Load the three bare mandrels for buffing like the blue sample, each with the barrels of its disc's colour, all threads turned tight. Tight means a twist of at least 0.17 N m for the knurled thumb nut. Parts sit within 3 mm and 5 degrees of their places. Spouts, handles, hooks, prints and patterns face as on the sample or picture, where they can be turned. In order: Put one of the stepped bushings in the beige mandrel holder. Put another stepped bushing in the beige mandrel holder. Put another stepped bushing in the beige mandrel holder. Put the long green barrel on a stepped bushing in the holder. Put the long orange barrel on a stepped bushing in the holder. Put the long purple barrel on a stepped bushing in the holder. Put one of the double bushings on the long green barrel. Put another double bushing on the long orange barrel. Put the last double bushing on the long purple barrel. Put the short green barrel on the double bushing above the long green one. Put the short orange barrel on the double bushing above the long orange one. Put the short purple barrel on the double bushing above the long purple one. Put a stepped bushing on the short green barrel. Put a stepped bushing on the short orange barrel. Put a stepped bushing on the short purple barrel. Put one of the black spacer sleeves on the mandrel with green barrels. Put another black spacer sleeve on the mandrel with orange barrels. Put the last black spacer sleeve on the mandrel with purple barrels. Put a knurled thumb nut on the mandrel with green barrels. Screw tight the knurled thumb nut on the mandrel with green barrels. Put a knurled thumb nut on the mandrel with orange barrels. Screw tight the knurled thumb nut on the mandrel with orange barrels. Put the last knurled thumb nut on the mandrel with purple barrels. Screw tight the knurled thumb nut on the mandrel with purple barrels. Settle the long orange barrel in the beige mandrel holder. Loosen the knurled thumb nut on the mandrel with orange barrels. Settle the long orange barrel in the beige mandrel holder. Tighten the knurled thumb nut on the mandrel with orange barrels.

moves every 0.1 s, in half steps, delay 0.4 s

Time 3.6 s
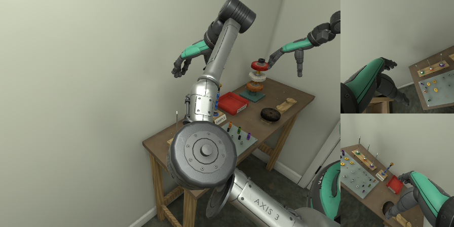C538 R614597438500600500426500567096t515488623i521606624m504606625r487607622l472604602e691604398 L519578392500600501574500433096t515512623i521394624m504394625r487393622l472396602e509564302

hold
Rm500498500
Ri498500500m500481499r500489501l500498501
Ri496500500m500456485r500458494l502476507
Ri495500500m502445462r502437467l506446496
Rm502458456r503449447l507439468
Ri498500500m502482469r502476456l505461455
Rr501496479l501489465
Rm500499494l500501483
Ri500499500m500500495r500501495
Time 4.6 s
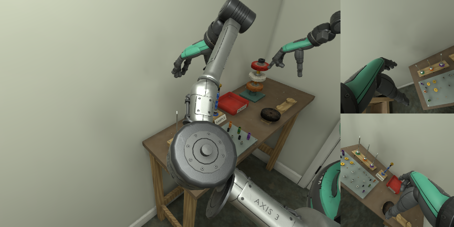C538 R614597438500600500426500567076t515488623i517605624m505553600r488551603l476563606e691604398 L519578392500600501574500433096t515512623i521394624m504394625r487393622l472396602e509564302

R500498500t500506501i500494501r500501496l501500497 L496500496
R500496500t500511501i500489501 L491500489
Rt500512501i500485501 L480500477
Rt500513500i500486500 L467498462
R500498498t500513500i500487500 L452498447
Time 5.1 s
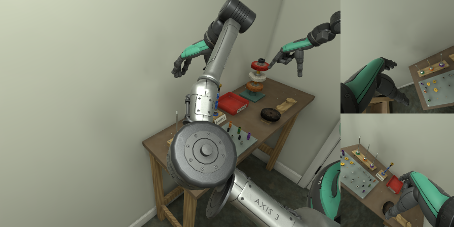C538 R614597438500600500426500567071t515488623i516604624m506544575r490540568l478539561e691604398 L519578392500600501574500433096t515512623i521394624m504394625r487393622l472396602e509564302

Rt500513500i500487500 L441500432
Rt500513500i500487500 L433500425
Rt500511500i500488500 L428500421
Rt500510500i500494500 L428498421
Rt500509500i499496500 L430500423
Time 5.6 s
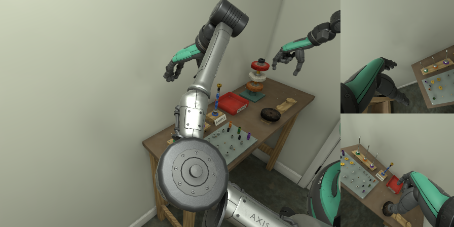C538 R615597438500600500426500567041t515508624i516583625m506544574r490540566l479539560e691604399 L511578384500600501574501433096t515512623i521394624m504394625r487393622l472396602e504566295

Rt500500499i500497500 L437498428
Rt501510498i501485497m500500498r500500498l500500498 L443498436
Rt500503500i500498500m501500500r500500499l500500499 L454500447
Rt500509499i500493498m500500499r500500499 L463500459
Rt501517495i502486495m500500497r500500497l500501498 L474500472
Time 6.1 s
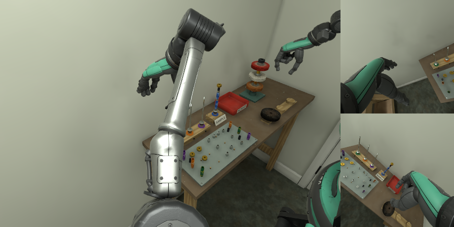C538 R614597438500600500426500567019t515523624i515570625m506544574r490540566l479539560e691604399 L493578364500600501574501433096t515512623i521394624m504394625r487393622l472396602e497571276

Rt499500500i499500500m500500501r500500501l500500501 L483498481
Rt500493502i499509503m500500502 L491500491
Ri498513504r500500502
hold
Rt500498500
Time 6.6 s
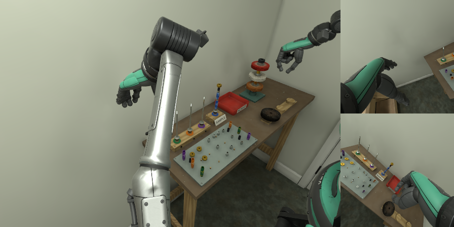C538 R614597438500600500426500567000t516537621i517554622m506544571r490540564l479540558e691604399 L483578353500600501575501433096t515512623i521394624m504394625r487393622l472396602e495574264

hold
R500498500 L500496500
R502486500e492498505 L502484498e502492502
R502468498e486490507 L504466498e504478502
R502450498e486472507 L504450498e508458501
R502444498e488462507 L502444498e508450501
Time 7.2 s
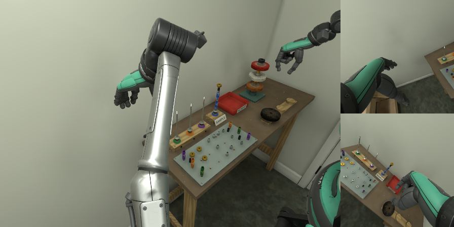C538 R614597438500600500426500567014t515526624i515567626m506544574r490540566l479539560e691604399 L482578352500600501575500433096t515512623i521394624m504394625r487393622l472396602e495574263

R502444498500500500500e488460507 L500444500e508450503
R500450500e486464507 L498450502e508454501
R496462502e486472505 L498462502e506460500
R496478504e484488503 L496480502e504474496
R498492502e486502503 L498494502
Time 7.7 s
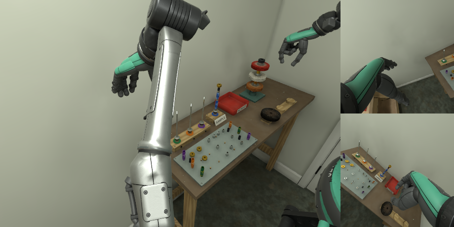C538 R615586438500600500426500567014t515526624i515567626m506544574r490540566l479539560e689599400 L483567351500600501575501433096t515512623i521394624m504394625r487393622l472396602e496567263

hold
hold
hold
L500498500
hold
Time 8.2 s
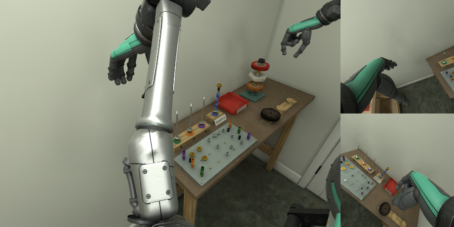C538 R614580438500600500426500567014t515526624i515567626m506544574r490540566l479539560e685593402 L482561352500600501574500433096t515512623i521394624m504394625r487393622l472396602e498558264

R498500498
R492500499
R484502501
R474502502502498500500e496490506
R466502500504498502500e491488509
R458504499506498502500e493486509
R452508499e497480508
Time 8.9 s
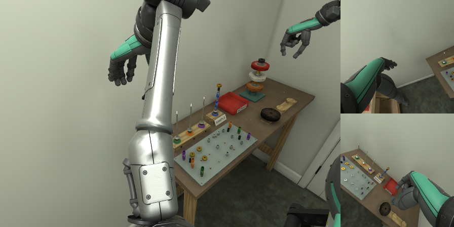C538 R614580438500600500426500567014t515526624i515567626m506544574r490540566l479539560e685594402 L482561352500600501575500433096t515512623i521394624m504394625r487393622l472396602e497559264

R448512498504498502500e493476511
R446516498506500502500e497476508
R444522498506500502500e497474508
R446526498506500504500e496472506
R450532500e500472504
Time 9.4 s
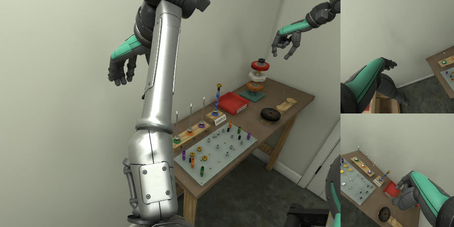C538 R605581439500600503425498566014t515526624i515567626m506544574r490540566l479539560e684590404 L482561352500600501575500433096t515512623i521394624m504394625r487393622l472396602e497559264

R454538499504502504500e502470502
R460544503e506468500
R468550502502504504500e508470497
R478552506500506504500e514468495
R488558507498508506500e517466489
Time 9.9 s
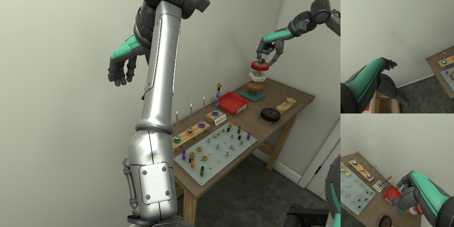C538 R592588438500600508425495566014t515526624i515567626m506544574r490540566l479539560e683582406 L482561352500600500575500433096t515512623i521394624m504394625r487393622l472396602e497559264

R497558510496508506500e521466484
R507562510494508506500e523468484
R515562509492510507500e525474480 Le498502502
R523562508493512509500e527482480
R529556508491512509500e525484478
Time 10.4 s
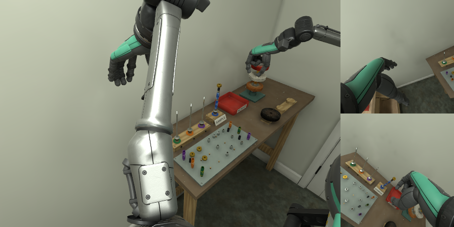C538 R585601440497600509428492569014t515526624i515567626m506544574r490540566l479539560e686575405 L482561352500600501575500433096t515512623i521394624m504394625r487393622l472396602e497559264

R532558506491512509500e528488476
R536560501489512509500e524490476
R532552500489512511500e524494476
R532546498489512511500e522496476
R530542496489512509500e523502478
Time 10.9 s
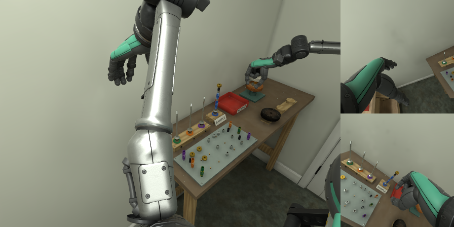C538 R588616442491600503435492575014t515526624i515567626m506544574r490540566l479539560e692569400 L482561352500600501575501433096t515512623i521394624m504394625r487393622l472396602e497559264

R526536494491510509500
R522528492493508509500
R520526493492508507500e513500485
R514520495492506505500e511506489
R510512497496504504500
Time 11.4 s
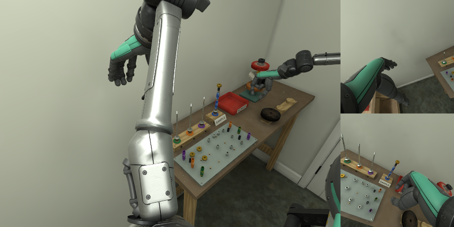C538 R596629441482598495444494583014t515526624i515567626m506544574r490540566l479539560e697567394 L482561352500600501575500433096t515512623i521394624m504394625r487393622l472396602e497559264

R506506498498502502500
R502502498
hold
hold
hold
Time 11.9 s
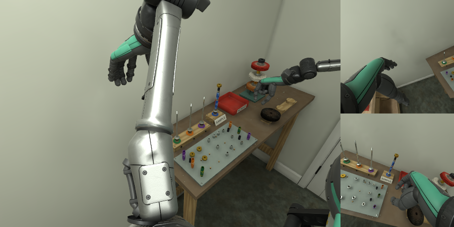C538 R600635440476597490449496586014t515526624i515567626m506544574r490540566l479539560e700568390 L482561352500600501575500433096t515512623i521394624m504394625r487393622l472396602e497559264

B502505499
B507515498
B514529496
B520542495
B525552494
B528557493
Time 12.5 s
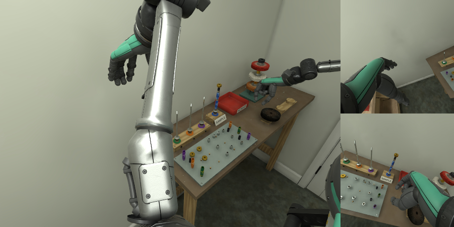C538 R600635439476596490449496586014t515526624i515567626m506544574r490540566l479539560e700567390 L482561352500600500574501433096t515512623i521394624m504394625r487393622l472396602e497559263

B528557493
B526554493
B522546494
B517535495
B511522497
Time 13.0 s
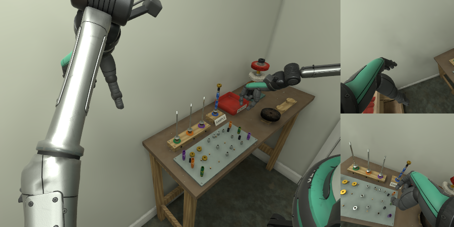C538 R578635429476597490451496587014t515526624i515567626m506544574r490540566l479539560e680567380 L458561344500600501573500432096t515512623i521394624m504394625r487393622l472396602e475559257

hold
hold
hold
hold
hold
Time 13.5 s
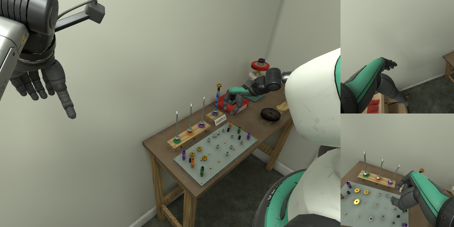C538 R560635422476597491453497588014t515526624i515567626m506544574r490540566l479539560e660567370 L438561339500600501572500431096t515512623i521394624m504394625r487393622l472396602e452559251

hold
R498502496500502500500 B500500500
R504510498500506502500
R510520495500514504500
R512530493500520504500
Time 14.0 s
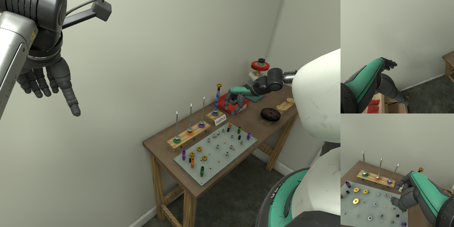C538 R562635422475596491453496588014t515526624i515567626m506544574r490540566l479539560e660567370 L441561340500600501572501431096t515512623i521394624m504394625r487393622l472396602e452559251

R509540489500528504500
R509548485498534506500
R511552483498536506500
R515552483500538506500
R515554485501538508500
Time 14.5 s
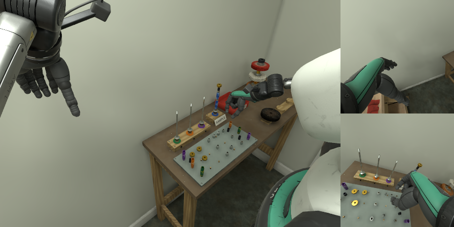C538 R563640421473596494462495592014t515526624i515567626m506544574r490540566l479539560e660568369 L441561340500600501572501431096t515512623i521394624m504394625r487393622l472396602e452559251

R513554485501538508500
R513556483499538508500
R511556483499538508500
R513558483501538508500
R513560483500536506500
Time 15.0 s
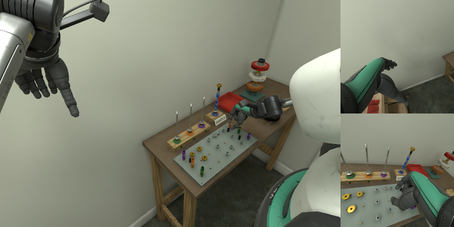C538 R566653417466594503493494600014t515526624i515567626m506544574r490540566l479539560e658571372 L440561340500600501572500431096t515512623i521394624m504394625r487393622l472396602e452559251

R511554485500532506500
R507546487498528506500
R505536492498522504500
R504532494500514502500
R502524498
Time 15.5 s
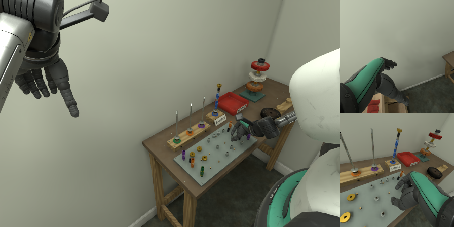C538 R569667414463592514525495597014t515526624i515567626m506544574r490540566l479539560e652577379 L440561340500600501572500431096t515512623i521394624m504394625r487393622l472396602e452559251

R502518498
R500508500
hold
R500500500
hold
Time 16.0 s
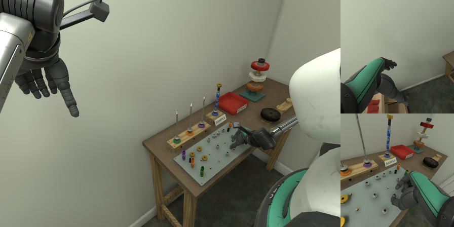C538 R570676412462591519538496593014t515526624i515567626m506544574r490540566l479539560e645582384 L440561340500600501572500431096t515512623i521394624m504394625r487393622l472396602e452559251

hold
R502508502
R504516504
R504522504
R502524502t500502501i500496500
R500518502t499504501i500494500
R500512502t500505500
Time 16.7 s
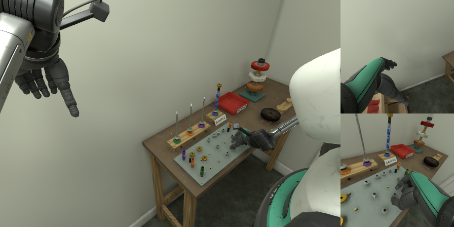C538 R570678412462591519538496593014t515526624i515567626m506544574r490540566l479539560e645583384 L440561340500600501572500431096t515512623i521394624m504394625r487393622l472396602e452559251

Rt500506500i501494500
Rt500506500i501494500
R502502500i501494500
Ri500497500
Rt500505498i501494498m500500499
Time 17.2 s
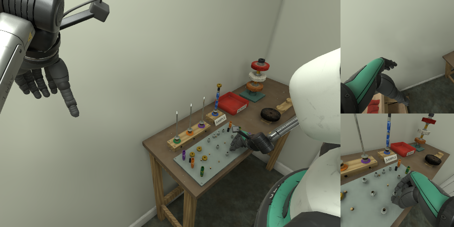C538 R571682413462591519537496593008t515530625i515561626m506544574r490540566l479539560e643585385 L440561340500600501572500431096t515512623i521394624m504394625r487393622l472396602e452559251

Rt500510496i502490496m500500497r500500497l500500498
Rt500512496i502489496l501500497
Rm500500497r500500497
Rm500500497r500500497l501501497
R500496500m500500497r500500497
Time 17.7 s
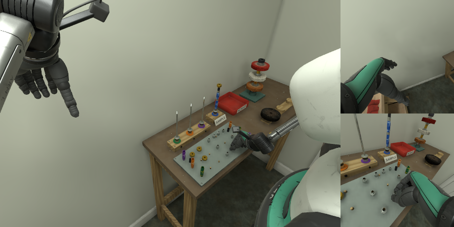C538 R571682413462591519537496593003t516533625i516557626m506544574r490540566l479539560e643585385 L440561340500600501572500431096t515512623i521394624m504394625r487393622l472396602e452559251

R500488500i501489496m500500497r500500497l500500498
R498476500t500510498i501491497m500500497r500500497l500500498
R496464500t501506498i501494498m500500497l500500498
R486456501t501506499i501495499r500501499l500501499
R472454502r499502500
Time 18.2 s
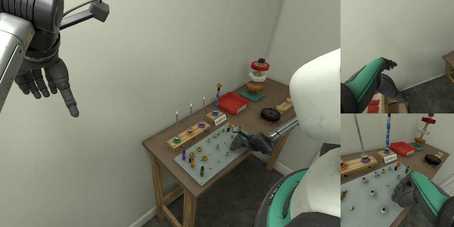C538 R571682413462591519537496593002t515534624i516557626m506544569r490540561l479540555e643585385 L440561340500600501572500431096t515512623i521394624m504394625r487393622l472396602e452559251

R452450503m500500501l500500501
R434446503i501494498r500501501
R420440504
R412436502e446506532
R408432504e438502534
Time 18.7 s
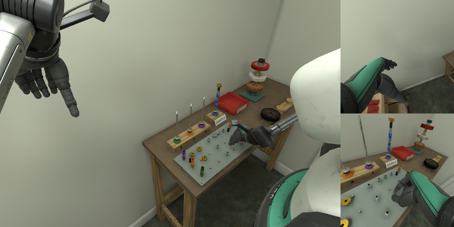C538 R567672413463591519538496593002t515534625i516558626m506544566r490541559l478541553e645582384 L440561340500600501572501431096t515512623i521394624m504394625r487393622l472396602e452559251

R406430505498500500500e432502533
R408432504e432498531
R408432504
R410432504m500500501
R414436502
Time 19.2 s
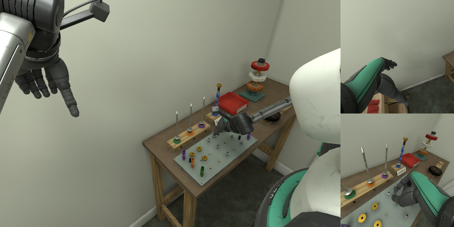C538 R546657415462591519538496593002t515533625i516557626m506544567r490542560l478540554e634583391 L440561340500600501572500431096t515512623i521394624m504394625r487393622l472396602e452559251

R420442506t501506498i500493498
R426448509i500494498
R437456512
R449466518
R465478518
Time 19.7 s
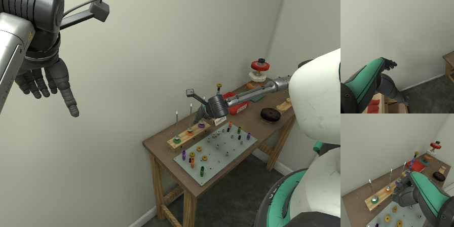C538 R524640416463591519538496592002t515533625i516557626m506544568r490542560l478540554e616583397 L440561340500600501572500431096t515512623i521394624m504394625r487393622l472396602e452559251

R479488516
R491494511
R496498504
hold
R500500500
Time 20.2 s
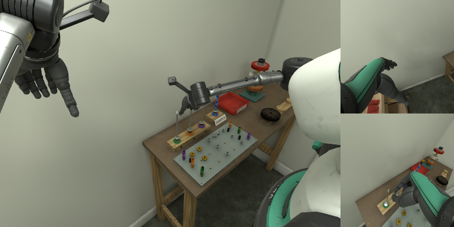C538 R510631420463591519538496592002t515533625i516557626m506544568r490542560l478540554e603581399 L440561340500600501572500431096t515512623i521394624m504394625r487393622l472396602e452559251

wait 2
R494500504
R489498509e490490501
R485498509e488490501
R487498509e492494501
R492502505e496502500
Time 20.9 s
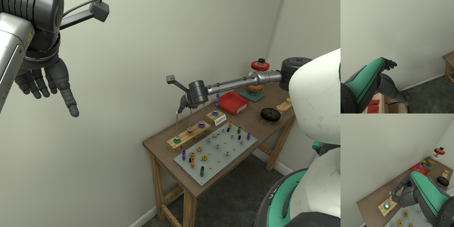C538 R509631421463591519538496592002t515533625i516557626m506544568r490542560l478540554e602581399 L440561340500600501572500431096t515512623i521394624m504394625r487393622l472396602e452559251

R498502502e500502500
R500504500e500504500
R500504500
R500508500
R500506500
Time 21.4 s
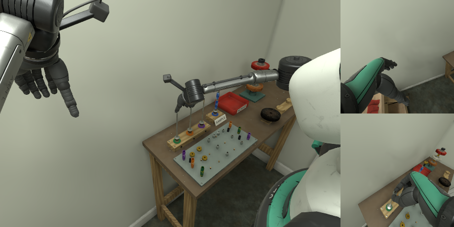C538 R507631423463591519538496592002t515533625i516557626m506544568r490542560l478540554e599580399 L440561340500600501572500431096t515512623i521394624m504394625r487393622l472396602e452559251

hold
hold
R502500498
hold
hold
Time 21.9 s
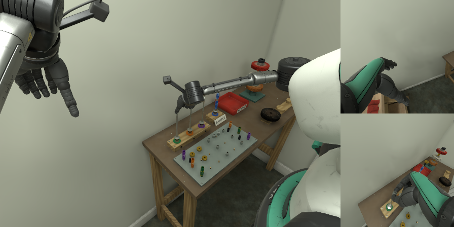C538 R506633423463591519538496592002t516533625i516557626m506544568r490542560l478540554e599581399 L440561340500600501572500431096t515512623i521394624m504394625r487393622l472396602e452559251

R500500500
R500502500
R500512500
R500526498
R500552498
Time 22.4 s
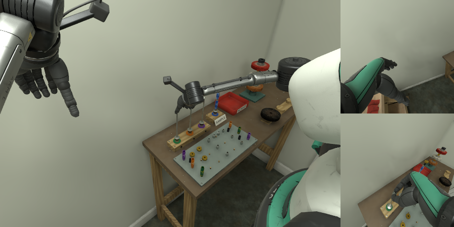C538 R507633423463591519538496592002t516534625i516557626m506544568r490542560l478540554e599581399 L440561340500600501572500431096t515512623i521394624m504394625r487393622l472396602e452559251

R500574500
R502588500i501492498e490530495
R500588498t501507498i502491497m500500499e485530493
R500584498t501508498i502490497m500500498r500500499l500501499e487528493
R502578498t501509497m500500497r500501498l500501498
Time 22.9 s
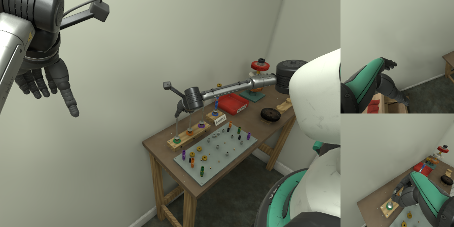C538 R506640423463591519538496592002t516534624i516558626m506544568r490542560l478540554e598583399 L440561340500600501572500431096t515512623i521394624m504394625r487393622l472396602e452559251

R502566498t501510497i501489496m500500497
R502556500t501511497i501488496r499501498l500501498
R500544500m500501498r499501498
R500536498
R500524498t500509497i501490496
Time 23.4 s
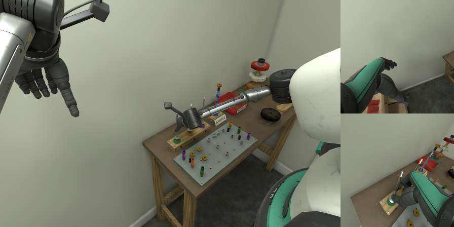C538 R507661423463591519538496593002t516534624i516557626m507544565r490542558l478541553e595591397 L440561340500600501572500431096t515512623i521394624m504394625r487393622l472396602e452559251

R500514498t500506499i501494498
R500506500t500502499i500498499
Rt500499500i500501500
R502504500t500499500i500501500
Rt500498500i500501500
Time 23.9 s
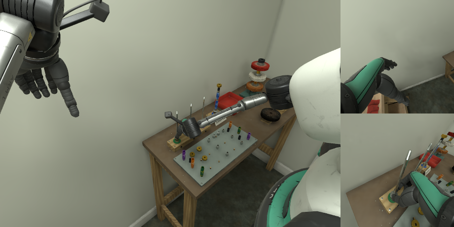C538 R507671423463591519538496593002t516534624i516557626m507545563r490543556l478542551e593596396 L440561340500600501572500431096t515512623i521394624m504394625r487393622l472396602e452559251

R500500500t500497500i500502500
Rt500494500i499507500m500500502r500499502l500499501
Rt499493500i499509500m500499505r500500503l500500503
Rt499496500m500498507r500498506l500499504
Rt499499500i500503500m500500504r500499503l501498506
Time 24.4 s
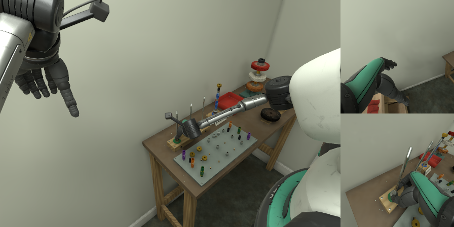C538 R507671423463591519538496593006t516532625i516559626m507545563r490543556l478542551e593597395 L440561340500600501572500431096t515512623i521394624m504394625r487393622l472396602e452559251

Rm500501504r501497504l501498504
Rm500500502r500498503l501500502
Rm500500502r500499503l501500502
Rm499500502r500500502
hold
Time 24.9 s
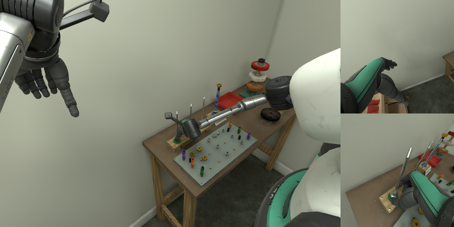C538 R507671423463591519538496593015t515526625i515568626m507544569r490541561l478540557e593597395 L440561340500600501572500431096t515512623i521394624m504394625r487393622l472396602e452559251

Rm500500502r500501501
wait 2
R508496497
R518492495
R538488493e535484508
R554486496500496500500e553480508
R569490507500490500500e573476507
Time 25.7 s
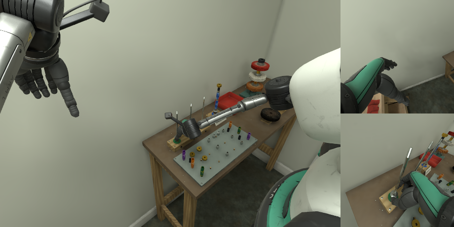C538 R507671423463591519538496593015t515526625i515568626m507544574r490540566l479540559e593597395 L440561340500600501572500431096t515512623i521394624m504394625r487393622l472396602e452559251

R577496517500486500500e586476502
R588502528500482500500e598474495
R597506533500480500500e607472486
R601506535500478500500e607470478
R599504533500478500500e598466473
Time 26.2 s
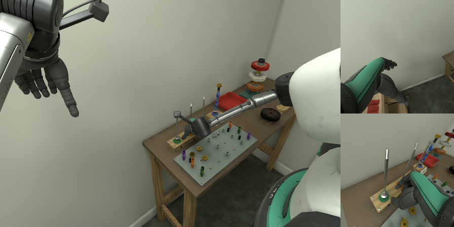C538 R517669422462591518535496594015t515526625i515568626m507544574r490540566l479540559e604593397 L440561340500600501572500431096t515512623i521394624m504394625r487393622l472396602e452559251

R588504530500480500500e584472470
R578504529500484500500
R568508523500486500500
R560510522500488502500
R549518517500490500500
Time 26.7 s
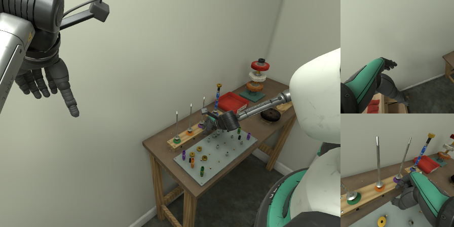C538 R540670429460591511518496598015t515526625i515568626m507544574r490540566l479540559e629586393 L440561340500600501572500431096t515512623i521394624m504394625r487393622l472396602e452559251

R539524513500492500500
R523522508
R510518503
hold
hold
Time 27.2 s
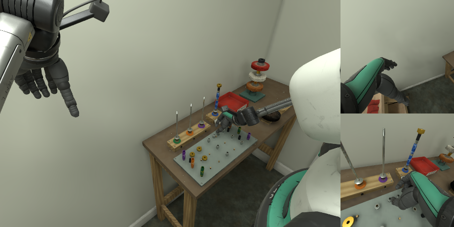C538 R557673435458591506506497600015t515526625i515568626m507544574r490540566l479540559e642582386 L440561340500600501572500431096t515512623i521394624m504394625r487393622l472396602e452559251

hold
hold
R500500500
R500504502
R500512506
R500520506
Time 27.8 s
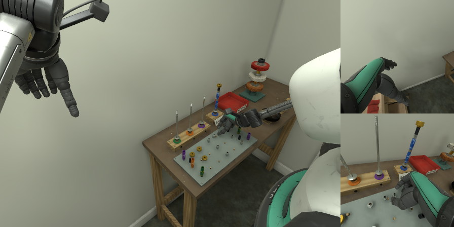C538 R560676436458591505504497600015t515526625i515568626m507544574r490540566l479540559e642582386 L440561340500600501572500431096t515512623i521394624m504394625r487393622l472396602e452559251

R500526506
R500524502t500506500i500493500
R500516502
R500508500t500506500i500492500
Rt500505500i501492500
Rt500505500i501492500
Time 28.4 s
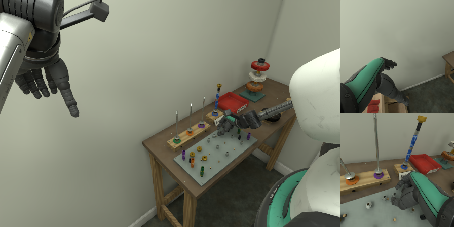C538 R560680437458591505504497600015t515526625i515568626m507544574r490540566l479540559e640583387 L440561340500600501572500431096t515512623i521394624m504394625r487393622l472396602e452559251

Rt500506499i501493499
Rt500505498i501493497
Rt500509497i502490496m500499498r500500498l500500498
Rt500512496i502488495m500500497r500500497
Rt500510497i501490497m500500497l501500497
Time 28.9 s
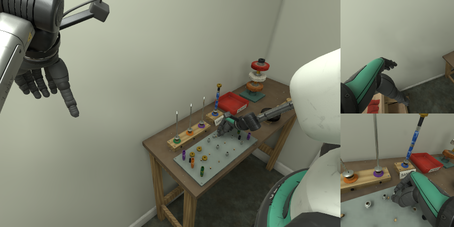C538 R560682437458591505504497600004t516533625i516558627m507544574r490540566l479540559e639584388 L440561340500600501572501431096t515512623i521394624m504394625r487393622l472396602e452559251

Rt501511496i502490496m500500497r500500497
Rt500506498i501494498m500500497r500500497l501500498
R500492500t500505499i501495498m500500497l500500498
R500482500m500500497r500501498
R498468500m500500499l500501499
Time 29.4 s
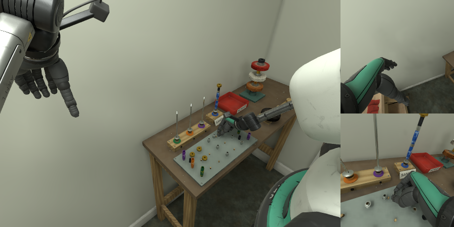C538 R560682437458591505504497600002t516533625i516556626m507544571r490540563l479540557e639584388 L440561340500600501572500431096t515512623i521394624m504394625r487393622l472396602e452559251

R494456498
R482442495500506500500
R465430490500510500500
R451420485500516500500
R439410484500520500500t501507498
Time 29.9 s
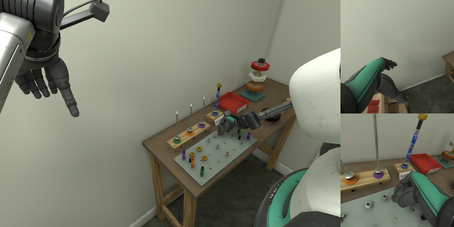C538 R560679437459591505504497600003t515533625i516557626m507544567r490541560l479540555e641583387 L440561340500600501572500431096t515512623i521394624m504394625r487393622l472396602e452559251

R433406483500522500500t501508498i501493498
R433406483500522500500t501509498i501492498m500500499r500501499l500500499e460494525
R437412484498520500500t501510497i501491497m500500498r500501498e452490527
R441416486500518500500i502489497m500500497l500501498
R445428490500516500500t502511497i502488496r499501498
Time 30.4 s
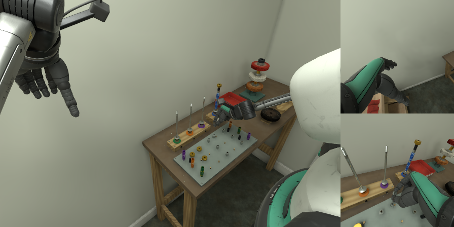C538 R551661435459591510515496599003t515533625i516557626m507544567r490541560l479541554e641581387 L440561340500600501572500431096t515512623i521394624m504394625r487393622l472396602e452559251

R450434496500514500500m500501498r499501498l500501498
R454448505500512500500t501509497i501490496m500501498
R461460513500508500500t501506498i501494498m500500499
R471478514500504500500t501505499i501495499m500499502r500500501l501499501
R485488513m500499503r500499502l501499502
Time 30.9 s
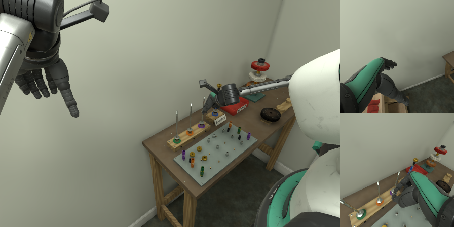C538 R535640432461591517532496595002t515534624i516557626m507544565r490542558l478542552e629579394 L440561340500600501572500431096t515512623i521394624m504394625r487393622l472396602e452559251

R495496508r500499503
Rt500506498m500500502l500499502
R500500500
hold
hold
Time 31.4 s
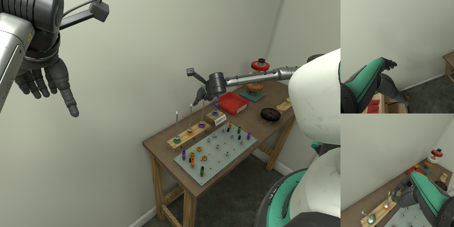C538 R527631435463591519538496593003t516533625i516557626m507544565r490542557l479541552e620578397 L440561340500600501572500431096t515512623i521394624m504394625r487393622l472396602e452559251

R492500503
R484498505
R482498505
R486500505
R492502503
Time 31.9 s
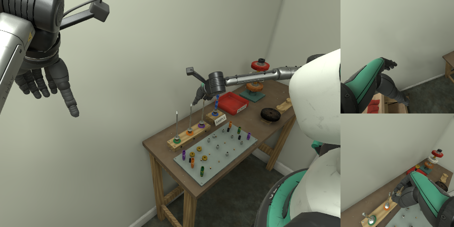C538 R527631435462591519538496593003t516533624i516557627m507544567r490542560l478540554e620578397 L440561340500600501572500431096t515512623i521394624m504394625r487393622l472396602e452559251

hold
R500502500
R500506500
R500508500
R500508500
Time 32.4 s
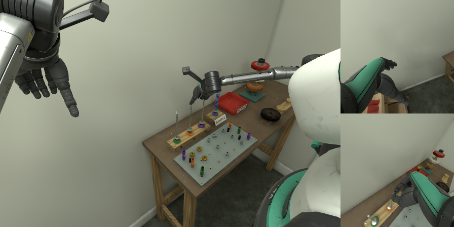C538 R523631436462591519538496593003t516533624i516557627m507544567r490542560l478540554e616579398 L440561340500600501572500431096t515512623i521394624m504394625r487393622l472396602e452559251

hold
hold
hold
R500510500
R500528500
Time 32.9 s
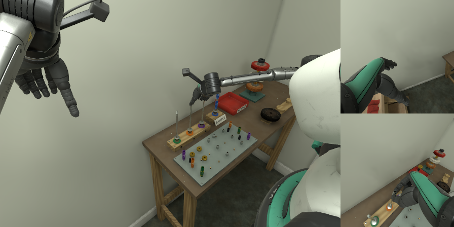C538 R523632436462591519538496593003t516533624i516557627m507544567r490542560l478540554e616579398 L440561340500600501572500431096t515512623i521394624m504394625r487393622l472396602e452559251

R500554500e492510501
R500572500e488514501
R500584500
R502588498
R500584498
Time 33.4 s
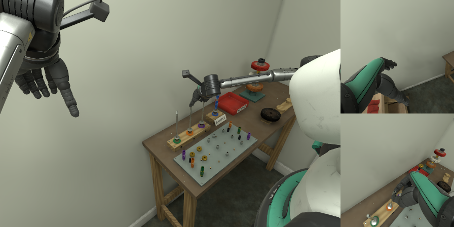C538 R523635436462591519538496593003t516533624i516557627m507544567r490542560l478540554e616580398 L440561340500600501572500431096t515512623i521394624m504394625r487393622l472396602e452559251

R500576500500502500500
R500566500i501492497
R500554500i501493498
R500544498t502505499i501494498e488512499
R500534498e490506499
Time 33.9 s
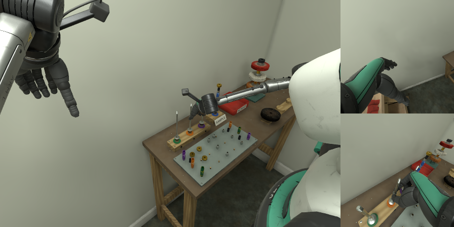C538 R523655436462591519537496593003t516533624i516557627m507544567r490542560l478540554e612586398 L440561340500600501572500431096t515512623i521394624m504394625r487393622l472396602e452559251

R500522500
R500514500t500504499i500496498
R500508500t500501500i500498500
R500504500t500499500i500501500
Rt500499500i500501500
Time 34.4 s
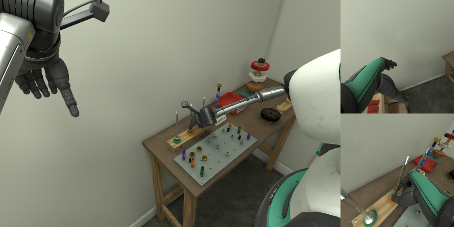C538 R523669436463591519538496592003t516533624i516557626m507544567r490542560l478540554e608591397 L440561340500600501572500431096t515512623i521394624m504394625r487393622l472396602e452559251

Rt500498500i500502500
Rt500497500i500503500
Rt500494500i499507500m500500501r500500501l500500501
Rt499493500i499509499m500499503r500499503l500500502
Rt499497500i499507499m500499505r500499505
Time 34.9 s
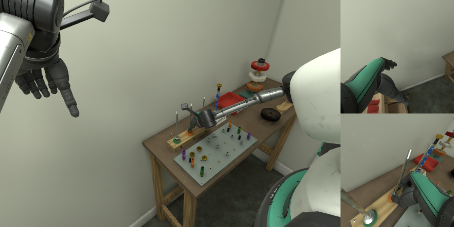C538 R523671436463591519538496592005t516532625i516558626m507544567r490542560l478540554e608592397 L440561340500600501572500431096t515512623i521394624m504394625r487393622l472396602e452559251

Rm499500505
Rt500501500i500501500m499500502l501500502
Rm500500502r500500502
Ri500499500
Rl500500501
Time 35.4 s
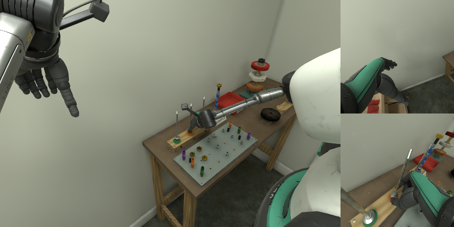C538 R523671436463591519538496592015t515525625i515567626m507543570r490541562l478540556e608592397 L440561340500600501572500431096t515512623i521394624m504394625r487393622l472396602e452559251

hold
Rl500499501
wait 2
R510496495l501500501
R522492492
R543488487
R561488484
R577496485
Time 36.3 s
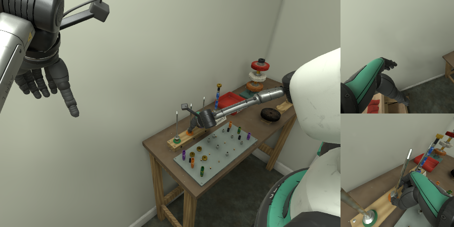C538 R523671436463591519538496592015t515526625i515568625m507543574r490540566l478539559e608592397 L440561340500600501572500431096t515512623i521394624m504394625r487393622l472396602e452559251

R583506488
R580512490
R572516493
R558522494
R546528495
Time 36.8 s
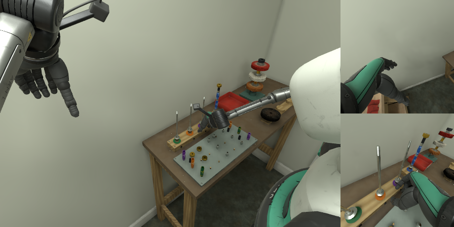C538 R537669433463591519538496592015t515526625i515568625m507543574r490540566l479539560e619589395 L440561340500600501572500431096t515512623i521394624m504394625r487393622l472396602e452559251

R528526496
R512520499
R502510500
hold
hold
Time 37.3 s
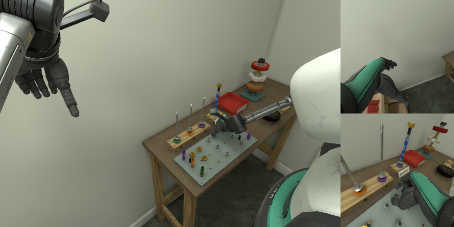C538 R552674431462591519538497592015t515526625i515568625m507543574r490540566l479539560e632587391 L440561340500600501572500431096t515512623i521394624m504394625r487393622l472396602e452559251

R500500500
hold
R500504502
R502510506
R502518506e490500505
R502524506
R500522504t500506500i500495500
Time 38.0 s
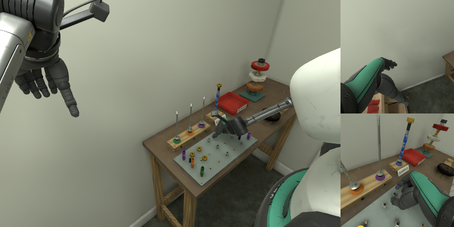C538 R553677431462591519538497592015t515526625i515568625m507543574r490540566l479539560e632588391 L440561340500600501572500431096t515512623i521394624m504394625r487393622l472396602e452559251

R502518502
Rt500506500i500495500
R502502500t500505500i501494500
R502502500t500505500i501494500
Rt499505500i500494500
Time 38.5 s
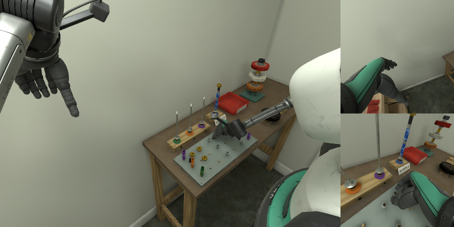C538 R553682432462591519538497592011t515528625i515565626m507543574r490540566l479539560e630589392 L440561340500600501572500431096t515512623i521394624m504394625r487393622l472396602e452559251

Rt499502499i500498499
Rt500506498i501495498r500500499l500500499
Rt500510496i502491496m500500497r500500497l500500497
Rt500512497i502490497
Rm500500497r500500497l501500497
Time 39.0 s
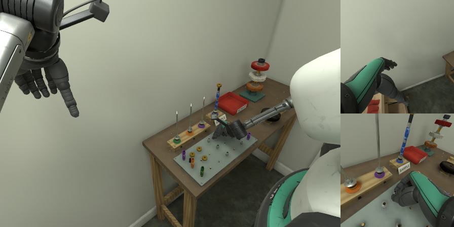C538 R554682432462591519538497593003t516534625i516559626m507543574r490540566l479539560e629589392 L440561340500600501572501431096t515512623i521394624m504394625r487393622l472396602e452559251

R500500500t500510497i501491497m500500497r500500497l501501498
R500494500i501490497m500500497l501501498
R500484502t500508497i501491497m500500497r500500497l500500498
R500472502t500505498i501494498m500500497l500500498
R498462502t500504499i500496499r500501498l500501498
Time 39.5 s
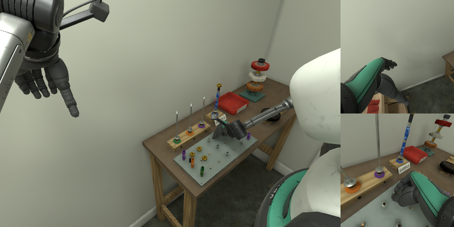C538 R554682432462591519538497592001t516535625i516558626m507543571r490540563l479539556e629589392 L440561340500600501572500431096t515512623i521394624m504394625r487393622l472396602e452559251

R494446504m500501499l500501500
R491428511r500501500
R489412519m500500501
R486402525
R484398527
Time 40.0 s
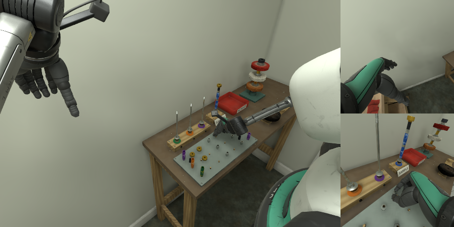C538 R554676432463591519538497592002t515534624i516558626m507544566r490541559l479541553e631587392 L440561340500600501572500431096t515512623i521394624m504394625r487393622l472396602e452559251

R484400527
R484408523
R486418523
R484428523
R484436525
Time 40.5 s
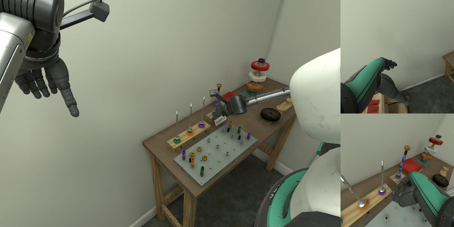C538 R550653438463591519538496592002t515534624i516559626m507544567r490541559l478541554e636581390 L440561340500600501572500431096t515512623i521394624m504394625r487393622l472396602e452559251

R480448525500498500500e487486509
R482464525
R483480521
R489492513
R494496506
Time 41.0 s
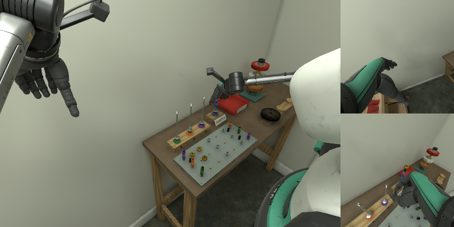C538 R546635444463591519538497592002t515534624i516559626m507544567r490541559l478541554e636578390 L440561340500600501572500431096t515512623i521394624m504394625r487393622l472396602e452559251

R498498502
hold
hold
hold
R492500503
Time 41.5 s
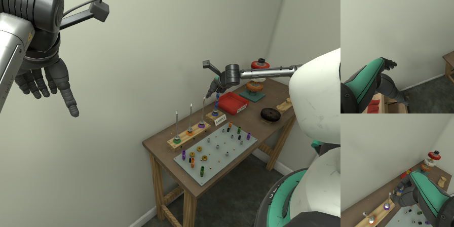C538 R543631448463591519538496593002t515534624i516559626m507544567r490541559l478541554e633577392 L440561340500600501572500431096t515512623i521394624m504394625r487393622l472396602e452559251

R484500505
R482500505
R486500505
R492500503
R498502502
R500504500
R500506500
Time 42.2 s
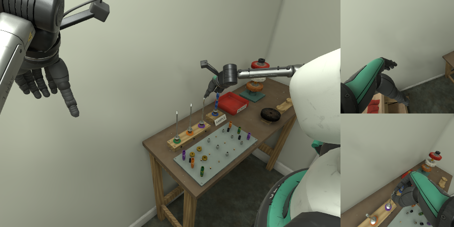C538 R541631449463591519538496593002t515534624i516559626m507544567r490541559l478541554e631577393 L440561340500600501572500431096t515512623i521394624m504394625r487393622l472396602e452559251

R500506500
R500506500t502504499i501495498r500500501l501499501
R500504500
hold
hold
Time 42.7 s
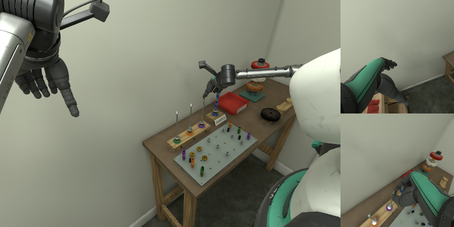C538 R540632449463591519538496593002t515534624i516559626m507544567r490541559l478541554e630577394 L440561340500600501572500431096t515512623i521394624m504394625r487393622l472396602e452559251

hold
R500512498
R498528498
R498554500
R500572500
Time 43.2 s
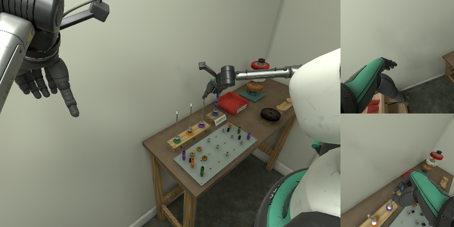C538 R540633449463591519538496593002t517534625i516558625m507544567r490541560l479540555e629577394 L440561340500600501572500431096t515512623i521394624m504394625r487393622l472396602e452559251

R500586500
R500588500t499505499
R500584500
R500576500500502502500e476516506
R500566500e476512506
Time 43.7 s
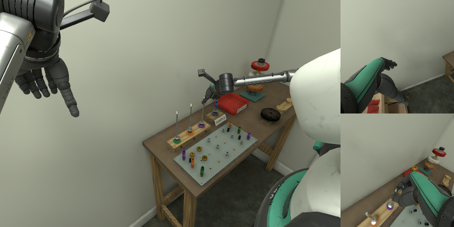C538 R540642449463591519538496593002t517534625i516559625m507544567r490541560l479540555e628580394 L440561340500600501572501431096t515512623i521394624m504394625r487393622l472396602e452559251

R500554500t501505499e480516503
R500544498
R500534500
R500522500
R500514500t501503499i501496499
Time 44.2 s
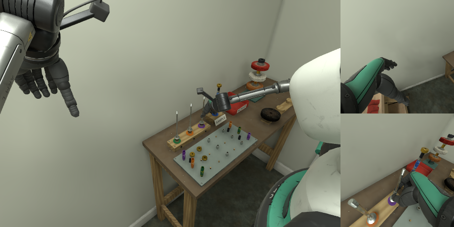C538 R540662449462591519538497592002t515534625i516558625m507544567r490541560l479540555e623585395 L440561340500600501572501431096t515512623i521394624m504394625r487393622l472396602e452559251

R500508500t500501500i500499500
Rt500499500i500501500
Rt500499500i500502500
Rt500498500i500502500
Rt500498500i499503500
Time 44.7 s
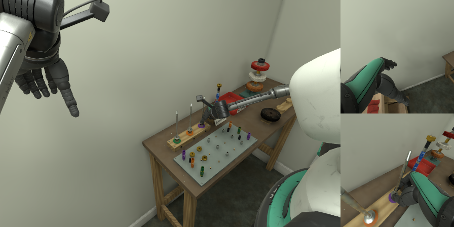C538 R540670449462591519538497592002t516534625i516559625m507544567r490541560l479540555e620588395 L440561340500600501572500431096t515512623i521394624m504394625r487393622l472396602e452559251

Rt500494500i499506500m500500501r500500501l500500501
Rt500494500m500499503r500500502l500500502
Ri500504500m500499504l500499503
Ri500502500r500500502
Rm499500502r500500502l500499502
Rm499500502l500500502
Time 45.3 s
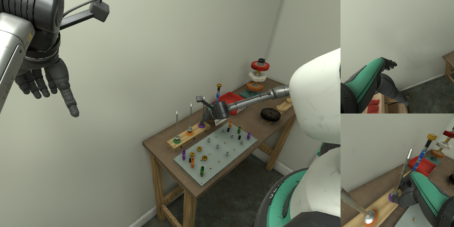C538 R540671449462591519538497592008t516531625i515563625m507544567r490541561l479540555e620588395 L440561340500600501572500431096t515512623i521394624m504394625r487393622l472396602e452559251

Rr500500502
Rt500500499m500501502
hold
Rr500499501
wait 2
R506496496
R515492489
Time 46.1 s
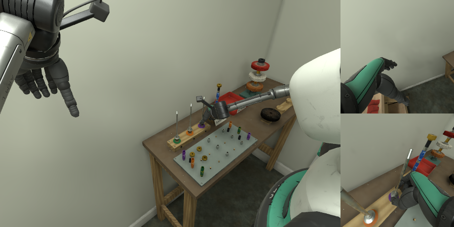C538 R540671449462591519538497592014t516526624i515567625m506543574r490541565l478539559e620588395 L440561340500600501572500431096t515512623i521394624m504394625r487393622l472396602e452559251

R522486474
R525482460
R514484447
R499488436
R486492421
R479492407
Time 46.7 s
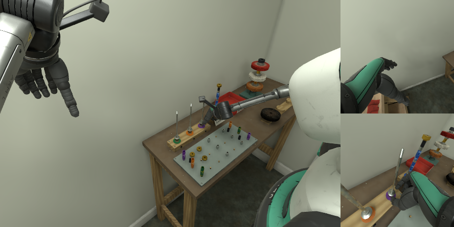C538 R543669446462591519538497592014t516526624i515567625m506544574r490540566l478539559e623588395 L440561340500600501572500431096t515512623i521394624m504394625r487393622l472396602e452559251

R479492395e482504505
R476492391
R476492389500500498500
R476494389
R476492391
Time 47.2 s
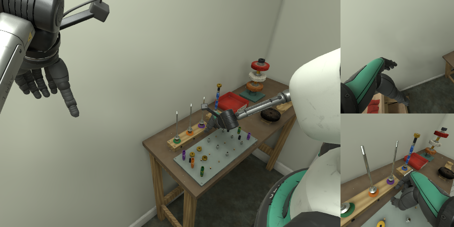C538 R541666427462590519538497592014t516526624i515567625m506544574r490540566l478539559e627587394 L440561340500600501572500431096t515512623i521394624m504394625r487393622l472396602e452559251

R477492395
R479494405e446526504
R482494417e448522502
R485496429e452522499
R487502435e456526495
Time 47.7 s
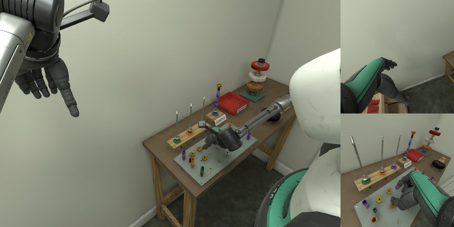C538 R535664399462591519538496592014t516526624i515567625m506544574r490540566l478539559e618592395 L440561340500600501572500431096t515512623i521394624m504394625r487393622l472396602e452559251

R490512447
R491518459
R494520474
R497516490
R500510498
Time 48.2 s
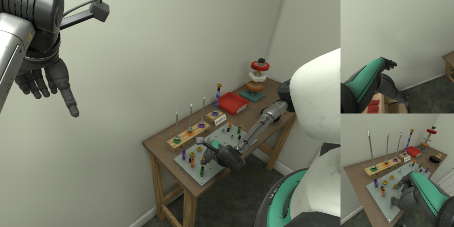C538 R531664380462591519538496592014t516526624i515567625m506544574r490540566l478539559e605599395 L440561340500600501572500431096t515512623i521394624m504394625r487393622l472396602e452559251

hold
hold
hold
R502508504
R505518508
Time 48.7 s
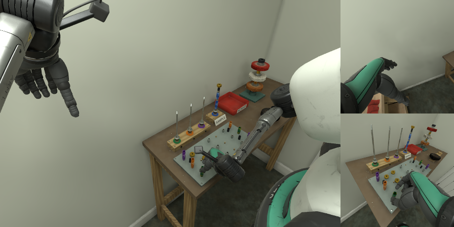C538 R530668376462591519538496592014t516526624i515567625m506544574r490540566l478539559e600603393 L440561340500600501572500431096t515512623i521394624m504394625r487393622l472396602e452559251

R505532508
R502538504
R502540502e507526487
R502534500t500502500i500497500e515530485
R502524500t500504500i500495500e515526487
R500512500i500495500e509518491
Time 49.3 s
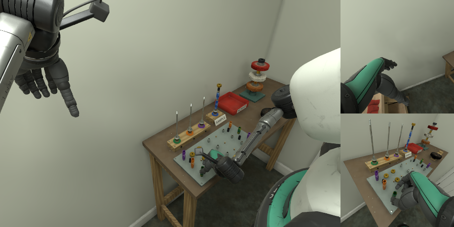C538 R530672377462591519538496592014t516526624i515567625m506544574r490540566l478539559e601604393 L440561340500600501572500431096t515512623i521394624m504394625r487393622l472396602e452559251

R500506500t499503500i500495500
R500502500t499503500i500495500
Rt499503500i500495500
Rt500503500i501494500
Rt500499500i500497500
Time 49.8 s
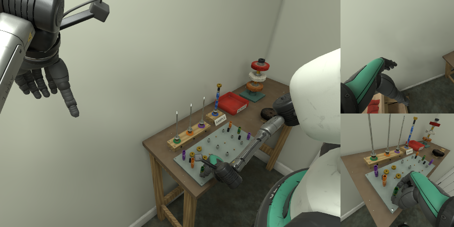C538 R530679377462591519538496592009t516530624i516563626m506544574r490540566l478539559e603610390 L440561340500600501572500431096t515512623i521394624m504394625r487393622l472396602e452559251

Rt501504499i501495498r500500499
Rt501509497i501492496m500500497r500500497l500500497
Rt501511497i501492497l501500497
Rt501511497i501492497m500500497r500500497
R500494500m500500497r500500497l501501498
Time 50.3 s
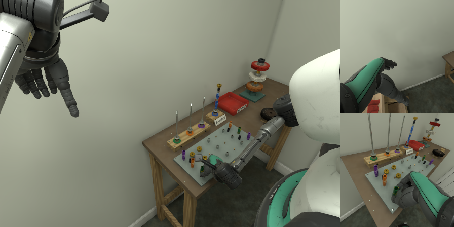C538 R530679377462591519538496592006t515530624i516558626m506544574r490540566l478539559e604610390 L440561340500600501572500431096t515512623i521394624m504394625r487393622l472396602e452559251

R502488500m500500497l501501498
R500476502m500500497r500500497l500500498
R498466504m500500497r500500497l500500498
R495454510
R492448523500498500500m500500497r499501498l500501498
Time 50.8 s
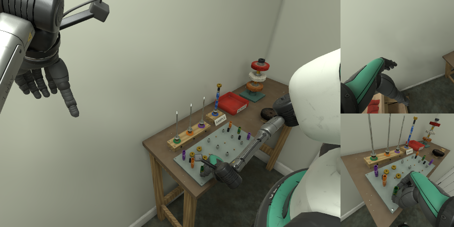C538 R530678377462591519538496592004t515532624i516557625m506544570r491540562l479540556e604610390 L440561340500600501572500431096t515512623i521394624m504394625r487393622l472396602e452559251

R483442541500496500500
R476436558500496500500m500500497r499501498l500501498e515454519
R473428568500496500500e515448519
R469422574500494500500e515448517
R469420574500494500500m500501499r500502499l500501499e515454515
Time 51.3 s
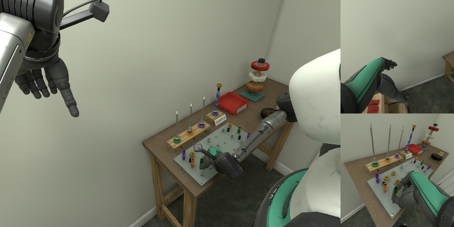C538 R529668380462591519537497593004t515532624i516557625m506544566r490540558l479540553e605607392 L440561340500600501572500431096t515512623i521394624m504394625r487393622l472396602e452559251

R469418576500494500500e513458511
R469418576500494502500e511460509
R469420576
R471428572500496500500
R470434564502496500500
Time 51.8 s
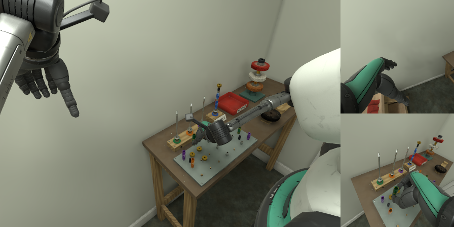C538 R522650398462591517533497594004t515532624i516557625m506545563r490542556l478542551e609595396 L440561340500600501572500431096t515512623i521394624m504394625r487393622l472396602e452559251

R472448556
R473464546500498502500
R478478534
R486488523
R491494513
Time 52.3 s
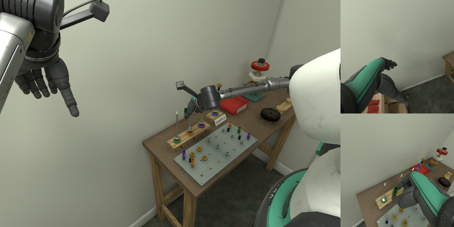C538 R514631416461591516530496595004t515532624i516557625m507545563r490543556l478542551e610587398 L440561340500600501572500431096t515512623i521394624m504394625r487393622l472396602e452559251

hold
hold
hold
R492500501
R484502503
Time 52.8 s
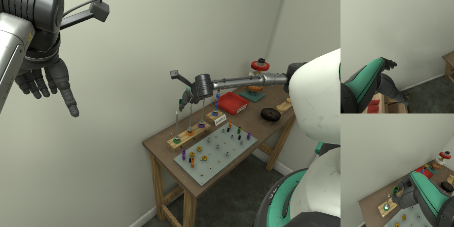C538 R510627423460591515529497596004t515532624i516557625m507545563r490543556l478542551e607585398 L440561340500600501572500431096t515512623i521394624m504394625r487393622l472396602e452559251

R480502503
R484502503e484494501
R490500501
R496500500
R500504500
R500506500
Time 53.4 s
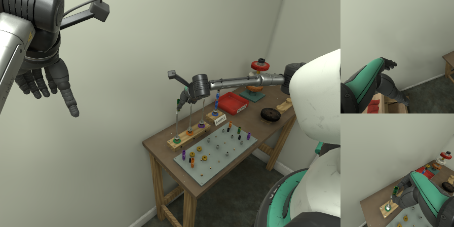C538 R508627423460591515529497596004t515532624i516557625m507545563r490543556l478542551e604586398 L440561340500600501572500431096t515512623i521394624m504394625r487393622l472396602e452559251

R500508500
R500506500
R502504500
hold
hold
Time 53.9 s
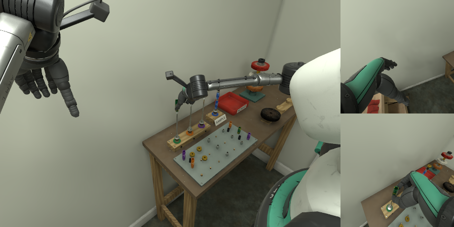C538 R506628424460590515529497596004t515532624i516557625m507545563r490543556l478542551e603585399 L440561340500600501572500431096t515512623i521394624m504394625r487393622l472396602e452559251

hold
R498512500
R498526498
R498550498
R500566500
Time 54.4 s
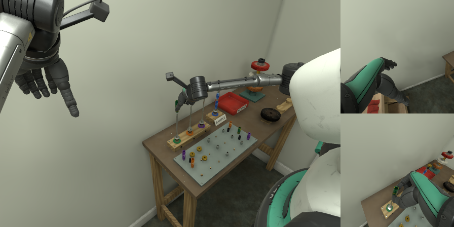C538 R506629424460590515529497596004t515532624i516557625m507545563r490543556l478542551e603586398 L440561340500600501572500431096t515512623i521394624m504394625r487393622l472396602e452559251

R500580500
R500582500
R500578500e492522495
R500570500
R500558500t502510497
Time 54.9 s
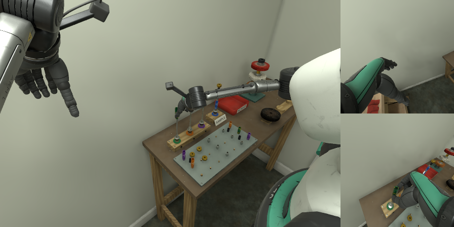C538 R506640423460591515529497596004t515532624i516557625m507545563r490543556l478542551e603589398 L440561340500600501572500431096t515512623i521394624m504394625r487393622l472396602e452559251

R502552500
R502540500
R500530500
R500520500
R500512500t501507498i501494498
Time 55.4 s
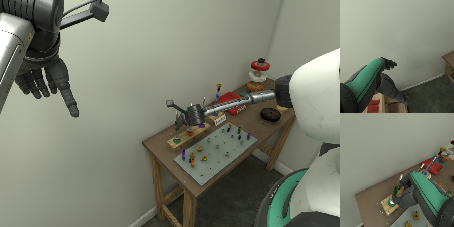C538 R506658423460591515529497596004t515532624i516557625m507545563r490543556l478542551e601595396 L440561340500600501572500431096t515512623i521394624m504394625r487393622l472396602e452559251

R500506500t500502499i500498499
Rt500499500i500501500
R500502500t500499500i500501500
Rt500498500i500502500
Rt500498500i499502500
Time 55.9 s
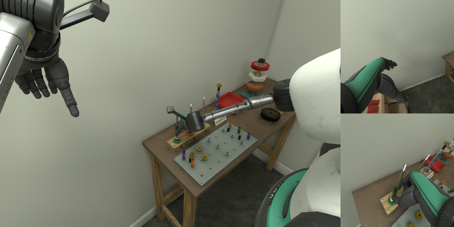C538 R506664423460590515529497596004t515532624i516558625m507545563r490543556l478542551e600599395 L440561340500600501572500431096t515512623i521394624m504394625r487393622l472396602e452559251

Rt500495500i499507500m500500502r500499502l500499501
Rm500501504r500497503l501497503
Rt500498500i500505500m500499505r500498506l500499504
Rm500498507r500499504l501498504
Ri500501500m500498506r500500503l501499505
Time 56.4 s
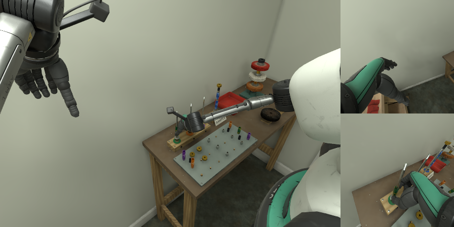C538 R506665424460590515529497596009t515529624i516560625m507545563r490543556l478542551e600599395 L440561340500600501572500431096t515512623i521394624m504394625r487393622l472396602e452559251

Rm500499505r500500502
Rt500500501r500500502l500500504
Rm500500502r500500502l500500502
Rr500500502
Rr500500502
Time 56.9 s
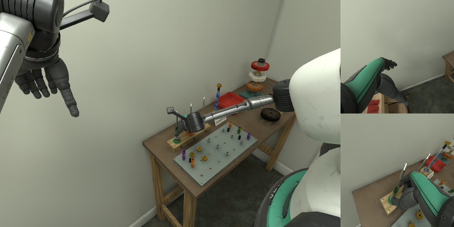C538 R506665424460590515529497596014t515527624i515567625m507543572r490540562l479539557e600599395 L440561340500600501572500431096t515512623i521394624m504394625r487393622l472396602e452559251

R504496498
R512494495
R521490486
R534486476e528488504
R537486459500502500500e526488502
R534490447500504498500
R527496432500506498500
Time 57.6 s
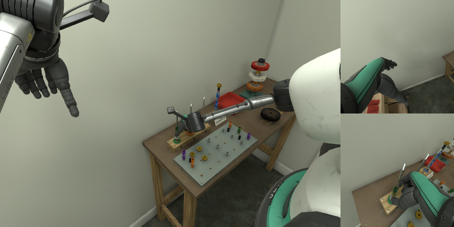C538 R507664423460590515529497596014t515526625i515567625m507543574r490540566l479539559e601599395 L440561340500600501572500431096t515512623i521394624m504394625r487393622l472396602e452559251

R524500420500508498500
R520502416500506500500
R519502422500506500500
R517504431500506500500e486514497
R518506437
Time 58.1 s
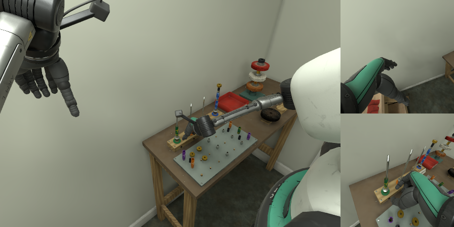C538 R515662412461591516531496595014t515527625i515567625m507543574r490540566l479539559e606597395 L440561340500600501572500431096t515512623i521394624m504394625r487393622l472396602e452559251

R514512445500504498500
R511520455
R506522472500504500500
R505520486
R502512496
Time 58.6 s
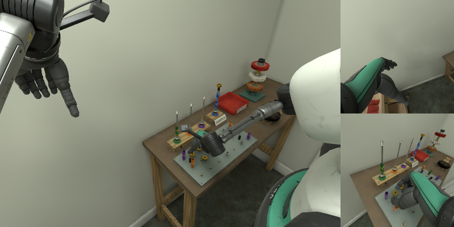C538 R520663393461590518536496593014t515527625i515567625m507543574r490540566l479539559e604602394 L440561340500600501572500431096t515512623i521394624m504394625r487393622l472396602e452559251

hold
R500500500
hold
hold
R502510502
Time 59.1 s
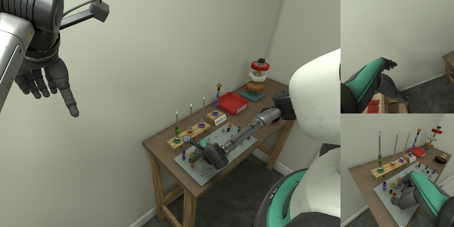C538 R521667387462591519538496592014t515527625i515567625m507543574r490540566l479539559e602606392 L440561340500600501572500431096t515512623i521394624m504394625r487393622l472396602e452559251

R502520506
R502534506
R502542502e496508494
R502542500
R500534500t500504500i500498500
R500524500t500506500i500495500
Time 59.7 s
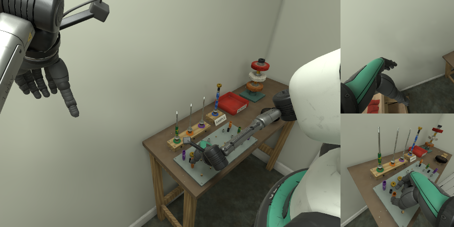C538 R522670388462591519538496592014t515527625i515567625m507543574r490540566l479539559e602606392 L440561340500600501572500431096t515512623i521394624m504394625r487393622l472396602e452559251

R500514500t500506500
Rt500506500i500495500
Rt500506500i500495500
Rt500500499i501495500
Rt500503499i500499500
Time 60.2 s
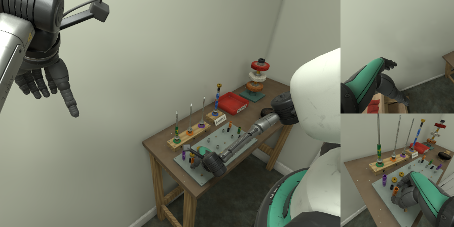C538 R522678388462591519538496592008t515531625i515564625m507543574r490540566l479539559e601609390 L440561340500600501572500431096t515512623i521394624m504394625r487393622l472396602e452559251

Rt501507498i501495498m500500499
Rt501513497i501492497m500500497r500500497l501500498
Ri502490497
Rt501509497i501494498m500500497r500500497l501500497
Rt500505498i500496499m500500497r500500497l500500497
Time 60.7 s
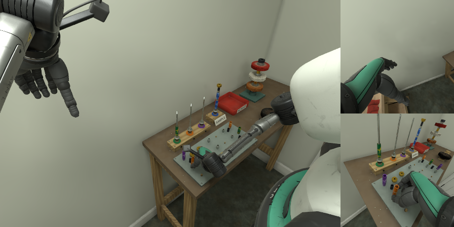C538 R522679388462591519538496592004t515533625i516561626m507543574r490540566l479539559e601609390 L440561340500600501572500431096t515512623i521394624m504394625r487393622l472396602e452559251

R500496500m500500497
R500488500m500500497r500501498l500501498
R500476502
R502464504
R503454512
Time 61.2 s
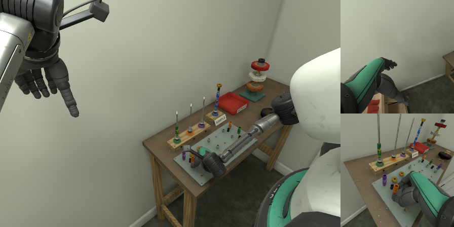C538 R522679388462591519538496592003t515534624i515560625m507543570r490540561l479539556e601609390 L440561340500600501572500431096t515512623i521394624m504394625r487393622l472396602e452559251

R506448526500498500500
R507442544500496500500e529458518
R510432559500496500500e539448519
R513426571500494500500e549444517
R515420577500494500500
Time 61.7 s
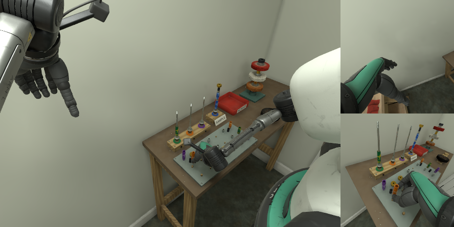C538 R522671389462591519538496592003t515535624i515561626m507543567r490541560l479540554e603607392 L440561340500600501572500431096t515512623i521394624m504394625r487393622l472396602e452559251

R514418579500494500500
R514416579500496500500
R513420577500496500500t502505499
R513426573500496500500
R511432569500496500500
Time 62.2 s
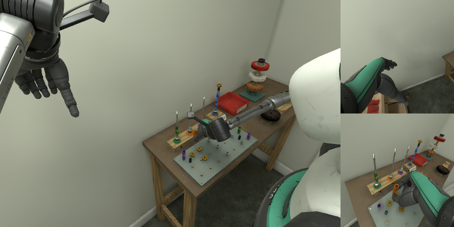C538 R525653406462591517534496594003t515535624i515561626m507543567r490541560l479540554e613595395 L440561340500600501572500431096t515512623i521394624m504394625r487393622l472396602e452559251

R507438564500496500500
R500450556502496502500
R493462549
R491476537500498500500e492486505
R488486525e488490505
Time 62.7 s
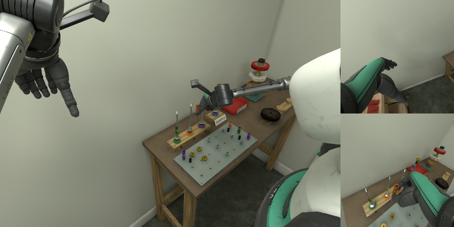C538 R528635424461591516531497595003t516534624i515560626m507543567r490541560l479540554e624585395 L440561340500600501572500431096t515512623i521394624m504394625r487393622l472396602e452559251

R491494513
R496498504
hold
hold
hold
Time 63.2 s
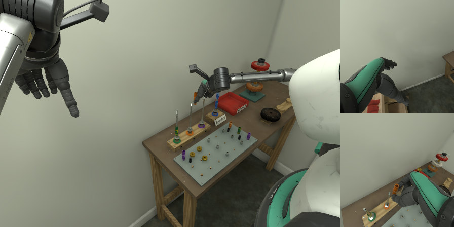C538 R527627434461591515529497596003t516534624i515561626m507543567r490541560l479540554e624581395 L440561340500600501572500431096t515512623i521394624m504394625r487393622l472396602e452559251

R500500498504500500500
R500500498508500499500
R500502496512500499500
R500500494514500499500
R500500494512500499500t500505499
R500500496508500499500
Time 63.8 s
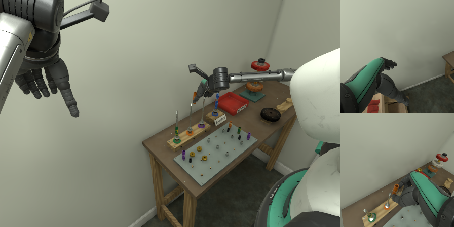C538 R526627434461591516529496596003t516534624i515561626m507543567r490541560l479540554e623582396 L440561340500600501572500431096t515512623i521394624m504394625r487393622l472396602e452559251

hold
hold
hold
R494502504
R487502509
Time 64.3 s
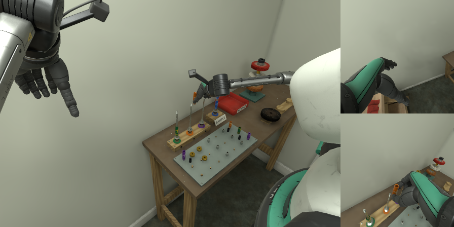C538 R526627434461589524528486595003t515534625i515560626m507543567r490541560l479540554e623583396 L440561340500600501572500431096t515512623i521394624m504394625r487393622l472396602e452559251

R485502511
R487500509
R492500505
R496502502
R500504500
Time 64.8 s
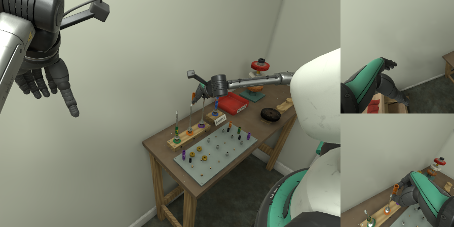C538 R525628435461589525528486595003t515534625i515560626m507543567r490541560l479540554e622583396 L440561340500600501572500431096t515512623i521394624m504394625r487393622l472396602e452559251

R500506500
R502506500
R500506500
hold
hold
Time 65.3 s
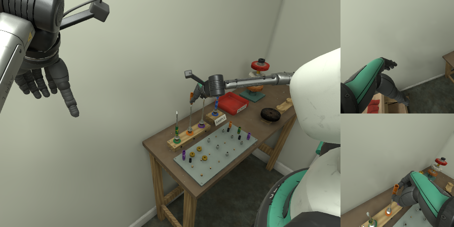C538 R523629436461589525528486595003t515534625i515560626m507543567r490541560l479540554e620584396 L440561340500600501572500431096t515512623i521394624m504394625r487393622l472396602e452559251

R502500500
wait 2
R500514500
R498534500
R498564500
R498584500
R500594498e486526499
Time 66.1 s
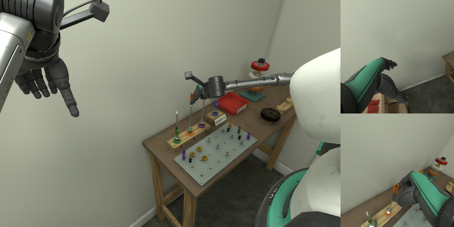C538 R523630436461589525528486595003t515534625i515560626m507543567r490541560l479540554e620584396 L440561340500600501572500431096t515512623i521394624m504394625r487393622l472396602e452559251

R502592500e484524499
R500580500i501494498
R500568500
R500554498500502500500i501495499
R502544500
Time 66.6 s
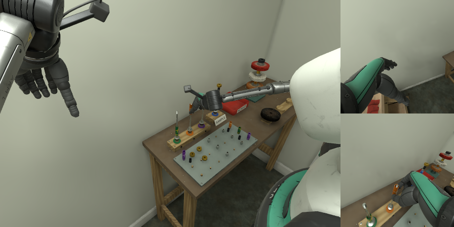C538 R523646436462589524528486595003t515534625i515560626m507543567r490541560l479540554e618589396 L440561340500600501572500431096t515512623i521394624m504394625r487393622l472396602e452559251

R500528500
R500518500t500504499i500497499
R500508500t500501500i500499500
Rt500499500i500501500
Rt500498500i500501500
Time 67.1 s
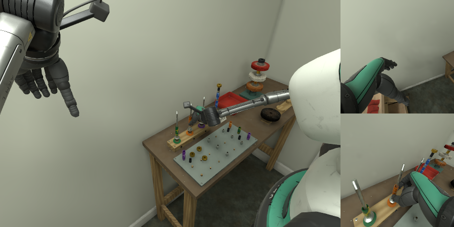C538 R523663436462589525529486595003t515534625i516560626m507543567r490541560l479540554e614595395 L440561340500600501572500431096t515512623i521394624m504394625r487393622l472396602e452559251

Rt500498500i500502500
Rt500497500i499503500
Rt500494500i499506500m500500501r500500501l500500501
Rt500494500m500500502r500500502l500500502
Rr500500504l500499504
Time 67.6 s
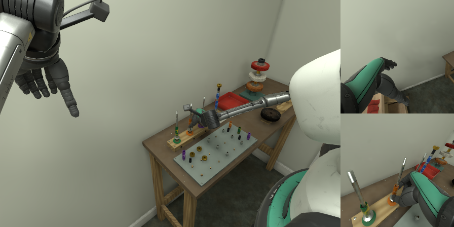C538 R523665436462589525529486595005t515533625i516561626m507543567r490541560l479540554e614596395 L440561340500600501572500431096t515512623i521394624m504394625r487393622l472396602e452559251

Rm499500502r500500504
Rm499500502r500500502
Rm500500502r500500502l500500501
Rm500500502l500500501
Rt500501500m500500502
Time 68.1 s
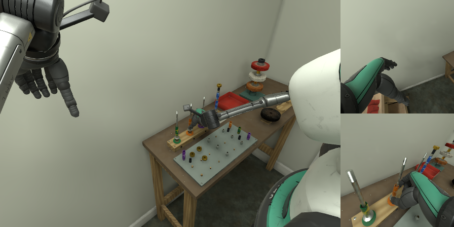C538 R523665436462589525529486595014t515526625i515567626m507543569r490541562l479540557e613596395 L440561340500600501572500431096t515512623i521394624m504394625r487393622l472396602e452559251

Rm500500502
Rm500500502
hold
Rm500501502
R504498498
R512494495
R521488484
R528482468
R523482452498502500500
R508486439496504500500
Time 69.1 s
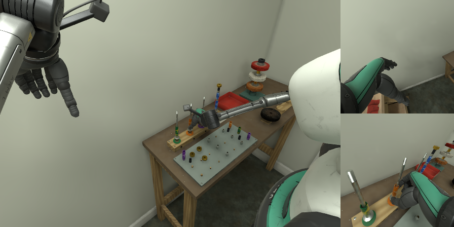C538 R523665436462589525529486595014t515527625i515568626m507544574r490540566l478539559e614596395 L440561340500600501572500431096t515512623i521394624m504394625r487393622l472396602e452559251

R491490426494506500500e486502503
R478494411492506501500e468512502
R467496408492506501500e456518503
R460502413492506501500e444526500
R457506427492506501500e440526498
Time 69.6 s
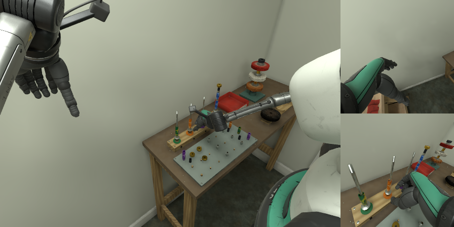C538 R528662427462589524530487594014t515527625i515568626m507544575r490540566l478539559e619594394 L440561340500600501572500431096t515512623i521394624m504394625r487393622l472396602e452559251

R456508441494506500500
R461516455494504500500
R468526466496504500500
R478528477496502500500
R489524487
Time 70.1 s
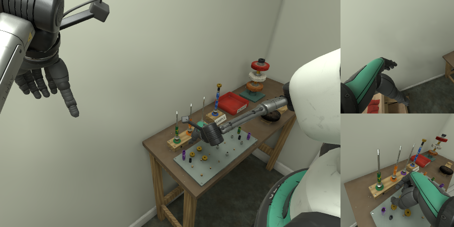C538 R520661406462590521535493593014t515527625i515568626m507544575r490540566l478539559e608599395 L440561340500600501572500431096t515512623i521394624m504394625r487393622l472396602e452559251

R498514496
hold
hold
hold
hold
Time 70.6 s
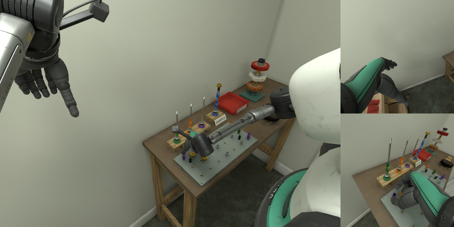C538 R512667398462591519538497592014t515527625i515568626m507544575r490540566l478539559e598605393 L440561340500600501572500431096t515512623i521394624m504394625r487393622l472396602e452559251

R500508504
R502520506
R502534506
R502540502
R500538500e492510495
R500532500t500504500i500495500e492506497
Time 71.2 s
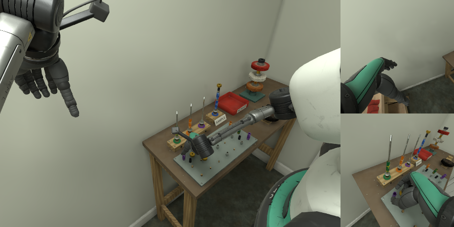C538 R512668398462591519538497593014t515527625i515568626m507544575r490540566l478539559e598605392 L440561340500600501572500431096t515512623i521394624m504394625r487393622l472396602e452559251

R500520500t500507500i501493500
R502514500i501493500
Rt500506499i501493499
R500502500t500506500i501493500
Rt500502499i500498499
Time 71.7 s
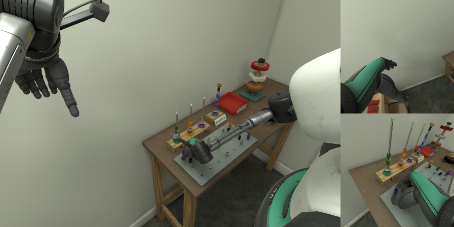C538 R513677399462591519538497593013t515527625i515567626m507544575r490540566l478539559e597608391 L440561340500600501572500431096t515512623i521394624m504394625r487393622l472396602e452559251

Rt501506498i501494498m500500499
Rt501511496i501490496m500500497r500500497l501500497
Rt501512496
Ri502489497m500500497
Rm500500497r500500497l501501497
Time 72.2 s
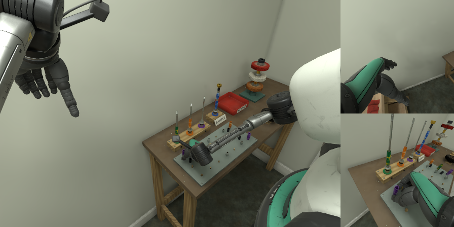C538 R513679399462591519538497593004t515533625i516559626m507544575r490540566l478539559e597609391 L440561340500600501572500431096t515512623i521394624m504394625r487393622l472396602e452559251

Rm500500497
R500494500i501489496m500500497r500500497
R500488500t501510497m500500497r500500497l500500498
R502476502
R504464504m500500497r499501497l500500498
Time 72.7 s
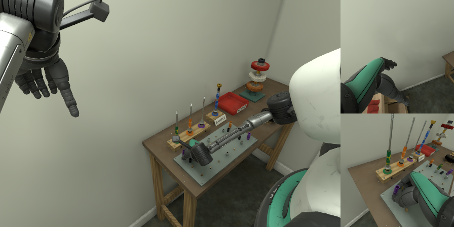C538 R513679399462591519538497593003t515534624i516559626m507544571r490540562l479539556e597609391 L440561340500600501572500431096t515512623i521394624m504394625r487393622l472396602e452559251

R509456511
R516454521500498500500m500500497l500501499
R527450538
R536442552500496500500e555454516
R547436563500496500500m500501498r500502499l500501499e567446515
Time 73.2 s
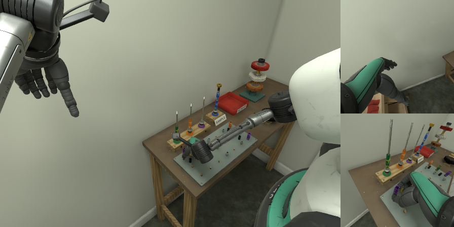C538 R513675399462591519538497593003t515534624i516559626m507544567r490540558l479540553e598607391 L440561340500600501572500431096t515512623i521394624m504394625r487393622l472396602e452559251

R551432569502496500500e573446509
R553432572500496500500e576446503
R553428574500494500500
R555428574
R553428572500496500500
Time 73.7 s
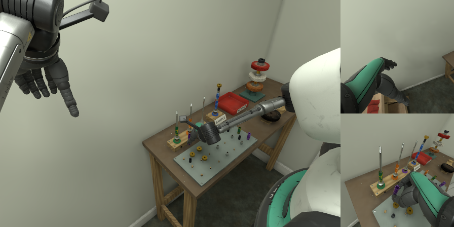C538 R520661409462591518536497593003t515534624i516559626m507545563r490542557l478541551e610598395 L440561340500600501572500431096t515512623i521394624m504394625r487393622l472396602e452559251

R551434569500496500500
R547440563502496500500
R538446557502496500500
R532450556
R522456551500498500500
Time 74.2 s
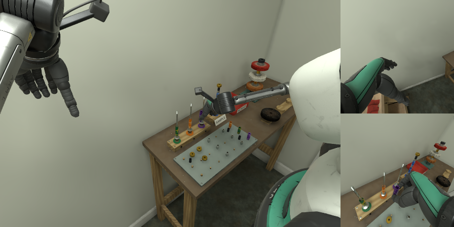C538 R534644427461591516532497595003t515534624i516559626m507545562r490543556l478542551e628585393 L440561340500600501572500431096t515512623i521394624m504394625r487393622l472396602e452559251

R509464547
R499476538500498500500
R494488525
R493494513
hold
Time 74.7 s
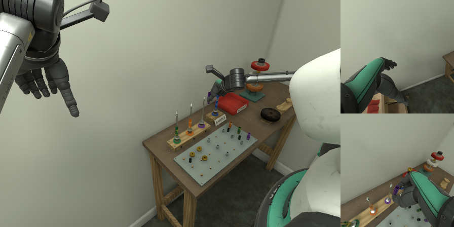C538 R543630442461591516530496595003t515534624i516559626m507545562r490543556l478542551e637579390 L440561340500600501572500431096t515512623i521394624m504394625r487393622l472396602e452559251

hold
hold
R494502504
R486502507
R485502509
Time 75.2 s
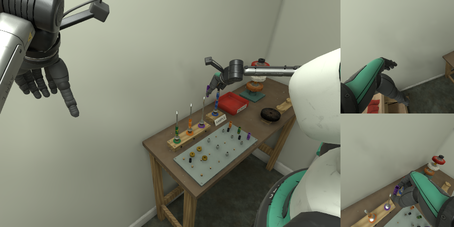C538 R543627448461591515529496596003t515534624i516559626m507545562r490543556l478542551e636579390 L440561340500600501572500431096t515512623i521394624m504394625r487393622l472396602e452559251

R488500507
R492500505
R496502502
R500504500
R502506500
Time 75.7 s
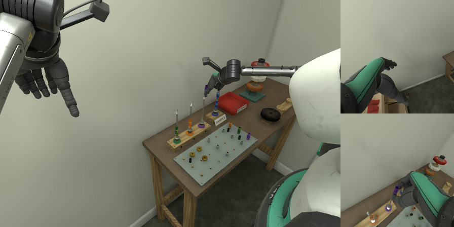C538 R540628449461591515529496596003t515534624i516559626m507545562r490543556l478542551e634580391 L440561340500600501572500431096t515512623i521394624m504394625r487393622l472396602e452559251

R502506500
R502506500
R500504500
hold
hold
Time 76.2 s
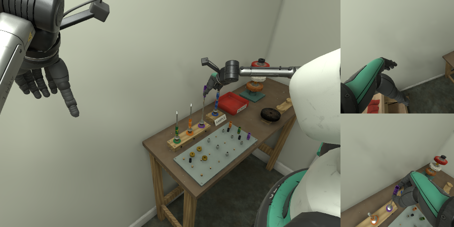C538 R540628450461591515529496596003t515534624i516559626m507545562r490543556l478542551e633580392 L440561340500600501572500431096t515512623i521394624m504394625r487393622l472396602e452559251

hold
R500512498
R500526498
R498550498
R498566500e492510503
R500580500e490512503
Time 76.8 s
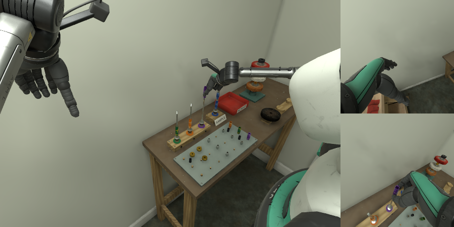C538 R540629450461591516529496596003t515534624i516559626m507545562r490543556l478542551e633581392 L440561340500600501572500431096t515512623i521394624m504394625r487393622l472396602e452559251

R500580500
R502580498
R500570500
R500560500
R500550500
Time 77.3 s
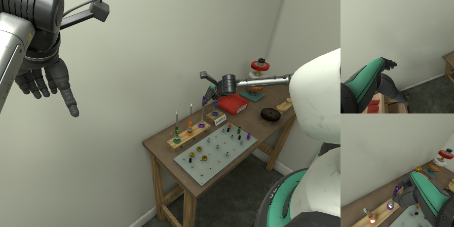C538 R539644450461591515529496596003t515534624i516559626m507545562r490543556l478542551e631583392 L440561340500600501572500431096t515512623i521394624m504394625r487393622l472396602e452559251

R500540500
R500530500
R500520500
R502512500t500508498i501492497
R500506500t500503499i500497499
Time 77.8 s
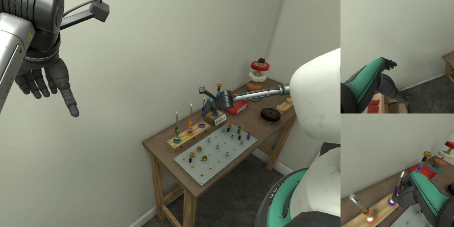C538 R539660449461591515529496596003t515534624i516559626m507545562r490543556l478542551e628588393 L440561340500600501572500431096t515512623i521394624m504394625r487393622l472396602e452559251

R500504500t500499500i500501500
Rt500499500i500501500
Rt501498500i500502500
Rt500498500i499502500
Rt500495500i499506500m500500502r500499501l500499501
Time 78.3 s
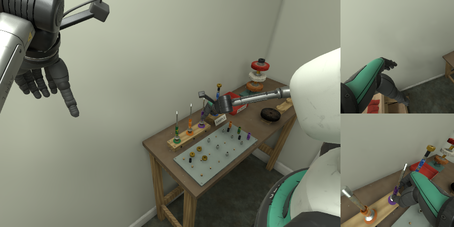C538 R539665449461591515528496596004t515533624i516559625m507545562r490543556l478542551e626590393 L440561340500600501572500431096t515512623i521394624m504394625r487393622l472396602e452559251

Rt500495500i500506500m500497504r500500503
Ri500505500m500499505r500499504l501498505
Rm499499508r500498507l501499504
hold
Rm500501504r500499505l500500502
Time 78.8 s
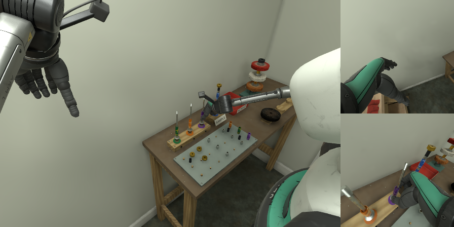C538 R539665450461591515528496596011t515529625i515564626m507545563r490542557l478541551e626590393 L440561340500600501572500431096t515512623i521394624m504394625r487393622l472396602e452559251

Rm500500502r500500502
Rm500500502r500500502l500500502
hold
Rm500500502l500500502
hold
hold
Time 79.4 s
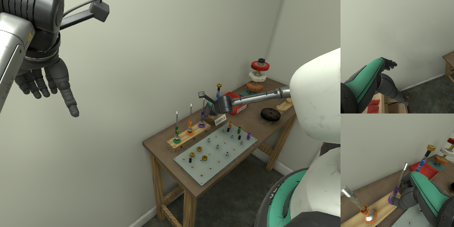C538 R539665450461591515528496596015t515526624i515568626m506543573r490540565l478540557e626590393 L440561340500600501572500431096t515512623i521394624m504394625r487393622l472396602e452559251

R508496495l501500501
R517492491
R533488480500502500500
R540488467
R541494451500502500500
R536504437500504500500
R533514422
R534518409500506500500
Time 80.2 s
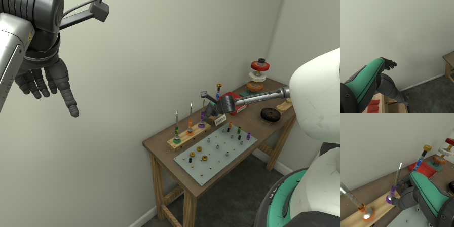C538 R542664448461591515529496596015t515526624i515568626m506543574r490540566l479539559e629589392 L440561340500600501572500431096t515512623i521394624m504394625r487393622l472396602e452559251

R535518403500506500500
R535518401498506500500
R532516412498504500500
R528516420500504500500
R525518432500504500500
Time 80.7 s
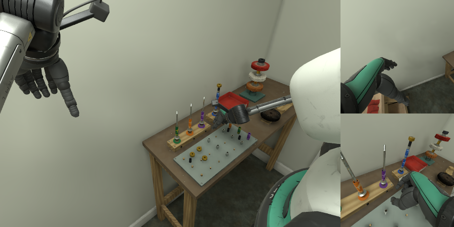C538 R552665431461591517532496595015t515526624i515568626m506543574r490540566l479539559e638586388 L440561340500600501572500431096t515512623i521394624m504394625r487393622l472396602e452559251

R522520438500504500500
R519526451
R513528463500502500500e488512505
R509526479
R501518492
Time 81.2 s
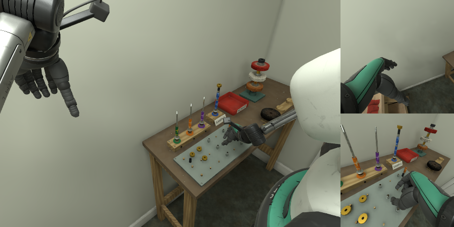C538 R559669409462590519536496593015t515526624i515568626m506543574r490540566l479539559e642586386 L440561340500600501572500431096t515512623i521394624m504394625r487393622l472396602e452559251

R502510498498500498500
hold
hold
R500500500
hold
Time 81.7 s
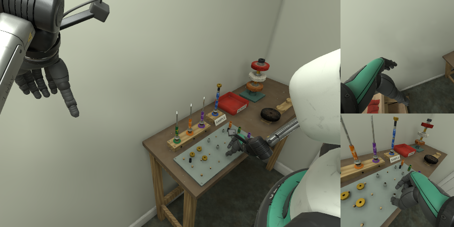C538 R562675401462590519538496593015t515526624i515568626m506543574r490540566l479539559e640589386 L440561340500600501572500431096t515512623i521394624m504394625r487393622l472396602e452559251

R500504502
R502512504
R502520506
R500526504
R500524504t500505500i500494500
R500518500
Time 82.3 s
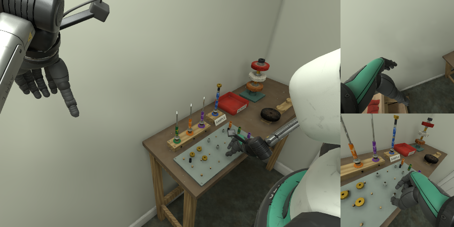C538 R562675401462591519538497593015t515526624i515568626m506543574r490540566l479539559e640589386 L440561340500600501572500431096t515512623i521394624m504394625r487393622l472396602e452559251

R500510500t500505500i500494500
Rt500505500i501494500
Rt500505500i501494500
Rt500500499i501494500
Rt500502499i500497499
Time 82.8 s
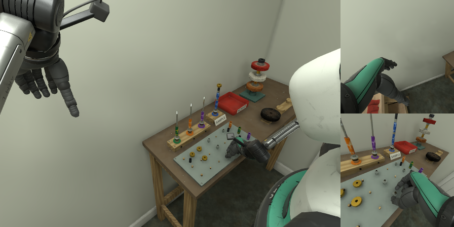C538 R563681402462591519538497593009t515529625i515564626m506543574r490540566l479539559e639591387 L440561340500600501572500431096t515512623i521394624m504394625r487393622l472396602e452559251

Rt501507498i501493497m500500499r500500499l500500499
Rt501512497i501491496m500500497r500500497l500500497
Rt501512497i501491497
Rm500500497r500500497
R500498500m500500497r500500497l501501498
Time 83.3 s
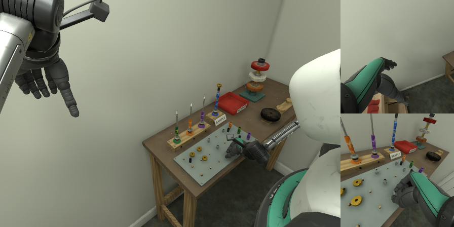C538 R563681402462591519538497593005t515531624i516558626m506543574r490540566l479539559e638592387 L440561340500600501572500431096t515512623i521394624m504394625r487393622l472396602e452559251

R502492500i502490497m500500497l501501498
R500484500m500500497r500500497l501501498
R498472500m500500497r500500497l500500498
R494462502
R484456505m500500497r500501497l500500498
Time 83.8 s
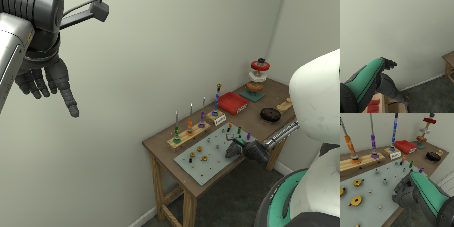C538 R563681402462591519538497593003t515533624i516558626m506544571r490540562l479540556e638592387 L440561340500600501572500431096t515512623i521394624m504394625r487393622l472396602e452559251

R470452508
R453446513m500500497l500501498
R439442518
R427436521m500501498r499501499
R421432524
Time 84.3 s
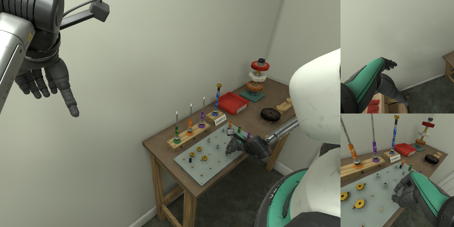C538 R561674402462591519538497593003t515533624i516558626m506544566r490540558l479540553e640589386 L440561340500600501572500431096t515512623i521394624m504394625r487393622l472396602e452559251

R418430526
R418428526r500502499e440502524
R417428524e436498525
R419428524
R421432524
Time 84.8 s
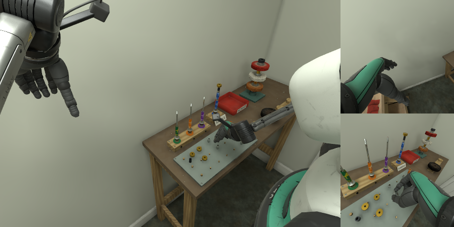C538 R546659407462591519538497593003t515533624i516558626m507545563r490542556l478541551e633590390 L440561340500600501572500431096t515512623i521394624m504394625r487393622l472396602e452559251

R425434523
R431442523
R440452524500500502500
R452464525
R464474525
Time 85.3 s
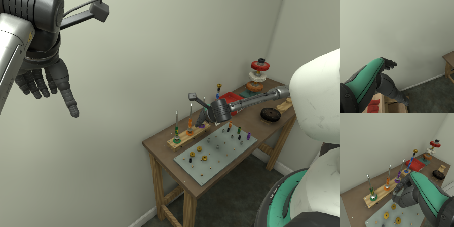C538 R525642414463591519538496592003t515533624i516558626m507545563r490543556l478542551e617590396 L440561340500600501572500431096t515512623i521394624m504394625r487393622l472396602e452559251

R475484520
R485492513e488490503
R494498506e496490502
Re498496500
hold
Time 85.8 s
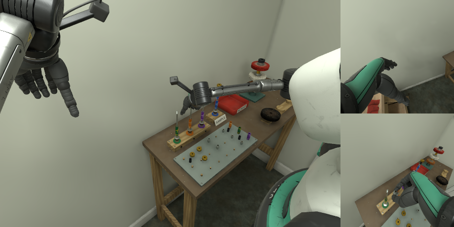C538 R511631420462591519538497592003t515533624i516558626m507545563r490543556l478542551e604590398 L440561340500600501572500431096t515512623i521394624m504394625r487393622l472396602e452559251

Rt502510497
R500500500
R496500502
R488500505
R484500505
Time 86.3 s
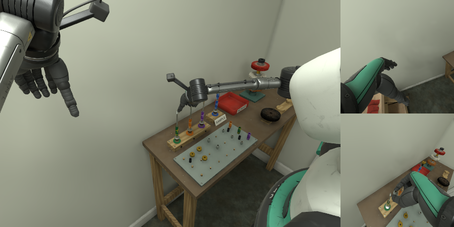C538 R509630422462590519538496592003t515533624i516558626m507545563r490543556l478542551e602588398 L440561340500600501572500431096t515512623i521394624m504394625r487393622l472396602e452559251

R486500505
R490500503
R496502502
R498504500
R500506500
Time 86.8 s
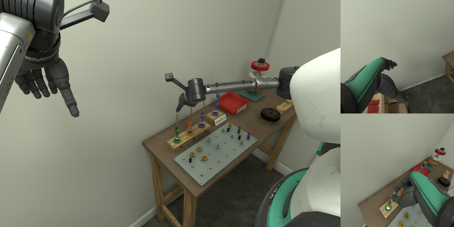C538 R507630423462590519538496592003t516533624i516558626m507545563r490543556l478542551e601589398 L440561340500600501572500431096t515512623i521394624m504394625r487393622l472396602e452559251

R500506500
R500506500
R500506500
hold
hold
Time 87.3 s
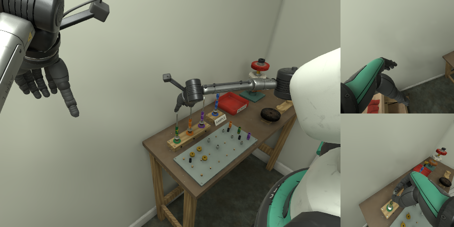C538 R506631423462590519538496592003t516533624i516558626m507545563r490543556l478542551e599589398 L440561340500600501572500431096t515512623i521394624m504394625r487393622l472396602e452559251

hold
R500512498
R500530498
R500554500
R500568500
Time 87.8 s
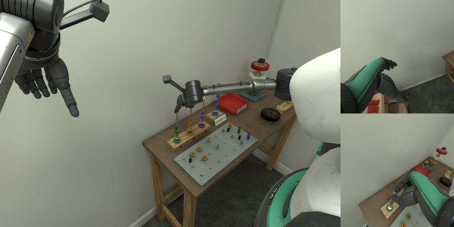C538 R506632424462590519538496592003t516533624i516558626m507545563r490543556l478542551e599590398 L440561340500600501572500431096t515512623i521394624m504394625r487393622l472396602e452559251

R500572500e496522494
R500564500e496514496
R500550500e496514496
R500540500
R502528500
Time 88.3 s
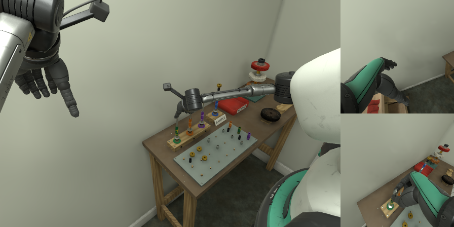C538 R506641423462590519538496592003t516534624i516558626m507545563r490543556l478542551e599593397 L440561340500600501572500431096t515512623i521394624m504394625r487393622l472396602e452559251

R500516500t501507498i501492497
R500508500t500502499i500497499
Rt500499500i500501500
Rt500499500i500502500
Rt500499500i500502500
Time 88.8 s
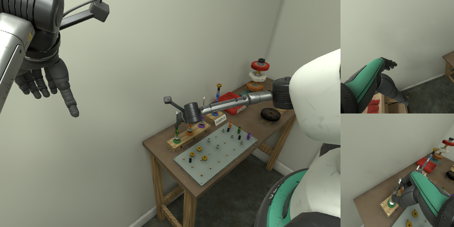C538 R506654423462590519538496593003t516534624i516558626m507545563r490543556l478542551e598597396 L440561340500600501572500431096t515512623i521394624m504394625r487393622l472396602e452559251

Rt500498500i500502500
Rt500495500i499507500m500500502r500499501l500499501
Rt500494500i499507500m500501504r500499502l501497503
Rt500497500m500500505r500498506l500498505
Rt500499500m500499507r500499504
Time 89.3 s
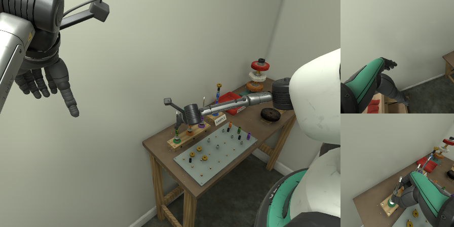C538 R506655423462590519538496593006t515532624i516560626m507545563r490543556l478542551e598598396 L440561340500600501572500431096t515512623i521394624m504394625r487393622l472396602e452559251

Rr500499507l500500502
Rm500500502r500499505l501500502
Rm500500502
Rr500500502
Rm500499503l500500502
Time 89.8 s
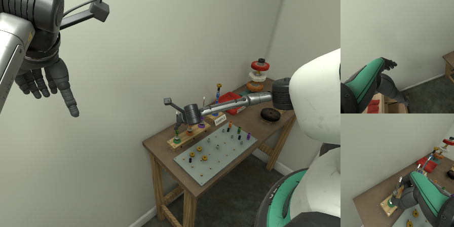C538 R506655423462590519538496593015t515526624i515567626m507545568r490541561l478539555e598598395 L440561340500600501572500431096t515512623i521394624m504394625r487393622l472396602e452559251

hold
R506500498l500500502
R516500495
R533504492
R553510490
R574522493
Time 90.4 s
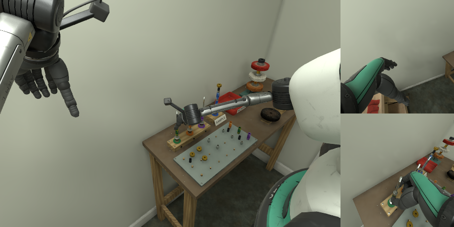C538 R506655423462590519538496593014t515526624i515567626m507543574r490540566l479539559e598598396 L440561340500600501572500431096t515512623i521394624m504394625r487393622l472396602e452559251

R588532498
R592540503
R591542508e573482489
R585542508e563482488
R577540507e553482488
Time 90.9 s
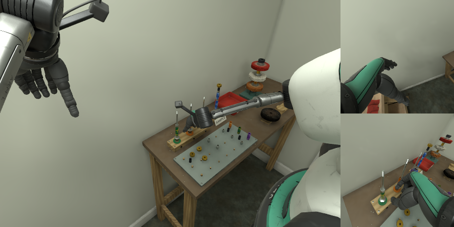C538 R518658421462590519538496593014t515526624i515567626m507543574r490540566l479539559e608597395 L440561340500600501572500431096t515512623i521394624m504394625r487393622l472396602e452559251

R562540504
R546538503
R530534502
R516526503
R506516500
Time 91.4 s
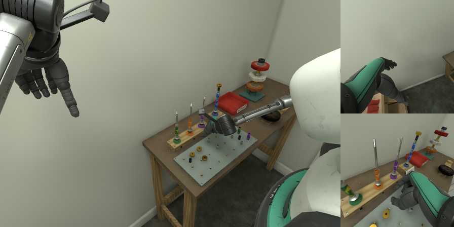C538 R539669423462590519538497593014t515526624i515567626m507543574r490540566l479539559e625594393 L440561340500600501572500431096t515512623i521394624m504394625r487393622l472396602e452559251

hold
hold
R500500500
hold
R500502500
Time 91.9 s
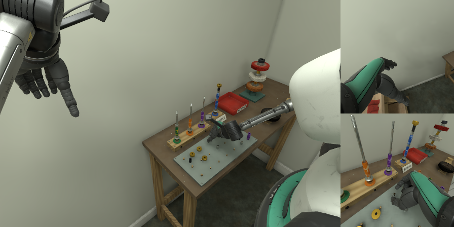C538 R545675423462591519538497593014t515526624i515567626m507543574r490540566l479539559e629594391 L440561340500600501572500431096t515512623i521394624m504394625r487393622l472396602e452559251

R500508504
R500516506
R502524506
R502526504t500503500i500496500
R500520502t500505500i500493500
R500512500
Rt500504500i501493500
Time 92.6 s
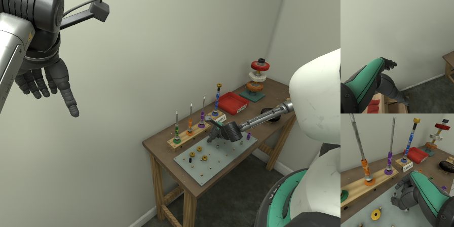C538 R545678424462591518537497593014t515526624i515567626m507543574r490540566l479539559e628594391 L440561340500600501572500431096t515512623i521394624m504394625r487393622l472396602e452559251

Rt500504500i501493500
R500500500t500504500i501493500
Rt500501500i500496499
Rt500506498i501493497m500500499r500500499l500500499
Rt501511496i502489495m500500497r500500497l501500497
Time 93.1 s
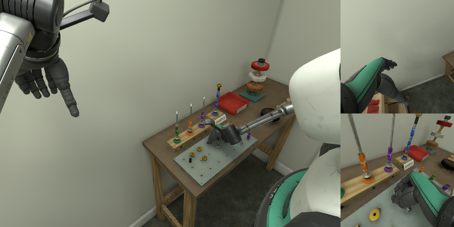C538 R545681424462591518537497593005t515531624i516559626m507543574r490540566l479539559e627596391 L440561340500600501572500431096t515512623i521394624m504394625r487393622l472396602e452559251

hold
Rt501512497m500500497r500500497l501501497
Rm500500497r500500497l501500498
R500494500t501511497i501489497m500500497r500500497l500500498
R500488500m500500497r500500497l500500498
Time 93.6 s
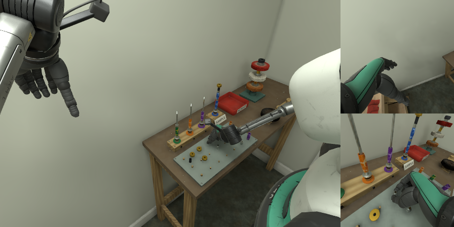C538 R545682424462591518538497593003t515532624i516556626m507543572r490540564l479539558e627596391 L440561340500600501572500431096t515512623i521394624m504394625r487393622l472396602e452559251

R500478500
R498468500m500500497r500501497l500501498
R494452502
R486436505m500500497r500501498l500501498
R479420510
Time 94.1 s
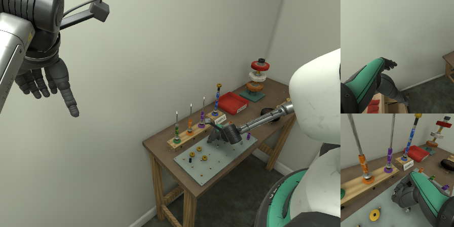C538 R545680424462591519538497593003t515533624i516557626m507543568r490540560l479540554e627596391 L440561340500600501572500431096t515512623i521394624m504394625r487393622l472396602e452559251

R469408512m500501498r499501498l500501499
R465400515e487472511
R463400517
R465404517
R467414512
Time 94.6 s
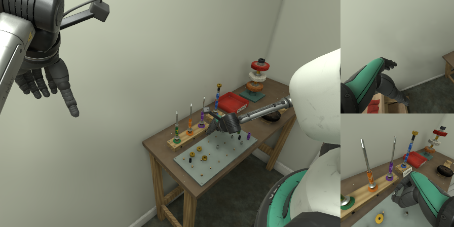C538 R542665425462590519538497593003t515533624i516557626m507544564r490541557l479541552e630592391 L440561340500600501572500431096t515512623i521394624m504394625r487393622l472396602e452559251

R469422514
R469430516
R469442520
R471456522
R477472522
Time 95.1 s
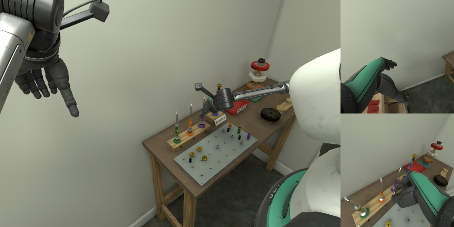C538 R533642429462591519538497592003t515533624i516557626m507545563r490542556l478541551e627586394 L440561340500600501572500431096t515512623i521394624m504394625r487393622l472396602e452559251

R485484517
R493494509
hold
R500500500
R500500500
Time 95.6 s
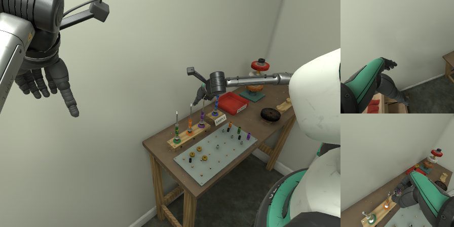C538 R527630435462591519538497592003t515533624i516557626m507545563r490542556l478541551e621585396 L440561340500600501572500431096t515512623i521394624m504394625r487393622l472396602e452559251

hold
R498500500
R492500503
R486502505
R484500505
R488500503
R492500503
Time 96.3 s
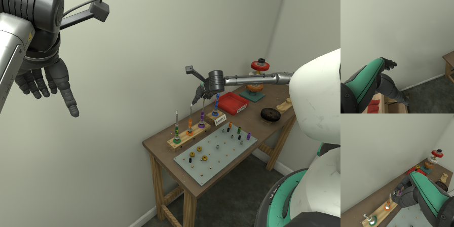C538 R526630435462591519538497592003t515533624i516557626m507545563r490542556l478541551e620585396 L440561340500600501572500431096t515512623i521394624m504394625r487393622l472396602e452559251

R496502500
R500504500
R502506500
R502508500
R500508500
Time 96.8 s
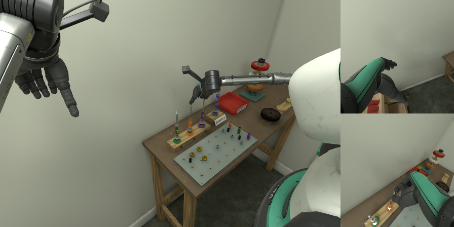C538 R523630437462591519538497592003t515533624i516557626m507545563r490542556l478541551e617586397 L440561340500600501572500431096t515512623i521394624m504394625r487393622l472396602e452559251

hold
hold
hold
R502514500
R502530500
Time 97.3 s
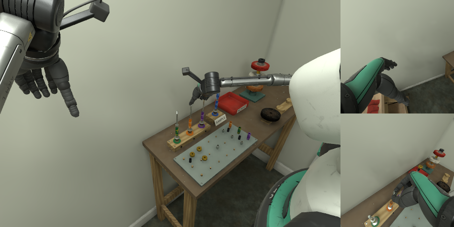C538 R523632437462591519538496592003t515533624i516557626m507545563r490542556l478541551e617586397 L440561340500600501572500431096t515512623i521394624m504394625r487393622l472396602e452559251

R500554500e496510498
R500568500e492514499
R500572500
R502566500
R500550500500500500500
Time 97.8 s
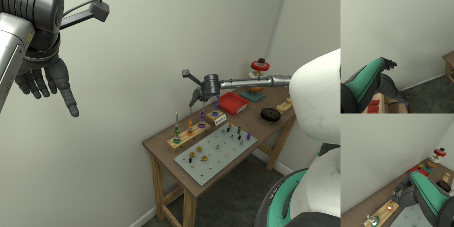C538 R523635437462591519538496592003t516533624i516557626m507545563r490542556l478541551e616587397 L440561340500600501572500431096t515512623i521394624m504394625r487393622l472396602e452559251

R500538500
R500526498
R500516500t500508498i502491497r500501500
R500508500t500503499i501497499
Rt500499500i500501500r500499500
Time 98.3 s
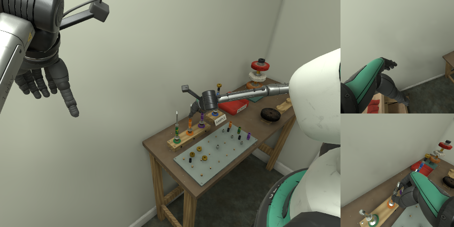C538 R523651437462591519538497593003t515533624i516557626m507545563r490542556l478541551e615592396 L440561340500600501572500431096t515512623i521394624m504394625r487393622l472396602e452559251

Rt500499500r500499500
Rt500498500i499502500
R500502500t500498500i499502500
Rt500494500i499507500m500500502r500500501l500499501
Rt500494500i499509499m500499505r500499502l500499504
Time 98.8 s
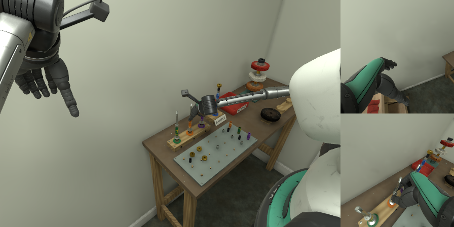C538 R523655437462591519538496593005t515532624i516558626m507545563r490542556l478541551e614593396 L440561340500600501572500431096t515512623i521394624m504394625r487393622l472396602e452559251

Rt500496500m500499504r500499506l500499503
Rt500501500m499499507r500499504l501499506
Rt500502500i500501500r500500503
Rm500500505r500500502l501499504
Rm500500502r500500502
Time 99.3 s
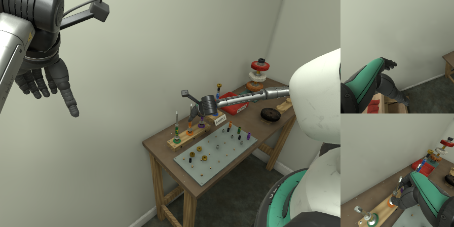C538 R523655437462591519538496593013t515526625i515564626m507544565r490541558l478541552e614593396 L440561340500600501572500431096t515512623i521394624m504394625r487393622l472396602e452559251

Rm500501502r500500502
Rr500500502
Rr500500502
R506498498m500500501
R516500493
R531504484
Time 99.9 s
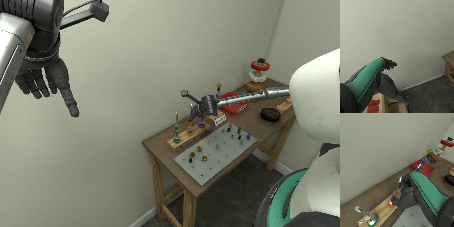C538 R523655437462591519538496593014t515527625i515568625m506543573r490540564l479539559e614593396 L440561340500600501572500431096t515512623i521394624m504394625r487393622l472396602e452559251

R548510473
R561518460
R572532447e555486486
R572540439
R570542439
R564540443
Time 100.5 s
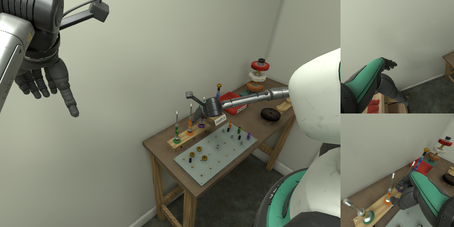C538 R528656434462591519538496593014t515527625i515568625m506543574r490540566l479539559e619592395 L440561340500600501572500431096t515512623i521394624m504394625r487393622l472396602e452559251

R557540450500500498500
R545538461
R536540469
R523536480
R511528489
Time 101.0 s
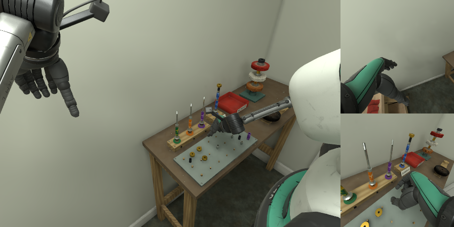C538 R546665419462591519538497593014t515527625i515568625m506543574r490540566l479539559e632590390 L440561340500600501572500431096t515512623i521394624m504394625r487393622l472396602e452559251

R504516498
hold
hold
hold
hold
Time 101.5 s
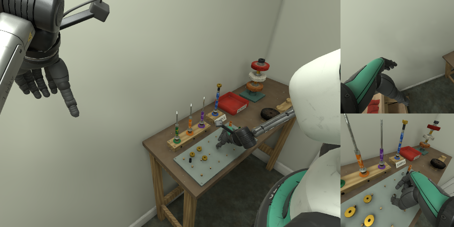C538 R554674412462591519538496593014t515527625i515568625m506543574r490540566l479539559e636591388 L440561340500600501572500431096t515512623i521394624m504394625r487393622l472396602e452559251

hold
hold
R500498500
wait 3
R500508504
R502518506
R502526504
R502526502t500503500i500497500
R500522502t500505500i500495500
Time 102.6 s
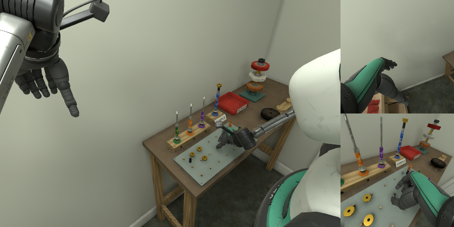C538 R554675412463591519538497593014t515527625i515568625m506543574r490540566l479539559e635592388 L440561340500600501572500431096t515512623i521394624m504394625r487393622l472396602e452559251

R500514500t500505500i500495500
R500506500t500505500i501494500
Rt500505500i501494500
Rt500502500i501494500
Rt500499500i501494500
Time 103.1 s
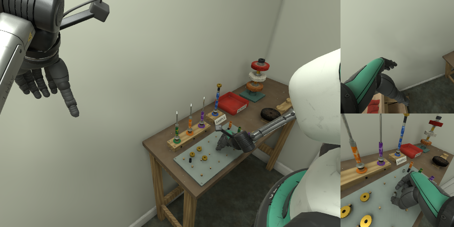C538 R554680413463591518538497593011t515529625i515566626m506543574r490540566l479539559e634594389 L440561340500600501572500431096t515512623i521394624m504394625r487393622l472396602e452559251

Rt500504499i500497499
Rt500509497i500494497m500500498r500500499l500500499
Rt501514496i501491496m500500497r500500497l500500497
Rm500500497l501500497
Rm500500497r500500497
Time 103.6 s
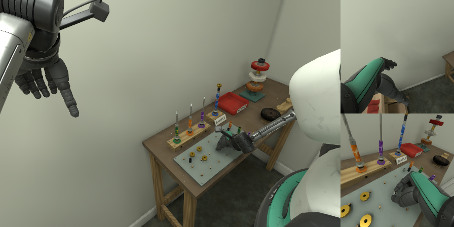C538 R554681413463591519538497593004t515532625i516559626m506543574r490540566l479539559e634594389 L440561340500600501572500431096t515512623i521394624m504394625r487393622l472396602e452559251

R500494500t501511497m500500497r500500497l501501498
R500486500m500500497l501501498
R500474502m500500497r500500497l500500498
R500464504m500500497l500500498
R497450512m500500497r500501497l500500498
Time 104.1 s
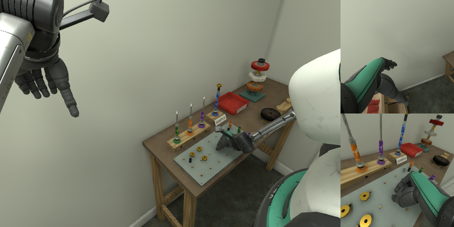C538 R554681413463591518538497593002t515534624i516558625m506544571r490540563l479539556e634594389 L440561340500600501572500431096t515512623i521394624m504394625r487393622l472396602e452559251

R494440525
R489428541m500500497l500501498
R486418553
R482408563m500501498r499501499
R481404568
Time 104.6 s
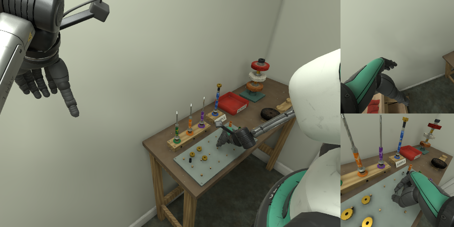C538 R554674414463591519538497593003t515534624i516558625m507544567r490540559l479540553e636591388 L440561340500600501572500431096t515512623i521394624m504394625r487393622l472396602e452559251

R483406567
R482408563m500500499r500501499l500501499e498478504
R482416559e494482506
R482424557e489486509
R482442551
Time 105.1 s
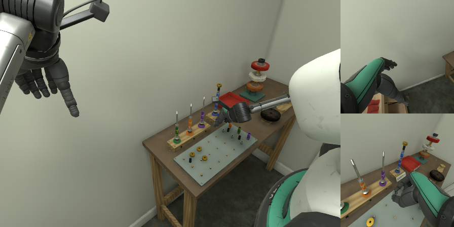C538 R550654428463591519538497592003t515534624i516558625m507545563r490542557l478541551e639584388 L440561340500600501572500431096t515512623i521394624m504394625r487393622l472396602e452559251

R479454546502500502500
R480472533
R484484523
R491494513
R496496504500500500500
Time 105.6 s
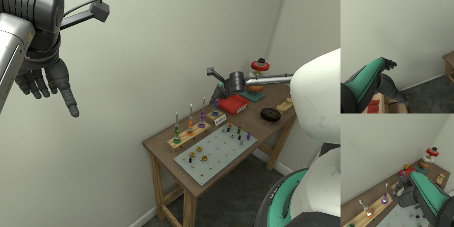C538 R546634443463591519538497592003t515534624i516558625m507545563r490542556l478542550e636580390 L440561340500600501572500431096t515512623i521394624m504394625r487393622l472396602e452559251

hold
hold
R500500500
hold
R494502502
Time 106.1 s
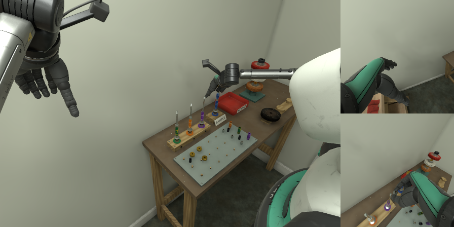C538 R542630448462591519538496592003t515534624i516558625m507545563r490542556l478542550e633581392 L440561340500600501572500431096t515512623i521394624m504394625r487393622l472396602e452559251

R488502505
R484500505
R486500505
hold
R498502502
R500504500
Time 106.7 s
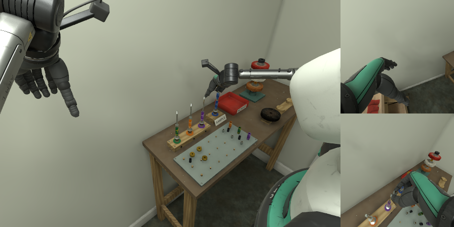C538 R541630449462591519538496592003t515534624i516558625m507545563r490542556l478542550e632581392 L440561340500600501572500431096t515512623i521394624m504394625r487393622l472396602e452559251

R500506498
R500506498
R500508498
hold
R500502500
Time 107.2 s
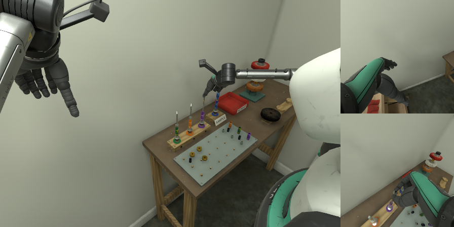C538 R540630450462591519538496592003t515534624i516558625m507545563r490542556l478542550e630582393 L440561340500600501572500431096t515512623i521394624m504394625r487393622l472396602e452559251

hold
hold
R500512500
R498530500
R498554500
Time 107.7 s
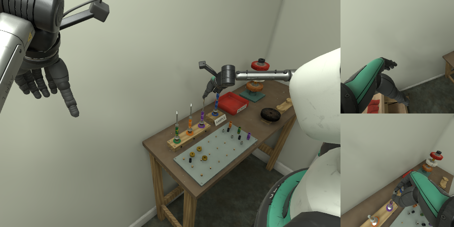C538 R540632450462591519538496592003t515534624i516558625m507545563r490542556l478542550e630582393 L440561340500600501572500431096t515512623i521394624m504394625r487393622l472396602e452559251

R500568500
R502572500
R500564500
R500552500e488510503
R500540500
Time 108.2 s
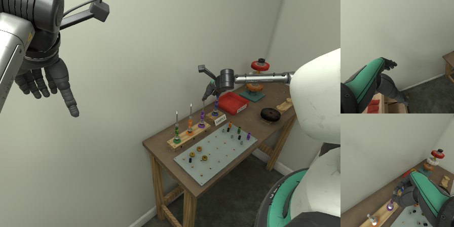C538 R539637450462591519538496593003t515534624i516558625m507545563r490542556l478542550e629584393 L440561340500600501572500431096t515512623i521394624m504394625r487393622l472396602e452559251

R500526502
R500516500t501508498i501493498
R500508500t500503499i500498499
Rt500499500i500501500
Rt500499500i500501500
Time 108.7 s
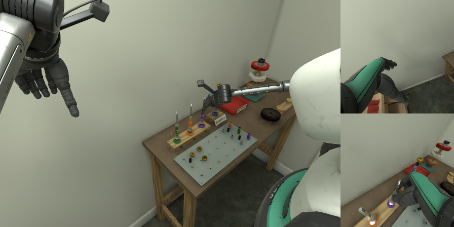C538 R539652450462591519538496593003t515534624i516558625m507545563r490542556l478542550e627588393 L440561340500600501572500431096t515512623i521394624m504394625r487393622l472396602e452559251

R500500500t500498500i500502500
Rt500498500i499502500
Rt500494500i499506500m500500502r500499502l500499501
Ri499506500r500497503l501497503
Ri500505500m500499507r500498506l500499504
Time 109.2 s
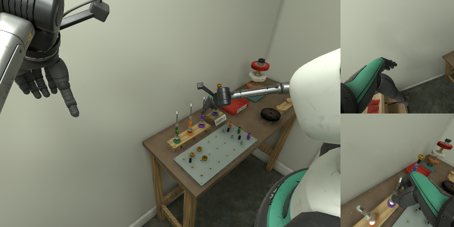C538 R539655450462591519538496593005t515532625i516560625m507545563r490542556l478542550e626588393 L440561340500600501572500431096t515512623i521394624m504394625r487393622l472396602e452559251

Rt500499500m500499504l500499503
Rm499499507l501500505
Rm499500505r500500502
Rm500500505r500500502l501500504
Rr500500502
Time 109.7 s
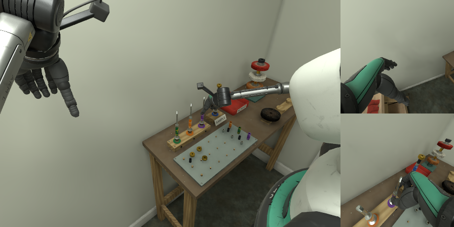C538 R539655450462591519538496593014t515526625i515567625m507544567r490540560l478540554e626588393 L440561340500600501572500431096t515512623i521394624m504394625r487393622l472396602e452559251

Rr500500502
Rr500500502
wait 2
R510500497
R520500493
R539504487
R557506482
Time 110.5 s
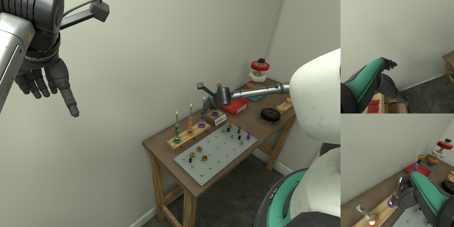C538 R539655450462591519538496593014t515526625i515567625m507543574r490540566l479539559e626588393 L440561340500600501572500431096t515512623i521394624m504394625r487393622l472396602e452559251

R581514478
R594520475
R600528475
R601528477
R593526479
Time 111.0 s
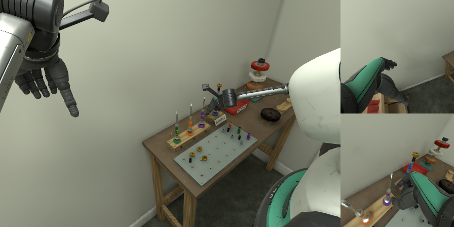C538 R546656447462591519538496593014t515526625i515567625m507543574r490540566l479539559e632586391 L440561340500600501572500431096t515512623i521394624m504394625r487393622l472396602e452559251

R583522480
R571522483
R563526486
R549530488
R537532491
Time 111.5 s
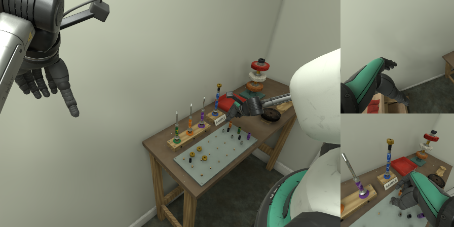C538 R570662441462591519538496593014t515526625i515567625m507543574r490540566l479539559e648577382 L440561340500600501572500431096t515512623i521394624m504394625r487393622l472396602e452559251

R520526497
R508518499
R500510500
hold
hold
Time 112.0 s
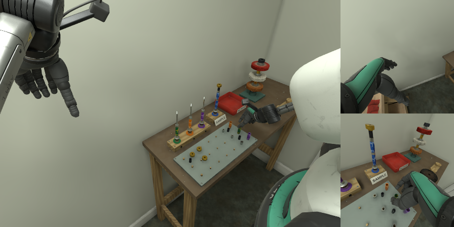C538 R585669437462591518538497593014t515526625i515567625m507543574r490540566l479539559e653573378 L440561340500600501572500431096t515512623i521394624m504394625r487393622l472396602e452559251

hold
R502504502
R502512504
R504522504500502500500
R502528502
R502528502
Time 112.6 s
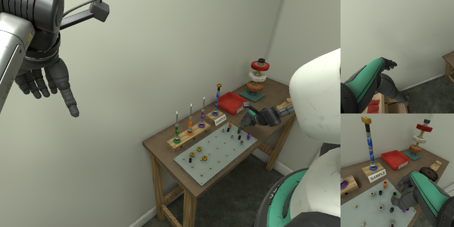C538 R586671437462591518538497593014t515526625i515567625m507543574r490540566l479539559e653573378 L440561340500600501572500431096t515512623i521394624m504394625r487393622l472396602e452559251

R500522500t500504500i499497500
R500514500t500506500i500495500
R500508500t500506500i500495500
Rt500505500i501494500
Rt500505500i500494500
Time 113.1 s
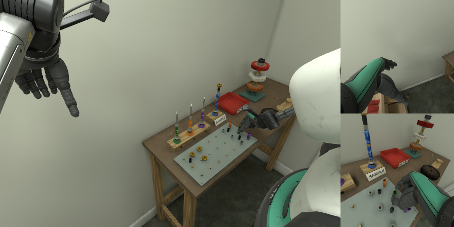C538 R587677438462591519538497592014t515526625i515567625m507543574r490540566l479539559e651576380 L440561340500600501572500431096t515512623i521394624m504394625r487393622l472396602e452559251

Rt500505500i501494500
R500500500t500503499i500497499
Rt501507497i501493497m500500499r500500499l500500499
Rt501511496i502490496m500500497r500500497l500500497
hold
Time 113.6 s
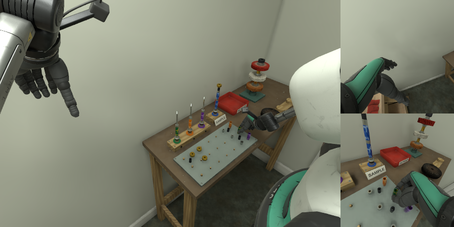C538 R587679438462591519538497592004t515533625i515561626m507543574r490540566l479539559e650577381 L440561340500600501572500431096t515512623i521394624m504394625r487393622l472396602e452559251

Rt501511497m500500497r500500497
Rm500500497r500500497l501501498
R500494500m500500497l501501498
R500486500m500500497r500500497l501501498
R498474500m500500497r500501497l500500498
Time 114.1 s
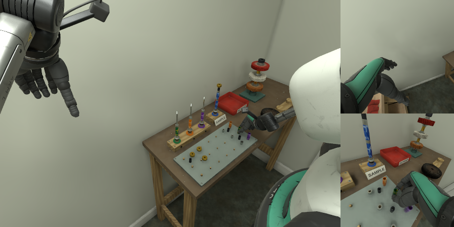C538 R587679438462591519538497592003t515534624i516559625m507544571r490540563l479539557e650577381 L440561340500600501572500431096t515512623i521394624m504394625r487393622l472396602e452559251

R494462498
R484456495500498500500m500500497r500501498l500500498
R469458488
R449456484500496500500
R428454479500496500500m500501498r500501499l500501499
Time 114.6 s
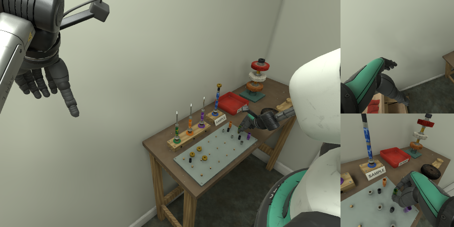C538 R587676438462591519538497592003t515534624i516559625m507544567r490540559l479540554e651576380 L440561340500600501572500431096t515512623i521394624m504394625r487393622l472396602e452559251

R412448476500496500500
R404444473500496500500
R400442471500494500500r499501499l500501499
R400442471500494500500
R400442471500494500500
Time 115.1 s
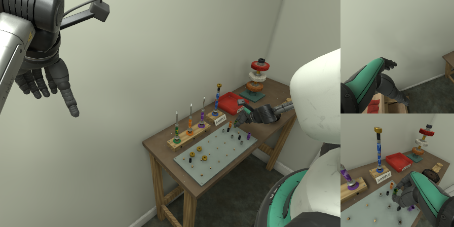C538 R577665435462591518536496593003t515534624i516559625m507544564r490541557l479541552e651574379 L440561340500600501572500431096t515512623i521394624m504394625r487393622l472396602e452559251

R400440471e440524536
R400440471500496500500
R400440473500494500500
R404446471498494500500
R410446474
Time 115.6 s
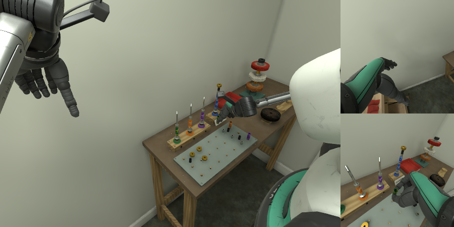C538 R552651429461591517532496595003t515534624i516559625m507545563r490542556l478542551e642581386 L440561340500600501572500431096t515512623i521394624m504394625r487393622l472396602e452559251

R418450478500496500500
R425456483500496500500
R433464493
R444470504500498502500e447496510
R459478511
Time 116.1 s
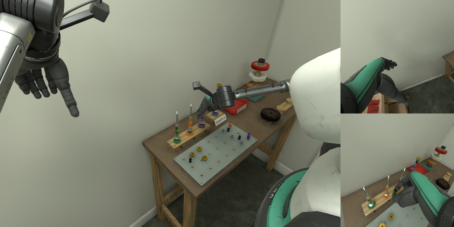C538 R527637422461591515529497596003t515534624i516559625m507545563r490542556l478542551e624587395 L440561340500600501572500431096t515512623i521394624m504394625r487393622l472396602e452559251

R473486514
R487494511t502511497r500501500
hold
hold
hold
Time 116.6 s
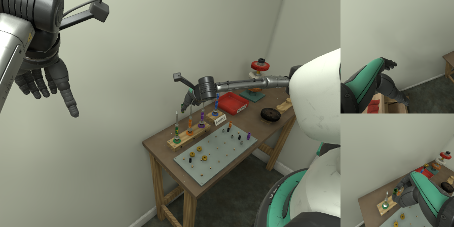C538 R511628421460591514527497596003t515534624i516559625m507545563r490542556l478542551e609587398 L440561340500600501572500431096t515512623i521394624m504394625r487393622l472396602e452559251

hold
hold
R502502498
hold
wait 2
R492498503
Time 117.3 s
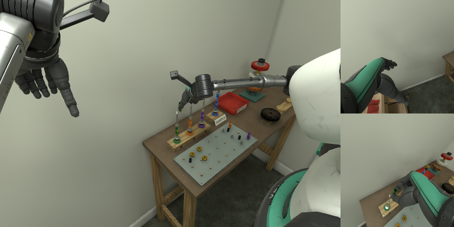C538 R510627422460591514527496596003t516534624i516559625m507545563r490543556l478542551e607587398 L440561340500600501572500431096t515512623i521394624m504394625r487393622l472396602e452559251

R484498505
R482498505
R486498505
R492500503
R496502502
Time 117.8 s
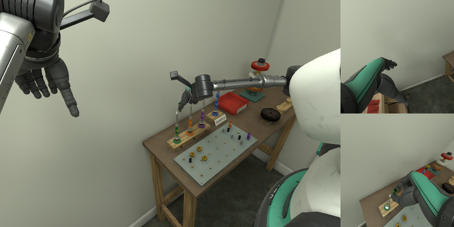C538 R509627422460591514527496596003t516534624i516559625m507545563r490543556l478542551e607588398 L440561340500600501572500431096t515512623i521394624m504394625r487393622l472396602e452559251

R500504500
R500506500
R500508498
R500508500
hold
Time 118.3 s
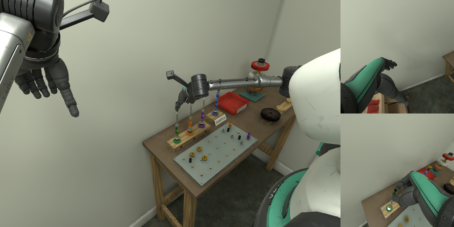C538 R506628424460591515527496596003t516534624i516559625m507545563r490543556l478542551e604588398 L440561340500600501572500431096t515512623i521394624m504394625r487393622l472396602e452559251

hold
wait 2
R500510498
R500524498
R500544498
R500556500
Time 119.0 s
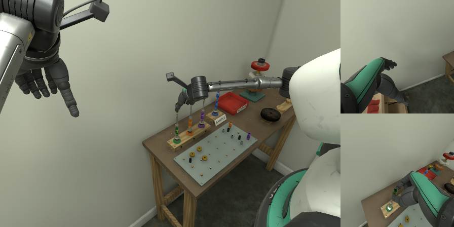C538 R506629423460591514527496596003t516534624i516559625m507545563r490543556l478542551e604589398 L440561340500600501572500431096t515512623i521394624m504394625r487393622l472396602e452559251

R500558498
R500552500e496512496
R500542500500500500500
R500532500
R502522500
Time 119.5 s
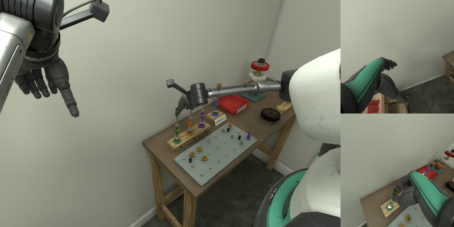C538 R506637423460591514527496596003t516534624i516559625m507545563r490543556l478542551e604592397 L440561340500600501572500431096t515512623i521394624m504394625r487393622l472396602e452559251

R500512500t501508498i500493498
R500506500t500503499i500498499
Rt500499500i500501500
hold
Rt500498500i500502500
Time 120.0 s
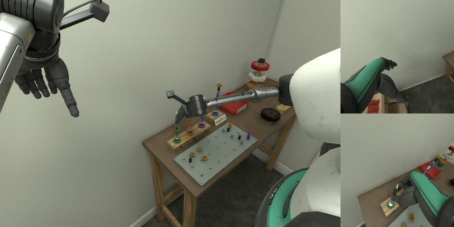C538 R506647423460591514527497596003t516534624i516559625m507545563r490543556l478542551e603594396 L440561340500600501572500431096t515512623i521394624m504394625r487393622l472396602e452559251

Rt500498500i500502500
Rt500494500i500506500m500500502r500499501l500499501
Rr500500503l500500503
Ri499504500m500499507r500499504l500499504
Rm499500506r500499503l501498506
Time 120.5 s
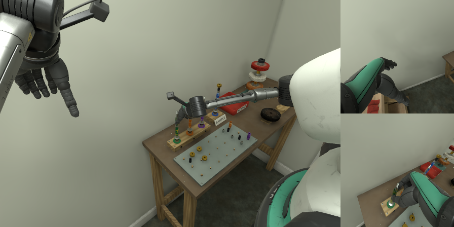C538 R506648423460591514527496596006t515532625i516561626m507545563r490543556l478542551e603595396 L440561340500600501572500431096t515512623i521394624m504394625r487393622l472396602e452559251

Rm499500506r500497504
Rm500500502r500498504l500499502
Rm500500502l500500502
Rm500500502r500500502
Rr500500502
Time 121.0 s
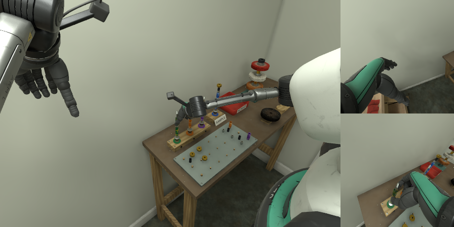C538 R506648423460591514527496596014t515527625i515567626m507544569r490542560l478541555e603595396 L440561340500600501572500431096t515512623i521394624m504394625r487393622l472396602e452559251

Rm500500502r500500502
R506500498l501499501
R516500497m500500502
R534502498
R556506502500502500500
R575512511
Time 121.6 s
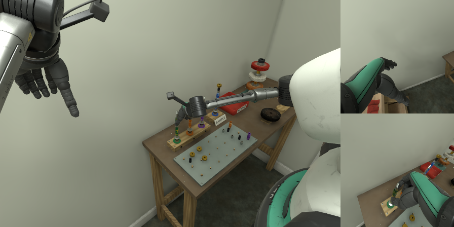C538 R506648423460591514527496596014t515526625i515568626m506544573r490540565l478540559e603595396 L440561340500600501572500431096t515512623i521394624m504394625r487393622l472396602e452559251

R586518526500504500500
R595524537500506500500
R601528543500506500500e577468485
R605530545500506500500e577464481
R605528545500506500500
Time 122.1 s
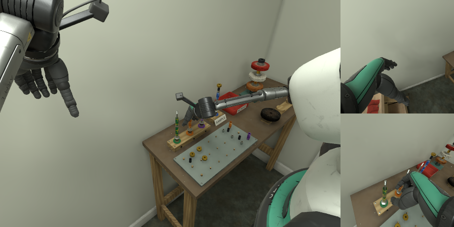C538 R516649423460591514527497596014t515526625i515568626m506544574r490540566l479539560e613594396 L440561340500600501572500431096t515512623i521394624m504394625r487393622l472396602e452559251

R607530543500506498500
R607528545
R603528543500506500500
R595526541500506500500
R583524536
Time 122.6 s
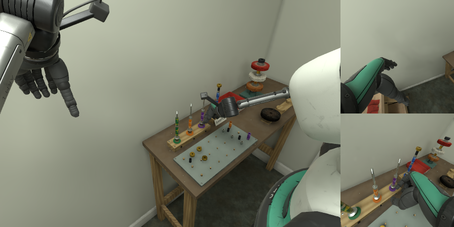C538 R542656434461591516532497595014t515526625i515568626m506544574r490540566l479539560e633587391 L440561340500600501572500431096t515512623i521394624m504394625r487393622l472396602e452559251

R572522531502504500500
R560526524
R545530519500504500500
R533530514
R517524507
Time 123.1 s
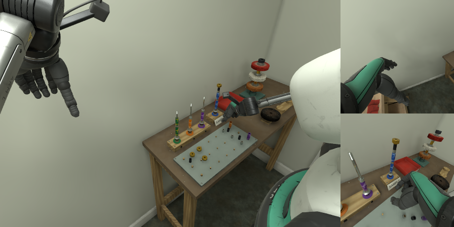C538 R567663444462591518536497593014t515526625i515568626m506544574r490540566l479539560e645580384 L440561340500600501572500431096t515512623i521394624m504394625r487393622l472396602e452559251

R506516502
R500508500
hold
hold
hold
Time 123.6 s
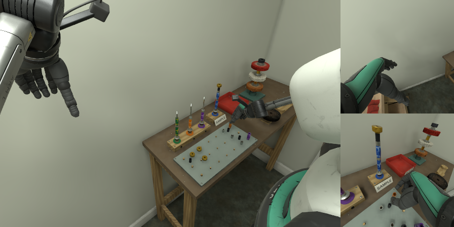C538 R577670448462591519538497593014t515526625i515568626m506544574r490540566l479539560e647579383 L440561340500600501572500431096t515512623i521394624m504394625r487393622l472396602e452559251

hold
hold
R498498500
hold
hold
R500498500
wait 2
R502508504
R504516506
R504522506
R502522504t500504500i500497500
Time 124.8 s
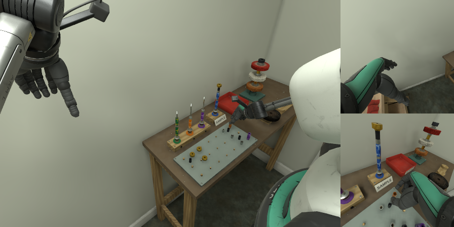C538 R577671448462591519538497593014t515526625i515568626m506544574r490540566l479539560e647579383 L440561340500600501572500431096t515512623i521394624m504394625r487393622l472396602e452559251

R500518502t500506500i500495500
R500512500i500494500
R500506500t500505500i501494500
Rt500505500i501494500
Rt500505500i501494500
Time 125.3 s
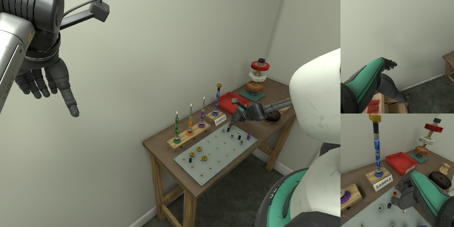C538 R578675449462591519538497593012t515528625i515566626m506544574r490540566l479539560e645581384 L440561340500600501572500431096t515512623i521394624m504394625r487393622l472396602e452559251

Rt500502499i500497499
Rt500506498i501494498m500500498r500501499l500500499
Rt500511496i501490496m500500497r500500497l501500497
hold
Rt501511497i501490497m500500497r500500497
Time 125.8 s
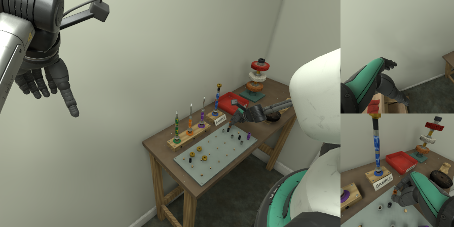C538 R578676449462591519538497593003t515534625i516560626m506544575r490540566l479539560e645582384 L440561340500600501572500431096t515512623i521394624m504394625r487393622l472396602e452559251

Rm500500497r500500497l501500497
R500494500m500500497
R500488500m500500497r500500497
R500476500m500500497r500501497l500500498
R498466498
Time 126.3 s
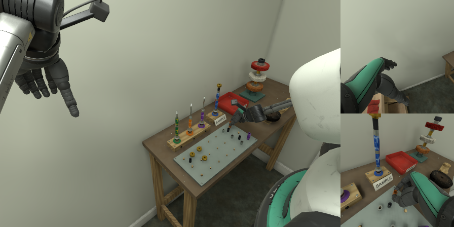C538 R578677449462591519538497593002t515534624i516559626m506544571r490540563l479539557e645582384 L440561340500600501572500431096t515512623i521394624m504394625r487393622l472396602e452559251

R490458495m500500497r500501498l500501498
R477454490500498500500
R461448485500496500500m500500497r500501498
R446444480500496500500
R434440475500496500500m500501498r499501499l500501499
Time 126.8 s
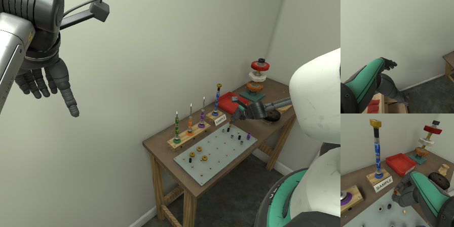C538 R578671449462591519538497592002t515534624i516559626m506544567r490540558l479539553e646580383 L440561340500600501572500431096t515512623i521394624m504394625r487393622l472396602e452559251

R424434469500494500500
R422428469500494500500
R420428468500494500500r500502499l500501499
R422428469498494500500
R422430467498492500500
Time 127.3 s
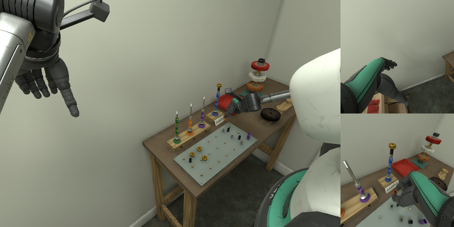C538 R565658445462591518535496593003t515534624i516559626m507545563r490542557l479541552e646579384 L440561340500600501572500431096t515512623i521394624m504394625r487393622l472396602e452559251

R426434471500494500500e458504525
R432440473500494500500e458506523
R438446480e459508521
R443454484500496500500e457510519
R447458494500496500500e455504519
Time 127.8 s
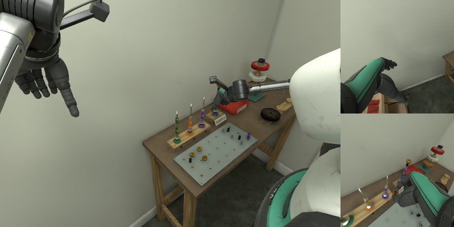C538 R545640437461591515530497595003t515534624i516559626m507546563r490543556l478542551e640581388 L440561340500600501572500431096t515512623i521394624m504394625r487393622l472396602e452559251

R454466503
R467478510
R477486512
R489494509
hold
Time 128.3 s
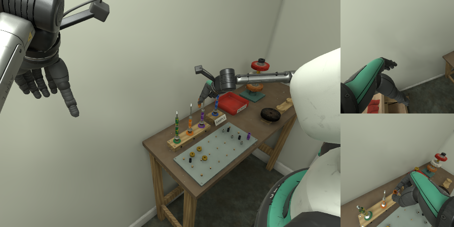C538 R530627433461591514527496596003t515534624i516559626m507546563r490543556l478542551e629583393 L440561340500600501572500431096t515512623i521394624m504394625r487393622l472396602e452559251

hold
hold
R494500502
R486500507
R484500507
R488500505
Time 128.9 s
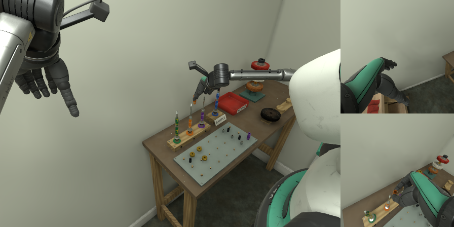C538 R526625435461591514527496596003t515534624i516559626m507546563r490543556l478542551e623583395 L440561340500600501572500431096t515512623i521394624m504394625r487393622l472396602e452559251

R492500503
R496502500
R500504500
R502506500
R502506500
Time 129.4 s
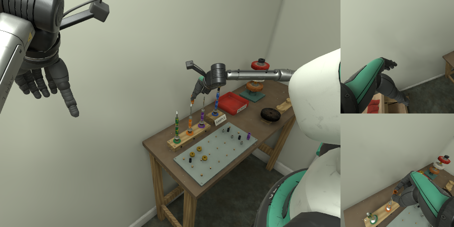C538 R524625437461591514527496596003t515534624i516559626m507546563r490543556l478542551e621584396 L440561340500600501572500431096t515512623i521394624m504394625r487393622l472396602e452559251

R500506500
R500504500
R500502500
hold
hold
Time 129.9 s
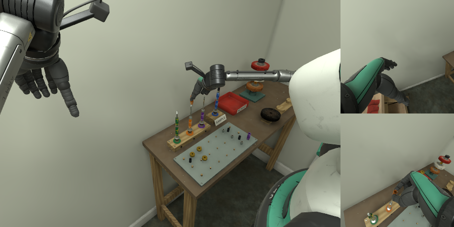C538 R523626437461591514527496596003t515534624i516559626m507546563r490543556l478542551e620584396 L440561340500600501572500431096t515512623i521394624m504394625r487393622l472396602e452559251

R500512498
R498526498
R498544498
R500554500
R500558500
R500552498
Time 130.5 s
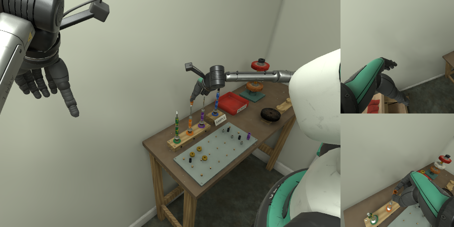C538 R523628437461591514527496596003t515534624i516559626m507546563r490543556l478542551e620585396 L440561340500600501572500431096t515512623i521394624m504394625r487393622l472396602e452559251

R500542498
R502532500
R500522500
R500512500t501508498i501492498
R500506500t500503499i500497499
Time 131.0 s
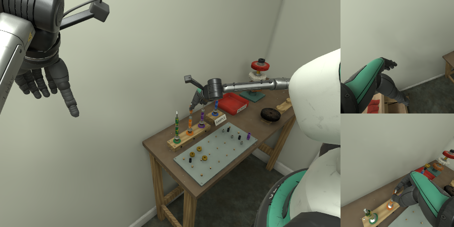C538 R523640436461591514527496596003t515534624i516559626m507546563r490543556l478542551e620589396 L440561340500600501572500431096t515512623i521394624m504394625r487393622l472396602e452559251

Rt500499500i500501500
Rt500499500i500501500
R500502500t500498500i500502500
Rt500498500i500502500
Rt500494500i499506500m500500502r500499501l500499501
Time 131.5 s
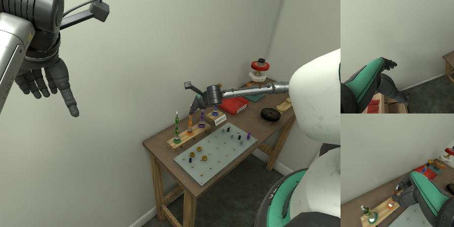C538 R523646436461591514526496596003t515534625i516559626m507546563r490543556l478542551e619591395 L440561340500600501572500431096t515512623i521394624m504394625r487393622l472396602e452559251

Rt500494500i499507500m500501504r500499502
Rm500499505r500498506l500499504
Rt500498500i500502500m500498508r500499504l501499503
Rm500497505r500498506l501499506
Rm500500502r500499505
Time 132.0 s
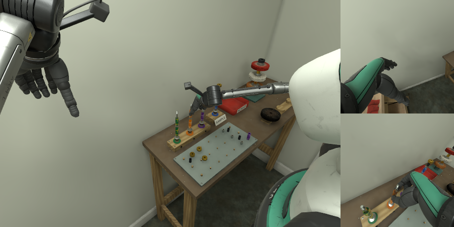C538 R523646436461591514526496596009t515530625i515563626m507545563r490543556l478542551e619591395 L440561340500600501572500431096t515512623i521394624m504394625r487393622l472396602e452559251

Rm500500502l500499504
Rr500500502l500500502
Rr500500501
Rm499500502
hold
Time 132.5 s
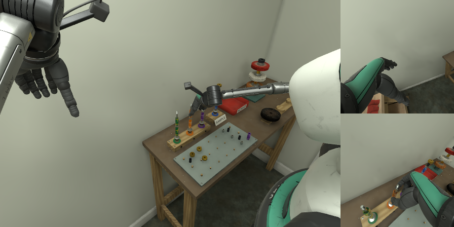C538 R523646436461591514526496596015t515526625i515568626m507543571r490540564l479540557e619591395 L440561340500600501572500431096t515512623i521394624m504394625r487393622l472396602e452559251

hold
R510500497
R522500494e522486496
R543504491
R561506488
R585520486500504500500
R599526487500506500500
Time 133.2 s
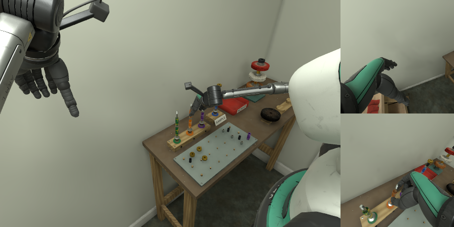C538 R524646436461591514527496596015t515526625i515568626m506543574r490540566l478539559e619591395 L440561340500600501572500431096t515512623i521394624m504394625r487393622l472396602e452559251

R607532486500506500500
R609532486500506500500
R609534486500506500500
R607534486500506500500
R607532486500506500500
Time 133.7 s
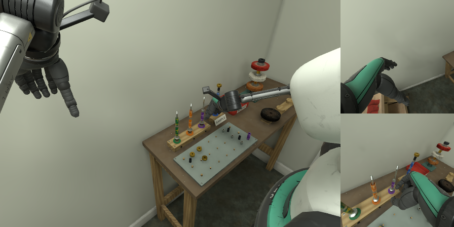C538 R543650433461591515529496596015t515526625i515568626m506543574r490540566l478539559e634585391 L440561340500600501572500431096t515512623i521394624m504394625r487393622l472396602e452559251

R605532489
R599530489500504500500
R589528490500504500500e532470464
R578526491500504500500
R568528493500504500500
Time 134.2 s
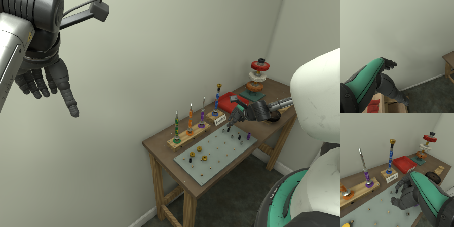C538 R570658429461591518534496594015t515526625i515568626m506543574r490540566l478539559e650575380 L440561340500600501572500431096t515512623i521394624m504394625r487393622l472396602e452559251

R554530494500504498500
R540532495
R522528498500502500500
R510520499
R500510500
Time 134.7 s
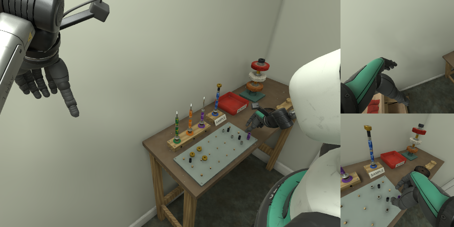C538 R591666427462590519537496593015t515526625i515568626m506543574r490540566l478539559e658567372 L440561340500600501572500431096t515512623i521394624m504394625r487393622l472396602e452559251

hold
hold
hold
R502506502
R502514506
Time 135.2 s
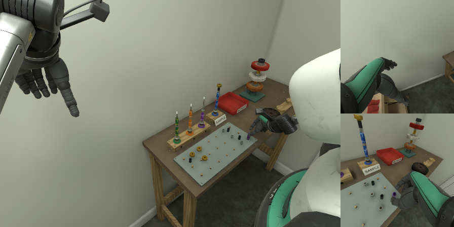C538 R595671426462591519538496592015t515526625i515568626m506543574r490540566l478539559e657568372 L440561340500600501572500431096t515512623i521394624m504394625r487393622l472396602e452559251

R504524506
R502528504
R500526500
R500522500t500504500i500495500
R500516500t500506500i500493500
R500510500t500506500i500492500
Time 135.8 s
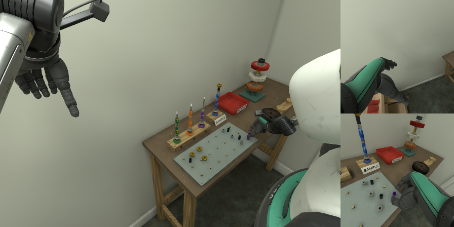C538 R595675427462591519538497592015t515526625i515568626m506543574r490540566l478539559e657569374 L440561340500600501572500431096t515512623i521394624m504394625r487393622l472396602e452559251

Rt500506500i501492500
R500500500t500505500i501492500
Rt500501499i500496499
Rt501506498i501493497m500500499r500500499
Rt501511496i502489495m501500497r500500497l500500497
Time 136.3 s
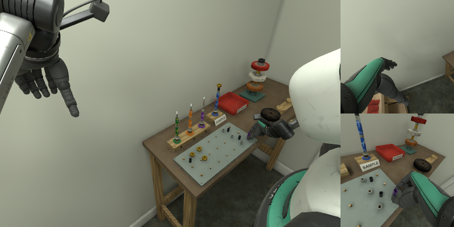C538 R595679427462591519538496593006t515531625i515561626m506543574r490540566l478539559e655572376 L440561340500600501572500431096t515512623i521394624m504394625r487393622l472396602e452559251

Rt501513496l501500497
Rm500500497r500500497
Rt501511497m500500497r500500497l501501498
Rm500500497l501500498
R500496500m500500497r500500497l500500498
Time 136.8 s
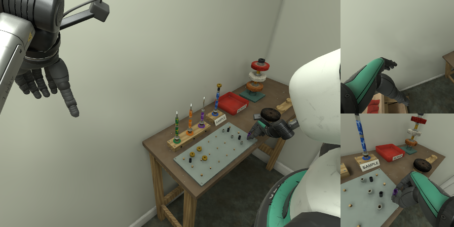C538 R595679427462591519538496592003t515532624i516557626m506543573r490540564l478539558e655572376 L440561340500600501572500431096t515512623i521394624m504394625r487393622l472396602e452559251

R500488500m500500497r500500497l500500498
R500478500
R498468500m500500497r500501498l500501498
R490458503
R476452508500498500500m500500497r500501498l500501498
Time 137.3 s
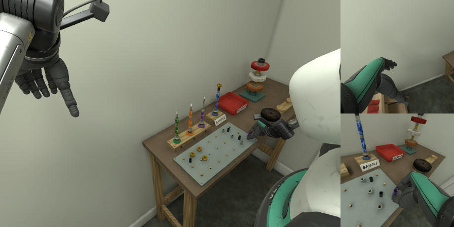C538 R595679427462591519538496592003t515533624i516558626m506544568r490540560l479540554e655572376 L440561340500600501572500431096t515512623i521394624m504394625r487393622l472396602e452559251

R463448513500496500500
R447446518500496500500
R435440523500496500500m500501499r499502499l500501500
R426434525500494500500
R420430526500494500500
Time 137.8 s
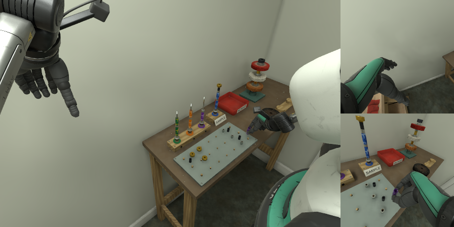C538 R592669428462591519537496593003t515533624i516558626m507544564r490541557l478541552e657568373 L440561340500600501572500431096t515512623i521394624m504394625r487393622l472396602e452559251

R418428526500494500500
R420428528500494500500
R422428528500494502500
R422430528500494502500
R424434525500494500500
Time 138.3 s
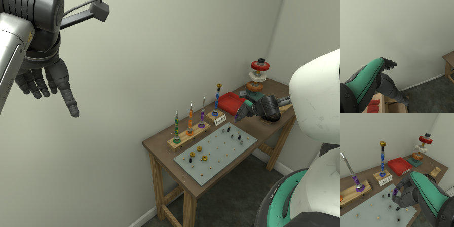C538 R575653434462591517533496594004t515533624i516558626m507545563r490543556l478542551e655569375 L440561340500600501572500431096t515512623i521394624m504394625r487393622l472396602e452559251

R430438527500494500500
R436446527
R448458526500496500500
R458470525
R469480522
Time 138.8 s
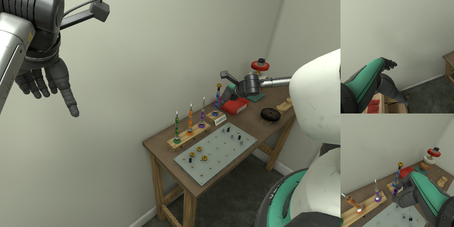C538 R555636441461591515528496596004t515533624i516558626m507545563r490543556l478542551e648575383 L440561340500600501572501431096t515512623i521394624m504394625r487393622l472396602e452559251

R479488518
R491494511
hold
R500500500
hold
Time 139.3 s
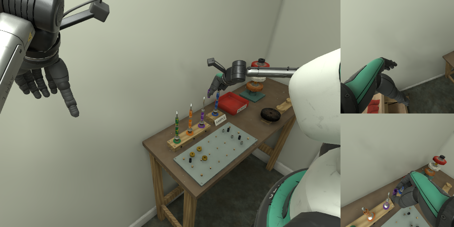C538 R544628448461591514526497596004t515533624i516558626m507545563r490543556l478542551e638580389 L440561340500600501572500431096t515512623i521394624m504394625r487393622l472396602e452559251

hold
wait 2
R492498503
R486498505e488496507
R484498505e486500507
R488500505e490502505
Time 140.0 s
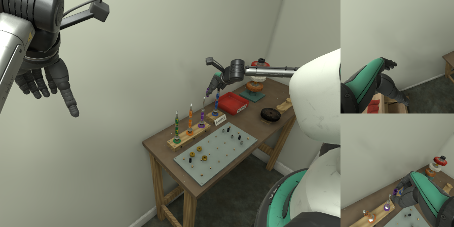C538 R543627449461591514526496596004t515533624i516558626m507545563r490543556l478542551e637581390 L440561340500600501572500431096t515512623i521394624m504394625r487393622l472396602e452559251

R492504501
R496502500t502511497
R500504500
R502506500
R500506500
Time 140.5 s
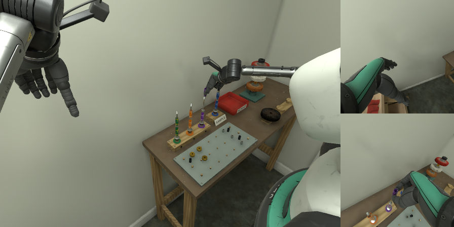C538 R540627450461591514526496596004t515533624i516558626m507545563r490543556l478542551e634581391 L440561340500600501572500431096t515512623i521394624m504394625r487393622l472396602e452559251

R500506500
hold
hold
hold
R500510500
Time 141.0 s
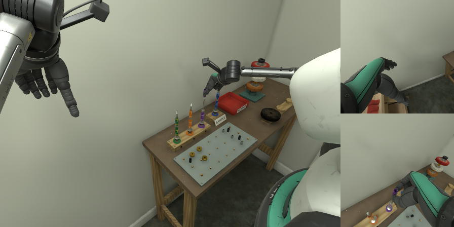C538 R540629450460591514526496596004t516533624i516558626m507545563r490543556l478542551e634582391 L440561340500600501572500431096t515512623i521394624m504394625r487393622l472396602e452559251

R500526500
R500546500
R500556500
R500558500
R500552500
R500542500
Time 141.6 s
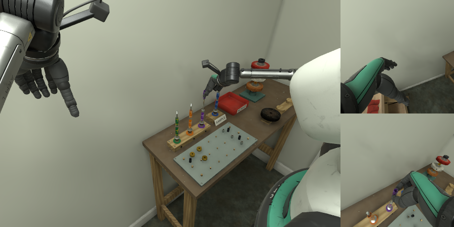C538 R540632450461591514526496596004t516533624i516558626m507545563r490543556l478542551e633582391 L440561340500600501572500431096t515512623i521394624m504394625r487393622l472396602e452559251

R500532498
R500520500
R500514500t501508498i501492498
R500508500t500503499i500497499
Rt500499500i500501500
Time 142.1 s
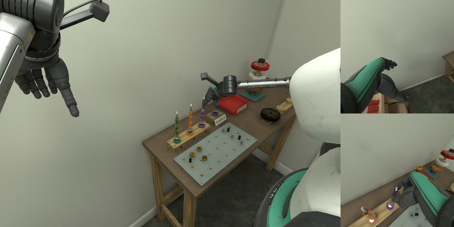C538 R540645450461591514526496597004t516533624i516558626m507545563r490543556l478542551e632586392 L440561340500600501572500431096t515512623i521394624m504394625r487393622l472396602e452559251

hold
Rt500498500i500502500
Rt500498500i500502500
Rt500494500i499507500m500500502r500499501l500499501
Rt500495500i499507500m500500504r500499502l500500503
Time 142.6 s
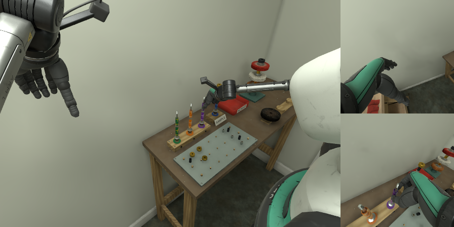C538 R540648450461591514526496596005t515532624i516558626m507545563r490543556l478542551e631587392 L440561340500600501572500431096t515512623i521394624m504394625r487393622l472396602e452559251

Rt500497500m500499504r500498506l500499504
Rm500497505r500499504l501498506
Rt500501500m500498505r500498504
Rm500500503r500498503l500499502
Rm500500502r500499503l500500502
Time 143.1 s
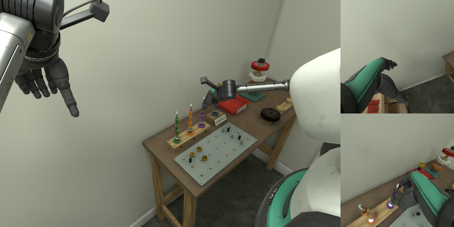C538 R540648450461591514526496596014t515526625i515565626m507545565r490542557l478542552e631587392 L440561340500600501572500431096t515512623i521394624m504394625r487393622l472396602e452559251

Rm500500502
Rl501500501
Rm499500502r500501501
Rm499501502r500501501l501499501
Rr500501501
R504500498
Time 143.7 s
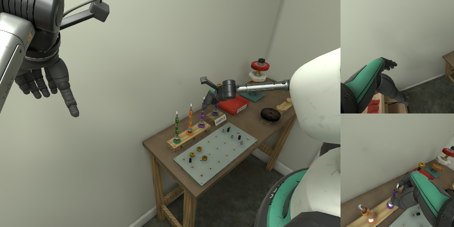C538 R540648450461591514526496596014t515526624i515567626m507542572r490539564l478540559e631587392 L440561340500600501572500431096t515512623i521394624m504394625r487393622l472396602e452559251

R514500495
R527504490
R545508481500502500500
R560518470500504500500
R567528457500506500500
R572538447500506500500
R576546441500506500500
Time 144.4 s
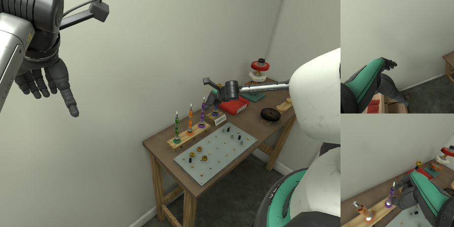C538 R543649449461591514526496596014t515526624i515567626m506543574r490540566l479539560e633586391 L440561340500600501572500431096t515512623i521394624m504394625r487393622l472396602e452559251

R578548440500506500500
R576548439500506500500
R574546443500508500500
R568544447
R559540454498506500500
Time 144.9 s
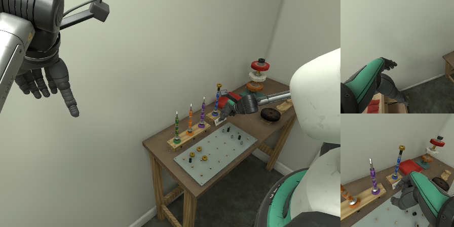C538 R561657436461591516531496595014t515526624i515567626m506543574r490540566l479539560e645580384 L440561340500600501572500431096t515512623i521394624m504394625r487393622l472396602e452559251

R553538458
R542538465500504500500
R532538476500504498500
R519534485
R510526493
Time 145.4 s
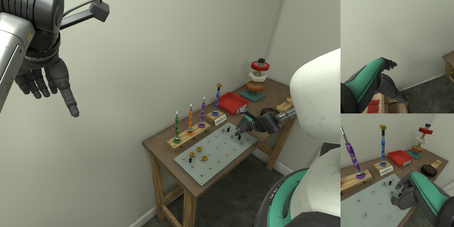C538 R578668423461590518536497593014t515526624i515567626m506543574r490540566l479539560e652573379 L440561340500600501572500431096t515512623i521394624m504394625r487393622l472396602e452559251

R504514498
hold
R500500500
hold
hold
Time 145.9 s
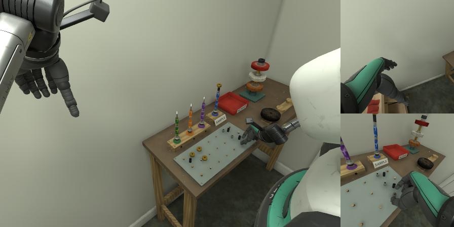C538 R584676418462591519538497593014t515526624i515567626m506543574r490540566l479539560e652574379 L440561340500600501572500431096t515512623i521394624m504394625r487393622l472396602e452559251

R500506502
R502512506
R502518506
R502520504t499503500i500495500
R500516500t500505500i501493500
R502510500t500505500i501493500
R500504500t500505500i501493500
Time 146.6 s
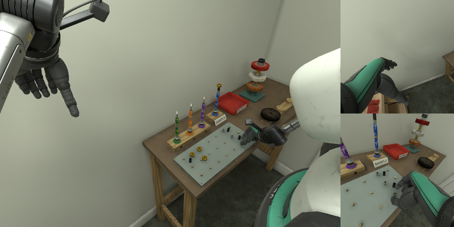C538 R584678418462591519538497593014t515526624i515567626m506543574r490540566l479539560e651576380 L440561340500600501572500431096t515512623i521394624m504394625r487393622l472396602e452559251

Rt500505500i501493500
Rt500505500i501493500
Rt500502499i500496498
R500500500t501506498i501492497m500500499r500500499l500500498
Rt501511496i501489495m500500497r500500497
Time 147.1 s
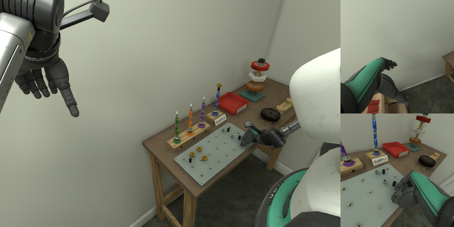C538 R584681419463591519538497593005t515532625i516560626m506543574r490540566l479539560e650578380 L440561340500600501572500431096t515512623i521394624m504394625r487393622l472396602e452559251

Rl501500497
Rt501512496i502489496m500500497r500500497
Rt501511497m500500497r500500497l501501497
R500494500m500500497
R500488500m500500497r500500497l500500498
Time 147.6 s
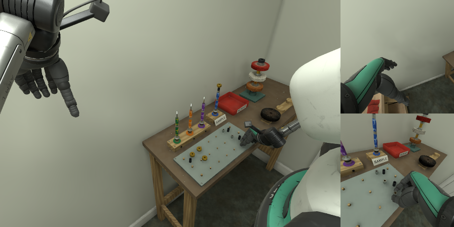C538 R584681419463591519538497593002t515533624i516556626m506543573r490540565l479539559e650578380 L440561340500600501572500431096t515512623i521394624m504394625r487393622l472396602e452559251

R498476500m500500497r500501497l500500498
R496464500
R486456499m500500497r500501498l500501498
R472456498
R452456497m500500497r500501498l500501498
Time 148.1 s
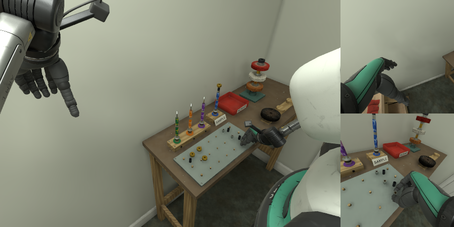C538 R584680419463591519538497593002t515533624i516556626m506544568r490540560l479540555e650577380 L440561340500600501572500431096t515512623i521394624m504394625r487393622l472396602e452559251

R432454499
R416450498m500501498l500501499
R408444498r499501499
R404440497
R402440497e450536534
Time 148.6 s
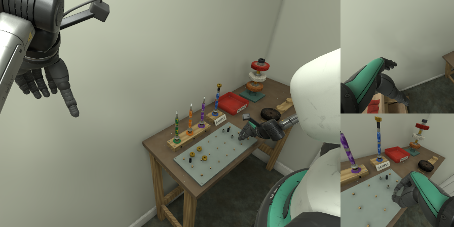C538 R579670419463591519538496592002t515533624i516556626m506544564r490541557l479541552e652574379 L440561340500600501572501431096t515512623i521394624m504394625r487393622l472396602e452559251

R400440497
R400438497500500502500
R401440495 L500500500
R402440497
R404440497
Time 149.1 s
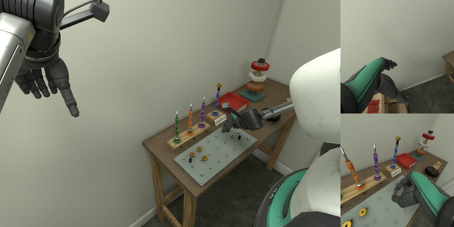C538 R556657418463591519538497592002t515533624i516556626m506545563r490542556l478541551e643583386 L440561340500600501572500431096t515512623i521394624m504394625r487393622l472396602e452559251

R410444498
R416448500
R422454503e423500515
R434462509e435496511
R447472516
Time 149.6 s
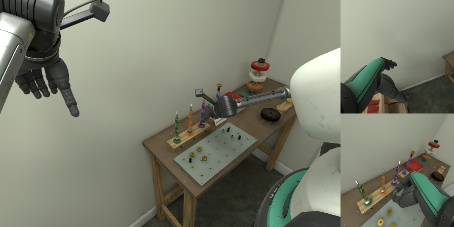C538 R531642418462591519538497592002t515533624i516556626m506545563r490542556l478541551e624591394 L440561340500600501572500431096t515512623i521394624m504394625r487393622l472396602e452559251

R461482517
R477488514
R489494509
hold
hold
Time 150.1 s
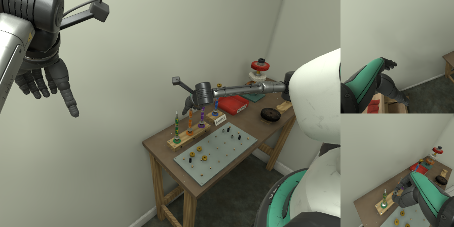C538 R512631420462591519538496592002t515533624i516556626m506545563r490542556l478541551e606592397 L440561340500600501572500431096t515512623i521394624m504394625r487393622l472396602e452559251

hold
hold
hold
R502500500
hold
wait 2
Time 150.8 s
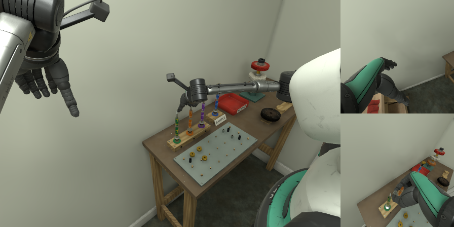C538 R509630422462590520538496592002t515533624i516556626m506545563r490542556l478541551e602592397 L440561340500600501572500431096t515512623i521394624m504394625r487393622l472396602e452559251

R492500503498500500500
R486500505
R484500507t502511497i501490497r500501500
R488500505
R492500505
hold
R500504500
R500506498
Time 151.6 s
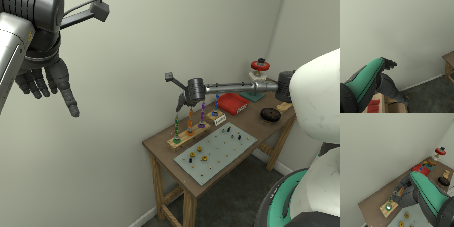C538 R507630423462591519538497592002t515533624i516556626m506545563r490543556l478541551e601592397 L440561340500600501572500431096t515512623i521394624m504394625r487393622l472396602e452559251

R500508500
R500506500
hold
hold
R500500500
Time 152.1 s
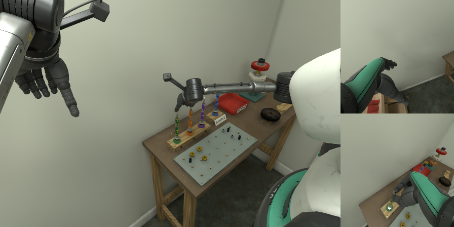C538 R506631423462591519538497592002t516534624i516557626m506545563r490543556l478541551e600593397 L440561340500600501572500431096t515512623i521394624m504394625r487393622l472396602e452559251

hold
hold
R500510500
R498520500
R498532500
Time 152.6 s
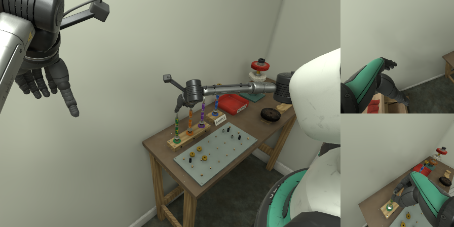C538 R506632424462591519538497592002t516534624i516557626m506545563r490543556l478541551e600593397 L440561340500600501572500431096t515512623i521394624m504394625r487393622l472396602e452559251

R500538500
R502536500
R500528500
R500520500
R500512500t500508498i501491497
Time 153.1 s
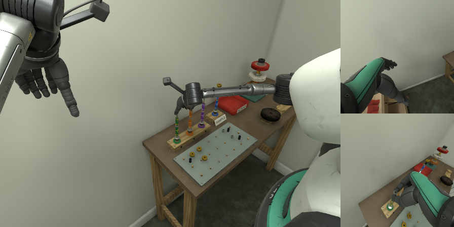C538 R506635424462591519538497592002t516534624i516557626m506545563r490543556l478541551e599594397 L440561340500600501572500431096t515512623i521394624m504394625r487393622l472396602e452559251

R500506500t500503499i500497499
Rt500499500i500501500
R500502500i500501500
Rt501498500i500502500e498492502
Rt501498500i500503500
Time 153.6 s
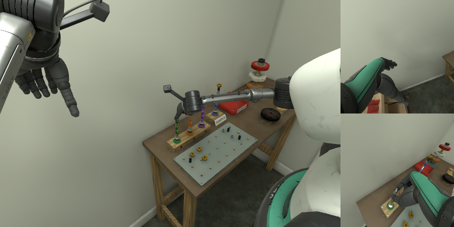C538 R506642423462591519538497592002t515534624i516557626m506545563r490543556l478541551e600597396 L440561340500600501572500431096t515512623i521394624m504394625r487393622l472396602e452559251

Rt500494500i499507500m500500502r500499501l500499501
Rt499493500i499509499r500500503l500499504
Rt499496500m500499507r500499504l500499503
Rt500499500m500499504r500497505l501499505
Rt500501500i500501500m500499507r500498506l501499504
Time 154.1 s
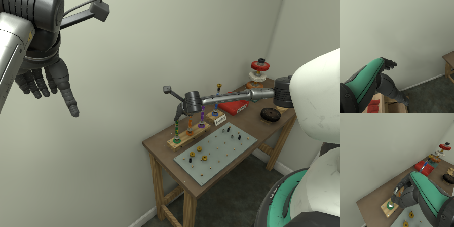C538 R506642424462591519538497592006t516531624i516559626m506545563r490543556l478541551e599596396 L440561340500600501572500431096t515512623i521394624m504394625r487393622l472396602e452559251

Rm500500505l501499504
Ri500499500m500500505
Rr500500502
Rl500500501
hold
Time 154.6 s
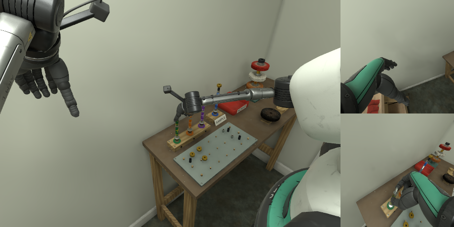C538 R506642424462591519538497592015t515526624i515568625m506543569r490540562l478540557e599596396 L440561340500600501572500431096t515512623i521394624m504394625r487393622l472396602e452559251

R506500498
R514500495
R531502492
R551508490
R572518495
R584530502
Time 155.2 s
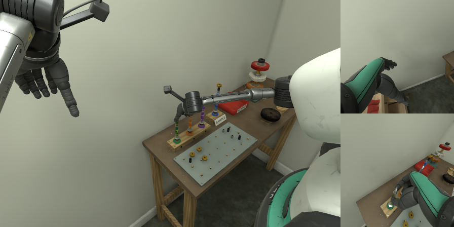C538 R506643423462591519538497592015t515526625i515568625m506543574r490540566l478539560e600596396 L440561340500600501572500431096t515512623i521394624m504394625r487393622l472396602e452559251

R593540509
R599546513
R603548515502500498500
R605548515
R605548515
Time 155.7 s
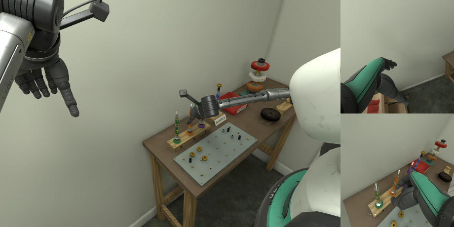C538 R522647422462590519538497592015t515526625i515568625m506543574r490540566l478539560e613595395 L440561340500600501572500431096t515512623i521394624m504394625r487393622l472396602e452559251

R605546515
R601544515
R593542513
R583540512
R573540509500500500500
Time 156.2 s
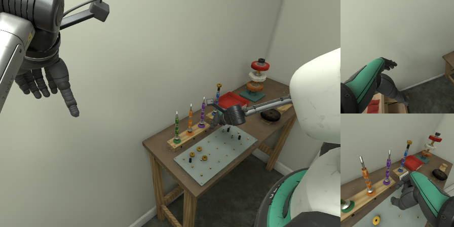C538 R548659426462591519538496592014t515526625i515568625m506543574r490540566l478539560e635589389 L440561340500600501572500431096t515512623i521394624m504394625r487393622l472396602e452559251

R559538508
R545538507
R530534504
R514526501
R504516500
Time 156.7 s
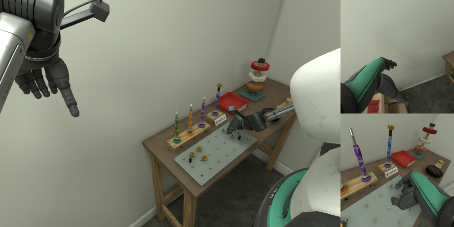C538 R570670428462591519538497593014t515526624i515568625m506543574r490540566l478539560e647580383 L440561340500600501572500431096t515512623i521394624m504394625r487393622l472396602e452559251

hold
hold
hold
hold
hold
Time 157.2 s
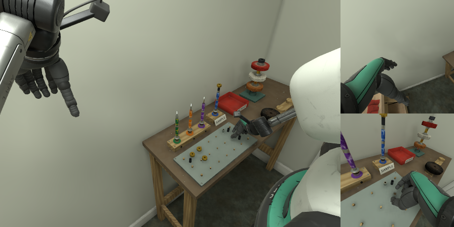C538 R575677429462591519538497593014t515526624i515568625m506543574r490540566l478539560e647580382 L440561340500600501572500431096t515512623i521394624m504394625r487393622l472396602e452559251

R498498502
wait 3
R502506502
R504512504
R504520504
R502520502t500503500i500498500
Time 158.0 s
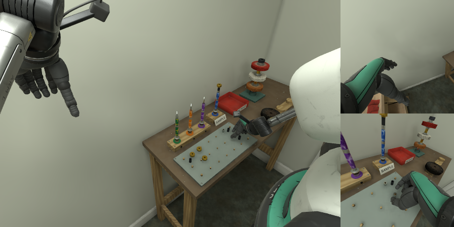C538 R575676429462591519538497593014t515526624i515568625m506543574r490540566l478539560e647581383 L440561340500600501572500431096t515512623i521394624m504394625r487393622l472396602e452559251

R502516500t500505500i500495500
R502510500t500505500
Rt500505500i500495500
Rt500505500i501495500
Rt500505500i501495500
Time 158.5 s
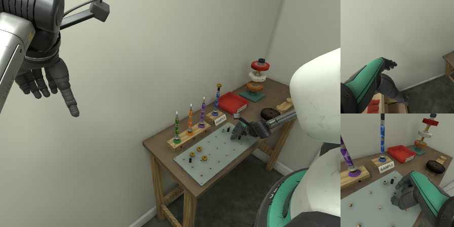C538 R576680430462591519538497593013t515528625i515567625m506543574r490540566l478539560e646582383 L440561340500600501572500431096t515512623i521394624m504394625r487393622l472396602e452559251

Rt499500500i501495500
Rt500499500i500495500
Rt500504499i500498499
Rt501511497i500495498m500500499r500500499l501500498
Rt501515496i501492497m500500497r500500497
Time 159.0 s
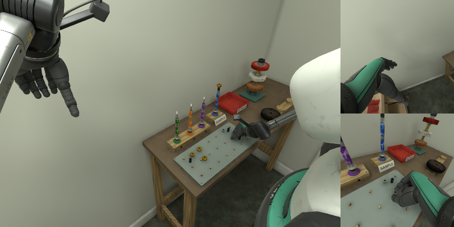C538 R576681430462591519538497593003t515533625i516559626m506543574r490540566l478539560e646583383 L440561340500600501572500431096t515512623i521394624m504394625r487393622l472396602e452559251

Rt501513496l501500497
R500496500i502491497m500500497r500500497
R500488500t501511497m500500497r500500497l501500497
R498474500m500500497
R496462500m500500497r500500497l500500498
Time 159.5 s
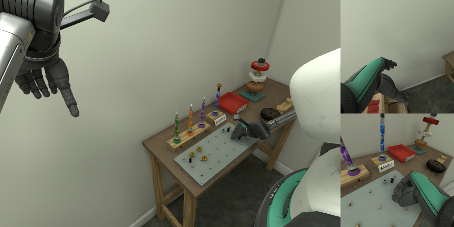C538 R576681430462591519538497593001t515535625i516558625m506543572r490540564l479539558e646583383 L440561340500600501572500431096t515512623i521394624m504394625r487393622l472396602e452559251

R486454501m500500497l500500498
R472448498m500500497r500501497l500500498
R454440499
R436434501m500500497r500501498l500501498
R422428500
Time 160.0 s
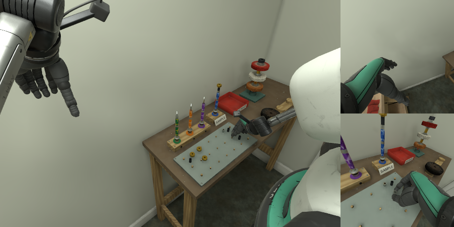C538 R575676430462591519538496592001t515535625i517558626m506544568r490540560l479539554e647581383 L440561340500600501572500431096t515512623i521394624m504394625r487393622l472396602e452559251

R416422500
R414420500m500501499r499501499l500501499
R414420500e454514529
R416422500e448516530
R420424502t502510497r500502499l500501500e446516528
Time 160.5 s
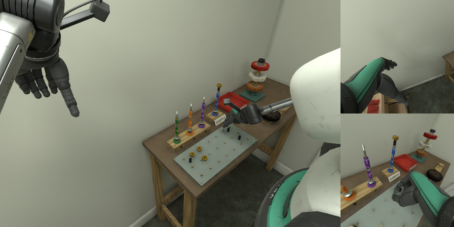C538 R561660430462591519538496592001t515535625i517558626m506544564r490541557l478540552e646580384 L440561340500600501572500431096t515512623i521394624m504394625r487393622l472396602e452559251

R428434501e446518524
R432438507e444508524
R441448510e447506520
R449462516
R463474519
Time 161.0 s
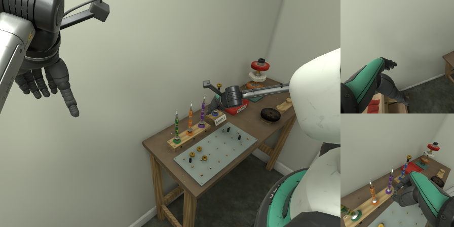C538 R540640430463591519538496592002t515535625i517558626m506545563r490543556l478542551e634585391 L440561340500600501572500431096t515512623i521394624m504394625r487393622l472396602e452559251

R477486518
R489494511
hold
hold
hold
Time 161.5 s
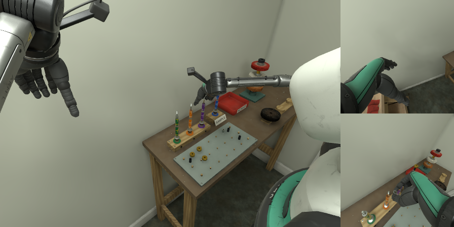C538 R527630434463591519538496592002t516535625i517558626m506545563r490543556l478542551e621587395 L440561340500600501572500431096t515512623i521394624m504394625r487393622l472396602e452559251

hold
hold
R502500500
R502500500498500500500
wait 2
R492500503
R486498503
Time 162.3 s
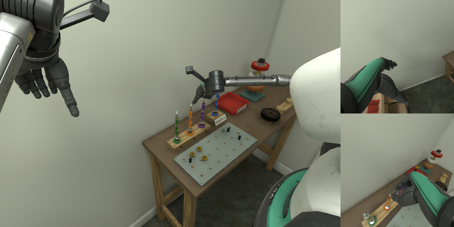C538 R526630435462591519538496592002t516535625i517558626m506545563r490543556l478542551e620587396 L440561340500600501572500431096t515512623i521394624m504394625r487393622l472396602e452559251

R484498503
R486500503
R492502503
R496502500
R500502500
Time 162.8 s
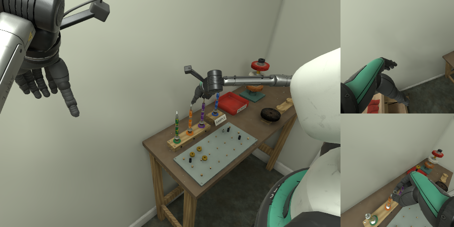C538 R524630435462591519538497592002t516535625i517558626m506545563r490543556l478542551e618588396 L440561340500600501572500431096t515512623i521394624m504394625r487393622l472396602e452559251

R500506500
R500508500
R500508500
hold
hold
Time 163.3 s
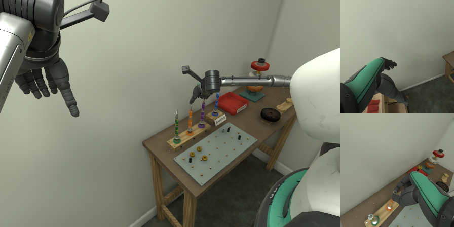C538 R523630436462591519538497592002t516535625i517558626m506545563r490543556l478542551e616588396 L440561340500600501572500431096t515512623i521394624m504394625r487393622l472396602e452559251

hold
R500508500
R500520500
R500534500
R500538500
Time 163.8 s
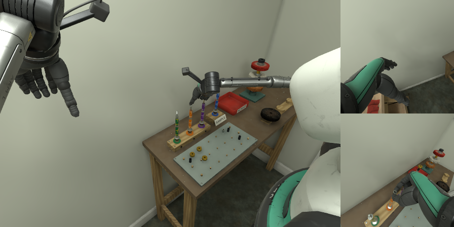C538 R523632436462591519538497592002t516535625i517558626m506545563r490543556l478542551e616589396 L440561340500600501572500431096t515512623i521394624m504394625r487393622l472396602e452559251

R500534500
R500526498
R500518498
R500512500t501508498i500492498
Rt500502499i500497499
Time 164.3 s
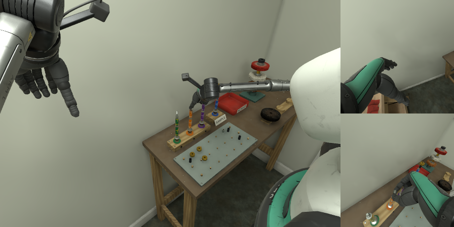C538 R523638436463591519538497592002t516535625i517558626m506545563r490543556l478542551e616591396 L440561340500600501572500431096t515512623i521394624m504394625r487393622l472396602e452559251

R502504500t500499500i501500500
Rt500499500i501501500
Rt500498500i500502500
Rt500498500i499503500
Rt500494500i499506500m500500502r500499501l500499501
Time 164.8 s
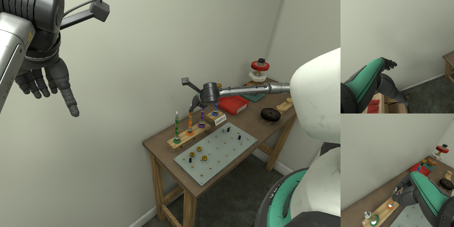C538 R523642436462591519538497592003t515534625i516559626m506545563r490543556l478542551e616592395 L440561340500600501572500431096t515512623i521394624m504394625r487393622l472396602e452559251

Rt500494500i499506500r500499502l500500503
Rm500499507r500498506l500499504
Rm500499504r500499504l501497504
Rm500498505r500498506l501498505
Rm500499504r500499505l501500503
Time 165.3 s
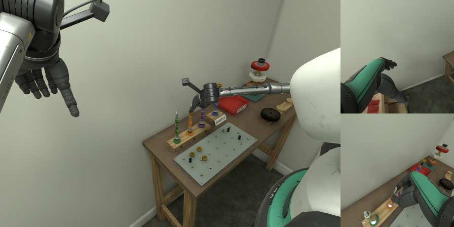C538 R523642436462591519538497592010t515530625i516564626m506545564r490543556l478541551e616592395 L440561340500600501572500431096t515512623i521394624m504394625r487393622l472396602e452559251

Rl500501503
Rr500500502l501500502
Rm500501502r500500501
hold
hold
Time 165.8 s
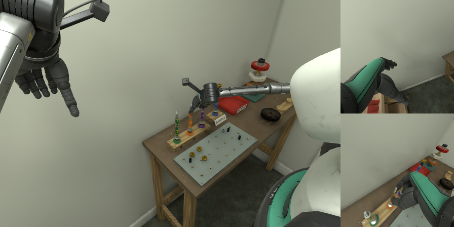C538 R523642436462591519538497592013t515527625i516567626m507542571r490540564l478540558e616592395 L440561340500600501572500431096t515512623i521394624m504394625r487393622l472396602e452559251

R510500495m500500501
R522502492
R541510491
R558520494
R570536499
R575548507
R581562512
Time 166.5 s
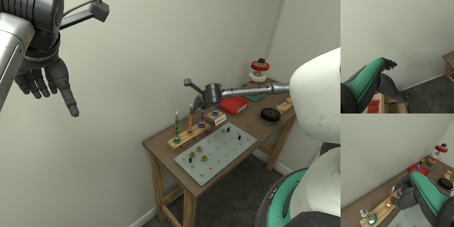C538 R526643435462591519538497592014t515526625i516567626m507543574r490540566l479539560e618592395 L440561340500600501572500431096t515512623i521394624m504394625r487393622l472396602e452559251

R587568516
R587568518502500500500
R583566516
R575562513
R565556511
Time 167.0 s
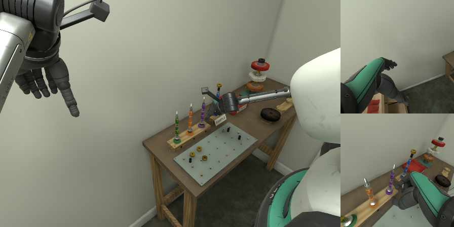C538 R544654436462591518538497593014t515526625i516567626m507543574r490540566l479539560e632589391 L440561340500600501572500431096t515512623i521394624m504394625r487393622l472396602e452559251

R547550509
R533546508
R518536503
R508522501
R502510500
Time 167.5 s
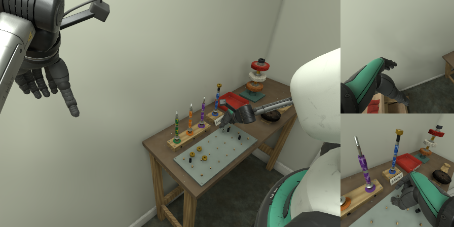C538 R563670439462591519538496593014t515526625i516567626m507543574r490540566l479539560e642585386 L440561340500600501572500431096t515512623i521394624m504394625r487393622l472396602e452559251

hold
hold
hold
hold
hold
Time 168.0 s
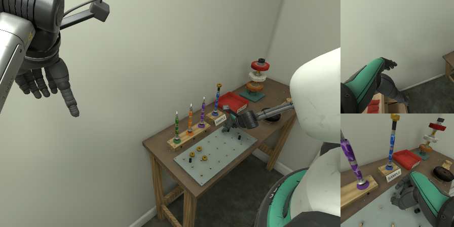C538 R567677440462591519538496593014t515526625i516567626m507543574r490540566l479539560e642586386 L440561340500600501572500431096t515512623i521394624m504394625r487393622l472396602e452559251

R498498500
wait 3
R502506502
R504512504
R504518504
R502520504t500504500i500496500
R500518502t500506500i500494500
R500510500t500506500i500493500
Rt500505500i501493500
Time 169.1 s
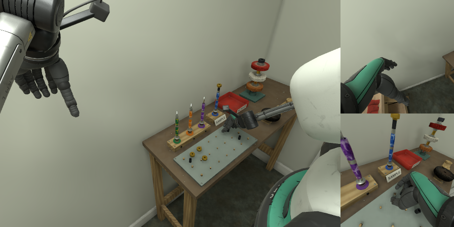C538 R567678440462591519538496593014t515526625i516567626m507543574r490540566l479539560e641587386 L440561340500600501572500431096t515512623i521394624m504394625r487393622l472396602e452559251

Rt500505500i501493500
R500500500t500505500i501493500
Rt500503499i500495499
Rt500508497i501492496m500500498r500500498l500500499
Rt501512496i502489495m500500497r500500497l500500497
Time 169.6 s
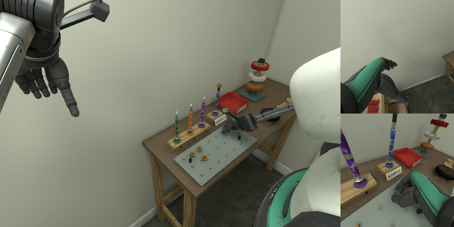C538 R567681441462591519538496593004t515532625i516560626m507543574r490540566l479539560e640589386 L440561340500600501572500431096t515512623i521394624m504394625r487393622l472396602e452559251

Rm500500497
Rt501512496i502489496m500500497r500500497l501500497
Rm500500497r500500497
R500494500m500500497l501501498
R500488500t501511497i501488496m500500497r500500497l500500498
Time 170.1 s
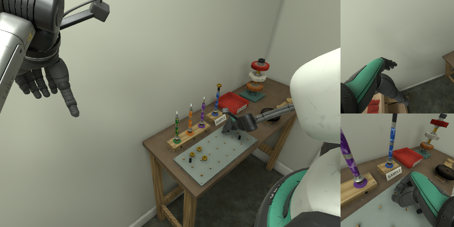C538 R567681441462591519538496593002t515534625i516557626m507543572r490540564l479539558e640589386 L440561340500600501572500431096t515512623i521394624m504394625r487393622l472396602e452559251

R500476500
R500466500m500500497r500501497l500500498
R494452500
R482438501
R470422504m500501498r500501498l500501499
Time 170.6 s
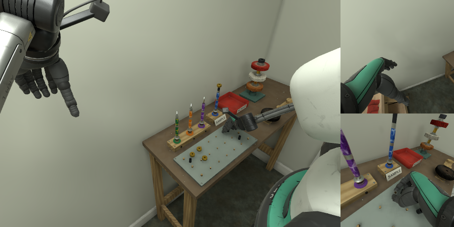C538 R567680441462591519538496593001t515534624i516557626m507543568r490540560l479540555e641588386 L440561340500600501572500431096t515512623i521394624m504394625r487393622l472396602e452559251

R458408505
R454402505
R452400505m500501499r499501499l500501499
R454406505
R458414505e487492511
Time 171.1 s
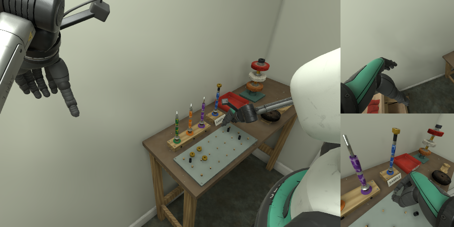C538 R564667441462591519538496592002t515534625i516557626m507544565r490541557l479540552e643584385 L440561340500600501572500431096t515512623i521394624m504394625r487393622l472396602e452559251

R462424507e481492513
R463430511
R465442515
R467456520
R473470520
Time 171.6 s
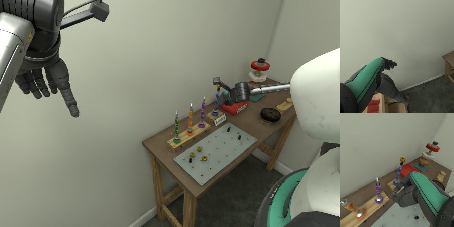C538 R553644443462591519538496592002t515534625i516557626m507545563r490542556l478542551e641581387 L440561340500600501572500431096t515512623i521394624m504394625r487393622l472396602e452559251

R481484515
R491494509
R496498504
hold
hold
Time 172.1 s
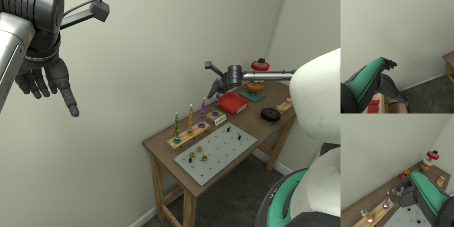C538 R544630447463591519538496592002t515534625i516557626m507545563r490542556l478542551e635582391 L440561340500600501572500431096t515512623i521394624m504394625r487393622l472396602e452559251

hold
R494502502
R486502505
R482502505
R484500505
hold
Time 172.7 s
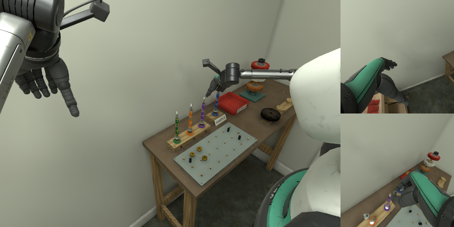C538 R543629448462591519538496592002t515534625i516557626m507545563r490542556l478542551e633582391 L440561340500600501572500431096t515512623i521394624m504394625r487393622l472396602e452559251

R498500502
R500504500
R500506500
R500508500
R500506500
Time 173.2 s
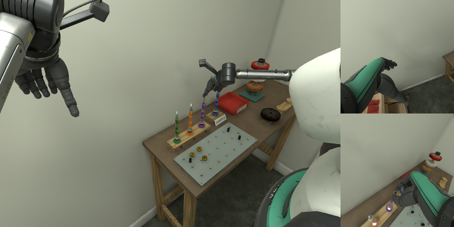C538 R540630450463591519538496592002t515534625i516557626m507545563r490542556l478542551e630584393 L440561340500600501572500431096t515512623i521394624m504394625r487393622l472396602e452559251

hold
R500502500
hold
hold
hold
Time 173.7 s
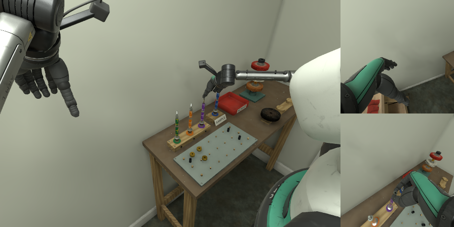C538 R540631450463591519538496592002t515534625i516557626m507545563r490542556l478542551e630584393 L440561340500600501572500431096t515512623i521394624m504394625r487393622l472396602e452559251

R500508498
R500520498
R500532500
R500536500
R500534500
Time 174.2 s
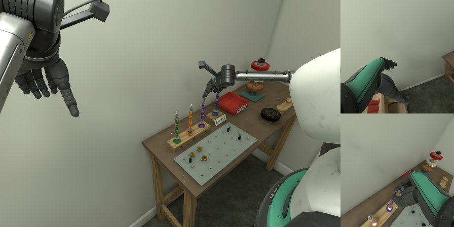C538 R539632450462591519538496592002t515534625i516557626m507545563r490542556l478542551e630584393 L440561340500600501572500431096t515512623i521394624m504394625r487393622l472396602e452559251

R500530500
R500520500
R500510500t501509498i501492498r500501500
R500504500t500503499i500497499
R500504500t500499500i500501500r500499500
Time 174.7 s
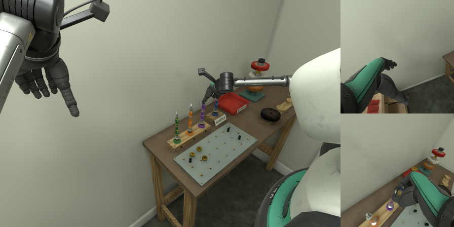C538 R539640450462591519538496592002t515534625i516557626m507545563r490542556l478542551e629586393 L440561340500600501572500431096t515512623i521394624m504394625r487393622l472396602e452559251

Rt500499500r500499500
Rt500498500i500502500
Rt500498500i500502500
Rt500494499i499507499m500500502r500500501l500499501
Rt500494500i499509500m500501504r500498503
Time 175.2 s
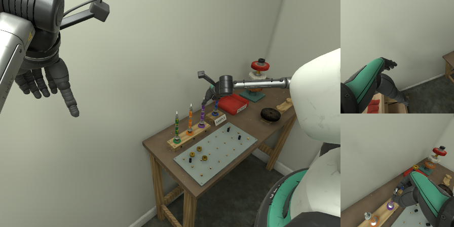C538 R539642450462591519538496592004t515532625i516558626m507545563r490542556l478542551e629587393 L440561340500600501572500431096t515512623i521394624m504394625r487393622l472396602e452559251

Rt500496500i499507500m500499505r500499506l501498505
Rm499498507r500499504l501499503
Rr500501505
Rm500499505r500501504l500499504
Rm500500502
Rm500500502r500500502l501500504
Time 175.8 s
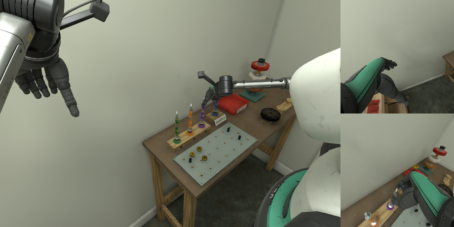C538 R539642450463591519538496592015t515526625i515567626m507546567r490540559l478540553e629587393 L440561340500600501572500431096t515512623i521394624m504394625r487393622l472396602e452559251

hold
Rr500499501
hold
hold
R510498495
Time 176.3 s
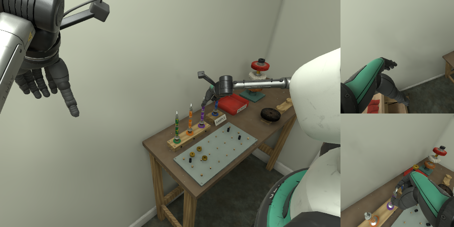C538 R539642450462591519538496592015t515526625i515568626m506543573r490541565l479539559e629587393 L440561340500600501572500431096t515512623i521394624m504394625r487393622l472396602e452559251

R517500487
R524508472498504500500
R523516458498508500500t500501500i500498500
R510524445500512500500t501506499i501493499r500500499l500500499
R494530438500514500500t500502500i500498500r500500501l500499500
R479540425500518500500r500500501
R472548412500524500500r500500501e449538512
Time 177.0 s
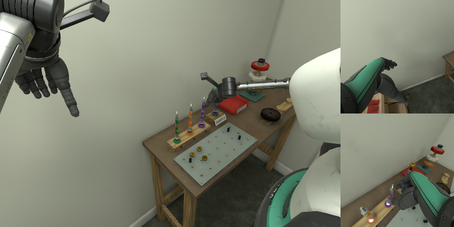C538 R543643446463591519540497592015t515526625i515568626m506543574r490540566l479539560e632586392 L440561340500600501572500431096t515512623i521394624m504394625r487393622l472396602e452559251

R467552404500526498500
R463550402500526498500
R457552403498526498500l500501500
R451550407498526500500
R448546415498524500500e405560485
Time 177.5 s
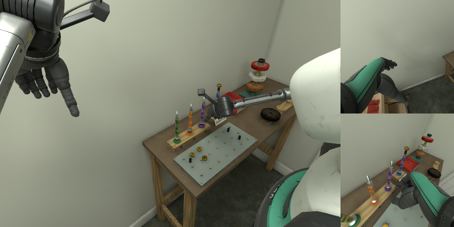C538 R540653428466590526554496584011t515528625i515565626m506543574r490540567l479538560e627592392 L440561340500600501572500431096t515512623i521394624m504394625r487393622l472396602e452559251

R446542424500522500500
R451538435500520498500
R458538445500516500500
R469536458500512500500
R478536469498510500500
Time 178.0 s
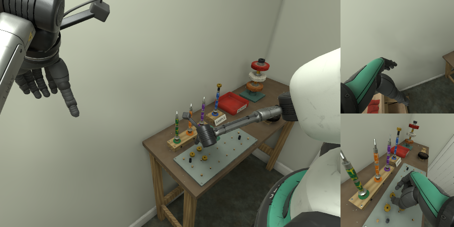C538 R528665405472591532571497571011t515528625i515566626m506543574r490540567l479539560e606607391 L440561340500600501572500431096t515512623i521394624m504394625r487393622l472396602e452559251

R487530483
R493522492
R500512498500500500500
hold
hold
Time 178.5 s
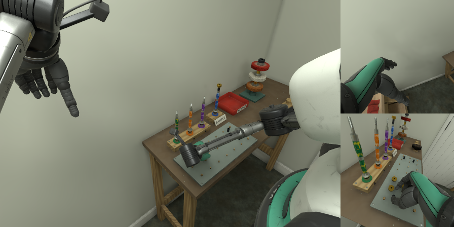C538 R519674394477591535579497561011t515528625i515566626m506543574r490540567l479539560e590617384 L440561340500600501572500431096t515512623i521394624m504394625r487393622l472396602e452559251

hold
R502504502
R502510504
R502516506e500498500
R502518504t500504500i500496500e498498500
R500514502t500506500i501493500
R500508500
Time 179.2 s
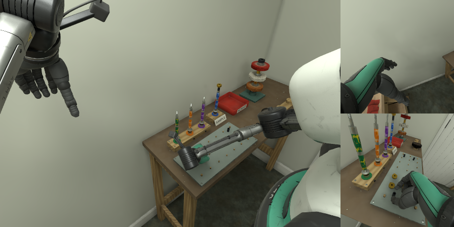C538 R519677394477591535579497561011t515528625i515566626m506543574r490540567l479539560e589619383 L440561340500600501572500431096t515512623i521394624m504394625r487393622l472396602e452559251

R500502500t500505500i501493500
Rt500505500i500493500
Rt500501499i500497499
Rt500505498i501494497r500500499l500500499
Rt501510496i502490495m500500497r500500497l500500497
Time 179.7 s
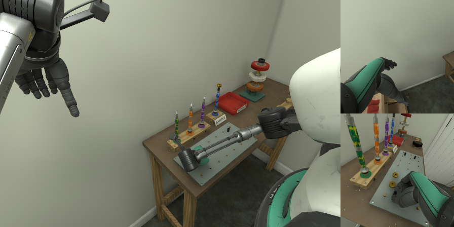C538 R519680395477591535579497561004t515533625i516560626m506543574r490540567l479539560e589619383 L440561340500600501572500431096t515512623i521394624m504394625r487393622l472396602e452559251

Rt501512496l501500497
R500500500t501511497m500500497r500500497
Rm500500497r500500497l501501498
Rm500500497r500500497l501500498
R500496500m500500497r500500497l500500498
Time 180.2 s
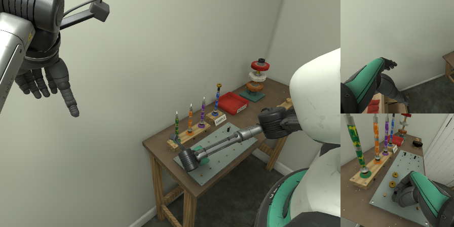C538 R520680395477591535579497561001t515534624i516557625m506543573r490540565l478539559e589619383 L440561340500600501572500431096t515512623i521394624m504394625r487393622l472396602e452559251

R500488500m500500497r500500497l500500498
R500476500
R500464502m500500497r500501497l500501498
R499452508500496500500
R495438518500488500500
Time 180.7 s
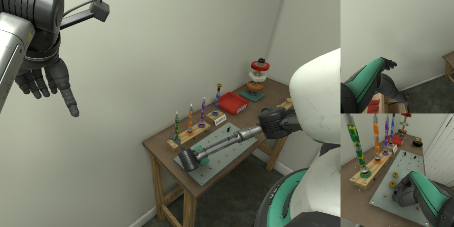C538 R520680395477591535579497561000t515535624i516557625m506544568r490540561l479540555e589619383 L440561340500600501572500431096t515512623i521394624m504394625r487393622l472396602e452559251

R490424533500478500500m500501498r500501499l500501498e520456533
R487412545500470500500e527444538
R486404553502466502500e533440538
R484402553502466502500r499501499e536442534
R486404551500468500500
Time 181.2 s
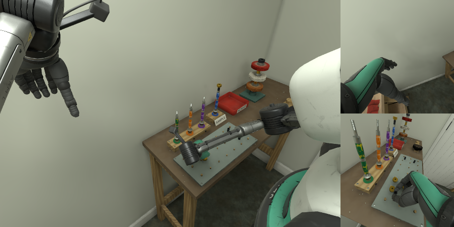C538 R519671396475591534577497564000t515535624i516557625m506544565r490541557l479541552e590616385 L440561340500600501572500431096t515512623i521394624m504394625r487393622l472396602e452559251

R485408549500470500500
R485418547500472500500
R483428545500474502500
R481442541500480502500
R481456537500486502500
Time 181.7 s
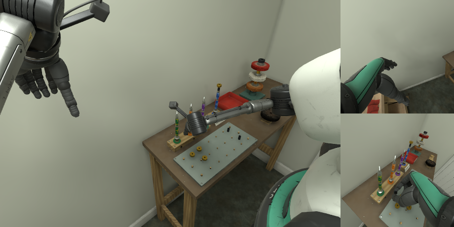C538 R515647408467591527557496582001t515535624i516557625m506545563r490542556l478542551e598601394 L440561340500600501572500431096t515512623i521394624m504394625r487393622l472396602e452559251

R482472529500492500500
R487484519500496500500e492488503
R491494511e494490502
hold
hold
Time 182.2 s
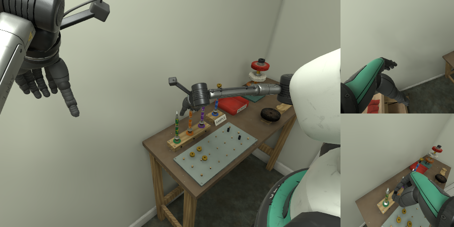C538 R511631419462591519540497592001t515535624i516557625m506545563r490542556l478542551e603594397 L440561340500600501572500431096t515512623i521394624m504394625r487393622l472396602e452559251

hold
R494500502
R486500505
R484500505
R488500505
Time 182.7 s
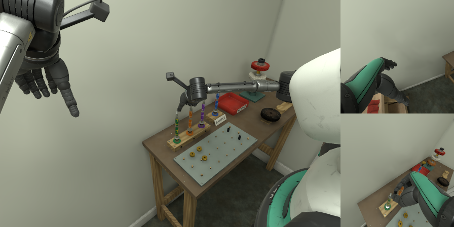C538 R509629422462591519538497592001t515535624i516557625m506545563r490542556l478542551e602592397 L440561340500600501572500431096t515512623i521394624m504394625r487393622l472396602e452559251

hold
R498502502
R500504500
R500506500
R500506500
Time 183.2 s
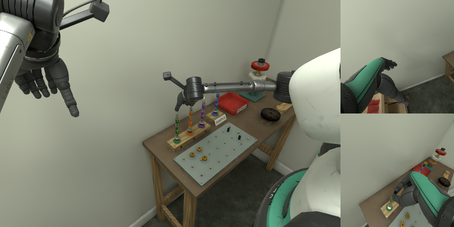C538 R506629423462591519538497592001t515535624i516557625m506545563r490542556l478542551e600592397 L440561340500600501572500431096t515512623i521394624m504394625r487393622l472396602e452559251

R500506500
hold
hold
hold
R500510500
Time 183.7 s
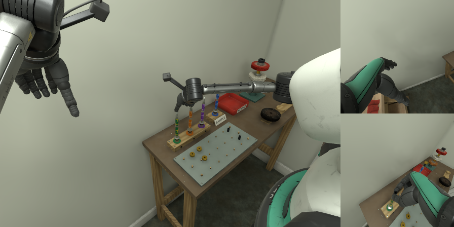C538 R506630423462591519538497592001t515535624i516557625m506545563r490542556l478542551e599593397 L440561340500600501572500431096t515512623i521394624m504394625r487393622l472396602e452559251

R500518500
R500526500
R500524500
R500520500
R500510500t501508498i501493498r500501500
R500504500t500503499i500498499
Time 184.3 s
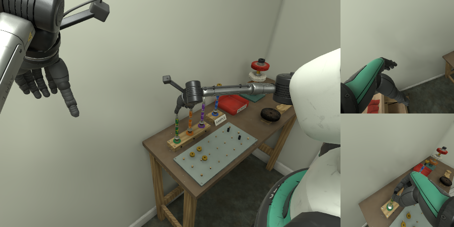C538 R506633423462591519538497592001t515535624i516557625m506545563r490542556l478542551e599594397 L440561340500600501572500431096t515512623i521394624m504394625r487393622l472396602e452559251

R500502500t500499500i500501500r500499500
Ri500501500r500499500
Rt500498500i500502500
Rt500498500i500502500
R500500498t500494500i499506500m500500502r500500501l500499501
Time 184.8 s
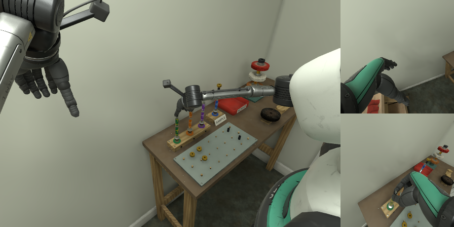C538 R506637423462591519538497592002t515534624i516558625m506545563r490543556l478542551e599595396 L440561340500600501572500431096t515512623i521394624m504394625r487393622l472396602e452559251

Rt500494500i499507500m500499505r500498503l501497503
Ri499506500m500499504r500499506l500499504
Rm500499507l500499503
Rr500500503l500500505
Rm500500505r500500502
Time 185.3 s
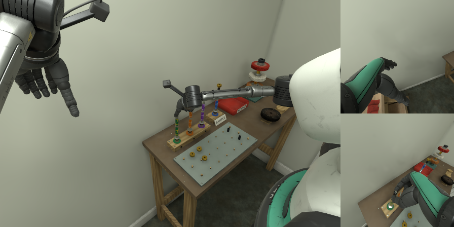C538 R506637423462591519538497592009t515530624i516562625m507545564r490542557l478541551e599595396 L440561340500600501572500431096t515512623i521394624m504394625r487393622l472396602e452559251

Rr500500502l501500504
Rm500500502r500500502
Rr500500502
Rr500500502
hold
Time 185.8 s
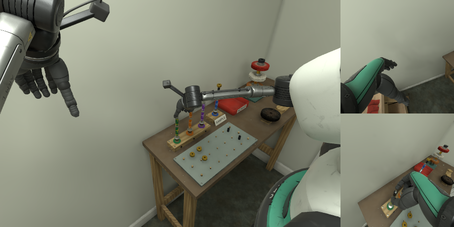C538 R506637423462591519538497592014t515527624i515567625m507543573r490540563l478539558e599595396 L440561340500600501572500431096t515512623i521394624m504394625r487393622l472396602e452559251

hold
R510500497
R522500494
R541506491
R559514490
R578526497
R588534504e584482492
R595542509502500500500
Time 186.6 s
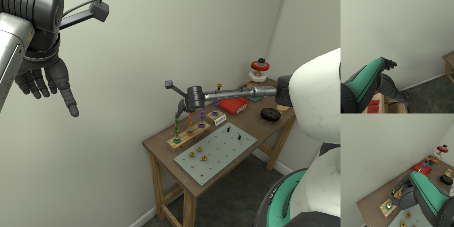C538 R508637422462591519538497593014t515526624i515567625m507543574r490540566l479539559e601595396 L440561340500600501572500431096t515512623i521394624m504394625r487393622l472396602e452559251

R599546511
R603550509
R605548511
R605550511
R603550511
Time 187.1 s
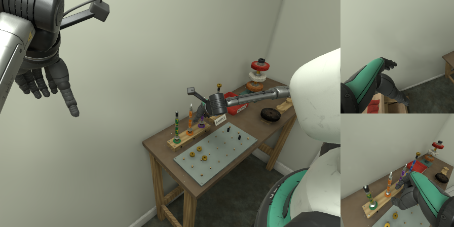C538 R529645422462590519538496592014t515526624i515567625m507543574r490540566l479539559e620592395 L440561340500600501572500431096t515512623i521394624m504394625r487393622l472396602e452559251

R601548511
R601548511
R595544509
R587540508
R575538509
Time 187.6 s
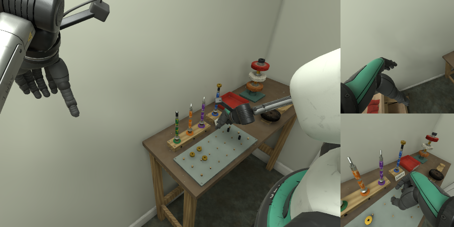C538 R555658425462590519538497593014t515526624i515567625m507543574r490540566l479539559e641584387 L440561340500600501572500431096t515512623i521394624m504394625r487393622l472396602e452559251

R567540507
R553540506
R536536503
R518530501
R506520502
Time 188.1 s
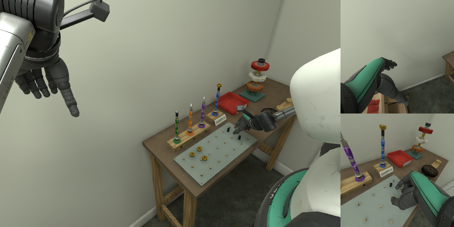C538 R577669427462591518538497593014t515526624i515567625m507543574r490540566l479539559e651575380 L440561340500600501572500431096t515512623i521394624m504394625r487393622l472396602e452559251

R502510500
hold
hold
hold
R500506502
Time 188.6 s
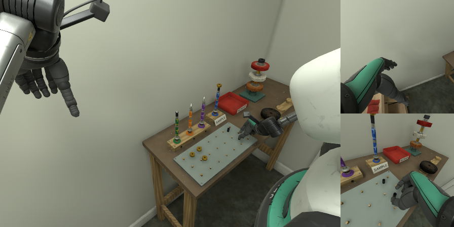C538 R584676427462591518538497593014t515526624i515567625m507543574r490540566l479539559e651575380 L440561340500600501572500431096t515512623i521394624m504394625r487393622l472396602e452559251

R502514504
R502522504
R502522502t500503500i500497500
R500516502t500505500i500495500
R500510502t500505500i500494500
R500504500t500504500i500494500
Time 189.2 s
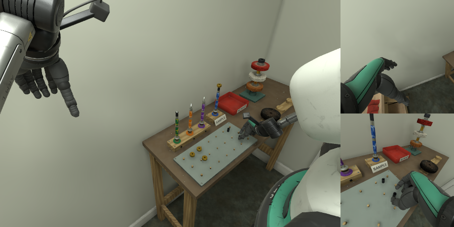C538 R584678428462591518538497593014t515526624i515567625m507543574r490540566l479539559e651576380 L440561340500600501572500431096t515512623i521394624m504394625r487393622l472396602e452559251

Rt500504500i501494500
Rt500504500i501494500
Rt500504500i501494500
R500500500t500501499i500497499
Rt501506498i501494497m500500499r500500499l500500499
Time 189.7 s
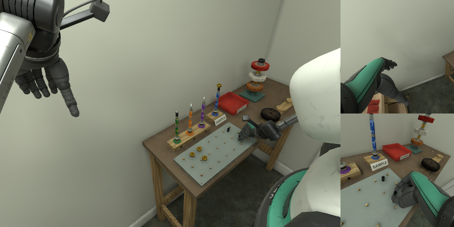C538 R584681428462591518538497593005t515532624i515560626m507543574r490540566l479539559e650578381 L440561340500600501572500431096t515512623i521394624m504394625r487393622l472396602e452559251

Rt501511497i501490496m500500497r500500497l500500497
Rt501511497
Rm500500497r500500497
R500494500i502490497m500500497r500500497l501501498
R500488500m500500497l501501498
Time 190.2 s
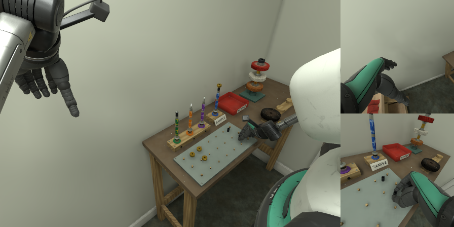C538 R584681428462591518538497593002t515533624i516556625m507543573r490540565l479539559e650578381 L440561340500600501572500431096t515512623i521394624m504394625r487393622l472396602e452559251

R498476500m500500497r500500497l501501498
R496466498m500500497l500500498
R488456499m500500497r500501497l500500498
R474454500
R456448503m500500497r500501498l500501498
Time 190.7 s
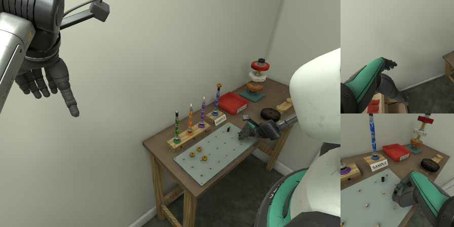C538 R585680428462591518538497593000t515535624i516557626m507543569r490540561l479540555e650578381 L440561340500600501572500431096t515512623i521394624m504394625r487393622l472396602e452559251

R440446502
R424440503
R416434504t502509497m500501499r500501499l500501499
R410430502
R410430502
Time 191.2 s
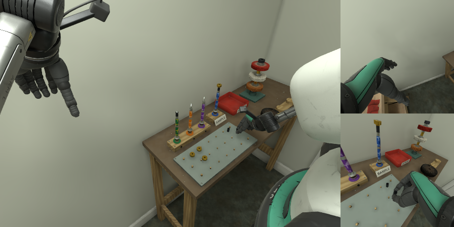C538 R578669428462591519538497593000t515535624i517556626m507544564r490541557l478541552e651574379 L440561340500600501572500431096t515512623i521394624m504394625r487393622l472396602e452559251

R410430502
R412430504e448528532
R414432504e442524532
R418434504e440522530
R424442503e436516529
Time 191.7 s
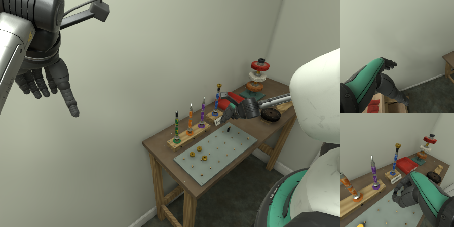C538 R557652429462591519538497592001t515534624i517556626m507544563r490542556l478542551e645580384 L440561340500600501572500431096t515512623i521394624m504394625r487393622l472396602e452559251

R430448507e438514524
R441456514
R451468517
R465480518
R479488516
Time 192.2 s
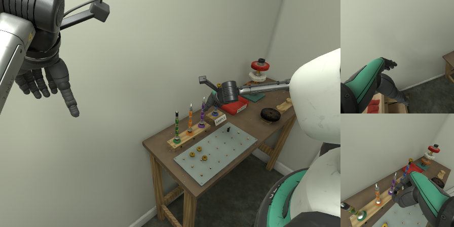C538 R536636431462591519538496592001t515534624i517556626m507544563r490542556l478542551e631586392 L440561340500600501572500431096t515512623i521394624m504394625r487393622l472396602e452559251

R491494511
hold
hold
hold
hold
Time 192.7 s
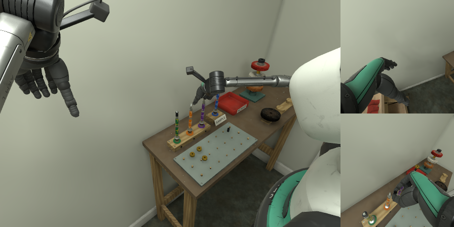C538 R526630435462591519538496592001t515534624i517556626m507544563r490542556l478542551e620588395 L440561340500600501572500431096t515512623i521394624m504394625r487393622l472396602e452559251

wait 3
R494500502
R486500505
R484498507
R488498505
R492500503
R496502500t503510497m500501500r499501499
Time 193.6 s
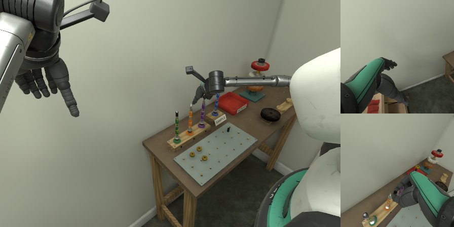C538 R526630435462590519538496592001t515534624i517556626m507544563r490542556l478542551e619588396 L440561340500600501572500431096t515512623i521394624m504394625r487393622l472396602e452559251

R500504500
R502506500
R502508500
R500508500
hold
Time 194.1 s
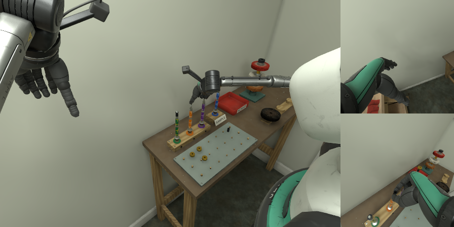C538 R523630436462591519538496592001t516534624i517556626m507545563r490542556l478542551e617589396 L440561340500600501572500431096t515512623i521394624m504394625r487393622l472396602e452559251

hold
hold
R500508500
R500516500
R498524500t500509497
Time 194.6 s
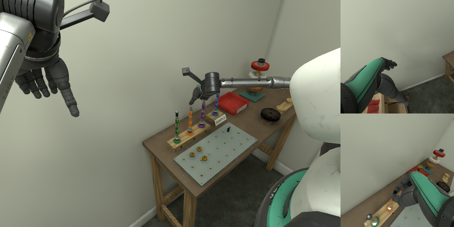C538 R523632437462590519538496592002t517534624i517556626m507545563r490543556l478542551e617589396 L440561340500600501572500431096t515512623i521394624m504394625r487393622l472396602e452559251

R498522500
R500518500
R500512500t501507498i501493497
R500506500t500502499i500498499
Rt500499500i500501500
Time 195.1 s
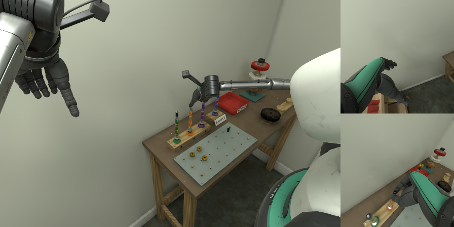C538 R523635437462590519538496592002t516534624i517556626m507545563r490543556l478542551e616590396 L440561340500600501572500431096t515512623i521394624m504394625r487393622l472396602e452559251

Ri500501500
R500500500t501498500i500502500
Rt501498500i500502500
Rt500494500i499507500m500499502r500499501l500499501
Rt500493500i499509500m500501504r500499502l500500503
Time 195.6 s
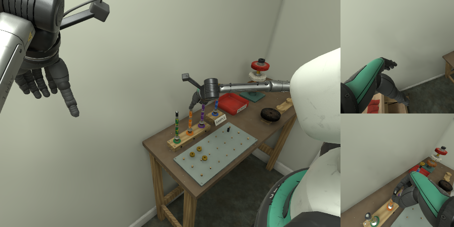C538 R523638437462590519538496592004t515533624i516557626m507545563r490543556l478542551e616591396 L440561340500600501572500431096t515512623i521394624m504394625r487393622l472396602e452559251

Rt499496500m500500505r500500505l500499504
Rm500497505r500499504l501498506
Rm499498505r500498506
Rm499500503r500499505l501499502
Rm500501503r500499504l500500502
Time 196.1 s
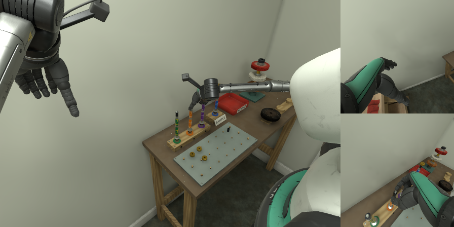C538 R523638437462590519538496592014t516526624i516565626m507545566r490542557l478542553e616591396 L440561340500600501572500431096t515512623i521394624m504394625r487393622l472396602e452559251

Rm500500502
Rm500500502
Rm500500502r500500501
R506500498l501499501
R514500495
R530504492
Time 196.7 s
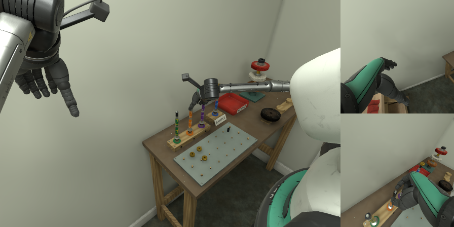C538 R523638437462590519538496592015t515526624i516568626m506544573r490540565l478540559e616591396 L440561340500600501572500431096t515512623i521394624m504394625r487393622l472396602e452559251

R547512491
R564526495t500501500i500498499
R570538503t500505499i500494498m500500499r500501499l500500499
R575552509t500501500i500499500m499500500r500501500l500501500
R581562512t500504499i500497499m500500499r500500499l500500499
R589566516t501507499i501494499m500500497r500500497l501500497
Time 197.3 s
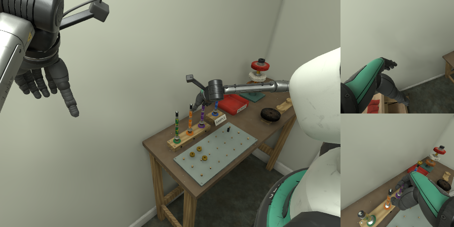C538 R528639435462590519538496592015t515526624i516568626m506544574r490540566l479539560e622590394 L440561340500600501572500431096t515512623i521394624m504394625r487393622l472396602e452559251

R591568518t501508498i501492498l501500497
R589566516m500500497r500500497
R583562514t499494502i499506502m500500502r500500502l500500502
R575558513m500499503r500500502l500500502
R565554511r500500502
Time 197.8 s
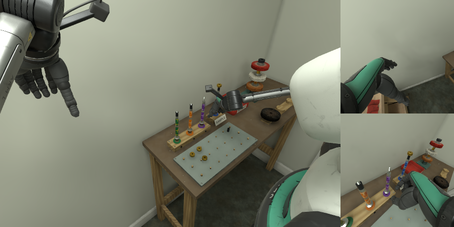C538 R548652437462591519538496593007t516531623i516563624m506544573r490540565l479539558e637586389 L440561340500600501572500431096t515512623i521394624m504394625r487393622l472396602e452559251

R553550510m500500502r500500502l500500501
R539546507l500500501
R524538502i499500500r500500501
R510526501
R502516500
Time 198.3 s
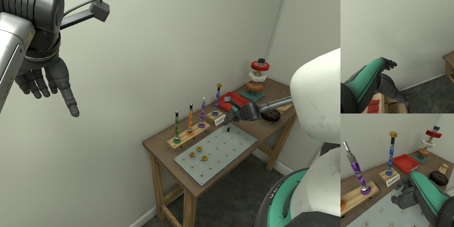C538 R568668440462591519538497593010t515529625i516565625m506543573r490540565l479539558e645581384 L440561340500600501572500431096t515512623i521394624m504394625r487393622l472396602e452559251

hold
hold
hold
hold
hold
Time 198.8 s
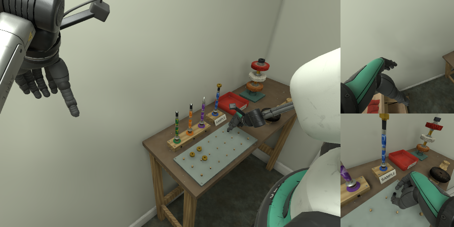C538 R573676441462591518537497593012t515528625i515565625m506543574r490540566l479539559e645583384 L440561340500600501572500431096t515512623i521394624m504394625r487393622l472396602e452559251

R500498502
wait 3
R502504500
R502510502
R502516504
R502518504t500504500i500497500
R502516502t500507500i501495500
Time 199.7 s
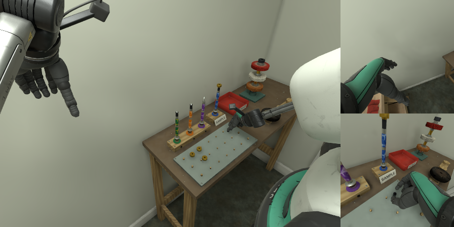C538 R573676442462591519538497593012t515528625i515565625m506543574r490540566l479539559e645583384 L440561340500600501572500431096t515512623i521394624m504394625r487393622l472396602e452559251

R500510500i501494500
Rt500506500i501494500
Rt500506500i500495500
Rt500502500i500499500
Rt500505498i500495498m500500499r500500499
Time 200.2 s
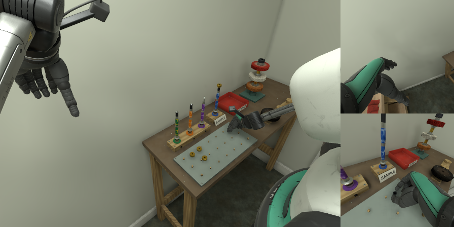C538 R574680442462591518537497593005t515532625i515562626m506543574r490540566l479539559e644585384 L440561340500600501572500431096t515512623i521394624m504394625r487393622l472396602e452559251

Rt501509496i502490496m500500497r500500497l500500497
Rt501511496i502489496l501500497
Rm500500497r500500497
Rm500500497r500500497l501501498
Rm500500497l501501498
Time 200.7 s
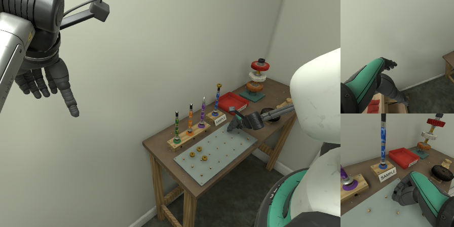C538 R574680442462591519538497593000t515536625i516559626m506543574r490540566l479539559e644585385 L440561340500600501572500431096t515512623i521394624m504394625r487393622l472396602e452559251

R500496500m500500497r500500497l500500498
R500488500m500500497r500500497l500500498
R500476500
R498464498m500500497r500501497l500501498
R488450499
R476436500m500500497l500501498
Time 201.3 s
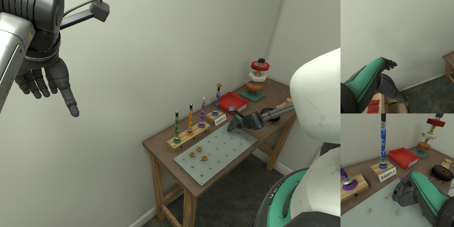C538 R574680442462591518538497593000t515536624i516558625m507544569r490540561l479540555e644585385 L440561340500600501572500431096t515512623i521394624m504394625r487393622l472396602e452559251

R460424501
R448414502m500501498r499501499l500501499
R440406502
R436402503
R440406502r500502499
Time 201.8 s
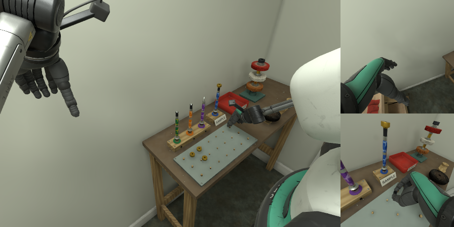C538 R572670442462591519538497593000t515536624i516558625m507544565r490541557l478541552e646581384 L440561340500600501572500431096t515512623i521394624m504394625r487393622l472396602e452559251

R444412502
R448422502e473504518
R450430506e467504520
R455440513
R459456517
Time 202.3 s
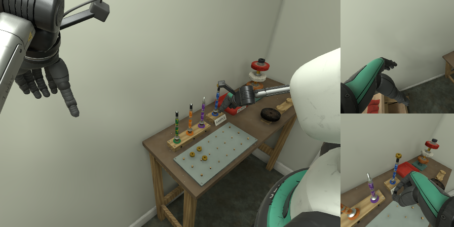C538 R557647443462591519538496592000t515536624i516558625m507545563r490542556l478542551e644580385 L440561340500600501572500431096t515512623i521394624m504394625r487393622l472396602e452559251

R469470518
R479484516
R491492511
R496498504
hold
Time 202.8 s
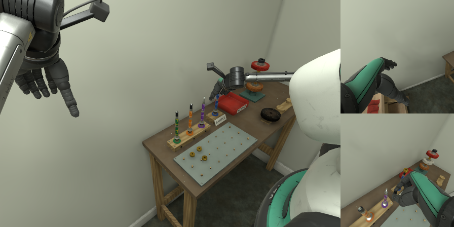C538 R545631446462591519538496592000t515536624i516558625m507545563r490543556l478542551e636582390 L440561340500600501572500431096t515512623i521394624m504394625r487393622l472396602e452559251

R500500500
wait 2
R494500502
R488500507
R484500507
R486500507
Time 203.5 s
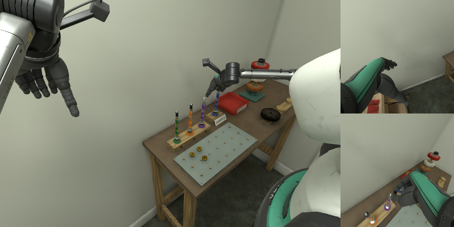C538 R542629448462591519538496592000t515536624i516558625m507545563r490543556l478542551e633583391 L440561340500600501572500431096t515512623i521394624m504394625r487393622l472396602e452559251

hold
R498502502
R500504500
R500506498
R500506498
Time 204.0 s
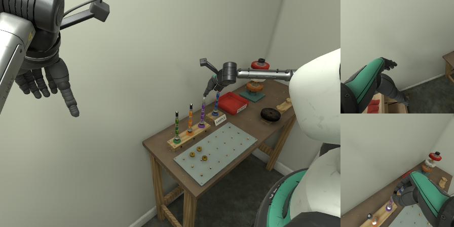C538 R540629449462591519538496592000t515536624i516558625m507545563r490543556l478542551e631584392 L440561340500600501572500431096t515512623i521394624m504394625r487393622l472396602e452559251

R500508500
hold
hold
hold
R500508498
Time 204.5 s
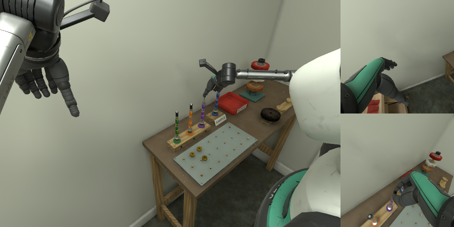C538 R540630449462591519538496592000t515536624i516558625m507545563r490543556l478542551e630584393 L440561340500600501572500431096t515512623i521394624m504394625r487393622l472396602e452559251

R500516498
R500524498
R500522500
R500518500
R500512500t501509498i501493498
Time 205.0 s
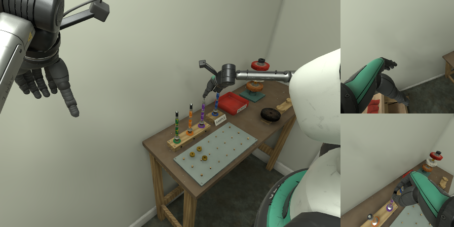C538 R539631449462591519538496592000t515536624i516558625m507545563r490543556l478542551e630584393 L440561340500600501572500431096t515512623i521394624m504394625r487393622l472396602e452559251

Rt500503499i500498499
R500502500t500499500i500501500
Rt500498500i500501500
Rt500498500i500501500
Rt500498500i500502500
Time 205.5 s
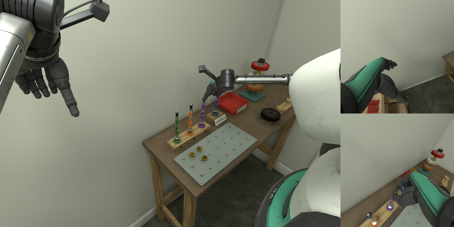C538 R539636449462591519538496592000t515536624i516558625m507545563r490543556l478542551e630586392 L440561340500600501572500431096t515512623i521394624m504394625r487393622l472396602e452559251

Rt500494500i499505500m500500502r500499501l500499501
Rt500493500i499507500r500499502
Rm500499507r500498506l501498505
Rm500499504r500499504l501499503
Rm499499507r500497504l501499506
Rm499500505r500499505
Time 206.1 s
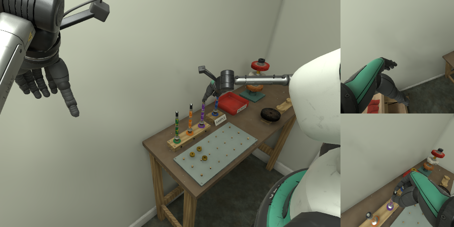C538 R539637449462591519538496592006t515532625i516562625m507545563r490543556l478542551e630586392 L440561340500600501572500431096t515512623i521394624m504394625r487393622l472396602e452559251

Rm500500505l500499504
Rr500501503l500500502
Rl500500501
Rr500500501
hold
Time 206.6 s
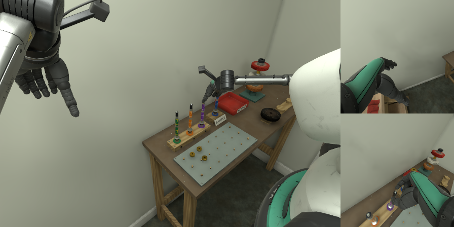C538 R539637449462591519538496592014t515526625i515567625m506543572r490539563l479540558e630586392 L440561340500600501572500431096t515512623i521394624m504394625r487393622l472396602e452559251

hold
R510500495
R517502491
R523506482500496498500
R520510477502490498500t500498500i500502500
R516510477502484496500t500495500i500504500
R509510479502480496500t500496500
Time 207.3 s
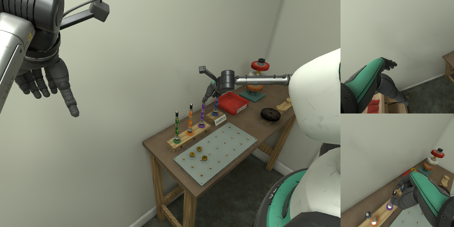C538 R540637449462591519538496592014t515526625i515568625m507543574r490540566l478539560e630586392 L440561340500600501572500431096t515512623i521394624m504394625r487393622l472396602e452559251

R501512482504478494500
R499516480504478494500
R496516476504476494500
R494518472504472494500
R492524469503468492500
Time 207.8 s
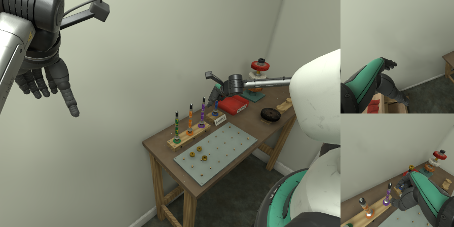C538 R544639444463591516527494596020t515522625i515571625m507543574r490540566l478539560e636583390 L440561340500600501572500431096t515512623i521394624m504394625r487393622l472396602e452559251

R490528467505464492500
R489528465505462492500
R489528463505460490500
R489528461505460490500
R487528461505460492500
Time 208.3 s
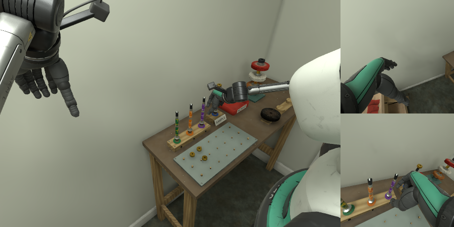C538 R543645437466593510503490599020t515522625i515571625m507543574r490540566l478539560e640582388 L440561340500600501572500431096t515512623i521394624m504394625r487393622l472396602e452559251

R487528463505462492500
R485528465505462490500
R483528465505460490500
R482528465505460492500
R480528465505462492500
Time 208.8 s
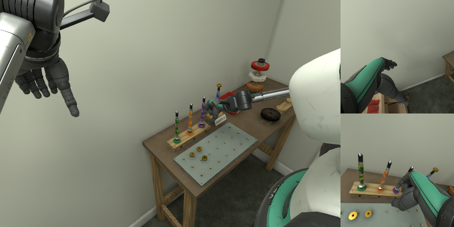C538 R540652427471596504468487594021t515522625i515571625m507543574r490540566l478539560e642582387 L440561340500600501572500431096t515512623i521394624m504394625r487393622l472396602e452559251

R478528465505462490500
R478528467505462490500
R476526470505460492500
R476524470505462492500e477506512
R476524470505464492500e475508512
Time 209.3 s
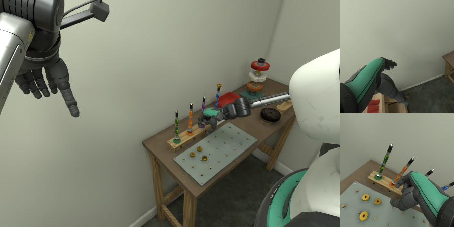C538 R536659418479598500437487577021t515522625i515571625m507543574r490540566l478539560e640584387 L440561340500600501572500431096t515512623i521394624m504394625r487393622l472396602e452559251

R476524472503466492500
R476528472503470492500
R476524476504472494500
R480524475504472494500
R482524479504472494500
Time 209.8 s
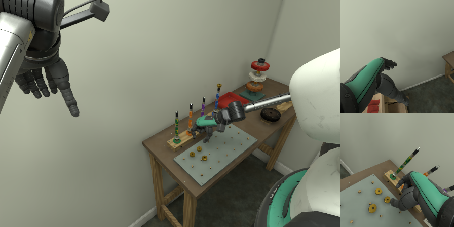C538 R530666410488599499415490551021t515522625i515571625m507543574r490540566l478539560e635587390 L440561340500600501572500431096t515512623i521394624m504394625r487393622l472396602e452559251

R485522483504474494500
R489524487504480494500
R491522489502486496500
R495522492502492498500
R498516496
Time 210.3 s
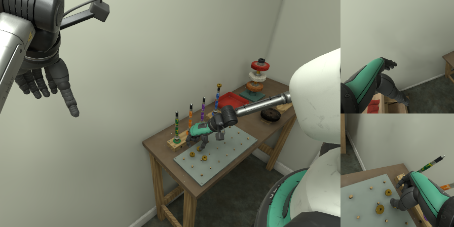C538 R525673404494600500404494528021t515522625i515571625m507543574r490540566l478539560e629590392 L440561340500600501572500431096t515512623i521394624m504394625r487393622l472396602e452559251

R500510500
hold
R500500500
hold
hold
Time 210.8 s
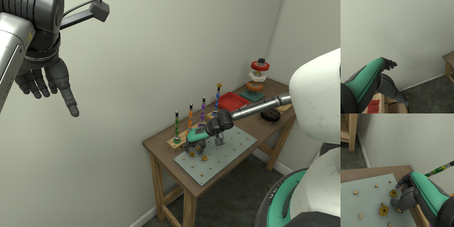C538 R524678402497600501402497520021t515522625i515571625m507543574r490540566l478539560e625593393 L440561340500600501572500431096t515512623i521394624m504394625r487393622l472396602e452559251

R496504502
R494510502
R494516502
R494518502t501505500i500497500
R496514502t501507500i500495500
R498508500t500507500i500495500
Rt500506500i500495500
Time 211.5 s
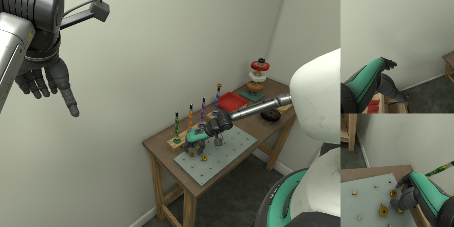C538 R523679403497600501402497520021t515522625i515571625m507543574r490540566l478539560e623594393 L440561340500600501572500431096t515512623i521394624m504394625r487393622l472396602e452559251

Rt500505500i500495500
Rt500502500i500497500
Rt500504499i500495499
Rt500508497i501491497m500500497r500500497l501500498
Rt501510497i502489497
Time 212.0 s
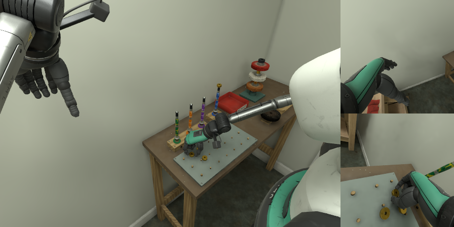C538 R522682403497600501402497520011t515529625i515567626m507543574r490540566l478539560e622595393 L440561340500600501572500431096t515512623i521394624m504394625r487393622l472396602e452559251

Rt501512497i502489497m500500497r500500497l501500497
Rm500500497r500500497
Rm500500497r500500497l501500498
R500496500t501511497m500500497r500500497l500500498
R500488500
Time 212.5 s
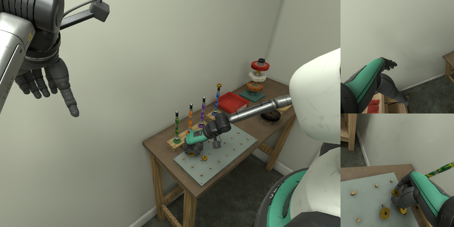C538 R522682403497600501402497520009t515530624i515564625m507544572r490540564l479539558e622595393 L440561340500600501572500431096t515512623i521394624m504394625r487393622l472396602e452559251

R500476500m500500497r500500497l500500498
R500466500
R498454502500494500500m500500497r500501498l500501498
R496444506498484500500
R491436511498474500500m500501498r499501499l500501498
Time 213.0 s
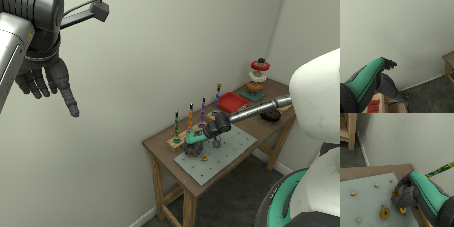C538 R522681403497600501402497520008t515531625i516564625m507544568r490540560l479539555e622595393 L440561340500600501572500431096t515512623i521394624m504394625r487393622l472396602e452559251

R489432515500466500500
R487428517500462500500m500501499r500501499l500501499e491472509
R487424517500460500500
R485424517500460500500
R487426515500460500500r499501499
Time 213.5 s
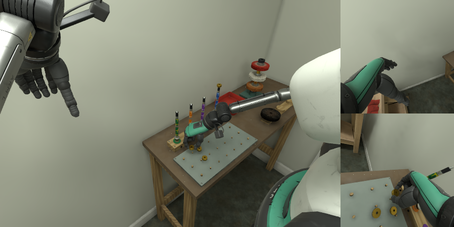C538 R521670404497600500401497510009t515531625i516564625m507544564r490541558l479541552e624590394 L440561340500600501572500431096t515512623i521394624m504394625r487393622l472396602e452559251

R485426515498460502500
R485426515498460502500
R487432517500462500500
R487436517500466500500
R487446517500468500500
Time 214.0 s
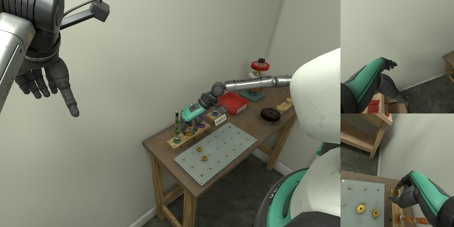C538 R518651409497600500403497477009t515531625i515564625m507545563r490542556l478541551e621585396 L440561340500600501572500431096t515512623i521394624m504394625r487393622l472396602e452559251

R485452517500470500500
R481458521500472500500e446486508
R476462530500478500500
R472472534500486500500
R470480534
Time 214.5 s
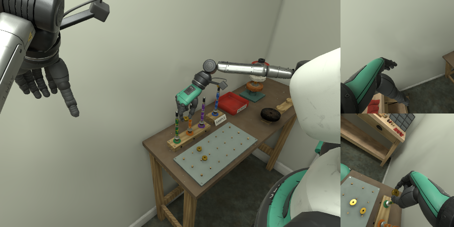C538 R514635413497600498415496448009t515531625i515564625m507545563r490542556l478541551e612583398 L440561340500600501572500431096t515512623i521394624m504394625r487393622l472396602e452559251

R476490530
R483496521
R491498513
hold
hold
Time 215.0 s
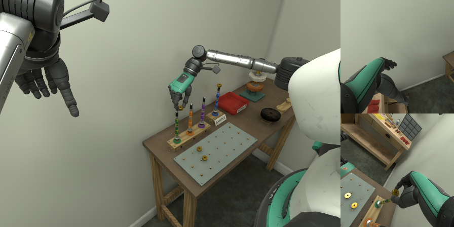C538 R509627421497600497424496435009t515531625i515564625m507545563r490542556l478541551e598581399 L440561340500600501572500431096t515512623i521394624m504394625r487393622l472396602e452559251

hold
R500506500
R498514500
R498522500
R498522502
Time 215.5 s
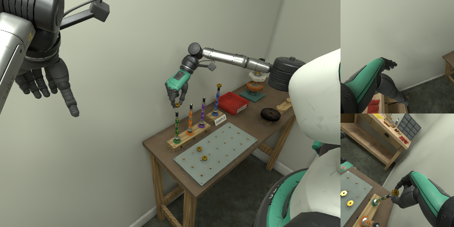C538 R506626424497600497424496435009t515531625i515564625m507545563r490542556l478541551e593581399 L440561340500600501572500431096t515512623i521394624m504394625r487393622l472396602e452559251

R500518502
R500514500
R500510498
R500506500
R500506500
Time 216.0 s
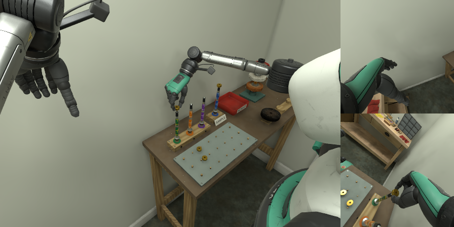C538 R506630424497600497424496435009t515531625i515564625m507545563r490542556l478541551e592582399 L440561340500600501572500431096t515512623i521394624m504394625r487393622l472396602e452559251

R500506500
hold
hold
R500504500500546498500t501514496i502486496r500501500e554492504
R500504500500590498500t501515495i502485495
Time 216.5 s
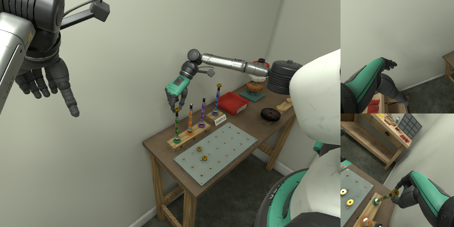C538 R506632424497600497424496435009t516531625i516564625m507545563r490542556l478541551e592583398 L440561340500600501572501431096t515512623i521394624m504394625r487393622l472396602e452559251

R502504498500606498500
R502504498500598500500
R500504498500592500500
R498506498500590500500
R498504498500588500500
R498504498500590500500
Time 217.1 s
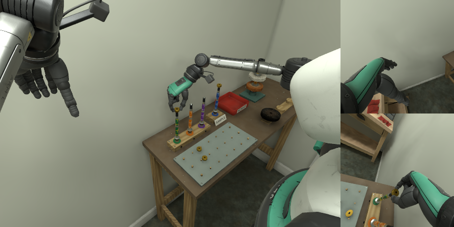C538 R506632424498600499403497476008t515531624i516564625m507545563r490543556l478542551e606581399 L441561340500600501572501431096t515512623i521394624m504394625r487393622l472396602e452559251

R498506498500598500500
R498504498500606498500
R496504498500614498500
R496504498500618498500e398504499
R496502500500622498500
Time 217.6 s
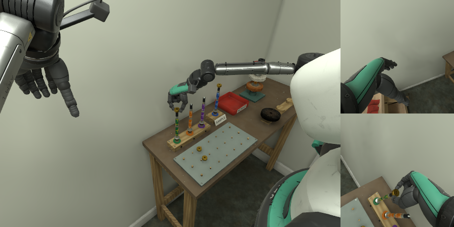C538 R505632423497600502414497550009t514531624i515564625m507545563r490543556l478542551e612578399 L440561340500600501572500431096t515512623i521394624m504394625r487393622l472396602e452559251

R496502500500622498500t505515496i502486496
R496502500500622496500e376510471
R496502498498622496500e379502462
R496502498498620496500e382482454
R498502498500606496500e396474451
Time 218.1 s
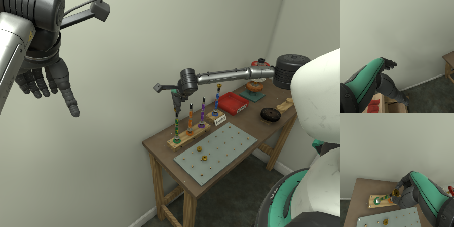C538 R505632424499600503493497600009t513531624i515564625m507545563r490543556l478542551e593579399 L441561340500600501572501431096t515512623i521394624m504394625r487393622l472396602e452559251

R498498498500566498500
hold
hold
R498500498500500500500
hold
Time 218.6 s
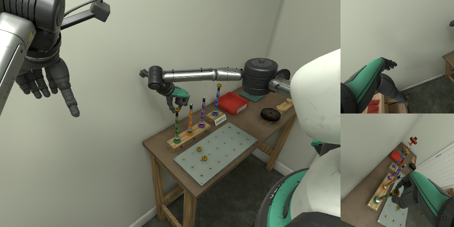C538 R505632424503600502581496559008t515532624i515565625m507545563r490543556l478542551e565577390 L440561340500600501572501431096t515512623i521394624m504394625r487393622l472396602e452559251

hold
R498498498
R498496498
hold
R498496498
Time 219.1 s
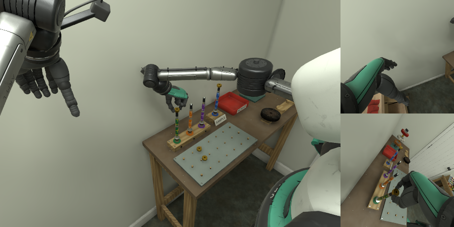C538 R505631424503600502587496549008t516532624i515565625m507545563r490543556l478542551e562577388 L441561340500600501572501431096t515512623i521394624m504394625r487393622l472396602e452559251

hold
Rt501513496i502484495
hold
Rt501509498i502489498
R498498498500504500500t501502500i501497500
Rt500499500i500501500e492492497
R498500498t501498500i500501500
R498500500500492500500i500501499e506486504
R500500500498478500500t500497500i500501500e517482511
R504500502500468500500t499492500i500505499m500499503r500499502l500499501
R504500502500462500500m500499506r500498504l500499504
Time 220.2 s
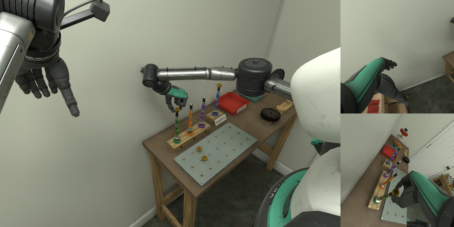C538 R505631424503600502588496548010t515532624i515567626m507545563r490543556l478542551e561576388 L440561340500600501572500431096t515512623i521394624m504394625r487393622l472396602e452559251

R504502502500462500500i500503500r500499503l500499503
R502500504500462502500i500499500m499500506r500499506l501499505
R502500504500452502500t500499500m499500505r500499505l501499504e546484521
R502500502500426502500m500500504r500499505l501499504
R502498500500400500500m500500502r500500502
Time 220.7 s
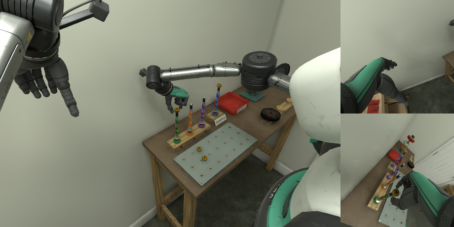C538 R505632424503600503577496564019t515524624i515573625m507544566r490542558l478541553e566573391 L440561340500600501572500431096t515512623i521394624m504394625r487393622l472396602e452559251

R502498500500386502500m500500502r500500502
R502498498500384502500l500500501
R502498498500384502500
R500498498500384502500e599500505
R500500500500390502500
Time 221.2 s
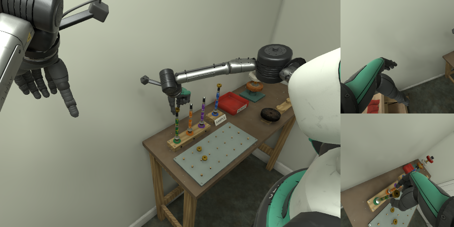C538 R505632425502600503531496595021t515522624i515572625m506543573r490540565l479539559e581570396 L440561340500600501572500431096t515512623i521394624m504394625r487393622l472396602e452559251

R500500500500396504500
R500498500498406504500
R500498502498414502500
R500498502498420502500e504508500
R498500502500420502500
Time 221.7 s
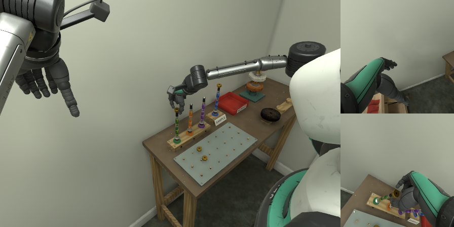C538 R505633424500600503437498578021t515522624i515572625m506543574r490540566l478539560e605570399 L440561340500600501572500431096t515512623i521394624m504394625r487393622l472396602e452559251

R498500502500418502500
R500500500500412502500t500504500i500496500e458546503
R500500500498400502500t500505500i500495500
R502502500498398504500t500505500i500495500
R500500498500424504500t500504500i500495500
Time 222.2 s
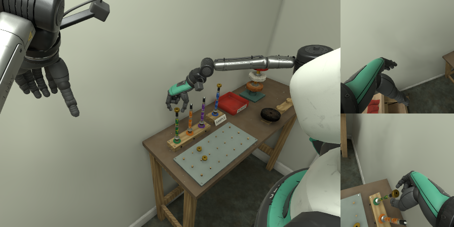C538 R505632424498600501401498514021t515522624i515572625m506543574r490540566l478539560e610572399 L440561340500600501572501431096t515512623i521394624m504394625r487393622l472396602e452559251

R500500498500458502500t500504500i500495500
R500498498502482500500t500499500i500495500
Ri501495500
Ri501494500
Rt500503499i500498499
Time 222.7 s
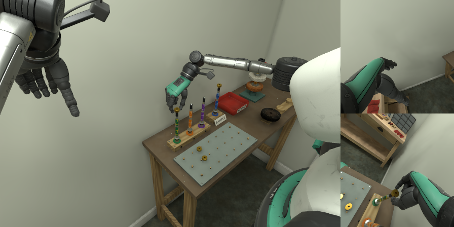C538 R505633424497600497419496441014t515527625i515567625m506543574r490540566l478539560e595581399 L440561340500600501572500431096t515512623i521394624m504394625r487393622l472396602e452559251

R500500502500502498500t500509498i500495498m500500499r500500499l501500499
R500500502500534498500t501512497i501493497m500500497r500500497l501500497
R500500502500578498500i501492498e583484506
R502498500500602498500t500509498i501494498m500500497r500500497l501500497
R502498500500600500500t500508499m500500497r500500497l501500497
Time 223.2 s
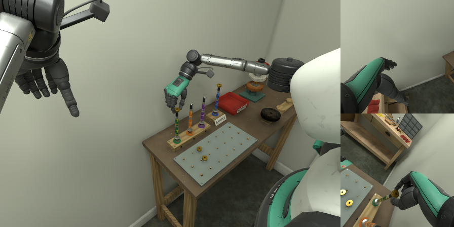C538 R505633423497600498424496435012t515525625i516561626m506543574r490540566l478539560e592581398 L440561340500600501572500431096t515512623i521394624m504394625r487393622l472396602e452559251

R500498500500592500500t501508498i501491497m500500497
R498498500500588500500t502510498i501489497m500500497r500500497l500500498
R500498500500586500500t503511497i502488496m500500497r500501497l500500498
R500498500500588500500t503513497i502487496m500500497l500501498
R500498502500596500500t503515496i502486495m500500497r500501498l500501498
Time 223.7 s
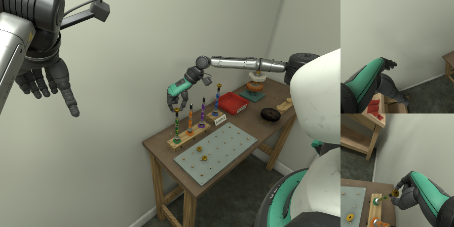C538 R505633424498600500401498488010t514528624i516562625m506544571r490540562l479539556e607577399 L441561340500600501572500431096t515512623i521394624m504394625r487393622l472396602e452559251

R498498502500604498500m500500497r500501498
R498498502500612498500m500500497l500501499
R498498502500618498500t503514496i502487496m500501498l500501499e408498500
R500498502500622498500r500501499
R500496502500622496500
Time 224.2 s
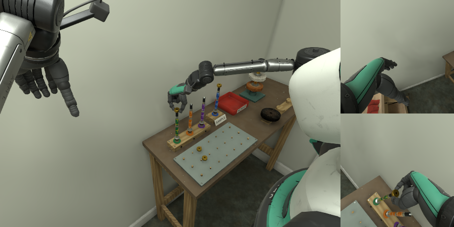C538 R505633424498600502420497560010t514528624i516561625m506544566r490541558l479540553e610574399 L440561340500600500572500431096t515512623i521394624m504394625r487393622l472396602e452559251

R498498502500622496500e382508476
R498498500500622496500
R500500500498622496500t505516496r499501499l500501500e381502456
R500502498498618496500e388486448
R498498498498594496500e408476448
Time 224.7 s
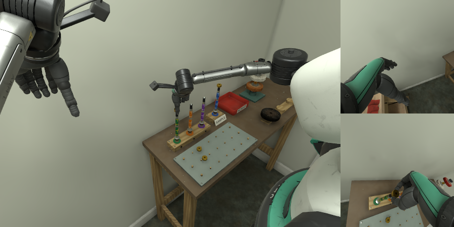C538 R505632425499600503507497600011t514527624i516560625m507545563r490542557l478541551e589574398 L440561340500600501572501431096t515512623i521394624m504394625r487393622l472396602e452559251

R498500498498564498500t506513497i502490497
R498498500498528500500t502504499i501496499
R500500498498498500500t500498500i500499500
R498498500498452500500t500497500i500500499e534476522
R498498500498410500500t500497500i500500499
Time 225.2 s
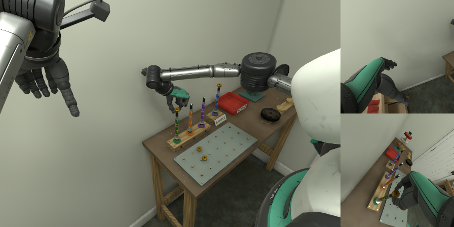C538 R506632425503600503586496550010t513528624i515561625m507545563r490543556l478542551e563573389 L440561340500600501572501431096t515512623i521394624m504394625r487393622l472396602e452559251

R500498498500386500500t500497500i500501499
R502500496500382500500t500495500i500506500m500500501r500499501l500499501e605474543
R502498496500380502500t501495500i499508500m500498504r500498504
R500500496500380502500t502497500m500498507r500499503l500498503e610482526
R500496496500380502500t502500500m500499507r500499507l501498506
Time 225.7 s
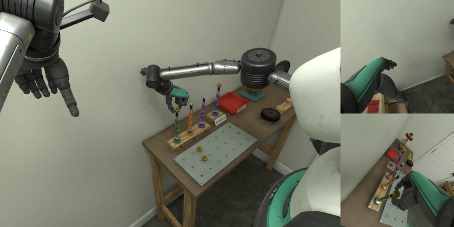C538 R505632426503600503576496565013t513526624i516563625m507545563r490543556l478542551e566570391 L440561340500600501572500431096t515512623i521394624m504394625r487393622l472396602e452559251

R500498496500382502500m500500506l501499504
R502502496500384502500m500500502r500500504e595510505
R500500498498388502500i500501501m500500502r500500502l501500502
R500500500498398502500m500500502r500500502e552500498
R500498500498412502500l500500502
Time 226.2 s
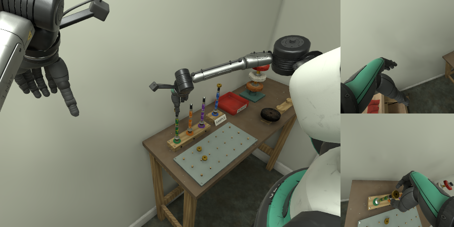C538 R505632425500600504482496598021t514521624i515571625m507543569r490541560l478540554e593564398 L440560340500600501572501430096t515512623i521394624m504394625r487393622l472396602e452558251

R498498500500422502500m500501502
R500500500500424502500l500500501
R498498502498422502500
R500498502498422502500e480550503
R500500500500412502500t500504501i500493500e460564503
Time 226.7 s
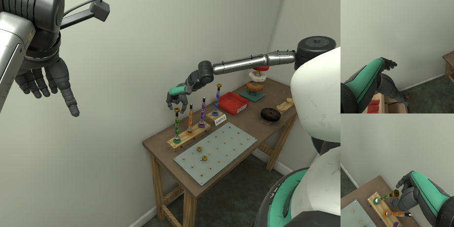C538 R505633424498600502411498545021t515522624i515573626m507543573r490541565l479539558e609566398 L440561340500600501572501431096t515512623i521394624m504394625r487393622l472396602e452558251

R502502500500398502500
R500498498500404502500t500504500i500493499
R500500498500434502500t500506500i501493500
R500500498500466500500t500506500i501494500
Rt500500499i500495500
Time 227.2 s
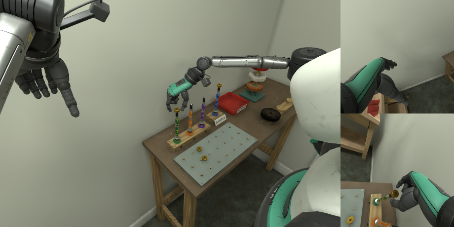C538 R505633424498600500402498480020t515522624i515571626m507544575r490541566l478539559e606576399 L440561340500600500572500431096t515512623i521394624m504394625r487393622l472396602e452559251

Rt500504499i500496499m500500499
R500500500500500500500t501511497i501492497m500500497r500500498l501500499
Rt501516496i502487495r500500497l501500497
Rt501516496i502486495m500500497
R502498500500508500500t501516496m500500497r500500497l501500497
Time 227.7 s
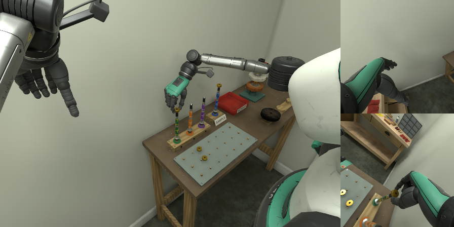C538 R505633424498600498424497435012t515526625i515563626m507544575r490541566l478539559e592580399 L440561340500600501572500431096t515512623i521394624m504394625r487393622l472396602e452559251

R502500500502546500500m500500497r500500497
R502500500502588498500m500500497l500500498
R502498500500602498500t502516496m500500497r500500497l500500498
R500500500500594500500e566470497
R498500500500588500500t504515496m500500497r500501497l500501498
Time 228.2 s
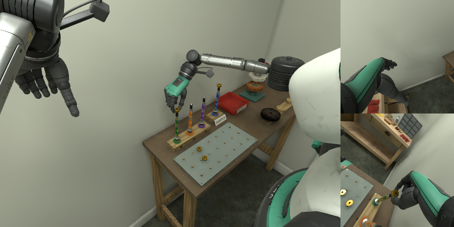C538 R505633424498600497423497436010t515528624i515562625m507544571r490541563l479539556e592580399 L440561340500600501572500431096t515512623i521394624m504394625r487393622l472396602e452559251

R498500500500584500500
R500500500500584500500m500500497r500501498l500501498
R500500500500586500500
R498500500500592500500
R498498500500598500500m500501499r500501499l500501499
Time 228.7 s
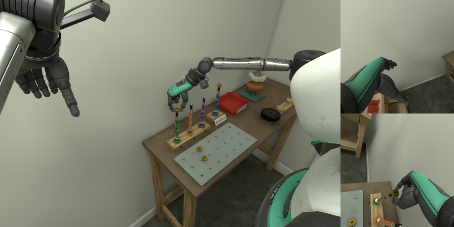C538 R505633424498600501400498507010t514529624i515562625m507544567r490541559l479540553e610575399 L441561340500600501572500431096t515512623i521394624m504394625r487393622l472396602e452559251

R498498502500608498500
R498498502500618498500
R498498502500622498500e389500494
R498498502500622496500
R498498502500622496500
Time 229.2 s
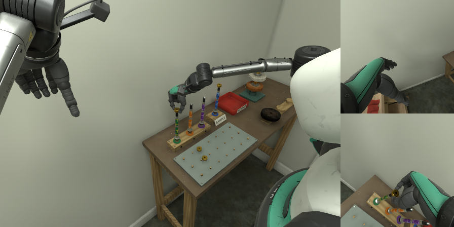C538 R505633424498600502433497574010t514529624i515562625m507544564r490542557l478541551e608573399 L440561340500600501572500431096t515512623i521394624m504394625r487393622l472396602e452559251

R498500502500622496500
R500500500498622496500e387510458
R500502500498618496500t507516496r499501499e384488448
R498500500498594496500e408484450
R498498500498564498500t506513497i502489497r500501500
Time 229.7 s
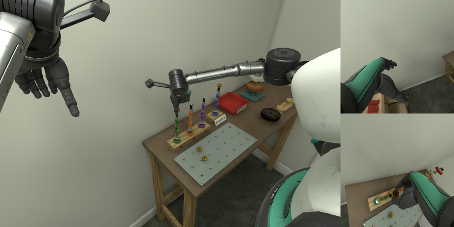C538 R505632425500600503527497596010t513528625i515561625m507545563r490542556l478542551e583574397 L440561340500600501572501431096t515512623i521394624m504394625r487393622l472396602e452559251

R500500498498528498500t502505499i501496499r501500500
R500500498498498500500t499499500i500499500
R498500500500452500500t499498500i500500499r500499500
R498498500500410500500t500497500i500501500e573470541
R500498498500386500500t500497500
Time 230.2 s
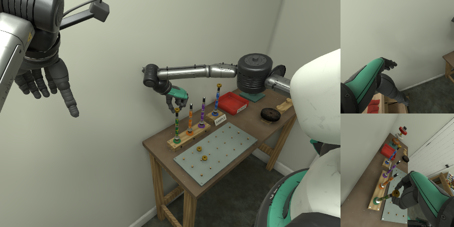C538 R505632425503600502591496542010t513529624i515562625m507545563r490543556l478542551e560574387 L440561340500600501572500431096t515512623i521394624m504394625r487393622l472396602e452559251

R502496496500382502500t500495500i500505500m500500501r500500501l500500501
R502500496500380502500t501495500i499507500m500498504r500499502l501498503e607474535
R500500496500380502500t502497500i500506500m499500506r500498506l501498505
R500500498500380500500t502499500i500504500m499500506r500499504l501497504
R502500498500380502500t502500500m499500506l500499505
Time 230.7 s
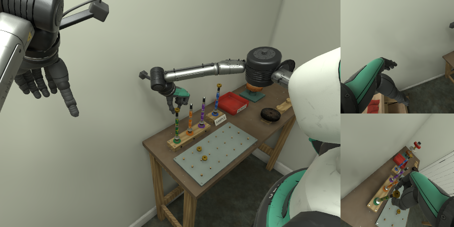C538 R505632425503600503561496579014t512526625i515564626m507545563r490542556l478542551e571570393 L440561340500600501572500431096t515512623i521394624m504394625r487393622l472396602e452559251

R502498498500382502500m500499504r500500502e594502503
R502500498498386502500m500499504l500501503
R500498498498398502500m500500502r500500502l501500502e550496496
R500500500498412502500r500500502
R498498502500420502500r500500502
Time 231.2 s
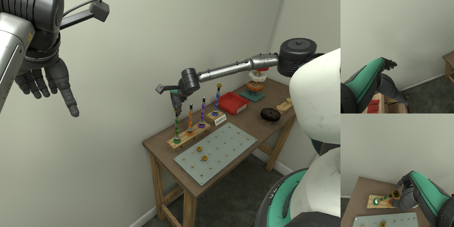C538 R505633424500600503462497593022t514521625i515572626m506544570r490541561l479539556e599567399 L440561340500600501572500431096t515512623i521394624m504394625r487393622l472396602e452559251

R498500502498422502500r500500502
R500500502498422502500
R500498500500420502500t500502500i500499500r500500501e474550504
R500498500500408502500t500506500i500495500e454564501
R502502500500394502500
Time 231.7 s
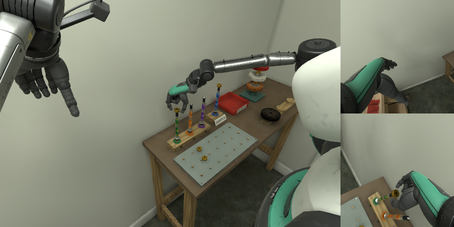C538 R505633424498600502405498532022t515521625i515572626m506543574r490541564l479539559e610568399 L440561340500600501572500431096t515512623i521394624m504394625r487393622l472396602e452558251

R500500498498408504500t500505500i500495500
R498500496500440502500t500505500i500494500
R500500498500472500500t500500499
Rt500499500i500494500
Ri500494500
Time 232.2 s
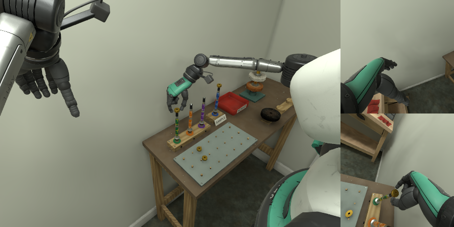C538 R505633424498600499409497459015t515526625i515569626m506543574r490540565l479539559e601580399 L440561340500600501572501431096t515512623i521394624m504394625r487393622l472396602e452559251

Ri500494500
Rt501506499i501495498
Rt501512497i502490496m500500498r500500498l500501498
Rt501517495i502486494m500500497r500500497l500500497
R502502502t501515496m500500497l501500497
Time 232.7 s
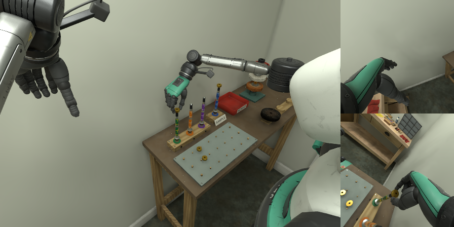C538 R505633423497600497424496435013t515525625i515562626m506543574r490540566l479539559e592581399 L440561340500600501572501431096t515512623i521394624m504394625r487393622l472396602e452559251

Rt501515496i502485495m500500497r500500497l501500497
R502500502m500500497r499500497
Rm500500497l500500498
Rm500500497r500500497l500500498
hold
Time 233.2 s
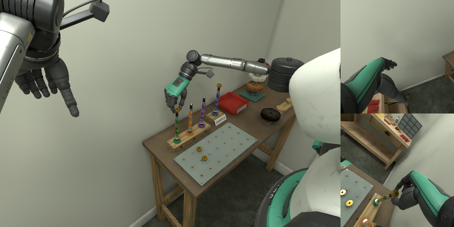C538 R505633424498600497424496435010t515528624i515561625m506544571r491540563l479539557e592581399 L440561340500600501572500431096t515512623i521394624m504394625r487393622l472396602e452559251

R502500502502512500500m500500497r500501497l500501498
R502500502502554498500
R502500502500592498500m500500497
R502500502500604500500t501513497r500501499l500501499e586474502
R502500502500598500500
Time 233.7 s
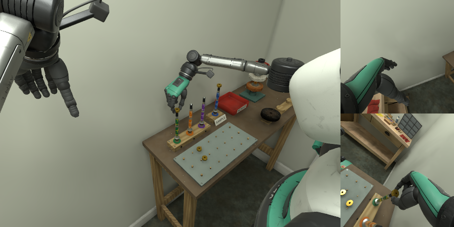C538 R505633424497600497424496435010t515528624i515562625m506544567r490540559l479539554e592581399 L440561340500600501572500431096t515512623i521394624m504394625r487393622l472396602e452559251

R502500502500592500500m500501499r500501499l500501499
R500502502500588500500
R502502500500586500500
R502500500500592500500
R500500502500600500500
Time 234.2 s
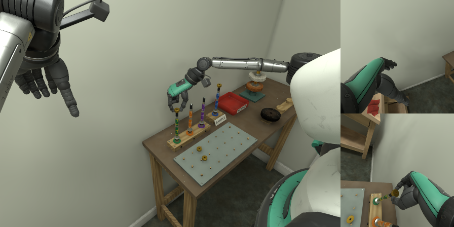C538 R505633424498600500400498495010t515529624i515562626m506544564r490542557l478541552e608577399 L440561340500600501572501431096t515512623i521394624m504394625r487393622l472396602e452559251

R500500502500606500500
R500500502500614498500
R500500502500618498500
R500500502500620498500e387502490
R500500502500620498500t501516495r499501499
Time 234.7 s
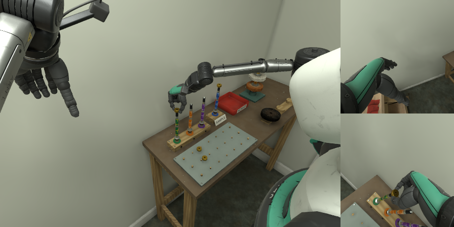C538 R505633424498600502426497567010t515528624i515561626m506545563r490542556l478541551e609574399 L440561340500600501572500431096t515512623i521394624m504394625r487393622l472396602e452559251

R500500502500622498500
R500502500498622498500t503517496i502488496e387512464
R500504498498620496500e384492452
R498502498498606496500e398476447
R498500500500578498500e425478455
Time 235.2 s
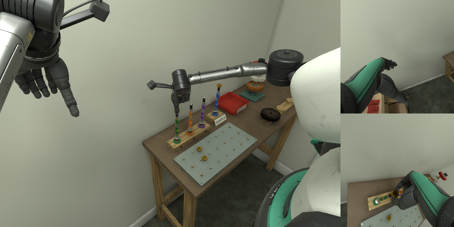C538 R505633425500600504517496598011t514526625i516560625m506545563r490542556l478541551e586575398 L440561340500600501572501431096t515512623i521394624m504394625r487393622l472396602e452558251

R498502500500544500500t502508498i501492498
R500502502498512502500t501500500i500498500
R498502502498476502500t500498500i500499500
R498500502500430502500t500497500i500500499
R498498500500396502500t500497500i500501499e587466546
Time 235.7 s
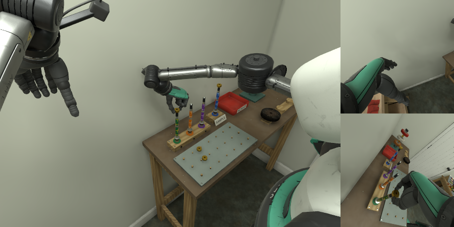C538 R506632425504600502589495545010t513528624i515561625m506545563r489543556l478541551e561574388 L440561340500600501572501431096t515512623i521394624m504394625r487393622l472396602e452559251

R500496498500382502500t500497500i500502499
R502498498500380502500t501494500i500510500m500500502r500499502l500499502e609468538
R500500498500380502500t502496500i500509500m500501504r500498506l501497503
R500500498500380500500t502499500m500499505r500499504l501498505
R500496498500380502500m500500506r501498504e613498514
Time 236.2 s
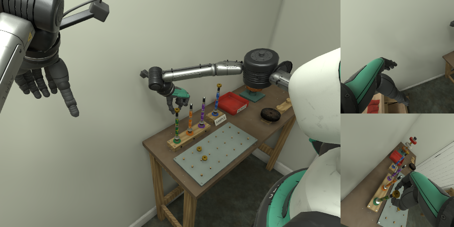C538 R505633425503600503569496572014t513525624i515562625m506545563r489543556l478541551e569570392 L440561340500600501572500431096t515512623i521394624m504394625r487393622l472396602e452559251

R502498498500382502500m500500505r500499505
R502498498500384502500m500499505l500500502e588500500
R502502498498390502500m500500502r500501503e562500498
R498498500498404504500m500500502r500500502l500500502
R498500502498416502500m500500502r500500501
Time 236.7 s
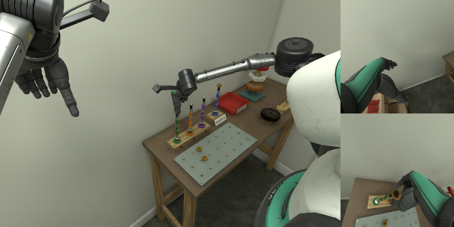C538 R505633425500600503472497596022t515521624i515572625m506544568r490541561l478539556e596566399 L440561340500600501572500431096t515512623i521394624m504394625r487393622l472396602e452559251

R498500502498422502500m500499501r500500501l501500502
R498498502498424502500m500499501
R500498502500424502500e484540503
R500498500500418502500t500504500i499498500e464556505
R502502500500402502500t500505500i499496500
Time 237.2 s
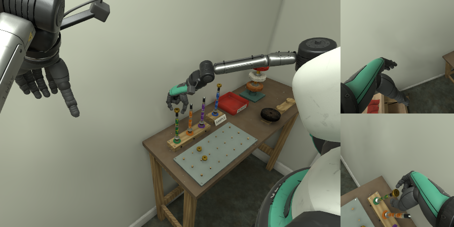C538 R506633424498600502408498538022t515521624i515572625m506544573r490540566l478539558e610567399 L440561340500600501572500431096t515512623i521394624m504394625r487393622l472396602e452558251

R500500500498396502500t500505500i500496500
R500500498500420504500t500505500i500496500
R498500498500454502500t500504500i500496500
Rt500504500i500496500
Rt500499500i500495500
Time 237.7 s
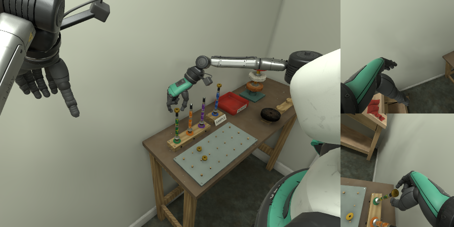C538 R506633424498600499405498469018t515524624i515571625m506543574r490540566l479539560e603577399 L440561340500600501572501431096t515512623i521394624m504394625r487393622l472396602e452559251

Ri501495500
Rt500502500i500499500
R500500500t501508498i501495498m500500499r500500499l500500499
R502500500500498500500t501514497i501490497m500500497r500500497l500500497
R502500500500510500500t501516496i502487496
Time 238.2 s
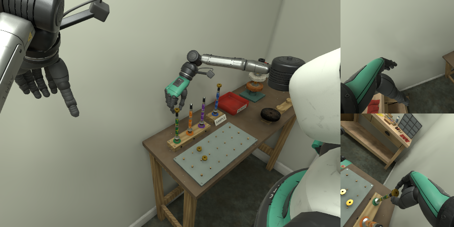C538 R506633424497600498424496435011t515528625i515565625m506543574r490540566l479539560e592580399 L440561340500600501572501431096t515512623i521394624m504394625r487393622l472396602e452559251

R500500500500550498500m500500497r500500497l501501497
R500500500500590498500i502486496m500500497r500500497l501501498
R502500500500602500500i502487496m500500497r500500497l501501498
R500500500500594500500m500500497r500500497l500500498
R500500500500586500500
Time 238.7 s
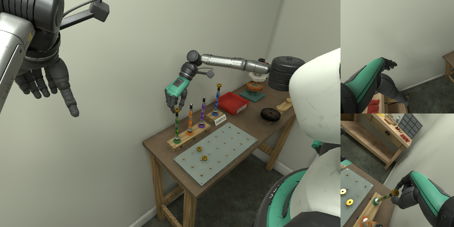C538 R506633424498600498423497437009t515530624i515563625m507543572r490540564l479539557e593580399 L440561340500600501572500431096t515512623i521394624m504394625r487393622l472396602e452559251

R498500500500584500500m500500497r500501497l500500498
R498500500500584500500
R498500500498588498500t503514496m500500497r500501498l500501498
R498500502500594500500
R498500502500600500500m500501498r499501498
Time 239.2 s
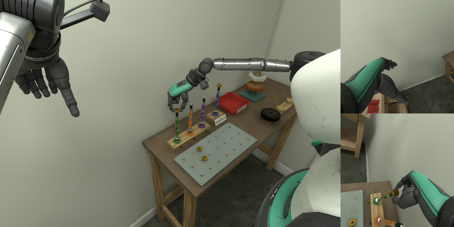C538 R506633424497600501400497508009t514530624i516563625m507544568r490540560l479540554e610576399 L440561340500600501572500431096t515512623i521394624m504394625r487393622l472396602e452559251

R498498504500610498500
R498498504500618498500e406496501
R498498504500622498500t504515495i501488496m500501499r500502499l500501499
R498498504500622496500
R500500504500622496500e378510475
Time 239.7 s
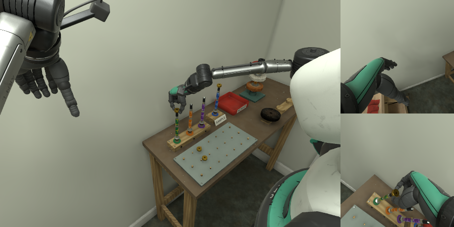C538 R505633424497600502434497575009t514529625i516563625m507544564r490541557l478541552e608574399 L440561340500600501572500431096t515512623i521394624m504394625r487393622l472396602e452559251

R500498502500622496500t505517495i501490497
R500500502498622496500e385508456
R500502500498618496500e390492448
R500500500498592496500e412484452
R500498502498560498500t505513497i501492498
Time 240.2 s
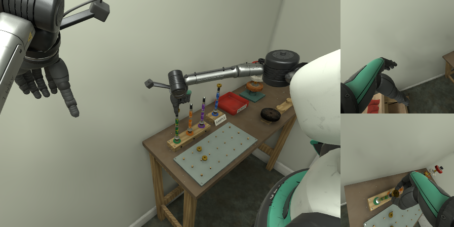C538 R505633425500600503529497596011t513528624i516561624m507545563r490543556l478542551e583575397 L440561340500600501572501431096t515512623i521394624m504394625r487393622l472396602e452559251

R500500502498524500500t501504499i500497499
R502500502498494500500t500499500i500499500
R500498502500448500500t500498500i500500499
R500498500500408500500t500498500i500501500
R500498498500386500500t500498500i500502500e600470547
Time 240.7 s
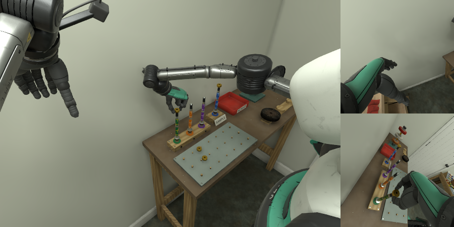C538 R505633425503600502591496542010t513529624i515562625m507545563r490543556l478542551e560574387 L440561340500600501572501431096t515512623i521394624m504394625r487393622l472396602e452559251

R502498496500380500500t500495500i500506500m500500502r500499501l500499501
R502500496500380500500t501495500i500507500m500501504r500499502e609472532
R502500496498380500500t502496500m500499506r500498506l500499504
R500498496498380500500t502499500m499500506r500499504l501497505
R502500498500380502500t501501500i500501500m499499505r500498507l501498506e611504510
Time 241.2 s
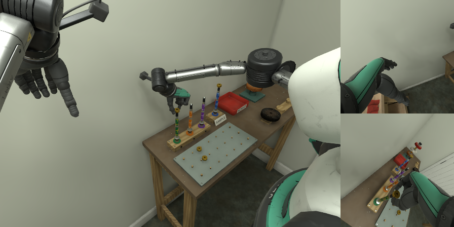C538 R505633425502600504560496580015t513525624i515564625m507545563r490543556l478542551e572571394 L440561340500600501572500431096t515512623i521394624m504394625r487393622l472396602e452559251

R500500498500382502500i500501500m500500502r500499505l501500503
R502502498498384502500m500500502r500499504l500501503e572500499
R500496500498396502500m500500502r500500502l500500502
R500496502500412502500
R500498500500422502500m500500502
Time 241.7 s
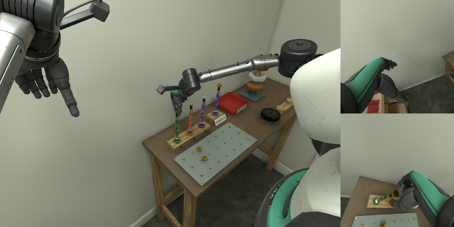C538 R505633424500600503461497592022t515521624i515571625m506545570r490541562l478539556e599568399 L440561340500600501572501431096t515512623i521394624m504394625r487393622l472396602e452559251

R500500500498422502500
R500500502498422502500m500499501
R498498502500418502500t500502500m500499501e470546502
R500498502500406502500t500505500i500496500e444558502
R502500500498394502500
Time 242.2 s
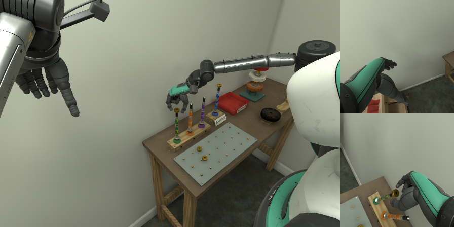C538 R505633424498600502405498531022t515522624i515572625m506544573r490540566l478539559e610569399 L440561340500600501572500431096t515512623i521394624m504394625r487393622l472396602e452559251

R502506496498412502500t500504500
R498498498500444502500t500504500i500496500
R500500500502474500500t500504500
R500498500t500499500i500496500
Ri500496500
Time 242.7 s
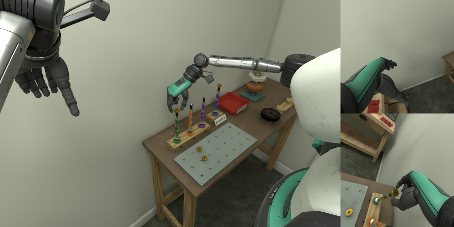C538 R506634424498600499410498456016t515525624i515569625m506543574r490540566l478539559e600580399 L441561340500600501572501431096t515512623i521394624m504394625r487393622l472396602e452559251

Ri500496500
Ri500496500
Rt500505499i500497499
Rt501511497i501492497m500500497r500500497l501501498
Rt501516496i502488496
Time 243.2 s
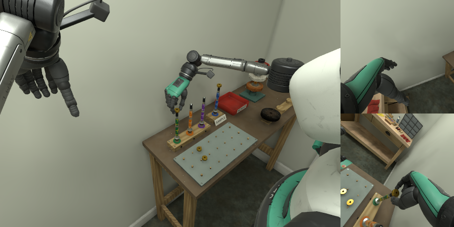C538 R506634424498600498424497435012t515527624i516565625m506543574r490540566l478539559e592581398 L440561340500600501572500431096t515512623i521394624m504394625r487393622l472396602e452559251

R500498500t501514497m500500497r500500497l501501497
Rm500500497r500500497
Ri501487496m500500497r500500497l500500498
Rm500500497r500500497l500500498
Rm500500497r500500497l500500498
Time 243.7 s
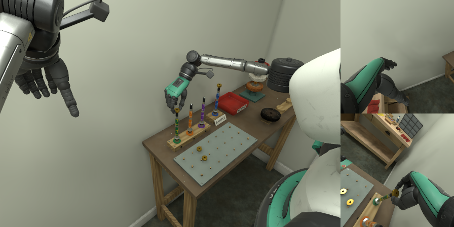C538 R505634424498600498424497435009t515529624i516563625m506543572r490540564l479540558e592581399 L440561340500600501572500431096t515512623i521394624m504394625r487393622l472396602e452559251

R500498500500518500500
R500498500500560500500m500500497r500501497l500501498
R500500500500594500500
R500498498500602500500i502488496m500500497l500501498e586476500
R500498500500596500500
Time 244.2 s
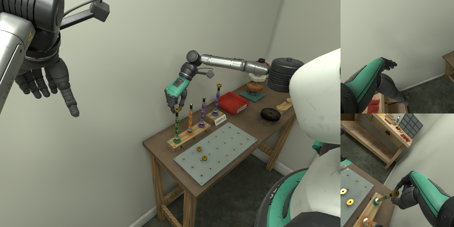C538 R505634424498600498424497435009t515529624i515563625m506544568r490540560l479540554e592581399 L440561340500600501572500431096t515512623i521394624m504394625r487393622l472396602e452559251

R498500500498590500500t502513496m500501498r499501499
R498500500498586500500
R498498500500586500500
R500498500500592498500r500502499
R498498502500600500500
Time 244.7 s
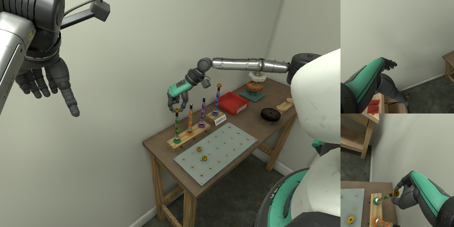C538 R505634424498600501400498497009t514529624i515563625m507544564r490541557l478541552e609577399 L441561340500600501572501431096t515512623i521394624m504394625r487393622l472396602e452559251

R498498502500610500500
R498498502500616498500
R498498502500620496500e396500497
R498498502500622496500
R500498502500624496500
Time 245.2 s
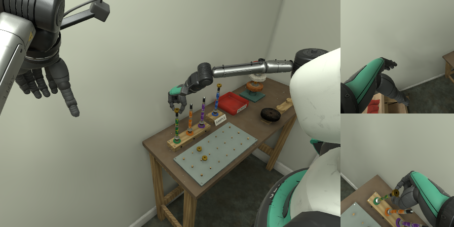C538 R505634424498600502427497568010t514529624i515562625m507545563r490543556l478541551e609575399 L440561340500600500572500431096t515512623i521394624m504394625r487393622l472396602e452559251

R500498502500622496500e382512470
R500498500498622496500t504515496i502490497e385506462
R500500500498622496500e384488452
R500500498498606496500e398480449
R500498498500576496500e425480455
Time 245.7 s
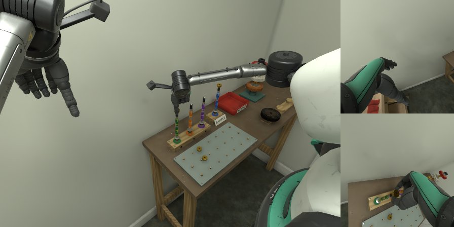C538 R505633424500600503519497598010t513528624i516561625m507545563r490543556l478541551e586576398 L440561340500600501572501431096t515512623i521394624m504394625r487393622l472396602e452559251

R500500498498542498500t502507498i500494498
R502498498498512498500t500499500i500499500
R502498498498472500500t500498500i500500499
R500498498500426500500t500498500i501501500
R500498498500394500500t500497500i501501500e587466546
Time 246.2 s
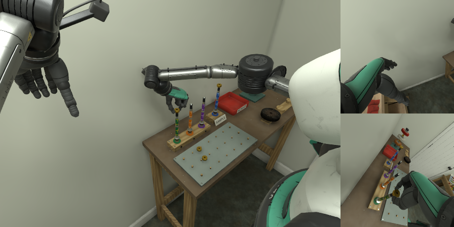C538 R505633425503600503589496545009t513529624i516562625m507545563r490543556l478541551e561574388 L440561340500600501572501431096t515512623i521394624m504394625r487393622l472396602e452559251

R500498498500382500500t500497500i500502500
R502498496500380502500t500495500i499506500m500499504r500498504l500499502
R502498496500380502500t501496500i499506500m500498507l501498505e610480530
R502500498500380502500m500499509r500498507l500499504
R500500498500380500500i499502500
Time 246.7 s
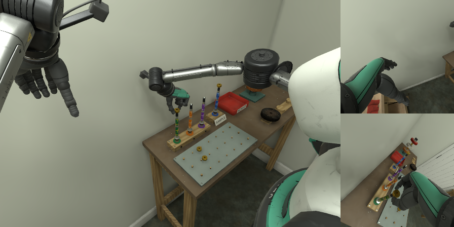C538 R505633425503600503568496574013t513526624i516564625m507545563r490543556l478541551e569571392 L440561340500600501572500431096t515512623i521394624m504394625r487393622l472396602e452559251

R500500498500382502500t501500500m500501504r500500504l500500502e603506507
R500498498500384502500i500501500r500500502
R500500498498392502500m500500502r500500502e560496498
R500498500498406502500l500500502
R500498500498416502500r500500502
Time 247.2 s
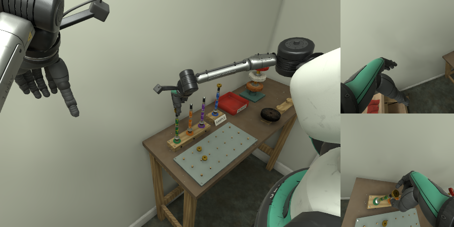C538 R505633424500600504470497595020t514522624i515571625m507543571r490541562l478540556e597567399 L440561340500600501572500431096t515512623i521394624m504394625r487393622l472396602e452559251

R500502500498422502500
R498498502498424502500l501500501
R498498502500424502500e482546503
R500498500500416502500t500503500i499498500l501499501e466558502
R502502500500400502500t500504500i499497500
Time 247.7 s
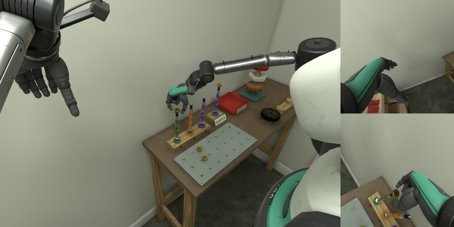C538 R505634423498600502407498537021t515522624i515572625m507543574r490541565l478540558e610567399 L440561340500600501572500431096t515512623i521394624m504394625r487393622l472396602e452559251

R502500500500398502500i500497500
R498500498500424502500t500503500i500496500
R498500498500458502500t500503500i500496500
R500500500500484500500
Rt500498500i500496500
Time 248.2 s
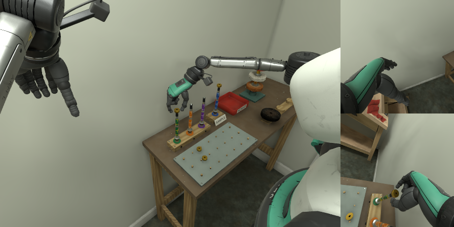C538 R506633424498600499406498467018t515524624i515571625m507543574r490541566l479539560e603578399 L440561340500600501572501431096t515512623i521394624m504394625r487393622l472396602e452559251

Ri500496500
Ri500496500
Ri500496500
Ri500496500
Rt500502500i500498499r500500499
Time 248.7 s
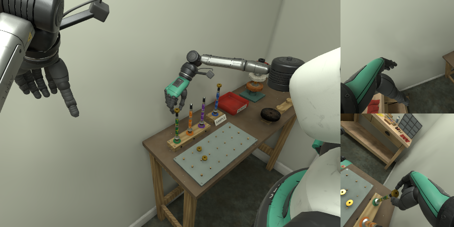C538 R505634424497600498424496435014t515526624i515566625m507543574r490541566l479539560e592580399 L440561340500600501572500431096t515512623i521394624m504394625r487393622l472396602e452559251

Rt501507499i501495498m500500498r500500498l500500498
R502500502500528500500t501511498i502490497m500500497r500500497l500500497
R502500502500572498500t501513497i502487496m500500497r500500497l501500497
R502500500500600498500m500500497r500500497l501501497
R502500500500598500500t501512497i502486495m500500497r500500497
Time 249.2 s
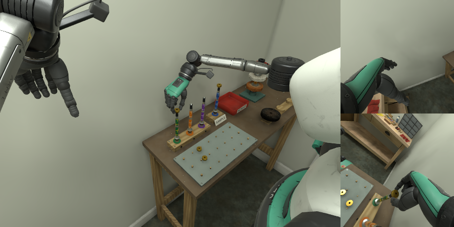C538 R505634423498600498424497435013t515525624i515562625m507543574r490541566l479539560e592580399 L440561340500600501572500431096t515512623i521394624m504394625r487393622l472396602e452559251

R502500500500590500500m500500497r500500497l500500498
R500500500500586500500i502487496m500500497r500500497l500500498
R500500500500586500500t503511498m500500497l500500498
R502500500500586500500i502486495m500500497r500501497l500501498
R502500500500590498500
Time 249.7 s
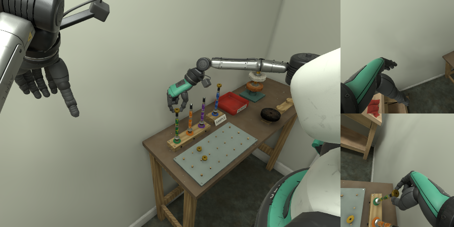C538 R505634424497600500400497493010t514528624i516561625m507543569r490540561l479540555e607578399 L440561340500600501572500431096t515512623i521394624m504394625r487393622l472396602e452559251

R500500500502598498500t503511497i502487496m500500497r500501498l500501498
R500498500502608498500
R500498500502616500500e414496502
R500498502500620498500i502486495m500502499r499501499l500501499
R498498502500622498500
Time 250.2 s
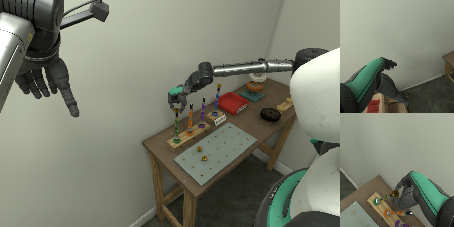C538 R505634424498600501422498563010t514528624i516561625m507544565r490541558l479540552e610574399 L440561340500600501572500431096t515512623i521394624m504394625r487393622l472396602e452559251

R498500500500622496500e380508478
R498498498500622496500
R500500498500622496500t503514497i502489497r500501499
R500502498500620496500e384500450
R498502498500602496500e402484449
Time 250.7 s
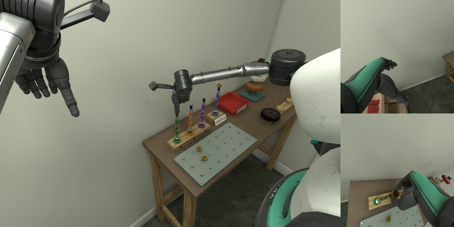C538 R505633425500600503511497599011t514526624i516560625m507545562r490542556l478542551e591575399 L440561340500600501572501431096t515512623i521394624m504394625r487393622l472396602e452559251

R498498498500572498500t504512497
R498500500500538500500t502505499i501494498
R498500500498508500500t500499500i500499500
R498500500500466500500t500498500i500500499e525484516
R498500500500420502500t501497500i500500499
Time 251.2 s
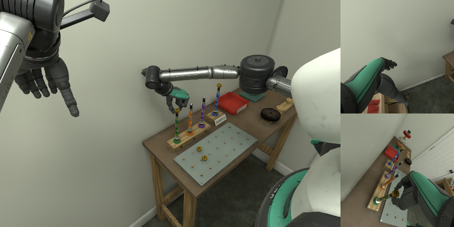C538 R506633425503600502588496548011t513528624i516561625m507545562r490543556l478542550e564575389 L440561340500600501572501431096t515512623i521394624m504394625r487393622l472396602e452559251

R498498500500390502500t501497500i500501499
R500496498500382502500t500496500i500502500e599468543
R500496496500380502500t501495500i500508500m500499505r500499502l500500503
R500498496500380502500t501498500m500499506r500498506l500499503
R502502496500380502500i499506500m499500506r500499504l501498506e614496522
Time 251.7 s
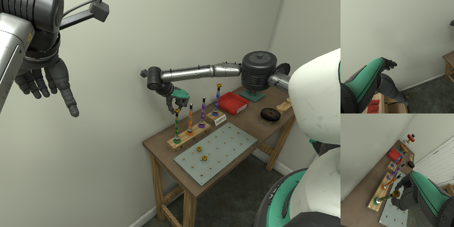C538 R505633425503600503573496568014t514525624i516563625m507546563r490543556l478542550e565573390 L440561340500600501572500431096t515512623i521394624m504394625r487393622l472396602e452559251

R500500498502380502500m499500506r500498506l500499503
R500500498500382502500m500499505r500499505l501498504e601504505
R500496500500384502500m500499504r500499505l501499503
R502498500500394502500r500500502e560492496
R502502500500408502500r500500501l500500502
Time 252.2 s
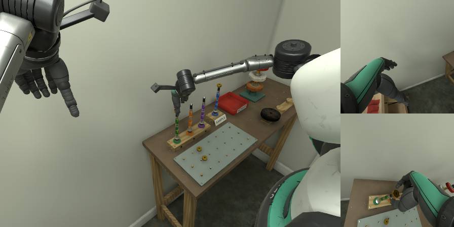C538 R505633424500600503478497598022t514522624i515571625m506545569r490541560l478540555e592568399 L440561340500600501572501431096t515512623i521394624m504394625r487393622l472396602e452559251

R498498500498418502500m500500501
R498500502498422502500
R498498504498422502500
R500498502500420502500e476546504
R500500500500412502500t500504500i500496500e456562503
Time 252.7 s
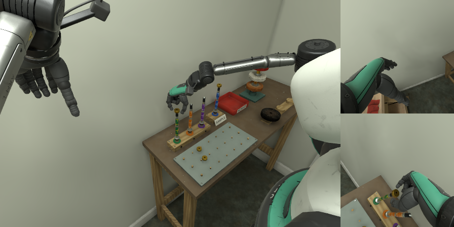C538 R505634423498600502409497542021t515522624i515572625m506543573r490540566l479539559e610568399 L441561340500600501572501431096t515512623i521394624m504394625r487393622l472396602e452559251

R502502500500398502500
R500502498498402502500i500496500
R498498498500430502500t500503500i500496500
R500500498500462500500i500496500
Rt500498500i500496500
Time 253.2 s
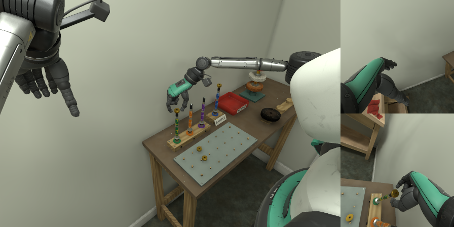C538 R505634424497600499404497473019t515524624i515570625m506543574r490540566l478539559e606577399 L440561340500600501572501431096t515512623i521394624m504394625r487393622l472396602e452559251

Ri500496500
Ri500496500
Ri500496500
Rt500502500i500498499
Rt501506499i501495498m500500499r500500499l501500499
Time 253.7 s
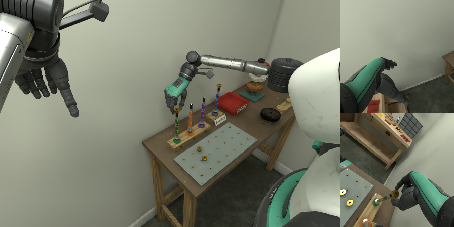C538 R505634423498600497424497435014t515525624i515565625m506543574r490540566l478539560e592581398 L440561340500600501572500431096t515512623i521394624m504394625r487393622l472396602e452559251

Rt501511498i501490497m500500497r500500497l501500497
R502498500500504500500t501513497i502488496
R500498502500538500500i502488496m500500497r500500497l501500497
R500498502502580500500t501512497i502487496m500500497r500500497l501501497
R502498502502602500500m500500497
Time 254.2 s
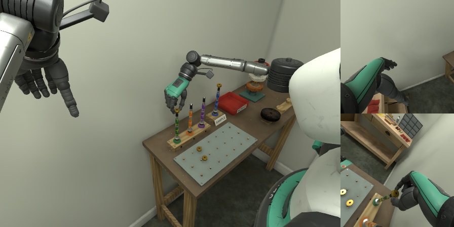C538 R505634423498600498424497435012t515526624i515562625m506544574r490540565l479539559e592581398 L440561340500600501572500431096t515512623i521394624m504394625r487393622l472396602e452559251

R502498500500600500500m500500497r500500497l500500498
R500498500498592500500m500500497r500501497l500500498e552470496
R500498500500588500500
R500498500500586500500m500500497r500501498l500501498
R500500500500590500500
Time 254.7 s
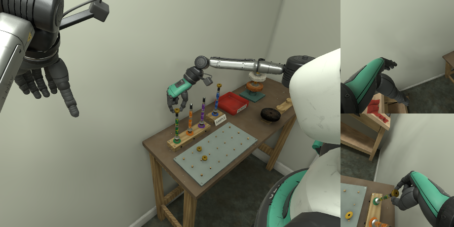C538 R505634424498600500402498481010t514528624i516562625m507544569r490540561l479540554e604580399 L440561340500600501572500431096t515512623i521394624m504394625r487393622l472396602e452559251

R500498502500596500500t503511498m500500497r500501498l500501499
R500498502500604500500
R500498502500612498500
R500498500500618498500t502512497m500501499r499502499l500501499
R500498500500620498500e389504494
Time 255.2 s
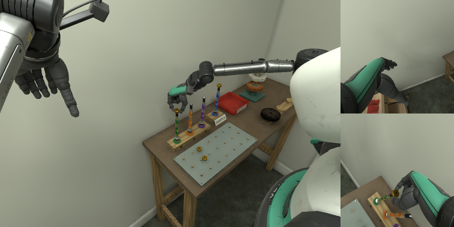C538 R505634424498600501416497555010t514528624i515561625m507544565r490541557l479541552e611575399 L440561340500600501572500431096t515512623i521394624m504394625r487393622l472396602e452559251

R500498500500622498500
R500498500500622496500
R500500500498622496500t504514496i502489496e383512466
R500502498498620496500e383496456
R500502498498616496500e390478448
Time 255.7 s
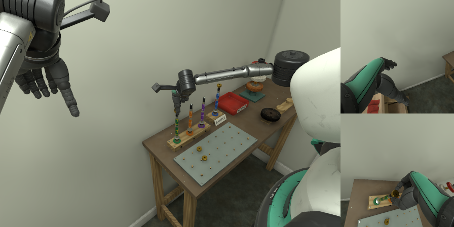C538 R505633425499600503499497600011t514527624i516560625m507545563r490543556l478542551e594576399 L440561340500600501572500431096t515512623i521394624m504394625r487393622l472396602e452559251

R498500496498590498500e412474452
R498500498498560498500t507510498i501492498
R500500496498524498500t502503499i500497499
R500500494498494500500t498499500i499500500
R500498494500448502500t497498500i500501500
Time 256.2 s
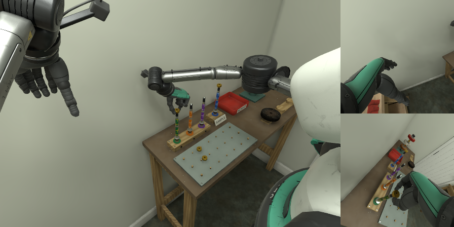C538 R506633425503600502584496554010t511527623i516560625m507545563r490543556l478542551e566576391 L440561340500600501572501431096t515512623i521394624m504394625r487393622l472396602e452559251

R500498496500410502500t498497500i500501500e575470545
R500498496500388500500t499497500i501502500
R502500498500384500500t500494500i500507500m500500502r500499501l500499501
R500498498500384500500t501497500i499508500m500499506r500499502e603474533
R500500498500390502500t503498501m500498507r500498506l501498505
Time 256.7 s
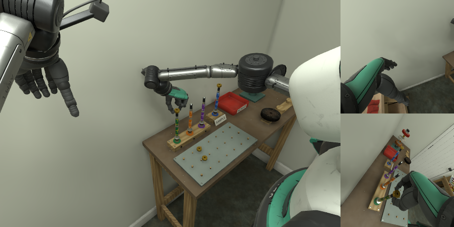C538 R505633425503600503581496558013t512526624i516563625m507545563r490543556l478542551e562574388 L440561340500600501572500431096t515512623i521394624m504394625r487393622l472396602e452559251

R500498496498420502500i499503500m500499507r500499504l501499504
R502500498498454500500m499500506r500497505l501499506
R498498498500480500500r500498503
Rr500499503l500499504
R500500500l500500502
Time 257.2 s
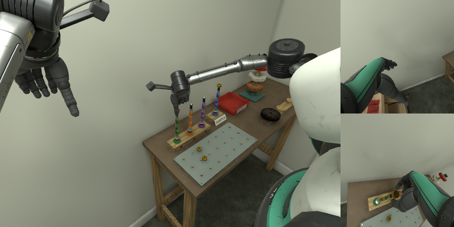C538 R505633425500600504498496600021t513521624i515571625m507543569r490541560l478540554e587567398 L440561340500600501572500431096t515512623i521394624m504394625r487393622l472396602e452559251

Rm500500501r500500502
Rr500501502
hold
Rt501504500i500498500
R502500498t501506500i500496500
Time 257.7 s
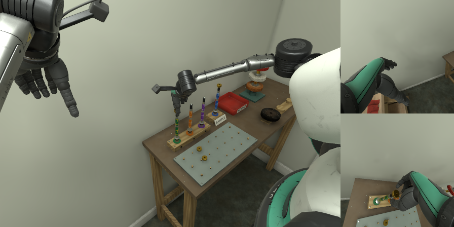C538 R505633424500600504484496599021t514521624i515572625m506543573r490539564l478539559e593567399 L440561340500600501572500431096t515512623i521394624m504394625r487393622l472396602e452559251

hold
R504498498t500505500i500496500
Rt500505500i500496500
Ri500496500
R500498500500502500500t500499500i500496500
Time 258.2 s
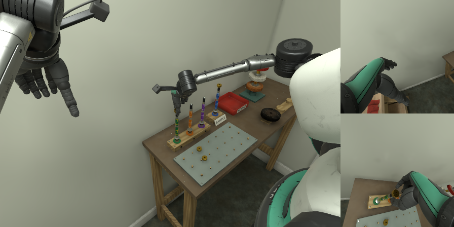C538 R505633424500600504485496599016t515526624i515570625m506543574r490540566l478539560e593567399 L440561340500600501572500431096t515512623i521394624m504394625r487393622l472396602e452559251

R500500502500504500500i500496500
R500500502500508500500t500503499i500499500
R500500500500510500500t501516496i501490497m500500499r500500499l501500499
R500500498500510500500t502528491i503480492m500500497r500500497l501500497
R500500500500510500500t504533487i505472488
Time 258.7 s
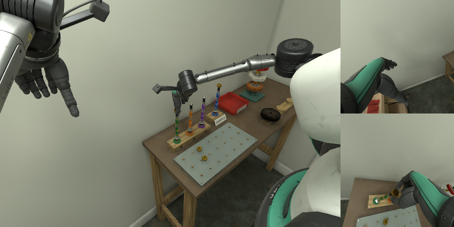C538 R506633424500600504486496599012t515528625i515565626m506543574r490540566l478539560e593567399 L440561340500600501572500431096t515512623i521394624m504394625r487393622l472396602e452559251

R500500500500510500500m500500497r500500497
R500498502500510500500t504532487i505472488m500500497r500500497l500500498
R500498500500510500500m500500497l501500498
R500500500500510500500m500500497r500500497l501501498
R500500500500510500500m500500497r500501497l500501498
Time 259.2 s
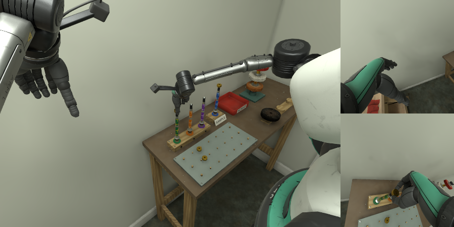C538 R506633424500600504494496600008t515530624i515563625m506543572r490540563l479539557e591567399 L440561340500600501572500431096t515512623i521394624m504394625r487393622l472396602e452559251

R500500502500510500500e488492497
R500500500500510500500t506532486m500500497r500501497l500500498e488492497
R500498500500510500500
R500500500500508500500m500501497r500501498l500501498
R500500502500506500500
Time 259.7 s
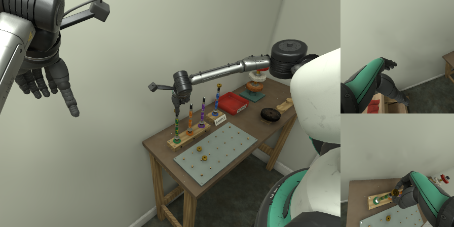C538 R506633424500600504502496600008t514531624i517563625m506544567r490540559l479541554e589568398 L440561340500600501572500431096t515512623i521394624m504394625r487393622l472396602e452559251

hold
Rt508531487i503472487m500501499r499502499
hold
hold
R500500500500504500500t509531486
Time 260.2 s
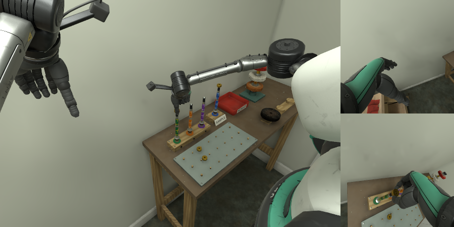C538 R506633424500600504509496599008t513531624i517563625m506544563r490541556l478541551e587567398 L440561340500600501572500431096t515512623i521394624m504394625r487393622l472396602e452558251

R500500500500508500500
R500500500500510500500
R500500502500510500500
R500500502500510500500t510531487
R500500500500510500500
R500500500500512500500
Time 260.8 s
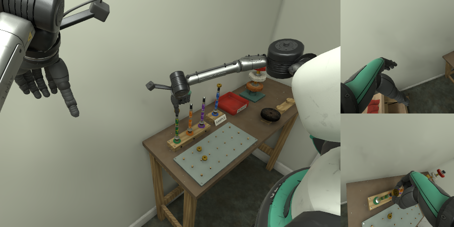C538 R506633424500600504513496599008t513531624i517563625m506545562r490543556l478542551e586567398 L440561340500600501572500431096t515512623i521394624m504394625r487393622l472396602e452558251

R500500500498512500500
R500500500498510500500t512532487i503473488
R500500500500510500500
R500500500500510498500
R500500500500510498500
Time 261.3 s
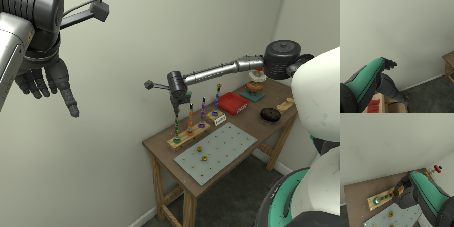C538 R506633424501600504521496598008t513531624i517562625m506545562r490543556l478542551e584567397 L440561340500600501572500431096t515512623i521394624m504394625r487393622l472396602e452558251

R500500500500508500500
hold
hold
R500500500500504500500
R500500500500508500500
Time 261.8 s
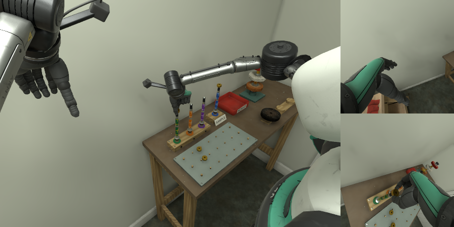C538 R506633424502600503529496596008t514531624i516562625m506545562r490543556l478542551e581568396 L440561340500600501572500431096t515512623i521394624m504394625r487393622l472396602e452558251

R500500500500510500500t512532486i504474488
R502500500500512500500
R502500500500512500500
R500500500500510500500
R500500500500508500500
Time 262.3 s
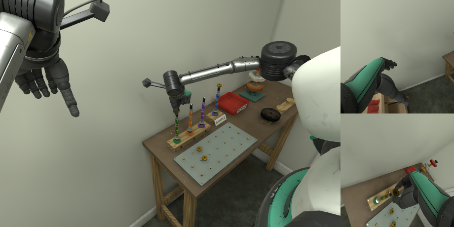C538 R506633424501600503532496595008t514531624i516562625m506545562r490543556l478542551e581568396 L440561340500600501572500431096t515512623i521394624m504394625r487393622l472396602e452558251

hold
hold
R500500500500504500500
R500500500500508500500
R500500500500512500500
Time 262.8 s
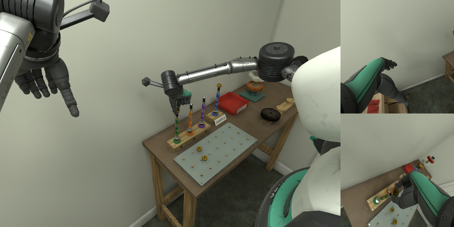C538 R506633424501600503539496592008t515531624i517563625m506545562r490543556l478542551e579569396 L440561340500600501572500431096t515512623i521394624m504394625r487393622l472396602e452558251

R500500500500512500500
R500500500500512498500
R500500500500510498500t512532486
hold
R500500500500504500500
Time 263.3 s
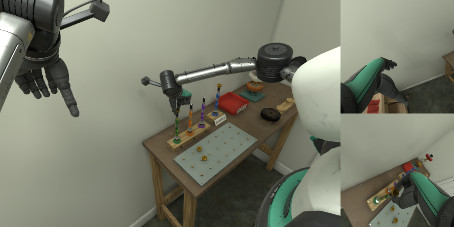C538 R506633424501600503544496590008t515531624i517563625m506545562r490543556l478542551e578569395 L440561340500600501572500431096t515512623i521394624m504394625r487393622l472396602e452558251

hold
hold
R500500500500506500500
R500500500500510500500
R500500500500512500500
R500500500500510500500t513532486
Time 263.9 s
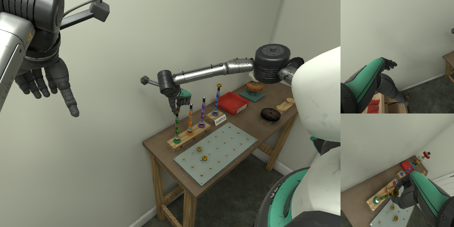C538 R506633424502600503549496587008t515531624i517563625m506545562r490543556l478542551e576570395 L440561340500600501572500431096t515512623i521394624m504394625r487393622l472396602e452558251

R500500500500510500500
R500500500500510500500
R500500500500508500500
hold
hold
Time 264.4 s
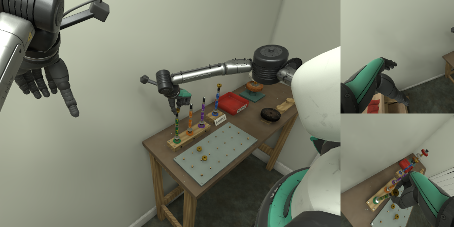C538 R506633424502600503554496584008t515531624i517563625m506545562r490543556l478542551e574570394 L440561340500600501572500431096t515512623i521394624m504394625r487393622l472396602e452558251

Rt507517495i501486496
R500500500500498500500t501500500i500499500
R500500500500496500500t500499500i500501500
R500500500500496500500t500499500i500501500
R500500500500496500500t501498500i500501500e504494502
Rt501498500i500502500e504494502
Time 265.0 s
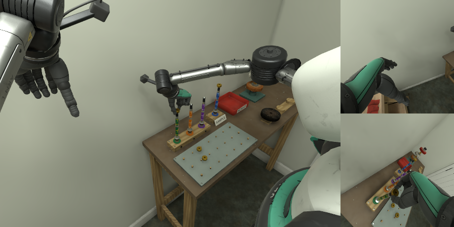C538 R506633424503600503557496582009t516530624i517563625m506545562r490543556l478542551e573570394 L440561340500600501572500431096t515512623i521394624m504394625r487393622l472396602e452558251

R502498500500498500500t501491500i500508500m500499504r500498504l500499502
R500496500t500493500i499508500m500498507r500499504l501497503
Rt499496500i499505500m500499508r500498507l501498505
Ri499500500m500499507l500499503
Ri499499500m500500505r500500503l500500502
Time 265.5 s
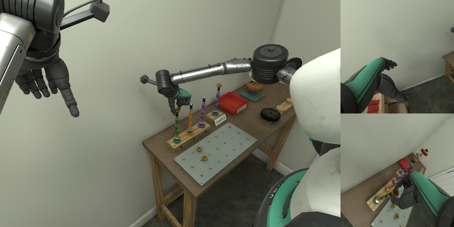C538 R506633424502600503554496584013t516527625i517566626m506545562r490543556l478542551e574570394 L440561340500600500572500431096t515512623i521394624m504394625r487393622l472396602e452559251

Rr500500502l500500502
R500498500r500500502
R502490500l501500502
R504482498500498500500m500500501r500500502l501500502
R506484498500492500500
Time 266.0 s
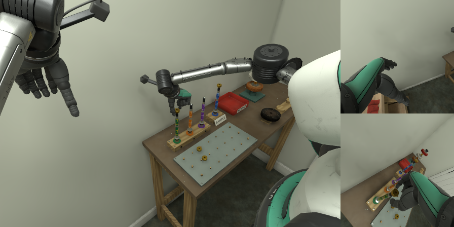C538 R506633424502600503554496584022t515521625i516572626m506543573r490541563l478539556e574569394 L440561340500600501572500431096t515512623i521394624m504394625r487393622l472396602e452559251

R508492495500486500500
R508500495500484500500
R506504498500482500500
R506506498500482500500
R508508497500482502500
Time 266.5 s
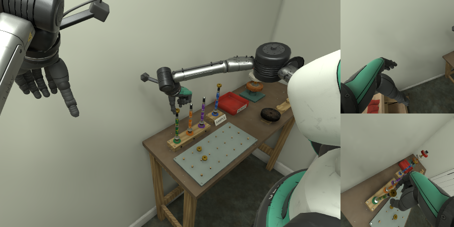C538 R506631424502600503551496586022t515521625i515572626m506543574r490541566l479539559e576568395 L440561340500600501572500431096t515512623i521394624m504394625r487393622l472396602e452559251

R508510495500482502500e526494506
R510512495500482500500
R512514493500478500500
R514522493500476500500
R516526493500470500500
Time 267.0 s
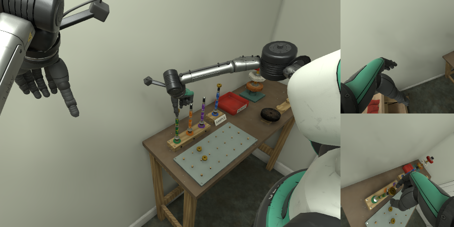C538 R508632423501600503537496593022t515521625i515572626m506543574r490541566l479539559e581568397 L440561340500600501572500431096t515512623i521394624m504394625r487393622l472396602e452559251

R518530493500464500500
R522532492500460500500
R521532490500458502500
R521532490500458502500e554506504
R521532490500458502500e548502501
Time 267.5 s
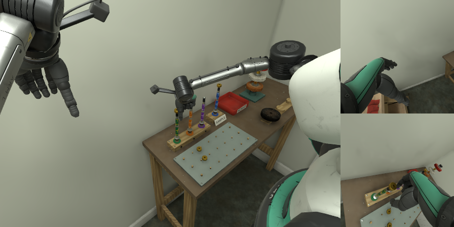C538 R511637421501600503516497599022t515521625i515572626m506543574r490541566l479539559e588568398 L440561340500600501572500431096t515512623i521394624m504394625r487393622l472396602e452559251

R519532491500458500500
R519532491500458500500
R521536490500458500500
R521534490500460502500
R520532493500460502500
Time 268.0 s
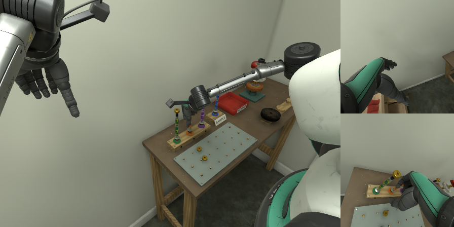C538 R516646419500600503479497598022t515521625i515572626m506543574r490541566l479539559e601570399 L440561340500600501572500431096t515512623i521394624m504394625r487393622l472396602e452559251

R519532491500458502500
R521532490500458500500
R521532490500458500500
R520532493500458502500
R522534492500460502500
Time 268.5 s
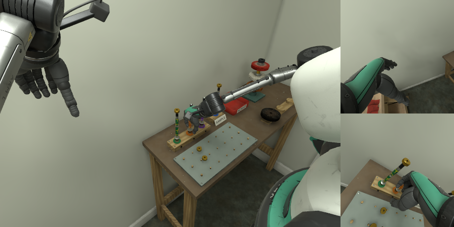C538 R521654416498600503446497584022t515521625i515572626m506543574r490541566l479539559e613573398 L440561340500600501572500431096t515512623i521394624m504394625r487393622l472396602e452559251

R521536490500460502500
R521538490500462500500
R519538491500462500500e516512495
R520536493500462500500e514514495
R516532493500464500500e506510498
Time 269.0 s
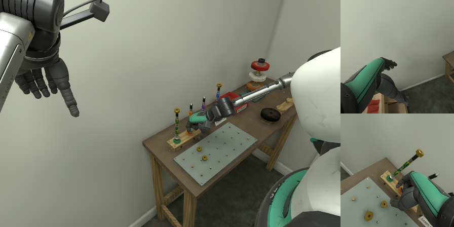C538 R526663413497600502419497559022t515521625i515572626m506543574r490541566l479539559e622576396 L440561340500600501572500431096t515512623i521394624m504394625r487393622l472396602e452559251

R512526495500468500500e498504500
R510528495500476500500e492504503
R506526498500482500500e492506503
R504522498
R502516498
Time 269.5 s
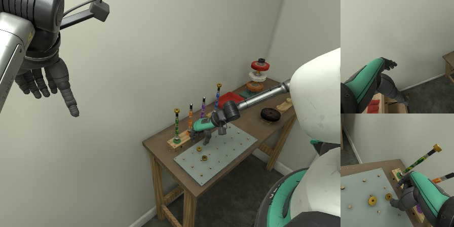C538 R531672411497600501405497530022t515521625i515572626m506543574r490541566l479539559e626578395 L440561340500600501572501431096t515512623i521394624m504394625r487393622l472396602e452559251

R502510500
R500504500
hold
hold
hold
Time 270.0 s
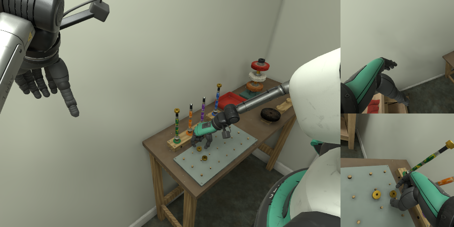C538 R532678411497600501402497520022t515521625i515572626m506543574r490541566l479539559e624580395 L440561340500600501572500431096t515512623i521394624m504394625r487393622l472396602e452559251

hold
hold
R500498498
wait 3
R498506502
R496512506
R496518506
R498518504t500504500i500497500
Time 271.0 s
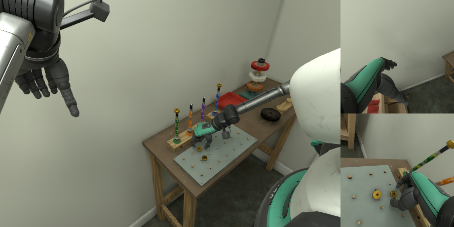C538 R532678411497600501402497520022t515521625i515572626m506543574r490541566l479539559e624580396 L440561340500600501572500431096t515512623i521394624m504394625r487393622l472396602e452559251

R498514502t500506500i500494500
R498508500t500506500
R500504500t500505500i500494500
Rt500505500i500494500
Rt500505500i500494500
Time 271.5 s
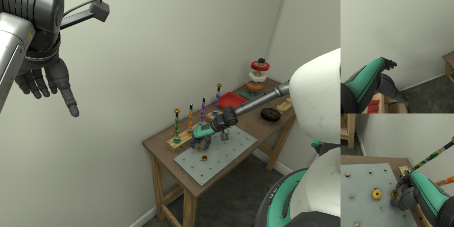C538 R531681412497600500402497520019t515523625i515571626m506543574r490541566l479539559e621581396 L440561340500600501572500431096t515512623i521394624m504394625r487393622l472396602e452559251

Rt500502499i500497499
Rt500506498i501494498m500500499r500500499l500500499
Rt500510497i501490497m500500497r500500497l500500497
Rt500511497l501500497
Rt501511497i502490497m500500497r500500497
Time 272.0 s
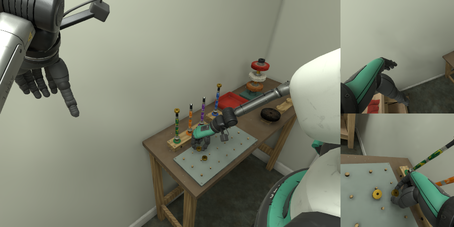C538 R531682412497600501402497520010t515529625i515564626m506543574r490541566l479539559e621582396 L440561340500600501572500431096t515512623i521394624m504394625r487393622l472396602e452559251

Rm500500497r500500497l501501498
R500494500m500500497l501500498
R500488500i501490497m500500497r500500497l500500498
R500476500m500500497l500500498
R500462500m500500497r500501497l500500498
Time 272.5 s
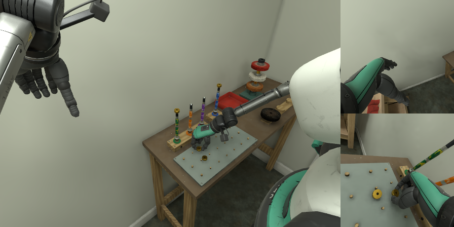C538 R531682412497600501402497520009t515530624i516563625m506544571r490541563l479539556e621582396 L440561340500600501572500431096t515512623i521394624m504394625r487393622l472396602e452559251

R500448506500492500500e522486494
R501438512500482500500m500500497r500501497l500501498e522482494
R499428518500470500500e518486495
R496420522500462502500e516488495
R496416524498458502500m500501498r500501499l500501499
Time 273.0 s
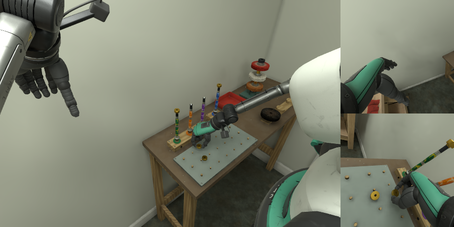C538 R531677412497600501402497520009t515530624i516563625m507544566r490541559l479539553e623580396 L440561340500600501572500431096t515512623i521394624m504394625r487393622l472396602e452559251

R496416526500456500500
R496416526500456500500
R496416526500458500500
R498420524498460502500
R498424524500462500500
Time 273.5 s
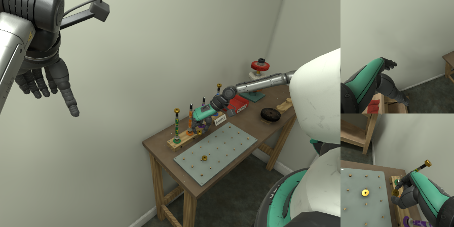C538 R531658417497600500400497492009t515530624i515563625m507544563r490542556l478541551e627577394 L440561340500600501572500431096t515512623i521394624m504394625r487393622l472396602e452559251

R496434524500464500500e463480511
R492440527500468500500
R488450529500472500500
R482458531500476498500
R476468536500482500500
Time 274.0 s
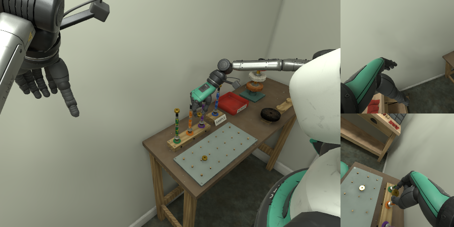C538 R530638424497600499409497458009t515530624i515563625m507545562r490542556l478541551e623575396 L440561340500600501572500431096t515512623i521394624m504394625r487393622l472396602e452559251

R473478540
R474488536
R482494523
R489498513
hold
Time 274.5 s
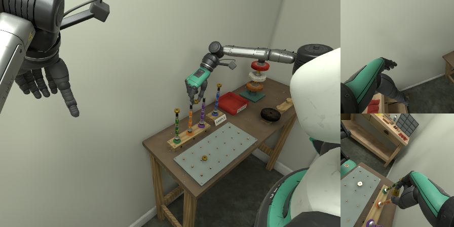C538 R526627432497600498420496440009t515530624i515563625m507545562r490542556l478541551e610571399 L440561340500600501572500431096t515512623i521394624m504394625r487393622l472396602e452559251

hold
hold
R500504500
R500512502
R500520502
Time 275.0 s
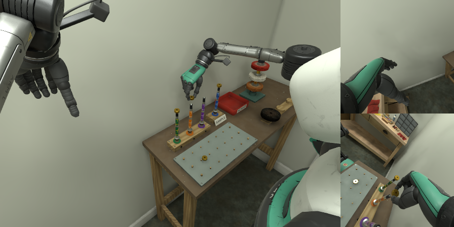C538 R522626437497600498420496440009t515530624i515563625m507545562r490542556l478541551e601572399 L440561340500600501572500431096t515512623i521394624m504394625r487393622l472396602e452559251

R502522502
R502518500
R500512500
R500508500
R500506500
R500506500
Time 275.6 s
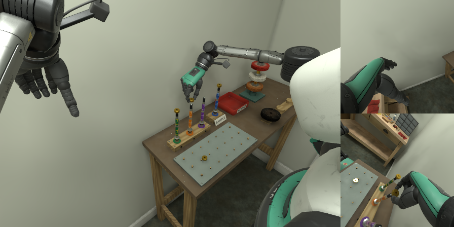C538 R523630437497600498420496440009t515530624i515563625m507545562r490542556l478541551e601573399 L440561340500600501572500431096t515512623i521394624m504394625r487393622l472396602e452559251

R500506500
R500504500
hold
hold
R500502500500546498500t502512497i502488496e554486498
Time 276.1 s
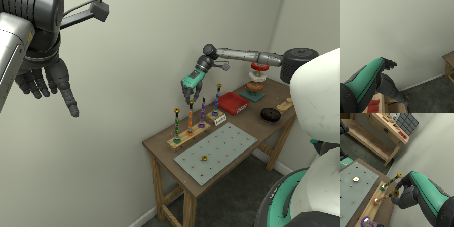C538 R523632437497600498420496440009t515530624i515564625m507545562r490542556l478541551e601574399 L440561340500600501572500431096t515512623i521394624m504394625r487393622l472396602e452559251

R502502500500590498500t502514496i502486495
R504500498500606500500i502486496l500501500e603472489
R502502498500596500500r499501500
R500502498500588500500e549468487 Le500502500
R500502498500582500500
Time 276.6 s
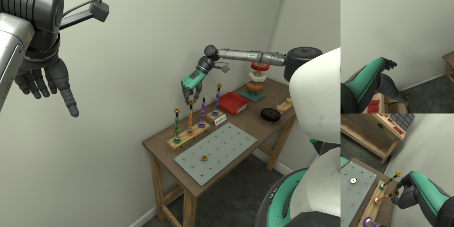C538 R522633437498600499410498456009t516530624i516563625m507545562r490542556l478541551e604574399 L440561340500600501572500431096t515512623i521394624m504394625r487393622l472396602e452559251

R500502498500578500500
R500504498498576500500e506490498
R498504498498578500500
R498504500500584500500
R498504500500590498500
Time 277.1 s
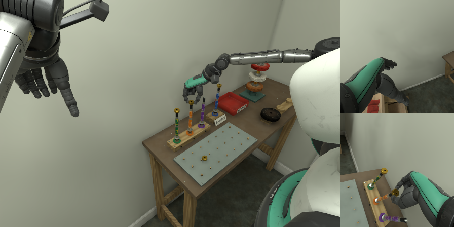C538 R523632437497600502405497533009t515531624i516564625m507545562r489543556l478542551e621566396 L440561340500600501572500431096t515512623i521394624m504394625r487393622l472396602e452559251

R498502500500604498500
R496502500500614498500e405484513
R496502500500620496500
R496500500498622496500e378492501
R498502498498622496500
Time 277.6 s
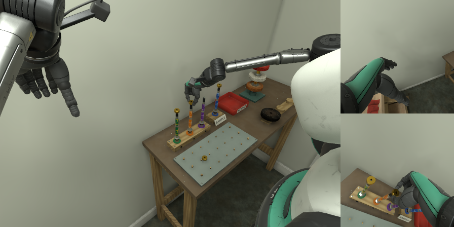C538 R522632437498600503450497587009t515531624i516564625m507545562r489543556l478542551e618564397 L441561340500600501572501431096t515512623i521394624m504394625r487393622l472396602e452559251

R498500498498622496500e379510485
R498500498498622496500
R498500498498608498500
R498500496498566498500
Rt505514496
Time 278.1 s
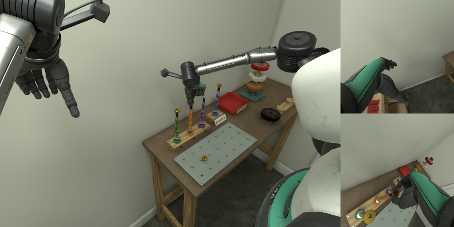C538 R522632437501600503549496587009t515530624i516563625m507545562r489543556l478542551e593562398 L440561340500600501572500431096t515512623i521394624m504394625r487393622l472396602e452559251

hold
hold
R498496498
R496494498
hold
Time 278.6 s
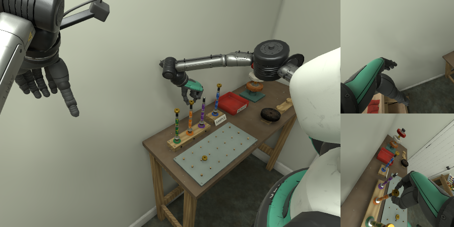C538 R522632438503600502590496544009t515530624i516563626m507545562r489543556l478542551e574567394 L440561340500600501572501431096t515512623i521394624m504394625r487393622l472396602e452559251

hold
hold
R498496498500504500500t501507498i501492498
R498496498500506500500t499500500i500499500
R498498498498502500500t500499500i500501500
R498500498498494500500t501498500i500501500
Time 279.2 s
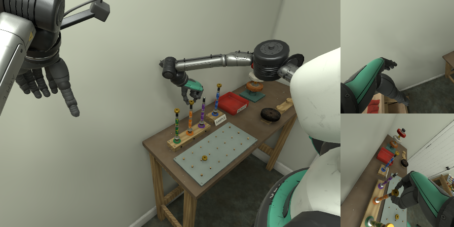C538 R522631437504600502590496544009t516530624i516564626m507545562r489543556l478542551e574567394 L440561340500600501572500431096t515512623i521394624m504394625r487393622l472396602e452559251

R500500500500480500500t501498500i500501500
R502500500500470502500t500497500i500502500
R502500502500462502500t499494500i500506499m500499504r500498503l501498503
R502500502500462500500m500499506r500499503l500499503e535482510 Le500498500
R502500502500462500500i500504499m500500506r500498506l500499503
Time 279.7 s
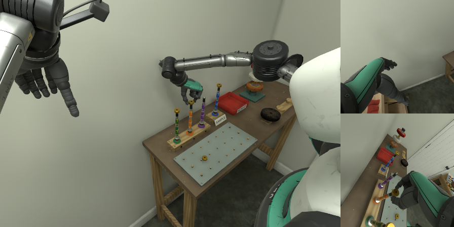C538 R522631437504600502589496545012t516529624i515567626m507545562r489543556l478542551e574567394 L440561340500600501572500431096t515512623i521394624m504394625r487393622l472396602e452559251

R504500502500456500500i500501500m500500506l501498504
R502498502500432502500t500499500m500500506r500500504
R502498502500404502500i500499500r500500502l501499503e589480512
R502498500502388502500r500500502
R502498498502384502500r500500502l500500502
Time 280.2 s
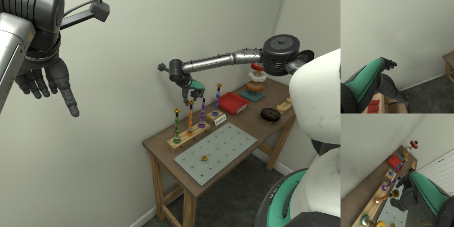C538 R522632438503600502570496571021t515523624i515572625m507544568r490541561l478541554e581564396 L440561340500600501572500431096t515512623i521394624m504394625r487393622l472396602e452559251

R500498498500384502500m500500501e614510496
R500500500500384502500r500499501l500500502
R500500500500394502500
R500498500500404502500e555512490
R502500500500412502500
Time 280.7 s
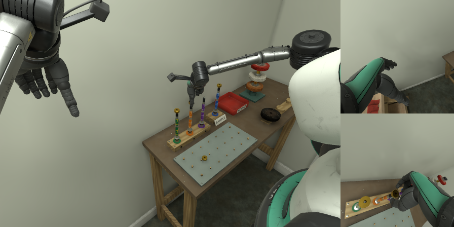C538 R522632438500600503491497600021t515522624i515572625m507544574r490541565l478539558e603561398 L440561340500600501572500431096t515512623i521394624m504394625r487393622l472396602e452559251

R502498502500418502500
R502502502498422502500
R498500502498422502500
R500500502500420502500e480544507
R500500500500416504500i500501500
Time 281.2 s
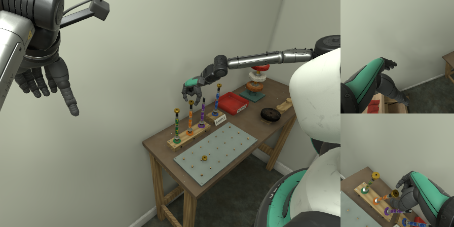C538 R522632437498600502418497558021t515522624i515572625m507543574r490540566l478539560e621564396 L440561340500600501572501431096t515512623i521394624m504394625r487393622l472396602e452558251

R502502500500406502500t500504500i500496500
R500498500500392502500
R498500498500406502500t500504500
R498500498500438504500t500504500i500496500
R500500498500470502500i500496500
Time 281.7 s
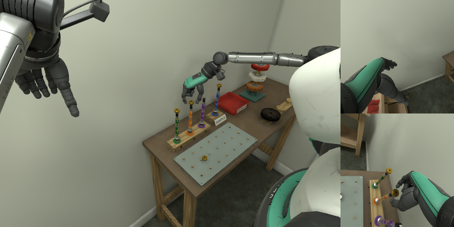C538 R522633437497600499400497492021t515522624i515572625m507544574r490540566l478539560e618572397 L440561340500600501572500431096t515512623i521394624m504394625r487393622l472396602e452559251

Rt500499500i500496500
Ri500496500
Ri500496500
Ri500495500
Rt500505499i500496499
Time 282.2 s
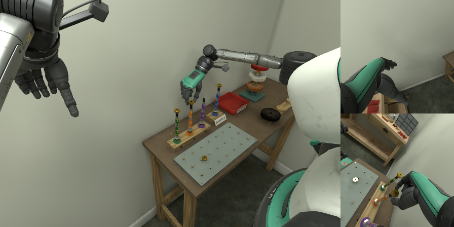C538 R522633437497600497420496440013t515527624i516566625m507544574r490540566l478539560e601577399 L440561340500600501572500431096t515512623i521394624m504394625r487393622l472396602e452559251

Rt500510498i501492497m500500497r500501498l501500498
R502500502500508498500t501513497i502490496r500500497
R502500502500546498500m500500497l501501497
R500498502502588498500t501512497i502488496m500500497r500500497
R502498502502602498500t501512497i501487496m500500497r500500497l501500497
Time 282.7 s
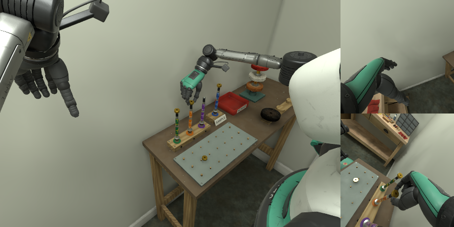C538 R522632437497600497420496439012t515526624i515562625m507544574r490540566l478539560e601577399 L440561340500600501572500431096t515512623i521394624m504394625r487393622l472396602e452559251

R502498500500598500500t501512497m500500497l500500498e575476487
R500498502500590500500i502486496m500500497r500500497l500500498
R500498502500586500500m500500497l500500498
R500498502500582500500
R502498502500584500500m500500497r500501498l500501498
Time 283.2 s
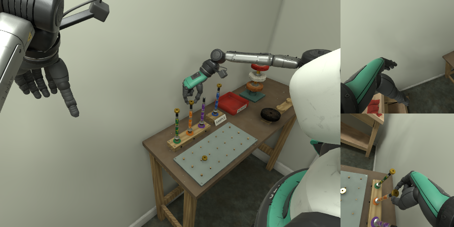C538 R522633437498600500401498490010t515529624i515562625m507544569r490540561l479540555e615575398 L440561340500600501572500431096t515512623i521394624m504394625r487393622l472396602e452559251

R502498502500588500500
R500498502502594500500
R500498502502604500500t502513497m500501498r500501499l500501499
R500498504500614500500
R500498504500620500500
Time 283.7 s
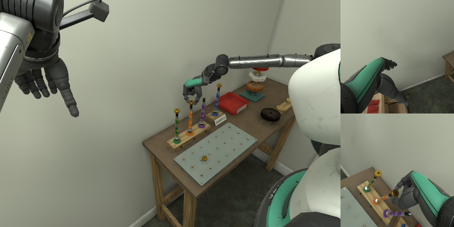C538 R522632437498600501420498559010t515529624i516562625m507544565r490541558l478540553e623570396 L440561340500600501572500431096t515512623i521394624m504394625r487393622l472396602e452559251

R500498502500622498500i501488496r500501499e386494508
R500498502498622498500
R500498502498622498500t503515496i501489496r500501499
R500500502498620498500e384512482
R500500500498618496500
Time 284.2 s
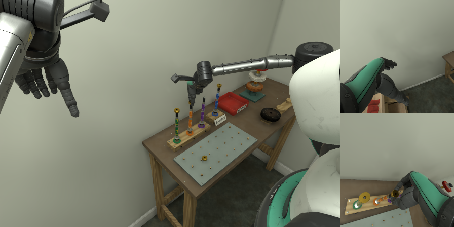C538 R522632438499600504501496600011t515527625i516560625m507545562r490542557l478542552e609570399 L440561340500600501572501431096t515512623i521394624m504394625r487393622l472396602e452559251

R500500500498596498500
R500500500498566498500t504513497i501491497
Rt502505499i501496499
R500500500500502500500t500499500i500499500
R500500502500456502500t500498500i500501500
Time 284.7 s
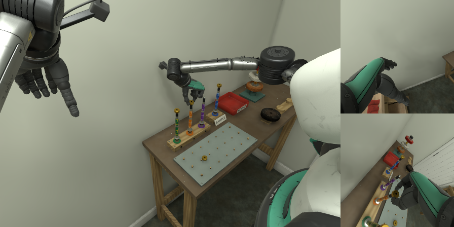C538 R523632438503600502586496551011t514527624i516561625m507545562r490543556l478542551e581572396 L440561340500600501572501431096t515512623i521394624m504394625r487393622l472396602e452559251

R500498502500414502500t500497500e578476527
R500498500500388502500t500497500i500501499
R502498498500380502500t500496500i500505500m500500501r500500501
R500498498500380502500t501495500i500508500m500500502r500497503l501499504e615484512
R500498498500380502500t501498500i500507501m500498507r500498506l500499503 Le500498500
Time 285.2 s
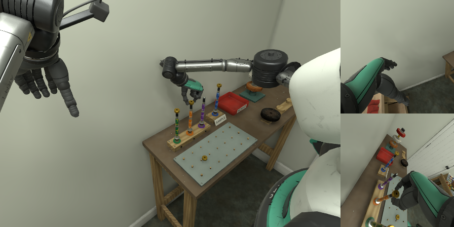C538 R522632438504600502586496551013t514526624i515563625m507545562r490543556l478542551e575574395 L440561340500600501572500431096t515512623i521394624m504394625r487393622l472396602e452559251

R500498498500380502500m499498508r500499504l501497504e612494496
R502506496500380502500i500502500m499499507r500500503l500499504
R498496500500386502500t501501500m500501505r500500502l501499504
R500498500500394502500m500500502r500500502
R500498500500402502500m500500502r500500502
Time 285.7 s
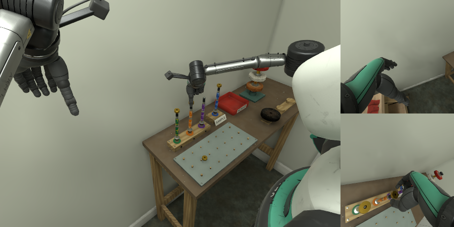C538 R522632438501600504501496600021t514521624i515570625m507543567r490540560l478540554e602568399 L440561340500600501572501431096t515512623i521394624m504394625r487393622l472396602e452558250

R502500500498410504500r500500502l500500501e524502494
R500500500498414504500r500500502
R498498502498416502500r500500502
R498498502500416502500
R500498502500414502500t500501500e459534511
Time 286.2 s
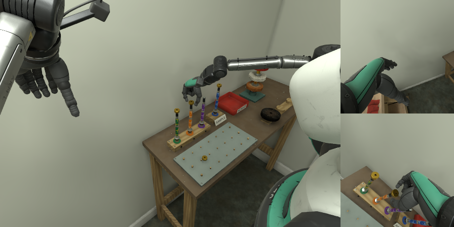C538 R522632437499600503420498560021t515522624i515572625m506543573r490540564l479539559e622571396 L440561340500600501572500431096t515512623i521394624m504394625r487393622l472396602e452559251

R500500502500404502500t500505500i500496500
R500502500498392502500
R498502498498408504500t500505500
R498500498500442502500t500504500i500496500
R500498498502474500500t500504500i500496500
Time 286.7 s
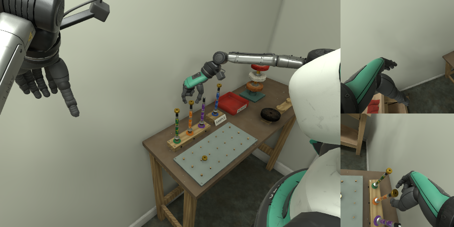C538 R522632437498600500400498491020t515522624i515572625m506543574r490540566l479539559e619574397 L440561340500600501572500431096t515512623i521394624m504394625r487393622l472396602e452559251

Rt500499500i500496500
R502498500500498500500i500496500
Ri500496500
Ri500498500
Rt500506499i500496499
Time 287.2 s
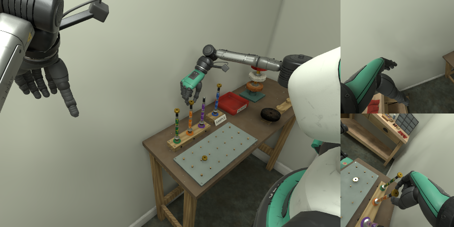C538 R522633437497600498420497440012t515527625i516566625m506543574r490540566l479539559e601579399 L440561340500600500572500431096t515512623i521394624m504394625r487393622l472396602e452559251

Rt501512497i501491497m500500498r500500497l500501498
R502500500500534500500t501516496i502487495m500500497l501500497
R500500500500578498500t501514496m500500497r500500497l501501497
R502498500500602498500t501514496i502487496m500500497r500500497l501501498
R502498500500602500500m500500497l500500498e587476486
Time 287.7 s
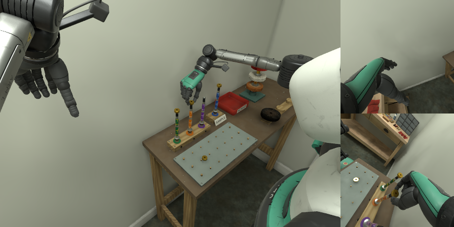C538 R522633437497600498420497440011t515527624i516563625m506543574r490540566l479539559e601579399 L440561340500600501572500431096t515512623i521394624m504394625r487393622l472396602e452559251

R500498502500596500500m500500497r500500497l500500498
R500500502500590500500m500500497r500500497l500500498
R500500500500588500500
R500500500500588500500m500500497r500501497l500501498
R500498502500594500500
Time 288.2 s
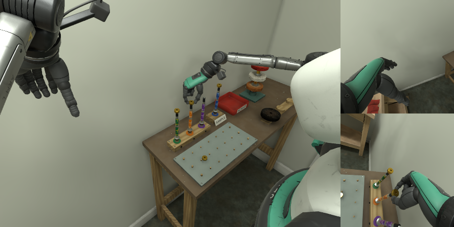C538 R522633437497600500400497503009t515530624i516563625m506543569r490540561l479540555e618577397 L440561340500600501572500431096t515512623i521394624m504394625r487393622l472396602e452559251

R500498504500600500500
R500498504500608498500m500501498r499501499l500501499
R500498504500616498500
R500498504500620498500
R500498504500622498500t502514496m500501499r500501499l500500499e388500508
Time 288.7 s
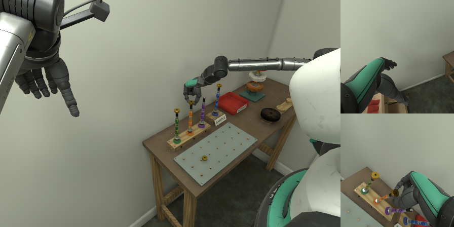C538 R522633437498600502431497572009t515529624i516563625m506543565r491541557l479541552e623574396 L440561340500600501572500431096t515512623i521394624m504394625r487393622l472396602e452559251

R500498504500622498500
R500498504500622498500
R500500502498622498500i501490497r500501500e380512482
R500500502498618498500t505517496e384500474
R500500502498592498500e408488474
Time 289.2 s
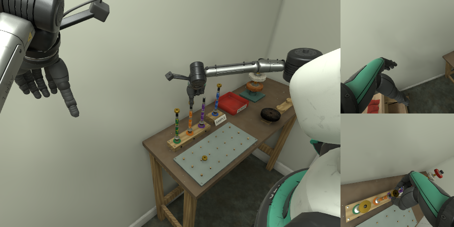C538 R522632438501600503523497597011t515527624i516561625m506545563r490542556l478542551e604574399 L440561340500600501572500431096t515512623i521394624m504394625r487393622l472396602e452559251

R500500502498562498500t504513497i501492497e438482476
R500500502t501504499i500496499
R500500502500498500500t499499500i500499500
R500500504500452502500t500498500i501500500
R500498504500410502500t500497500i500501500e582472526
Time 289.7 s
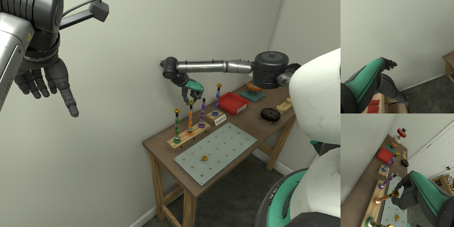C538 R523632438504600502592496540010t514528624i516561625m506545562r490543556l478542551e577575395 L440561340500600501572501431096t515512623i521394624m504394625r487393622l472396602e452559251

R500498500500386502500i500502500
R502498496500380502500t501495500i500506500m500500501r500499501l500500501
R500498496500380502500t501495500i500508500m500499505r500498503l500499504
R500500498500380502500t501496500m500499506r500497505l500499503e617492504
R500500500500380502500t501500500i499504500m500500506r500499506l501498505
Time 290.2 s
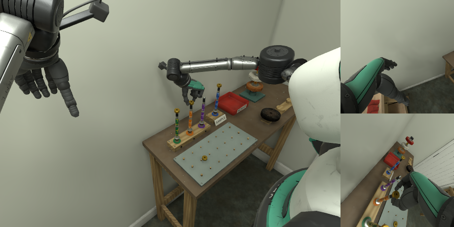C538 R522632439503600503573496568015t513524624i516563625m506545562r490543556l478542551e580571396 L440561340500600501572500431096t515512623i521394624m504394625r487393622l472396602e452559251

R500500498500380502500t501502500m500500506r500499504l500500503
R500498498500386502500m500500505l500500503
R500500498500392502500m500499504r500500502l500500502e561506488
R500498500500402502500m500500502r500500502
R500498502500412502500r500500502
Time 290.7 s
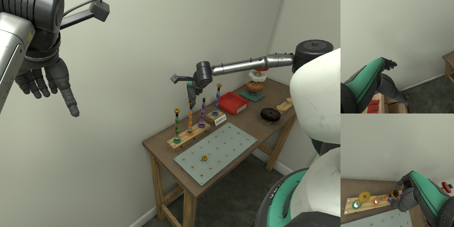C538 R522632438500600504479497598023t514520624i515571625m506544569r490540562l478540555e608568399 L440561340500600501572500431096t515512623i521394624m504394625r487393622l472396602e452559251

R500498502498418502500r500500502l501500501
R498498502498420502500
R498498502498418504500
R500498502500416504500l500499501e463532511
R500500502500408502500t500505500i500495500
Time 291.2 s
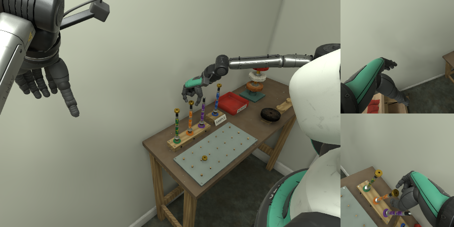C538 R522633437499600502412498547021t515522624i515572625m507544574r490540565l478540558e623570396 L440561340500600501572500431096t515512623i521394624m504394625r487393622l472396602e452559251

R500502500500394502500
R498500498500406504500i500495500
R500500498500438502500t500504500i500495500
R500500498500470500500t500504500i500495500
R502498498t500504500i500495500
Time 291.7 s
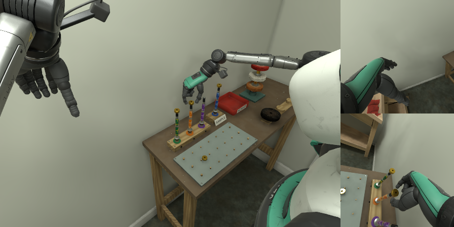C538 R522633437498600499403498475018t515524624i515569625m507544574r490540566l478539560e615576398 L440561340500600501572501431096t515512623i521394624m504394625r487393622l472396602e452559251

Rt500499500
Rt501506498i501495498r500500499
Rt502512497i502489497m500500497r500500497l501500497
R500500500502510500500t502516495i503486495
R500500500502550498500t501515496i502487496m500500497r500500497
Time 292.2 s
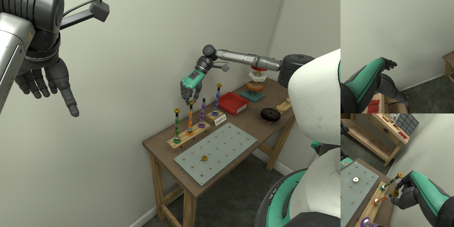C538 R522633437497600497420496440012t515527625i515564626m507544574r490540566l478539560e601579399 L440561340500600501572500431096t515512623i521394624m504394625r487393622l472396602e452559251

R502498500500590498500t501515496i502487496m500500497r500500497l501501497
R502498500500604500500m500500497
R502498502500600500500m500500497r500500497e577476485
R500498502500592500500t503514496i501486495m500500497r500500497l500500498
R500498502500588500500
R500500500500584500500t504514496m500500497r500501497l500500498
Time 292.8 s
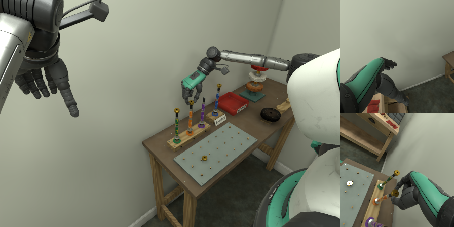C538 R522633437498600499406498467010t514529624i516562625m507544570r490540562l479539556e611578399 L440561340500600501572500431096t515512623i521394624m504394625r487393622l472396602e452559251

R500500502500588500500
R500498502500594500500m500500497l500501499
R500498504500602500500
R498498504500610498500t502514496m500501498r499501499l500501499
R498498504500618498500
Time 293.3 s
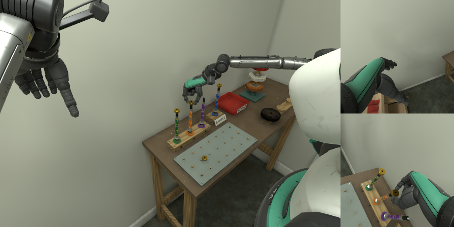C538 R522633437498600502410497544009t514529624i515562625m507544566r491540558l479540553e623574396 L440561340500600501572500431096t515512623i521394624m504394625r487393622l472396602e452559251

R498498504500622498500e393496514
R500498504500622498500i502488496r500502499l500501499
R500498504500622498500
R500498504500622498500
R500500502498622496500e380510476
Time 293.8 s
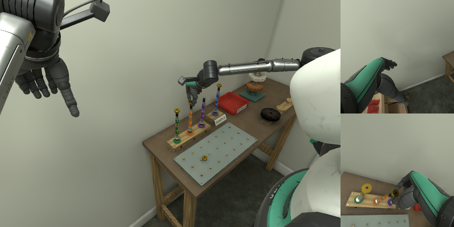C538 R522633437499600503478497597010t515528624i515561625m507545562r490542556l478541551e612574399 L440561340500600501572501431096t515512623i521394624m504394625r487393622l472396602e452559251

R500500500498612496500t506516496i502490497e388496470
R500500500498584498500e414488474
R500500502498552500500t504511497i501493498
R500500502498520500500t501502499i500498499
R500500502500486500500t500499500i499500500e510490503
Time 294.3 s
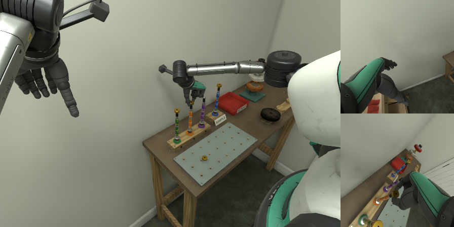C538 R522632438502600503573496568011t512527624i516561625m507545562r490543555l478542550e584576398 L440561340500600501572500431096t515512623i521394624m504394625r487393622l472396602e452559251

R500498502500438500500t500498500i500501500
R500498502500400502500t500497500
R502500500500384502500t500497500i500502500e608478526
R502498498500380502500t500495500i500507500m500500502r500499502l500499501
R500498496500380500500t501496500m500498507r500496504l501498505e613486510
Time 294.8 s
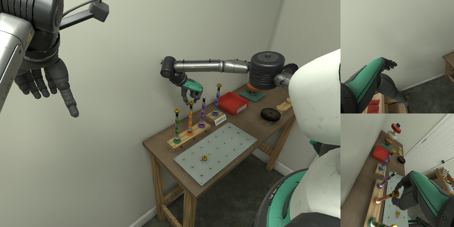C538 R522632438504600502593496537012t513527624i515563625m507545562r490543555l478542550e574574394 L440561340500600501572500431096t515512623i521394624m504394625r487393622l472396602e452559251

R500498498500380500500t502498500i500506500m500499508r500499505l500498504
R500500498500380502500t502500500m499499507r500499503l501498506e610500494
R500498498500382502500m499500505r500501505 Le500498500
R500498498500388502500m500500504l501499504
R500496500500396502500
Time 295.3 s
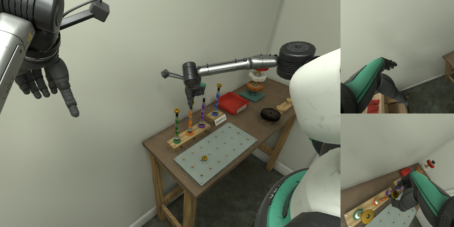C538 R522632438501600504524496597020t513521624i515568625m507544565r490542557l478541552e599569399 L440561340500600501572501431096t515512623i521394624m504394625r487393622l472396602e452559251

R502504500498406502500r500500502
R500500502498414502500
R500498502498418502500r500499501
R500498502498418502500r500499501
R498498502500418504500
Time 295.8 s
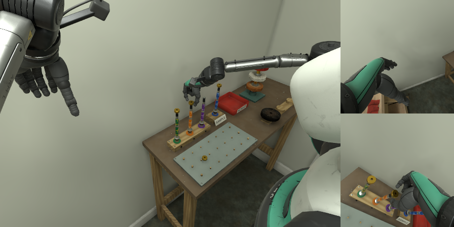C538 R522633437499600503432497573021t515521624i515572625m506543574r490541564l479539559e620569397 L441561340500600501572500431096t515512623i521394624m504394625r487393622l472396602e452559251

R498498502500416504500t500502500i499499500e457538511
R500498500500404502500t500505500i499496500
R502502498500394502500i500496500
R498498498500414504500t500504500i500496500
R498500498500448502500t500503500i500495500
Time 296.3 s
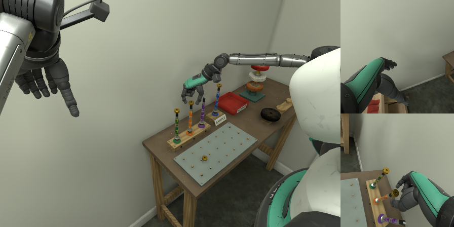C538 R522633437498600500401498510022t515521624i515572625m507544574r490540566l479539559e620573397 L440561340500600501572500431096t515512623i521394624m504394625r487393622l472396602e452559251

R500498500500476500500t500503500
Rt500499500i500495500
Ri501495500
Ri501495500
Rt500505499i500496499
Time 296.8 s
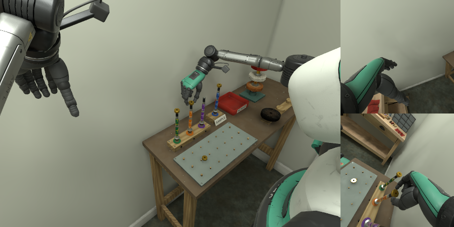C538 R522633437497600498418496443014t515526624i515567625m507544574r490540566l479539559e603579399 L440561340500600500572500431096t515512623i521394624m504394625r487393622l472396602e452559251

Rt501511498i501492497m500500497r500500498l500501498
Rt501515496i502487495r500500497l501500497
R504500502m500500497l501500497
Rt501514497i502486496m500500497r500500497l501500497
Rt501513497m500500497r500500497
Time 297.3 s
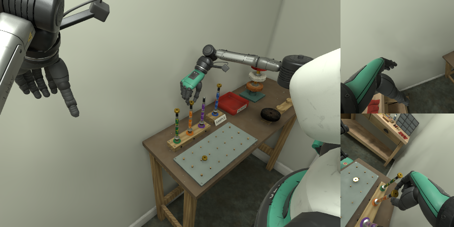C538 R522633437497600498421496439012t515526624i515562626m507544574r490540566l479539559e601579399 L440561340500600501572500431096t515512623i521394624m504394625r487393622l472396602e452559251

Rm500500497l500500498
Rm500500497r500500497l500500498
hold
R502502502500522498500m500500497r500501497l500501498
R502502502500566498500
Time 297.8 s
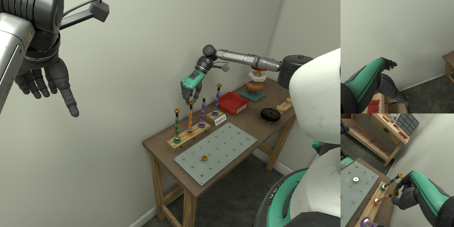C538 R522633437497600498420496439009t515529624i515562625m507544569r490540561l479539555e601580399 L440561340500600501572500431096t515512623i521394624m504394625r487393622l472396602e452559251

R502502502500598498500i502486495m500500497e604482491
R502502502500604500500t501512497m500501498r499501499l500501499
R502502502500598500500
R500502502500590500500
R500502502500586500500m500500499r500501499l500501499
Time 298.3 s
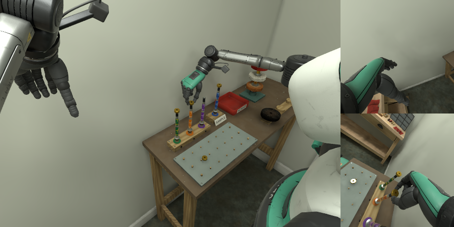C538 R522633437498600498411497455009t515529624i515562626m507544565r491541558l479540552e607579399 L440561340500600501572500431096t515512623i521394624m504394625r487393622l472396602e452559251

R502500502500584500500
R502500502500590498500
R502500502500596500500
R500500504502606500500
R500500504500614500500
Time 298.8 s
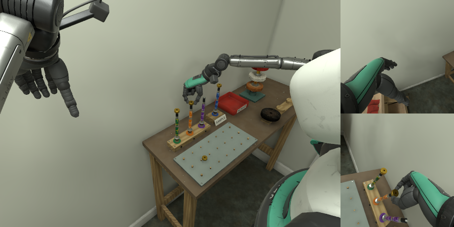C538 R522633437498600501406497535010t515529624i515562625m507545563r490542557l478541551e623575396 L440561340500600501572500431096t515512623i521394624m504394625r487393622l472396602e452559251

R500500504500618498500e407498517
R500500504500620498500
R500500504500622498500
R500500504500622498500t501515496r500501500e381506494
R500502502498620498500i502490497
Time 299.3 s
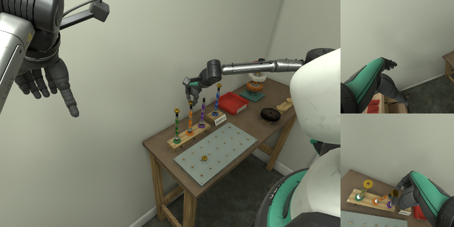C538 R522633437499600503465497593010t515528624i515561625m507545562r490542556l478542551e616574398 L440561340500600501572501431096t515512623i521394624m504394625r487393622l472396602e452559251

R500502502498620498500e380506476
R500502502498604498500e400494471
R500502502498576498500e426482473
R500502502500540500500t503508498i500495498
R500502502500510500500t501499500i500499500
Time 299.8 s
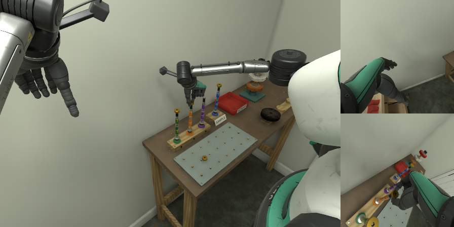C538 R523632438502600503562496578011t513526624i516560625m507545562r490543556l478542551e589575398 L440561340500600501572501431096t515512623i521394624m504394625r487393622l472396602e452559251

R500500504498470500500t501498500i500501500
R498500504498426502500t500498500e564476522
R500500502500394502500t501498500i500502500
R502498498500382502500t500498500i500503500
R502498496500380502500t502495500i500508500m500499504r500498503l500499503e615482516
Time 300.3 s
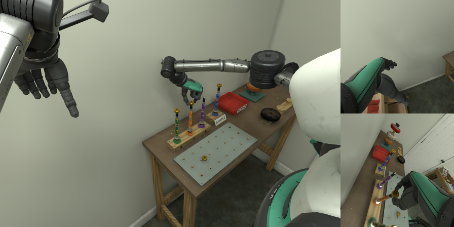C538 R523632438504600502594495534012t511526624i516561625m507545562r490543556l478542551e573574394 L440561340500600501572500431096t515512623i521394624m504394625r487393622l472396602e452559251

R500498498500380502500t502496500i499508500m500499506r500497504
R498498498500380502500t502498500m499500506r500498506l501498506
R498500498500378502500t501501500m499500506l500499503e608504492
R500498498500382502500t501502500i500501500m499500506
R500498498500390502500m500499504r500500502l500500502
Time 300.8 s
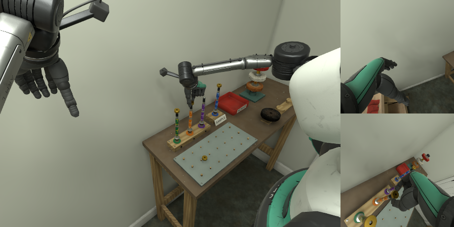C538 R523632438502600503538496592018t512522624i516565625m507544563r490542557l478541551e595569399 L440561340500600501572500431096t515512623i521394624m504394625r487393622l472396602e452559251

R500496500500400504500m500500502r500500502
R500500502498408504500m500500501r500500502
R500498502498416502500r500500502l500500502e510502497
R498498502500418502500r500500502
R498496502500418504500l501500501
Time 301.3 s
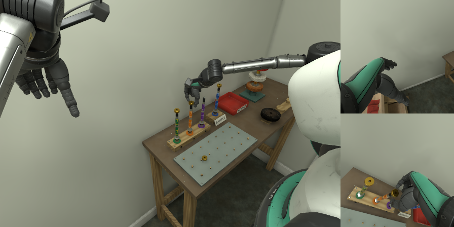C538 R522633437500600503441498581022t514521624i515572625m506543573r490540563l478540556e619570397 L440561340500600501572500431096t515512623i521394624m504394625r487393622l472396602e452559251

R498500502500418504500e470530508
R500498502500414502500t501504500i500497500
R500500500500400502500t501505500i500496500
R500498498500396502500t500505500
R498500498500422502500t500504500i500496500
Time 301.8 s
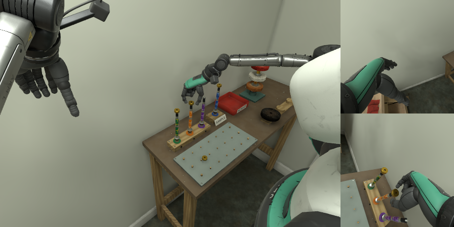C538 R522633437498600501402498520021t515521624i515572625m506543574r490540566l478540559e621572397 L440561340500600501572500431096t515512623i521394624m504394625r487393622l472396602e452559251

R498500498500458500500t500504500i500496500
R500500500500484500500t500504500i500496500
Rt500499500i500496500
Ri500496500
Rt500502500i500499500
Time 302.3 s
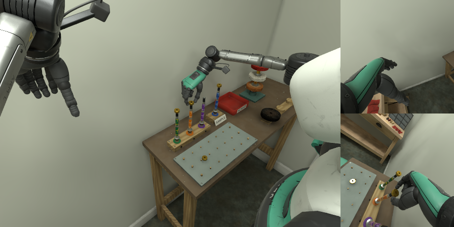C538 R522633437497600498416497446014t515527624i515568625m506543574r490540566l479540559e604578399 L440561340500600501572500431096t515512623i521394624m504394625r487393622l472396602e452559251

R500500500t500508498i500494498m500500499r500500499l500500499
Rt501514496i501489496m500500497r500500497l500500497
R502498500500514500500t501515496i502487496
R502498500500556498500i502487496m500500497r500500497
R500498500500592498500m500500497r500500497l501501498
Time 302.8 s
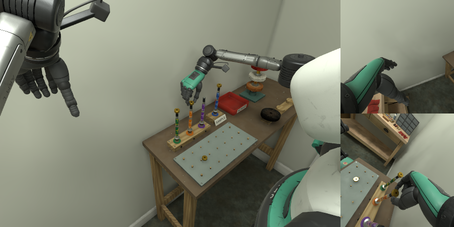C538 R522633437497600498420497440012t515527624i515564626m506543574r490540566l479540559e601578399 L440561340500600501572500431096t515512623i521394624m504394625r487393622l472396602e452559251

R502498500500604500500m500500497l501501498
R502498500500598500500m500500497r500500497l500501498
R500500502500592500500
R498500502500586500500m500500497r500500497l500500498
R500498502500584500500
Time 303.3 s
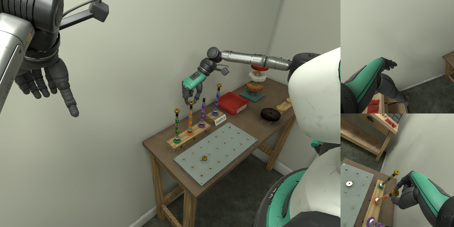C538 R522633437498600499405498469009t515530624i516563625m506543570r490540562l479540556e611578399 L440561340500600501572500431096t515512623i521394624m504394625r487393622l472396602e452559251

R500498502500588500500m500500497r500501498l500501498
R500498504500594500500
R500498504500600500500
R500498504500608500500m500501499r499501499l500500499e439494514
R500498506500616498500
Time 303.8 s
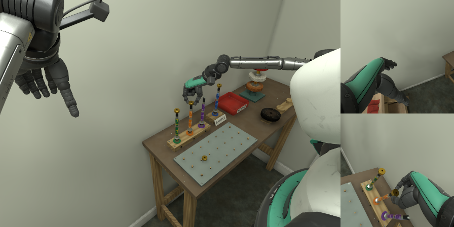C538 R522633437498600501411497545009t515530624i515563625m506543565r491540558l479541553e623574396 L440561340500600501572500431096t515512623i521394624m504394625r487393622l472396602e452559251

R500498506500620498500
R500498506500622498500t502515496i502489497m500501500r500501499e384500506
R500498504500622498500
R500498504500622496500
R502500504498622496500e382514478
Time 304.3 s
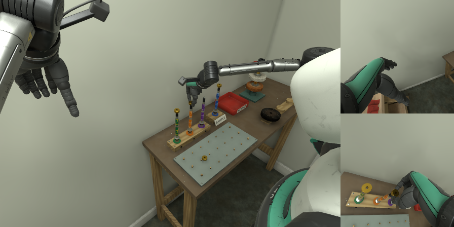C538 R522633437499600503478497597010t515529624i516562625m506544563r490542557l478542551e613573398 L440561340500600501572501431096t515512623i521394624m504394625r487393622l472396602e452559251

R502502502498612498500t505517495i501492497r500501500e392496474
R500500502498584498500
R500500502500552498500t504511497i501494498
R502500504500520500500t500502500i500498500r500499500
R502500504500486502500t500498501i500499500
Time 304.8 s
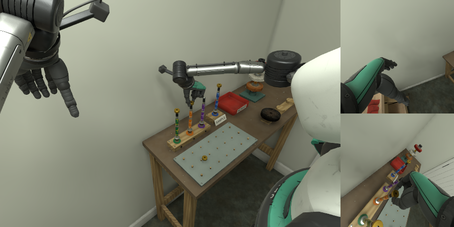C538 R522633438502600503573496568011t512527625i516561625m506545563r490542556l478542551e584576397 L440561340500600501572501431096t515512623i521394624m504394625r487393622l472396602e452559251

R502498504498438502500t500497500i500500499e558478520
R502500502498400500500t501498500i500501500
R502498500500384500500t500498500i500503500
R502500498500380502500t501495500i500508501m500500502r500499502l500499501e614480518
R500498498500380502500t502496499m500499506r500497503l501497503
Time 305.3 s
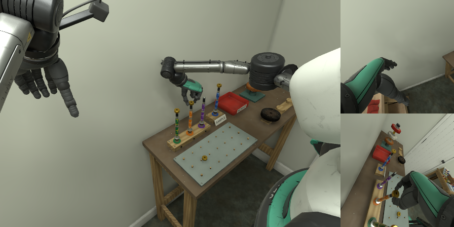C538 R522632438504600503593496537012t512527625i516563625m506545563r490542556l478542551e574575394 L440561340500600501572500431096t515512623i521394624m504394625r487393622l472396602e452559251

R500500498500378502500t502498499i499506500m500498508r500499506l501498505
R500502498500378502500t501501500m500499508
R500500498500382502500r500499503l500500502
R500498498500388502500t501501500r500500502l500501503
R500498498500396502500m500500502r500500502l500500504e555500488
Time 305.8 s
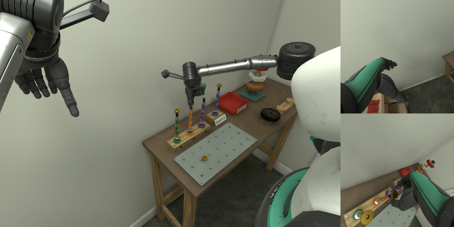C538 R522632438501600504524496597021t513521625i516569625m506545565r490541558l478540552e599570399 L440561340500600501572500431096t515512623i521394624m504394625r487393622l472396602e452559251

R500498500500404502500r500501503l500500503
R500498502498412502500r500500502
R498496504498416504500r500500502
R498498502498416504500
R498498502500414504500
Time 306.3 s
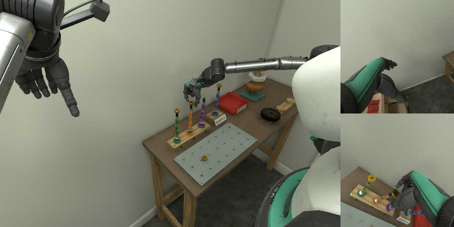C538 R522633437499600503432498574021t515522624i515572625m506543573r490540563l478540558e621571397 L440561340500600501572501431096t515512623i521394624m504394625r487393622l472396602e452559251

R500498500500410502500t500503500i500498500e451536512
R500500500500400502500t500505500i500496500
R500502498500396502500
R498500500500420504500t500504500i500496500
R500500500500454502500t500504500i500496500
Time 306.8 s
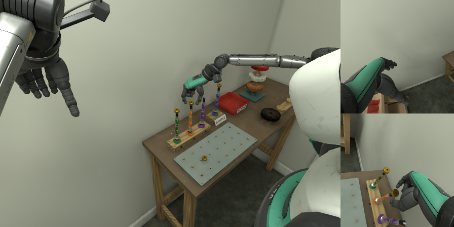C538 R522633437498600500400498508021t515521624i515572625m506543574r490540566l478539559e620574397 L440561340500600501572501431096t515512623i521394624m504394625r487393622l472396602e452559251

R502500500500482500500i500496500
Rt500504500i500496500
Rt500499500i500496500
R500498500502500498500t500501500i500499500
Rt501506498i501494498m500500499r500500499
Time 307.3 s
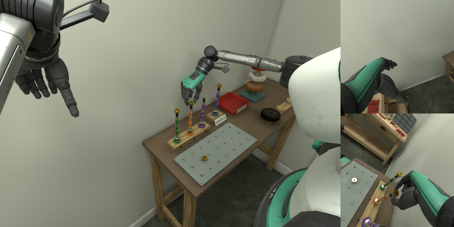C538 R522634437497600498419496442013t515527624i515567625m506543574r490540566l478539559e602580399 L440561340500600500572500431096t515512623i521394624m504394625r487393622l472396602e452559251

Rt501512497i502489497m500500497r500500497l501500497
Rt501515496i502487496
R500500500500530500500m500500497r500500497
R500500502500574500500i501487496m500500497r500500497l501501498e584488496
R500500500500600500500t501514496m500500497l501501498
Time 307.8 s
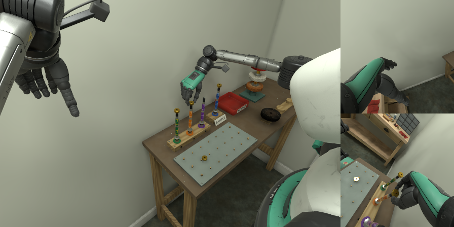C538 R522633437498600498420497440011t515528624i515564625m506543574r490540566l478539559e601580399 L440561340500600501572500431096t515512623i521394624m504394625r487393622l472396602e452559251

R502500500500602500500m500500497r500500497l500500498
R500500502500596500500i502487496m500500497r500500497l500500498
R500500502500590500500
R500500502500586500500m500500497r499501497l500501498
R500500502498586500500
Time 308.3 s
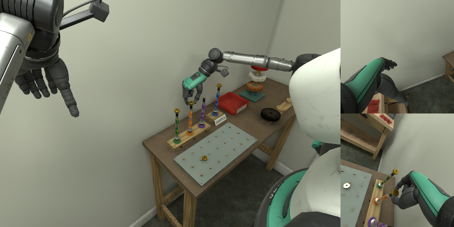C538 R522634437498600500403498476009t515530624i515563625m507544569r491540561l479540555e614578398 L440561340500600501572500431096t515512623i521394624m504394625r487393622l472396602e452559251

R500500504498590500500
R500498504500598500500t502514496m500501498r500501499l500501499
R500498504502606498500
R500498506502614498500e427496515
R500498506500620500500r500501499
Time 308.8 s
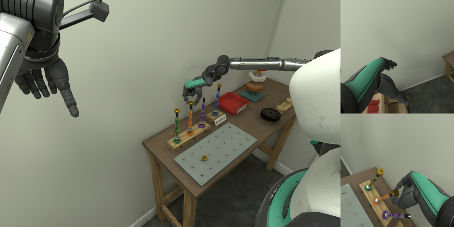C538 R522633437498600502414497551009t514530624i515563625m507544565r490541557l479541552e623575396 L440561340500600501572500431096t515512623i521394624m504394625r487393622l472396602e452559251

R500498506500622500500
R500500504500622498500e382504502
R500498504500622496500t503516496i502490497r500501499
R500498504498622498500
R502500504498620498500e384508476
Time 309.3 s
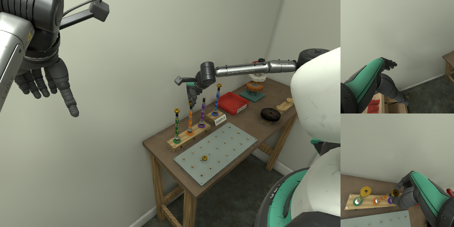C538 R522633437500600503488497599010t515528624i516562625m507545563r490542556l478542551e610575399 L440561340500600501572501431096t515512623i521394624m504394625r487393622l472396602e452559251

R502502502498598498500e406490473
R500500502498570498500t505515496i500492497e430478475
R500498502498534500500t502506499i500496499
R500500502500506500500t500499500i500499500
R500498504500462502500t500498500i501500500
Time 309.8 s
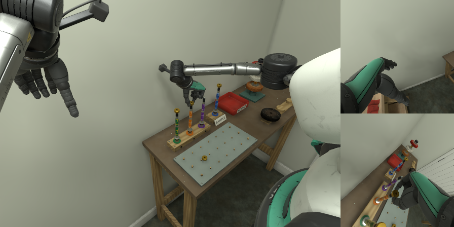C538 R523633438503600502580497560010t512528624i516561625m507545563r490543556l478542551e582577397 L440561340500600501572501431096t515512623i521394624m504394625r487393622l472396602e452559251

R500500504500418502500t501498500i501501500
R502498502500388502500t500498500i500502500e602474529
R502498498500380500500t500497500i500504500
R502498496500380500500t501496499i499507500m500499505r500498504l501498502e613480514
R500500498500380502500t502497499i499507500m500500506r500499503l501498503
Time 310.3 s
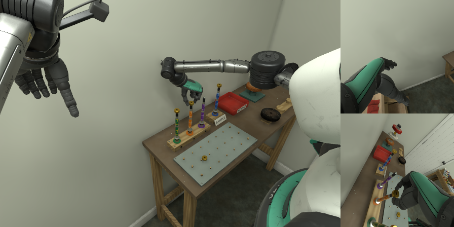C538 R522633438504600502591496541013t512526625i516563625m507545563r490543556l478542551e575574395 L440561340500600501572500431096t515512623i521394624m504394625r487393622l472396602e452559251

R500500498500380502500t502499500m500500506r500498507l501498506
R500500498500380502500m499500506r500499504l500499505e606506491
R500500498500384502500m499499505
R500500498498392502500r500500502l500500502
R500500500498400502500m500500502l500500502
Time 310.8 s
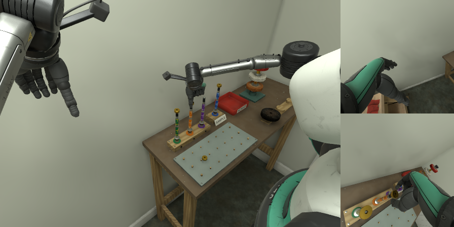C538 R522633438501600504514496599021t514521624i516569625m507544567r490541558l479540553e602569399 L440561340500600501572500431096t515512623i521394624m504394625r487393622l472396602e452559251

R500498502498408502500r500500502e528502492
R500498502500416504500r500500502
R498498502500420504500
R500500502500420502500
R498498502498418502500e467530508
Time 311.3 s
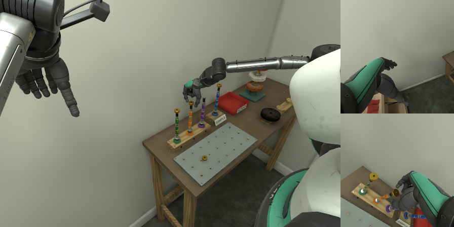C538 R522634437499600502427498568021t515521624i515572625m506543573r490540564l479539559e622571396 L440561340500600501572500431096t515512623i521394624m504394625r487393622l472396602e452559251

R498498502500410502500t501505500i500496500
R500502500500396502500
R498498498500400504500t500505500i500496500
R500500498498430502500t500504500i500496500
R500500498500464500500t500504500i500496500
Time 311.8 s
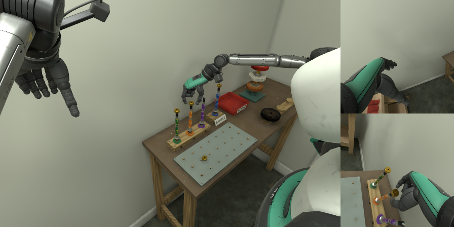C538 R522633437498600501400498503022t515521624i515572625m506543574r490540565l478539559e619574397 L440561340500600501572501431096t515512623i521394624m504394625r487393622l472396602e452559251

Rt500504500i500496500
Rt500499500i500496500
R500500500500500500500i500496500
R500500500t500503499i500498499
Rt501510498i501494498m500500499r500500499l500500499
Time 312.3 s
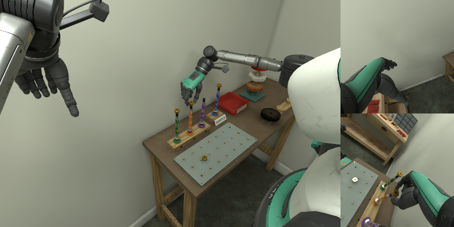C538 R522634437497600498419496441012t515528625i515566625m506543574r490540565l478539559e602579399 L440561340500600501572500431096t515512623i521394624m504394625r487393622l472396602e452559251

R502500502500506500500t501515496i501489496m500500497r500500497l501500497
R500498502500542498500t502516496i502487496
R500498500500584498500t501514496m500500497r500500497l501501497
R502496500500604500500m500500497r500500497l501501497
R502498500500600500500m500500497
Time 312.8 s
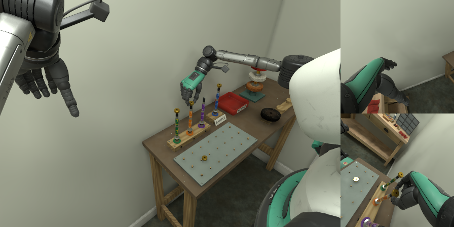C538 R522634437497600498420497440011t515528624i516563625m506543574r490540565l478539559e601579399 L440561340500600501572500431096t515512623i521394624m504394625r487393622l472396602e452559251

R500498502500594500500m500500497r500500497l500500498e555474488
R498498502500588500500
R500498500500584500500m500500497r499501497l500500498
R500498502500586500500
R500498504500594500500m500500497l500501498
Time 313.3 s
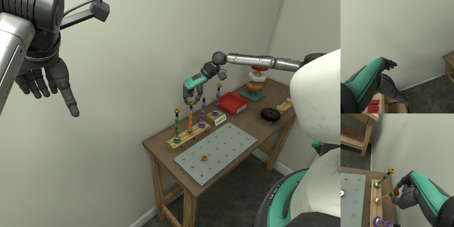C538 R522634437498600500400498498009t515530624i516563625m506544569r491540560l479540555e618577397 L440561340500600501572500431096t515512623i521394624m504394625r487393622l472396602e452559251

R500498504500602500500
R500496504500610498500t502514496m500501498r500501499
R500496506500616498500
R500498506500620498500
R500498504500622498500m500501499r500502499l500501499
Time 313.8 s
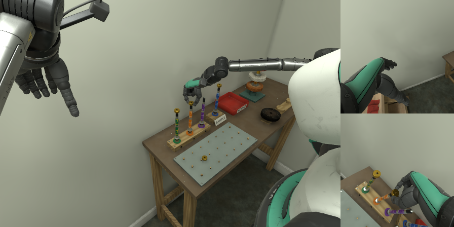C538 R522634437498600502426497567009t515530624i516563625m506544565r490541557l479540552e623574396 L440561340500600501572500431096t515512623i521394624m504394625r487393622l472396602e452559251

R500498504500622498500e382504498
R500498504500622498500
R502498504500622498500t504517496i501490497
R502502502498616498500e388504474
R502502500498590498500t509517496i501492498e410486474
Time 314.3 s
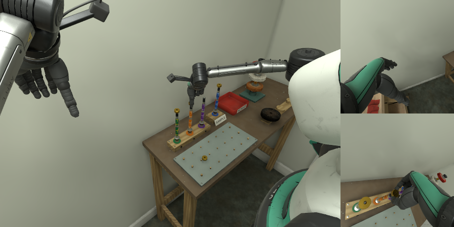C538 R522633438500600503515497599011t515528624i516561625m506545563r490542556l478541551e603575399 L440561340500600501572500431096t515512623i521394624m504394625r487393622l472396602e452559251

R500500500498558498500t507513497i500494498e438480478
Rt503504499i500497499
R502500502498494500500t501499500i500499500
R502500502500450502500t501498500i500501500
R500500500500410502500t501498500e580476526
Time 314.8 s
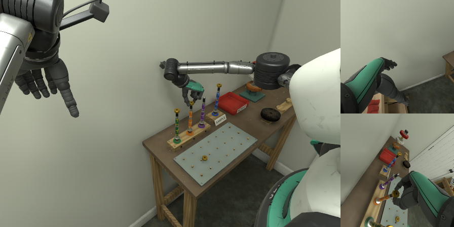C538 R522633438503600502590496543010t509528624i516561625m506545562r490543556l478542551e576575395 L440561340500600501572500431096t515512623i521394624m504394625r487393622l472396602e452559251

R502498500502390502500t501498500i500502500
R502498498500386500500t501495500i500506500m500500502r500499501l500499501
R502498498500386502500t503495500i499507500m500499505r500499502l501497503e609484512
R498498498500390502500t504497500i499507500m500499506r500498506l500499504
R500498498500418502500t504500500m500500506r500499504l500499503
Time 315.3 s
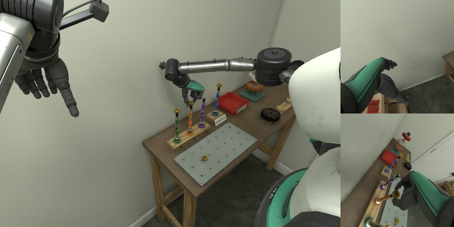C538 R522633438503600502579496561014t510525624i516562625m506545562r490543556l478542551e581572397 L440561340500600501572500431096t515512623i521394624m504394625r487393622l472396602e452559251

R500500500500452502500m500500506r500499506l501499506
R498500500500480502500m500499505r500499505l501499504
Rm500500502l501500504
Rm500500502
R500500500500502500500r500500501l500500501
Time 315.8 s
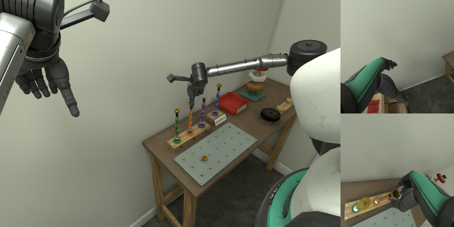C538 R522633438501600504500496600022t514520624i515571625m506544569r490541560l478540554e606569399 L440561340500600501572500431096t515512623i521394624m504394625r487393622l472396602e452559251

hold
hold
R502498498t501505500i500497500
R502498496
R502498496t500505500i500497500
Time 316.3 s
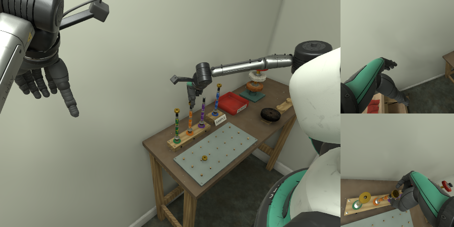C538 R522633438500600504491496600022t515521624i515571625m506544574r490540565l479539559e608569399 L440561340500600501572500431096t515512623i521394624m504394625r487393622l472396602e452559251

Rt500504500i500497500
Rt500504500i500497500
Rt500504500i500497500
R500500500500504500500t500499500i500497500
R500500500500508500500i500497500
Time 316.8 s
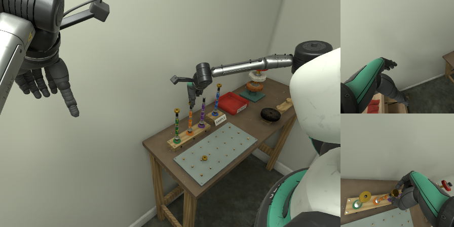C538 R522633437500600504491496600015t515526624i515569625m506544574r490540566l479539559e608569399 L440561340500600501572500431096t515512623i521394624m504394625r487393622l472396602e452559251

R500500500500510500500i500497501
R500500500500510500500i500496500
R500500500500510500500i500495500
R500500498500510500500t500507499i500493498
R500500498500510500500t502519495i503483494m500499497r500500498l500500498
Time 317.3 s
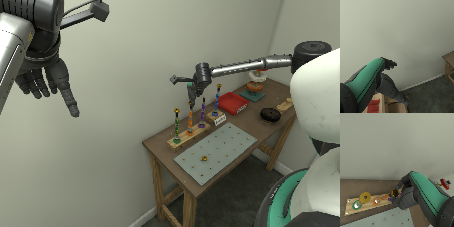C538 R522633437500600504495496600013t515527624i516565625m506544574r490540566l479539559e608569399 L440561340500600501572500431096t515512623i521394624m504394625r487393622l472396602e452559251

R500498498500510500500t503529489i505473487m500500497r500500497l501500497
R500498498500510500500t503530488i505471486m500500497
R500498498500510500500t503530488i505470486m500500497r500500497l501501497
R500498500500510500500m500500497r500500497
R500498500500508500500m500500497l500500498
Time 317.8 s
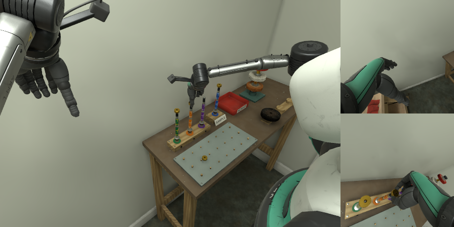C538 R522633437500600504504496600009t515529624i516562625m507544573r490540565l479539558e605569399 L440561340500600501572500431096t515512623i521394624m504394625r487393622l472396602e452559251

R500498500500510500500t505530488m500500497r500500497l500500498
R502498498500510498500
Rm500500497r500501497l500501498
R502498498500502500500
Rt507530488i506471486m500500497l500501498e500494500
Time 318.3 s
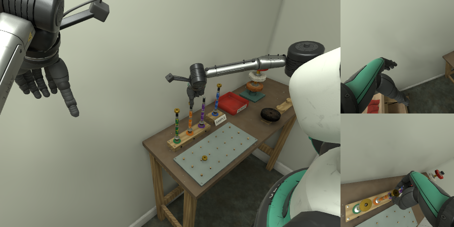C538 R522633437500600504512496599008t513530624i515561625m507544568r491540560l479540555e603569399 L440561340500600501572500431096t515512623i521394624m504394625r487393622l472396602e452559251

Rm500501498r499501499
hold
hold
R502498500500504500500i506471487m500500499r500501499l500501500
R502498498500508500500
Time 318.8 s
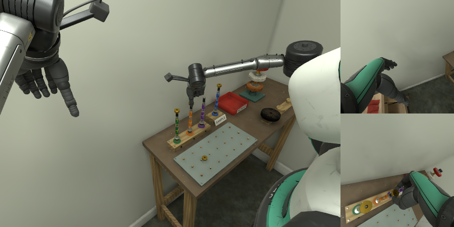C538 R522633437501600504515496599008t513530624i515561625m507544564r491541557l479541552e602569399 L440561340500600501572500431096t515512623i521394624m504394625r487393622l472396602e452559251

R502498498500510500500
R500498498500510500500
R502498498500510500500
R502498498500512500500
R502498498500512500500t509530488r500501500
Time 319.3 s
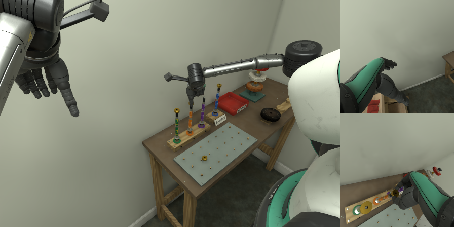C538 R522633437501600504519496598009t513530624i515562625m507545562r490542556l478542551e601569399 L440561340500600501572500431096t515512623i521394624m504394625r487393622l472396602e452559251

R502500498500512500500
R502498498500510500500
R502498498500510498500
R502500498500512498500
R502500498500512500500
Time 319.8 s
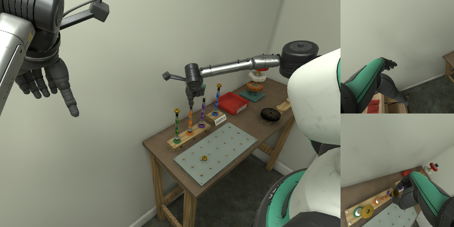C538 R522633437501600504527496596009t512530624i515562625m507545562r490543556l478542551e599569399 L440561340500600500572500431096t515512623i521394624m504394625r487393622l472396602e452559251

Rt511530488i506472487
hold
hold
R500498498498504500500
R500498498498508500500
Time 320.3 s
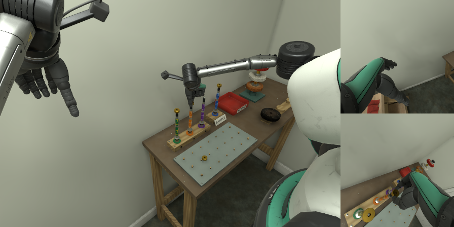C538 R522633437501600504535496593009t513530624i515562625m507545562r490543556l478542551e596569399 L440561340500600501572500431096t515512623i521394624m504394625r487393622l472396602e452559251

R500500498500510500500
R500500498500512500500
R500498498500512500500
R500500498500510500500
R500500498
R500498498500504500500
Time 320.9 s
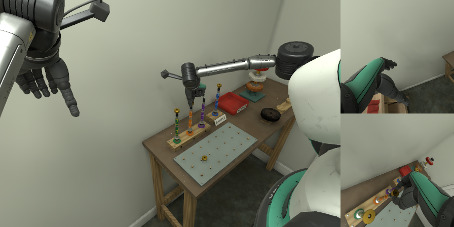C538 R522633437501600503539497592009t513530624i515562625m507545562r490543556l478542551e595569399 L440561340500600500572500431096t515512623i521394624m504394625r487393622l472396602e452559251

R498498500
hold
hold
R496498500500498500500t505516495i503485495
R496498500500496500500t500499500i500499500
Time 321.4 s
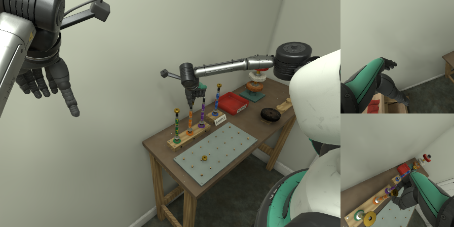C538 R523633437502600503545496589008t514530624i515561625m507545562r490543556l478542551e593570399 L441561340500600501572501431096t515512623i521394624m504394625r487393622l472396602e452559251

R496498500500494500500i500501500
Rt500498500i499501500
R498498500500496500500t501498500i500501500
R500498500500494500500t501498500i500501500
Rt501493500i500507499m500499504r500498503l501498502
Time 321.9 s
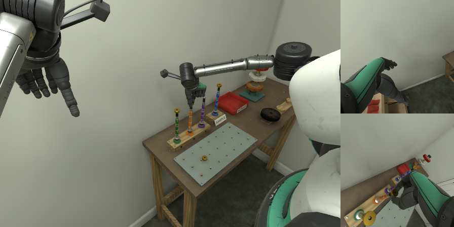C538 R523633437502600503544496590010t514529624i515563626m507545562r490543556l478542551e593570399 L440561340500600501572500431096t515512623i521394624m504394625r487393622l472396602e452559251

R500500500t500495500i500508499r500499503l500499502
Rt500496500m500499509r500498507l501498505
R500500500i500502500l500500504
Rm499500506r500500504l500499503
Rm499500503r500500502l500500502
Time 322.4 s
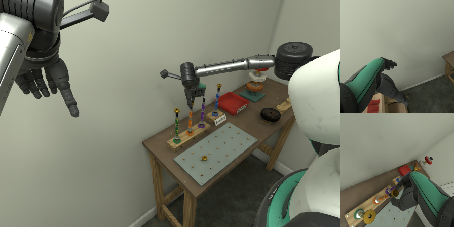C538 R522633437502600503540497591018t515524624i515568625m507544564r490542558l479541552e594570399 L440561340500600501572500431096t515512623i521394624m504394625r487393622l472396602e452559251

Rr500500502l500500502
R500498498m500500501
hold
Rr500499501l500500501
hold
Rl501499501
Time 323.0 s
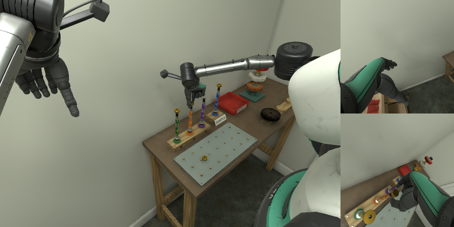C538 R522633437502600503540497591022t515521624i515573625m506543573r490541565l478540558e594570399 L440561340500600501572500431096t515512623i521394624m504394625r487393622l472396602e452559251

hold
R500500500502486502500e514494501
R500500500502458502500
R500498502500436500500
R502496502500428500500e568496499
R502498502500442502500
R500500500500470502500
hold
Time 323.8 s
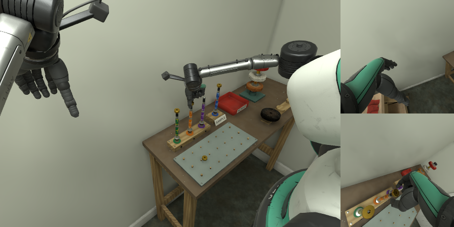C538 R522633437501600504523496597022t515521624i515573625m506543574r490540566l479539560e597569399 L440561340500600501572500431096t515512623i521394624m504394625r487393622l472396602e452559251

hold
hold
hold
hold
R504500500t500502500i500498500
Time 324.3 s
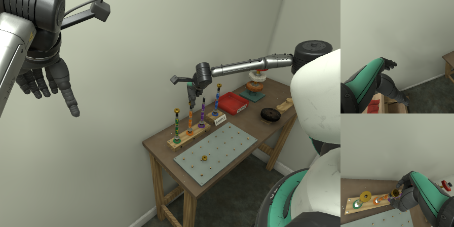C538 R522633437500600503491497600022t515521624i515573625m506543574r490540566l479539560e608569399 L440561340500600501572500431096t515512623i521394624m504394625r487393622l472396602e452559251

R504500500t500504500i500496500
Rt500504500
Rt500504500i500496500
Rt500503500i500496500
Rt500503500i500496500
R502500500500504500500t500503500i500496500
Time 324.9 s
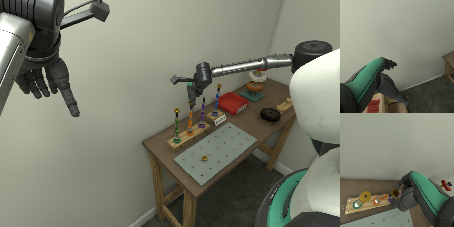C538 R522633437500600503491497600019t515523624i515571625m506543574r490540566l479539560e608569399 L440561340500600501572500431096t515512623i521394624m504394625r487393622l472396602e452559251

R502500500500508500500t500504500i500496500
R500500500500510500500t500499500i500496500
R500500500500510500500t500501500i500499500
R500500500500508500500t501512497i501490497m500500499r500501498l500500499
R500500498500510500500t502524492i503479492m500500497r500500497l500500497
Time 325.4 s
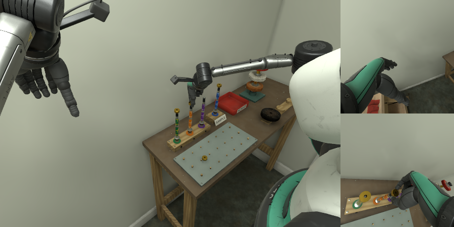C538 R523633437500600503492497600012t515528624i515566625m506543574r490540566l479539560e608569399 L440561340500600501572500431096t515512623i521394624m504394625r487393622l472396602e452559251

R500500500500510500500t504531488i505472488
R500498500500510500500i505473488m500500497r500500497l501500497
R498498500500510500500t504526490i505475489m500500497r500500497
R498498500500510500500t503519494i503483494m500500497r500500497l501501498
R498498500500510500500t503513496i502488496m500500497r500500497l500500498
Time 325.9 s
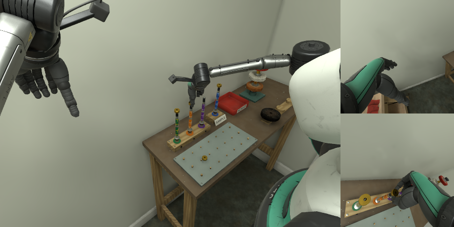C538 R523633437500600503501497600009t514530624i515563625m506543572r490540565l479539558e606569399 L440561340500600501572500431096t515512623i521394624m504394625r487393622l472396602e452559251

R500498500500510500500t504517495i502485495m500500497r500500497l500500498
R500498500500510500500t504514496i502488496m500500497l500500498
R500500500500510500500m500500497r500501498l500501498
Rt505517495i502485495
Rt506521494i503482494m500501498l500501499
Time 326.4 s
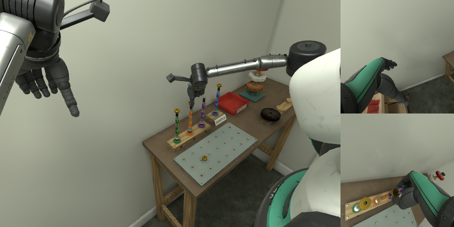C538 R523633437500600503509497599008t513530624i515562625m506543568r491540560l479540555e604569399 L440561340500600501572500431096t515512623i521394624m504394625r487393622l472396602e452559251

Rt506524492i503479492r499501499l500501499
Rt507526490i504477490m500501499
Rt508529489i505474489r499501499l500501499
R500498500500502500500t508530488i505473488r500501499
R498498500500506500500
R498498500500510500500r500502499
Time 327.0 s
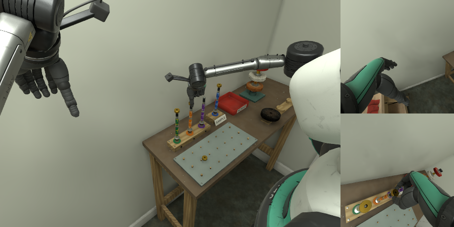C538 R523633437500600503515497599008t513530624i515562625m506544563r490541557l478541551e602569399 L440561340500600501572500431096t515512623i521394624m504394625r487393622l472396602e452559251

R498498500500510500500
R498500500500510500500
R498500500500510500500
R498500500500512500500t510530488
R498500500500510500500
R498500500500510500500e486492499
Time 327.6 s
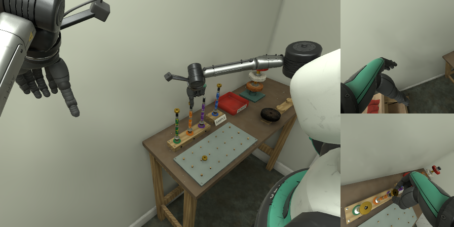C538 R523633437501600503520497598008t512531624i517562625m506545563r490543556l478542551e601569399 L441561340500600501572500431096t515512623i521394624m504394625r487393622l472396602e452559251

R498500500500510500500
R498498500500512500500
R498500500500512500500t512530487
R498500500500508500500
hold
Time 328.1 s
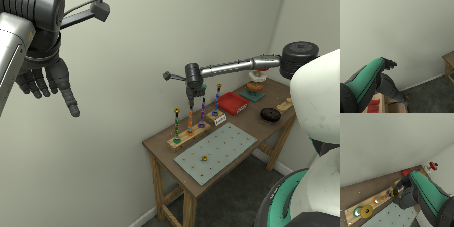C538 R523633437501600503528497596008t511531624i517562625m506545563r490543556l478542551e598569399 L441561340500600501572501431096t515512623i521394624m504394625r487393622l472396602e452559251

R498498500500502500500t514530487
hold
hold
R498500500500506500500
R496500500500510500500
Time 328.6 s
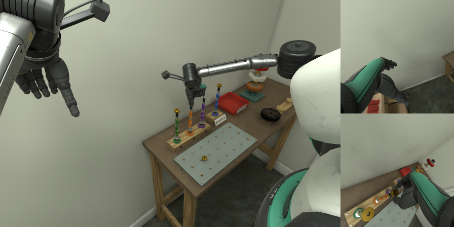C538 R523633437501600503535496594007t511531624i517562625m506545563r490543556l478542551e596569399 L440561340500600501572500431096t515512623i521394624m504394625r487393622l472396602e452559251

R496500500500512500500t515530487
R496500500500510500500
R496500502500510500500
R496500502500510500500
R498500500500508500500
hold
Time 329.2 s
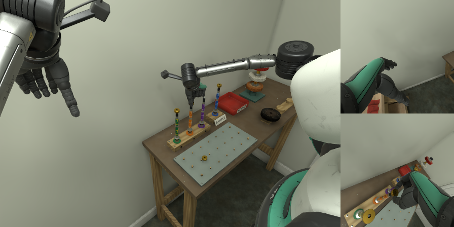C538 R523633437502600503540496591008t512531624i517562625m506545563r490543556l478542551e595569399 L441561340500600501572501431096t515512623i521394624m504394625r487393622l472396602e452559251

hold
R498500500500506500500
R498500500500510500500
R498500500500512500500
R500500500500512500500t513531486
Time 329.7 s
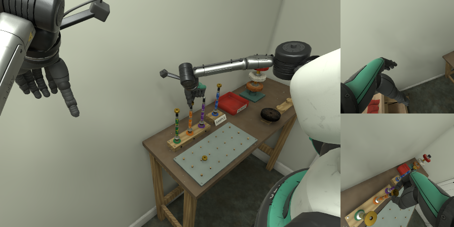C538 R522633437502600503545496589008t515531624i517562625m506545563r490543556l478542551e593569399 L440561340500600501572500431096t515512623i521394624m504394625r487393622l472396602e452559251

R500500500500512500500
R498500500500510500500
hold
R498500502500504500500
hold
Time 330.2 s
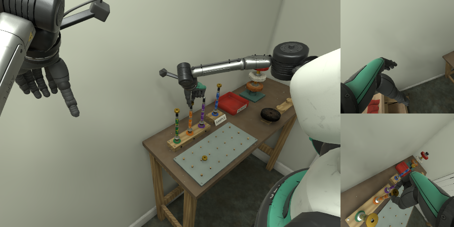C538 R523633437502600503551496586008t516530624i517562625m506545563r490543556l478542551e591569399 L440561340500600501572500431096t515512623i521394624m504394625r487393622l472396602e452559251

hold
R500500500500500500500t510523491i502478491
R500500500500498500500t504508498i500493498
R500500502500496500500t499499500i500501500
R500498500500496500500t495498500
R502498500500496500500t497498500i501502500
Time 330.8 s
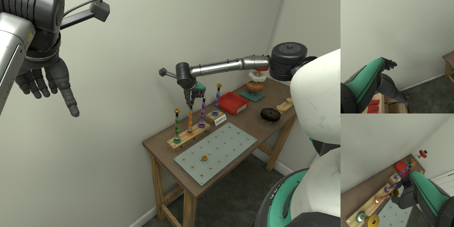C538 R522633437502600503554496584008t516531624i517563625m506545563r490543556l478542551e590570398 L440561340500600501572501431096t515512623i521394624m504394625r487393622l472396602e452559251

R502500498500496502500t498498500i501502500
R500500500t499493500i500506500m500500502r500499501l500499501
R500500500500498500500t498492500i498507500m500499506r500499502
Rt499495500i498505500r500498506l501498505
Ri498502500m500500506r500499504l501499504
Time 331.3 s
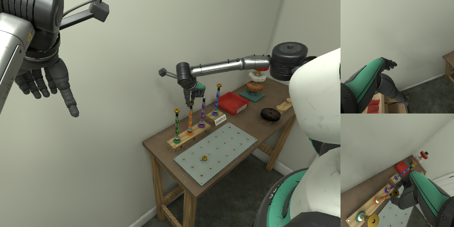C538 R522633437502600503551496586012t517528624i517565625m506545563r490543556l478542551e591570399 L440561340500600501572500431096t515512623i521394624m504394625r487393622l472396602e452559251

Rm500500506r500499506l501498504
R500494500t500501500r500499505l501498503
R500484500
R500468500l500500502
R500452500r500500501
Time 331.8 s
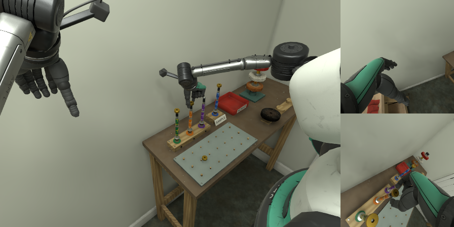C538 R522633437502600503550496587022t515521624i516572625m506544569r490541560l479540555e591570399 L440561340500600501572500431096t515512623i521394624m504394625r487393622l472396602e452559251

R502444496m500500501
R505446492500498500500l500501501e510476499
R507462489500494500500e514476501
R505482490500488500500e518486501
R505500490500482500500
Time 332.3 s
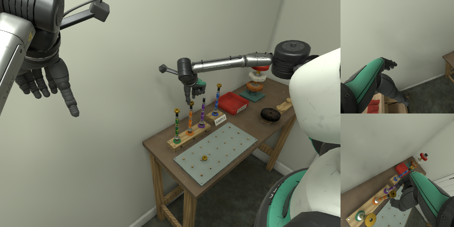C538 R522628437502600503550496587021t515522624i515572625m506544574r490540565l479538558e592568399 L440561340500600501572500431096t515512623i521394624m504394625r487393622l472396602e452559251

R505506490500480500500
R507510487500480500500
R507514485500480500500
R509520481500476500500
R510526477500472500500
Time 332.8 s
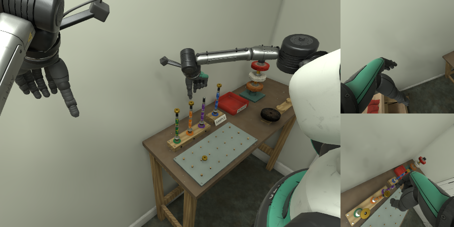C538 R523620435502600503543496590021t515522624i515572625m507544574r490540566l479539559e596564399 L440561340500600501572500431096t515512623i521394624m504394625r487393622l472396602e452559251

R512532473500468500500
R514536471500464500500
R516538469500460500500
R516538469500458502500
R516538467500460502500
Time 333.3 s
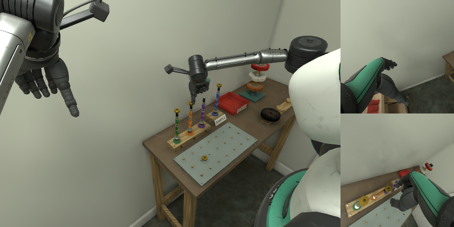C538 R525624431501600504524496597021t515522624i515572625m507544574r490540566l479539559e603566399 L440561340500600501572500431096t515512623i521394624m504394625r487393622l472396602e452559251

R516538469500460500500e543510491
R514538469500460500500e545506491
R514538469500460500500
R514544469500460500500
R512538471500460502500
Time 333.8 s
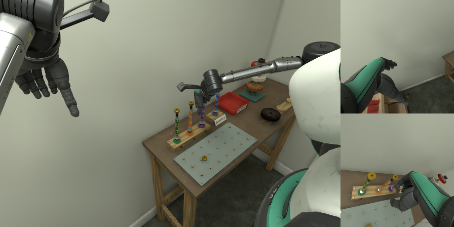C538 R529634423500600504490496599021t515522624i515572625m507544574r490540566l479539559e615570398 L440561340500600501572500431096t515512623i521394624m504394625r487393622l472396602e452559251

R512540471500460500500
R512540471500460500500
R510542471500460500500
R508542471498460502500
R508544473500460502500
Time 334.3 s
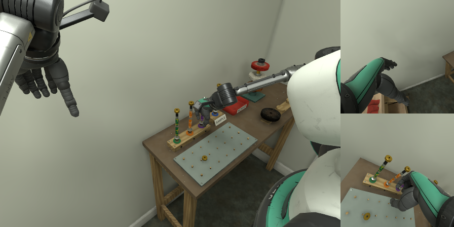C538 R532644415499600504456496590021t515522624i515572625m507544574r490540566l479539559e626573395 L440561340500600501572500431096t515512623i521394624m504394625r487393622l472396602e452559251

R508544475500460500500
R508544475500460500500e510500495
R506544474498460500500
R506546472500460502500
R506552472500462500500
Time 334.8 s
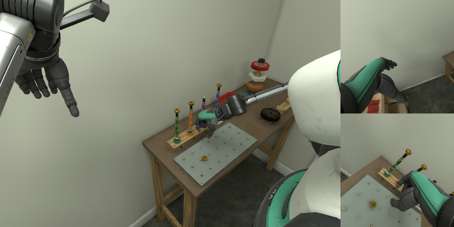C538 R534655407498600503428496569021t515522624i515572625m507544574r490540566l479539559e633576392 L440561340500600501572500431096t515512623i521394624m504394625r487393622l472396602e452560251

R504548476500464500500
R503542482500468500500e492514503
R503536486500474502500e492512503
R503532490500482500500e490506505
R502526494500488500500
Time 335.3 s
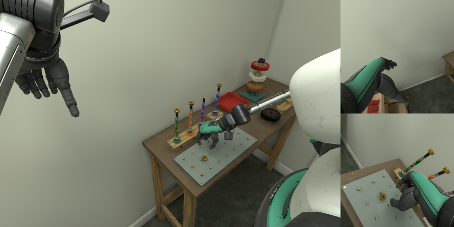C538 R536667400497600502409497540021t515522624i515572625m507544574r490540566l479539559e634578392 L440561340500600501572500431096t515512623i521394624m504394625r487393622l472396602e452559251

R500520496
R500514498
hold
hold
hold
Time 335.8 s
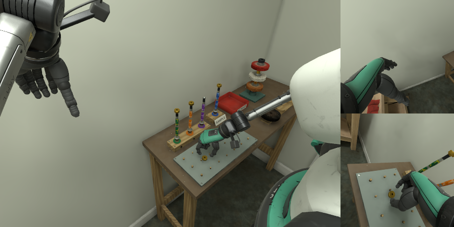C538 R536676397497600501402497520021t515522624i515572625m507544574r490540566l479539559e631580393 L440561340500600501572500431096t515512623i521394624m504394625r487393622l472396602e452559251

R498504502
R496510504
R496516504
R498516504t500502500i500498500
R500514502t500505500i500495500
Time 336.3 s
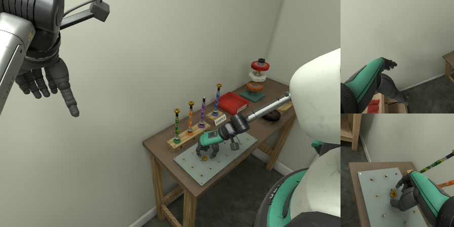C538 R536678397497600501402497520021t515522624i515572625m507544574r490540566l479539559e630580393 L440561340500600501572500431096t515512623i521394624m504394625r487393622l472396602e452559251

R500508502
Rt500504500i500495500
Rt500504500i500495500
Ri500495500
Rt499504500i500495500
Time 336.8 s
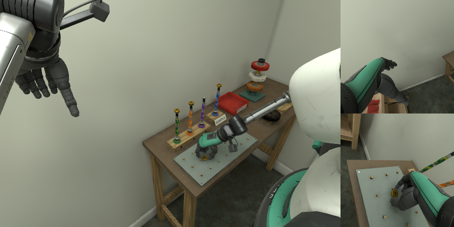C538 R536682398497600501402497520017t515525624i515569625m507544574r490540566l479539559e628582394 L440561340500600501572500431096t515512623i521394624m504394625r487393622l472396602e452559251

Rt500502499i500497499
R500500500t500506498i501493498m500500498r500500498l500500499
Rt501510497i501490497m500500497r500500497l501500497
Ri501491497m500500497
Rt501510498i501491497m500500497r500500497l501501497
R500494500m500500497r500500497
R500488498m500500497l500500498
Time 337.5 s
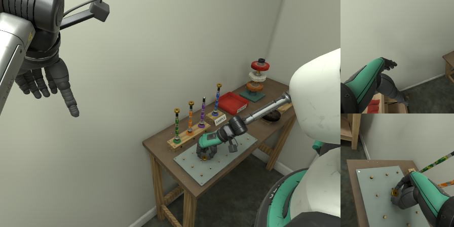C538 R536682398497600501402497520011t515528624i515564625m507544574r490540565l479539559e628582394 L440561340500600501572500431096t515512623i521394624m504394625r487393622l472396602e452559251

R500478500m500500497r500500497l500500498
R502468502
R503456512500496500500m500500497r500501497l500501498e522484492
R504450522500488500500e525484490
R505446536500482500500m500500497l500501498e523486490
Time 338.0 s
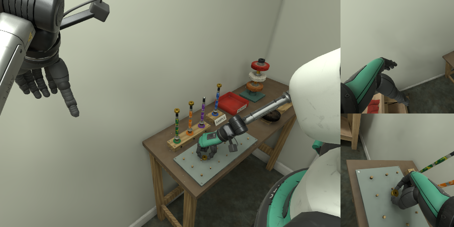C538 R536681398497600501402497520010t516529624i515563625m507544569r490540561l479540555e628582394 L440561340500600501572500431096t515512623i521394624m504394625r487393622l472396602e452559251

R507446548500478500500m500500497r499501499e521488490
R508444554498474500500e516494493
R508436562498468500500e510494495
R509426572500462500500m500501499r500501499l500501499
R509420576500460500500
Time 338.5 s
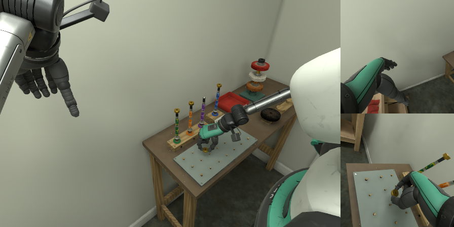C538 R536670402497600501401497514010t516529624i515563625m507544565r490541557l479541552e633578392 L440561340500600501572501431096t515512623i521394624m504394625r487393622l472396602e452559251

R507420576500460502500
R507420578500462502500
R509422578500462500500
R509426572500466500500
R507432566500470500500
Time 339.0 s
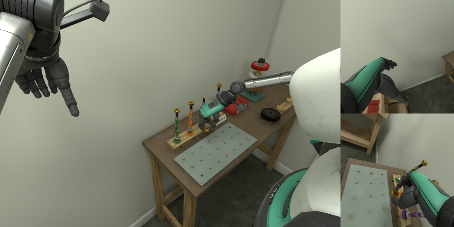C538 R539654419497600500401497486010t516529624i515563625m507545562r490542556l478542551e634576391 L440561340500600501572500431096t515512623i521394624m504394625r487393622l472396602e452559251

R502442562500472500500
R500450558500476500500
R493462549500482498500
R489474539500488498500e430488509
R488486527
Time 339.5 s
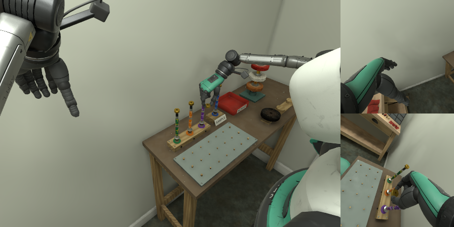C538 R541635437496600499410496457010t516529624i515563625m507545562r490542556l478542551e623574396 L440561340500600501572500431096t515512623i521394624m504394625r487393622l472396602e452559251

R491492517502498500500
R496498506
hold
hold
hold
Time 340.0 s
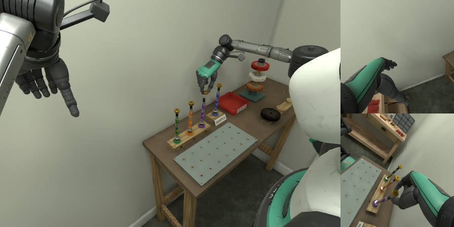C538 R540626449497600497417496445010t516529624i515563625m507545562r490542556l478542551e606572399 L440561340500600501572500431096t515512623i521394624m504394625r487393622l472396602e452559251

hold
R498506502
R498512504
R498518502
R500520502t499510498r500501500
R500518502
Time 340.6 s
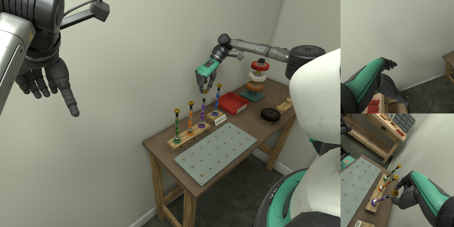C538 R539626450497600498417497444010t516529624i515563625m507545562r490542556l478542551e605572399 L440561340500600501572500431096t515512623i521394624m504394625r487393622l472396602e452559251

R500514500
R500510500
R500506500
R500508500
R500510500t502510497
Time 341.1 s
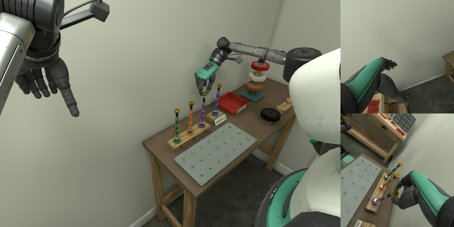C538 R539630451497600498417497444010t515529624i515563625m507545562r490543556l478542551e603574399 L440561340500600501572500431096t515512623i521394624m504394625r487393622l472396602e452559251

hold
hold
hold
R502506500500540498500t503512497i502487497
R500504500498580498500t503513496i502486496
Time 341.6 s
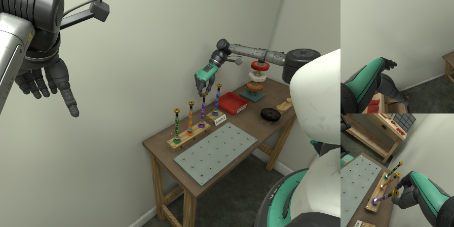C538 R539632451497600498417497444010t514530624i515563625m507545562r490543556l478542551e603575399 L440561340500600501572501431096t515512623i521394624m504394625r487393622l472396602e452559251

R502502498498592500500t503514496e617482480
R502502496500578500500
R498502496500566500500
R494502498500560500500
R494502500500566500500
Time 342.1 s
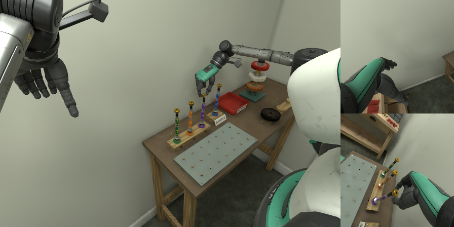C538 R538632451498600499406498467010t514530624i515563625m507545562r490543556l478542551e613574399 L440561340500600501572500431096t515512623i521394624m504394625r487393622l472396602e452559251

R496502500500574500500
R496500498500578500500i502489497
R494500500500580500500
R494500500500582500500
R492500503500584500500
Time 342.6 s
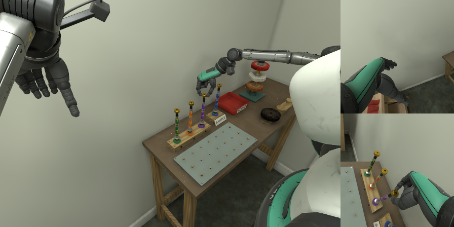C538 R539632450498600501404498527010t515528624i515562625m507545562r490543556l478542551e628571394 L440561340500600501572500431096t515512623i521394624m504394625r487393622l472396602e452559251

R492500503500596498500e455484515
R492498503500610498500t506516496i501491497e427478523
R492498503502618498500e404478525
R492498505500620498500t507518495e387484524
R492498505500622496500e375490515
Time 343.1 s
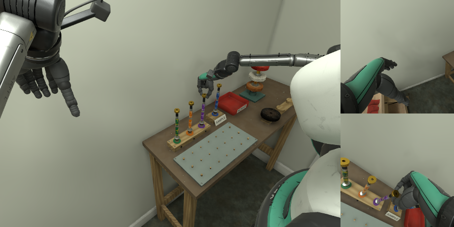C538 R538632450498600502443497582011t513527624i516561625m507545562r490543556l478542551e629570394 L441561340500600501572501431096t515512623i521394624m504394625r487393622l472396602e452559251

R494496502500622496500e370500507 Le500498502
R498496502498622496500t502514496i501489497
R502496500498618498500t499506498i502488496
R502498494498584498500t497503499
Rt497503500i502490497
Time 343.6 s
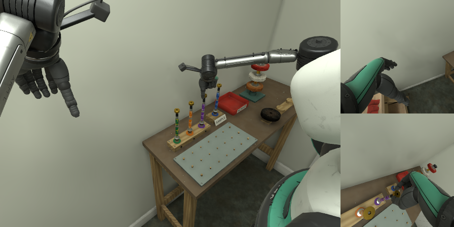C538 R537632451500600503537497593007t516531624i516561625m507545562r490543556l478542551e607566399 L440561340500600501572501431096t515512623i521394624m504394625r487393622l472396602e452559251

R499496488498508498500
Ri501491497
hold
R499498490
R500498494
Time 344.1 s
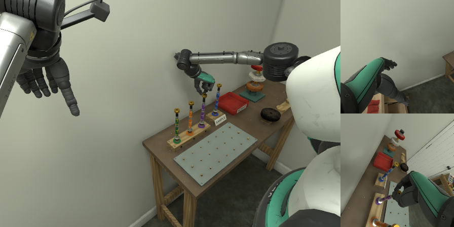C538 R537631453503600502592497539000t518542621i517557624m507545562r490543556l478542551e584570397 L440561341500600500572500431096t515512623i521394624m504394625r487393622l472396602e452559251

R498498498t498501499i501492497m500500501l500500501
R498500502t497494501i499500499m500500502r500499502l501499503
R498500504t497485502i498511501m499500506r500498506l501497504
R498500504t498481503i498517502m499499510r500497508l501498507
Rt499485502i498516502l500499503
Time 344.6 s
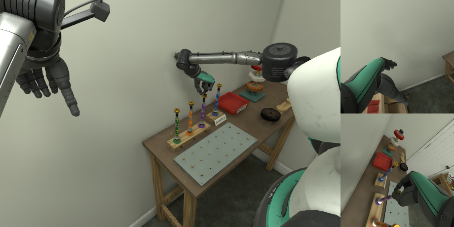C538 R537631453503600502592496538000t518542622i517556624m507545562r490543556l478542551e583570397 L440561340500600500572500431096t515512623i521394624m504394625r487393622l472396602e452559251

Ri499508501r500499505l500500502
Rm500500502r500500502l500500502
Rl501499503
Rm500500501l500500502
Rl500500501
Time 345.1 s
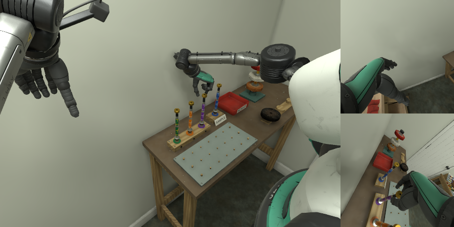C538 R537631454503600501592496539019t515523624i515571625m506544572r490540564l478540557e581570397 L440561340500600501572500431096t515512623i521394624m504394625r487393622l472396602e452559251

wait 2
R500498498500486500500
R500498494500470500500e533486508
R501498492500462500500
R503498492500462500500
R504498494500462502500
R502500494500460502500
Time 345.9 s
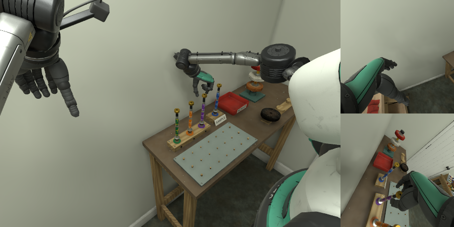C538 R537631454504600501591496541022t515522624i515572626m506544574r490540566l478539560e582570397 L440561340500600501572500431096t515512623i521394624m504394625r487393622l472396602e452559251

R502500496500460502500e540488505
R502498496502462500500
R504498496502462500500
R504498496500462500500
R504498496500462502500
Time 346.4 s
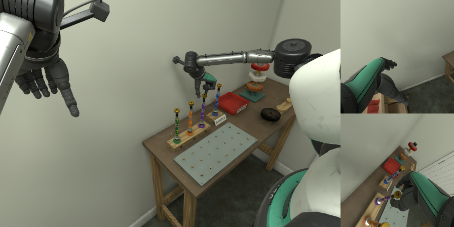C538 R537631452503600502572497569022t515522624i515572626m506544574r490540566l478539560e594567399 L440561340500600501572500431096t515512623i521394624m504394625r487393622l472396602e452559251

R504500498500460502500
R504500498500454500500
R504500500500448500500e556498492
R506498500500444502500
R506498500500438502500
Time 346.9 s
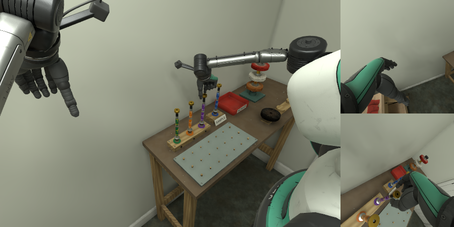C538 R538631451502600503545496589022t515522624i515572626m506544574r490540566l478539560e604566399 L440561340500600501572500431096t515512623i521394624m504394625r487393622l472396602e452559251

R506502498500420500500
R502500500500400502500
R502500500500398502500
R502500500500406502500e543508485
R500498498500414502500
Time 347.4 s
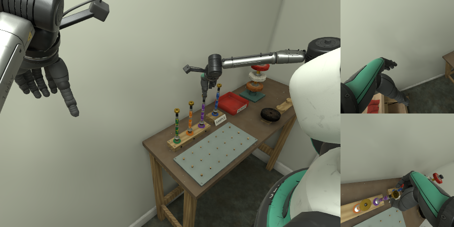C538 R538631451500600503500497600022t515522624i515572626m506544574r490540566l478539560e618567397 L440561340500600501572500431096t515512623i521394624m504394625r487393622l472396602e452559251

R500498500500416504500
R500500500500418502500
R500500500500418502500
R498498500500414502500
R498498500500410502500e447524518
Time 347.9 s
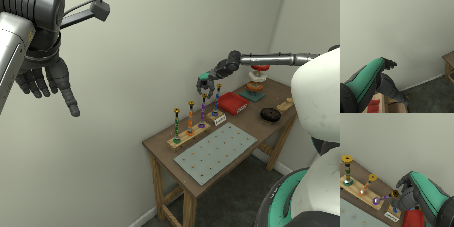C538 R539632450499600502427498569022t515522624i515572626m506544574r490540566l478539560e631570393 L441561340500600501572501431096t515512623i521394624m504394625r487393622l472396602e452559251

R498500498500400502500
R500504498500392502500
R498498498500412504500
R498500498500446502500
R502500498500476500500
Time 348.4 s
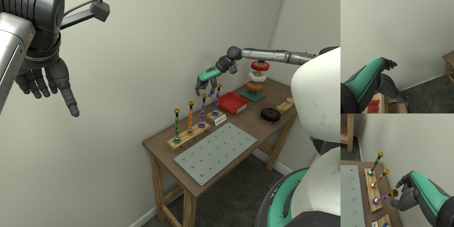C538 R539632450498600500400498503022t515522624i515572626m506544574r490540566l478539560e624573396 L440561340500600501572501431096t515512623i521394624m504394625r487393622l472396602e452559251

hold
R502498500
hold
hold
hold
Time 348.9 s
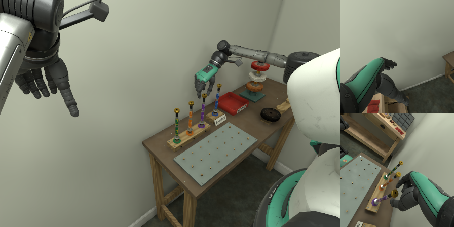C538 R539632450497600498416496445022t515522624i515572626m506544574r490540566l478539560e604577399 L440561340500600501572500431096t515512623i521394624m504394625r487393622l472396602e452559251

Rt500502500i500497500
Rt500505500i500494500
Rt500505500i500494500
Rt500505500i500494500
Rt500504500i500494500
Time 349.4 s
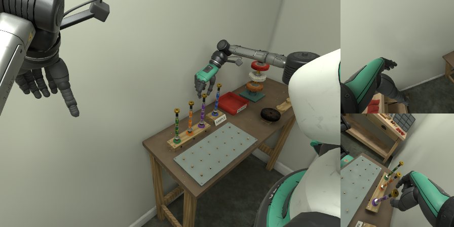C538 R539632450497600498417496445022t515522624i515572626m506544574r490540566l478539560e604577399 L440561340500600501572500431096t515512623i521394624m504394625r487393622l472396602e452559251

Rt500499500i501494500
Rt500499500i501493500
R500500498t500504499i500496499
Rt500509498i500492497m500500498r500500499l501500499
Rt501513497i502490496m500500497r500500497l501500497
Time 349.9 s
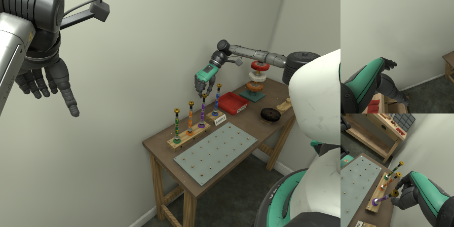C538 R539632450497600498417496445013t515527625i515565626m506544574r490540566l478539560e604577399 L440561340500600501572500431096t515512623i521394624m504394625r487393622l472396602e452559251

hold
Ri502489497m500500497r500500497l501500497
Rm500500497r500500497l501500498
Ri501489497m500500497l500500498
Rm500500497r500500497l500500498
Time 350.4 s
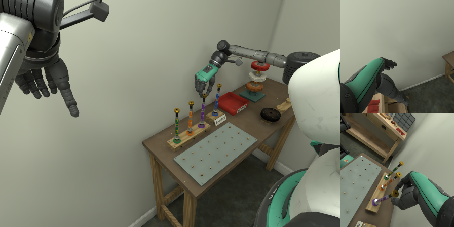C538 R539632450497600498417496445011t515527624i515562626m506544572r490540565l479539558e604577399 L440561340500600501572500431096t515512623i521394624m504394625r487393622l472396602e452559251

hold
Rm500500497r500501497l500501498
hold
Rm500500497l500501498
Rm500500497r499501498
R502500500500508500500t501514496i502486495m500501498l500501499
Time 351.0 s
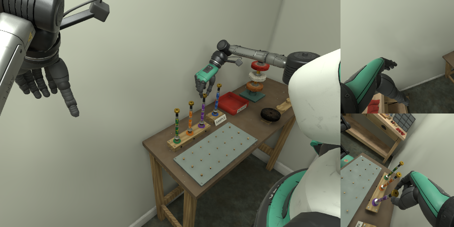C538 R539632450497600498417496445011t515528624i516562626m506544567r490540559l479540554e604577399 L440561340500600501572500431096t515512623i521394624m504394625r487393622l472396602e452559251

R500500500500528498500t501515496i502485495r500501499l500501499
R500500500500548498500r500502499
R502500500500558500500t502515496e579486486
R502500500500566500500
R500502502500578498500
R500502502500590498500
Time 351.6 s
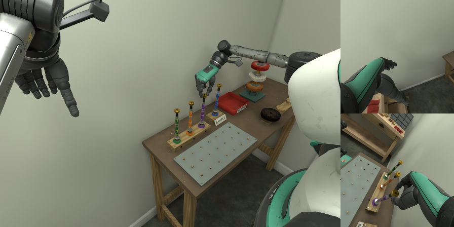C538 R539632450497600498413497452010t515528624i516561625m506545563r490541556l478541551e607577399 L440561340500600501572500431096t515512623i521394624m504394625r487393622l472396602e452559251

R502502502500592500500
R502502500500588500500
R500502500500584500500
R500504500500584500500
R500504500500586500500
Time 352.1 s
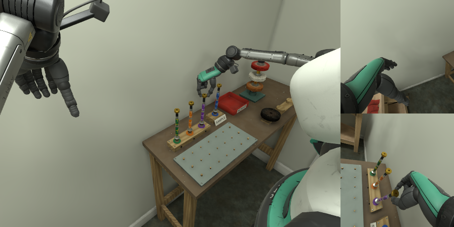C538 R539633450498600500401498511010t514528624i515561626m506545563r490543556l478542551e626574395 L440561340500600501572500431096t515512623i521394624m504394625r487393622l472396602e452559251

R500504502500590498500
R500502502498602498500
R500502502498614498500
R500502500500622498500
R500500500500624496500t504515496i502486495e389490524
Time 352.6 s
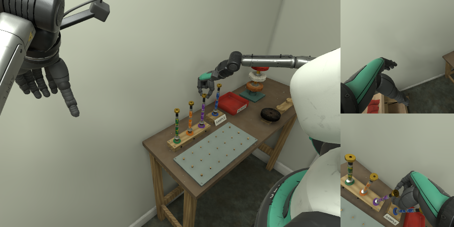C538 R539633450497600503434496575010t513528624i515561626m506545563r490543556l478542551e631573393 L440561340500600501572500431096t515512623i521394624m504394625r487393622l472396602e452559251

R500500498498622496500
R500500498496622496500e370494509
R498500498496622496500
R498498498498612496500
R498500496498572496500t506516496
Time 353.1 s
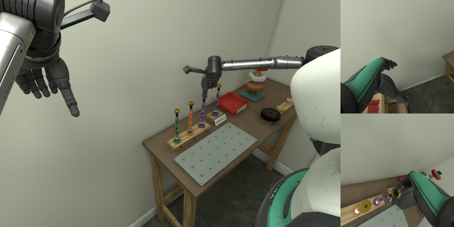C538 R539632451500600504523496597010t513528624i515561625m506545563r490543556l478542551e614572398 L441561340500600501572501431096t515512623i521394624m504394625r487393622l472396602e452559251

hold
hold
hold
R498498498
R498496498
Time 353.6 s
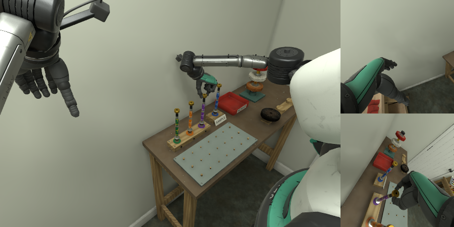C538 R539632451503600502591496541010t513528624i515562625m506545563r490543556l478542551e588573398 L440561340500600501572501431096t515512623i521394624m504394625r487393622l472396602e452559251

R498494498
hold
hold
R498496498498504500500t504511497i502489497
R498496498498506500500t501504499i500496499
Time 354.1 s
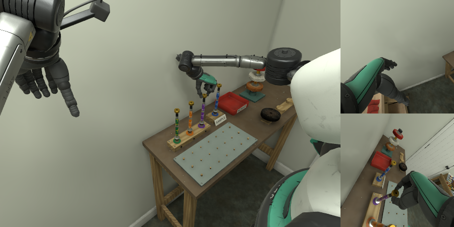C538 R539632451504600502592496539010t514529624i515562625m506545563r490543556l478542551e587573398 L440561340500600501572501431096t515512623i521394624m504394625r487393622l472396602e452559251

R498496498498502500500t500499500i500501500
R498498498498494500500i500501500
R500500500498474500500t500498500i500501500
R502500500500454500500t500497500i500501499e545484507
R502500500500444502500t500494500i500506499m500500502r500499501l500499501
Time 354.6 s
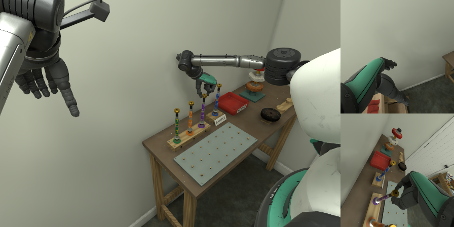C538 R539631451504600502593496537011t514528624i515563626m506545563r490543556l478542551e586573398 L440561340500600501572500431096t515512623i521394624m504394625r487393622l472396602e452559251

R502500500500438502500t500494500i500507500m500501504r500499502
R502500502500420502500t501497500m500499506r500498506l501498505
R500498502500400500500i500502500m500500506r500499504l501499504
R500498500500388502500m500499505r500498504l501498504e610496490
R500498498500384502500m500500502r500498503l500500504
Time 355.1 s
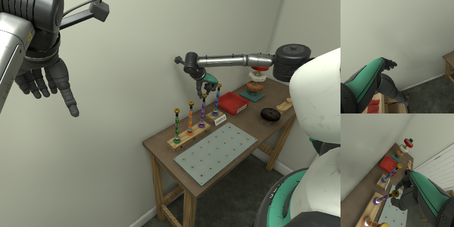C538 R539632451503600502577496564018t514524624i515568625m506545564r490542556l478541551e594571399 L440561340500600501572500431096t515512623i521394624m504394625r487393622l472396602e452559251

R502498498500382502500m500500502r500499503l500500504
R502498498502384502500m500500502
R502500500500394504500r500500502
R500500500500404504500r500500502e541500485
R500498502500410502500m500499501r500501501
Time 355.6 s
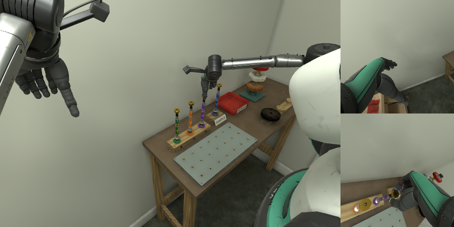C538 R539632451501600503497497600022t515522624i515572625m506544571r490539563l479539558e617571398 L440561340500600501572500431096t515512623i521394624m504394625r487393622l472396602e452559251

R500498502500414502500r500501501
R500500502498416502500
R500500500498416502500m500500501
R500498500500412504500
R500498500500408504500t500502500i500498500
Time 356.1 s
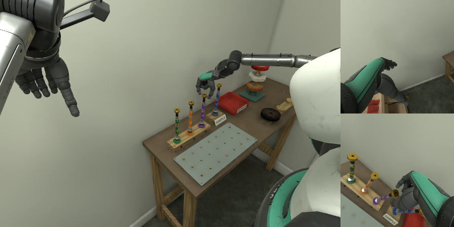C538 R539632450499600502422498562021t515522624i515572625m506544573r490540565l478539560e631572393 L440561340500600501572500431096t515512623i521394624m504394625r487393622l472396602e452559251

R498500500500398502500t500505500i500495500
R498500498500394502500
R498502498500418502500t500504500i500495500
R500500498500452502500t500504500i500495500
R502500498500480500500t500499500i500495500
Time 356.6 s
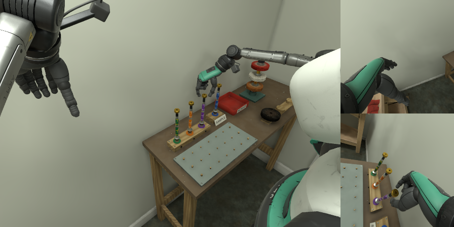C538 R539632450497600499400497491020t515523624i515571625m506543574r490540566l478539560e624575396 L440561340500600501572501431096t515512623i521394624m504394625r487393622l472396602e452559251

Ri500495500
Ri501495500
R500500500t500504499i500497499
Rt500509498i501492497m500500498r500500498l500500498
R500500502502522498500m500500497r500500497l501500497
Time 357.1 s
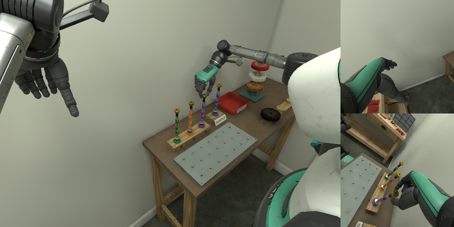C538 R539632450497600497417496445013t515526624i515564626m507543574r490540566l478539560e604578399 L440561340500600501572500431096t515512623i521394624m504394625r487393622l472396602e452559251

R502498502502562498500
R502496502500594500500t500509498m500500497r500500497l501501497
R504498502500602500500t500510498i501491497m500500497r500500497
R502498502500600500500t501510498i502489497m500500497l500500498e583480476
R500498502500594500500t501511497i502487496m500500497r500500497l500500498
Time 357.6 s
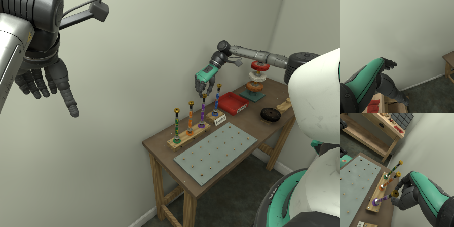C538 R539633450498600498412497453011t515527624i515561625m507544572r490540564l479539557e606578399 L440561340500600501572500431096t515512623i521394624m504394625r487393622l472396602e452559251

R500498502500588500500t501512497i502485495m500500497l500500498
R502498502500584500500m500500497r500501497l500501498
R502498502500586500500i502486496m500500497l500501498
R502498502500588500500i502487496m500500497
R500498502502594500500t502512497r499501499l500501498
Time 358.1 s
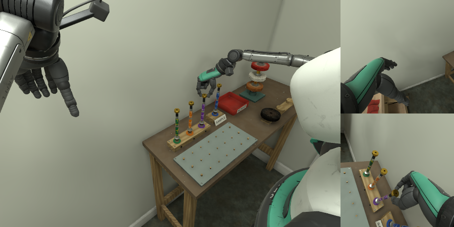C538 R539633450498600500406498534010t515528624i516562625m507544568r490540560l479540554e628574394 L440561340500600501572500431096t515512623i521394624m504394625r487393622l472396602e452559251

R500498502500606498500e451492519
R500498502500616498500m500501499r499501499
R500498504500620498500
R500498502500620498500e395492521
R500500502500622498500t501514496r500501499
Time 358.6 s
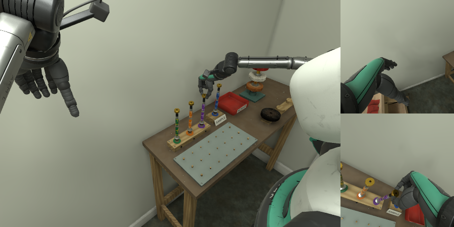C538 R539632450499600503455497589010t515528624i515562625m507544564r490541557l478542551e630573394 L440561340500600501572500431096t515512623i521394624m504394625r487393622l472396602e452559251

R500500502500622498500
R500502500498622498500
R500502500498612498500e387514488
R500502498498584498500
R500500498498550500500t502509498i501492498
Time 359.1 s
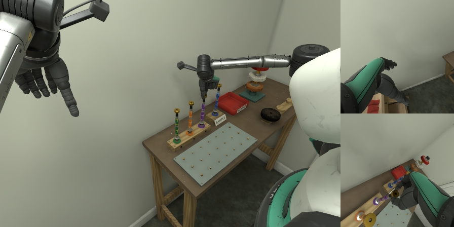C538 R539632451502600503554496584011t515527624i516561625m507545563r490542556l478542551e607572399 L440561340500600501572501431096t515512623i521394624m504394625r487393622l472396602e452559251

R500500500498518500500t501502500i500498500
R500500500498484500500t500499500i500500499
R500500500500438502500t500498500i500501499
R500500500500400502500t500498500i500501500e601480515
R500498500502384502500t500497500i500502500
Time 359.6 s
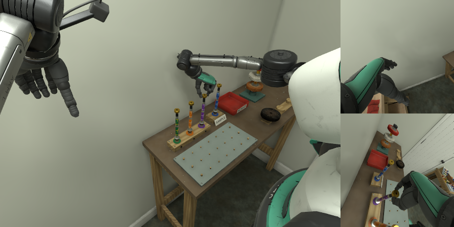C538 R539632451504600501596496528011t513528624i515562625m507545563r490543556l478542550e584575397 L440561340500600501572500431096t515512623i521394624m504394625r487393622l472396602e452559251

R502498498500380502500t501494500i500507500m500500502r500499502l500499501
R500496498500380502500t501495500i500507500m500500504r500498506l501498505
R500498498500380502500t501498500i500506500m500500506r500499505l500499504e615498482
R500498498502380502500t501501500m499500506r500499503l501498504
R500498500500384502500m499500506r500500502l500499504
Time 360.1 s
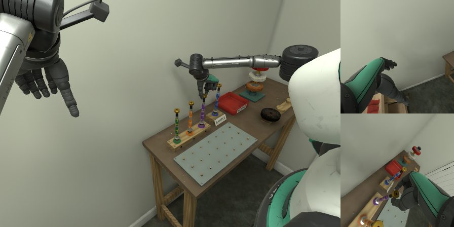C538 R539632451503600503558496582016t513524624i515564625m507545563r490543556l478542550e600572399 L440561340500600501572500431096t515512623i521394624m504394625r487393622l472396602e452559251

R500498500500392502500m500499505r500500502l501499504
R500498500500402504500r500500502
R502500500500410504500r500500502
R502498502498414504500r500500502l500500501
R500498502498416502500r500500502e486498507
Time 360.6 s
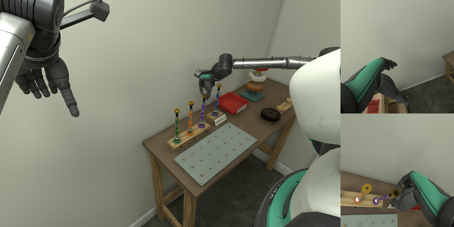C538 R539632450500600503460498592022t515522624i515572625m506544571r490541562l478539557e626572395 L440561340500600501572500431096t515512623i521394624m504394625r487393622l472396602e452559251

R498498504500414502500
R498498502500412502500
R500500500500406504500t500503500i500498500r500500501
R500500500500398504500t500504500i500497500
R500500500500396502500t500504500i500497500
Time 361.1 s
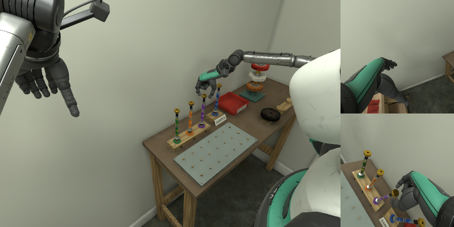C538 R539632450498600501407498538021t515522624i515572625m507544574r490541565l478539559e631574393 L440561340500600501572500431096t515512623i521394624m504394625r487393622l472396602e452559251

R498500498500420502500t500504500i500497500
R498500496500452502500t500504500i500497500
R502500498500480500500i500497500
Rt500499500i500497500
Ri500497500
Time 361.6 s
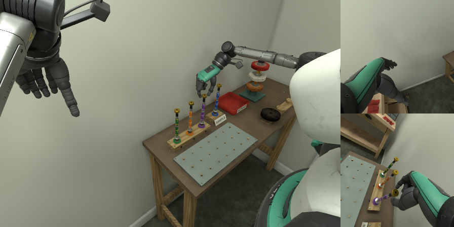C538 R539632450497600498410497457016t515526624i515569625m507544574r490541566l478539559e613577398 L440561340500600501572501431096t515512623i521394624m504394625r487393622l472396602e452559251

Ri500497500
R498500500t500499500i500497500
Ri500496500
Ri500496500
R502500502500514498500t500502500i500499500
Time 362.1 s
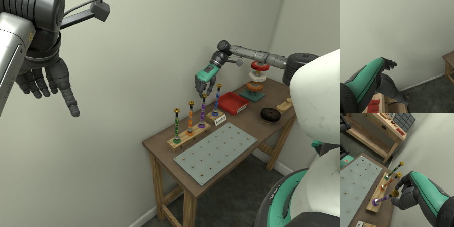C538 R539632450497600498417496445013t515526624i516565625m507544574r490541566l478539559e604578399 L441561340500600501572501431096t515512623i521394624m504394625r487393622l472396602e452559251

R500500502500554498500t501507499i501495498m500500499r500500499l500500499
R500500502500590498500t501513497i501490496m500500497r500500497l501500497
R502498500500604500500t501514496i502487495
R504498500500602500500m500500497r500500497
R502498500500598500500i502487496m500500497r500500497l501501497
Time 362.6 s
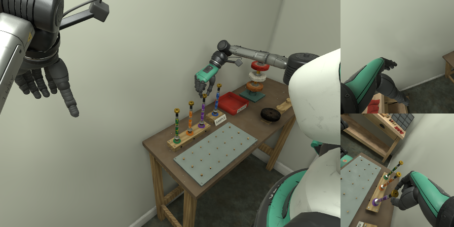C538 R539632450498600498413497451012t515526624i516563626m507544574r490541566l478539559e605578399 L440561340500600501572500431096t515512623i521394624m504394625r487393622l472396602e452559251

R500498498500592500500m500500497
R500498498502588500500i502486496m500500497r500500497e529486488
R500498500502586500500t503512497m500500497r500501497l500500498
R500498500500588500500
R500498500500594500500m500500497r500501497l500500498
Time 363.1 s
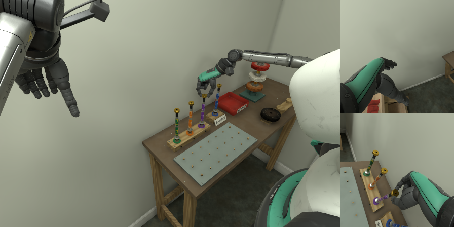C538 R539633450498600500406498533009t514529624i516562625m507544569r490540562l479539555e628576394 L440561340500600501572500431096t515512623i521394624m504394625r487393622l472396602e452559251

R498498500500606498500
R498498502500614498500e428490525
R498498502500620498500m500501498r499501499l500501499
R498498502500622496500
R498498500500622496500
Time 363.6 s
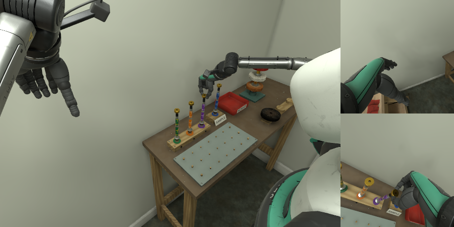C538 R539633450498600502455497590010t515528624i516562625m507544565r490541558l479540552e630574393 L440561340500600500572500431096t515512623i521394624m504394625r487393622l472396602e452559251

R498500500500620496500t503515496i501489496r500501499l500501500e378502507
R498500500498620496500
R498500500498612496500
R498500500498586498500t507515496
R498500500498552498500t504510498i501493498
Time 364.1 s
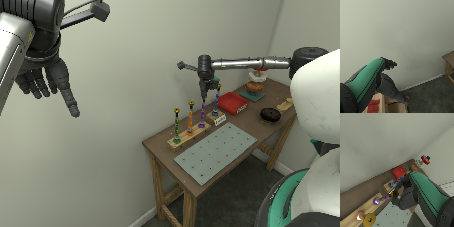C538 R539632451501600503554497584011t513527624i516560625m507545563r490542556l478541551e608573399 L440561340500600501572501431096t515512623i521394624m504394625r487393622l472396602e452559251

R500500500500518500500t501501500i500497500
R500500500500484500500t500498500i500499500
R500498502500438500500t500498500i500500499
R500498502500402500500t500497500i500501499e597478513
R500498500500384500500t500497500i500502500
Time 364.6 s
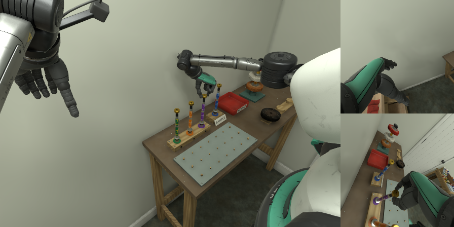C538 R539632451504600501596496528011t512528624i515562625m507545563r490543556l478542551e584576397 L440561340500600501572500431096t515512623i521394624m504394625r487393622l472396602e452559251

R502498496500380500500t501494500i500508500m500500502r500499502l500499501
R502498496500380502500t502495500m500497504r500497503l500500503
R500498498500380502500t503498500i500506500m500498508r500498506l500499503
R500500500500380502500t502501500m499499507r500499504l501498506e603498477
R500500500500382502500m499501506
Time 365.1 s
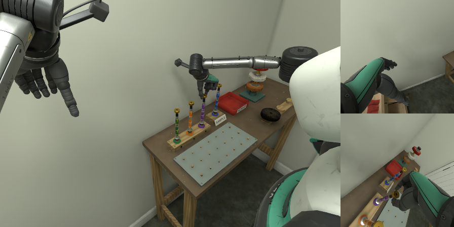C538 R539632451503600503557496582016t512524624i515564625m507545563r490543556l478542551e600573399 L440561340500600501572500431096t515512623i521394624m504394625r487393622l472396602e452559251

R500500498500392502500m499501504r500500502l500500503
R500498500500402502500m500500502r500500502l500500502
R502498500500410502500m500500502r500500502
R502498502500414502500r500500502
R500498502500416502500r500500502l501500501
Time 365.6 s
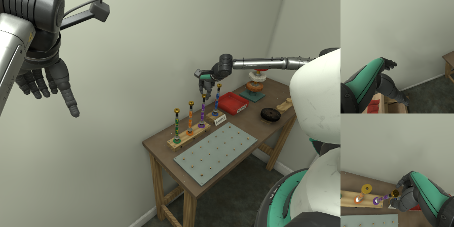C538 R539633450500600503460497591021t515521624i515572625m506543572r490540562l479539558e626573395 L440561340500600501572500431096t515512623i521394624m504394625r487393622l472396602e452559251

R500500502498414502500r500500502
R500500502498410502500
R498500500500406504500t501503500i500498500
R498498500500398504500t501504500i500496500
R500500498500396502500t500504500
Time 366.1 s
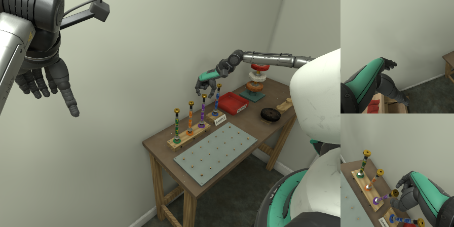C538 R539633450498600501407498538021t515521624i515572625m506543574r490540565l479539559e631574393 L440561340500600501572501431096t515512623i521394624m504394625r487393622l472396602e452559251

R498500498500420502500t500503500i500496500
R498500498500452502500t500503500i500496500
R502500498500480500500t500503500
R502500498t500498500i500496500
Ri500496500
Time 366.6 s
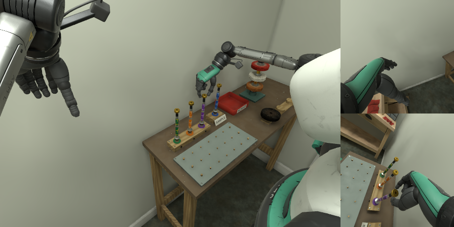C538 R539633450497600498410497457016t515525624i516568625m506543574r490540566l479539560e613578398 L440561340500600501572501431096t515512623i521394624m504394625r487393622l472396602e452559251

Ri500496500
Ri500496500
Rt500503500i500498499
Rt501508499i501494498m500500498r500500498l500500498
Rt501513497i502490496m500500497r500500497
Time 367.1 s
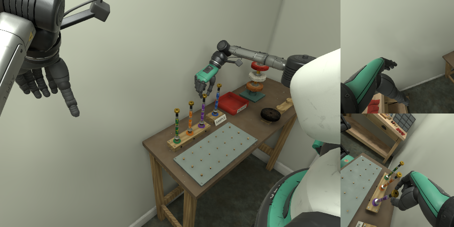C538 R539633450497600498417496445014t515525624i516563625m506543574r490540566l479539560e604579399 L441561340500600501572501431096t515512623i521394624m504394625r487393622l472396602e452559251

R502498502502514500500t501513497i502488496m500500497l501500497
R502498502500554498500t501513497i502487496m500500497r500500497
R502498500500588498500m500500497r500500497l501501497e613484484
R504498500500604500500i501487496m500500497
R504498500500604500500m500500497r500500497l500500498
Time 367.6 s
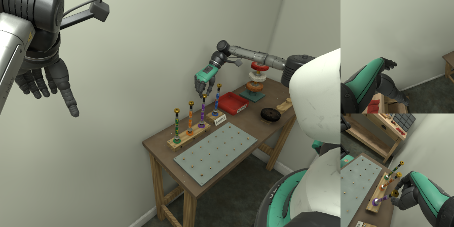C538 R539633450497600498416497445010t516527624i516561625m506543572r490540564l479539558e604579399 L440561340500600501572500431096t515512623i521394624m504394625r487393622l472396602e452559251

R502498502500598500500m500500497l500500498
R502498502500592500500t502511497m500500497r500501497l500500498
R502498500500588500500
R502498500500588500500m500500497r500501498l500501498
R502498500500588500500
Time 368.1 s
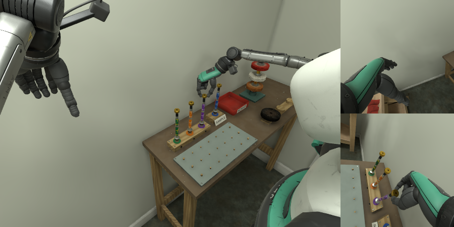C538 R539633450498600500402498517009t514528624i516562625m506543568r490540560l479540554e625576395 L440561340500600501572500431096t515512623i521394624m504394625r487393622l472396602e452559251

R502498502502592500500
R500498502502604498500i502487496m500501499r499501499l500501499e451492519
R500498502500616498500
R500498502500622498500
R500498502500622500500e391498524
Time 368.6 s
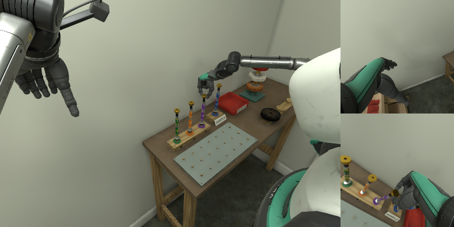C538 R539633450498600502441497580010t515528624i516562625m506544564r490541557l478541552e631575393 L440561340500600500572500431096t515512623i521394624m504394625r487393622l472396602e452559251

R500500502500620498500
R500500500498620498500
R500500500498622498500t504515496m500501500r500501500
R500500500498612498500e387512488
R500500500498584498500
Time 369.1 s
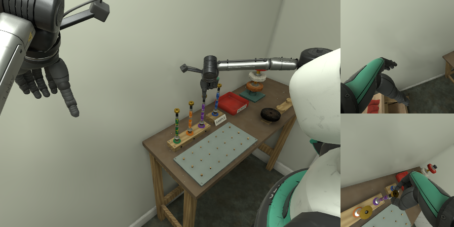C538 R539632451501600504535496593011t514526624i516560625m506544563r490542556l478542551e614574398 L440561340500600501572500431096t515512623i521394624m504394625r487393622l472396602e452559251

R498500500498552500500t503509498i501493498
R498502500498518500500t501502500i500498500
R498500500498484502500t500499500i500500499
R498500502500438502500t500498500i500501499
R500500502500402502500t500497500i500501499e599482515
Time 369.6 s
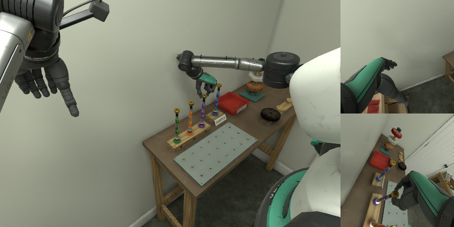C538 R540632451504600502595495532011t513527624i516560625m506545563r490543556l478542551e587576398 L440561340500600501572501431096t515512623i521394624m504394625r487393622l472396602e452559251

R502498498500384502500t500497500i500502500
R502498496500380502500t501494500i500508501m500499503r500499502l500499501
R500498498500380502500i500508501r500500504l501497503
R500498498500380502500t502498500m500499507r500499504l500499504e611494482
R500498498500380502500t501502500i499503500m500499507r500497504l500499503
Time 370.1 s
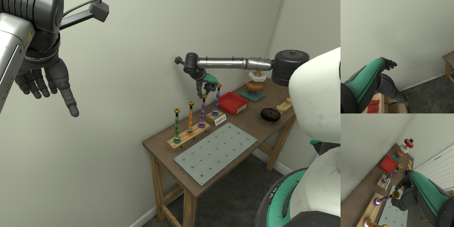C538 R539632451503600503573496568015t513524624i516562624m506545563r490543556l478542551e594575399 L440561340500600501572500431096t515512623i521394624m504394625r487393622l472396602e452559251

R500498498500382502500m500499507r500498505l500500502
R500500500500392502500m500500502r500499505l500500503
R500498500500402502500m500500502
R500500500500408504500m500500502l501500502
R500498502498412504500l501500502
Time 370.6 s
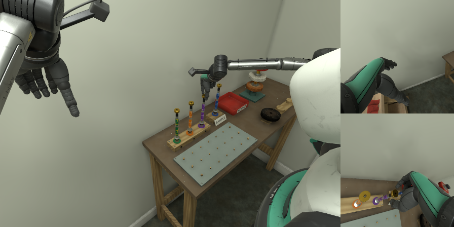C538 R539632450500600503478497598022t514521624i515571625m506543571r490540561l478540555e622574396 L440561340500600501572500431096t515512623i521394624m504394625r487393622l472396602e452559251

R498498502498414504500
R498498502500412502500
R498500502500410502500l500499501e451504519
R500498500500406502500t500503500i500496500
R498498500500396504500t500504500i500495500
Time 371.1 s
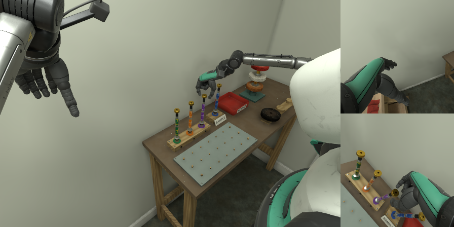C538 R539633450499600502413498550021t515522624i515572625m506543574r490540566l479540558e632575393 L440561340500600501572500431096t515512623i521394624m504394625r487393622l472396602e452559251

R498500498500396504500t500504500i500495500
R498502498500422502500t500504500i500495500
R500500498500456500500t500503500i500495500
R502500500500482498500t500503500i500495500
Rt500499500i501494500
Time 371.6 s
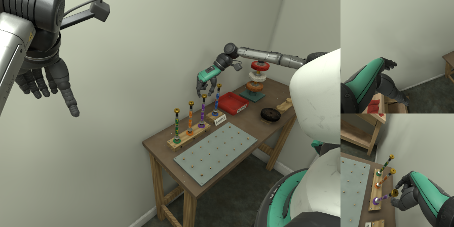C538 R539633450497600499405497470016t515525624i515568625m507543574r490540566l478539560e618577397 L440561340500600501572501431096t515512623i521394624m504394625r487393622l472396602e452559251

Rt500501500i500498499
Rt501507499i501493498m500500499r500500499l501500499
Rt501512497i502488496m500500497r500500497l501500497
R502500500500526500500t501514496i502486495
R502498500500568500500t501514496i502485495m500500497r500500497l501501497e598488491
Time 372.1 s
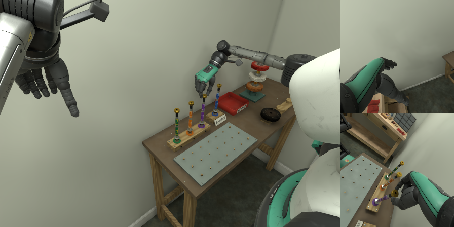C538 R539633450497600498417497444012t515526624i515563626m507543574r490540566l478539560e604579399 L440561340500600501572500431096t515512623i521394624m504394625r487393622l472396602e452559251

R502498500500596500500m500500497r500500497l501501497
R504498500500604500500m500500497
R502498500500602500500m500500497r500500497l500500498
R502498500500596500500t503513497m500500497r500501497l500500498
R500498500500588500500
R500498500500584500500m500500497r500501498l500501498
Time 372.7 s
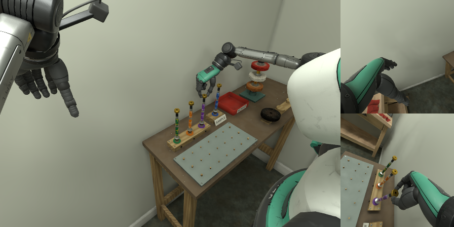C538 R539633450498600499402498479009t514529624i515562625m507543570r490540562l479540556e618577397 L440561340500600500572500431096t515512623i521394624m504394625r487393622l472396602e452559251

R500498500500586500500
R500498500500590500500e490488505
R500498500500596500500m500501498r500501499l500501499
R500498502502608498500
R500500502502616498500
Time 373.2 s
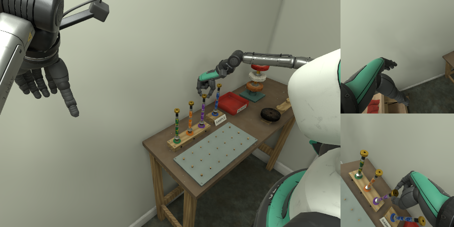C538 R539633450498600501417498555009t514529624i515562625m507544566r490541558l479540553e631575393 L440561340500600501572500431096t515512623i521394624m504394625r487393622l472396602e452559251

R500498502500620498500m500501499r499501499
R498500502500622498500e389496522
R498500502500622498500
R498500502500622496500
R500500502498622496500t505516496i502488496r500501500
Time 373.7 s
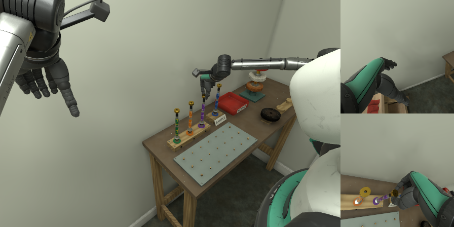C538 R539633450499600503488497599010t514528624i515561625m507545563r490542557l478542551e623573396 L440561340500600501572500431096t515512623i521394624m504394625r487393622l472396602e452559251

R500500500498608496500e387512488
R500502500498578498500
R500500500500544498500t503509498i501493498
R500500500500514500500t500501500i500499500
R500500502500476500500t500498500i500501500r500499500
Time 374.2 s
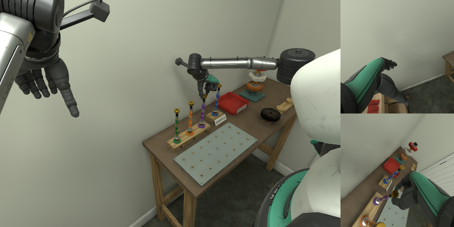C538 R539632451502600502579497561011t513527624i516560625m507545563r490542556l478542551e595575399 L440561340500600501572501431096t515512623i521394624m504394625r487393622l472396602e452559251

R500500504500430500500t500498500
R500500502500396500500t500497500i500501500
R500498498500382502500t500497500i500502500e615482508
R502498496500380502500t501494500i500508500m500500502r500499502l500499501
R502498498500380502500t502496500i500508500m500498506r500499506l501498505
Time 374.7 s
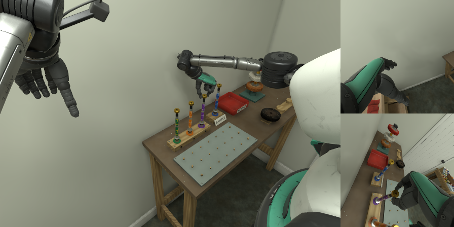C538 R539632451504600502594496534013t513526625i515563626m507545563r490543556l478542551e586576398 L440561340500600501572500431096t515512623i521394624m504394625r487393622l472396602e452559251

R500498498502380502500t502499500m499499506r500499506l500499504
R498498500502380502500m499500506l500499503e600500475
R500498498500384502500m500500506r500500502l500500502
R500498500500394502500m500500502r500500502
R500498500500402502500m500500502r500500502l501500502
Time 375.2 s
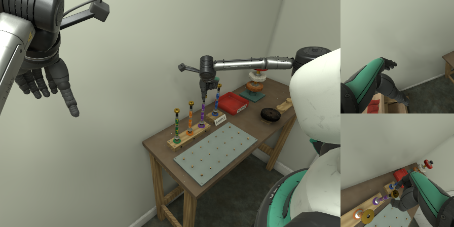C538 R539633451502600503525497597022t514520625i515569625m507545565r490541558l478540553e613573398 L440561340500600501572500431096t515512623i521394624m504394625r487393622l472396602e452559251

R500498502500410502500m500500502r500500502
R500498502498414504500m500500502r500500502l500500502
R500500502498416504500m500500502l500500502
R500498502500414502500
R500498502500410502500
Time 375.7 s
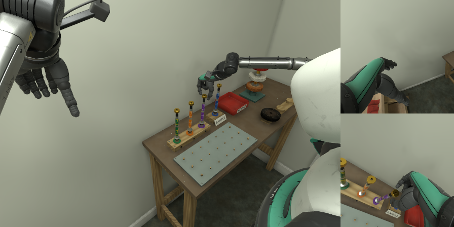C538 R539633450500600503435498576022t515521625i515572625m506544572r490541564l478540557e631574393 L440561340500600501572500431096t515512623i521394624m504394625r487393622l472396602e452559251

R498498500500404502500t500505500i499496500
R498500498500396502500t500506500i499495500
R498502498500400502500i500495500
R498500498500426502500t500505500i500494500
R500500498500458502500t500505500i500494500
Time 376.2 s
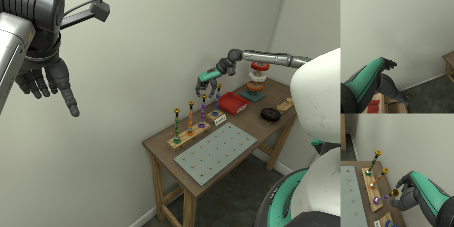C538 R539633450498600501401498512022t515521625i515572625m506544574r490541566l478540559e626576395 L440561340500600501572501431096t515512623i521394624m504394625r487393622l472396602e452559251

Rt500500499i500494500
Ri501494500
Rt500506498i501494498m500500499
R500500500500500498500t501513498i502490497m500500497r500500498l501500498
Rt501517496i502486495r500500497
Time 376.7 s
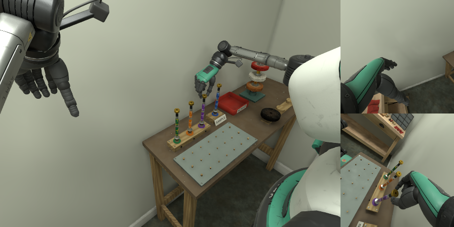C538 R539633450497600498416496446012t515527625i515564626m506544574r490541566l478540559e605580399 L440561340500600500572500431096t515512623i521394624m504394625r487393622l472396602e452559251

Ri502486495m500500497l501500497
Rm500500497r500500497
R500500502502530500500m500500497r500500497l501500498
R500500502500572498500m500500497l500500498e601488487
R502498500500598500500m500500497r500500497l500500498
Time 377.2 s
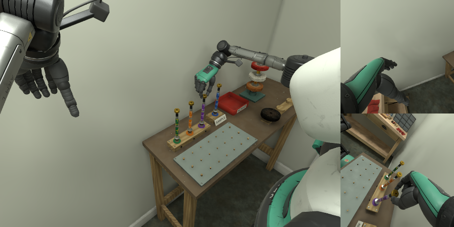C538 R539633450497600498417497445010t515528624i515562626m506544572r490541564l479540558e604580399 L440561340500600501572500431096t515512623i521394624m504394625r487393622l472396602e452559251

R504500500500604500500
R502500502500602500500t502514496m500500497r500501497l500501498
R500500502500596500500
R500500502500590500500m500500497r500501498l500501498
R500500502500586500500
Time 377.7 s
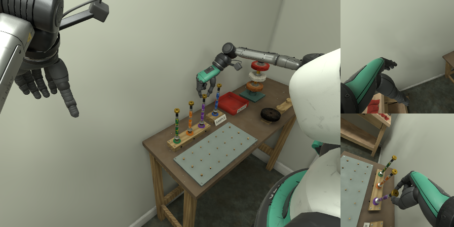C538 R539633450498600500402498481009t515529624i515562625m507544568r490540560l479540555e619578397 L440561340500600501572500431096t515512623i521394624m504394625r487393622l472396602e452559251

R500500502500588500500
R500500502500590500500m500501499r499501499l500501499e490490505
R500498504500598500500
R500498504500610500500
R500500504500618500500
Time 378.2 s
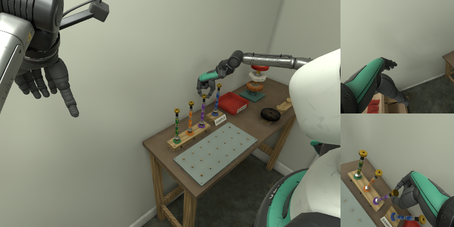C538 R539633450498600502418498558009t515529624i515562625m507544564r490541557l478541552e632575393 L440561340500600501572500431096t515512623i521394624m504394625r487393622l472396602e452559251

R500500504500620498500
R502500504500622498500e385498522
R502500502500622498500
R500500502500622498500
R500502502498622498500t504516496i502488496r500501499
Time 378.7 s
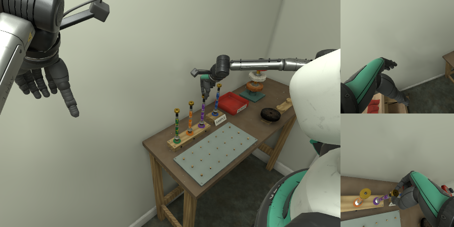C538 R539633450499600503492497600010t515528624i515562625m507545563r490542556l478542551e622574396 L440561340500600501572500431096t515512623i521394624m504394625r487393622l472396602e452559251

R500502500496602498500
R502502500496572498500i502489496
R500502500498536500500t503507499i501494499
R500502500500508500500t499500500i500499500r500499500
R500500502500466502500t500498500i500501500e533488508
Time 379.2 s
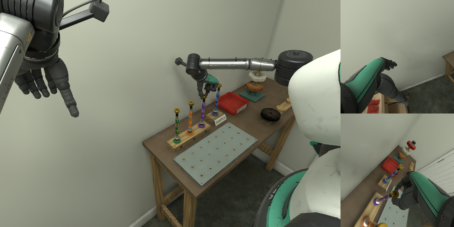C538 R539632451503600503582496557011t513527624i516561625m507545563r490542556l478542551e594576399 L440561340500600501572501431096t515512623i521394624m504394625r487393622l472396602e452559251

R500500502498422502500t500498500
R502500502500390500500t500498500i500501500
R502500498500380500500t500497500i500503500e617486506
R502498498500380502500t501494500i500508500m500500503r500500503l500499501
R500498498500380502500t502495500m500499506r500499504l501498505
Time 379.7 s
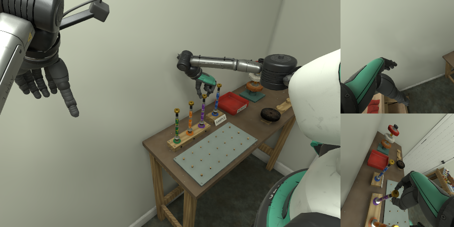C538 R539632451504600502593496535013t512526624i515563626m507545563r490542556l478542551e586577398 L440561340500600501572500431096t515512623i521394624m504394625r487393622l472396602e452559251

R500498498500380502500t502499500i500506500r500499507l500498504
R500498500500380502500i499503500m500500506r500500504l501499506e600498473
R500498500500386502500m500500505r500500502l501499504
R500498500500396504500m500499505r500500502l501499504
R498498500500404504500t500501500r500500502l500500502
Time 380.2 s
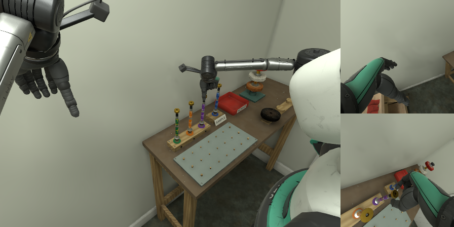C538 R539633451502600503521496598022t514520625i516569625m507545566r490541558l478541553e614575398 L440561340500600501572500431096t515512623i521394624m504394625r487393622l472396602e452559251

R498498502500410504500r500500502l500500501
R498498502500412502500r500500502
R500498502500414502500
R500496502498412502500e467504512
R500498500498408502500t500501500
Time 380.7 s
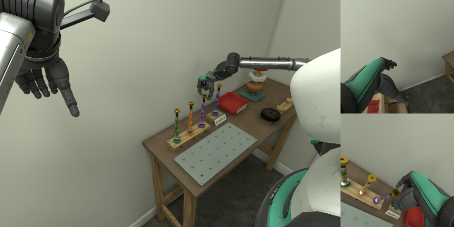C538 R539633450499600502433498574022t515521624i515572625m507543574r490541564l479539559e631575393 L440561340500600501572500431096t515512623i521394624m504394625r487393622l472396602e452559251

R498498500500402504500t500505500i500495500
R498502500500394504500
R498500500500406502500t500505500i500495500
R498500498500436502500t500505500i500495500
R500500498500468500500t500504500i500495500
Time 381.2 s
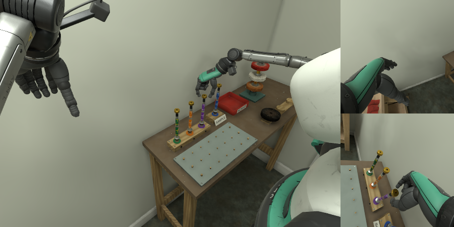C538 R539633450498600500400498508021t515522624i515572625m507543574r490541566l479539560e625576395 L440561340500600501572501431096t515512623i521394624m504394625r487393622l472396602e452559251

Rt500499500i501495500
Rt500499500i501495500
R500500500502500500500t501506499i501495499
R500500500t501512497i501490497m500500497r500500497l501500498
Rt501510497i501493497
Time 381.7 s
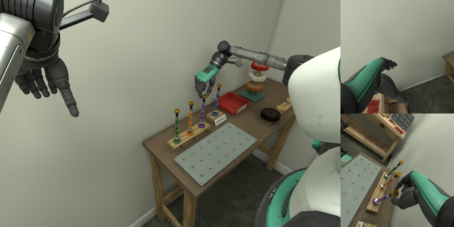C538 R539633450497600498416496446011t515528625i515565626m507543574r490541566l479539560e605580399 L440561340500600500572500431096t515512623i521394624m504394625r487393622l472396602e452559251

Rt501507498i501495498m500500497r500500497l501500497
R500498500500506498500m500500497r500500497l501500497
R500498500500542498500m500500497e560488496
R500498500500580498500m500500497r500500497l500500498
R504498498500602500500t500508498i500494498m500500497l500501498
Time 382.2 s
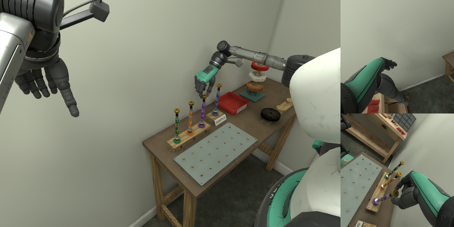C538 R539633450497600498417497445010t515528624i515563625m507543572r490541564l479539558e604579399 L440561340500600501572500431096t515512623i521394624m504394625r487393622l472396602e452559251

R504498500500604500500t501509498i501492498m500500497r500501498
R502498500500600502500t502510498i501490497m500500497r500501498l500501498
R500498500500592502500t503510498i502488497r500501498
R498498500500586500500t503512497i502486496m500501498r500501498l500501498
R500498500500584500500t503513497i502485496
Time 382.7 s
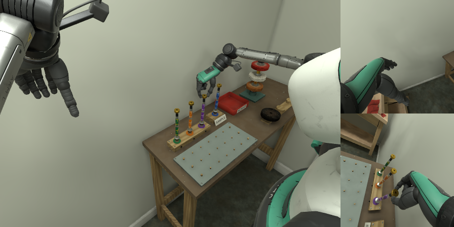C538 R539634450498600500401498486010t514529624i516563625m507543568r490540560l479539554e620577397 L440561340500600501572500431096t515512623i521394624m504394625r487393622l472396602e452559251

R500498500500586500500t503514496m500501498r499501499e498486502
R500498500500590500500i502486496r499501499l500501499
R500498502500600498500
R498498502500612498500
R498498502500620498500
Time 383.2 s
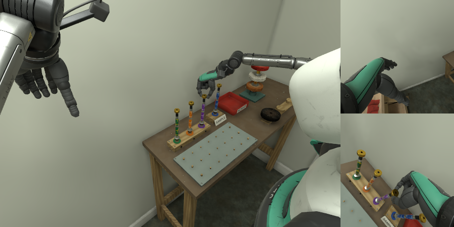C538 R539633450498600502420498560009t514529624i516563625m507544564r490542557l479541552e632575393 L440561340500600501572500431096t515512623i521394624m504394625r487393622l472396602e452559251

R498498502500622498500
R500498502500622498500t504516496i501488496e383498520
R500500502500622496500
R500500502498622496500
R500500502498620496500
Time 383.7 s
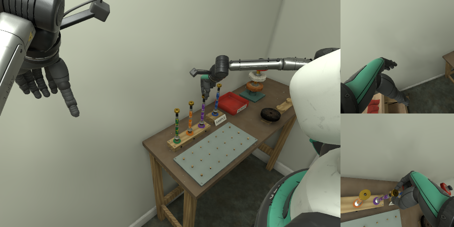C538 R539633450500600503496497600010t514528624i516562625m507545563r490543556l478542551e621573397 L440561340500600501572501431096t515512623i521394624m504394625r487393622l472396602e452559251

R500500502498596498500
R500500500498566498500t506514496i501491497
Rt503505499i501496499
R500500500498502500500t500499500i500499500
R500500502500458500500t500498500i500501500e539486509
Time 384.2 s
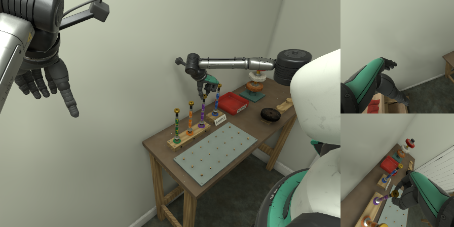C538 R539633451503600502584497554010t512527624i516561625m507545563r490543556l478542551e593576399 L440561339500600501572501431096t515512623i521394624m504394625r487393622l472396602e452559251

R500498502500414500500t500498500
R502498500500388500500t500498500i500502500
R502498498500380500500t500496500i500505500m500500501e619484504
R502498498500380502500t502494500i500508500m500500502r500498504l500500503
R500498496500380502500t503495500m499499506r500499504l501498505
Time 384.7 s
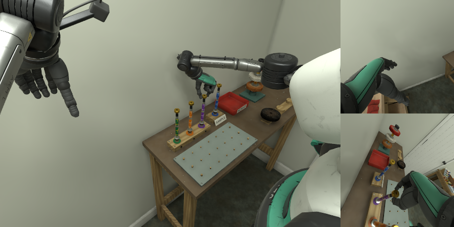C538 R539633451503600502593496538013t512526624i515563626m507545563r490543556l478542551e587576398 L440561340500600501572500431096t515512623i521394624m504394625r487393622l472396602e452559251

R500498498500380502500t502499500m499500506r500498507l501497505
R500500498500380500500t501502500m500500506l501498504
R502498500500388502500m500500506r500499505l500500503
R500498500500398502500m500499504r500500502l500500502e553494480
R500498500500406502500m500500503r500500502l500500502
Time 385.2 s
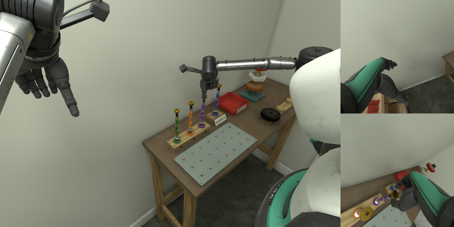C538 R539633451501600503518496598022t514520625i515570625m507544565r490541559l478541554e615573398 L440561340500600501572500431096t515512623i521394624m504394625r487393622l472396602e452559251

R500498502500410502500
R500500502500414502500m500500501
R500498502498416504500
R498498502498414502500
R498498502500408502500t500502500
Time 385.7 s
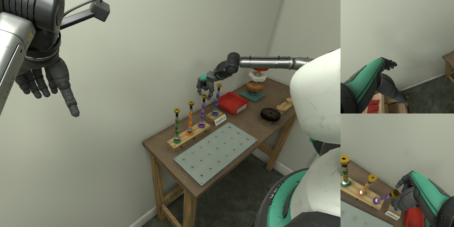C538 R539633450499600503431498573021t515522625i516571625m506543573r490540565l478539559e631573393 L440561340500600501572500431096t515512623i521394624m504394625r487393622l472396602e452559251

R498500500500400502500t500506500i499496500
R500500498500392504500
R498500498500408504500t500505500i500495500
R498500498500440502500t500505500i500495500
R500500498500472498500t500500499i500495500
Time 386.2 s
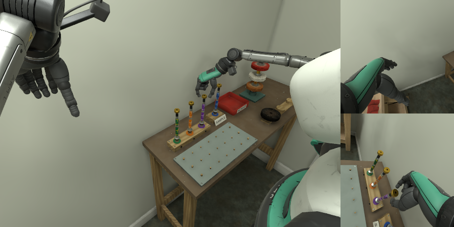C538 R539633450498600500400498506021t515522625i516571625m506543574r490540566l478539559e625576395 L440561340500600501572501431096t515512623i521394624m504394625r487393622l472396602e452559251

R502500498500490498500t500500499i500495500
Ri501494500
Ri500498500
Rt501507499i501494498m500500499r500500499
R502500502502510500500t501512497i501489496m500500497r500500497l501500497
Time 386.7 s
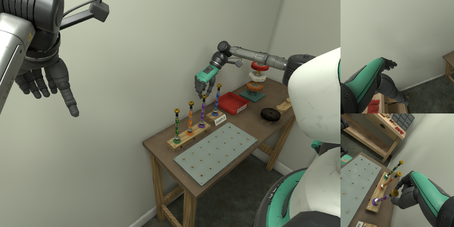C538 R539633450497600498416496446012t515527625i515565626m506543574r490540566l478539559e605579399 L440561340500600500572500431096t515512623i521394624m504394625r487393622l472396602e452559251

R502498502502546498500t501515496i502486495
R502498502500584498500m500500497r500500497
R502496500500604500500m500500497r500500497l501501498
R502498502500606500500t501514497m500500497l501501498
R502498502500598500500m500500497r500500497l500500498
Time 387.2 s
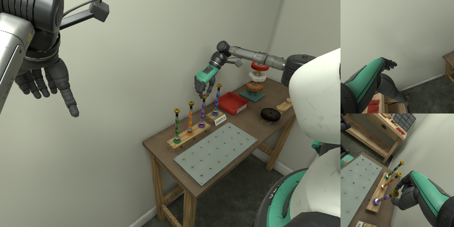C538 R539633450497600498416497446010t515528624i515562625m506544573r490540565l478539559e605579399 L440561340500600501572500431096t515512623i521394624m504394625r487393622l472396602e452559251

R500498502500590502500t502513497m500500497r500501497l500500498
R500498500500586502500
R502498500500586500500m500500497r500501497l500501498e514486495
R500498502500586500500
R500498502500590500500m500500497r500501498l500501498
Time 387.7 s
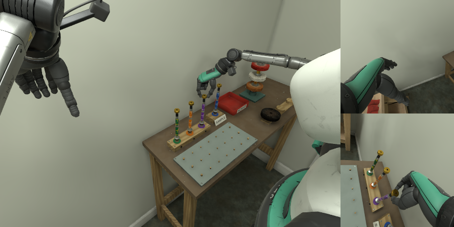C538 R539634450498600501403498522009t515529624i515562625m507544568r490540561l479540555e628577394 L440561340500600501572500431096t515512623i521394624m504394625r487393622l472396602e452559251

R500498502500600500500
R500498502500612498500
R500498502500618498500t504514496m500501499r500502499e416496526
R500498502500618498500
R500498502500618498500t507514496
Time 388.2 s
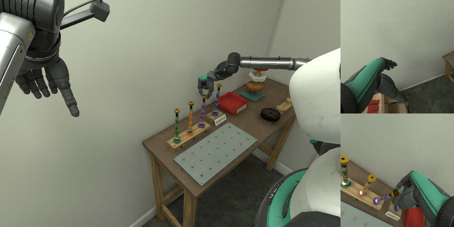C538 R539633450498600502443497582009t514529624i515562625m507544564r490541557l478541552e630575393 L440561340500600501572500431096t515512623i521394624m504394625r487393622l472396602e452559251

R498500500500618498500
R496500500500618498500t511515496i502491497e378508503
R492500503498608498500
R490500503498582500500t515514497i501493498
R492500505498552500500t510509498i500494498
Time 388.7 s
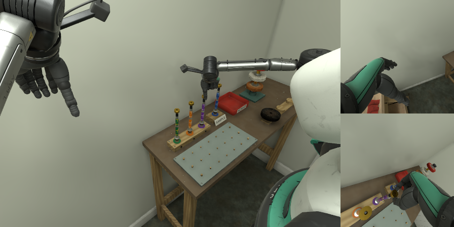C538 R540633451501600503537497593009t509528624i516559624m507545563r490543556l478541551e611575399 L441561340500600501572501430096t515512623i521394624m504394625r487393622l472396602e452559251

R496500504500520500500t503502500i500497499
R498502504500486500500t498500500i500497499
R498502504500444502500t499499500i500498499
R498502502498412502500t500499500i500499499e585484510
R500500500498398502500t501498499i501500499
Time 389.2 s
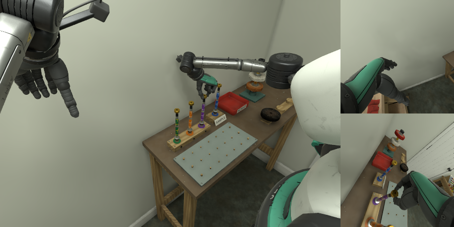C538 R540633450504600502592496539009t509529623i516561625m507545563r490543556l478541551e588577398 L440561339500600501572501431096t515512623i521394624m504394625r487393622l472396602e452559251

R502500498500396500500t503494500i500507500m500500502r500499502l500499501
R500498498500394500500t507493501i500510501m500497504r500496503l501497503
R500498498500404500500t507496501i499509501m500498508r500499505l501498505
R500498500500432502500t505500501m500499507r500499503e565494487
R500500500500462502500m499501506r499501505
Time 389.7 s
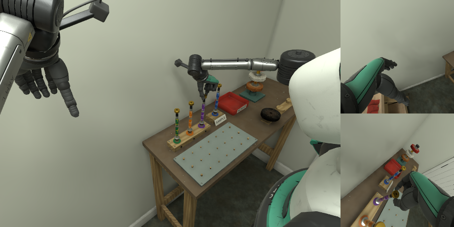C538 R539633451503600503562496578012t506526623i516562624m507545563r490543556l478541551e601575399 L440561340500600501572500431096t515512623i521394624m504394625r487393622l472396602e452559251

R500500500500484502500m499501504r500499505l500501503
Rt501500500r500499505
R500500500t501500500r500500502l500500502
Rr500500501l500500501
Rt501501500i500499500m500500501l500499501
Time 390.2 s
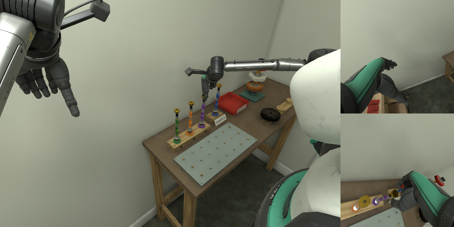C538 R539633451501600504499496600021t514521624i515572625m507543571r490541561l479539556e620574397 L441561340500600501572500431096t515512623i521394624m504394625r487393622l472396602e452559251

R500500498t500505500i500495500
R500500496
R500500496t500505500i500495500
Rt500505500i500495500
Ri500495500
Rt500499500i500495500
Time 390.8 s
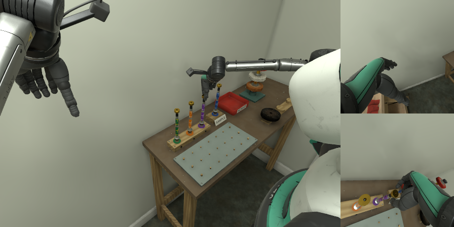C538 R539633451500600504497496600018t515524624i515570625m506543574r490540566l478539559e621574397 L440561340500600501572500431096t515512623i521394624m504394625r487393622l472396602e452559251

R500500500500502500500t500499500i500495500
R500500500500506500500t501509498i501492498m500500499
R500500500500510500500t502522494i503481493m500500497r500500497l501501498
R500500498500510500500t503532488i505472487
R500500498500510500500t504532487i505472486m500500497r500500497l501501497
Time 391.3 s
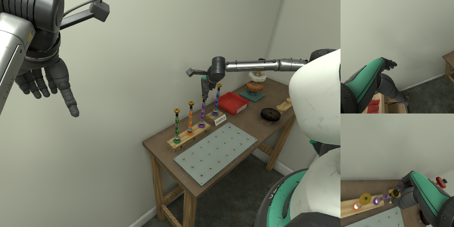C538 R539633450500600504497496600012t515527625i515564626m506543574r490540566l478539559e621574397 L440561340500600501572500431096t515512623i521394624m504394625r487393622l472396602e452559251

R500500500500510500500t504532487i505471486m500500497r500500497
R500500500500510500500t505531487m500500497r500500497l500500498
R500498500500510500500t506531487m500500497r500500497l500500498
R500500500500510500500m500500497r500500497l500500498
R500500500500510500500
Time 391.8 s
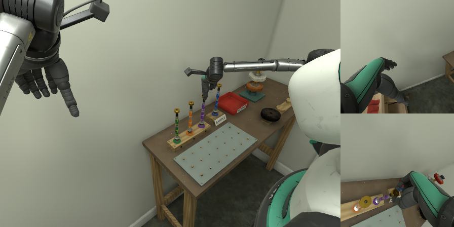C538 R539633450500600504505496600008t513530624i516562625m506543571r490540563l479540557e619575397 L440561340500600501572500431096t515512623i521394624m504394625r487393622l472396602e452559251

R500500500500510500500t507528489i504474488m500500497r500501497l500501498
R500500500500510500500t507529489i504473488m500500497l500501498
R500500500500510500500t507523492i503479492l500501498
R500500500500510500500t507525491i504477491m500501498r499501499
R500500500500508500500t506526490i503476490l500501499
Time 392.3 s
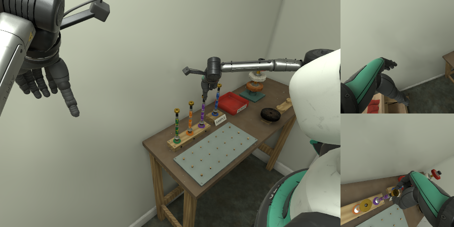C538 R539633450501600504514496599008t513530624i516562625m506543566r490540559l479540554e617575398 L440561340500600501572500431096t515512623i521394624m504394625r487393622l472396602e452559251

Rt507529489i503474488m500501499r500501499
Rt507524492i501477491r500501499
Rt507522493i504480493r500502499
Rt507526491i504477491
Rt507530488i502472487
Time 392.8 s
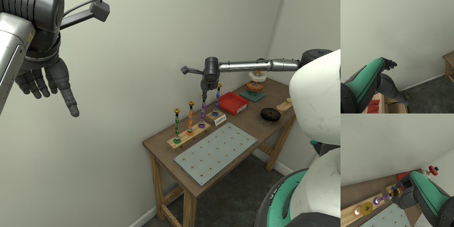C538 R539633450501600504521496598008t513530624i516562625m506544563r490542556l478542551e615575398 L440561340500600501572501431096t515512623i521394624m504394625r487393622l472396602e452559251

R498500500500504500500t507531487i503470486
R498500500500508500500
R498500500500510500500t508531487i505471487
R500500500500510500500
R500500500500510500500
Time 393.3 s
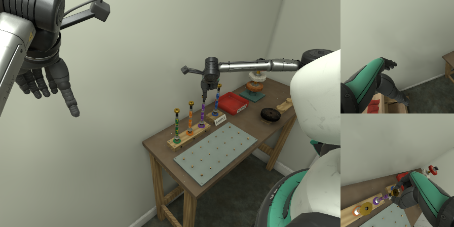C538 R539633450501600504521496598009t514530624i517562625m506545563r490543556l478542551e615575398 L441561340500600501572501431096t515512623i521394624m504394625r487393622l472396602e452559251

R500500500498512500500
R500500500498512498500
R500500500500510498500
R500500498500510500500
R500500500500512500500
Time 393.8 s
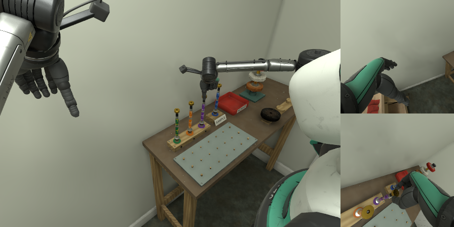C538 R539633450501600504529496596008t513530624i515562625m506545563r490543556l478542551e613575399 L440561340500600501572500431096t515512623i521394624m504394625r487393622l472396602e452559251

R500500500500512500500
R502500500500510500500t511531487i505472488
hold
hold
R500500500i504471487
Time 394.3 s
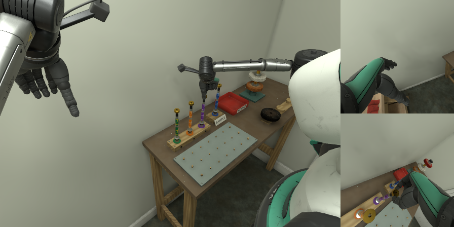C538 R539633450502600503538496592008t512530624i515562625m506545563r490543556l478542551e610575399 L440561340500600501572500431096t515512623i521394624m504394625r487393622l472396602e452559251

hold
hold
hold
R500500500500506500500t512532487i505472488
R500500500500510500500
R500500500500510500500
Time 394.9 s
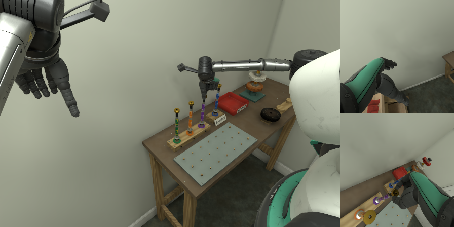C538 R539633450502600503541496591008t513530624i516562625m506545563r490543556l478542551e609575399 L440561340500600501572500431096t515512623i521394624m504394625r487393622l472396602e452559251

R500500500500510500500
R500500500500512500500
R500500500500512500500e486494501
hold
hold
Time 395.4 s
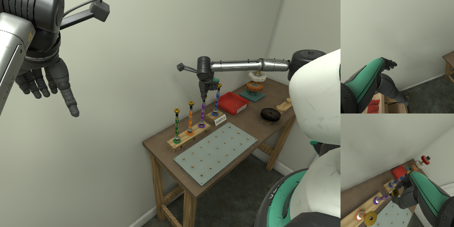C538 R539633450502600503544496590008t515530624i515562625m506545563r490543556l478542551e608576399 L440561340500600501572500431096t515512623i521394624m504394625r487393622l472396602e452559251

hold
hold
R500500500500506500500
R500500500500510500500
R500500500500510500500
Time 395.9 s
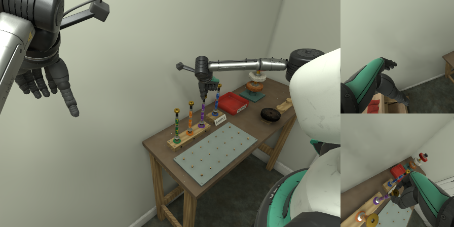C538 R539633450502600503550496587008t515530624i515562625m506545563r490543556l478542551e606575399 L440561340500600501572500431096t515512623i521394624m504394625r487393622l472396602e452559251

R500500500500510500500
R500500500500512500500
R500500500500512500500
hold
hold
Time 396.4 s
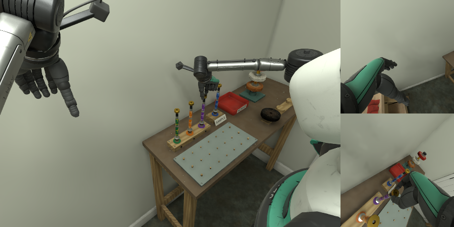C538 R539633450502600503554496584008t515530624i515562625m506545563r490543556l478542551e605575399 L440561340500600501572500431096t515512623i521394624m504394625r487393622l472396602e452559251

R502500498500506500500
R502500498500510500500
R502502498500512500500
R502500498498512498500t508531487
R502500498498512498500t503530487i506471487
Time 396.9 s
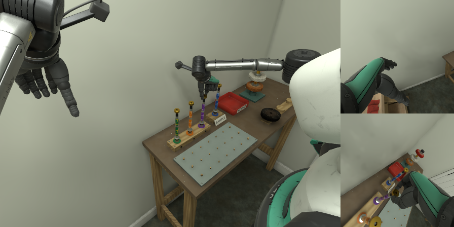C538 R539633450502600503559496581008t515530624i515562625m506545563r490543556l478542551e603575399 L440561340500600501572500431096t515512623i521394624m504394625r487393622l472396602e452559251

R502502498500510500500
R504500496500508500500t502529487i505472487
R504500496
hold
R502500498500500500500i504470486
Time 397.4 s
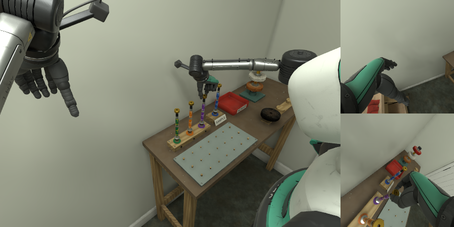C538 R539633450503600503566496575007t520531624i515562625m506545563r490543556l478542551e600576399 L440561340500600500572500431096t515512623i521394624m504394625r487393622l472396602e452559251

hold
Rt501516495i501484494
R504500496500498500500t500501500i501500500
R504500496500496500500t500499500i501501500
R504500498500496500500t500499500i501501500
R502500498500494500500t500498500i501501500
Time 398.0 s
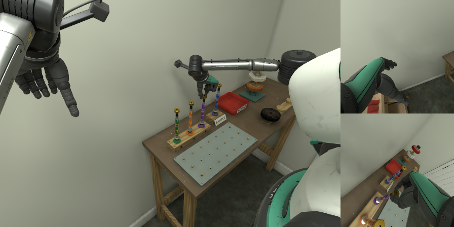C538 R539633451503600503567496574007t519531624i516562625m506545563r490543556l478542551e600576399 L440561340500600500572500431096t515512623i521394624m504394625r487393622l472396602e452559251

Ri501502500
R500498500500496500500t498492500i501508500m500499504r500498504l501498502
Rt497493500i499508500m500498507l500499502
Rt496495500i498505500m500498508r500498507l501498505
Ri498501500m500500506r500500504l500499503
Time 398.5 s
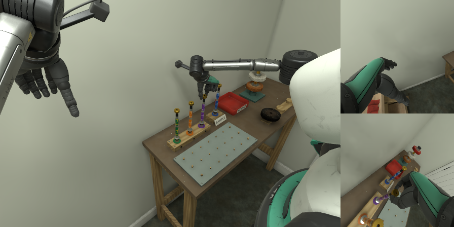C538 R539633450503600503565496576012t520529625i517565626m506545563r490543556l478542551e601576399 L440561340500600501572500431096t515512623i521394624m504394625r487393622l472396602e452559251

Ri499499500m500501505r500500504l501498504
R500500500500494500500t499500500r500500502
R500500500500460500500r500500502l501499502
R502498502500424500500r500500502l500500502
R502496500500402502500e595490489
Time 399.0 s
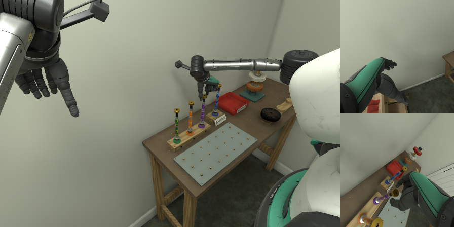C538 R539633450503600503563496577021t516522625i516573626m506543571r490541562l479540555e601576399 L440561340500600501572500431096t515512623i521394624m504394625r487393622l472396602e452559251

R502496500500404502500r500499501
R500498498500436502500r500499501l500501501
R500500500500472502500
hold
hold
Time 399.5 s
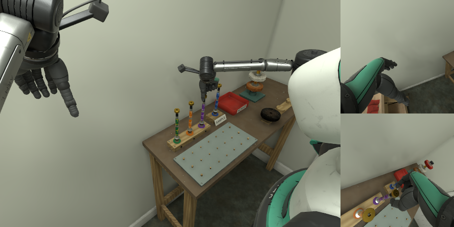C538 R539633450502600503526496597021t515522625i516572626m506543574r490541565l479538559e613575398 L440561340500600501572500431096t515512623i521394624m504394625r487393622l472396602e452559251

hold
hold
R504500500t500503500i500496500
R504502500t500506500i500494500
hold
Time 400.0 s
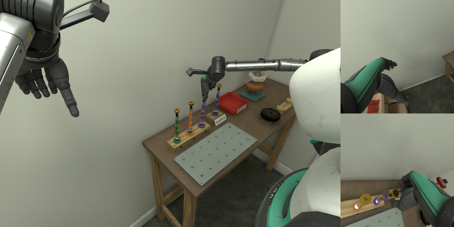C538 R539633450500600503497497600021t515522625i516572626m506543574r490540566l478539560e621575397 L440561340500600501572500431096t515512623i521394624m504394625r487393622l472396602e452559251

Rt500505500i500494500
Rt500505500i500494500
Rt499500500i500494500
R502498500500504500500t500501499i500497499
R500498500500508500500t501513496i502487495m500500499r500500499l500500499
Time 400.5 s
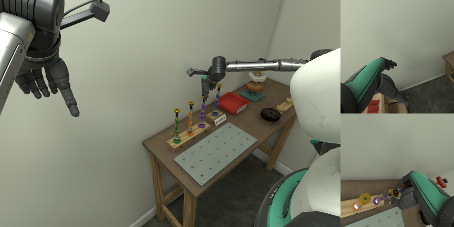C538 R539633450500600503497497600014t515526625i516567626m506543574r490540566l478539560e621575397 L440561340500600501572500431096t515512623i521394624m504394625r487393622l472396602e452559251

R500500498500510500500t502525492i503477491m500500497r500500497l501500497
R500498498500510500500t503532487i505470486
R500498498500510500500t504531488m500500497r500500497
R500498498500510500500m500500497r500500497l501500498
R500498500500510500500t505523492i504477491m500500497l501500498
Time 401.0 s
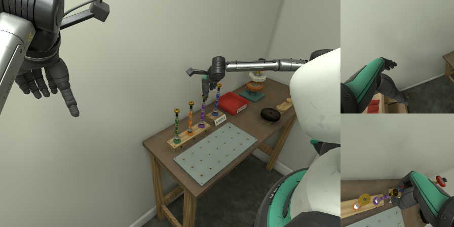C538 R539633450500600503500497600010t515528624i516563626m506544574r490540566l478539560e621575397 L440561340500600501572500431096t515512623i521394624m504394625r487393622l472396602e452559251

R498498500500510500500t504514496i501485495m500500497r500500497l500500498
R498498498500510500500t504514496i499486495m500500497r500500497l500500498
R496500498500508500500t504517495i498483494m500500497l500500498
R498500500500510498500t505520493i503480492m500500497r500501497l500501498
R500498500500510500500t506523492i504477491m500500497l500501498
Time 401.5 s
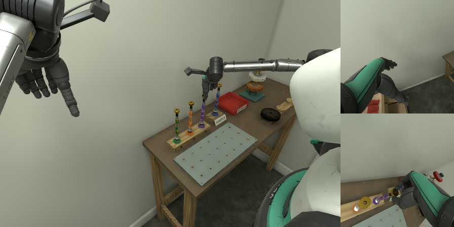C538 R540633450500600503509497600008t514530624i518562625m506544569r490540561l479539556e619575397 L440561340500600501572500431096t515512623i521394624m504394625r487393622l472396602e452559251

R502498500500510500500t506526490i504474489m500501498
R500500500500510500500t507529489i504472488m500501498r499501499l500501499
Rt507530488i504471487
Ri503471486r499501499l500501499
Rr500502499
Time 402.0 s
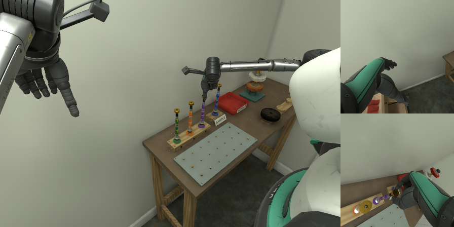C538 R539633450501600503517497598009t513530624i516562625m506544564r490541557l479540552e616575398 L440561340500600501572500431096t515512623i521394624m504394625r487393622l472396602e452559251

hold
Rt509531488
R502498498500502500500
R502498498500506500500
R500500498500510500500
R500500498500512500500
R500498498500512500500
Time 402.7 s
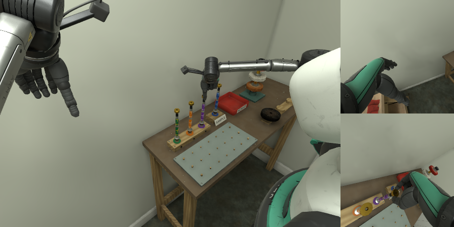C538 R539633450501600503521497598009t512530624i516561625m506545562r490543556l478542551e615575398 L440561340500600501572500431096t515512623i521394624m504394625r487393622l472396602e452559251

R500500498500510500500t511531487i505472487
R502500498500510500500
R502498498500510500500
R500498498500512498500
R496498500500512500500e482492503
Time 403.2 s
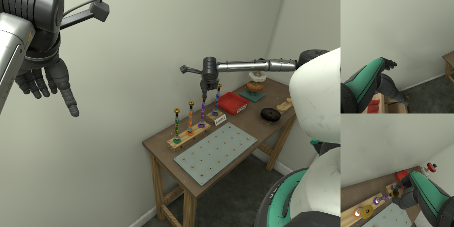C538 R539633450501600503528497596008t512530624i516562625m506545562r490543556l478542551e613575398 L440561340500600501572500431096t515512623i521394624m504394625r487393622l472396602e452559251

R494500502500510500500
R494500502500510500500
R496498500500508500500
hold
hold
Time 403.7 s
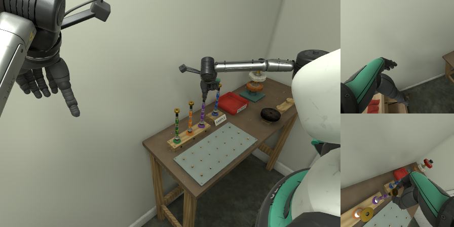C538 R540633450502600503537496593008t514531624i516561625m506545562r490543556l478542551e611575399 L441561340500600501572501431096t515512623i521394624m504394625r487393622l472396602e452559251

hold
R494498502500504500500
R492500503500508500500
R492500503500510502500
R494500502500510502500t512530487
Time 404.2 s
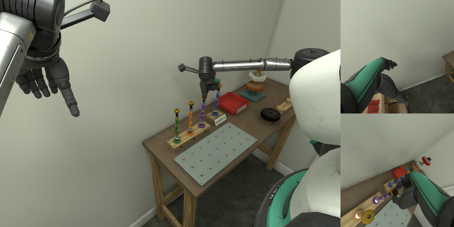C538 R540633450502600503541497591008t513531624i516561625m506545562r490543556l478542551e609575399 L441561340500600501572501431096t515512623i521394624m504394625r487393622l472396602e452559251

R494500502500510500500
R494500502500510500500
hold
hold
R492498503
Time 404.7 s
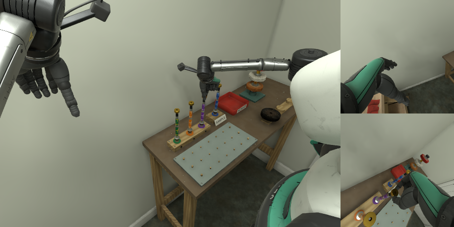C538 R540633450502600503547497588008t512531624i516561625m506545562r490543556l478542551e607575399 L441561340500600501572501431096t515512623i521394624m504394625r487393622l472396602e452559251

hold
hold
R490498505502498502500t506515495i502486495
R490498505502496502500t501500500i500499500
Rt500499500i500501500
R492498503500494500500t501499500i500501500
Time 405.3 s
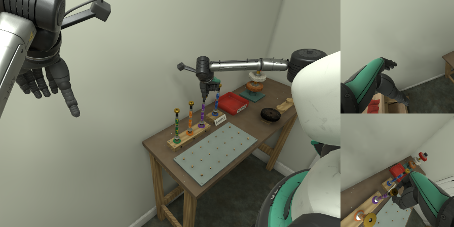C538 R540633450502600502550497586007t513531624i515561625m506545562r490543556l478542551e606575399 L441561340500600501572501431096t515512623i521394624m504394625r487393622l472396602e452559251

R494498502500494500500t502499500i500501500
R498498500500494500500t502498500i500501500
R500498500t502493500i500507499m500499504r500499504l500499503
Rt502493500i500509499
Rt501495501i500506500m500499509r500498507l501498506
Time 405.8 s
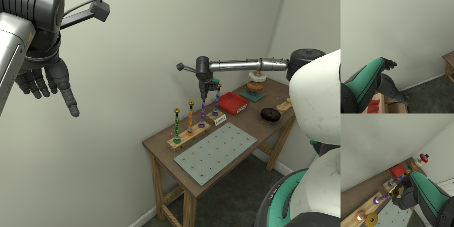C538 R539633450502600503547496588012t512528624i515565626m506545562r490543556l478542551e606575399 L440561340500600501572500431096t515512623i521394624m504394625r487393622l472396602e452559251

Rm500499507l500499504
Rm500500506r500501503l500500503
R500500500500484500500t500501500i500499500m500500503r500500502l500500502
R500498500500458500500r500500502
R502498500502438500500
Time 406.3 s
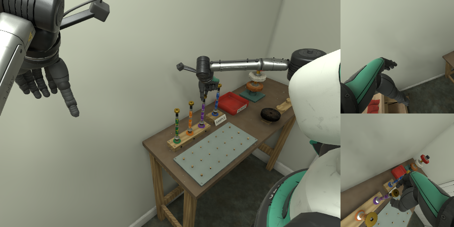C538 R539633450502600503546497589022t515521624i515573625m506543569r490541562l478540556e607575399 L440561340500600501572500431096t515512623i521394624m504394625r487393622l472396602e452559251

R502496500502428502500l501500501
R502498500500442502500r500499501
R502498500500470502500
hold
hold
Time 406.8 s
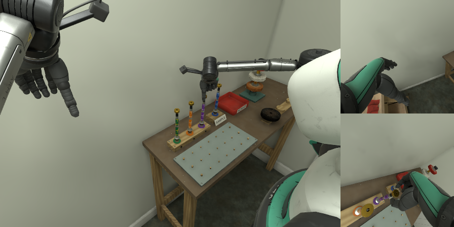C538 R539633450502600504517496598021t515522625i515572625m507543574r490541565l478540558e613575398 L440561340500600501572500431096t515512623i521394624m504394625r487393622l472396602e452559251

R498500500500500500500
hold
hold
R502500498t500503500i500497500
R502500498t500506500i500495500
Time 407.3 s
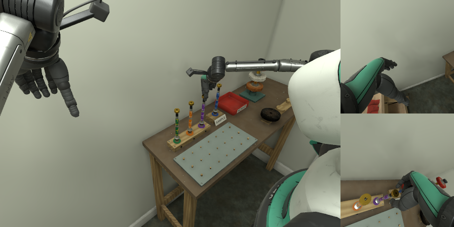C538 R539633450500600504497496600021t515522625i515572625m507543574r490540566l479540559e621575397 L440561340500600501572500431096t515512623i521394624m504394625r487393622l472396602e452559251

hold
R502500500t500505500i500495500
Rt500505500i500495500
Rt500505500i500495500
R500500500500504500500t500499500i500495500
R500500500500508500500t501507498i501494498
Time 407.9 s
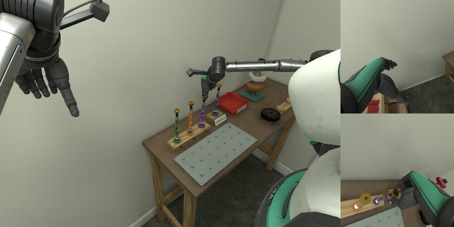C538 R539633450500600504497496600014t515527625i515568625m507543574r490540566l479540559e621575397 L440561340500600501572500431096t515512623i521394624m504394625r487393622l472396602e452559251

R500500500500510500500t502519494i503483494m500500498r500501498l500500498e488492503
R500500500500510500500t503530488i505474488m500500497r500500497
R500498500500510500500t503531487i505472487m500500497r500500497l500500497
R500498500500510500500t503531487m500500497r500500497
R500498500500510500500i505472488m500500497r500500497l501501498
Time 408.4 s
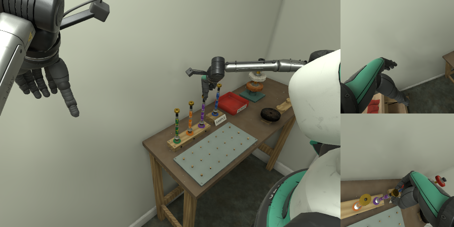C538 R539633450500600504500496600010t515529625i515564625m507543574r490540566l479540559e620575397 L440561340500600501572500431096t515512623i521394624m504394625r487393622l472396602e452559251

R500498500500510500500m500500497r500500497l501501498
R500498500500510500500m500500497r500500497l500501498
R500498500500510500500
R500498500500510500500t505530487m500500497r500501497l500500498
R500498500500510500500
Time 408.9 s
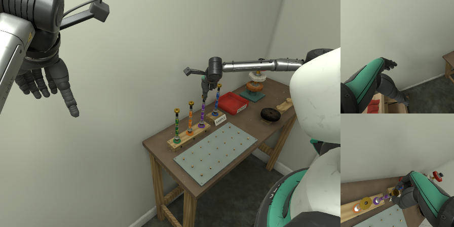C538 R539633450501600504509496600008t514531624i516563625m507543569r490540561l479540555e618574397 L440561340500600501572500431096t515512623i521394624m504394625r487393622l472396602e452559251

R500498500500510500500m500501497l500501498
R500498500500508500500
R500498500500506500500t507530488r499501499l500501499
hold
hold
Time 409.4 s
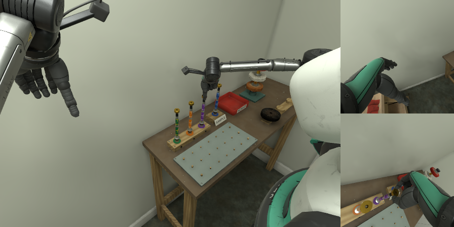C538 R539633450501600504518496598007t513531624i517563625m507543565r490541557l479541552e616574398 L440561340500600501572500431096t515512623i521394624m504394625r487393622l472396602e452559251

R500500500500504500500
R500500500500508500500
R500498500500510500500t508530487m500501499r500501499
R500498500500510500500
R500500500500510500500
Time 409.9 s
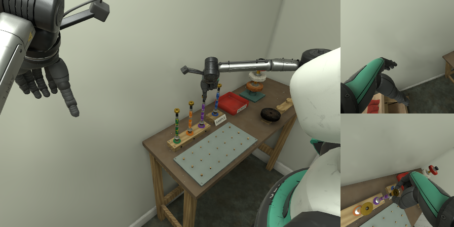C538 R539633450501600504522496598008t513531624i517563625m507544563r490542556l478542551e615575398 L440561340500600501572500431096t515512623i521394624m504394625r487393622l472396602e452559251

R500500500500510500500t510530487
R500498500498510498500
R500498500498510498500
R500500500500510500500
R500500500500510500500t512530487i503472487
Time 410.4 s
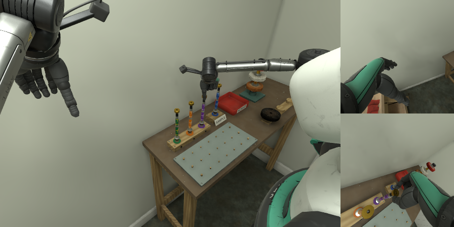C538 R539633450501600504530496595008t512531624i518563625m507545562r490543556l478542551e613575398 L440561340500600501572500431096t515512623i521394624m504394625r487393622l472396602e452559251

R502498500500510500500
R502500500500512500500
Rt513531487i504473488
hold
hold
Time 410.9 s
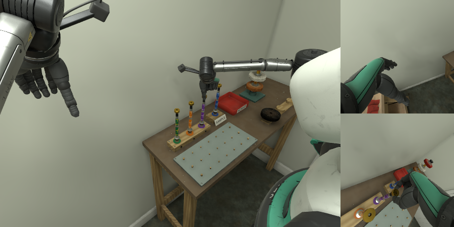C538 R539633450502600503537496593008t512531624i517563625m507545562r490543556l478542551e610575399 L440561340500600501572500431096t515512623i521394624m504394625r487393622l472396602e452559251

hold
Rt513531486i502472487
hold
hold
R498498500500504500500
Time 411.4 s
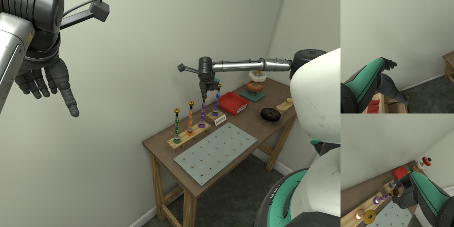C538 R539633450502600503541496591008t513531624i518562625m507545562r490543556l478542551e609575399 L440561340500600501572500431096t515512623i521394624m504394625r487393622l472396602e452559251

R498500500500508500500t514531486
R498500500500512500500
R500500500500512500500
R500500500500512500500
R500500500500510500500
R500500500498508500500t515531486i502472487
hold
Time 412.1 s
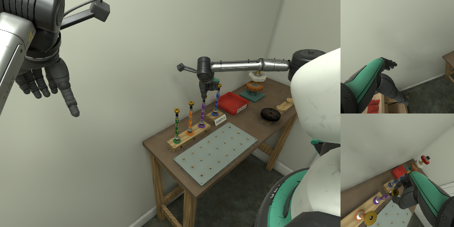C538 R539633450502600503545496589008t513531624i518563625m507545562r490543556l478542551e608575399 L440561340500600501572500431096t515512623i521394624m504394625r487393622l472396602e452559251

hold
R498500500500506500500t516531486
R500500500500510500500
R500500500500512500500
R502500498500512498500t502524490
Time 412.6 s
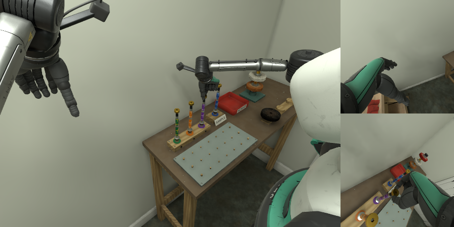C538 R539633450502600503550497587008t514531624i518563625m507545562r490543556l478542551e606575399 L440561340500600501572500431096t515512623i521394624m504394625r487393622l472396602e452559251

R497496488500510500500t489506498i504476489
R495494484500508500500t489500502
Rt491501501
Rt492502500i504478489
hold
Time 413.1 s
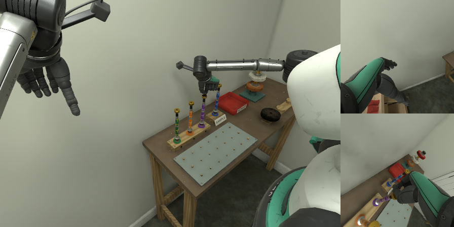C538 R540634452502600503557496582000t529558613i517554622m507545562r490543556l478542551e604576399 L440561341500600500572500430096t515512623i521394624m504394625r487393622l472396602e452559251

hold
Rt492502499i504476488
R500496494500500500500t491495503i502484494m500501498r500501498l500501498
Rt490487506i500492498
Rt490480507i499501501m500501497r500501498
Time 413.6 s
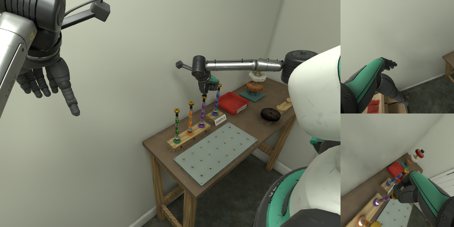C538 R539634452502600503559496580000t527558614i517555623m507545562r490543556l478542551e603576399 L440561341500600500572500431096t515512623i521394624m504394625r487393622l472396602e452559251

Rt491480507i499503502m500499502r500500501l500499501
Rt491483506m500498505r500499503l501498503
Rt491486506i500498500m500498506r500499505l501498504
R499496490t492496503i502487495m500499505r500499504
R499492490t493502501i503481492m500500501r500500501
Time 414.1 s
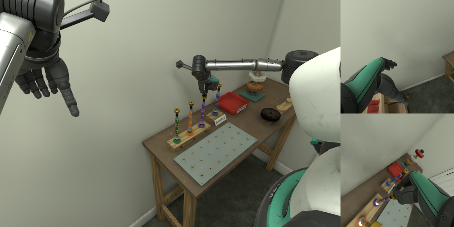C538 R539633452502600504560496580000t526553616i516556625m507546560r490543554l478543549e603576399 L440561340500600500572500431096t515512623i521394624m504394625r487393622l472396602e452559251

R499486490t492499502i502486494m500501499r500501499l500500499
R499482490t491497503i502489495m500501498r500501498l500501498
R499478490t491496503i502490496m500501498
R500480494t492496502i502490496r499500498
R500484496t492488506i500503501m499498510r500497509l501497508
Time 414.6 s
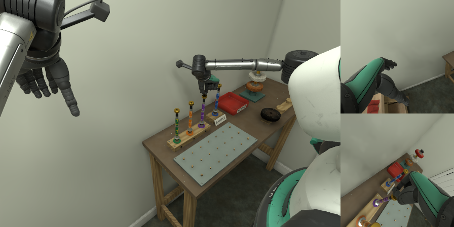C538 R540633452502600503560496580000t525552617i516555625m507544566r490542558l478541553e603576399 L440561340500600500572500431096t515512623i521394624m504394625r487393622l472396602e452559251

R500488500m499498507r500498506l501498506
R500492502t492481505i499509501r500499505
Rt497482501i499512500m500500502r500500502l500500502
Rt499484500i499513500m500500502r500500502
Rm500500502r500500502
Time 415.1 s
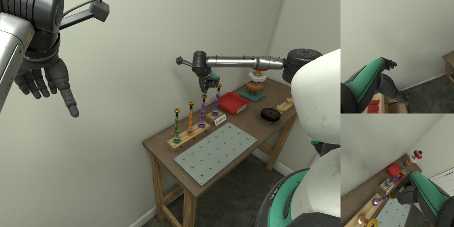C538 R539629451502600504559496580000t521545622i516556625m506543569r490541561l479539555e603575399 L440561339500600501572501431096t515512623i521394624m504394625r487393622l472396602e452559251

Rm500500502r500500502l500500501
hold
hold
hold
hold
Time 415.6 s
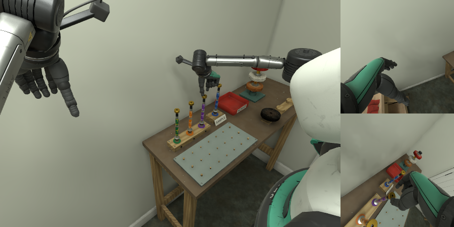C538 R539628451502600503559496580019t515523625i515571626m506543573r490540565l479539559e603574399 L440561340500600501572500431096t515512623i521394624m504394625r487393622l472396602e452559251

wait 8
R500498498500482500500
R500498498502462500500
R500498498502452500500
R500498498500452502500
R500498496500452502500
R500498498500452500500
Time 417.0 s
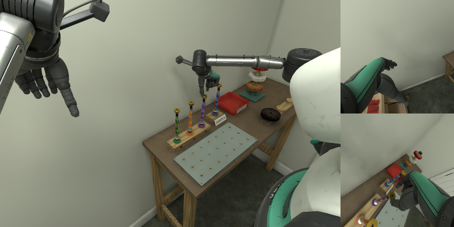C538 R539628451502600503556496583020t515522625i515572626m506543574r490540566l478539559e604574399 L440561340500600501572500431096t515512623i521394624m504394625r487393622l472396602e452559251

R500500498500452500500e543494491
R500500498500456502500
R502504498500472502500
R502510498500488500500
R500518500
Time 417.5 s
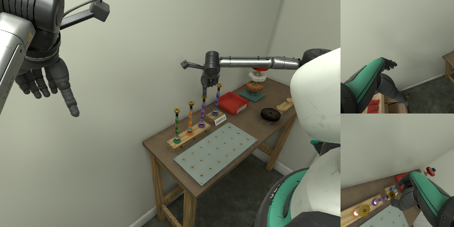C538 R539628451501600504518496598020t515522625i515572626m506543574r490540566l478539559e616575398 L440561340500600501572500431096t515512623i521394624m504394625r487393622l472396602e452559251

R498522500
R498520500
R500514500498500500500
hold
hold
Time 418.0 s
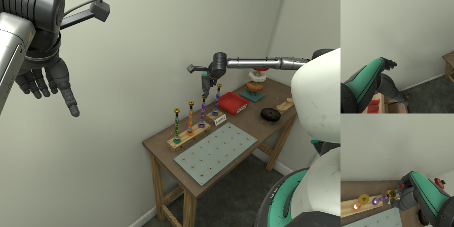C538 R539630450500600504496496600020t515522625i515572626m506543574r490540566l478539559e621574396 L440561340500600501572500431096t515512623i521394624m504394625r487393622l472396602e452559251

hold
Rt500507500i500494500
R500500500
Rt500507500i500494500
Rt500503500i500493500
Rt500500499i500494500
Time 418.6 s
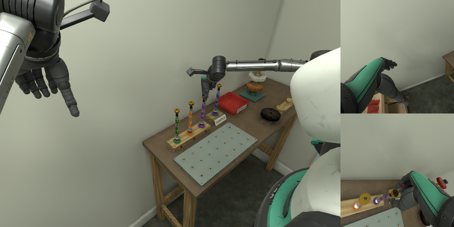C538 R539633450500600503496497600020t515522625i515572626m506543574r490540566l478539559e621575397 L440561340500600501572500431096t515512623i521394624m504394625r487393622l472396602e452559251

Ri500493499
Rt501513496i502488496m500500499r500500499l501500499
Rt502526492i504478491m500500497r500500497l501500497
Rt504535487i506471486
Rm500500497r500500497
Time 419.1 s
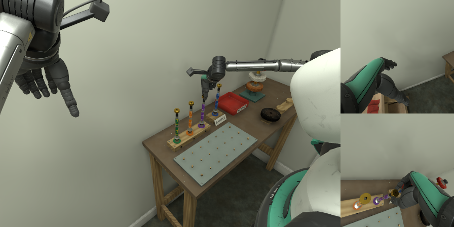C538 R539633450500600503496497600011t515527625i515564626m506543574r490540566l478539559e621575397 L440561340500600501572500431096t515512623i521394624m504394625r487393622l472396602e452559251

Rt504532487m500500497r500500497l501500498
Rm500500497l501500498
Rm500500497r500500497l500500498
Rm500500497r500500497l500500498
R502500500500504500500
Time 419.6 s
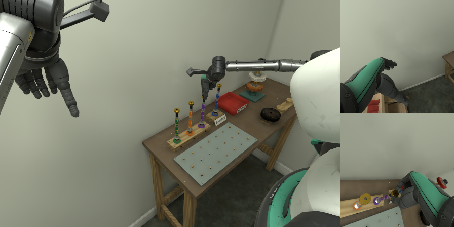C538 R539633450500600503496497600008t515529624i515561625m506543571r490540562l479539556e621575397 L440561340500600501572500431096t515512623i521394624m504394625r487393622l472396602e452559251

R500500500500506500500m500500497r500501497l500501498
R500500500500510500500
R500500500500510500500m500500497
R502500500500510500500m500501498r499501499l500501499
R502500500500510500500
R502500500500510500500
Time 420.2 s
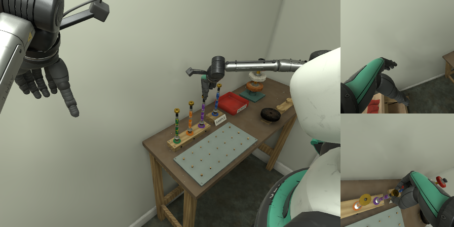C538 R539633450500600503499497600008t514530624i515561625m506544566r490541558l479540553e621575397 L440561340500600501572500431096t515512623i521394624m504394625r487393622l472396602e452559251

R502500500500510500500t507531487m500501499r500501499l500501499
R502500500500510498500
R502500500500512498500
R500500500500512500500
R500500500500510500500
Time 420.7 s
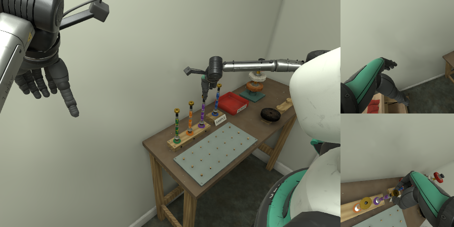C538 R539633450500600503507497600009t513530624i515562625m506545563r490542557l478541552e619575397 L440561340500600501572500431096t515512623i521394624m504394625r487393622l472396602e452559251

R500500500500510500500
R500500500500510500500
R500500500500508500500
hold
Rt509531487r500501500
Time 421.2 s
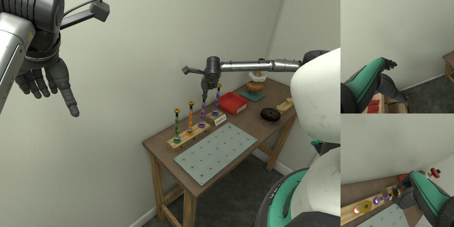C538 R539633450501600503516497599009t513530624i515561625m506545563r490542556l478542551e616576398 L440561340500600501572500431096t515512623i521394624m504394625r487393622l472396602e452559251

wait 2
R500500500500506500500
R500500500500510500500
R498500498500510500500t510532487
R498500498500510500500
R498500500500510500500
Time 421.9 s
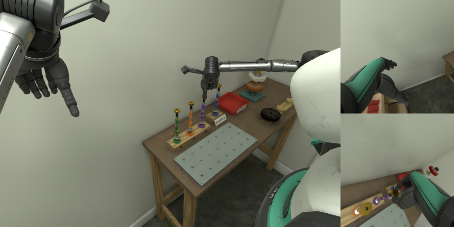C538 R539633450501600503520497598009t512530624i515561625m506545563r490543556l478542551e615576398 L440561340500600501572500431096t515512623i521394624m504394625r487393622l472396602e452559251

R500500500500510500500
R500500500500510500500
R500500500500512500500
R500500498500512500500
R500500498500510500500t511532487e486494503
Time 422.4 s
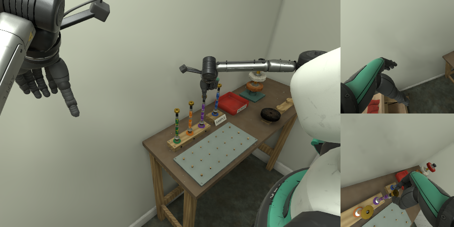C538 R539633450501600503529497596009t513530624i515561625m506545563r490543556l478542551e613576398 L440561340500600501572500431096t515512623i521394624m504394625r487393622l472396602e452559251

R500500498500510500500
R500500498500510500500
R500500498500508500500
hold
hold
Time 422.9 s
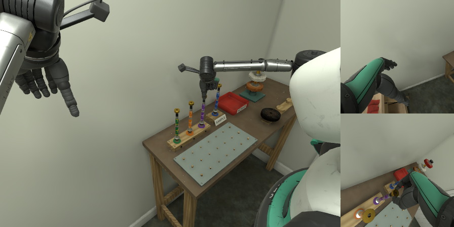C538 R539633450501600503537497593009t512530624i515561625m506545563r490543556l478542551e610576399 L440561340500600501572500431096t515512623i521394624m504394625r487393622l472396602e452559251

R502500498500506498500t513532487i506472487
R502500498500508498500
R502500498500510500500
R502500498500510500500
R502500498498508500500
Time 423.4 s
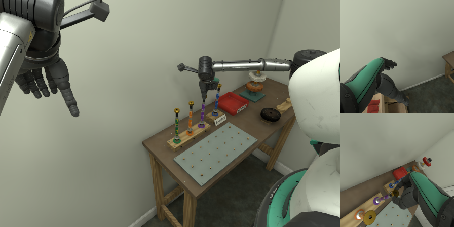C538 R539633450501600503540496591009t512530624i515561625m506545563r490543556l478542551e609575399 L440561340500600501572500431096t515512623i521394624m504394625r487393622l472396602e452559251

hold
hold
hold
hold
Rt505516495i502485495
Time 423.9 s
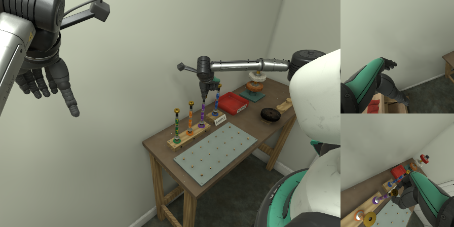C538 R540633450502600502546497589008t515530624i515561625m506545563r490543556l478542551e608576399 L441561340500600501572501430096t515512623i521394624m504394625r487393622l472396602e452559251

R496500502502498500500t501500500i500499500
R496500502502496500500t500499500i500501500
R496500502500494500500t501499500i500501500
R496498502500494502500t501499500i500501500
R498498500t501498500i500502500
R500498500500498500500t501492499i500508499m500498503r500498503l500499503
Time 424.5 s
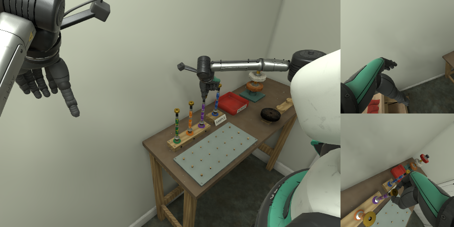C538 R540633450502600503546497589009t515530624i515562626m506545563r490543556l478542551e608576399 L441561340500600501572501431096t515512623i521394624m504394625r487393622l472396602e452559251

Rt500493500i500508499m500499503r500497504
Rt500496500i500505500m500499507r500498506l501498506
Rm500500506l500499503
Rm500500506l500500503
R500494500m500500505r500500502l500500502
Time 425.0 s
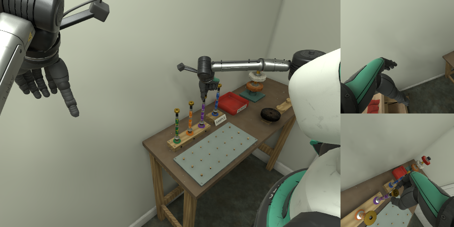C538 R539633450502600503543497590016t515525624i515567626m507545563r490543557l478542551e608576399 L440561340500600501572500431096t515512623i521394624m504394625r487393622l472396602e452559251

R500486500m500500502r500500502
R502472498m500500502r500500502
R502458498r500500502l501500501
R507450491r500500502
R517452481
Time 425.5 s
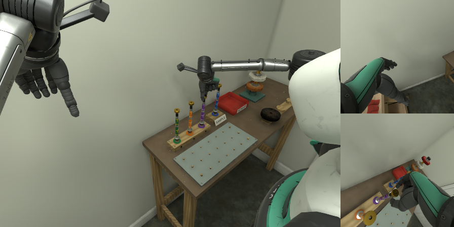C538 R539633450502600503543497590022t515521624i515572626m507544572r490540563l478540557e608576399 L440561340500600501572500431096t515512623i521394624m504394625r487393622l472396602e452559251

R528460466l500499501
R537472455
R546478445e555490488
R555480434e565490483
R559480430500500500500
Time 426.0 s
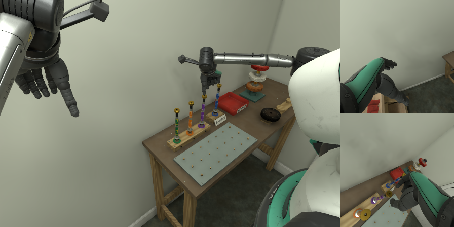C538 R541623448502600503543497590022t515521624i515572626m507544574r490540566l479540559e611573399 L440561340500600501572500431096t515512623i521394624m504394625r487393622l472396602e452559251

R555484434
R546484445
R537488455
R528492466
R517494479500500498500
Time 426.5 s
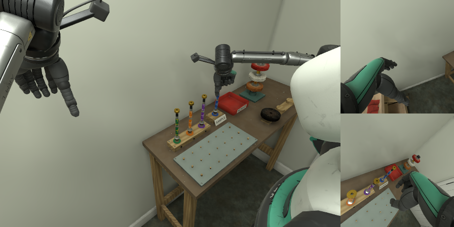C538 R552617434501600503543496590022t515521624i515572626m507544574r490540566l478539559e625571395 L440561340500600501572500431096t515512623i521394624m504394625r487393622l472396602e452559251

R509496489
R504498496
hold
hold
hold
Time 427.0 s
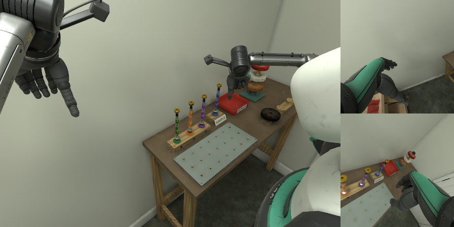C538 R561614423501600503543496590022t515521624i515572626m507544574r490540566l478539559e634572392 L440561340500600501572500431096t515512623i521394624m504394625r487393622l472396602e452559251

R496508502500498502500t500503500i500496500
R490518503500498504500i500496499
R480538507503496510500t500513498i501486497m500500498r500500498l501500499
R471556512505494514500t500503500i500498500m499500500r500499500l501500500
R461576517507490520500t500508498i501492498m500500499r500500499l500500499
R453588519508490522500t499496501i499505501m500500502r500500501l500500501
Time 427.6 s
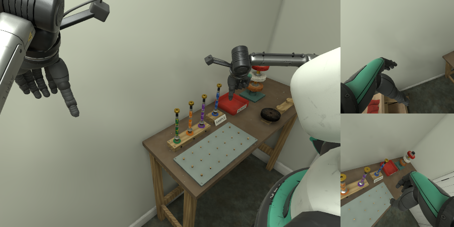C538 R561615423501600503542496591021t515522624i515571626m507544574r490540566l478539559e634572391 L440561340500600501572500431096t515512623i521394624m504394625r487393622l472396602e452559251

R449598520510488525500m500500501
R447600520510488525500e484520507
R447600520510488525500e477520510
R447596522510490525500
R449590520508490524500
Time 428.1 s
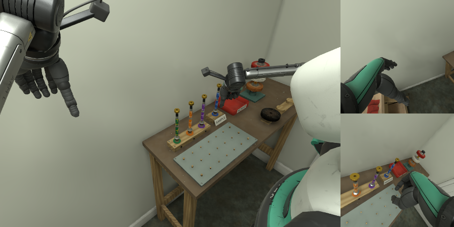C538 R552630426489599507537497593007t515531623i516562624m506544573r490540565l479539559e633575392 L440561340500600501572500431096t515512623i521394624m504394625r487393622l472396602e452559251

R451578517508490522500
R451560517505492518500
R451544515
R451528513502498506500
R453518511502500502500
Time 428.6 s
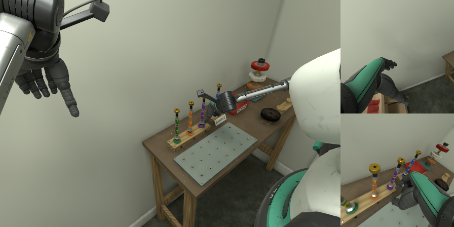C538 R539654432468594512528497596014t515526624i515567625m506544574r490540566l479539560e627581394 L440561340500600501572500431096t515512623i521394624m504394625r487393622l472396602e452559251

R465510509
R476504506
R490500503
hold
hold
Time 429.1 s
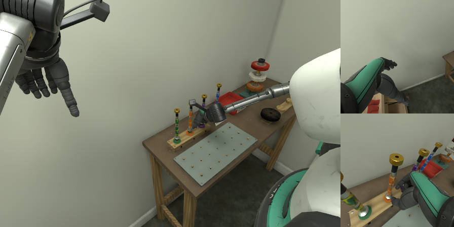C538 R526665436460591513524497597014t515526624i515567625m506544574r490540566l479539560e616587397 L440561340500600501572500431096t515512623i521394624m504394625r487393622l472396602e452559251

R498498500t500504500i500498500
R498498502t500506500i500496500
Rt500506500
Rt500505500i500496500
R500500500t500505500i500496500
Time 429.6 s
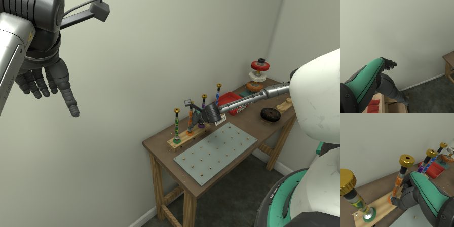C538 R523666436460591514525496597014t515526624i515567625m506544574r490540566l479539560e613588397 L440561340500600501572500431096t515512623i521394624m504394625r487393622l472396602e452559251

Rt501500500i500496501
Ri500496500
Ri501495500
R500500500500504500500i501493500e490492503
R500500498500510500500t500504499i500497499e486494503
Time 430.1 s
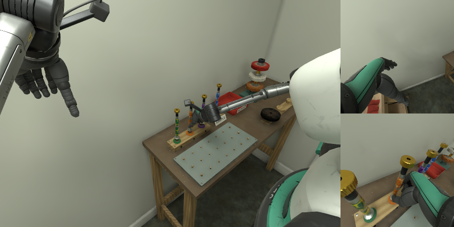C538 R523665436460591513525496597005t515532625i515562625m506544574r490540566l479539560e613588397 L440561340500600501572500431096t515512623i521394624m504394625r487393622l472396602e452559251

R498498498500512500500t500510497i501494497m500500498r500500498l500500498e486502501
R498500498500512500500t501513496i502491495m500500497r500500497l501500497
R500498498500512500500i502490496m500500497
R500498498500512500500m500500497r500500497l501501497
Rt502510498m500500497r500500497
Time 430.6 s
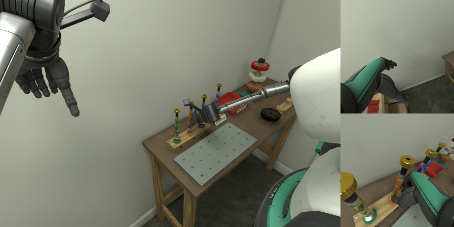C538 R523665437461591515529496596005t515531625i516558626m506544574r490540566l479539560e611587397 L440561340500600501572500431096t515512623i521394624m504394625r487393622l472396602e452559251

R500498500500504500500m500500497l500500498
Rm500500497r500500497l500500498
hold
Rt503510497m500500497r500501497l500501498
R502500500500502500500t504515495i502485495m500500497l500501498
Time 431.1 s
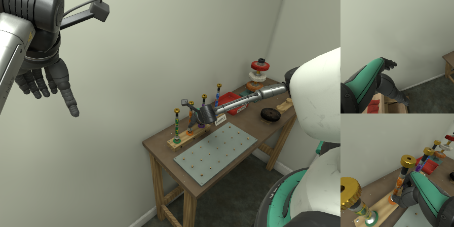C538 R523666437462591518537496593003t514533624i516558625m506544569r490540561l479540555e609589397 L440561340500600501572500431096t515512623i521394624m504394625r487393622l472396602e452559251

R502498500500506500500t504517494i502483494m500500497
R500498500500510500500m500501498r499501498l500501499
R500500500500512500500m500501498l500501499
R500500498500512500500
R502498498500510500500t504517494r500502499
R502500498500508500500t504512497i502488496
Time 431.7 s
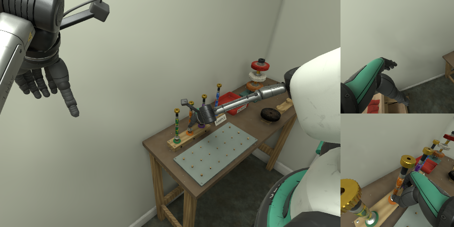C538 R523665437463591519539496592003t514534624i516558626m506544564r490541558l479541552e608589397 L440561340500600501572500431096t515512623i521394624m504394625r487393622l472396602e452559251

Rt504509498i502491497
R500498500t503510497i501490496
hold
Rt503511497
R500500500500502500500t503514496i502487496
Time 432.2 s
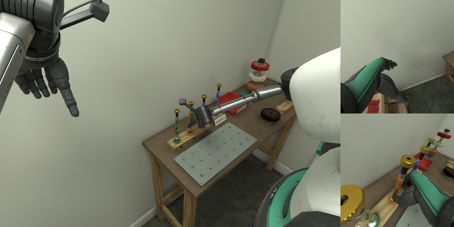C538 R523666437464591523547496588003t515533624i516558626m506545563r490543556l478542551e606590397 L440561340500600501572500431096t515512623i521394624m504394625r487393622l472396602e452559251

R500500500500506500500t504520493i503481493
R500498498500510500500t504522492i504479491
R500500498500510500500t504523492i504478491
R500500500500510500500i504478490
R500498498500512500500t505523491i504477490
R502500500500512500500t506523491
R502500500t505516495i501483494l500500499
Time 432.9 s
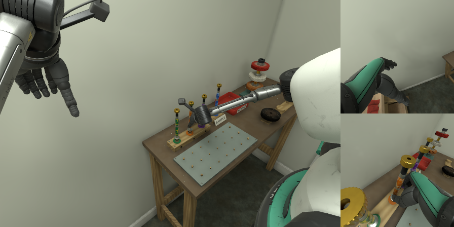C538 R523665436465591524550496586003t515534624i516558626m506545563r490543556l478542551e605590397 L440561340500600501572500431096t515512623i521394624m504394625r487393622l472396602e452559251

Rt505514496i501485495
Rt505516495i502484494
R500500500t506517494i503483493
Rt506521492i504480491
R500500500500504500500t506525490i504476489
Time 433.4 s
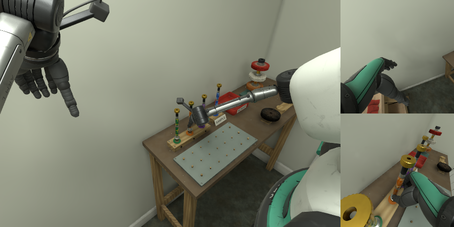C538 R523665436467591527557497582002t514534624i516558626m506545563r490543556l478542551e602591397 L440561340500600501572500431096t515512623i521394624m504394625r487393622l472396602e452559251

R500498500500508500500t506527489i503474487
R500498500500510500500t505523491i500477489
R500500500500510500500t506515495i500485494
R500500500500510500500t506515495i501486494e484496501
R500500500500510500500i501485494
R500500500500510498500t507518494i502483493
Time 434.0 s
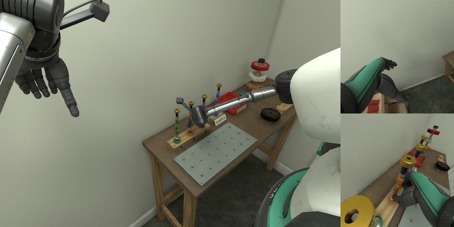C538 R523666436468591528560497580002t514534624i518557626m506545563r490543556l478542550e601592397 L440561340500600501572500431096t515512623i521394624m504394625r487393622l472396602e452559251

R500500500500510498500t507521493i502480492
R500500500500510500500t507524491i503478490
R500500500500510500500t508526489i505475488
R500500498500510500500t509529488i506473487
R500500498500512500500t509531486i506471485
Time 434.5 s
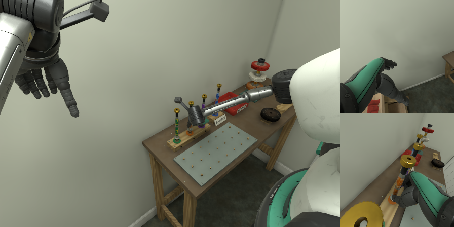C538 R523666436471591530566496575003t515534624i517558626m506545563r490543556l478542550e598591397 L440561340500600501572500431096t515512623i521394624m504394625r487393622l472396602e452559251

hold
hold
R498500502500502500500
hold
hold
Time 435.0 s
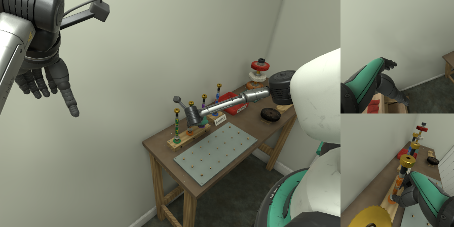C538 R523665436474591533573496569002t515534624i516557625m506545563r490543556l478542550e595592397 L440561340500600501572500431096t515512623i521394624m504394625r487393622l472396602e452559251

Rt506523491i504478490
Rt502508498i501492498
Rt500499500i499500500
Rt500499500i499501500
Rt501498500i500501500
R500500500t501498500i500502500
Rt501495499i499506499m500500502r500499501l500499501
Rt501490500i499512499r500499502l500499503
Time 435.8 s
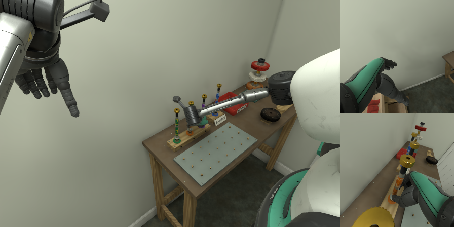C538 R523665436474591533574496568004t514533624i516558626m506545563r490543556l478542550e595593397 L440561340500600501572501431096t515512623i521394624m504394625r487393622l472396602e452559251

Rm500499507r500498506l501498506
Ri500507500m500497506r500499504l501500504
Rt500498500m500499508r500497504l501500502
Rr500498504l500500502
hold
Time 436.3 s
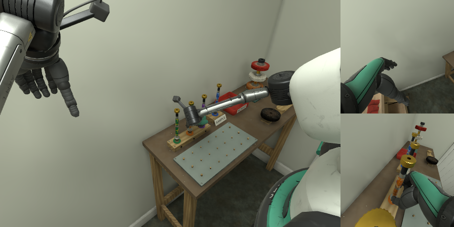C538 R523665436474591533573496568013t515527624i515565625m506545564r490542557l478541551e595593397 L440561340500600501572500431096t515512623i521394624m504394625r487393622l472396602e452559251

hold
Rm500500501r500501501l500500502
Rr500501501
R502500498r500501501
R506498494l501500501
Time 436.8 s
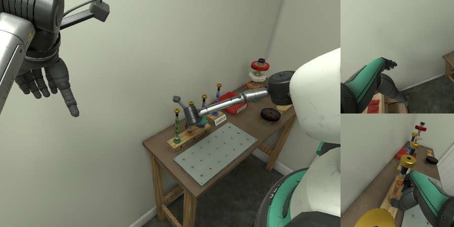C538 R523665436474591533573496568021t515522624i515572625m507543573r490539564l478540557e595593397 L440561340500600501572500431096t515512623i521394624m504394625r487393622l472396602e452559251

R515494485r500500501
R528488470
R541480457500498500500l500499501
R545462451500492500500
R545446451500486500500
R543428451500482500500e568462501
R543420449500478500500e570458497
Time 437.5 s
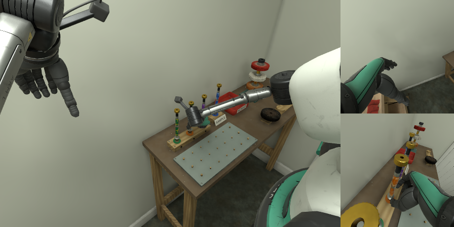C538 R526664433474591533573496568021t515521624i515572625m507543574r490540566l479540559e598592397 L440561340500600501572500431096t515512623i521394624m504394625r487393622l472396602e452559251

R539418453500478500500e568458493
R535428457500480498500
R528438466500484498500
R522452472500488500500
R513468483500492500500
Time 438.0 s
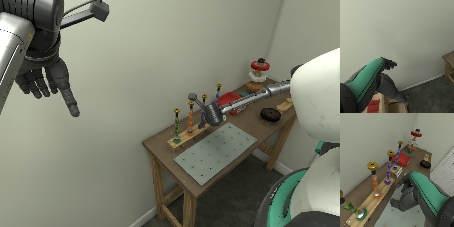C538 R536650420470591530565497576021t515521624i515572625m507543574r490540566l478539560e614585397 L440561340500600501572500431096t515512623i521394624m504394625r487393622l472396602e452559251

R507482489500494500500
R504492496
R502496498
hold
hold
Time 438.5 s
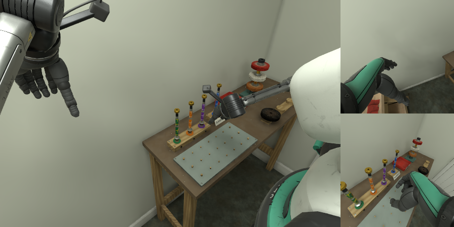C538 R543636412466591526555497584021t515521624i515572625m507543574r490540566l478539560e626580395 L440561340500600501572500431096t515512623i521394624m504394625r487393622l472396602e452559251

hold
R496498504498502498500
R493496509496504496500
R485492517493508492500
R478488526489512487500
R468482534485516483500
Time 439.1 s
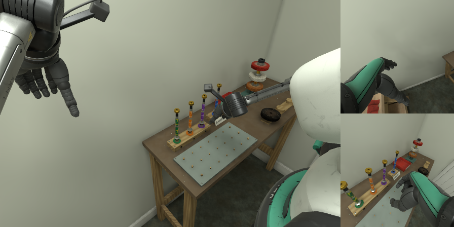C538 R543635411466591525553497585021t515521624i515572625m507543574r490540566l478539560e627579394 L440561340500600501572500431096t515512623i521394624m504394625r487393622l472396602e452559251

R463480543482520479500
R461478545480522477500
R461480545480522477500
R463482543482520479500e420486506
R465484541485518483500e418478500
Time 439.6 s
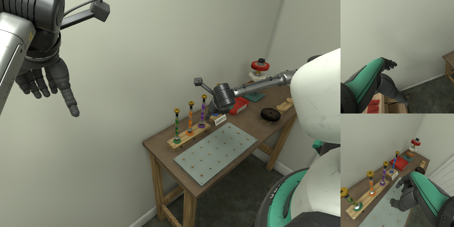C538 R539633416476595520560498580021t515521624i515572625m507543574r490540566l478539560e619579397 L440561340500600501572501431096t515512623i521394624m504394625r487393622l472396602e452559251

R467486540487516485500e425474495
R467490538489514487500e427470491
R469504538493508492500e439482492
R471506538e453492493
R478516530500500500500e468506494
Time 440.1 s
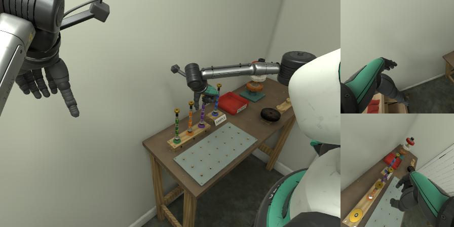C538 R531629427497600507573498568021t515521624i515572625m507543574r490540566l478539560e598576399 L440561340500600500572500431096t515512623i521394624m504394625r487393622l472396602e452559251

R485520521e479504493
R493524509e488510497
R498516502e498504498
R500512498e500506500
hold
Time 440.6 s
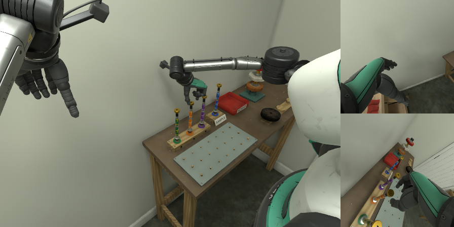C538 R523629436503600502577496563021t515521624i515572625m507543574r490540566l478539560e584572397 L440561340500600501572500431096t515512623i521394624m504394625r487393622l472396602e452559251

hold
hold
hold
R502498500t500505500i500496500
R502496500
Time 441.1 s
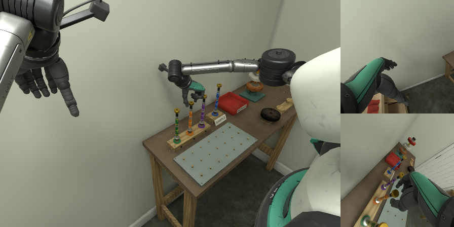C538 R522633438503600502577496563021t515521624i515572625m507543574r490540566l478539560e582574397 L440561340500600501572500431096t515512623i521394624m504394625r487393622l472396602e452559251

Ri500496500
Rt500504500i500496500
Rt500504500i500496500
Rt500499500i500496500
R500500500500494500500i500496500
R500500500500488500500i500496500
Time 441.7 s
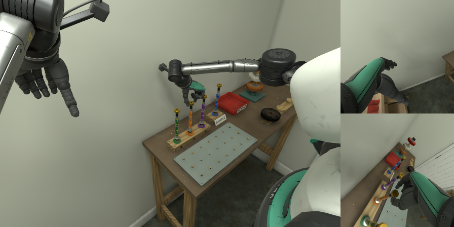C538 R523633438503600502577496563015t515526624i515568625m507543574r490540566l478539560e582574397 L440561340500600501572500431096t515512623i521394624m504394625r487393622l472396602e452559251

R502498500500486500500i500495500
R502498500500486500500t500507499i500494499r500500499l500500499
R500500498500486500500t501519495i502484494m500500497r500500497l501500498
R498500498500484500500t503529490i505475488l501500497
R500498500500484502500t503530488i506472486m500500497r500500497
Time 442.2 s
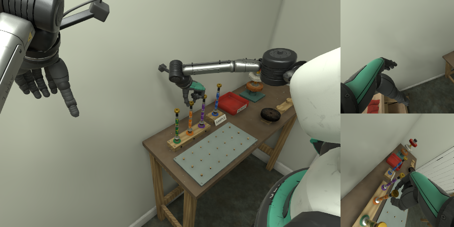C538 R523633438503600502574496567013t515525624i515563626m507543574r490540566l478539560e583573397 L440561340500600501572500431096t515512623i521394624m504394625r487393622l472396602e452559251

R500498500500486502500t503530488i506471486m500500497r500500497l501500497
R500498500500492500500t502529489m500500497r500500497
Rm500500497r500500497l501501498
Rm500500497r500500497l500500498
hold
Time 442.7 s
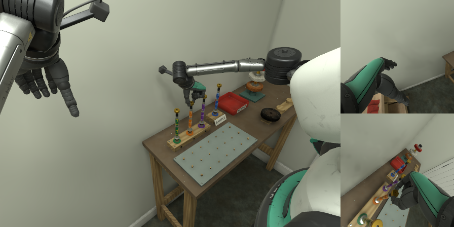C538 R523633437502600502565497576009t516529624i515561625m507544571r490540563l479539557e587573398 L440561340500600501572500431096t515512623i521394624m504394625r487393622l472396602e452559251

Rm500500497r500501497l500500498
R498498500500496502500
R498498500500494502500t501530488m500500497
R498498500502490500500m500501498r499501499l500501499
R498498500502490500500
R498498502500488500500
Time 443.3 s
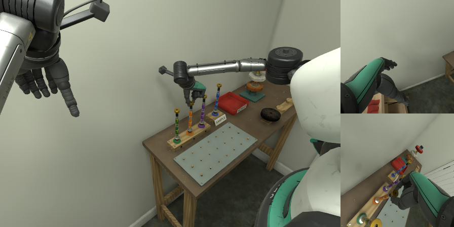C538 R523633437503600502563497578009t517529624i516561625m507544566r491540558l479539553e588573398 L440561340500600501572500431096t515512623i521394624m504394625r487393622l472396602e452559251

R498498502500490500500t500529489m500501499r500502499l500501499
R498498502500490500500
R498498500500488500500
R498498500500488500500
R498498502500488500500
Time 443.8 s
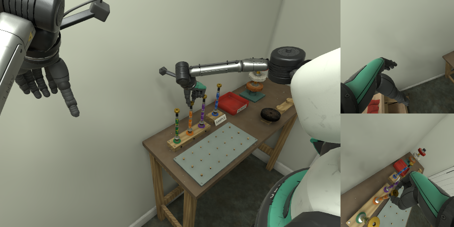C538 R523633437502600502557497582009t517529624i515561625m507545563r490541557l478540552e590573399 L440561340500600501572500431096t515512623i521394624m504394625r487393622l472396602e452559251

hold
R498498502502494502500t497529488l500501500
hold
hold
hold
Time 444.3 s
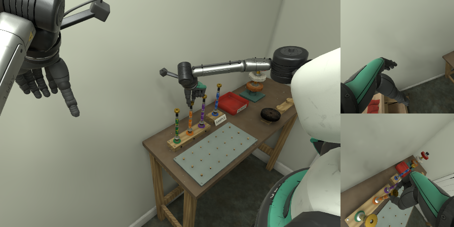C538 R523633437502600502549497587010t519529624i515561625m507546562r490543556l478541551e592573399 L440561340500600501572500431096t515512623i521394624m504394625r487393622l472396602e452559251

R498498502500496500500
R498498502500492500500
R498498502500490500500
R498498502500488500500
R498498502500488500500
R498498500500488500500
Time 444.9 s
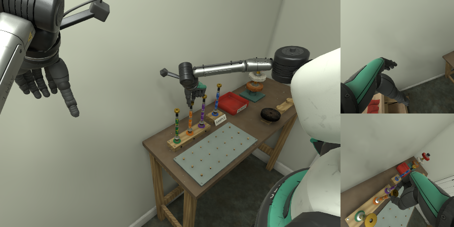C538 R523633437502600503547497588010t517529624i515561625m507546562r490543556l478542551e593573399 L440561340500600501572500431096t515512623i521394624m504394625r487393622l472396602e452559251

R498498500500490500500
R500498500500490500500
hold
hold
R500498500500492500500e508490499
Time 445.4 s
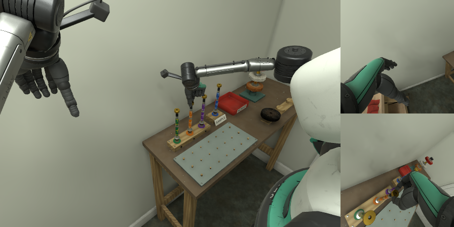C538 R522633438502600503539497592009t514529624i515561625m507546562r490543556l478542551e595572399 L440561340500600501572500431096t515512623i521394624m504394625r487393622l472396602e452559251

R500498500500486500500
R500496500502482500500
R500498500502482500500
R500498500500482502500
R502498500500482502500
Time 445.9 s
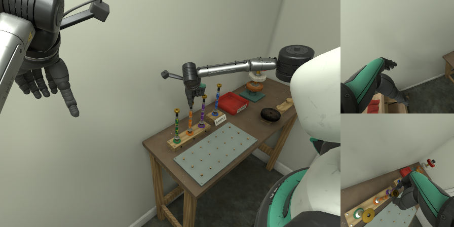C538 R522633438502600503533497594010t514529624i516561625m507546562r490543556l478542551e596572399 L440561340500600501572500431096t515512623i521394624m504394625r487393622l472396602e452559251

R502496500500482500500t503530489
R500496500500482500500
hold
hold
hold
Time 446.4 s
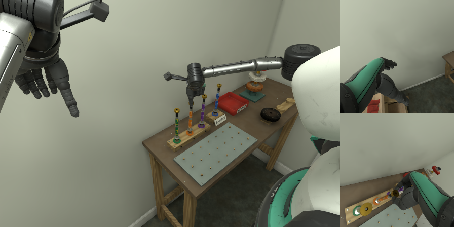C538 R522633437501600504518496598010t514529624i516561625m507546562r490543556l478542551e601571399 L440561340500600501572500431096t515512623i521394624m504394625r487393622l472396602e452559251

hold
R500498500500488500500
R500498500500476500500
R502496500500470500500
R502496502500470500500
R500496502502468502500
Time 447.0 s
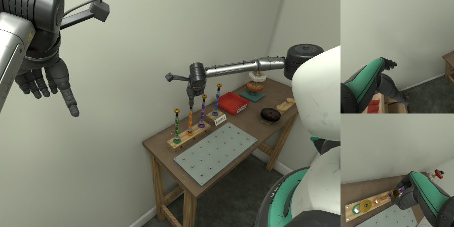C538 R522633437501600503512497599010t514529624i516561625m507546562r490543556l478542551e603571399 L440561340500600501572500431096t515512623i521394624m504394625r487393622l472396602e452559251

R500496500502470502500
hold
R500498500500492500500
hold
hold
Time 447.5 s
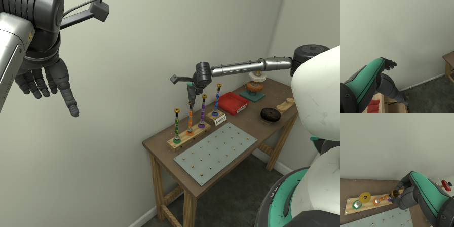C538 R522633437500600503489497599010t515528624i516560625m507545562r490543556l478542551e609572399 L440561340500600501572500431096t515512623i521394624m504394625r487393622l472396602e452559251

Rt502524492i504479491
Rt500508498i501492498
Rt500499500i500501500
Rt500499500
Rt500498500i500501500
R502498500t500498500i500502500
Rt500496500i500506500m500500502r500499501l500499501
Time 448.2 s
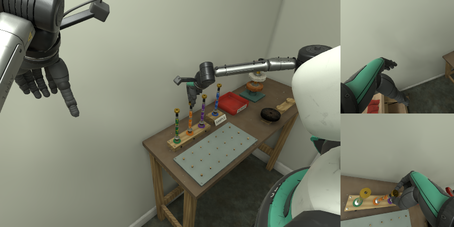C538 R522633437499600503480496598011t515528624i516561625m507545562r490543556l478542551e611572399 L440561340500600501572500431096t515512623i521394624m504394625r487393622l472396602e452559251

Rt500495500i499508500m500497504r500499502l500500503
Rt500497500m499499506r500498506l500499504
Ri500504500m499500506r500499504l501498506
R500500500m500500506r500497504
Rm500500502r500498503l501500502
Rt501501500m500500502r500499503l500500502
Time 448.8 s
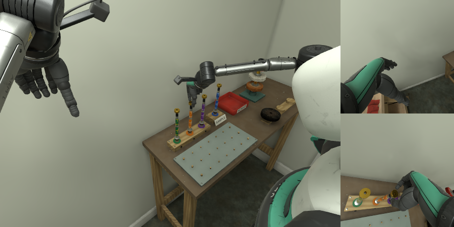C538 R522633438499600504480496598020t514521625i515569625m507544565r490542558l478542553e612572399 L440561340500600501572500431096t515512623i521394624m504394625r487393622l472396602e452559251

Rm500500502
hold
Rm500500502r500501501
R500498500m500500502r500501501l501499501
R504490498r500501501
R508484497r500500501
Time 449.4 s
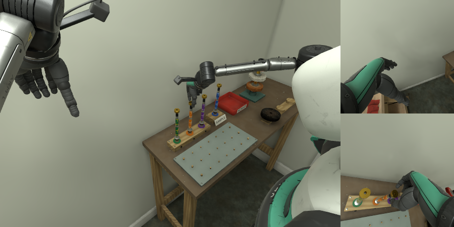C538 R522633438499600504480496598021t515522624i515572625m506544572r490539564l478540559e612572399 L440561340500600501572500431096t515512623i521394624m504394625r487393622l472396602e452559251

R514482495500502502500
R518484493500506504500
R516490493500508506500
R512498493501510508500
R510504495501512510500
R508506493501512510500t500503500i500498500
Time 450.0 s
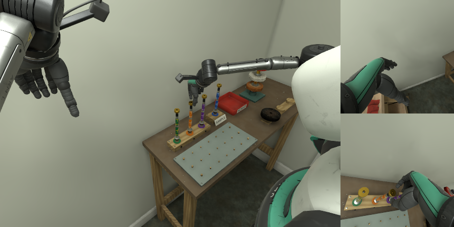C538 R524630437499600504481496598021t515522624i515572625m506543574r490540566l479539560e613571398 L440561340500600501572500431096t515512623i521394624m504394625r487393622l472396602e452559251

R512510493499514512500i500497500
R513514489499516516500t501513497i501488497m500500498r500501498l500501498
R517518487501520520500t500502500i500497500m499500500r500501500l500500499
R519520487501524520500t501509498i501492498m500500499r500500499l500500499
R519524487501526520500t499496501i499504501m500500501r500500501l500500501
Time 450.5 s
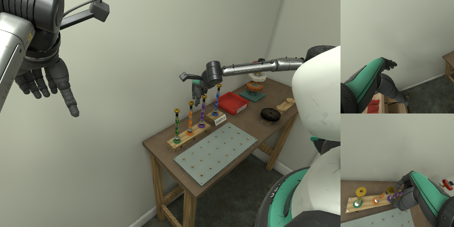C538 R526630435491599505491494599019t515523624i515571625m506543574r490540566l479539560e617572397 L440561340500600501572500431096t515512623i521394624m504394625r487393622l472396602e452559251

R517522487501524520500t500504499i500497499m501500500l501500500
R515522487501522520500t499495501i499504501m500500501l500500501e518506495
R513522491501522520500e510500497
R511524491501524520500i499503501e510508497
R512528493499522520500e506512498
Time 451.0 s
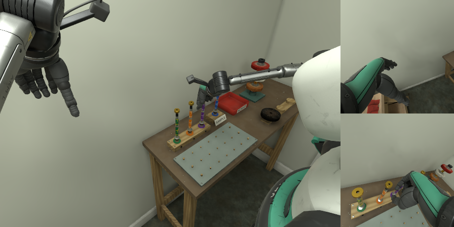C538 R530635432476597509511494599009t516530623i516564624m506543574r490540565l479539559e623575396 L440561340500600501572500431096t515512623i521394624m504394625r487393622l472396602e452559251

R510548497499514512500
R506572506
R501582510
R495582514500500500500
R483572517
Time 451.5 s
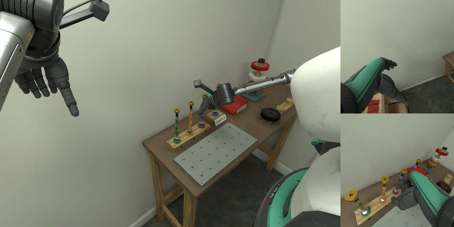C538 R533641430461591516530497595014t515527624i515567625m506543574r490540566l478539560e626577395 L440561340500600501572501431096t515512623i521394624m504394625r487393622l472396602e452559251

R473558518
R461538517e449512510
R457522515
R463508513
R478504508
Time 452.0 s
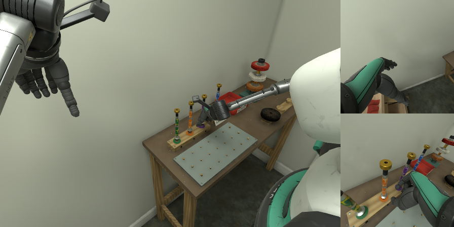C538 R531661433461591516531497595014t515526624i515567625m506543574r490540566l478539560e620582396 L440561340500600501572501431096t515512623i521394624m504394625r487393622l472396602e452559251

R490500503
R498500500
hold
hold
hold
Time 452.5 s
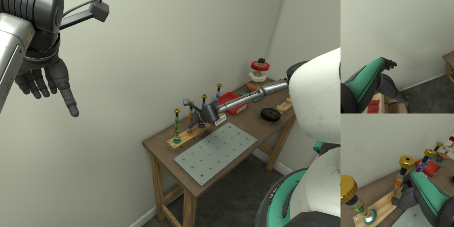C538 R523665437461591516531497595014t515526624i515567625m506543574r490540566l478539560e610585398 L440561340500600501572500431096t515512623i521394624m504394625r487393622l472396602e452559251

Rt500505500i500496500
R500500500
Ri500496500
Rt500504500i500496500
Ri501496500
Rt500499500i501495500
Ri500495500
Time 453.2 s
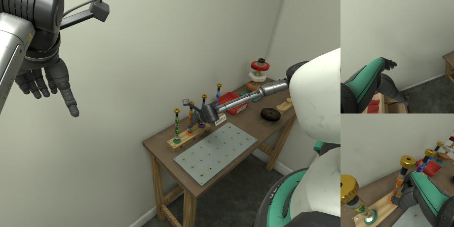C538 R523665437461591516531496595009t515530624i515565625m506543574r490540566l478539560e610585398 L440561340500600501572500431096t515512623i521394624m504394625r487393622l472396602e452559251

R500500500500502500500i500495500
R500500498500508500500t500505499i500497499m500500499l500500499
R500500496500514500500t501510498i501494497m500500497r500500498l500500498
R498500496500518500500t501512497i502492496r500500497l501500497
R498500496500518500500t501509498m500500497
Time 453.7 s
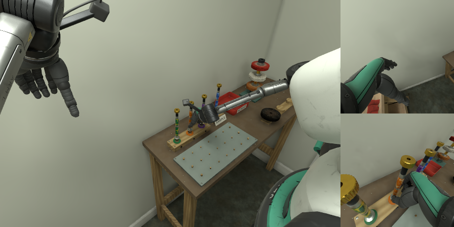C538 R523665437461591516531496595006t515531624i516559626m506543574r490540566l478539560e609585398 L440561340500600501572500431096t515512623i521394624m504394625r487393622l472396602e452559251

Rt501509498i502490497m500500497r500500497l501501497
R500498500500504500500m500500497r500500497
Rm500500497l500500498
Rm500500497r500500497l500500498
hold
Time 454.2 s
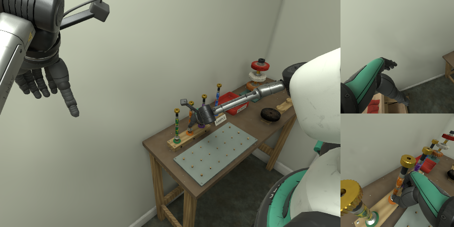C538 R523666436463591520542496591003t515533624i516559625m506543571r490540563l479539557e606586398 L440561340500600501572500431096t515512623i521394624m504394625r487393622l472396602e452559251

Rm500500497r500501497l500501498
hold
Rt502509498m500500497l500501498
R498500500m500501498r499501499
hold
hold
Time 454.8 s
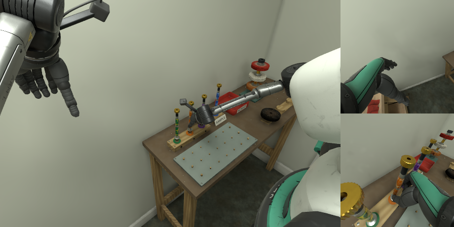C538 R523665437464591521543496590003t514533624i517558625m507544566r491541558l479540553e606587398 L440561340500600501572500431096t515512623i521394624m504394625r487393622l472396602e452559251

Rt502507498i500492497m500501499r500501499l500501499
Rt503504499i500495499m500500501r500501500l500501500
R500500500500502500500t503507498i501492498r500500501l500500501
R500500500500508500500t503510497i502489496r500500501
R500500498500512500500t502511497r500501500
R500500498500512500500t502512497i501488496m500500499r500501499l500500499
R498500498500512500500
R498500500500512500500i502487496r500500499
R500500500500512500500t503512496i502486495
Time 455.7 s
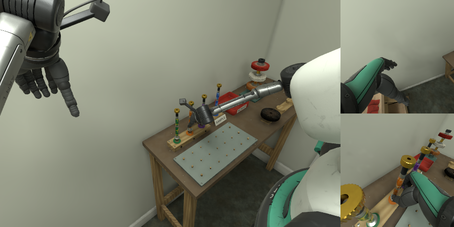C538 R523665437464591522546496589003t515533624i516558625m507545564r490542557l478541552e605587398 L440561340500600501572500431096t515512623i521394624m504394625r487393622l472396602e452559251

R500500500500512500500t504515495i503484494
R500500498500510500500t504517494i503483493
Ri503482493
Rt504517494
R500500500t504518494i503481493
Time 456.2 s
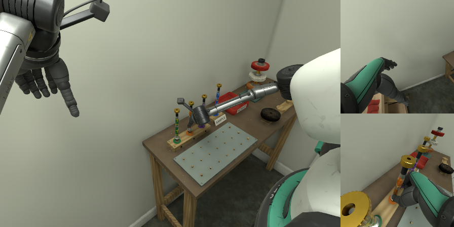C538 R523665437466591526555497583003t514534624i516558626m507545563r490543556l478541551e602588398 L440561340500600501572500431096t515512623i521394624m504394625r487393622l472396602e452559251

Rt504520492i504479491
Rt505526489i505474487
R500500500500504500500t506529487i506471485
R500500500500508500500t506529487i506470485
R500500500500510500500e484498499
R500500498500512500500t506530487i506471486
R500500498500512500500
R500500498500512498500
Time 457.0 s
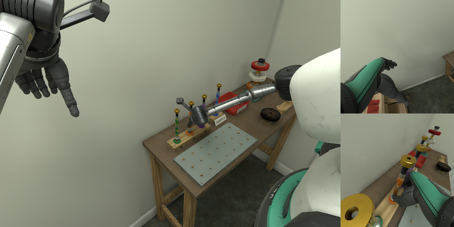C538 R523665436467591527558496581002t514535624i516558625m507545563r490543556l478541551e600589398 L440561340500600501572500431096t515512623i521394624m504394625r487393622l472396602e452559251

R500500498500512498500
R500500498500512500500
R500500500500510500500
R500500500498510500500
hold
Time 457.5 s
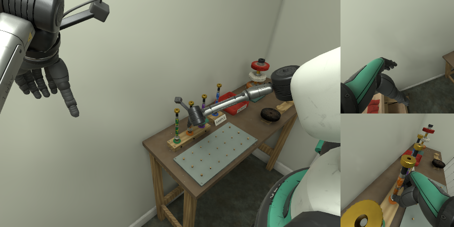C538 R522665436470590530566496575001t513535624i516558626m507545563r490543556l478541551e597589398 L440561340500600501572500431096t515512623i521394624m504394625r487393622l472396602e452559251

hold
hold
hold
R500500500500506500500t508529487i506471485
R500500498500510500500
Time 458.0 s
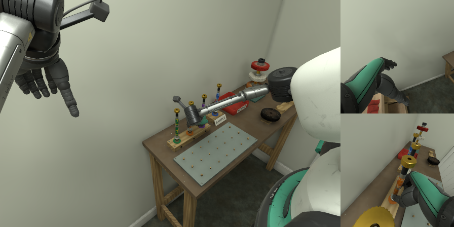C538 R522665436473591532572497569001t513535624i516558626m507545563r490543556l478541551e594590397 L440561340500600501572500431096t515512623i521394624m504394625r487393622l472396602e452559251

R500500498500514500500
R500500498500512500500
hold
R500500500
R500500500500502500500
hold
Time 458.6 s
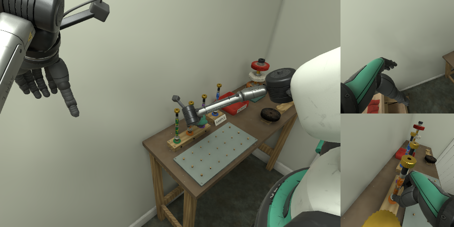C538 R523665436475591534577497564002t514535624i516558625m507545563r490543556l478541551e592590397 L440561340500600501572500431096t515512623i521394624m504394625r487393622l472396602e452559251

hold
R500500500500496500500
R500500500500490500500
R500500500500488500500
R500500500500488500500
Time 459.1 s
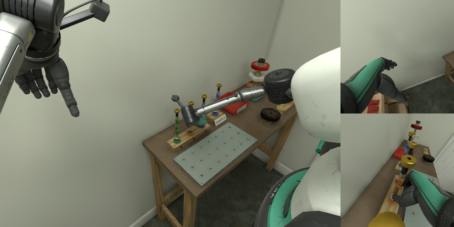C538 R523665436476591535578497562002t514535624i516558625m507545563r490543556l478541551e591591397 L440561340500600501572500431096t515512623i521394624m504394625r487393622l472396602e452559251

R500500502502488500500
R500500502500488500500
R500500500500490500500
R500500500500490500500
R500500502500488502500e510492503
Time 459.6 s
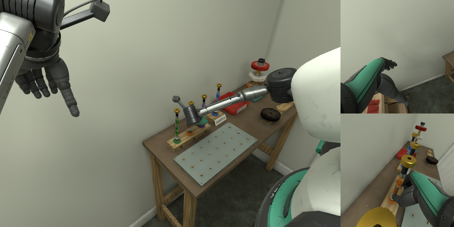C538 R523665436474591533573496569002t515535624i516558625m507545563r490543556l478541551e593590397 L440561340500600501572500431096t515512623i521394624m504394625r487393622l472396602e452559251

R500498502500488502500
R500498502500488500500
R498498502500490500500
R498500502500488500500
R500498500500490500500
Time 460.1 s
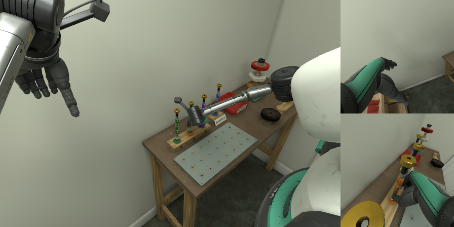C538 R523665436470591530565496576002t516534624i516557625m507545563r490543556l478541551e597589398 L440561340500600501572500431096t515512623i521394624m504394625r487393622l472396602e452559251

R500498500500494500500t504527489i505474488
Rt503519493i503482493m500501499r500501499l501501499
Rt502514495i502487495
Rt503517494i503484494
R500500500t502514496i502486495
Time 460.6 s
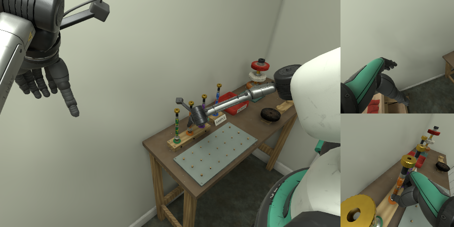C538 R523665437468591527558496581002t517534624i516557625m507545563r490543556l478541551e600588398 L440561340500600501572500431096t515512623i521394624m504394625r487393622l472396602e452559251

R500500500500496500500l500500501
R500500500500492500500t502517494i503483493
R500500500500490500500t502515495i503486495
R500498500500488502500i502486495
R500498500500488502500
R500498502500488500500t501514495
R500498500500492500500
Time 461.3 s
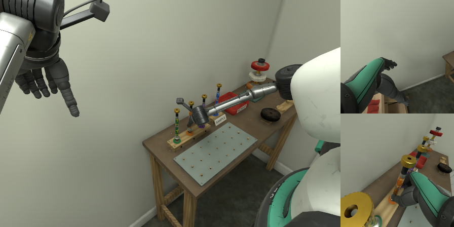C538 R523665437467591526555496583003t517534625i516558625m507546562r490544555l478542551e601588398 L440561340500600501572500431096t515512623i521394624m504394625r487393622l472396602e452559251

hold
R498500500500498500500
hold
Rt499515495
R500498500t500519493i504481492m500500501
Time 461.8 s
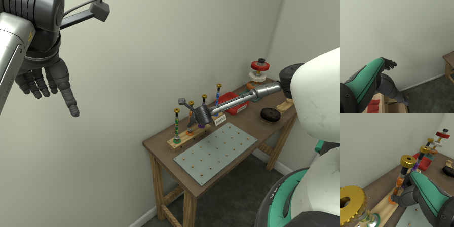C538 R523665436465591523548496588003t517534624i516558626m507546562r490544555l478542551e604587398 L440561340500600501572500431096t515512623i521394624m504394625r487393622l472396602e452559251

R500498500500498500500t500517494i503483493
R500498500500494500500t499514496i502486495
R500498500500492500500t501514496
R502498500500492500500
Rt502514495
hold
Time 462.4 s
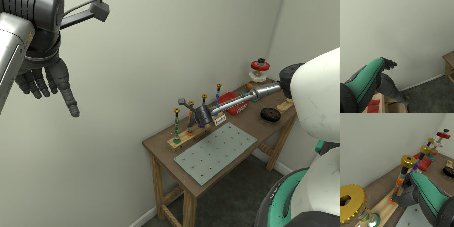C538 R523666436465591523547496588003t516534624i518558626m507546563r490544555l478542551e604587398 L440561340500600501572500431096t515512623i521394624m504394625r487393622l472396602e452559251

hold
hold
hold
R502498500
hold
hold
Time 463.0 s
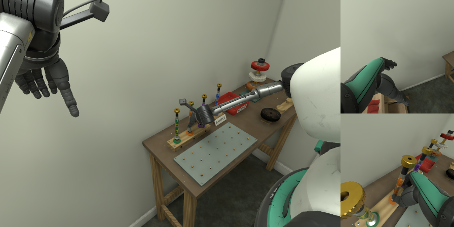C538 R523665437464591521543496590003t516534624i516558626m507546563r490544555l478542551e606587398 L440561340500600501572500431096t515512623i521394624m504394625r487393622l472396602e452559251

R502498498500506500500
R502498498500510500500
R502498498500512500500
R502498498500512500500t501516495i502484494e486498501
R502498498500514500500t501514496i502486495
R502498498500512500500t502516495i503484494
R502500498500512500500t502515495i502486495
R502500498500512500500i502486495
R502498498500514500500t502518494i502483493
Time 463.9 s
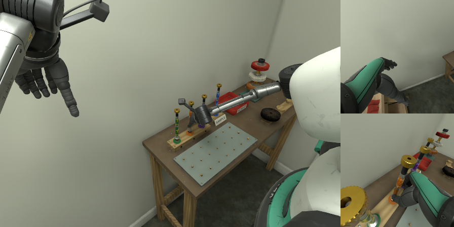C538 R523665437465591524549496587003t515534624i516558626m507546563r490544555l478542551e603587398 L440561340500600501572500431096t515512623i521394624m504394625r487393622l472396602e452559251

R500498498500514500500t503518494
R500500498500512500500t503521492i503480491
R502500498500512500500t504524491i504477490
Rt504524490
Rt505527489i505474488
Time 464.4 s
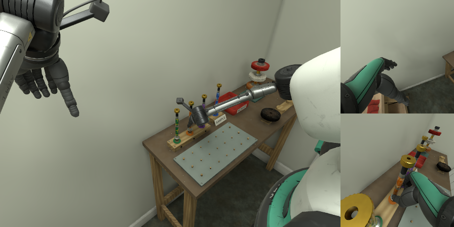C538 R523665436468591527559496581003t515534624i516558626m507546563r490544555l478542551e600588398 L440561340500600501572500431096t515512623i521394624m504394625r487393622l472396602e452559251

Rt505529487i504472486
R502498500t506530487i504470485
Ri505471485
R502498500500502500500
R502498498500504500500t506530486
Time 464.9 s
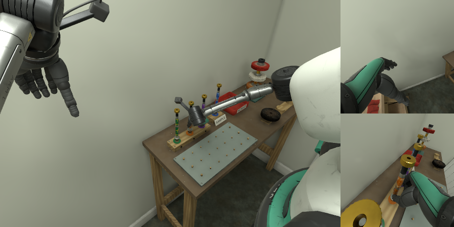C538 R523665436470591530565496576002t514535624i518558626m507546563r490544555l478542551e598589398 L440561340500600501572500431096t515512623i521394624m504394625r487393622l472396602e452559251

R502498498500506500500
hold
hold
R502498500500502500500
R502498500500504500500
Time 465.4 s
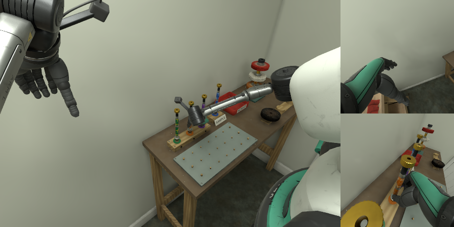C538 R523665436470591530566496575002t514535624i516558625m507546563r490544555l478542551e597589398 L440561340500600501572500431096t515512623i521394624m504394625r487393622l472396602e452559251

hold
hold
R502500498500504500500
R502500498500508500500
hold
Rt507530486i506472486
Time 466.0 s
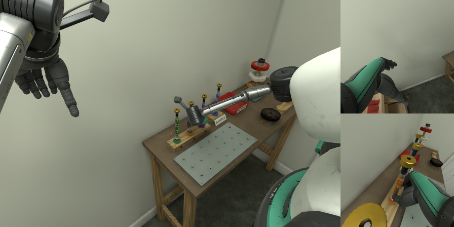C538 R523665436471591531568496573002t514535624i516558625m507546563r490544555l478542551e596589397 L440561340500600501572500431096t515512623i521394624m504394625r487393622l472396602e452559251

hold
R502498500
hold
R500498500500496500500t503516495i503485495
R502498500500488500500t500501500i500500501
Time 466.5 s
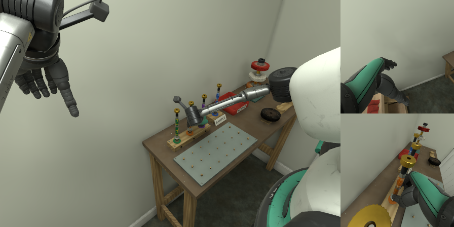C538 R523665436472590532571496571002t514535624i516558625m507546563r490544555l478542551e595590397 L440561340500600501572500431096t515512623i521394624m504394625r487393622l472396602e452559251

R502498500500486500500t500499500i500501500
Rt500499500i499501499
Rt500499499i499502499
Rt500498499i500502499
R504498496t500492500i499508500m500498503r500498504l501498502
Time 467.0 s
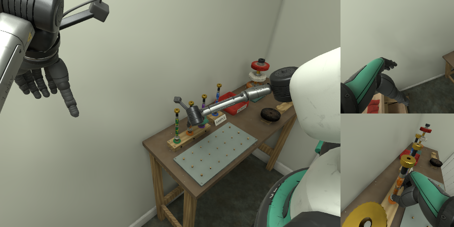C538 R523665436471591531567496574004t515533624i516559627m507546563r490544555l478542551e596590397 L440561340500600501572500431096t515512623i521394624m504394625r487393622l472396602e452559251

R507498491t500489500i499511500m500500504r500499504l500499502e506492502
R517496485t500492500m500499507r500498506l500499504e514490503
R528492474t500496500i500505500m500500503r500499503l500499503e526492502
R534486468500498500500m500500502r500499502l501498505e534494502
R532478470500496498500m499500502r500500502e534486502
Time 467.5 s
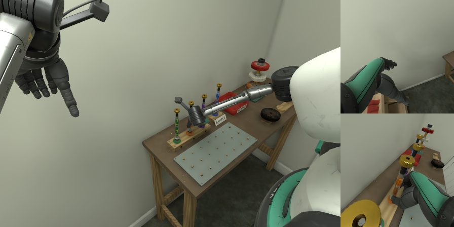C538 R523665436470591530565496576012t515528624i515565625m507544565r490542557l478541552e598589398 L440561340500600501572500431096t515512623i521394624m504394625r487393622l472396602e452559251

R525476478500492496500m499499505l501499503
R517474485498488494500m500499504r500500502
R509476491497486492500m500500502r500500502l500500501
R504476498497486492500m500500501l500500501
R502480500500488494500r500500502
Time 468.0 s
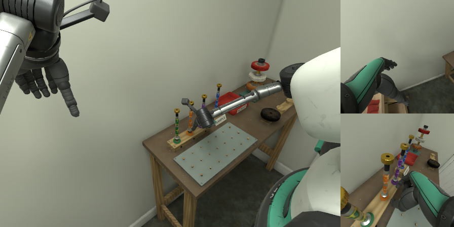C538 R530662429470591530564496577022t515521624i515572625m506544570r490541562l479539558e604587398 L440561340500600501572500431096t515512623i521394624m504394625r487393622l472396602e452559251

R502486500500492496500m500500501r500499501
R500492500
R500496500r500499501
hold
hold
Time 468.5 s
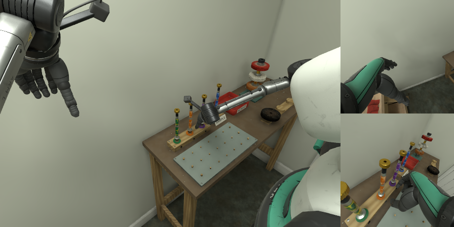C538 R532657428472593525555494583022t515521624i515572625m506543574r490541565l479539559e609583398 L440561340500600501572500431096t515512623i521394624m504394625r487393622l472396602e452559251

hold
hold
hold
R498500500
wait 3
R500494500500496498500
R500488500498492496500
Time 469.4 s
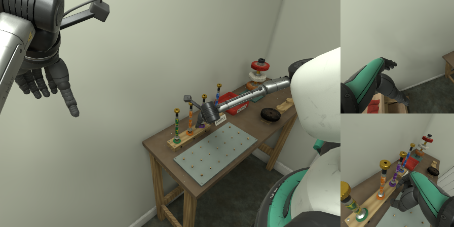C538 R532656428473593525554494584022t515521624i515573625m506543574r490540566l479539559e610583398 L440561340500600501572500431096t515512623i521394624m504394625r487393622l472396602e452559251

R500474500497484492500
R500462500497478490500
R500450502497472486500
R500444502495468484500
R498440502495466484500
R498444500497468484500e520474497
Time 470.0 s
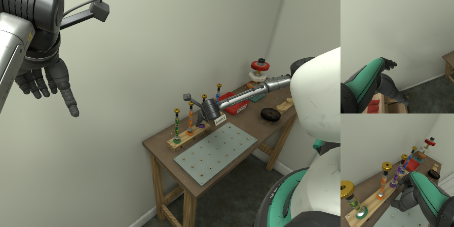C538 R532653428475594522548493588022t515521624i515573625m506543574r490540566l479539559e611582398 L440561340500600501572500431096t515512623i521394624m504394625r487393622l472396602e452559251

R498452500497472486500e514478497
R496458502497476488500e512482497
R494464504497478490500e508488497
R492466507497480490500e504488500
R491472509497480490500e500488500
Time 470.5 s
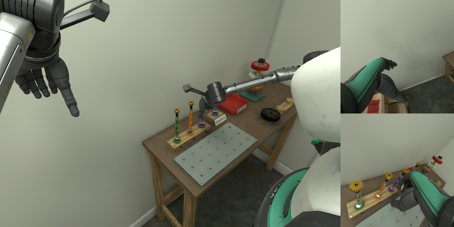C538 R532639428483598513521491597022t515521624i515572625m506543574r490540566l479539559e617576397 L440561340500600501572500431096t515512623i521394624m504394625r487393622l472396602e452559251

R487478511497478490500
R483478517497478490500
R481486517497480490500
R479486518497482492500
R477490518497484492500
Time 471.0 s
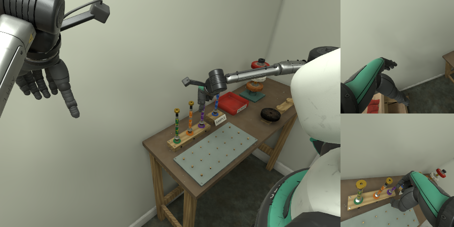C538 R530631429490599507502493600022t515521624i515572625m506543574r490540566l479539559e619573397 L440561340500600500572500431096t515512623i521394624m504394625r487393622l472396602e452559251

R479496520497484492500
R479502520500488494500
R483514515500492498500
R485524511
R492526507500500500500
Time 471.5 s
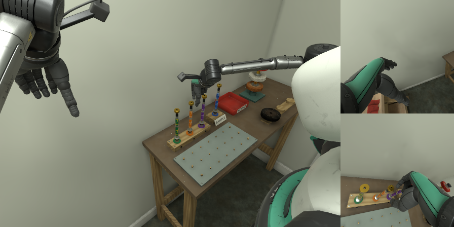C538 R525628433498600504485496599022t515521624i515573625m506543574r490540566l479539559e616571398 L440561340500600501572500431096t515512623i521394624m504394625r487393622l472396602e452559251

R496518504
R500510500
hold
hold
hold
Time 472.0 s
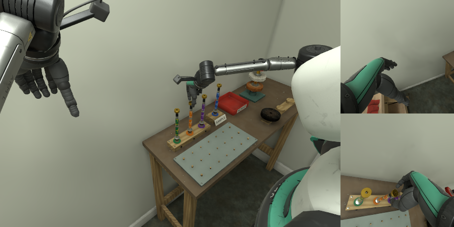C538 R522632437500600503480497598022t515521624i515573625m506543574r490540566l479539560e611572399 L440561340500600501572500431096t515512623i521394624m504394625r487393622l472396602e452559251

Rt500504500i500495500
R500498502
Rt500504500i500495500
Rt500504500i500494500
hold
R500500500500504500500t500503500i500494500
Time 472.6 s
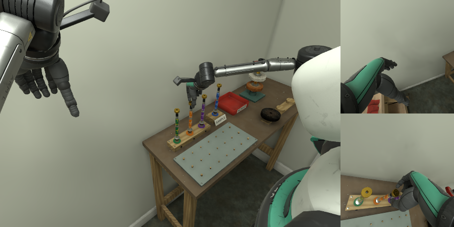C538 R522633437500600503481497598020t515522624i515572625m506543574r490540566l479539559e611572399 L440561340500600501572500431096t515512623i521394624m504394625r487393622l472396602e452559251

R500500500500524500500t500504500i500494500e476494504
R500500498500546500500t500502500i500496499
R500502498500564498500t501507498i501492497m500500498r500501498l500501499
R498498500500572498500t502512496i502486495m500500497r500500497l501500497
R500500498500568498500t502513496i502485495
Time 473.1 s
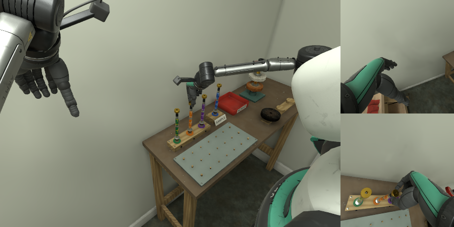C538 R522633437500600503481497598012t515527624i515564626m506543574r490540566l479539559e611572399 L440561340500600501572500431096t515512623i521394624m504394625r487393622l472396602e452559251

R502498498500554500500t502510498i501490497r500500498l501500499e448498496
R502498498t502503500i501497500m500500501r500500501l500500501
R502498498500500500500t501499500i500501500
R502500498500476500500t502498500i500502500l499500501
R502498498500460500500t501497500i499502499m500500501
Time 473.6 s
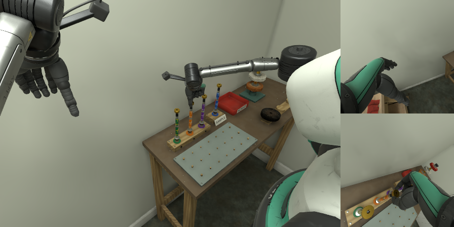C538 R522633437501600503532496595009t513529624i515562625m506544572r491540564l479539557e597572399 L440561340500600500572500431096t515512623i521394624m504394625r487393622l472396602e452559251

R500498500500446500500t500497500i499502500l500500501
R500498500500438500500t500494500i500507500
R500498500500446500500t500496500i500507500r500500501
R502500500500462502500i500505500m500500501
R502500500500480502500t501499501
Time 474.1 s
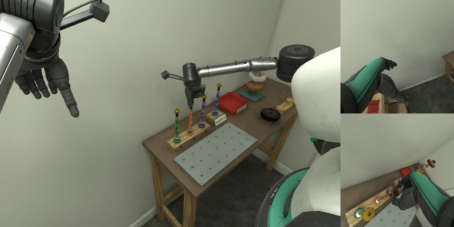C538 R522633437501600503529496595013t514527624i515565626m506544573r491540565l478539558e598572399 L440561340500600501572500431096t515512623i521394624m504394625r487393622l472396602e452559251

hold
Rt501500500
hold
hold
Rt500505500i500494500
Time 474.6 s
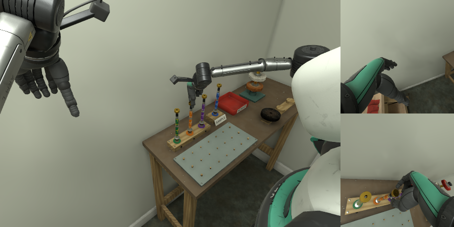C538 R522633437500600503491497600021t514522624i515572626m506544574r491540565l479539559e609572399 L440561340500600501572500431096t515512623i521394624m504394625r487393622l472396602e452559251

hold
Ri500494500
Rt500504500i500494500
Rt500504500i500494500
Rt500504500i501493500
Rt500505499i501493498
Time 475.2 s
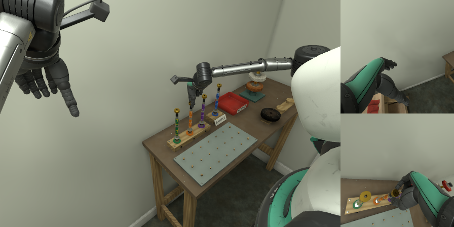C538 R522633437500600503491497600015t515526624i515567626m506544574r491540566l479539559e609572399 L440561340500600501572500431096t515512623i521394624m504394625r487393622l472396602e452559251

Rt501516495i503482493m500500498r499501498l500500499
Rt503527489i505472487m500500497r500500497l501500497
Rt503530488i506470486
Rt503531487i506470486m500500497r500500497
Rt503530488m500500497r500500497l501501498
Rm500500497l500500498
Rm500500497r500500497l500500498
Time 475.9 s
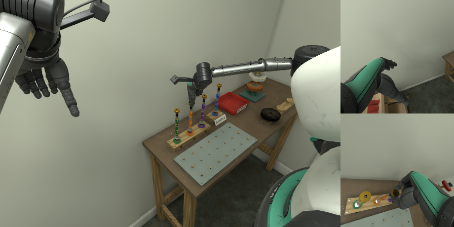C538 R522633437500600503491497600009t515529624i516561625m507544572r490540563l479539557e609572399 L440561340500600501572500431096t515512623i521394624m504394625r487393622l472396602e452559251

R500500498500502500500m500500497l500500498
R500500498500506500500
R500498498500508500500m500500497r499501498l500501498
R500498498500510500500
R500500498500510500500
R500500498500510500500m500501498r500501499l500501499
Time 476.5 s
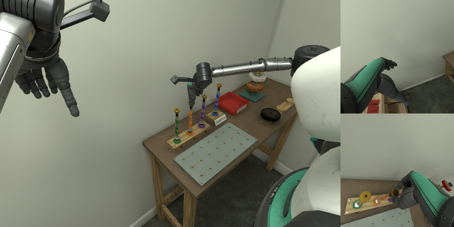C538 R522633437500600503491497600008t515530624i515562625m507544567r491540559l479539554e609572399 L440561340500600501572500431096t515512623i521394624m504394625r487393622l472396602e452559251

R500498498500510500500e488492501
R500498500500510498500
R500500500500510498500t506530488r500501499l500501499
R502500498500510500500
R502500498500510500500
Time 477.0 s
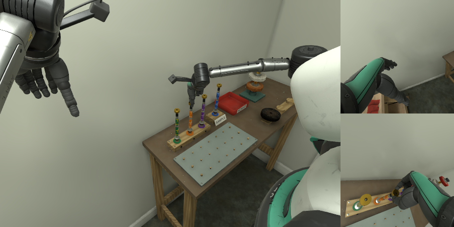C538 R522633437500600503499497600008t514530624i515562625m507544564r490541557l478541552e607572399 L440561340500600501572500431096t515512623i521394624m504394625r487393622l472396602e452559251

R500500498500510500500
R500500498500512500500
R502500498500512500500
hold
R500500498500504500500
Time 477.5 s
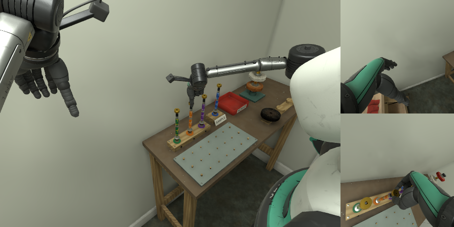C538 R522633437500600504508496600009t513530624i515562625m507545563r490542556l478542551e604571399 L440561340500600501572500431096t515512623i521394624m504394625r487393622l472396602e452559251

hold
Rt509530488r500501500
hold
hold
R502500498500504500500
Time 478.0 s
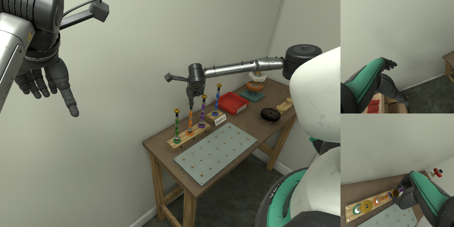C538 R522633437501600504515496599009t512530624i515562625m507545563r490542556l478542551e602572399 L440561340500600501572500431096t515512623i521394624m504394625r487393622l472396602e452559251

R502500498500508500500
R500500498500510500500
R500500498500510498500
R500500498500510500500
R500500498498512500500
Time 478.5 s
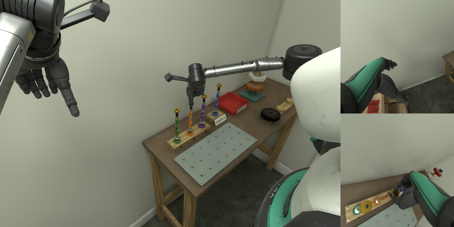C538 R522633437501600504516496599009t514530624i515562625m507545563r490543556l478542550e602572399 L440561340500600501572500431096t515512623i521394624m504394625r487393622l472396602e452559251

R500500498498510500500
R500500498500510500500
R500500498500510500500
R500500498500512500500
R500500498500512500500
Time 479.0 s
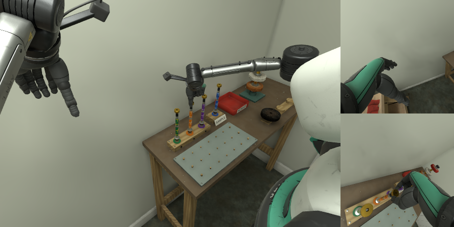C538 R522633437501600503524496597009t515530624i515562625m507545563r490543556l478542550e600572399 L440561340500600501572500431096t515512623i521394624m504394625r487393622l472396602e452559251

R500500498500510498500
hold
hold
R502500498500506500500
R502500498500510500500
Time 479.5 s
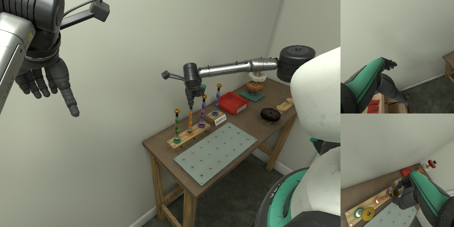C538 R522633437501600503533497594009t514530624i515562625m507545563r490543556l478542550e597572399 L440561340500600501572500431096t515512623i521394624m504394625r487393622l472396602e452559251

R502500498500510500500
R500500498500510500500i506471487
R500500498500510500500
R500500498500510500500
R502500498500508500500t509530488
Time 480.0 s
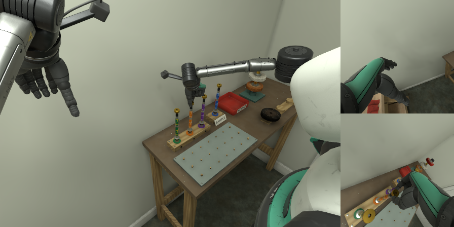C538 R522633437502600503538496593009t514530624i515562625m507545563r490543556l478542550e595572399 L440561340500600501572500431096t515512623i521394624m504394625r487393622l472396602e452559251

hold
hold
R500500498500504500500
R500500498500508500500
R500500498500510500500
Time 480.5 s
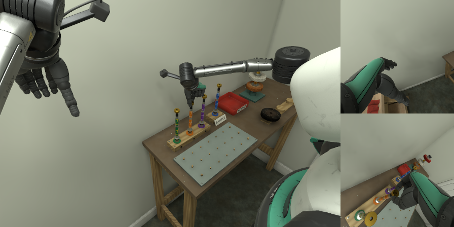C538 R522633437502600503544496590009t514530624i515562625m507545563r490543556l478542550e594573399 L440561340500600501572500431096t515512623i521394624m504394625r487393622l472396602e452559251

R500500498500508500500
R500500498500508500500
R500500498500508500500
hold
R500500498498504500500
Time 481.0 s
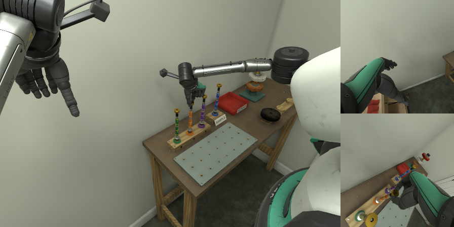C538 R522633437502600503548496588009t514530624i515562625m507545563r490543556l478542550e592573399 L440561340500600501572500431096t515512623i521394624m504394625r487393622l472396602e452559251

hold
hold
R500500496500504500500
R502500496500508500500e490492499
R500500496500510500500e488494499
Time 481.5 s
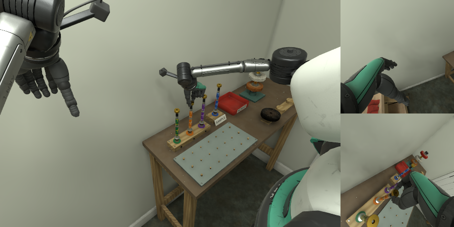C538 R522633437502600503552496585009t514530624i515562625m507545563r490543556l478542550e591573399 L440561340500600501572500431096t515512623i521394624m504394625r487393622l472396602e452559251

R500500498500510500500
R500500498500508500500
R500500498
hold
hold
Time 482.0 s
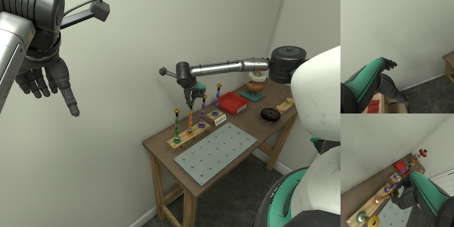C538 R522633437502600503556497583009t515530624i515562625m507545563r490543556l478542550e590572399 L440561340500600501572500431096t515512623i521394624m504394625r487393622l472396602e452559251

R500500498500504498500
R500500498500506498500
R500500498500508500500
R500500496500508500500t509531487
hold
hold
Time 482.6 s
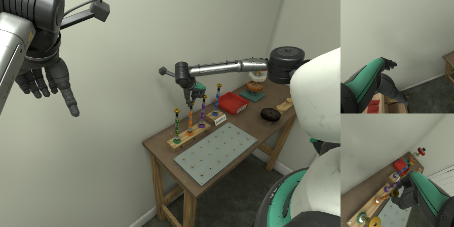C538 R522633437502600503559496581009t515530624i515562625m507545563r490543556l478542550e589573398 L440561340500600501572500431096t515512623i521394624m504394625r487393622l472396602e452559251

hold
R500500498500500500500t507523492i504477491
R500500498500498500500t502508498i501492498
R500500498500496500500t500499500i500501500
R502500498500496500500t500499500i500501500
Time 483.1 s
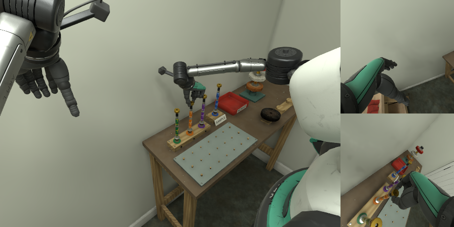C538 R522633437503600503562496578009t515530624i515562625m507545563r490543556l478542550e588573398 L440561340500600500572500431096t515512623i521394624m504394625r487393622l472396602e452559251

R502500498500496500500t501498500i500501500
R500498500500496502500t500498500i500501500
R500498500t500494500i500505499m500500502r500499501l500499501
R500498500500498500500t500494500i500508499m500501504r500499502l501497503
Ri500506499m500498507r500498506l500499504
Ri500503500m499498508r500499504l501499506
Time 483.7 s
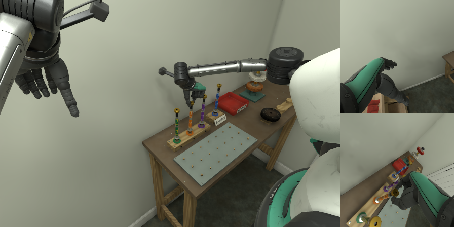C538 R522633437503600503560496580012t515528624i515565626m507545563r490543556l478542550e589573398 L440561340500600501572500431096t515512623i521394624m504394625r487393622l472396602e452559251

Rm499499506
R500498502500480500500m500500504r500498503l500500503
R500498502500442502500i500499500r500498503l500500502
R502498502500410502500r500499503e587492508
R502498500500398502500r500500502
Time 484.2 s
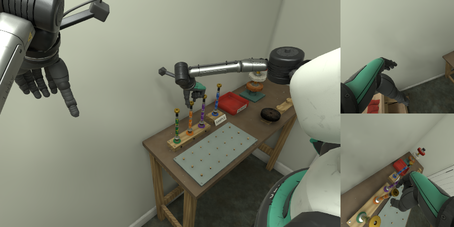C538 R522633437503600503558496581021t515522624i515572625m507543570r490541561l478540555e589573398 L440561340500600501572500431096t515512623i521394624m504394625r487393622l472396602e452559251

R502500498500418500500l500500501
R500498500502456502500r500501501
Rr500501501l501499501
hold
hold
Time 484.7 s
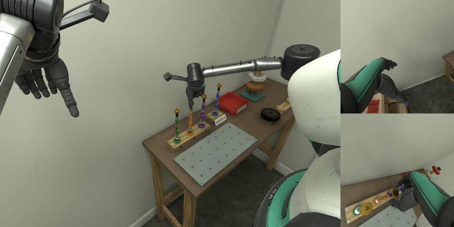C538 R522633437501600503511497599021t515522624i515572625m507543574r490539564l478540559e603572399 L440561340500600500572500431096t515512623i521394624m504394625r487393622l472396602e452560251

hold
hold
hold
Rt501502500i500498500
Rt501504500i500496500
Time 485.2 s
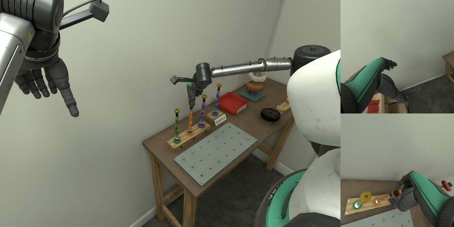C538 R522633437500600504491496600021t515522624i515572625m507543574r490540566l479539560e609572399 L440561340500600501572500431096t515512623i521394624m504394625r487393622l472396602e452559251

Rt500504500i500496500
R502498498t500503500i500496500
Rt500503500i500496500
Rt500503500i500496500
R500500500t500503500i500496500
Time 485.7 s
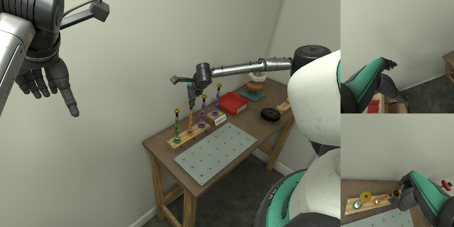C538 R522633437500600504491496600017t515524624i515570625m507543574r490540566l479539560e609572399 L440561340500600501572500431096t515512623i521394624m504394625r487393622l472396602e452559251

Rt500503500i500496500
Rt499500500i500499500
Rt501511497i502489496m500500499r500500499l500500499
Rt502522492i503478491m500500497r500500497l500500497
Rt504530488i505472487
Ri505473488m500500497r500500497l501500497
Ri505473488m500500497r500500497l501501497
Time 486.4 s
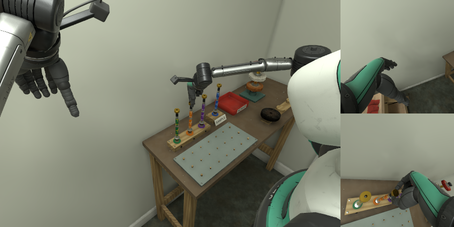C538 R522633437500600504491496600009t515529624i516563625m507543573r490540565l479539559e609572399 L440561340500600501572500431096t515512623i521394624m504394625r487393622l472396602e452559251

Rm500500497
Rm500500497r500500497l500500498
Rm500500497r499500497l500500498
R500498500500504500500
R500498500500508500500m500500497r500501498l500501498
R500500500500510500500e486494501
R500498500500510500500
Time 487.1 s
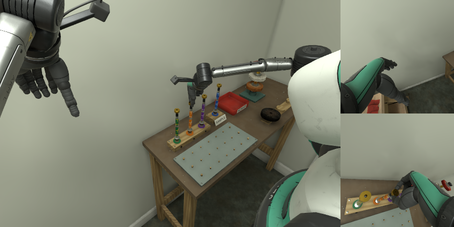C538 R522633437500600504491496600008t515530624i517563625m507544568r491540560l479540554e609572399 L440561340500600501572500431096t515512623i521394624m504394625r487393622l472396602e452559251

R500498500500510500500m500501498r499501499l500501499
R500500500498510500500
R500500500498510500500
R500498500500510500500t507528489r500502499
R500498500500510498500
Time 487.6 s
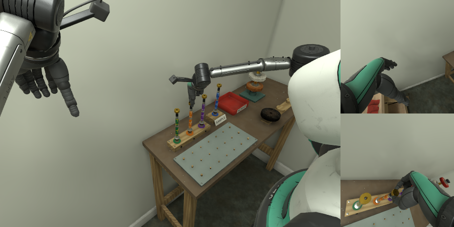C538 R522633437500600504497496600008t514530624i517563625m507544564r491541557l479540552e607571399 L440561340500600501572501431096t515512623i521394624m504394625r487393622l472396602e452559251

R500500500500510500500
R500500500500510500500
R500500500500510500500
R500500500500510500500
R500500500500510500500
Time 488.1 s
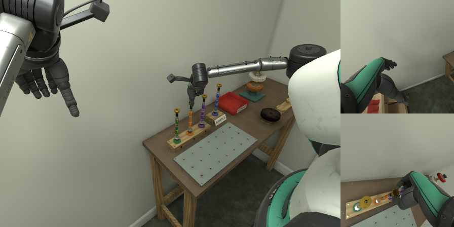C538 R522633437500600503506497600008t513530624i517562625m507545563r490543556l478541551e605572399 L440561340500600501572500431096t515512623i521394624m504394625r487393622l472396602e452559251

hold
Rt508529488
hold
hold
R500500500500504500500
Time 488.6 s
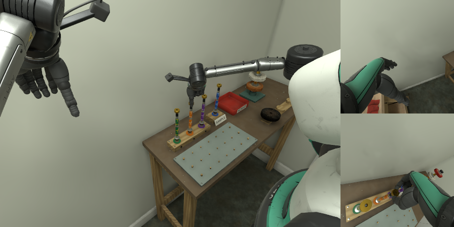C538 R522633437500600503514497599008t514530624i517562625m507545563r490543556l478541551e603572399 L440561340500600501572500431096t515512623i521394624m504394625r487393622l472396602e452559251

R500500500500508500500
R500500500500512500500
R500500500500512500500
R500500500500510500500t509529488
R500500500500510498500
R500500500500510498500
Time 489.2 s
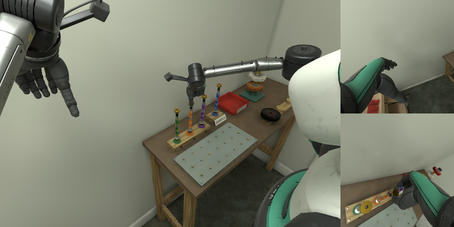C538 R522633437501600503518497598008t514530624i517562625m507545563r490543556l478541551e602572399 L440561340500600501572500431096t515512623i521394624m504394625r487393622l472396602e452559251

R500500500500510500500t510529488
R500500500500510500500
R500500500500512500500
R500500500500512500500t511529488
R500500500500510500500
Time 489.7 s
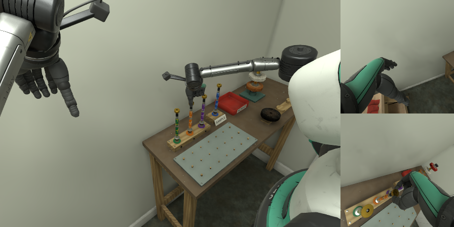C538 R522633437502600503527496596008t513531623i517562625m507545563r490543556l478541551e599572399 L440561340500600501572500431096t515512623i521394624m504394625r487393622l472396602e452559251

hold
R500500500500504500500
Rt512529488i503474489
hold
hold
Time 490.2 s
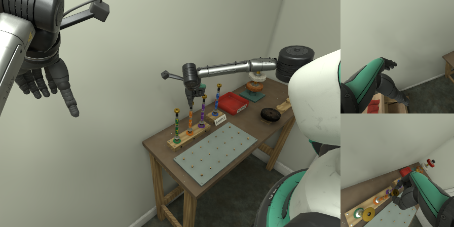C538 R522633437502600503535496594008t513531623i517562625m507545563r490543556l478541551e597573399 L440561340500600501572500431096t515512623i521394624m504394625r487393622l472396602e452559251

R502500498500504500500
R502500498500508500500
R500500500500510500500
R500500500500510500500
R500500498500510500500
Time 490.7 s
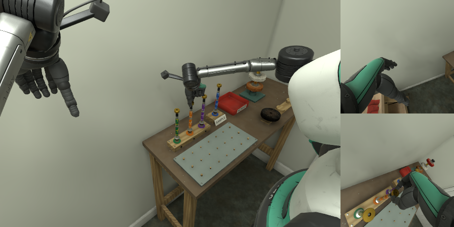C538 R522633437502600503535496593008t515530624i515562625m507545562r490543556l478541551e596573399 L440561340500600501572500431096t515512623i521394624m504394625r487393622l472396602e452559251

R500500500500508500500
R500500500500506500500
hold
hold
R500500500500500500500t508522492i503480493
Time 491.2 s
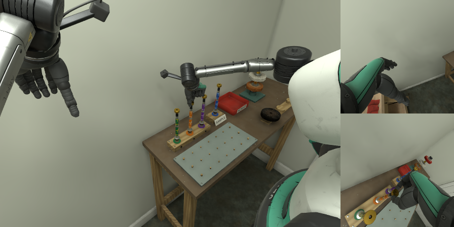C538 R522633437502600503542496591008t516530624i515563625m507545562r490543556l478541551e595573399 L440561340500600501572500431096t515512623i521394624m504394625r487393622l472396602e452559251

R500500500500498500500t503508498i501493498
R500498500500496500500t500499500i500501500e502494500
R500498500500496500500t500499500i500501500e502494500
R500500498500496500500t501498500i500502500e502496500
R502500498500496500500t501498500i500502500e504496500
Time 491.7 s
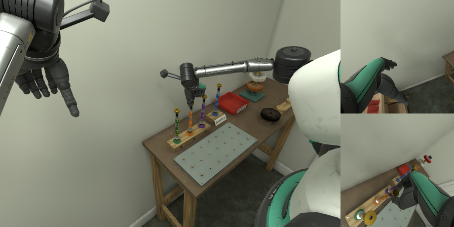C538 R522633437502600503542496590009t516530624i515563625m507545562r490543556l478541551e594573399 L440561340500600501572500431096t515512623i521394624m504394625r487393622l472396602e452559251

Rt501494500i500505500m500500502r500499501l500499501e502496500
R500498500t500494500i500507500m500499506r500499502l500499504
Ri500504500r500498506l500499503
Ri500502500m499500506r500499504l501499506
Rm499500506r500499507l501499504
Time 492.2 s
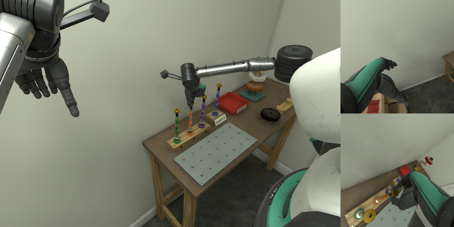C538 R522633437502600503539496592014t516527624i515566625m507545562r490543556l478541551e595572399 L440561340500600501572500431096t515512623i521394624m504394625r487393622l472396602e452559251

R500494500l501499504
R500486500m500500502r500499503l500500502
R502472500m500500502r500500502
R502456498r500500501
R507450491
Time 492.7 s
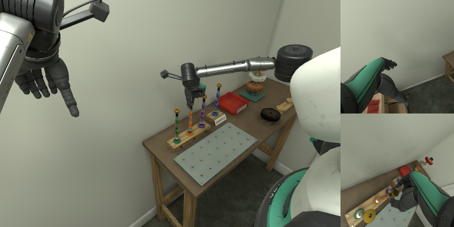C538 R522633437502600503539496592021t516522624i515572625m506543572r490541563l479539558e595572399 L440561340500600501572500431096t515512623i521394624m504394625r487393622l472396602e452559251

R517452481
R528462468
R537472455
R546478445
R555478434e554492496 Le500502500
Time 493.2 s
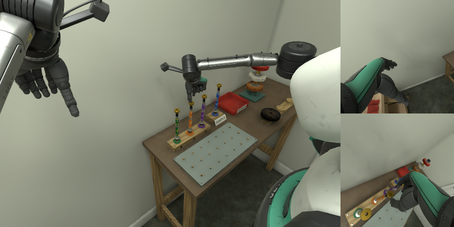C538 R523624436502600503539496592021t515522624i515572625m506543574r490540566l478539559e596569399 L440561340500600501572500431096t515512623i521394624m504394625r487393622l472396602e452559251

R559480430e554488496
R555482432
R546484443
R537486455
R526492468
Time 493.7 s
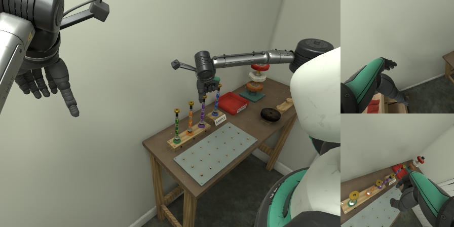C538 R534617423501600504539496592021t515522624i515572625m506543574r490540566l478539559e607567399 L440561340500600501572500431096t515512623i521394624m504394625r487393622l472396602e452559251

R517494479
R509498487
R504498496500500498500
R502500500
R500500500
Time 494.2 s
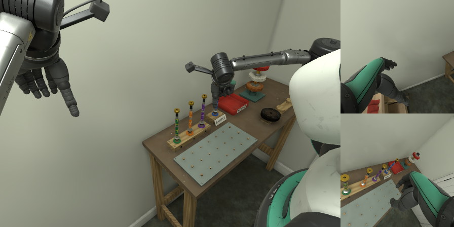C538 R543614411501600503539497592021t515522624i515572625m506543574r490540566l478539559e617567397 L440561340500600501572500431096t515512623i521394624m504394625r487393622l472396602e452559251

hold
hold
hold
hold
hold
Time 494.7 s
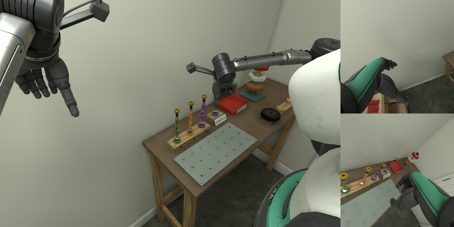C538 R544614410502600503539496592021t515522624i515572625m506543574r490540566l478539559e617567397 L440561340500600501572500431096t515512623i521394624m504394625r487393622l472396602e452559251

hold
hold
hold
hold
hold
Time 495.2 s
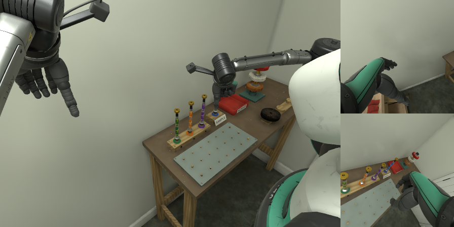C538 R544614410502600503539496592021t515522624i515572625m506543574r490540566l478539559e617567397 L440561340500600501572500431096t515512623i521394624m504394625r487393622l472396602e452559251

done
